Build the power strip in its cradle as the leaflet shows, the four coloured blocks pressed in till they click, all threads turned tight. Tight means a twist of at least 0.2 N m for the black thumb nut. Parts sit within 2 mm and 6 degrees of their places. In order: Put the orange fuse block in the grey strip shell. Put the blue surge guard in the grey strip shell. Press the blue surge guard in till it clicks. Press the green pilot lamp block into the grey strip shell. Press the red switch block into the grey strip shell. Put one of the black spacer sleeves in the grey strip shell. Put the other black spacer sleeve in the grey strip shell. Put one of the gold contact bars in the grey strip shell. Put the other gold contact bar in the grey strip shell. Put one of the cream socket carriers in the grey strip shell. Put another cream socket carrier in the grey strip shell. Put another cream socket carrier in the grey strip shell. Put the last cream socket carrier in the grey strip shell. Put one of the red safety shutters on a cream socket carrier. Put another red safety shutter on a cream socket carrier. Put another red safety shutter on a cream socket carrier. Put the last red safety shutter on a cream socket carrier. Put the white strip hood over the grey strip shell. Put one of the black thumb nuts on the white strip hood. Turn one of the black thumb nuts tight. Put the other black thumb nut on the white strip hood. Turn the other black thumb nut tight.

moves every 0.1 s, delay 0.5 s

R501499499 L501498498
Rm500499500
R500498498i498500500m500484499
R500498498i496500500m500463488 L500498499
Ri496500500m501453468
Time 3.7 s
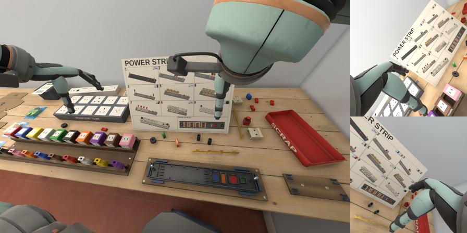C549 R524549303500600500536500593081t513490603i518589604m503590605e580488245 L435547314500600500464500407080t513510603i518411604m503410605e371541261 E522534

Ri497500500m502465463
hold
Rm501496488
Rm500498494
Rm500500496
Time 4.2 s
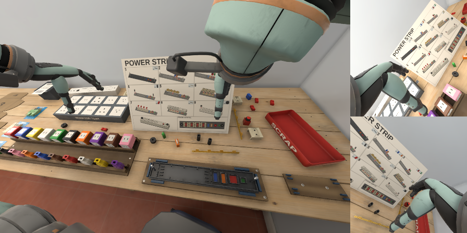C549 R524549303500600500536500593073t513490603i515589604m503562599e580488245 L435547314500600500464500407080t513510603i518411604m503410605e371541261 E522534

R501497498m500500497 L501497498
R500492498e499495499 L500492497e500493498
R500486497501500500500e498489498 L500487497501500500500e499486496
R500482497e497484497 L500482497e498479495
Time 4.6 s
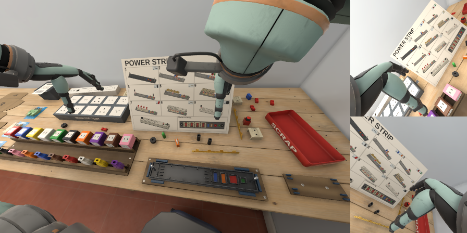C549 R524549303500600500536500593061t513490603i513589604m505537566e580488245 L435547314500600500464500407080t513510603i518411604m503410605e371541261 E522534

R500479497e497481497 L500479496e498475495
R501476498e496479495 L500475497e499471495
R501473499e496478494 L501472499e500470497
R501476499e497480495 L501476499e500473497
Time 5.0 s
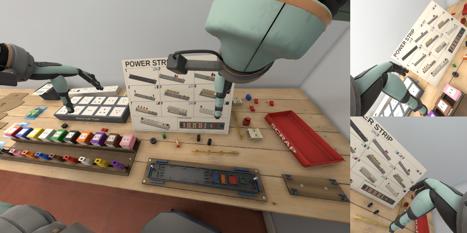C548 R524548303500600500536500593061t513489603i513589604m505537563e580488245 L435547314500600500464500407080t513510603i518411604m503410605e371542262 E522534

R501480499e497481496 L501479499501500500500e499475495
R501480499501500500500e497482497 L501479499e499476496
R501481499e497482497 L501480499e499476496
R500480498e496481497 L500480498e499475496
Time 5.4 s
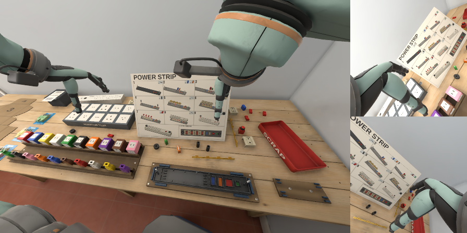C546 R527550309500600501537499593061t513489603i513589604m505537562e581491249 L438548320500600500464500407080t513510603i518411604m503410605e373542267 E522534

R501479498e496480497 L501478498e499474496
R501477499e496479496 L501477499e500473496
R501479499e496481497 L501479499e499474496
R501481499e497482498 L501480499500500500500e499476496
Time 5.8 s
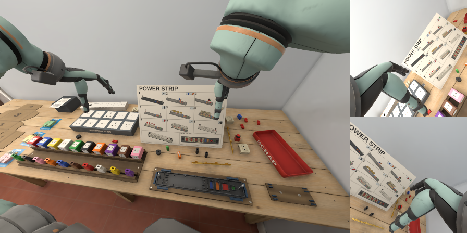C543 R529552315500600501537499593061t513489603i513589604m505537562e582493251 L440550326500600501463501407080t513510603i518411604m503410605e375542271 E522534

R501480499e497482498 L501479499e500475497
R501480499e497482498 L501480499e499476497
R501480499e496481498 L501480498e500476497
R501480499500500500500e496481498 L500478498e500475497
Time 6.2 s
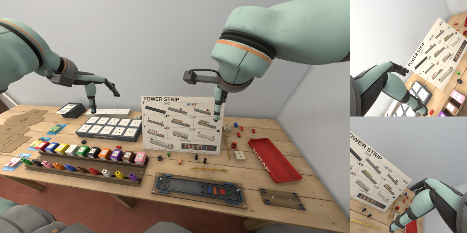C541 R532553320500600501537499593061t513489603i513589604m505537562e583495254 L443552332500600501463501407080t513510603i518411604m503410605e376541275 E522534

R501480499e497481498 L500478499e500475497
R501479499e497481498 L501479499500500500500e500475498
R501478499e497481498 L501479499e500475498
R501480499e497482499 L501479499e500476498
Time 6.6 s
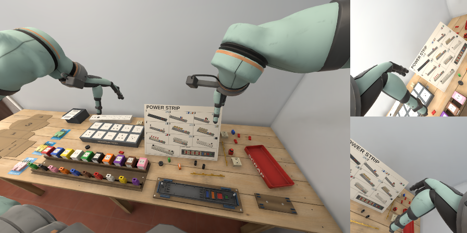C539 R534556325500600501537499593061t513489603i513589604m505537562e584497257 L445554337501600501463501407080t513510603i518411604m503410605e378540278 E522534

R501481499e498482499 L501480499e500477498
R501480499499500500500e498481499 L501479499500500500500e500477498
R501481499e498481500 L501480499e500477498
R501485499e499482501 L501484499e499479498
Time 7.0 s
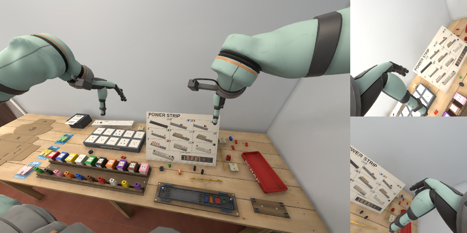C537 R535557329500600501537499593061t513489603i513589604m505537562e584498260 L446555341500600501463501407080t513510603i518411604m503410605e380539281 E522534

R501489499e499488501 L501490498e499486499
Re499495500 L501494498500500500500e500494500
Le501500501
L501497499
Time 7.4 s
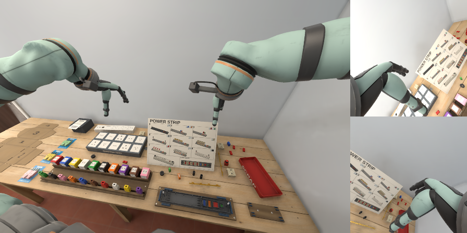C536 R537558332500600500537500593061t513489603i513589604m505537562e584499262 L447556344500600500463500407080t513510603i518411604m503410605e381538283 E522534

hold
hold
hold
B500499502
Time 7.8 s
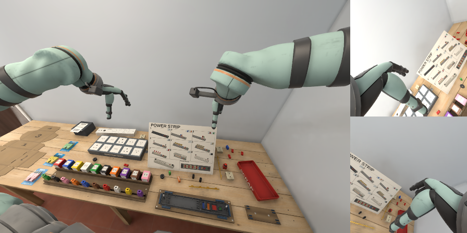C535 R537561333500600500537500593061t513489603i513589604m505537562e584499264 L448559345500600500463500407080t513510603i518411604m503410605e381538284 E522534

B499498508
B497496516
B495494524
B494491532
B494489539
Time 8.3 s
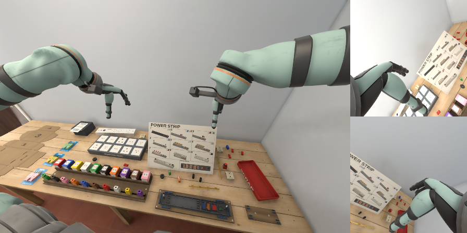C535 R537560333500600500537500593061t513489603i513589604m505537562e584499263 L448559345500600500463500407080t513510603i518411604m503410605e381538284 E522534

B493488546
B491486552
B490484558
B490482564
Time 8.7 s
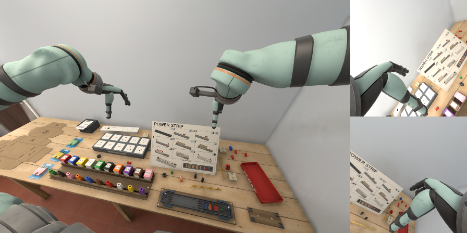C535 R537561333500600500537500593061t513489603i513589604m505537562e584499262 L448559345500600500463500407080t513510603i518411604m503410605e381538283 E522534

B489481569
B488480572
B488480575
B488479578
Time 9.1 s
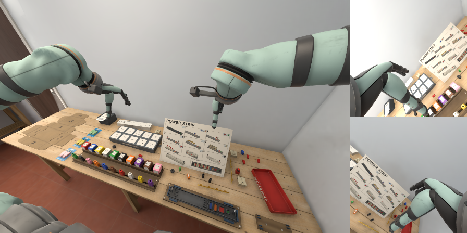C535 R537560333500600500537500593061t513489603i513589604m505537562e584499263 L448558345500600500463500407080t513510603i518411604m503410605e381537283 E522534

B487478580
B487478581
B487478581
B487477580
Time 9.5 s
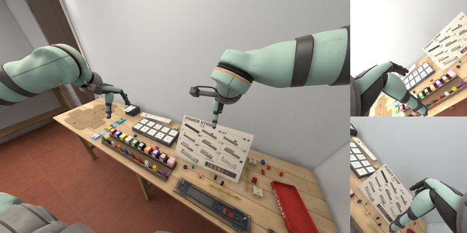C535 R537560333500600500537500593061t513489603i513589604m505537562e584499263 L448558345500600500463500407080t513510603i518411604m503410605e382538283 E522534

B487478579
B488479577
B489480573
B489481569
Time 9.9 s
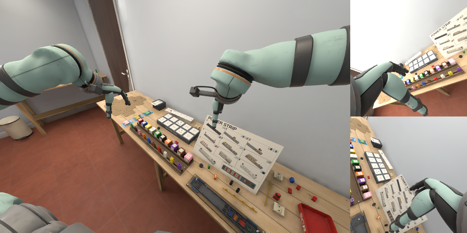C535 R537560333500600500537500593061t513489603i513589604m505537562e584499263 L448558345501600500463500407080t513510603i518411604m503410605e382537284 E522534

B489482565
B490483560
B491485555
B492487548
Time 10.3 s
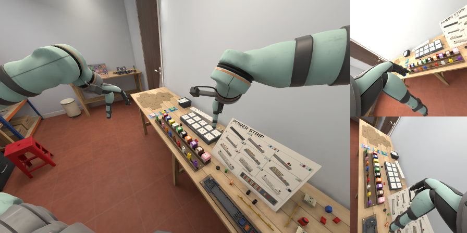C535 R537560333500600500537500593061t513489603i513589604m505537562e584499264 L448558345501600500463500407080t513510603i518411604m503410605e382537284 E522534

B493489541
B494491534
B496493527
B497495519
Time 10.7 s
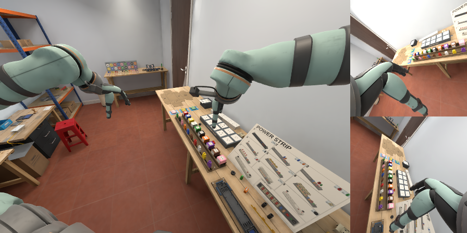C535 R537560333500600500537500593061t513489603i513589604m505537562e584499263 L448558345501600500463500407080t513510603i518411604m503410605e381537284 E522534

B498497511
hold
hold
L499512496500503500500
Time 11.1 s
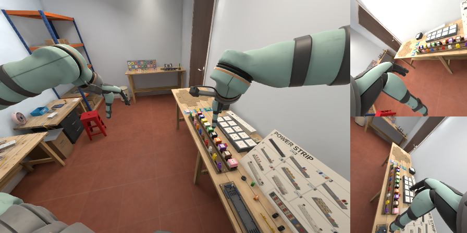C535 R537560334500600500537500593061t513489603i513589604m505537562e584499264 L448558345500600500463500407080t513510603i518411604m503410605e381538284 E522534

L496527493500506500500
L494543489500510500500
L494555485499513500500
L495560483499514500500
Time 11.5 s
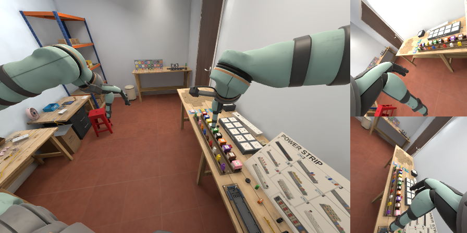C535 R537560334500600500537500593061t513489603i513589604m505537562e584499264 L448558345500600500463500407080t513510603i518411604m503410605e381538284 E522534

L497560483500515500500
L499559481500515500500
L500559480500515500500
L501559479500514501500e508548473
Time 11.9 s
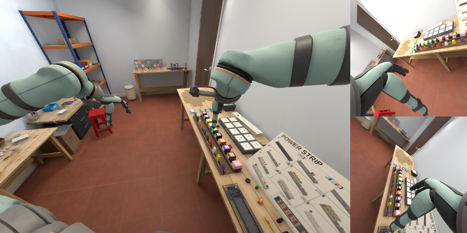C535 R537560333500600500537500593061t513489603i513589604m505537562e584499263 L446570343500600500455500411080t513510603i518411604m503410605e378548281 E522534

L502558479500514501500e511545472
L502558478500514500500e514539471
L503558478500513500500e515535471
L504558477500513501500e517531472
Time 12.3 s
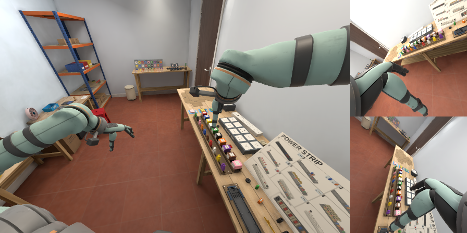C535 R537560333500600500537500593061t513489603i513589604m505537562e584499263 L445598336501600499436500423080t513510603i518411604m503410605e376571272 E522534

L504558476500512501500e518527473
L504558476500510500500e519524474
L505558477501509500500e520522477
L505557476501508501500e521520479
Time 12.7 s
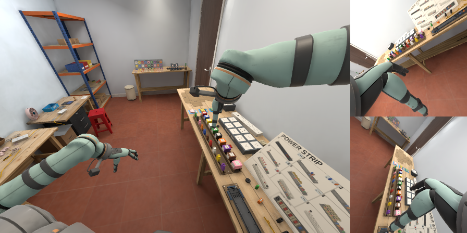C535 R537560333500600500537500593061t513489603i513589604m505537562e584499263 L445626327500600499421500439080t513510603i518411604m503410605e380592259 E522534

L504557476501507501500e522519481
L504558477500505500500e523518484
L504557477500503500500
L503552479
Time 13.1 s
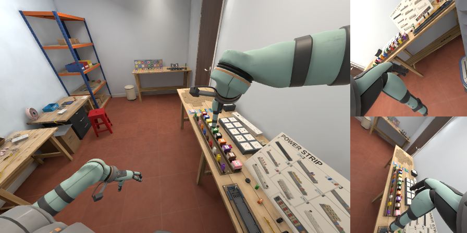C535 R537560333500600500537500593061t513489603i513589604m505537562e584499263 L447653317500600499411500454080t513510603i518411604m503410605e388604247 E522534

L502546482501499501500
L501536486501498501500
L501526489500498500500e515508496
L500520492500498500500
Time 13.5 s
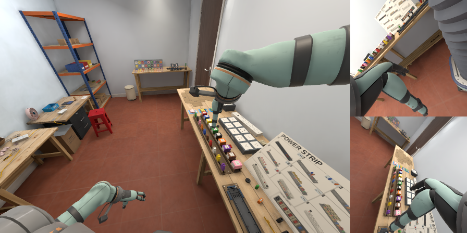C535 R537560333500600500537500593061t513489603i513589604m505537562e584499263 L448680307500600499407500464080t513510603i518411604m503410605e398613238 E522534

L500515493500498500500
L501508496
hold
hold
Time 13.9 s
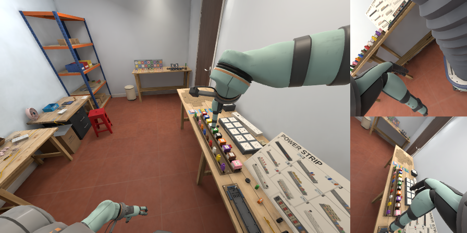C535 R537560334500600500537500593061t513489603i513589604m505537562e584499264 L449701299500600500407500464080t513510603i518411604m503410605e406619235 E522534

hold
hold
L500498499
L500497499
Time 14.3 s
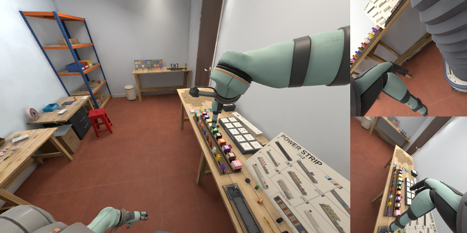C535 R537561334500600500537500593061t513489603i513589604m505537562e584499264 L449709296501600500408500461080t513510603i518411604m503410605e411621235 E522534

hold
L500497499
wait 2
L501499499
R500500499500501501500
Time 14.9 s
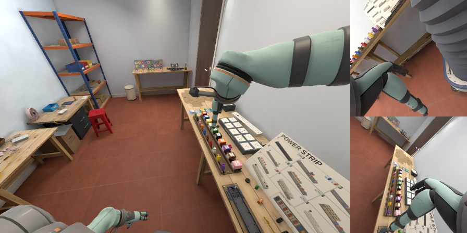C535 R537561334500600500537500593061t513489603i513589604m505537562e584499264 L449709296500600500408500461080t513510603i518411604m503410605e410621235 E522534

R498502498499502505500
R494506498498504510500e505505502
R491510498498507516500e506507503
R487513498496510522500e509510504
R484514498494513527500e512513505
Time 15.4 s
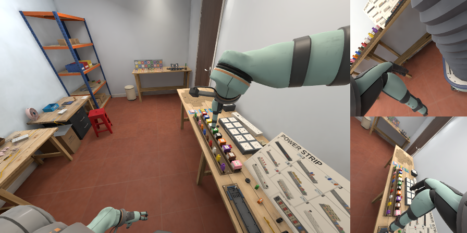C535 R537561334500600500537500593061t513489603i513589604m505537562e584499264 L449708296500600500408500461080t513510603i518411604m503410605e410621234 E522534

R482513498492517532500e514516506
R479512499490522538500e517520506
R478509501486527542500e519523506
R480504503482531546500e519525506
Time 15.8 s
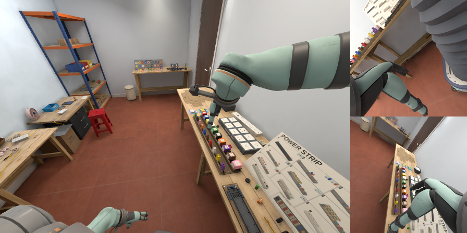C535 R534564333485599498543508590061t513489603i513589604m505537562e586501265 L449708296500600500408500461080t513510603i518411604m503410605e410621234 E522534

R485500507479535549500e521527504
R491497513474539552500e522531503
R500495518469543555500e522534502
R512495523465546557500e523535499
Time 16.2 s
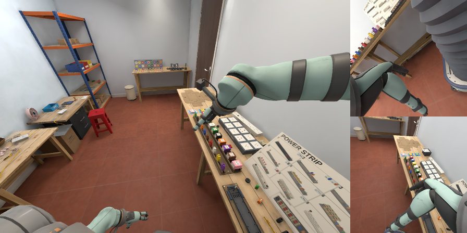C535 R523570333440580497553542574061t513489603i513589604m505537562e591508267 L449708296500600500408500461080t513510603i518411604m503410605e410621234 E522534

R525499527461547558500e522536497
R538507529459547560500
R550517528458548562500
R560528524458549563500
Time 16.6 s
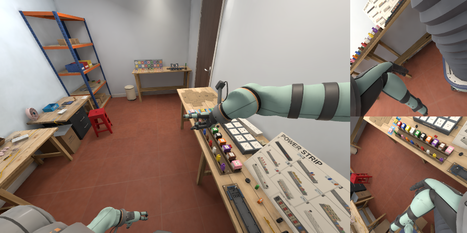C535 R515569338406522525528592526061t513489603i513589604m505537562e600520270 L449708296500600500408500461080t513510603i518411604m503410605e410621234 E522534

R566539517460549563500e519537486
R569549508464549562500e517534484
R569557497468550559500e514533484
R568563486471551556500e513532482
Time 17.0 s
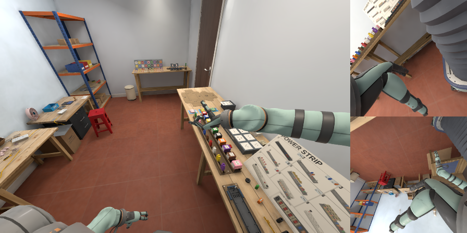C535 R526568352449484584442579480061t513489603i513589604m505537562e609535268 L449708296500600500408500461080t513510603i518411604m503410605e410621234 E522534

R564564476475552551500e512531480
R559564466479552545500e511527479
R552561459483550539500e509524480
R546556454486549533500e507521481
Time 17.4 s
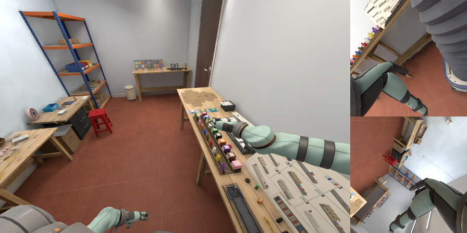C535 R557587361519530593403490523061t513489603i513589604m505537562e617552263 L449708296500600500408500461080t513510603i518411604m503410605e410621234 E522534

R538550452488546526500e505519482
R531543451489542520500e504517483
R525536453491537515500e504514485
R520529458493532510500e503512487
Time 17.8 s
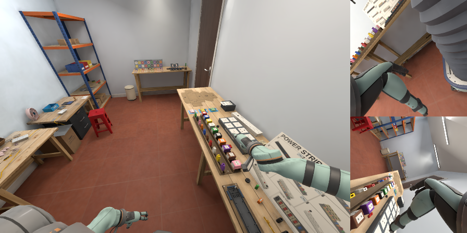C535 R586618350529583548476458588061t513489603i513589604m505537562e622565254 L449708296500600500408500461080t513510603i518411604m503410605e410621234 E522534

R516523463494526507500e502510489
R512517470495521505500
R508511477496515503500
R504506486497509502500
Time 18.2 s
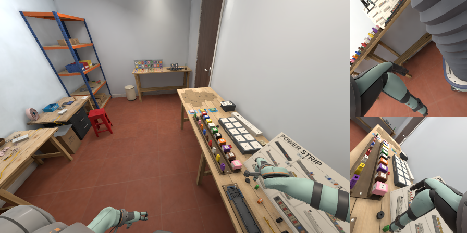C535 R603642328511598515553481583061t513489603i513589604m505537562e625574245 L449708296500600500408500461080t513510603i518411604m503410605e410621235 E522534

R501502493499504501500
hold
R500498500
hold
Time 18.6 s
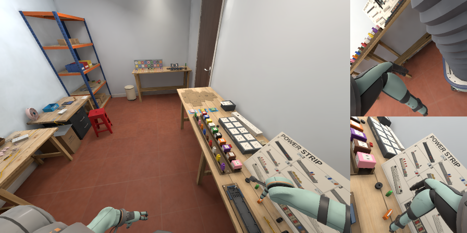C535 R611653311502600503584497554061t513489603i513589604m505537562e626578240 L449708296500600500408500461080t513510603i518411604m503410605e410621234 E522534

hold
hold
hold
R499497500
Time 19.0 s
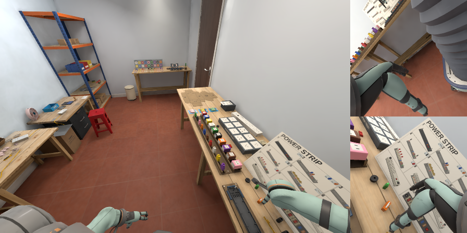C535 R612655307500600501588500547061t513489603i513589604m505537562e627579238 L449708296500600500408500461080t513510603i518411604m503410605e410621234 E522534

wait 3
R500510501499500500500t500505501i500495501
R500522503t500511501i500490501
R499524504t500512501i500487501
R499521503t500513500i500487500
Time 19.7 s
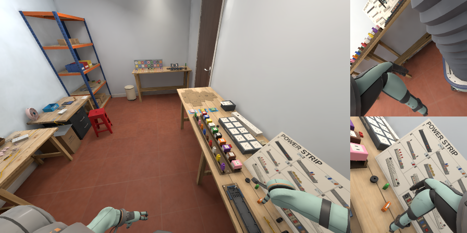C535 R612655307500600501588499547061t513489603i513589604m505537562e627579238 L449708296500600500408500461080t513510603i518411604m503410605e410621234 E522534

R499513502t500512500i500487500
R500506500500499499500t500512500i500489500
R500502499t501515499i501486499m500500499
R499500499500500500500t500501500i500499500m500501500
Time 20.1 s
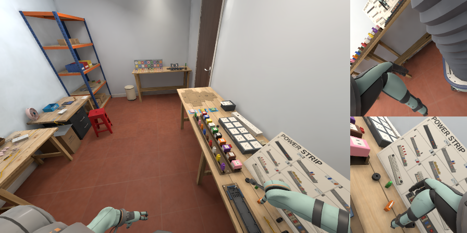C535 R612661308500600500588500547049t513497605i513581605m505537562e625582240 L449708296500600500408500461080t513510603i518411604m503410605e410621234 E522534

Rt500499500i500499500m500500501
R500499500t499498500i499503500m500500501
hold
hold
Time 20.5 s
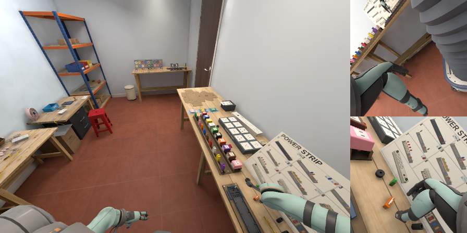C535 R612667309501600500588500548027t513511605i513566605m505537562e623586241 L449708296500600500408500461080t513510603i518411604m503410605e410621234 E522534

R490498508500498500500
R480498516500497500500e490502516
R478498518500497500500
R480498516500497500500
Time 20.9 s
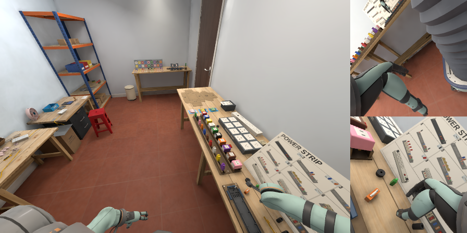C535 R611667309500600500588500548024t513514604i513563605m505537563e622587241 L449708296500600500408500461080t513510603i518411604m503410605e410621234 E522534

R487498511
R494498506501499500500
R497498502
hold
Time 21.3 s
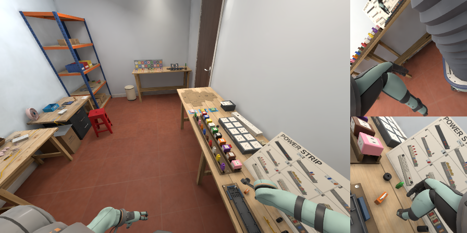C535 R606668314500600500586500550024t512514604i513564605m505537563e620588245 L449708296500600500408500461080t513510603i518411604m503410605e410621235 E522534

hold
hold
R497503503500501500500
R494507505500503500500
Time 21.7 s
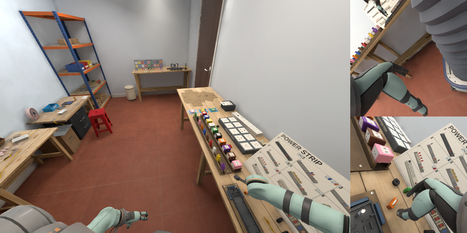C535 R601668318500600500585500552024t512514604i513564605m505537563e616589249 L449708296500600500408500461080t513510603i518411604m503410605e410621234 E522534

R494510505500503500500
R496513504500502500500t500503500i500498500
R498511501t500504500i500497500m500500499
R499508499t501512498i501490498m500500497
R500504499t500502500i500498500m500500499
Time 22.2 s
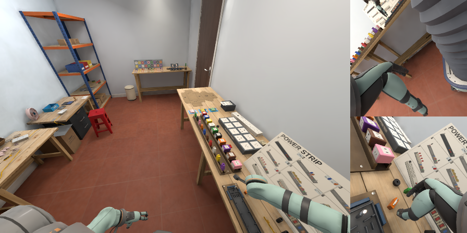C535 R601668319500600500585500552024t512514604i513564605m505537563e615590250 L449708296500600500408500461080t513510603i518411604m503410605e410621234 E522534

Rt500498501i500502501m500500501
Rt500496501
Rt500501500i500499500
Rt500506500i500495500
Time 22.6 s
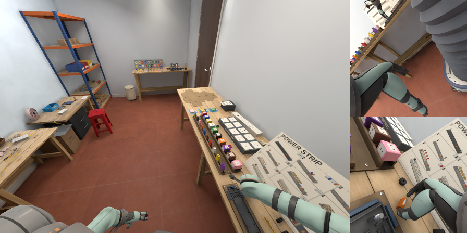C535 R599674321500600500587500549021t513516604i513563605m505537563e611594253 L449708296500600500408500461080t513510603i518411604m503410605e410621234 E522534

hold
Rt500505500i500496500
Rt500505499i500495499
Rt501514496i502486496m500500498
Rt502522492i503478492m500500497
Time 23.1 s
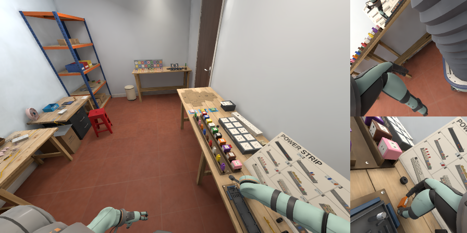C535 R599675321500600500587500549019t513518605i513561605m505537562e610595253 L449708296500600500408500461080t513510603i518411604m503410605e410621234 E522534

Rt502523491i503477491
Rt502524491i503476491m500500497
hold
Rm500500497
hold
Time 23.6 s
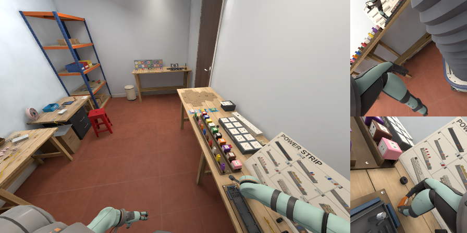C535 R599675321500600500587500549013t513522605i513558605m505537562e611595253 L449708296500600500408500461080t513510603i518411604m503410605e410621234 E522534

hold
R500484499m500500498e507490501
R500467499
R502451497500497500500
R504441493500491501500m500500498
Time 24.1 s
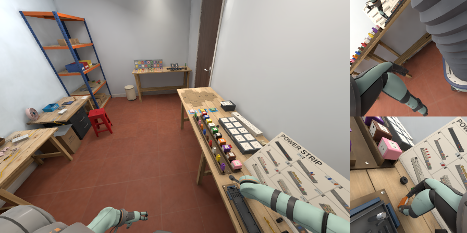C535 R599675321500600500587500549012t513523604i512557605m505537557e610595253 L449708296500600500408500461080t513510603i518411604m503410605e410621234 E522534

R509446486500482501500e532461476
R513458479500473500500e532461466
R514471476500469500500e528465459
R515480475500469501500e522469457
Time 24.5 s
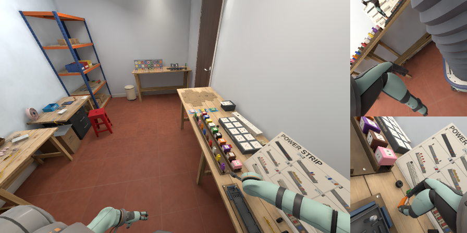C535 R599666321500600500587500550012t513523604i512557605m505537555e613591252 L449708296500600500408500461080t513510603i518411604m503410605e410621234 E522534

R515486475501468501500e517470457
R515490475501468501500
R514493474501470501500
R513497473502471502500
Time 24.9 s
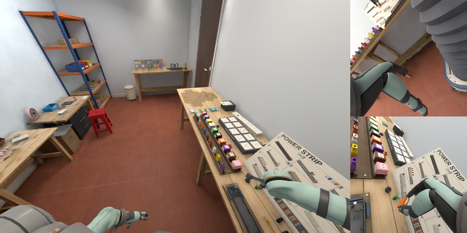C535 R603645314500600501567499574012t513523604i512557605m505537553e627575242 L449708296500600500408500461080t513510603i518411604m503410605e410621234 E522534

R513504471504474502500
R512510469506479502500
R505516472506491502500
R498519478505504502500
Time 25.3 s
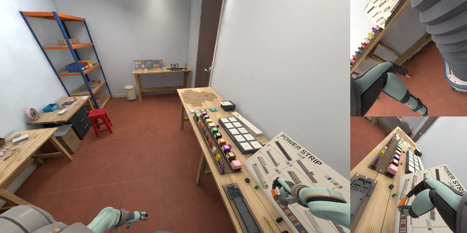C535 R609640303499600501526499597012t513523604i512557605m505537553e634562224 L449708296500600500408500461080t513510603i518411604m503410605e410621235 E522534

R491518481504515501500
R487515483503522500500
R485510485502526499500
R484506486500528499500
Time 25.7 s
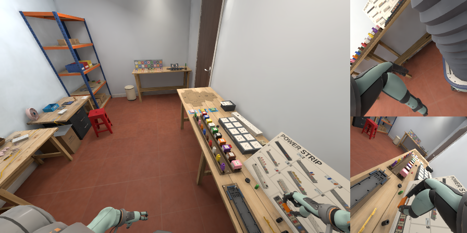C535 R614643291495600507492492599012t513523604i512557605m505537553e635555211 L449708296500600500408500461080t513510603i518411604m503410605e410621235 E522534

R483503487499528499500
R482502488498527499500
R482501488497527500500e486537501
R483500488496527501500
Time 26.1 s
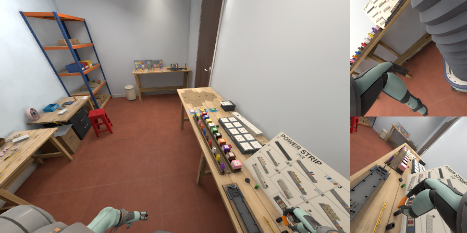C535 R610651283497599514516487598012t513523604i512557605m505537553e633568199 L449708296500600500408500461080t513510603i518411604m503410605e410621235 E522534

R482500488496526501500t501523491m500501499
R481500488496527501500
R481501488496528502500
R480505488496528502500
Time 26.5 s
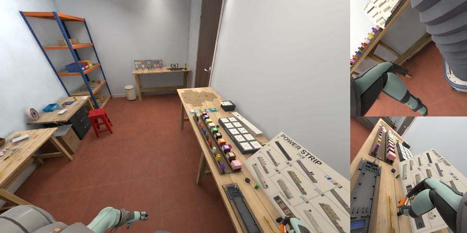C535 R603652277503599512555488582012t513523604i512557605m505537553e628584194 L449708296500600500408500461080t513510603i518411604m503410605e410621235 E522534

R481514489496526502500e446545500
R484522491497522502500e450533499
R490526495498513502500e467519498
R496525498499505501500
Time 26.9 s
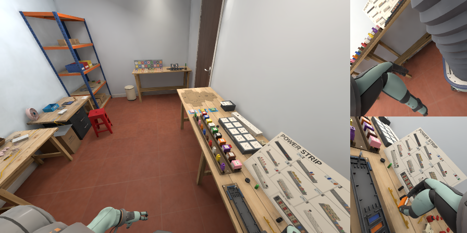C535 R596652272505600506585493553012t512523604i512557605m505538553e617603194 L449708296500600500408500461080t513510603i518411604m503410605e410621235 E522534

R500517500
R500507500
R500502500
hold
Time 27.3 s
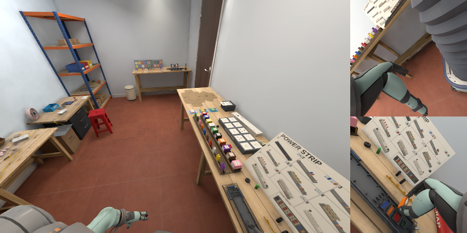C535 R589660267502600500598498519012t511523604i512557605m505538552e595622193 L449708296500600500408500461080t513510603i518411604m503410605e410621235 E522534

hold
hold
hold
hold
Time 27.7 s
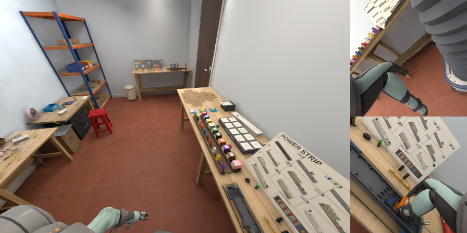C535 R589666266502600499599499517012t511523604i512557605m505538552e592623193 L449708296500600500408500461080t513510603i518411604m503410605e410621235 E522534

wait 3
R500500501501502500500
R501501501501503501500
R501502500501504501500
R500502500502504501500t504523492
R500502500
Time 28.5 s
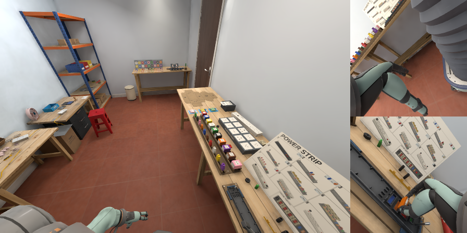C535 R589666266502600499598499517012t511523604i512557605m505538552e593623193 L449708296500600500408500461080t513510603i518411604m503410605e410621235 E522534

R500503500
R500504500
R500504500
R501503500
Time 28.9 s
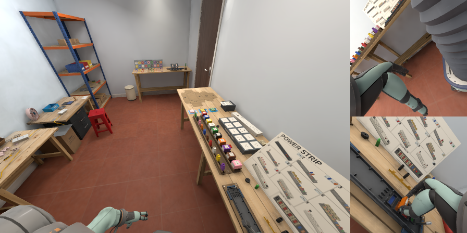C535 R589667267501600501599499513012t511523604i512557605m505538552e592624193 L449708296500600500408500461080t513510603i518411604m503410605e410621235 E522534

R501502500
R500502500
R500503501
R501505501
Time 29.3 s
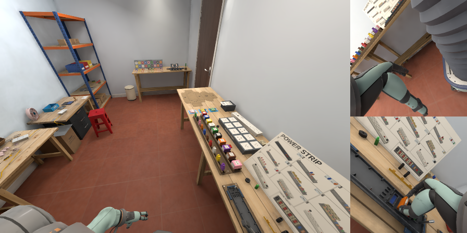C535 R589669267500600502599500511012t512523604i512557605m505538552e592624193 L449708296500600500408500461080t513510603i518411604m503410605e410621235 E522534

R501499501
hold
hold
hold
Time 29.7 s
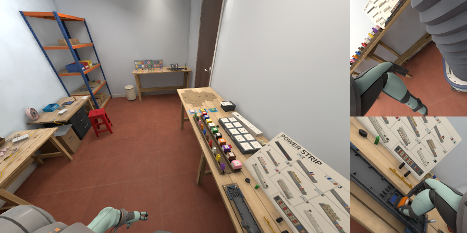C535 R589670267500600502599499511012t512523604i512557605m505538552e592623193 L449708297500600500408500461080t513510603i518411604m503410605e410621235 E522534

hold
hold
hold
hold
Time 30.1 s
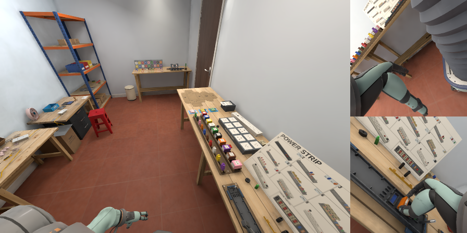C535 R589670267500600502599500511012t512523604i512557605m505538552e592624193 L449708297500600500408500461080t513510603i518411604m503410605e410621235 E522534

hold
hold
hold
hold
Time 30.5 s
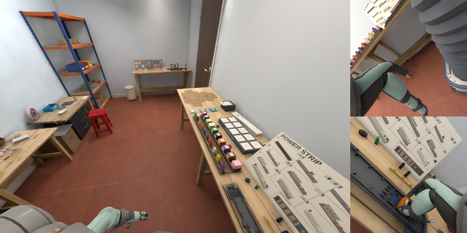C535 R589670267500600502599500511012t513523604i512557605m505538552e592624193 L449708296500600500408500461080t513510603i518411604m503410605e410621235 E522534

hold
R500498501
R500498501499500500500
R500498500498499500500
R500498500497498500500
R500499500497498500500
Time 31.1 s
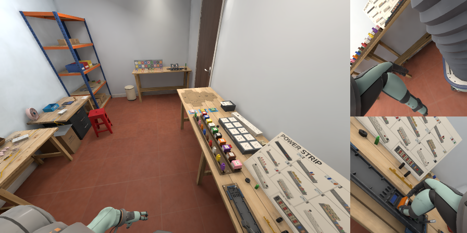C535 R589670267500600502599499511012t512523604i512557605m505538552e592624193 L449708296500600500408500461080t513510603i518411604m503410605e410621235 E522534

R500500500498499500500
R501502501
R501503501
R500502500
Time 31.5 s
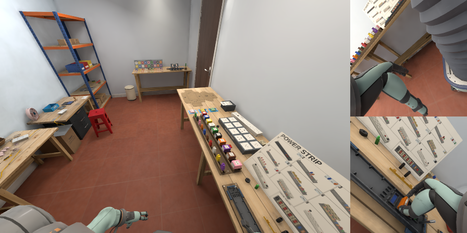C535 R589669267500600501599500512012t513523604i513557605m505538552e591624193 L449708296500600500408500461080t513510603i518411604m503410605e410621235 E522534

R500501500
R500501500
R500502500
R500503500
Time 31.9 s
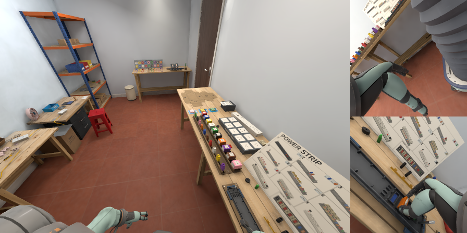C535 R589670267500600498599500514012t513523604i513557605m505538552e591624194 L449708296500600500408500461080t513510603i518411604m503410605e410621235 E522534

R500503500
R501499500
hold
hold
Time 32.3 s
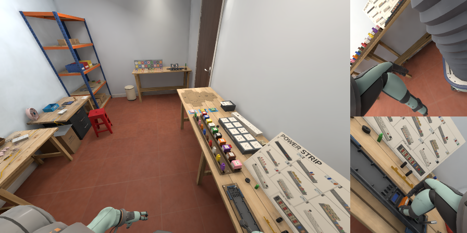C535 R589671267500600498599500514012t513523604i513557605m505538552e591624195 L449708296500600500408500461080t513510603i518411604m503410605e410621235 E522534

hold
hold
hold
Rt502526491i505474490
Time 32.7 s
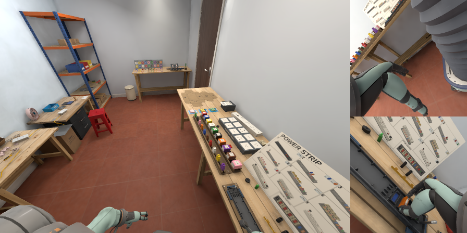C535 R589671267500600498599500514012t513523604i513557605m505538552e591624194 L449708297500600500408500461080t513510603i518411604m503410605e410621235 E522534

R500501501t504538481i507463480m500500501
R500503501500500499500t506542476i509460475
R500505500t506543475i509459474
R500506500500500499500
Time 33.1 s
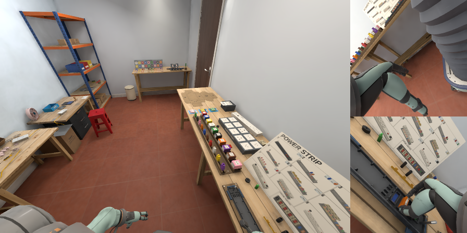C535 R589671267500600498599500514012t513523604i513557605m505538552e591624194 L449708296500600500408500461080t513510603i518411604m503410605e410621235 E522534

R500507500t507542476m500500499
R501509500500500499500
R501510500
R501511500
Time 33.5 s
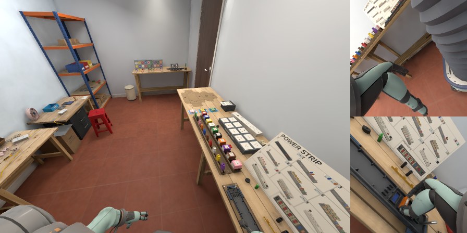C535 R589671267501600498599499514011t511523604i512557605m505538553e591624195 L449708296500600500408500461080t513510603i518411604m503410605e410621235 E522534

R501512500499499499500
R501513500
R501512500500500500500
R502500501
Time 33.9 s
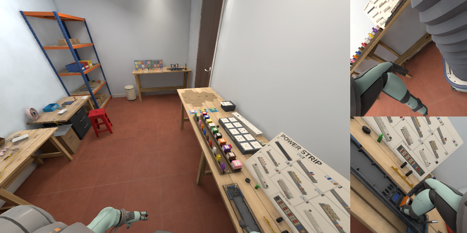C535 R589672267503600498599497514011t511525604i513558605m505538553e591624195 L450708297501600500408501461080t513510603i518411604m503410605e411621235 E522534

hold
hold
hold
hold
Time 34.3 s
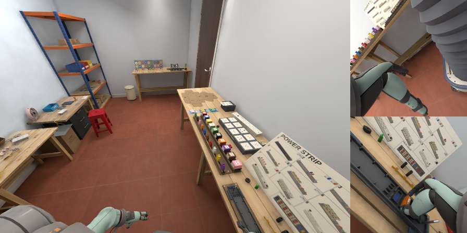C535 R589673267506600498599495515011t511525604i512558604m505538552e591625196 L450708297501600500408501461080t513510603i518411604m503410605e411621235 E522534

hold
R502500500499500501500
R502499500t506533484i506466485
R501499500500500501500t501512496i501487497
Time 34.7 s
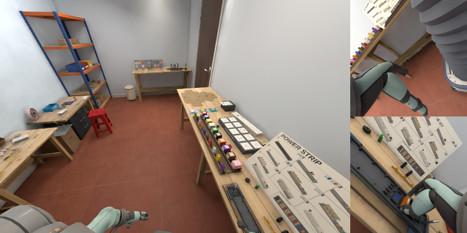C535 R588672267505600498599495514011t511525604i513558604m505538552e590625195 L449708297500600500408500461080t513510603i518411604m503410605e410621235 E522534

Rt499500500i500501500
Rt500499500i500502500
Rt500499500i500502500
Rt500499500i500502500
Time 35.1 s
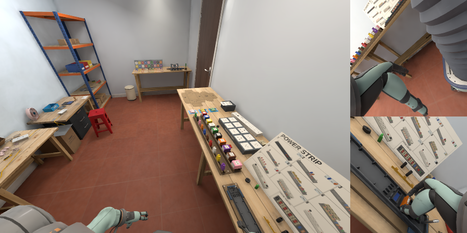C535 R589672267505600498599496514011t511525604i513558604m505538552e590625195 L449708297500600500408500461080t513510603i518411604m503410605e410621235 E522534

Rt500496500i500504500
Ri500503500
Rt500495500i500501500
Rt500495500
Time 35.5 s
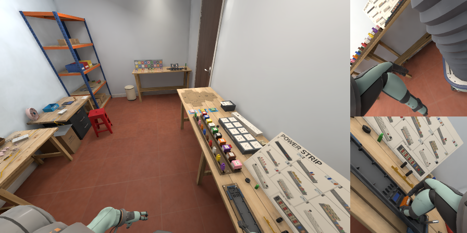C535 R589672267504600498599497514014t511522604i512560605m505538552e590625194 L449708296500600500408500461080t513510603i518411604m503410605e410621235 E522534

Ri500502500
R500498501t500495500
R501496501t499495500i500503500
R501493500
R500489499t500497500i500499500m500500502
R500488500t501498501m500499505
R501489500t502499501i500498501m500498506
Rt502500501m500499506
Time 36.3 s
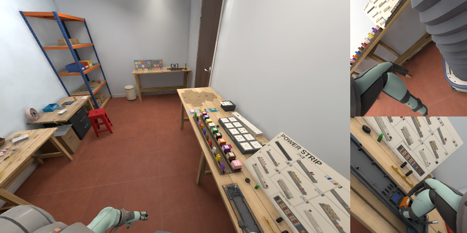C535 R589672267504600498599497514017t511520603i513562604m505538552e590625195 L449708296500600500408500461080t513510603i518411604m503410605e410621235 E522534

Ri500500501m500500505
hold
Rt500501500
R500498500m500500501
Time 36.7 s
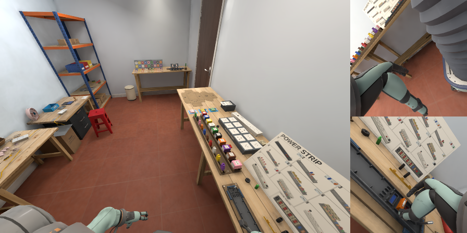C535 R589668267504600498599497514022t511515603i512563604m505537554e588625194 L449708296500600500408500461080t513510603i518411604m503410605e410621235 E522534

hold
E493501
E473506
E442512
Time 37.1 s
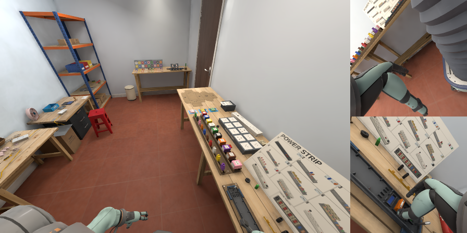C535 R589667267504600498599497514022t513515604i512563606m505536561e588625193 L449708296500600500408500461080t513510603i518411604m503410605e410621235 E522534

E410519
E382524
E363528
E356529
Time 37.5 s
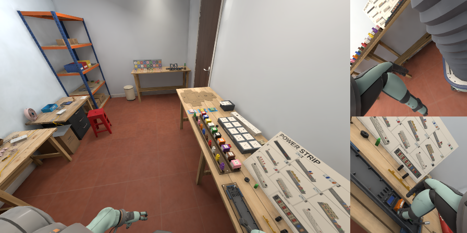C535 R588667268504600498599497516021t513516604i512563606m505536562e588625195 L448708296500600500409500460080t513510603i518411604m503410605e410621233 E521534

E360529
E376525
E401520
E436513
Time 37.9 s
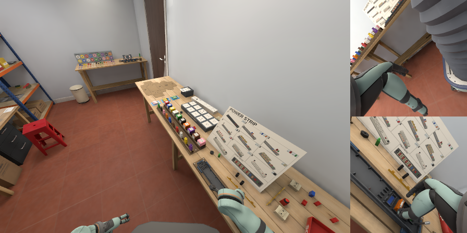C540 R566665299504600500585497553021t513516604i512563606m505536562e594624232 L426706270500600500432500427080t513510603i518411604m503410605e415619198 E498539

hold
hold
hold
hold
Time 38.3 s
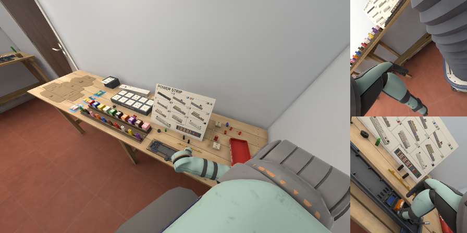C547 R515662324504600502540497592021t513516604i512563606m505536562e576621285 L416704222500600500484500401080t513510603i518411604m503410605e447616156 E464546

hold
hold
R500497501
R500486502500499500500e500500500
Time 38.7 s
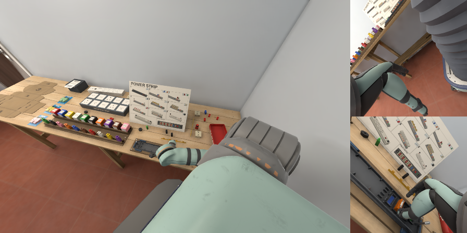C549 R499662326503600503525497597021t513516604i512563606m505536562e566620297 L418703208500600500501500400080t513510603i518411604m503410605e460616148 E454548

R502475504500497500500e503498502
R511475517500489501500e522481526
R521482532500481501500e541456552
R527491540500481501500e545441555
R530498542499486501500e539437544
R533501545499491501500e532439532
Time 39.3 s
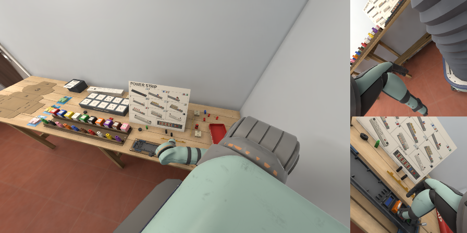C549 R499658326503600503523497597021t513516604i512563606m505536562e566620297 L418703208500600500501500400080t513510603i518411604m503410605e460616148 E454548

R536500549498495500500e525442523
R538500550e517449516
R537499549499501500500e511457511
R538499549498503499500
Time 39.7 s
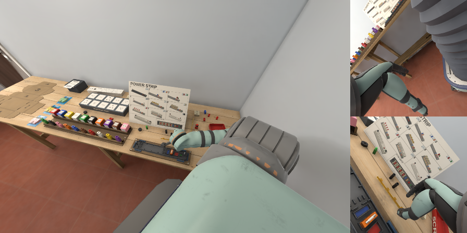C549 R508652340501600503499497600021t513516604i512563606m505536562e580604314 L418703208500600500501500400080t513510603i518411604m503410605e460616148 E454548

R539499550498504499500
R538498550499503500500
R538497549500502500500
R538496549500502500500
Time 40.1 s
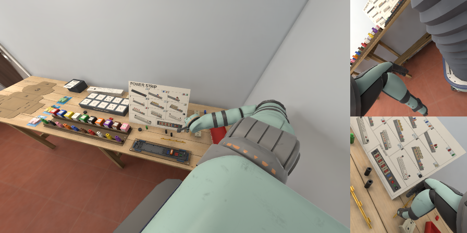C549 R525653362501600501493499600021t513516604i512563606m505536562e592579325 L418703208500600500501500400080t513510603i518411604m503410605e460616148 E454548

R538496549
R536498547501500501500
R534502544501499501500
R527511535
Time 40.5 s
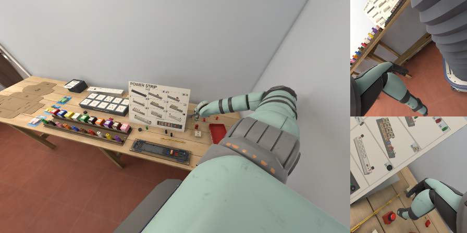C549 R542653384502600498497502600021t513516604i512563606m505536562e593566328 L418703208500600500501500400080t513510603i518411604m503410605e460616148 E454548

R518519524501499500500
R509523512
R502524503500500500500
R499518499
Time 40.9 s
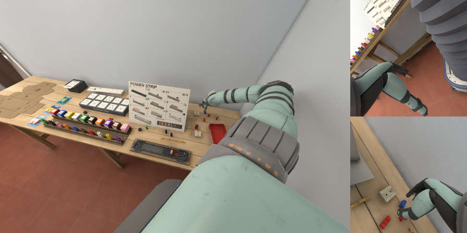C549 R560652405501600498498502600021t513516604i512563606m505536562e591563332 L418703208500600500501500400080t513510603i518411604m503410605e460616148 E454548

R499509499
R498503499
R498501499
hold
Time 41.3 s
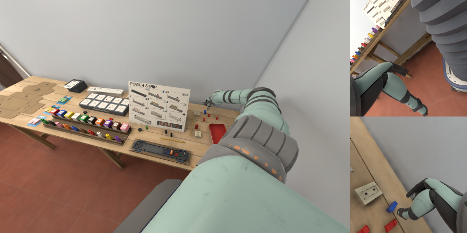C549 R567661415500600499497501600021t513516604i512563606m505536562e584572335 L418703208500600500501500400080t513510603i518411604m503410605e460616148 E454548

hold
R499498499
hold
hold
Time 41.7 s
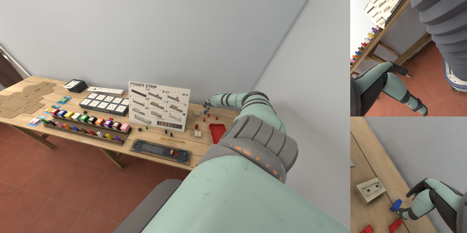C549 R567665415500600498497502600021t513516604i512563606m505536562e581577335 L418703208500600500501500400080t513510603i518411604m503410605e460616148 E454548

R498500498501500500500
R496503496
R496506496501501500500
R498508496t500502500i500498500
R499507498t501506499i501492498
R499504499t500502500i500498500
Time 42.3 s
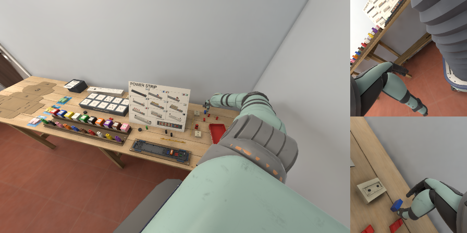C549 R567665415500600498497502600021t513516604i512563606m505536562e581577335 L418703208500600500501500400080t513510603i518411604m503410605e460616148 E454548

R499501499
hold
Ri500501500
Rt500502500i500496500
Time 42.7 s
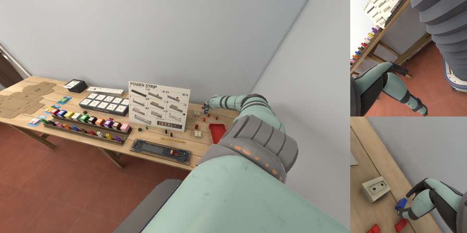C549 R566668413500600500498500600021t513516604i512562606m505536562e581580334 L418703208500600500501500400080t513510603i518411604m503410605e460616148 E454548

Rt500507500i500494500
Rt500510500i500494500
Rt500501500i500496500
Rt501507498i502489497
Rt501515495i503480493m500500498
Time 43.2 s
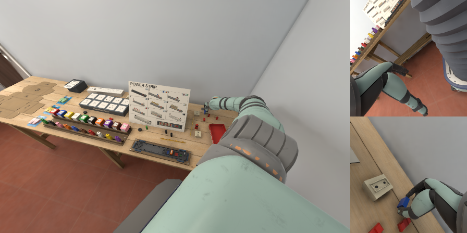C549 R566670413500600500498500600018t513518604i513560606m505536562e580581334 L418703208500600500501500400080t513510603i518411604m503410605e460616148 E454548

Rt502524491i504475489m500500497
Ri504477490
Rt502525491i503477490m500500497
Rt503525491m500500497
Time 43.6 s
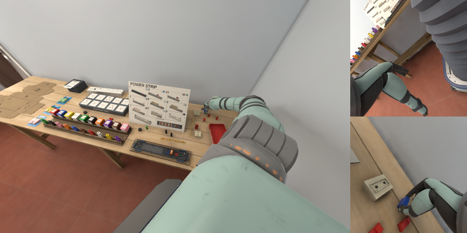C549 R566670413500600500498500600012t513522605i512558606m505536562e580581334 L418703208500600500501500400080t513510603i518411604m503410605e460616148 E454548

hold
R499496500i500476490m500500497
R499484499t507524492
R497470496500499500500
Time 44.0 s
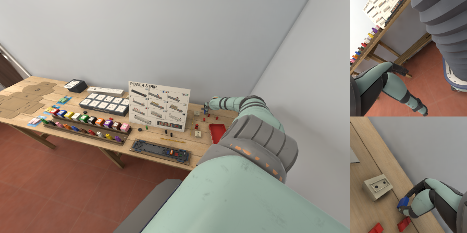C549 R566670413500600500498500600011t512522604i514554605m506536559e580581334 L418703208500600500501500400080t513510603i518411604m503410605e460616148 E454548

R487458484500495499500m500501498
R476452471500491499500e525449495
R469455462499488499500t507524491
R464461456499487498500
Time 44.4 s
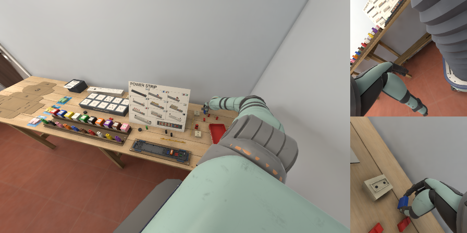C549 R566670413500600500498500600010t509523604i518554606m506536556e580581334 L418703208500600500501500400080t513510603i518411604m503410605e460616148 E454548

R460467453499486498500
R459473452499487499500
R458480451499489500500
R456486450500491501500
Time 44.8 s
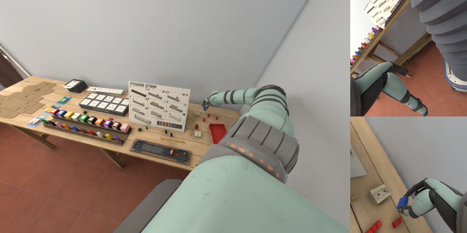C549 R560653407501600501491499600011t512522604i517554606m506537554e589564332 L418703208500600500501500400080t513510603i518411604m503410605e460616148 E454548

R456495450500493502500
R456504450501496503500
R456511451501500504500
R456515453501504504500e493573493
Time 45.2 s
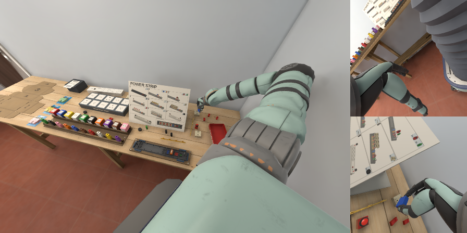C549 R544639388504600501472500596011t515522604i517555606m506537553e593546330 L418703208500600500501500400080t513510603i518411604m503410605e460616148 E454548

R458518455502508503500
R461518457502512502500
R467514461500516501500
R472509465499520500500
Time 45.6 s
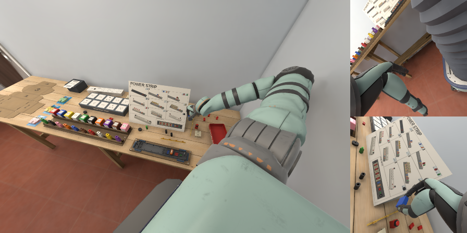C549 R525637366502600503462498592011t516522604i517555606m506537553e594553329 L418703208500600500501500400080t513510603i518411604m503410605e460616148 E454548

R477506469498524498500
R482506473497526497500
R487514478497524498500e457539450
R491523483497521498500e468523463
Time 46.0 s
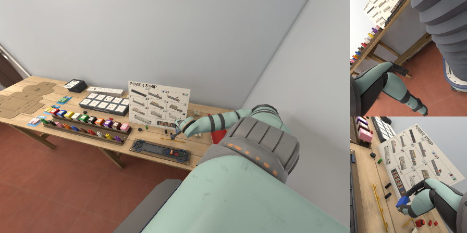C549 R506645346498600506474494596011t516522604i517555606m506537553e587589323 L418703208500600500501500400080t513510603i518411604m503410605e460616148 E454548

R495526491498512499500
R499524498499504500500
R501516501500501500500
R501508501t504524491
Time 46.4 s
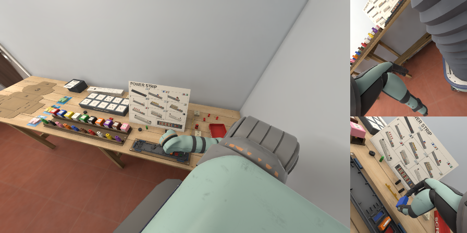C549 R496649332501600503509497600011t516522604i517555606m506537553e567618303 L418703208500600500501500400080t513510603i518411604m503410605e460616148 E454548

hold
hold
hold
hold
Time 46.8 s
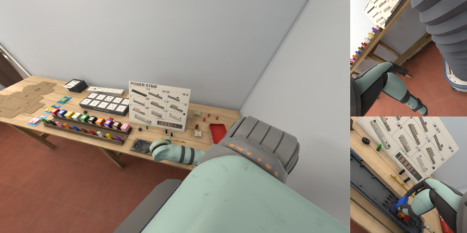C549 R494659327502600500528500596011t516522604i517555606m506537553e560623295 L418703208500600500501500400080t513510603i518411604m503410605e461616149 E454548

hold
hold
hold
R500499500
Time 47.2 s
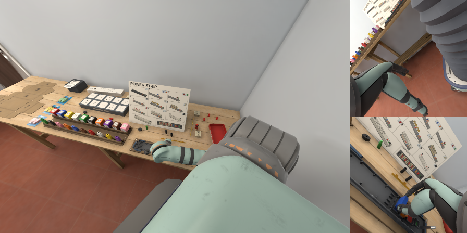C549 R493662327502600500529500596011t517522604i516554606m506537553e560623295 L418703208500600500501500400080t513510603i518411604m503410605e460616148 E454548

hold
R501500500500498499500
R501501500500496498500
R501501500501496497500
R501501499501497497500
R501500499500497498500
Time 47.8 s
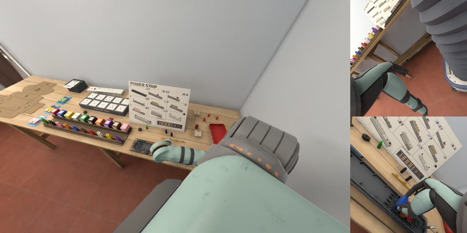C549 R493662327502600500529500596011t518522604i516554606m506537553e560623295 L418703208500600500501500400080t513510603i518411604m503410605e460616148 E454548

R501501500500497499500
R500502500500498499500
R500503500
R500503501t501524491e501498505
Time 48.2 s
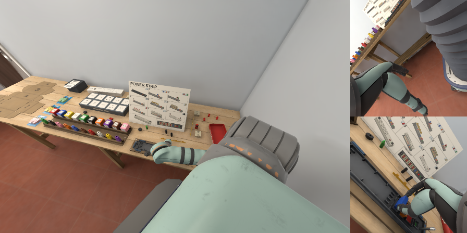C549 R494662327506600501524498597011t518522604i516554606m506537553e560623296 L418703208500600500501500400080t513510603i518411604m503410605e460616148 E454548

R500502501
R500502500
R500502500
R500501500
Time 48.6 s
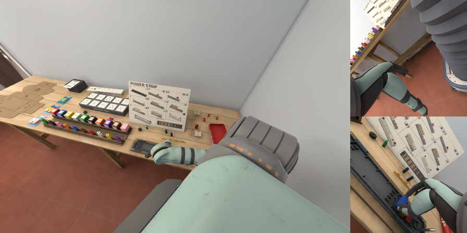C549 R494664327508600501520497598011t518522604i516554606m506537553e561622298 L418703208500600500501500400080t513510603i518411604m503410605e460616148 E454548

R500501500
R500502500
R500503500
hold
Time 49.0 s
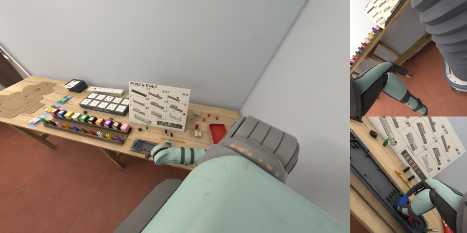C549 R494665327508600501520497598011t518522604i516555606m506537553e561622299 L418703208500600500501500400080t513510603i518411604m503410605e460616148 E454548

R500499501
hold
hold
hold
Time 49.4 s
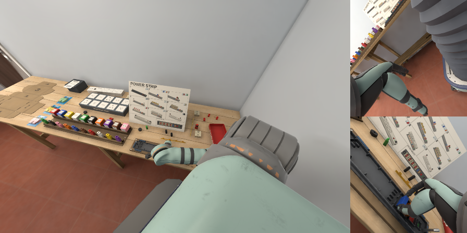C549 R494666327508600501520497598011t517522604i516555606m506537553e561622299 L418703208500600500501500400080t513510603i518411604m503410605e460616149 E454548

hold
Rt501524491
R500500500t502532486i503468483
R501502500t503542476i505459473
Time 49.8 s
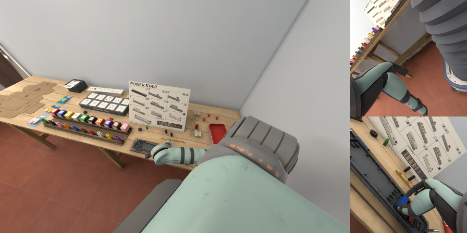C549 R494666327508600501520497598011t517522604i516555606m506537553e561622299 L418703208500600500501500400080t513510603i518411604m503410605e460616148 E454548

R501504500501500500500t504542475i507459472
R501505499t504543474
R501506500501500500500t504542475i510458472
R501508501501500499500
R502509501501500499500t505540476
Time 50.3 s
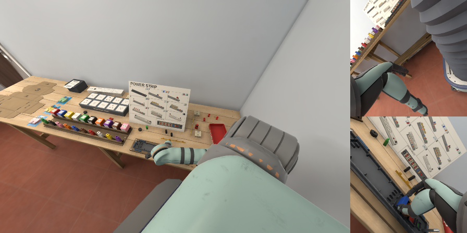C549 R494666327508600501520497598011t517523604i514554605m506537553e561622299 L418703208500600500501500400080t513510603i518411604m503410605e460616148 E454548

R502510501t504540476
R502512501500501499500
R502513501501501499500
R502510501
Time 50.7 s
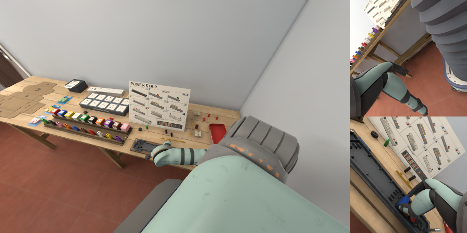C549 R494667327508600504520495598009t515525603i512556605m506537553e561622300 L418703208500600500501500400080t513510603i518411604m503410605e460616149 E454548

hold
hold
hold
R502505503
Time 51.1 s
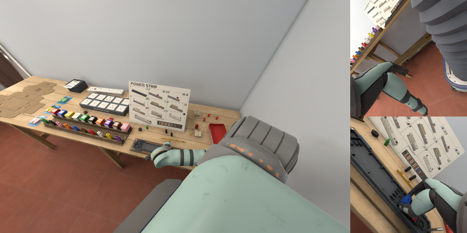C549 R494668327508599505520493598009t515526603i512557605m506537553e560622300 L418703208500600500501500400080t513510603i518411604m503410605e460616149 E454548

R502502503t503530485i508463482
R502502502t500511497i502486497
Rt500500499i500501500
Rt500500499i500502500
R501502501t500500499i500502500
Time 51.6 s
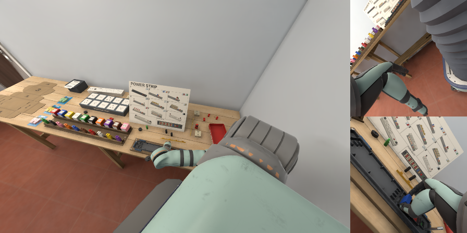C549 R494668327508599506520492598008t515527603i512558605m506537553e560622300 L418703209500600501501501400080t513510603i518411604m503410605e460616150 E454548

Rt500499500i500502500
Rt499494501i500504500m500500501
Rt498492502m500499505
Rt497490503i500505500m500500505
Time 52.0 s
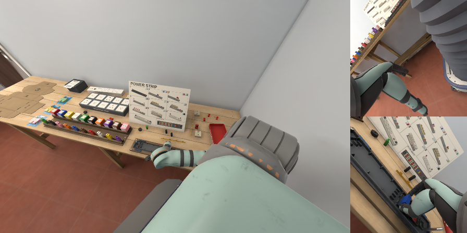C549 R494668327509599506520493598010t515525603i512558606m506537553e560622298 L418703208500600500501500400080t513510603i518411604m503410605e461616149 E454548

Rt497489503i501505500m500500505
Rt496487502i501506500m500500505
R501500500t496486502
R501499500t495485501i500507500
R501496500t496485501
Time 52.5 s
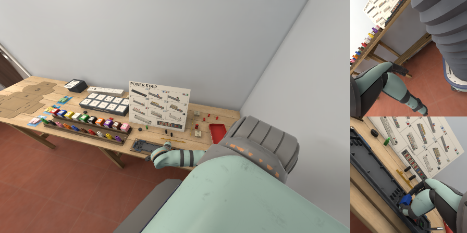C549 R494668327509599506520493598012t515524602i512560605m506537555e560622299 L418703208500600500501500400080t513510603i518411604m503410605e460616149 E454548

R501492499t496486501i500504501
R500490499t497487500i500497500
R500490500t500499500i499495500e500499501
R500493500t502507500
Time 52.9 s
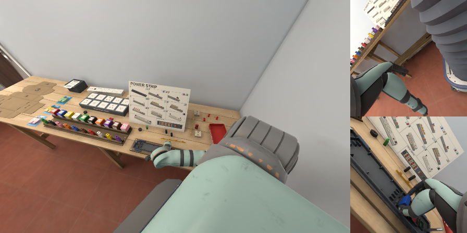C549 R494667327509599506520493598014t514522604i513561605m506537561e560622298 L418703208500600500501500400080t513510603i518411604m503410605e460616148 E454548

Rt503509500
Ri500499500
hold
hold
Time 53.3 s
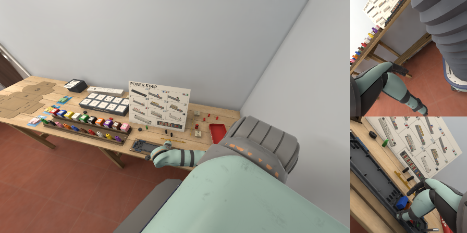C549 R494665327509599505520493598030t510509605i513566605m506537562e560622297 L418703208500600500501500400080t513510603i518411604m503410605e460616148 E454548

hold
hold
R500500501
hold
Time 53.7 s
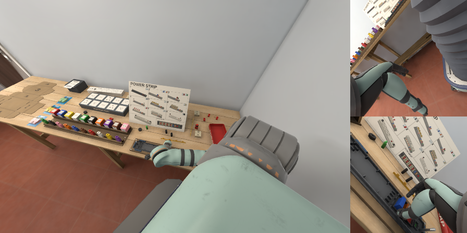C549 R494664327509599506520493598021t513516605i512562605m506537562e561622297 L418703208500600500501500400080t513510603i518411604m503410605e460616148 E454548

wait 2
R500496501499501503500t500506499i500495500
R499494501497502505500
R499494501496502506500i500495500
R499495501496502505500t499503500i500495500
R500497501498501503500t499503500i500495500
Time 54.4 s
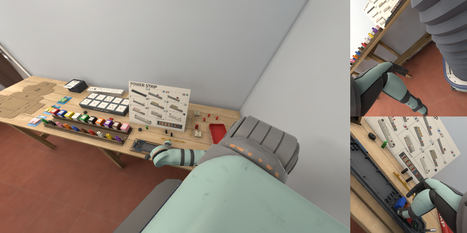C549 R494664327509599506520493598020t513517605i512562605m506537562e560622298 L418703208500600500501500400080t513510603i518411604m503410605e460616148 E454548

Rt500503500i501495500
Rt500503500i500495500
Rt500503500i500495500
Rt500503500i500495500
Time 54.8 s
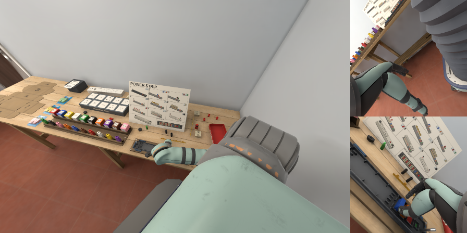C549 R494662327503600502523498597013t513522604i513558605m506537562e562622298 L418703208500600500501500400080t513510603i518411604m503410605e460616149 E454548

Rt500503500i501495500
Rt500504500i501495500
R500500500i501495499
R500502500t500504500i500496499
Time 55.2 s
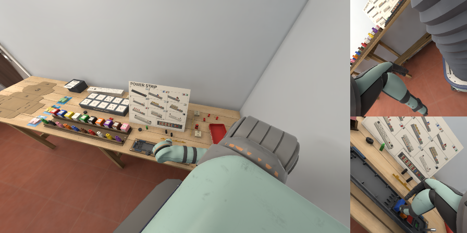C549 R494662327500600500524500597007t513525604i513552605m506537562e563621298 L418703208500600500501500400080t513510603i518411604m503410605e460616148 E454548

R500504501t500504500
R500504501t500504500
R500504500t500504500
R500506500t500504500
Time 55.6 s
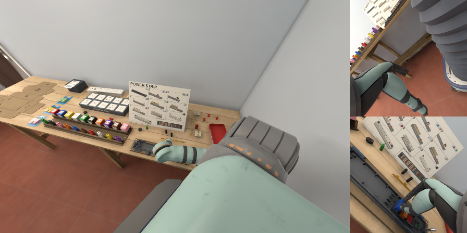C549 R494662327500600500524500597000t513528604i514546606m506537562e563621298 L418703208500600500501500400080t513510603i518411604m503410605e460616148 E454548

R501508500t501506498i501496498
R501510501t502520491i504481491m500500498
R502511501t504531481i507469480m500500497
R502511501t505534478i508466476
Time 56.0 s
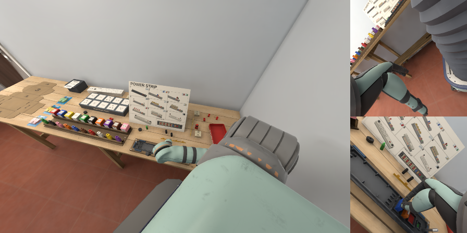C549 R494663328500600500524500597000t513532604i514543605m506537562e563621298 L418703208500600500501500400080t513510603i518411604m503410605e460616149 E454548

Rm500500497
Ri508467475
Rt509529481i507471477m500500497
Rt508517489i503489491m500500498
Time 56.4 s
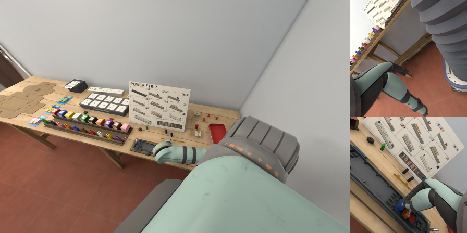C549 R493663328499600501524499597000t513536604i514543605m506537562e563621299 L418704209500600501501501400080t513510603i518411604m503410605e460616149 E454548

R500503501t507513492i500498500m500500498
R500504500i500498499m500500499
R500504500t506511493i501495495
R500503500t505511494i502492493
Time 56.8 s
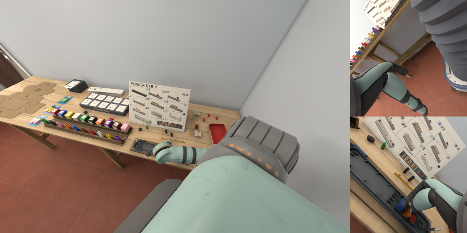C549 R493665328500600501524500597000t509550596i518524595m506538558e563621299 L418703208500600500501500400080t513510603i518411604m503410605e460616149 E454548

Rm500498500
Rt503506499i500498499m500499499
Rt502499502i500502502m500501498
Rt501493505i499508506
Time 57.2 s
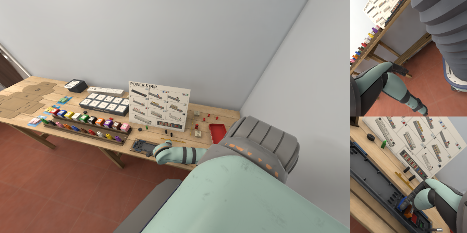C549 R493666328500600501524499597000t511554593i519520593m505541556e563621299 L418703208500600500501500400080t513510603i518411604m503410605e460616149 E454548

Rt501486507i499514508m500501498
R500504500t501495504i500504503m500498500
R501506501t503507496i503491492m500497500
R502507502t504511493i505485486
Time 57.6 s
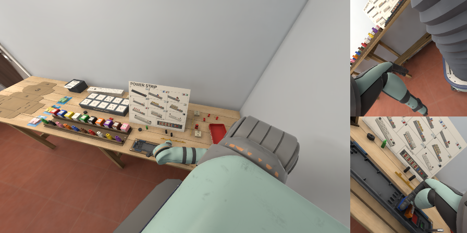C549 R493666328500600501524499597000t511556593i518521594m505543557e563621299 L418703208500600500501500400080t513510603i518411604m503410605e460616149 E454548

Ri504487488e501499505
Rt504509496i502492492
Rt504508497i501493494m500498500
Ri501494495
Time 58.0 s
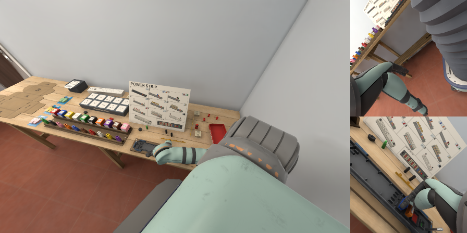C549 R493666328500600501523499597000t511554594i517525597m505543557e563621300 L418704209500600501501501400080t513510603i518411604m503410605e460616149 E454548

hold
R500499499t504509495
R500492499
R500487499t504507495i501495496m500499500
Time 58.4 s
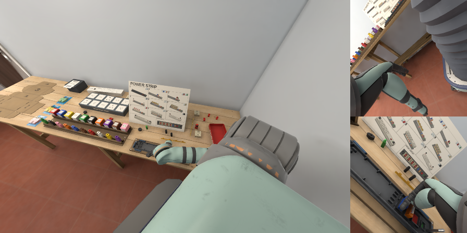C549 R494666328500600501524499597000t512557592i519519592m505543557e563621300 L418703208500600500501500400080t513510603i518411604m503410605e460616148 E454548

R500486500t502496502i499508505m500496503
R500486500t500485507i496521510m500494504
R500485500t498473509i494532512m500496504
R500487500t499473507i495533510m500497502e498501498
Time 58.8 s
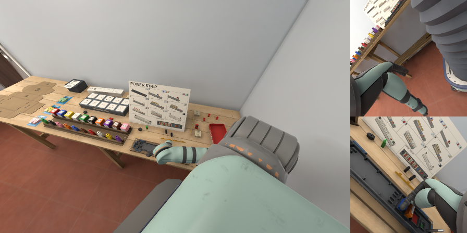C549 R494666328500600500524500597000t511556594i518520593m505544557e563621300 L418703208500600500501500400080t513510603i518411604m503410605e460616148 E454548

Rm501498502
Rt502488502
R500499501t504494501i499504501m500499500
Rt504497501m500499500
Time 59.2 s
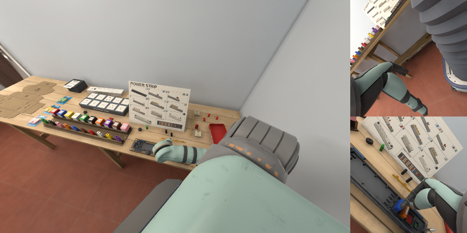C549 R494660327500600500524500597000t509549598i517527597m505539560e563622297 L418703208500600500501500400080t513510603i518411604m503410605e460616148 E454548

R500500500t504502500i500497500
R500503500t502505500i501495500
R501505501i501495500
R501505501t500504500i500495500
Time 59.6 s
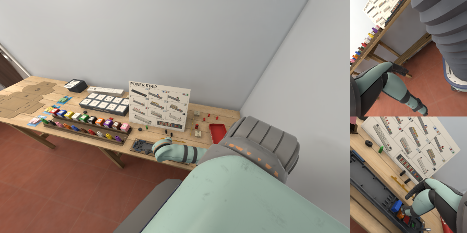C549 R494658327500600500524500597009t509525604i513555605m506537563e562622297 L418703208500600500501500400080t513510603i518411604m503410605e460616148 E454548

R500505500t500504500i500495500
R500505500i500495500
R500504500t500504500i501495500
Rt500504500i501495499
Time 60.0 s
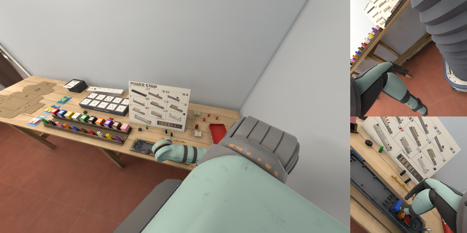C549 R494659327500600500524500597005t513526604i513552605m505536563e562622297 L418703208500600500501500400080t513510603i518411604m503410605e460616148 E454548

Rt500504500
Rt500504500
Rt500501500
R501500500t500504498i500496499m500500498
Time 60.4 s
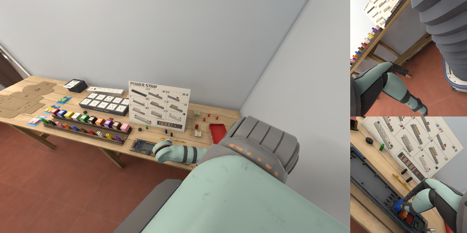C549 R494661327500600500524500597000t513531604i513547606m505536563e563621298 L418703208500600500501500400080t513510603i518411604m503410605e460616148 E454548

R501502500m500500497
R500503501t500505498i501495498
R500503501t500503499i500496499m500500497
R500504500t501506498i501494498
R500505500t501513495i502487494m500500498
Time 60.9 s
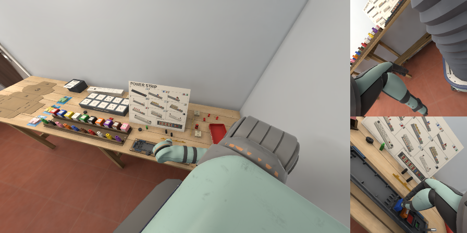C549 R494662327500600500524500597000t513534605i514544605m505536563e563621298 L418703208500600500501500400080t513510603i518411604m503410605e460616148 E454548

R500507500t503519491i504481490m500500498
R501509501t502519492m500500497
Ri499484491
R502509502i502484492m500500498
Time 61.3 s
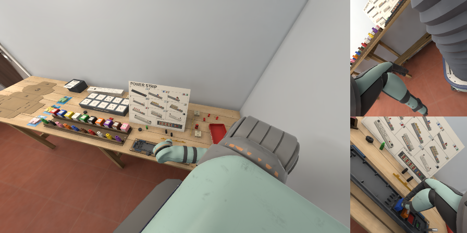C549 R494663328500600500524500597000t513534604i514543605m505536559e563621298 L418703208500600500501500400080t513510603i518411604m503410605e460616149 E454548

Rm500501498
hold
Rm500501498
hold
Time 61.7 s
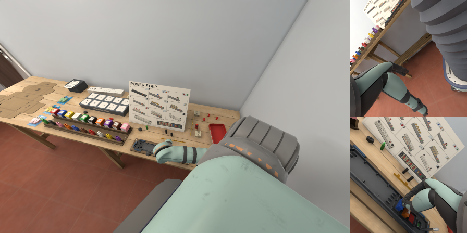C549 R494663328499600501524499597000t510536603i516540604m505536556e563621299 L418703208500600501501501400080t513510603i518411604m503410605e460616149 E454548

R502510501
R502512501
R503512501
R503513501
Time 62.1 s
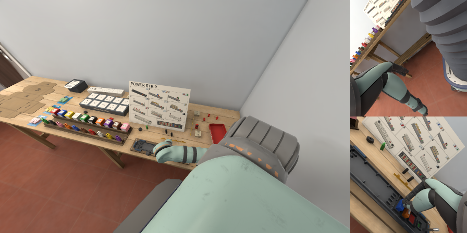C549 R494663328499600501524500597000t509536603i515539604m505537554e563621300 L418703209500600501501501400080t513510603i518411604m503410605e461616149 E454548

hold
hold
R503507501e502498503
R503501501e501499501
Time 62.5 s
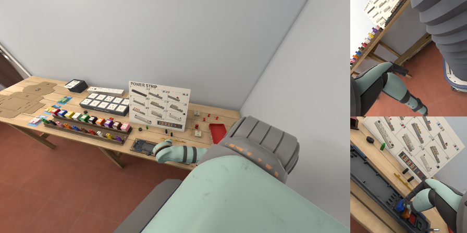C549 R494663328499600501524499597000t508537603i515539604m505538553e563621300 L418703209500600501501501400080t513510603i518411604m503410605e461616149 E454548

R503496501t506510496i502491495m500500502e501500498
R502490500t506501500i500501500m500500505e500501497
R500485499t506488502i498515502m500498507
R500485500t506485502i498517502m500499507
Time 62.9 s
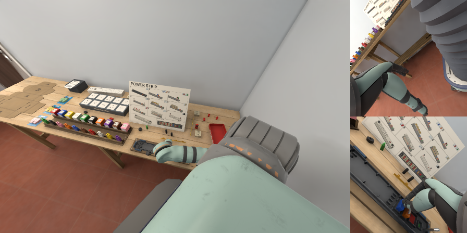C548 R494663329499600501524499597000t508537603i515539604m505538553e563621300 L418703209500600501501501400080t513510603i518411604m503410605e461616150 E454548

R499490500
hold
Rt500497500m500500501
hold
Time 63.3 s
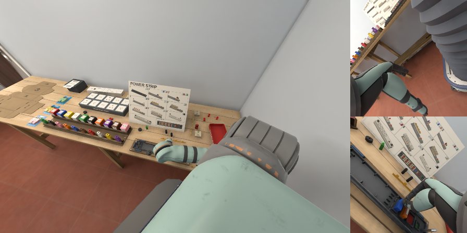C549 R494661327500600500523500597000t507538602i515538603m505538555e563621298 L418703208500600500501500400080t513510603i518411604m503410605e460616148 E454548

R500497501i500501500
R497487504500498500500
R492478511500494500500
R480481528500485500500e493488539
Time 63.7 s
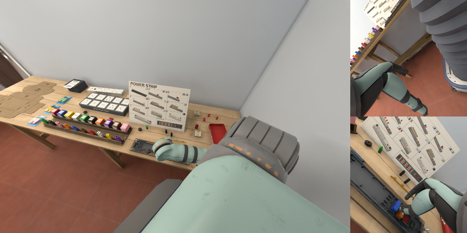C549 R494657328500600500524500597009t513524604i513554605m506537561e563622297 L418703208500600500501500400080t513510603i518411604m503410605e460616149 E454548

R467489544501476499500e492472567
R460495550500472499500e488464569
R458499551500473500500e484463559
R457502550500476501500e479467546
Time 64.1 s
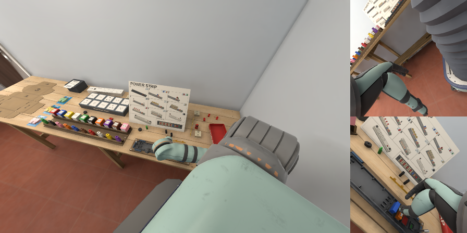C549 R493655328500600500522500597010t513523604i513555605m506536562e562622297 L418703208500600500501500400080t513510603i518411604m503410605e460616148 E454548

R457504548499478501500
R461507544499482502500
R467510538500486502500
R477513528500490501500
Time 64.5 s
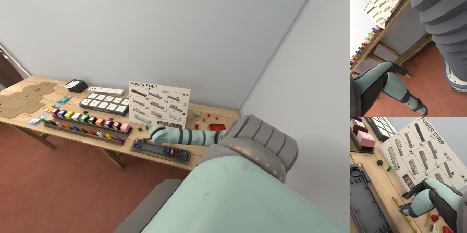C549 R481650345501600501491499600011t513523604i513556605m506536562e557612319 L418703208500600500501500400080t513510603i518411604m503410605e460616148 E454548

R487515517500494501500
R494511508
R499507501
R501503499
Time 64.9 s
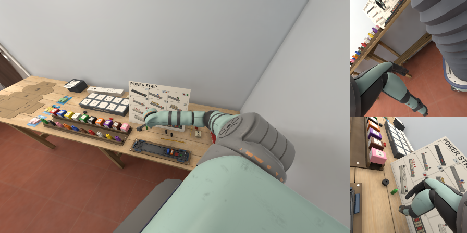C549 R462653365501600500459501591011t513523604i513556605m506536562e546601335 L418703208500600500501500400080t513510603i518411604m503410605e461616148 E454548

R501501499
hold
hold
hold
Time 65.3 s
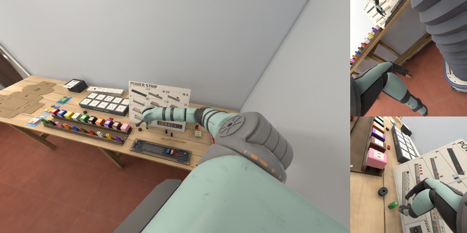C549 R455659374500600500450501587011t513523604i513556605m506536562e538599336 L418703208500600500501500400080t513510603i518411604m503410605e461616148 E454548

hold
hold
R501498500
hold
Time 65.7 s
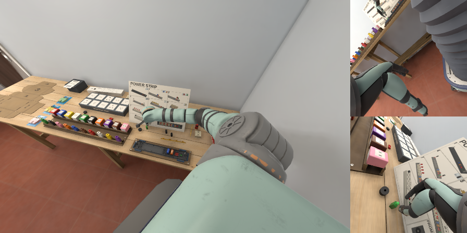C549 R455660374500600500450500587011t513523604i513556605m506536562e538600336 L418703208500600500501500400080t513510603i518411604m503410605e461616148 E454548

R501498499
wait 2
R499504499500502500500
R497510497500503500500
R497515497500503500500
R498518498501503500500
R499516499
R500511499
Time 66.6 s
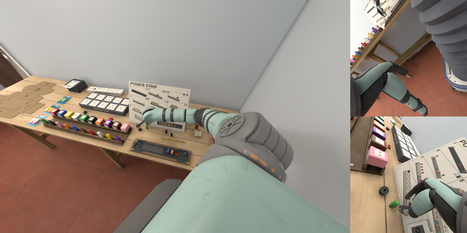C549 R455660374500600500451500587011t513523604i513556605m506536562e538600336 L418703208500600500501500400080t513510603i518411604m503410605e460616148 E454548

R500505499
Re500497502
hold
Rt500502500i500497500
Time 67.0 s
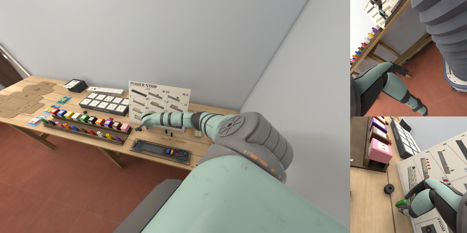C549 R454668373500600500455500589011t513523604i513556605m506536562e535603333 L418703208500600500501500400080t513510603i518411604m503410605e461616148 E454548

Rt500504500i500495500
Rt500504500i500495500
Rt500504500i500495500
Rt500503500i501495500
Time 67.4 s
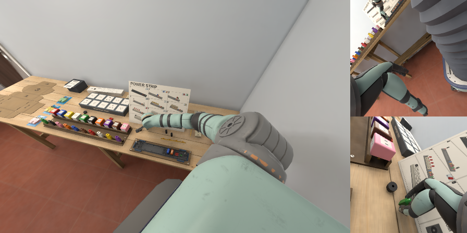C549 R454670373500600501455499589011t513523604i513556605m506536562e533603333 L418703208500600500501500400080t513510603i518411604m503410605e461616148 E454548

Rt500504500i501494500
Rt500502500i501496499
Rt500507498i501492497m500500499
Rt501513495i502488494m500500497
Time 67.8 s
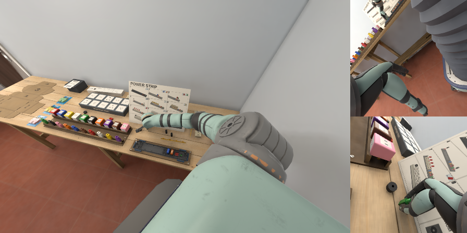C549 R454670373500600501455500589005t513526604i513551605m506536562e533603333 L418703208500600500501500400080t513510603i518411604m503410605e461616148 E454548

Ri502488495
Rt501515495i502487495m500500497
Rm500500497
Rt502514496i502486495
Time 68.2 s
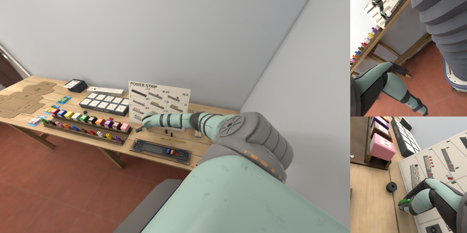C549 R454670373500600501455499589003t513527605i514548606m506536562e533603333 L418703208500600500501500400080t513510603i518411604m503410605e461616148 E454548

Rt502513496m500500497
hold
R501496500
R501485500m500500498
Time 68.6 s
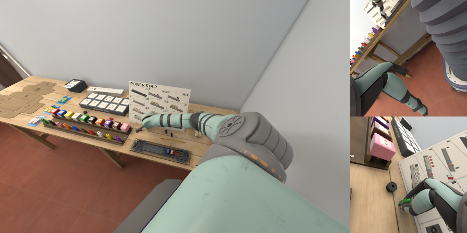C549 R454670373500600501455500589001t512529604i513548605m506537559e533603333 L418703208500600500501500400080t513510603i518411604m503410605e461616148 E454548

R502473499500497500500
R508463496500489500500
R514459493499480500500m500501499
R517466492499474499500
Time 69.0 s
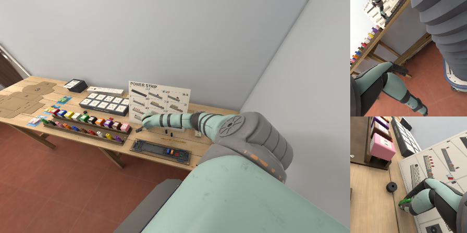C549 R454670373500600501455500589001t513529604i513548606m506537555e533603333 L418703208500600500501500400080t513510603i518411604m503410605e461616148 E454548

R519477490499472499500
R519484488499471500500
R518486487499470500500
R517488485499471499500
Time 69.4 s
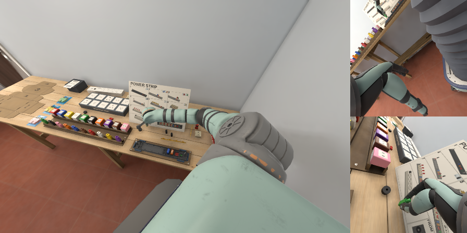C549 R456658372500600501445499583001t513529604i513548606m506537554e539600336 L419703208500600500501500400080t513510603i518411604m503410605e461616148 E454548

R516491482500471499500
R515493477500471500500
R515494473499471500500
R515496468499471500500
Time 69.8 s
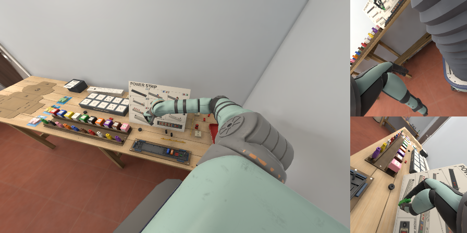C549 R464648367501600500415500553002t513529604i513548606m506538553e553588342 L418703208500600500501500400080t513510603i518411604m503410605e460616148 E454548

R515498464500471501500
R519501462500470501500
R523502463499470500500
R529503468499470500500
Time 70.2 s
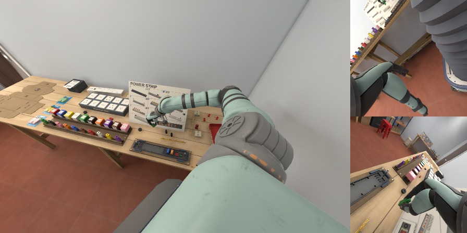C549 R471645358501600501401501511002t513529604i513548606m506538553e561578345 L418703208500600500501500400080t513510603i518411604m503410605e460616148 E454548

R533503472499470500500
R536503475499471500500
R539503478499471500500
R540505480499470499500
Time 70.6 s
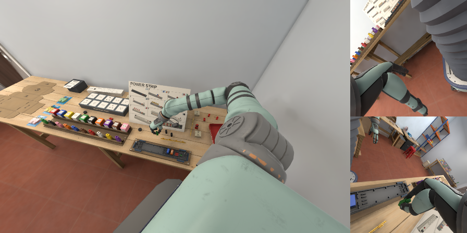C549 R479645343500600502406501467002t513529604i513548606m506538553e566573345 L418703208500600500501500400080t513510603i518411604m503410605e460616148 E454548

R540508482499471499500
R537517485499474499500t503514495m500500499
R530524489500479499500
R517526493500488499500
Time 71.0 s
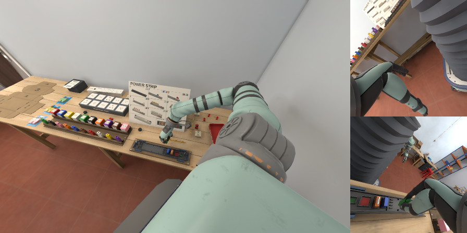C549 R494647330499600501429500429002t513529604i513548606m506538553e572571343 L418703208500600500501500400080t513510603i518411604m503410605e460616148 E454548

R506523497500495499500
R501514500
R500506500
hold
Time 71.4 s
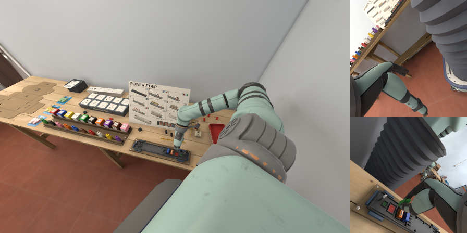C549 R510653323499600500463500407002t513529604i513548606m506538553e577570340 L418703208500600500501500400080t513510603i518411604m503410605e460616148 E454548

hold
hold
R499499500
hold
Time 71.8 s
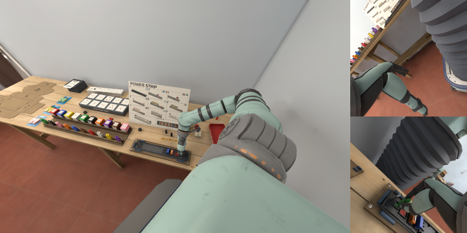C549 R513661322499600500471500404002t514529604i513548606m506538552e576576339 L418703208500600500501500400080t513510603i518411604m503410605e460616148 E454548

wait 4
R500499499
R500500499500499500500
R500501499500497500500t501513496
R501501499500497500500
R501501499500497500500
R500502499
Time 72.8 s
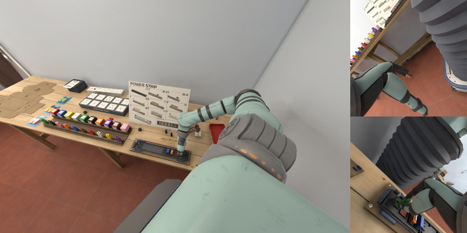C549 R513662322500600500471500404002t514529604i513548606m506538552e576577339 L418703208500600500501500400080t513510603i518411604m503410605e460616148 E454548

R500503499
R500503499
R500502500
R499501500
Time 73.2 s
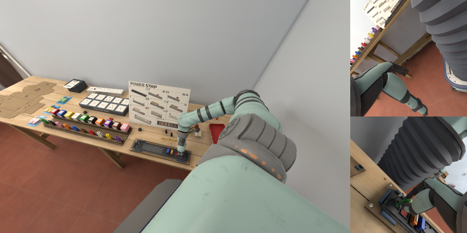C549 R514663322499600500474500403002t514528604i513548606m506538552e575577339 L418703208500600500501500400080t513510603i518411604m503410605e460616148 E454548

R499501499
R500501500
R500501500
R500501500
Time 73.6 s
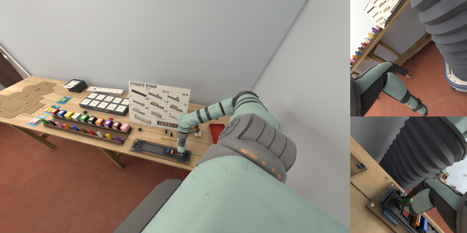C549 R514665322499600500475500403002t514528604i513548606m506538552e575579338 L418703208500600500501500400080t513510603i518411604m503410605e460616148 E454548

R500502500
hold
R500499500
R500499500
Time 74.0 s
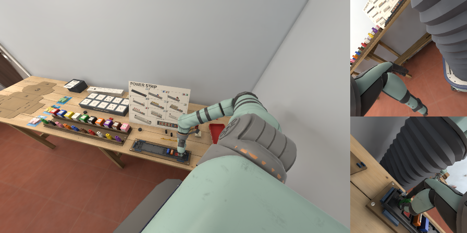C549 R513666322499600500475500403002t514528604i513548606m506538552e575580338 L418703208500600500501500400080t513510603i518411604m503410605e460616148 E454548

Rt500514495
hold
hold
hold
hold
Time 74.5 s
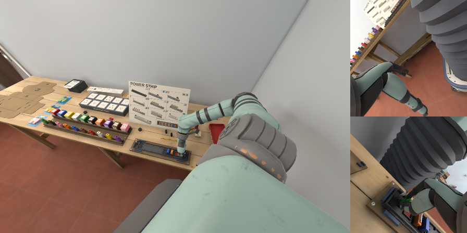C549 R513666322499600500475500403002t514528604i513548606m506538552e574580338 L418703208500600500501500400080t513510603i518411604m503410605e460616148 E454548

R500501500499500500500t503525488i505475487m500500501
R500502500498500500500t506538477i509463474
R500504500498499501500t507541473i510461469
R500505500498500501500i510460469
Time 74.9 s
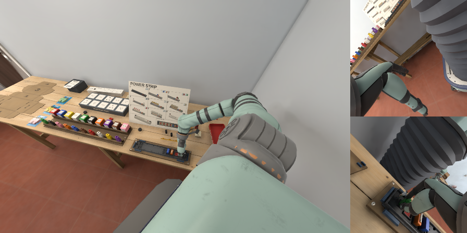C549 R513666322499600500475500403002t513529604i513548606m506538552e574580338 L418703208500600500501500400080t513510603i518411604m503410605e460616148 E454548

R500507501497500500500i510460468
R500508500497500500500
R501509500497500501500
R501511500
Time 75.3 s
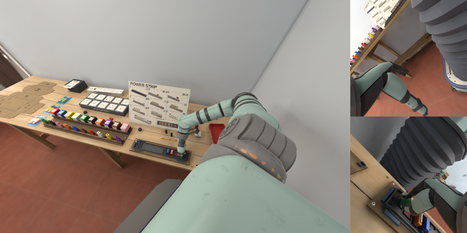C549 R514666322499600499475498403000t513530604i513548605m506538553e574580338 L418703208500600500501500400080t513510603i518411604m503410605e460616148 E454548

R500499501500500500500
R500497499501500499500
hold
hold
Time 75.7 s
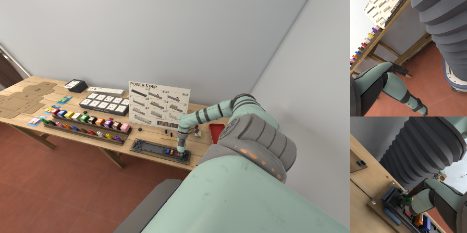C549 R513667322498600495475495403000t513531603i513548605m506538553e574582338 L418703208500600500501500400080t513510603i518411604m503410605e460616149 E454548

hold
hold
R500498498
Rt504532482i507466479m500500499
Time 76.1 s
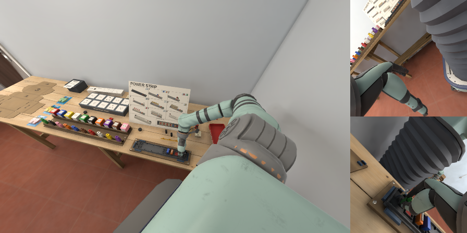C549 R514667322498600494475494403000t513531603i513548605m506538553e574582338 L418703208500600500501500400080t513510603i518411604m503410605e460616148 E454548

R500498499t501512496i502487495m500500499
Rt500499500i500501500m500500501
Ri500501500m500500501
Rt500499500i500502500
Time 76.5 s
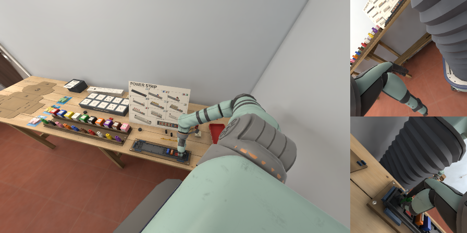C549 R513667322498600494475494403000t513531603i513548605m506538553e574582338 L418703208500600500501500400080t513510603i518411604m503410605e460616148 E454548

Rt501499499i500502499
Rt501496499i500505499m500500501
Rt500496500m500499504
Rm500500504
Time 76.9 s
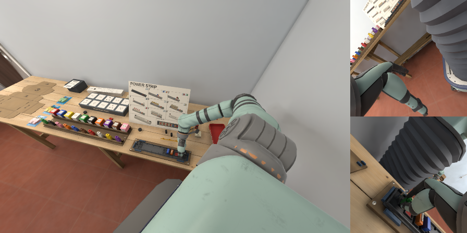C549 R514667322498600494475494403002t513529604i513549606m506538553e574581337 L418703208500600500501500400080t513510603i518411604m503410605e460616148 E454548

R500497499t499499501i499501501m499499505
R500495500m499500504
R500489500m500499503
R499483499m500500502
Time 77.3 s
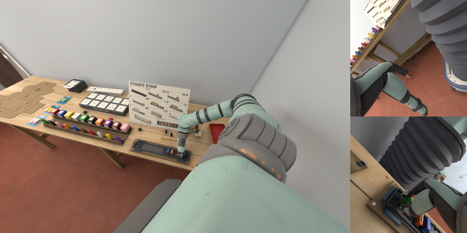C549 R514667322498600494475494403006t513526604i513552605m506538554e574581338 L418703208500600500501500400080t513510603i518411604m503410605e460616148 E454548

R499481499m500500502
R500483500
R500489500
hold
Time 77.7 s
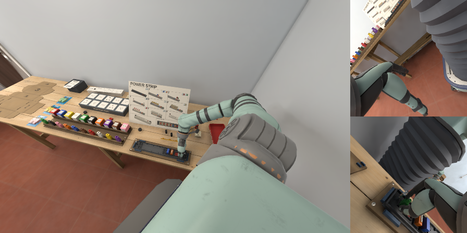C549 R514666322498600494475494403010t513523604i513556606m505537559e574581338 L418703208500600500501500400080t513510603i518411604m503410605e460616148 E454548

hold
hold
hold
hold
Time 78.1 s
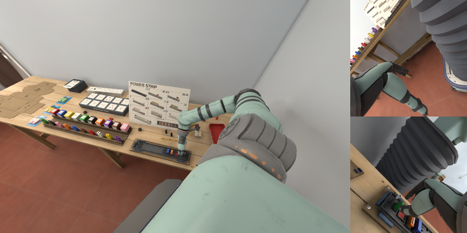C549 R514659322498600495475494403010t512524605i512555606m505536562e576576339 L418703208500600500501500400080t513510603i518411604m503410605e460616148 E454548

R499499500
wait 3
R501488501500499500500t500495500i500505500
R504477506500498500500t500494500i500506500
R514479521500495499500
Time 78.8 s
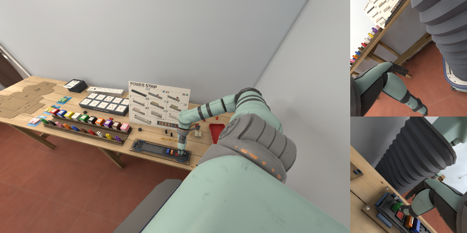C549 R513658322498600494475494403010t512524605i512555606m505536562e576575339 L418703208500600500501500400080t513510603i518411604m503410605e460616148 E454548

R524486537501492499500
R528492545
R529497547500500500500
R528500548500506500500
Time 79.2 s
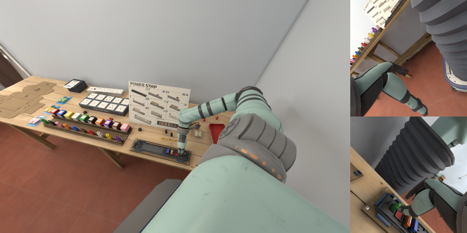C549 R514655322498600494476494403013t512522605i513557606m505537562e576574339 L418703208500600500501500400080t513510603i518411604m503410605e460616148 E454548

R527501549501510500500
R525503549502510500500
R522505548503508499500
R518507545503504498500
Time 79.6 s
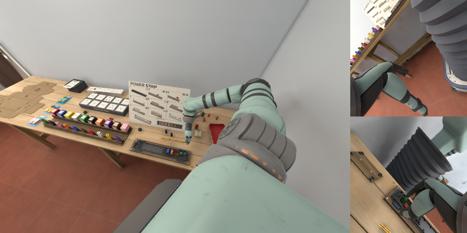C549 R524650339499600495483495402018t512518604i513561606m505537562e579566340 L418703208500600500501500400080t513510603i518411604m503410605e460616148 E454548

R514510539504501498500
R508512526
R504513514502499498500
R501510506
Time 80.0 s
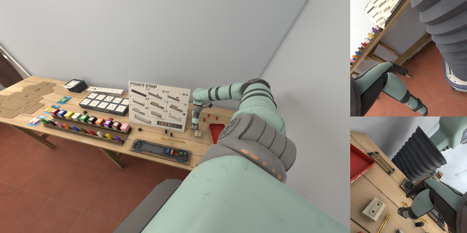C549 R536651361498600496471495405019t512518604i513561606m505537562e578566340 L418703208500600500501500400080t513510603i518411604m503410605e460616148 E454548

R500506501
R500503499
hold
hold
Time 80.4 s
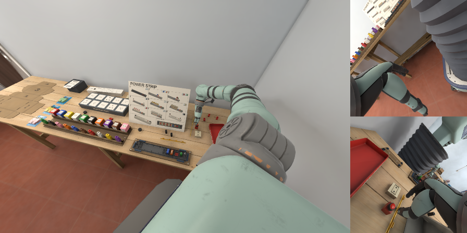C549 R542656375499600499469498405019t512518604i513561606m505537562e571574342 L418703208500600500501500400080t513510603i518411604m503410605e460616148 E454548

hold
R502504498501502500500
R504510497501503500500
R504515498500503500500
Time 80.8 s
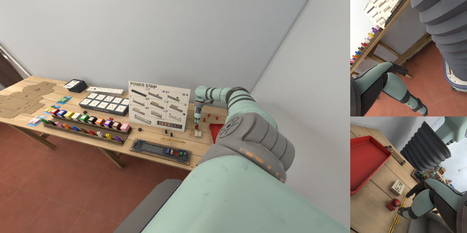C549 R542659376500600500470500405019t512518604i513561606m505537562e567577343 L418703208500600500501500400080t513510603i518411604m503410605e460616148 E454548

R503518498t500502500i500497500
R501516499
R500512500
hold
R499500499
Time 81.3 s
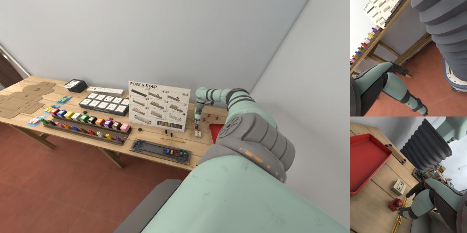C549 R543662376500600500467500406019t512518604i513561606m505537562e567579342 L418703208500600500501500400080t513510603i518411604m503410605e460616148 E454548

hold
Rt500503500i500495500
Rt500508500i500493500
Ri500493500
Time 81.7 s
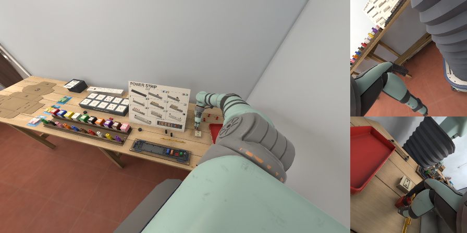C549 R544669376500600500466500406016t512519605i513559606m505537562e562585341 L418703208500600500501500400080t513510603i518411604m503410605e460616148 E454548

Rt501500500i500497499
Rt501508497i502488496m500500499
R500499499t502517494i504480492m500500497
Rt502525490i504476489
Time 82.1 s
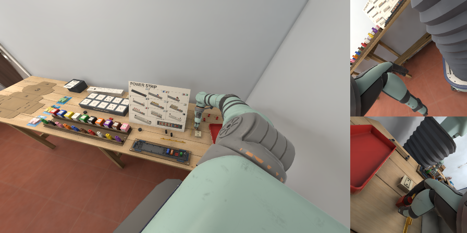C549 R544670376500600500466500406013t512521605i513556606m505537562e562585341 L418703208500600500501500400080t513510603i518411604m503410605e460616148 E454548

Rm500500497
Ri502477490m500500497
Rt504523491
Rt506523492m500500497
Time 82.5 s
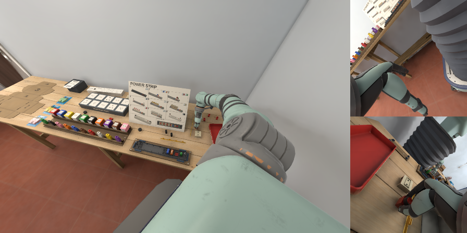C549 R544670376500600500466500406010t513523605i513552605m505537562e562585341 L418703208500600500501500400080t513510603i518411604m503410605e460616148 E454548

R500496499
R500485499
R499473498m500500498
R495460493
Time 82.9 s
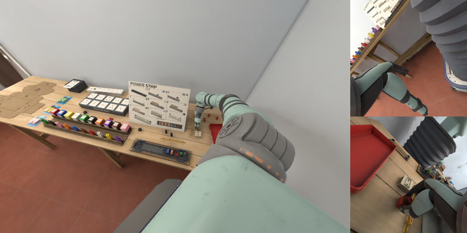C549 R544670376500600500466500406008t510524604i515552605m505537558e562585341 L418703208500600500501500400080t513510603i518411604m503410605e460616148 E454548

R489452484500499501500
R479460470500497501500m500501498
R471474458499495501500
R467484452499495501500
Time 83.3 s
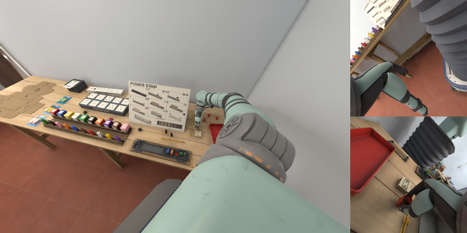C549 R544666375500600500466500406008t513524604i513552605m505537555e565583341 L418703208500600500501500400080t513510603i518411604m503410605e460616148 E454548

R465491450499496501500
R464497451498501501500
R464501451498506500500
R464504451498507500500
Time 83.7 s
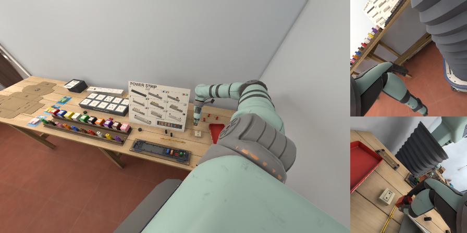C549 R537649366500600502469501405008t514524604i513552605m505537553e577568340 L418703208500600500501500400080t513510603i518411604m503410605e460616148 E454548

R465507453499507500500
R470516460499506501500
R477524471499504501500
R487526483500502501500
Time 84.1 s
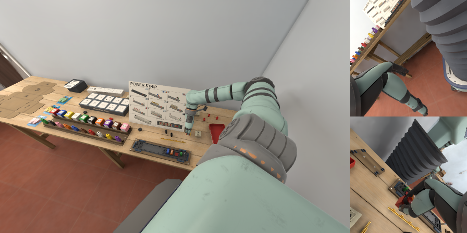C549 R522647345500600501471501404009t514524604i513552605m505538552e580564339 L418703208500600500501500400080t513510603i518411604m503410605e460616148 E454548

R496522494
R500514499
R500506500
hold
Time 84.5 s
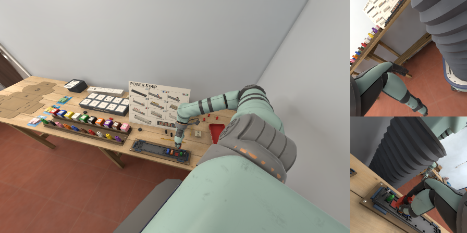C549 R509652326500600500462500407009t514524604i513552605m505538552e578572339 L418703208500600500501500400080t513510603i518411604m503410605e460616148 E454548

hold
hold
hold
hold
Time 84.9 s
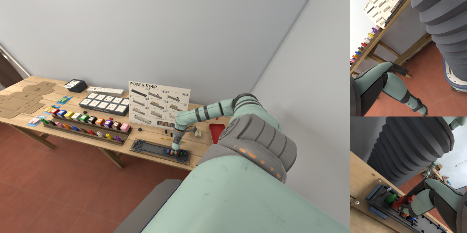C549 R507661324499600500461499408009t514524604i513552605m505538552e575581337 L418703208500600500501500400080t513510603i518411604m503410605e460616148 E454548

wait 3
R499500499500495500500
R499500499500490500500
R500500499500490500500t502523491
R500501498500492500500
R500501499
hold
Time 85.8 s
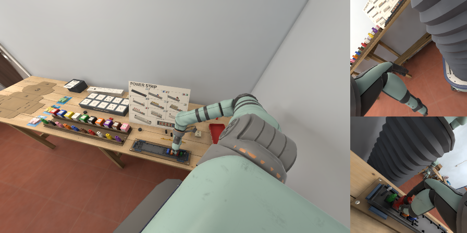C549 R506661324499600500461500408009t514524604i513552605m505538552e575581337 L418703208500600500501500400080t513510603i518411604m503410605e460616148 E454548

hold
R500499499
hold
hold
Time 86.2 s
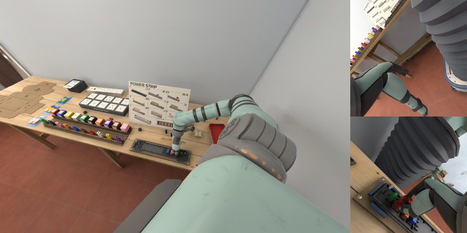C549 R506662323499600500474499403009t513524604i513552605m505538552e572583338 L418703208500600500501500400080t513510603i518411604m503410605e460616148 E454548

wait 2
R500499500
R500500500500500501500
R500501500
R500502500
R500503500
R500502500
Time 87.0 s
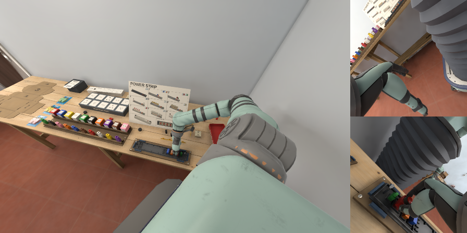C549 R506663323499600500475499403009t513524604i513552605m505538552e572583338 L418703208500600500501500400080t513510603i518411604m503410605e460616148 E454548

R500502500
hold
R499501500
R499501500
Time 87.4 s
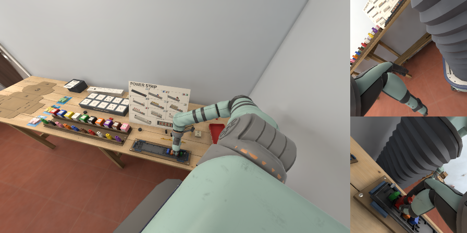C549 R506664323498600500475499403009t513524604i513552605m505538552e572584338 L418703208500600500501500400080t513510603i518411604m503410605e460616148 E454548

R500501499
R500501499
R500502500
R500502500
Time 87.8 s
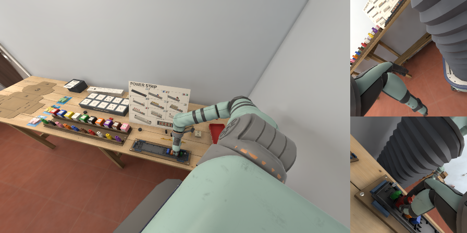C549 R507665323498600500475499403009t513524604i513552605m505538552e571585337 L418703208500600500501500400080t513510603i518411604m503410605e460616148 E454548

R500499500
hold
hold
hold
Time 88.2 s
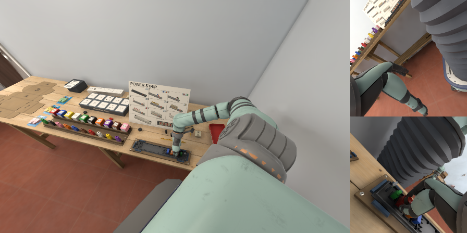C549 R506666323498600500475499403009t513524604i513552605m505538552e571585337 L418703208500600500501500400080t513510603i518411604m503410605e460616148 E454548

hold
hold
Rt502524491i504475489
R500501500t504536481i507465478m500500501
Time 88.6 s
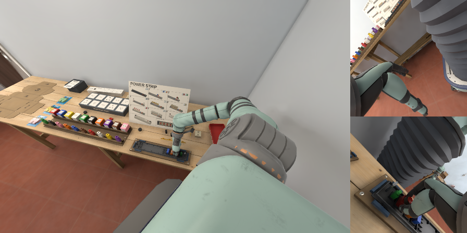C549 R506666323498600500475499403009t513524604i513552605m505538552e571585337 L418703208500600500501500400080t513510603i518411604m503410605e460616148 E454548

R500502500499500500500t506541475i509460472
R500504500t506542474i509459471
R500505500499500501500
R501506500t506541475
R500507500498500500500
R500509500
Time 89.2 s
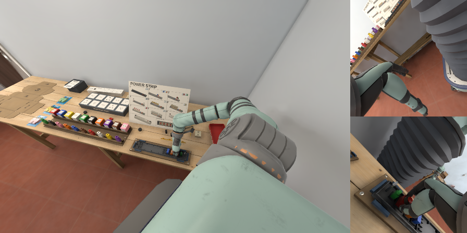C549 R506666323498600499475499403008t513525604i514552605m505538553e571585337 L418703208500600500501500400080t513510603i518411604m503410605e460616148 E454548

R500510500499499500500
R500512499498499500500
R500513500498500500500
R500512500
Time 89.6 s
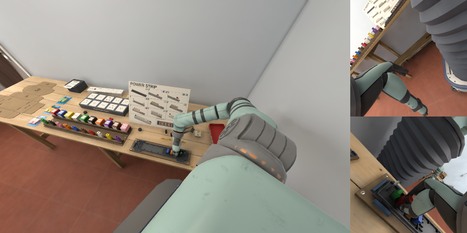C549 R506667324497600498475497403007t513526604i513553605m505538553e571586337 L418703208500600500501500400080t513510603i518411604m503410605e460616149 E454548

R500499501
R500499500
hold
hold
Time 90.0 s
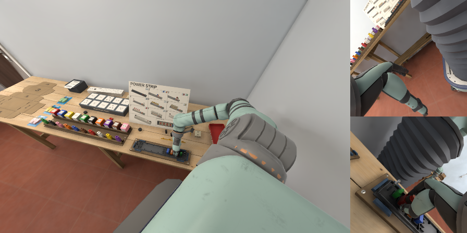C549 R506668324497600496475495403007t513526603i513553605m505538553e570587338 L418703208500600500501500400080t513510603i518411604m503410605e460616149 E454548

R499501499501500500500
hold
hold
R500500499
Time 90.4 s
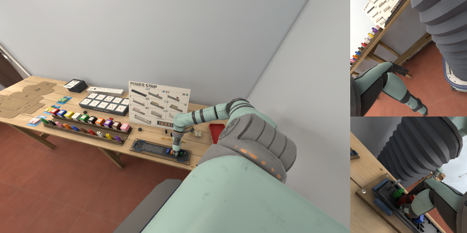C549 R507667324497600495475494403007t512526603i513553605m505538553e570587337 L418703208500600500501500400080t513510603i518411604m503410605e460616148 E454548

R500499498t504532484i507465481
R500498499t501512496i502487496
R500499499t500499500i500501500
Ri500501500
Rt500499500i500502500
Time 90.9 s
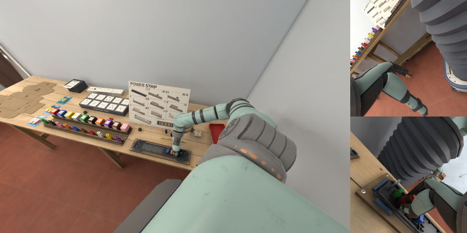C549 R506667324497600496475495403007t512526603i513553605m505538553e570587337 L418703208500600500501500400080t513510603i518411604m503410605e460616148 E454548

Rt500499500i500502500
Rt500495500i500505500m500500501
Rt501495500m500499504
Ri500502500m500500505
Rt501498501m500500505
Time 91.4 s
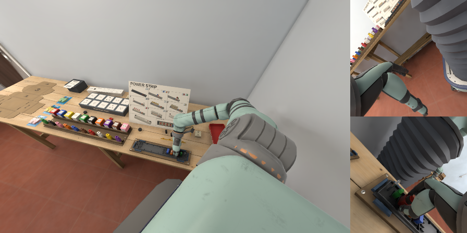C549 R507667324497600496475495403011t512523604i513555605m505538553e571587337 L418703208500600500501500400080t513510603i518411604m503410605e460616148 E454548

R500498500m500500505
R500497500m500499504
R500496500m500499504
R500489499m500500503
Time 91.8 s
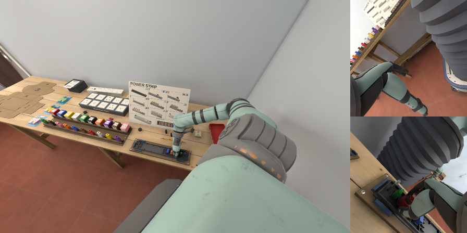C549 R507667323497600496475495403016t512520604i513559605m505537556e571587337 L418703208500600500501500400080t513510603i518411604m503410605e460616148 E454548

R500482499
R500480500t500501500
R500483500m500500499
R500490500m500500499
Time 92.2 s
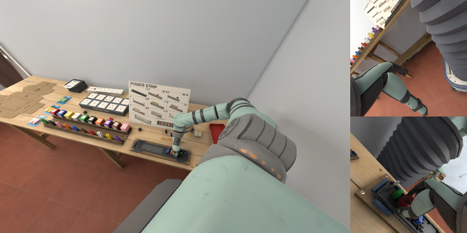C549 R507667324497600496475495403017t513519605i513559605m505536561e571586337 L418703208500600500501500400080t513510603i518411604m503410605e460616148 E454548

R499496500
hold
hold
R500486499
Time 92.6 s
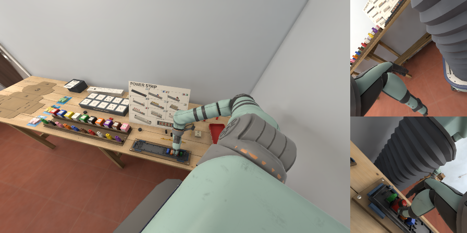C549 R507660324497600496475496403017t513519605i513559605m505536563e572582338 L418703208500600500501500400080t513510603i518411604m503410605e460616148 E454548

R500476499
R500483499
hold
R500498500
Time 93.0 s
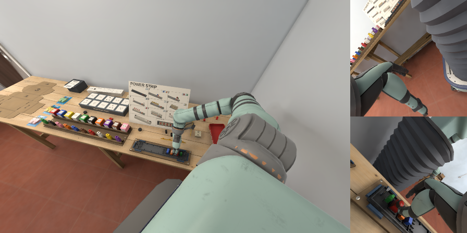C549 R506658324497600496475495403017t513519605i513559605m505536562e573581339 L418703208500600500501500400080t513510603i518411604m503410605e460616148 E454548

hold
hold
Rt499497501i500505501m500500504
Rt499488501i502514501m499504518
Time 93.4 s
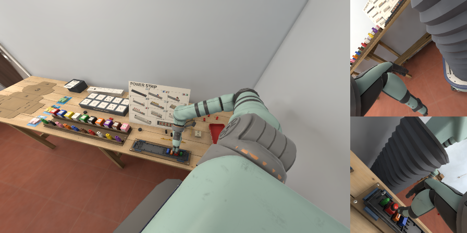C549 R506652323497600496475495403016t513519605i513559605m505536562e574577340 L418703208500600500501500400080t513510603i518411604m503410605e460616148 E454548

Rt500478500i504523500m498523536
Rt500475498i505522499m499541537
Rt500481497i506516497m500543524
Rm502531507
Rt500496499m502518500
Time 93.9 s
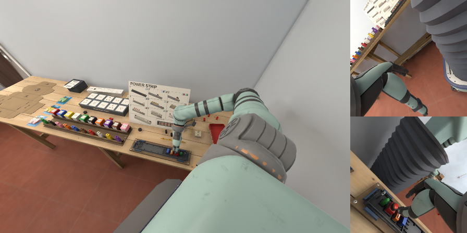C549 R506652323497600496475495403018t513518605i513561606m505536563e574576340 L418703208500600500501500400080t513510603i518411604m503410605e460616148 E454548

hold
hold
R500498509500506499500t500510501i500496500m500492500
R499497521500512498500t500511501i500491500m500487500
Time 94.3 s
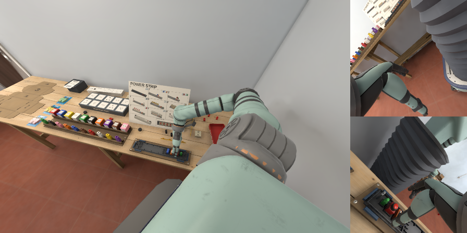C549 R506652323497600496475495403073t512494604i518586605m504572605e574576340 L418703208500600500501500400080t513510603i518411604m503410605e460616148 E454548

R496495534500518498500t500513500i500491499m500487500
R492494545500523498500t500512500m500488500
R488498549500526498500t500513500i500494499m500488500
R485504547501526499500t500514500i500489500m500488500
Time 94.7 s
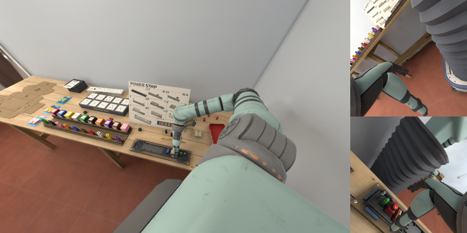C549 R506652323497600496475495403081t512489603i520586605m506589605e574576340 L418703208500600500501500400080t513510603i518411604m503410605e460616148 E454548

R486512538502524499500t500512500i500487500m500488500
R488517530503521499500t500510500i500488500m500493500
R491517521504516499500t500502500i500495500m500495500
R494515513503511499500t500502500i500495500m500497500
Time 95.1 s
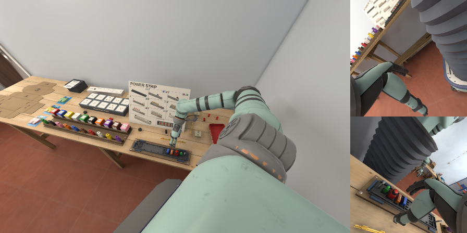C549 R505650338499600496451496413058t513504604i520575605m506574605e574574340 L418703208500600500501500400080t513510603i518411604m503410605e460616148 E454548

R496510506502506500500t501503499i500498499
R498506501t502519495i499491498m499491497
Rt500502500i500499500m500499500
R500500499t501515495i499492498m500492497
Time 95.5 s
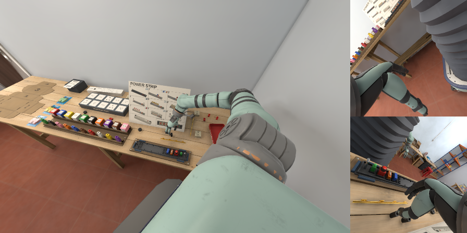C549 R499656355500600497423498437030t512519604i520562605m506560605e570579341 L418703208500600500501500400080t513510603i518411604m503410605e460616148 E454548

Rt499492502i501503501m500504501
Rm500504501
hold
Rm500502501
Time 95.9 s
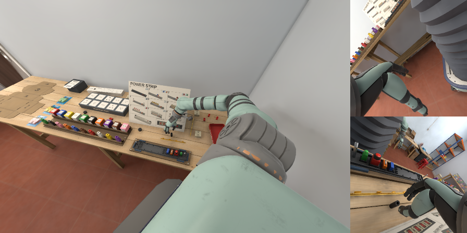C549 R498661359500600500416500445019t513525603i520556604m505556605e568582340 L418703208500600500501500400080t513510603i518411604m503410605e460616148 E454548

R500499499
R501502498
R502506497
R502509497
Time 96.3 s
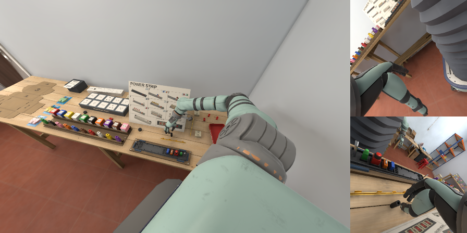C549 R498661359500600500416500445016t513526603i520555605m505555604e568583340 L418703208500600500501500400080t513510603i518411604m503410605e460616148 E454548

R502511497
R501510498
R500508499
hold
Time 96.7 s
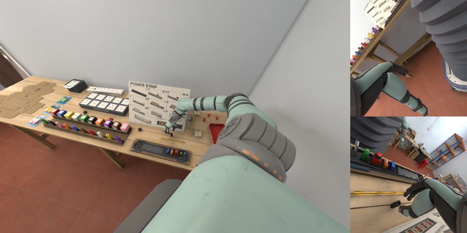C549 R498662359500600500417500445023t513522604i520557605m505557605e568583340 L418703208500600500501500400080t513510603i518411604m503410605e460616148 E454548

hold
R500499500t500503500i500498500m500497500
Rt500505500i500496500m500495500
Rt500505500i500496500m500495500
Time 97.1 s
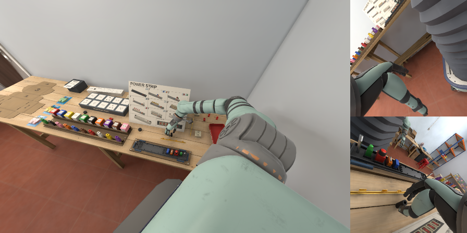C549 R499667358500600500416500445023t513522604i520557605m505557605e568586338 L418703208500600500501500400080t513510603i518411604m503410605e460616148 E454548

Rt500504500i500495500m500495500
Rt500504500i500495500m500495500
Rt500504500i500495500m500495500
Rt500502500i500495500m500497500
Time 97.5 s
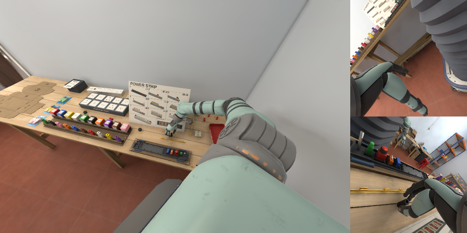C549 R499668358500600500416500445020t513523604i520556605m505556605e567587338 L418703208500600500501500400080t513510603i518411604m503410605e460616148 E454548

Rt500499500i500495500m500500499
Rt500502499i499499500m500498499
Rt501509497i499498498m500496498
Rt502515495i498496497m500493497
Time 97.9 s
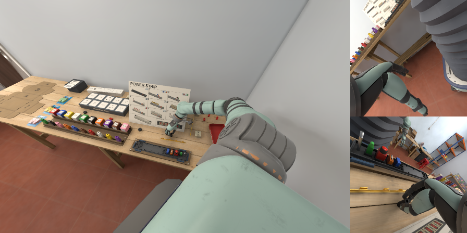C549 R499668358500600500416500445010t513528605i520550605m505550606e567587338 L418703208500600500501500400080t513510603i518411604m503410605e460616148 E454548

Rt501513496i499495498m500494498
hold
hold
Rm499493497
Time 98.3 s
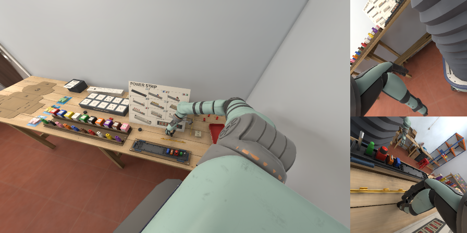C549 R499668358500600500416500445008t513527605i520547606m505549605e567587338 L418703208500600500501500400080t513510603i518411604m503410605e460616148 E454548

Ri498494498
Rt501512496
R500496499
R500486499t501513496
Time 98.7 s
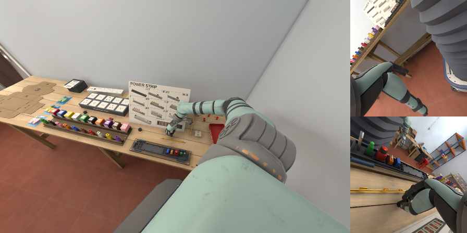C549 R499668358500600500416500445006t513530604i520548605m506548606e567587338 L418703208500600500501500400080t513510603i518411604m503410605e460616148 E454548

R498473499i499493498e507480507
R492459497i499493497
R483452493t501515495i499492497m500492496
R468462488
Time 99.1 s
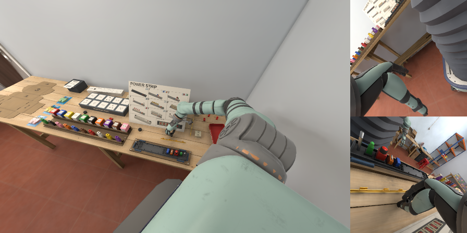C549 R499668358500600500416500445005t513530604i520548605m505548605e567587338 L418703208500600500501500400080t513510603i518411604m503410605e460616148 E454548

R454476483500500499500
R446487481500499499500
R444494480500496500500
R445498480500490500500
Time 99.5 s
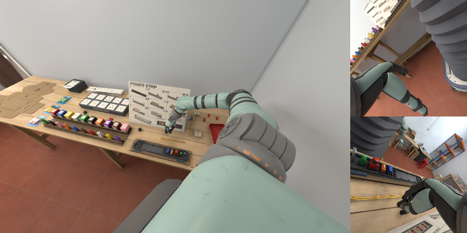C549 R496655357500600501416501445005t513530604i520547605m505548605e570579341 L418703208500600500501500400080t513510603i518411604m503410605e460616148 E454548

R446500479500487501500
R450501480500488501500
R457501483500491501500
R468503487501495501500
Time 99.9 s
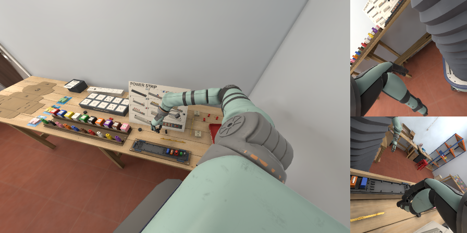C549 R476646350501600501417502444005t513530604i521547605m506548605e560577346 L418703208500600500501500400080t513510603i518411604m503410605e460616148 E454548

R480505491501498501500
R491505495500499500500
R498503499
R501501500
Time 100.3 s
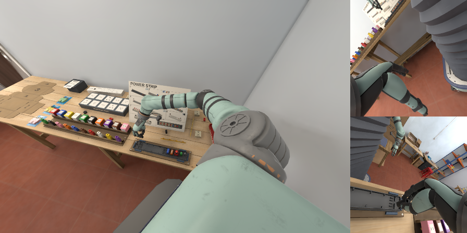C549 R453647341501600500428501430005t513530604i521547605m506548605e538584346 L418703208500600500501500400080t513510603i518411604m503410605e461616148 E454548

hold
hold
hold
hold
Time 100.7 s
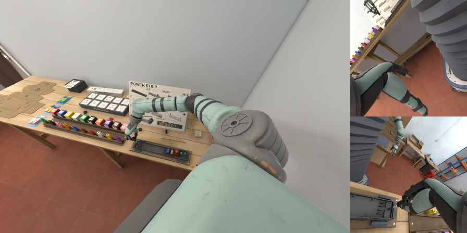C549 R445649339501600501431501428005t513530604i521547605m506548605e527586344 L418703208500600500501500400080t513510603i518411604m503410605e461616148 E454548

hold
R502498499
hold
hold
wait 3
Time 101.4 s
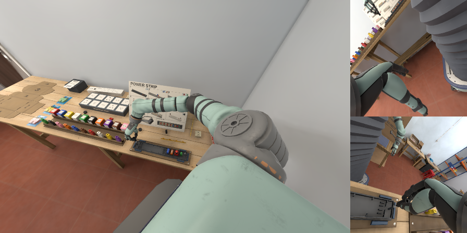C549 R445650339501600501431501428005t513530604i521547605m506548605e527587344 L418703208500600500501500400080t513510603i518411604m503410605e461616148 E454548

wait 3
R500499500500500501500
R500500501
R500501501500500501500t502515494
R500501500
R501502500500500501500
R501503500
R501503500
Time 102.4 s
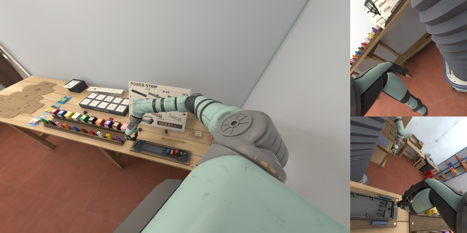C549 R445650339500600501431501428005t513530604i521547605m506548605e527587344 L418703208500600500501500400080t513510603i518411604m503410605e461616148 E454548

R500502500
R500502500
R501501500
R501501499
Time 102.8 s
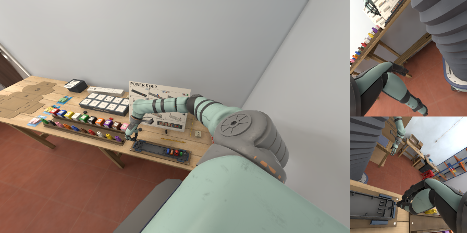C549 R445651339499600501431500428005t513530604i521547605m506548605e527588343 L418703208500600500501500400080t513510603i518411604m503410605e461616148 E454548

R500501499
R500502500
R501503500
R501504499
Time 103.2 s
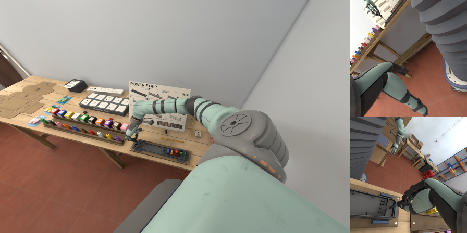C549 R445653339499600501431500428005t513530604i521547605m506548605e527589343 L418703208500600500501500400080t513510603i518411604m503410605e461616148 E454548

R501504499
R501504500
R500504500
R500503499
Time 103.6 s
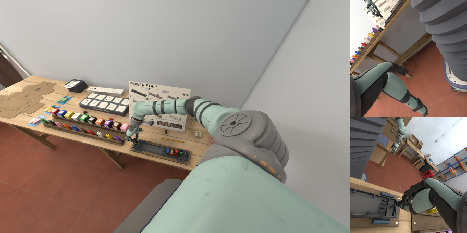C549 R445654339499600501431500428005t513530604i521547605m506548605e526590342 L418703208500600500501500400080t513510603i518411604m503410605e461616148 E454548

R500503499
R500504500
R500504500
R500504499
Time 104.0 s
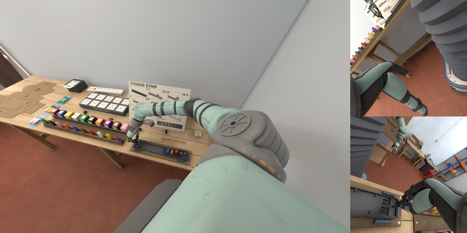C549 R445657339499600501431500428005t513530604i521547605m506548605e526591341 L418703208500600500501500400080t513510603i518411604m503410605e461616148 E454548

R500504499
R500504500
R500504500
R500504499e497499500
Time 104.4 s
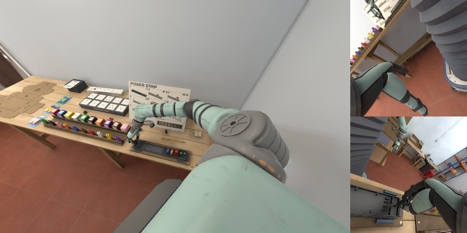C549 R445659339499600501431500428005t513530604i521547605m506548605e525592340 L418703208500600500501500400080t513510603i518411604m503410605e460616148 E454548

R500504499
R500504500
R500504500
R500502500
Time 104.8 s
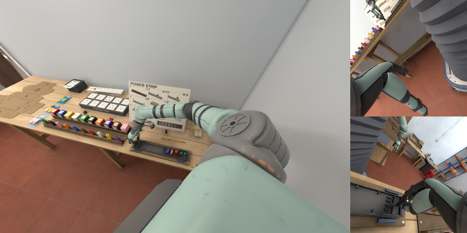C549 R445661339499600501431500428005t513530604i521547605m506548605e525593339 L418703208500600500501500400080t513510603i518411604m503410605e460616148 E454548

hold
R500500499
hold
hold
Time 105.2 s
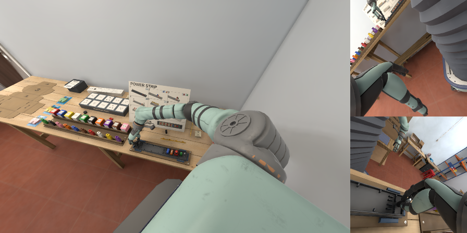C549 R445664339499600501431500428005t513530604i521547605m506547605e524593339 L418703208500600500501500400080t513510603i518411604m503410605e460616148 E454548

R500499500
R500498500t501512496i498494498m499495498
Rt500504499i499498499m500498499
Rt500499500i500501500m500501500
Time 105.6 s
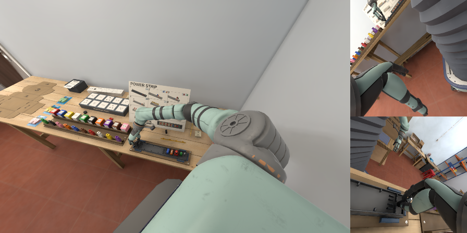C549 R445665339499600501431500428005t513530604i521547605m506547605e523594339 L418703208500600500501500400080t513510603i518411604m503410605e460616148 E454548

Rt500499500i500501500m500502500
Rt500499500i500502500m500502500
Rt500498500i500502500m500503500
Rt500495500i500506500m500506500
Rt500494500i500506500
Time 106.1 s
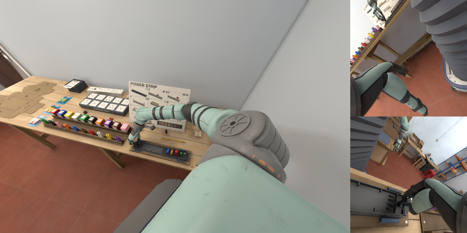C549 R445665339499600501431500428006t513529604i520548605m505547605e523594339 L418703208500600500501500400080t513510603i518411604m503410605e460616148 E454548

Rt500497500m500504500
hold
hold
R501497500
R501495500
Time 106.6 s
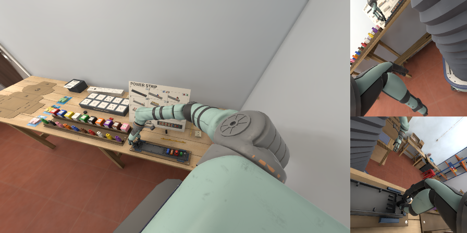C549 R445665339499600501431500428013t513526605i521551605m505552605e523594339 L418703208500600500501500400080t513510603i518411604m503410605e461616148 E454548

R501491499
R501488499
R501488499
R500489499
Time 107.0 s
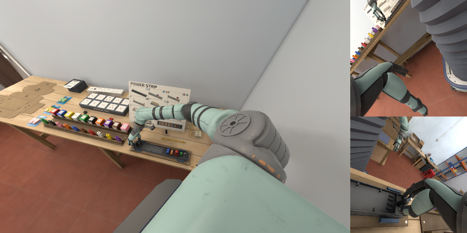C549 R445665339499600501431500428021t513523605i521556605m505555605e523594339 L418703208500600500501500400080t513510603i518411604m503410605e461616148 E454548

R501493500
hold
hold
hold
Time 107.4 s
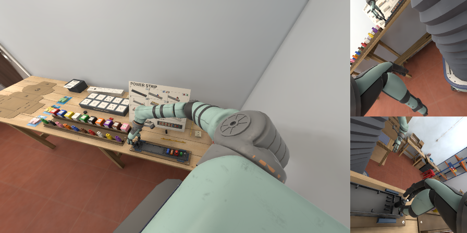C549 R445661339499600501431500428021t513523605i521556605m505555605e525592340 L418703208500600500501500400080t513510603i518411604m503410605e461616148 E454548

R502486501499501500500t499499500i499501500m500502500
R507475504499503500500
R525480514500510500500
R543490525500518499500t500499500
R551496530500522499500
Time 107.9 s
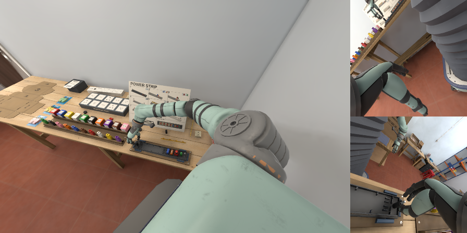C549 R445659339499600501431500428021t513523605i521556605m505555605e525591341 L418703208500600500501500400080t513510603i518411604m503410605e461616148 E454548

R552498531499523500500
R552499531499524500500
R550501530499525500500e545482496
R544505527499524500500
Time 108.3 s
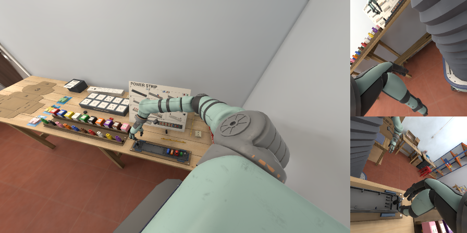C549 R453652344499600501423500436023t513522605i520557605m505557605e534587344 L419703208500600500501500400080t513510603i518411604m503410605e461616148 E454548

R537510523500521499500
R523515515501513499500
R510518506500505500500
R502514501
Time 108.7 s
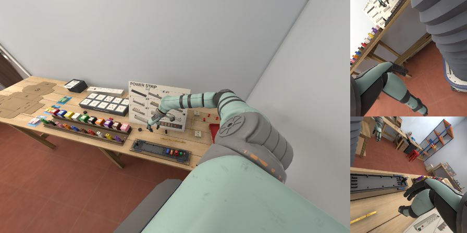C549 R475652358500600500405500468023t513522605i520557605m505557605e556582345 L418703208500600500501500400080t513510603i518411604m503410605e460616148 E454548

R500508500
R499503499
R499500499
hold
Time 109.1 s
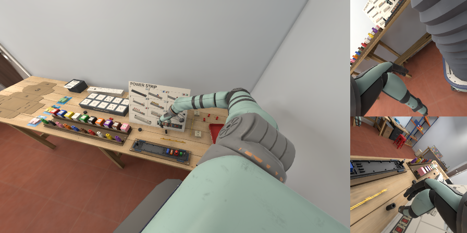C549 R488657366500600499400500493023t513522605i520557605m505557605e568578342 L418703208500600500501500400080t513510603i518411604m503410605e460616148 E454548

hold
hold
hold
hold
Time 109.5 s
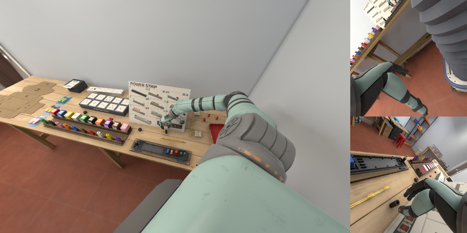C549 R489661366500600499400500494023t513522605i520557605m505557605e567581341 L418703208500600500501500400080t513510603i518411604m503410605e460616148 E454548

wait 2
R500502497501501500500
R500506494
R501510494
R501513496501500500500
R500511498
R500507498
R500503499
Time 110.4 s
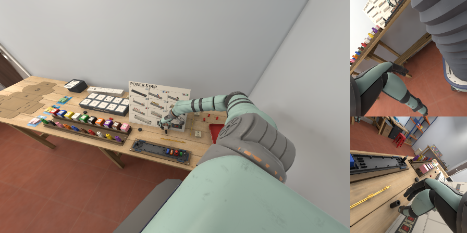C549 R489662366500600500400500494023t513522605i520557605m505557605e567582341 L418703208500600500501500400080t513510603i518411604m503410605e460616148 E454548

R500500500
hold
Rt500503500i500497500m500497500
Rt500506500i500495500m500495500
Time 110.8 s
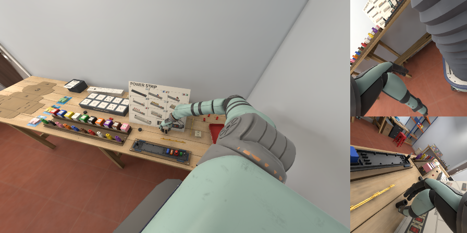C549 R489668364500600501400500494023t513522605i520557605m505557605e567585339 L418703208500600500501500400080t513510603i518411604m503410605e460616148 E454548

hold
Rt500505500i500495500m500495500
Rt500505500i500495500m500495500
Rt500505500i500495500m500495500
Rt500501500i500494500m500495500
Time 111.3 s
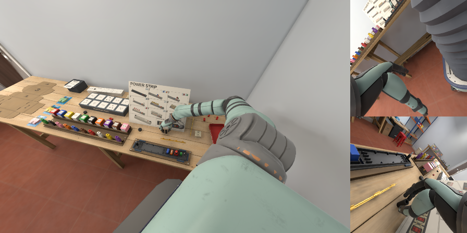C549 R489668364500600501400500494021t513523605i520555605m505556605e566586339 L418703208500600500501500400080t513510603i518411604m503410605e460616148 E454548

Rt500504498i500498499m500499499
Rt501511496i499496498m500497498
Rt502518493i499495497m500495496
Ri498493497m499493497
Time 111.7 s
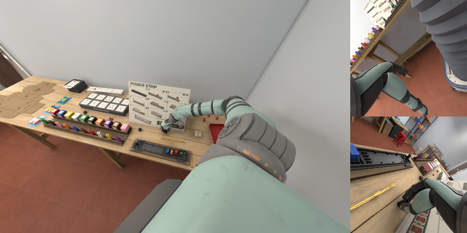C549 R489668364500600501400500494009t513529605i520550606m505550605e566586339 L418703208500600500501500400080t513510603i518411604m503410605e460616148 E454548

Ri498492497m499492497
hold
hold
R500486499
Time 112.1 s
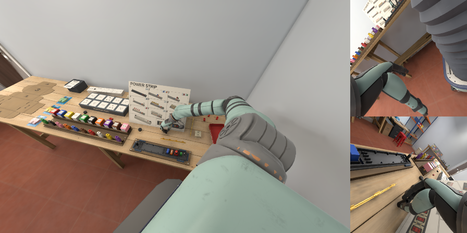C549 R489668364500600501400500494006t513530604i520548605m505549605e566586339 L418703208500600500501500400080t513510603i518411604m503410605e460616148 E454548

R500472498500498500500
R503461493500491500500
R505457488500484501500
R508465482499478502500
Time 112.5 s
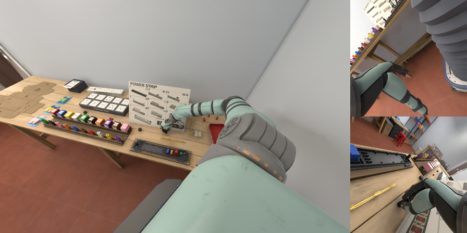C549 R489668364500600501400500494005t513531604i520549605m505549605e566586339 L418703208500600500501500400080t513510603i518411604m503410605e460616148 E454548

R511476479499474502500
R514484476499472502500
R517489473499471501500
R524493469500472500500
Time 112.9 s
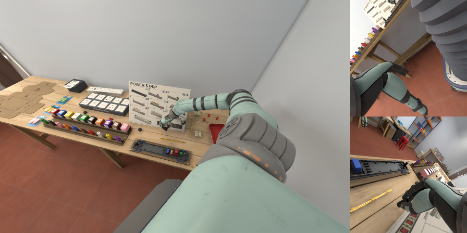C549 R490656362500600501401500485005t513531604i520549605m505549605e570579341 L418703208500600500501500400080t513510603i518411604m503410605e460616148 E454548

R529497464500472500500e513488496
R533500460500471499500t501514495m500493496
R534502457500472499500
R530503459499474499500
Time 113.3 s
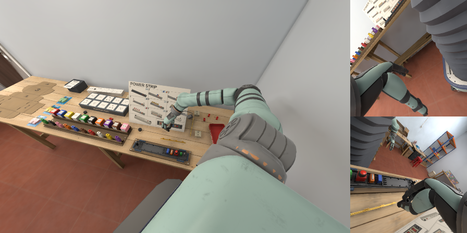C549 R495646353497600500414497449005t513531604i520549605m505549605e575573341 L418703208500600500501500400080t513510603i518411604m503410605e460616148 E454548

R523503465498477498500
R515505474499483498500
R510507482499488499500
R505506490
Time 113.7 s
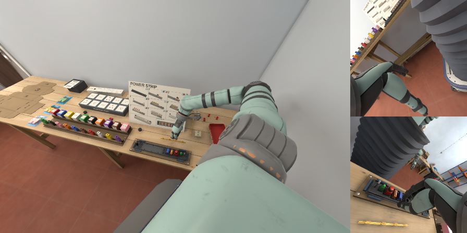C549 R508645337497600500443498418005t513531604i520548605m505549605e580568339 L418703208500600500501500400080t513510603i518411604m503410605e460616148 E454548

R501504496499498499500
hold
hold
R500499500
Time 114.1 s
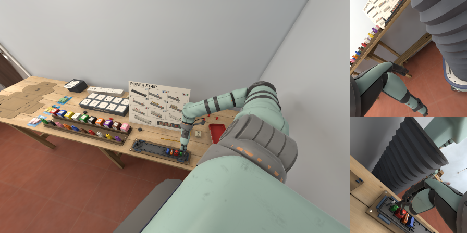C549 R517648323499600499471498404005t513531604i520548605m505549605e583567337 L418703208500600500501500400080t513510603i518411604m503410605e460616148 E454548

hold
hold
hold
hold
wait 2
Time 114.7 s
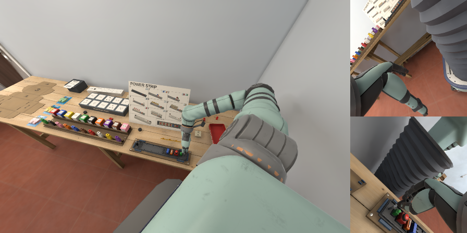C549 R518650321500600497474498403005t513531604i520548605m505549605e582569337 L418703208500600500501500400080t513510603i518411604m503410605e460616148 E454548

hold
R499500500
R499501500
R499501499499500499500
R499501499
R499502500499500499500
R500503500
R500503500
R500503499
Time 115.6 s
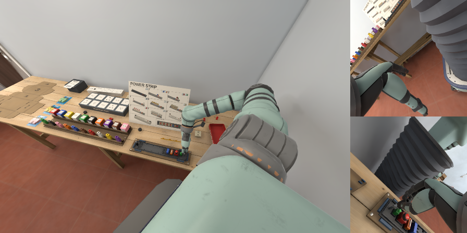C549 R518650321500600497474497403005t513531604i520548605m505549605e582570337 L418703208500600500501500400080t513510603i518411604m503410605e460616148 E454548

R500502499
R500501500
R499502500
R499502500
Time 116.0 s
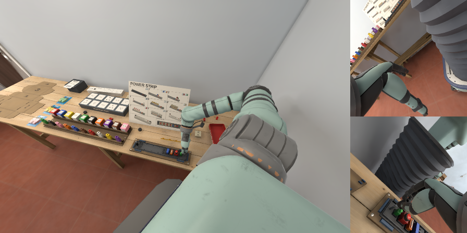C549 R518652321502600496474496403005t513531604i520548605m505549605e581571337 L418703208500600500501500400080t513510603i518411604m503410605e460616148 E454548

R500503500
R500504500
R500504499t500514495
R500503499
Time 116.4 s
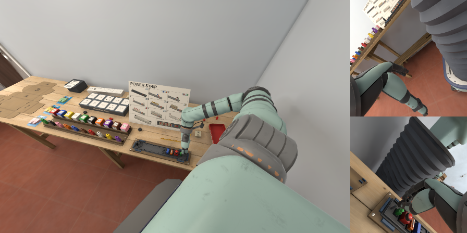C549 R518654321502600496474496403005t513531604i520548605m505549605e581572337 L418703208500600500501500400080t513510603i518411604m503410605e460616148 E454548

R500504500
R499504500
R499504500
R499504500
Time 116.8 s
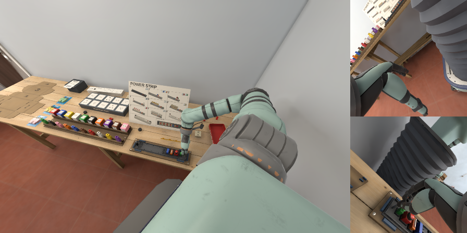C549 R518656321502600496474496403005t513531604i520548605m505549605e581574337 L418703208500600500501500400080t513510603i518411604m503410605e460616148 E454548

R499504500
R499504500
R499504500
R499504500
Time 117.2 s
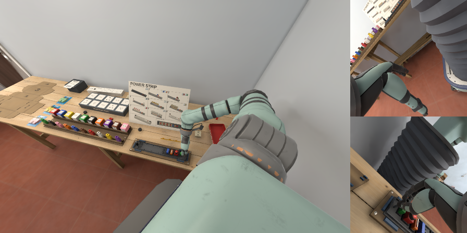C549 R518658321502600496474496403005t512531604i520548605m505549605e580576336 L418703208500600500501500400080t513510603i518411604m503410605e460616148 E454548

R499504500
R499504500
R499504500
R499504500
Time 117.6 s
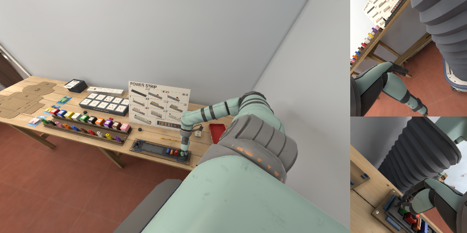C549 R518660321502600496474496403005t512531604i520548605m505549605e579577336 L418703208500600500501500400080t513510603i518411604m503410605e460616148 E454548

R499504500
R499504500
hold
hold
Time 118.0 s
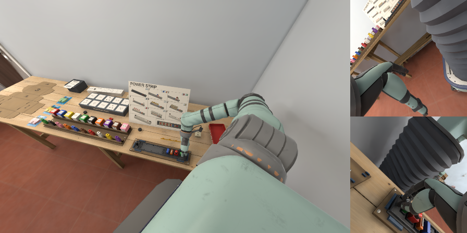C549 R518663321502600496474496403005t512531604i520548605m505549605e579579335 L418703208500600500501500400080t513510603i518411604m503410605e460616148 E454548

hold
R499498500t501510497i499493498m500495498
Rt500504499i500498499m500498499
Rt500499500i500501500m500501500
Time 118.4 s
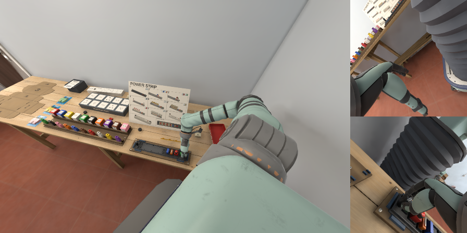C549 R518665321501600496474496403005t512531604i520548605m505549605e578581335 L418703208500600500501500400080t513510603i518411604m503410605e460616148 E454548

Rt500499500i500502500
Rt500498500i499502500m500502500
Rt500498500i499502500m500503500
Rt500495500i500505500m500505500
Ri500505500
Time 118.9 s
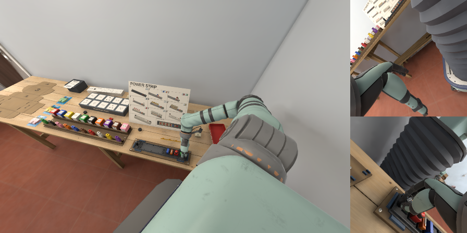C549 R518665321501600496474496403006t512530604i520548605m505549605e579581335 L418703208500600500501500400080t513510603i518411604m503410605e460616148 E454548

hold
hold
hold
R500497499
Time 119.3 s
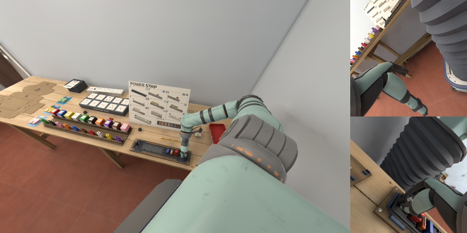C549 R518664321502600496474496403012t512527604i519551605m505552605e579581335 L418703208500600500501500400080t513510603i518411604m503410605e460616148 E454548

R500495499
R500492500t501499500
R500489500
R499488499
R499489500
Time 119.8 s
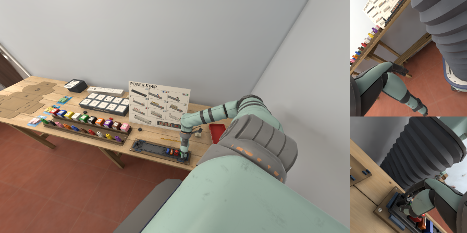C549 R518664321502600496474496403019t512524604i520556605m505555605e579581335 L418703208500600500501500400080t513510603i518411604m503410605e460616148 E454548

R500493500
hold
hold
R499492500
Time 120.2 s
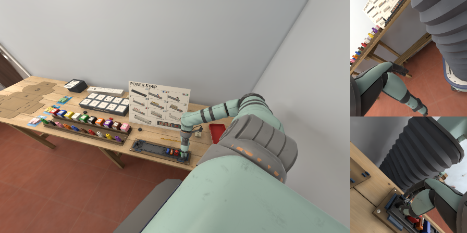C549 R518662321502600496474496403020t513523604i520556605m505555605e579579335 L418703208500600500501500400080t513510603i518411604m503410605e460616148 E454548

R499485500
R500482500
R500482499
R500488499
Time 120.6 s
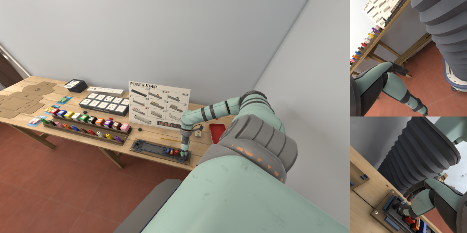C549 R518659321502600496474496403020t513523604i520556605m505555605e580577336 L418703208500600500501500400080t513510603i518411604m503410605e460616148 E454548

hold
hold
hold
hold
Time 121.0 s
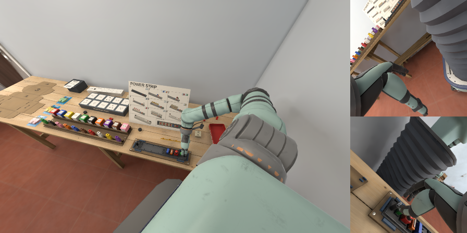C549 R518654321502600496474497403020t513523604i520556605m505555605e581573337 L418703208500600500501500400080t513510603i518411604m503410605e460616148 E454548

hold
Rt500497501i500505501m500497498
Rt500487502i499516502m499487488
Rt500475501i497526500m499481473
Rt500472498i496526497m500487468
Rt500479497i494518497m501495472
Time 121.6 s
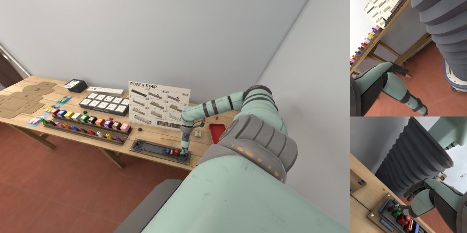C549 R518651321502600496474496403020t513523604i520556605m505555605e581571337 L418703208500600500501500400080t513510603i518411604m503410605e460616148 E454548

Rt500488497
Rm501500493
Rm500500497
R499499501
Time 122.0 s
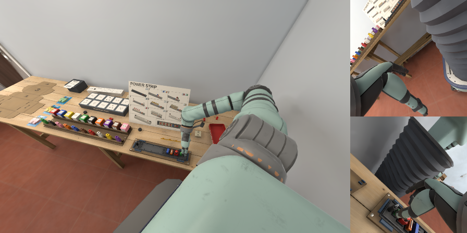C549 R518651321502600496474496403039t513506607i518576607m504539585e581571337 L418703208500600500501500400080t513510603i518411604m503410605e460616148 E454548

R496499509501499500500
R489499527502498500500
R480497547503497500500
R474492555503496501500e471504515
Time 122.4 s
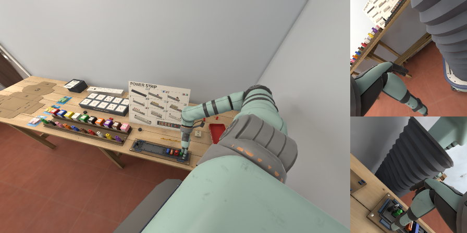C549 R518651321502600496474496403060t513490603i513588604m505537564e581571337 L418703208500600500501500400080t513510603i518411604m503410605e460616148 E454548

R476489548502496502500e472501514
R484490530502498502500
R494495511
hold
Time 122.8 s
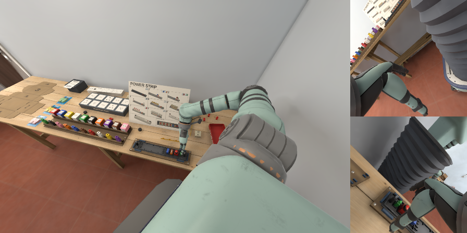C549 R515651330502600498476498403061t513489603i513588604m505537563e579572339 L418703208500600500501500400080t513510603i518411604m503410605e460616148 E454548

R501498499
hold
hold
R498508500t500510501i500494501
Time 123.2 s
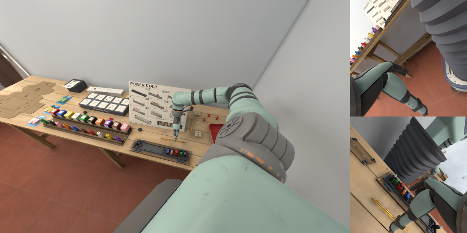C549 R507648347499600500480500402061t513489603i513588604m505537563e568574343 L418703208500600500501500400080t513510603i518411604m503410605e461616148 E454548

R497518500500499499500t500516501i500489501
R496525500t500515501i500488501
R496528500t500513500i500492499
R497524499500499500500t500513500i500492499
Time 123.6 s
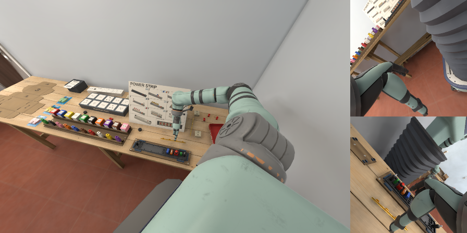C549 R507648347499600501480500402061t513489603i513588604m505537563e568574344 L418703208500600500501500400080t513510603i518411604m503410605e460616148 E454548

R498518500t500513500i500490500
R498510500t500511500i500488500
R499504499t500509500i500488500
R500501499t500509500i500487500
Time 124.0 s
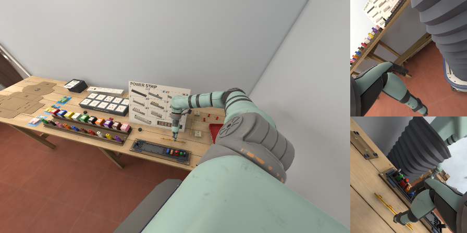C549 R505657348500600500481500402039t513504604i513575606m505537563e565579343 L418703208500600500501500400080t513510603i518411604m503410605e460616148 E454548

Rt500501499i500496499
Rt501508498i501491498m500500498
Rt500503500i500497500m500499500
Rt500503499i500496499
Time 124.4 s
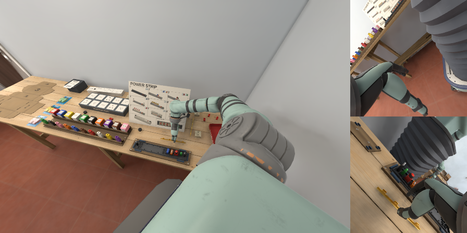C549 R504665348500600500482500402019t513518605i513563606m505537563e561585342 L418703208500600500501500400080t513510603i518411604m503410605e460616148 E454548

Rt500507498i501491497m500500498
R500499500t500498500i500501500m500501500
R503502500t500503500i500498500m500500499
R505505499t501506499i501495499m500500498
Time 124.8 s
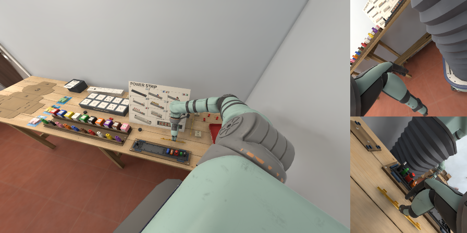C549 R504665348500600500482500402007t513525604i513553604m505537562e560586342 L418703208500600500501500400080t513510603i518411604m503410605e460616148 E454548

R505508499t499498501i499503501m500500501
R503510499
R502510499
R501507500
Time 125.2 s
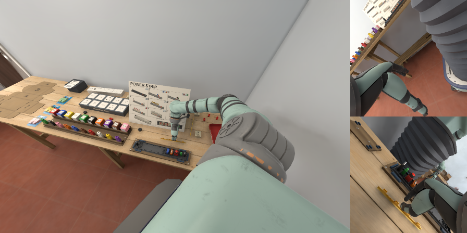C549 R505665348500600500482500402002t513528603i514549604m505537561e560586342 L418703208500600500501500400080t513510603i518411604m503410605e460616148 E454548

hold
hold
R500499499t500502500i500499500
Rt500504500i500496500
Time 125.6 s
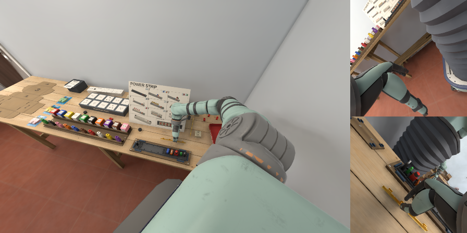C549 R506670348500600500482500402004t513528604i513551605m505537562e560588340 L418703208500600500501500400080t513510603i518411604m503410605e460616148 E454548

hold
Rt500504500i500496500
Rt500504500i500496500
Rt500504500i500496500
Rt500502500i500495500
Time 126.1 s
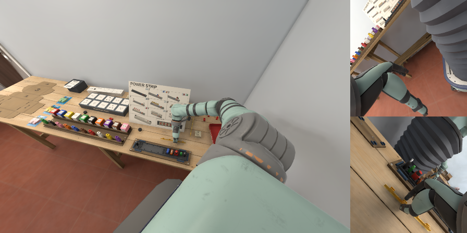C549 R507671348500600500482500402005t512527604i513551605m505537562e560589340 L418703208500600500501500400080t513510603i518411604m503410605e460616148 E454548

Rt501503499i501496499
Rt501508497i501492496m500500498
Rt501512495i502488494m500500497
hold
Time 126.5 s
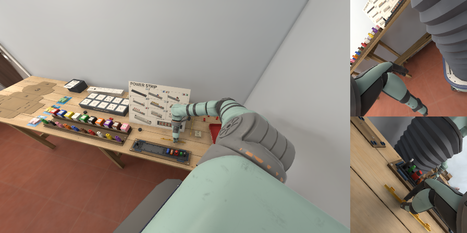C549 R507671348500600500482500402000t512531604i513547606m505537562e560589340 L418703208500600500501500400080t513510603i518411604m503410605e460616148 E454548

Rt501513496i502488495m500500497
hold
Rt502512496m500500497
hold
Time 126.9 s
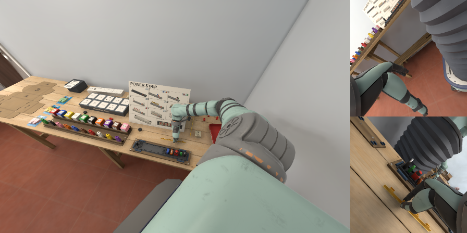C549 R507671348500600500482500402000t513532604i514545606m505537561e560589340 L418703208500600500501500400080t513510603i518411604m503410605e460616148 E454548

R500496499
R500486500m500500498
R499473499
R494459497
R487452494499502500500i503486495m500500498
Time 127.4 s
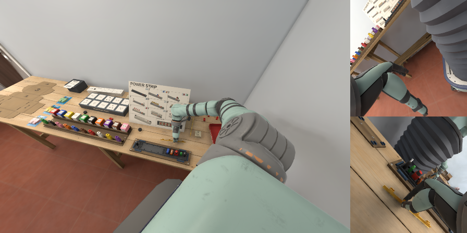C549 R507672348500600500482500402000t512534604i514546605m505537558e560589340 L418703208500600500501500400080t513510603i518411604m503410605e460616148 E454548

R472459488498505501500
R458473481498507503500
R451488480501508505500
R451500481503509506500
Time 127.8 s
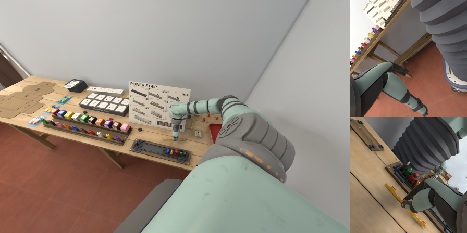C549 R506666347500600500482500402000t512534604i514546605m505537555e562585341 L418703208500600500501500400080t513510603i518411604m503410605e460616148 E454548

R459512481503505505500t505511496m500501499
R468520483502500504500e477519496
R482522489501499503500
R494521496t506511496
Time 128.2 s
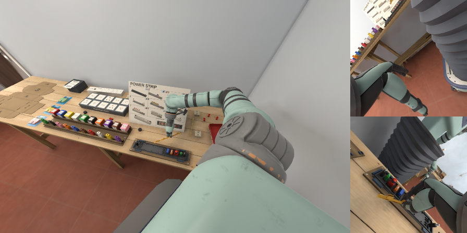C549 R495649342498600499476499403000t511534604i518545606m505537553e561579344 L418703208500600500501500400080t513510603i518411604m503410605e460616148 E454548

R499513499500500501500
R501506499t507511496i498487494
hold
hold
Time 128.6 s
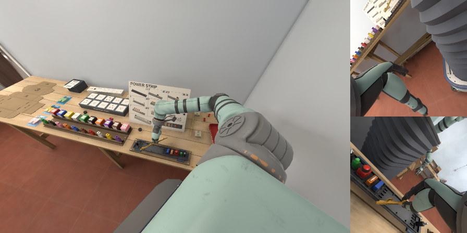C549 R476654335491600503469500405000t511534604i518544606m505538553e551587343 L418703208500600500501500400080t513510603i518411604m503410605e460616148 E454548

Ri502489495
hold
hold
hold
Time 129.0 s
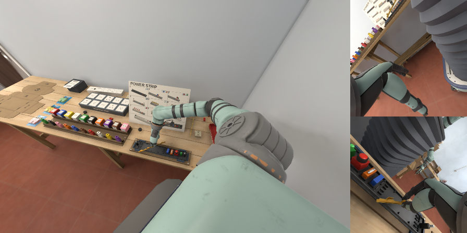C549 R475661334490599503470500405000t511534604i516545606m505538552e549591341 L418703208500600500501500400080t513510603i518411604m503410605e460616148 E454548

Rt500512496
hold
hold
R500499500499495501500
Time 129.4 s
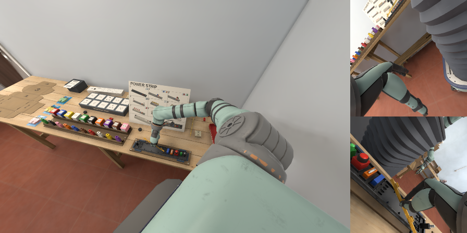C549 R475661334490599503470500405000t516533604i514545605m505538552e549591341 L418703208500600500501500400080t513510603i518411604m503410605e460616148 E454548

R500499501497490503500
R500500501496488504500t499512495i502488495
R500500501496486504500
R500500501496484504500
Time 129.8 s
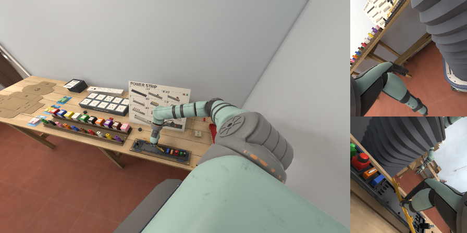C549 R475661334490599503470500405000t516533604i514545605m505538552e549591341 L418703208500600500501500400080t513510603i518411604m503410605e460616148 E454548

R500501501496484504500
R501501501496486504500
R500501501497488503500
R500501501498493502500
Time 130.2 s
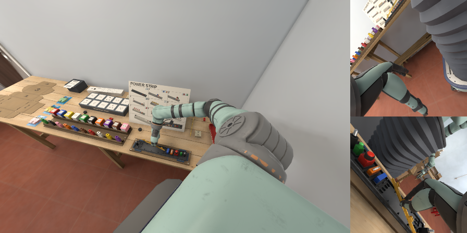C549 R475661334486599498482495402000t516533604i514545605m505538552e547592341 L418703208500600500501500400080t513510603i518411604m503410605e460616148 E454548

R500501500499497501500t499511496i502487495
R501501499
R501501499
hold
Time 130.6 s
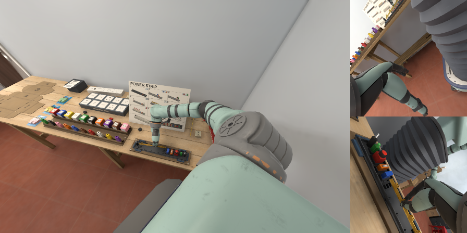C549 R475662334481597488505488401000t515533604i514546605m505538552e541593341 L418703208500600500501500400080t513510603i518411604m503410605e461616148 E454548

R500500500
hold
R500499499
hold
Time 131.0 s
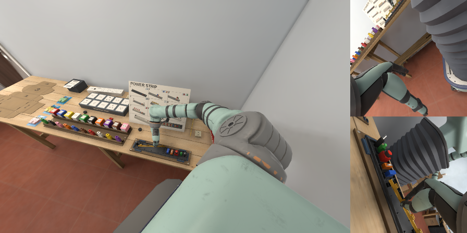C549 R475663334480597484513486402000t514533604i514546605m505538552e538594340 L418703208500600500501500400080t513510603i518411604m503410605e461616148 E454548

hold
hold
hold
hold
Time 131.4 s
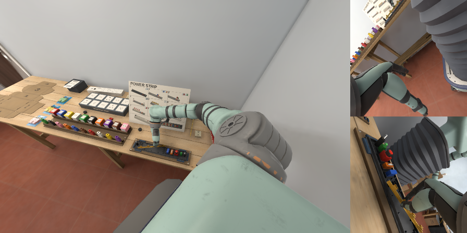C549 R474664334480597484513487402000t513533604i514546605m505538552e538594340 L418703208500600500501500400080t513510603i518411604m503410605e461616148 E454548

hold
hold
hold
hold
R501499500499505500500
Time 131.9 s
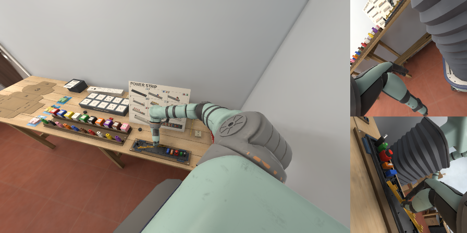C549 R474664334480597484513487402000t513533604i514546605m505538552e538594340 L418703208500600500501500400080t513510603i518411604m503410605e461616148 E454548

R502499500498509501500
R503498500496512501500
R503498501496514501500
R503499501496514501500
R502499500496512501500
R501499500498507500500
R501499500499503500500
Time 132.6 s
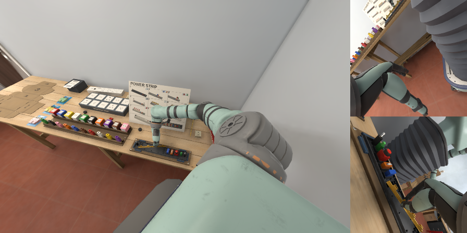C549 R475664334479596484506485401000t513533604i514546605m505538552e540595340 L418703208500600500501500400080t513510603i518411604m503410605e461616148 E454548

hold
hold
R500498499
hold
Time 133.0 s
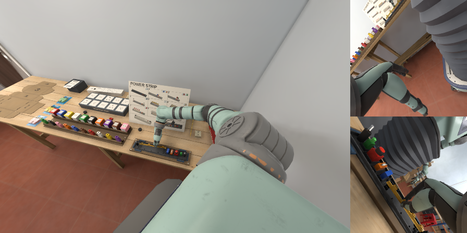C549 R475664335474595483486479403000t513533604i514546605m505538552e546596338 L418703208500600500501500400080t513510603i518411604m503410605e460616148 E454548

hold
hold
hold
hold
Rt499511496i502486494
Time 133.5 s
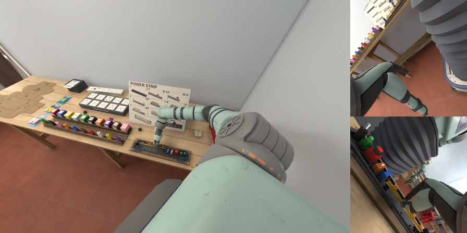C549 R475664335474595482484478404000t513533604i514546605m505538552e547596338 L418703208500600500501500400080t513510603i518411604m503410605e460616148 E454548

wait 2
R499500499501501500500
R498502498502502500500
R499503498502502500500t503512496
R501504499
R501503499
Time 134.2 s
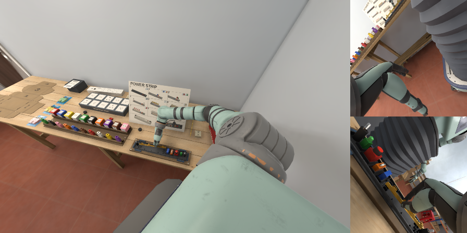C549 R475664335474595482484478404000t512533604i514545605m505538552e547596338 L418703208500600500501500400080t513510603i518411604m503410605e460616148 E454548

R500502499
R500503500
R501504500
R501505500t505511496
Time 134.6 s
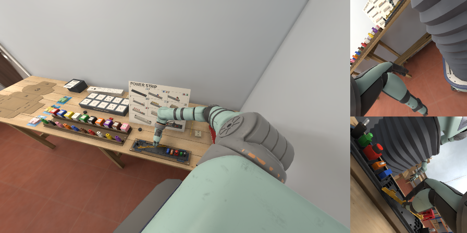C549 R475665334474595485481480404000t510533604i514545605m505538552e547597337 L418703208500600500501500400080t513510603i518411604m503410605e460616148 E454548

R500499500
hold
hold
Rt505512496i502488495
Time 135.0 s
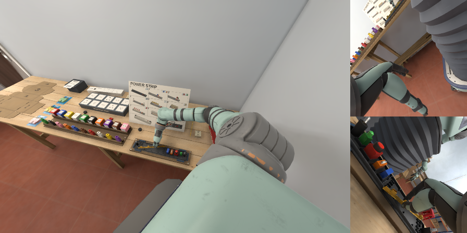C549 R475666335474595485481480404000t510533604i514545605m505538552e547598337 L418703208500600500501500400080t513510603i518411604m503410605e460616148 E454548

hold
hold
hold
hold
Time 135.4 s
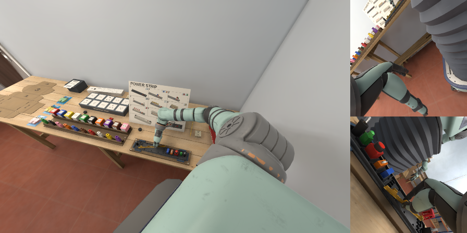C549 R475667335474595485481480404000t511533604i514545605m505538552e547598337 L418703208500600500501500400080t513510603i518411604m503410605e460616148 E454548

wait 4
R501496499
R501494499t506512496i502489496
R500493500
R500493500
R500495500
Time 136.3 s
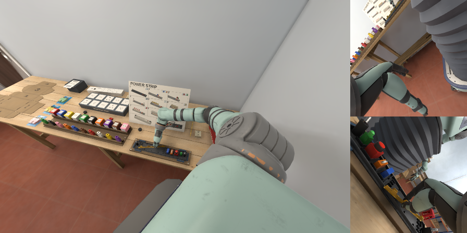C549 R475667334474595485481480404000t511533604i514545605m505538552e547598337 L418703208500600500501500400080t513510603i518411604m503410605e460616148 E454548

R500497500
hold
hold
hold
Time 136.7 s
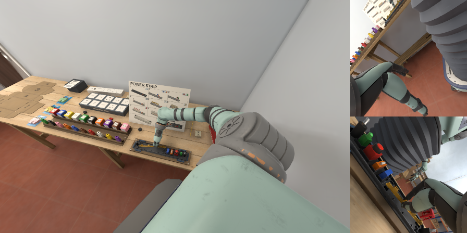C549 R475665334474595485481480404000t512533604i514545605m505538552e548597337 L418703208500600500501500400080t513510603i518411604m503410605e460616148 E454548

hold
hold
hold
hold
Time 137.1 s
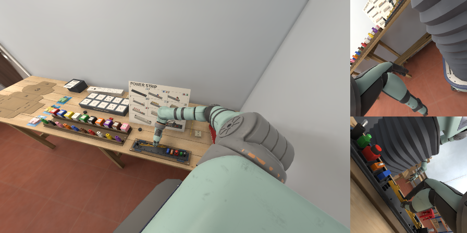C549 R475664334474595485481480404000t513533604i514545605m505538552e548597338 L418703208500600500501500400080t513510603i518411604m503410605e460616148 E454548

hold
R501499499501501502500
R501500499502502503500
R501500498503503503500
R501501498503503503500
R500501498503502504500
R500500499503502504500
R501500499502503503500
R501501499502502503500
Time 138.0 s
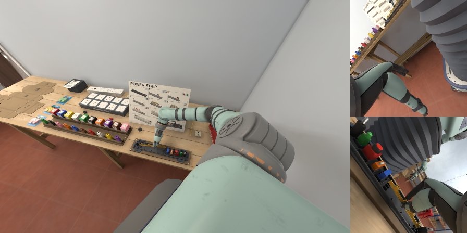C549 R475664334471595488480481404000t513533604i514545605m505538552e550597337 L418703208500600500501500400080t513510603i518411604m503410605e460616148 E454548

R501502499502501502500
R500503499
R500504499
R500503499
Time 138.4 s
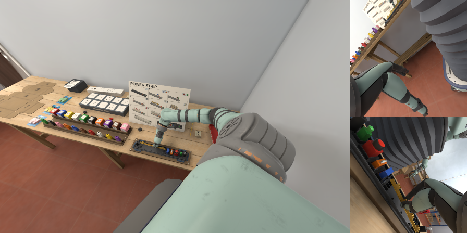C549 R475665334465594493477485404000t514533604i514545606m505538552e553598336 L418703208500600500501500400080t513510603i518411604m503410605e460616148 E454548

R500503499
R500504500
R500504500
R500504499
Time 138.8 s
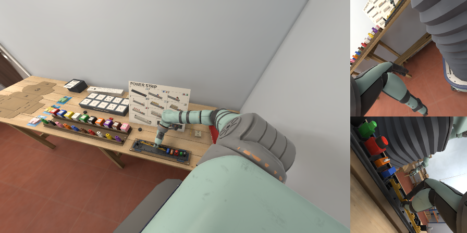C549 R475667334463593496476486404000t514533604i514545606m505538552e555599334 L418703208500600500501500400080t513510603i518411604m503410605e460616148 E454548

R500504499t501511496i502487495
hold
R500498500
hold
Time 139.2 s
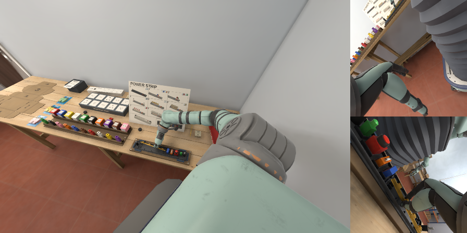C549 R475668334463593496476486404000t514533604i514545606m505538552e554600334 L418703208500600500501500400080t513510603i518411604m503410605e460616148 E454548

hold
R500499499
hold
hold
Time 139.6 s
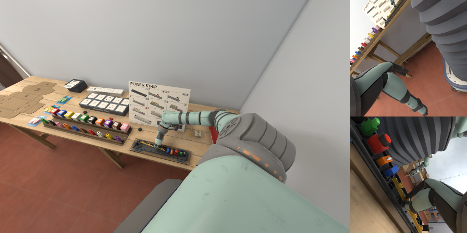C549 R475668334463593496476486404000t514533604i514546606m505538552e554600334 L418703208500600500501500400080t513510603i518411604m503410605e460616148 E454548

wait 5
R500496499
R500494499
R501493500
R501493500
R500495500
hold
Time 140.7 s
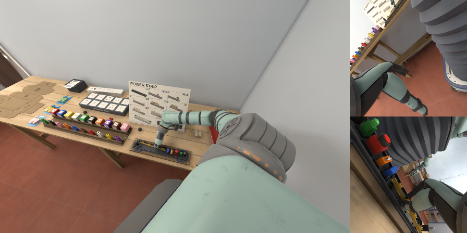C549 R475668334463593496476486404000t514533604i514546606m505538552e554600334 L418703208500600500501500400080t513510603i518411604m503410605e460616148 E454548

Rt500511496
hold
hold
hold
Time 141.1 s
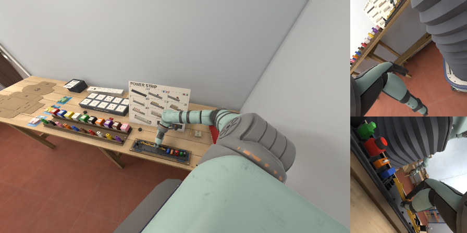C549 R475666334463593496476486404000t514533604i514546606m505538552e555599334 L418703208500600500501500400080t513510603i518411604m503410605e460616148 E454548

R500498499
hold
hold
hold
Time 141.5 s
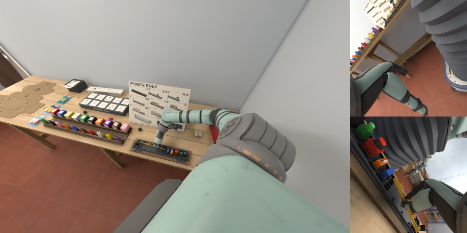C549 R475665334463593496476486404000t514533604i514546606m505538552e555599334 L418703208500600500501500400080t513510603i518411604m503410605e460616148 E454548

R500499500499499501500
R500500500499498502500
R500501501499497502500t499511496i502486494
R500501500498496502500
R499501500498495503500
R499501501498495503500
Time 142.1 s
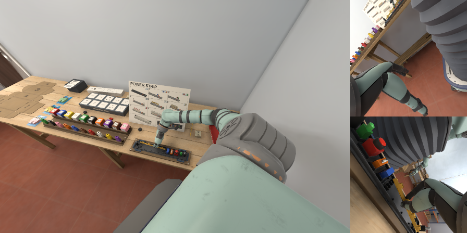C549 R475665334463593496476486404000t514533604i514546606m505538552e555599335 L418703208500600500501500400080t513510603i518411604m503410605e460616148 E454548

R500501501498497502500
R500502500
R500502499
R500502499
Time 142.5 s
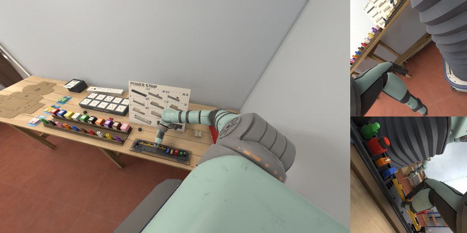C549 R475666334461592492481483403000t513533604i514545605m505538552e554600334 L418703208500600500501500400080t513510603i518411604m503410605e460616148 E454548

R501502500
R501502500
R500503500t503512496
R500503500
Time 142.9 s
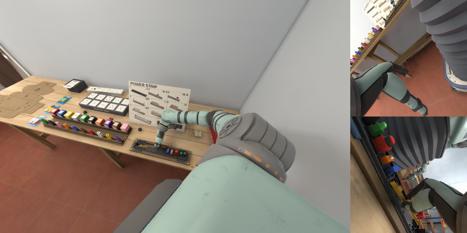C549 R475667334458590487486480403000t512533604i514545605m505538552e551601334 L418703208500600500501500400080t513510603i518411604m503410605e460616148 E454548

R500503500
R500499500
hold
hold
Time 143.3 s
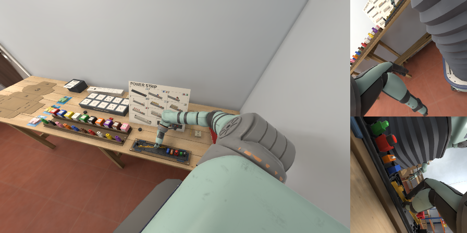C549 R475668334458590487486480403000t511533604i514545605m505538552e551601334 L418703208500600500501500400080t513510603i518411604m503410605e460616148 E454548

hold
hold
hold
hold
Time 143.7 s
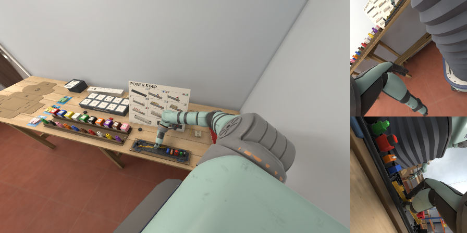C549 R475668334458590487486480403000t511533604i514545605m505538552e551601334 L418703208500600500501500400080t513510603i518411604m503410605e460616148 E454548

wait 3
Rt504511496
R500499499
R500497499
R501494500
R500493500
R500494500
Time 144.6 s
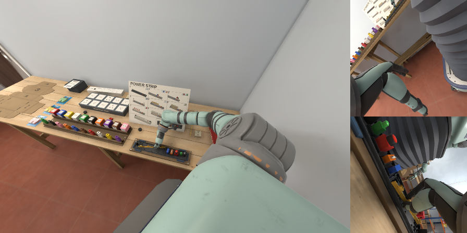C549 R475668334458590487486480403000t511533604i514545605m505538552e551601333 L418703208500600500501500400080t513510603i518411604m503410605e460616148 E454548

R500495500
hold
R500498499
hold
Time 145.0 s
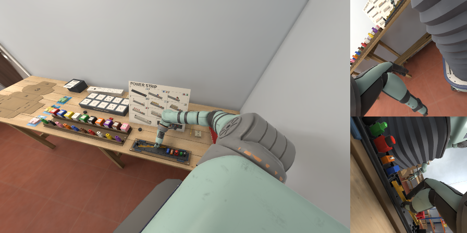C549 R475667334459590487486480403000t512533604i514545605m505538552e552601333 L418703208500600500501500400080t513510603i518411604m503410605e460616148 E454548

hold
hold
hold
hold
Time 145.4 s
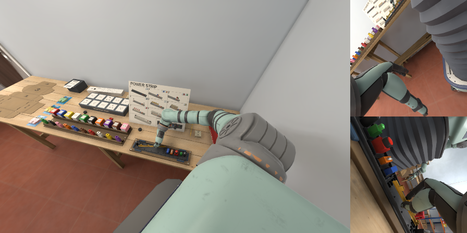C549 R475666334458590487486480403000t512533604i514545605m505538552e552600334 L418703208500600500501500400080t513510603i518411604m503410605e460616148 E454548

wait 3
R500499500501501500500
R501499499503503501500
R501499499503504501500
R501500499503504501500t504512496i502488495
R501501499503504501500
R501500499503505502500
R501500499503505502500
R500500499503504501500
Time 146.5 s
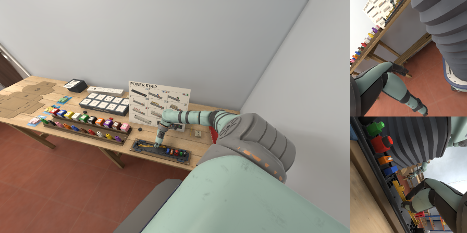C549 R475666334457590491483482403000t512533604i514545605m505538552e554600333 L418703208500600500501500400080t513510603i518411604m503410605e460616148 E454548

R501500499503504501500
R501499499503504501500
R501501499502503501500
R500503499
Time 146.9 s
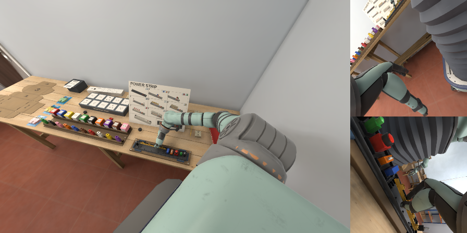C549 R475667334455589498477486404000t514532605i514545605m505538552e557601332 L418703208500600500501500400080t513510603i518411604m503410605e460616148 E454548

R500503500
R500503500t501513495
R500503500
R500499500
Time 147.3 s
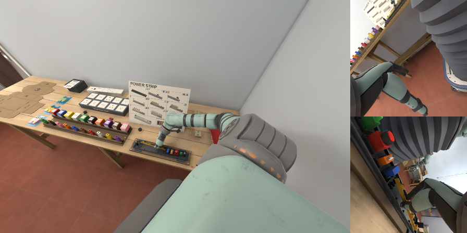C549 R475667334454589505471490405000t514532605i514545605m505538552e561601330 L418703208500600500501500400080t513510603i518411604m503410605e460616148 E454548

hold
hold
hold
hold
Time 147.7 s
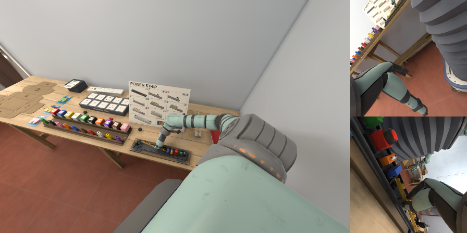C549 R475669334454588505471490405000t513533604i514545605m505538552e561602330 L418703208500600500501500400080t513510603i518411604m503410605e460616148 E454548

hold
hold
hold
hold
hold
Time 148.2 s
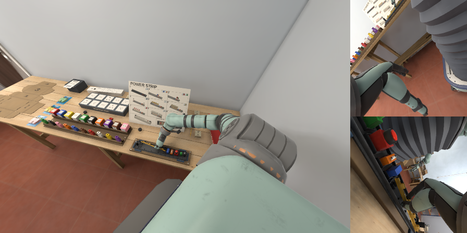C549 R475668334454589505471490405000t513533604i514545605m505538552e561602330 L418703208500600500501500400080t513510603i518411604m503410605e460616148 E454548

hold
R499497499
R499494499
R500493500
R500493500
R500495500
R500497500
hold
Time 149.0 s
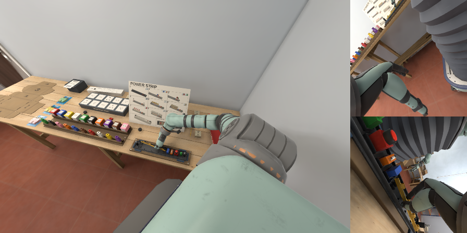C549 R475668334454589505471490405000t513533604i514545605m505538552e561602330 L418703208500600500501500400080t513510603i518411604m503410605e460616148 E454548

hold
Rt501511496i502487495
hold
hold
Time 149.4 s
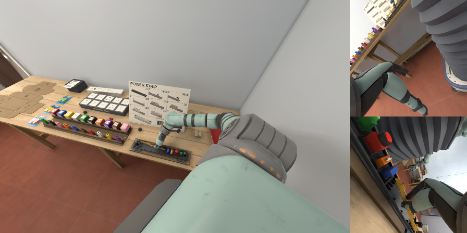C549 R475666334454589505471490405000t513533604i514545605m505538552e562601330 L418703208500600500501500400080t513510603i518411604m503410605e460616148 E454548

hold
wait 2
R500499500500499500500
R501500500500497500500
R501500500500496501500
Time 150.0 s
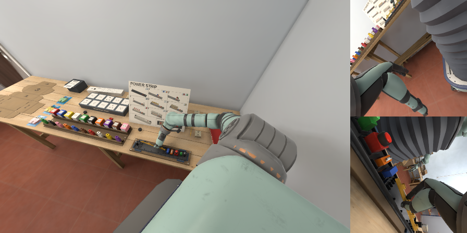C549 R475666334454589505471490405000t513533604i514545606m505538552e562601330 L418703208500600500501500400080t513510603i518411604m503410605e460616148 E454548

R500500500501495501500
R500500500501495501500
R500500500500496500500
R500500500500496500500
R500500500500496501500
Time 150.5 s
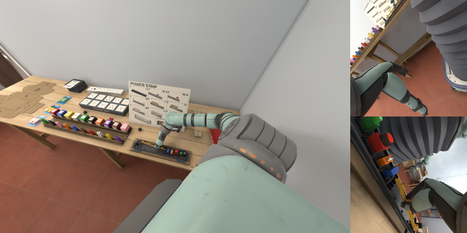C549 R475666334454589504473490404000t513533604i514545606m505538552e561601331 L418703208500600500501500400080t513510603i518411604m503410605e460616148 E454548

R500501500
R500502500500499500500
R500503500
R500502500
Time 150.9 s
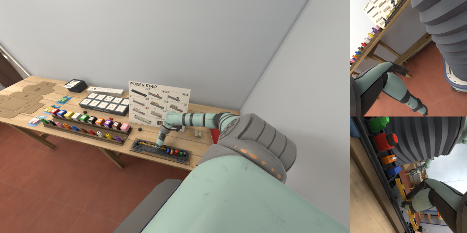C549 R475667334453588501480490402000t513533604i514545606m505538552e559601331 L418703208500600500501500400080t513510603i518411604m503410605e460616148 E454548

R501502499
R501502500
R500502500
R499503500
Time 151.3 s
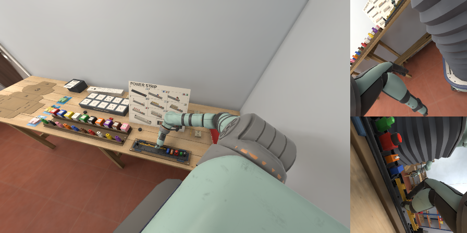C549 R475668334452588499484490402000t513533604i514545606m505538552e558602331 L418703208500600500501500400080t513510603i518411604m503410605e460616148 E454548

R500499500
hold
hold
hold
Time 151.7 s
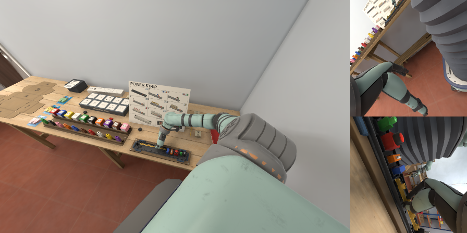C549 R475669334452588499484490402000t511533604i514546606m505538552e557602331 L418703208500600500501500400080t513510603i518411604m503410605e460616148 E454548

hold
hold
hold
hold
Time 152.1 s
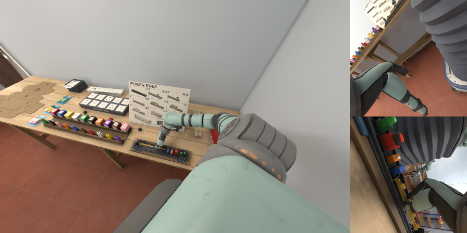C549 R476669334452588499484490402000t512534604i514546606m505538552e558602331 L418703208500600500501500400080t513510603i518411604m503410605e460616148 E454548

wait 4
R499500500
R499500501
R499500501500501500500
R499500502
hold
R500500502500501500500t503510497i503486494
R500502501
R500504500500500500500
R500499501
Rt501512496i500487495
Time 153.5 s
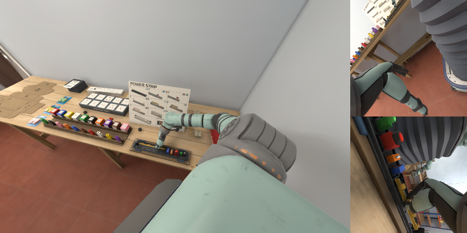C549 R475669335452588500483490402000t512534604i514546606m505538552e557602331 L418703208500600500501500400080t513510603i518411604m503410605e460616148 E454548

hold
R501500501
hold
Rt500510496
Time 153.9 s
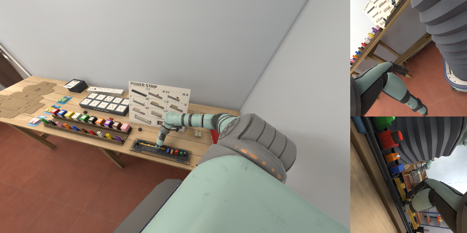C549 R475669335451587500482490402000t514534604i516546606m505538552e557603331 L418703208500600500501500400080t513510603i518411604m503410605e460616149 E454548

hold
hold
hold
hold
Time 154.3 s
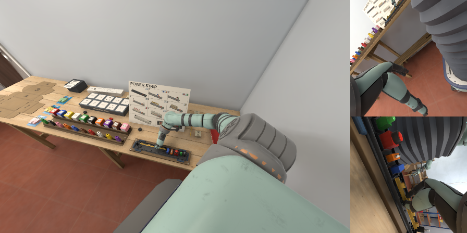C549 R475669335452588500482490402000t513535604i516547606m505538552e557602331 L418703208500600500501500400080t513510603i518411604m503410605e460616148 E454548

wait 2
R501500500500501500500
R502500499500503500500
R502500499501504500500
R501500499501503500500
R501500499500503500500
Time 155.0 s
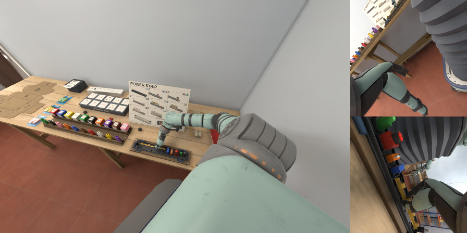C549 R475669335452588500482490402000t513535604i516547606m505538552e558602331 L418703208500600500501500400080t513510603i518411604m503410605e460616148 E454548

hold
R500503500
R500505500500498499500
R500499500500499500500
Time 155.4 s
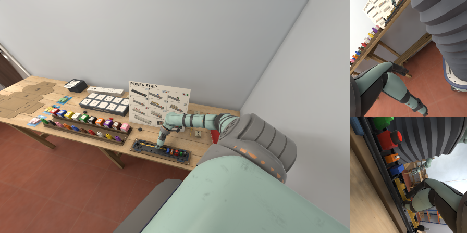C549 R476669334452588503478491403000t513534604i516546606m505538552e559602330 L418703208500600500501500400080t513510603i518411604m503410605e460616148 E454548

R500499500500500500500
hold
hold
R500499500
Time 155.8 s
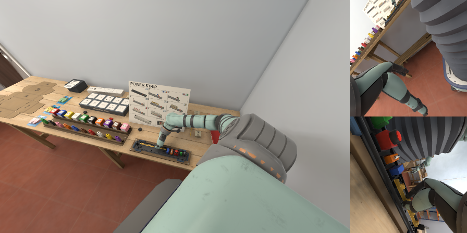C549 R475669335452587503476490403000t512534604i515546606m505538552e560603330 L418703208500600500501500400080t513510603i518411604m503410605e460616148 E454548

hold
R500499500500499500500t502509497i500488495
hold
R500499500500499499500
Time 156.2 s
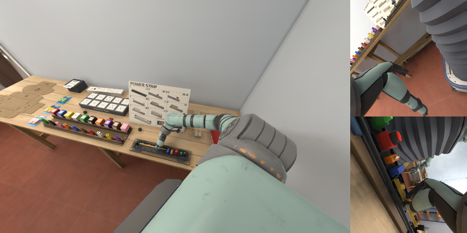C549 R475669334452587503477490403000t512534604i516546606m505538552e560603330 L418703208500600500501500400080t513510603i518411604m503410605e460616148 E454548

Rt502510496i502487495
hold
hold
R500499501t501511496
R499499502i501486494
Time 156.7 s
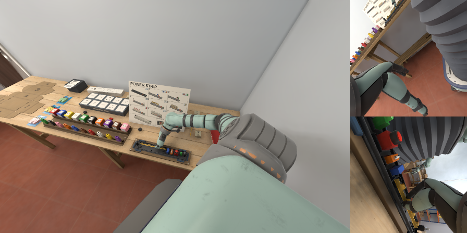C549 R476669334452588502478490403000t513533604i514546606m505538552e559603330 L418703208500600500501500400080t513510603i518411604m503410605e460616148 E454548

R499499502
R500500502
R500500502
R500500502
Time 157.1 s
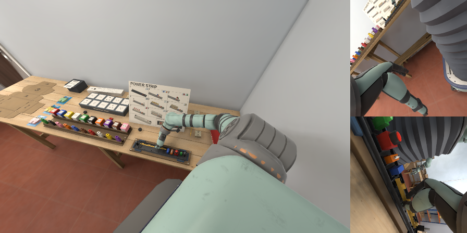C549 R476669334452588502478490403000t513534604i515546606m505538552e559602330 L418703208500600500501500400080t513510603i518411604m503410605e460616148 E454548

R500502502
R499505501
R500499501
hold
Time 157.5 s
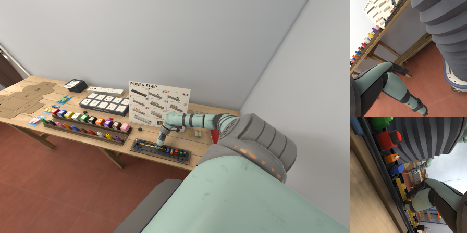C549 R475669335452588502478490403000t513535604i515546606m505538552e559602331 L418703208500600500501500400080t513510603i518411604m503410605e460616148 E454548

hold
hold
hold
hold
R500499502
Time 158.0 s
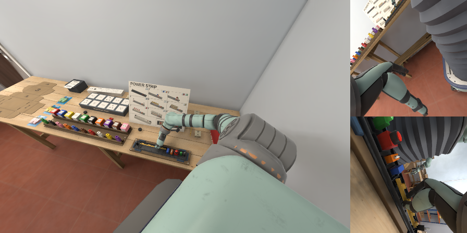C549 R475669335452588502478490403000t513534604i515546606m505538552e558602331 L418703208500600500501500400080t513510603i518411604m503410605e460616149 E454548

hold
R500499502501501500500
hold
R501499501500501501500t501508497
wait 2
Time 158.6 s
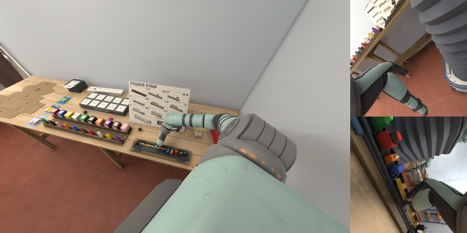C549 R475669335452588502478490403000t513535604i515547606m505538552e559602330 L418703208500600500501500400080t513510603i518411604m503410605e460616148 E454548

R500499501500501500500
R500499500
hold
hold
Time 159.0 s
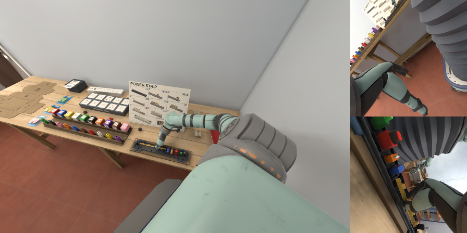C549 R475669335452588503477490403000t513535604i515547606m505538552e559603330 L418703208500600500501500400080t513510603i518411604m503410605e460616148 E454548

hold
hold
R500499500500501500500
hold
R501500501501500502500
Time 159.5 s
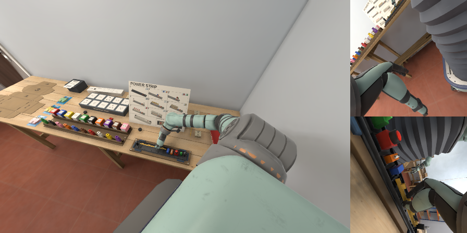C549 R475669335452588503476490403000t513535604i516546606m505538552e560603330 L418703208500600500501500400080t513510603i518411604m503410605e460616148 E454548

R501501501
hold
hold
hold
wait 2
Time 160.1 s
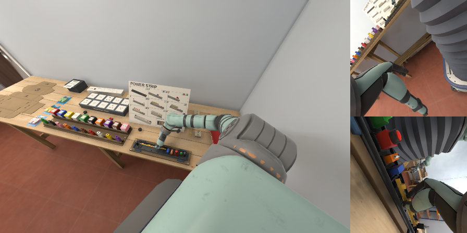C549 R475669335451587504475490404000t512535604i515546606m505538552e560603329 L418703208500600500501500400080t513510603i518411604m503410605e460616148 E454548

hold
hold
hold
R500500501
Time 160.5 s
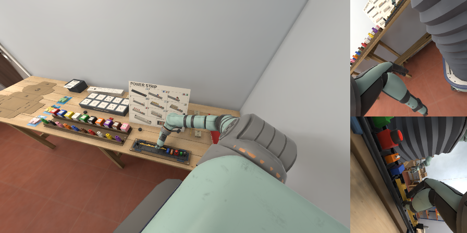C549 R475669335450587504476490404000t512534604i515546606m505538552e560603329 L418703208500600500501500400080t513510603i518411604m503410605e460616148 E454548

R500499501t501507498i500489496
Rt501502500i500496499
Rt500499500i500501500
Rt500498500
Rt500497500i501501499
R500499500t500496500i500501499
Rt500493500i500503499
Rt500492501i500503500
hold
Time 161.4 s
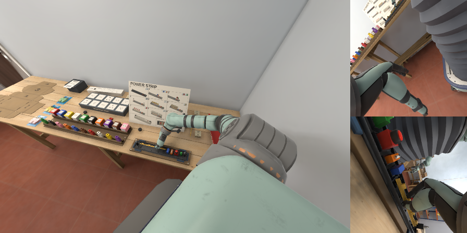C549 R475669335450587504476490403000t512535604i515548607m505538552e560603329 L418703208500600500501500400080t513510603i518411604m503410605e460616148 E454548

Rt499491502i500501500
Rt499491502
Rt499490502i500499500
Rt499489502
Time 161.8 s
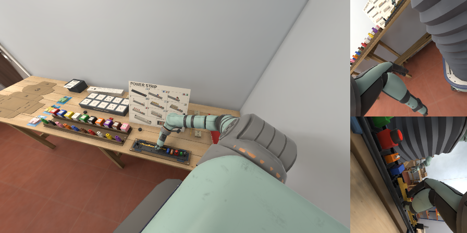C549 R475669335450587504476490403000t513534603i515551606m505538552e560603329 L418703208500600500501500400080t513510603i518411604m503410605e460616148 E454548

hold
Rt499488503
Rt499488503
Rt499487503
hold
R501498503500500499500t499487503
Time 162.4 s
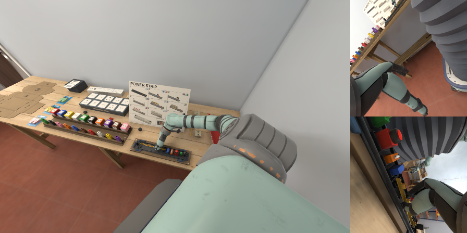C549 R475669334450587504476490403000t513532602i515552606m505538552e561603329 L418703208500600500501500400080t513510603i518411604m503410605e460616149 E454548

R500496503500500497500t499484503i499502500m500499502
R499494503500500491500t499482503m500500505
R499493503499500485500t498481502i498501500m500500505
R499495503499500483500t499481502m500500505
R499498503499499483500
R498498501498499483500t501501500
R497497499499499483500t501511499m500500502
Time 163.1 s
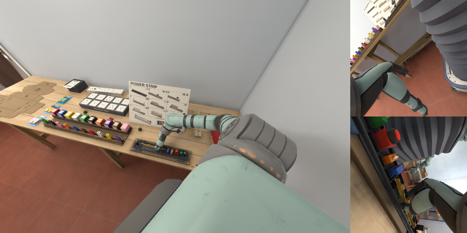C549 R475668334452588504476491403002t513530604i515552606m505538553e560603330 L418703208500600500501500400080t513510603i518411604m503410605e461616149 E454548

R497497499500499484500t501512499
R498498499500500486500t500508499m500500502
R499498499500500492500
hold
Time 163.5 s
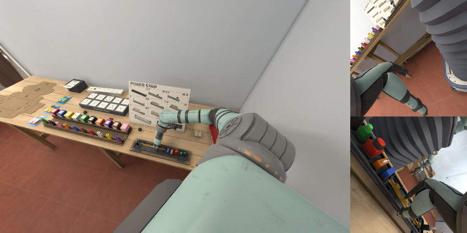C549 R475667335474596502474495403020t512513606i513553606m505537559e553598336 L418703208500600500501500400080t513510603i518411604m503410605e460616148 E454548

Rm500499501
hold
hold
hold
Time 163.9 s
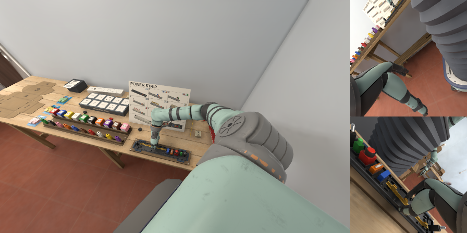C549 R475667334498600501474500403009t513523605i513553606m505537561e543595340 L418703208500600500501500400080t513510603i518411604m503410605e461616148 E454548

hold
hold
hold
hold
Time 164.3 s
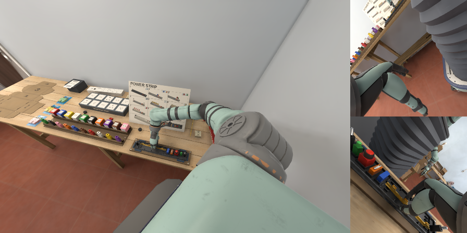C549 R475666334500600501475501403007t513525605i513553606m505536562e542594340 L418703208500600500501500400080t513510603i518411604m503410605e460616148 E454548

hold
R501498498
R501497496
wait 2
R500499499t500504500i500496500
Rt500506500i500494500
Rt500506500i500493500
Rt500506500i501493500
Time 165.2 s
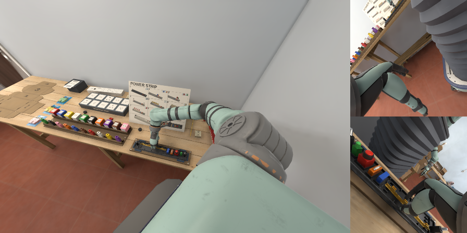C549 R475666334499600501475501403007t513525605i513553606m505536562e543594340 L418703208500600500501500400080t513510603i518411604m503410605e460616148 E454548

Rt500506500i501494499
Rt500502499i501496499
Rt500506497i501493497m500500499
Rt501512495i501490496m500500497
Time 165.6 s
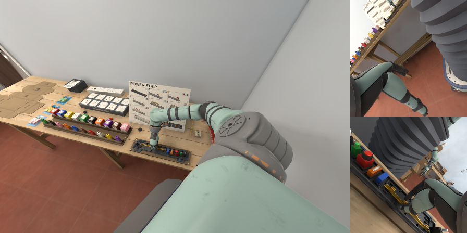C549 R475666333499600501475501403001t513529605i513549606m505536562e543594340 L418703208500600500501500400080t513510603i518411604m503410605e460616148 E454548

Rt502516494i502489495
Ri502491496m500500497
Rt502515495m500500497
hold
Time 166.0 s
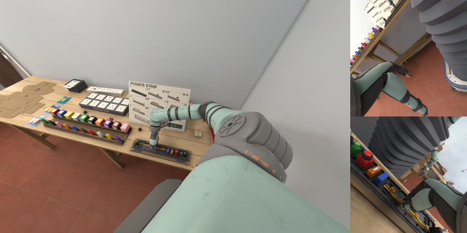C549 R475666333499600501475501403000t513530605i514544606m505536562e543594340 L418703208500600500501500400080t513510603i518411604m503410605e460616148 E454548

Ri501488495m500500497
hold
hold
Ri502487495m500500498
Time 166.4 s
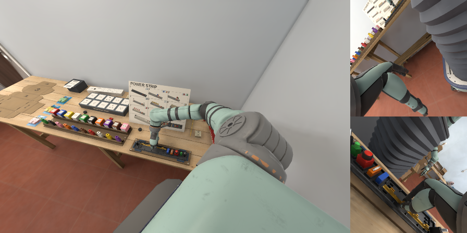C549 R475666333499600501475501403000t513531605i515544606m505536559e543594340 L418703208500600500501500400080t513510603i518411604m503410605e460616148 E454548

hold
hold
R500498501499499500500m500501499
hold
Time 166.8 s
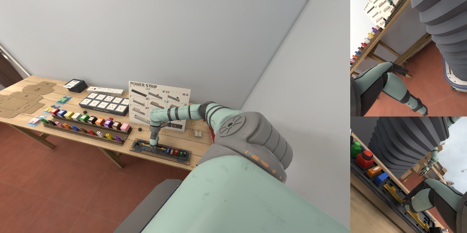C549 R475666333499600501475501403000t513533604i514545606m505536555e543594340 L418703208500600500501500400080t513510603i518411604m503410605e461616148 E454548

R500498500500499500500
R501499500
hold
hold
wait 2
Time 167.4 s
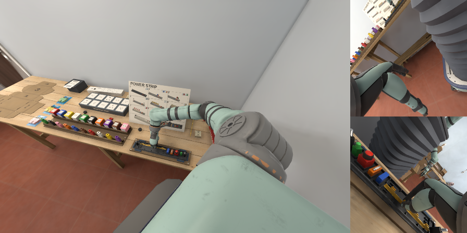C549 R475666334499600500476500403000t513533604i514545606m505537553e542594340 L418703208500600500501500400080t513510603i518411604m503410605e460616148 E454548

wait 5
R500500500500500501500
R500501500501500502500
R501501499501500502500
R501501499500500502500
R501501500500500502500
R500500500501500502500
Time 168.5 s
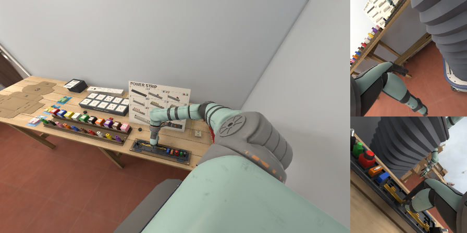C549 R475666334500600500476500403000t513533604i514545606m505537553e542594340 L418703208500600500501500400080t513510603i518411604m503410605e461616148 E454548

hold
hold
hold
hold
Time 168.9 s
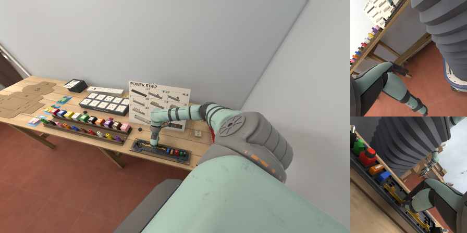C549 R475667334497600501476500403000t513533604i514545606m505537553e543595339 L418703208500600500501500400080t513510603i518411604m503410605e460616148 E454548

hold
hold
hold
hold
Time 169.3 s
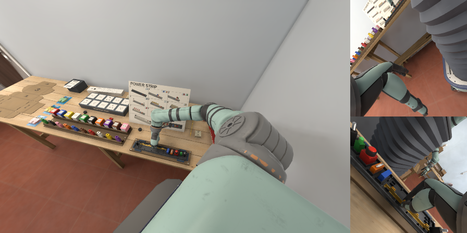C549 R475668334495600502476500403000t513533604i514545606m505537553e544595339 L418703208500600500501500400080t513510603i518411604m503410605e460616148 E454548

hold
R500498499t501509497i502490496m500500499
Rt500503499i500497499m500500499
R501498500t500499500i500501500m500500501
Rt500499500i500501500m500500501
Rt500498500i500502500
Rt500498500
Rt500495500i499506500m500500501
Rm500499504
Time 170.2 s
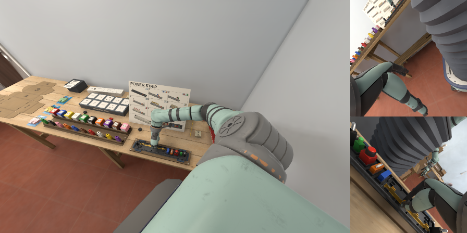C549 R475667334495600502476500403000t513532604i514545606m505537553e544595339 L418703208500600500501500400080t513510603i518411604m503410605e460616148 E454548

Rt500497500i499504499m500500504
Rt500497500m500501504
Rm500501503
R500497500t500496500
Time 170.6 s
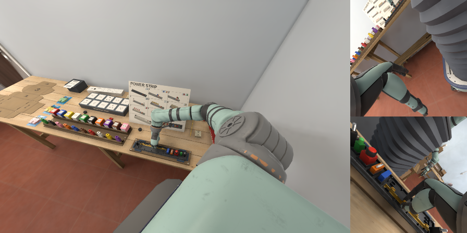C549 R475667334495600501476500403000t513530605i514548606m505538554e544595339 L418703208500600500501500400080t513510603i518411604m503410605e460616148 E454548

R500496500t500496501m500500502
R500493500
R500491500t500500501
R500491499t500502500m500499501
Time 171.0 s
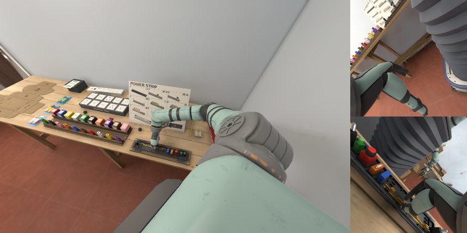C549 R475667334495600501476500403004t513528604i513552605m505537558e544595339 L418703208500600500501500400080t513510603i518411604m503410605e460616148 E454548

R500491499
hold
Rm500500501
hold
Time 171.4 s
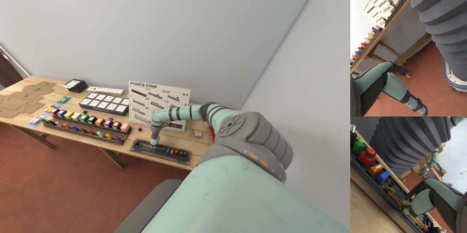C549 R475666334495600502476500403008t512524605i513553605m506538560e544594340 L418703208500600500501500400080t513510603i518411604m503410605e460616148 E454548

hold
R501487499
R501476499
R500470500
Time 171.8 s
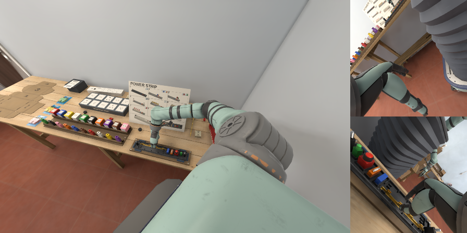C549 R475663334495600502476500403007t513526605i513553605m506537561e545593341 L418703208500600500501500400080t513510603i518411604m503410605e460616148 E454548

R500470500
R500481499
hold
hold
R501499500
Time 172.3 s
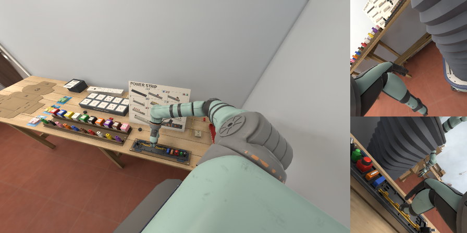C549 R475658334495600502476500403006t513526605i513553605m506537562e547590342 L418703208500600500501500400080t513510603i518411604m503410605e461616148 E454548

hold
R503500502499503500500
R510501507497511499500
R520502516495521499500
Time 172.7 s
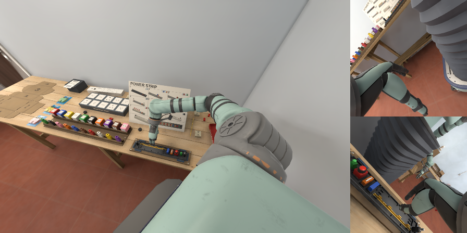C549 R475650334495600502476500403006t513526605i513553605m506537562e548586344 L418703208500600500501500400080t513510603i518411604m503410605e460616148 E454548

R532504526493530499500e540499490
R545503535493538498500e550497485
R556500544494543496500e555489482
R565495550496546496500e556482479
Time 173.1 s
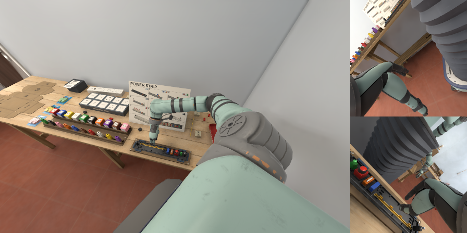C549 R476651335495600500472499404006t513526605i513553605m506537562e549586344 L418703208500600500501500400080t513510603i518411604m503410605e461616148 E454548

R570489553499546496500e553473478
R569482552502543496500e545467480
R563475547504538496500e535465484
R553473540504531496500
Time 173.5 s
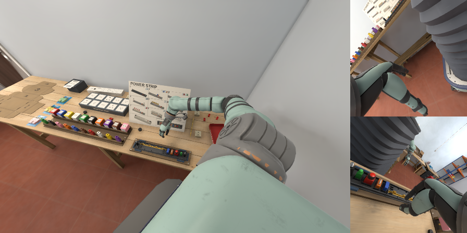C549 R492652348497600492429492430006t513526605i513553605m506537562e566585340 L418703208500600500501500400080t513510603i518411604m503410605e460616148 E454548

R541474533505524497500
R527479524504516498500
R514487513503509499500
R505494505
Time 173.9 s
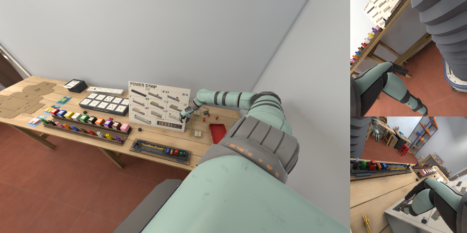C549 R522646371497600493401496491006t513526605i513553605m506537562e587574331 L418703208500600500501500400080t513510603i518411604m503410605e460616148 E454548

hold
R499499499500500500500
hold
hold
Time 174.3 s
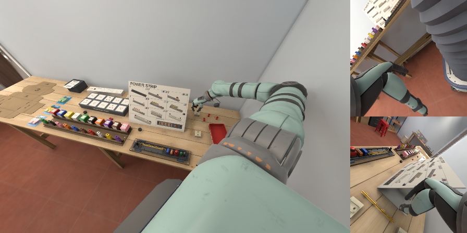C549 R539637384499600500403499523006t513526605i513553605m506537562e596561327 L418703208500600500501500400080t513510603i518411604m503410605e460616148 E454548

R499498500
R498502500
R498512500
R497524501
R496535502
R495540502500499499500
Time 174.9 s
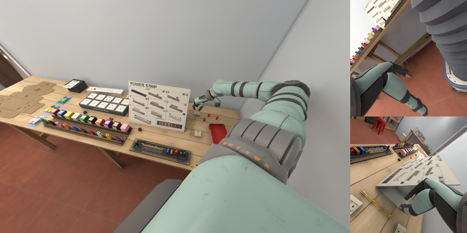C549 R540636385499600501403499524006t513526605i513553605m506537562e597559326 L418703208500600500501500400080t513510603i518411604m503410605e460616148 E454548

R495539502
R496532501
R497523500
R498515500
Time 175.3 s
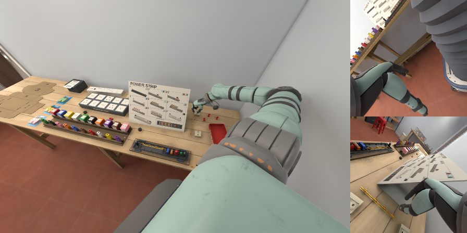C549 R539644385499600500403499524006t513526605i513553605m506537562e595565326 L418703208500600500501500400080t513510603i518411604m503410605e460616148 E454548

R499508500
R499503500
hold
hold
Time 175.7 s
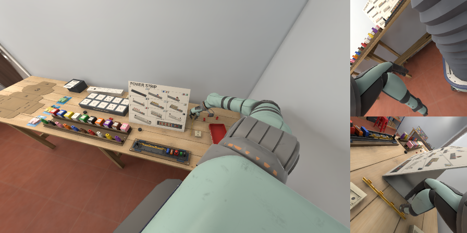C549 R538661386500600500403500523006t513526605i513553605m506537562e589581326 L418703208500600500501500400080t513510603i518411604m503410605e460616148 E454548

hold
R499502496
R499506492
R499509492499499500500
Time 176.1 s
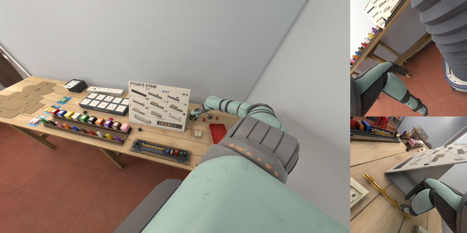C549 R537665386500600500403500523006t513526605i513553605m506537562e587585326 L418703208500600500501500400080t513510603i518411604m503410605e460616148 E454548

R499510495e496504500
R499509497
R499507499
hold
hold
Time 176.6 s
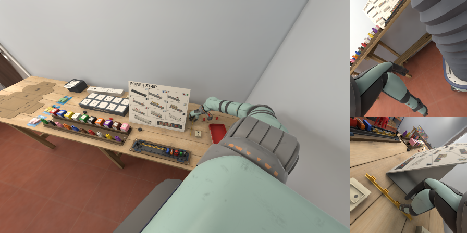C549 R537666385500600500403500523006t513526605i513553605m506537562e587586325 L418703208500600500501500400080t513510603i518411604m503410605e460616148 E454548

Rt500503500i500498500
R500499499t500505500i500496500
Rt500505500
Rt500505500i500496500
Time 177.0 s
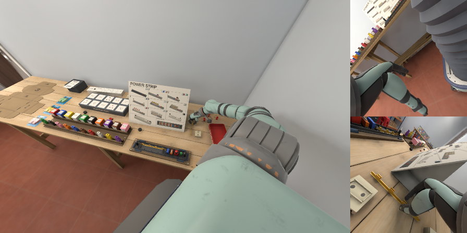C549 R537671383500600499403500523006t513526605i513553605m506537562e585588325 L418703208500600500501500400080t513510603i518411604m503410605e460616148 E454548

Rt500505500i500496500
Rt500505500i501496500
Rt500501499i500499499
Rt501509497i502492497m500500499
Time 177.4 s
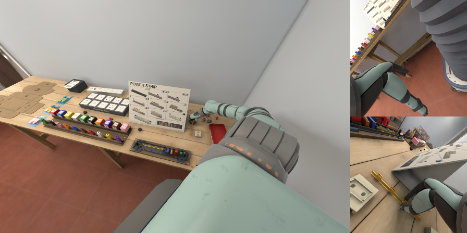C549 R537672383500600499403500523002t513529605i513550605m506537562e585588325 L418703208500600500501500400080t513510603i518411604m503410605e460616148 E454548

Rt502517493i503484493m500500497
Rt503521490i504480490
Rm500500497
Rm500500497
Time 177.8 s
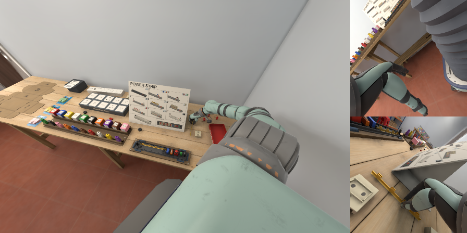C549 R537671383500600499403500523000t513533605i513548606m506537562e585588325 L418703208500600500501500400080t513510603i518411604m503410605e460616148 E454548

hold
Ri504481491m500500497
hold
R499496499
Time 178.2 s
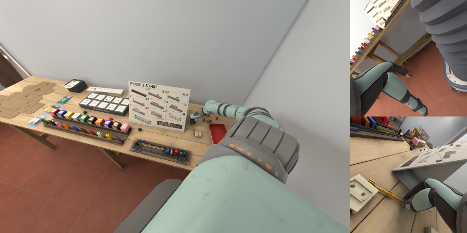C549 R537672383500600499403500523000t512535604i515546605m506537560e585588325 L418703208500600500501500400080t513510603i518411604m503410605e460616148 E454548

R500484498500499500500m500500498
R501469496500495500500
R502455488498486500500
R501445478496477501500t506520491m500501498
R494445469495471502500
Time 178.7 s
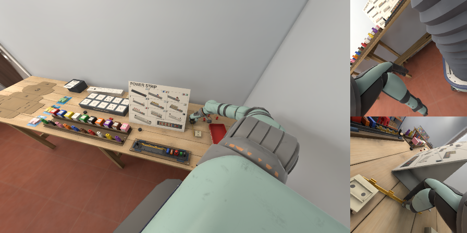C549 R537671383500600499403500523000t511535604i514546605m506537556e585588325 L418703208500600500501500400080t513510603i518411604m503410605e460616148 E454548

R483454464495471502500
R468472461495475501500e496483510
R454489460494480501500
R447500463495484501500
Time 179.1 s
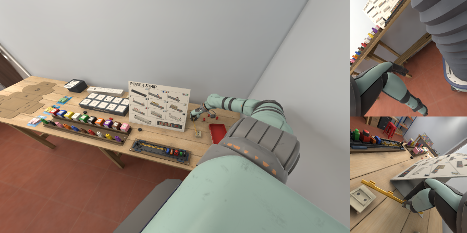C549 R538656379500600498400500508000t511535604i514546605m506537554e590579326 L418703208500600500501500400080t513510603i518411604m503410605e460616148 E454548

R443506466496486501500
R441508468496484499500
R440506470498481498500
R439504472499478497500
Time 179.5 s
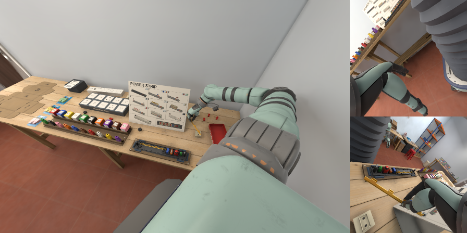C549 R528641363500600492405498469000t512535604i514546605m506538553e593567328 L418703208500600500501500400080t513510603i518411604m503410605e460616148 E454548

R438503473499475496500
R438503474501473495500
R441505475502472495500
R451515479502475496500
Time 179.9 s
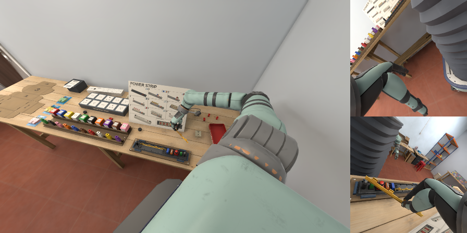C549 R503644348504599486415496447000t513535604i514546605m506538553e581577335 L418703208500600500501500400080t513510603i518411604m503410605e460616148 E454548

R464525485502481498500
R482527491502490499500
R496524496
R501515500
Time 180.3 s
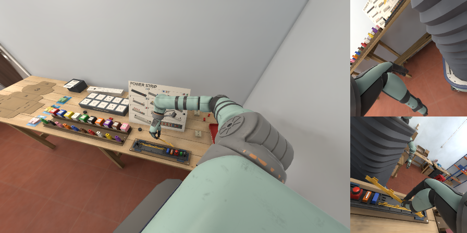C549 R476646337516598490442501418000t513535604i514546605m506538553e553587343 L418703208500600500501500400080t513510603i518411604m503410605e460616148 E454548

R501507501
R501502500
hold
hold
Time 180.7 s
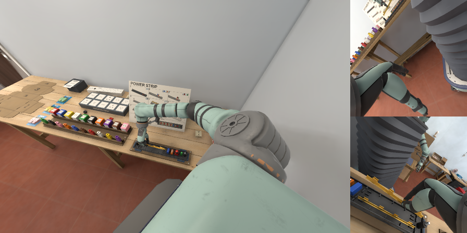C549 R464657332522597497464505407000t513535604i514546605m506538553e528593340 L419703208500600500501500400080t513510603i518411604m503410605e461616148 E454548

hold
hold
R502498500
hold
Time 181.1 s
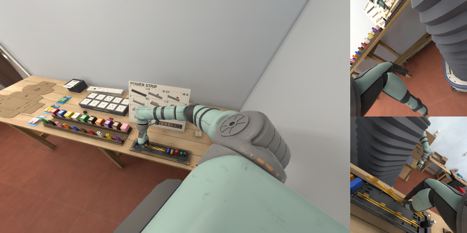C549 R464661332522598497463505407000t513535604i514546605m506538553e526596338 L418703208500600500501500400080t513510603i518411604m503410605e461616148 E454548

hold
hold
hold
hold
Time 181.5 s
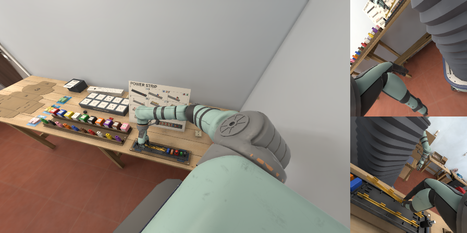C549 R464661332522598497463505407000t513535604i514546605m506538553e526596338 L418703208500600500501500400080t513510603i518411604m503410605e461616148 E454548

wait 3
R501501499500498504500
R500503499499496507500
R500505500499496507500
R500507500500497505500
R500507500
R500504500500500501500
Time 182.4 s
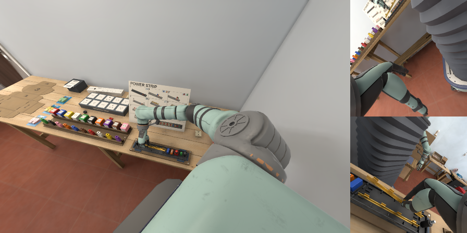C549 R464661332522598497463505407000t513535604i514546605m506538553e527595338 L418703208500600500501500400080t513510603i518411604m503410605e461616148 E454548

hold
R501499499
hold
hold
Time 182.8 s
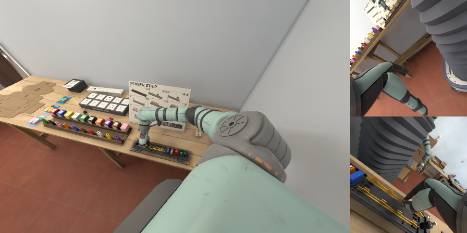C549 R463664332513599497468501405000t513535604i514546605m506538553e528598337 L418703208500600500501500400080t513510603i518411604m503410605e461616148 E454548

hold
hold
hold
hold
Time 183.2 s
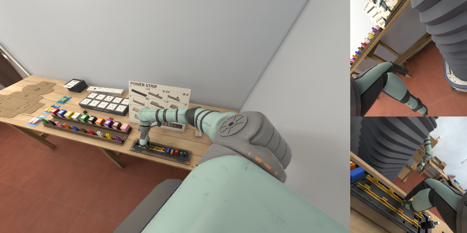C549 R463665332512599497468501405000t513535604i514546605m506538553e528599336 L418703208500600500501500400080t513510603i518411604m503410605e461616148 E454548

hold
R501498500500500501500
R501498501500501502500
hold
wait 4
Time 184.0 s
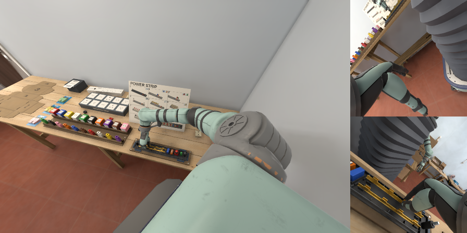C549 R464665332511599497468500405000t513535604i514546605m506538553e528599336 L418703208500600500501500400080t513510603i518411604m503410605e461616148 E454548

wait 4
R501500499501500501500
R501501499
R501501500
R500501500
R500502500
R500502500
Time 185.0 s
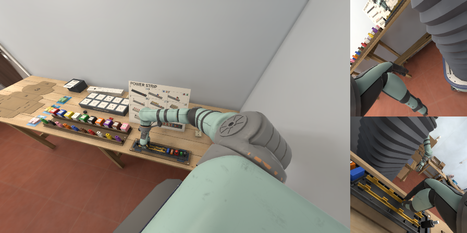C549 R464665332510599497467500406000t513535604i514546605m506538553e529599336 L418703208500600500501500400080t513510603i518411604m503410605e461616148 E454548

R500502499
R501502499
R501501500
hold
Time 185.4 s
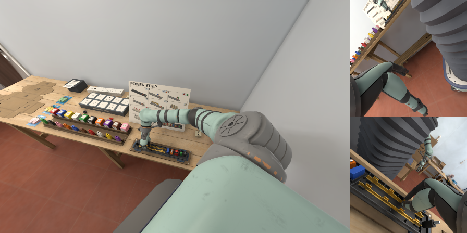C549 R464666332509600497467501406000t513535604i514546605m506538553e529599336 L418703208500600500501500400080t513510603i518411604m503410605e461616148 E454548

hold
hold
hold
Rt505519492
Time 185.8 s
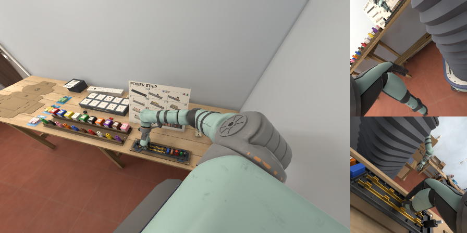C549 R463668332509600497467501406000t513535604i514546605m506538553e529600335 L418703208500600500501500400080t513510603i518411604m503410605e461616148 E454548

hold
hold
hold
R501499499t503515494i503486494
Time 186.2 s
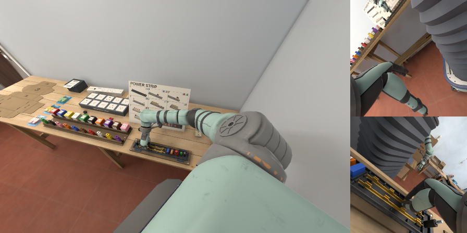C549 R463668332509600498467501406000t513535604i514546605m506538553e528600335 L418703208500600500501500400080t513510603i518411604m503410605e461616148 E454548

Rt501505498i501495498
R501500500t500499500i499500500
Rt499499500i497501500
Rt500498500i499502500
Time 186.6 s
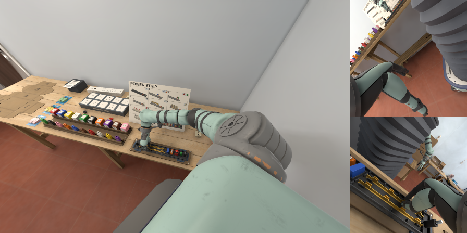C549 R463668332509600498467501406000t513534604i514546605m506538553e529600335 L418703208500600500501500400080t513510603i518411604m503410605e461616148 E454548

Rt500498500i499502500
Rt500497500i499504500
Rt500497500i499504500
Rt500496500
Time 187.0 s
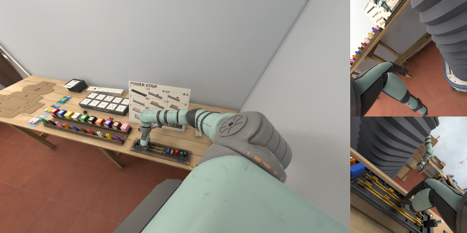C549 R464668332509600498467501406000t514533604i514547605m506538552e529600335 L418703208500600500501500400080t513510603i518411604m503410605e461616148 E454548

Ri499505500
hold
R500497500t500496501i499505501
R500496500t500495501i499505501
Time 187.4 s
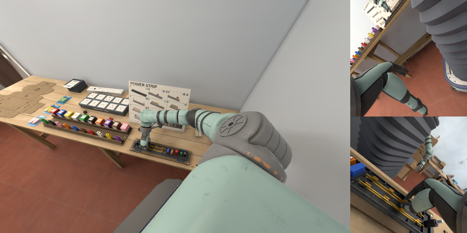C549 R464668332509600498467501406000t513531604i514548605m506538552e529600335 L418703208500600500501500400080t513510603i518411604m503410605e461616148 E454548

R501494500t499496501i499504501
R501491500
R501490500t499497500i500499500
R501491499i500497500m500500502
Rt500500499m500499504
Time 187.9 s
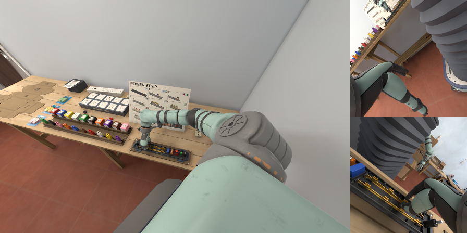C549 R463667332509600498467501406002t514530604i513550604m506538552e529600335 L418703208500600500501500400080t513510603i518411604m503410605e461616148 E454548

Rt500501500m500498506
R500498500i500500501m500499503
Rm500498504
hold
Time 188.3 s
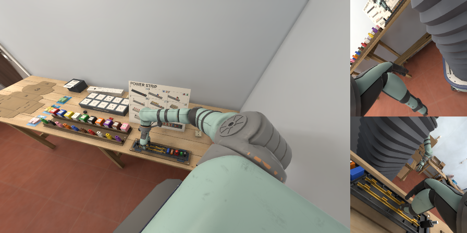C549 R464664332509600498467501406007t513526605i513554605m506538552e530599336 L418703208500600500501500400080t513510603i518411604m503410605e461616148 E454548

hold
R501488499m499500502
R501477499
R501472500m500501501
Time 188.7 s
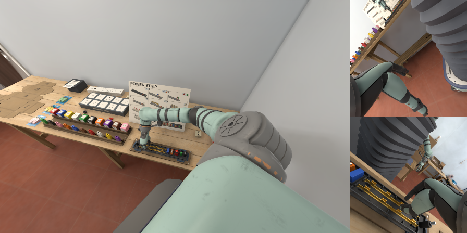C549 R464663332509600498467501406005t513526604i513552605m506536557e530598337 L418703208500600500501500400080t513510603i518411604m503410605e461616148 E454548

R501471500m500501501
R500481500
Rm500501501
hold
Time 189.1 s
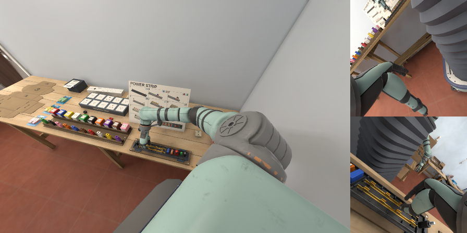C549 R464661332509600498467501406004t513527604i513552606m506535560e531597337 L418703208500600500501500400080t513510603i518411604m503410605e461616148 E454548

hold
hold
R501498499
Rt500499501i500502500m500500501
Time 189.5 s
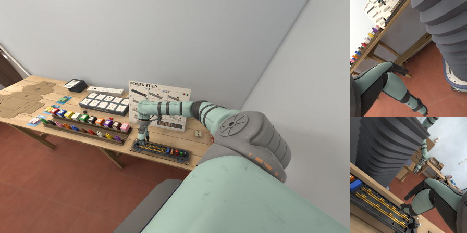C549 R464651332509600498467501406005t513527604i513552606m505536562e533593341 L418703208500600500501500400080t513510603i518411604m503410605e461616148 E454548

Rt499491502i500511502m499501510
Rt499478502i500523501m498512529
Rt500469499i503530499m499531539
Rt501472497i506526497m499549531
Rm502539514
Rt500491498i504506498m502526502
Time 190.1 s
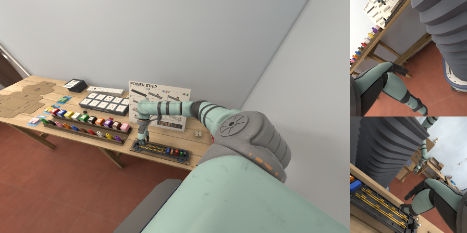C549 R464651332509600498467501406007t513526605i513553606m505536563e533593341 L418703208500600500501500400080t513510603i518411604m503410605e461616148 E454548

hold
hold
R513499505500499501500t500503501i501499500m500497500
R527499510501497501500t500508501i501494500m500490500
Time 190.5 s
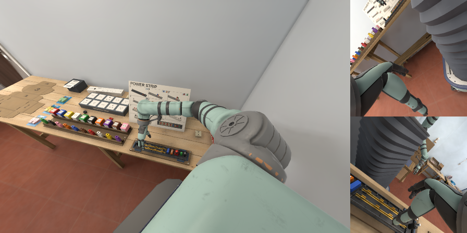C549 R464651332509600498467501406072t513495605i517585605m504573606e533593341 L418703208500600500501500400080t513510603i518411604m503410605e461616148 E454548

R541499516502495501500t500514501i501491500m500488500
R552499520502493502500t500513500m500489500
R557499522501490503500t500505500i500498499m500499500
R557498523501489503500t500506500i500499500m500496500
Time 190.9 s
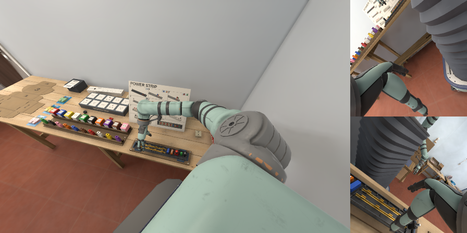C549 R464651332509600497467501406081t513490603i519585605m505590605e533593341 L418703208500600500501500400080t513510603i518411604m503410605e461616148 E454548

R556498523500489503500t500503500m500498500
R556498522499490503500t500502500i500496500m500495500
R556498521499494502500t500506500i500497500m500498500
R557499520t501515499i499494500m500494499
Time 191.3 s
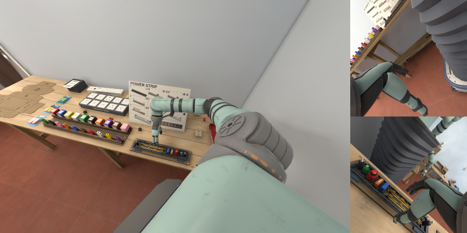C549 R483651340506600501476502403060t513504605i520576606m505577605e548590342 L418703208500600500501500400080t513510603i518411604m503410605e461616148 E454548

R557501519500502500500t500499500i500499500m500499500
R555503518499504500500
R550509516499504499500
R540516512500504499500
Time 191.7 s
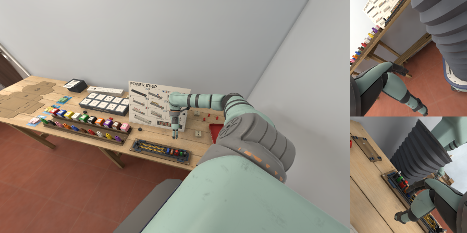C549 R508651350500600501491501400055t513507605i520574606m505574605e565584341 L418703208500600500501500400080t513510603i518411604m503410605e460616148 E454548

R523520507
R508520502
R501514500
R499507500
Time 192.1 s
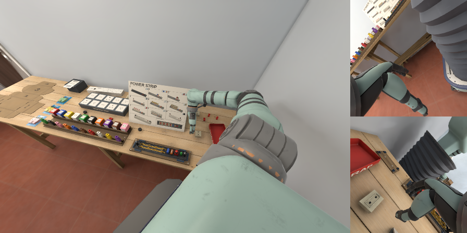C549 R533652359499600500487499401051t513509605i520572606m505572605e577577337 L418703208500600500501500400080t513510603i518411604m503410605e460616148 E454548

R499503500
hold
hold
hold
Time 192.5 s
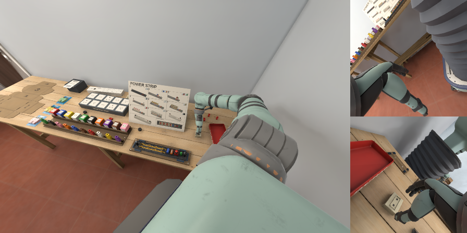C549 R542661361500600499485499401053t513507605i520572606m505572605e579581335 L418703208500600500501500400080t513510603i518411604m503410605e460616148 E454548

hold
hold
R498498499
hold
R499499499
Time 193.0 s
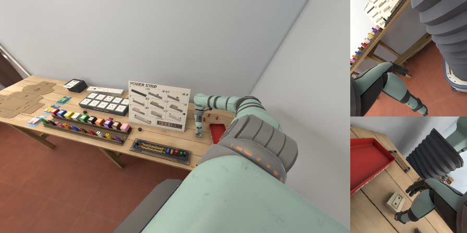C549 R542663362500600500485500401053t513507605i520572606m505572605e577582335 L418703208500600500501500400080t513510603i518411604m503410605e460616148 E454548

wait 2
R503502498500499500500
R506506496500498500500
R506509496500498500500
R505511497t500502500i500498500m500497500
R502510499i500499500m500498500
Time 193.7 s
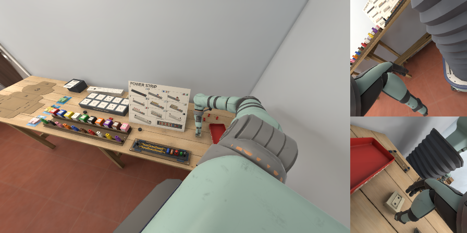C549 R542663362500600500485500401053t513507605i520572606m505572605e577583335 L418703208500600500501500400080t513510603i518411604m503410605e460616148 E454548

R500507499t501509499i500496499m500495499
R500503499t500501500i500501500m500499500
Ri500499500
hold
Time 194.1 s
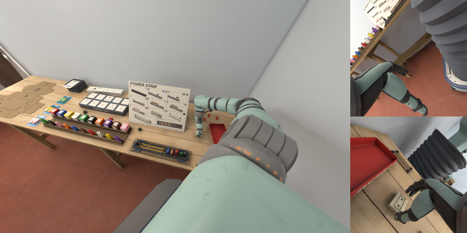C549 R544666361500600500487500401053t513507605i520572606m505572605e578584334 L418703208500600500501500400080t513510603i518411604m503410605e460616148 E454548

Rt500503500i500497500m500497500
Rt500505500i500492500m500495500
Ri500495500m500495500
Rt500499500i500495500m500495500
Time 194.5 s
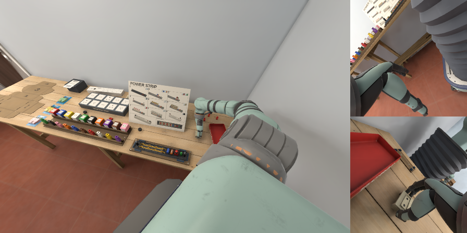C549 R545670360500600500487500401045t513512604i520569605m505568605e576587333 L418703208500600500501500400080t513510603i518411604m503410605e460616148 E454548

Rt500507499i500498499m500497499
Rt501516497i499494499m500495498
Rt502524495i499492498m500492497
Rt502521496
Rt502521496i499489499m500490498
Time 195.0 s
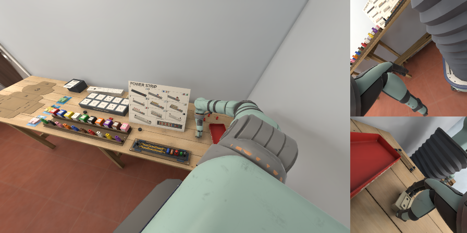C549 R545670360500600500487500401042t513512605i520565606m505566606e576587333 L418703208500600500501500400080t513510603i518411604m503410605e460616148 E454548

hold
Ri499489498
R499496500
R499485500
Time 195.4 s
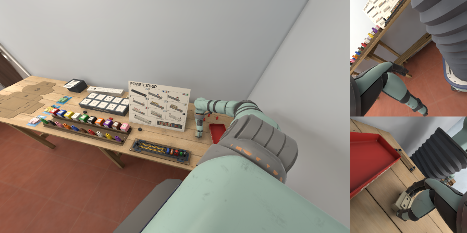C549 R545670360500600500487500401039t513513604i520565605m505565605e576587333 L418703208500600500501500400080t513510603i518411604m503410605e460616148 E454548

R498470499
R493455496
R483447491
R466457483500501500500
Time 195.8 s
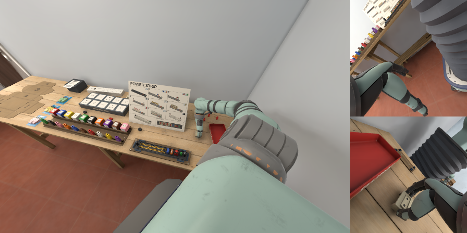C549 R545670360500600500487500401039t513514604i520565606m506565605e576587333 L418703208500600500501500400080t513510603i518411604m503410605e460616148 E454548

R451473475500502500500
R444485472499503500500
R441492471
R442496469499499501500
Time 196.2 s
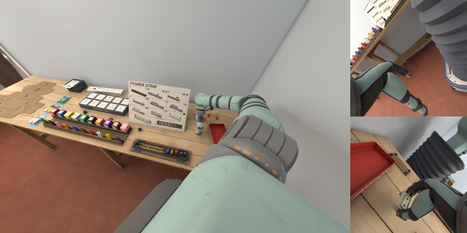C549 R543658360500600500487500401039t513513604i520565605m506565605e581578334 L418703208500600500501500400080t513510603i518411604m503410605e460616148 E454548

R443498468499498502500
R443501468499501502500
R445506470500506501500
R456518477500507500500
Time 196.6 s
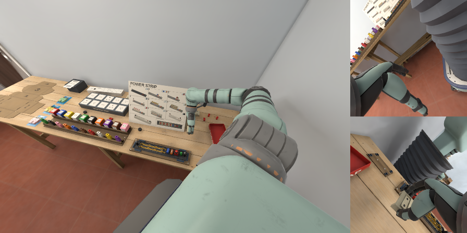C549 R524645350501600501485501401039t513513604i520565605m506565605e580573337 L418703208500600500501500400080t513510603i518411604m503410605e460616148 E454548

R470529485500507501500
R485530492
R496526497
R500516499
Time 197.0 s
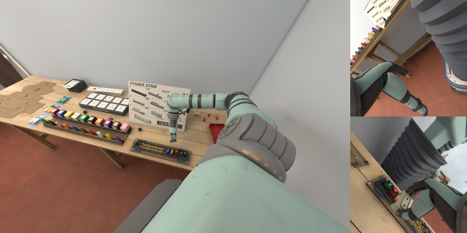C549 R499645337499600500485500401039t513513604i520565605m506565605e566583341 L418703208500600500501500400080t513510603i518411604m503410605e460616148 E454548

R500507499
hold
hold
hold
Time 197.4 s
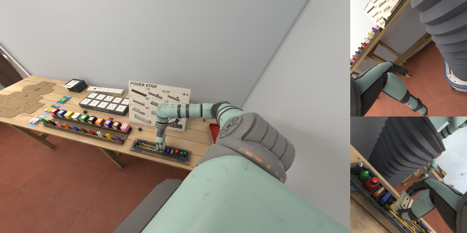C549 R485656330499600500476499403039t513513604i520565605m506565605e556594338 L418703208500600500501500400080t513510603i518411604m503410605e461616148 E454548

hold
R501499500
R502499501
hold
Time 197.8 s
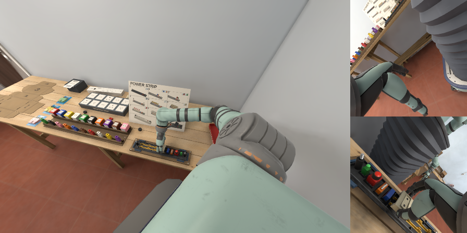C549 R485661329499600500476500403039t513513604i520565605m506565605e555596336 L418703208500600500501500400080t513510603i518411604m503410605e460616148 E454548

hold
hold
hold
hold
hold
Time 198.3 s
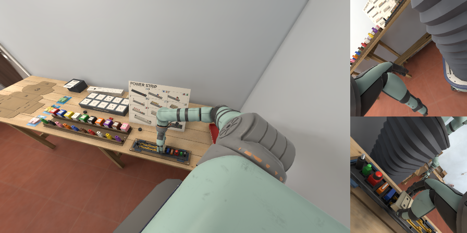C549 R485661330499600500476500403039t513513604i520565605m506565605e555596336 L418703208500600500501500400080t513510603i518411604m503410605e460616148 E454548

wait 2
R500499499
R500500498500500499500
R501501498
R501502498
R500502499
R500502499
R500503499
R500503500
R500503500
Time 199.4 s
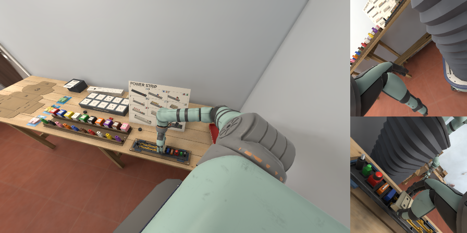C549 R485662329500600500476500403039t513513604i520565605m506565605e555596336 L418703208500600500501500400080t513510603i518411604m503410605e460616148 E454548

R500502499
R500501499i500490499m499490497
R500501500
R500502500
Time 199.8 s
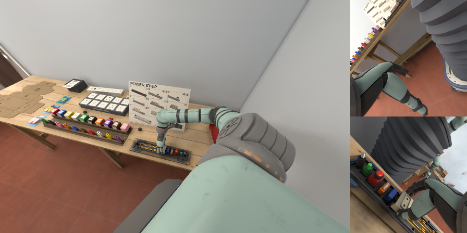C549 R485663329500600500476500403039t513513604i520565605m506565605e555597336 L418703208500600500501500400080t513510603i518411604m503410605e460616148 E454548

R501502500
R501502500
hold
hold
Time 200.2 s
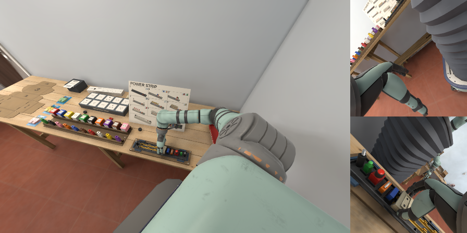C549 R485665329500600500476500403039t513513604i520565605m506565605e554598335 L418703208500600500501500400080t513510603i518411604m503410605e460616148 E454548

R500499500
R500498500t501516497i499492499m500492498
Rt500506500i500497500m500497500
Rt500499500i500501500m500501500
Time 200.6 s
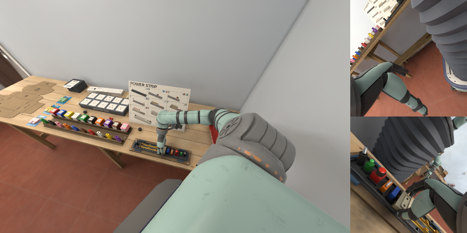C549 R486666329500600500476500403039t513513604i521565606m505565605e554599335 L418703208500600500501500400080t513510603i518411604m503410605e460616148 E454548

Rt500499500i500501500m500501500
Rt500499500i500502500m500502500
Rt500498500i500502500m500502500
Rt500496500i500505500m500505500
R500499499m500504500
Rt500498500m500502500
Ri499500500
hold
R500497500
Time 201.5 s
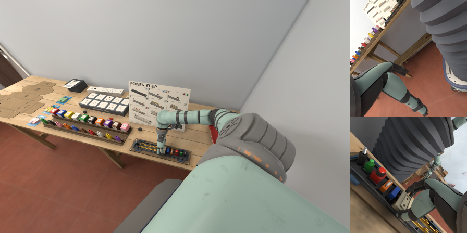C549 R486666329500600500476500403044t513511605i521567606m505567605e554599335 L418703208500600500501500400080t513510603i518411604m503410605e460616148 E454548

R500495500
R500492500
R500489500
R500488499
R500489499
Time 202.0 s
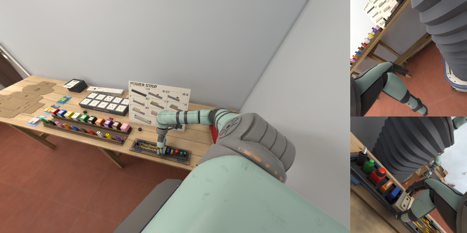C549 R486666329500600500476500403051t513508605i520571606m505571605e554599335 L418703208500600500501500400080t513510603i518411604m503410605e460616148 E454548

hold
R501497500
hold
hold
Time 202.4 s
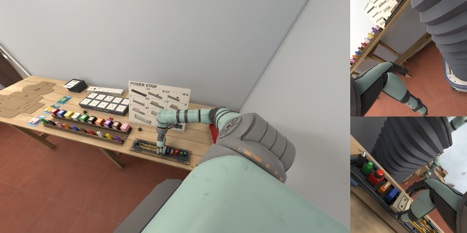C549 R485663329500600500476500403051t513508605i520571606m505571605e555597336 L418703208500600500501500400080t513510603i518411604m503410605e460616148 E454548

R500488499t500499500i500502500m500502500
R500476499
R500467500
R500462500500500500500
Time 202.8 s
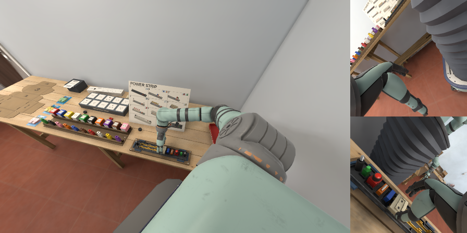C549 R486660329500600500476500403051t513508605i520570606m505571605e555596337 L418703208500600500501500400080t513510603i518411604m503410605e460616148 E454548

R500468499
R500475499
R500476500
R500476500
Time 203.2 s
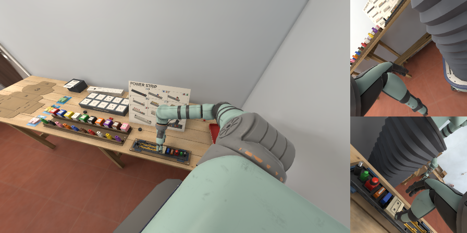C549 R486654329500600500476500403053t513507605i520572606m505572605e557593338 L418703208500600500501500400080t513510603i518411604m503410605e460616148 E454548

R500485499
R500495499
hold
hold
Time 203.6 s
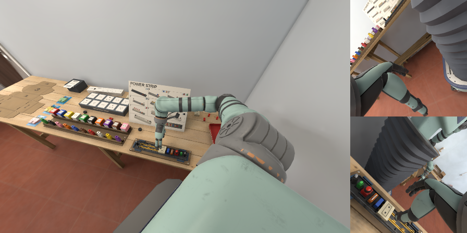C549 R486641329500600500476500403053t513507605i520572606m505572605e559586342 L418703208500600500501500400080t513510603i518411604m503410605e460616148 E454548

hold
R500498500
R499497503501502500500e500503498
R495495509503508499500e501505497
R492491519505515499500e501506497
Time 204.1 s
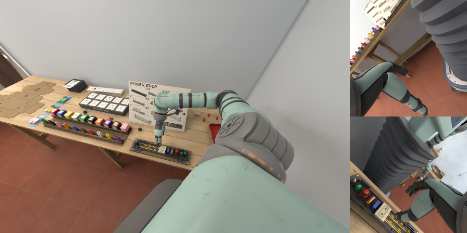C549 R486636329500600500476500403053t513507605i520572606m505572605e559582344 L418703208500600500501500400080t513510603i518411604m503410605e460616148 E454548

R490486530507523499500e503507495
R490480541509532499500e504509494
R494475552508541499500e505511492
R502471561506549500500e507514490
R514467568504557502500e509514488
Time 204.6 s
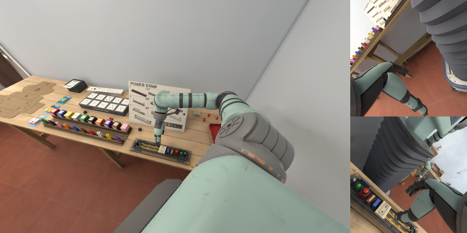C549 R484635331500600502471502404053t513507605i520572606m505572605e559583343 L418703208500600500501500400080t513510603i518411604m503410605e460616148 E454548

R528467572502563505500e511515486
R544467573499567508500e513515485
R560470569496569510500e514515483
R574475562494568512500e514514482
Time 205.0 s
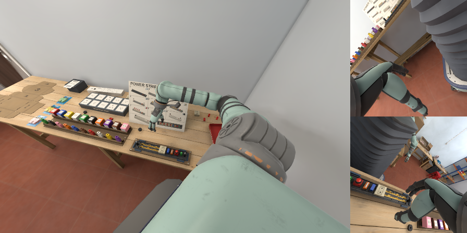C549 R481627349506599512431512429053t513507605i520572606m505572605e561587341 L418703208500600500501500400080t513510603i518411604m503410605e460616148 E454548

R583480552494566514500e514513482
R586486540494561515500e513513482
R583491527495554514500e511511484
R573494517496545511500e510508486
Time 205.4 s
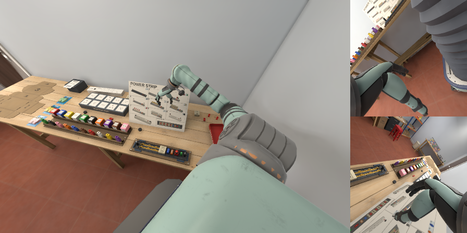C549 R493613380507600505401507514053t513507605i520572606m505572605e565593335 L418703208500600500501500400080t513510603i518411604m503410605e460616148 E454548

R558496509498535509500e508506489
R540498504499523505500e505504491
R519499501500512502500
R505499500
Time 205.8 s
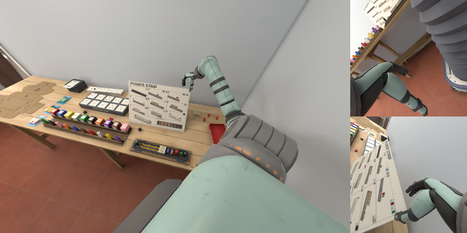C549 R527604403484599496458497591053t513507605i520572606m505572605e571599327 L418703208500600500501500400080t513510603i518411604m503410605e460616148 E454548

hold
hold
R499498499
hold
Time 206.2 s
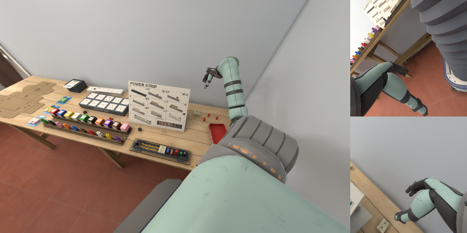C549 R552603409469595504510500599053t513507605i520572606m505572605e574601323 L418703208500600500501500400080t513510603i518411604m503410605e460616148 E454548

R500502500
R500520502500500501500
R500550504500500502500e485522486
R500572502e476529480
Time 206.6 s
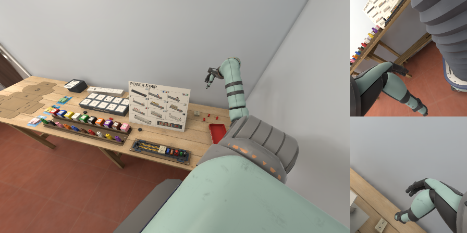C549 R554604409469595505514499599053t513507605i520572606m505572605e574602322 L418703208500600500501500400080t513510603i518411604m503410605e460616148 E454548

R498572498500500499500e477526479
R498547496500500498500e485516485
R498518496
hold
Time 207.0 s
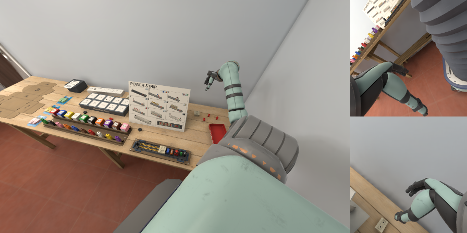C549 R554611410468594505514500599053t513507605i520572606m505572605e574603321 L418703208500600500501500400080t513510603i518411604m503410605e460616148 E454548

hold
hold
hold
hold
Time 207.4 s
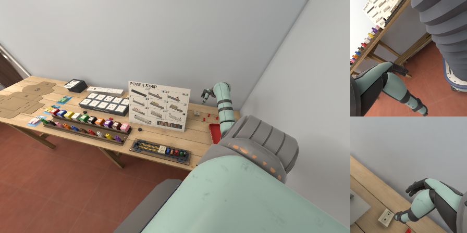C549 R554636409468595505514500599053t513507605i520572606m505572605e565613313 L418703208500600500501500400080t513510603i518411604m503410605e460616148 E454548

hold
R499498500
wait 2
R499513500500500499500
R499528500
R498540500
R498546501
R499539501500501499500
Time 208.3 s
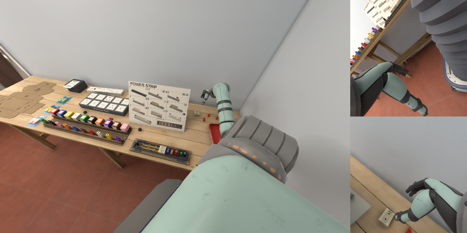C549 R554636409468595505514500599053t513507605i520572606m505572605e565614313 L418703208500600500501500400080t513510603i518411604m503410605e460616148 E454548

R499528500
R499516499
R499507499
R499503500
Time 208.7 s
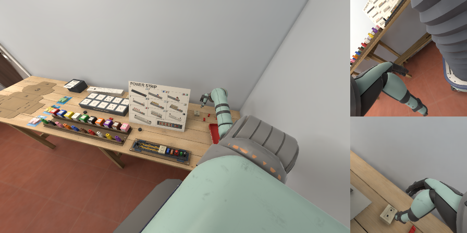C549 R553648409469595504514500599053t513507605i520572606m505572605e563615312 L418703208500600500501500400080t513510603i518411604m503410605e460616148 E454548

hold
hold
hold
R495502499
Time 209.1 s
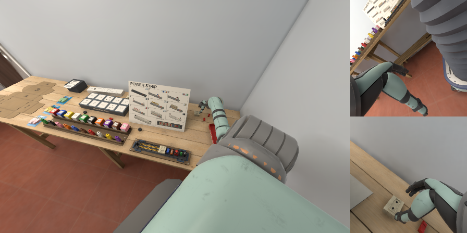C549 R553662409470595504515500599053t513507605i520572606m505572605e561616311 L418703208500600500501500400080t513510603i518411604m503410605e460616148 E454548

R490506499500499500500
R490510500
R492512500t500502500i500499500m500497500
R496511499i500501500m500499500
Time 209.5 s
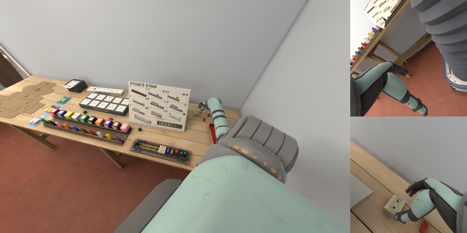C549 R553663410470595505515500599053t513507605i520572606m505572605e561616312 L418703208500600500501500400080t513510603i518411604m503410605e460616148 E454548

R499508499t500509500i500497500m500496500
R500503500t500501500m500499500
R500500500t500507499m500496499
Rt500497500m500501500
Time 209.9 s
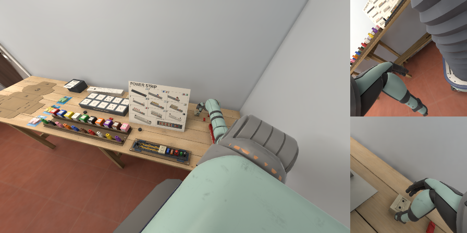C549 R550667410470595504514500599053t513507605i520572606m505572605e559616312 L418703208500600500501500400080t513510603i518411604m503410605e460616148 E454548

Rt500501500i500498500m500497500
Rt500504500i500493499m500495500
Rt500504500i500490500
Rt500499500i500498500m500501500
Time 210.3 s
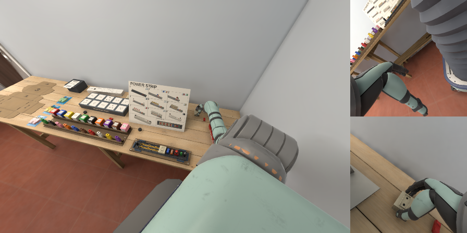C549 R549670410470595504514500599046t513511605i520570606m505569605e558616313 L418703208500600500501500400080t513510603i518411604m503410605e460616148 E454548

Rt500508499i500498499m500498499
Rt501517497i499495499m500494499
Rt502523495i499491498m500490497
Rt502520496m500490498
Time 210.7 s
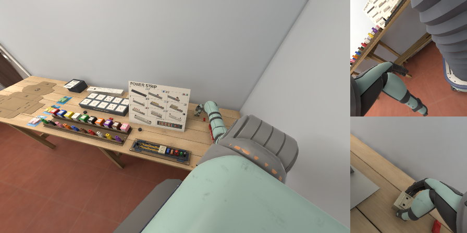C549 R549670410470595504514500599041t513512605i520566605m505566605e558616313 L418703208500600500501500400080t513510603i518411604m503410605e460616148 E454548

Rt502521495i499489498m499489497
hold
hold
R499484500
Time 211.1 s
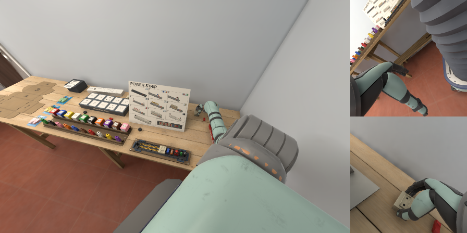C549 R549670410470595504514500599040t513514604i520566605m506566605e558616313 L418703208500600500501500400080t513510603i518411604m503410605e460616148 E454548

R499468499
R499452498
R499440497500499500500
R496435492499496500500e506497502
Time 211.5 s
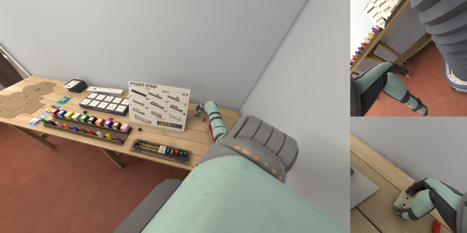C549 R549670410470595504514500599039t513514604i520566605m505565605e558616313 L418703208500600500501500400080t513510603i518411604m503410605e460616148 E454548

R492436485498492500500e506496504
R487442475497488499500
R481450465496486498500
R473460458495489498500
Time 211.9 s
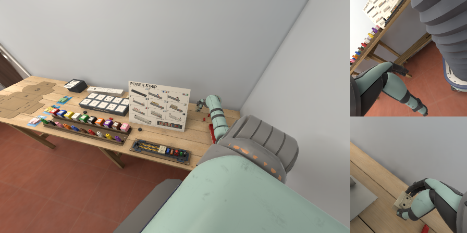C549 R549654409470595505514500599039t513514604i520566605m505565605e560617311 L418703208500600500501500400080t513510603i518411604m503410605e460616148 E454548

R465468455496494498500
R458479456497504499500e490509488
R451488458498513499500e476514487
R447495462500519499500e462517485
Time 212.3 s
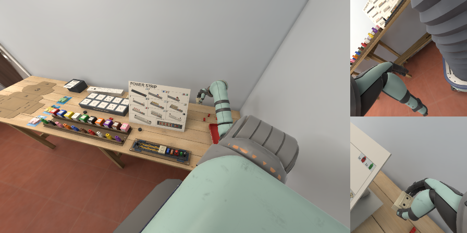C549 R544628400471596498501502600039t513514604i520566605m505565605e563615311 L418703208500600500501500400080t513510603i518411604m503410605e460616148 E454548

R445501464501523499500e451518482
R444506464501524500500e451514479
R446512464502522500500e461509478
R450518462502516500500e474507475
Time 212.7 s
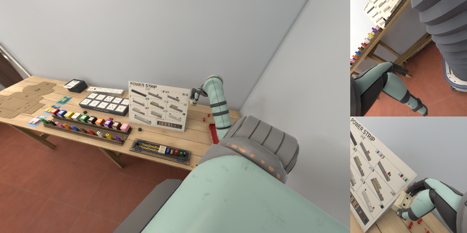C549 R528617381474596494501506600039t513514604i520566605m505565605e563617307 L418703208500600500501500400080t513510603i518411604m503410605e460616148 E454548

R455524460502510501500e485506473
R462530459501501501500e502504476
R467534459501494502500e519502484
R472539460501488502500e532499496
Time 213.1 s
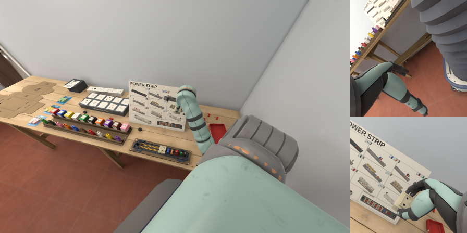C549 R505619366475597506535504594039t513514604i520566605m505565605e545624299 L418703208500600500501500400080t513510603i518411604m503410605e461616148 E454548

R478544462500485502500e536497504
R485547470499487502500e532496508
R490546480499490502500e524495510
R495538491499494501500e516496510
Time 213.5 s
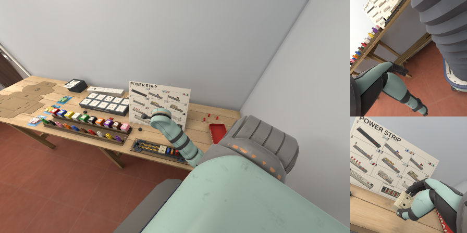C549 R486631348476596512544500590039t513514604i520566605m505565605e539627289 L418703208500600500501500400080t513510603i518411604m503410605e461616148 E454548

R500528498499497501500
R501516500
R501507501
hold
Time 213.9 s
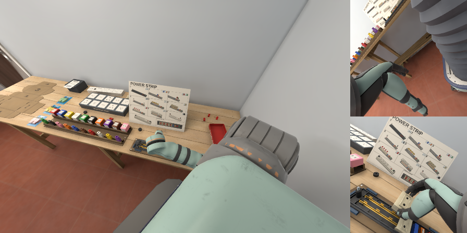C549 R476650333472595509527499596039t513514604i520566605m505565605e552626289 L418703208500600500501500400080t513510603i518411604m503410605e460616148 E454548

hold
hold
hold
hold
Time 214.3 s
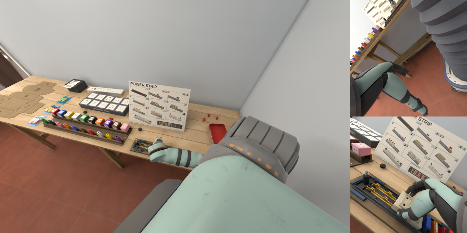C549 R475661331470595507523500597039t513514604i520566605m505565605e556625291 L418703208500600500501500400080t513510603i518411604m503410605e460616148 E454548

R501500501
hold
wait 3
Rt501521496m500489498
hold
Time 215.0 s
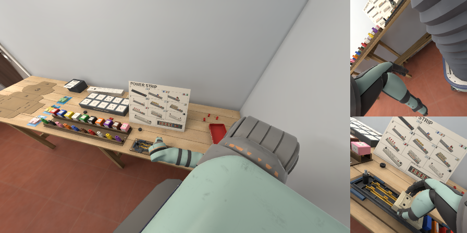C549 R476662331470595507523500597039t513514604i520566605m505565605e557625292 L418703208500600500501500400080t513510603i518411604m503410605e460616148 E454548

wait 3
R499500501
R498502502499500500500
R498502502
R498502501
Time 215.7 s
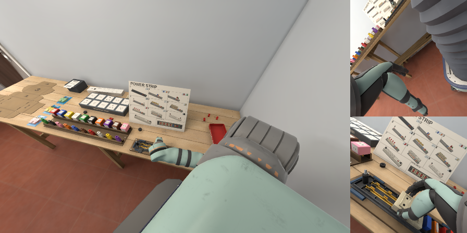C549 R476662331470595507523500597039t513514605i520565605m505565605e557625292 L418703208500600500501500400080t513510603i518411604m503410605e460616148 E454548

R499503500
R500503500
R500502501
R500502501
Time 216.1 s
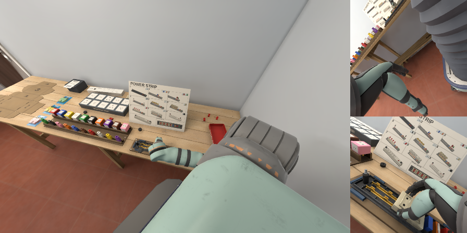C549 R475663332470595506523501597039t513514605i520565605m505565605e556625292 L418703208500600500501500400080t513510603i518411604m503410605e460616148 E454548

hold
R500501500
R500502500
R500503500
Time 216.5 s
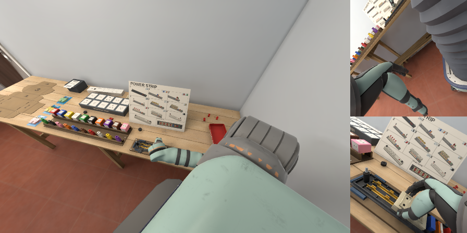C549 R475664332470595506523501597039t513514605i520565605m505565605e556625292 L418703208500600500501500400080t513510603i518411604m503410605e460616148 E454548

R500503500
R500503500
R500503500499500499500
R500499501500500500500
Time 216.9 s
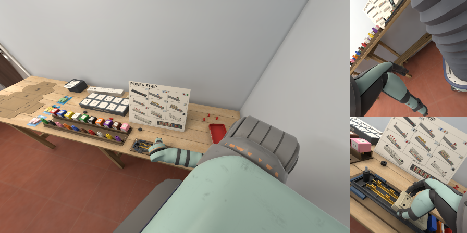C549 R475665332470595506523501597039t512514605i520565605m505565605e556625293 L418703208500600500501500400080t513510603i518411604m503410605e460616148 E454548

R499499501500500500500
hold
hold
hold
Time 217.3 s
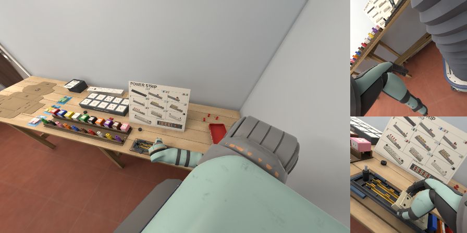C549 R475666332470595506523501597039t512514605i520565605m505565605e556625293 L418703208500600500501500400080t513510603i518411604m503410605e460616149 E454548

hold
R500500500
hold
hold
hold
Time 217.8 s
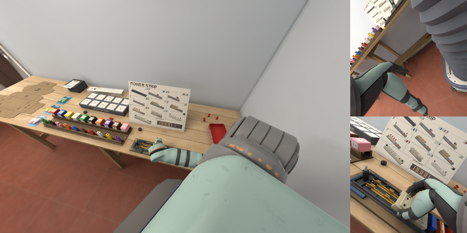C549 R475666332470595506523501597039t512514605i520565605m505565605e556625292 L418703208500600500501500400080t513510603i518411604m503410605e460616148 E454548

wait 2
R501499500
R502499499
R503499499
hold
R501500500
R501501500
R501501500
R500501501
R500502501
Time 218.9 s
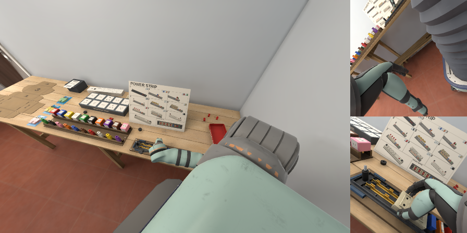C549 R475665331470595506523501597039t512514605i520565605m505565605e557625292 L418703208500600500501500400080t513510603i518411604m503410605e460616148 E454548

R500503500
hold
hold
hold
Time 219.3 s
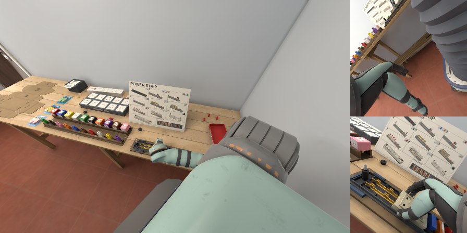C549 R476666332470595506523501597039t513514605i520565605m505565605e557625292 L418703208500600500501500400080t513510603i518411604m503410605e461616148 E454548

R500501500t501517496i499493499m500492498
Rt500506500i500498500m500497500
R500501501499500500500t500499500i500501500m500501500
Rt500499500i500501500
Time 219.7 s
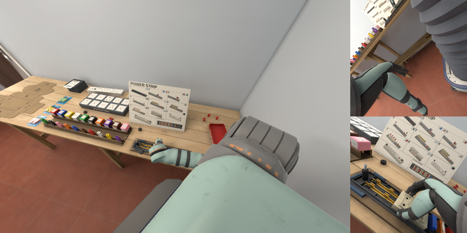C549 R475666332470595507523500597039t513514605i520565605m506565605e556625292 L418703208500600500501500400080t513510603i518411604m503410605e460616149 E454548

Rt500499500i500502500m500502500
Rt500498500i500502500m500502500
Rt500495500i500505500m500505500
Ri500503500
Rt500498499m500502500
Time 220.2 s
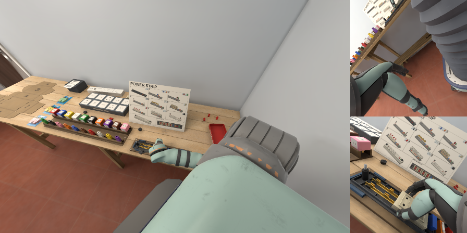C549 R475666332471595506523501597041t513512605i520566605m506565605e556625292 L418703208500600500501500400080t513510603i518411604m503410605e460616148 E454548

hold
hold
R500497500
R500495500
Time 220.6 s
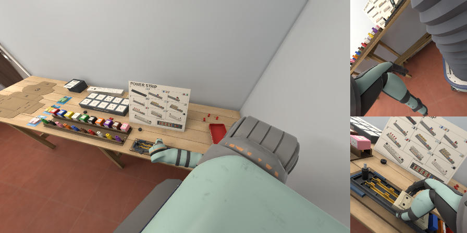C549 R475667332471595506523501597047t513510605i520569605m506568605e556625292 L418703208500600500501500400080t513510603i518411604m503410605e460616148 E454548

R500492500
R501490500
R501489501
R500489501
hold
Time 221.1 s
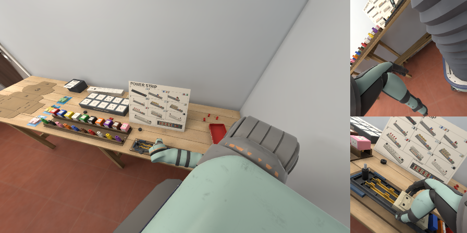C549 R475666332470595506523501597050t513508604i520570605m506571605e556625292 L418703208500600500501500400080t513510603i518411604m503410605e460616148 E454548

hold
hold
R500487501t500499500i500502500m500502500e499500502
R501476501500500499500
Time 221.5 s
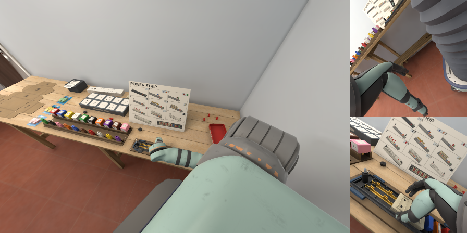C549 R475663332470595506523501597050t513508604i520570605m506571605e556625291 L418703208500600500501500400080t513510603i518411604m503410605e460616148 E454548

R503477503500500498500
R505481506499500496500
R511487512499499493500
R515493515499498492500
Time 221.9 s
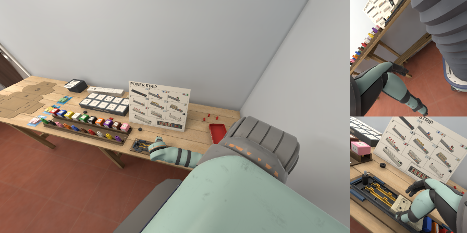C549 R475661332470595506523501597050t513508604i520570605m506571605e556625291 L418703208500600500501500400080t513510603i518411604m503410605e460616148 E454548

R510497510e503498507
hold
R501499501
hold
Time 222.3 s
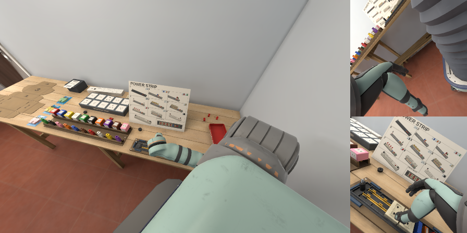C549 R477652333474596505523501597053t513507604i520572605m506572605e554626290 L418703208500600500501500400080t513510603i518411604m503410605e460616148 E454548

hold
B503502500
B508505500
R498499500500500499500 B513508500
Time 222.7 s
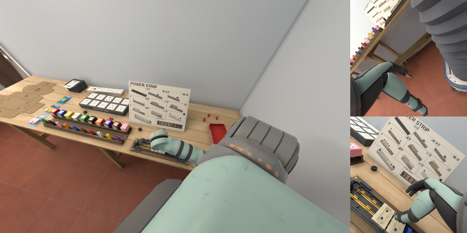C549 R481651337480598504521501598053t513507604i520572605m506572605e554625291 L418703208500600500501500400080t513510603i518411604m503410605e460616148 E454548

B519511500
B525514501
B530517501
B534520500
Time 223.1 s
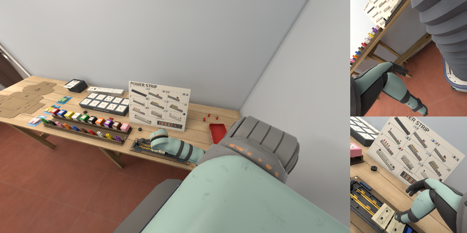C549 R481650337480598504521500598053t513507604i520572605m506572605e554625292 L418703208500600500501500400080t513510603i518411604m503410605e460616148 E454548

B538522500
B543525501
B547527501
B550529501
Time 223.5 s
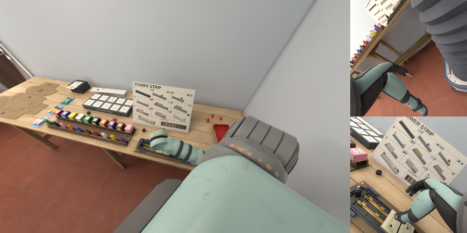C549 R480650337481598504521500598053t513507604i520572605m506572605e553625292 L418703208500600500501500400080t513510603i518411604m503410605e459616149 E454548

B553531501
B556533500
B558534500
B560535501
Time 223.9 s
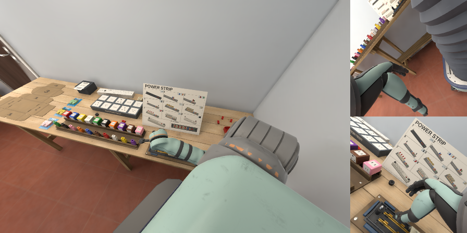C549 R481650337481598504521500598053t513507604i520572605m506572605e553625292 L418703208500600500501500400080t513510603i518411604m503410605e459616149 E454548

B561535501
B561536501
B561536501
B561536501
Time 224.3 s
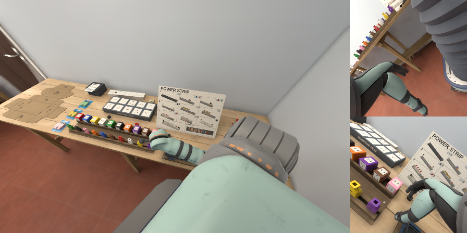C549 R481650337481598504521500598053t513507604i520572605m506572605e554625291 L418703208500600500501500400080t513510603i518411604m503410605e460616148 E454548

B561535501
B559534501
B557533501
B555532501
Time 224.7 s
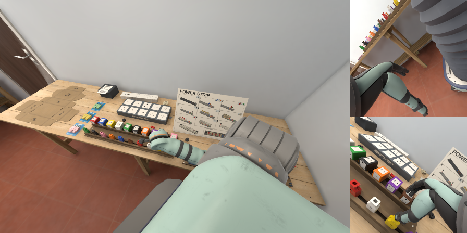C549 R481650337481598504521500598053t513507604i520572605m506572605e554625291 L418703208500600500501500400080t513510603i518411604m503410605e460616148 E454548

B552530500
B548528500
B545526501
B541524501
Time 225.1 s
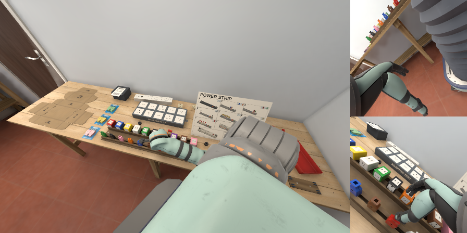C549 R481650337481598504521500598053t513507604i520572605m506572605e555625291 L419703208500600500501500400080t513510603i518411604m503410605e461616148 E454548

B536521500
B532519500
B527516501
B522513501
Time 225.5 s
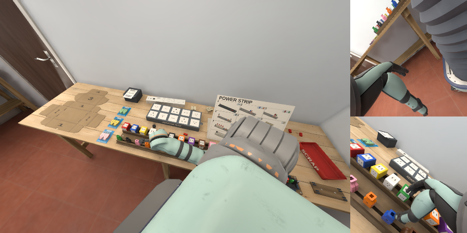C549 R481651337481598504521500598053t513507604i520572605m506572605e555625291 L419703208500600500501500400080t513510603i518411604m503410605e461616148 E454548

B517509500
B511506500
R503499501 B505503500
hold
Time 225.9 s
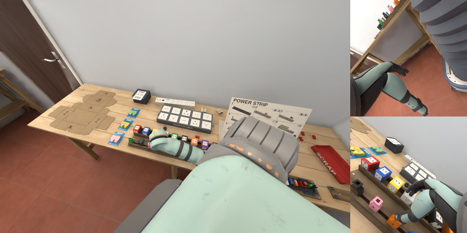C549 R481651337481598504521500598053t513507604i520572605m506572605e555625291 L419703208500600500501500400080t513510603i518411604m503410605e461616148 E454548

hold
hold
hold
hold
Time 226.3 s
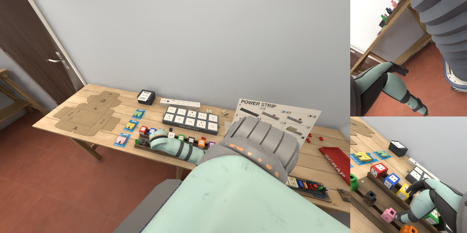C549 R482650337481598504521500598053t513507604i520572605m506572605e556625291 L419703208500600500501500400080t513510603i518411604m503410605e462616148 E454548

R510500508501498499500
R523500516502495499500
R537501525503492499500e546479523
R546501532504490499500e558467530
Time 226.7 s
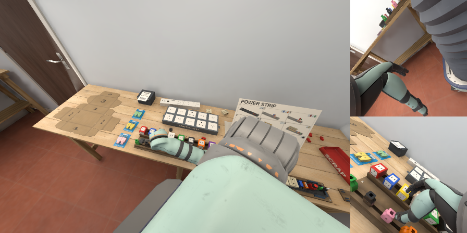C549 R481650337481598504521500598053t513507604i520572605m506572605e554625292 L418703208500600500501500400080t513510603i518411604m503410605e460616148 E454548

R549501537504489498500e558458529
R548500538504488498500e553452525
R546499538504488498500e547448522
R545498538504488498500e538447520
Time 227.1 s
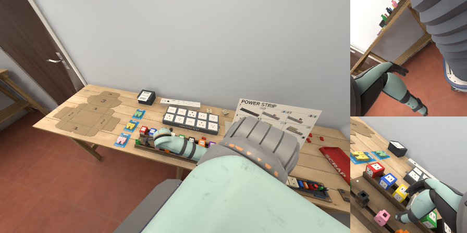C549 R486651341482598505518498598053t513507604i520572605m506572605e561623294 L419703208500600500501500400080t513510603i518411604m503410605e461616148 E454548

R544497540504488498500e529448518
R542497541503488498500e520451517
R541496542502488497500e512455517
R541495543502490497500e505458518
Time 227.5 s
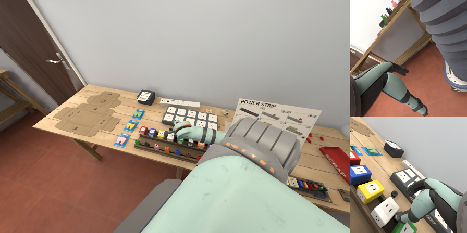C549 R506652356483598508501492600053t513507604i520572605m506572605e585606306 L418703208500600500501500400080t513510603i518411604m503410605e460616148 E454548

R539496543501493497500
R539497543500496496500
R540498542499502495500
R542499540498508495500
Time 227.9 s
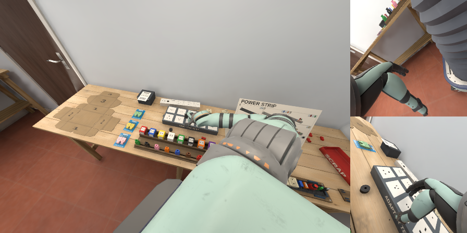C549 R527651374485598510482487597053t513507604i520572605m506572605e598582315 L418703208500600500501500400080t513510603i518411604m503410605e460616148 E454548

R544502537496516496500
R543506534495522496500
R537511527494523496500
R530515519494521497500
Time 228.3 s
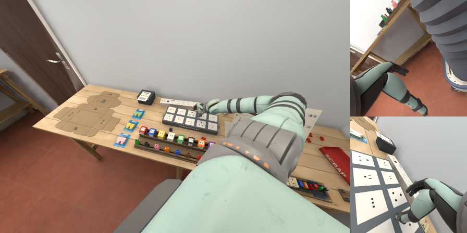C549 R545650393489599510469487594053t513507604i520572605m506572605e598566323 L418703208500600500501500400080t513510603i518411604m503410605e460616148 E454548

R517519511496515498500
R506522503498507499500
R500516500
R498509499500501500500
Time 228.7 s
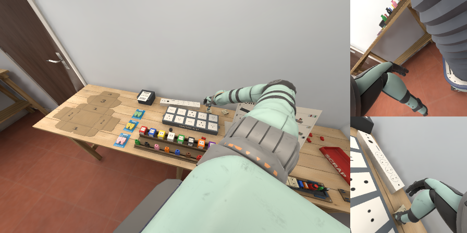C549 R566652410497600506490494599053t513507604i520572605m506572605e590562332 L418703208500600500501500400080t513510603i518411604m503410605e460616148 E454548

hold
R499501498
R499500499
hold
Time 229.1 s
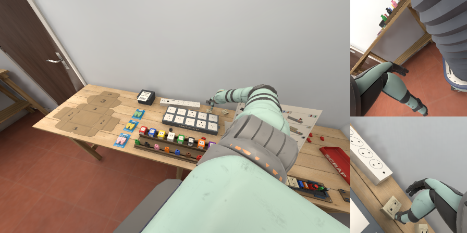C549 R575660415500600500512500599053t513507604i520572605m506572605e583571335 L418703208500600500501500400080t513510603i518411604m503410605e460616148 E454548

hold
hold
hold
R499498498
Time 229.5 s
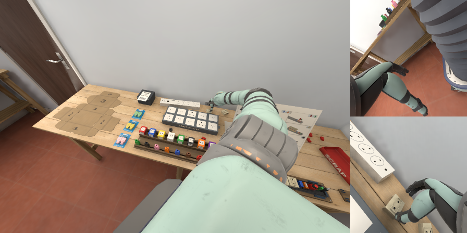C549 R575663415500600500513500599053t513507604i520572605m506572605e582573335 L418703208500600500501500400080t513510603i518411604m503410605e460616148 E454548

R498497498
hold
R499498499
hold
hold
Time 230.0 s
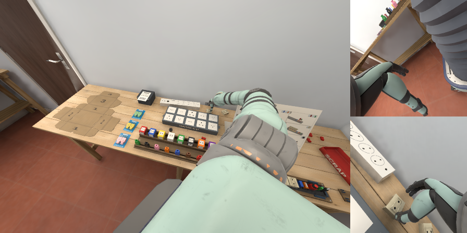C549 R575663415500600500513500599053t513507604i520572605m506572605e582574335 L418703208500600500501500400080t513510603i518411604m503410605e460616148 E454548

R498502498
R496506498
R496509498
R497512498500501499500t500502500i500497500m500497500
R498511499t500507500m500498500
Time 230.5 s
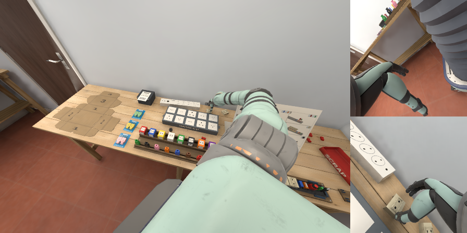C549 R575663415500600500513500599053t513507604i520572605m506572605e582573335 L418703208500600500501500400080t513510603i518411604m503410605e460616148 E454548

R499507500t500502500
R500502500m500499500
R499500499
hold
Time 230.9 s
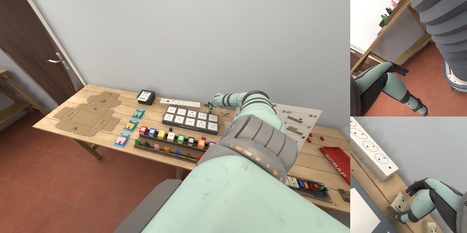C549 R574667414500600500513500599053t513507604i520572605m506572605e581576335 L418703208500600500501500400080t513510603i518411604m503410605e460616148 E454548

Rt500503500i500497500m500498500
Rt500505500i500495500m500492500
Ri500495500m500490500
Rt500501500i500495500m500495500
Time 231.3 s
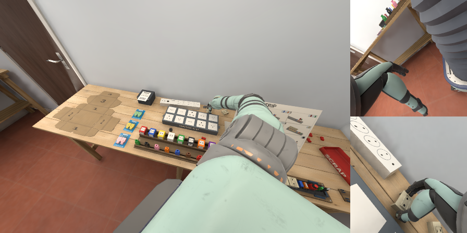C549 R574670414501600500513500599048t513510604i520570605m506570605e579580335 L418703208500600500501500400080t513510603i518411604m503410605e460616148 E454548

Rt500504500i500499500m499500500
Rt500513499i499497500m499497499
Rt501521497i499493499m500493498
Rt501521496i499491499m500491497
Rt501521495i499489498m500489497
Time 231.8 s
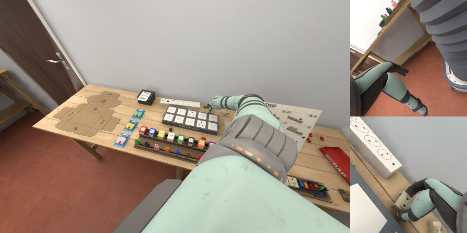C549 R573670414500600500513500599041t513512604i520566605m506565605e579580335 L418703208500600500501500400080t513510603i518411604m503410605e460616148 E454548

hold
hold
R499486499i499489498
R499471499501499500500
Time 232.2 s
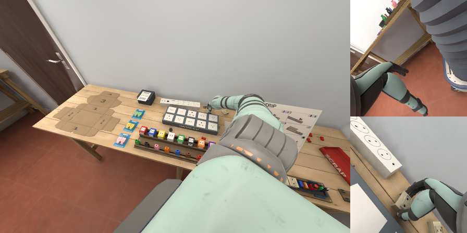C549 R573670414501600500513500599039t513514604i520565605m505565605e579580335 L418703208500600500501500400080t513510603i518411604m503410605e460616148 E454548

R497457494500498500500
R493450487500496500500e521447498
R485456474500492500500e519445494
R478468460499488501500
R473480453498486501500
R472489451498486500500
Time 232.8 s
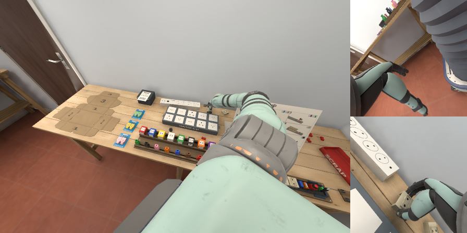C549 R574664414501600500513500599039t513514604i520565605m506565605e582575335 L418703208500600500501500400080t513510603i518411604m503410605e460616148 E454548

R473495453499487500500
R476498458499488501500
R482499467498491501500
R486500475498494500500
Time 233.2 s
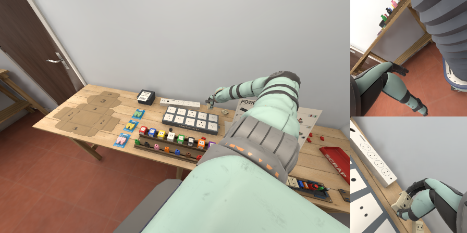C549 R568646404501600501501499600039t513514604i520565605m506565605e591552332 L418703208500600500501500400080t513510603i518411604m503410605e460616148 E454548

R486501477499495500500
R487501478499496500500
R492500486
R497499495500499501500
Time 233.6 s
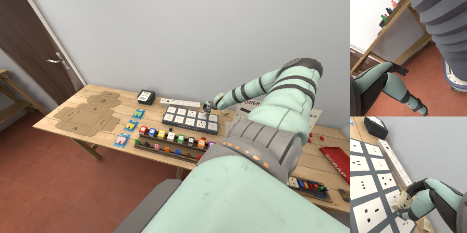C549 R556644384501600500482500598039t513514604i520565605m506565605e593543329 L418703208500600500501500400080t513510603i518411604m503410605e460616148 E454548

hold
hold
hold
hold
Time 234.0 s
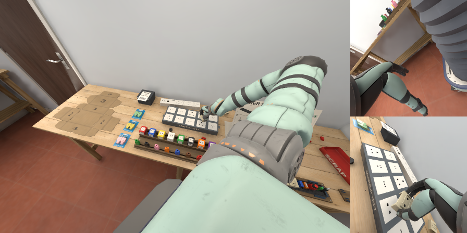C549 R550645374501600499474502597039t513514604i520565605m506565605e594542328 L418703208500600500501500400080t513510603i518411604m503410605e460616148 E454548

hold
hold
hold
B499500497
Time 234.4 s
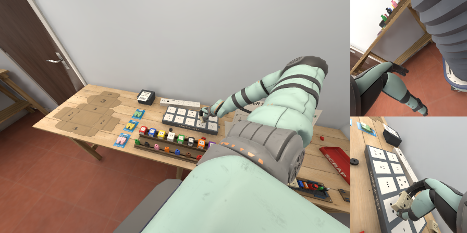C549 R550645373500600499473501596039t513514604i520565605m506565605e594542328 L418703208500600500501500400080t513510603i518411604m503410605e460616148 E454548

B494502487
B488503473
Rt502521495m499489497 B483505459
R502497496 B479507448
B475508439
B472509432
B471510429
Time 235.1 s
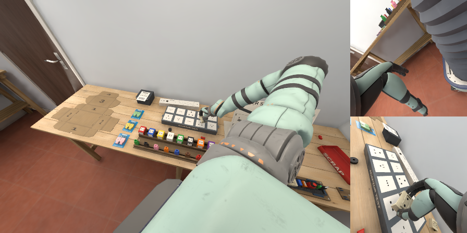C549 R550645372500600498473502596039t513514604i520565605m506565605e595542327 L418703207500600500501500400080t513510603i518411604m503410605e461616147 E454548

B471509429
B472509432
B475508437
R498499500500500499500 B478507446
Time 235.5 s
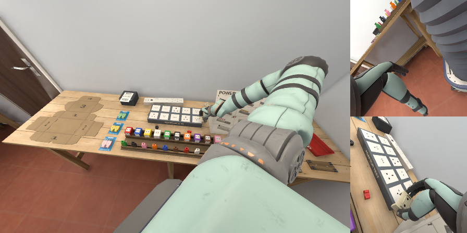C549 R550645372500600498473501596039t513514604i520565605m505565605e594542328 L418703207500600500501500400080t513510603i518411604m503410605e460615147 E454548

R498499501 B482506457
B488504470
B494502484
hold
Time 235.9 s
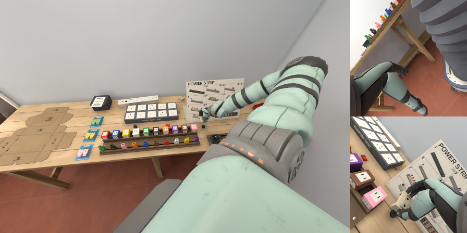C549 R549645373500600499473501596039t513514604i520565605m505565605e593542328 L418703208500600500501500400080t513510603i518411604m503410605e459616148 E454548

hold
hold
hold
hold
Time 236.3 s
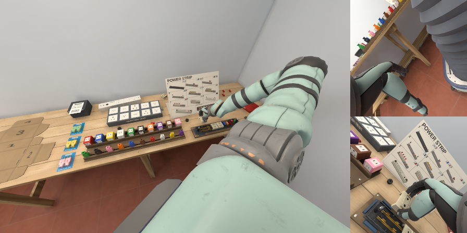C549 R549645373500600499473501596039t513514604i520565605m505565605e593542330 L418703209500600500501500400080t513510603i518411604m503410605e459616149 E454548

hold
hold
hold
hold
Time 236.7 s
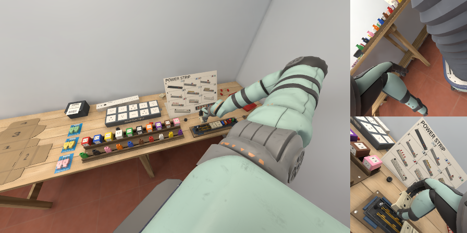C549 R550645373501600498473502596039t513514604i520565605m505565605e594542328 L418703208500600500501500400080t513510603i518411604m503410605e460616147 E454548

R506508501500502500500
R513517501500503500500
R519523501500499501500
R522527500500496501500
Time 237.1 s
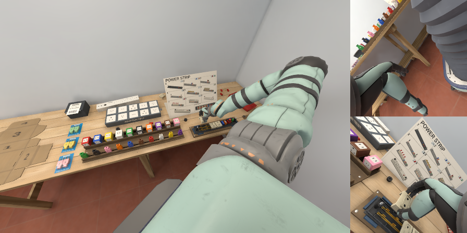C549 R550645373500600499473501596039t513514604i520565605m505565605e594542329 L418703208500600500501500400080t513510603i518411604m503410605e460616148 E454548

R518524499
R511517499501500500500
R505509499
R501504500
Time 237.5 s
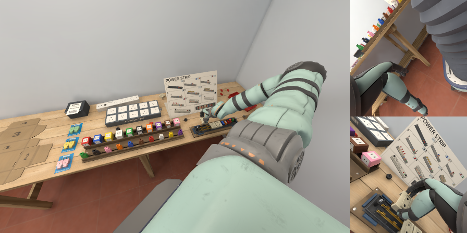C549 R553649373500600498476502597039t513514604i520565605m505565605e596546327 L418703208500600500501500400080t513510603i518411604m503410605e460616148 E454548

hold
hold
hold
hold
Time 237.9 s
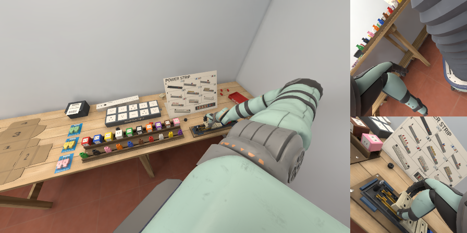C549 R560660373499600499472501596039t513514604i520565605m505565605e600556322 L418703208500600500501500400080t513510603i518411604m503410605e460616148 E454548

hold
hold
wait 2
R499499499
R500500499
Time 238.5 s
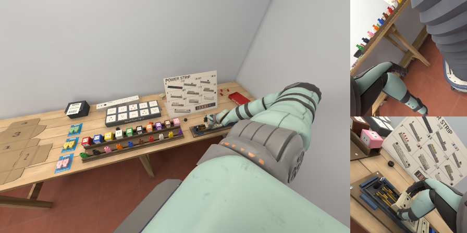C549 R561661373499600499472501596039t513514604i520565605m505565605e600558322 L418703208500600500501500400080t513510603i518411604m503410605e460616148 E454548

R500501499
R500501498500499500500
R500502498
R499503499
R499503500
R499502500
R499502500
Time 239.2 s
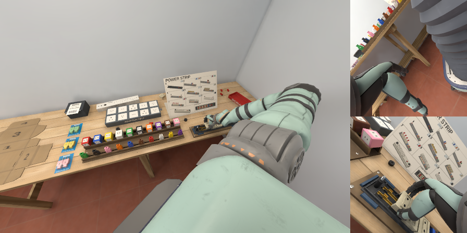C549 R561662373499600499472501596039t513514604i520565605m505565605e600559322 L418703208500600500501500400080t513510603i518411604m503410605e460616148 E454548

R499502500
R499501500
R499500500
R499501500
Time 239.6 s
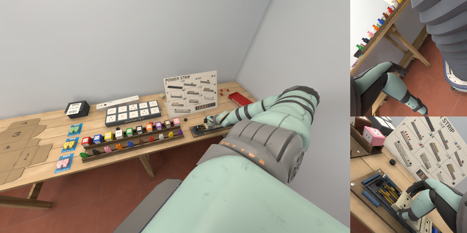C549 R561664372499600499472501596039t513514604i520565605m505565605e601561321 L418703208500600500501500400080t513510603i518411604m503410605e460616148 E454548

R500502499
R499502499t501521495m501489497
hold
hold
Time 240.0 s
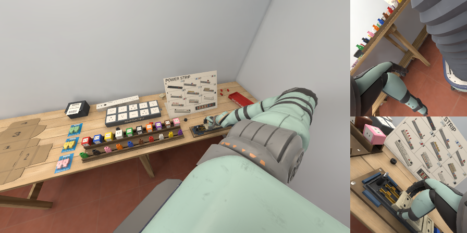C549 R561665372499600499472501596039t513514604i520565605m505565605e601562321 L418703208500600500501500400080t513510603i518411604m503410605e460616148 E454548

R499499500
Rt501516497i499492499m499492498
Rt500505500i500497500m500497500
Rt500499500i500501500m500501500
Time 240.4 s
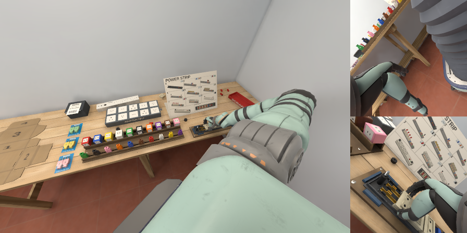C549 R561666373499600499472501596039t513514604i520565605m506565605e601564321 L418703208500600500501500400080t513510603i518411604m503410605e460616148 E454548

Rt500499500i500501500m500501500
Rt500499500i500502500m500502500
Rt500498500i500502500m500502500
R500498500t500495500i500505500m500505500
Rt500496500i500504500m500504500
Rt500498500i500502500m500502500
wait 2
R499497500
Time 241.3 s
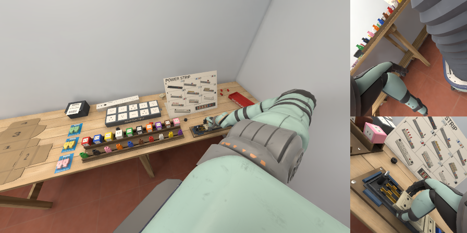C549 R561666372499600499472501596045t512510604i520568605m506568605e601564321 L418703208500600500501500400080t513510603i518411604m503410605e460616148 E454548

R499495500
R499492499
R499489499
R499488500
R499489500
R499493500
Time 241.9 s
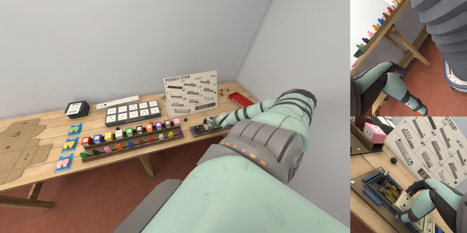C549 R561666373499600499472501596051t512508604i520571605m506571605e601563321 L418703208500600500501500400080t513510603i518411604m503410605e460616148 E454548

hold
hold
R499484503t500499500i500501500m500501500
R497469508500499499500
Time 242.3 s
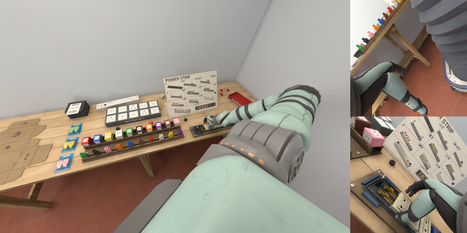C549 R561662372499600499472501596051t512508604i520571605m506571605e601559321 L418703208500600500501500400080t513510603i518411604m503410605e460616148 E454548

R493460522499497498500
R489454535498497498500
R490451534497500498500
R493452524497503500500
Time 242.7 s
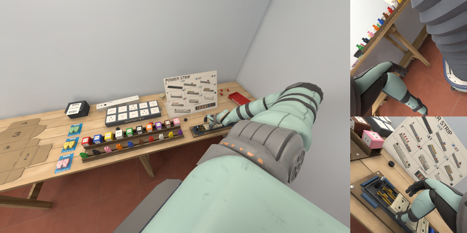C549 R561661372499600499472501596051t512508604i520571605m506571605e601558321 L418703208500600500501500400080t513510603i518411604m503410605e460616148 E454548

R496460511497506501500
R499469499497507501500
R501471492497509503500
R502471489497510503500
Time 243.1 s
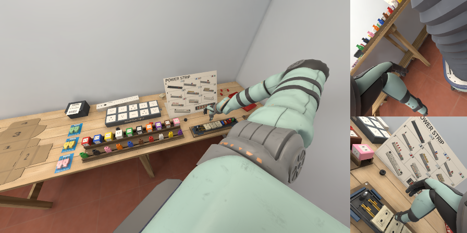C549 R559645382501600498469503595052t512507604i520572605m506572605e593541329 L418703208500600500501500400080t513510603i518411604m503410605e460616148 E454548

R501482491498507502500
R500494496
R500499500499500500500
R500499500
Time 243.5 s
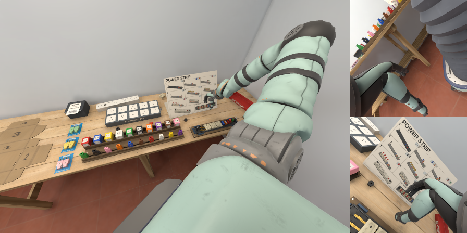C549 R557628388500600493476507597052t512507604i520572605m506572605e582522331 L418703208500600500501500400080t513510603i518411604m503410605e460616148 E454548

hold
hold
B502499506
B505498516
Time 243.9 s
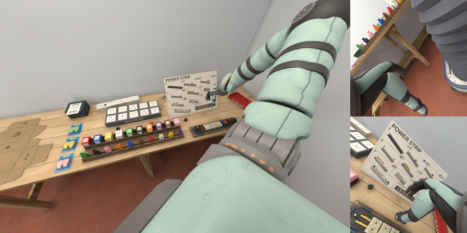C549 R558620385495599490486509599052t512507604i520572605m506572605e579514329 L418703208500600500501500400080t513510603i518411604m503410605e460616148 E454548

B508496527
B512494538
B515493547
B517492556
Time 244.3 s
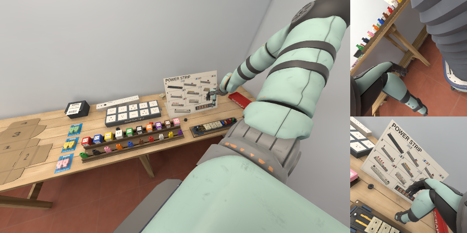C549 R558620385495599490486510598052t512507604i520572605m506572605e578513328 L418703208500600500501500400080t513510603i518411604m503410605e460616148 E454548

B520492563
B522491569
B523490573
B524490576
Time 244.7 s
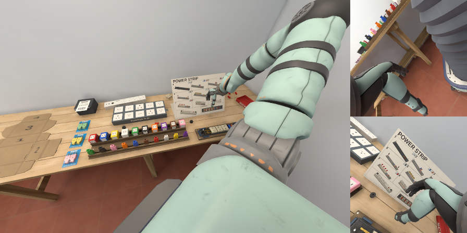C549 R558620385495599490485509598052t512507604i520572605m506572605e578514330 L418703208500600501501501400080t513510603i518411604m503410605e460616149 E454548

B524490576
B524490575
B523490573
B521491569
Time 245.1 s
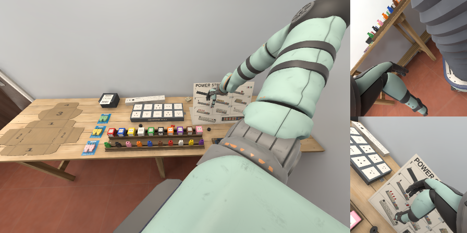C549 R558620385495599490485510598052t512507604i520572605m506572605e578514329 L418703208500600500501500400080t513510603i518411604m503410605e460616148 E454548

B520492563
B518492555
B514493547
B511495537
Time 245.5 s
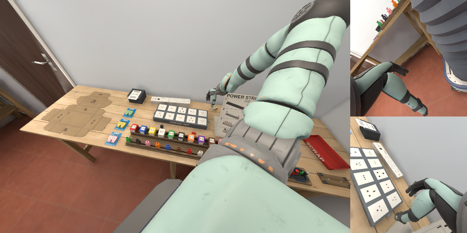C549 R558620384496599489485510598052t512507604i520572605m506572605e578513328 L418703208500600500501500400080t513510603i518411604m503410605e460616148 E454548

B509496527
B505498516
hold
hold
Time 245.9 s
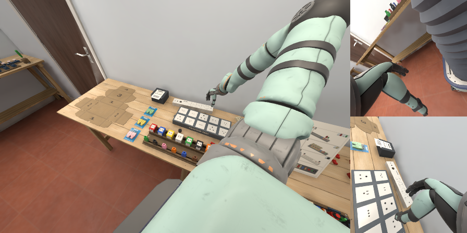C549 R558620384496599489485510598052t512507604i520572605m506572605e578513328 L418703207500600500501500400080t513510603i518411604m503410605e460616147 E454548

hold
hold
hold
hold
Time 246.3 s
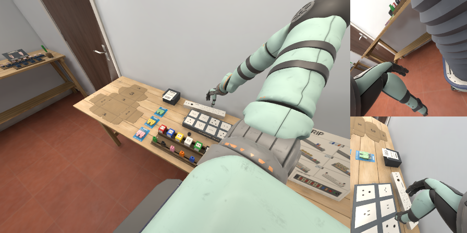C549 R558620384496599489486510598052t512507604i520572605m506572605e579513328 L418703207500600500501500400080t513510603i518411604m503410605e460615147 E454548

hold
hold
hold
R513502498502507499500
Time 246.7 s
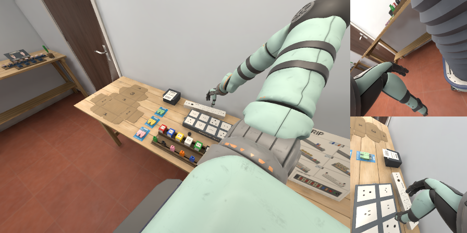C549 R558620385496599490485510598052t512507604i520572605m506572605e578514329 L418703208500600500501500400080t513510603i518411604m503410605e460616148 E454548

R530506498503514499500
R546511498504521498500
R558515497505528497500
R563518496505531496500
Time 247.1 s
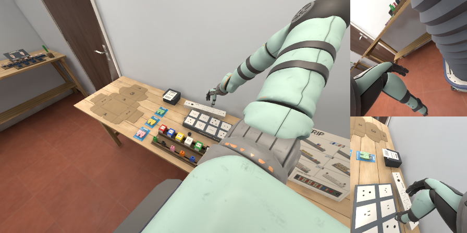C549 R558620384496599490485510598052t512507604i520572605m506572605e579514328 L418703208500600500501500400080t513510603i518411604m503410605e460616148 E454548

R563519497504531496500
R563519496503531496500
R563520495502531496500
R562523494501532497500
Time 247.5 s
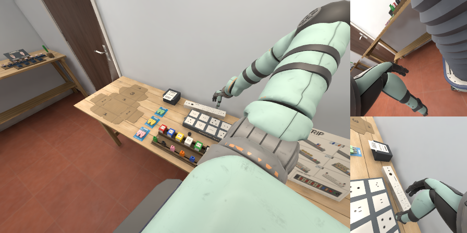C549 R570623384496600494505506600052t512507604i520572605m506572605e584516327 L418703208500600500501500400080t513510603i518411604m503410605e460616148 E454548

R561526492501532498500
R559529490501532498500
R556530489501531497500
R549531488501529496500
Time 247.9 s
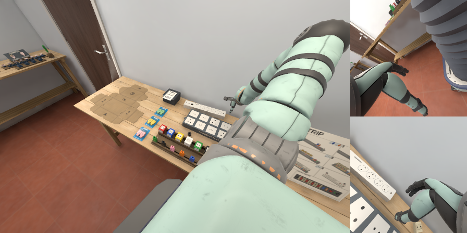C549 R598632383499600501550499586052t512507604i520572605m506572605e587524328 L418703208500600500501500400080t513510603i518411604m503410605e460616148 E454548

R541530488501525496500
R530525490501519496500
R519519492501512497500
R509512495500506498500
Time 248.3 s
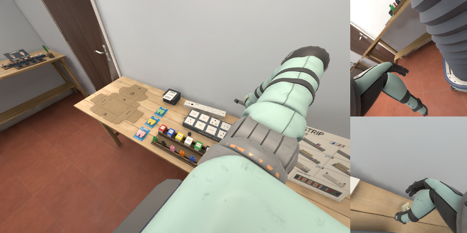C549 R625644380502600502585497553052t512507604i520572605m506572605e591539330 L418703208500600500501500400080t513510603i518411604m503410605e460616148 E454548

R503507498
R500503500
R499500500
hold
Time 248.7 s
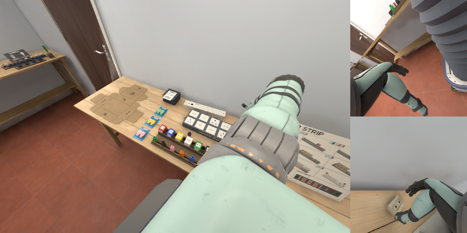C549 R644658375507600502598493519052t512507604i520572605m506572605e592558330 L418703208500600500501500400080t513510603i518411604m503410605e460616148 E454548

hold
R499502501
R499506503
R499510503
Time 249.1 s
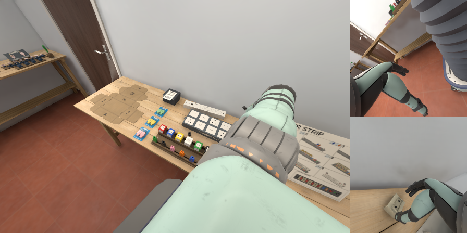C549 R646662374508600501599492513052t512507604i520572605m506572605e592565329 L418703208500600500501500400080t513510603i518411604m503410605e460616148 E454548

R499512502501501500500t500502500i500498500m499498500
R499511501t501506500i500497500m499497500
R499508500t500502500i500498500m500498500
hold
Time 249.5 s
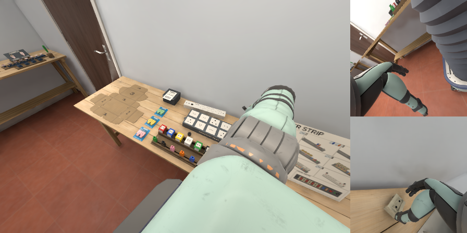C549 R646663374509600501599491513052t512507604i520572605m506572605e592566329 L418703208500600500501500400080t513510603i518411604m503410605e460616148 E454548

R499499500
Rt500499500
Rt500502500i500497500m500497500
Rt500505500i500495500m500495500
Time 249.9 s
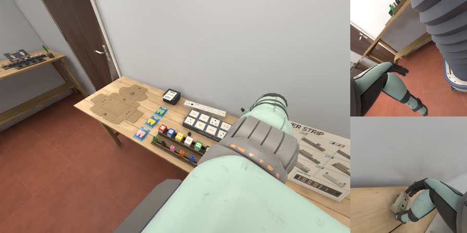C549 R646669375508600501599492512049t513509604i520570605m505570605e590574328 L418703208500600500501500400080t513510603i518411604m503410605e460616148 E454548

Ri500495500m500495500
Rt500505500i500495500m500495500
Ri500498500m500498500
Rt501512498i499495499m500495498
Rt502520496i499492498m499492497
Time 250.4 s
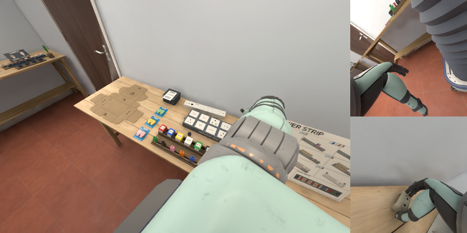C549 R647670375508600502599491513047t513510604i520569605m506569605e590576328 L418703208500600500501500400080t513510603i518411604m503410605e460616148 E454548

Rt502521496i499491499m499491498
Rt501521496i499489499m499490498
hold
Ri499489498
hold
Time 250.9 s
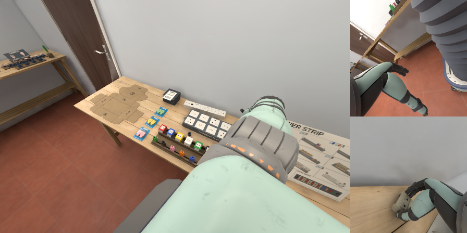C549 R647670375508600502599491513041t513512605i520565605m506565605e590576328 L418703208500600500501500400080t513510603i518411604m503410605e460616148 E454548

hold
R498486500
R497471500500499500500
R492455500499496500500
R483446500499493500500
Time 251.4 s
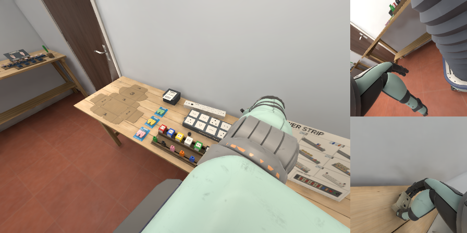C549 R647670375508600502599491513039t513513604i520565605m505565605e590576328 L418703208500600500501500400080t513510603i518411604m503410605e460616148 E454548

R466452501498485500500
R451464502497478500500
R442475501497474500500
R438484499497471500500
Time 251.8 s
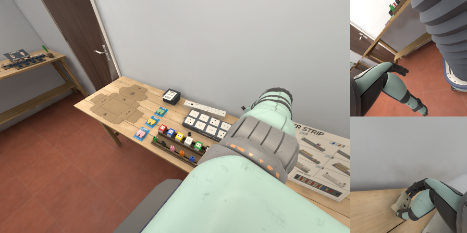C549 R646662375508600502599491514039t513513604i520565605m505565605e592568329 L418703208500600500501500400080t513510603i518411604m503410605e460616148 E454548

R437490497497470500500
R437493495497471499500
R436495492498471499500
R436497490498471500500
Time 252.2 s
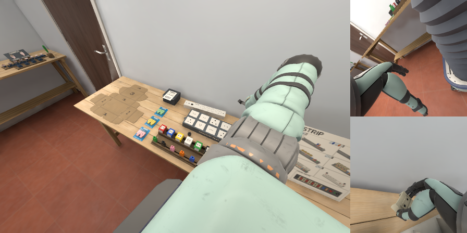C549 R630644376509600501592491539039t513513604i520565605m505565605e592541331 L418703208500600500501500400080t513510603i518411604m503410605e460616148 E454548

R437498488498471500500
R438499487498472500500
R442499487499474500500
R449499487499477500500
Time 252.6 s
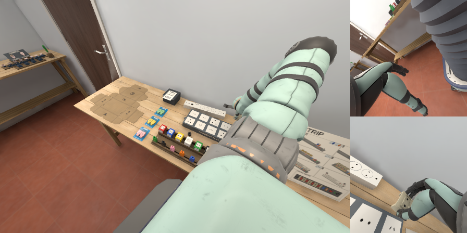C549 R602640375510599502565492575039t513513604i520565605m505565605e589531330 L418703208500600500501500400080t513510603i518411604m503410605e460616148 E454548

R460500489499482500500
R470500491499487500500
R472500492500487500500t500521495m501490497
R473500492500487500500
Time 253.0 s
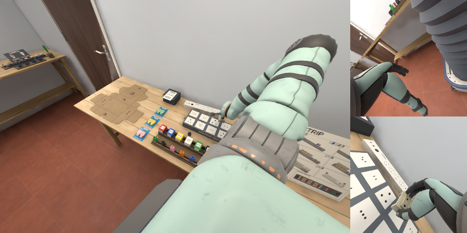C549 R575640370510599503528494596039t513513604i520565605m505565605e589530330 L418703208500600500501500400080t513510603i518411604m503410605e460616148 E454548

R483499495
R494499498500498500500
hold
hold
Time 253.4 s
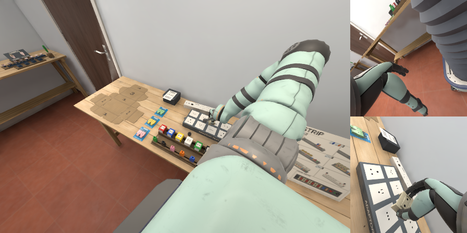C549 R559640365510599505503495600039t513513604i520565605m505565605e589533331 L418703208500600500501500400080t513510603i518411604m503410605e460616148 E454548

R499498500
B498500494
Rt503521495 B494499484
B490499473
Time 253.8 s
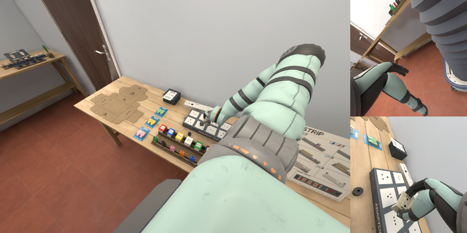C549 R553641363510599506493495600039t511513604i520564605m506565605e589535332 L418703208500600500501500400080t513510603i518411604m503410605e460616148 E454548

R502498498 B487499462
B484499452
B481498444
B478498437
B476498431
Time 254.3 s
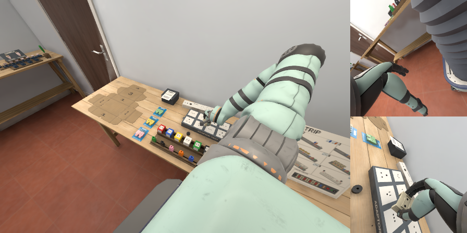C549 R553641363510599506494495600039t511513604i520564605m506565605e590535331 L419703207500600500501500400080t513510603i518411604m503410605e461616147 E454548

B474498427
B473498424
B473499423
B474499425
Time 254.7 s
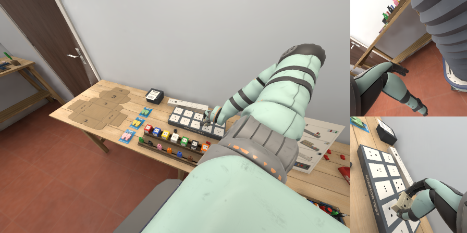C549 R553641363510599506494495600039t512513604i520564605m506565605e589535331 L418703208500600500501500400080t513510603i518411604m503410605e460616148 E454548

B475498428
B476498432
Rt503521496m499490498 B478499437
B481499445
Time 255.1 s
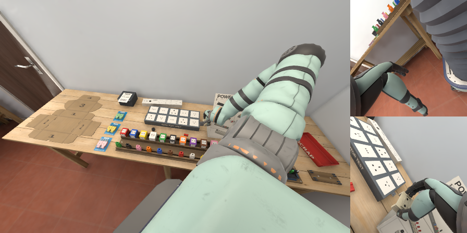C549 R553641363509599506494495600039t512513604i520564605m506565605e589535331 L418703208500600500501500400080t513510603i518411604m503410605e460616147 E454548

B484499454
B488499464
B492499474
B495499485
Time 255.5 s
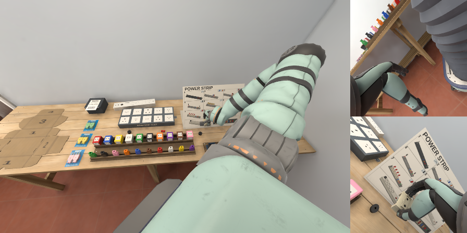C549 R553640363509599506493495600039t512513604i520564605m506565605e588535332 L418703208500600500501500400080t513510603i518411604m503410605e460616148 E454548

hold
hold
hold
hold
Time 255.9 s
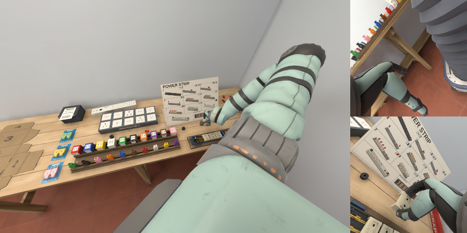C549 R553640364509599506494495600039t513513604i520564605m506564605e588535332 L418703208500600500501500400080t513510603i518411604m503410605e459616149 E454548

hold
hold
R493504494499496501500
R486512488498492503500
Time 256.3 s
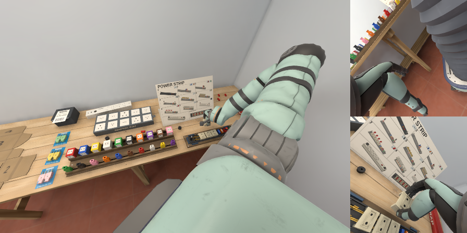C549 R553641364509599506494495600039t513513604i520564605m506564605e589535332 L418703208500600500501500400080t513510603i518411604m503410605e460616148 E454548

R480520483501490506500
R475525478504490508500
R476526477502491506500
R481525480499492504500
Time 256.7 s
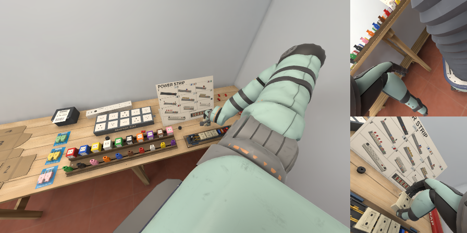C549 R553641363510599506494495600039t513513604i520564605m506564605e589535332 L418703208500600500501500400080t513510603i518411604m503410605e460616148 E454548

R488521487499495502500
R494517494499498501500
R498511499
R500504500
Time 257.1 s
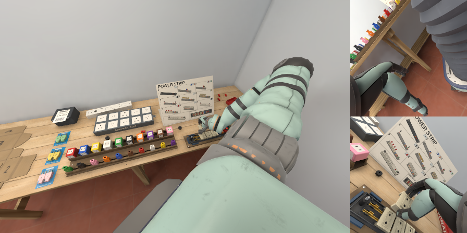C549 R544649356501600508480492598039t513513604i520564605m506564605e590546332 L418703208500600500501500400080t513510603i518411604m503410605e460616148 E454548

R500500500
hold
hold
Rt501521495m499490497
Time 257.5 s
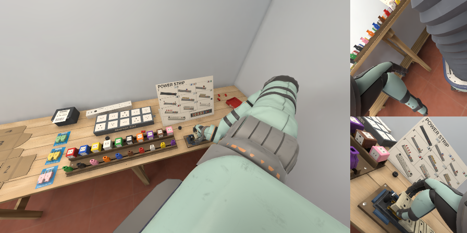C549 R539660350496600507473492596039t513513604i520564605m506564605e591559332 L418703208500600500501500400080t513510603i518411604m503410605e460616148 E454548

hold
hold
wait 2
R499499499
R499500499
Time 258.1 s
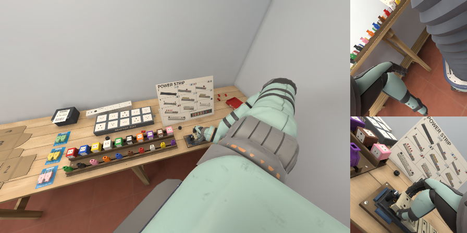C549 R539661351496600507473493596039t513513604i520564605m506564605e591560332 L418703208500600500501500400080t513510603i518411604m503410605e460616148 E454548

R500501500500499499500
R500501500499499499500
R500501500499499500500
R500502500t500521495i500490498
R499503499
R499503499
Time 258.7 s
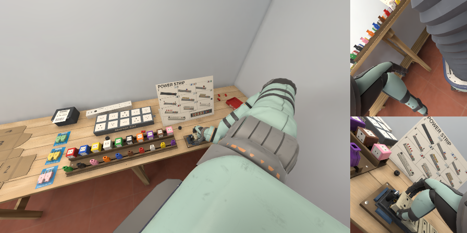C549 R539661350496600507473492596039t513513604i520564605m505564605e591561332 L418703208500600500501500400080t513510603i518411604m503410605e460616148 E454548

R500503500
R500502500
R499501500
R499502500
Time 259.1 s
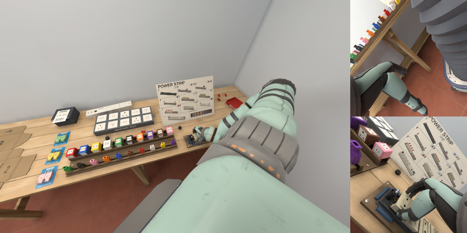C549 R539663350497600506471493596039t513513604i520564605m505564605e591561332 L418703208500600500501500400080t513510603i518411604m503410605e460616148 E454548

R499502500
R499503499
R499503499
hold
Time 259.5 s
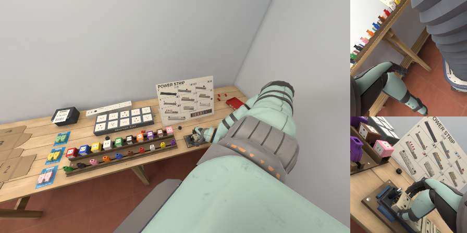C549 R539664350497600506471493596039t512513604i521564605m505564605e591563332 L418703208500600500501500400080t513510603i518411604m503410605e460616148 E454548

hold
R500500500
hold
Rt502521496
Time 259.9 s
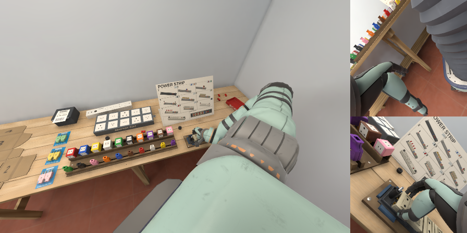C549 R539666350497600506471493596039t512513604i521564605m505564605e591564331 L418703208500600500501500400080t513510603i518411604m503410605e460616148 E454548

R500499500
R500498500t502517497i499492499m500492498
Rt500507500i500497500m500497500
Rt499500500i500501500m500501500
Rt500499500i500501500m500501500
Rt500499500i500502500m500502500
Rt500498500i500502500m500502500
Rt500495500i500505500m500505500
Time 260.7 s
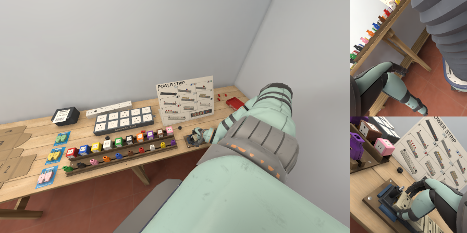C549 R539666350497600506471493596039t512513604i521564605m505564605e591564331 L418703208500600500501500400080t513510603i518411604m503410605e460616148 E454548

Rt500496500i500504500m500504500
Rt500498500m500502500
hold
Ri499500500
R499497500
R499495500
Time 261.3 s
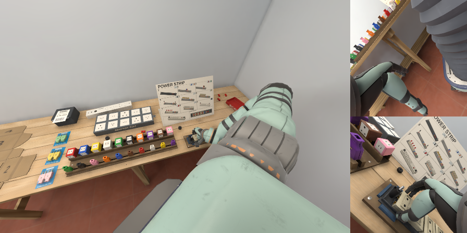C549 R539666350497600506471494596049t512508604i521569605m505569605e591564331 L418703208500600500501500400080t513510603i518411604m503410605e460616148 E454548

R499492500
R499490499t501501500
R500489499
R500489500
R499492500
hold
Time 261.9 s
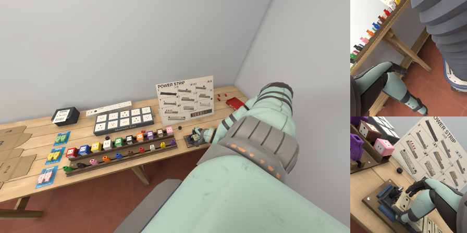C549 R539665350497600506471493596051t512507604i520571605m505570605e591564331 L418703208500600500501500400080t513510603i518411604m503410605e460616148 E454548

hold
hold
R499491500
R499482500
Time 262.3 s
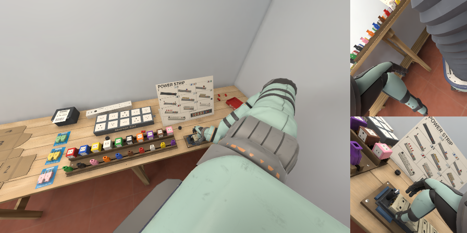C549 R539661350497600506471494596050t513508604i520571605m505570605e591560332 L418703208500600500501500400080t513510603i518411604m503410605e460616148 E454548

R500478500
R500478500
R499485500
hold
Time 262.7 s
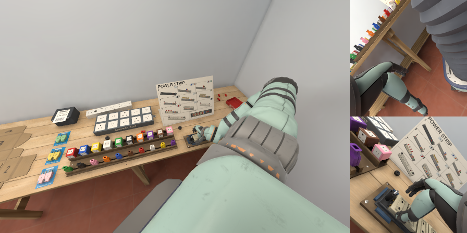C549 R539660350497600506471494596050t513508604i520571605m505570605e591559332 L418703208500600500501500400080t513510603i518411604m503410605e460616148 E454548

hold
hold
Rt500499500i500501500
Rt500496501i499505501m499490496
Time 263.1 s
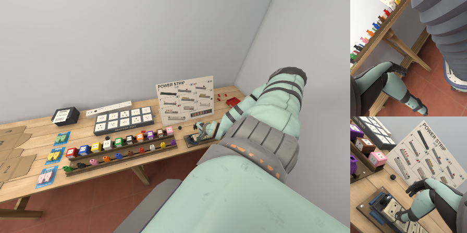C549 R539651350497600506471494596050t513508604i520571605m505570605e591551332 L418703208500600500501500400080t513510603i518411604m503410605e460616148 E454548

Rt500489500i496512500m499475484
Rt500485499i494515499m500470468
Rt500486498i494512498m501478466
Rm501490477
hold
Rm500499495
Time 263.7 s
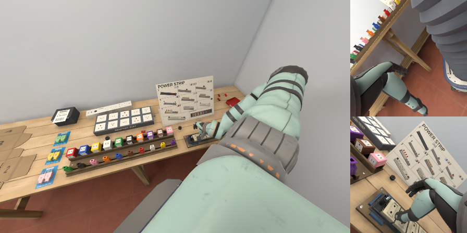C549 R539651350497600506471494596051t513507605i520572606m505568604e591550332 L418703208500600500501500400080t513510603i518411604m503410605e460616148 E454548

Rm500500496
R497498500500499500500
R489499503500497503500
R474499508500494508500e495507505
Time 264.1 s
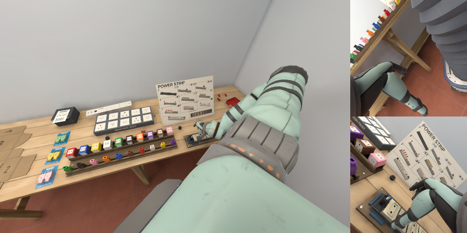C549 R539651350497600506471494596059t513491604i513588604m505537568e591550332 L418703208500600500501500400080t513510603i518411604m503410605e460616148 E454548

R456497513501489513500e492511507
R439494515501482517500e491516508
R427489515501476519500e485522510
R419485511502471519500e480524513
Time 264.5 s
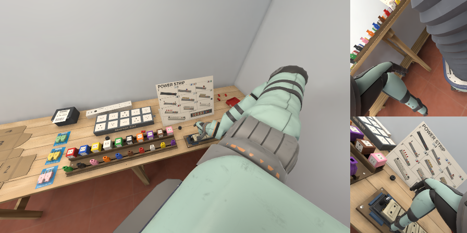C549 R538651350497600506471493595061t513490603i513589604m505536563e591550332 L418703208500600500501500400080t513510603i518411604m503410605e460616148 E454548

R416480506503467516500e474524515
R418478502504464511500e468524516
R425478499506462505500e463522516
R434481499509463499500e459518516
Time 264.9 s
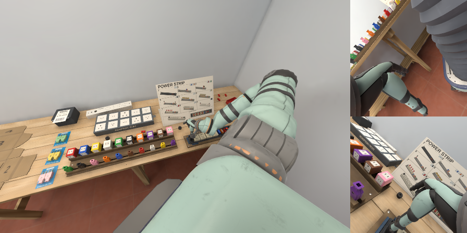C549 R519650356477597504456486589061t513490603i513589604m505536563e588556335 L418703208500600500501500400080t513510603i518411604m503410605e460616148 E454548

R445483501510467494500e456513515
R455486506511472488500e455507513
R464486510512478486500e455502511
R472486513512484485500e458498509
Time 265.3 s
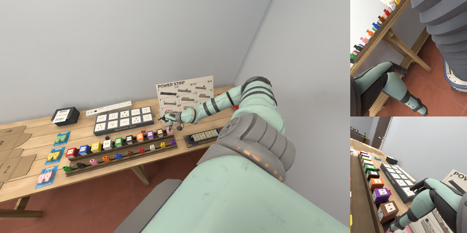C549 R483643358457590491424470558061t513490603i512589604m505536563e576566342 L418703208500600500501500400080t513510603i518411604m503410605e460616148 E454548

R479486514511489486500e463495507
R485487512509493488500e472495504
R491489509506496491500e480496502
R495493505504499495500e489497501
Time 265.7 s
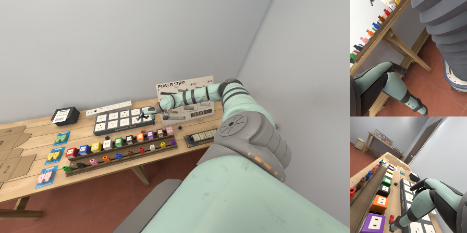C549 R459636359472595485404473509061t513490603i512589604m505536563e557571348 L418703208500600500501500400080t513510603i518411604m503410605e460615148 E454548

R499496501502500498500
R501498499
hold
hold
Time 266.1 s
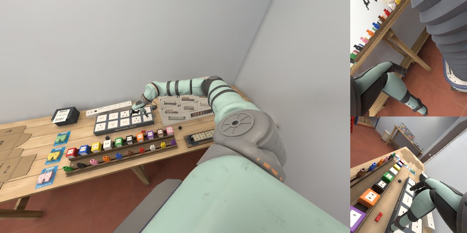C549 R449631366494600497401494488061t513490603i512589604m505536563e542570351 L418703208500600500501500400080t513510603i518411604m503410605e461616148 E454548

hold
hold
R501498498
R502498498
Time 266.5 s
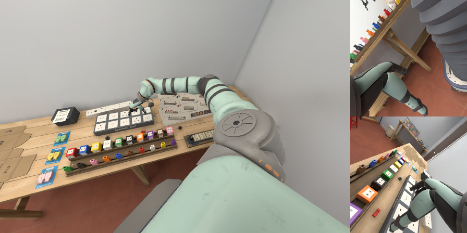C549 R448630367499600501401499486061t513490603i512589604m505536563e538569351 L418703208500600500501500400080t513510603i518411604m503410605e460616148 E454548

hold
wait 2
R500511500t500510501i500495501
R500525500t500516501i500489501
R500539499t500515501i500489501
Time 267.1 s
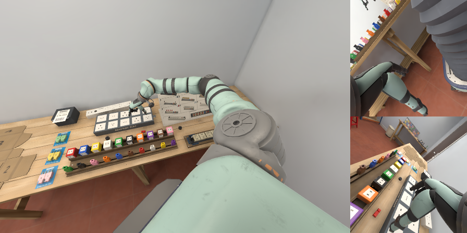C549 R449630367499600501401499486061t513490603i512589604m505536563e539569351 L418703208500600500501500400080t513510603i518411604m503410605e461616148 E454548

R500550499500500500500t500513500i500488500
R500551499t500506500i500488500
R500545499t500506500i500489500
R500534499t500505500i500495500
R501524499500500499500t500503500
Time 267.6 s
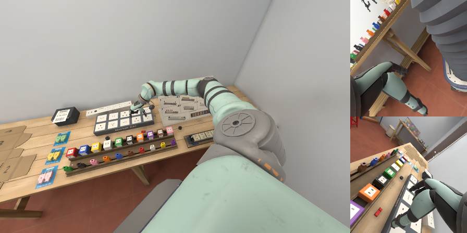C549 R448636367499600500401499486049t513498604i513583605m505536563e538573351 L418703208500600500501500400080t513510603i518411604m503410605e460616148 E454548

R501514500t501509499i501492499m500500498
R501506500t500501500i500499500m500500499
R500502500t500506499i500493499
Rt500497500i500503500m500500501
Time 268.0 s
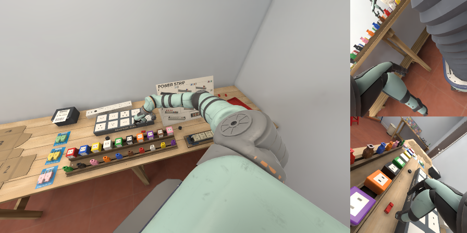C549 R448658367499600500401499486030t513510604i513568605m505536563e532585345 L418703208500600500501500400080t513510603i518411604m503410605e461616148 E454548

hold
hold
hold
hold
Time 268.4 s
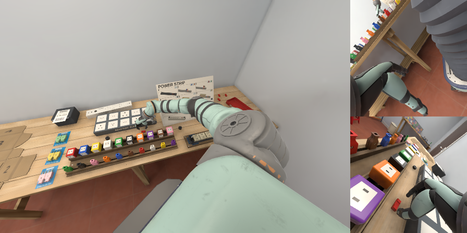C549 R448666367500600499401500486021t513516604i513562605m505537561e528590342 L418703208500600500501500400080t513510603i518411604m503410605e461616148 E454548

R502502497
R502505495501500501500
R502508496
R502510497t500503500i500498500
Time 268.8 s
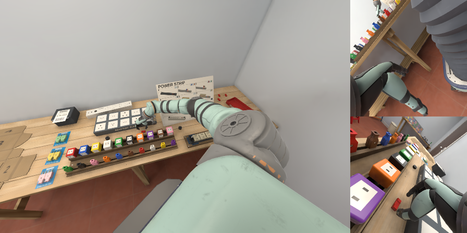C549 R448666367500600500401500486024t513514604i513565605m505536562e528590342 L418703208500600500501500400080t513510603i518411604m503410605e461616148 E454548

R501510498i500497500
R501507499t500508499i500493499m500500498
R500503499t500501500i500499500m500500501
Rt500506500i500495500m500500499
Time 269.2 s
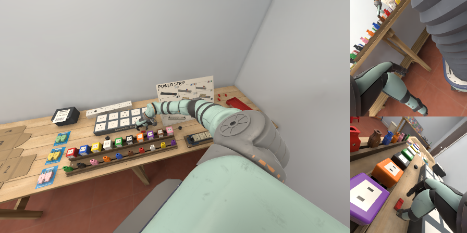C549 R449668366500600500401500486025t513513604i513565605m505537562e528591342 L418703208500600500501500400080t513510603i518411604m503410605e461616148 E454548

Rt500497501i500502501m500500501
Rt500500501i500500501
Rt500502500i500498500
Rt501510498i501490498m500500498
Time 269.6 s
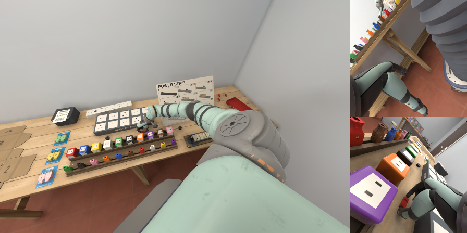C549 R449672366500600500401500486018t513518604i513560604m505537561e527593340 L418703208500600500501500400080t513510603i518411604m503410605e461616148 E454548

Rt501516496i502484496m500500497
hold
Rm500500497
hold
Rm500500497
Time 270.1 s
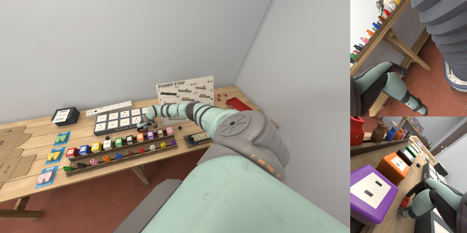C549 R449673366500600500401500486017t513519605i513560605m505536562e527594339 L418703208500600500501500400080t513510603i518411604m503410605e461616148 E454548

hold
R501496500
R501484500m500500498
R502470499500499500500
R510456496500494500500
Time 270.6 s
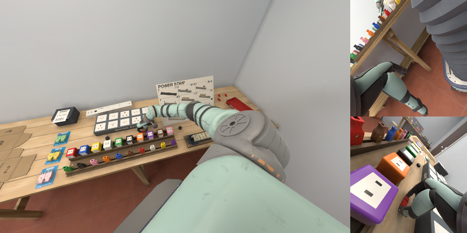C549 R449673366500600500401500486014t513521604i514558605m505536558e527594339 L418703208500600500501500400080t513510603i518411604m503410605e461616148 E454548

R520448492499488500500m500501498
R535458488499480500500
R547473485499472500500
R552484485498469500500
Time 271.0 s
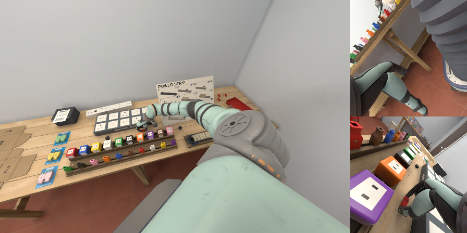C549 R449668366500600501401500486014t513521604i514558605m505537555e528592341 L418703208500600500501500400080t513510603i518411604m503410605e461616148 E454548

R554490486498469500500
R556494489498469499500
R559496492498469499500
R561497495499469500500
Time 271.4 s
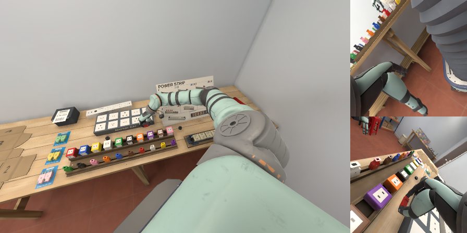C549 R461650362500600501407500463015t513521604i514558605m505537553e542580348 L418703208500600500501500400080t513510603i518411604m503410605e461616148 E454548

R563499496499468499500
R563500496499468499500
R562501495499469499500
R560503492500469499500
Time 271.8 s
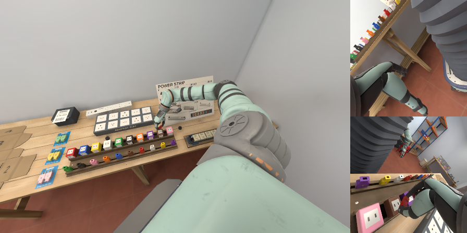C549 R485647356500600499434500425015t513521604i514558605m505537553e555573348 L418703208500600500501500400080t513510603i518411604m503410605e460616148 E454548

R557505490500469500500
R549512491500473499500
R539519492500478499500
R523523494499486499500
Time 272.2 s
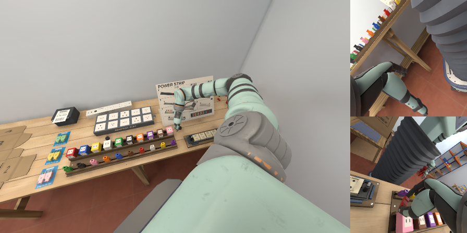C549 R512647355501600499475499403015t513521604i514558605m505537553e565565347 L418703208500600500501500400080t513510603i518411604m503410605e460616148 E454548

R509523498499494499500
R502515499t502514496
R499506500501500500500
R499501500
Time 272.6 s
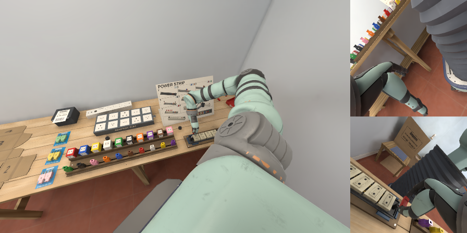C549 R535651351501600500517500402015t513521604i514558605m505537553e572559345 L418703208500600500501500400080t513510603i518411604m503410605e460616148 E454548

R500499499
hold
hold
hold
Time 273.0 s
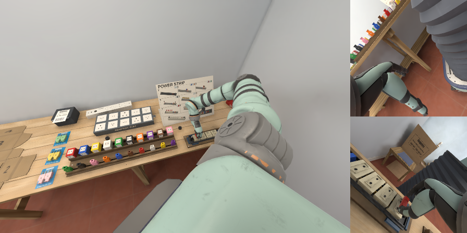C549 R540660350502600499526499403014t513521604i514558605m505537553e571564344 L418703208500600500501500400080t513510603i518411604m503410605e460616148 E454548

hold
hold
R499498500
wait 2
R499499499
hold
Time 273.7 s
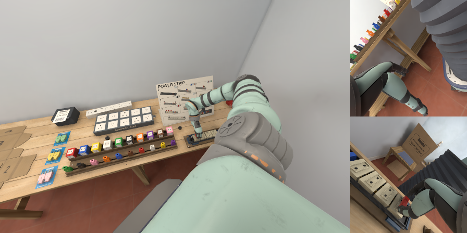C549 R539660350501600500526499403014t514521604i514558605m505537553e571565345 L418703208500600500501500400080t513510603i518411604m503410605e460616148 E454548

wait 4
R500499500499499500500
R501500500499497500500
R501501500499497500500
R501502500499498501500
R500502500
R500503500500499500500
R500503500
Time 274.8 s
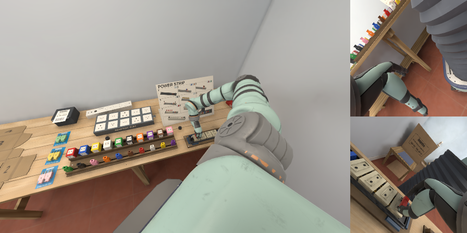C549 R539660350501600499526499404014t514521604i514558605m505537553e571565345 L418703208500600500501500400080t513510603i518411604m503410605e460616148 E454548

R500502499
R500501499
R500501500
hold
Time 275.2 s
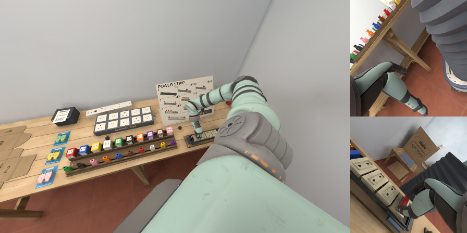C549 R540662350501600498530498405014t514521604i514558605m505537553e570566345 L418703208500600500501500400080t513510603i518411604m503410605e460616148 E454548

hold
R500500499
R500499499t501510498i500489498
Rt500504499i500496499
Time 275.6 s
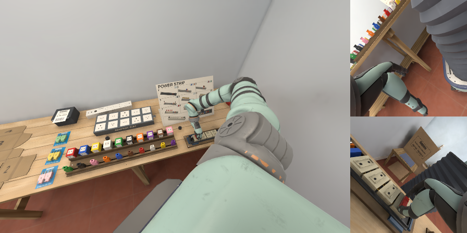C549 R540663350501600498530498405014t514521604i514558605m505537553e569567345 L418703208500600500501500400080t513510603i518411604m503410605e460616148 E454548

Rt500499500i501500500
Rt500499500i501501500
Rt500498500i500502500
R499499500t500498500i500502500
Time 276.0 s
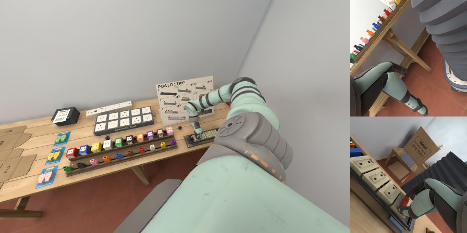C549 R540663351501600498530498405014t514521604i514558605m505537553e569568345 L418703208500600500501500400080t513510603i518411604m503410605e460616148 E454548

Rt500498500i500502500
Rt500498500
hold
R500497499m500499502
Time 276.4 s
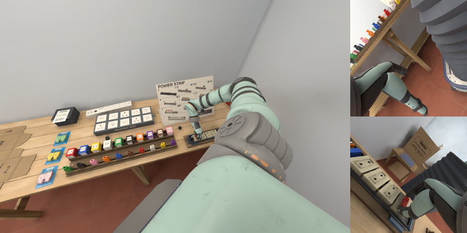C549 R540663350501600498530498405017t514519604i514560605m505537553e569567345 L418703208500600500501500400080t513510603i518411604m503410605e460616148 E454548

R500495499t500499500i500501500m500500505
R500492499i499501500m500499506
R500490500t499499501m500500506
R500490500m500500504
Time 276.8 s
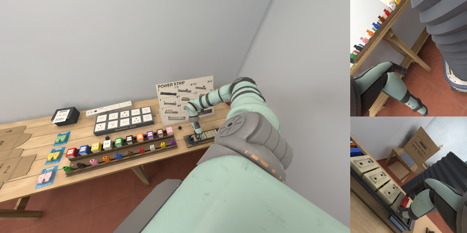C549 R540663351501600498530498405020t513517604i513562605m505537553e569568345 L418703208500600500501500400080t513510603i518411604m503410605e460616148 E454548

R499491499m500500503
R499494499
hold
hold
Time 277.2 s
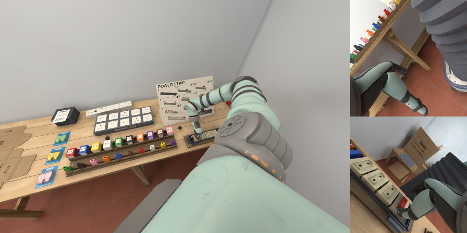C549 R540661350501600498530498405021t513516604i513563605m505537558e570566345 L418703208500600500501500400080t513510603i518411604m503410605e460616148 E454548

R500488499t500498500i500502500
R500477499
R500472500
R500472500
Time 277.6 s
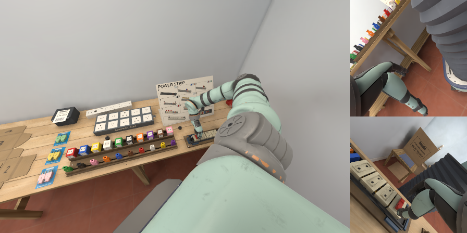C549 R540659350501600498530498405022t513515605i513563605m505536562e571564345 L418703208500600500501500400080t513510603i518411604m503410605e460616148 E454548

R500482499
R500493499
hold
hold
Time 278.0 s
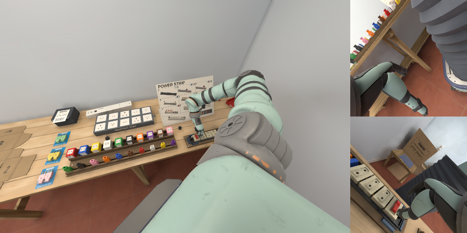C549 R540653350501600498530498405024t512514605i513565605m505536562e572560345 L418703208500600500501500400080t513510603i518411604m503410605e460616148 E454548

R499499500
R497500499500501501500
R492502496500505504500
R484504493499510508500
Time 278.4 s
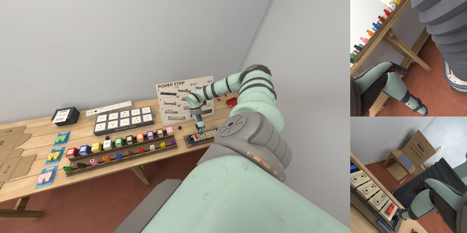C549 R540647350501600498530498405024t512514605i513565605m505536562e574555344 L418703208500600500501500400080t513510603i518411604m503410605e460616148 E454548

R476506492498515511500
R469507493498521514500
R462506496498529517500e512515491
R459503503497536518500e516516488
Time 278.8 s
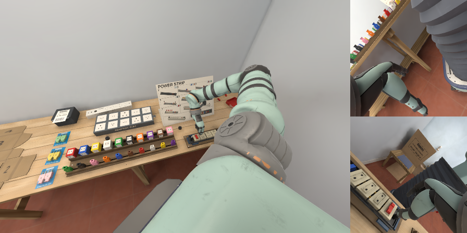C549 R539647350499600498529498404024t512514605i513565605m505536562e574556344 L418703208500600500501500400080t513510603i518411604m503410605e460616148 E454548

R461499513496543518500e517516486
R467495525495551517500e520516483
R479492540494557515500
R497492552492562513500
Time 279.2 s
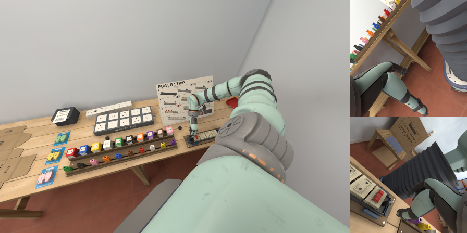C549 R526650347481598498502498400024t512514605i513565605m505536562e576559343 L418703208500600500501500400080t513510603i518411604m503410605e460616148 E454548

R520493561489566510500
R545496563487568508500
R569500558485569506500
R587503546484567504500
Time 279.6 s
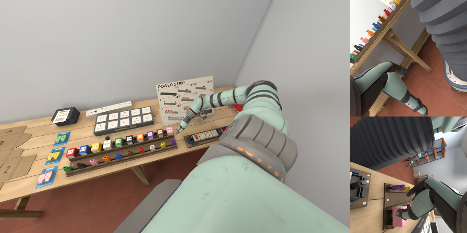C549 R510650356460591514439485422024t512514605i513565605m505536562e583566337 L418703208500600500501500400080t513510603i518411604m503410605e460616148 E454548

R597503531483563502500
R599503516483558501500e522494471
R594501502485553501500
R584499491486546501500
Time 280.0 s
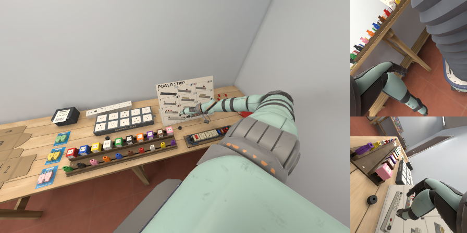C549 R523648383473591532406468512024t512514605i513565605m505536562e593570327 L418703208500600500501500400080t513510603i518411604m503410605e460616148 E454548

R571496486488538501500e514490478
R556495484490530501500e511494481
R540495485492523500500e508495485
R524495490495515500500e505495490
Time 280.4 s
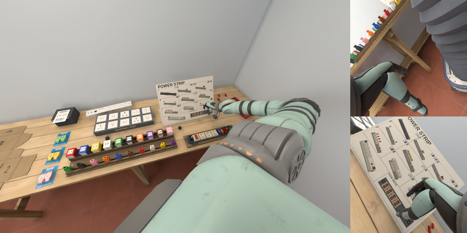C549 R566650394495598520457480588025t512514605i513565605m505536562e603568315 L418703208500600500501500400080t513510603i518411604m503410605e460616148 E454548

R510496495498507500500e502498497
R502497499499502499500e500501500
hold
R499499500
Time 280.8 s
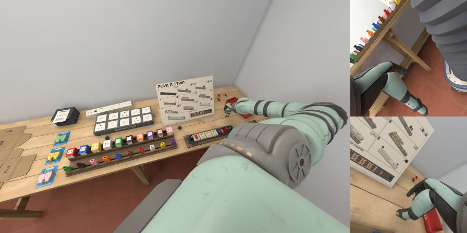C549 R595649388499600504509496600025t512514605i513565605m505536562e610564306 L418703208500600500501500400080t513510603i518411604m503410605e460616148 E454548

hold
hold
hold
R498498500
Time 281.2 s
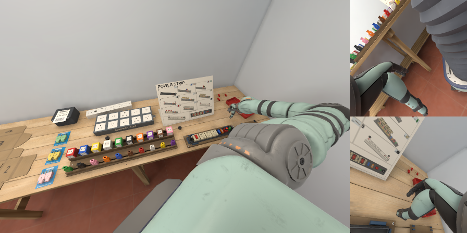C549 R599648386499600500519500598025t512514605i513565605m505536562e611563303 L418703208500600500501500400080t513510603i518411604m503410605e460616148 E454548

hold
R498498500
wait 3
B497496503
B492490509
B487482516
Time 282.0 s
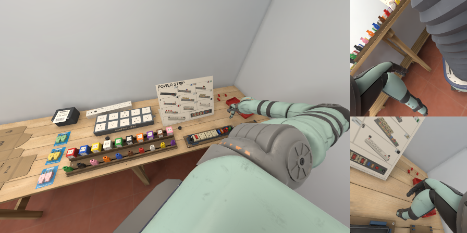C549 R599648386499600500519500598025t512514605i513565605m505536562e611563303 L418703208500600500501500400080t513510603i518411604m503410605e460616148 E454548

B482475522
B477468527
B473462532
R502500501 B469457537
B466452541
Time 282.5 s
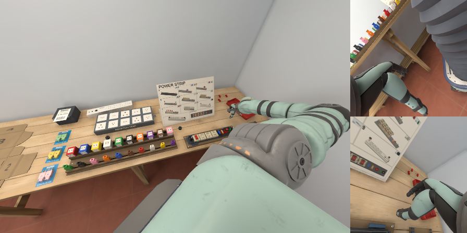C549 R600648386500600500519499598025t512514605i513565605m505536562e612563303 L419704208501600500501500400080t513510603i518411604m503410605e460616149 E454548

B464449544
B463447546
B462445547
B462444548
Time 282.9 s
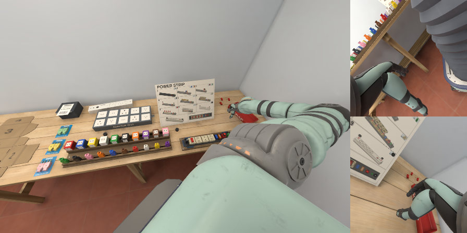C549 R600648386500600501519500598025t512514605i513565605m505536562e609563302 L418703208500600500501500400080t513510603i518411604m503410605e456616149 E454548

B462445547
B463447545
B465450543
B467453540
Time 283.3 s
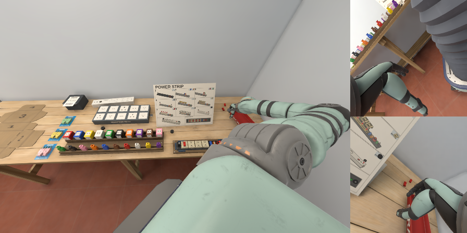C549 R599648386500600501519500598025t512514605i513565605m505536562e608563301 L418703208500600500501500400080t513510603i518411604m503410605e455616149 E454548

B470458536
B474464532
B478470526
B483476520
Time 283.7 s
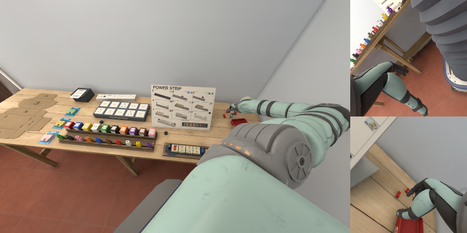C549 R599648386499600500519500598025t512514605i513565605m505536562e608563301 L417703208500600500501500400080t513510603i518411604m503410605e454616149 E454548

B489484514
B494492508
hold
hold
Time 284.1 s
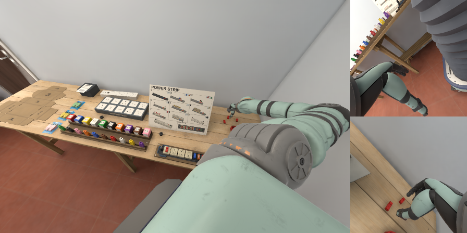C549 R598649386499600500519500598025t512514605i513565605m505536562e608563302 L417703208500600500501500400080t513510603i518411604m503410605e455616148 E454548

hold
hold
hold
hold
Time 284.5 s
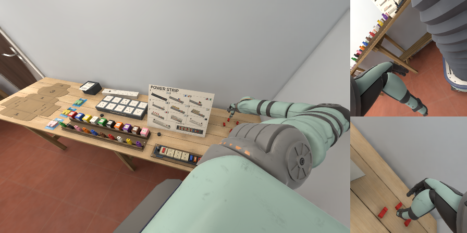C549 R598649385499600500519500598025t512514605i513565605m505536562e609563303 L417703208500600500501500400080t513510603i518411604m503410605e457616148 E454548

hold
hold
hold
R499508499
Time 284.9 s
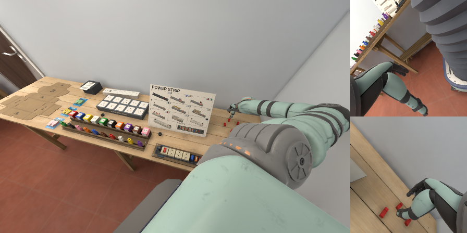C549 R600648386500600500519500598025t512514605i513565605m505536562e611563304 L418703208500600500501500400080t513510603i518411604m503410605e460616148 E454548

R499519498
R500526497500501499500
R500530496
R498526497
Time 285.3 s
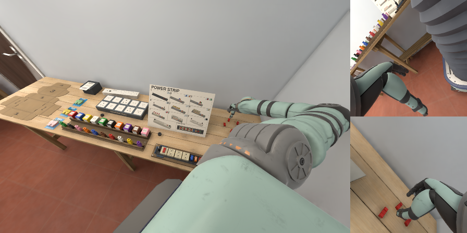C549 R599648386499600500519500598025t512514605i513565605m505536562e611563303 L418703208500600500501500400080t513510603i518411604m503410605e460616148 E454548

R498518498
R499510498
R499504499
hold
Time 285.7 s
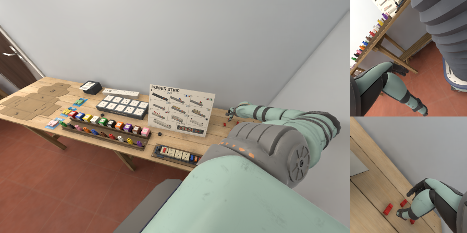C549 R599658385500600500519500598025t512514605i513565605m505536562e609570303 L418703208500600500501500400080t513510603i518411604m503410605e460616148 E454548

R499499500
hold
hold
R497502499
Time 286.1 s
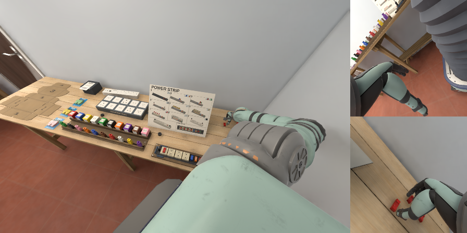C549 R599666384500600500519500598025t512514605i513565605m505536562e607579302 L418703208500600500501500400080t513510603i518411604m503410605e460616148 E454548

R495505499
R495508499
R497511499499500500500t500502500i500498500
R498510500t500506499i500495499
R499507500t500502500i500498500
hold
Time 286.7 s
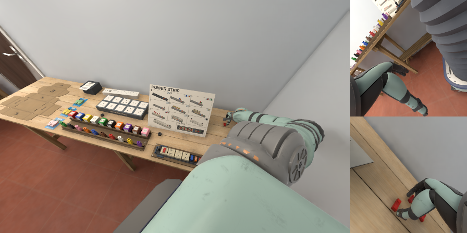C549 R599667384500600500519500598025t512514605i513565605m505536562e606580302 L418703208500600500501500400080t513510603i518411604m503410605e460616148 E454548

Rt500499500
Rt500503500i500498500
Rt500505500i500492500
Rt500505500i500495500
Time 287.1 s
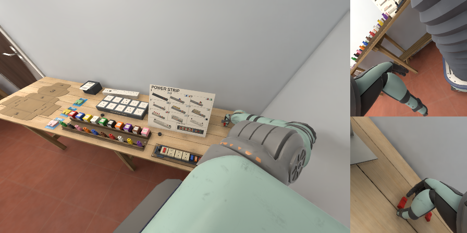C549 R598672383500600499519501598022t513516605i513563605m505536562e604584303 L418703208500600500501500400080t513510603i518411604m503410605e460616148 E454548

R499499500t500505500i500495500
Rt501506499i501495499
Rt501511497i502490497m500500498
Rt501515495i502485495m500500497
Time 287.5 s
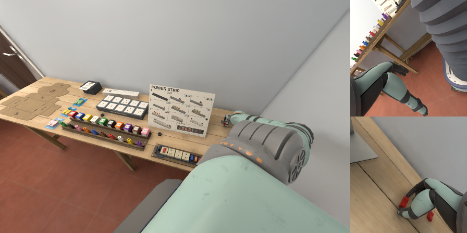C549 R598673384500600499519500598019t513518605i513562605m505536562e604584303 L418703208500600500501500400080t513510603i518411604m503410605e460616148 E454548

Rt501515496
Rt501515496i501485496m500500497
hold
Rm500500497
R499496500
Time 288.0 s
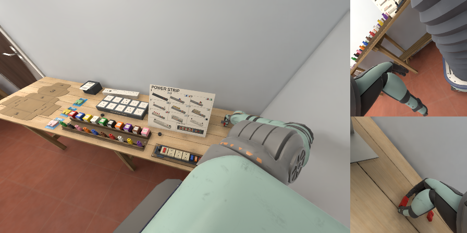C549 R598673384500600499519500598014t513521605i513558605m505536561e604585303 L418703208500600500501500400080t513510603i518411604m503410605e460616148 E454548

R498484500
R497470498m500500498
R490457492500502500500
R479450485499505501500
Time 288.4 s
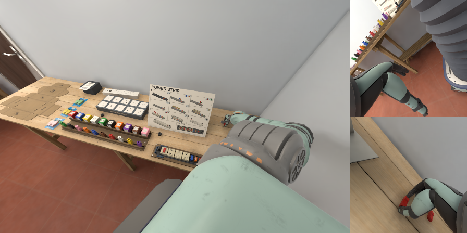C549 R598673383500600499519500598014t513521604i512558605m505537558e604585303 L418703208500600500501500400080t513510603i518411604m503410605e460616148 E454548

R465458475499508501500m500501498
R454472466499511500500e506500481
R449481464499512500500
R446487464498512501500
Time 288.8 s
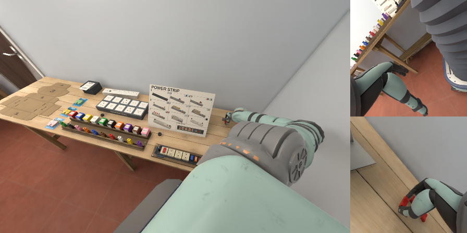C549 R597664383500600500520500598014t513521604i512558605m505537555e606580301 L418703208500600500501500400080t513510603i518411604m503410605e460616148 E454548

R444493466499512501500
R442497469500510500500e480539505
R439501475500506499500e472544511
R436504479501502498500e462550511
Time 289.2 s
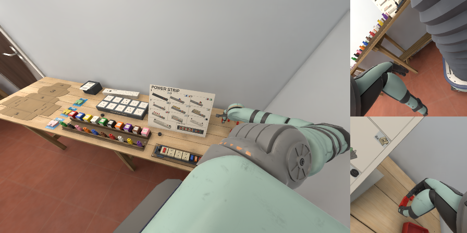C549 R581649371500600499533501594015t513521604i512558605m505537553e612574294 L418703208500600500501500400080t513510603i518411604m503410605e460616149 E454548

R436504478501498499500e459547507
R438503476501494500500e459541502
R441501471500492500500e459536497
R444499467500492501500e459532493
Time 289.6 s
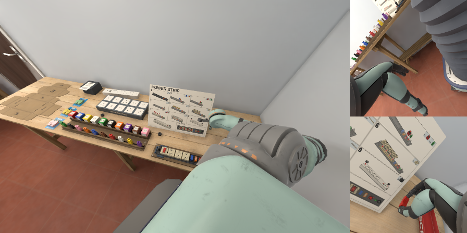C549 R557646357499600499548501588015t513521604i512558605m505538553e607587292 L418703208500600500501500400080t513510603i518411604m503410605e460616148 E454548

R446499465499491501500e459528489
R448501464498491501500e460524488
R455510468499493502500e469515494
R465520476499494502500e481508500
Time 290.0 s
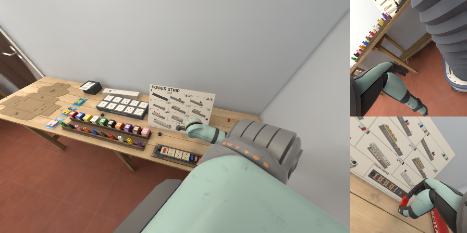C549 R530648346501600501544498590015t513521604i512558605m505538553e590607294 L418703208500600500501500400080t513510603i518411604m503410605e460616148 E454548

R481524486e493502506
R495523496
R500516500
R501507501
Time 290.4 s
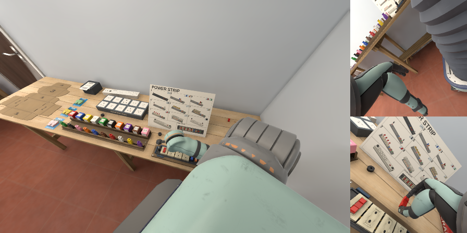C549 R506649331500600501532500595015t513521604i512558605m505538553e571620290 L418703208500600500501500400080t513510603i518411604m503410605e460616148 E454548

R501502500
R500500500
hold
hold
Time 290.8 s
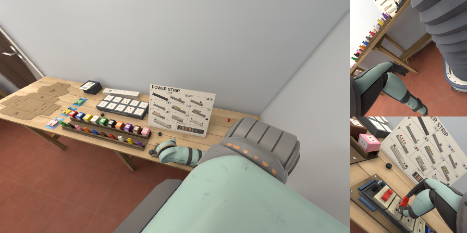C549 R499659325499600500528500596015t513521604i512558605m505538553e566622292 L418703208500600500501500400080t513510603i518411604m503410605e460616148 E454548

hold
hold
R501500501
R502500501
hold
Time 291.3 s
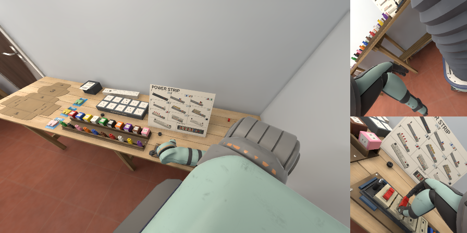C549 R499660325498600500528501596015t513521604i512558605m505538553e567622292 L418703208500600500501500400080t513510603i518411604m503410605e460616148 E454548

hold
Rt500515496i503485496
hold
hold
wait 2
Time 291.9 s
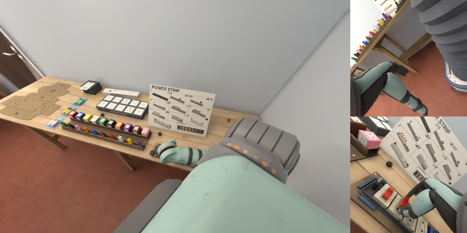C549 R499660326498600500528501596015t513521604i512558605m505538553e567621293 L418703208500600500501500400080t513510603i518411604m503410605e460616148 E454548

hold
hold
R500500500
R499501499501500500500
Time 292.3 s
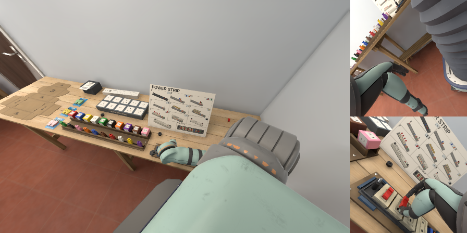C549 R499660326498600500528501596015t511521604i513558605m505538553e567621293 L418703208500600500501500400080t513510603i518411604m503410605e460616148 E454548

R499501498503501501500t503515496
R499501498503502501500
R500502498502501500500
R500503499
R500504500
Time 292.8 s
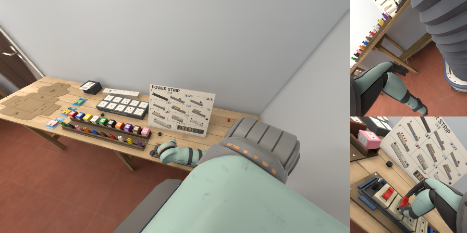C549 R499660325498600500528501596014t511521604i514558605m505538553e567621293 L418703208500600500501500400080t513510603i518411604m503410605e460616148 E454548

R500503501
R500502501
R500502501
hold
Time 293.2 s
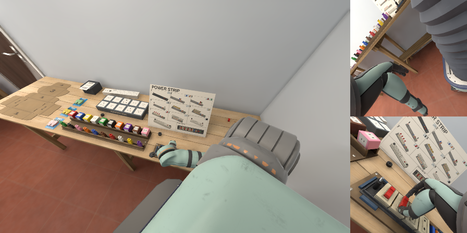C549 R499662325498600504529497596014t512521604i514558605m505538553e567622292 L418703208500600500501500400080t513510603i518411604m503410605e460616148 E454548

R500501500500501500500
hold
hold
hold
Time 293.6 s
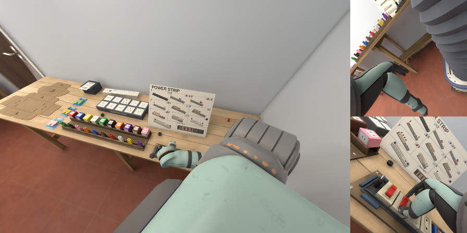C549 R499663325498600504529497596015t512521604i514558605m505538553e567621292 L418703208500600500501500400080t513510603i518411604m503410605e460616148 E454548

R500500501t502512497i501489497
Rt501504499i500496499
Rt500499500i500501500
Rt500499500i500501500
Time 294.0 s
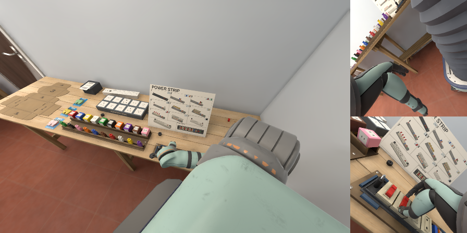C549 R499663325498600504530497595014t512521604i514558605m505538553e567622292 L418703208500600500501500400080t513510603i518411604m503410605e460616148 E454548

Rt500498500i500502500
Rt500498500i500502500
Rt500497500i500503500
R500499500t500497500
hold
Rm500499503
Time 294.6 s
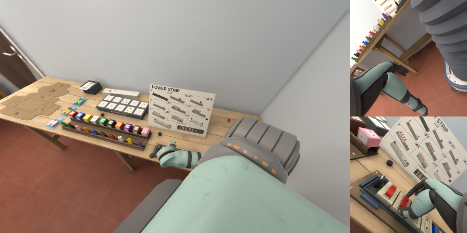C549 R499663325498600504530497595017t512519604i513560605m505538553e567622292 L418703208500600500501500400080t513510603i518411604m503410605e460616148 E454548

Rm500500505
R500498500m500500505
R500496500t501500500m500500505
R500493501m500500504
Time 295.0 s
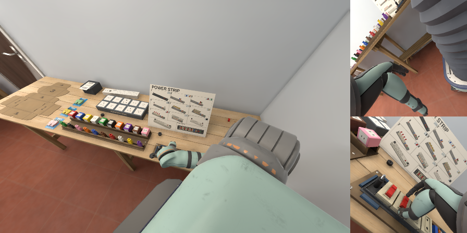C549 R499664325498600504530497595022t512516604i513563605m505538553e567622292 L418703208500600500501500400080t513510603i518411604m503410605e460616148 E454548

R500491501i499501500m500500504e501499501
R500490500
R500491500
R500495500
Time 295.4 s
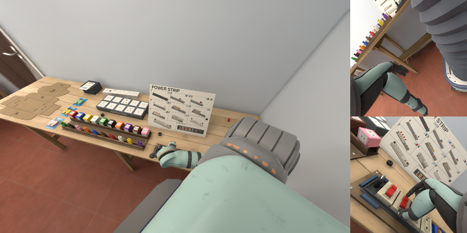C549 R499663324498600504530497595022t512515604i513563605m505537558e567622292 L418703208500600500501500400080t513510603i518411604m503410605e460616148 E454548

hold
hold
R500490501t500498500i500501500
R500481501
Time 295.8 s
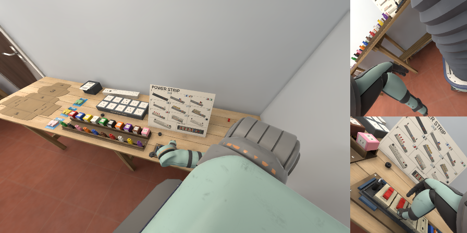C549 R499660325498600504530497595023t513515604i512564605m505537562e567622291 L418703208500600500501500400080t513510603i518411604m503410605e460616148 E454548

R500477501
R500477500
R500486500e497502497
R500495500
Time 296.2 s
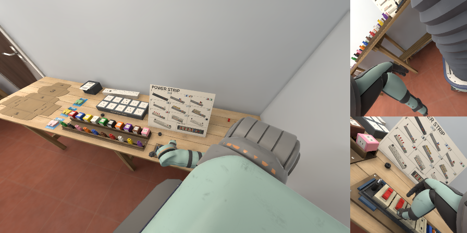C549 R499659325498600504530497595023t513515604i512564605m505537562e567622291 L418703208500600500501500400080t513510603i518411604m503410605e460616148 E454548

hold
hold
hold
hold
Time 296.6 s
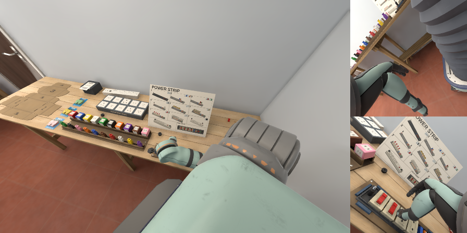C549 R499649325497600504530497595025t513514604i512565605m505537562e565623286 L418703208500600500501500400080t513510603i518411604m503410605e460616148 E454548

hold
R499499500
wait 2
R500499501
hold
R501499502
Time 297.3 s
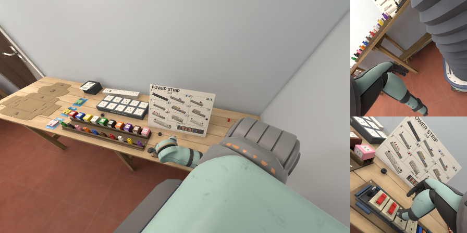C549 R499649325498600504530497595025t513513604i512565605m505537562e564623287 L418703208500600500501500400080t513510603i518411604m503410605e460616148 E454548

R508499509500501498500
R520498519500503495500e505499495
R535497530499505491500e507499489
R552496537498507488500e510498487
R569494539497509485500e513497485
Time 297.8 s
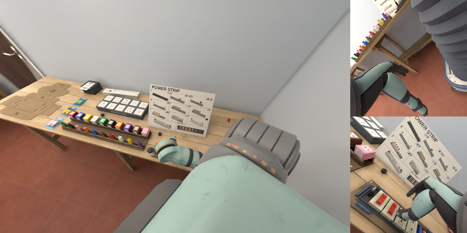C549 R499649325498600504530497595025t513513604i512565605m505537562e564624287 L418703208500600500501500400080t513510603i518411604m503410605e460616148 E454548

R582492536496509483500e514496483
R588489527495509483500e515495483
R587486517495510484500e514495484
R578485508495509486500e512495485
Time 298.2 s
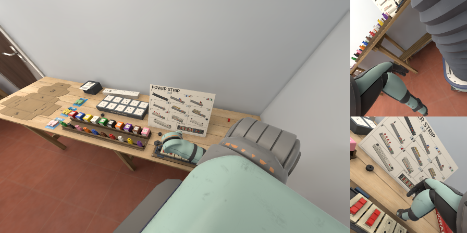C549 R511649335508600502535495594025t513513604i512565605m505537562e566623285 L418703208500600500501500400080t513510603i518411604m503410605e460616148 E454548

R561487501496506489500e510495488
R538491499497504492500e506497492
R516495499
hold
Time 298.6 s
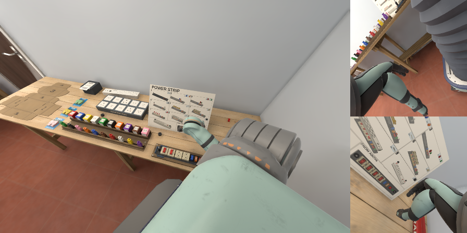C549 R548645348530595492546493588025t513513604i512565605m505537562e572621278 L418703208500600500501500400080t513510603i518411604m503410605e460616148 E454548

hold
R499499501
R502501504
R508506512498499501500e501500508
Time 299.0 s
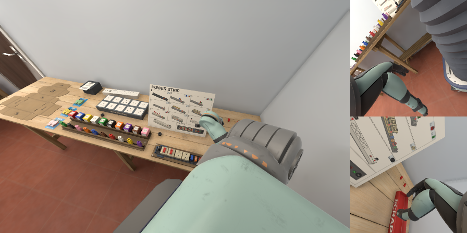C549 R570640348541590484553491585025t513513604i512565605m505537562e576619273 L418703208500600500501500400080t513510603i518411604m503410605e460616148 E454548

R518511525495498504500e501500516
R529515539494497507500e503497525
R539516549495497511500e505494531
R548512554499497514500e506492534
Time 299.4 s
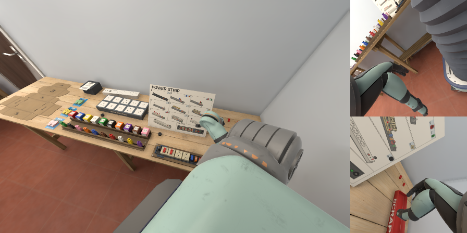C549 R571640348542589484553491585025t513513604i512565605m505537562e576619273 L418703208500600500501500400080t513510603i518411604m503410605e460616148 E454548

R552506555504497517500e506490534
R551499551510498518500e505489533
R546494544514499516500e504489528
R538491534515499512500e502490522
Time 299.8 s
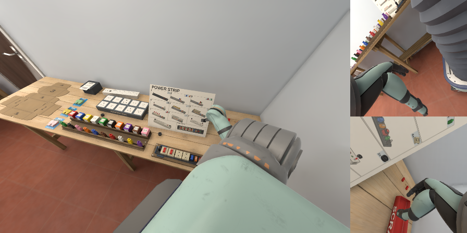C549 R581646361535591478550502586025t513513604i512565605m505537562e577619280 L418703208500600500501500400080t513510603i518411604m503410605e460616148 E454548

R528491524513500509500e501492516
R516494513508501505500e501496509
R505496505
R500497501
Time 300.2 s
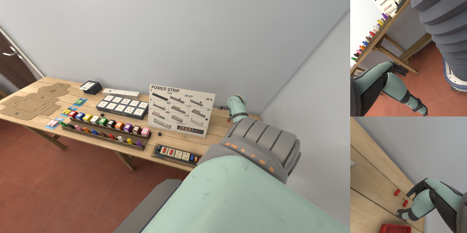C549 R602649384511598485546508588025t513513604i512565605m505537562e579614295 L418703208500600500501500400080t513510603i518411604m503410605e460616148 E454548

R499498500501500499500
hold
R499500499
R498508500
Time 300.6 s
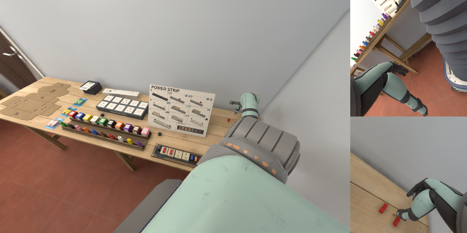C549 R612647393499600500546501589025t513513604i512565605m505537562e580611303 L418703208500600500501500400080t513510603i518411604m503410605e460616148 E454548

R497519501
R497528501
R496532501
R496528501
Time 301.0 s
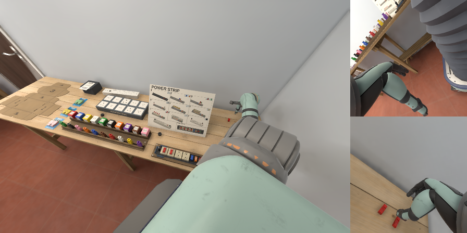C549 R613647394499600501546500589025t513513604i512565605m505537562e580611303 L418703208500600500501500400080t513510603i518411604m503410605e460616148 E454548

R497520501
R498511500500500499500
R499504500
R499501500
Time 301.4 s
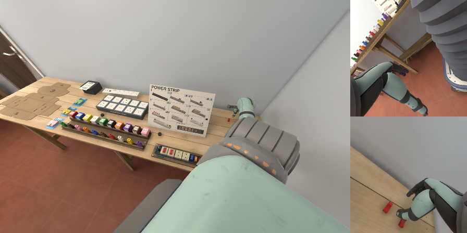C549 R612657394499600500546500589025t513513604i512565605m505537562e579612303 L418703208500600500501500400080t513510603i518411604m503410605e460616148 E454548

hold
hold
hold
hold
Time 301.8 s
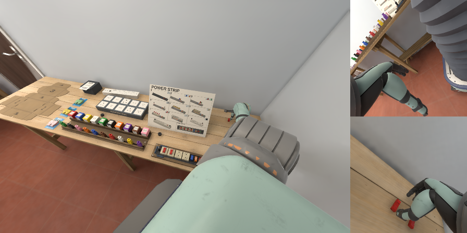C549 R611666394500600500546500589025t513513604i512565605m505537562e577612305 L418703208500600500501500400080t513510603i518411604m503410605e460616148 E454548

R499498499
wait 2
R497501500500499500500
R496505499
R496509499500499500500
R496510500t500503500i500498500
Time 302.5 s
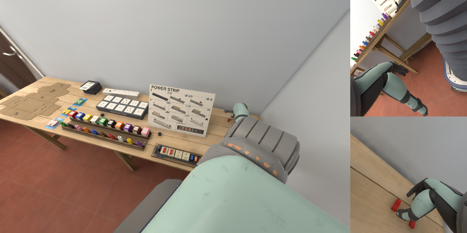C549 R611666394500600500546500589025t513513604i512565605m505537562e577612305 L418703208500600500501500400080t513510603i518411604m503410605e460616148 E454548

R497509500t500504500i500496500
R499507500t500502500i500498500
Rt500505500i501495500m500500499
Rt500500501i500501500m500499500
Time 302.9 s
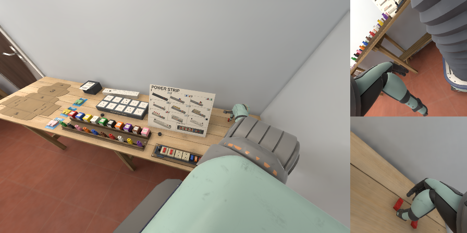C549 R610668394500600500545500589025t513513604i512565605m505537562e577612305 L418703208500600500501500400080t513510603i518411604m503410605e460616148 E454548

Rt500499500i500501500
Rt500503500i500496500
Rt500506500i500495500
Rt500505500i500495500
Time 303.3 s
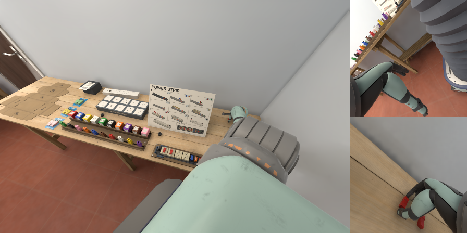C549 R609673394500600500545500590021t513516604i512562605m505537562e576612306 L418703208500600500501500400080t513510603i518411604m503410605e460616148 E454548

Rt500502500i500498500
Rt500507498i501492498m500501499
Rt501513496i502486496m500500497
Rt501515496i502485496
Rt501515496i502485496m500500497
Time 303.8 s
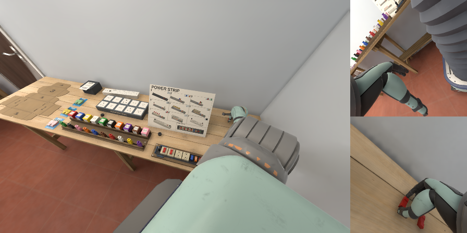C549 R609672394500600500545500590016t513519605i513559605m506536562e576612306 L418703208500600500501500400080t513510603i518411604m503410605e460616148 E454548

Rm500500497
hold
Rm500500497
R499491499
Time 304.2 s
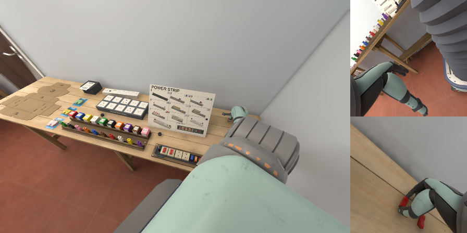C549 R609672394500600500545500590014t513520604i513558605m506536561e576612306 L418703208500600500501500400080t513510603i518411604m503410605e460616148 E454548

R499478499
R496465498500495500500m500500498
R492454494500487500500
R489456489500479500500
R487469486500473501500m500501499
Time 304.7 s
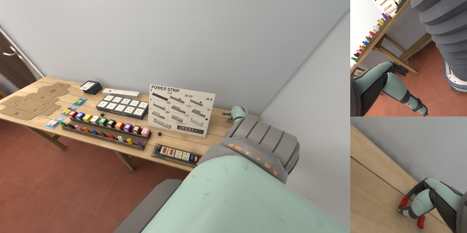C549 R609672394500600500545500590014t513520604i513558605m506536556e576612306 L418703208500600500501500400080t513510603i518411604m503410605e460616148 E454548

R485481485500470501500
R484487485500470501500e515493486
R483490485500470501500e512493489
R482492484500469501500e512492491
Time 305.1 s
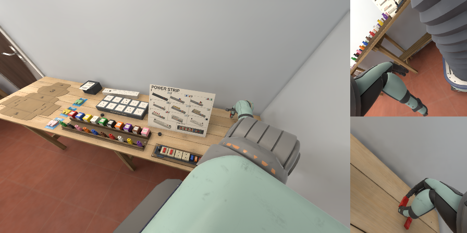C549 R607656392500600501532499595014t513521604i513558605m506536554e579612301 L418703208500600500501500400080t513510603i518411604m503410605e460616148 E454548

R481493482500469501500e511493493
R481494481500470501500e509494494
R479495480500470501500e508494495
R477495478500469500500e507494495
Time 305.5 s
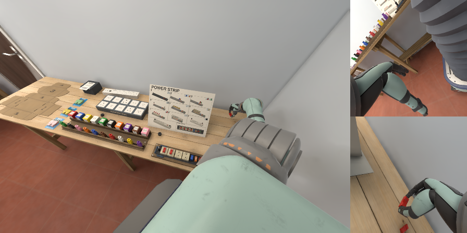C549 R601649386500600501489499599015t513521604i513558605m506537553e587610293 L418703208500600500501500400080t513510603i518411604m503410605e460616148 E454548

R475496475499469500500e506495494
R472497472499470501500
R468497469499470501500
R464498465499470500500
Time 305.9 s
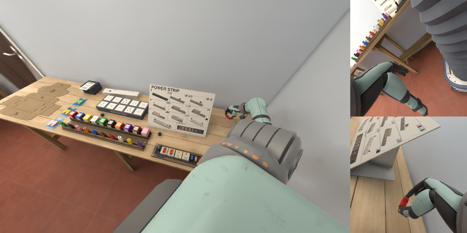C549 R593646378499600501446499584015t513521604i513558605m506537553e591607290 L418703208500600500501500400080t513510603i518411604m503410605e460616148 E454548

R459499462500469500500
R456500460500469501500e500502488
R454500461499470501500e499503492
R453501464499470501500e499501499
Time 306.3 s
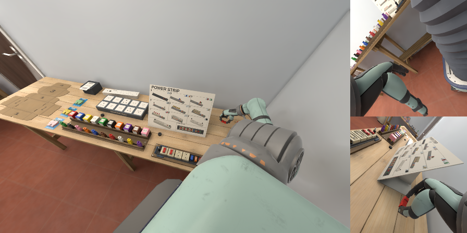C549 R581645366499600500414499551015t513521604i513558605m506537553e594605286 L418703208500600500501500400080t513510603i518411604m503410605e460616148 E454548

R454501468499469500500e499500506
R456500473499469500500e497501514
R457501477499470501500e495502521
R457501479499470501500t503515496m500501499e492502526
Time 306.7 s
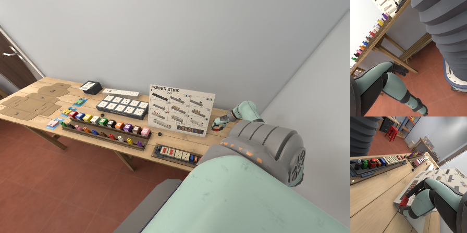C549 R564645350500600501400500507015t513521604i513558605m506537553e596605280 L418703208500600500501500400080t513510603i518411604m503410605e460616148 E454548

R459501481499470500500e489503530
R460501483499470500500e485504533
R460502484499470500500e480505535
R460503485499470501500e475505536
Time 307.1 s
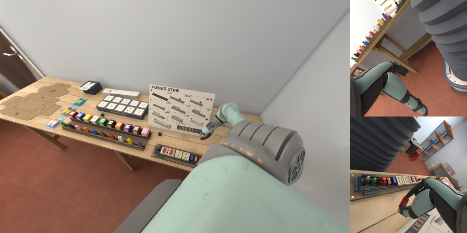C549 R544646336500600501408501462015t513521604i513558605m506537553e595605282 L418703208500600500501500400080t513510603i518411604m503410605e460616148 E454548

R463508487500472501500e471507531
R468515489500475500500t500515496e468511523
R476519491500482500500
R488522495500491500500
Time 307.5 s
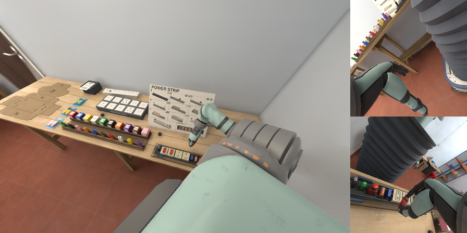C549 R527647328501600500434501425015t514521604i513558605m506538552e590607294 L418703208500600500501500400080t513510603i518411604m503410605e460616148 E454548

R496518498500497501500
R500510500
R501504500500500500500
hold
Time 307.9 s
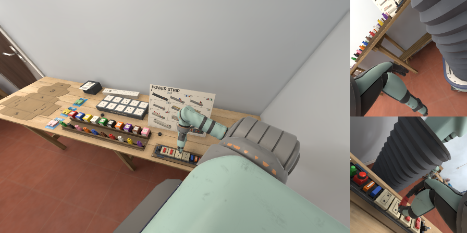C549 R512653322501600500470500405015t514521604i513558605m506538552e578610307 L418703208500600500501500400080t513510603i518411604m503410605e460616148 E454548

hold
hold
hold
hold
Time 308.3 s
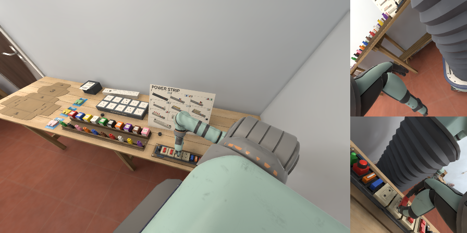C549 R510660322500600500475500403015t513521604i513558605m506538552e572614306 L418703208500600500501500400080t513510603i518411604m503410605e460616148 E454548

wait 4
R500500500
R500501500
R500502501
R500502501500500501500
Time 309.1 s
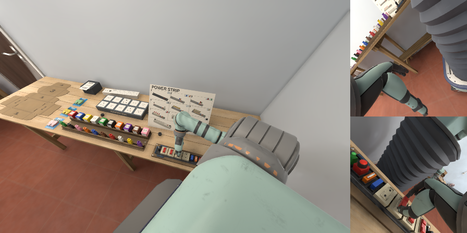C549 R510660322500600500475500403015t513521604i513558605m506538552e572614306 L418703208500600500501500400080t513510603i518411604m503410605e460616148 E454548

R500503500
R500504500
R500503500
R499503500
R499502500
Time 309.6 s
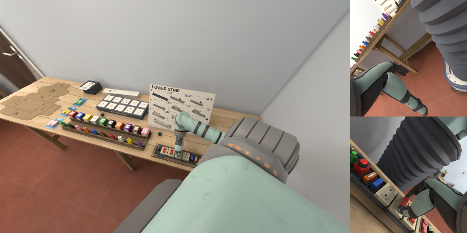C549 R510661322500600500475500403015t513521604i513558605m506538552e572614306 L418703208500600500501500400080t513510603i518411604m503410605e460616148 E454548

R500501500
hold
R500500500
hold
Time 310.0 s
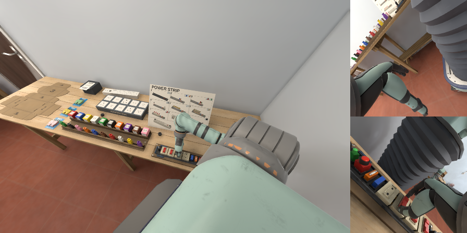C549 R510663322500600500475500403015t513521604i513558605m506538552e572615304 L418703208500600500501500400080t513510603i518411604m503410605e460616148 E454548

hold
R500499500
Rt500511497i501489497e498501498
R500499500t500504499i500496499
Rt500499500i500501500
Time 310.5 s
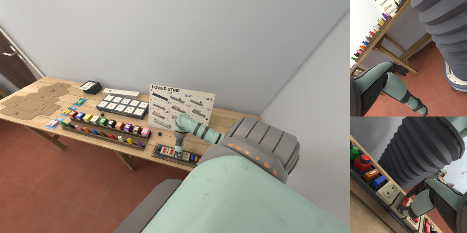C549 R510663322499600500475500403015t513521604i513558605m506538552e571616304 L418703208500600500501500400080t513510603i518411604m503410605e460616148 E454548

Rt500499500i500501500
Rt500498500i500502500
Rt500498500i500502500
Rt500497500i500503500
Rm500499501
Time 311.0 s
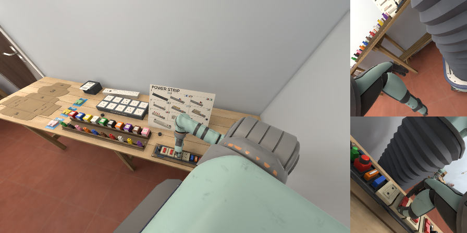C549 R510664322499600500475500403016t513520604i513558605m506538552e571616303 L418703208500600500501500400080t513510603i518411604m503410605e460616148 E454548

Rm500499505
Ri500501500m500498506
Rt500499500m500499506
R500497500m500500505
R500495500
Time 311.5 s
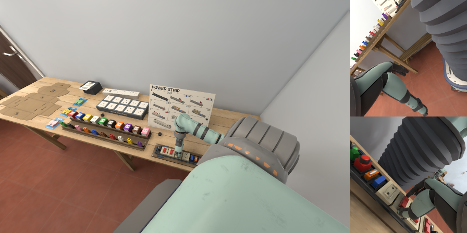C549 R510664322500600500475500403021t513517604i513562605m506538552e571616303 L418703208500600500501500400080t513510603i518411604m503410605e460616148 E454548

R499493500m500500502
R499491500
R500490500m500500501
R500491500
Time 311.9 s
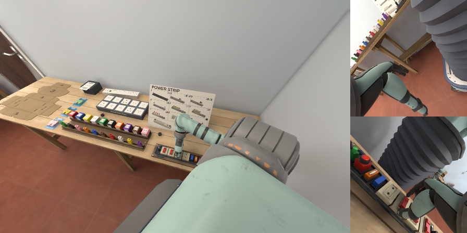C549 R510663322499600500475500403022t513515604i513563605m506536559e571616303 L418703208500600500501500400080t513510603i518411604m503410605e460616148 E454548

hold
hold
hold
R500498500
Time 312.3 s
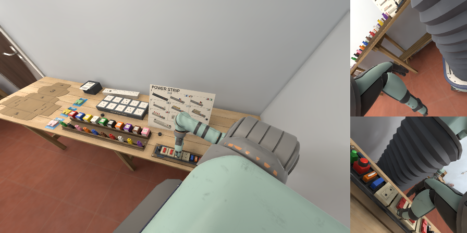C549 R510660322500600500475500403022t513515604i513563605m506536562e572615305 L418703208500600500501500400080t513510603i518411604m503410605e460616148 E454548

R500497500t500498500i500502500
R500491500
R500483501
R500478501e505491511
R499477500e504491511
R499485499e503494508
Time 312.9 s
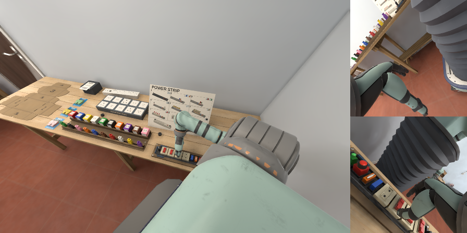C549 R510659322499600500475500403022t513515604i513563605m506537562e573614306 L418703208500600500501500400080t513510603i518411604m503410605e460616148 E454548

R500495500e501498503
R500499500499500500500e499500501
hold
hold
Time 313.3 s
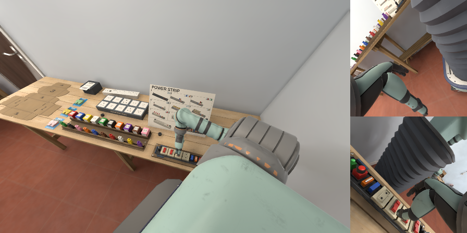C549 R510653322500600500475500403025t513514604i513565605m506537562e575611309 L418703208500600500501500400080t513510603i518411604m503410605e460616148 E454548

R504500504500504497500
R515501515501515492500e509496497
R530501529503530486500e517492494
R546500541504545479500e525487492
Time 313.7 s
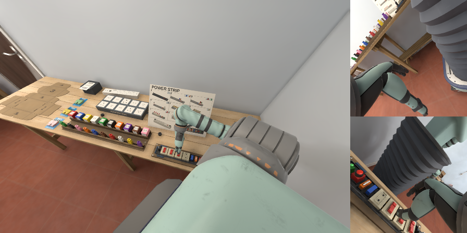C549 R510649322500600500475499403025t513513604i513565605m506537562e576609311 L418703208500600500501500400080t513510603i518411604m503410605e460616148 E454548

R564497551505559474500e532481490
R581489558507571472500e537474488
R595477562509580473500e539468486
R605463562513584475500e538462486
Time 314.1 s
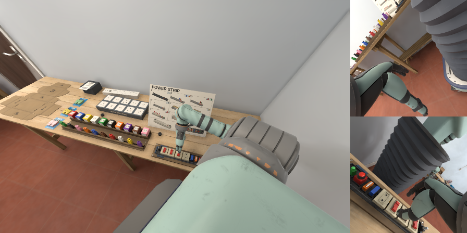C549 R513650325505600500465502406025t513513604i513565605m506537562e578608311 L418703208500600500501500400080t513510603i518411604m503410605e460616148 E454548

R609449559517586480500e535458486
R606434554522583486500
R599423547526576491500
R586418539528566495500e520459491
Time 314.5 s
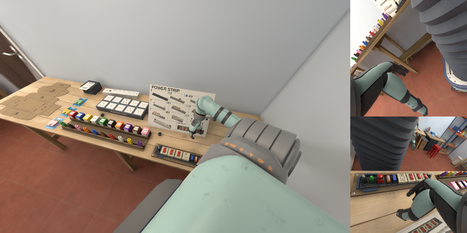C549 R542648346537592486411530466025t513513604i513565605m506537562e591600307 L418703208500600500501500400080t513510603i518411604m503410605e460616148 E454548

R571419530528555498500e515463493
R554427522525543500500e510469494
R537443515520530501500e506478496
R521463509514518501500e504486496
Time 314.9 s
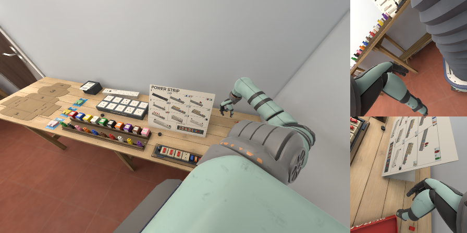C549 R588627371525589461457546577025t513513604i513565605m506537562e605582301 L418703208500600500501500400080t513510603i518411604m503410605e459616148 E454548

R508482504507508500500
hold
hold
hold
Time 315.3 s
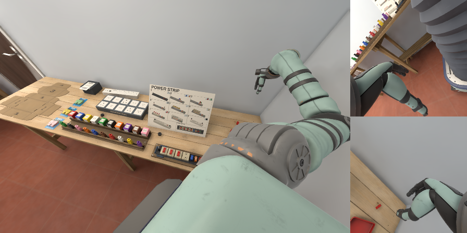C549 R620593386501599488536511592025t513513604i513565605m506537562e612566298 L418703208500600500501500400080t513510603i518411604m503410605e459616148 E454548

hold
hold
hold
hold
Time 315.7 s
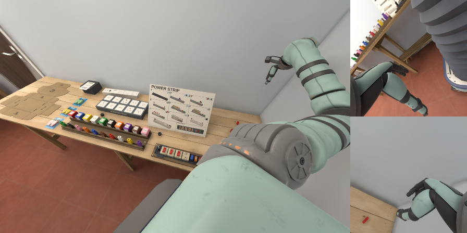C549 R626583388499600501551500586025t513513604i513565605m506537562e613561298 L418703208500600500501500400080t513510603i518411604m503410605e460615148 E454548

hold
R498499500 L499500500
R497503500e500504500 L499505500e492500496
R497510500e499510499 L500512500e485504491
R498517500e499517499 L500518499e484511491
R498522500e499521499 L499523499e484515493
R498523500e499520499 L499524499e484516495
R498521500500500499500e498519499 L499522499e486516497
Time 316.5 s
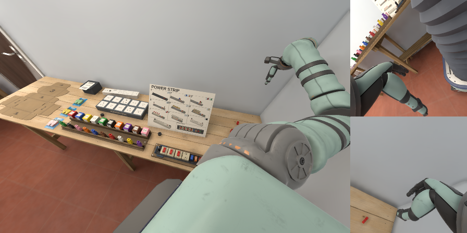C549 R626584388499600501551500586025t513513604i513565605m506537562e613562297 L418703208500600500501500400080t513510603i518411604m503410605e460615148 E454548

R498517500e498518500 L499518500500500499500e490515497
R498517500e498517501 L499518500e490515497
R499517500e498518500 L499519500e489515497
R499517500e498517500 L499518500e489515497
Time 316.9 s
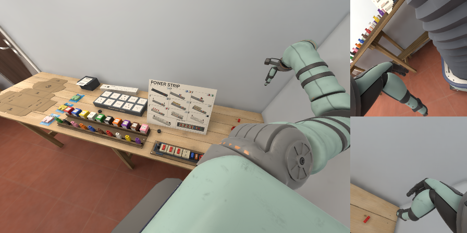C549 R627585387499600500551500586025t513513604i513565605m506537562e614560296 L420704206500600500501500400080t513510603i518411604m503410605e454611144 E454548

R499518500e498517500 L499519500e488514497
R499518499e498518499 L499520500e486514498
R499515499e498516499 L499516500e485512497
R499509499e498511500 L499510501e485508495
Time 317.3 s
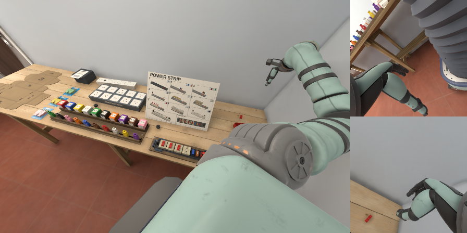C550 R629585384500600500551500586025t513513604i513565605m506537562e616559293 L422704204501600500501500400080t513510603i518411604m503410605e451609140 E454548

R499503499500500501500e499504499 Le487502496
hold
L499499500
hold
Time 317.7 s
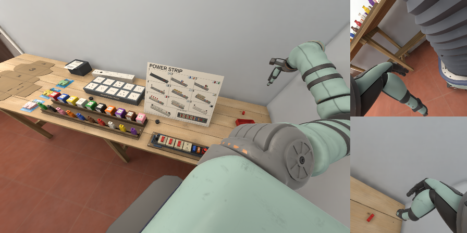C552 R633584381500600500551500586025t513513604i513565605m506537562e618557289 L425703201501600500501500400080t513510603i518411604m503410605e449605136 E454548

hold
R499512500e498517501
R499527500e495529499
R499543499500500499500 L500499500500500501500
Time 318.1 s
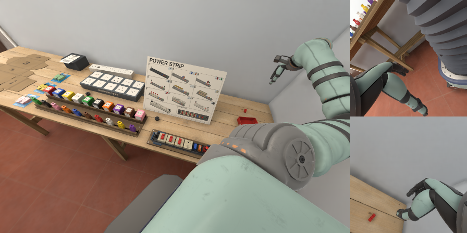C552 R634581379499600500551500586025t513513604i513565605m506537562e620555287 L427700200501600500500500400080t513510603i518411604m503410605e445603133 E454548

R499555499
R500560499
R500559498
R499555498
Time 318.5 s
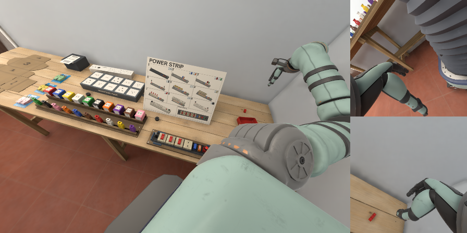C552 R634585380499600500551500586025t513513604i513565605m506537562e619558288 L426701200501600500501500400080t513510603i518411604m503410605e445603134 E454548

R499548498500501499500
R498537499
R499526499
R499515499
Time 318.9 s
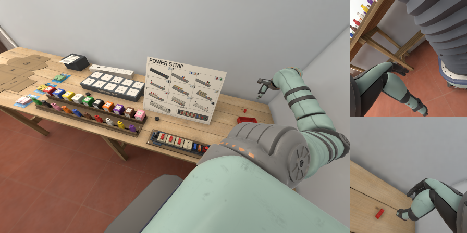C552 R635610379500600500552500586025t513513604i513565605m506537562e616572286 L426700200500600500501500400080t513510603i518411604m503410605e446603133 E454548

R500506499
R500502500
R499500500
hold
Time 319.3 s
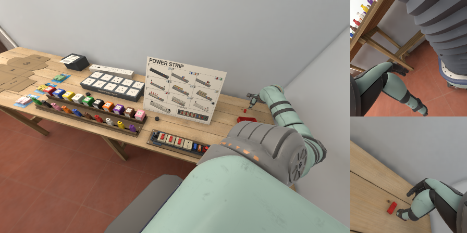C552 R634630379500600500552500585025t513513604i513565605m506537562e612583285 L426700200500600500500500400080t513510603i518411604m503410605e446603133 E454548

hold
hold
hold
hold
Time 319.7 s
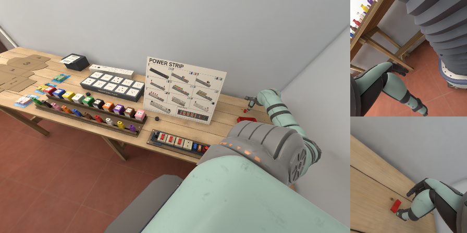C552 R634634379500600500552500585025t513513604i513565605m506537562e611585286 L426700200500600500500500400080t513510603i518411604m503410605e446603133 E454548

R501498500
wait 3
R497502499
R495505498
R496508498500500501500
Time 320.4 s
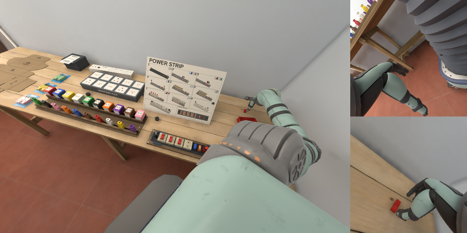C552 R635634379501600500552500585025t513513604i513565605m506537562e611585286 L426700200500600500500500400080t513510603i518411604m503410605e446603133 E454548

R497511498t500503500i500497500
R498510499t500504500i500496500
R498507500t500502500i500498500
Rt500504500i500496500
Rt500500501i500501500
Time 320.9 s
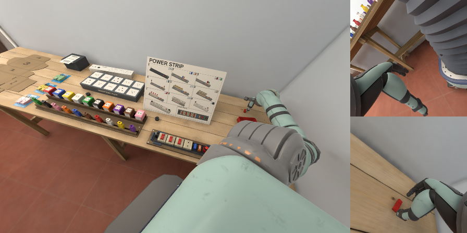C552 R634635379501600500552499585025t513513604i513565605m506537562e611586286 L426700200500600500500500400080t513510603i518411604m503410605e446603133 E454548

Rt500501500i500498500
Rt500505500i500495500
Ri500495500
Rt500505500i500495500
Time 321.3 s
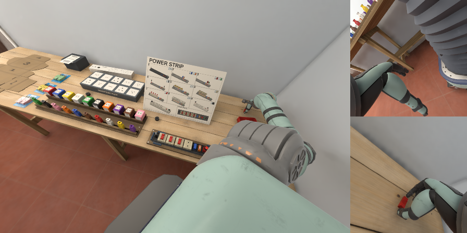C552 R633640378500600500552500585021t513516604i513562605m506537562e609588286 L426700200500600500500500400080t513510603i518411604m503410605e446603133 E454548

Rt500503499i501496499
Rt500509498i501490498m500500498
Rt501514496i502485496m500500497
Rt501515496
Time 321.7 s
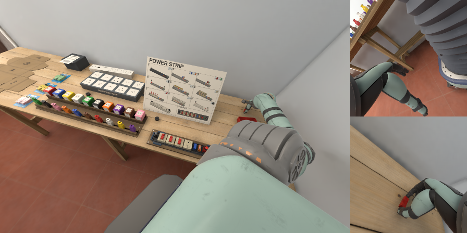C552 R633640378500600500552500585017t513519605i513559605m506537562e609588286 L426700200500600500500500400080t513510603i518411604m503410605e446603133 E454548

Rt501516496i502485496m500500497
hold
Rm500500497
hold
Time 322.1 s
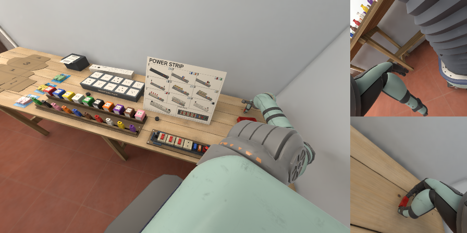C552 R633640378500600500552500585015t513520605i513558605m506537561e609588286 L426700200500600500500500400080t513510603i518411604m503410605e446603133 E454548

hold
R500484500m500500498
R498469500500499500500
R492459500500493499500
R487456501500487499500m500500498
R486464501500485500500
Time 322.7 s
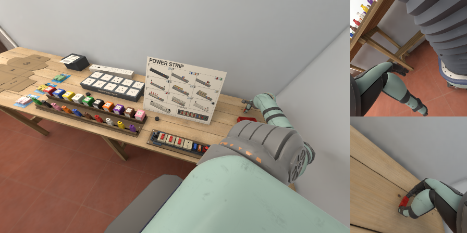C552 R633640378500600500552500585014t513520604i513558605m506537556e609588286 L426700200500600500500500400080t513510603i518411604m503410605e446603133 E454548

R487475500501486500500
R487477497501487500500
R487476494500487500500
R492484495500492500500
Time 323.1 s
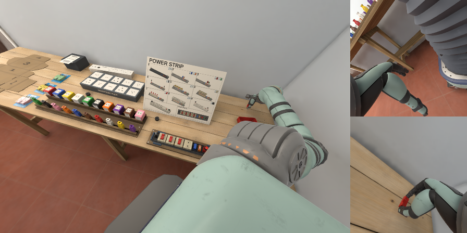C552 R631627378501600500546500589014t513520604i513558605m506537555e612583284 L426700200500600500500500400080t513510603i518411604m503410605e446603133 E454548

R497494498
hold
hold
hold
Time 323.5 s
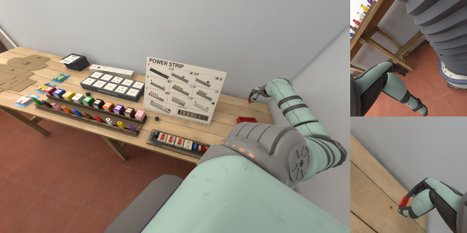C552 R625615378501600501526498597014t513520604i513558605m506537553e616576282 L426700200500600500500500400080t513510603i518411604m503410605e446603133 E454548

hold
B502503498
B506509494
B510515490
B514521487
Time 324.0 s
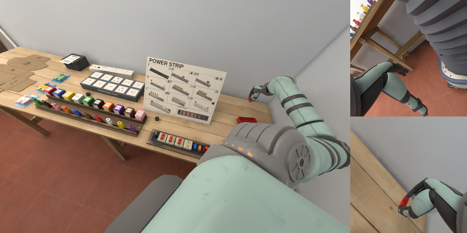C552 R624613377501600501521498598014t513520604i513558605m506537553e617574280 L426700200500600500500500400080t513510603i518411604m503410605e446603133 E454548

B518527483
B521533479
B525538476
B528542474
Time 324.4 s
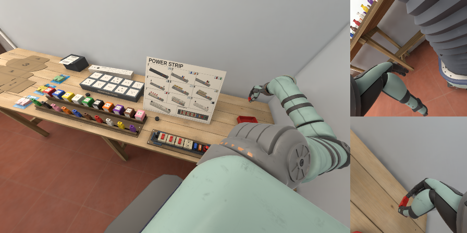C552 R623613377500600501521499598014t513520604i513558605m506537553e616574281 L425700200499600500501500400080t513510603i518411604m503410605e445603133 E454548

B531546471
B533549468
B535552466
L499500500 B537554465
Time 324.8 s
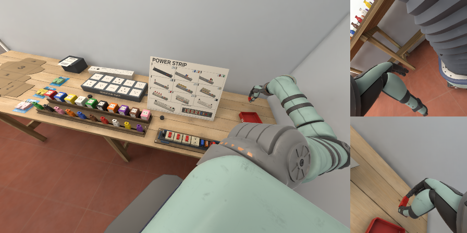C552 R624613377501600501521499598014t513520604i513558605m506537553e618574282 L426700200500600500500500400080t513510603i518411604m503410605e448603133 E454548

B539556464
B539558463
B539558462
B539557463
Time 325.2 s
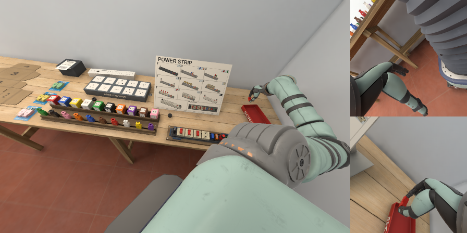C552 R624613377501600501521498598014t513520604i513558605m506537553e619574283 L426700200500600500500500400080t513510603i518411604m503410605e450603133 E454548

B539556464
B538555465
B536553466
B534550468
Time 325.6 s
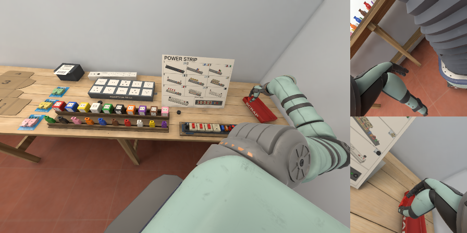C552 R624613377501600501521498598014t513520604i513558605m506537553e620574283 L426700200500600500500500400080t513510603i518411604m503410605e451603133 E454548

B531546470
B528542473
L501498500500500500500 B525538476
B522533479
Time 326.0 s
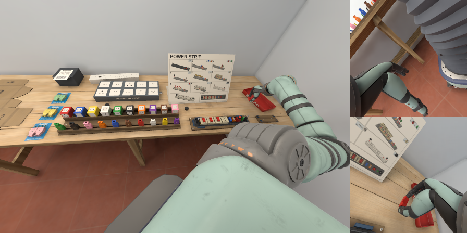C552 R624613377501600502521498598014t513520604i513558605m506537553e620574283 L426701200500600500500500400080t513510603i518411604m503410605e451603133 E454548

B518527482
B515522486
B511516490
B506510493
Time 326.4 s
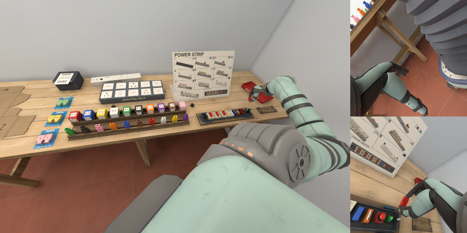C552 R624612377501600502521498598014t513520604i513558605m506537553e619574282 L427701200500600500500500400080t513510603i518411604m503410605e450603134 E454548

hold
hold
hold
R500499501500499500500
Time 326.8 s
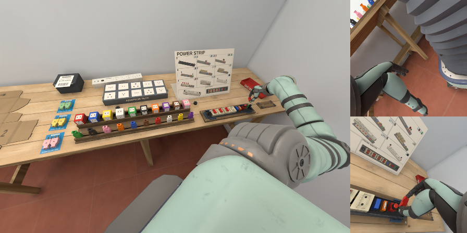C552 R624612377501600502521498598014t513520604i513558605m506537553e618574281 L427701200500600500500500400080t513510603i518411604m503410605e448603133 E454548

R498498500
hold
hold
hold
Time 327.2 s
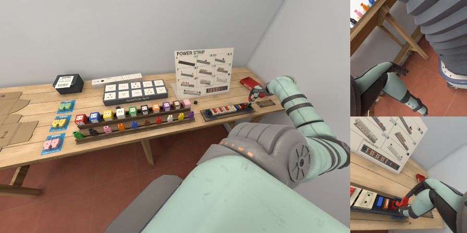C552 R624613377501600501521498598014t513520604i513558605m506537553e617574281 L426700200500600500500500400080t513510603i518411604m503410605e445603133 E454548

hold
R490501498499494501500
R480504496499488502500
R471506497499481501500
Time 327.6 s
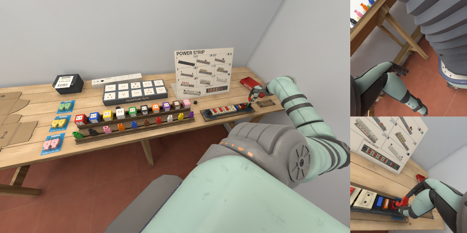C552 R624613377501600502521498598014t513520604i513558605m506537553e617574280 L426701200500600500500500400080t513510603i518411604m503410605e446603133 E454548

R466508499499476500500
R469514501500477501500
R476520502500480501500
R486522502500488501500
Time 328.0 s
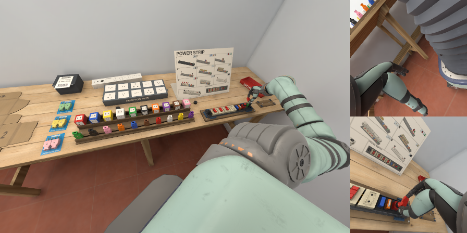C552 R621614376500600501514499599014t513520604i513558605m506537553e617574280 L426700200500600500500500400080t513510603i518411604m503410605e445603133 E454548

R494520501500495500500
R498513500
R499505499
R500501499
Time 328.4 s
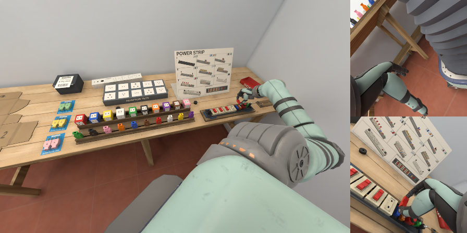C552 R608619376499600500481500598014t513520604i513558605m506537553e615578281 L426701200500600500500500400080t513510603i518411604m503410605e446603133 E454548

hold
hold
hold
hold
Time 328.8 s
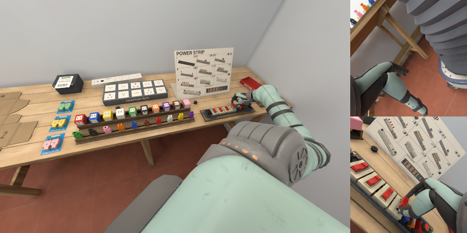C552 R606627377499600500473500596014t513520604i513558605m506537553e613583282 L426700200500600500500500400080t513510603i518411604m503410605e445603133 E454548

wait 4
R499499499
R499500499500500501500
R500501498t502515496m500501499
R500502498
R500502499501500500500
R499502500
R499502500
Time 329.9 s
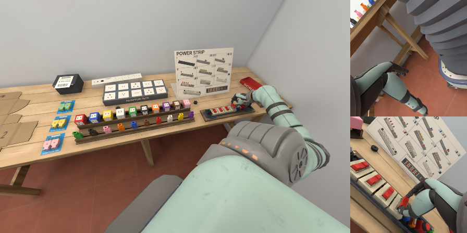C552 R606628376499600500474500596014t513520604i513558605m506537553e613583282 L426700200500600500500500400080t513510603i518411604m503410605e446603133 E454548

R500502500
R500502500
R499501500
hold
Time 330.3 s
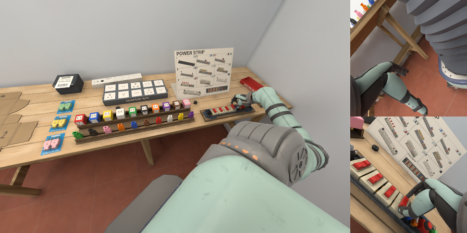C552 R606629376498600500474499596015t513521604i513558605m506538552e612584282 L426700200500600500500500400080t513510603i518411604m503410605e445603133 E454548

hold
hold
Rt501512497i502488497
R499499500t500504499i500496499
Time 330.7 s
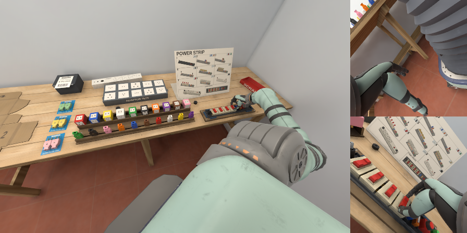C552 R606631376498600501474499596015t513521604i512558605m506538552e612585282 L426700200500600500500500400080t513510603i518411604m503410605e446603133 E454548

Rt500499500i500501500
Rt500499500i500501500
Rt500498500i500502500
Rt500498500i500502500
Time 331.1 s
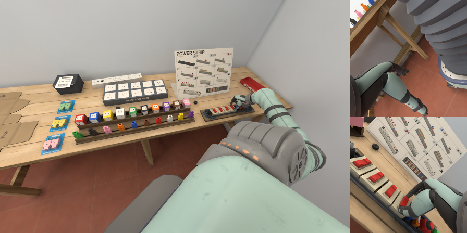C552 R606631376498600501474499596015t513521604i512558605m506538552e612585282 L426701200500600500500500400080t513510603i518411604m503410605e446603133 E454548

Rt500496500i500504500m500500502
Rt500496500m500499505
Rt500498500m500500506
R500498499m500500505
Rm500500505
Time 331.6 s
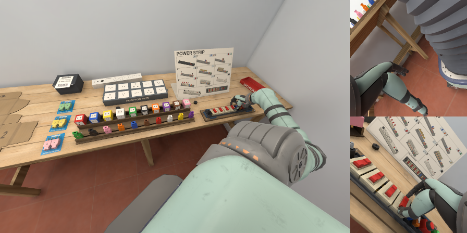C552 R606631376498600500474499596018t513518604i512560605m506538552e612585282 L426700200500600500500500400080t513510603i518411604m503410605e446603133 E454548

R499497500
R499495500m499499503
R500492500
R500490500m500500501
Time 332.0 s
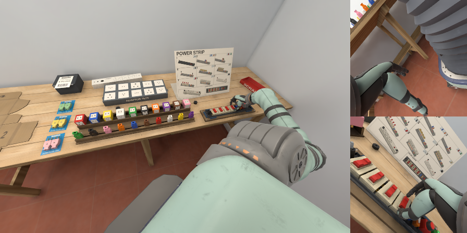C552 R606631376498600500474499596023t513515604i512564605m506537557e612585282 L426700200500600500500500400080t513510603i518411604m503410605e445603133 E454548

R499490500
R499491500
R499494500
hold
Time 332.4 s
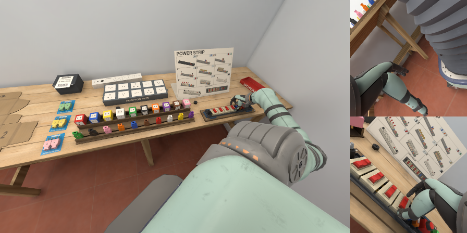C552 R606630376498600500474499596023t513515604i512564605m506537562e612585282 L426700200500600500500500400080t513510603i518411604m503410605e446603133 E454548

hold
R499492499e500500500
R499485499
R500481500
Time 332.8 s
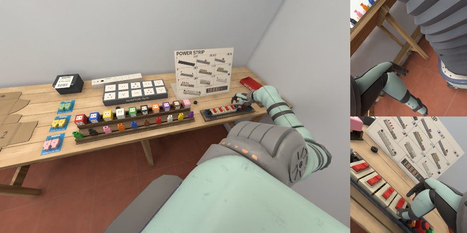C552 R606627376498600501474499596023t513515604i512564605m505537562e613583282 L426700200500600500500500400080t513510603i518411604m503410605e446603133 E454548

R500482500
R499488500
R499495500
hold
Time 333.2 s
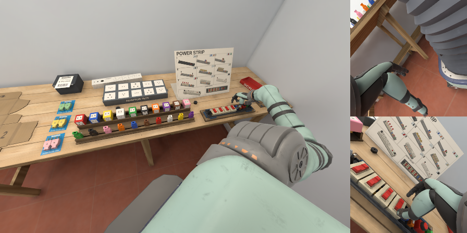C552 R606625376498600500474499596023t513515604i512564605m506537562e613582281 L426700200500600500500500400080t513510603i518411604m503410605e445603133 E454548

hold
Rt500499500i501501500
Rt500494501i502507501m499501510
Rt500485501i504516501m499508527
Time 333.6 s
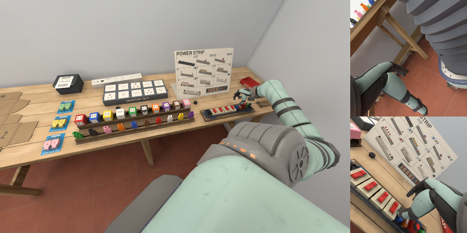C552 R606619376498600501474499596023t513515604i512564605m506537562e615579282 L426701200500600500500500400080t513510603i518411604m503410605e445603133 E454548

Rt500479499i504519499m499532539
Rt500481498i505518498m501552531
Rm501541516
Ri503505499m501526502
hold
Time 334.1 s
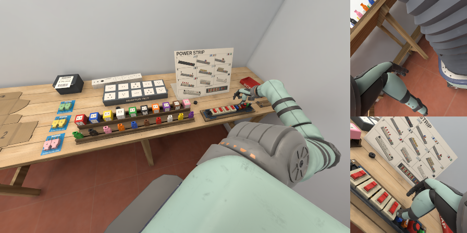C552 R606619376498600500474499596028t513512605i514568606m505536568e615579282 L426701200500600500500500400080t513510603i518411604m503410605e445603133 E454548

Rm500504499
hold
B504503500
B512509500
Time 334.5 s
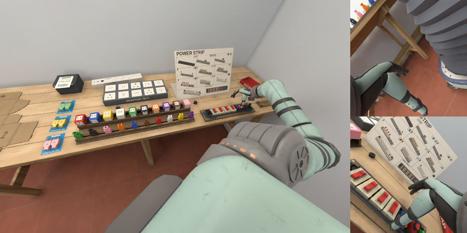C552 R606619376498600500474499596081t513491604i519589604m505584606e615579282 L426701200500600500500500400080t513510603i518411604m503410605e445603133 E454548

B521516500
B530522500
B537528500
B543532501
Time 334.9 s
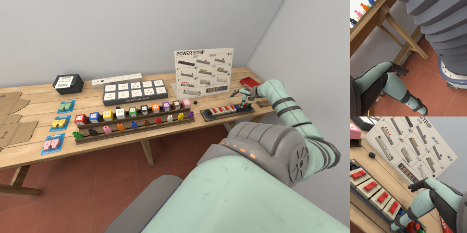C552 R606619376498600500474499596081t513490603i520589604m505589605e615579282 L426701200500600500500500400080t513510603i518411604m503410605e445603133 E454548

B548535501
B550537500
B551538500
B551538501
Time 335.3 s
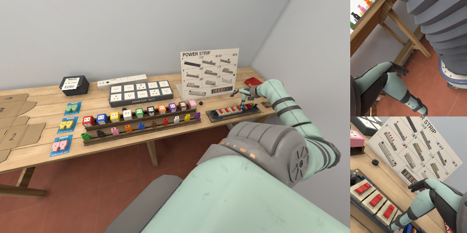C552 R605619376498600501474499596081t513490603i520589604m505589605e616579282 L425700200500600500501500400080t513510603i518411604m503410605e446603133 E454548

B548536501
B544533500
B538528500
B531523500
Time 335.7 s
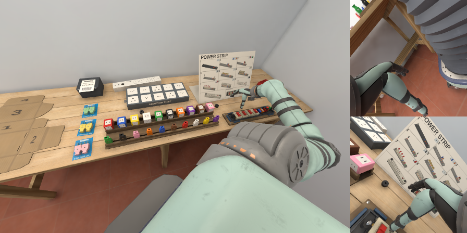C552 R606619376498600500474499596081t513490603i520589604m505589605e618579281 L426701200500600500500500400080t513510603i518411604m503410605e449603133 E454548

B524518500
B515511500
B506504500
hold
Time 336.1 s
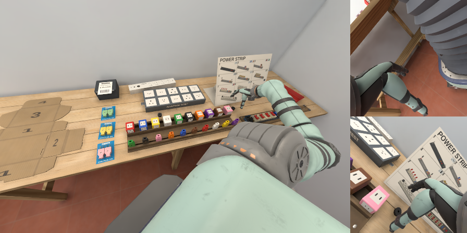C552 R606619376498600500474499596081t513490603i520589604m505589605e619579281 L427701200500600500500500400080t513510603i518411604m503410605e449603133 E454548

hold
hold
hold
hold
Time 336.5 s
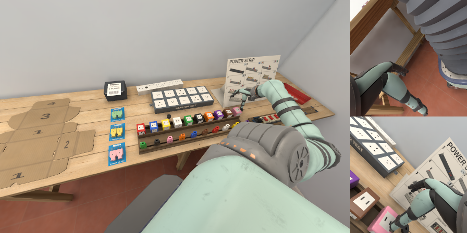C552 R607618376498600500474499596081t513490603i520589604m505589605e617579281 L428701200501600500500500400080t513510603i518411604m503410605e448603133 E454548

hold
hold
hold
R488498504t500504501i500496501m500495500
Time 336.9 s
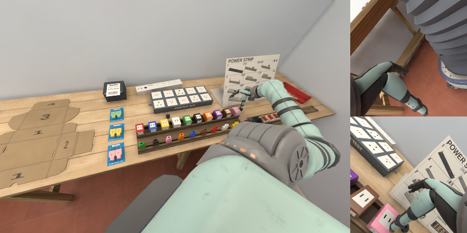C552 R606619376498600500474499596081t513490603i520589604m505589605e614579282 L426700200500600500500500400080t513510603i518411604m503410605e445603133 E454548

R473497510
R458495516t500506501i500494501m500494500
R447495520500499500500t500504501i500499500m500499500
R443495521t500508502i500497501m500497501e490501532
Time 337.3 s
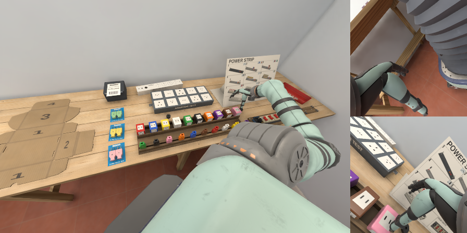C552 R606619376498600500474499596081t513490603i520589604m505589605e615579282 L426701200500600500500500400080t513510603i518411604m503410605e446603133 E454548

R442494522500499499500t500501500i500501500m500499500
R442495522t500506500i500497500m500496500
R443495521499499500500t500510501i500494501m500494500
R444495521499499500500t500513501i500493501m500492500
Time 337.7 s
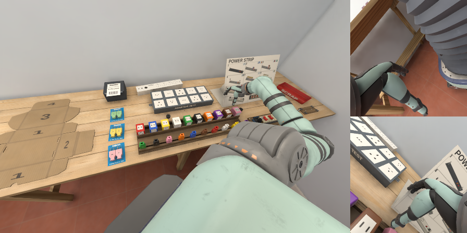C552 R592618382498600500474499596076t513495605i520583606m505584605e614578287 L426701200500600500500500400080t513510603i518411604m503410605e445603133 E454548

R444495521500499499500t500496499i500502499m500501500e473499540
R443496521t500490498i500504499m500504500e468502539
R443497522500499500500m500505500e463503538
R444498522500498500500e458506535
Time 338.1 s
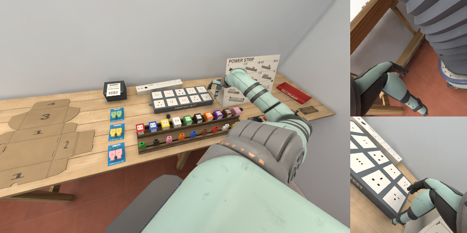C552 R567617391500600500472500596068t513501605i520581606m505581605e609578302 L426701200500600500500500400080t513510603i518411604m503410605e446603133 E454548

R444499522500497500500e453509532
R443501522e449511528
R443503522501497501500e445512524
R443505522501497501500
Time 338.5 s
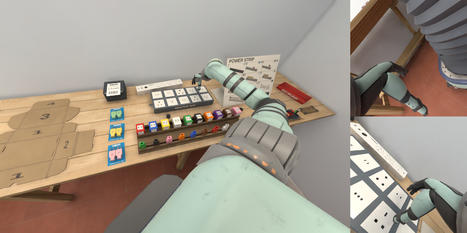C552 R542615401501600499472502596068t513500605i520581606m505580605e597576320 L427700200500600500500500400080t513510603i518411604m503410605e446603133 E454548

R445507521501497501500
R449510519501497501500
R456512516501497501500
R470515510
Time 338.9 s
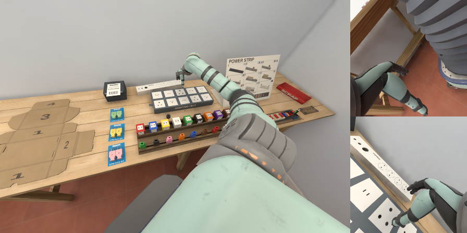C552 R517616412502600498469502595072t513497604i520582606m505581605e577579335 L426701200500600500500500400080t513510603i518411604m503410605e446603133 E454548

R484517505501498501500
R493513501
R499508500501500501500
R501504499
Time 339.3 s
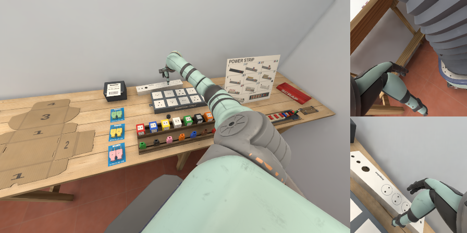C552 R494621422501600499465502594072t513497604i520582606m505581605e552582342 L427701200500600500500500400080t513510603i518411604m503410605e446603133 E454548

hold
hold
hold
hold
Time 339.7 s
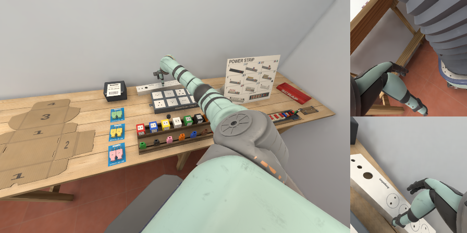C552 R488627424500600499463501593072t513497604i520582606m505581605e540582343 L427701200500600500500500400080t513510603i518411604m503410605e446603133 E454548

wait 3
R500503497
R498509496
R498513497
R499515498t500504500i500498500m500497500
R500514498t500505500i500496500m500495500
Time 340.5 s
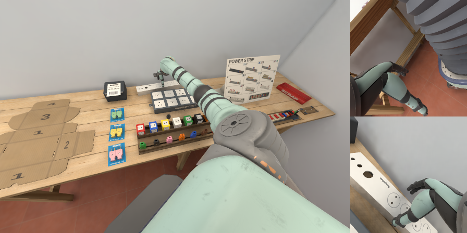C552 R488628424500600500463500593072t513497604i520582606m505581605e540582343 L427701200500600500500500400080t513510603i518411604m503410605e446603133 E454548

R500510498m500496500
R500505499i500501500m500499500
Rt500509500i500497500m500496499
Rt499500500i500498500m500499500
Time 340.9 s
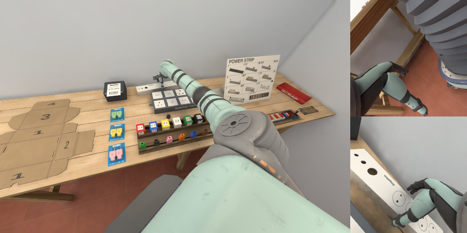C552 R487633423500600500463500593072t513497604i520582606m505581605e539584342 L427701200500600500500500400080t513510603i518411604m503410605e446603133 E454548

Rt500502500i500499500m500498500
Ri500496499m500495500
Rt500501500i500490500
Rt500501500i500499500m501500500
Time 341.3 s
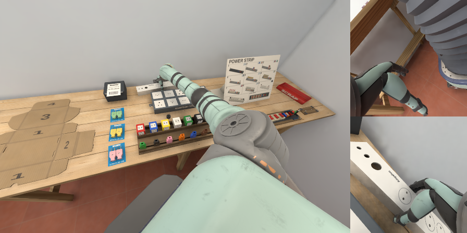C552 R487637423500600500463500593064t513502604i520579606m505577605e538585341 L427701200500600500500500400080t513510603i518411604m503410605e446603133 E454548

Rt501515500i500499501m500496500
Rt502529496i499493500m500490498
Rt502536492i499485499m499484497
Rt502532492i499484499m499482496
Rt502533491i499482498m499480495
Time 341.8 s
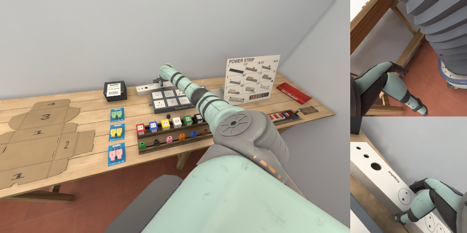C552 R487637423500600500463500593056t513504604i520573605m505573605e538585341 L427701200500600500500500400080t513510603i518411604m503410605e446603133 E454548

hold
Rm500480496
R501496499
R501487499
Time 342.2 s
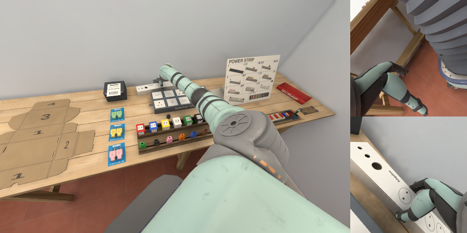C552 R487637423500600500463500593052t513509605i520574606m505574605e538585341 L427701200500600500500500400080t513510603i518411604m503410605e446603133 E454548

R500477499
R500465499
R500455499
R501454499
R501460499
R500469499
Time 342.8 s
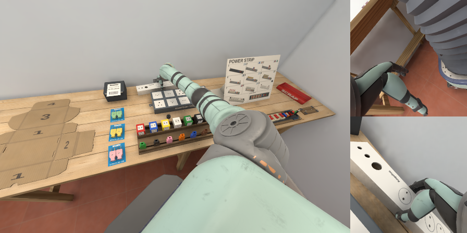C552 R487635423500600500463500593052t513508604i520573605m505573605e539585341 L427701200500600500500500400080t513510603i518411604m503410605e446603133 E454548

R500475499
R500477499
R500477499500499500500
R501484499
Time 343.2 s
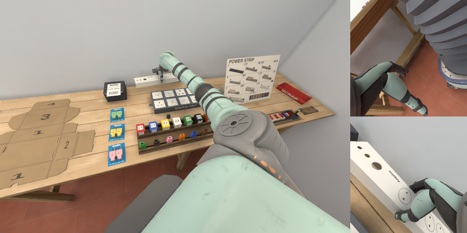C552 R487619423500600500463500593052t513508604i520573605m505573605e542580344 L427701200500600500500500400080t513510603i518411604m503410605e446603133 E454548

hold
hold
hold
B496499495
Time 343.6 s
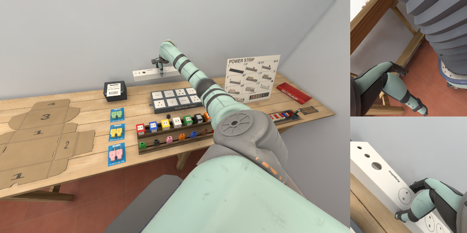C552 R487607423500600500463500593052t513508604i520573605m505573605e542576345 L427701200500600500500500400080t513510603i518411604m503410605e446603133 E454548

B486498481
B475497467
B471496462
B477497470
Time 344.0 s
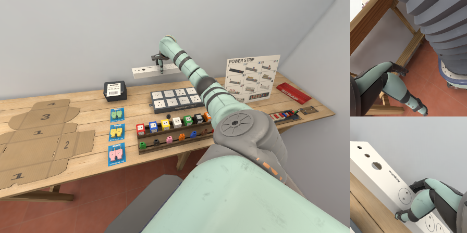C552 R487604423500600500462500593052t513508604i520573605m505573605e542575346 L427701200500600500500500400080t513510603i518411604m503410605e446603133 E454548

hold
hold
hold
hold
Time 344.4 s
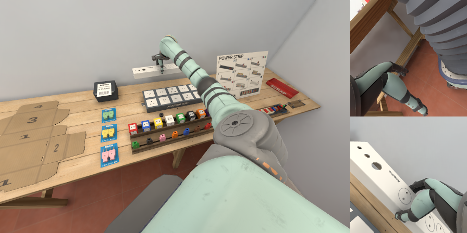C552 R488604422500600500463500593052t513508604i520573605m505573605e541575346 L428701199500600500500500400080t513510603i518411604m503410605e448603131 E454548

hold
hold
hold
hold
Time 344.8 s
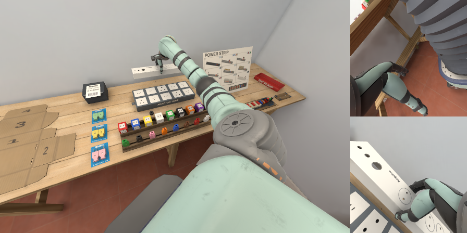C552 R486604423500600500462500593052t513508604i520573605m505573605e541575347 L426701200500600500501500400080t513510603i518411604m503410605e445603134 E454548

hold
hold
hold
R507498496500496500500
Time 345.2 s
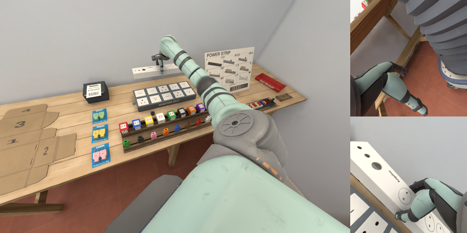C552 R487603423500600500463500593052t513508604i520573605m505573605e542575346 L427701200500600500500500400080t513510603i518411604m503410605e446603133 E454548

R517502491498489499500
R526505484496480498500
R534504479495471497500
R539501475495463495500
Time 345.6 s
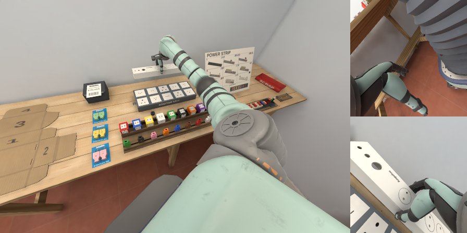C552 R487604423500600500462500593052t513508604i520573605m505573605e542575346 L427701199500600500500500400080t513510603i518411604m503410605e446603133 E454548

R541496472495457494500e532490496
R539490471496454493500e527484498
R534486473497455493500e519482500
R526486478498461494500e512483501
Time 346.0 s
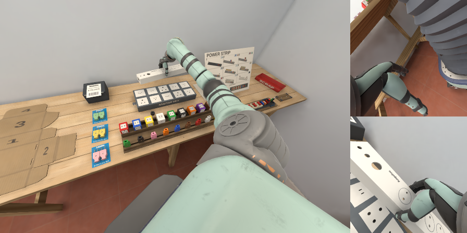C552 R495606418503600496443505582052t513508604i520573605m505573605e550576345 L427701200500600500500500400080t513510603i518411604m503410605e446603133 E454548

R517488485499472496500e506486501
R509492492499485498500e502492501
hold
R501498498500499499500
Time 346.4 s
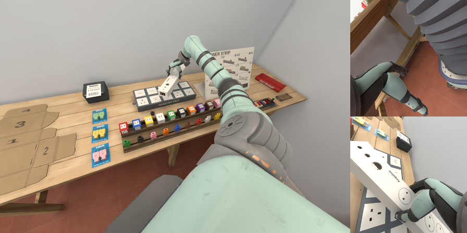C552 R512604406515599497406516530052t513508604i520573605m505573605e564573343 L426701200500600500500500400080t513510603i518411604m503410605e446603133 E454548

hold
hold
R500486498
R500472499
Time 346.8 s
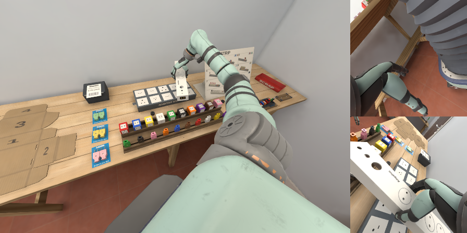C552 R519601401520598502402520496052t513508604i520573605m505573605e568568343 L427701200500600500500500400080t513510603i518411604m503410605e446603133 E454548

R500458499
R500448498
R500448498
R500453499
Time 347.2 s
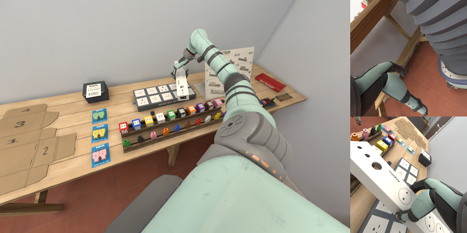C552 R519600401521598502402521495052t513508604i520573605m505573605e568567343 L427701200500600500500500400080t513510603i518411604m503410605e446603133 E454548

R500463499
R501472499t501535491m500482496
R500474499
R500473499
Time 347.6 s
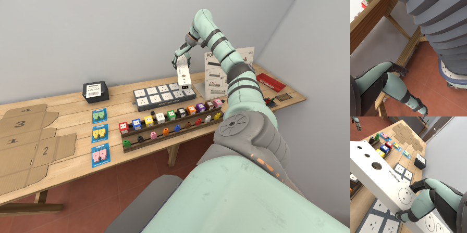C552 R519581401521598503402521495052t513508604i520573605m505573605e567558345 L427701200500600500500500400080t513510603i518411604m503410605e446603133 E454548

R500482498
hold
hold
R501498499
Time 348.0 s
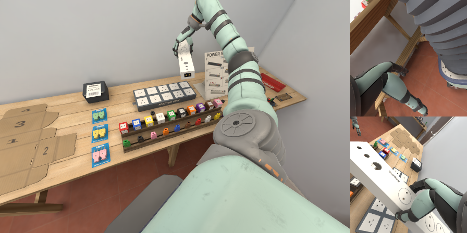C552 R519567401521598502402521495052t513508604i520573605m506573605e565549346 L427701200500600500500500400080t513510603i518411604m503410605e446603133 E454548

L500498499
R500493498e500494499 L500494500e494494500
R500485498e501483498 L500488500e488485500
R501477497t504534491m499481496e501475497 L499480499e487478500
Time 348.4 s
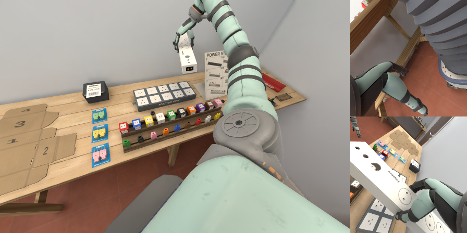C552 R519561401521598502402521495052t512508604i520573605m506573605e563545347 L427701200500600500500500400080t513510603i518411604m503410605e446603133 E454548

R501473497e499472497 L500475499501500500500e488474498
R501473498e497474498 L501474500e490474498
R500476499e497476498 L500476500500500500500e492476499
R499479500e498478498 L500479500e492478501
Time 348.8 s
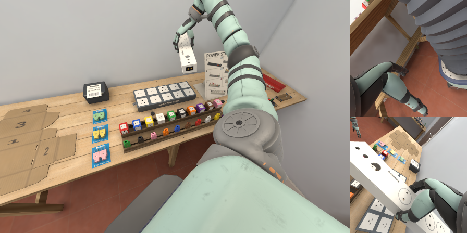C552 R519561402521598502402521495052t512508604i520573605m506573605e562545347 L426700200500600500501500400080t513510603i518411604m503410605e444603133 E454548

R500479500e498479498 L500480499e493478501
R500479499e498479498 L501480499e493478501
R500479498e498479498 L501480499e492478501
R500480498e498480498 L501481498e491478502
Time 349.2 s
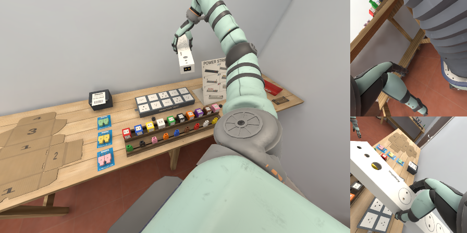C551 R516560405521598502402521495052t513508604i520573605m506573605e559543349 L423700203500600501501501400080t513510603i518411604m503410605e436602135 E454548

R500483499e499482499 L501484498e487478505
R499489499e500486499 L501489499e482480510
Le487489507
L500498499499500499500
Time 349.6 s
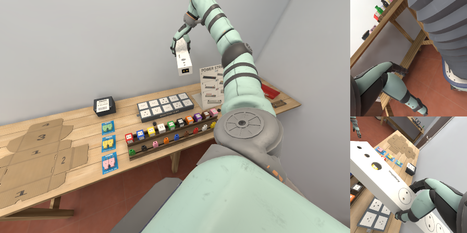C550 R513561407521598502402521495052t513508604i520573605m506573605e555543351 L420701206499600501501501400080t513510603i518411604m503410605e431602138 E454548

L500499499
R501496499
hold
R501497498
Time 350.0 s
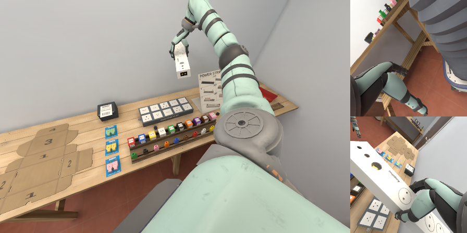C549 R511564409521598503402521495052t513508604i520573605m506573605e552544352 L419703207499600501501501400080t513510603i518411604m503410605e424601142 E454548

R502501498500498500500
R505510497500493501500
R510521496500487502500
R516534494499481502500
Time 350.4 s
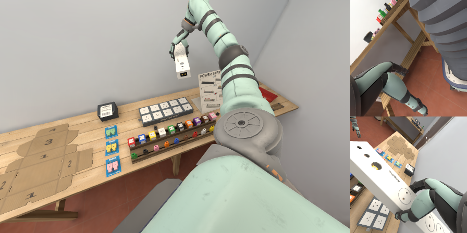C549 R511564409521598502402521495052t513508604i520573605m506573605e553543352 L419703207500600500501500400080t513510603i518411604m503410605e423600142 E454548

R523546490499473502500
R530556485499465503500e519524494
R536563478498458503500e521524492
R541567469497451503500e523523490
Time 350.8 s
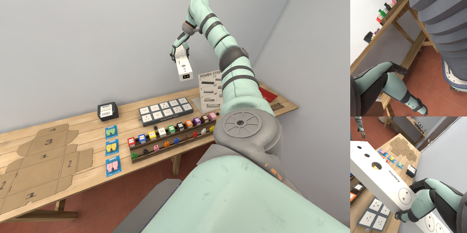C549 R512568409520598504403520488052t513508604i520573605m506573605e554545352 L419703207500600500501500400080t513510603i518411604m503410605e423600142 E454548

R545568460496446502500e527523486
R546563451495445501500e532518483
R544553447494449501500e535511480 L500499499
R539542447495456500500e535505478
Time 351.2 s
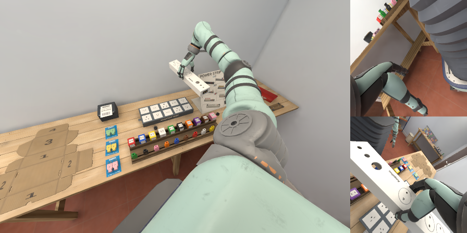C549 R523591404512599510418516445052t513508604i520573605m506573605e560555350 L419703207500600500501500400080t513510603i518411604m503410605e423600142 E454548

R533531451496464499500e531500479
R527522456497470498500e526496482
R522516462497475498500e521495484
R517511469498481499500e517495487
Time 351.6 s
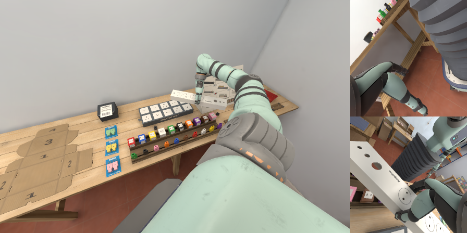C549 R542621386501600509483509402052t513508604i520573605m506573605e573564343 L419703207500600500501500400080t513510603i518411604m503410605e423600142 E454548

R512506477499487499500 Le497499501
R508503484499492499500
R503500493
R500499498499499500500
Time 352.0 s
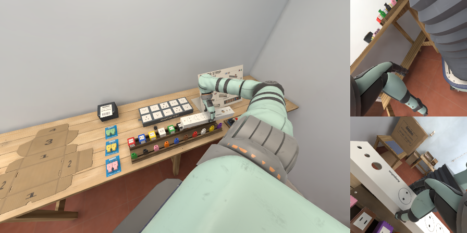C549 R556635365499600503535503407052t513508604i520573605m506573605e587565334 L419703207500600500501500400080t513510603i518411604m503410605e423600142 E454548

hold
hold
hold
hold
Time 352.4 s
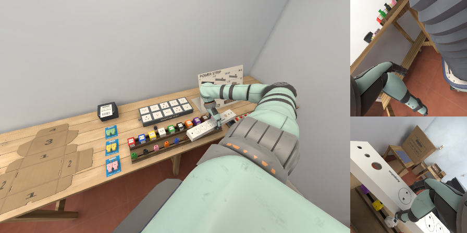C549 R561638356499600501552501414052t513508604i520573605m506573605e593564330 L419703207500600500501500400080t513510603i518411604m503410605e422600142 E454548

B500499500
B499494498
B497485496
B495474493
L503497502500500501500 B493463490
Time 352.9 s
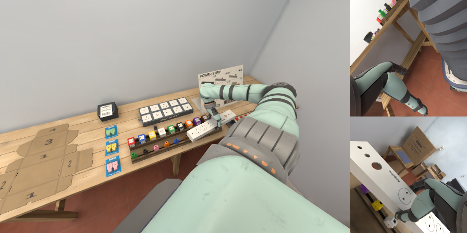C549 R561638356499600500552501415052t513508604i520573605m506573605e593564329 L419703207500600500501500400080t513510603i518411604m503410605e422600142 E454548

B492454487
B491447485
B489442484
B488438483
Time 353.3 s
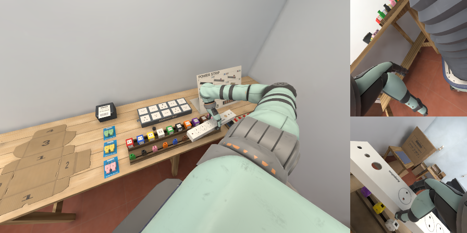C549 R562637357500600501552501415052t513508604i520573605m506573605e593564330 L420704208501600500501500400080t513510603i518411604m503410605e423600143 E454548

B489437483
B489438483
B489440483
B489443484
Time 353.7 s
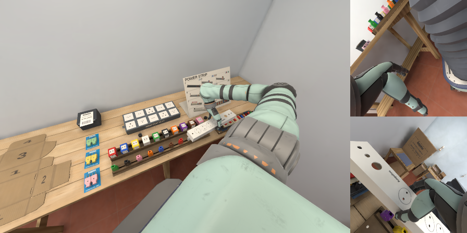C549 R561638356499600500552501415052t513508604i520573605m506573605e590564328 L419703207500600500501500400080t513510603i518411604m503410605e421600140 E454548

B491449486
B492458488
B494467491
B496477494
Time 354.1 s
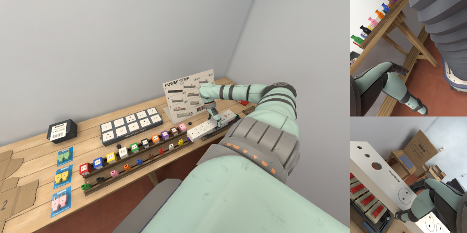C549 R561638356499600500552501415052t513508604i520573605m506573605e589564328 L419703207500600500501500400080t513510603i518411604m503410605e420600139 E454548

B498488497
R497497498
hold
hold
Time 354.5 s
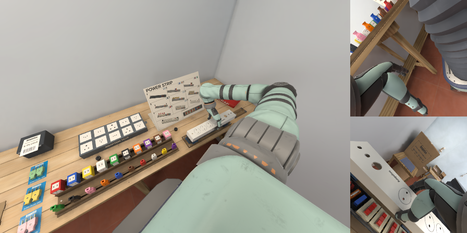C549 R560639355499600500552501415052t513508604i520573605m506573605e589563327 L418703206499600500501500400080t513510603i518411604m503410605e419600140 E454548

hold
hold
hold
hold
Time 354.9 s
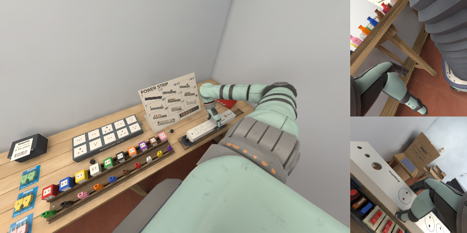C549 R560638355499600500552501415052t513508604i520573605m506573605e592563329 L418703207500600500501500400080t513510603i518411604m503410605e421600142 E454548

hold
hold
R499506498
R500514498
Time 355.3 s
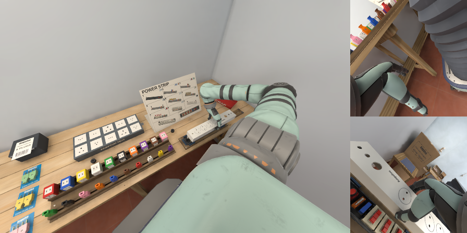C549 R561638356499600500552501415052t513508604i520573605m506573605e593564329 L419703207500600500501500400080t513510603i518411604m503410605e422600142 E454548

R501515498
R501513498
R501508499
R500503499
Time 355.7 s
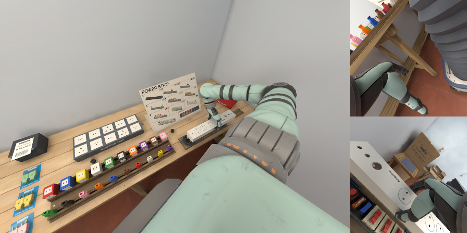C549 R561639356499600501552501415052t513508604i520573605m506573605e593564330 L419703207500600500501500400080t513510603i518411604m503410605e422600142 E454548

hold
hold
hold
hold
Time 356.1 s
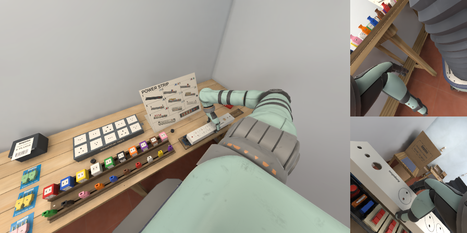C549 R561646355499600500552501415052t513508604i520573605m506573605e592570328 L419703207500600500501500400080t513510603i518411604m503410605e422600142 E454548

hold
hold
R499498500
Rt501535491i499484498
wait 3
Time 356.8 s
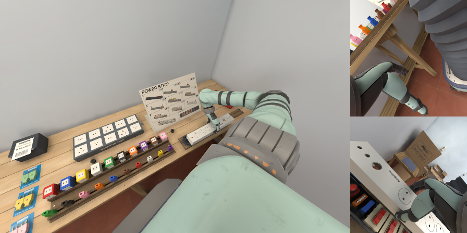C549 R561647355499600500552501415052t513508604i520573605m506573605e592571328 L419703207500600500501500400080t513510603i518411604m503410605e422600142 E454548

hold
hold
hold
hold
R498498503
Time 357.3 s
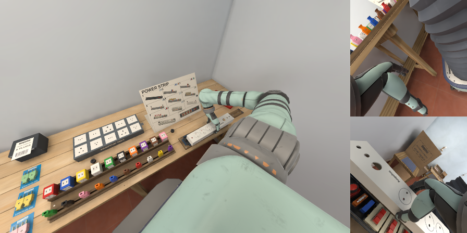C549 R561647355499600500552501415052t512508604i520573605m506573605e592571328 L419703207500600500501500400080t513510603i518411604m503410605e422600142 E454548

R495499507
R493499511501501500500
R492500514t503534491i499484499
R493504513
R494509511500501500500
R496513506
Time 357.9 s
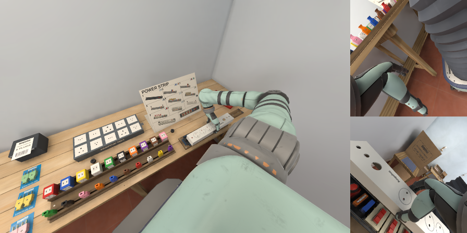C549 R561647356499600500552501415052t512508604i520573605m506573605e591571329 L419703207500600500501500400080t513510603i518411604m503410605e422600142 E454548

R499514501
R500512499
R500509499
R500506499
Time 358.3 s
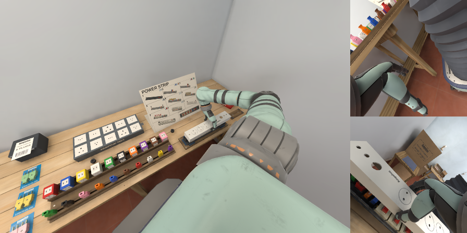C549 R558648362499600501551501414052t512508604i520573605m506573605e587574331 L419703207500600500501500400080t513510603i518411604m503410605e422600142 E454548

R500502500
hold
hold
Rt504534492m499482497
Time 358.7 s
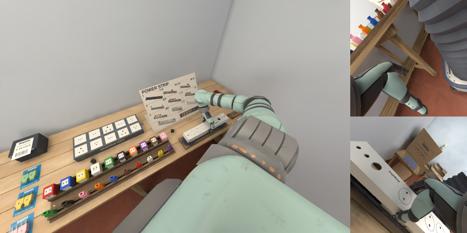C549 R557655363499600501550501414052t512508604i520573605m506573605e584580331 L419703207500600500501500400080t513510603i518411604m503410605e422600142 E454548

R500498499
hold
hold
hold
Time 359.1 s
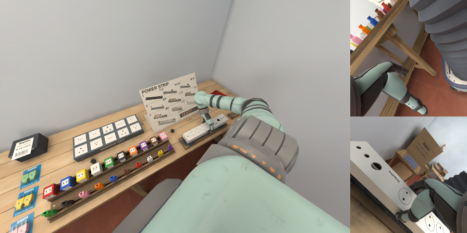C549 R557657363499600501550501414052t512508604i520573605m506573605e583582331 L419703207500600500501500400080t513510603i518411604m503410605e422600142 E454548

hold
hold
hold
R499500499500498501500
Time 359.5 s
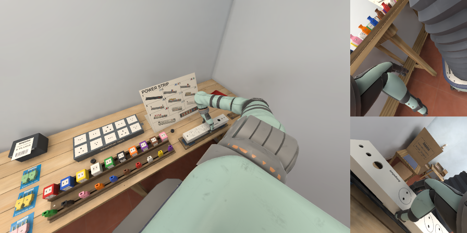C549 R557657363499600501550501414052t514508605i520573605m505573605e583582331 L419703207500600500501500400080t513510603i518411604m503410605e422600142 E454548

R499502499499497501500
R500503499t501535491
R500503499
hold
R500499499500499500500
R500499499
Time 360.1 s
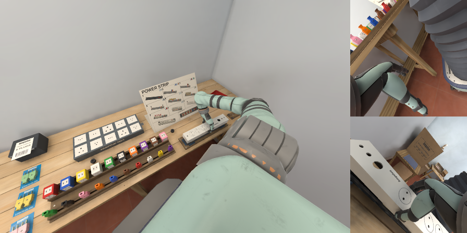C549 R557657363499600501551502414052t514508605i520573605m505573605e583582331 L419703207500600500501500400080t513510603i518411604m503410605e422600142 E454548

R500499499500498500500
hold
R500499499500498500500
R500499500500499500500
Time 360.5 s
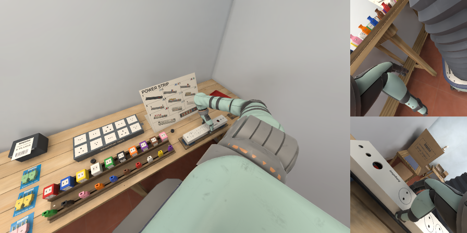C549 R557659363498600500553501415052t514508605i520573605m505573605e582584331 L419703207500600500501500400080t513510603i518411604m503410605e422600142 E454548

R500499500501501500500
R500499499
R500500499
R500501499
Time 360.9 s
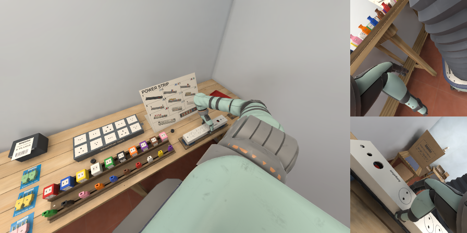C549 R557659363498600500554501416052t514508605i520573605m505572605e582584331 L419703207500600500501500400080t513510603i518411604m503410605e422600142 E454548

R499502499t500535491m500482496
R499503499
R500503499500500500500
R501502499
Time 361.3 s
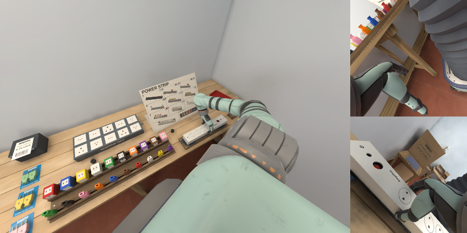C549 R557660363498600500554501416052t514508605i520573605m505572605e582584330 L419703207500600500501500400080t513510603i518411604m503410605e422600142 E454548

R500502499
hold
hold
R500499499
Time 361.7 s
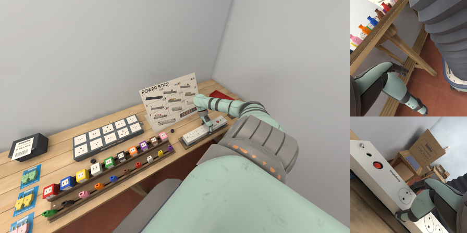C549 R557662363498600500554501416052t514508605i520573605m505572605e581586330 L419703207500600500501500400080t513510603i518411604m503410605e422600142 E454548

Rt499527495i500488500m500487498
Rt499509499i500496500m500495499
Rt500499500i500501500m500501500
Rt500499500i500501500m500501500
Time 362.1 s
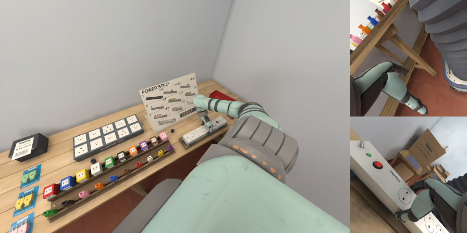C549 R557663363498600500554501416052t514508605i520573605m505572605e581587330 L419703207500600500501500400080t513510603i518411604m503410605e422600142 E454548

Rt500499500i500502500m500502500
Rt500499500i500502500m500502500
Rt500495500i500505500m500505500
Rt499492500i500506500m500506500
Rt499495500i500503500m500503500
Rt499499500i500499500m500499500
Rt499502500i500497500
hold
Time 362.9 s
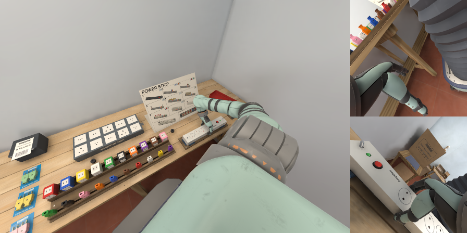C549 R557663363498600500554501416058t514505604i520575605m505575605e581587330 L419703207500600500501500400080t513510603i518411604m503410605e422600142 E454548

R500498500
R500497500t500501500
R500495499
R500489499
R500484500
R500483500
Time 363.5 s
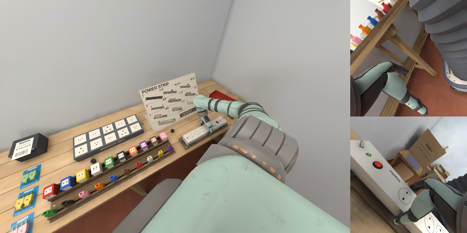C549 R557663363498600500554501416065t513500604i520578606m505578605e581587330 L419703207500600500501500400080t513510603i518411604m503410605e422600142 E454548

R500485500
R500491499
hold
hold
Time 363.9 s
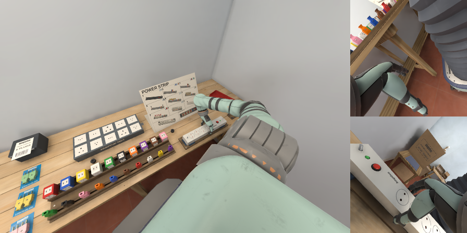C549 R557660363498600500554501416064t513501604i520577606m505578605e582585330 L419703207500600500501500400080t513510603i518411604m503410605e422600142 E454548

R496486500499502500500t500503500i500498500m500497500
R487475500499506500500t500508500i500493500m500492500
R466480500499515499500t500512500i500489500m500488500
R444491500499525498500t500512500i500489500m500489500
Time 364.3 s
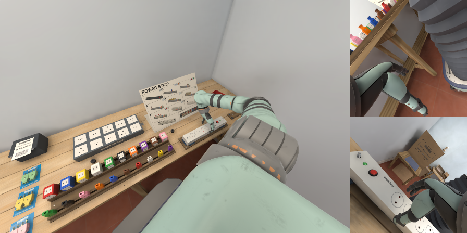C549 R557655363498600500554501416064t513501604i520577606m505578605e584581331 L419703207500600500501500400080t513510603i518411604m503410605e422600142 E454548

R434495501499529499500t500504500i500499500m500498500e467514515
R432496501500528500500t501514498i499494499m500493498
R433501501501526500500t500502500i500497500m500498500
R436507501501524501500t500507499i500494499m500494499
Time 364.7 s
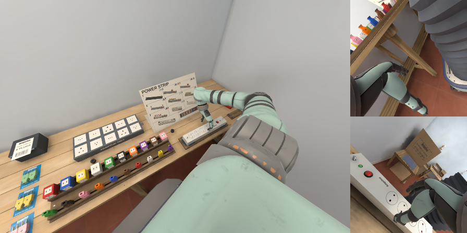C549 R552649363498600500548501412055t513505605i520573606m505572605e584577333 L419703207500600500501500400080t513510603i518411604m503410605e422600142 E454548

R443515501500520501500t499497501i501499500m500501501
R453520501500516500500
R470523501501510500500
R488524500501504501500t500498500i500501500
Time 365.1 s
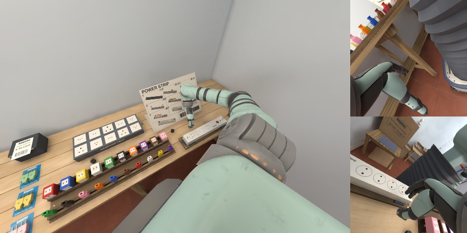C549 R524647364500600500508500400034t513518604i520565605m505563605e571581340 L419703207500600500501500400080t513510603i518411604m503410605e423600142 E454548

R497517499
R501508499
R501503500
R501501500
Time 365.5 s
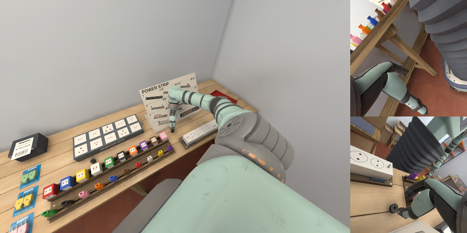C549 R501655365501600499480499402033t512517605i520562605m505563605e553589342 L419703207500600500501500400080t513510603i518411604m503410605e423600142 E454548

hold
hold
hold
hold
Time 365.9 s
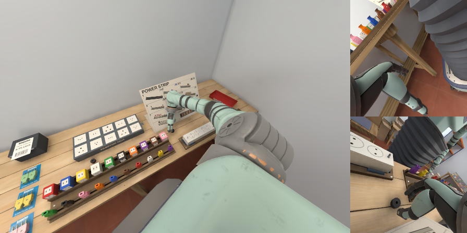C549 R499662365500600499478499402035t512515605i520563605m505563605e548593340 L419703207500600500501500400080t513510603i518411604m503410605e423600142 E454548

hold
hold
R501498499
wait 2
R503502498
R506506497
R506509498
R504511499t500503500i500498500m500497500
R502510499t500504499i500499500m500498499
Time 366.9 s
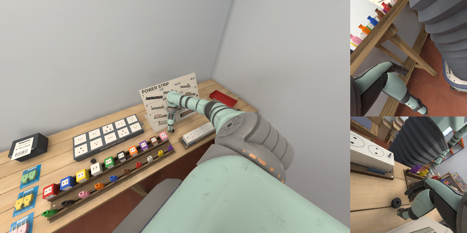C549 R499662365500600500479500402035t512515605i520563605m505563605e548593340 L419703207500600500501500400080t513510603i518411604m503410605e423600142 E454548

R501507499t501509499i499497500m500496499
R500503499t500501500i499500500m500499500
R500500499t500504500i500498500m500497500
Rt500497500i501500500m500501500
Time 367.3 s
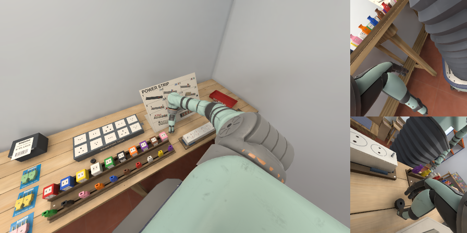C549 R501665364500600500478500402035t512515605i520563605m505563605e548595339 L419703207500600500501500400080t513510603i518411604m503410605e423600142 E454548

Rt500501500i500498500m500498500
Rt500503500i500493500m500496500
Ri500490500
Rt500503500i500496500m500496500
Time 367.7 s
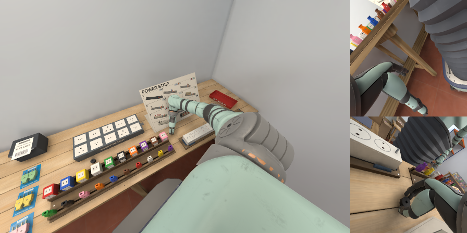C549 R501669364500600500478500402027t513521604i520561605m505560605e547596338 L419703207500600500501500400080t513510603i518411604m503410605e423600142 E454548

Rt500501500i500501500m500499500
Rt501507498i499500499m500498499
Rt501512497i499496499m500496498
Rt501513496i499494498m500495497
Ri499493498m500493498
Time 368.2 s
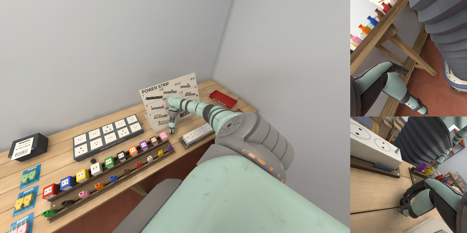C549 R501669364500600500478500402022t513522604i520555605m505557605e547596338 L419703207500600500501500400080t513510603i518411604m503410605e423600142 E454548

hold
hold
R500484499
R501467499
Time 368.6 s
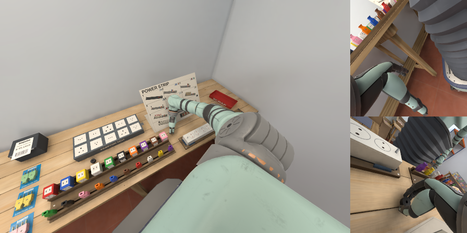C549 R501669364500600500479500402020t513524604i520556605m505557605e547596338 L419703207500600500501500400080t513510603i518411604m503410605e423600142 E454548

R504451500498501499500
R508442500495499497500
R515456500491491495500
R520477500489482493500
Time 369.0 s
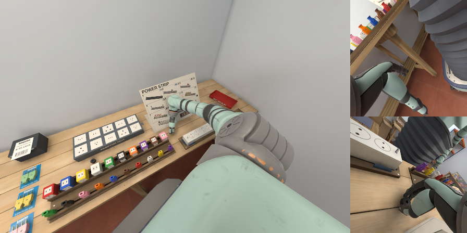C549 R501669364500600500479500402019t513524604i520555605m505556605e547596338 L419703207500600500501500400080t513510603i518411604m503410605e423600142 E454548

R514486499493474495500
R506488497498470498500
R503488495501468500500
R502488494503468502500e497483507
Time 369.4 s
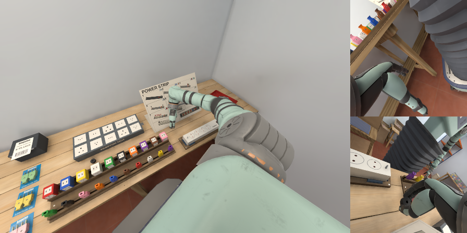C549 R503649364502600497479498402019t513524604i520554605m505556605e555587342 L419703207500600500501500400080t513510603i518411604m503410605e423600142 E454548

R503488492502469504500e502479507
R507489488501471505500e510482504
R517495478501478506500e526490498
R528501468501488506500e541497490
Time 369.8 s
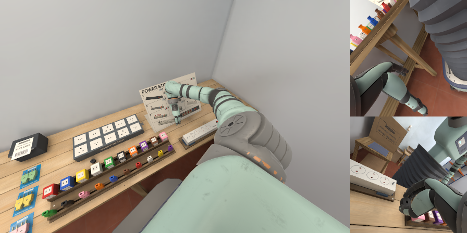C549 R509642363511599490514489402019t513524604i520554605m505556605e551581346 L419703207500600500501500400080t513510603i518411604m503410605e423600142 E454548

R533511465500504505500
R532520469499517503500
R521524481499515501500
R509523491499508500500
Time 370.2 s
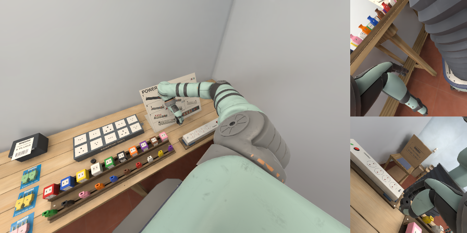C549 R511638360508600499559494419019t513524604i520554605m505556605e552574349 L419703207500600500501500400080t513510603i518411604m503410605e423600142 E454548

R502515497t499511497i500495499m500493497
R500506500500501500500
hold
R501499499
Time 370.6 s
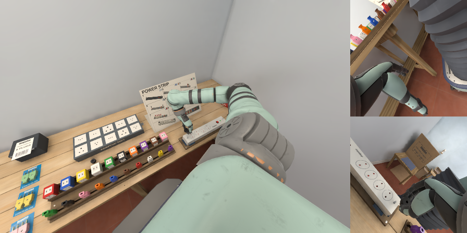C549 R523643346501600500558500418019t513524604i520554605m505556605e570574343 L419703207500600500501500400080t513510603i518411604m503410605e422600143 E454548

R501499499
hold
hold
Rt501512497
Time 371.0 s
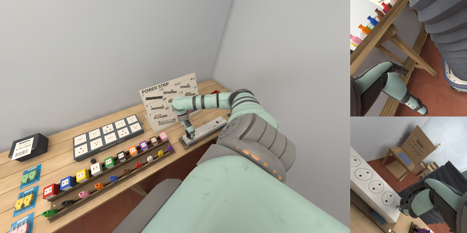C549 R525650344501600499552499414019t512524604i520554605m505556605e572578340 L419703207500600500501500400080t513510603i518411604m503410605e422600142 E454548

hold
R499499500
hold
hold
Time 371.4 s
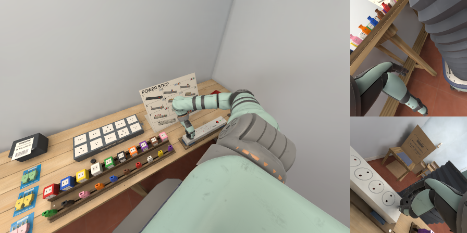C549 R525650344501600499552499414019t512524604i521554605m505556605e572579340 L419703207500600500501500400080t513510603i518411604m503410605e422600142 E454548

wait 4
Rt502512497
hold
hold
R500500500
R500501500500500501500
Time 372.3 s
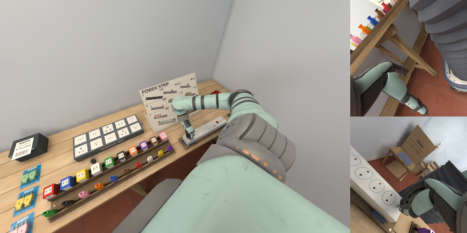C549 R525650344501600499552499414019t512524604i521554605m505556605e572579340 L419703207500600500501500400080t513510603i518411604m503410605e422600142 E454548

R500501500
R501502500
R501503500499500500500
R500503500
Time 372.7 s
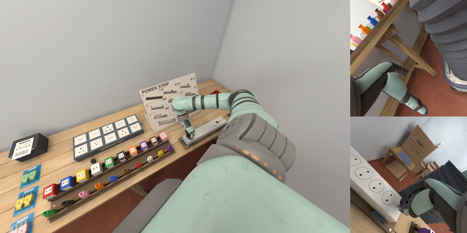C549 R525651344501600499552499414019t513524604i521554605m505556605e572579340 L419703207500600500501500400080t513510603i518411604m503410605e422600142 E454548

R500502500
R500502499
R500502499
R500501499
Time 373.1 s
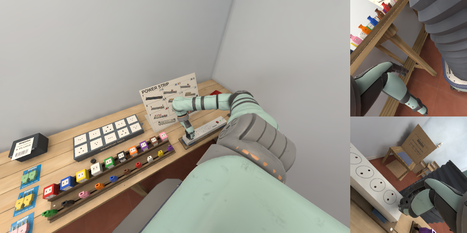C549 R525652344500600499552499414019t513524604i521554605m505556605e572580340 L419703207500600500501500400080t513510603i518411604m503410605e422600142 E454548

R500501499
R500501500
R501502500
R501502499
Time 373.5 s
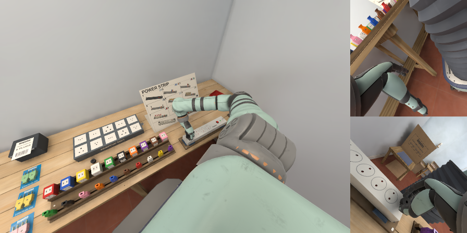C549 R525654344500600498552499414019t513524604i521554605m505556605e571581339 L419703207500600500501500400080t513510603i518411604m503410605e422600142 E454548

hold
hold
R500499499501508500500t500507499i499498500m500496499
R499498498502518500500t500501500i500499500m500499500
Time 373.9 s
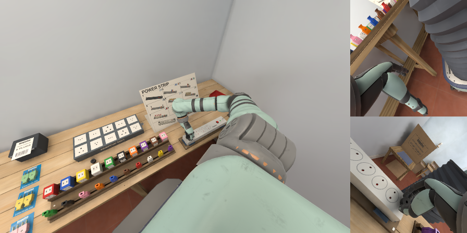C549 R525655344500600498552498414019t513524604i521554605m505556605e571582339 L419703207500600500501500400080t513510603i518411604m503410605e422600142 E454548

R499499498501533500500t500501500i500499500m500499500
R500499499500547500500i500499500m500499500
R500499499500554500500e530495483
R500499499500555500500
R501499500500554501500
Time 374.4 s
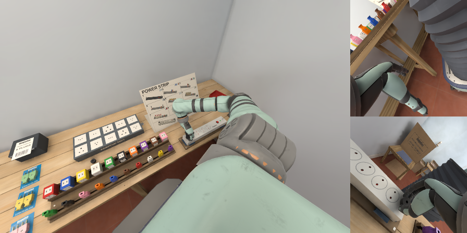C549 R525655344500600499547499412019t513523604i521554605m505556605e571582339 L419703207500600500501500400080t513510603i518411604m503410605e422600142 E454548

R501499500501554501500i499499499m500499499
R501499500501554500500t502503499
R500499499500553500500t502504499i499498499
R500498500501547501500i500498499
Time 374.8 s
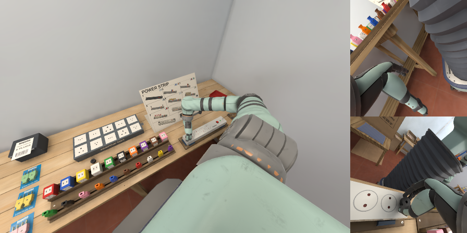C549 R525655344501600500484500401021t513522605i521554605m505556605e580580334 L419703207500600500501500400080t513510603i518411604m503410605e422600142 E454548

R500499501501540501500m500497499
R500499500500536500500
R499499499500532501500t499504499i499498500m500497499e509498489
R499499499500525501500t499505499
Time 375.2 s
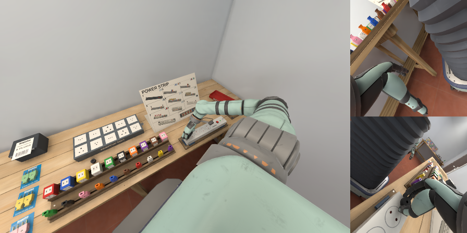C549 R525655344501600500416501445021t513523604i520554605m505557605e594575325 L419703207500600500501500400080t513510603i518411604m503410605e422600143 E454548

R500498500500506501500t500502500i499500500m500499500
R500499500500486500500t501500500i501501500m500501500
R501499501501477499500t501498500i501502500m500502500e484475528
R501499503501474499500t501498500i501503500m500503500
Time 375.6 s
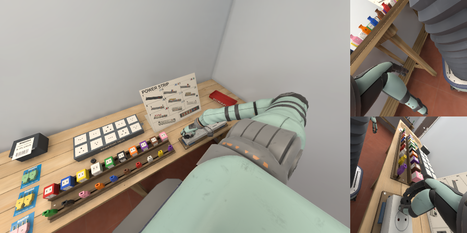C549 R525655344501600500400501507020t514524604i521555605m505558605e600566322 L419703207500600500501500400080t513510603i518411604m503410605e422600143 E454548

R499499501500472500500t500497500i500503500
R499498499499469501500
R500498499500459500500t500498500m500499500
R500498499500448500500t499498500i499501500m500499500
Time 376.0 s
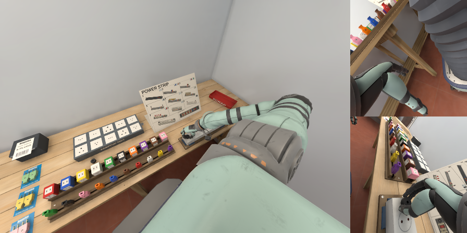C549 R524656344500600499402500517021t514524604i520555605m505558605e599566322 L418703208500600500501500400080t513510603i518411604m503410605e421600143 E454548

R499498500500444500500t499498500i499501500
R498499501500443499500i499501500
R499499500500443499500m500501500
R499498500500444499500
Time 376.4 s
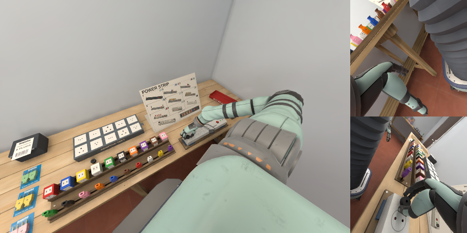C549 R525656344500600500403500475026t514521604i521559605m505561605e597568324 L419703207500600500501500400080t513510603i518411604m503410605e422600143 E454548

R500498500501446499500
R501499500501452498500t499503500i500497500m500497500
R500499500501464498500t499504500i500496500m500495500
R500498500501478499500t500502500i500498500m500498500
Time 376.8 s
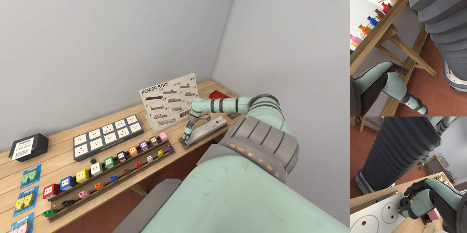C549 R524656344499600500453500412028t513519604i520560605m505560605e586577331 L419703207500600500501500400080t513510603i518411604m503410605e422600142 E454548

R501499499500497500500t500504499i500498499m500498499
R500499499500516500500t501510498i499496499m500496499
R501499499500535500500t501516496i499493499m500493498
R502499499500548500500i499493499
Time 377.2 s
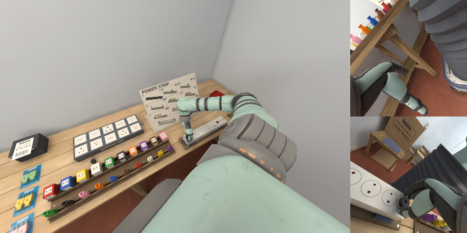C549 R525655344499600500532500405028t513519604i520559605m505560605e573581338 L419703207500600500501500400080t513510603i518411604m503410605e422600142 E454548

R502499499500554500500t503515496i499493498
R501499499500555500500t504515496m499495498
R501499499500555500500
R502499499500555500500t505514496m500496499
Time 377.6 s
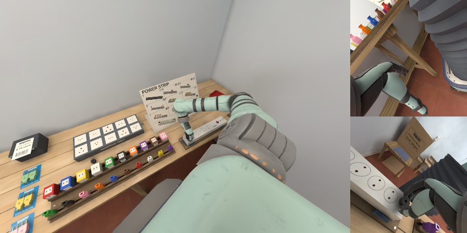C549 R524655344500600500539500408021t513523604i520556605m505556604e572581339 L419703207500600500501500400080t513510603i518411604m503410605e422600142 E454548

R501499498500555500500i499495499
R501499498501552500500t505513497
R501498498501541501500t505512497
R501499498500530501500t504511497
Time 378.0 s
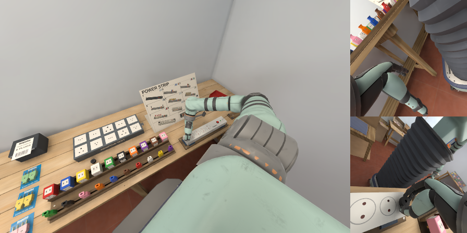C549 R524655344500600500463500407019t511523604i520555605m505554604e584577333 L419703207500600500501500400080t513510603i518411604m503410605e422600142 E454548

R500500499500526500500t504509498i499495499m500497499
R500500499500526500500t504507498i499496499m500498499
R499499496500525501500
R499499496499525501500t503506499
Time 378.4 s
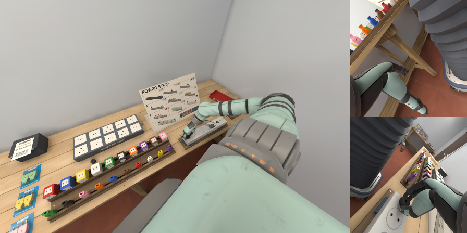C549 R525655344501600500407501464019t511524604i520556605m505555605e596570325 L419703207500600500501500400080t513510603i518411604m503410605e422600142 E454548

R500499498500512501500t501503500i500498500m500499500
R500499498501492500500t501501500i500501500m500500501
R499499498500481500500t500499500i500501500m500501500e478468533
R501499502500480499500t501499500i500502500
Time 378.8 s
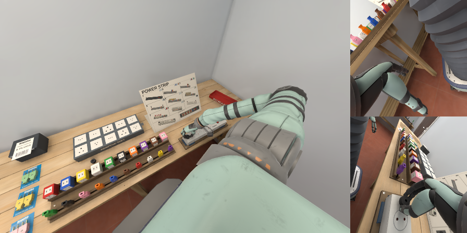C549 R525656344501600500400501507019t512524604i520556605m505555605e597562325 L419703207500600500501500400080t513510603i518411604m503410605e422600143 E454548

R501499503501481499500t501498500i500503500m500501499
R500498499500480500500t500497500i500503500m500502500
R501497498500480501500m500502500
R500498499500474501500t500498500e496514501
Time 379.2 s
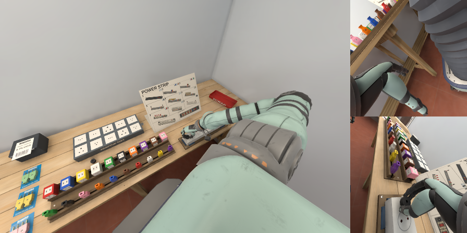C549 R524656344500600500402500520022t511523604i520556605m505557605e598564323 L418703207500600500501500400080t513510603i518411604m503410605e421600143 E454548

R499499500500460500500m500501500
R498499501500448499500m500501500
R499499501500444499500
R499499500500443499500
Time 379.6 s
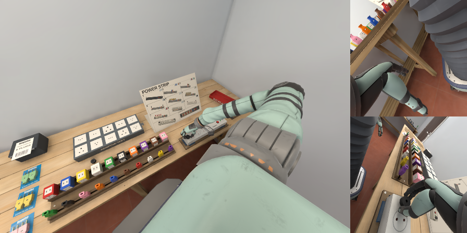C549 R525656344501600500401501490026t512521604i520559605m505558605e596562327 L419703207500600500501500400080t513510603i518411604m503410605e422600142 E454548

R499498500500443499500t500499500
R500498500500444499500
R500499500501447499500
R500499500501454499500t501505500i500496500m500496500
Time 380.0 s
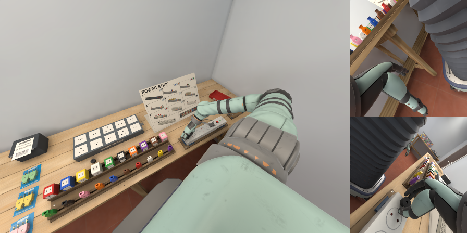C549 R524655344499600501423500436029t512519604i520561605m505560605e591571329 L419703207500600500501500400080t513510603i518411604m503410605e422600143 E454548

R500498500501466499500i500495500
R500498500501482499500t501502500i500499500m500499500
R501499500501501499500t500506498i500498499m500498499
R501499499500520499500t501512497i500495499m500496499
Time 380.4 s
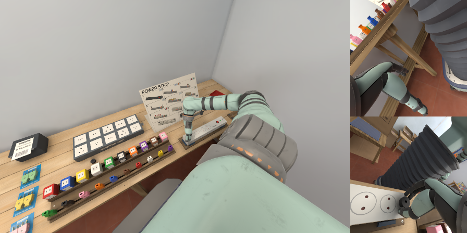C549 R525655344499600499499499400030t512518604i520561605m505560605e578578337 L419703207500600500501500400080t513510603i518411604m503410605e422600142 E454548

R501499499500538500500m500495499
R501499499500550500500t502512497i499494499m500495499
R502499499500554500500t503513496
R502499498500555500500t503515496i499494498m500495498
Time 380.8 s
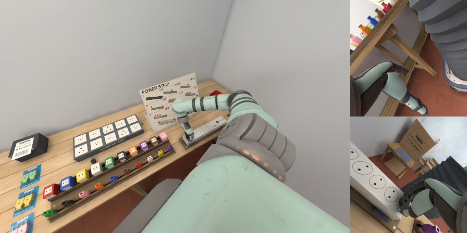C549 R525655344499600500549500413023t513522604i520557605m505557605e571580340 L419703207500600500501500400080t513510603i518411604m503410605e423600142 E454548

R501499498501556500500
R501499499501555501500
R501499499500555501500e527478483
R501498498500549501500
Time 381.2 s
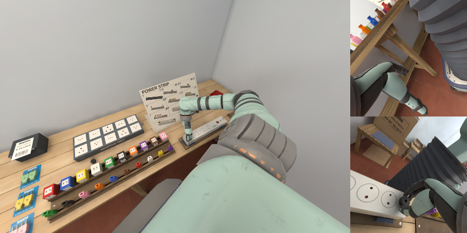C549 R525655344500600500500500400020t512524604i520556605m506555605e577578337 L419703207500600500501500400080t513510603i518411604m503410605e422600142 E454548

R501498498500533501500
R500499499500520501500t505514496m499495498
R499499499500516500500
R500499498500515499500
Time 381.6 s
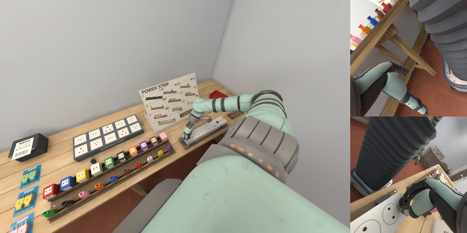C549 R524656344500600500426501433019t511524604i520555605m506555604e590571329 L419703207500600500501500400080t513510603i518411604m503410605e422600142 E454548

R500499498500515500500
R500499499500515500500
R500499498500515500500e495488507
R498499496499517501500e510507489
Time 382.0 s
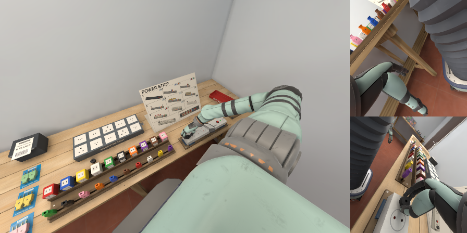C549 R525655344500600500402500481019t511524604i520556605m506555604e596564326 L419703207500600500501500400080t513510603i518411604m503410605e422600142 E454548

R498499496499521501500e525531467
R501498499501519500500e524533464
R502498500502510500500t506515496
hold
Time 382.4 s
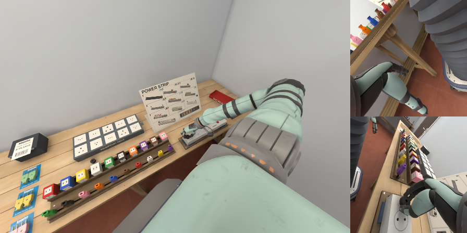C549 R525655344501600500400501503019t512524604i520556605m505555604e594558329 L419703207500600500501500400080t513510603i518411604m503410605e422600142 E454548

Rt503512496i498491498m500494498
hold
R499499498500495500500t501506498i499496499m500497499
R498499497499485500500t500501500i501500500m500501500
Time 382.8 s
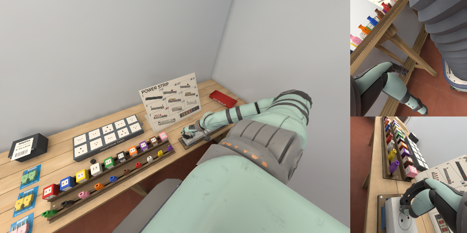C549 R524655344500600499405500530019t512525604i520556605m505555604e601566319 L419703207500600500501500400080t513510603i518411604m503410605e422600142 E454548

R495500495498481501500t500499500i501501500
R497499498499486501500t501499500i501503500m500502500e465466538 Le501500500
R500498503501491500500t501500500i500504500m500502500e468471529
R501497503501492499500t501500500e471477523 Le499500500
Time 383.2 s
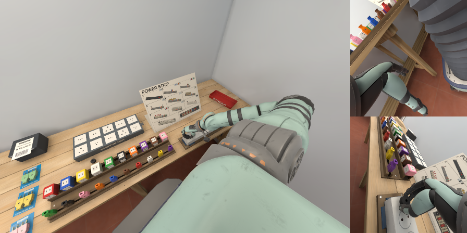C549 R525655344500600500405500532019t514525604i520557605m504555604e602568318 L419703207500600500501500400080t513510603i518411604m503410605e422600142 E454548

R502496501500492499500i500501500
R502497500500491500500
R501499499500491500500i500499500
R500499499499491499500t499498500
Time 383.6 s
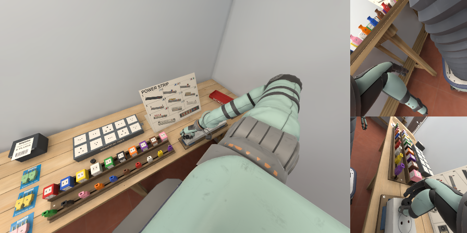C549 R523656343499600499401499510023t513521604i521558605m504557604e590555333 L419703207500600500501500400080t513510603i518411604m503410605e422600142 E454548

R500499499499491499500t499497500i499500500m501501500
R500499499500491500500i500501500
R500499499500491500500t499498500
R500499499500491499500
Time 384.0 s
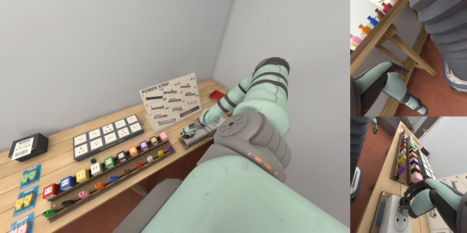C549 R525655344499600501400499498026t514521604i521560605m504559605e581547340 L419703207500600500501500400080t513510603i518411604m503410605e423600142 E454548

R499498500500484500500
R499498500500465501500m500501500e474498512
R500499500500449500500e472502513
R501500500500444499500e476508509
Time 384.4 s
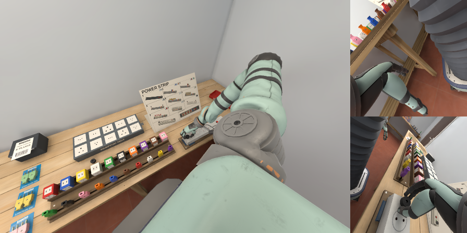C549 R525655344499600500401500484028t514519604i520560605m505560605e575545343 L419703207500600500501500400080t513510603i518411604m503410605e423600142 E454548

R500499500500443499500e478511508
R500499499501443499500e475511508
R500499499501445499500
R499499499500447499500e468505507
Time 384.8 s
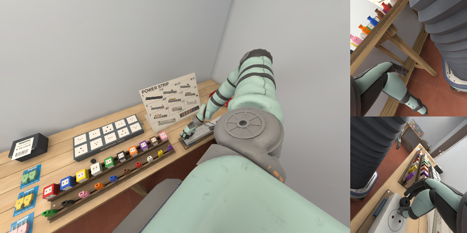C549 R524655344498600500411499454029t513518604i520560605m505560605e568544347 L419703207500600500501500400080t513510603i518411604m503410605e422600142 E454548

R498499499500453499500t500504500i500497500m500497500
R499499499500466500500t500505500i500496500m500496500
R499499498500482500500e494504501
R500499498500501500500t500501500i499500500m500500501 Le499500501
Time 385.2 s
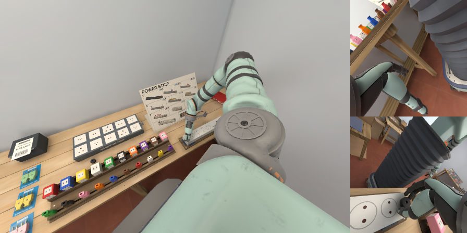C549 R525655344499600500478500402030t513518604i520560605m505561605e558548351 L419703207500600500501500400080t513510603i518411604m503410605e423600142 E454548

R501499498500519500500t500505499i499499500m500499500
R501498499500538501500t501511497i499496499m500496499
R501499499500550501500t501514496i499494499m500495498
R502499499500554501500t502514496m500495498
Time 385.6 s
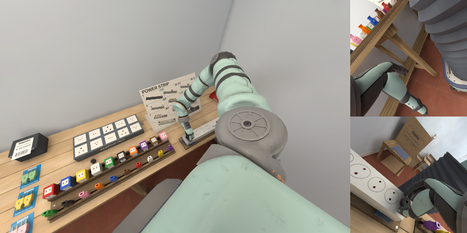C549 R525655344500600500544500410025t513521604i520558605m505558605e546549353 L419703207500600500501500400080t513510603i518411604m503410605e423600142 E454548

R501498498500555501500i499494498
R501498498500555501500t503514496i499492498m500494498
R501498498500555501500
R500498498500555501500
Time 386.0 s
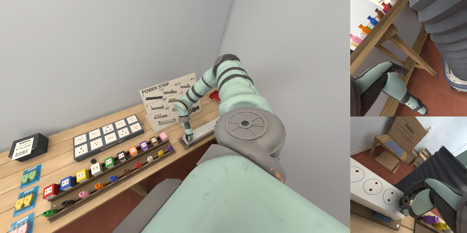C549 R525656344500600501520501402021t512523604i520557605m505557605e552550352 L419703207500600500501500400080t513510603i518411604m503410605e423600142 E454548

R500498499500550501500
R500498499500539501500
R500498499500530500500
R500499499500525500500
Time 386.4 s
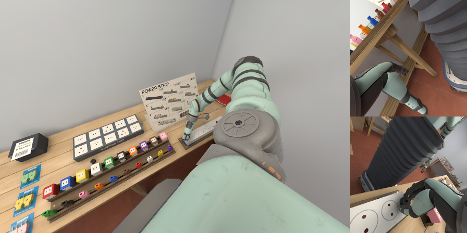C549 R524656344500600500441501419019t512524604i520556605m505556604e568550347 L419703207500600500501500400080t513510603i518411604m503410605e422600142 E454548

R499499499500524500500
R499499498500526500500
R500498499500525501500t503511497i499495499m500496499
R501498499501508501500t502504499i500499500m500499500
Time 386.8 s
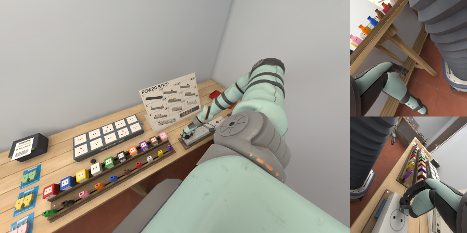C549 R524656344500600500402500479019t512524604i520555605m505555604e580549341 L419703207500600500501500400080t513510603i518411604m503410605e422600142 E454548

R500499499501489500500t500499500i500501500m500500499
R498500500500479500500t500498500m500500499
R499499500500477500500t500498500i500501500m500501500
R500497501500477500500t500498500i500503500m500502500
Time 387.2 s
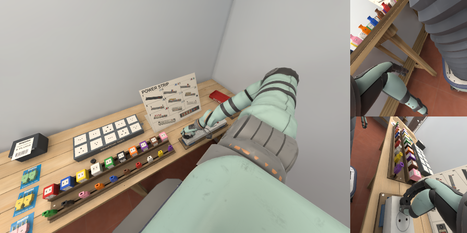C549 R524656344501600499402501517019t511524604i520555605m505555604e591554333 L419703207500600500501500400080t513510603i518411604m503410605e422600142 E454548

R501498500500477500500t500498500m500503500e480490514
R501499499500473500500m500501500
R500499499500460499500m500501500
R500498500500448499500t500499500i500501500m500501501
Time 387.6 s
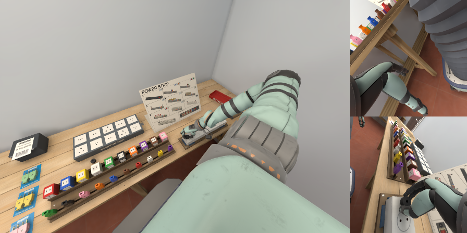C549 R524656344500600500400500510022t512522604i520556605m505557604e589553335 L419703207500600500501500400080t513510603i518411604m503410605e422600143 E454548

R500499500500444499500t500499500
R500499500500443499500
R499499500500443499500
R499499500500444499500t501499500
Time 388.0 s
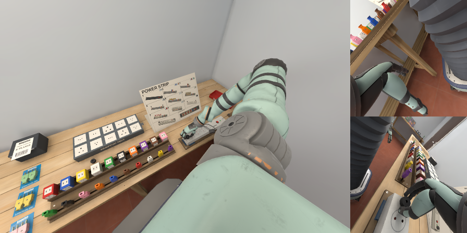C549 R525655344499600500404499473027t512520604i520559605m505559604e579548341 L419703207500600500501500400080t513510603i518411604m503410605e423600142 E454548

R498498499500446499500
R498498499500452500500t500503500i500497500m500496500e463499508
R498499499500465500500t500502500i500499500m500499500
R499499498500480500500t500499500
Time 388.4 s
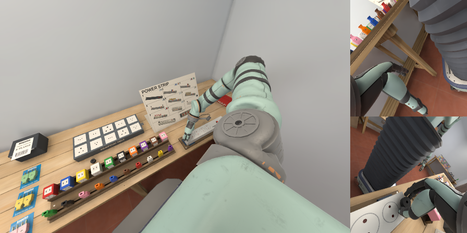C549 R525655344499600500455500411029t512519604i520560605m505560605e566550348 L419703207500600500501500400080t513510603i518411604m503410605e423600142 E454548

R500499498500499500500t500503500i500497500m500497500
R500499499500517500500t500505499m500497499
R501499499500536500500t500499500i501500500m500499500
R501499499500549500500t500499500i500499500m500499500
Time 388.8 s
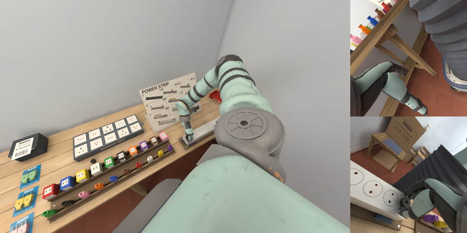C549 R525655344500600500533500406028t513519604i520560605m505559605e550550353 L419703207500600500501500400080t513510603i518411604m503410605e423600142 E454548

R501499499500554501500t501506499i499497499m500497499
R501499499500555501500t501513497i499494498m500494498
R501498499500555501500t502515496i499493498m500493497
R500498499500555501500
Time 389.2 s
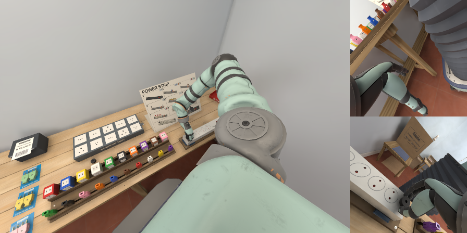C549 R525655344500600500538500407023t513522604i520557605m505557605e549550353 L419703207500600500501500400080t513510603i518411604m503410605e423600142 E454548

R500498499500555501500i499494499m499493498
R500498499500551501500
R501498500500540500500t502514496
R500498500501529500500i499494498
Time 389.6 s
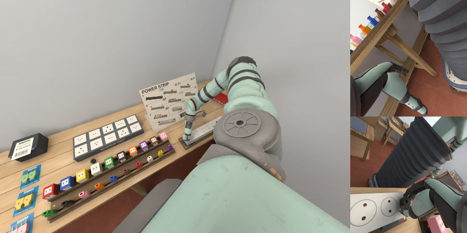C549 R525656344500600500461500408020t512523604i520555605m506556605e564551349 L419703207500600500501500400080t513510603i518411604m503410605e422600142 E454548

R500498499501524500500
R500499499500523500500
R499499499500524500500
R500498499500526500500
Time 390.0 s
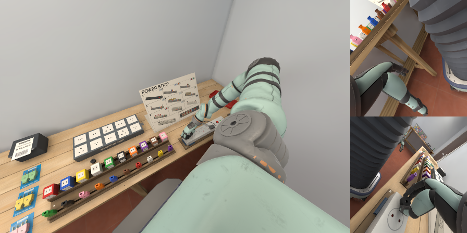C549 R524656344500600500406499465019t512523604i520555605m505555605e578549342 L419703207500600500501500400080t513510603i518411604m503410605e422600142 E454548

R501498500500521500500e526522474
R501498500501510501500
hold
Rt502512497
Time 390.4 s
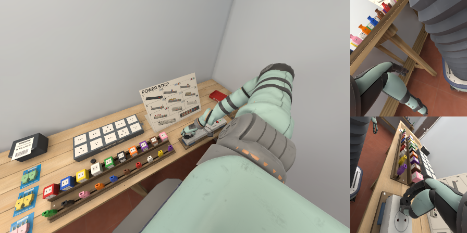C549 R525656344500600500400500504019t512524604i520555605m505555605e587551336 L419703207500600500501500400080t513510603i518411604m503410605e422600142 E454548

hold
R500498499500495500500t501506499i500497500m500496499
R499499499500486500500t500501500i500501500m500500501
R499499499500480500500t500499500m500501500
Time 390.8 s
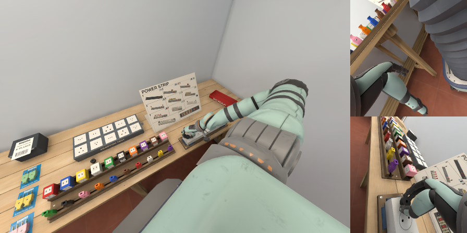C549 R525655344500600500405500532019t512524604i520555605m505555605e596559327 L419703207500600500501500400080t513510603i518411604m503410605e422600142 E454548

R499498500500478500500t500499500i500502500m500502500
R500498501500478499500t500498499i500503500m500502499
R501498500500479499500i500503500m500503500e475486518
R501498499499479499500t499498500i500501500m500502500
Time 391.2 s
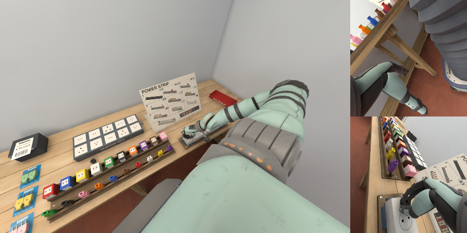C549 R525655344500600500404500529019t512524604i520555605m505555605e596558327 L419703207500600500501500400080t513510603i518411604m503410605e422600142 E454548

R500499499499470499500e479497513
R500500499500455500500t500499501i500501500m500501500
R501500499500446499500
R500499500500444499500t501499500i500502500m501501500
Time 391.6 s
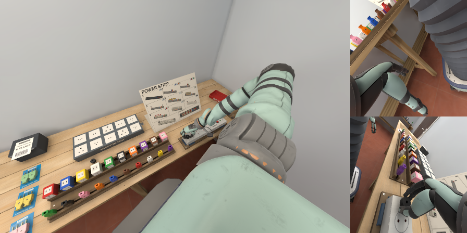C549 R524655344499600501400499497024t512521604i520557605m505557605e584550338 L419703207500600500501500400080t513510603i518411604m503410605e422600142 E454548

R499499500500443499500t501499500e461503516
R499499500500443499500
R499498500500445499500
R499499498500448499500
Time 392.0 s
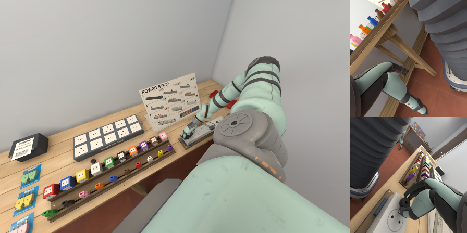C549 R524656344499600500413499450028t512519604i520558605m505559605e575548344 L419703207500600500501500400080t513510603i518411604m503410605e422600143 E454548

R499499498500456500500t500505500i500496500m500495500
R499499498500468500500
Re493502501
R499499498500504500500i500501500m500499499
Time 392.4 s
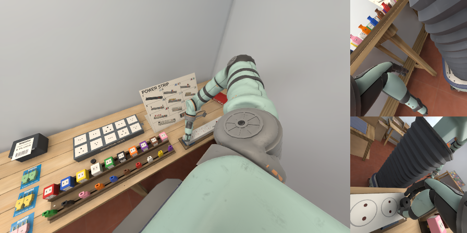C549 R525656344499600500482500402030t512518604i520560605m505560605e559550350 L419703207500600500501500400080t513510603i518411604m503410605e422600142 E454548

R500499498500523500500t500508498i500498499m500497498
R501499499500541500500t501514496i499495499m499494497
R501499499500551501500t501515496i499494499m499494498
R501499499500555501500i499494499m500493498
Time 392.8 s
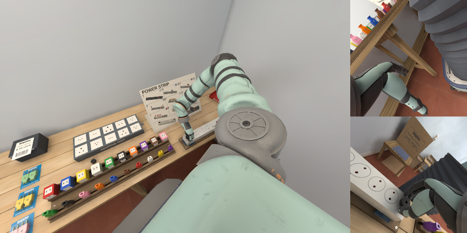C549 R525656344500600500546500411024t513521604i520558605m506557606e547550353 L419704207500600500501500400080t513510603i518411604m503410605e422600143 E454548

R501499499500556501500t502514496
R501499498500555501500i499493498m500493498
R501499498500555501500t503514496
R500499499500555501500i499494499
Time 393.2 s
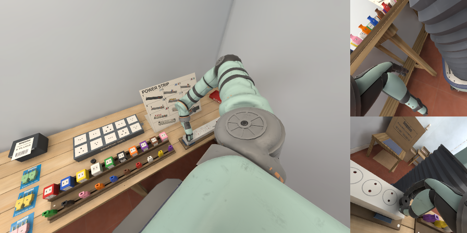C549 R525656344501600500516500401020t512523604i520556604m505555604e554551352 L419703207500600500501500400080t513510603i518411604m503410605e423600142 E454548

R500498499500549501500
R501499499500536500500t503512497i499496499m500495499
R500499499500528500500t502510497m500496499
R500499499500526500500t502507498i499497499m500497499
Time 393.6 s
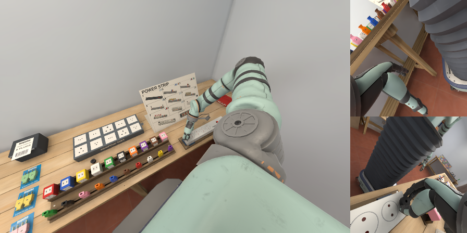C549 R524656344500600500438500422019t512524604i520555605m505555605e569550347 L419703207500600500501500400080t513510603i518411604m503410605e422600142 E454548

R500500498500525500500t502506498i500498499m500498499
R500499498500525500500t502506499
R501499499500522500500t502505499i500499500
R501499499500505500500t501502500i500499500m500499500
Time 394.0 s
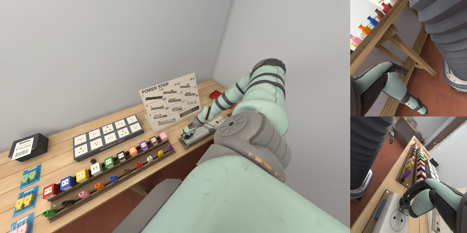C549 R524656344500600500402500481019t512524604i520556605m505555605e581549340 L419703207500600500501500400080t513510603i518411604m503410605e422600142 E454548

R500499499500487500500t500499500i499500500m500499500
R499500499500479501500t500498500i499501500m500501500
R500499500501477501500t500497500i500502500
R500498501501477500500t500497500i500503500m500502500
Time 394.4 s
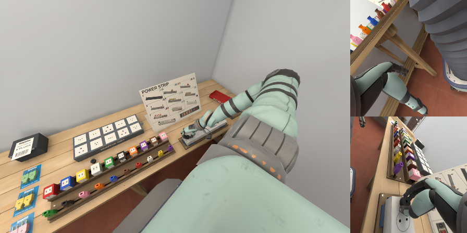C549 R524656344500600500402500519020t512523604i520556605m505555605e591555332 L419703207500600500501500400080t513510603i518411604m503410605e422600142 E454548

R501498500500477499500i500502500m500502500e478490515
R501498499499470499500m500502500
R501499499500457499500t500499500m500502500
R500500500500447499500i500501500
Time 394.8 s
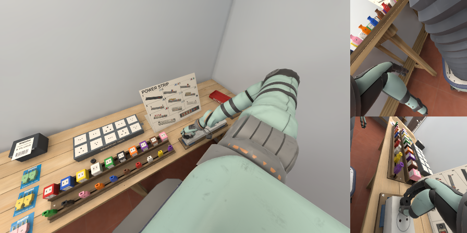C549 R524656344500600500400500509022t512522604i519557605m505557605e588553335 L419703207500600500501500400080t513510603i518411604m503410605e422600142 E454548

R500500500500444499500
R500499500500443499500t501499500
R499498500500443499500
R498499499500444499500
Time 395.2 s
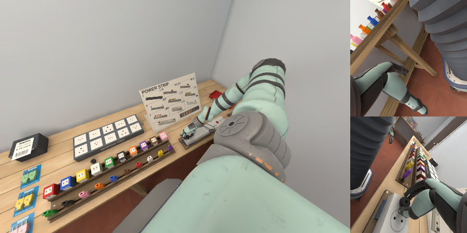C549 R524656344499600500405499469027t512519604i519559605m505559605e578548342 L419703207500600500501500400080t513510603i518411604m503410605e422600143 E454548

R499499499500447499500i501500500
R499499499500455499500t500504500i501496500m500495500
R499499498500467500500
R499499498500484500500t500504500i500496500
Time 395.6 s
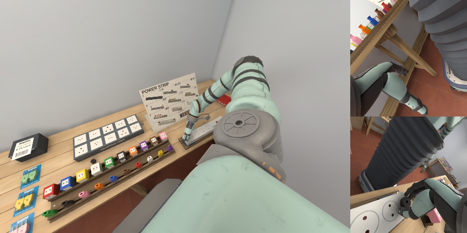C549 R525656344499600500459500409029t512519604i519560605m505560605e565550349 L419703207500600500501500400080t513510603i518411604m503410605e422600142 E454548

R500499498500503500500t500501500i499501500m500499499
R500499498500521500500t500505499i499499500m500497499
R501499499500539500500t501509498i499497499m500496498e523501496
R501499499500551501500t501510497m500496498
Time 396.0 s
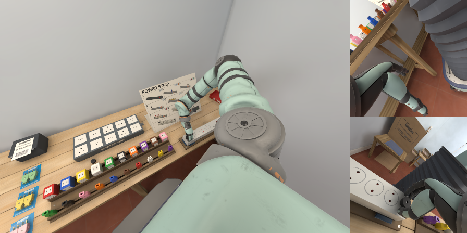C549 R525656344500600500535500406028t513519604i520559605m505559605e550551353 L419703207500600500501500400080t513510603i518411604m503410605e423600142 E454548

R501499499500555501500t502511497i500496499m500495498
R501499499500555501500t502512497i500495499
R501498499500555501500
R501498499500555501500t502514496i499493498m500493498
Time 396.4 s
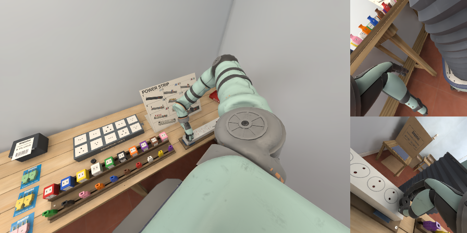C549 R525656344500600500535500406023t513522604i520557605m505556605e550551353 L419703207500600500501500400080t513510603i518411604m503410605e423600142 E454548

R500499499500555501500t503514496m500492498
R500498499500549501500
R501498499500537500500
R501499499500527500500
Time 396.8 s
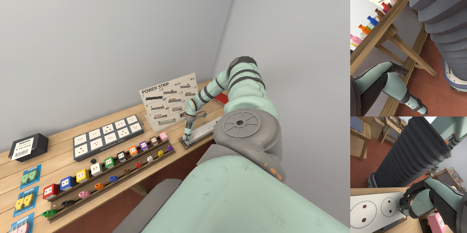C549 R524656344500600500457500410019t512523604i520556605m505555604e565550348 L419703207500600500501500400080t513510603i518411604m503410605e422600142 E454548

R500499499500524500500
R500499499500524500500
R500499498500524500500
R500499498500526500500
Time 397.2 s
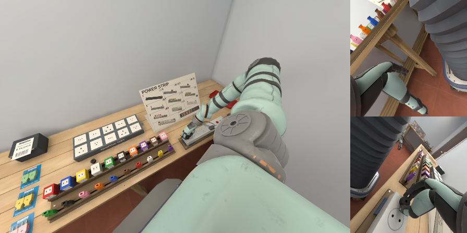C549 R524656344500600500405500468019t512524604i520555605m505554605e578549342 L419703207500600500501500400080t513510603i518411604m503410605e422600142 E454548

R501499499501520500500t503513497i499495499m500494498e525521475
hold
Rt503511497
Rt503508498i499495499m500494498
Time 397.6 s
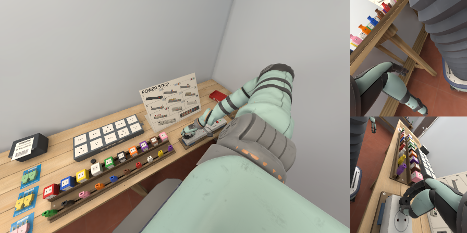C549 R524656344500600500400500506019t512523604i520555604m505554605e587552336 L419703207500600500501500400080t513510603i518411604m503410605e422600142 E454548

Rt502507498i499496499m500495498
R500499499500493500500t501503499i500498499m500498499
R500499498500484500500t499500500i501500500m500501500
R500499499500479500500t500499500i500501500
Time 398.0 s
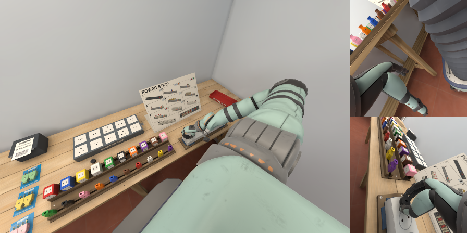C549 R524656344500600500405500532019t513524604i520556605m505555605e596559327 L419703207500600500501500400080t513510603i518411604m503410605e422600142 E454548

R500499500500478500500t500499500i500502500m500502500
R500498501500479500500t500498500i500503500m500502500
R501498500500479500500t499498500i500503500m500503500
R501498499499479499500t499498500i500501500e482493512
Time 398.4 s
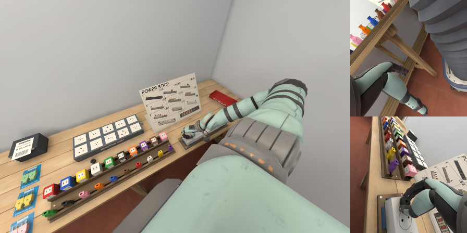C549 R524656344500600500404500528020t513524604i520556605m505555605e595558328 L419703207500600500501500400080t513510603i518411604m503410605e422600142 E454548

R500499499499469499500m500502500
R500500499500455499500i500501500
R500499499500446499500t500499500
R500499500500443499500t500499500
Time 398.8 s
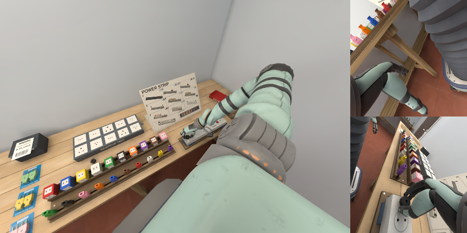C549 R524656344499600501400499496024t513521604i520558605m505558605e584550338 L419703207500600500501500400080t513510603i518411604m503410605e422600142 E454548

R500499500500443499500
R499499500500443499500e459503514
R498499500500445499500
R498499499500448499500m500499500
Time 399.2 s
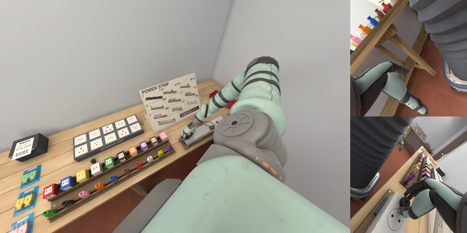C549 R524656344499600501414499449028t512519604i520559605m505560605e574548344 L419703207500600500501500400080t513510603i518411604m503410605e422600143 E454548

R499498498500457500500t500504501i500496501m500495500
R499499498500470500500
R499499498500488500500t500502500i500498500m500499500e493504501
R500499498500506500500t501504499i499499499m500498499
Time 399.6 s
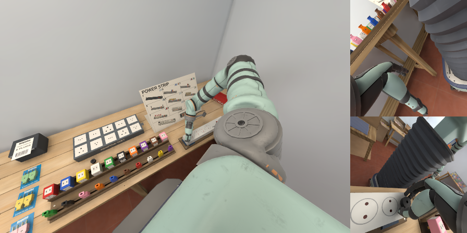C549 R525656344499600500484500401029t512519604i520560605m505561605e559550351 L419703207500600500501500400080t513510603i518411604m503410605e422600142 E454548

R501499499500525500500t500502500i500498500
R501499499500542500500t500503500i500498500
R501499499500552501500t501509498i500496499m500496499
R501499499500555501500t502515495i499493498m500494498
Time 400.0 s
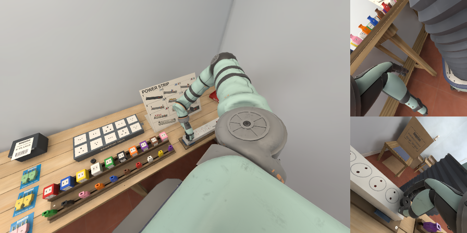C549 R525656344500600500546500411024t512521605i520558606m505558606e546549353 L419703207500600500501500400080t513510603i518411604m503410605e423600142 E454548

R501499499500555501500t502511497i499496499m500495499
R500498499500556501500t502507498i499497499m500497499
R500498499500556501500i499498499
R500498499500555501500t503506498
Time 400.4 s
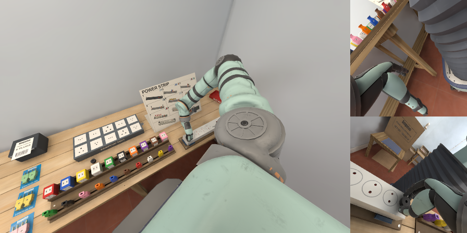C549 R525656344501600500514500401022t512522605i520556606m505557605e554551352 L419703207500600500501500400080t513510603i518411604m503410605e423600142 E454548

R500498499500547501500t503508498
R500498499500535500500t503512497i499495499m499495498
R500498499500528500500t503515496i499494499m499493498
R500499499501526500500t503515496i499493499
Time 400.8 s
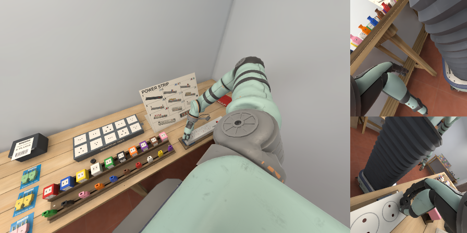C549 R524656344501600500436500423020t511523604i520555605m506556605e569550347 L419703207500600500501500400080t513510603i518411604m503410605e422600142 E454548

R500499499501525500500t502515496m500493498
R500499499500526500500t502514496m500494498
R501498500500521500500t502509498i500496499m500496499
R501498500500503501500t501502500i500499500m500499500
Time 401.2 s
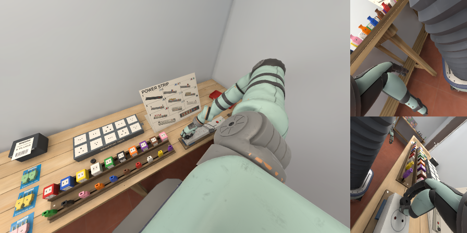C549 R524656344500600500402500481020t512523604i520555605m505556605e581549340 L419703207500600500501500400080t513510603i518411604m503410605e422600142 E454548

R499499499500485501500t501499500i500501500m500500499
R499500500500478500500t501498500i499501500m500501500
R500499501501477500500t501498500i500502500m500502500
R500498501501477500500t500498500i500503500m500503500
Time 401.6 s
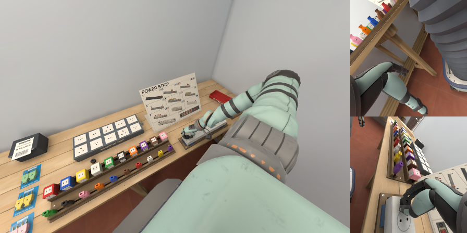C549 R524656344501600500402501520019t512524604i520555605m505556605e592555332 L419703207500600500501500400080t513510603i518411604m503410605e422600142 E454548

R500498500500477499500t500498500i500503500
R500498499499470499500e479495514
R501499499499456499500
R501500499500446499500t500499500i500501500
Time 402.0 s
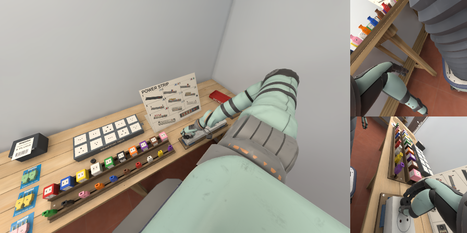C549 R524656344500600500400500507023t513522605i520556606m505557605e588553335 L419703207500600500501500400080t513510603i518411604m503410605e422600142 E454548

R500499500500443499500
R500499500500443499500t500499500m500501500
R500499500500443499500
R499499499500445499500e460501512
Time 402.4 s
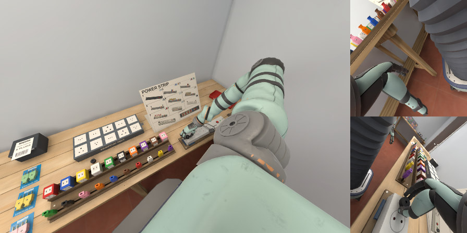C549 R524656344499600501405499468028t513520604i520559606m505560605e578548342 L419703207500600500501500400080t513510603i518411604m503410605e422600142 E454548

R498499499500448499500
R499499499500456499500t500504500i500495500m501496500
R499499499500468500500
Rt500504500m500496500
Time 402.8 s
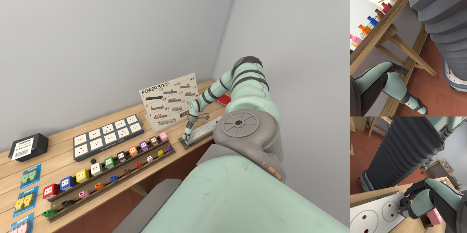C549 R525656344499600500461500408029t513519604i520560606m505560605e564550349 L419703207500600500501500400080t513510603i518411604m503410605e422600142 E454548

R500499498500504500500t500505499i500497499m500499500
R500499498500523500500t501510498i499495499m500497499
R500499498500541500500t501512497i499495498m500496498
R501499499500551500500t501512497i499494498m500495498
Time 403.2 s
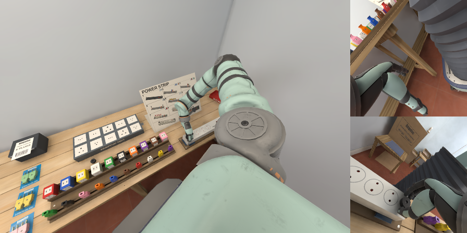C549 R525656344500600500536500407028t513519604i520559606m505560605e549550353 L419703207500600500501500400080t513510603i518411604m503410605e423600142 E454548

R501499499500554501500t502513496i499494498m499495498e536497490
R501498499500555501500t502514496i499493498m499494498
R501498499500555500500t503515495i499492498
R500498499500555500500t503515496m500494498
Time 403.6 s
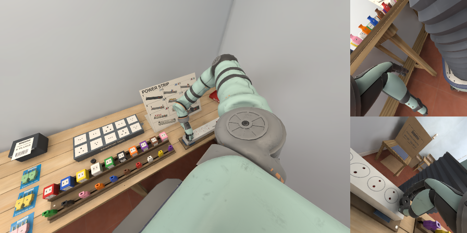C549 R525656344500600500534500406021t513523604i520556605m506557605e550551353 L419703207500600500501500400080t513510603i518411604m503410605e423600142 E454548

R499498499501555501500
R500498499501548501500
R501498499500535501500t502513496i499494498m500496499
R500499499500526501500t502510497i499495499m500497499
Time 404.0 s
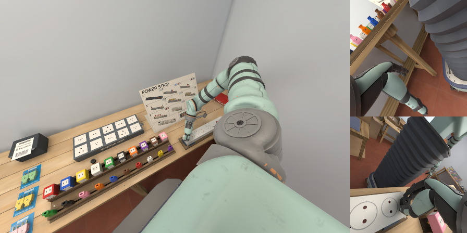C549 R524656344500600500455500410019t512524604i520555605m505556604e565550349 L419703207500600500501500400080t513510603i518411604m503410605e422600142 E454548

R499499499500524500500t502507498i499496499m500498499
R499499499500523500500t503505499i499497500m500499500
R500499499500524500500t503506499i499497499
R500499499500526500500t503508498
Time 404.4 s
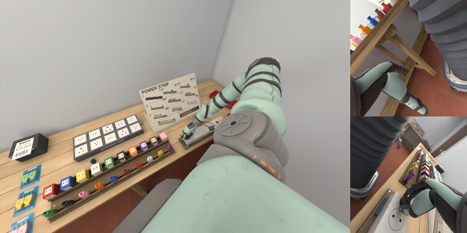C549 R524656344500600500405500469019t512524604i520555605m505555604e578549342 L419703207500600500501500400080t513510603i518411604m503410605e422600143 E454548

R501498500501518500500t503507498
R501498500501507500500
Rt502508498i499494498m500495498
Rt502512497i499491498m500493497
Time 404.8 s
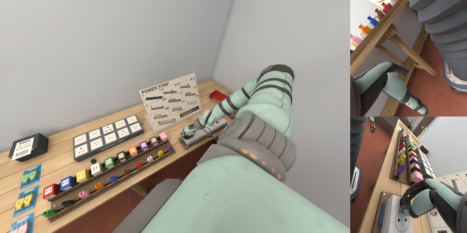C549 R524656344500600500400500507020t512523604i520555605m505556604e587552335 L419703207500600500501500400080t513510603i518411604m503410605e422600143 E454548

Ri499493498m500494498
R499499499500492500500t501505499i499497500m500498500
R499499499500483500500t500499500i500501500m500501501
R499499500500479500500t500499500i500502500m500502500
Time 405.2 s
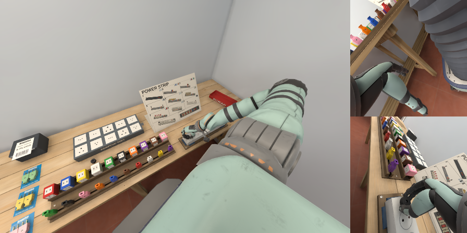C549 R525656344500600500405500532020t513524604i520556605m505557605e595559328 L419703207500600500501500400080t513510603i518411604m503410605e422600143 E454548

R500499500500479500500t500498500i500503500m500503500
R500498501500479500500t500498500i500503500m500503500
R500498501500479500500i500503500e478488515
R501498500500478500500t500498500
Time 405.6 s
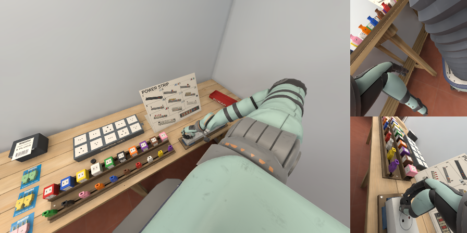C549 R524656344500600500404500527019t513524604i520555605m505556605e594558329 L419703207500600500501500400080t513510603i518411604m503410605e422600143 E454548

R500499498500467500500t500499500
R500499499500453499500t500499500
R500499500500446498500t500499500
R500499500500443499500t500499500
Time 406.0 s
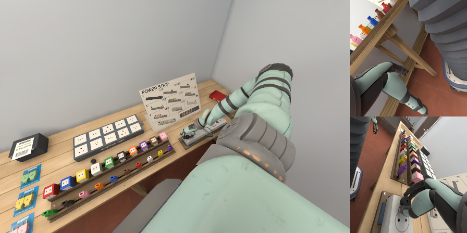C549 R524656344500600500400500496025t513521604i520558605m505559605e583550339 L419703207500600500501500400080t513510603i518411604m503410605e422600143 E454548

R500499500500443499500m501500500
R499499500500443499500t500499500
R498499499500445499500
R498499498500448499500t500500501i500499500m500499500
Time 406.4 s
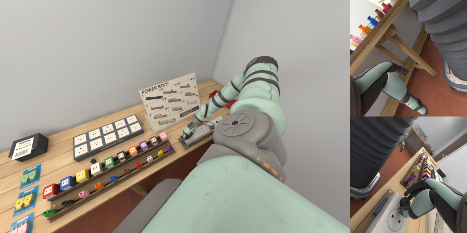C549 R524656344499600501415499447028t513520604i520560605m505560605e573548345 L419703207500600500501500400080t513510603i518411604m503410605e422600142 E454548

R499499499500459500500t500500501i500499500
R499499499500472500500t500505499i500497499m500497499
R499499498500489500500t500504500i500497500m500497500
R500499498500507500500t500505499i500499500m500498500
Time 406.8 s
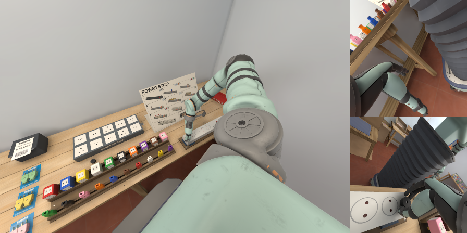C549 R525656344499600500486500401029t513519604i520560605m505560605e558550351 L419703207500600500501500400080t513510603i518411604m503410605e423600142 E454548

R501499499500527500500t501510498i499497500m500497499
R501499498500544500500t501515496i499494499m500494498
R501499499500553500500t502514496
R502499499500555501500t502515495i499493498m499494498
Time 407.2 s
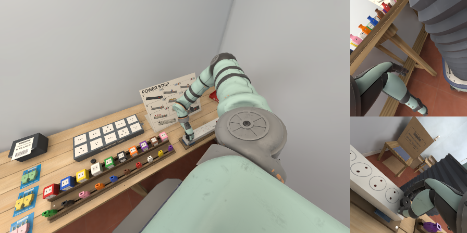C549 R525656344500600500547501412027t513520605i520559605m505559605e546550353 L419703207500600500501500400080t513510603i518411604m503410605e423600142 E454548

R501498498500555501500i499493498m499494498
R501498498500555501500
R500499499500556501500t504515496
R500498499500556501500
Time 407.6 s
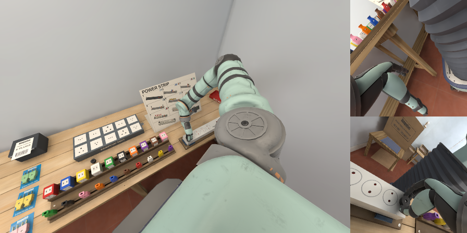C549 R525656344500600501513501401020t512524604i520556605m506556604e553550352 L419703207500600500501500400080t513510603i518411604m503410605e423600142 E454548

R500498499500546501500
R500499499500534500500
R500499499500527500500t502513496
R499499499500525500500t502512497i499494499m500496499
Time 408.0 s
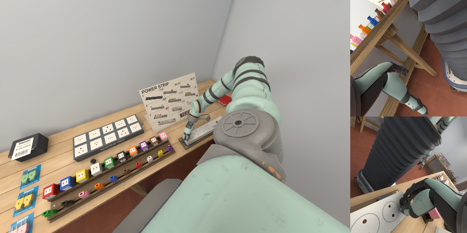C549 R525656344501600500435500424019t511524604i520556605m505555604e569549347 L419703207500600500501500400080t513510603i518411604m503410605e422600142 E454548

R499499498500525500500i499495499
R500499498500526500500t503512497
R501499500501520500500t502507498i500498499m500498499
R500499500501501501500t501501500i500499500m500499500
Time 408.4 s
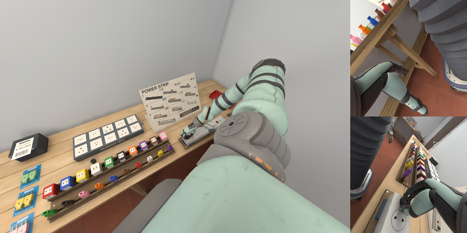C549 R524656344500600500401500483019t512524604i520556605m505555604e581549340 L419703207500600500501500400080t513510603i518411604m503410605e422600142 E454548

R499499499500484501500t500499500i500500499m500500499
R499499500500478500500t501498500i500501500m500501500
R500499501500477500500t501498500i500502500m500502500
R501498501500477500500t500498500i500503500m500502500
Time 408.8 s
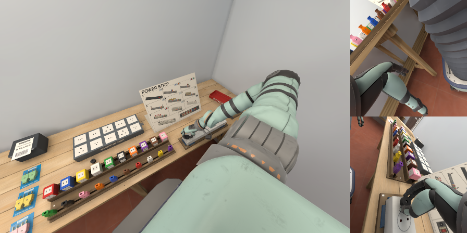C549 R524656343501600499402501521019t511524604i520555605m505555605e592555331 L419703207500600500501500400080t513510603i518411604m503410605e422600142 E454548

R501498500500477499500t499498500e481492513
R500499498500468499500t500498500
R501499498500454499500i500501500m500501500
R500499500500446499500m501502500
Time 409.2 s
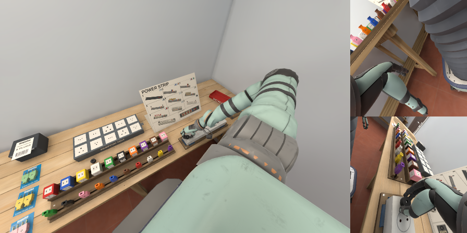C549 R524656344499600500400499507022t512522604i520556605m504557605e587552335 L419703207500600500501500400080t513510603i518411604m503410605e422600142 E454548

R500499501500444499500t501499500i500501501
R499499500500443499500
R499499499500443499500
R499499499500445499500m500500501e459502512
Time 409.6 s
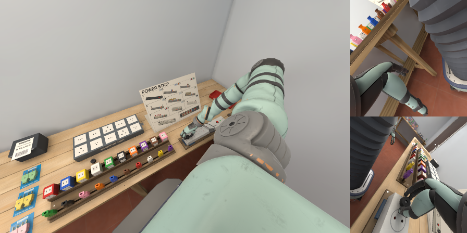C549 R524656344499600501406499466027t512520604i520559605m505559605e578549342 L419703207500600500501500400080t513510603i518411604m503410605e422600142 E454548

R499499499500448499500t500501500i500498500m500501501
R498498499500457500500t500505500i500495499m500496500
R498498498500470500500t500501500i500498500m500499500
R499499498500488500500t500505499i500497499m500497499
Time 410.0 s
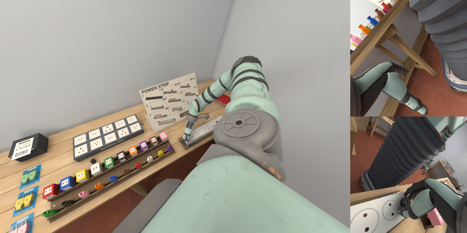C549 R525656344499600500463500407029t513519604i520560606m505560605e564550349 L419703207500600500501500400080t513510603i518411604m503410605e422600142 E454548

R500499499500506500500t500502500i500498500m500497500
R501500499500525500500t500504499m500498499
R501500499500542500500t501509498i499496499m500496499
R501499499500552501500t501511497i499495498m500496498
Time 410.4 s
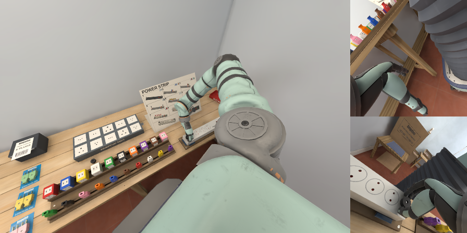C549 R525656344500600501538501407027t513520604i520558605m505560605e549550353 L419703207500600500501500400080t513510603i518411604m503410605e423600142 E454548

R501498499500555501500t502512497i499494498m500495498e537498490
R501498499500555501500t502513496i499494498
R500498499500555501500t503513496i499493498m500495498
R500498499500555501500t503514496m499494498
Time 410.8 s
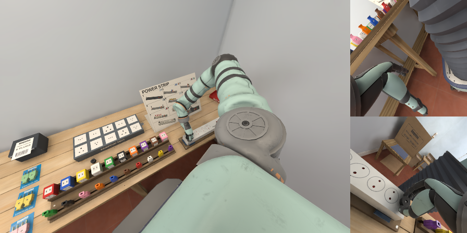C549 R525656344500600501532501405022t513522604i520556605m505557605e550551353 L419703207500600500501500400080t513510603i518411604m503410605e423600142 E454548

R500498498500555501500i499492498
R500498499500547501500
R500498499500534501500
R500498499500526500500
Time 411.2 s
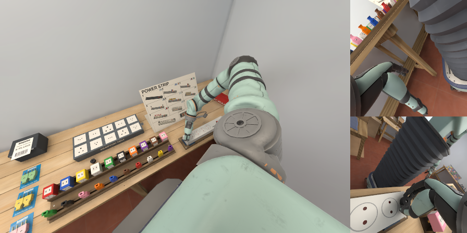C549 R525656344501600500453501411019t512524604i520555605m506556604e565550348 L419703207500600500501500400080t513510603i518411604m503410605e423600142 E454548

R499498499500524500500
R499499499500523500500
R499499498500524500500
R500498499501525501500
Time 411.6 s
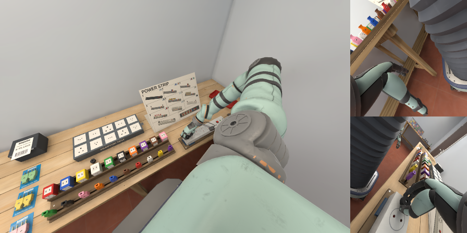C549 R524656344500600500404500471019t512524604i520555605m505555604e578548342 L419703207500600500501500400080t513510603i518411604m503410605e422600142 E454548

R501498500501517501500
R501498500501507500500
hold
hold
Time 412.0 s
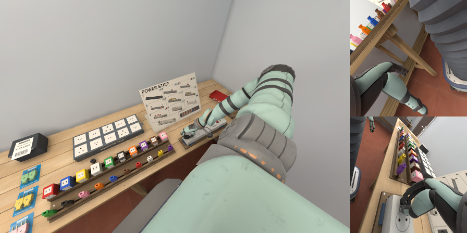C549 R525656344500600499400501508019t512524604i520555605m505555604e588552335 L419703207500600500501500400080t513510603i518411604m503410605e423600142 E454548

hold
R500498500500498500500t502509498i499495499m500496499
R500498499500495500500t500502500i500499500m500499500
R499499499500490500500t500499500i500501500m500501500
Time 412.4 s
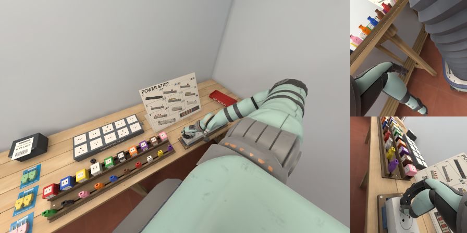C549 R525656344500600500405500532019t512525604i520555605m505556604e596559327 L419703207500600500501500400080t513510603i518411604m503410605e422600142 E454548

R499499499500484500500t500499500i500501500m500501500
R499499499500481500500t500498500i500502500m500502500
R499498501500480500500t500498500i500503500m500502500
R500498501500479500500t500498500m500503500
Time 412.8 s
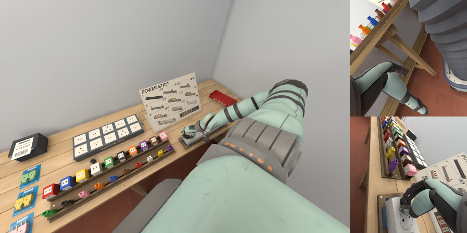C549 R525656344500600500405500531019t512525604i520555605m505556604e596559327 L419703207500600500501500400080t513510603i518411604m503410605e423600142 E454548

R501498501500479500500m500501500
R500498499499477499500
R500499498499465499500t500498500i500501500e476497515
R500499499500451499500m501501500
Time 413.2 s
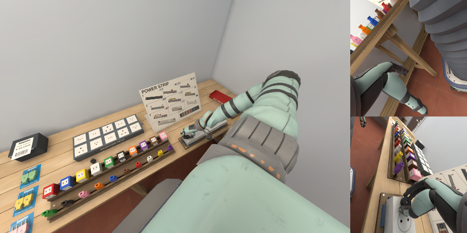C549 R524656344500600501400500510023t512522604i520557605m504558605e589553334 L419703207500600500501500400080t513510603i518411604m503410605e423600142 E454548

R501500500500444499500
R500500500500443499500i500501500
R499499500500443499500
R499498500500444499500t501499500e458501513
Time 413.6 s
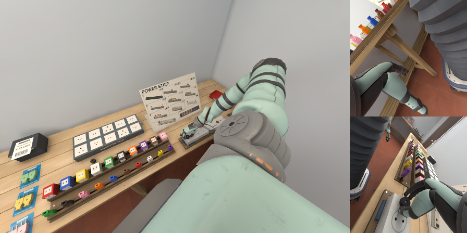C549 R524656344499600501403499476027t512520604i520559605m504560605e579548342 L419703207500600500501500400080t513510603i518411604m503410605e423600142 E454548

R499499499500446499500
R499499499501449499500t500502500i499498500m500499500
R499499498500461499500t500504500i499495500m500496500
R499499498500475500500e486504502
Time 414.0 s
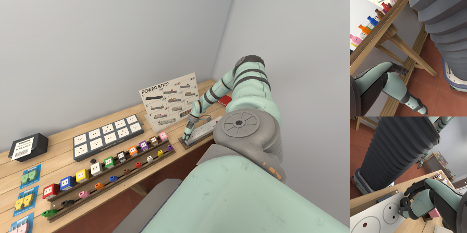C549 R525656344499600500450500414029t512519604i521560605m505561605e565549348 L419703207500600500501500400080t513510603i518411604m503410605e422600142 E454548

R500500498500493500500t500504500i500495500m500496500e502507500
R501500498500511500500t500499500i501500500m500501500
R501499499500527500500t500507498i500497499m500498499
R501499499500539500500t501515496i499495498m500495498
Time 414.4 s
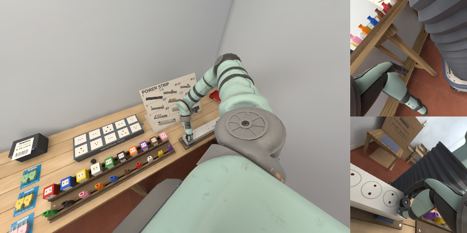C549 R525656344500600500529500404030t513518604i520560605m505560605e549550353 L419703207500600500501500400080t513510603i518411604m503410605e423600142 E454548

R501500499500541501500t502520494i498491497m499491497
R500499499500537501500
R500499499500523500500t503518494i499490497m500491497
hold
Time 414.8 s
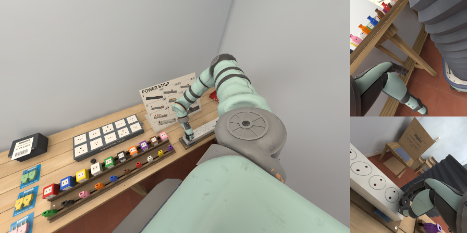C549 R525656344500600500541500409023t513521604i520556605m505557605e548550353 L419703207500600500501500400080t513510603i518411604m503410605e423600142 E454548

Rt503513496i499493498m500494498
Rt503512497i499494499m500495499
R501499499500502501500
R501499499500516501500t502514496i499493498m500494498
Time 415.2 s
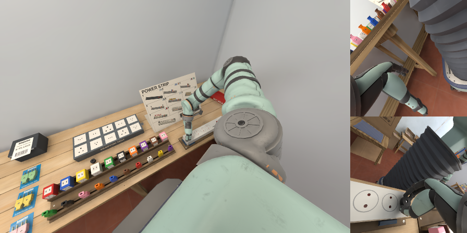C549 R525656344500600500485500401018t512524604i520555605m505555604e559551350 L419703207500600500501500400080t513510603i518411604m503410605e423600142 E454548

R500499499500532500500t503516495i498492497m500493497
R501499499500536500500t503518494i498491497m499492497
R501499499500532500500t503519493i498491497
R501499500500520500500t503519494
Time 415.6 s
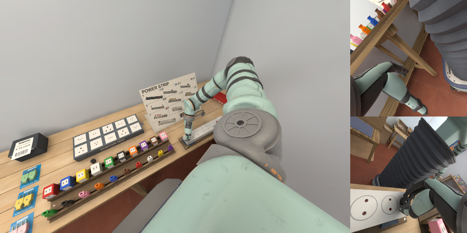C549 R525656344501600500478500402019t512524604i520555605m505555604e561551350 L419703207500600500501500400080t513510603i518411604m503410605e423600142 E454548

Rm500492497
hold
Rt503516495i499491498m500493497
R500499499500503500500t503512496i499493498m500495498
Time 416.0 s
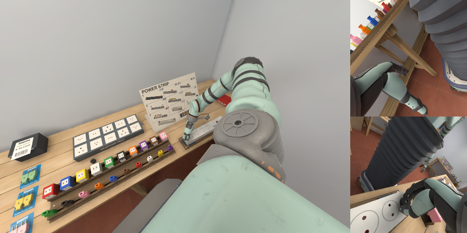C549 R525656344500600500443500418018t512524604i520554605m505555604e568550347 L419703207500600500501500400080t513510603i518411604m503410605e423600142 E454548

R500499499500521500500t503512497
R499499499500541501500t502513496m500494498
R500499499501542501500t502516495i498492498m500493498
R501499499501533500500t502519494i498491498
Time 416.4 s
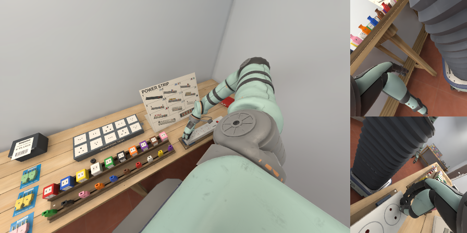C549 R525656344500600500430500429018t512524604i520555605m505555604e571550346 L419703207500600500501500400080t513510603i518411604m503410605e423600142 E454548

R500499499500528500500i498490497m500492497
R500499500500526500500
R501499500500517500500
R501499500500507500500
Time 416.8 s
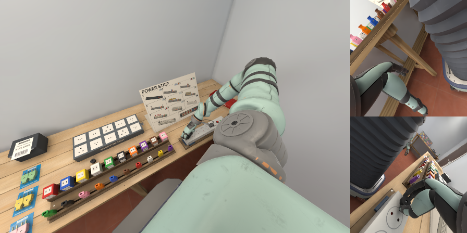C549 R524656344500600500411500455019t513523604i520554605m505554604e576549343 L419703207500600500501500400080t513510603i518411604m503410605e423600142 E454548

hold
Rt503517495i499491497m500492497
Rt503510497i499494498m500495498
R500499500500498500500t501504499i500498499m500498499
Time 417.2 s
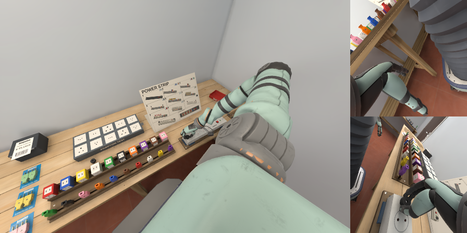C549 R525656344500600500400500499018t512524604i520554605m505555604e585551337 L419703207500600500501500400080t513510603i518411604m503410605e423600142 E454548

R500498500500496500500t499500500i499500500m500501500
R500498499500492500500t500499500i500501500m500501500
R499498499500487500500t500499500i500501500m500501500
R498498500500474501500t500498500i500502500m500502500
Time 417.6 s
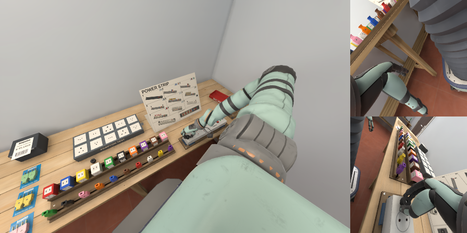C549 R525656344500600500400500505018t512524604i520554605m505555604e587552336 L419703207500600500501500400080t513510603i518411604m503410605e423600142 E454548

R499499500500460500500t499497500i500503500m500504500
R501499500500452499500t499497500m500502500
R501499500500450499500i500502500m500501500
R500499500500450499500t500499500
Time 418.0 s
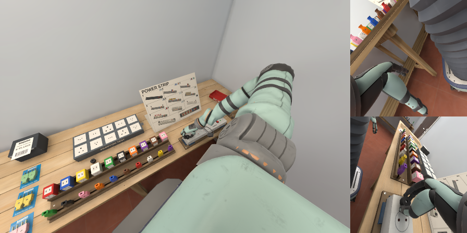C549 R525656344500600500400500498021t512523604i520556605m505557605e585550337 L419703207500600500501500400080t513510603i518411604m503410605e423600142 E454548

R500498500500449499500t501499500i500501500m501501500
R500498500500449499500i500501500
R499499500500450499500
R499499499500452499500i500501500
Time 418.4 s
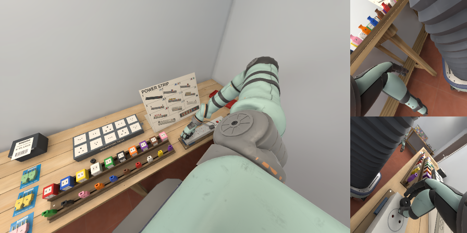C549 R524656344499600500415499447028t512519604i520559605m505560605e574548344 L419703207500600500501500400080t513510603i518411604m503410605e423600142 E454548

R499498499500455499500t500501500i500499500m500499500
R499498499500464500500t500504500i500496500m500496500
R499499499500476500500
R499499498500493500500t500504500i500496500m500496500
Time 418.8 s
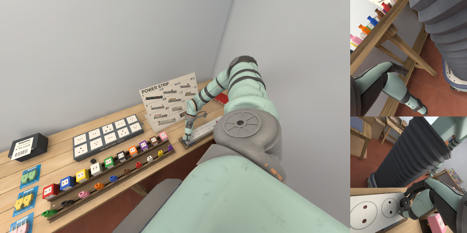C549 R525656344499600500477500403030t512518604i520560605m505560605e561550350 L419703207500600500501500400080t513510603i518411604m503410605e423600142 E454548

R500499498500509500500t500504500i500496500m500497500e501500500
R501500499500526500500t500503500i500499500m500499500
R501500499500539500500t501511498i499496499m500497499
R502499499500541500500t503518494i499492497m499493497
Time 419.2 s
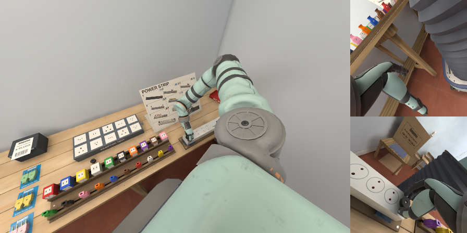C549 R525656344500600500541500409028t512519604i520559605m505559605e549551353 L419703207500600500501500400080t513510603i518411604m503410605e423600142 E454548

R502499500500538500500t504520493i499491497m499492496
R501499499500525500500t505521493i499489497m500490497
hold
R501498499500502501500
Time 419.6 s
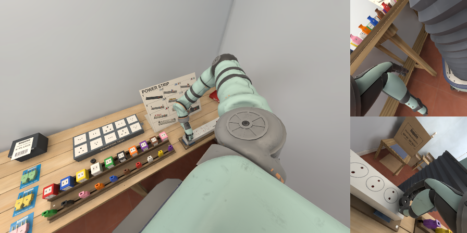C549 R525656344500600500531500405022t512522604i520556605m505555605e550551353 L419703207500600500501500400080t513510603i518411604m503410605e423600142 E454548

hold
R502499499500501500500t505518494i498490497m499493497
R502499499500514500500t505516495i498491497
R502499498500531500500t505515496i498492498m499494498
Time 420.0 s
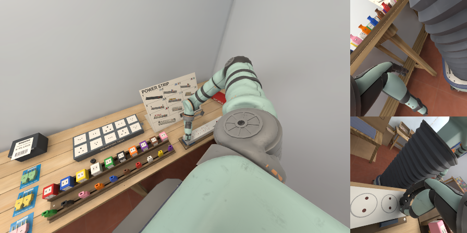C549 R524656344501600500479500402018t511524604i520555605m505554604e560551350 L419703207500600500501500400080t513510603i518411604m503410605e423600142 E454548

R502499498500536500500
R502499499500533500500m500495498
R502499499500522500500
Rt505514496i499492498
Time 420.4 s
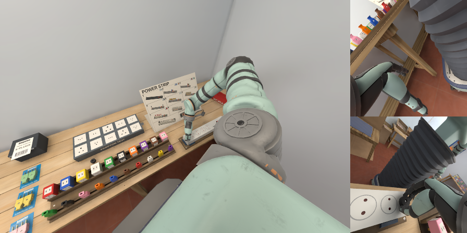C549 R525656344500600500477500403018t511524604i521555605m505554605e561551350 L419703207500600500501500400080t513510603i518411604m503410605e423600142 E454548

R501499498t505512496i499493498m501495498
Rt505512497
R501499498500502501500t505514496i499492497m500495498
R501499498501519501500t505518494i498490497m500493497
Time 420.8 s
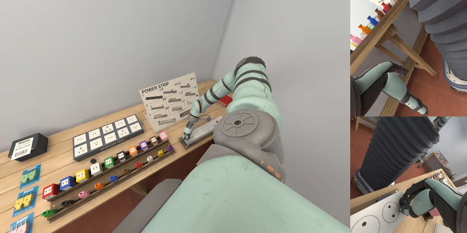C549 R525656344501600500435500424018t511524604i520555605m504554605e569550347 L419703207500600500501500400080t513510603i518411604m503410605e423600142 E454548

R501499498500540500500t505521493i498489497m499492497
R501498498500542500500
R501498498500533500500
R501499498500528500500
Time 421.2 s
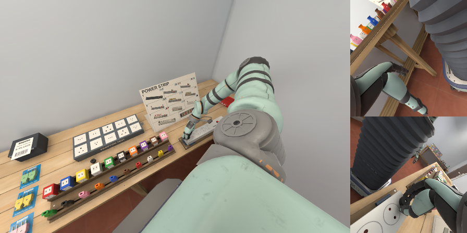C549 R525656344501600500430500429019t512523604i520555605m505554605e571550346 L419703207500600500501500400080t513510603i518411604m503410605e423600142 E454548

R500499498500526501500t505518494m501494498
R501498498500519500500t505517495i498490497
R501498498500509500500t506515495i499491497m500495498
Rt506514496i499492497m500495498
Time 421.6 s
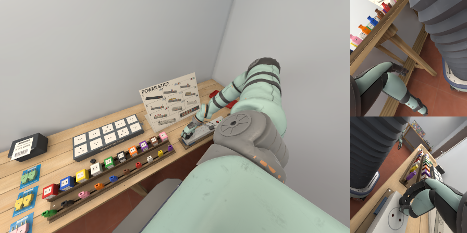C549 R524656344500600500406500467018t512524604i520555605m505553604e578549342 L419703207500600500501500400080t513510603i518411604m503410605e423600142 E454548

Rt506512497i499493498m500496498
hold
R500499498500499500500t503506499i499496499m500498499
R500498498500497500500t499500500i500499500m500499500
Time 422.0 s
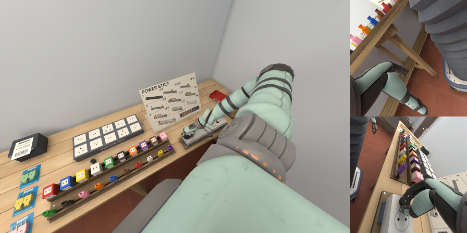C549 R525656344500600500400500503018t511524604i520555605m505554605e586551336 L419703207500600500501500400080t513510603i518411604m503410605e423600142 E454548

R500498498500493500500t500499500i500501500m500501500
R500498499500488500500t500499500i500502500m500501500
R499498499500477500500t501498500i500502500m500502500
R499498499501464500500t501497500i500503500m500502500
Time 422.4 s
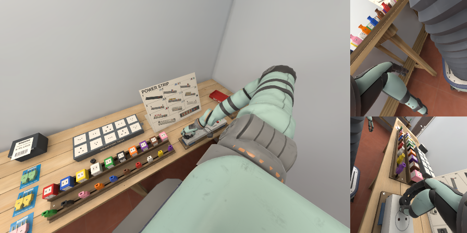C549 R525656344500600500400500505019t512524604i520556605m505554605e587552336 L419703207500600500501500400080t513510603i518411604m503410605e423600142 E454548

R500498500500455499500t501496500i500503500m500504500
R501499500500451499500t501496500m500504500
R501499501500450499500t501498500
R500499500500450499500
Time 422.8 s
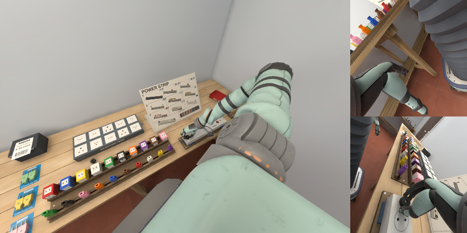C549 R525656344500600500400499494023t511522604i520557605m505556605e584550338 L419703207500600500501500400080t513510603i518411604m503410605e423600142 E454548

R499499500500449499500
R499499500500449499500
R499498499500451500500e463500510
R499498499500454500500
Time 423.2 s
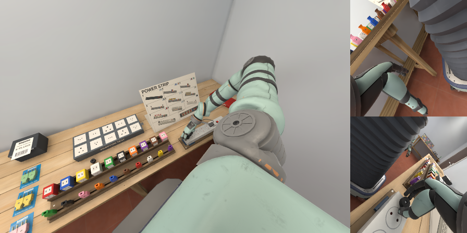C549 R525656344499600500424500436030t512518604i520560605m505560605e572548345 L419703207500600500501500400080t513510603i518411604m503410605e423600142 E454548

R498499499500461499500t500506500i500494500m500495500
R499499499500472499500
Rm500495500
R500499499500505500500m500499500
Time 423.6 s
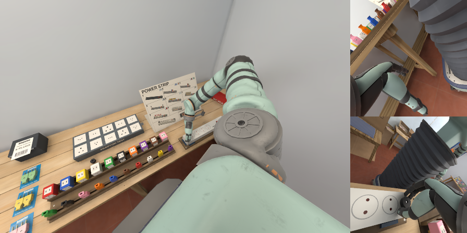C549 R525656344500600500490500400031t513517604i520561605m505561605e558551351 L419703207500600500501500400080t513510603i518411604m503410605e423600142 E454548

R500500499500521501500t501509498i499495499m500496499
R501500499500535501500t502517495i498491497m500493497
R501499499500541500500t502520493i498490496m500491496
R501499499500539500500
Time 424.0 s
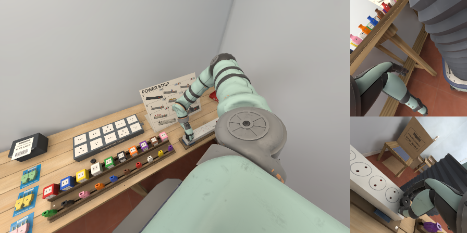C549 R525656344500600500546500411024t513521604i520557606m505558605e546550353 L419703207500600500501500400080t513510603i518411604m503410605e423600142 E454548

R500499499500529500500t505520493i498489497m499491497
R500498499500514501500
Rt508520493m499490496
R499499500500500500500
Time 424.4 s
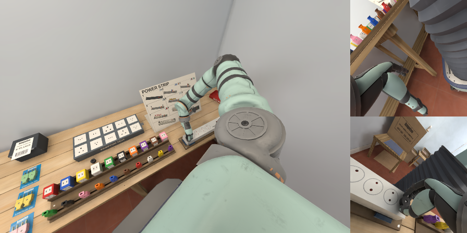C549 R525656344500600500520500402019t512524604i520555605m505556605e552551352 L419703207500600500501500400080t513510603i518411604m503410605e423600142 E454548

hold
Rt508517494i498491497m500491497
R500499499501510500500t508516495m500492497
R500499499501526500500t508515495i498492497
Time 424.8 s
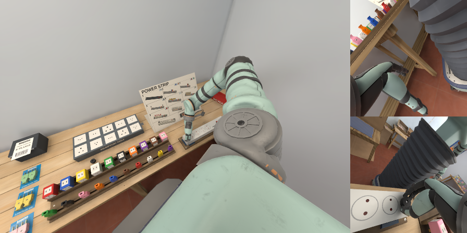C549 R525656344500600500478500403018t509525604i520554605m505556605e560551350 L419703207500600500501500400080t513510603i518411604m503410605e422600142 E454548

R500499499500535501500
R501499499500535501500t508517495i498491498
R501498499500526500500t508520493i498490497m500491497
R500498500500512500500t508521493
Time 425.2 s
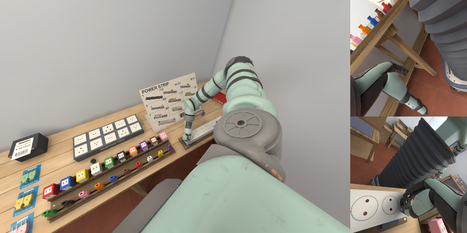C549 R525656344500600500478500402018t510524604i520554605m505555605e560551350 L419703207500600500501500400080t513510603i518411604m503410605e423600142 E454548

Rm500489496
Rt504518494i498493498
Rt504517494m499490496
Rt502509498i499497499m499495498
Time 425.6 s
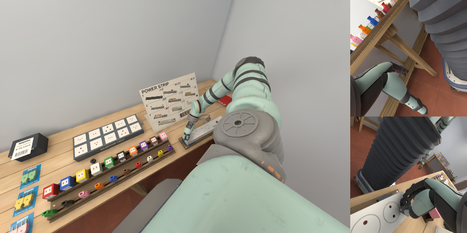C549 R525656344500600500437500422018t510523604i520553605m505556605e569550347 L419703207500600500501500400080t513510603i518411604m503410605e422600142 E454548

Rt500501500i500499500m500499500
R499498500t500499500i500501500m501501500
Rt501499500i500501500m500501500
Rt501498500i500502500m500502500
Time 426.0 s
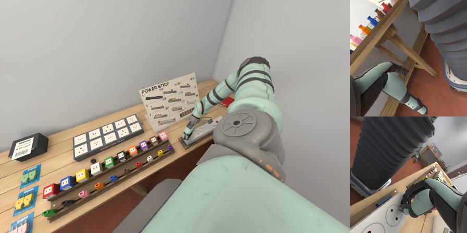C549 R525656344500600500429500429017t513525604i520552605m506556605e571550346 L419703207500600500501500400080t513510603i518411604m503410605e423600142 E454548

Rt500498500i500502500m500503500
Rt500494500i499508500m500506500
Rt499503500i499500500m500496500
Rt500505499i499496499m500497499
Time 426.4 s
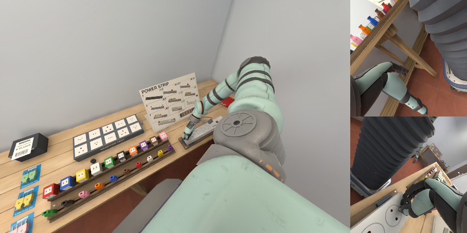C549 R525656344500600500429500429021t513523604i521554605m506558605e571549346 L419703207500600500501500400080t513510603i518411604m503410605e422600142 E454548

Rt500514497i499490498m500492498
Rt499500500i500497500m500497500
Rt500503500i500498500m500498500
Rt501512497i499495498m500495498
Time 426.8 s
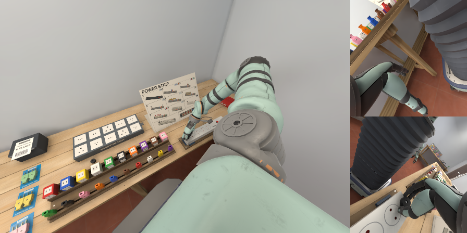C549 R525656344500600500429500429029t513519604i520559606m505562605e571549346 L419703207500600500501500400080t513510603i518411604m503410605e423600142 E454548

Rt502521493i499491497m499491496
Ri499491497
Rt502520493i499490497m499490497
hold
Rt501513496i499493498m500494498
hold
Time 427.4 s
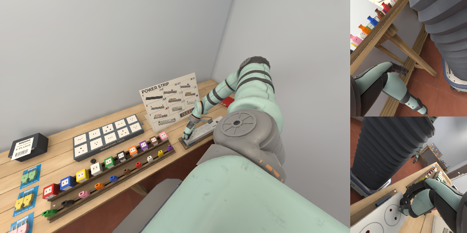C549 R525656344500600500429500429019t513524604i520554605m505556605e571549346 L419703207500600500501500400080t513510603i518411604m503410605e423600142 E454548

hold
R500499499500517500500
R500500499500534500500
R500499499500537500500t502515495
R500499500500532501500t505517495i498493498m500492498
R500499500501519500500t507519494i498492498m500490497
R499499501501506500500t507520493m500489496
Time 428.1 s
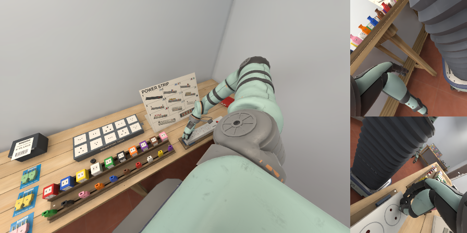C549 R525656344500600500427500432019t513524604i520554605m505556605e571549346 L419703207500600500501500400080t513510603i518411604m503410605e423600142 E454548

Rm500488495
hold
hold
Rt503511497i499496499m499493498
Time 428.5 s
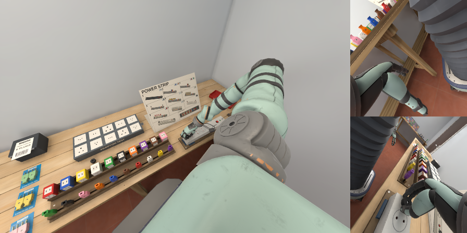C549 R525656344500600500403500475017t510525604i520552604m505558605e579549342 L419703207500600500501500400080t513510603i518411604m503410605e422600143 E454548

R500499502t500501500i500499500m500499500
Rt500499500i500501500m500501500
R499499502t500499500i500502500m500501500
Rt500498500i499502500m500502500
Rt500498500i499502500m500502500
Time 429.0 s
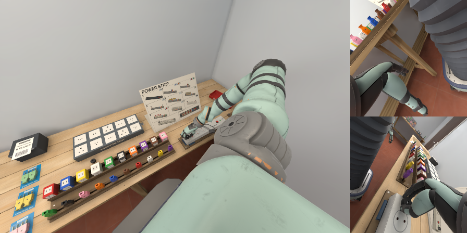C549 R525656344500600500403500478017t511525604i521552605m506558605e580549341 L419703207500600500501500400080t513510603i518411604m503410605e422600142 E454548

Rt501494500i499507500m500505500
Rt502500500i499500500m500494499
Rt502500500i499500500m500494499
R500498499t501500500i500501500m500494500
Rt501503500i500499500m500499500
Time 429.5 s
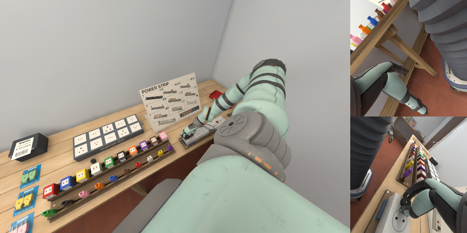C549 R525656344500600500403500478023t511522604i521555605m506560606e580549341 L419703207500600500501500400080t513510603i518411604m503410605e423600142 E454548

Rt501511498i500495499m499496498
Rt502519495i499490498m499492497
Rt502516495i499492498
Rt501513496
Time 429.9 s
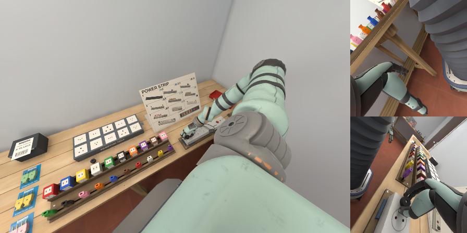C549 R525656344500600500403500477024t512521604i520557605m506557605e580549341 L419703207500600500501500400080t513510603i518411604m503410605e423600142 E454548

hold
Rm500492497
Rt501514496i499492498
hold
hold
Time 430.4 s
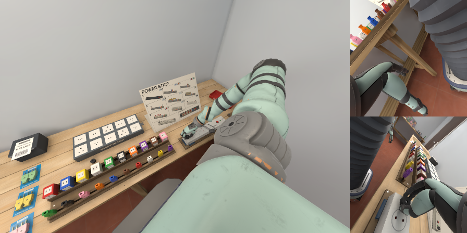C549 R525656344500600500403500477019t513524604i520555605m505556605e580549341 L419703207500600500501500400080t513510603i518411604m503410605e423600142 E454548

R500499499500510500500t501515495
R499499500500520500500t501516495m500492497
R500500499500523500500
R500500499500523500500t504519494i498491498m500491497
R500500499500524500500i498492497m500490496
R500500501500524500500t508519493
R501499502501516500500t510519494
R501499502501506500500
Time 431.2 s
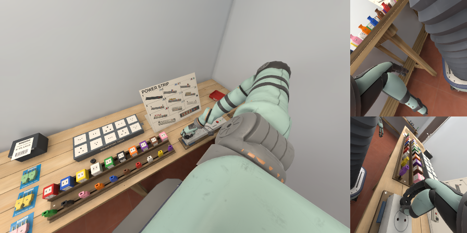C549 R524656344500600500400500497018t510524604i520554605m505556605e583550339 L419703207500600500501500400080t513510603i518411604m503410605e423600142 E454548

Rt512519494m499488496
R500500502
Rt505513496i499495499m499490497
R500499502500498500500t501505499i500498500m499497499
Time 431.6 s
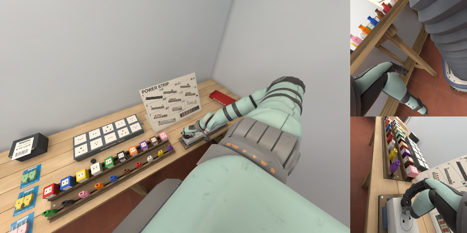C549 R525656344500600499405500530017t506525603i520553604m506557605e594558329 L419703207500600500501500400080t513510603i518411604m503410605e423600142 E454548

R500498502500495500500t498500500i500501500m500501500
R500499502500490500500t499499500i500501500m500501500
R499500502500484500500t499498500i500502500m500502500
R499499501500480501500t499498500i500502500m500502500
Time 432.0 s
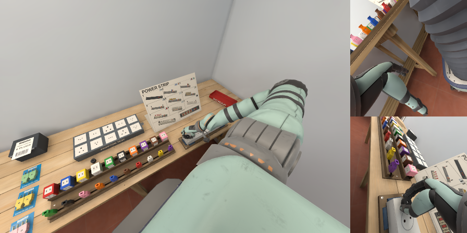C549 R525656343500600500405500532017t512526604i520553604m506558605e596559328 L419703207500600500501500400080t513510603i518411604m503410605e423600143 E454548

R500498502500478501500t499497500i500504500m500503500
R500498501500476500500i500503500m500501500
R500498500500476499500t499498499e477490516
R500498500500470499500t500499500
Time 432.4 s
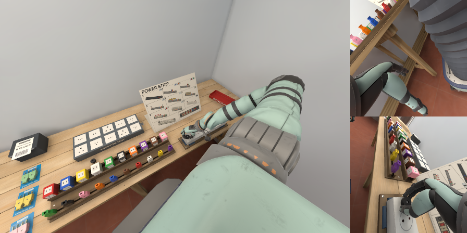C549 R524656344500600500402500521021t511524604i521555605m506560606e593557330 L419703207500600500501500400080t513510603i518411604m503410605e422600142 E454548

R501499499500456500500
R501499499500446499500t500501500
R501499501500443498500
R500498501500442498500
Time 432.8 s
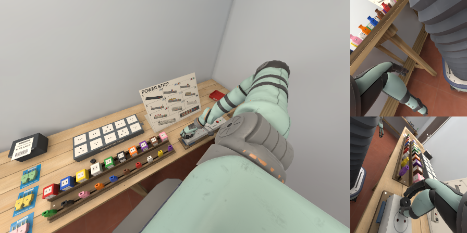C549 R524656344499600500401499487027t511520604i521558605m506562606e583549339 L419703207500600500501500400080t513510603i518411604m503410605e423600142 E454548

R500498500500442499500
R500498500500444499500
R500498500500447499500
R500498500501455499500t502499500i499496500m499494499
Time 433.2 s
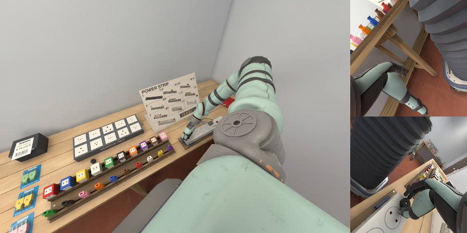C549 R524656344499600501431500427029t511519604i521558605m506562606e571549346 L419703207500600500501500400080t513510603i518411604m503410605e422600142 E454548

R500498500501467499500m499494500
R500498500500483499500m499495500
R501498500500501499500t501502500i500501500m500500499
R501499500500519500500t501509499i500498500m500498499
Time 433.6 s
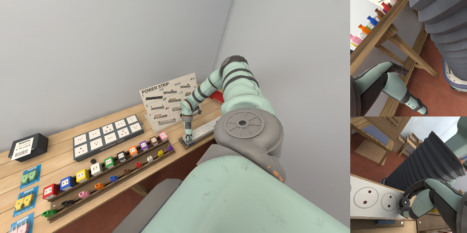C549 R525656344499600500510500401028t511519604i521558605m506562606e556551351 L419703207500600500501500400080t513510603i518411604m503410605e423600142 E454548

R501500499500534500500t501516496i499494498m500495497
R502499500500541500500t502521494i499490497m500491497
R502499500500540500500
R501499499500531500500t505518494i498490497m499492497
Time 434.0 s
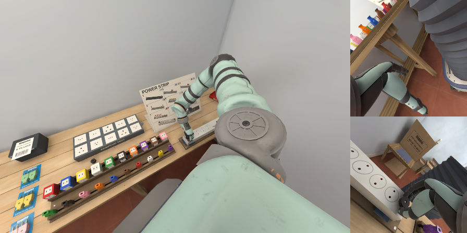C549 R525656344500600500547500412025t512519604i520556605m505556605e547551353 L419703207500600500501500400080t513510603i518411604m503410605e423600142 E454548

R500498499500515501500t508518495m499491497
Rt510518495
R500499500500501500500t511518494
hold
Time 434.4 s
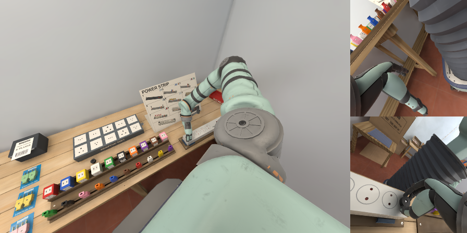C549 R525656344500600500498500400018t509524603i521555605m506555604e555552351 L419703207500600500501500400080t513510603i518411604m503410605e422600142 E454548

hold
R501499499500517500500t511518494i498489497
R501499499500534500500
R503499498500537500500e521494492
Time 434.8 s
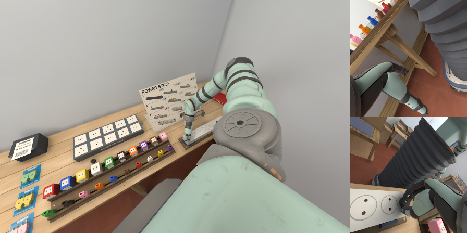C549 R525656344500600500478500402017t507525603i520554605m505554604e561552350 L419703207500600500501500400080t513510603i518411604m503410605e423600142 E454548

R503499498500533500500t513517494m500495498
R503499498500520500500t513513496i497490497m500498500
Rt513510497i497491497m500501500
Rt511505499
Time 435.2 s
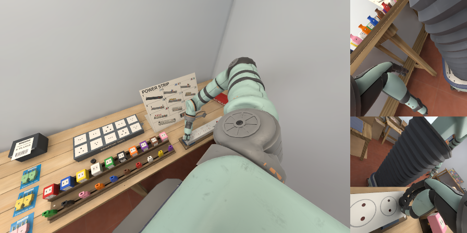C549 R524656344500600500461500408016t508525603i521555605m505553604e563551349 L419703207500600500501500400080t513510603i518411604m503410605e423600142 E454548

Rt509503500i499492498
Rt506502500i499493498
R504500498t502501500i500498500m500499500
Rt500501500i500501500
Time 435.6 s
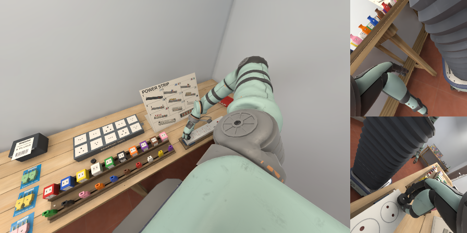C549 R524656344500600500430500429010t510529602i520556605m505548603e570549347 L419703207500600500501500400080t513510603i518411604m503410605e423600142 E454548

R503500498t501499500i500501500m500501500
Rt502498500i500501500m500502500
Rt502497500i500502500m500503500
Rt503493501i500505500m500508501
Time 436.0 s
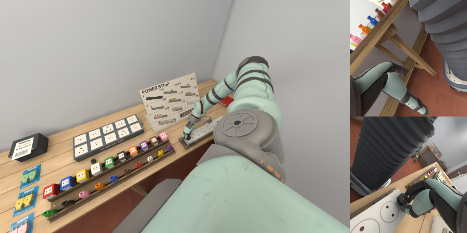C549 R524656344500600500430500429013t510528603i519556605m505550603e570549346 L419703207500600500501500400080t513510603i518411604m503410605e423600142 E454548

Rt504490501i500506499m500511502
Rt504497501i500498499m501504502
Rt503508499i500492499m500496500
Rt502518496i499488498m500490498
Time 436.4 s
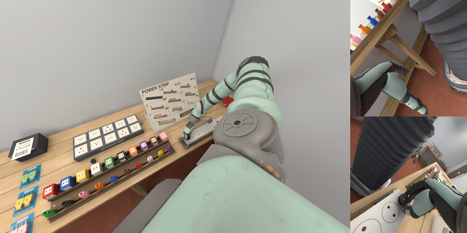C549 R524656344500600500430500429016t508527602i520559606m505551603e570549346 L419703207500600500501500400080t513510603i518411604m503410605e423600142 E454548

Rt500498501i500501501m500500501
Rt500499501i500502501m500500501
R500498499t501507499i500497500m500496499
Rt502517495i499491498m500492497
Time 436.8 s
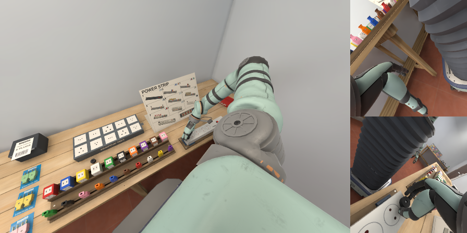C549 R525656344500600500430500429028t512519604i520561605m505559605e570549346 L419703207500600500501500400080t513510603i518411604m503410605e422600142 E454548

Rt501514496i500493498m500493497
Rt501514496i500493498m500492497
Rt501514496
Rt501515496
hold
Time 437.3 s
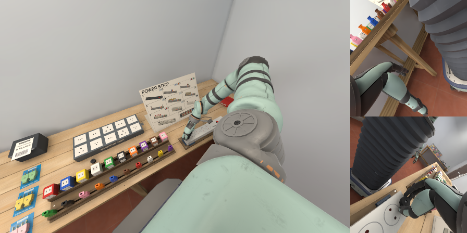C549 R525656344500600500430500429022t513522604i519557605m505557605e570549346 L419703207500600500501500400080t513510603i518411604m503410605e422600142 E454548

Rt501516495
R500499499500508500500i498493498
R500499499500524500500t501517495
R500499499501535501500t502518494i498492498m499491497
R500499499501535501500t504520493i499491497m499490496
R500499500500526500500t507520493
R500499501500513500500i499493498m500489496
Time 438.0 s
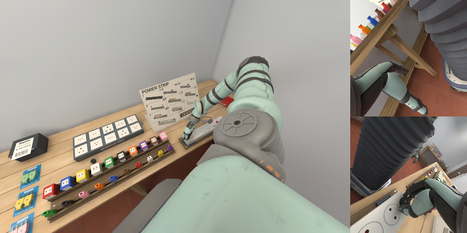C549 R525656344500600500430500429019t513524604i520555605m505555605e570549346 L419703207500600500501500400080t513510603i518411604m503410605e422600142 E454548

Rt512519494m500488496
hold
hold
R500499500500499500500t507511498i498496499m499493498
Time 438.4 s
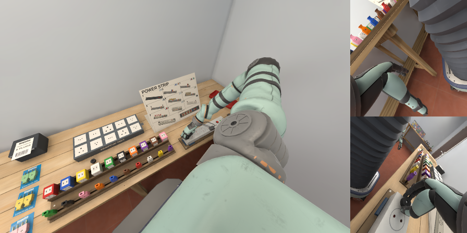C549 R524656344500600500406500466018t507525603i520554605m505556605e577549342 L419703207500600500501500400080t513510603i518411604m503410605e422600142 E454548

R500498500500495500500t500501500i500499500m500499500
R500498500500485500500t500499500i500501500m500501500
R500499500500476500500t500499500i500502500m500501500
R499499501500470500500t500498500i500502500m500502500
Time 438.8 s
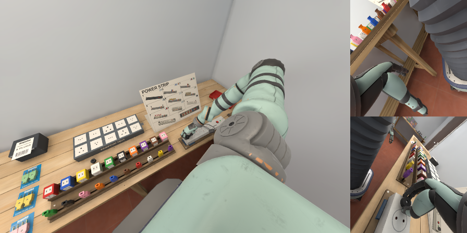C549 R525656344500600500403500477017t506525603i521553605m506556605e580549341 L419703207500600500501500400080t513510603i518411604m503410605e422600142 E454548

R499498500500469499500t507504500i498499500m499497499
R500498500500481499500t507512498i498494499m499493498
R500499500500494499500t507520494i498490497m499489496
Rt504522493i498489497m499490496
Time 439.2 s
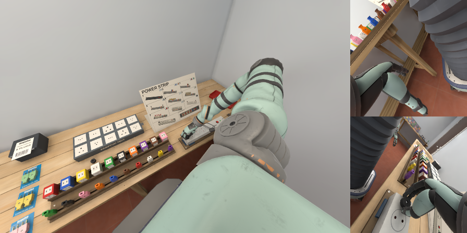C549 R525656344500600500406500466020t506524604i521554605m506558606e578549342 L419703207500600500501500400080t513510603i518411604m503410605e422600143 E454548

R501498498500501500500
R501498499500508500500t503518494i498491497m500493497
R500499499500515500500t504514496i499492498m500494498
R500499499500521501500
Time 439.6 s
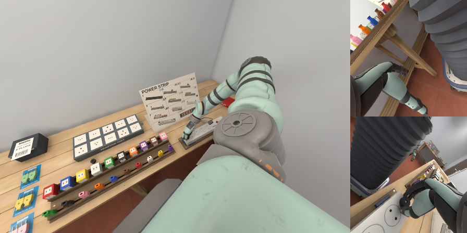C549 R525656344500600500426500432020t509523604i520555605m506557605e572549346 L419703207500600500501500400080t513510603i518411604m503410605e423600142 E454548

R500499499500526501500
R500499499500527500500t505515496
R500499500501525500500
R500499500501516500500t508515496m500492497
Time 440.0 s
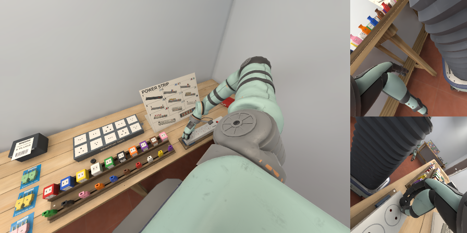C549 R525656344500600500424500435018t508525604i520555605m505556605e572549345 L419703207500600500501500400080t513510603i518411604m503410605e422600142 E454548

Rt510513496i498495498m500492497
Rt510511498i498496499m500493498
Rt511510498i498497499m499494498
Rt511511498i498496499m499493498
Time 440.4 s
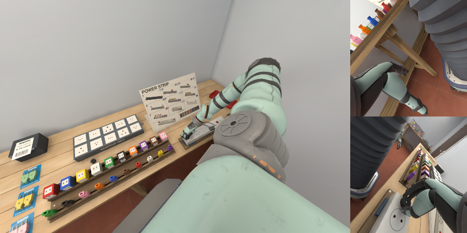C549 R524656344500600500406500467017t505525603i521553605m505556605e578549342 L419703207500600500501500400080t513510603i518411604m503410605e422600142 E454548

hold
R500498500t506508499i499495499m500496499
Rt501503500i500498500m500499500
Rt499500500i500500499m500502500
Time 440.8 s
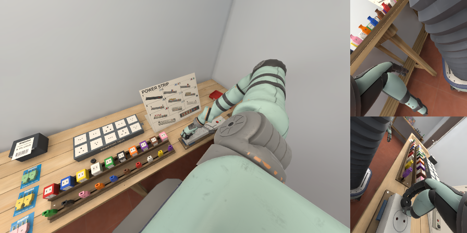C549 R525656344500600500402500480017t504525603i521553605m506557605e580549341 L419703207500600500501500400080t513510603i518411604m503410605e422600143 E454548

Rt499499500i500501500m500502500
Rt500498500i500502500m500503500
R500498499t500497500i500502500m500503500
Rt502493500i500505500m500506500
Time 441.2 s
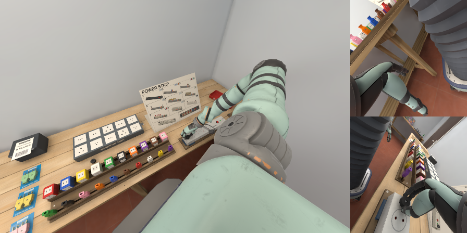C549 R525656344500600500402500480018t507525604i520555606m506556605e581549340 L419703207500600500501500400080t513510603i518411604m503410605e422600142 E454548

Rt504491500i499507500m500507500
Rt505493500m500504500
Rt505496501
hold
Rt502500500
hold
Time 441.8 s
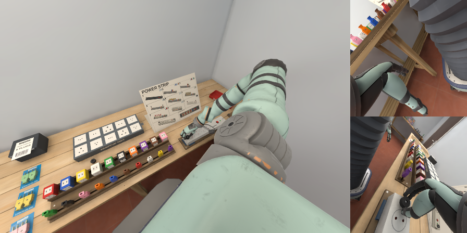C549 R525656344500600500402500480026t505521604i521559605m506561605e581549340 L419703207500600500501500400080t513510603i518411604m503410605e422600142 E454548

R500497500t501500500
R500495500
R500493499
R500491499
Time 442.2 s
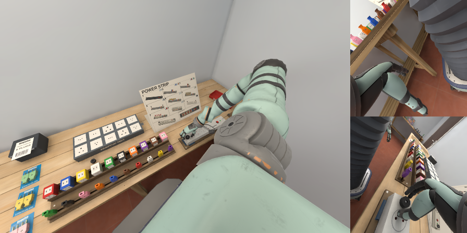C549 R525656344500600500402500480038t511514605i520564605m506565605e581549340 L419703207500600500501500400080t513510603i518411604m503410605e422600142 E454548

R500490500
R500490500
hold
R500497499
hold
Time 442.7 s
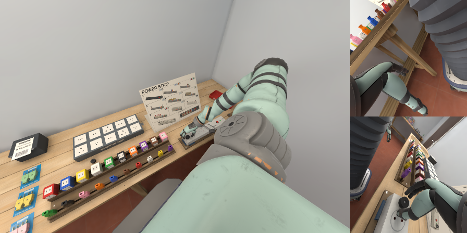C549 R525655344500600500402500480038t512514605i520564605m506565605e581547340 L419703207500600500501500400080t513510603i518411604m503410605e422600142 E454548

hold
R500502500499510500500t500501500i500499500
R500506500499516500500t501507499i500497499m500497499
R500505500500498500500t500501500i500499500m500498500
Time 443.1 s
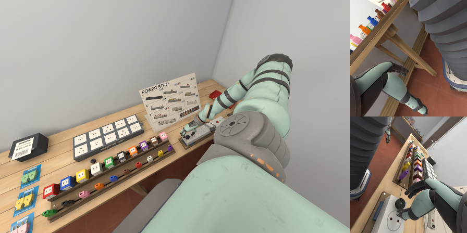C549 R525651344500600501402500480038t512514605i520564605m506565605e581545340 L419703207500600500501500400080t513510603i518411604m503410605e422600142 E454548

R499502500500477500500
R499502500500466500500t500498500
R500504500500460500500
R501504500500458499500
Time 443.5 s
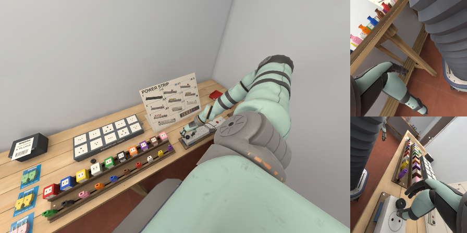C549 R525652344500600499400500490037t512514605i520564605m506565605e582545339 L419703207500600500501500400080t513510603i518411604m503410605e423600142 E454548

R501503501500464499500
R500502500500472500500t500503500i500496500m500496500
R500501499500485500500t500505500i500495500m500495500
Ri500495500m500495500
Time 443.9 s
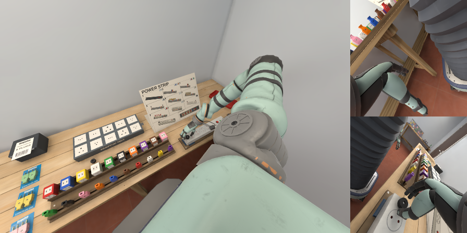C549 R524654344499600500410499456035t513516604i520563605m506563605e577547343 L419703207500600500501500400080t513510603i518411604m503410605e422600142 E454548

Rt500504500i500494500m500495500
Rt500504500m500496500
Rt500504500
Rt500505499i500496499m500497499
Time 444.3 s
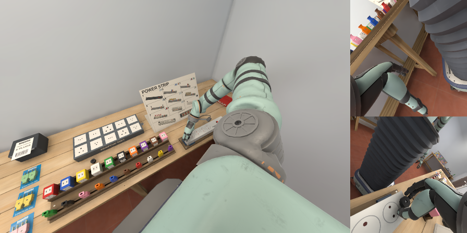C549 R525656344500600499442499419032t513517604i520561606m506561605e568550347 L419703207500600500501500400080t513510603i518411604m503410605e423600142 E454548

Rt501517495i499490497m499491496
Rt503527489i498485495m499486494
Rt503529487i497484494m499485493
Rt502526490i498486495m500486494
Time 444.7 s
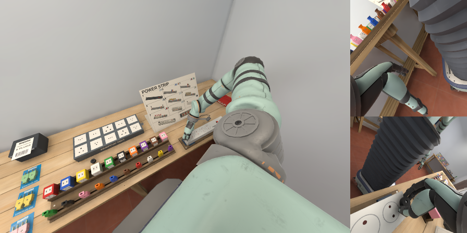C549 R525656344500600499442499418022t513522605i520556606m506556606e567550348 L419703207500600500501500400080t513510603i518411604m503410605e422600142 E454548

R500498500500506500500t501519494i498489497m500488496
R500499500500512500500t501518494i498490497m500489496
R500499499500515500500t501515496i498492498m499491497
R500499500500517500500t502512496i499493498m499492497
R500499500500518500500t502511497i499494498m500493498
R500499500501518500500t504509498i499496499m500494498
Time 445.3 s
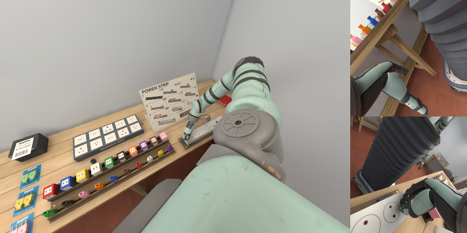C549 R525656344500600499442499418017t513524604i520554605m505555605e567550348 L419703207500600500501500400080t513510603i518411604m503410605e422600142 E454548

R501499500500517500500t504508498
R500499500500513500500t506510498i499495499m499493498
R500500500500507500500t506511497m499492497
hold
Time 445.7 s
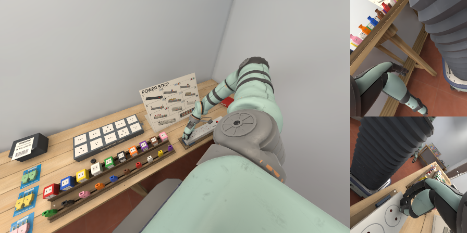C549 R525656344500600499426499433019t511523604i520553605m505556605e571550346 L419703207500600500501500400080t513510603i518411604m503410605e422600143 E454548

Rt507511497i498495498
Rt507510498m500493498
hold
Rt507513497i498494498m500492497
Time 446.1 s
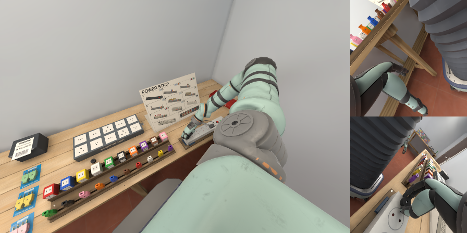C549 R525656344500600499412500453019t510523604i521553605m505556606e575549344 L419703207500600500501500400080t513510603i518411604m503410605e422600142 E454548

Rt508519494i498491497m500489495
R500499500500501500500t508523492i498489496m499487494
R500499500500503500500
R501499500500509500500
R500499500500515500500
R500499500500518500500t510523491
R500499501501519500500
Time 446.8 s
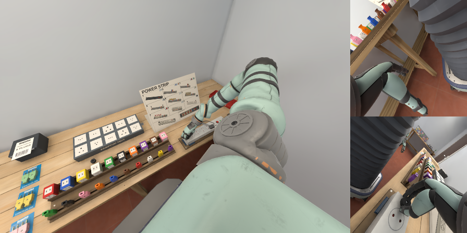C549 R525657344500600499411500454018t511523604i520553605m506555605e575549344 L419703207500600500501500400080t513510603i518411604m503410605e422600142 E454548

R500499501501517500500
R500499501500513500500
R501500502500508500500t500517494i498493498m500484493
Rt494512495i499493498m500486495
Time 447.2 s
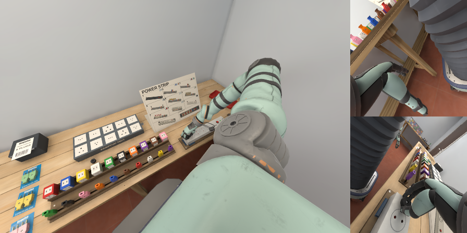C549 R525657344500600499405500468017t509524604i521552605m505555605e577549343 L419703207500600500501500400080t513510603i518411604m503410605e422600142 E454548

Rt494505498
Ri499493498m500487496
Rt493502500i499495498m500488496
Rt493497502i499497499m500491497
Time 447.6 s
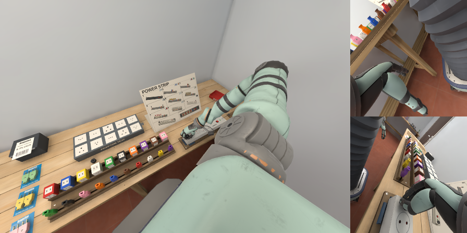C549 R524656344500600499400500490001t522537600i519547603m504555605e582550340 L419703208500600500501500400080t513510603i518411604m503410605e423600143 E454548

Rt492495503i500498500m500492497
R504499504500497499500t492490504i500502500m500497498
R504499504500494500500t491481505i501510501m500505499
R504499504501487500500t491475506i501514501m500509500
R504499504501479500500t490473505i500512500m500510500
R504501505500473500500t488469505i500507500m500506500
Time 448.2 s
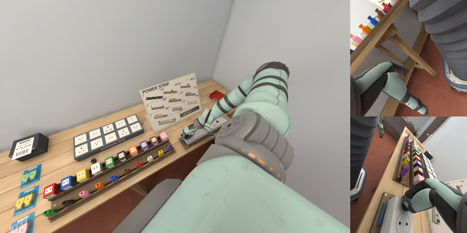C549 R524656344500600499400500492000t522541599i519547604m505553606e583550340 L419703208500600500501500400080t513510603i518411604m503410605e423600143 E454548

R502501504499473500500t489476501m500502500
R501500502500485499500t496492500
R499499499500497499500t501503500
Rt503507500
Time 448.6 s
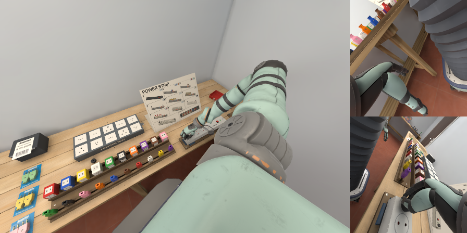C549 R524656343500600499402500481006t522539600i520556605m505557605e581549341 L419703208500600500501500400080t513510603i518411604m503410605e423600143 E454548

hold
R501498499t501502500
Rt501506500i500495500m500494500
Rt500511500m500490500
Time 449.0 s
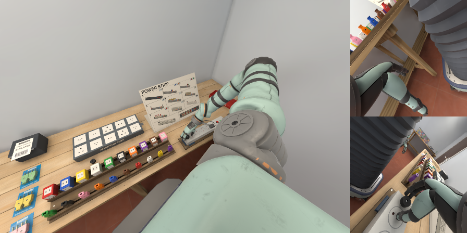C549 R525657344500600500413500451043t510508604i520563605m505563605e575549343 L419703207500600500501500400080t513510603i518411604m503410605e422600142 E454548

Ri500495500m500495500
Rt500504500i500495500m500495500
Rt500499500i500495500m500500499
Rt501505499i500498500m500496499
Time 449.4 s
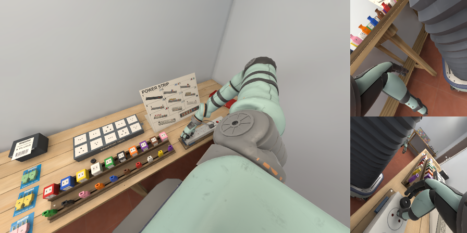C549 R525656344500600500413500451036t512514604i520563605m505563605e575549344 L419703207500600500501500400080t513510603i518411604m503410605e422600143 E454548

Rt502515495i499496498m500493497
Rt502517495i499495498m500492497
hold
Ri499493498m499491497
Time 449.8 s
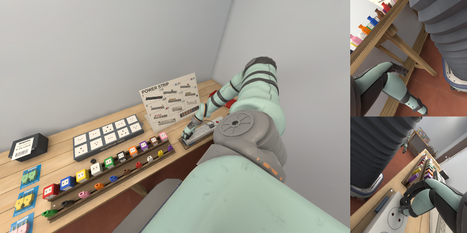C549 R525656344500600500413500451022t512522605i520557605m505557606e575549344 L419703207500600500501500400080t513510603i518411604m503410605e422600142 E454548

hold
hold
R500498499500505500500
R500499499500510500500t502518494i499493498m500490496
R500499500500512500500t503520493i499492498m500489496
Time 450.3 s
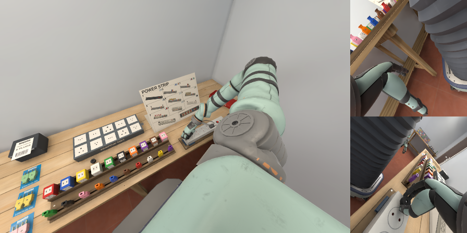C549 R525656344500600500413500451019t513524604i520555605m505556605e575549344 L419703207500600500501500400080t513510603i518411604m503410605e422600142 E454548

R500499500500513500500t504522492i498491497m500488495
R500499500500513500500
R500499500500512500500
Rt505522492m499487495
R500499501501502500500
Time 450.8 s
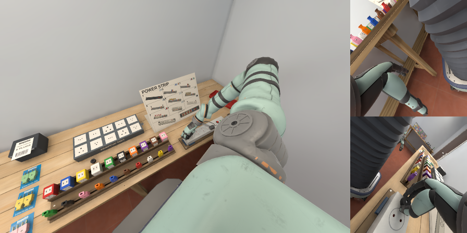C549 R525656344500600499408500460019t511524604i520554605m505556605e576549343 L419703207500600500501500400080t513510603i518411604m503410605e422600142 E454548

hold
hold
R500499501500506500500
R499499501500512500500
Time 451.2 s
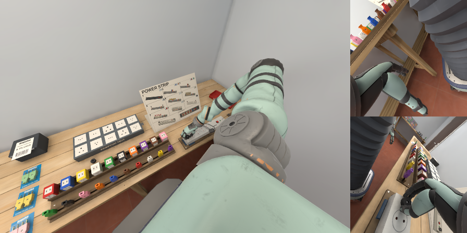C549 R525657344500600499403500477018t510525604i520554604m506556605e579549342 L419703207500600500501500400080t513510603i518411604m503410605e422600143 E454548

R499499501500514500500t507521492
R500499501500513500500
R500500501500512500500
R500500502500510500500i499494498m498485494
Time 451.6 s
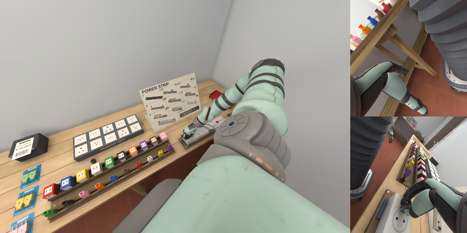C549 R525656344500600500402500479018t510525604i520554604m506556605e580549341 L419703207500600500501500400080t513510603i518411604m503410605e422600143 E454548

R500499502500506500500
hold
hold
R499499501501506500500t509521493i498493498
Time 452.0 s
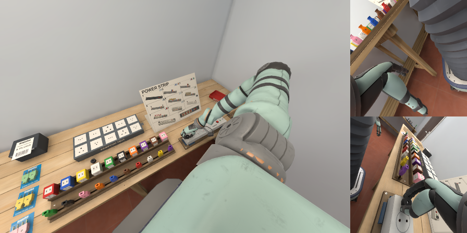C549 R525656344500600499400500498018t510525604i520553604m506557606e584550339 L419703207500600500501500400080t513510603i518411604m503410605e422600143 E454548

R499499501501512500500
R500499501500514500500
R500499501500514500500
R500500502500512500500
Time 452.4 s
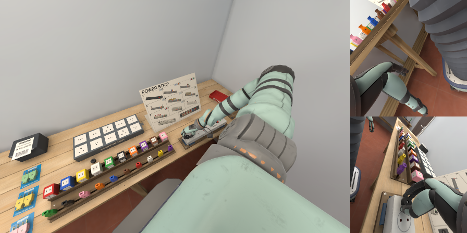C549 R525657344500600499400500505017t510525604i520553604m504557606e586552337 L419703207500600500501500400080t513510603i518411604m503410605e422600143 E454548

R501500502501510500500t502519492m500484493
R502499503501506500500t497514494
hold
R502500503t496513495m500483492
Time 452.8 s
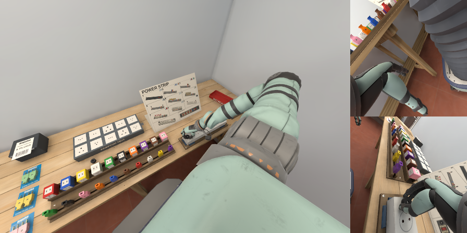C549 R525656344500600499402501521016t515526604i520552604m504557606e591555333 L419703207500600500501500400080t513510603i518411604m503410605e422600143 E454548

hold
Rt497510496i499497499m500487494
Rt499504499i500499500m500495499
R502499503t501500500i500501500m500501500
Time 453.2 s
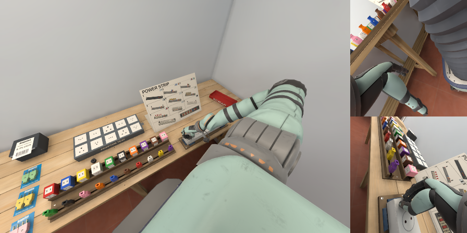C549 R525656344500600500405500532012t518530603i519551604m504557606e596559328 L419703208500600500501500400080t513510603i518411604m503410605e423600143 E454548

Rt500499500i500501500m500501500
Rt500498500i500502500m500501500
Rt499497500i500502500m500501500
Rt499492500i499505500m500504499
Rt496488501i499509500m500506499
Rt494488500i499509500m501503499
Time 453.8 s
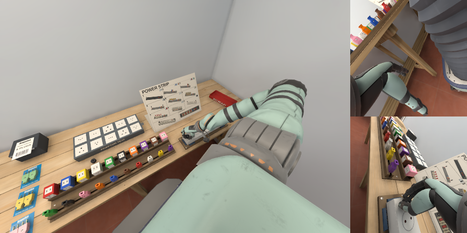C549 R525656344500600500405500532015t519529603i520553604m504559606e596559328 L419703207500600500501500400080t513510603i518411604m503410605e423600143 E454548

Rt496494501i500505501m501500500
R500498500t498497501m501499500
R500497500
R499495500500497500500t499500500
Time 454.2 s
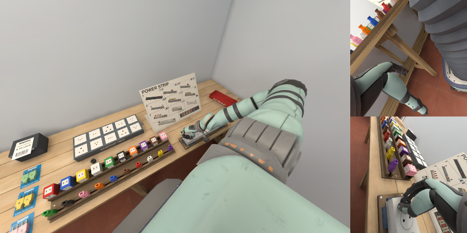C549 R525656344500600500405500532024t518523603i520558605m504562606e596559328 L419703207500600500501500400080t513510603i518411604m503410605e422600143 E454548

R499494500500490500500
R499495500500483500500
R499496500500480500500
R499496501500480500500
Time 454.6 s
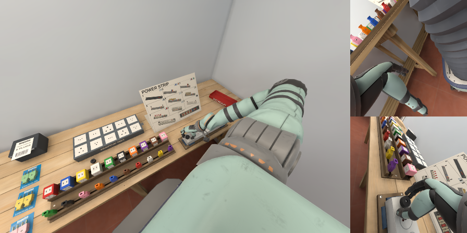C549 R525656344500600500405500532037t513514605i519564605m505564605e595559328 L419703207500600500501500400080t513510603i518411604m503410605e422600142 E454548

R500497501500479500500
R501497500499476500500e478489515
R501498499499465500500
R501500498500455499500
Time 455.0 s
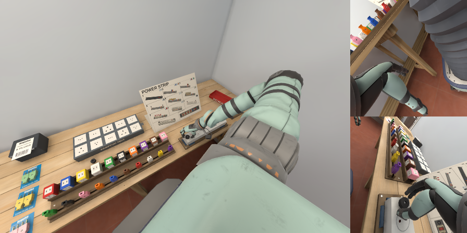C549 R524655344500600500401500514037t513515604i519564606m505564605e591554332 L419703207500600500501500400080t513510603i518411604m503410605e422600143 E454548

R501500499500451499500
R500501500500450499500
R499503500500452499500
R499503499500454499500
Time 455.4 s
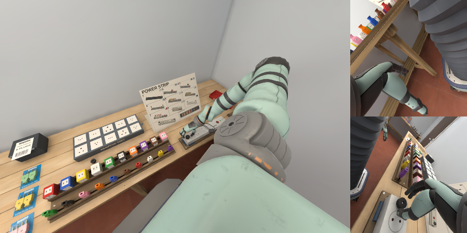C549 R524654344499600500402499478037t513515604i520564606m505564605e581547340 L419703207500600500501500400080t513510603i518411604m503410605e422600142 E454548

R499503499500458499500
R499503499500465500500
R498502499500478500500
R499500498500491500500t500503500i500496500m500496500
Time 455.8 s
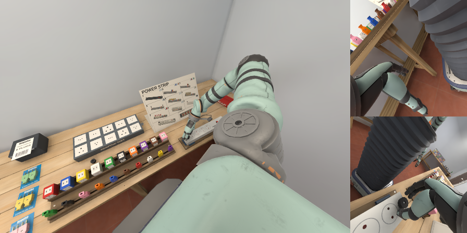C549 R525654344499600500443500418037t513515604i520564606m505564605e569548347 L419703207500600500501500400080t513510603i518411604m503410605e422600142 E454548

R500499498500497500500t500509500i500491500m500491500
Rt500503500i500498500m500499500
Rt501510498i500495499m500496498
Rt500503500i500495500m500495500
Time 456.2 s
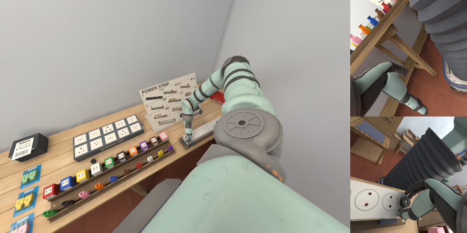C549 R525656345500600500497500400037t513515604i520564606m505564605e558551351 L419703207500600500501500400080t513510603i518411604m503410605e423600142 E454548

Rt500503500m500496500
Rt500497501i500501500m500499501
Rt500508498i500497499m500498499
R500499500t501517495i499493497m500494497
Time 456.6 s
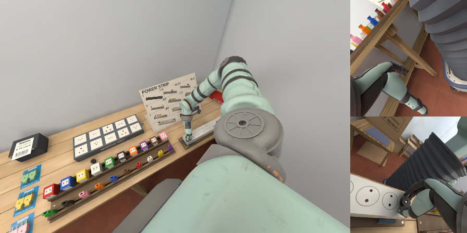C549 R525656344500600500502500400027t513520604i520559606m505559605e555551352 L419703207500600500501500400080t513510603i518411604m503410605e422600142 E454548

Rt502523492i499489497m499491496
Rt502520493
Rt502521493i498488497m499490497
hold
Rm500490496
Rt503521492
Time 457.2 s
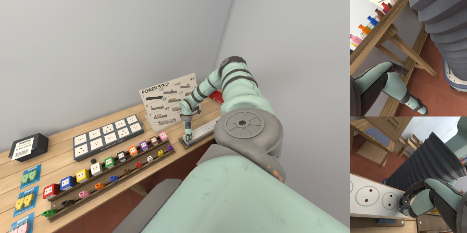C549 R525657344500600500502500400019t513524604i520555605m506555605e555552352 L419703207500600500501500400080t513510603i518411604m503410605e422600142 E454548

R500498500500502500500
R500499500500507500500
R500499499500512500500
R500499499500515500500
R500499500500517500500
R500499500500517500500
R500499500500516500500t508521493
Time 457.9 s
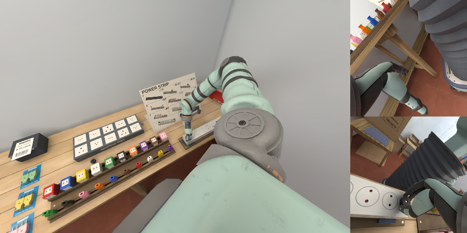C549 R525656344500600500499500400018t512524604i520555605m505555605e556552351 L419703207500600500501500400080t513510603i518411604m503410605e422600142 E454548

R500499500501514500500
R500499500501512500500
Rt510521493i498489496
R500499500500502501500
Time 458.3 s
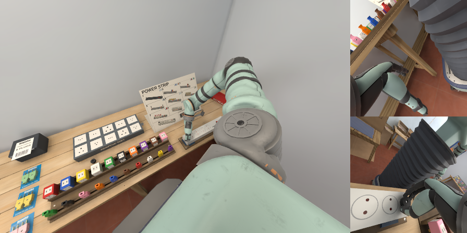C549 R524657344500600499476499403018t509524604i520554605m505556605e560552351 L419703207500600500501500400080t513510603i518411604m503410605e422600142 E454548

hold
hold
R500499500500507500500
R500499500500514500500
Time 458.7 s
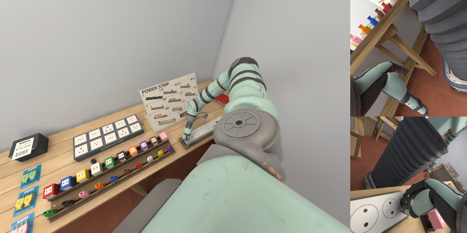C549 R525657344501600500458500409018t510525604i520554605m505556605e564551349 L419703207500600500501500400080t513510603i518411604m503410605e422600143 E454548

R500499500500516500500t508521492
R500499500500516500500
R499499500500515500500
R499499500500514500500
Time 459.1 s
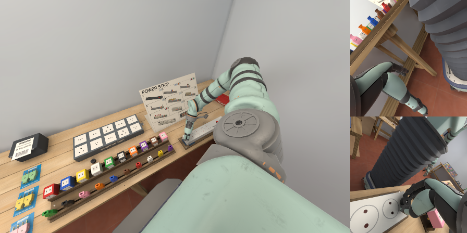C549 R525657344500600500457500410018t511525604i520554605m505556605e564551349 L419703207500600500501500400080t513510603i518411604m503410605e422600143 E454548

Ri498492497m500488495
R499500501500503500500
Rt499516494i499495498m500487495
hold
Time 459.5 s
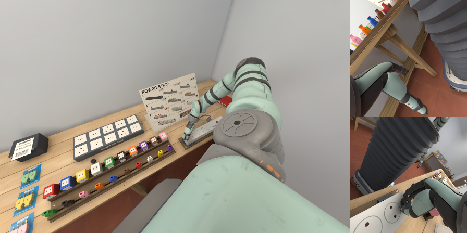C549 R525657344500600499437500422018t511525604i521553605m505556605e568551347 L419703207500600500501500400080t513510603i518411604m503410605e422600143 E454548

R500499501t497515494
hold
hold
Rt496515494i499496499
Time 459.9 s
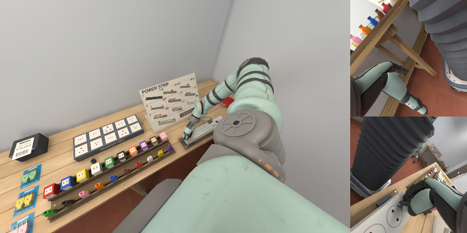C549 R525657344500600499429499429011t520529603i519550604m506556604e571550347 L419703207500600500501500400080t513510603i518411604m503410605e422600143 E454548

R500499500
hold
Rt495515494
hold
Rt495514495m499488495
Rt498507498i500498500m499494498
Rt501500500i500501500m501500500
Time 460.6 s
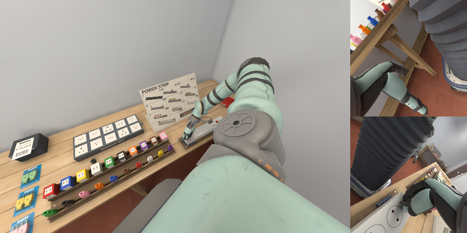C549 R525656344500600499429499430012t518529603i519550604m506556605e571550346 L419703207500600500501500400080t513510603i518411604m503410605e422600143 E454548

Rt500499500m501501500
Rt500499500i500502500m501501500
Rt499498500i500502500m500502500
Rt499497500i500503500m500503500
Rt497489501i500510501m499508500
Rt495488500i499512500
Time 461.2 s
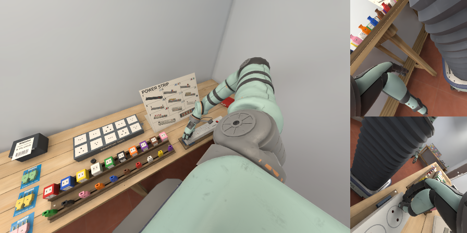C549 R525656344500600499429499430013t518528603i520550604m505557605e571550346 L419703207500600500501500400080t513510603i518411604m503410605e422600143 E454548

Rt495492500i499510500m499503500
Rt497497500i500504500
Ri501500500
Rm500499500
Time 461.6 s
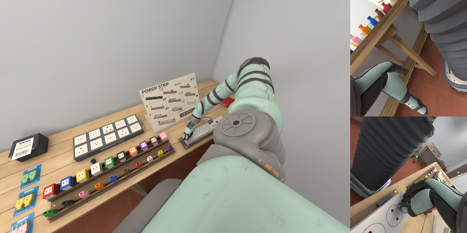C549 R525656344500600499429500430019t519525603i520554604m506560605e571550346 L419703207500600500501500400080t513510603i518411604m503410605e422600142 E454548

R500498500500499500500
R499498501500497500500t499500500
R499498501500489500500
R500497500500480500500
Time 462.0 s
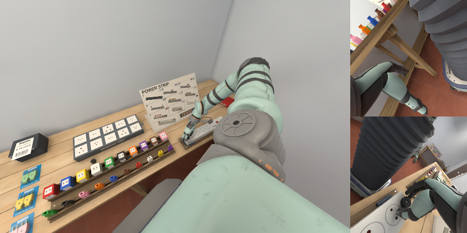C549 R525656344500600499429500429038t514515604i520565605m505565605e571550346 L419703207500600500501500400080t513510603i518411604m503410605e422600142 E454548

R500497500501471500500
R499499499500464500500
R499499499500461500500
R500500499500462500500
R500500500500470499500
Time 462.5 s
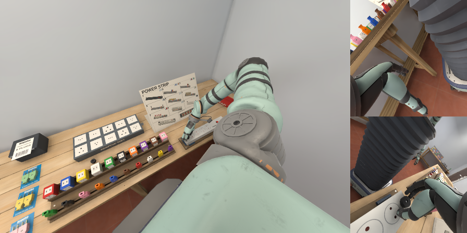C549 R525656344500600499435499424037t513515604i520565605m505564605e569550347 L419703207500600500501500400080t513510603i518411604m503410605e422600142 E454548

R500499500500479499500
R500499499500488500500t500505500i500495500m500494500
Rt500511500i500489500m500489500
Rt500511500i500489500m500488500
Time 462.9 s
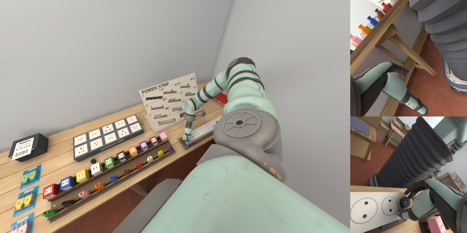C549 R524656344499600500481499402037t513515604i520565605m505564605e561552350 L419703207500600500501500400080t513510603i518411604m503410605e422600142 E454548

Rt500510500i500490500m500495500
Rt500497500i500498500m500501499
Rt501513496i498495499m500492497
Rt503526490i497489496m499486494
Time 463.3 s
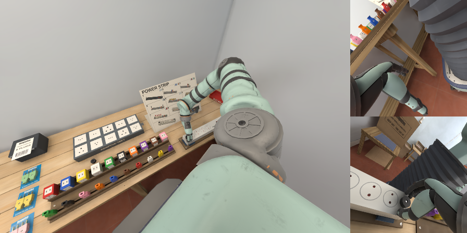C549 R525656344500600499515499401035t513516604i520564605m505563605e554553352 L419703207500600500501500400080t513510603i518411604m503410605e423600142 E454548

hold
Rt502525490i498487495m500486494
hold
Rm500486495
Ri498488496
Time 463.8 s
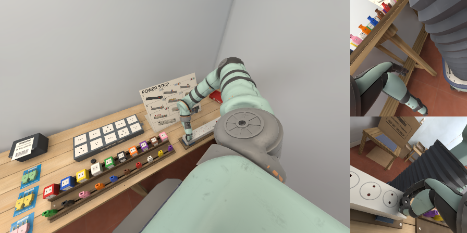C549 R524656344500600499516499401020t513523604i521555605m505556605e554553352 L419703207500600500501500400080t513510603i518411604m503410605e422600142 E454548

hold
R501498500501503500500
R500499500501509500500
R500499500500514500500
R500499500500517500500t504528488i498486495m499484493
R500499500500517500500t505531486i498484494m499482491
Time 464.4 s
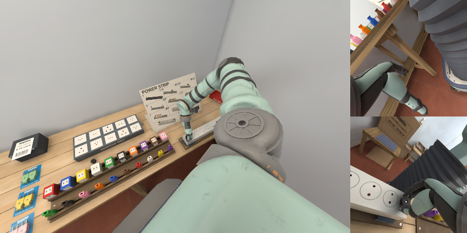C549 R524656344500600499515499401018t513524604i520554605m505555606e554553352 L419703207500600500501500400080t513510603i518411604m503410605e422600142 E454548

R499499500500517500500t507534483i497483493m499480490
R498499500500515500500e507498498
R499499500500513500500t510533483i496485494
R499499501500509500500t512534483m495479490
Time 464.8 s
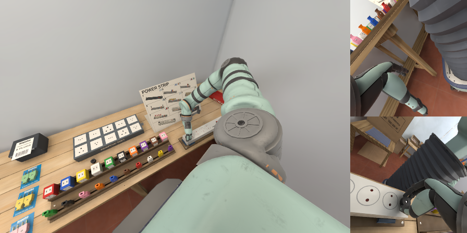C549 R524657344500600500500500400017t511525604i520554605m505555606e556553351 L419703207500600500501500400080t513510603i518411604m503410605e422600143 E454548

hold
hold
Rt515533483
R499499500500500500500
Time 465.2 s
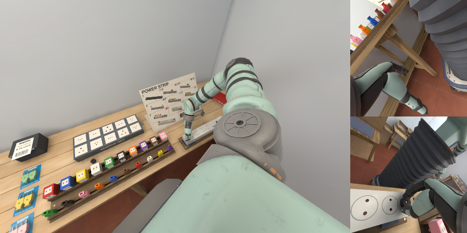C549 R524656344500600499476499403017t507525604i521552605m510555606e560552350 L419703207500600500501500400080t513510603i518411604m503410605e422600142 E454548

hold
hold
hold
Rt515534483i498484494
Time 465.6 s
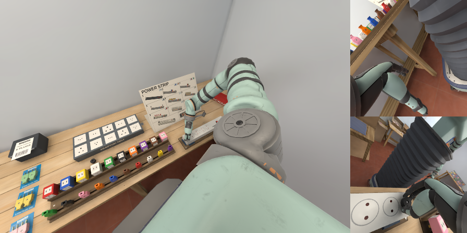C549 R525656344500600499471499404016t506526603i520553605m504556606e562552350 L419703207500600500501500400080t513510603i518411604m503410605e422600142 E454548

R500499500500500500500
hold
hold
R501499499t514533482i495483492m501482490
hold
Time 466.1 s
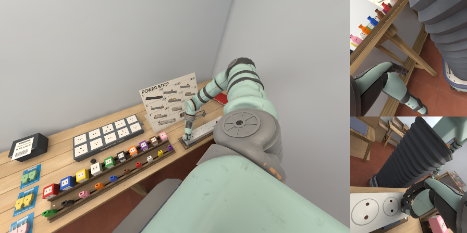C549 R525656344500600499472499404016t507525603i520553605m503556606e562552350 L419703207500600500501500400080t513510603i518411604m503410605e422600142 E454548

R501499499500500500500i494482492m503484492
Rt513532483i494480492m505487494
Ri493478491
Rt511530484i492476490m503486493
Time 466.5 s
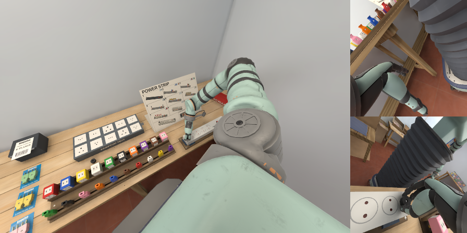C549 R525656344501600499473499404015t509526604i523553605m502553605e562552350 L419703207500600500501500400080t513510603i518411604m503410605e423600142 E454548

hold
hold
Ri491474488m500489494
hold
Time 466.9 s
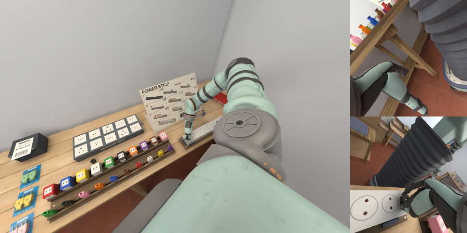C549 R525656345501600499473499404013t513528603i525556605m502551604e562552350 L419703207500600500501500400080t513510603i518411604m503410605e423600142 E454548

Rt505521491i493482493m500494497
Rt501505499i505493499m500498500
Rt500499500i508499500m500501500
Rt500499500i505499500m500501500
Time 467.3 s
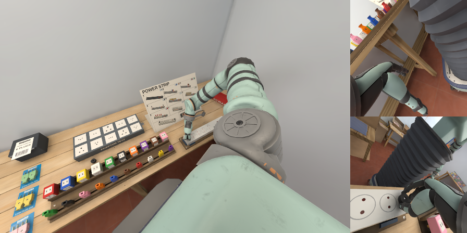C549 R525656344500600499473499404012t515527603i527556606m505548603e563552350 L419703207500600500501500400080t513510603i518411604m503410605e424600142 E454548

R505500500t500499499i503501499m500501499
Rt501498499i502501499m500502499
Rt500493500i500505499m501508500
Rt499488501i497508499m501514501
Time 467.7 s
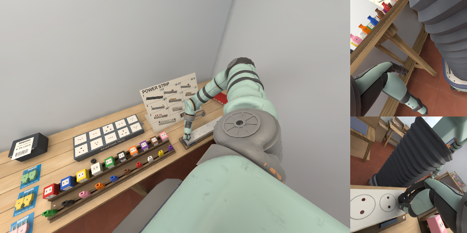C549 R525656344500600499472499404015t515526604i523558606m505549604e563552350 L419703207500600500501500400080t513510603i518411604m503410605e424600142 E454548

Rt498487502i495506500m501515502
Rt498493501i495502500m501510501
Rt499499501i496499501m500502501
Rt499502500i497498500m500498500
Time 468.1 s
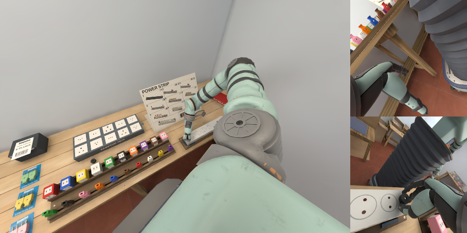C549 R525656345500600499472499404019t515524603i528560605m504552603e562552350 L419703207500600500501500400080t513510603i518411604m503410605e423600142 E454548

hold
Ri499499500
hold
R500498499
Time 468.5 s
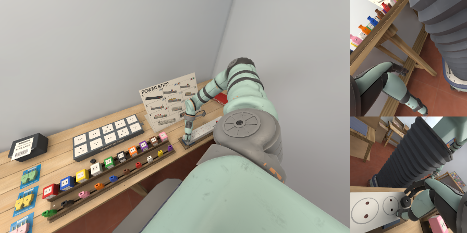C549 R525656344501600499472499404041t513513604i522566605m506567605e562552350 L419703207500600500501500400080t513510603i518411604m503410605e422600142 E454548

R499496499501501500500
R498493499501502500500
R499490499
R500489499
R500490500
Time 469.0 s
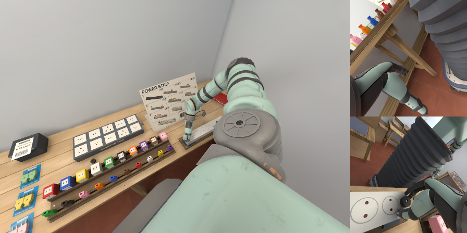C549 R525656344501600499473499404038t513514604i520564605m506565605e562552350 L419703207500600500501500400080t513510603i518411604m503410605e423600142 E454548

R500493500
R500496499
hold
hold
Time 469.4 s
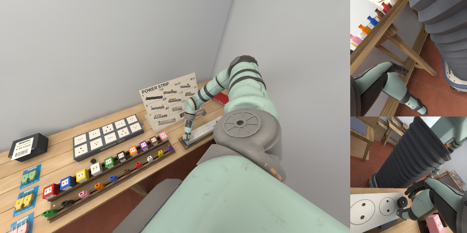C549 R524653344501600500471500404037t513514604i520564605m506565605e563550349 L419703207500600500501500400080t513510603i518411604m503410605e423600142 E454548

R498489501500503501500t500501500i500499500
R495481502499507501500t500503500i500498500m500499500
R492486503498513501500t501512498i499494499m500495499
R491495502497519501500t500501500i500499500m500499500
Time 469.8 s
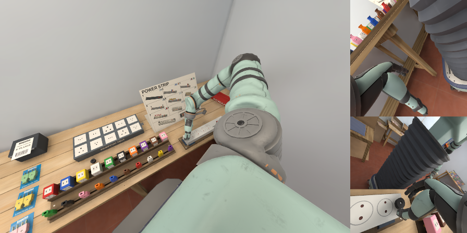C549 R524651344501600499471500404037t513514604i520564605m506565605e564548349 L419703207500600500501500400080t513510603i518411604m503410605e423600142 E454548

R495499501497518501500t500497500i500501500
R498499500498513501500
R500498500499512501500
R501498499499513501500i500501500
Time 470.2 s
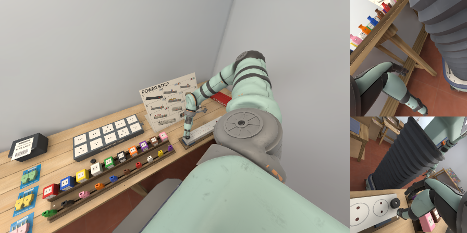C549 R522647345499600498464498407035t513516604i520563605m506564605e566546348 L419703207500600500501500400080t513510603i518411604m503410605e423600142 E454548

R501498499500508501500
hold
hold
hold
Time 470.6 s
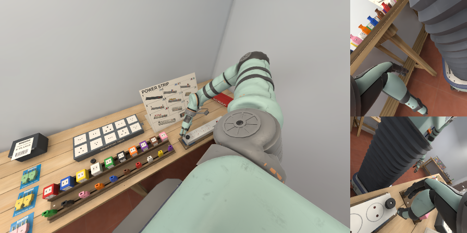C549 R520646346498600495442495419034t513516604i520562605m506563605e569546347 L419703207500600500501500400080t513510603i518411604m503410605e423600142 E454548

R500497499 L500497500e498497501
R500492499e510502495 L500492500e495492502
R500489499e516504492 L500489500e494488503
R501491499e513506493 L501491499e495490502
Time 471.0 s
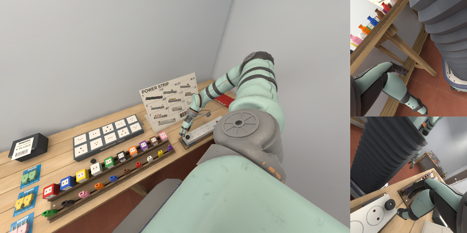C549 R520646346496600495434494425035t513516604i520563605m506563605e571545346 L419703207500600500501500400080t513510603i518411604m503410605e422600142 E454548

Re510507494
hold
hold
hold
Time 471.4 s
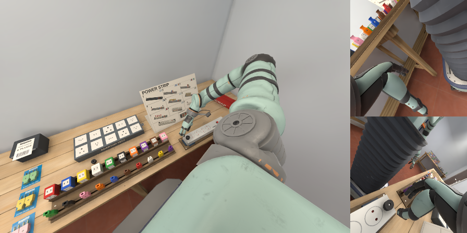C549 R520646346496600495435494425035t513515604i520563605m506563605e573547345 L419703208500600500501500400080t513510603i518411604m503410605e422600142 E454548

hold
B501503504
B503514515
L499500499 B506528530
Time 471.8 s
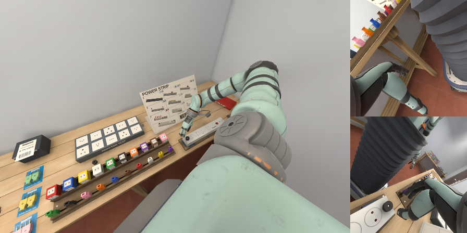C549 R520646346496600495435494425035t513515604i520563605m506563605e577551343 L418703208500600500501500400080t513510603i518411604m503410605e420599144 E454548

B509541544
B510549553
R494497497 B510552555
B509549552
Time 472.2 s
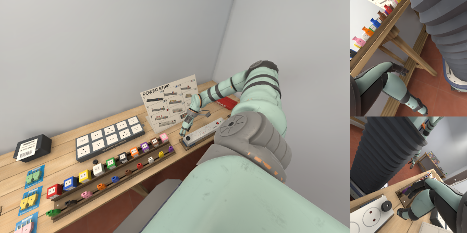C549 R519647346496600495435493425035t513515604i520563605m506563605e577551342 L418703207499600500501500400080t513510603i518411604m503410605e419599144 E454548

B508539543
B505525528
B502511512
hold
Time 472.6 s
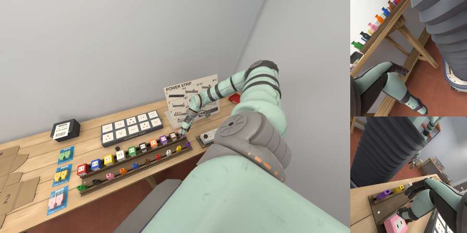C549 R519646345496600495435494425035t513515604i520563605m506563605e582551342 L418703207500600500501500400080t513510603i518411604m503410605e420599146 E454548

hold
hold
hold
hold
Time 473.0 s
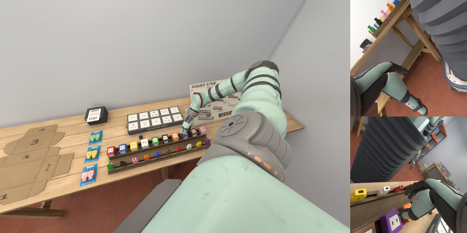C548 R522646347497600496435495425035t513515604i520563605m506563605e581551345 L420704209501600501501501400080t513510603i518411604m503410605e424599146 E454548

hold
hold
hold
hold
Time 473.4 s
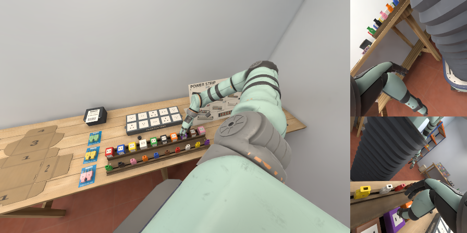C549 R519647346496600495435493425035t513515604i520563605m506563605e576551342 L418703207499600500501500400080t513510603i518411604m503410605e419599142 E454548

R495502491500506502500
R486504482499514503500
R475506478499521504500
R465507479500527506500
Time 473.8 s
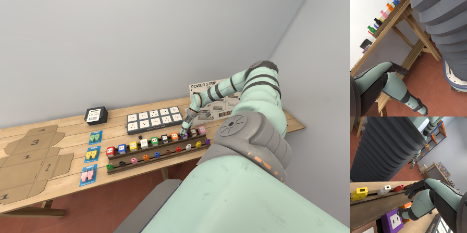C549 R520646346496600495435494425035t513515604i520563605m506563605e577551343 L418703208500600500501500400080t513510603i518411604m503410605e420599144 E454548

R456505490500530505500
R450504502500531503500
R443502513500531501500
R439499520500530500500
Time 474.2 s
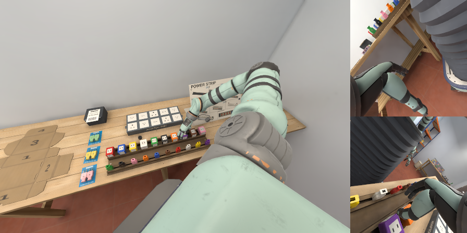C549 R515648341493600495425491435035t513515604i520563605m506563605e578552342 L418703208500600500501500400080t513510603i518411604m503410605e420599143 E454548

R438498524500528498500
R438498525500527496500
R437498523499527494500
R438501519498526494500
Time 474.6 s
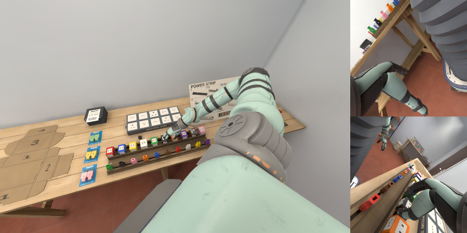C549 R495651339486599500404487475035t513515604i520563605m506563605e574558344 L418703208500600500501500400080t513510603i518411604m503410605e420599144 E454548

R447510513498521495500
R458519508498516496500
R476523505499510497500
R492523501
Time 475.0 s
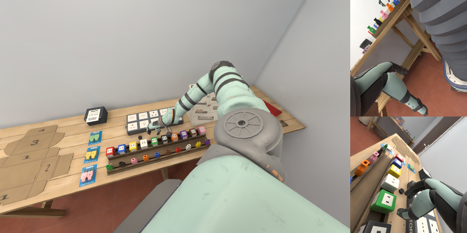C549 R468652349491600503402491517035t513515604i520563605m506563605e548556353 L418703208500600500501500400080t513510603i518411604m503410605e420599143 E454548

R499516500
R501508500
R501503500
hold
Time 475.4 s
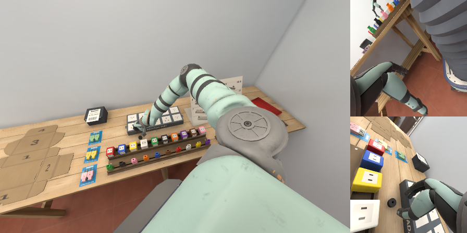C549 R448658355500600500411500545035t513515604i520563605m506563605e520558352 L419703208500600500501500400080t513510603i518411604m503410605e421599144 E454548

R500499500
hold
hold
hold
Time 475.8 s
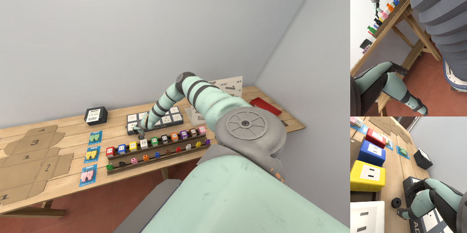C549 R447665355500600500411500546035t513515604i520563605m506563605e515565349 L419703208500600500501500400080t513510603i518411604m503410605e420599143 E454548

hold
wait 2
R502498499
hold
R501499500
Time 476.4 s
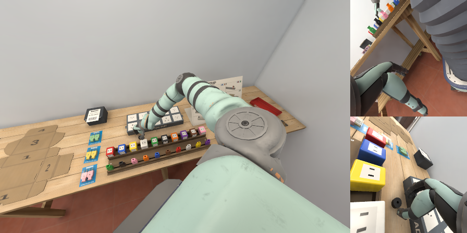C549 R447665355500600500411500546035t513515604i520563605m506563605e516566349 L419703208500600500501500400080t513510603i518411604m503410605e420599143 E454548

hold
R500501499
R499504497
R498507496500500501500
R499510496
R500511497t500501500e495510496
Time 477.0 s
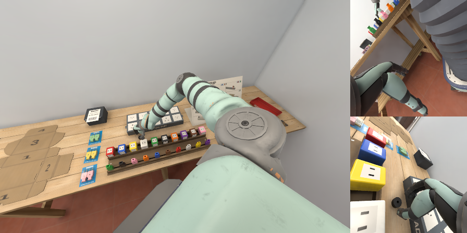C549 R447665355500600500411500546035t513515604i520563605m506563605e516566349 L419703208500600500501500400080t513510603i518411604m503410605e420599143 E454548

R500509499t500505500i500498500m500498500
R501505500t500502500
Rt500503500
R501500500t500507499i500496500m500496500
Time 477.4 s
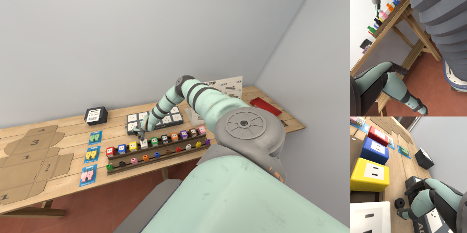C549 R446668354500600500411500546035t513515604i520563605m506563605e515568348 L419703208500600500501500400080t513510603i518411604m503410605e421599143 E454548

Rt500508498i500496499m500496499
Rt501511498i500494499m499494499
Ri500495499
Rm500496499
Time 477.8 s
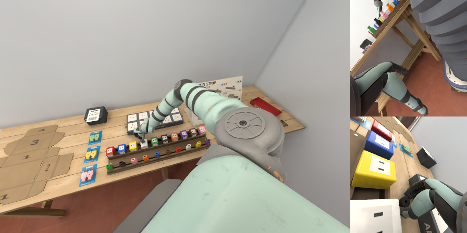C549 R446672354500600500411499546031t513518604i520561605m506561605e514571347 L419703208500600500501500400080t513510603i518411604m503410605e421599143 E454548

Rt500508498i499494499m500495499
hold
Rt500509498
Rt501510498i499494499m500495499
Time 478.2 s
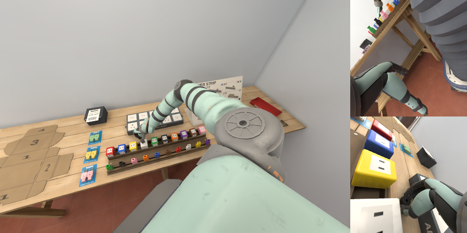C549 R446672353499600500411499546021t513525603i520558605m505558604e514572347 L419703208500600500501500400080t513510603i518411604m503410605e421599143 E454548

hold
R501496500t501511497i499493499m500494498
R501486500t501512497m500493498
R501474500
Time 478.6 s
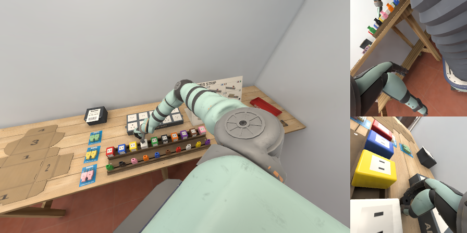C549 R446672353500600500411499546020t513524604i520557605m505557605e514572347 L419703208500600500501500400080t513510603i518411604m503410605e421599143 E454548

R504461501499496500500
R508453502499491500500
R515461504499484500500
R520475506499478500500
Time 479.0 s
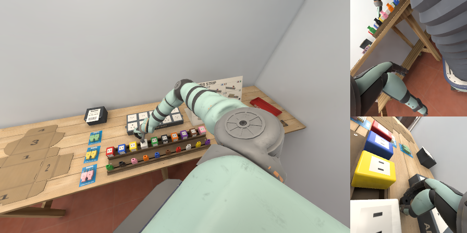C549 R446671353500600500411500546020t513524604i520557605m505557605e514571347 L419703208500600500501500400080t513510603i518411604m503410605e421599143 E454548

R523486509500475500500
R525492511500474500500
R525496511499475499500
R524498511499479499500
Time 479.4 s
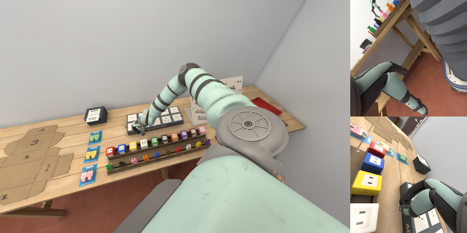C549 R448654354499600500407499537020t513524604i520557606m505556605e518558351 L419703208500600500501500400080t513510603i518411604m503410605e421599143 E454548

R520498510500484500500
R516498508500487500500
R516498509500488500500t500509498i500495499m500497499
R516499509500489500500
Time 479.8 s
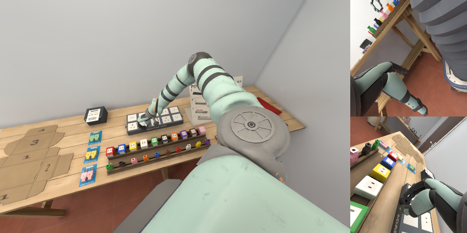C549 R458649358499600499400499500020t513524604i520556606m505556605e526549353 L418703208500600500501500400080t513510603i518411604m503410605e420599143 E454548

R510499506500493500500
hold
hold
hold
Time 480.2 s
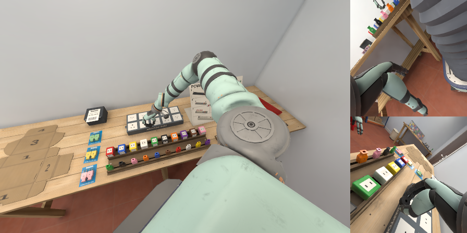C549 R466649363500600499403500476020t513524604i520557606m505556605e530548354 L419703208500600500501500400080t513510603i518411604m503410605e420599143 E454548

hold
Rt502510497m500495498
R500498499
hold
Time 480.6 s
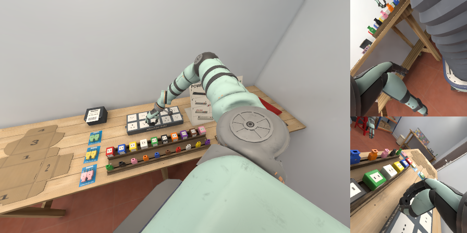C549 R470649365500600499405499467020t512524604i520556606m506557605e532549354 L418703208500600500501500400080t513510603i518411604m503410605e420599143 E454548

R500499499i499494498
Rt501511497
hold
hold
B499498499
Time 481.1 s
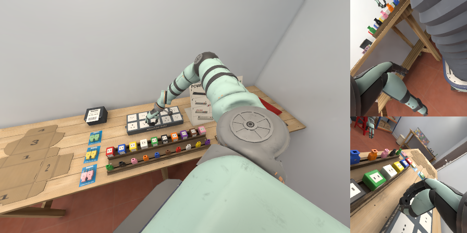C549 R469649365500600499405500468020t513524604i520557606m506556605e532549354 L419703208500600500501500400080t513510603i518411604m503410605e420599143 E454548

Rt501512497 B496493494
B493485488
B489476481
Rt501512496 B484468476
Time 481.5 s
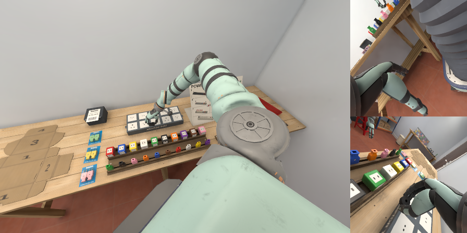C549 R469649365500600499405500468020t513524604i520556605m506556605e531549354 L419703208500600500501500400080t513510603i518411604m503410605e420599143 E454548

B481461470
B478455465
Rt500510498 B475450462
Rt500508498i499495499m500496499 B472446458
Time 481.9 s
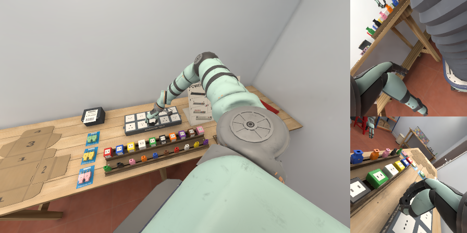C549 R470649365500600499405500468020t513524604i520557605m506556605e534549355 L420704208500600500501500400080t513510603i518411604m503410605e423599144 E454548

B471444455
B470442454
B469440454
B469440453
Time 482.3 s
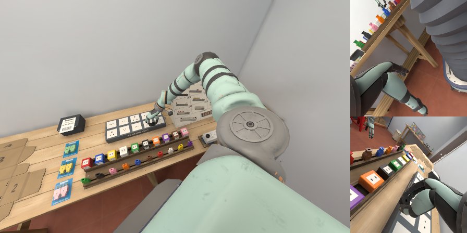C549 R470649365500600499405500468020t513525604i520557605m506556605e533549354 L419703208500600500501500400080t513510603i518411604m503410605e422599143 E454548

B469442454
B471444456
B473448459
B476453463
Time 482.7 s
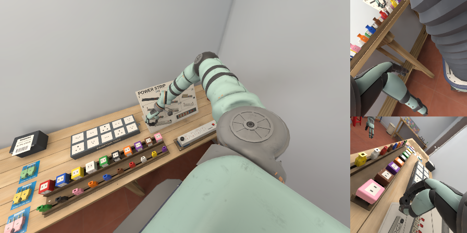C549 R470649364500600499405500468020t513524604i520557605m506556605e532549354 L419703207500600500501500400080t513510603i518411604m503410605e421599143 E454548

B479458468
B482464472
B486471477
B490479484
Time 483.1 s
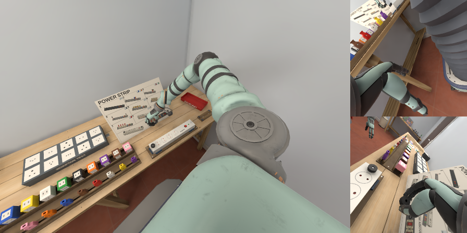C549 R469649364500600499405499468020t513524604i520557605m506557605e531549353 L418703207500600500501500400080t513510603i518411604m503410605e420599142 E454548

B494487490
hold
hold
hold
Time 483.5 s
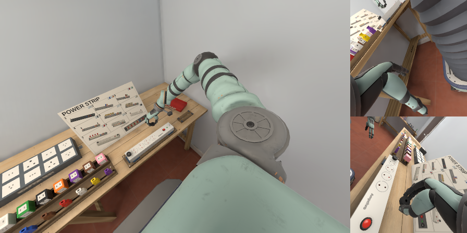C549 R469649364500600499405499468020t513524604i520557605m506557605e530549353 L418703207500600500501500400080t513510603i518411604m503410605e419599143 E454548

hold
hold
hold
hold
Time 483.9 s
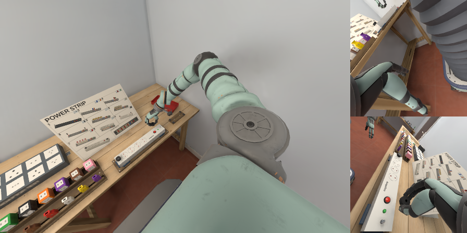C549 R468649364499600499405499468020t513524604i520557605m506557605e529549353 L417703207499600500501500400080t513510603i518411604m503410605e418599143 E454548

hold
hold
R507498497500496503500
R515498495500490506500
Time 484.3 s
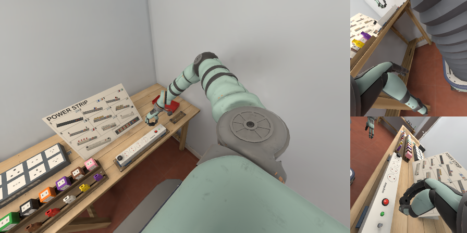C549 R470649365500600499405500468020t513524604i520557605m506557605e532549354 L419703208500600500501500400080t513510603i518411604m503410605e421599143 E454548

R522498497500484506500
R526499502500479504500
R521501507501479500500t501511497i499494499
R512503510502481495500t502512496m499495498
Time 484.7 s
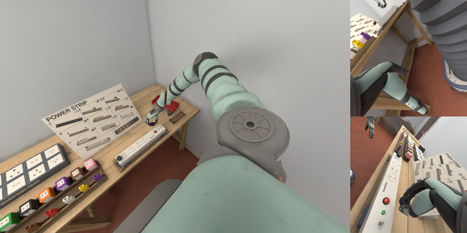C549 R469649365500600499405500468020t513524604i520557605m506557605e531549354 L418703208500600500501500400080t513510603i518411604m503410605e420599143 E454548

R505507508502486494500i499493498m499494498
R501509504501491496500t501513496
R501507501t500508498i499494499m500496499
R502503500
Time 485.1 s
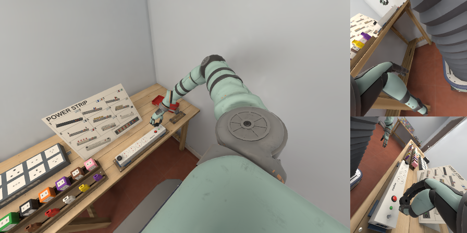C549 R477649364492600498416493447020t513524604i520557605m506557605e538552354 L418703208500600500501500400080t513510603i518411604m503410605e420599143 E454548

R502501499
hold
hold
hold
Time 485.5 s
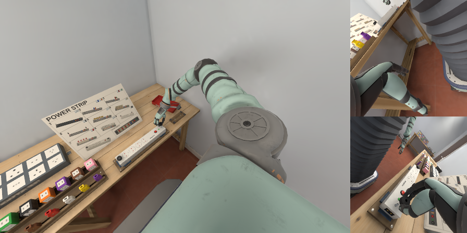C549 R481652367499600499429499429019t514525604i520557605m505556605e532555354 L419703208500600500501500400080t513510603i518411604m503410605e421599143 E454548

hold
hold
hold
hold
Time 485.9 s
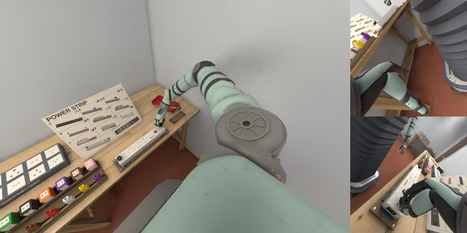C549 R481653368499600499430499429020t513524604i519557606m505556605e531556353 L418703208500600500501500400080t513510603i518411604m503410605e420599143 E454548

hold
hold
R500500499
R500501499499500499500
R500501499
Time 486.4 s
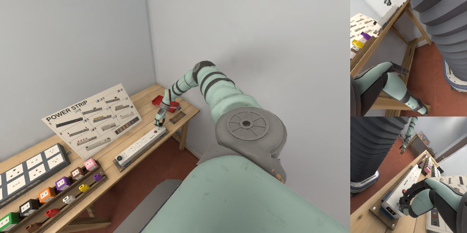C549 R481653368499600499430499429020t513524604i519557606m505556605e531556353 L419703208500600500501500400080t513510603i518411604m503410605e420599143 E454548

R501502499
R501503499
R501503499
R501502499
R500502499
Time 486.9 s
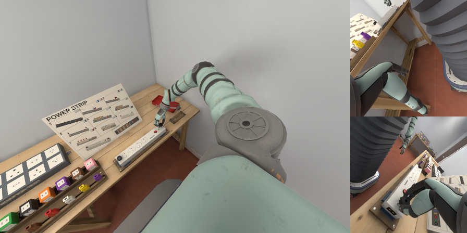C549 R481654368500600498430499429020t513524604i519557606m505556605e531557353 L419703208500600500501500400080t513510603i518411604m503410605e420599143 E454548

R500501499
R500501499
R501501500
R501501500
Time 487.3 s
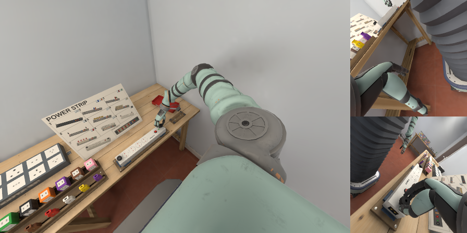C549 R481656367500600498430499429020t513524604i519557606m505556605e530559353 L419703208500600500501500400080t513510603i518411604m503410605e420599143 E454548

R501502500
Rt499509498
R501500499
hold
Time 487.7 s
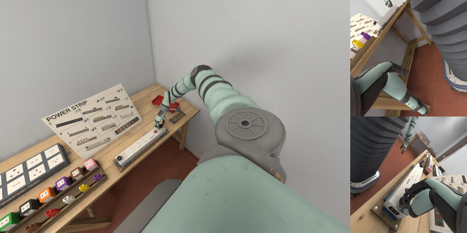C549 R481657367500600498430499429020t513524604i519557606m505556605e530560353 L419703208500600500501500400080t513510603i518411604m503410605e420599143 E454548

Rt500510497i500494498
Rt500512496m500495498
R501499499500503500500t500506498i500497499m500497499
R501499498501511500500t500501500i499500500m500499500
R501498498502523500500t500500501m500500501
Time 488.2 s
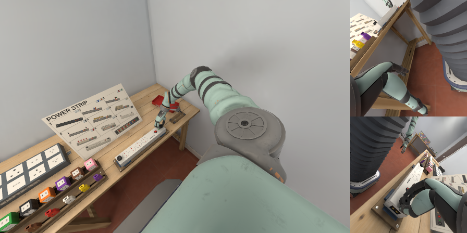C549 R481658368500600498430499429020t513524604i519557606m505556605e530561353 L418703208500600500501500400080t513510603i518411604m503410605e420599143 E454548

R501498498501539500500t500501500m500499500
R501499499500550500500m500499500
R501499499500554500500
R501498499500555500500
R501498499501555500500t502503499m500499499
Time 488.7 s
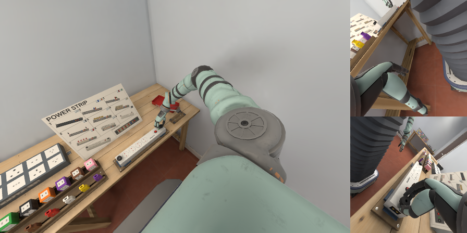C549 R481658367500600499424499435021t512523604i520557605m505556605e532560353 L419703208500600500501500400080t513510603i518411604m503410605e420599143 E454548

R501498499501554500500
R501498499501554500500
R500499500501555500500t501503499i501497499m500497499e491524497
R499499499501555500500t501509498i500493498m500494498
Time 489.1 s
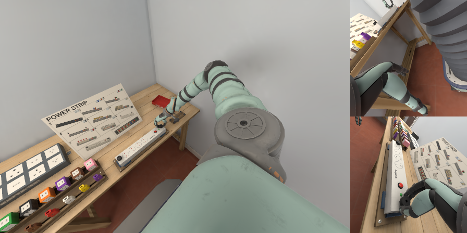C549 R481658367500600500400500499022t511522604i519557606m505557606e544556353 L418703208500600500501500400080t513510603i518411604m503410605e420599143 E454548

R499499499501549500500t502515496i499491497m500492497
R499499499501538500500t502515496
R499499499501521500500t501508498i499496499m500497499
R500498499501498500500t501500500i500500501m500501500
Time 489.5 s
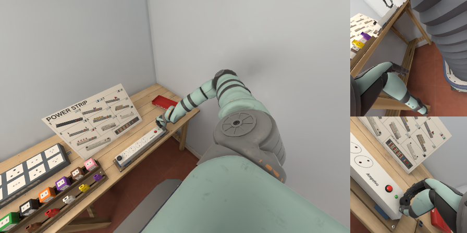C549 R481658367501600499432501573022t512523604i519558606m505557605e552565351 L418703208500600500501500400080t513510603i518411604m503410605e420599143 E454548

R500498500500477500500t501498500i500501500m500502500e511487503
R501499500500459500500t500498500i500502500m500502500
R501499500500448500500t500498500i500502500m500503500
R501499499499444500500t500498500i500502500e516475503
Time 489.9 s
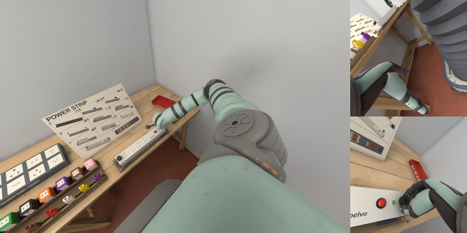C549 R482658367500600499498501600018t511524604i520556605m506554604e545574350 L419703208500600500501500400080t513510603i518411604m503410605e420599143 E454548

R501498499499443501500
R501498500499443501500
R500499500500443501500
R499498501500443501500e464483506
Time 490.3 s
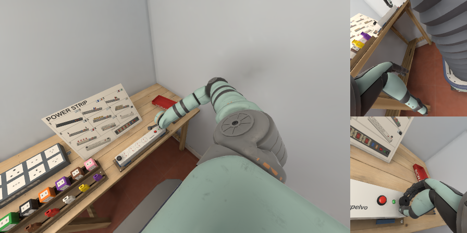C549 R481658367501600500469500595023t512522604i520558605m506556605e548570351 L418703208500600500501500400080t513510603i518411604m503410605e420599143 E454548

R500497501499444500500t500499500m500501500
R501498500499447499500
R501498500500455499500t501503501i500496500m500497501
R501498500500468499500t501504500i500498500m500499500
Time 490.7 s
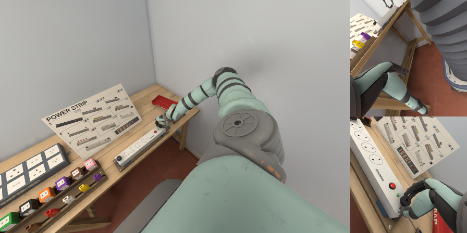C549 R481659367501600500408501538027t512520604i520560605m505559605e551560352 L418703208500600500501500400080t513510603i518411604m503410605e420599143 E454548

R501498500500484499500t501500500m500499500
R501498499500502500500t501501500i500499500m500499500
R500499499500521500500t501507499i500495499m500495499
R500499500500540500500t501514496i499492498m500493497
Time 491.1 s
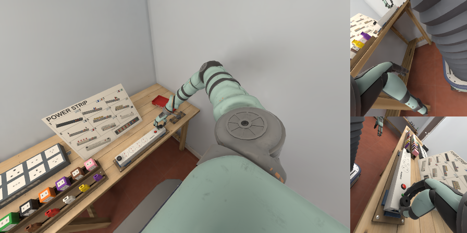C549 R481659367500600500410500456027t512520604i520560605m506559605e536557354 L419703208500600500501500400080t513510603i518411604m503410605e420599143 E454548

R501498499500551501500t501515495i499492498m499492497
R501498499500554501500t502515496
R500499499500555500500i499493498
R501498499500555500500m500493498
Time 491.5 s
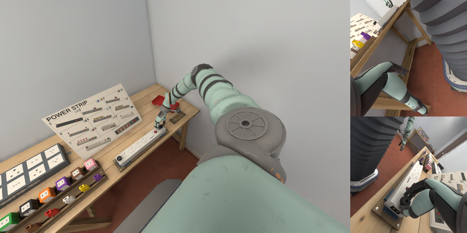C549 R482658367500600500425500434024t513522604i520558605m506558605e531559353 L419703208500600500501500400080t513510603i518411604m503410605e421599143 E454548

R501498499500555500500e525526492
R501498500501555500500
R500498500501555500500t503511497i499494499m500494499e493525496
R500499500501554500500t502509497i499495499m500496499
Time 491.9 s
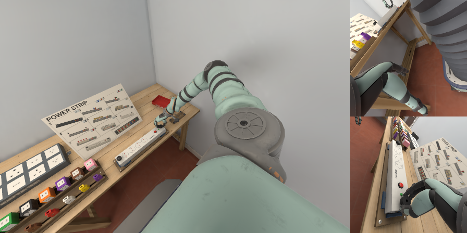C549 R481659367500600500400500499019t512525604i520556605m505556605e544556353 L418703208500600500501500400080t513510603i518411604m503410605e420599143 E454548

R500499499501549500500t501507498i499496499m500497499
R500499499501539500500t501506498i499497499m500498499e479517497
R500498500501521500500t500503500i499498500m500499500
R500498500500498500500t500501500i500499500
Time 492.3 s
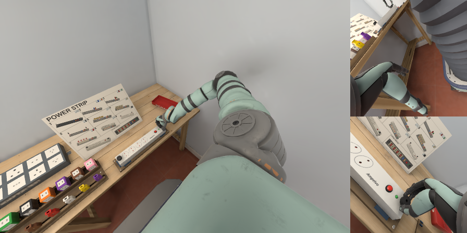C549 R481659367501600499432501574019t512525604i520556605m505556605e553566351 L418703208500600500501500400080t513510603i518411604m503410605e420599144 E454548

R501499500500476500500t501500500i500501500m500501500
R502499500500459500500t501499500i500502500
R501499499500448500500t500498500i500502500m500502500e521475504
R501498499500443500500t500498500i500502500m500503500
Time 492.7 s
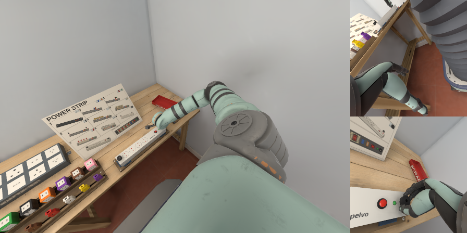C549 R481659367500600500498500600020t513524604i520556605m505556605e545576349 L419703208500600500501500400080t513510603i518411604m503410605e420599144 E454548

R501498499499442500500t500497500i500503500m500503500
R501499500499443501500i500502500
R500498500499443501500
R500497500500442501500e458478508
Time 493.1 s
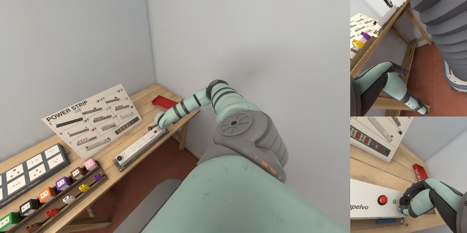C549 R481659367500600500470500595023t513522605i520558605m505557605e550572350 L418703208500600500501500400080t513510603i518411604m503410605e420599144 E454548

R500497501500444500500t499499500
R501498500499447499500
R501497500499454499500t500504500i500495500m501495500
R502498500500467499500t500505499i499497499m500498499
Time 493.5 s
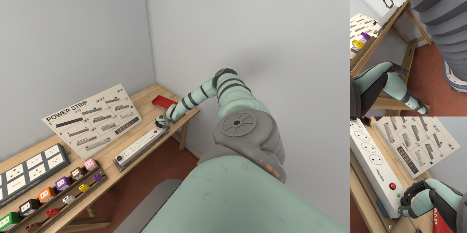C549 R481659367501600500408501539028t513520605i520561605m505560605e552561352 L418703208500600500501500400080t513510603i518411604m503410605e420599143 E454548

R501498499500484500500t500502500i500498500m500499500
R501498499500502500500t500501500i500499500m500499500
R501498499500521500500t500507498i500496499m500495499
R501499499500539500500t501513496i499493498m500493497
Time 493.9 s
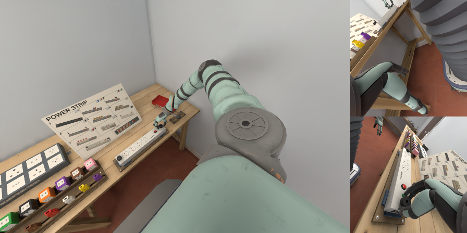C549 R481658367500600500410500457029t513519605i520561605m505560605e535556354 L419703208500600500501500400080t513510603i518411604m503410605e421599143 E454548

R501499499500550500500t501515496i499493498m500492497
R500498499500554500500
R500499499500555500500t502513496i499494499
R501499499500555500500
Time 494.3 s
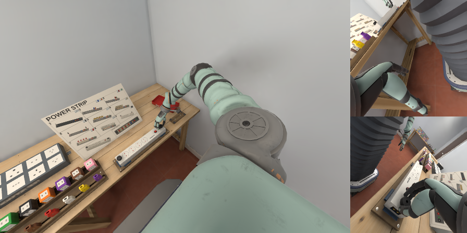C549 R481658367500600500424500435024t513522604i520558605m505558605e530558353 L419703207500600500501500400080t513510603i518411604m503410605e421599143 E454548

R502498499500555500500e529531490
R502498500501555500500
R500499500501555500500e494528495
R500499500501555500500
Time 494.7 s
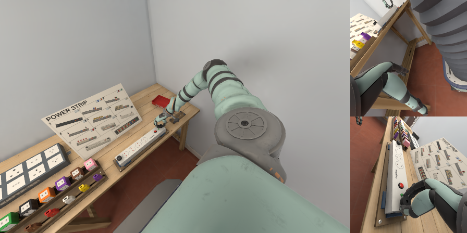C549 R481658367500600500400500498019t512524604i520555604m506556605e543555354 L418703208500600500501500400080t513510603i518411604m503410605e420599143 E454548

R501498500501549500500
R501498500501538500500e479517497
R501499500501525499500
R501498500501511499500
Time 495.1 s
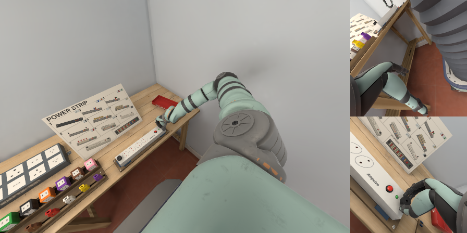C549 R481659367501600499432501573019t513525604i520556605m506556605e554567350 L418703208500600500501500400080t513510603i518411604m503410605e420599144 E454548

hold
hold
hold
R502498500500490500500t501507498i499496499m500496499
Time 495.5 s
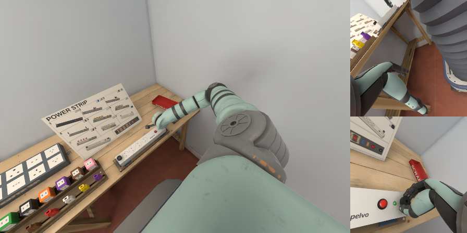C549 R481658367500600499498501600019t513524604i520555605m506556605e547577349 L419703208500600500501500400080t513510603i518411604m503410605e421599143 E454548

R502498500500478500500t500501500i500499500m500499500
R501499500500464501500t499499500i500501500m500501500
R501499500500452501500t499499500i500502500m500502500e523476504
R502498499500445500500t499499500i500503500m500503500
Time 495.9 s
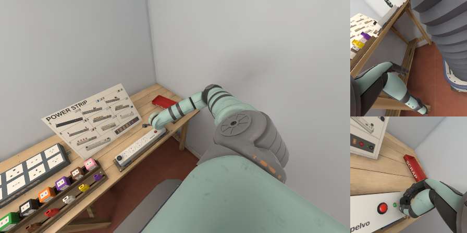C549 R481658367501600500508500600019t513524604i520555605m506556605e544578348 L419703208500600500501500400080t513510603i518411604m503410605e421599143 E454548

R502498499499442500500t499498500i500503500m500503500
R501499500499442500500e495469507
R500499499499442501500
R500497500499442501500t500499500i500501500
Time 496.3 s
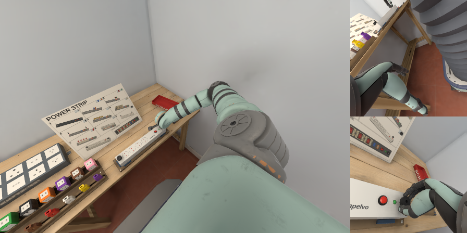C549 R481659367500600500468500595022t514522604i520556605m506557605e550575349 L419703208500600500501500400080t513510603i518411604m503410605e420599143 E454548

R500496501500443501500t500498500e453483506
R501496501500445500500e459496501
R502498500500450499500t500502500i500497500m500498500e465507498
R502498499499462499500t500501500i500499500m500499500
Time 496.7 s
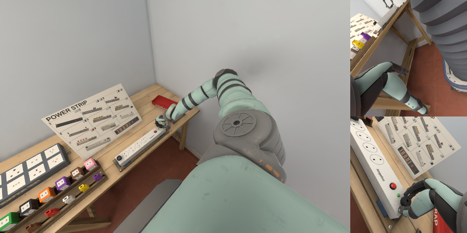C549 R481659367501600500407501537027t513520604i520559605m506560605e553563351 L418703208500600500501500400080t513510603i518411604m503410605e420599143 E454548

R502498499499476499500t500507499i499497499m500497499e487509497
R501498499500495499500t500503500i500497500m500497500
R501499499500513500500t500503500i500498500m500499500
R501498499500532500500t501508498i500496499m500497499
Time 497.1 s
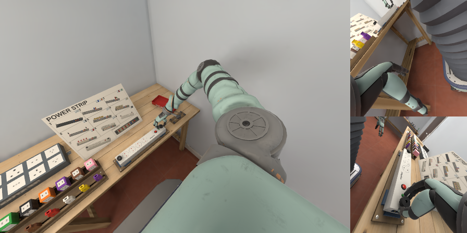C549 R481659367499600501411500455029t513519604i520560605m506560605e536555354 L419703208500600500501500400080t513510603i518411604m503410605e421599143 E454548

R501499499500547500500t501514496i499494498m499494498
R501499499500554501500
R500498499501555501500t502513496i499493498m500494498
R500499498500555500500
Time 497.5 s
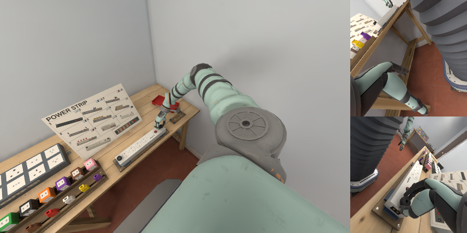C549 R481659367500600500424500435022t513522604i520557605m506557605e529559353 L419703208500600500501500400080t513510603i518411604m503410605e421599143 E454548

R501499499500554499500m500494498
R502498500500554500500e517530491
R501498500501555500500
R500498500501555500500
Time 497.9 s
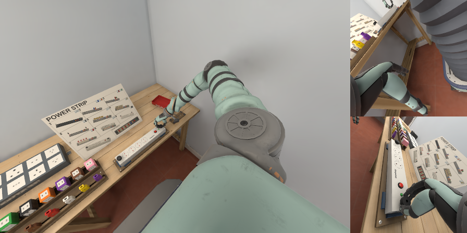C549 R481659367500600500400500501019t512524603i520556605m505556604e542556354 L418703208500600500501500400080t513510603i518411604m503410605e420599143 E454548

R500498500501553500500e479526496
R500498499501543500500
R501498499501529500500t501510498i499494499m500496499
R501499499501506500500t500503500i500498500m500499500
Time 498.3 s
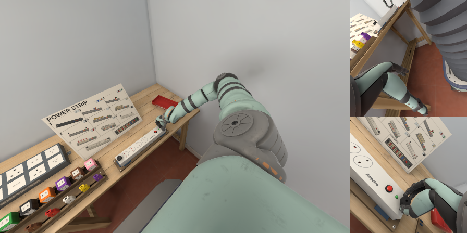C549 R481659367501600499434501575019t513525603i521556605m505556604e554566350 L418703208500600500501500400080t513510603i518411604m503410605e420599144 E454548

R501499500501485500500t500499500i500501500m500501500
R502498500500465500500i500502500m500501500e517482504
R501499500500451500500t500499500i500502500m500502500
R501499500500445500500t500498500i500502500m500502500
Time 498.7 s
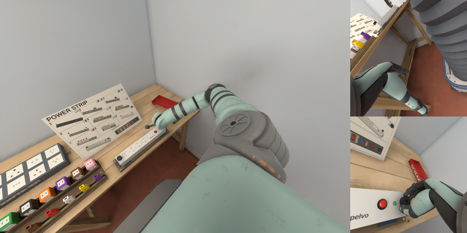C549 R481659367500600499499501600019t513524604i520556605m505556604e548577348 L419703208500600500501500400080t513510603i518411604m503410605e421599143 E454548

R501498500499443500500e511472505
R501498500499442500500
R500499499500442501500t500498500
R499498500500443502500m500501500e455468510
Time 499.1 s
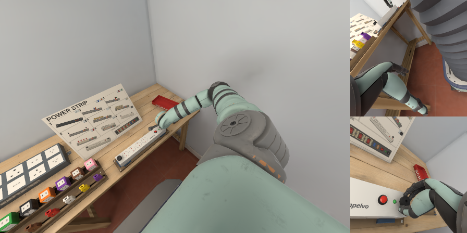C549 R481659367500600500467500594023t513522604i521557605m505557605e550575349 L418703208500600500501500400080t513510603i518411604m503410605e420599144 E454548

R500496502500444501500e451478506
R501496502500446499500t500499500i499501500e455495502
R502498500499450498500t500502500i499498500m500498500e464507498
R502497500499462499500t500501500i499500500m500500501
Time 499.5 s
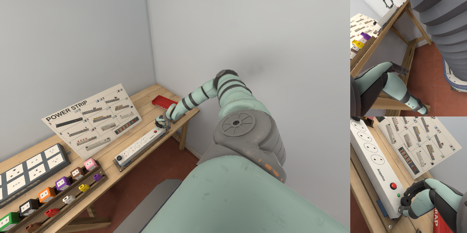C549 R481659367501600500407501536026t513521604i521559605m505559605e553563351 L418703208500600500501500400080t513510603i518411604m503410605e420599143 E454548

R502498500500476499500t500506499i500497500m500498500
R501498499500495499500t500503500i500497500m500497500e499505500
R500498499500513500500t500504500i500498500
R500499499500532500500t501509498i499496499m500495498
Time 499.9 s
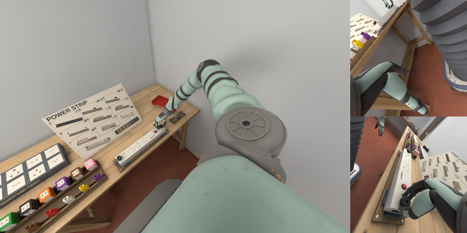C549 R481659367499600501411500455028t513519604i520559605m505560605e536555354 L419703208500600500501500400080t513510603i518411604m503410605e421599143 E454548

R501499499500547500500t501514496i499494499m500494498
R501498499500554501500m500495498
R500499499500555501500t502514496i499493498m500494498
R501499498500555500500i499492498m500493498
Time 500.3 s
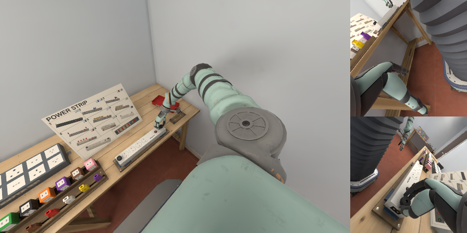C549 R481659367501600500424500435022t513522604i520557605m505557605e529559353 L419703208500600500501500400080t513510603i518411604m503410605e421599143 E454548

R501498499500555499500t503514496
R501498500501555500500
R501499500501555500500e500528494
R501499500501555500500
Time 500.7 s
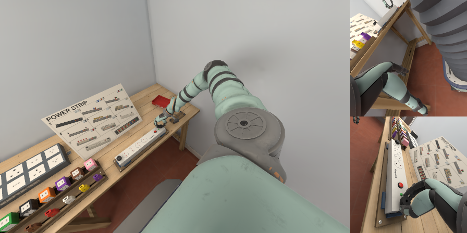C549 R481659367500600500400500501019t512524604i520556605m505556604e542556354 L418703208500600500501500400080t513510603i518411604m503410605e420599143 E454548

R500499499501552500500t502513496i499493498m500495498
R500499499501543500500t501512497i499494499m500496499e477519497
R500499499501531500500t501510498i499495499
R500498499500516500500m500497499
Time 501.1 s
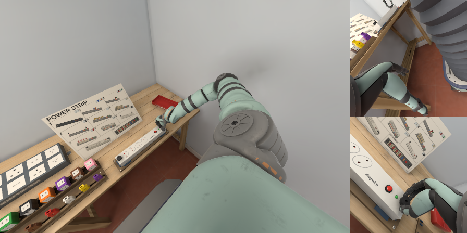C549 R481659367501600499434501575019t513524604i520556605m505555605e554567350 L418703208500600500501500400080t513510603i518411604m503410605e420599143 E454548

R501499500500505499500t502508498i499496499m500497499
R501499500t502505499i499497499m500498499
Rt501504499i500498499m500499500
Rt501503499
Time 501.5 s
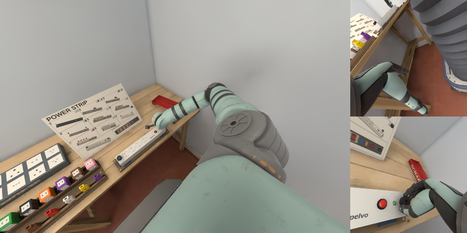C549 R481659367500600500499500600019t513524604i520556605m505555605e547576349 L419703208500600500501500400080t513510603i518411604m503410605e421599143 E454548

Rm500499500
Rt501506498i499497499m500498499
R501499500t501510498i499495499m500496499
Rt502515496i499493499m500494498
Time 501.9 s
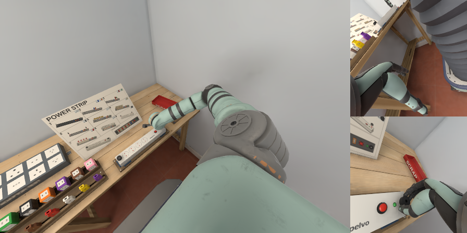C549 R481659367501600500508500600020t513524604i520556605m505556605e544578348 L418703208500600500501500400080t513510603i518411604m503410605e420599143 E454548

hold
Rt502515496i499492498m500494498
Rt501511497i499494498m500495498
R501499501500495501500t501506498i499497499m500498499
R501499500500486501500t500501500i500501500m499500500
R501499500500473500500t500499500m500501500
R501499500500458500500t499499500i500502500m500502500
R501499500499448500500t499498500i500502500m501503500e522474504
R502498500499444500500t499498500i500503500m500503500
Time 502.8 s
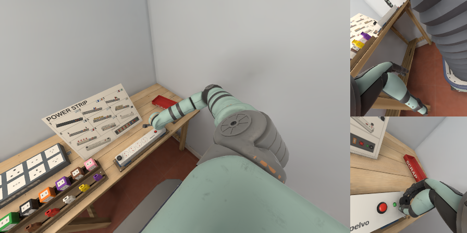C549 R481659367500600500507500600019t513524604i521556605m506555605e544578348 L419703208500600500501500400080t513510603i518411604m503410605e420599144 E454548

R501498500500442501500t500497500i500503500m500503500
R500499499499442501500t500498500
R500498499499443501500t500498500
R500496502500444501500e454473508
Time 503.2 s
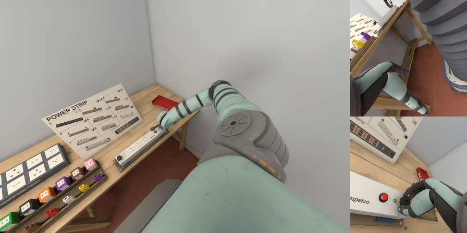C549 R481659367501600500458500591023t514522604i520558605m505557605e551574349 L418703208500600500501500400080t513510603i518411604m503410605e420599143 E454548

R500496502500445500500
R501498500499447499500
R501498500499456499500t499504500i500495500m500495500
R501498500500469499500t500505500i499497500m500498500
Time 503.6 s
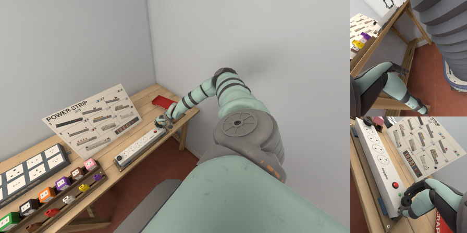C549 R481660367501600500403500525029t513519604i520561605m505560605e551562352 L418703208500600500501500400080t513510603i518411604m503410605e420599143 E454548

Rt500502500e493507499
R501498500500504500500t500501500i500499500m500499500
R501498499500523500500t500506498i500496499m500496499
R501499499500541500500t501513496i499492498m500492497
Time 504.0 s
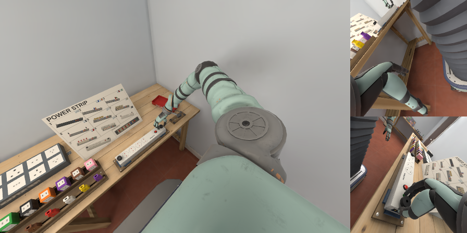C549 R481659367499600500415499447030t513519604i520561605m505560605e534557354 L419703208500600500501500400080t513510603i518411604m503410605e420599143 E454548

R501499499500552500500t501515496i499492498m500492497
R500499499500555500500
R500499499500555500500
R501499499500554500500
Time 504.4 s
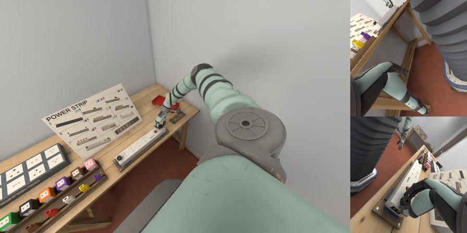C549 R482659367500600500421500439024t513522604i520558605m505558605e530559353 L419703208500600500501500400080t513510603i518411604m503410605e421599143 E454548

R502499500500554500500t503514496
R502498500501555500500e510530492
R501499500501556500500
R500499500501555500500t501512496
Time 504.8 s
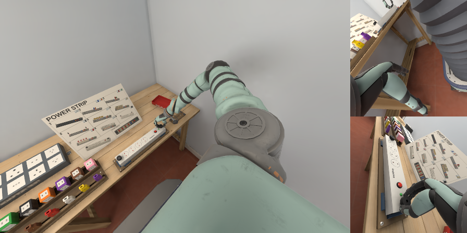C549 R481659367500600500401500511019t512524604i520555605m506556604e543556354 L418703208500600500501500400080t513510603i518411604m503410605e420599143 E454548

R501499500501548500500e478523496
R501499500501537500500
R501499500501518499500t500506498i499497499m500497499
R502499500501495499500t500501500i500501500m500501500
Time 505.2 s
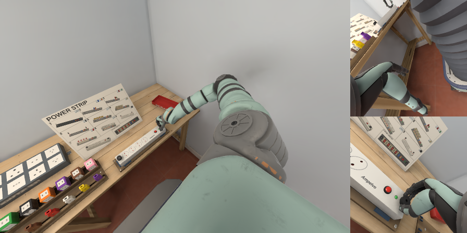C549 R481659367500600499442501581019t513525604i520556605m506556605e554568350 L418703208500600500501500400080t513510603i518411604m503410605e420599143 E454548

R502498500500474500500t500499500
R502499500500458500500t500499500i500502500m500502500
R501499500500448500500t500499500i500502500m500503500e520473505
R501498500499443501500t500498500i500503500m500503500
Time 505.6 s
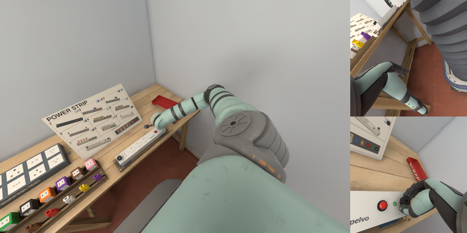C549 R481659367500600500502500600019t513524604i520556605m506556604e547578348 L419703208500600500501500400080t513510603i518411604m503410605e421599144 E454548

R501498500499441501500m500501500
R500499499500441501500i500501500
R500498499500442501500t499498500m500501500
R500496501500443501500e451472509
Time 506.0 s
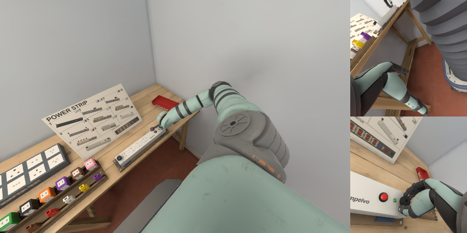C549 R481659367501600500459500591023t514522604i520558605m506558605e551575349 L418703208500600500501500400080t513510603i518411604m503410605e420599144 E454548

R501495502500444500500t499498500e454488504
R502497500499446499500
R502497500499455499500t500504500i500495500m500496500
R502498499500468499500e480511497
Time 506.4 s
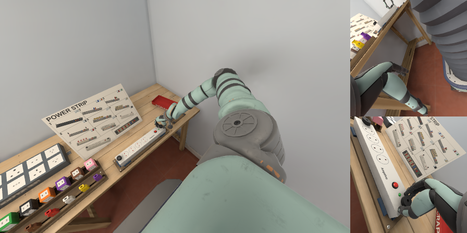C549 R481660367500600500403500526027t514520604i520560605m506559605e552562352 L418703208500600500501500400080t513510603i518411604m503410605e420599143 E454548

R502498499
R502498500500504499500i499500500m499500500
R501499499500523500500t500507498i499497499m500497499
R501499499500541500500t501513496i499494498m500494498
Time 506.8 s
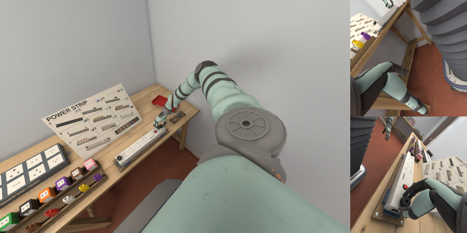C549 R481659367499600500415500448029t513519604i520560605m506560605e534556354 L419703208500600500501500400080t513510603i518411604m503410605e421599143 E454548

R501498499500551500500t501513496i499493498
R501498499500554501500t502513496i499492498m500493498
R500499499500555501500
R501499499500554500500
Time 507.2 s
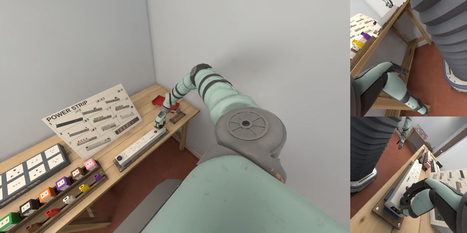C549 R481659367500600500421500439023t513522604i520557605m505558605e530559353 L419703208500600500501500400080t513510603i518411604m503410605e421599143 E454548

R502498499500554499500t503514496e527531490
R501498500501555500500m499494498
R500498500501555500500
R501498500501555500500e482526496
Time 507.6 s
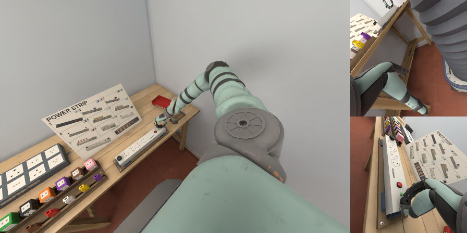C549 R481659367500600500401500512019t512524603i520555605m506556604e543556353 L418703208500600500501500400080t513510603i518411604m503410605e420599143 E454548

R501499500501548500500
R500498500501537500500
R501498500501523499500
R501498500501510499500
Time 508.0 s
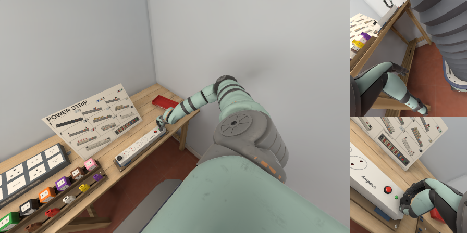C549 R481659367501600499442501581019t513524604i520556605m505556605e555569350 L418703208500600500501500400080t513510603i518411604m503410605e420599143 E454548

Rt500513496m500496498
hold
hold
R502498500500490501500t500506498i499496499m500498499
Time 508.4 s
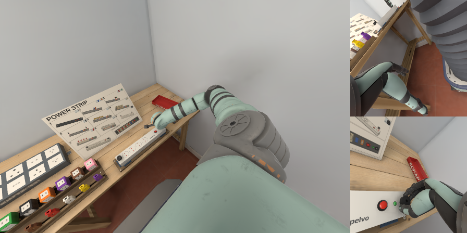C549 R481659367500600499503501600019t514524604i520556605m505555604e547579348 L419703208500600500501500400080t513510603i518411604m503410605e421599143 E454548

R502498501500478501500t501500500i500499500m500499500
R502498501500464500500t500499500i500501500m500501500e519481504
R502498500500451500500t500499500i500502500m500502500
R501499499500444500500t499499500i500503500m500503500
R501499499500442500500t499498500i500503500m500503500e509471506
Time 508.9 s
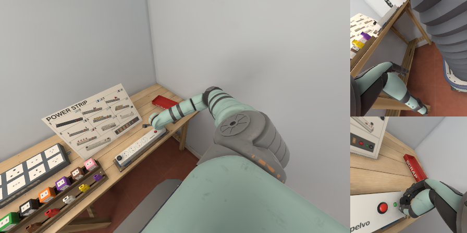C549 R481659367501600500508500600019t513524604i520556605m505555604e545580347 L419703208500600500501500400080t513510603i518411604m503410605e420599143 E454548

R501499499499442501500
R500498499499442501500
R500497501500443501500t499498500
R501496502500443501500m500501501e451478506
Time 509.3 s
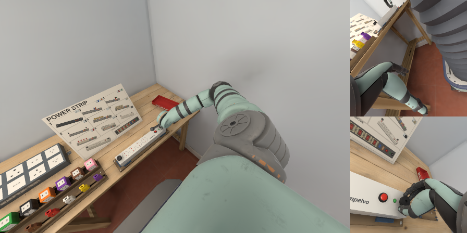C549 R481659367501600500458500591023t515522604i521557605m505556604e553573349 L418703208500600500501500400080t513510603i518411604m503410605e420599144 E454548

R501496501499445500500
R502497499499450498500t499502501i499497500m501499501e466508498
R503498500500462499500t500501500i499499500m501500500
R503499500500476499500t500506499i499497499m500497499
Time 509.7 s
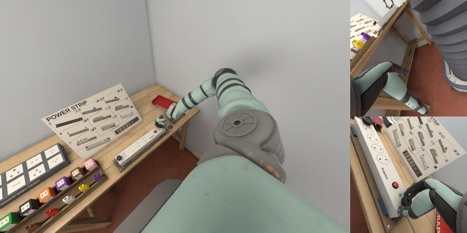C549 R481660366500600500403500526027t514520604i521560605m505559604e550560352 L418703208500600500501500400080t513510603i518411604m503410605e420599143 E454548

R502498499500494499500t500501500i500499500m500498500
R501498499500513500500t500506499i500497499m500497499
R500499499500533500500t501510497i500494499m500494498
R501499499500547500500t501514496i499493499m500493498
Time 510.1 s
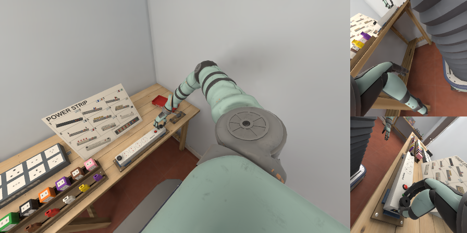C549 R481659367500600500415500448028t513519604i520560605m505560605e532557353 L419703208500600500501500400080t513510603i518411604m503410605e421599143 E454548

R501498499500553501500i499494499
R501499499500555501500t502513496i499493498m500494498
R501499498500554500500t502514496
R501498499500554499500i499493498m499494498e534531490
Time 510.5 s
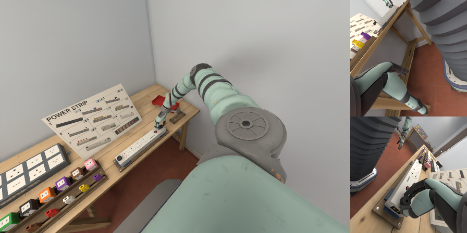C549 R482659367500600500421500439023t513523604i520558605m505558605e531558353 L419703208500600500501500400080t513510603i518411604m503410605e421599143 E454548

R501498500500555500500t503514496
R501498500501555501500e501529493
R500499500501555500500
R500499501501552500500
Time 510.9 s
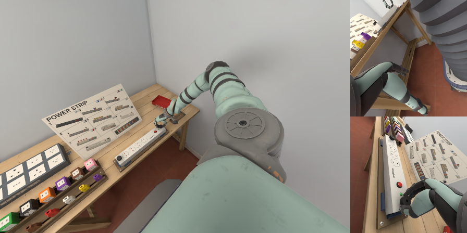C549 R481659367500600500401500512019t512525603i520556605m506556605e546558353 L418703208500600500501500400080t513510603i518411604m503410605e420599143 E454548

R501498500501542499500
R501498500501529499500t501510497i499494499m500496499e482513498
R501499500501507500500t500504499i500498499m500499499
R501499501501485500500t500499500i500501500m500501500
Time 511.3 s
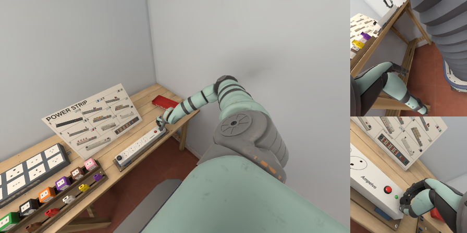C549 R481659367500600499442501582019t513525604i520556605m505556605e554570350 L418703208500600500501500400080t513510603i518411604m503410605e420599143 E454548

R502498501500465500500t500499500i500502500m500502500
R502498500500451500500t499499500i500502500m500502500e522476504
R501499500500445500500t499499500i500503500m500503500
R501499500500443500500m500502500e510472505
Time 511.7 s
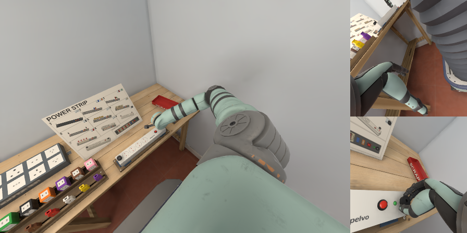C549 R481659367500600499502501600019t514524604i520556605m505555604e547579348 L419703208500600500501500400080t513510603i518411604m503410605e421599143 E454548

R501499499499441501500t500499500i500501500
R500499499499441501500t500497500m500501500
R500497501500443501500e454467511
R500496502500443501500
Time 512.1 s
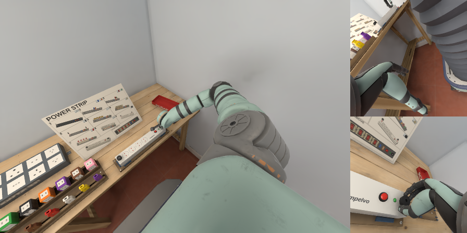C549 R481659367501600500458500591023t514522604i520558605m505557604e553573349 L418703208500600500501500400080t513510603i518411604m503410605e420599143 E454548

R502497500499445499500
R502497500500450499500t499502501i500499501m501499501
R502497500500461499500t499504501i500496501m501497501e477512497
R502498499499476499500m501496500
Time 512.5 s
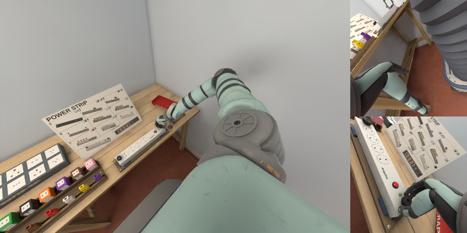C549 R481660367501600500403501526026t513521604i520560605m505559605e549560352 L418703208500600500501500400080t513510603i518411604m503410605e420599143 E454548

R502499499499495500500t500505499i499497499
R501499499500513500500t500501500m500498500
R501499499501532500500i500498500m500498500
R501498499501547500500i500498500m500497500
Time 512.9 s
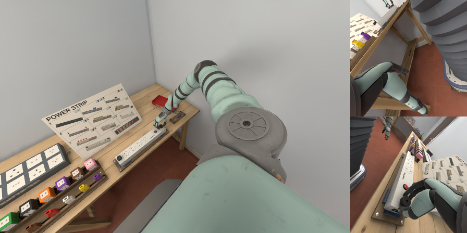C549 R481659367500600501415500448028t513519604i520560605m505560605e532557353 L419703208500600500501500400080t513510603i518411604m503410605e421599143 E454548

R501498499500554500500t501501499
R501499499500555501500
R501499499500555500500t501502499
R502498500500555500500m499498499e534530490
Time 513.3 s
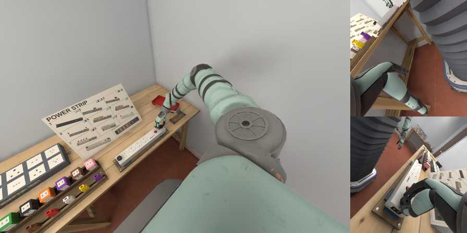C549 R481659367500600500421500439022t512523605i520557605m506557605e530559353 L419703208500600500501500400080t513510603i518411604m503410605e421599143 E454548

R503498500500555500500t501503500
R502498500501555500500
R501498500501555500500e487527495
R500499499501553500500m500498499
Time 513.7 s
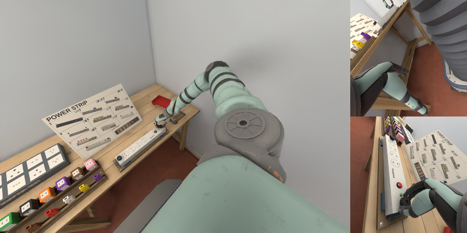C549 R481659367500600500401500511022t512522605i520556605m506556606e546558353 L418703208500600500501500400080t513510603i518411604m503410605e420599143 E454548

R500499498501543500500t501503499i499497499
R500499499501531499500
R500499499501517499500m501500500
hold
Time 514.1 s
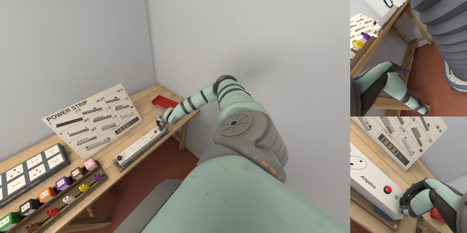C549 R481659367501600499442501581021t513522605i520557606m505556605e554570350 L418703208500600500501500400080t513510603i518411604m503410605e420599143 E454548

Rt502504500
hold
R501498499500498500500t502500500i500501500m500504500
R501498500500490500500t502498499i500503500m500506500
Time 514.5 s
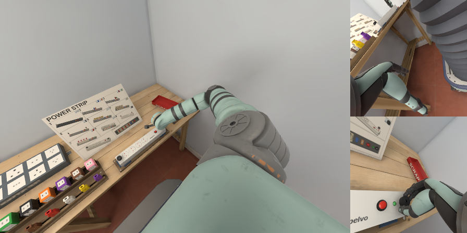C549 R481659367500600499503501600021t512522604i520556605m505555605e546580348 L418703208500600500501500400080t513510603i518411604m503410605e420599144 E454548

R501499500500480500500t502497499i500504500m500506500e510488504
R501499500500465501500t501497499m500503500
R501498500499452501500t499497500
R501498500499445500500m500499500e519473504
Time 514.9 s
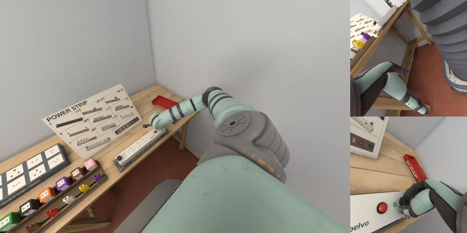C549 R481659367500600500508500600021t512522605i520556605m506555605e545580347 L418703208500600500501500400080t513510603i518411604m503410605e420599144 E454548

R501498500500443500500
R501498499500443501500
R500499499499443501500
R500498501499443501500e454467511
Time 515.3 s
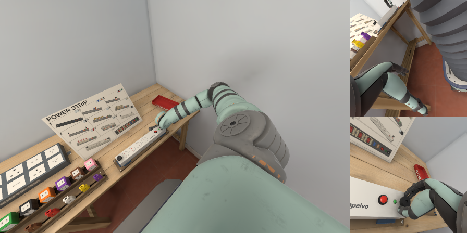C549 R481659367500600500467500594029t514519604i520560605m506561605e550576349 L419703208500600500501500400080t513510603i518411604m503410605e420599143 E454548

R500496503500444501500
R501497501500446499500
R501497501500451499500t499502500i500498500m500498500
R501497500499462499500t499504500i500500501m500496500
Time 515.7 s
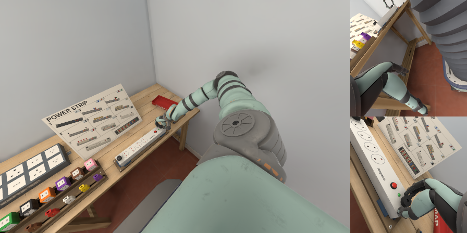C549 R481660366501600500407501536030t513518604i520561605m506561605e554564351 L418703208500600500501500400080t513510603i518411604m503410605e420599144 E454548

R501498500499476499500i500501500m500496500e485510497
R500499499500495499500t500503500i500501500m499500500
R501499499500514500500t500501500i500496499m500499500
R501498500500533500500t501505499i500494499m500497499
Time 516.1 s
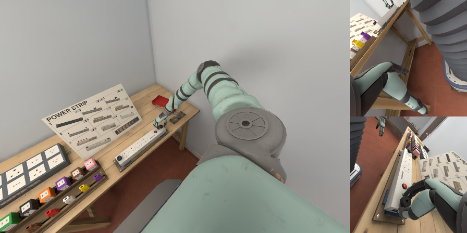C549 R481660367499600501411500455031t513518604i520561605m506560605e536556354 L419703208500600500501500400080t513510603i518411604m503410605e421599143 E454548

R500499499500547500500t501512497i499491498m500493498
R501499499501554500500t501514496i499492498m499492497
R500499499501555501500i499492498
R501499498500555500500t502513496
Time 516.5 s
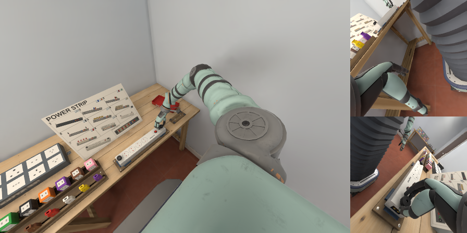C549 R481659367500600500424500435026t512522604i520561605m505558605e529559353 L419703208500600500501500400080t513510603i518411604m503410605e421599143 E454548

R502498499500555500500
R502498500500555500500t503513496
R501498501501555500500e501530493
R500499500501555500500
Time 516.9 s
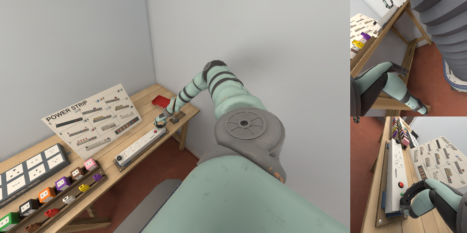C549 R481659367500600500400500501019t512524603i520556605m505555604e541556354 L418703208500600500501500400080t513510603i518411604m503410605e420599143 E454548

R500499500501553500500
R501498499501544500500e478521496
R501498499501529500500t501510498i499494499m500496499
R501499500501507500500t500503500i500498500m500499500
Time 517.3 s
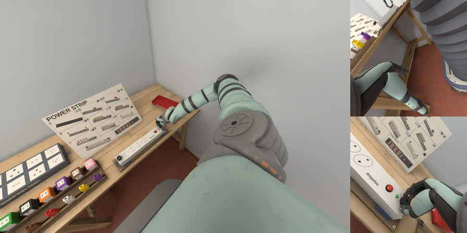C549 R481659367501600499433501575019t513524603i520556605m505555604e555567350 L418703208500600500501500400080t513510603i518411604m503410605e420599143 E454548

R501499500500485500500t500499500i500501500m500501500
R502499500500465500500i500502500m500502500
R502499500500451500500t500499500i500502500m500502500e522476504
R502499500500445500500t500499500i500502500m500502500
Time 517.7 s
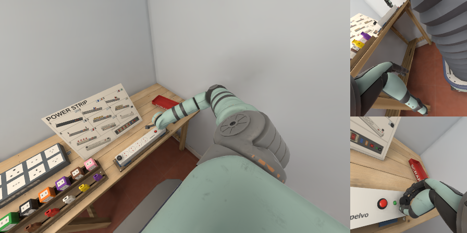C549 R481659367500600500498500600019t513524604i520556605m505555604e548578348 L419703208500600500501500400080t513510603i518411604m503410605e421599143 E454548

R501498499499443500500i500502500
R500499499499442500500e493468509
R499499499499442501500
R500497500499443501500t500499500
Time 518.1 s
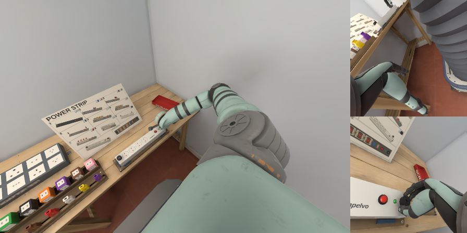C549 R481659367500600500467500595023t513522604i521558605m505556604e551577348 L419703208500600500501500400080t513510603i518411604m503410605e420599143 E454548

R501496502500443501500e451480506
R501496502500445500500m500501500
R502498500499450499500t499502500i499498500m501499500
R502498500499462499500t500501500i499499500m501500500e475513497
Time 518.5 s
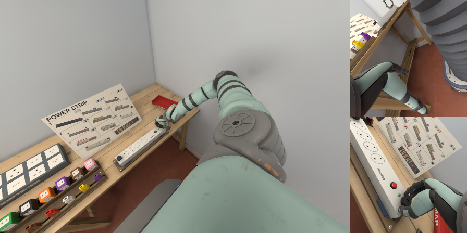C549 R481660367501600500407501536025t513521604i520559605m505558605e553564351 L418703208500600500501500400080t513510603i518411604m503410605e420599143 E454548

R501498499500476499500t500506499i499497500m500498500
R501498499500495499500t501512497i499494499m500495499
R501499499500514500500t501514496i499493498m500493498
R501499499500533500500t501510497i500495498m500495498
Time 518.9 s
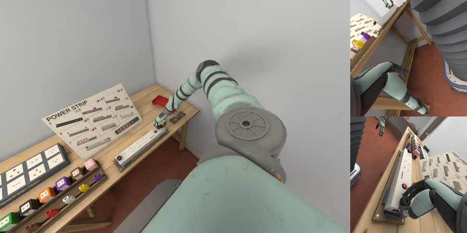C549 R481659367499600500411500455026t513521604i521560605m505559605e535556354 L419703208500600500501500400080t513510603i518411604m503410605e421599143 E454548

R501498499500547500500t501511497i500494498m500494498
R500499499500553500500
R500499498500555500500t502513496i499494499m500493498
R501499498500555500500
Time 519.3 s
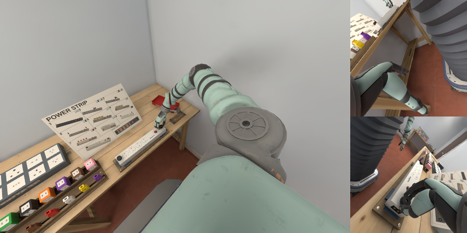C549 R482659367500600500424500435020t513525603i520557605m505557605e529559353 L419703207500600500501500400080t513510603i518411604m503410605e421599143 E454548

R501499499501555500500e537533489
R502498500501555500500t503513496i499494499
R501498501501555501500
R500499500501555500500e487528495
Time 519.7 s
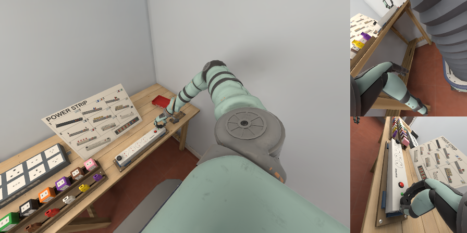C549 R481660367500600500400500501019t512525604i520556604m505556604e541556354 L418703208500600500501500400080t513510603i518411604m503410605e420599143 E454548

R500499500501552500500
R500499500501542500500
R501499500501530499500
R501499500501517499500
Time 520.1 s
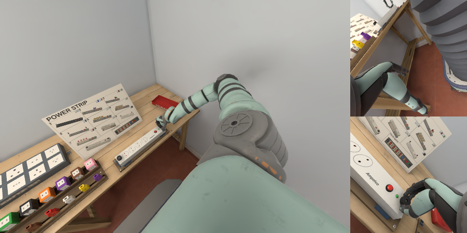C549 R481659367501600499434501575019t513525603i520557605m506556604e555567350 L418703208500600500501500400080t513510603i518411604m503410605e420599143 E454548

hold
hold
R502498501500498500500t501510498i499495499m500496499
R502498501500495500500t500503499i500498499m500499499
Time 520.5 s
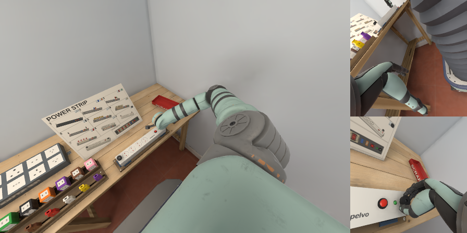C549 R481659367500600500499500600019t513525604i520556605m505556604e548579348 L419703208500600500501500400080t513510603i518411604m503410605e421599143 E454548

R501499500500489500500t500499500i500501500m500501500
R501499500500481500500i500502500m500502500e510489503
R501498500500466500500t500499500i500502500m500502500
R501499500499453501500t499498500i500503500m500503500
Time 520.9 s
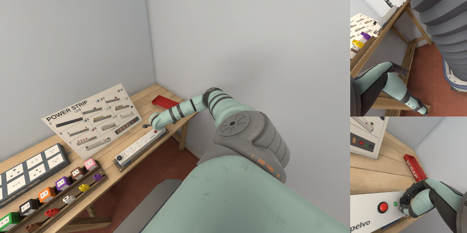C549 R481659367500600500508500600019t513525604i520556605m505556604e546581347 L419703208500600500501500400080t513510603i518411604m503410605e420599143 E454548

R502499500499446501500m500502500e519472505
R502498500500443500500
R501498499500442500500t500497500m500501500
R500499499499442501500t500497500
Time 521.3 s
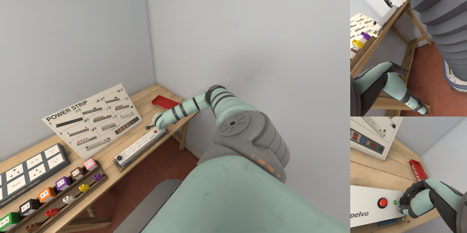C549 R481659367501600500485500599023t514522604i521558605m505557605e548579348 L419703208500600500501500400080t513510603i518411604m503410605e420599143 E454548

R499498501499442501500m500501500e453466511
R500497502500443501500
R502497501500445499500
R502497500499450499500t499502500i499498500m500498500
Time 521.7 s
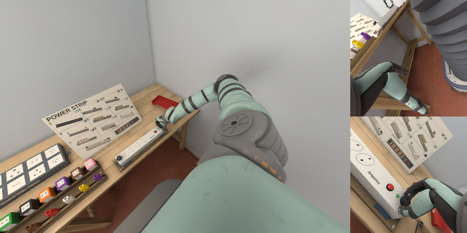C549 R481660367501600500417501556027t513521604i521560605m506559605e555568350 L418703208500600500501500400080t513510603i518411604m503410605e420599143 E454548

R502497499499462499500t499504501i499500500m500496501
R502498499500477499500
R501499500500495499500t500504500m500496500e499504499
R500499500500513500500t500502499i500499500m500499499
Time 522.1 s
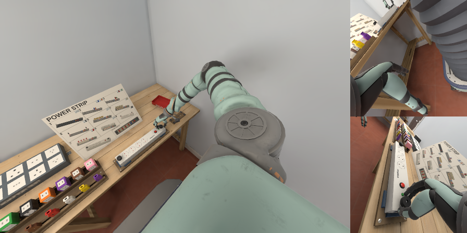C549 R481660367499600501404499473030t513518604i521561605m506561605e540556354 L418703208500600500501500400080t513510603i518411604m503410605e420599143 E454548

R501500499500529500500t501508498i500495499m500496498
R501500499500539500500t502515495i499491498m499493497
R502499499500541500500t502518494i499490498m499491497
R501499499500536500500t503517494m500491497
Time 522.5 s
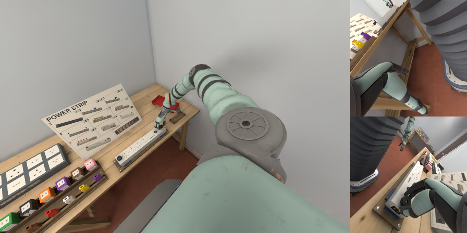C549 R481659367500600500427500432025t512522605i520561605m505558606e528559353 L419703208500600500501500400080t513510603i518411604m503410605e421599143 E454548

R501499500501521500500t502517494i499491498m500490497
R501498500501507500500
hold
hold
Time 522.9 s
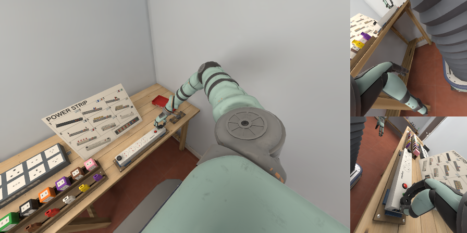C549 R481660367500600500404500471019t512525604i520557604m505556604e536557354 L418703208500600500501500400080t513510603i518411604m503410605e420599143 E454548

R500499499500523501500
R500500499500546500500
R501499499500553500500e529528491
R502499499500551500500
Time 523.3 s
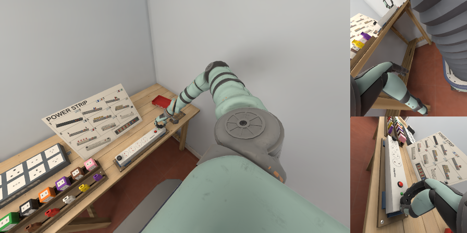C549 R481660367501600500400501498018t512526603i520557605m505556605e543557354 L418703208500600500501500400080t513510603i518411604m503410605e420599143 E454548

R501498500500532500500
R501499500501511500500
hold
hold
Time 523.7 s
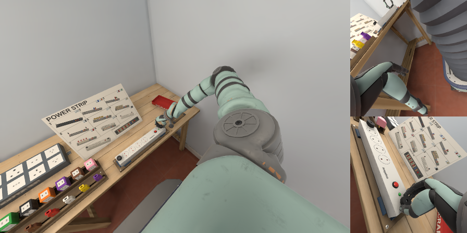C549 R481660367501600500409501541018t512525604i520556605m505555605e550560352 L418703208500600500501500400080t513510603i518411604m503410605e420599143 E454548

R501499500500523500500
R500499500500547500500e485522497
R500499500500554500500
R500499500501550500500
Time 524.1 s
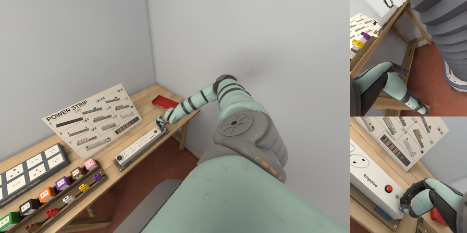C549 R482660367500600500431500573018t513525604i520556605m505555605e555568350 L419703208500600500501500400080t513510603i518411604m503410605e421599143 E454548

R501499500501531499500
hold
hold
hold
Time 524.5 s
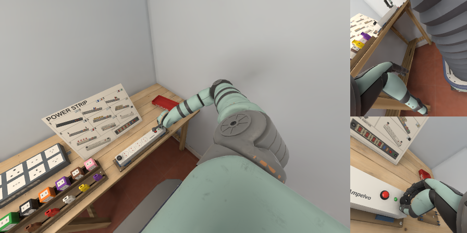C549 R481659367500600499471501596018t513525604i520556605m505555605e551573349 L418703208500600500501500400080t513510603i518411604m503410605e420599143 E454548

R502498501500498500500t501509498i499496499m500496499
R501498501500495500500t499500500i500499500m500499500
R501498500500489500500t500499500i500501500m500501500e505493502
R502498500500482500500t500499500i500502500m500502500
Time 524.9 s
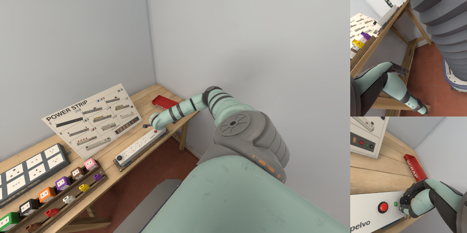C549 R481659367500600500508500600018t513525604i520556605m505555605e545580348 L419703208500600500501500400080t513510603i518411604m503410605e421599143 E454548

R501498500500467501500t500499500i500503500m500503500
R501498500500452501500t499498500i500503500m500503500e522477504
R502498500500445500500t499498499i500502500m500503500
R501499500499443500500i500499500
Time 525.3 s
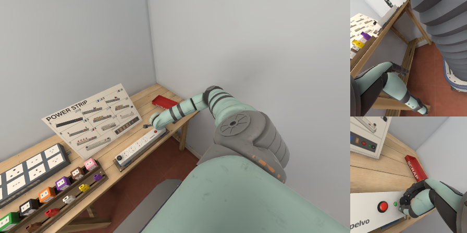C549 R481659367501600500503500600020t513523604i520557605m505555605e546580348 L419703208500600500501500400080t513510603i518411604m503410605e421599143 E454548

R501499499499443500500t500498500i499500500e494469508
R500498499499443501500t500498501i500501500m500501500
R500497501499442501500
R500497502500443501500
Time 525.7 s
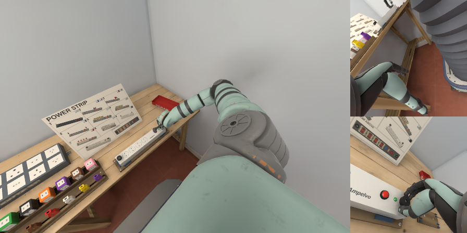C549 R481660367501600500448500586026t513521604i520560605m505559605e552573349 L418703208500600500501500400080t513510603i518411604m503410605e420599144 E454548

R501497501500446500500e459497501
R501497500500450499500t500503500i500498500m500498500
R502498500499462499500t500505500i500501500m500495500
R501498500499476499500t500505500e486511497
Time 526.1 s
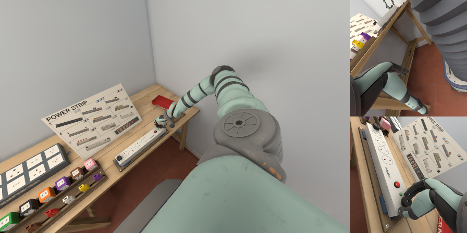C549 R481660367500600500401500516029t513518604i520560605m505560605e549560352 L418703208500600500501500400080t513510603i518411604m503410605e420599143 E454548

R501498499500495499500t500502500i500501500m501500500
R501499499500513500500t500504499i500497500m500499499
R501499499500529500500t501510497i499494499m500495498
R501500499501539500500t501508498m500496499
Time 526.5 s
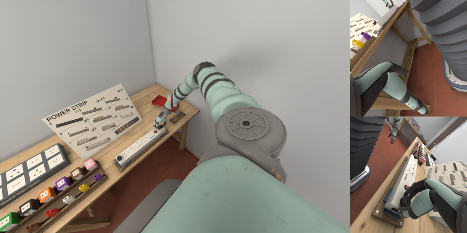C549 R481659367499600500419500441028t513519605i520560605m505560605e532557353 L419703208500600500501500400080t513510603i518411604m503410605e420599143 E454548

R501499499500541500500t501509498m500495499
R501498499500536500500t502510497i500496499m500495498
R501499500500521500500t502512496i499495499m499493497
Rt502514495i499494499
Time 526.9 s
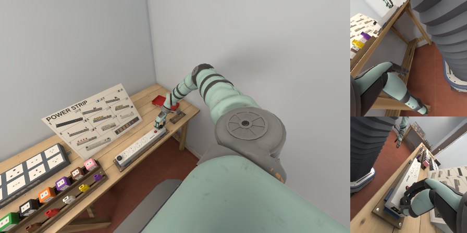C549 R481659367500600500418500443023t513523604i520560605m505558605e531559353 L419703208500600500501500400080t513510603i518411604m503410605e421599143 E454548

hold
Rt501515495i499492498m500491497
R500498499500504500500i499491498
R499499499501524500500t501516495
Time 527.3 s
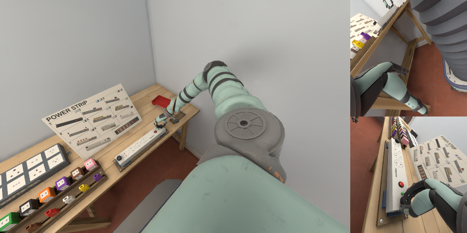C549 R481660367501600500400501495019t513526604i520558604m506557605e541556354 L418703208500600500501500400080t513510603i518411604m503410605e420599143 E454548

R500499499501544500500m500491497
R501499499500552500500t503519493i499492498m500491497e530528491
R502499500500551500500
R501498500501532501500
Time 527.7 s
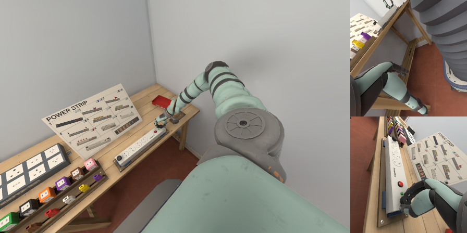C549 R481660367500600499400500498019t513526603i520557605m505556604e543557353 L418703208500600500501500400080t513510603i518411604m503410605e420599143 E454548

R500499500501511501500
hold
R501498500
R501499500500503500500
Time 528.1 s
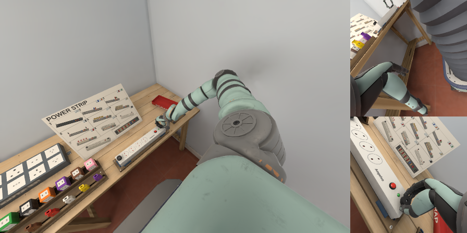C549 R481660367501600499419501559018t512525604i520556605m505556604e552563351 L418703208500600500501500400080t513510603i518411604m503410605e420599144 E454548

R500499500500517500500
R500499500500532500500e490514498
R501499500500536499500
R501499500500531499500
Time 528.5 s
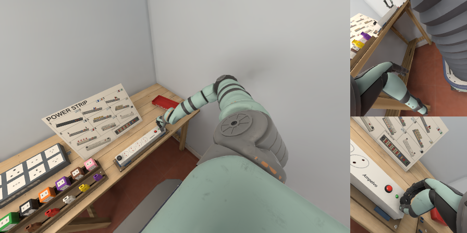C549 R481660367500600500431500573018t513526604i520557605m505556605e555568350 L419703208500600500501500400080t513510603i518411604m503410605e420599143 E454548

R501499500501518500500
R501499500501506500500
Rt501518494
hold
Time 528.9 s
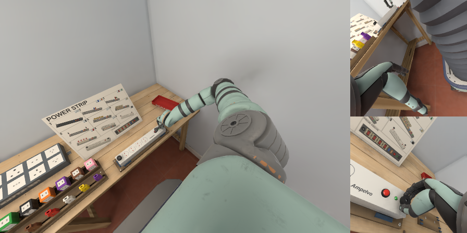C549 R481660367500600500459500591018t514526604i520557605m505556605e553572350 L418703208500600500501500400080t513510603i518411604m503410605e420599144 E454548

Rt500514496i499493498m500493498
R501498501500498500500t500505499i500498500m500498500
R501497501500495500500t500499500i500501500m500501500
R501498500500490500500i500502500
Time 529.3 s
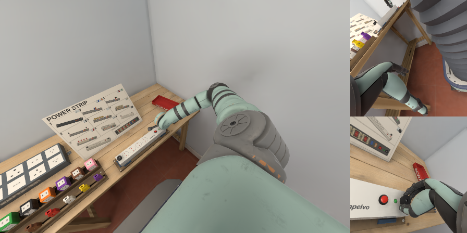C549 R481660367500600500481500598018t514526604i520557605m505556605e549576349 L419703208500600500501500400080t513510603i518411604m503410605e420599144 E454548

R501498500500484500500t500499500i500502500m500502500
R501498500500471500500t500499500i500503500m500503500e511484503
R501499500500458500500t499498500m500503500
R501499500499452500500t499498499i500501500
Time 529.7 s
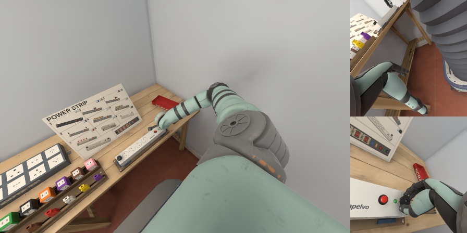C549 R481660367500600500478500598020t513524604i520557605m506556605e549576349 L419703208500600500501500400080t513510603i518411604m503410605e420599144 E454548

R501498499499450500500t500497500e498475506
R500498499499449501500t500497500m500501500
R500498500499449501500
R500497501500449501500t499498500e459477507
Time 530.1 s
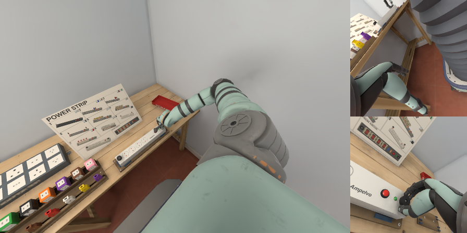C549 R481660367501600500446500584025t514522604i520560605m506559605e552572349 L418703208500600500501500400080t513510603i518411604m503410605e420599144 E454548

R500497502500450500500
R502498500499452499500i500501500
R502498500499456499500t500502500m500498500
R501498500500467499500t500504500m500496500
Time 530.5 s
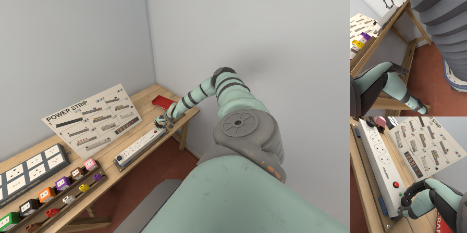C549 R481660367500600500403500524029t513519604i520560605m506560605e551561352 L418703208500600500501500400080t513510603i518411604m503410605e420599143 E454548

R500498499500480499500m500496500
R500498499500497500500t500504500m500501500e502504500
R501499499500513500500t500503500
R502499499500529500500t500499500m500499500
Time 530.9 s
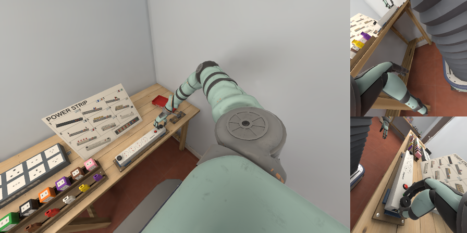C549 R482659367500600500413500451031t513518604i520561605m506561605e535557354 L419703208500600500501500400080t513510603i518411604m503410605e421599143 E454548

R501499499500540500500t500503499i499498500m500495499
R501499499500541500500t501511497i499494499m500492498
R501499500500536500500t502519494i499491498m499490496
R501499499500521500500i499492498m499490496
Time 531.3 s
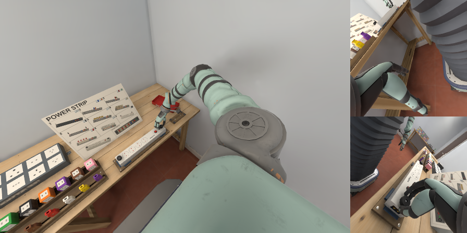C549 R482659367500600500424500435025t513522604i520561605m505559605e529559353 L419703207500600500501500400080t513510603i518411604m503410605e421599143 E454548

R501499499t502517494i499492498m499489496
hold
Rt502517494
R500499500501504500500
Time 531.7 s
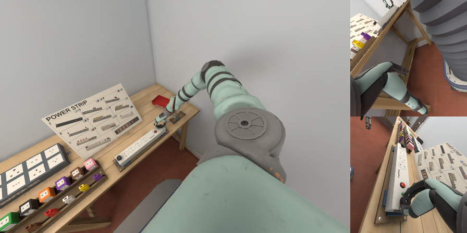C549 R481659367501600500401501486020t513525603i520558605m506557605e539556354 L418703208500600500501500400080t513510603i518411604m503410605e420599143 E454548

R499499499501524501500
R500499499500544501500
R501499499500552500500e528526491
R501499499500551500500
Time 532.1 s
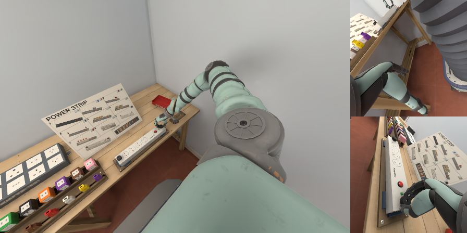C549 R482659367501600499400501497018t513526603i520557604m505556604e543556353 L419703208500600500501500400080t513510603i518411604m503410605e420599143 E454548

R501499500501532500500
R500499500501511500500
hold
R501499500
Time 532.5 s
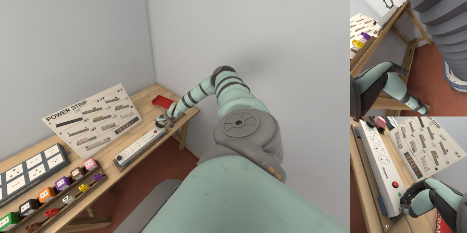C549 R481660367500600500409501541018t513526603i520557604m504555604e550560352 L418703208500600500501500400080t513510603i518411604m503410605e420599143 E454548

R501499500500503500500
R501499500500517500500
R501499500500532500500e492515498
R500499500500536500500
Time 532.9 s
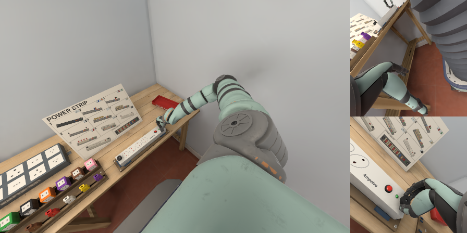C549 R481660367501600500431500573018t513525604i520557604m504555604e554568350 L418703208500600500501500400080t513510603i518411604m503410605e420599144 E454548

R500499500500531500500t500518494m501491497
R501499500501518500500
R501499500501506500500
hold
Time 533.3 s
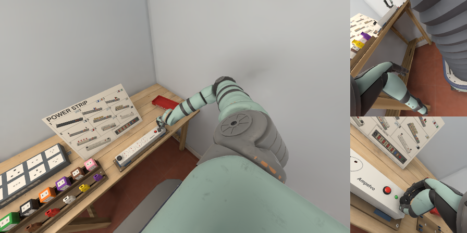C549 R481660367500600500446500584018t514525604i520557604m504555604e554570350 L418703208500600500501500400080t513510603i518411604m503410605e420599144 E454548

hold
R501498500500498500500t501509497i499496499m499495498
R501498500500495500500t500500499i500499500m500499500e501494502
R501498500500491500500t500499500i500501500m500501500
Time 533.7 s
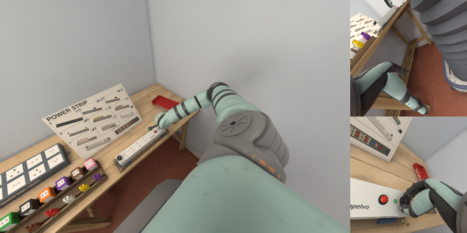C549 R481660367500600500480500598018t513525604i520557604m506555605e549576349 L419703208500600500501500400080t513510603i518411604m503410605e421599143 E454548

R501498500500484500500t500499500i500502500m500502500
R501498500500471500500t499499500i500503500m500503500
R501498500500458500500t499498500i500503500m500503500
R501498500499452500500i500502500e508476504
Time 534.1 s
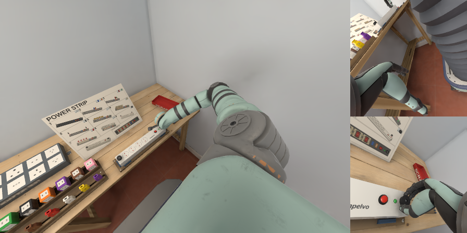C549 R481659367500600500478500598019t513525604i520557604m506556605e549576349 L419703208500600500501500400080t513510603i518411604m503410605e420599143 E454548

R501499500499450500500t500497500i500499500m500502500
R500499500499449501500t500497500i500499500
R500498500499449501500t500497501i500500501
R500497501500450501500m500501500e460479507
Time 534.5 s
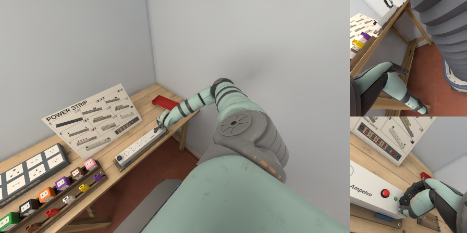C549 R481659367501600500446500584024t513522604i520560605m506558605e552572349 L419703208500600500501500400080t513510603i518411604m503410605e420599143 E454548

R500497501500450500500
R501498500500452499500
R501498500500457499500t501504500m500497500
R502498499499467499500t501506500m500495500
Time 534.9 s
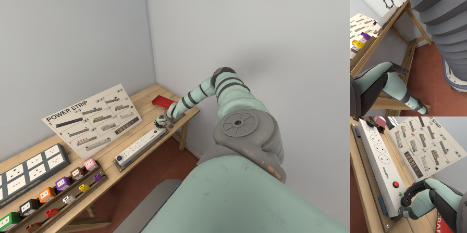C549 R481660367500600500403500523028t512519604i520560605m506560605e551561352 L418703208500600500501500400080t513510603i518411604m503410605e420599143 E454548

R502498499499480499500t500506500
R500499499500497500500t500501500i500498500m499500500
R500499499500513500500t500505499i499496499m500498499
R501499499500529500500t501511497i499493499m500495498
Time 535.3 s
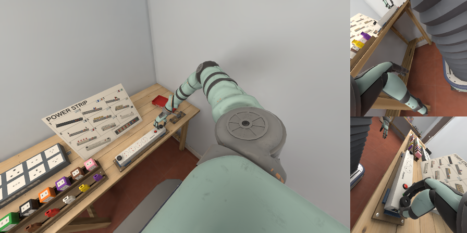C549 R481659367500600501413500451031t512518605i520562606m506561605e535557354 L419703208500600500501500400080t513510603i518411604m503410605e421599143 E454548

R501499499500540500500i499493498m500494498
R501499499500541500500t502512496i499494499m500493498
R501499499500536500500t503514495i499493498m499492497
R501499500500521500500t504516494i499493498m499491497
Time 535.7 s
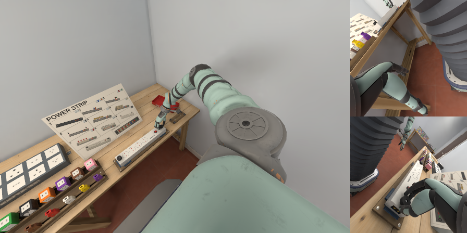C549 R482659367500600500424500435024t513523605i520560606m505558605e529559353 L419703208500600500501500400080t513510603i518411604m503410605e421599143 E454548

R501498500500507500500t504517494i499492498
Rt505518494i499491498m500490497
hold
hold
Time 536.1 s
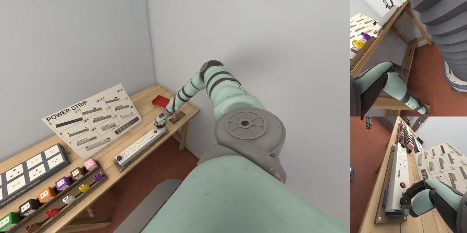C549 R481660367501600500401501485019t511525604i520557605m506557605e538556354 L418703208500600500501500400080t513510603i518411604m503410605e420599143 E454548

hold
R501498498
R500498498
hold
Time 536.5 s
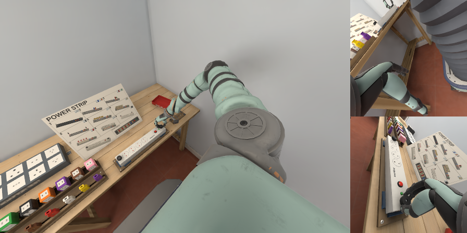C549 R482660367501600499400501498018t511526604i521557605m505556605e542556353 L418703208500600500501500400080t513510603i518411604m503410605e420599143 E454548

hold
R500498498501518501500
R500499498501534500500
R501498498500536500500t507519493
R501498499500532500500
R501498500500520500500
hold
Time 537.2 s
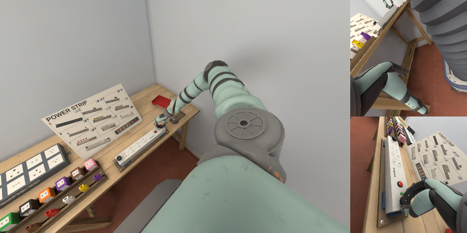C549 R481660367501600500400501497018t511526604i521557605m505556605e542556353 L418703208500600500501500400080t513510603i518411604m503410605e420599143 E454548

Rm499489495
hold
R501498500500504500500
R501498500500518500500
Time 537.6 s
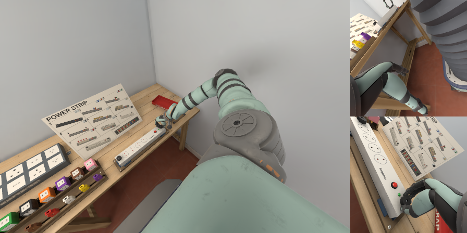C549 R481660367501600500411501545018t511526604i521556605m506557605e553564351 L418703208500600500501500400080t513510603i518411604m503410605e420599143 E454548

R501499500500532500500t508518493
R501498500501536500500e497518496
R501498500501532500500i497491497
R501499500501519500500
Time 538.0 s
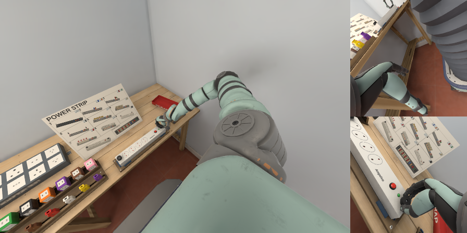C549 R481660367501600500414501550018t511526604i521556605m505557605e555565351 L419703208500600500501500400080t513510603i518411604m503410605e420599143 E454548

hold
R500498499500501500500m500493498
hold
hold
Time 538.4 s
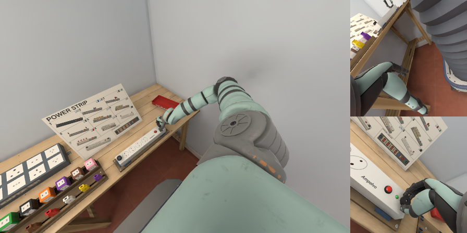C549 R481660367500600499440501580018t511526604i521556605m505556605e555571349 L418703208500600500501500400080t513510603i518411604m503410605e420599144 E454548

R500499499500518500500
R500499500500535500500e483516498
R500498499500537500500
R498498499501532500500t510518494i498489497
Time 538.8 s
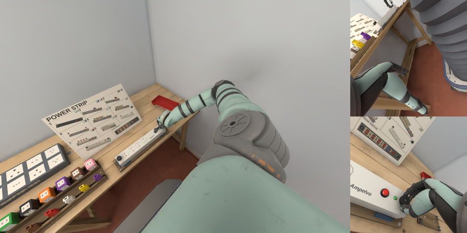C549 R481660367500600500454500589017t512526603i520557605m505554604e554573349 L418703208500600500501500400080t513510603i518411604m503410605e420599143 E454548

R498499499500519499500
Rt511516495i498487496m500498499
Rt510513495
Rt510511496i499487496m500502500
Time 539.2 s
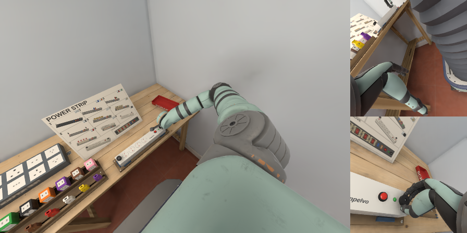C549 R481660367500600499478501598016t511527603i520557605m505553604e550577348 L418703208500600500501500400080t513510603i518411604m503410605e420599143 E454548

Rt508508498i499492498m500501501
R497499500500498500500t503503499i500497499m500500501
R497498500500495500500t500500499i500501500m500499500
R498499499500490500500t500499500i500501500m500501499
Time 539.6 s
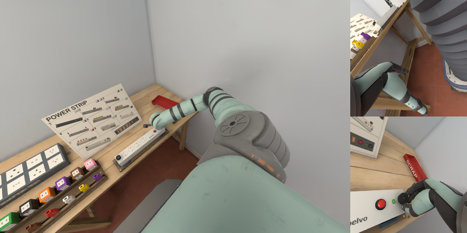C549 R482659367500600500508500600011t511530602i519558605m505549602e545581347 L418703208500600500501500400080t513510603i518411604m503410605e420599144 E454548

R499499499500482500500t501499500i500501500m500502499
R499499500500467501500t501498500i500502500m500503500e516483504
R499499500500452501500t501493501i500504500m500507501
R498499499500445500500t501490502m501511503
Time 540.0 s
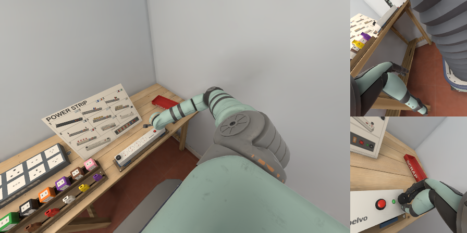C549 R481659367501600500506500600013t510529603i520559605m505550603e545580347 L418703208500600500501500400080t513510603i518411604m503410605e420599144 E454548

R498498499500443500500t501490502m501512503e508471506
R499498499499443500500t501495501i500499500m501509502
R500499499499443500500i500497500m500502501
R501498501500443501500t501499500i500496500m500498500
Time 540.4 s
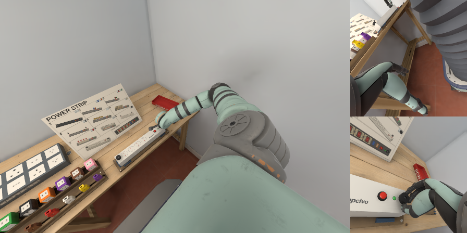C549 R481659367500600500468500595016t511528602i520562605m504550602e550576348 L418703208500600500501500400080t513510603i518411604m503410605e420599143 E454548

R502497503500444501500e450479506
R502496503500446500500
R502498500500450498500t500502500i500497500m500497500e466508498
R501498500500463498500t500504500i500495500m500495500
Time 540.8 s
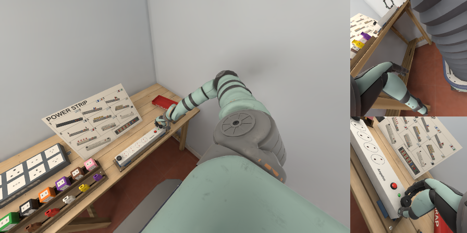C549 R481660366501600500407501536033t512518604i520564605m505564605e554564351 L418703208500600500501500400080t513510603i518411604m503410605e420599143 E454548

R501498500500477499500t500504500i500495500m500495500
R501498500500495500500t500504500i500495500m500495500
R501499499500513500500t500502500i500499500m500499500
R501500499500529500500t500504499i500497499m500497499
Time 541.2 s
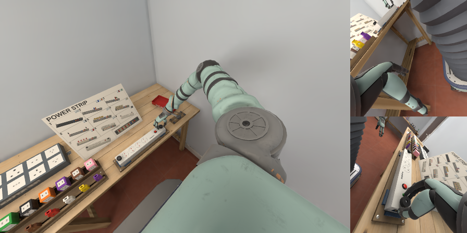C549 R481659367499600500411499455031t513518604i520561605m505561605e535556354 L419703208500600500501500400080t513510603i518411604m503410605e420599143 E454548

R501500500500540500500t501512497i499494498m500494497
R502499500500541500500t502520494i499490497m500490496
R502499500500535500500t503519494
R501498500500521500500t505519494i498489497m499488496
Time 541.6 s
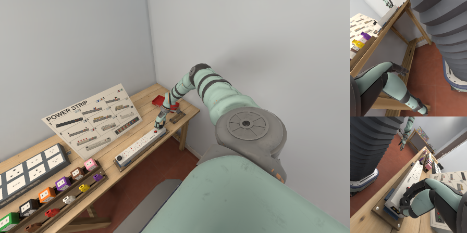C549 R481659367500600500424500435022t513522604i520556606m505557606e529559353 L419703208500600500501500400080t513510603i518411604m503410605e421599143 E454548

hold
Rt509518494m499487495
Ri498491497
R502499501500504500500t510514496i498493498m499491497
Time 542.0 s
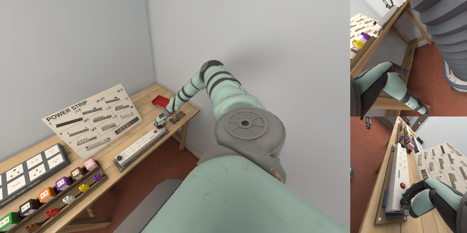C549 R481660367501600500401500485018t510525604i521554605m506557605e538556354 L418703208500600500501500400080t513510603i518411604m503410605e420599143 E454548

R501499501501518500500t510513496i498494498
R501499500501532500500t510511497i498495498m499492497
R502499500500536500500t510510497m499493497
R503499503501532500500t505512496i499496499m499490496
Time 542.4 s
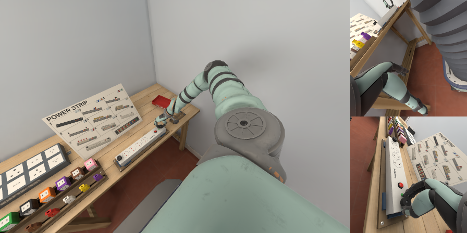C549 R481659367501600500400501497018t508525604i521553605m506556605e542556354 L419703208500600500501500400080t513510603i518411604m503410605e420599144 E454548

R503499505501519501500t501514495i499494498m499485494
R504499504501507501500t498514496i498493498
Ri498493498m500485494
R504499504t497513495
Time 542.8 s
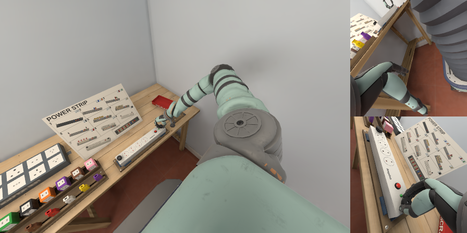C549 R481660366501600499404501529016t515526604i520552604m505558606e549559353 L419703208500600500501500400080t513510603i518411604m503410605e420599144 E454548

Rt497510497i499495499m500489496
Rt499504499i500498500m499496499
R504498504t500499500i500501500m499500500
Rm499501500
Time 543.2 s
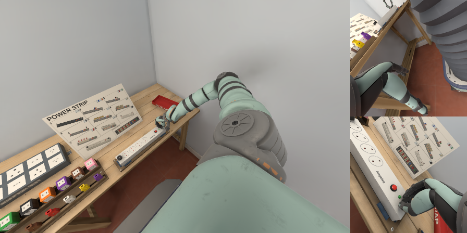C549 R481659366500600500414500551013t518529603i520551604m505557605e555565351 L419703208500600500501500400080t513510603i518411604m503410605e421599144 E454548

Rt500499499i499501499m500502499
Rt499498499i499501499m500502499
Rt498494500i499505499m500505499
R502499501500500500500t495491501i499507500m500504500
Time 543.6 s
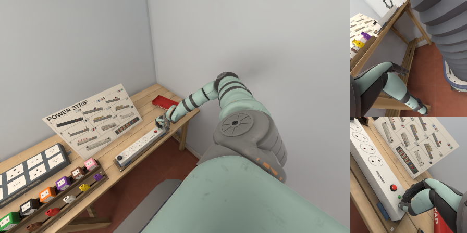C549 R481659367500600500414500551015t518528604i520552605m505558606e555565351 L419703208500600500501500400080t513510603i518411604m503410605e421599144 E454548

Rt494496501i500502500m501495500
Rt495498501i500502501m501496500
Rt497499501m500495500
Rt499500500m499500500
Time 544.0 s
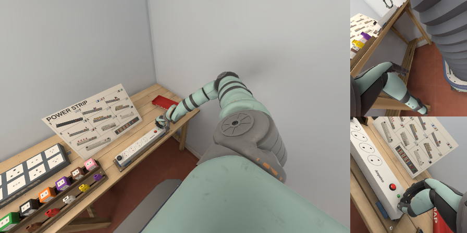C549 R481659367500600500414500551021t519525603i521556605m505560605e555565351 L419703208500600500501500400080t513510603i518411604m503410605e420599144 E454548

Rt500508498i500496499m500496499
Rt501517496i499492498m500493497
Rt502521493i499490497m500490496
Rt501513496i499494499m500492497
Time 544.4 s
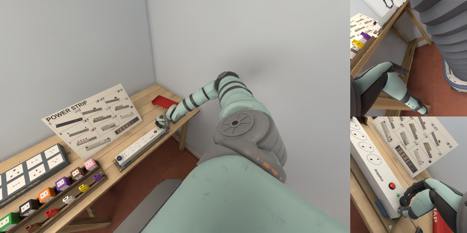C549 R481659367500600500414500551029t513519604i520561605m506559605e555565350 L418703208500600500501500400080t513510603i518411604m503410605e420599143 E454548

Rt501514496i499493499m500491497
Rt500510497i499495499m500493498
hold
hold
R501499500500517500500
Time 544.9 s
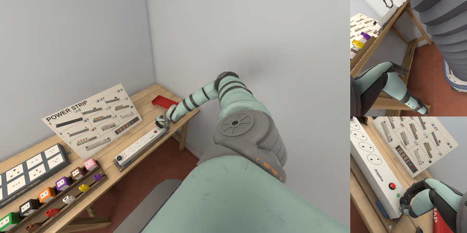C549 R481659367500600500414500551019t513525603i520557605m505557604e555565350 L418703208500600500501500400080t513510603i518411604m503410605e420599143 E454548

R501500500500534500500e500517496
R501499499500537500500t501512497m499493498
R500499499500532500500t503514496i499494499m499492497
R500499500501518500500t505516495i499492498m499491497
R500499500501506500500t507516495m500491497
Rt507518494i499490497m500491497
hold
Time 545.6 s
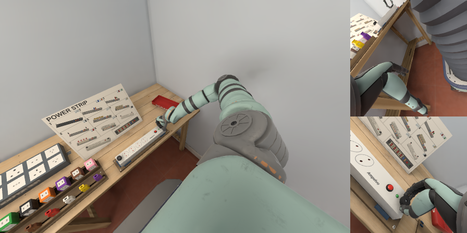C549 R481659367500600500430500571019t511525603i520557605m506556605e555569350 L418703208500600500501500400080t513510603i518411604m503410605e420599144 E454548

R500499499500503500500
R500499499500517500500
R500499499500532500500e484515498
R500499499500536499500t509518494i497490498
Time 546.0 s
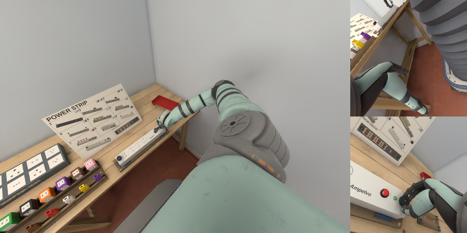C549 R481660367500600500454500589017t509526603i520557605m505554604e554573349 L418703208500600500501500400080t513510603i518411604m503410605e420599144 E454548

R499499499500532499500
R498499499500519500500t511517494i497489497m500496498
Rt512514495m500497499
Rt512510497i499491498m500500501
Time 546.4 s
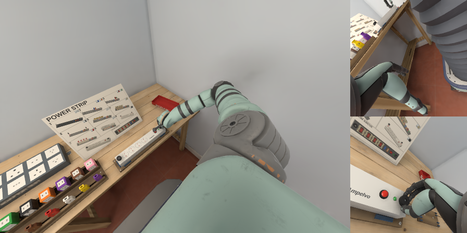C549 R481660367500600500464500593016t509526603i521556605m505554604e552575348 L418703208500600500501500400080t513510603i518411604m503410605e420599144 E454548

Rt511508498i499492498m500502501
Rt508505499i499494499
R497499500500499500500t502502500i499498500m500500499
R497498500500496500500t499500500i500500499
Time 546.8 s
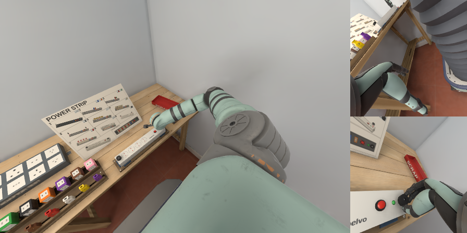C549 R482659367500600500507500600011t508530602i520557605m505549603e546581347 L418703208500600500501500400080t513510603i518411604m503410605e420599143 E454548

R497498500500489500500t500499500i500501500m500500499
R498499500500482500500t501499500i500501500m500502500
R498499499500467501500t501498500i500502500e516483504
R499498499499452501500t502493500i500504499m501508501
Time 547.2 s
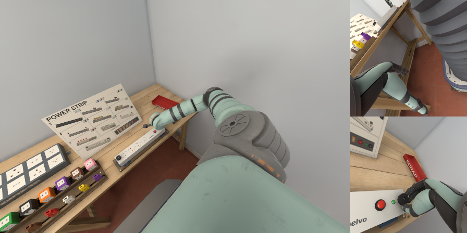C549 R481659367500600500507500600012t509529603i519558606m505550603e545581347 L418703208500600500501500400080t513510603i518411604m503410605e420599144 E454548

R498498499499445500500t503490501i500504500m501511503
R498498499500443500500m501511502e508472506
R500499499500442500500i501499500m501508502
R501499499499443501500t501498501i501497500m500502501
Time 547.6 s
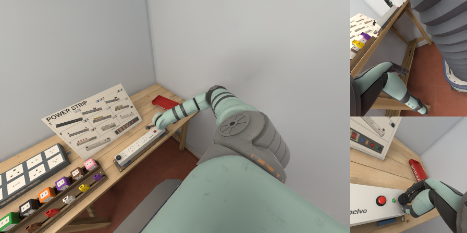C549 R481659367501600500485500599015t508528603i519560606m504550602e548579348 L418703208500600500501500400080t513510603i518411604m503410605e420599143 E454548

R500497501499444501500t501499501m500498500
R501497503500444501500i500498500e448478506
R502496503500446500500
R502497501500451498500t501503500i500497500m500497500e468508498
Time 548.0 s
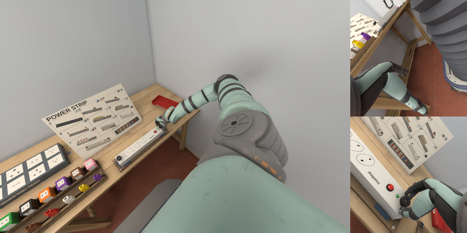C549 R481659367501600500417501555031t511519604i519564606m505562605e555567350 L418703208500600500501500400080t513510603i518411604m503410605e420599143 E454548

R501498501500462499500t501505500i500495500m500495500
R501499500500477499500i500495500
R501499499500496499500t500504500i500495500m500499500
R501499499500513500500t500504499i499498499m500498499
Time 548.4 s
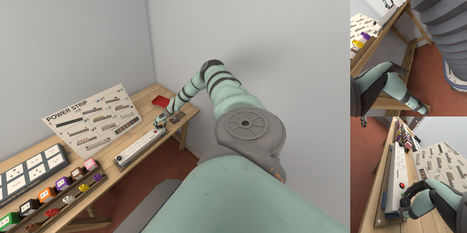C549 R481659367499600500404499473031t512518605i520561605m506561605e539556354 L418703208500600500501500400080t513510603i518411604m503410605e420599143 E454548

R501499499500529500500t501511497i499495498m500495498
R501499500500540500500t502518494i499492497m499491497
R501499500500540500500t503519494i499491498m499491497
R501499500500535500500t504519493i498490497m499489496
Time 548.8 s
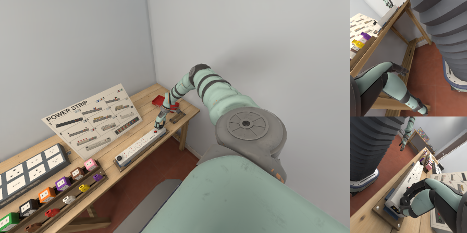C549 R481659367500600500427500432023t513522605i520557606m505558605e528559353 L419703208500600500501500400080t513510603i518411604m503410605e421599143 E454548

R501498500501521500500t506516495i498492498m500490497
R501498500501507500500t508518494i498491497m500489496
hold
R501499501t510518494
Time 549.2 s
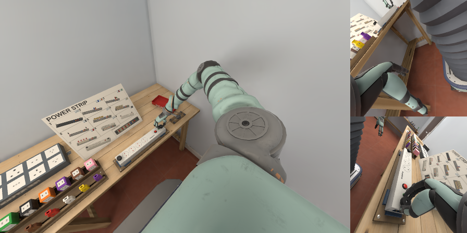C549 R481660367501600500404500472019t511525604i520555605m505557605e536556354 L418703208500600500501500400080t513510603i518411604m503410605e420599143 E454548

R501499501500502500500i498492498
R501499501500510500500
R501499500501518501500
R501499500501520501500t511519493
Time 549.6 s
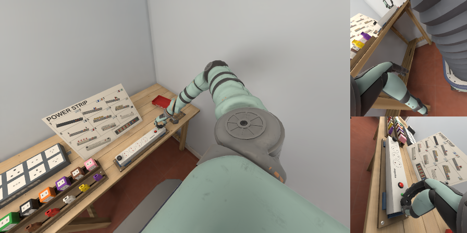C549 R481659367501600500400501497017t508526603i521554605m505557605e542556354 L418703208500600500501500400080t513510603i518411604m503410605e420599144 E454548

R501499501500518500500
R501499502500511500500
R501499503t506517494m499487495
R502499504t500515495i498493498m499484494
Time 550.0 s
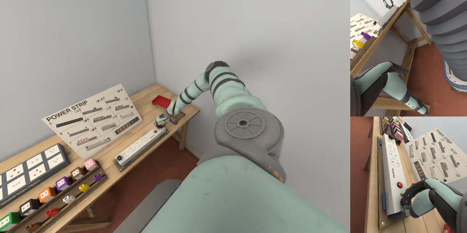C549 R481660367501600500400501507018t508525604i521554605m506557605e544556354 L419703208500600500501500400080t513510603i518411604m503410605e420599144 E454548

R503499504501501500500
hold
Rt498513496i498495498m499488496
R501499501500500500500t497509497i499496499m499489497
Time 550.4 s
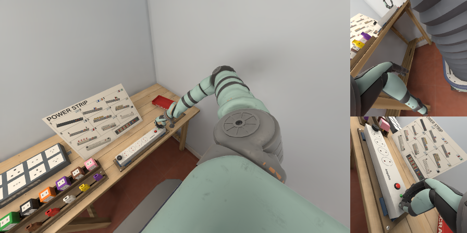C549 R481659367500600500404500528013t518529603i520551604m506558605e550560353 L419703208500600500501500400080t513510603i518411604m503410605e420599144 E454548

hold
Rt498510497i499497499
Rm500489496
R501499500500500500500
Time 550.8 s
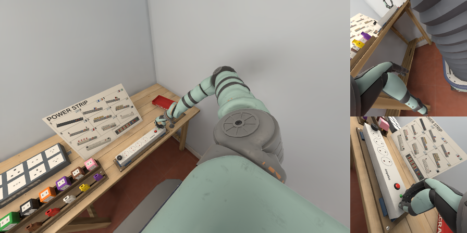C549 R481659367500600500404500528013t518529603i520551605m506558605e551561353 L419703208500600500501500400080t513510603i518411604m503410605e421599144 E454548

Rt497511497
hold
hold
R501499500500500500500
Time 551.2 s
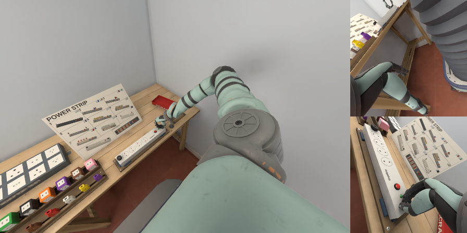C549 R481659366500600499404500528014t516528604i520551605m505557606e550560352 L418703208500600500501500400080t513510603i518411604m503410605e420599144 E454548

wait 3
Rt497511496m499488496
Rt498506498i500499500m499493498
Rt500501500i500499500m500499500
Rt500499500i500501500m501501500
Rt500499500i500502500m501501500
Rt500498500i500503500m500502500
Rt500497500i500503500m500502500
Rt499491500i500509500m500507499
Rt498492500i500510500m500505499
Ri500507500m499501499
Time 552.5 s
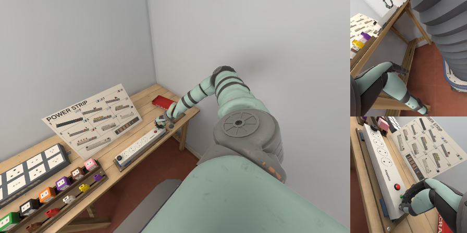C549 R481659366500600499404500529017t515526604i520552605m506559606e550560352 L418703208500600500501500400080t513510603i518411604m503410605e420599144 E454548

R500498499
R501498500500498500500
R502498503501494500500m500499500
R502498504501487500500
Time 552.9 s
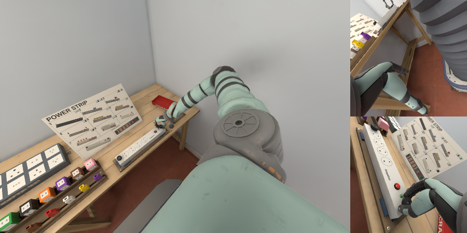C549 R481660366500600499404500529028t515520604i520558605m506564606e550560352 L418703208500600500501500400080t513510603i518411604m503410605e420599143 E454548

R501497502500475500500
R501497500500465500500
R501498501500459500500
R500498500500458500500
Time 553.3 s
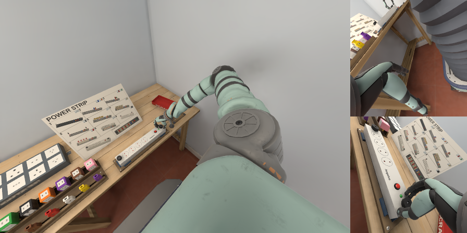C549 R481659366500600499404500526034t513517604i520563605m505563605e550560352 L418703208500600500501500400080t513510603i518411604m503410605e420599143 E454548

R500499499500463499500
R501499499500473499500
R501498499499485500500
R501498499499494500500t499505500i500496500m500495500
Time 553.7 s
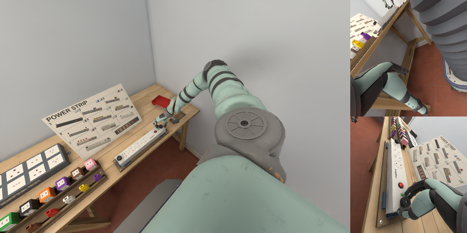C549 R481659367500600500401500484034t513517604i520563605m505563605e541555354 L418703208500600500501500400080t513510603i518411604m503410605e420599143 E454548

R501499499500498500500t499510500i500490500m500490500
Rt500511500i500489500m500488500
Rt500504500i500494501m500498500
Rt501507497i499500499m500497497
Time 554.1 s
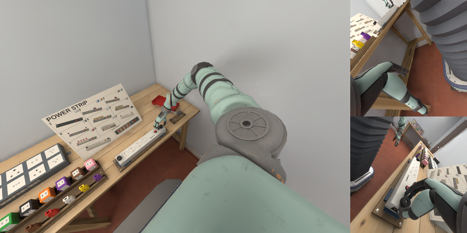C549 R481659367500600500421500439034t513517604i520563605m505563605e530557353 L419703208500600500501500400080t513510603i518411604m503410605e421599143 E454548

Rt502520492i498495497m500491495
Rt503527489i498491496m499487494
Rt502519493i499493498m499490496
R500498499t503521492i499490497m499487495
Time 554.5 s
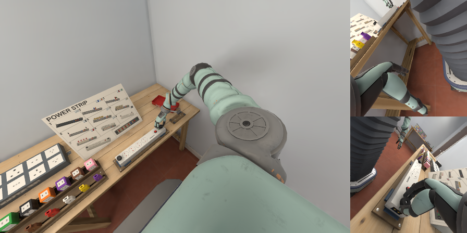C549 R481659367500600500423500436020t512523605i520555605m505556606e529558353 L419703208500600500501500400080t513510603i518411604m503410605e420599143 E454548

Rt503524491i499488497m500486495
Rt504527489i498487496m500484494
Rt504530486i498486495m500483493
Rt504525490i498489497m500486495
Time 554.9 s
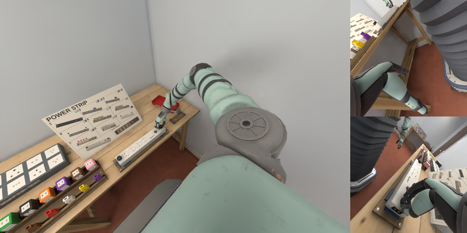C549 R481659367500600500423500436018t512526604i519556604m505557605e529558353 L418703208500600500501500400080t513510603i518411604m503410605e420599143 E454548

R500498500500503500500t504526489i499489496m500486494
R500498500500507500500t504525489
R500499500500511500500t504526489i498489496
R500499500500515500500t504529487i497488496m499484493
R500499501501518500500t505530485i497487495
R500499502501519500500m499483492
R500500502500518500500t506529486i498488496
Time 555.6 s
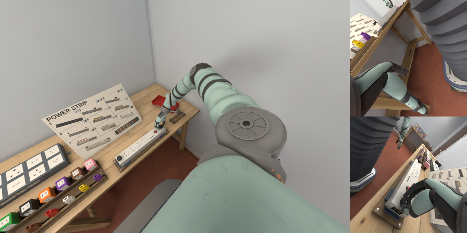C549 R481659367500600500422500438018t512525604i520555605m505556605e529558353 L418703208500600500501500400080t513510603i518411604m503410605e420599143 E454548

R500501503500517500500
R501501503500514500500i498489496m499480491
hold
hold
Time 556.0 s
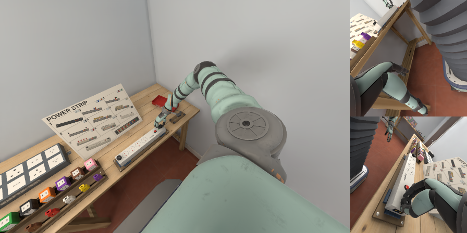C549 R481659367500600500410500456017t511526604i520553604m505557605e533557354 L418703208500600500501500400080t513510603i518411604m503410605e420599144 E454548

R501501503t511528487
R501500501
R502500501
R502500500t508522491i499493498m500484494
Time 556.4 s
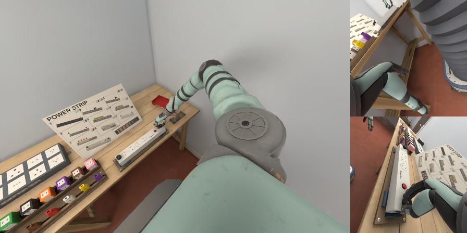C549 R481659368500600500402500478016t508527603i520552604m505558605e538556355 L418703208500600500501500400080t513510603i518411604m503410605e420599144 E454548

Rt502508498i500498499m500494498
R501499501t499500500i500501500m500501500
Rt499499500i500501500
Rt500499500i500502500m500501500
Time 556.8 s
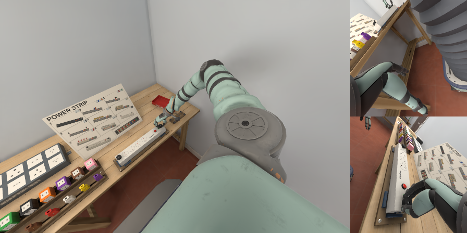C549 R481659367500600500402500479016t509527603i520551604m504558605e538555354 L418703208500600500501500400080t513510603i518411604m503410605e420599144 E454548

Rt500498500i500502500m500502500
Rt501493500i499506501m500505500
Rt503488500i499511501m500507499
Rt504491501i499512501m501504500
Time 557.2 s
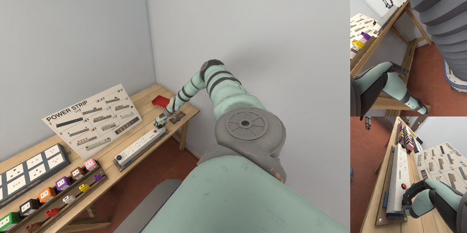C549 R481659367500600500402500480019t508525604i520553604m504560606e539555354 L418703208500600500501500400080t513510603i518411604m503410605e420599144 E454548

Ri500506501m501500500
Rt502499500i500501500
R501496499t501500500i500498500
R501493499
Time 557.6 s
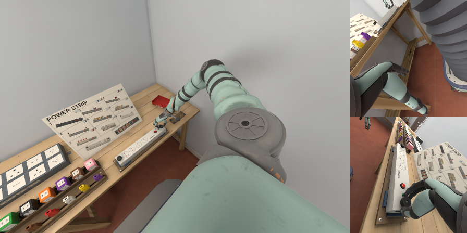C549 R481659367500600500402500480028t508521604i520558605m504564606e539555354 L418703208500600500501500400080t513510603i518411604m503410605e420599143 E454548

R500491499
R500489499
R501489500
R501490499
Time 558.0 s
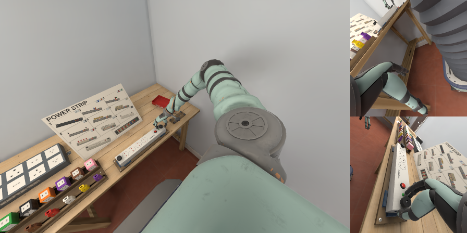C549 R481659367500600500402500480039t512514604i520566605m505565606e539555354 L418703208500600500501500400080t513510603i518411604m503410605e420599143 E454548

R500493499
hold
hold
hold
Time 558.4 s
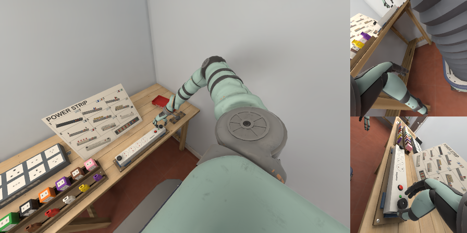C549 R481656367500600500402500480039t512514604i520565605m505565606e539552354 L418703208500600500501500400080t513510603i518411604m503410605e420599143 E454548

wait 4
R501487499t501498500i500503500m500502500
R501473499t501492500i500508500m500508500
R501459500t500490500i500510500m500510500
R501450499i500508500
R501446499e510458492
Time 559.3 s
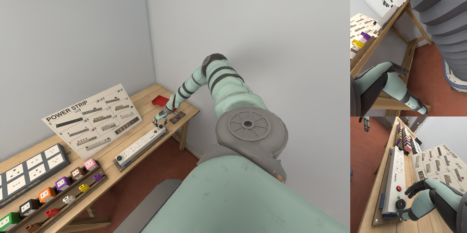C549 R481654367500600500402500480039t512514604i520565605m505565606e540550354 L418703208500600500501500400080t513510603i518411604m503410605e420599143 E454548

R500449499t500498500e513465491
R501463499
R501479500
R501491500
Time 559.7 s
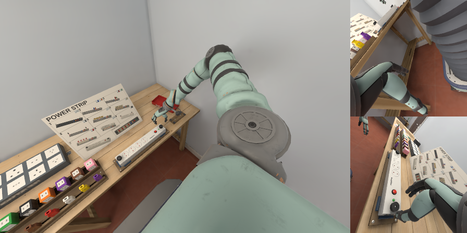C549 R481643367500600500402500480052t513508604i520572606m505572606e541541353 L418703208500600500501500400080t513510603i518411604m503410605e420599143 E454548

R500496500
hold
hold
R501499499
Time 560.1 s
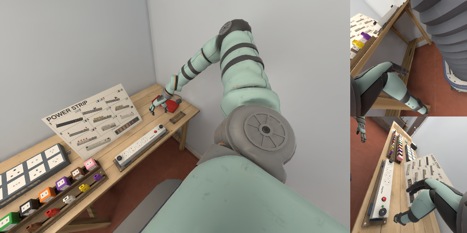C549 R481623367500600500402500480060t512503604i520576606m505575605e546526350 L418703208500600500501500400080t513510603i518411604m503410605e420599144 E454548

hold
hold
hold
hold
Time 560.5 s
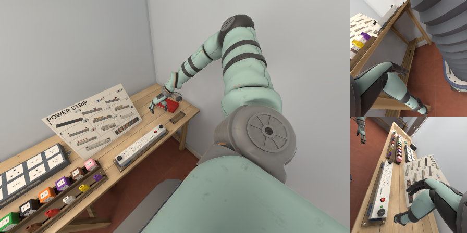C549 R481621367500600500402500480060t512503604i520576606m505575605e546524349 L418703208500600500501500400080t513510603i518411604m503410605e420599143 E454548

hold
hold
hold
hold
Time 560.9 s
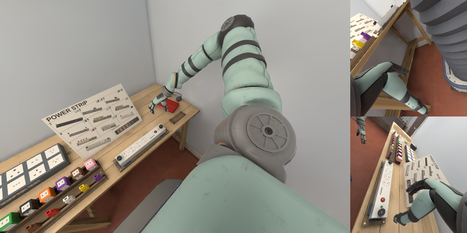C549 R481621367500600500402500480060t512503604i520576606m505575605e546524350 L418703208500600500501500400080t513510603i518411604m503410605e420599143 E454548

hold
hold
hold
hold
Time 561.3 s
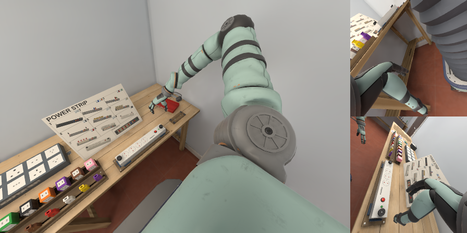C549 R481621367500600500402500480060t512503604i520576606m505575605e546524349 L418703208500600500501500400080t513510603i518411604m503410605e420599143 E454548

done
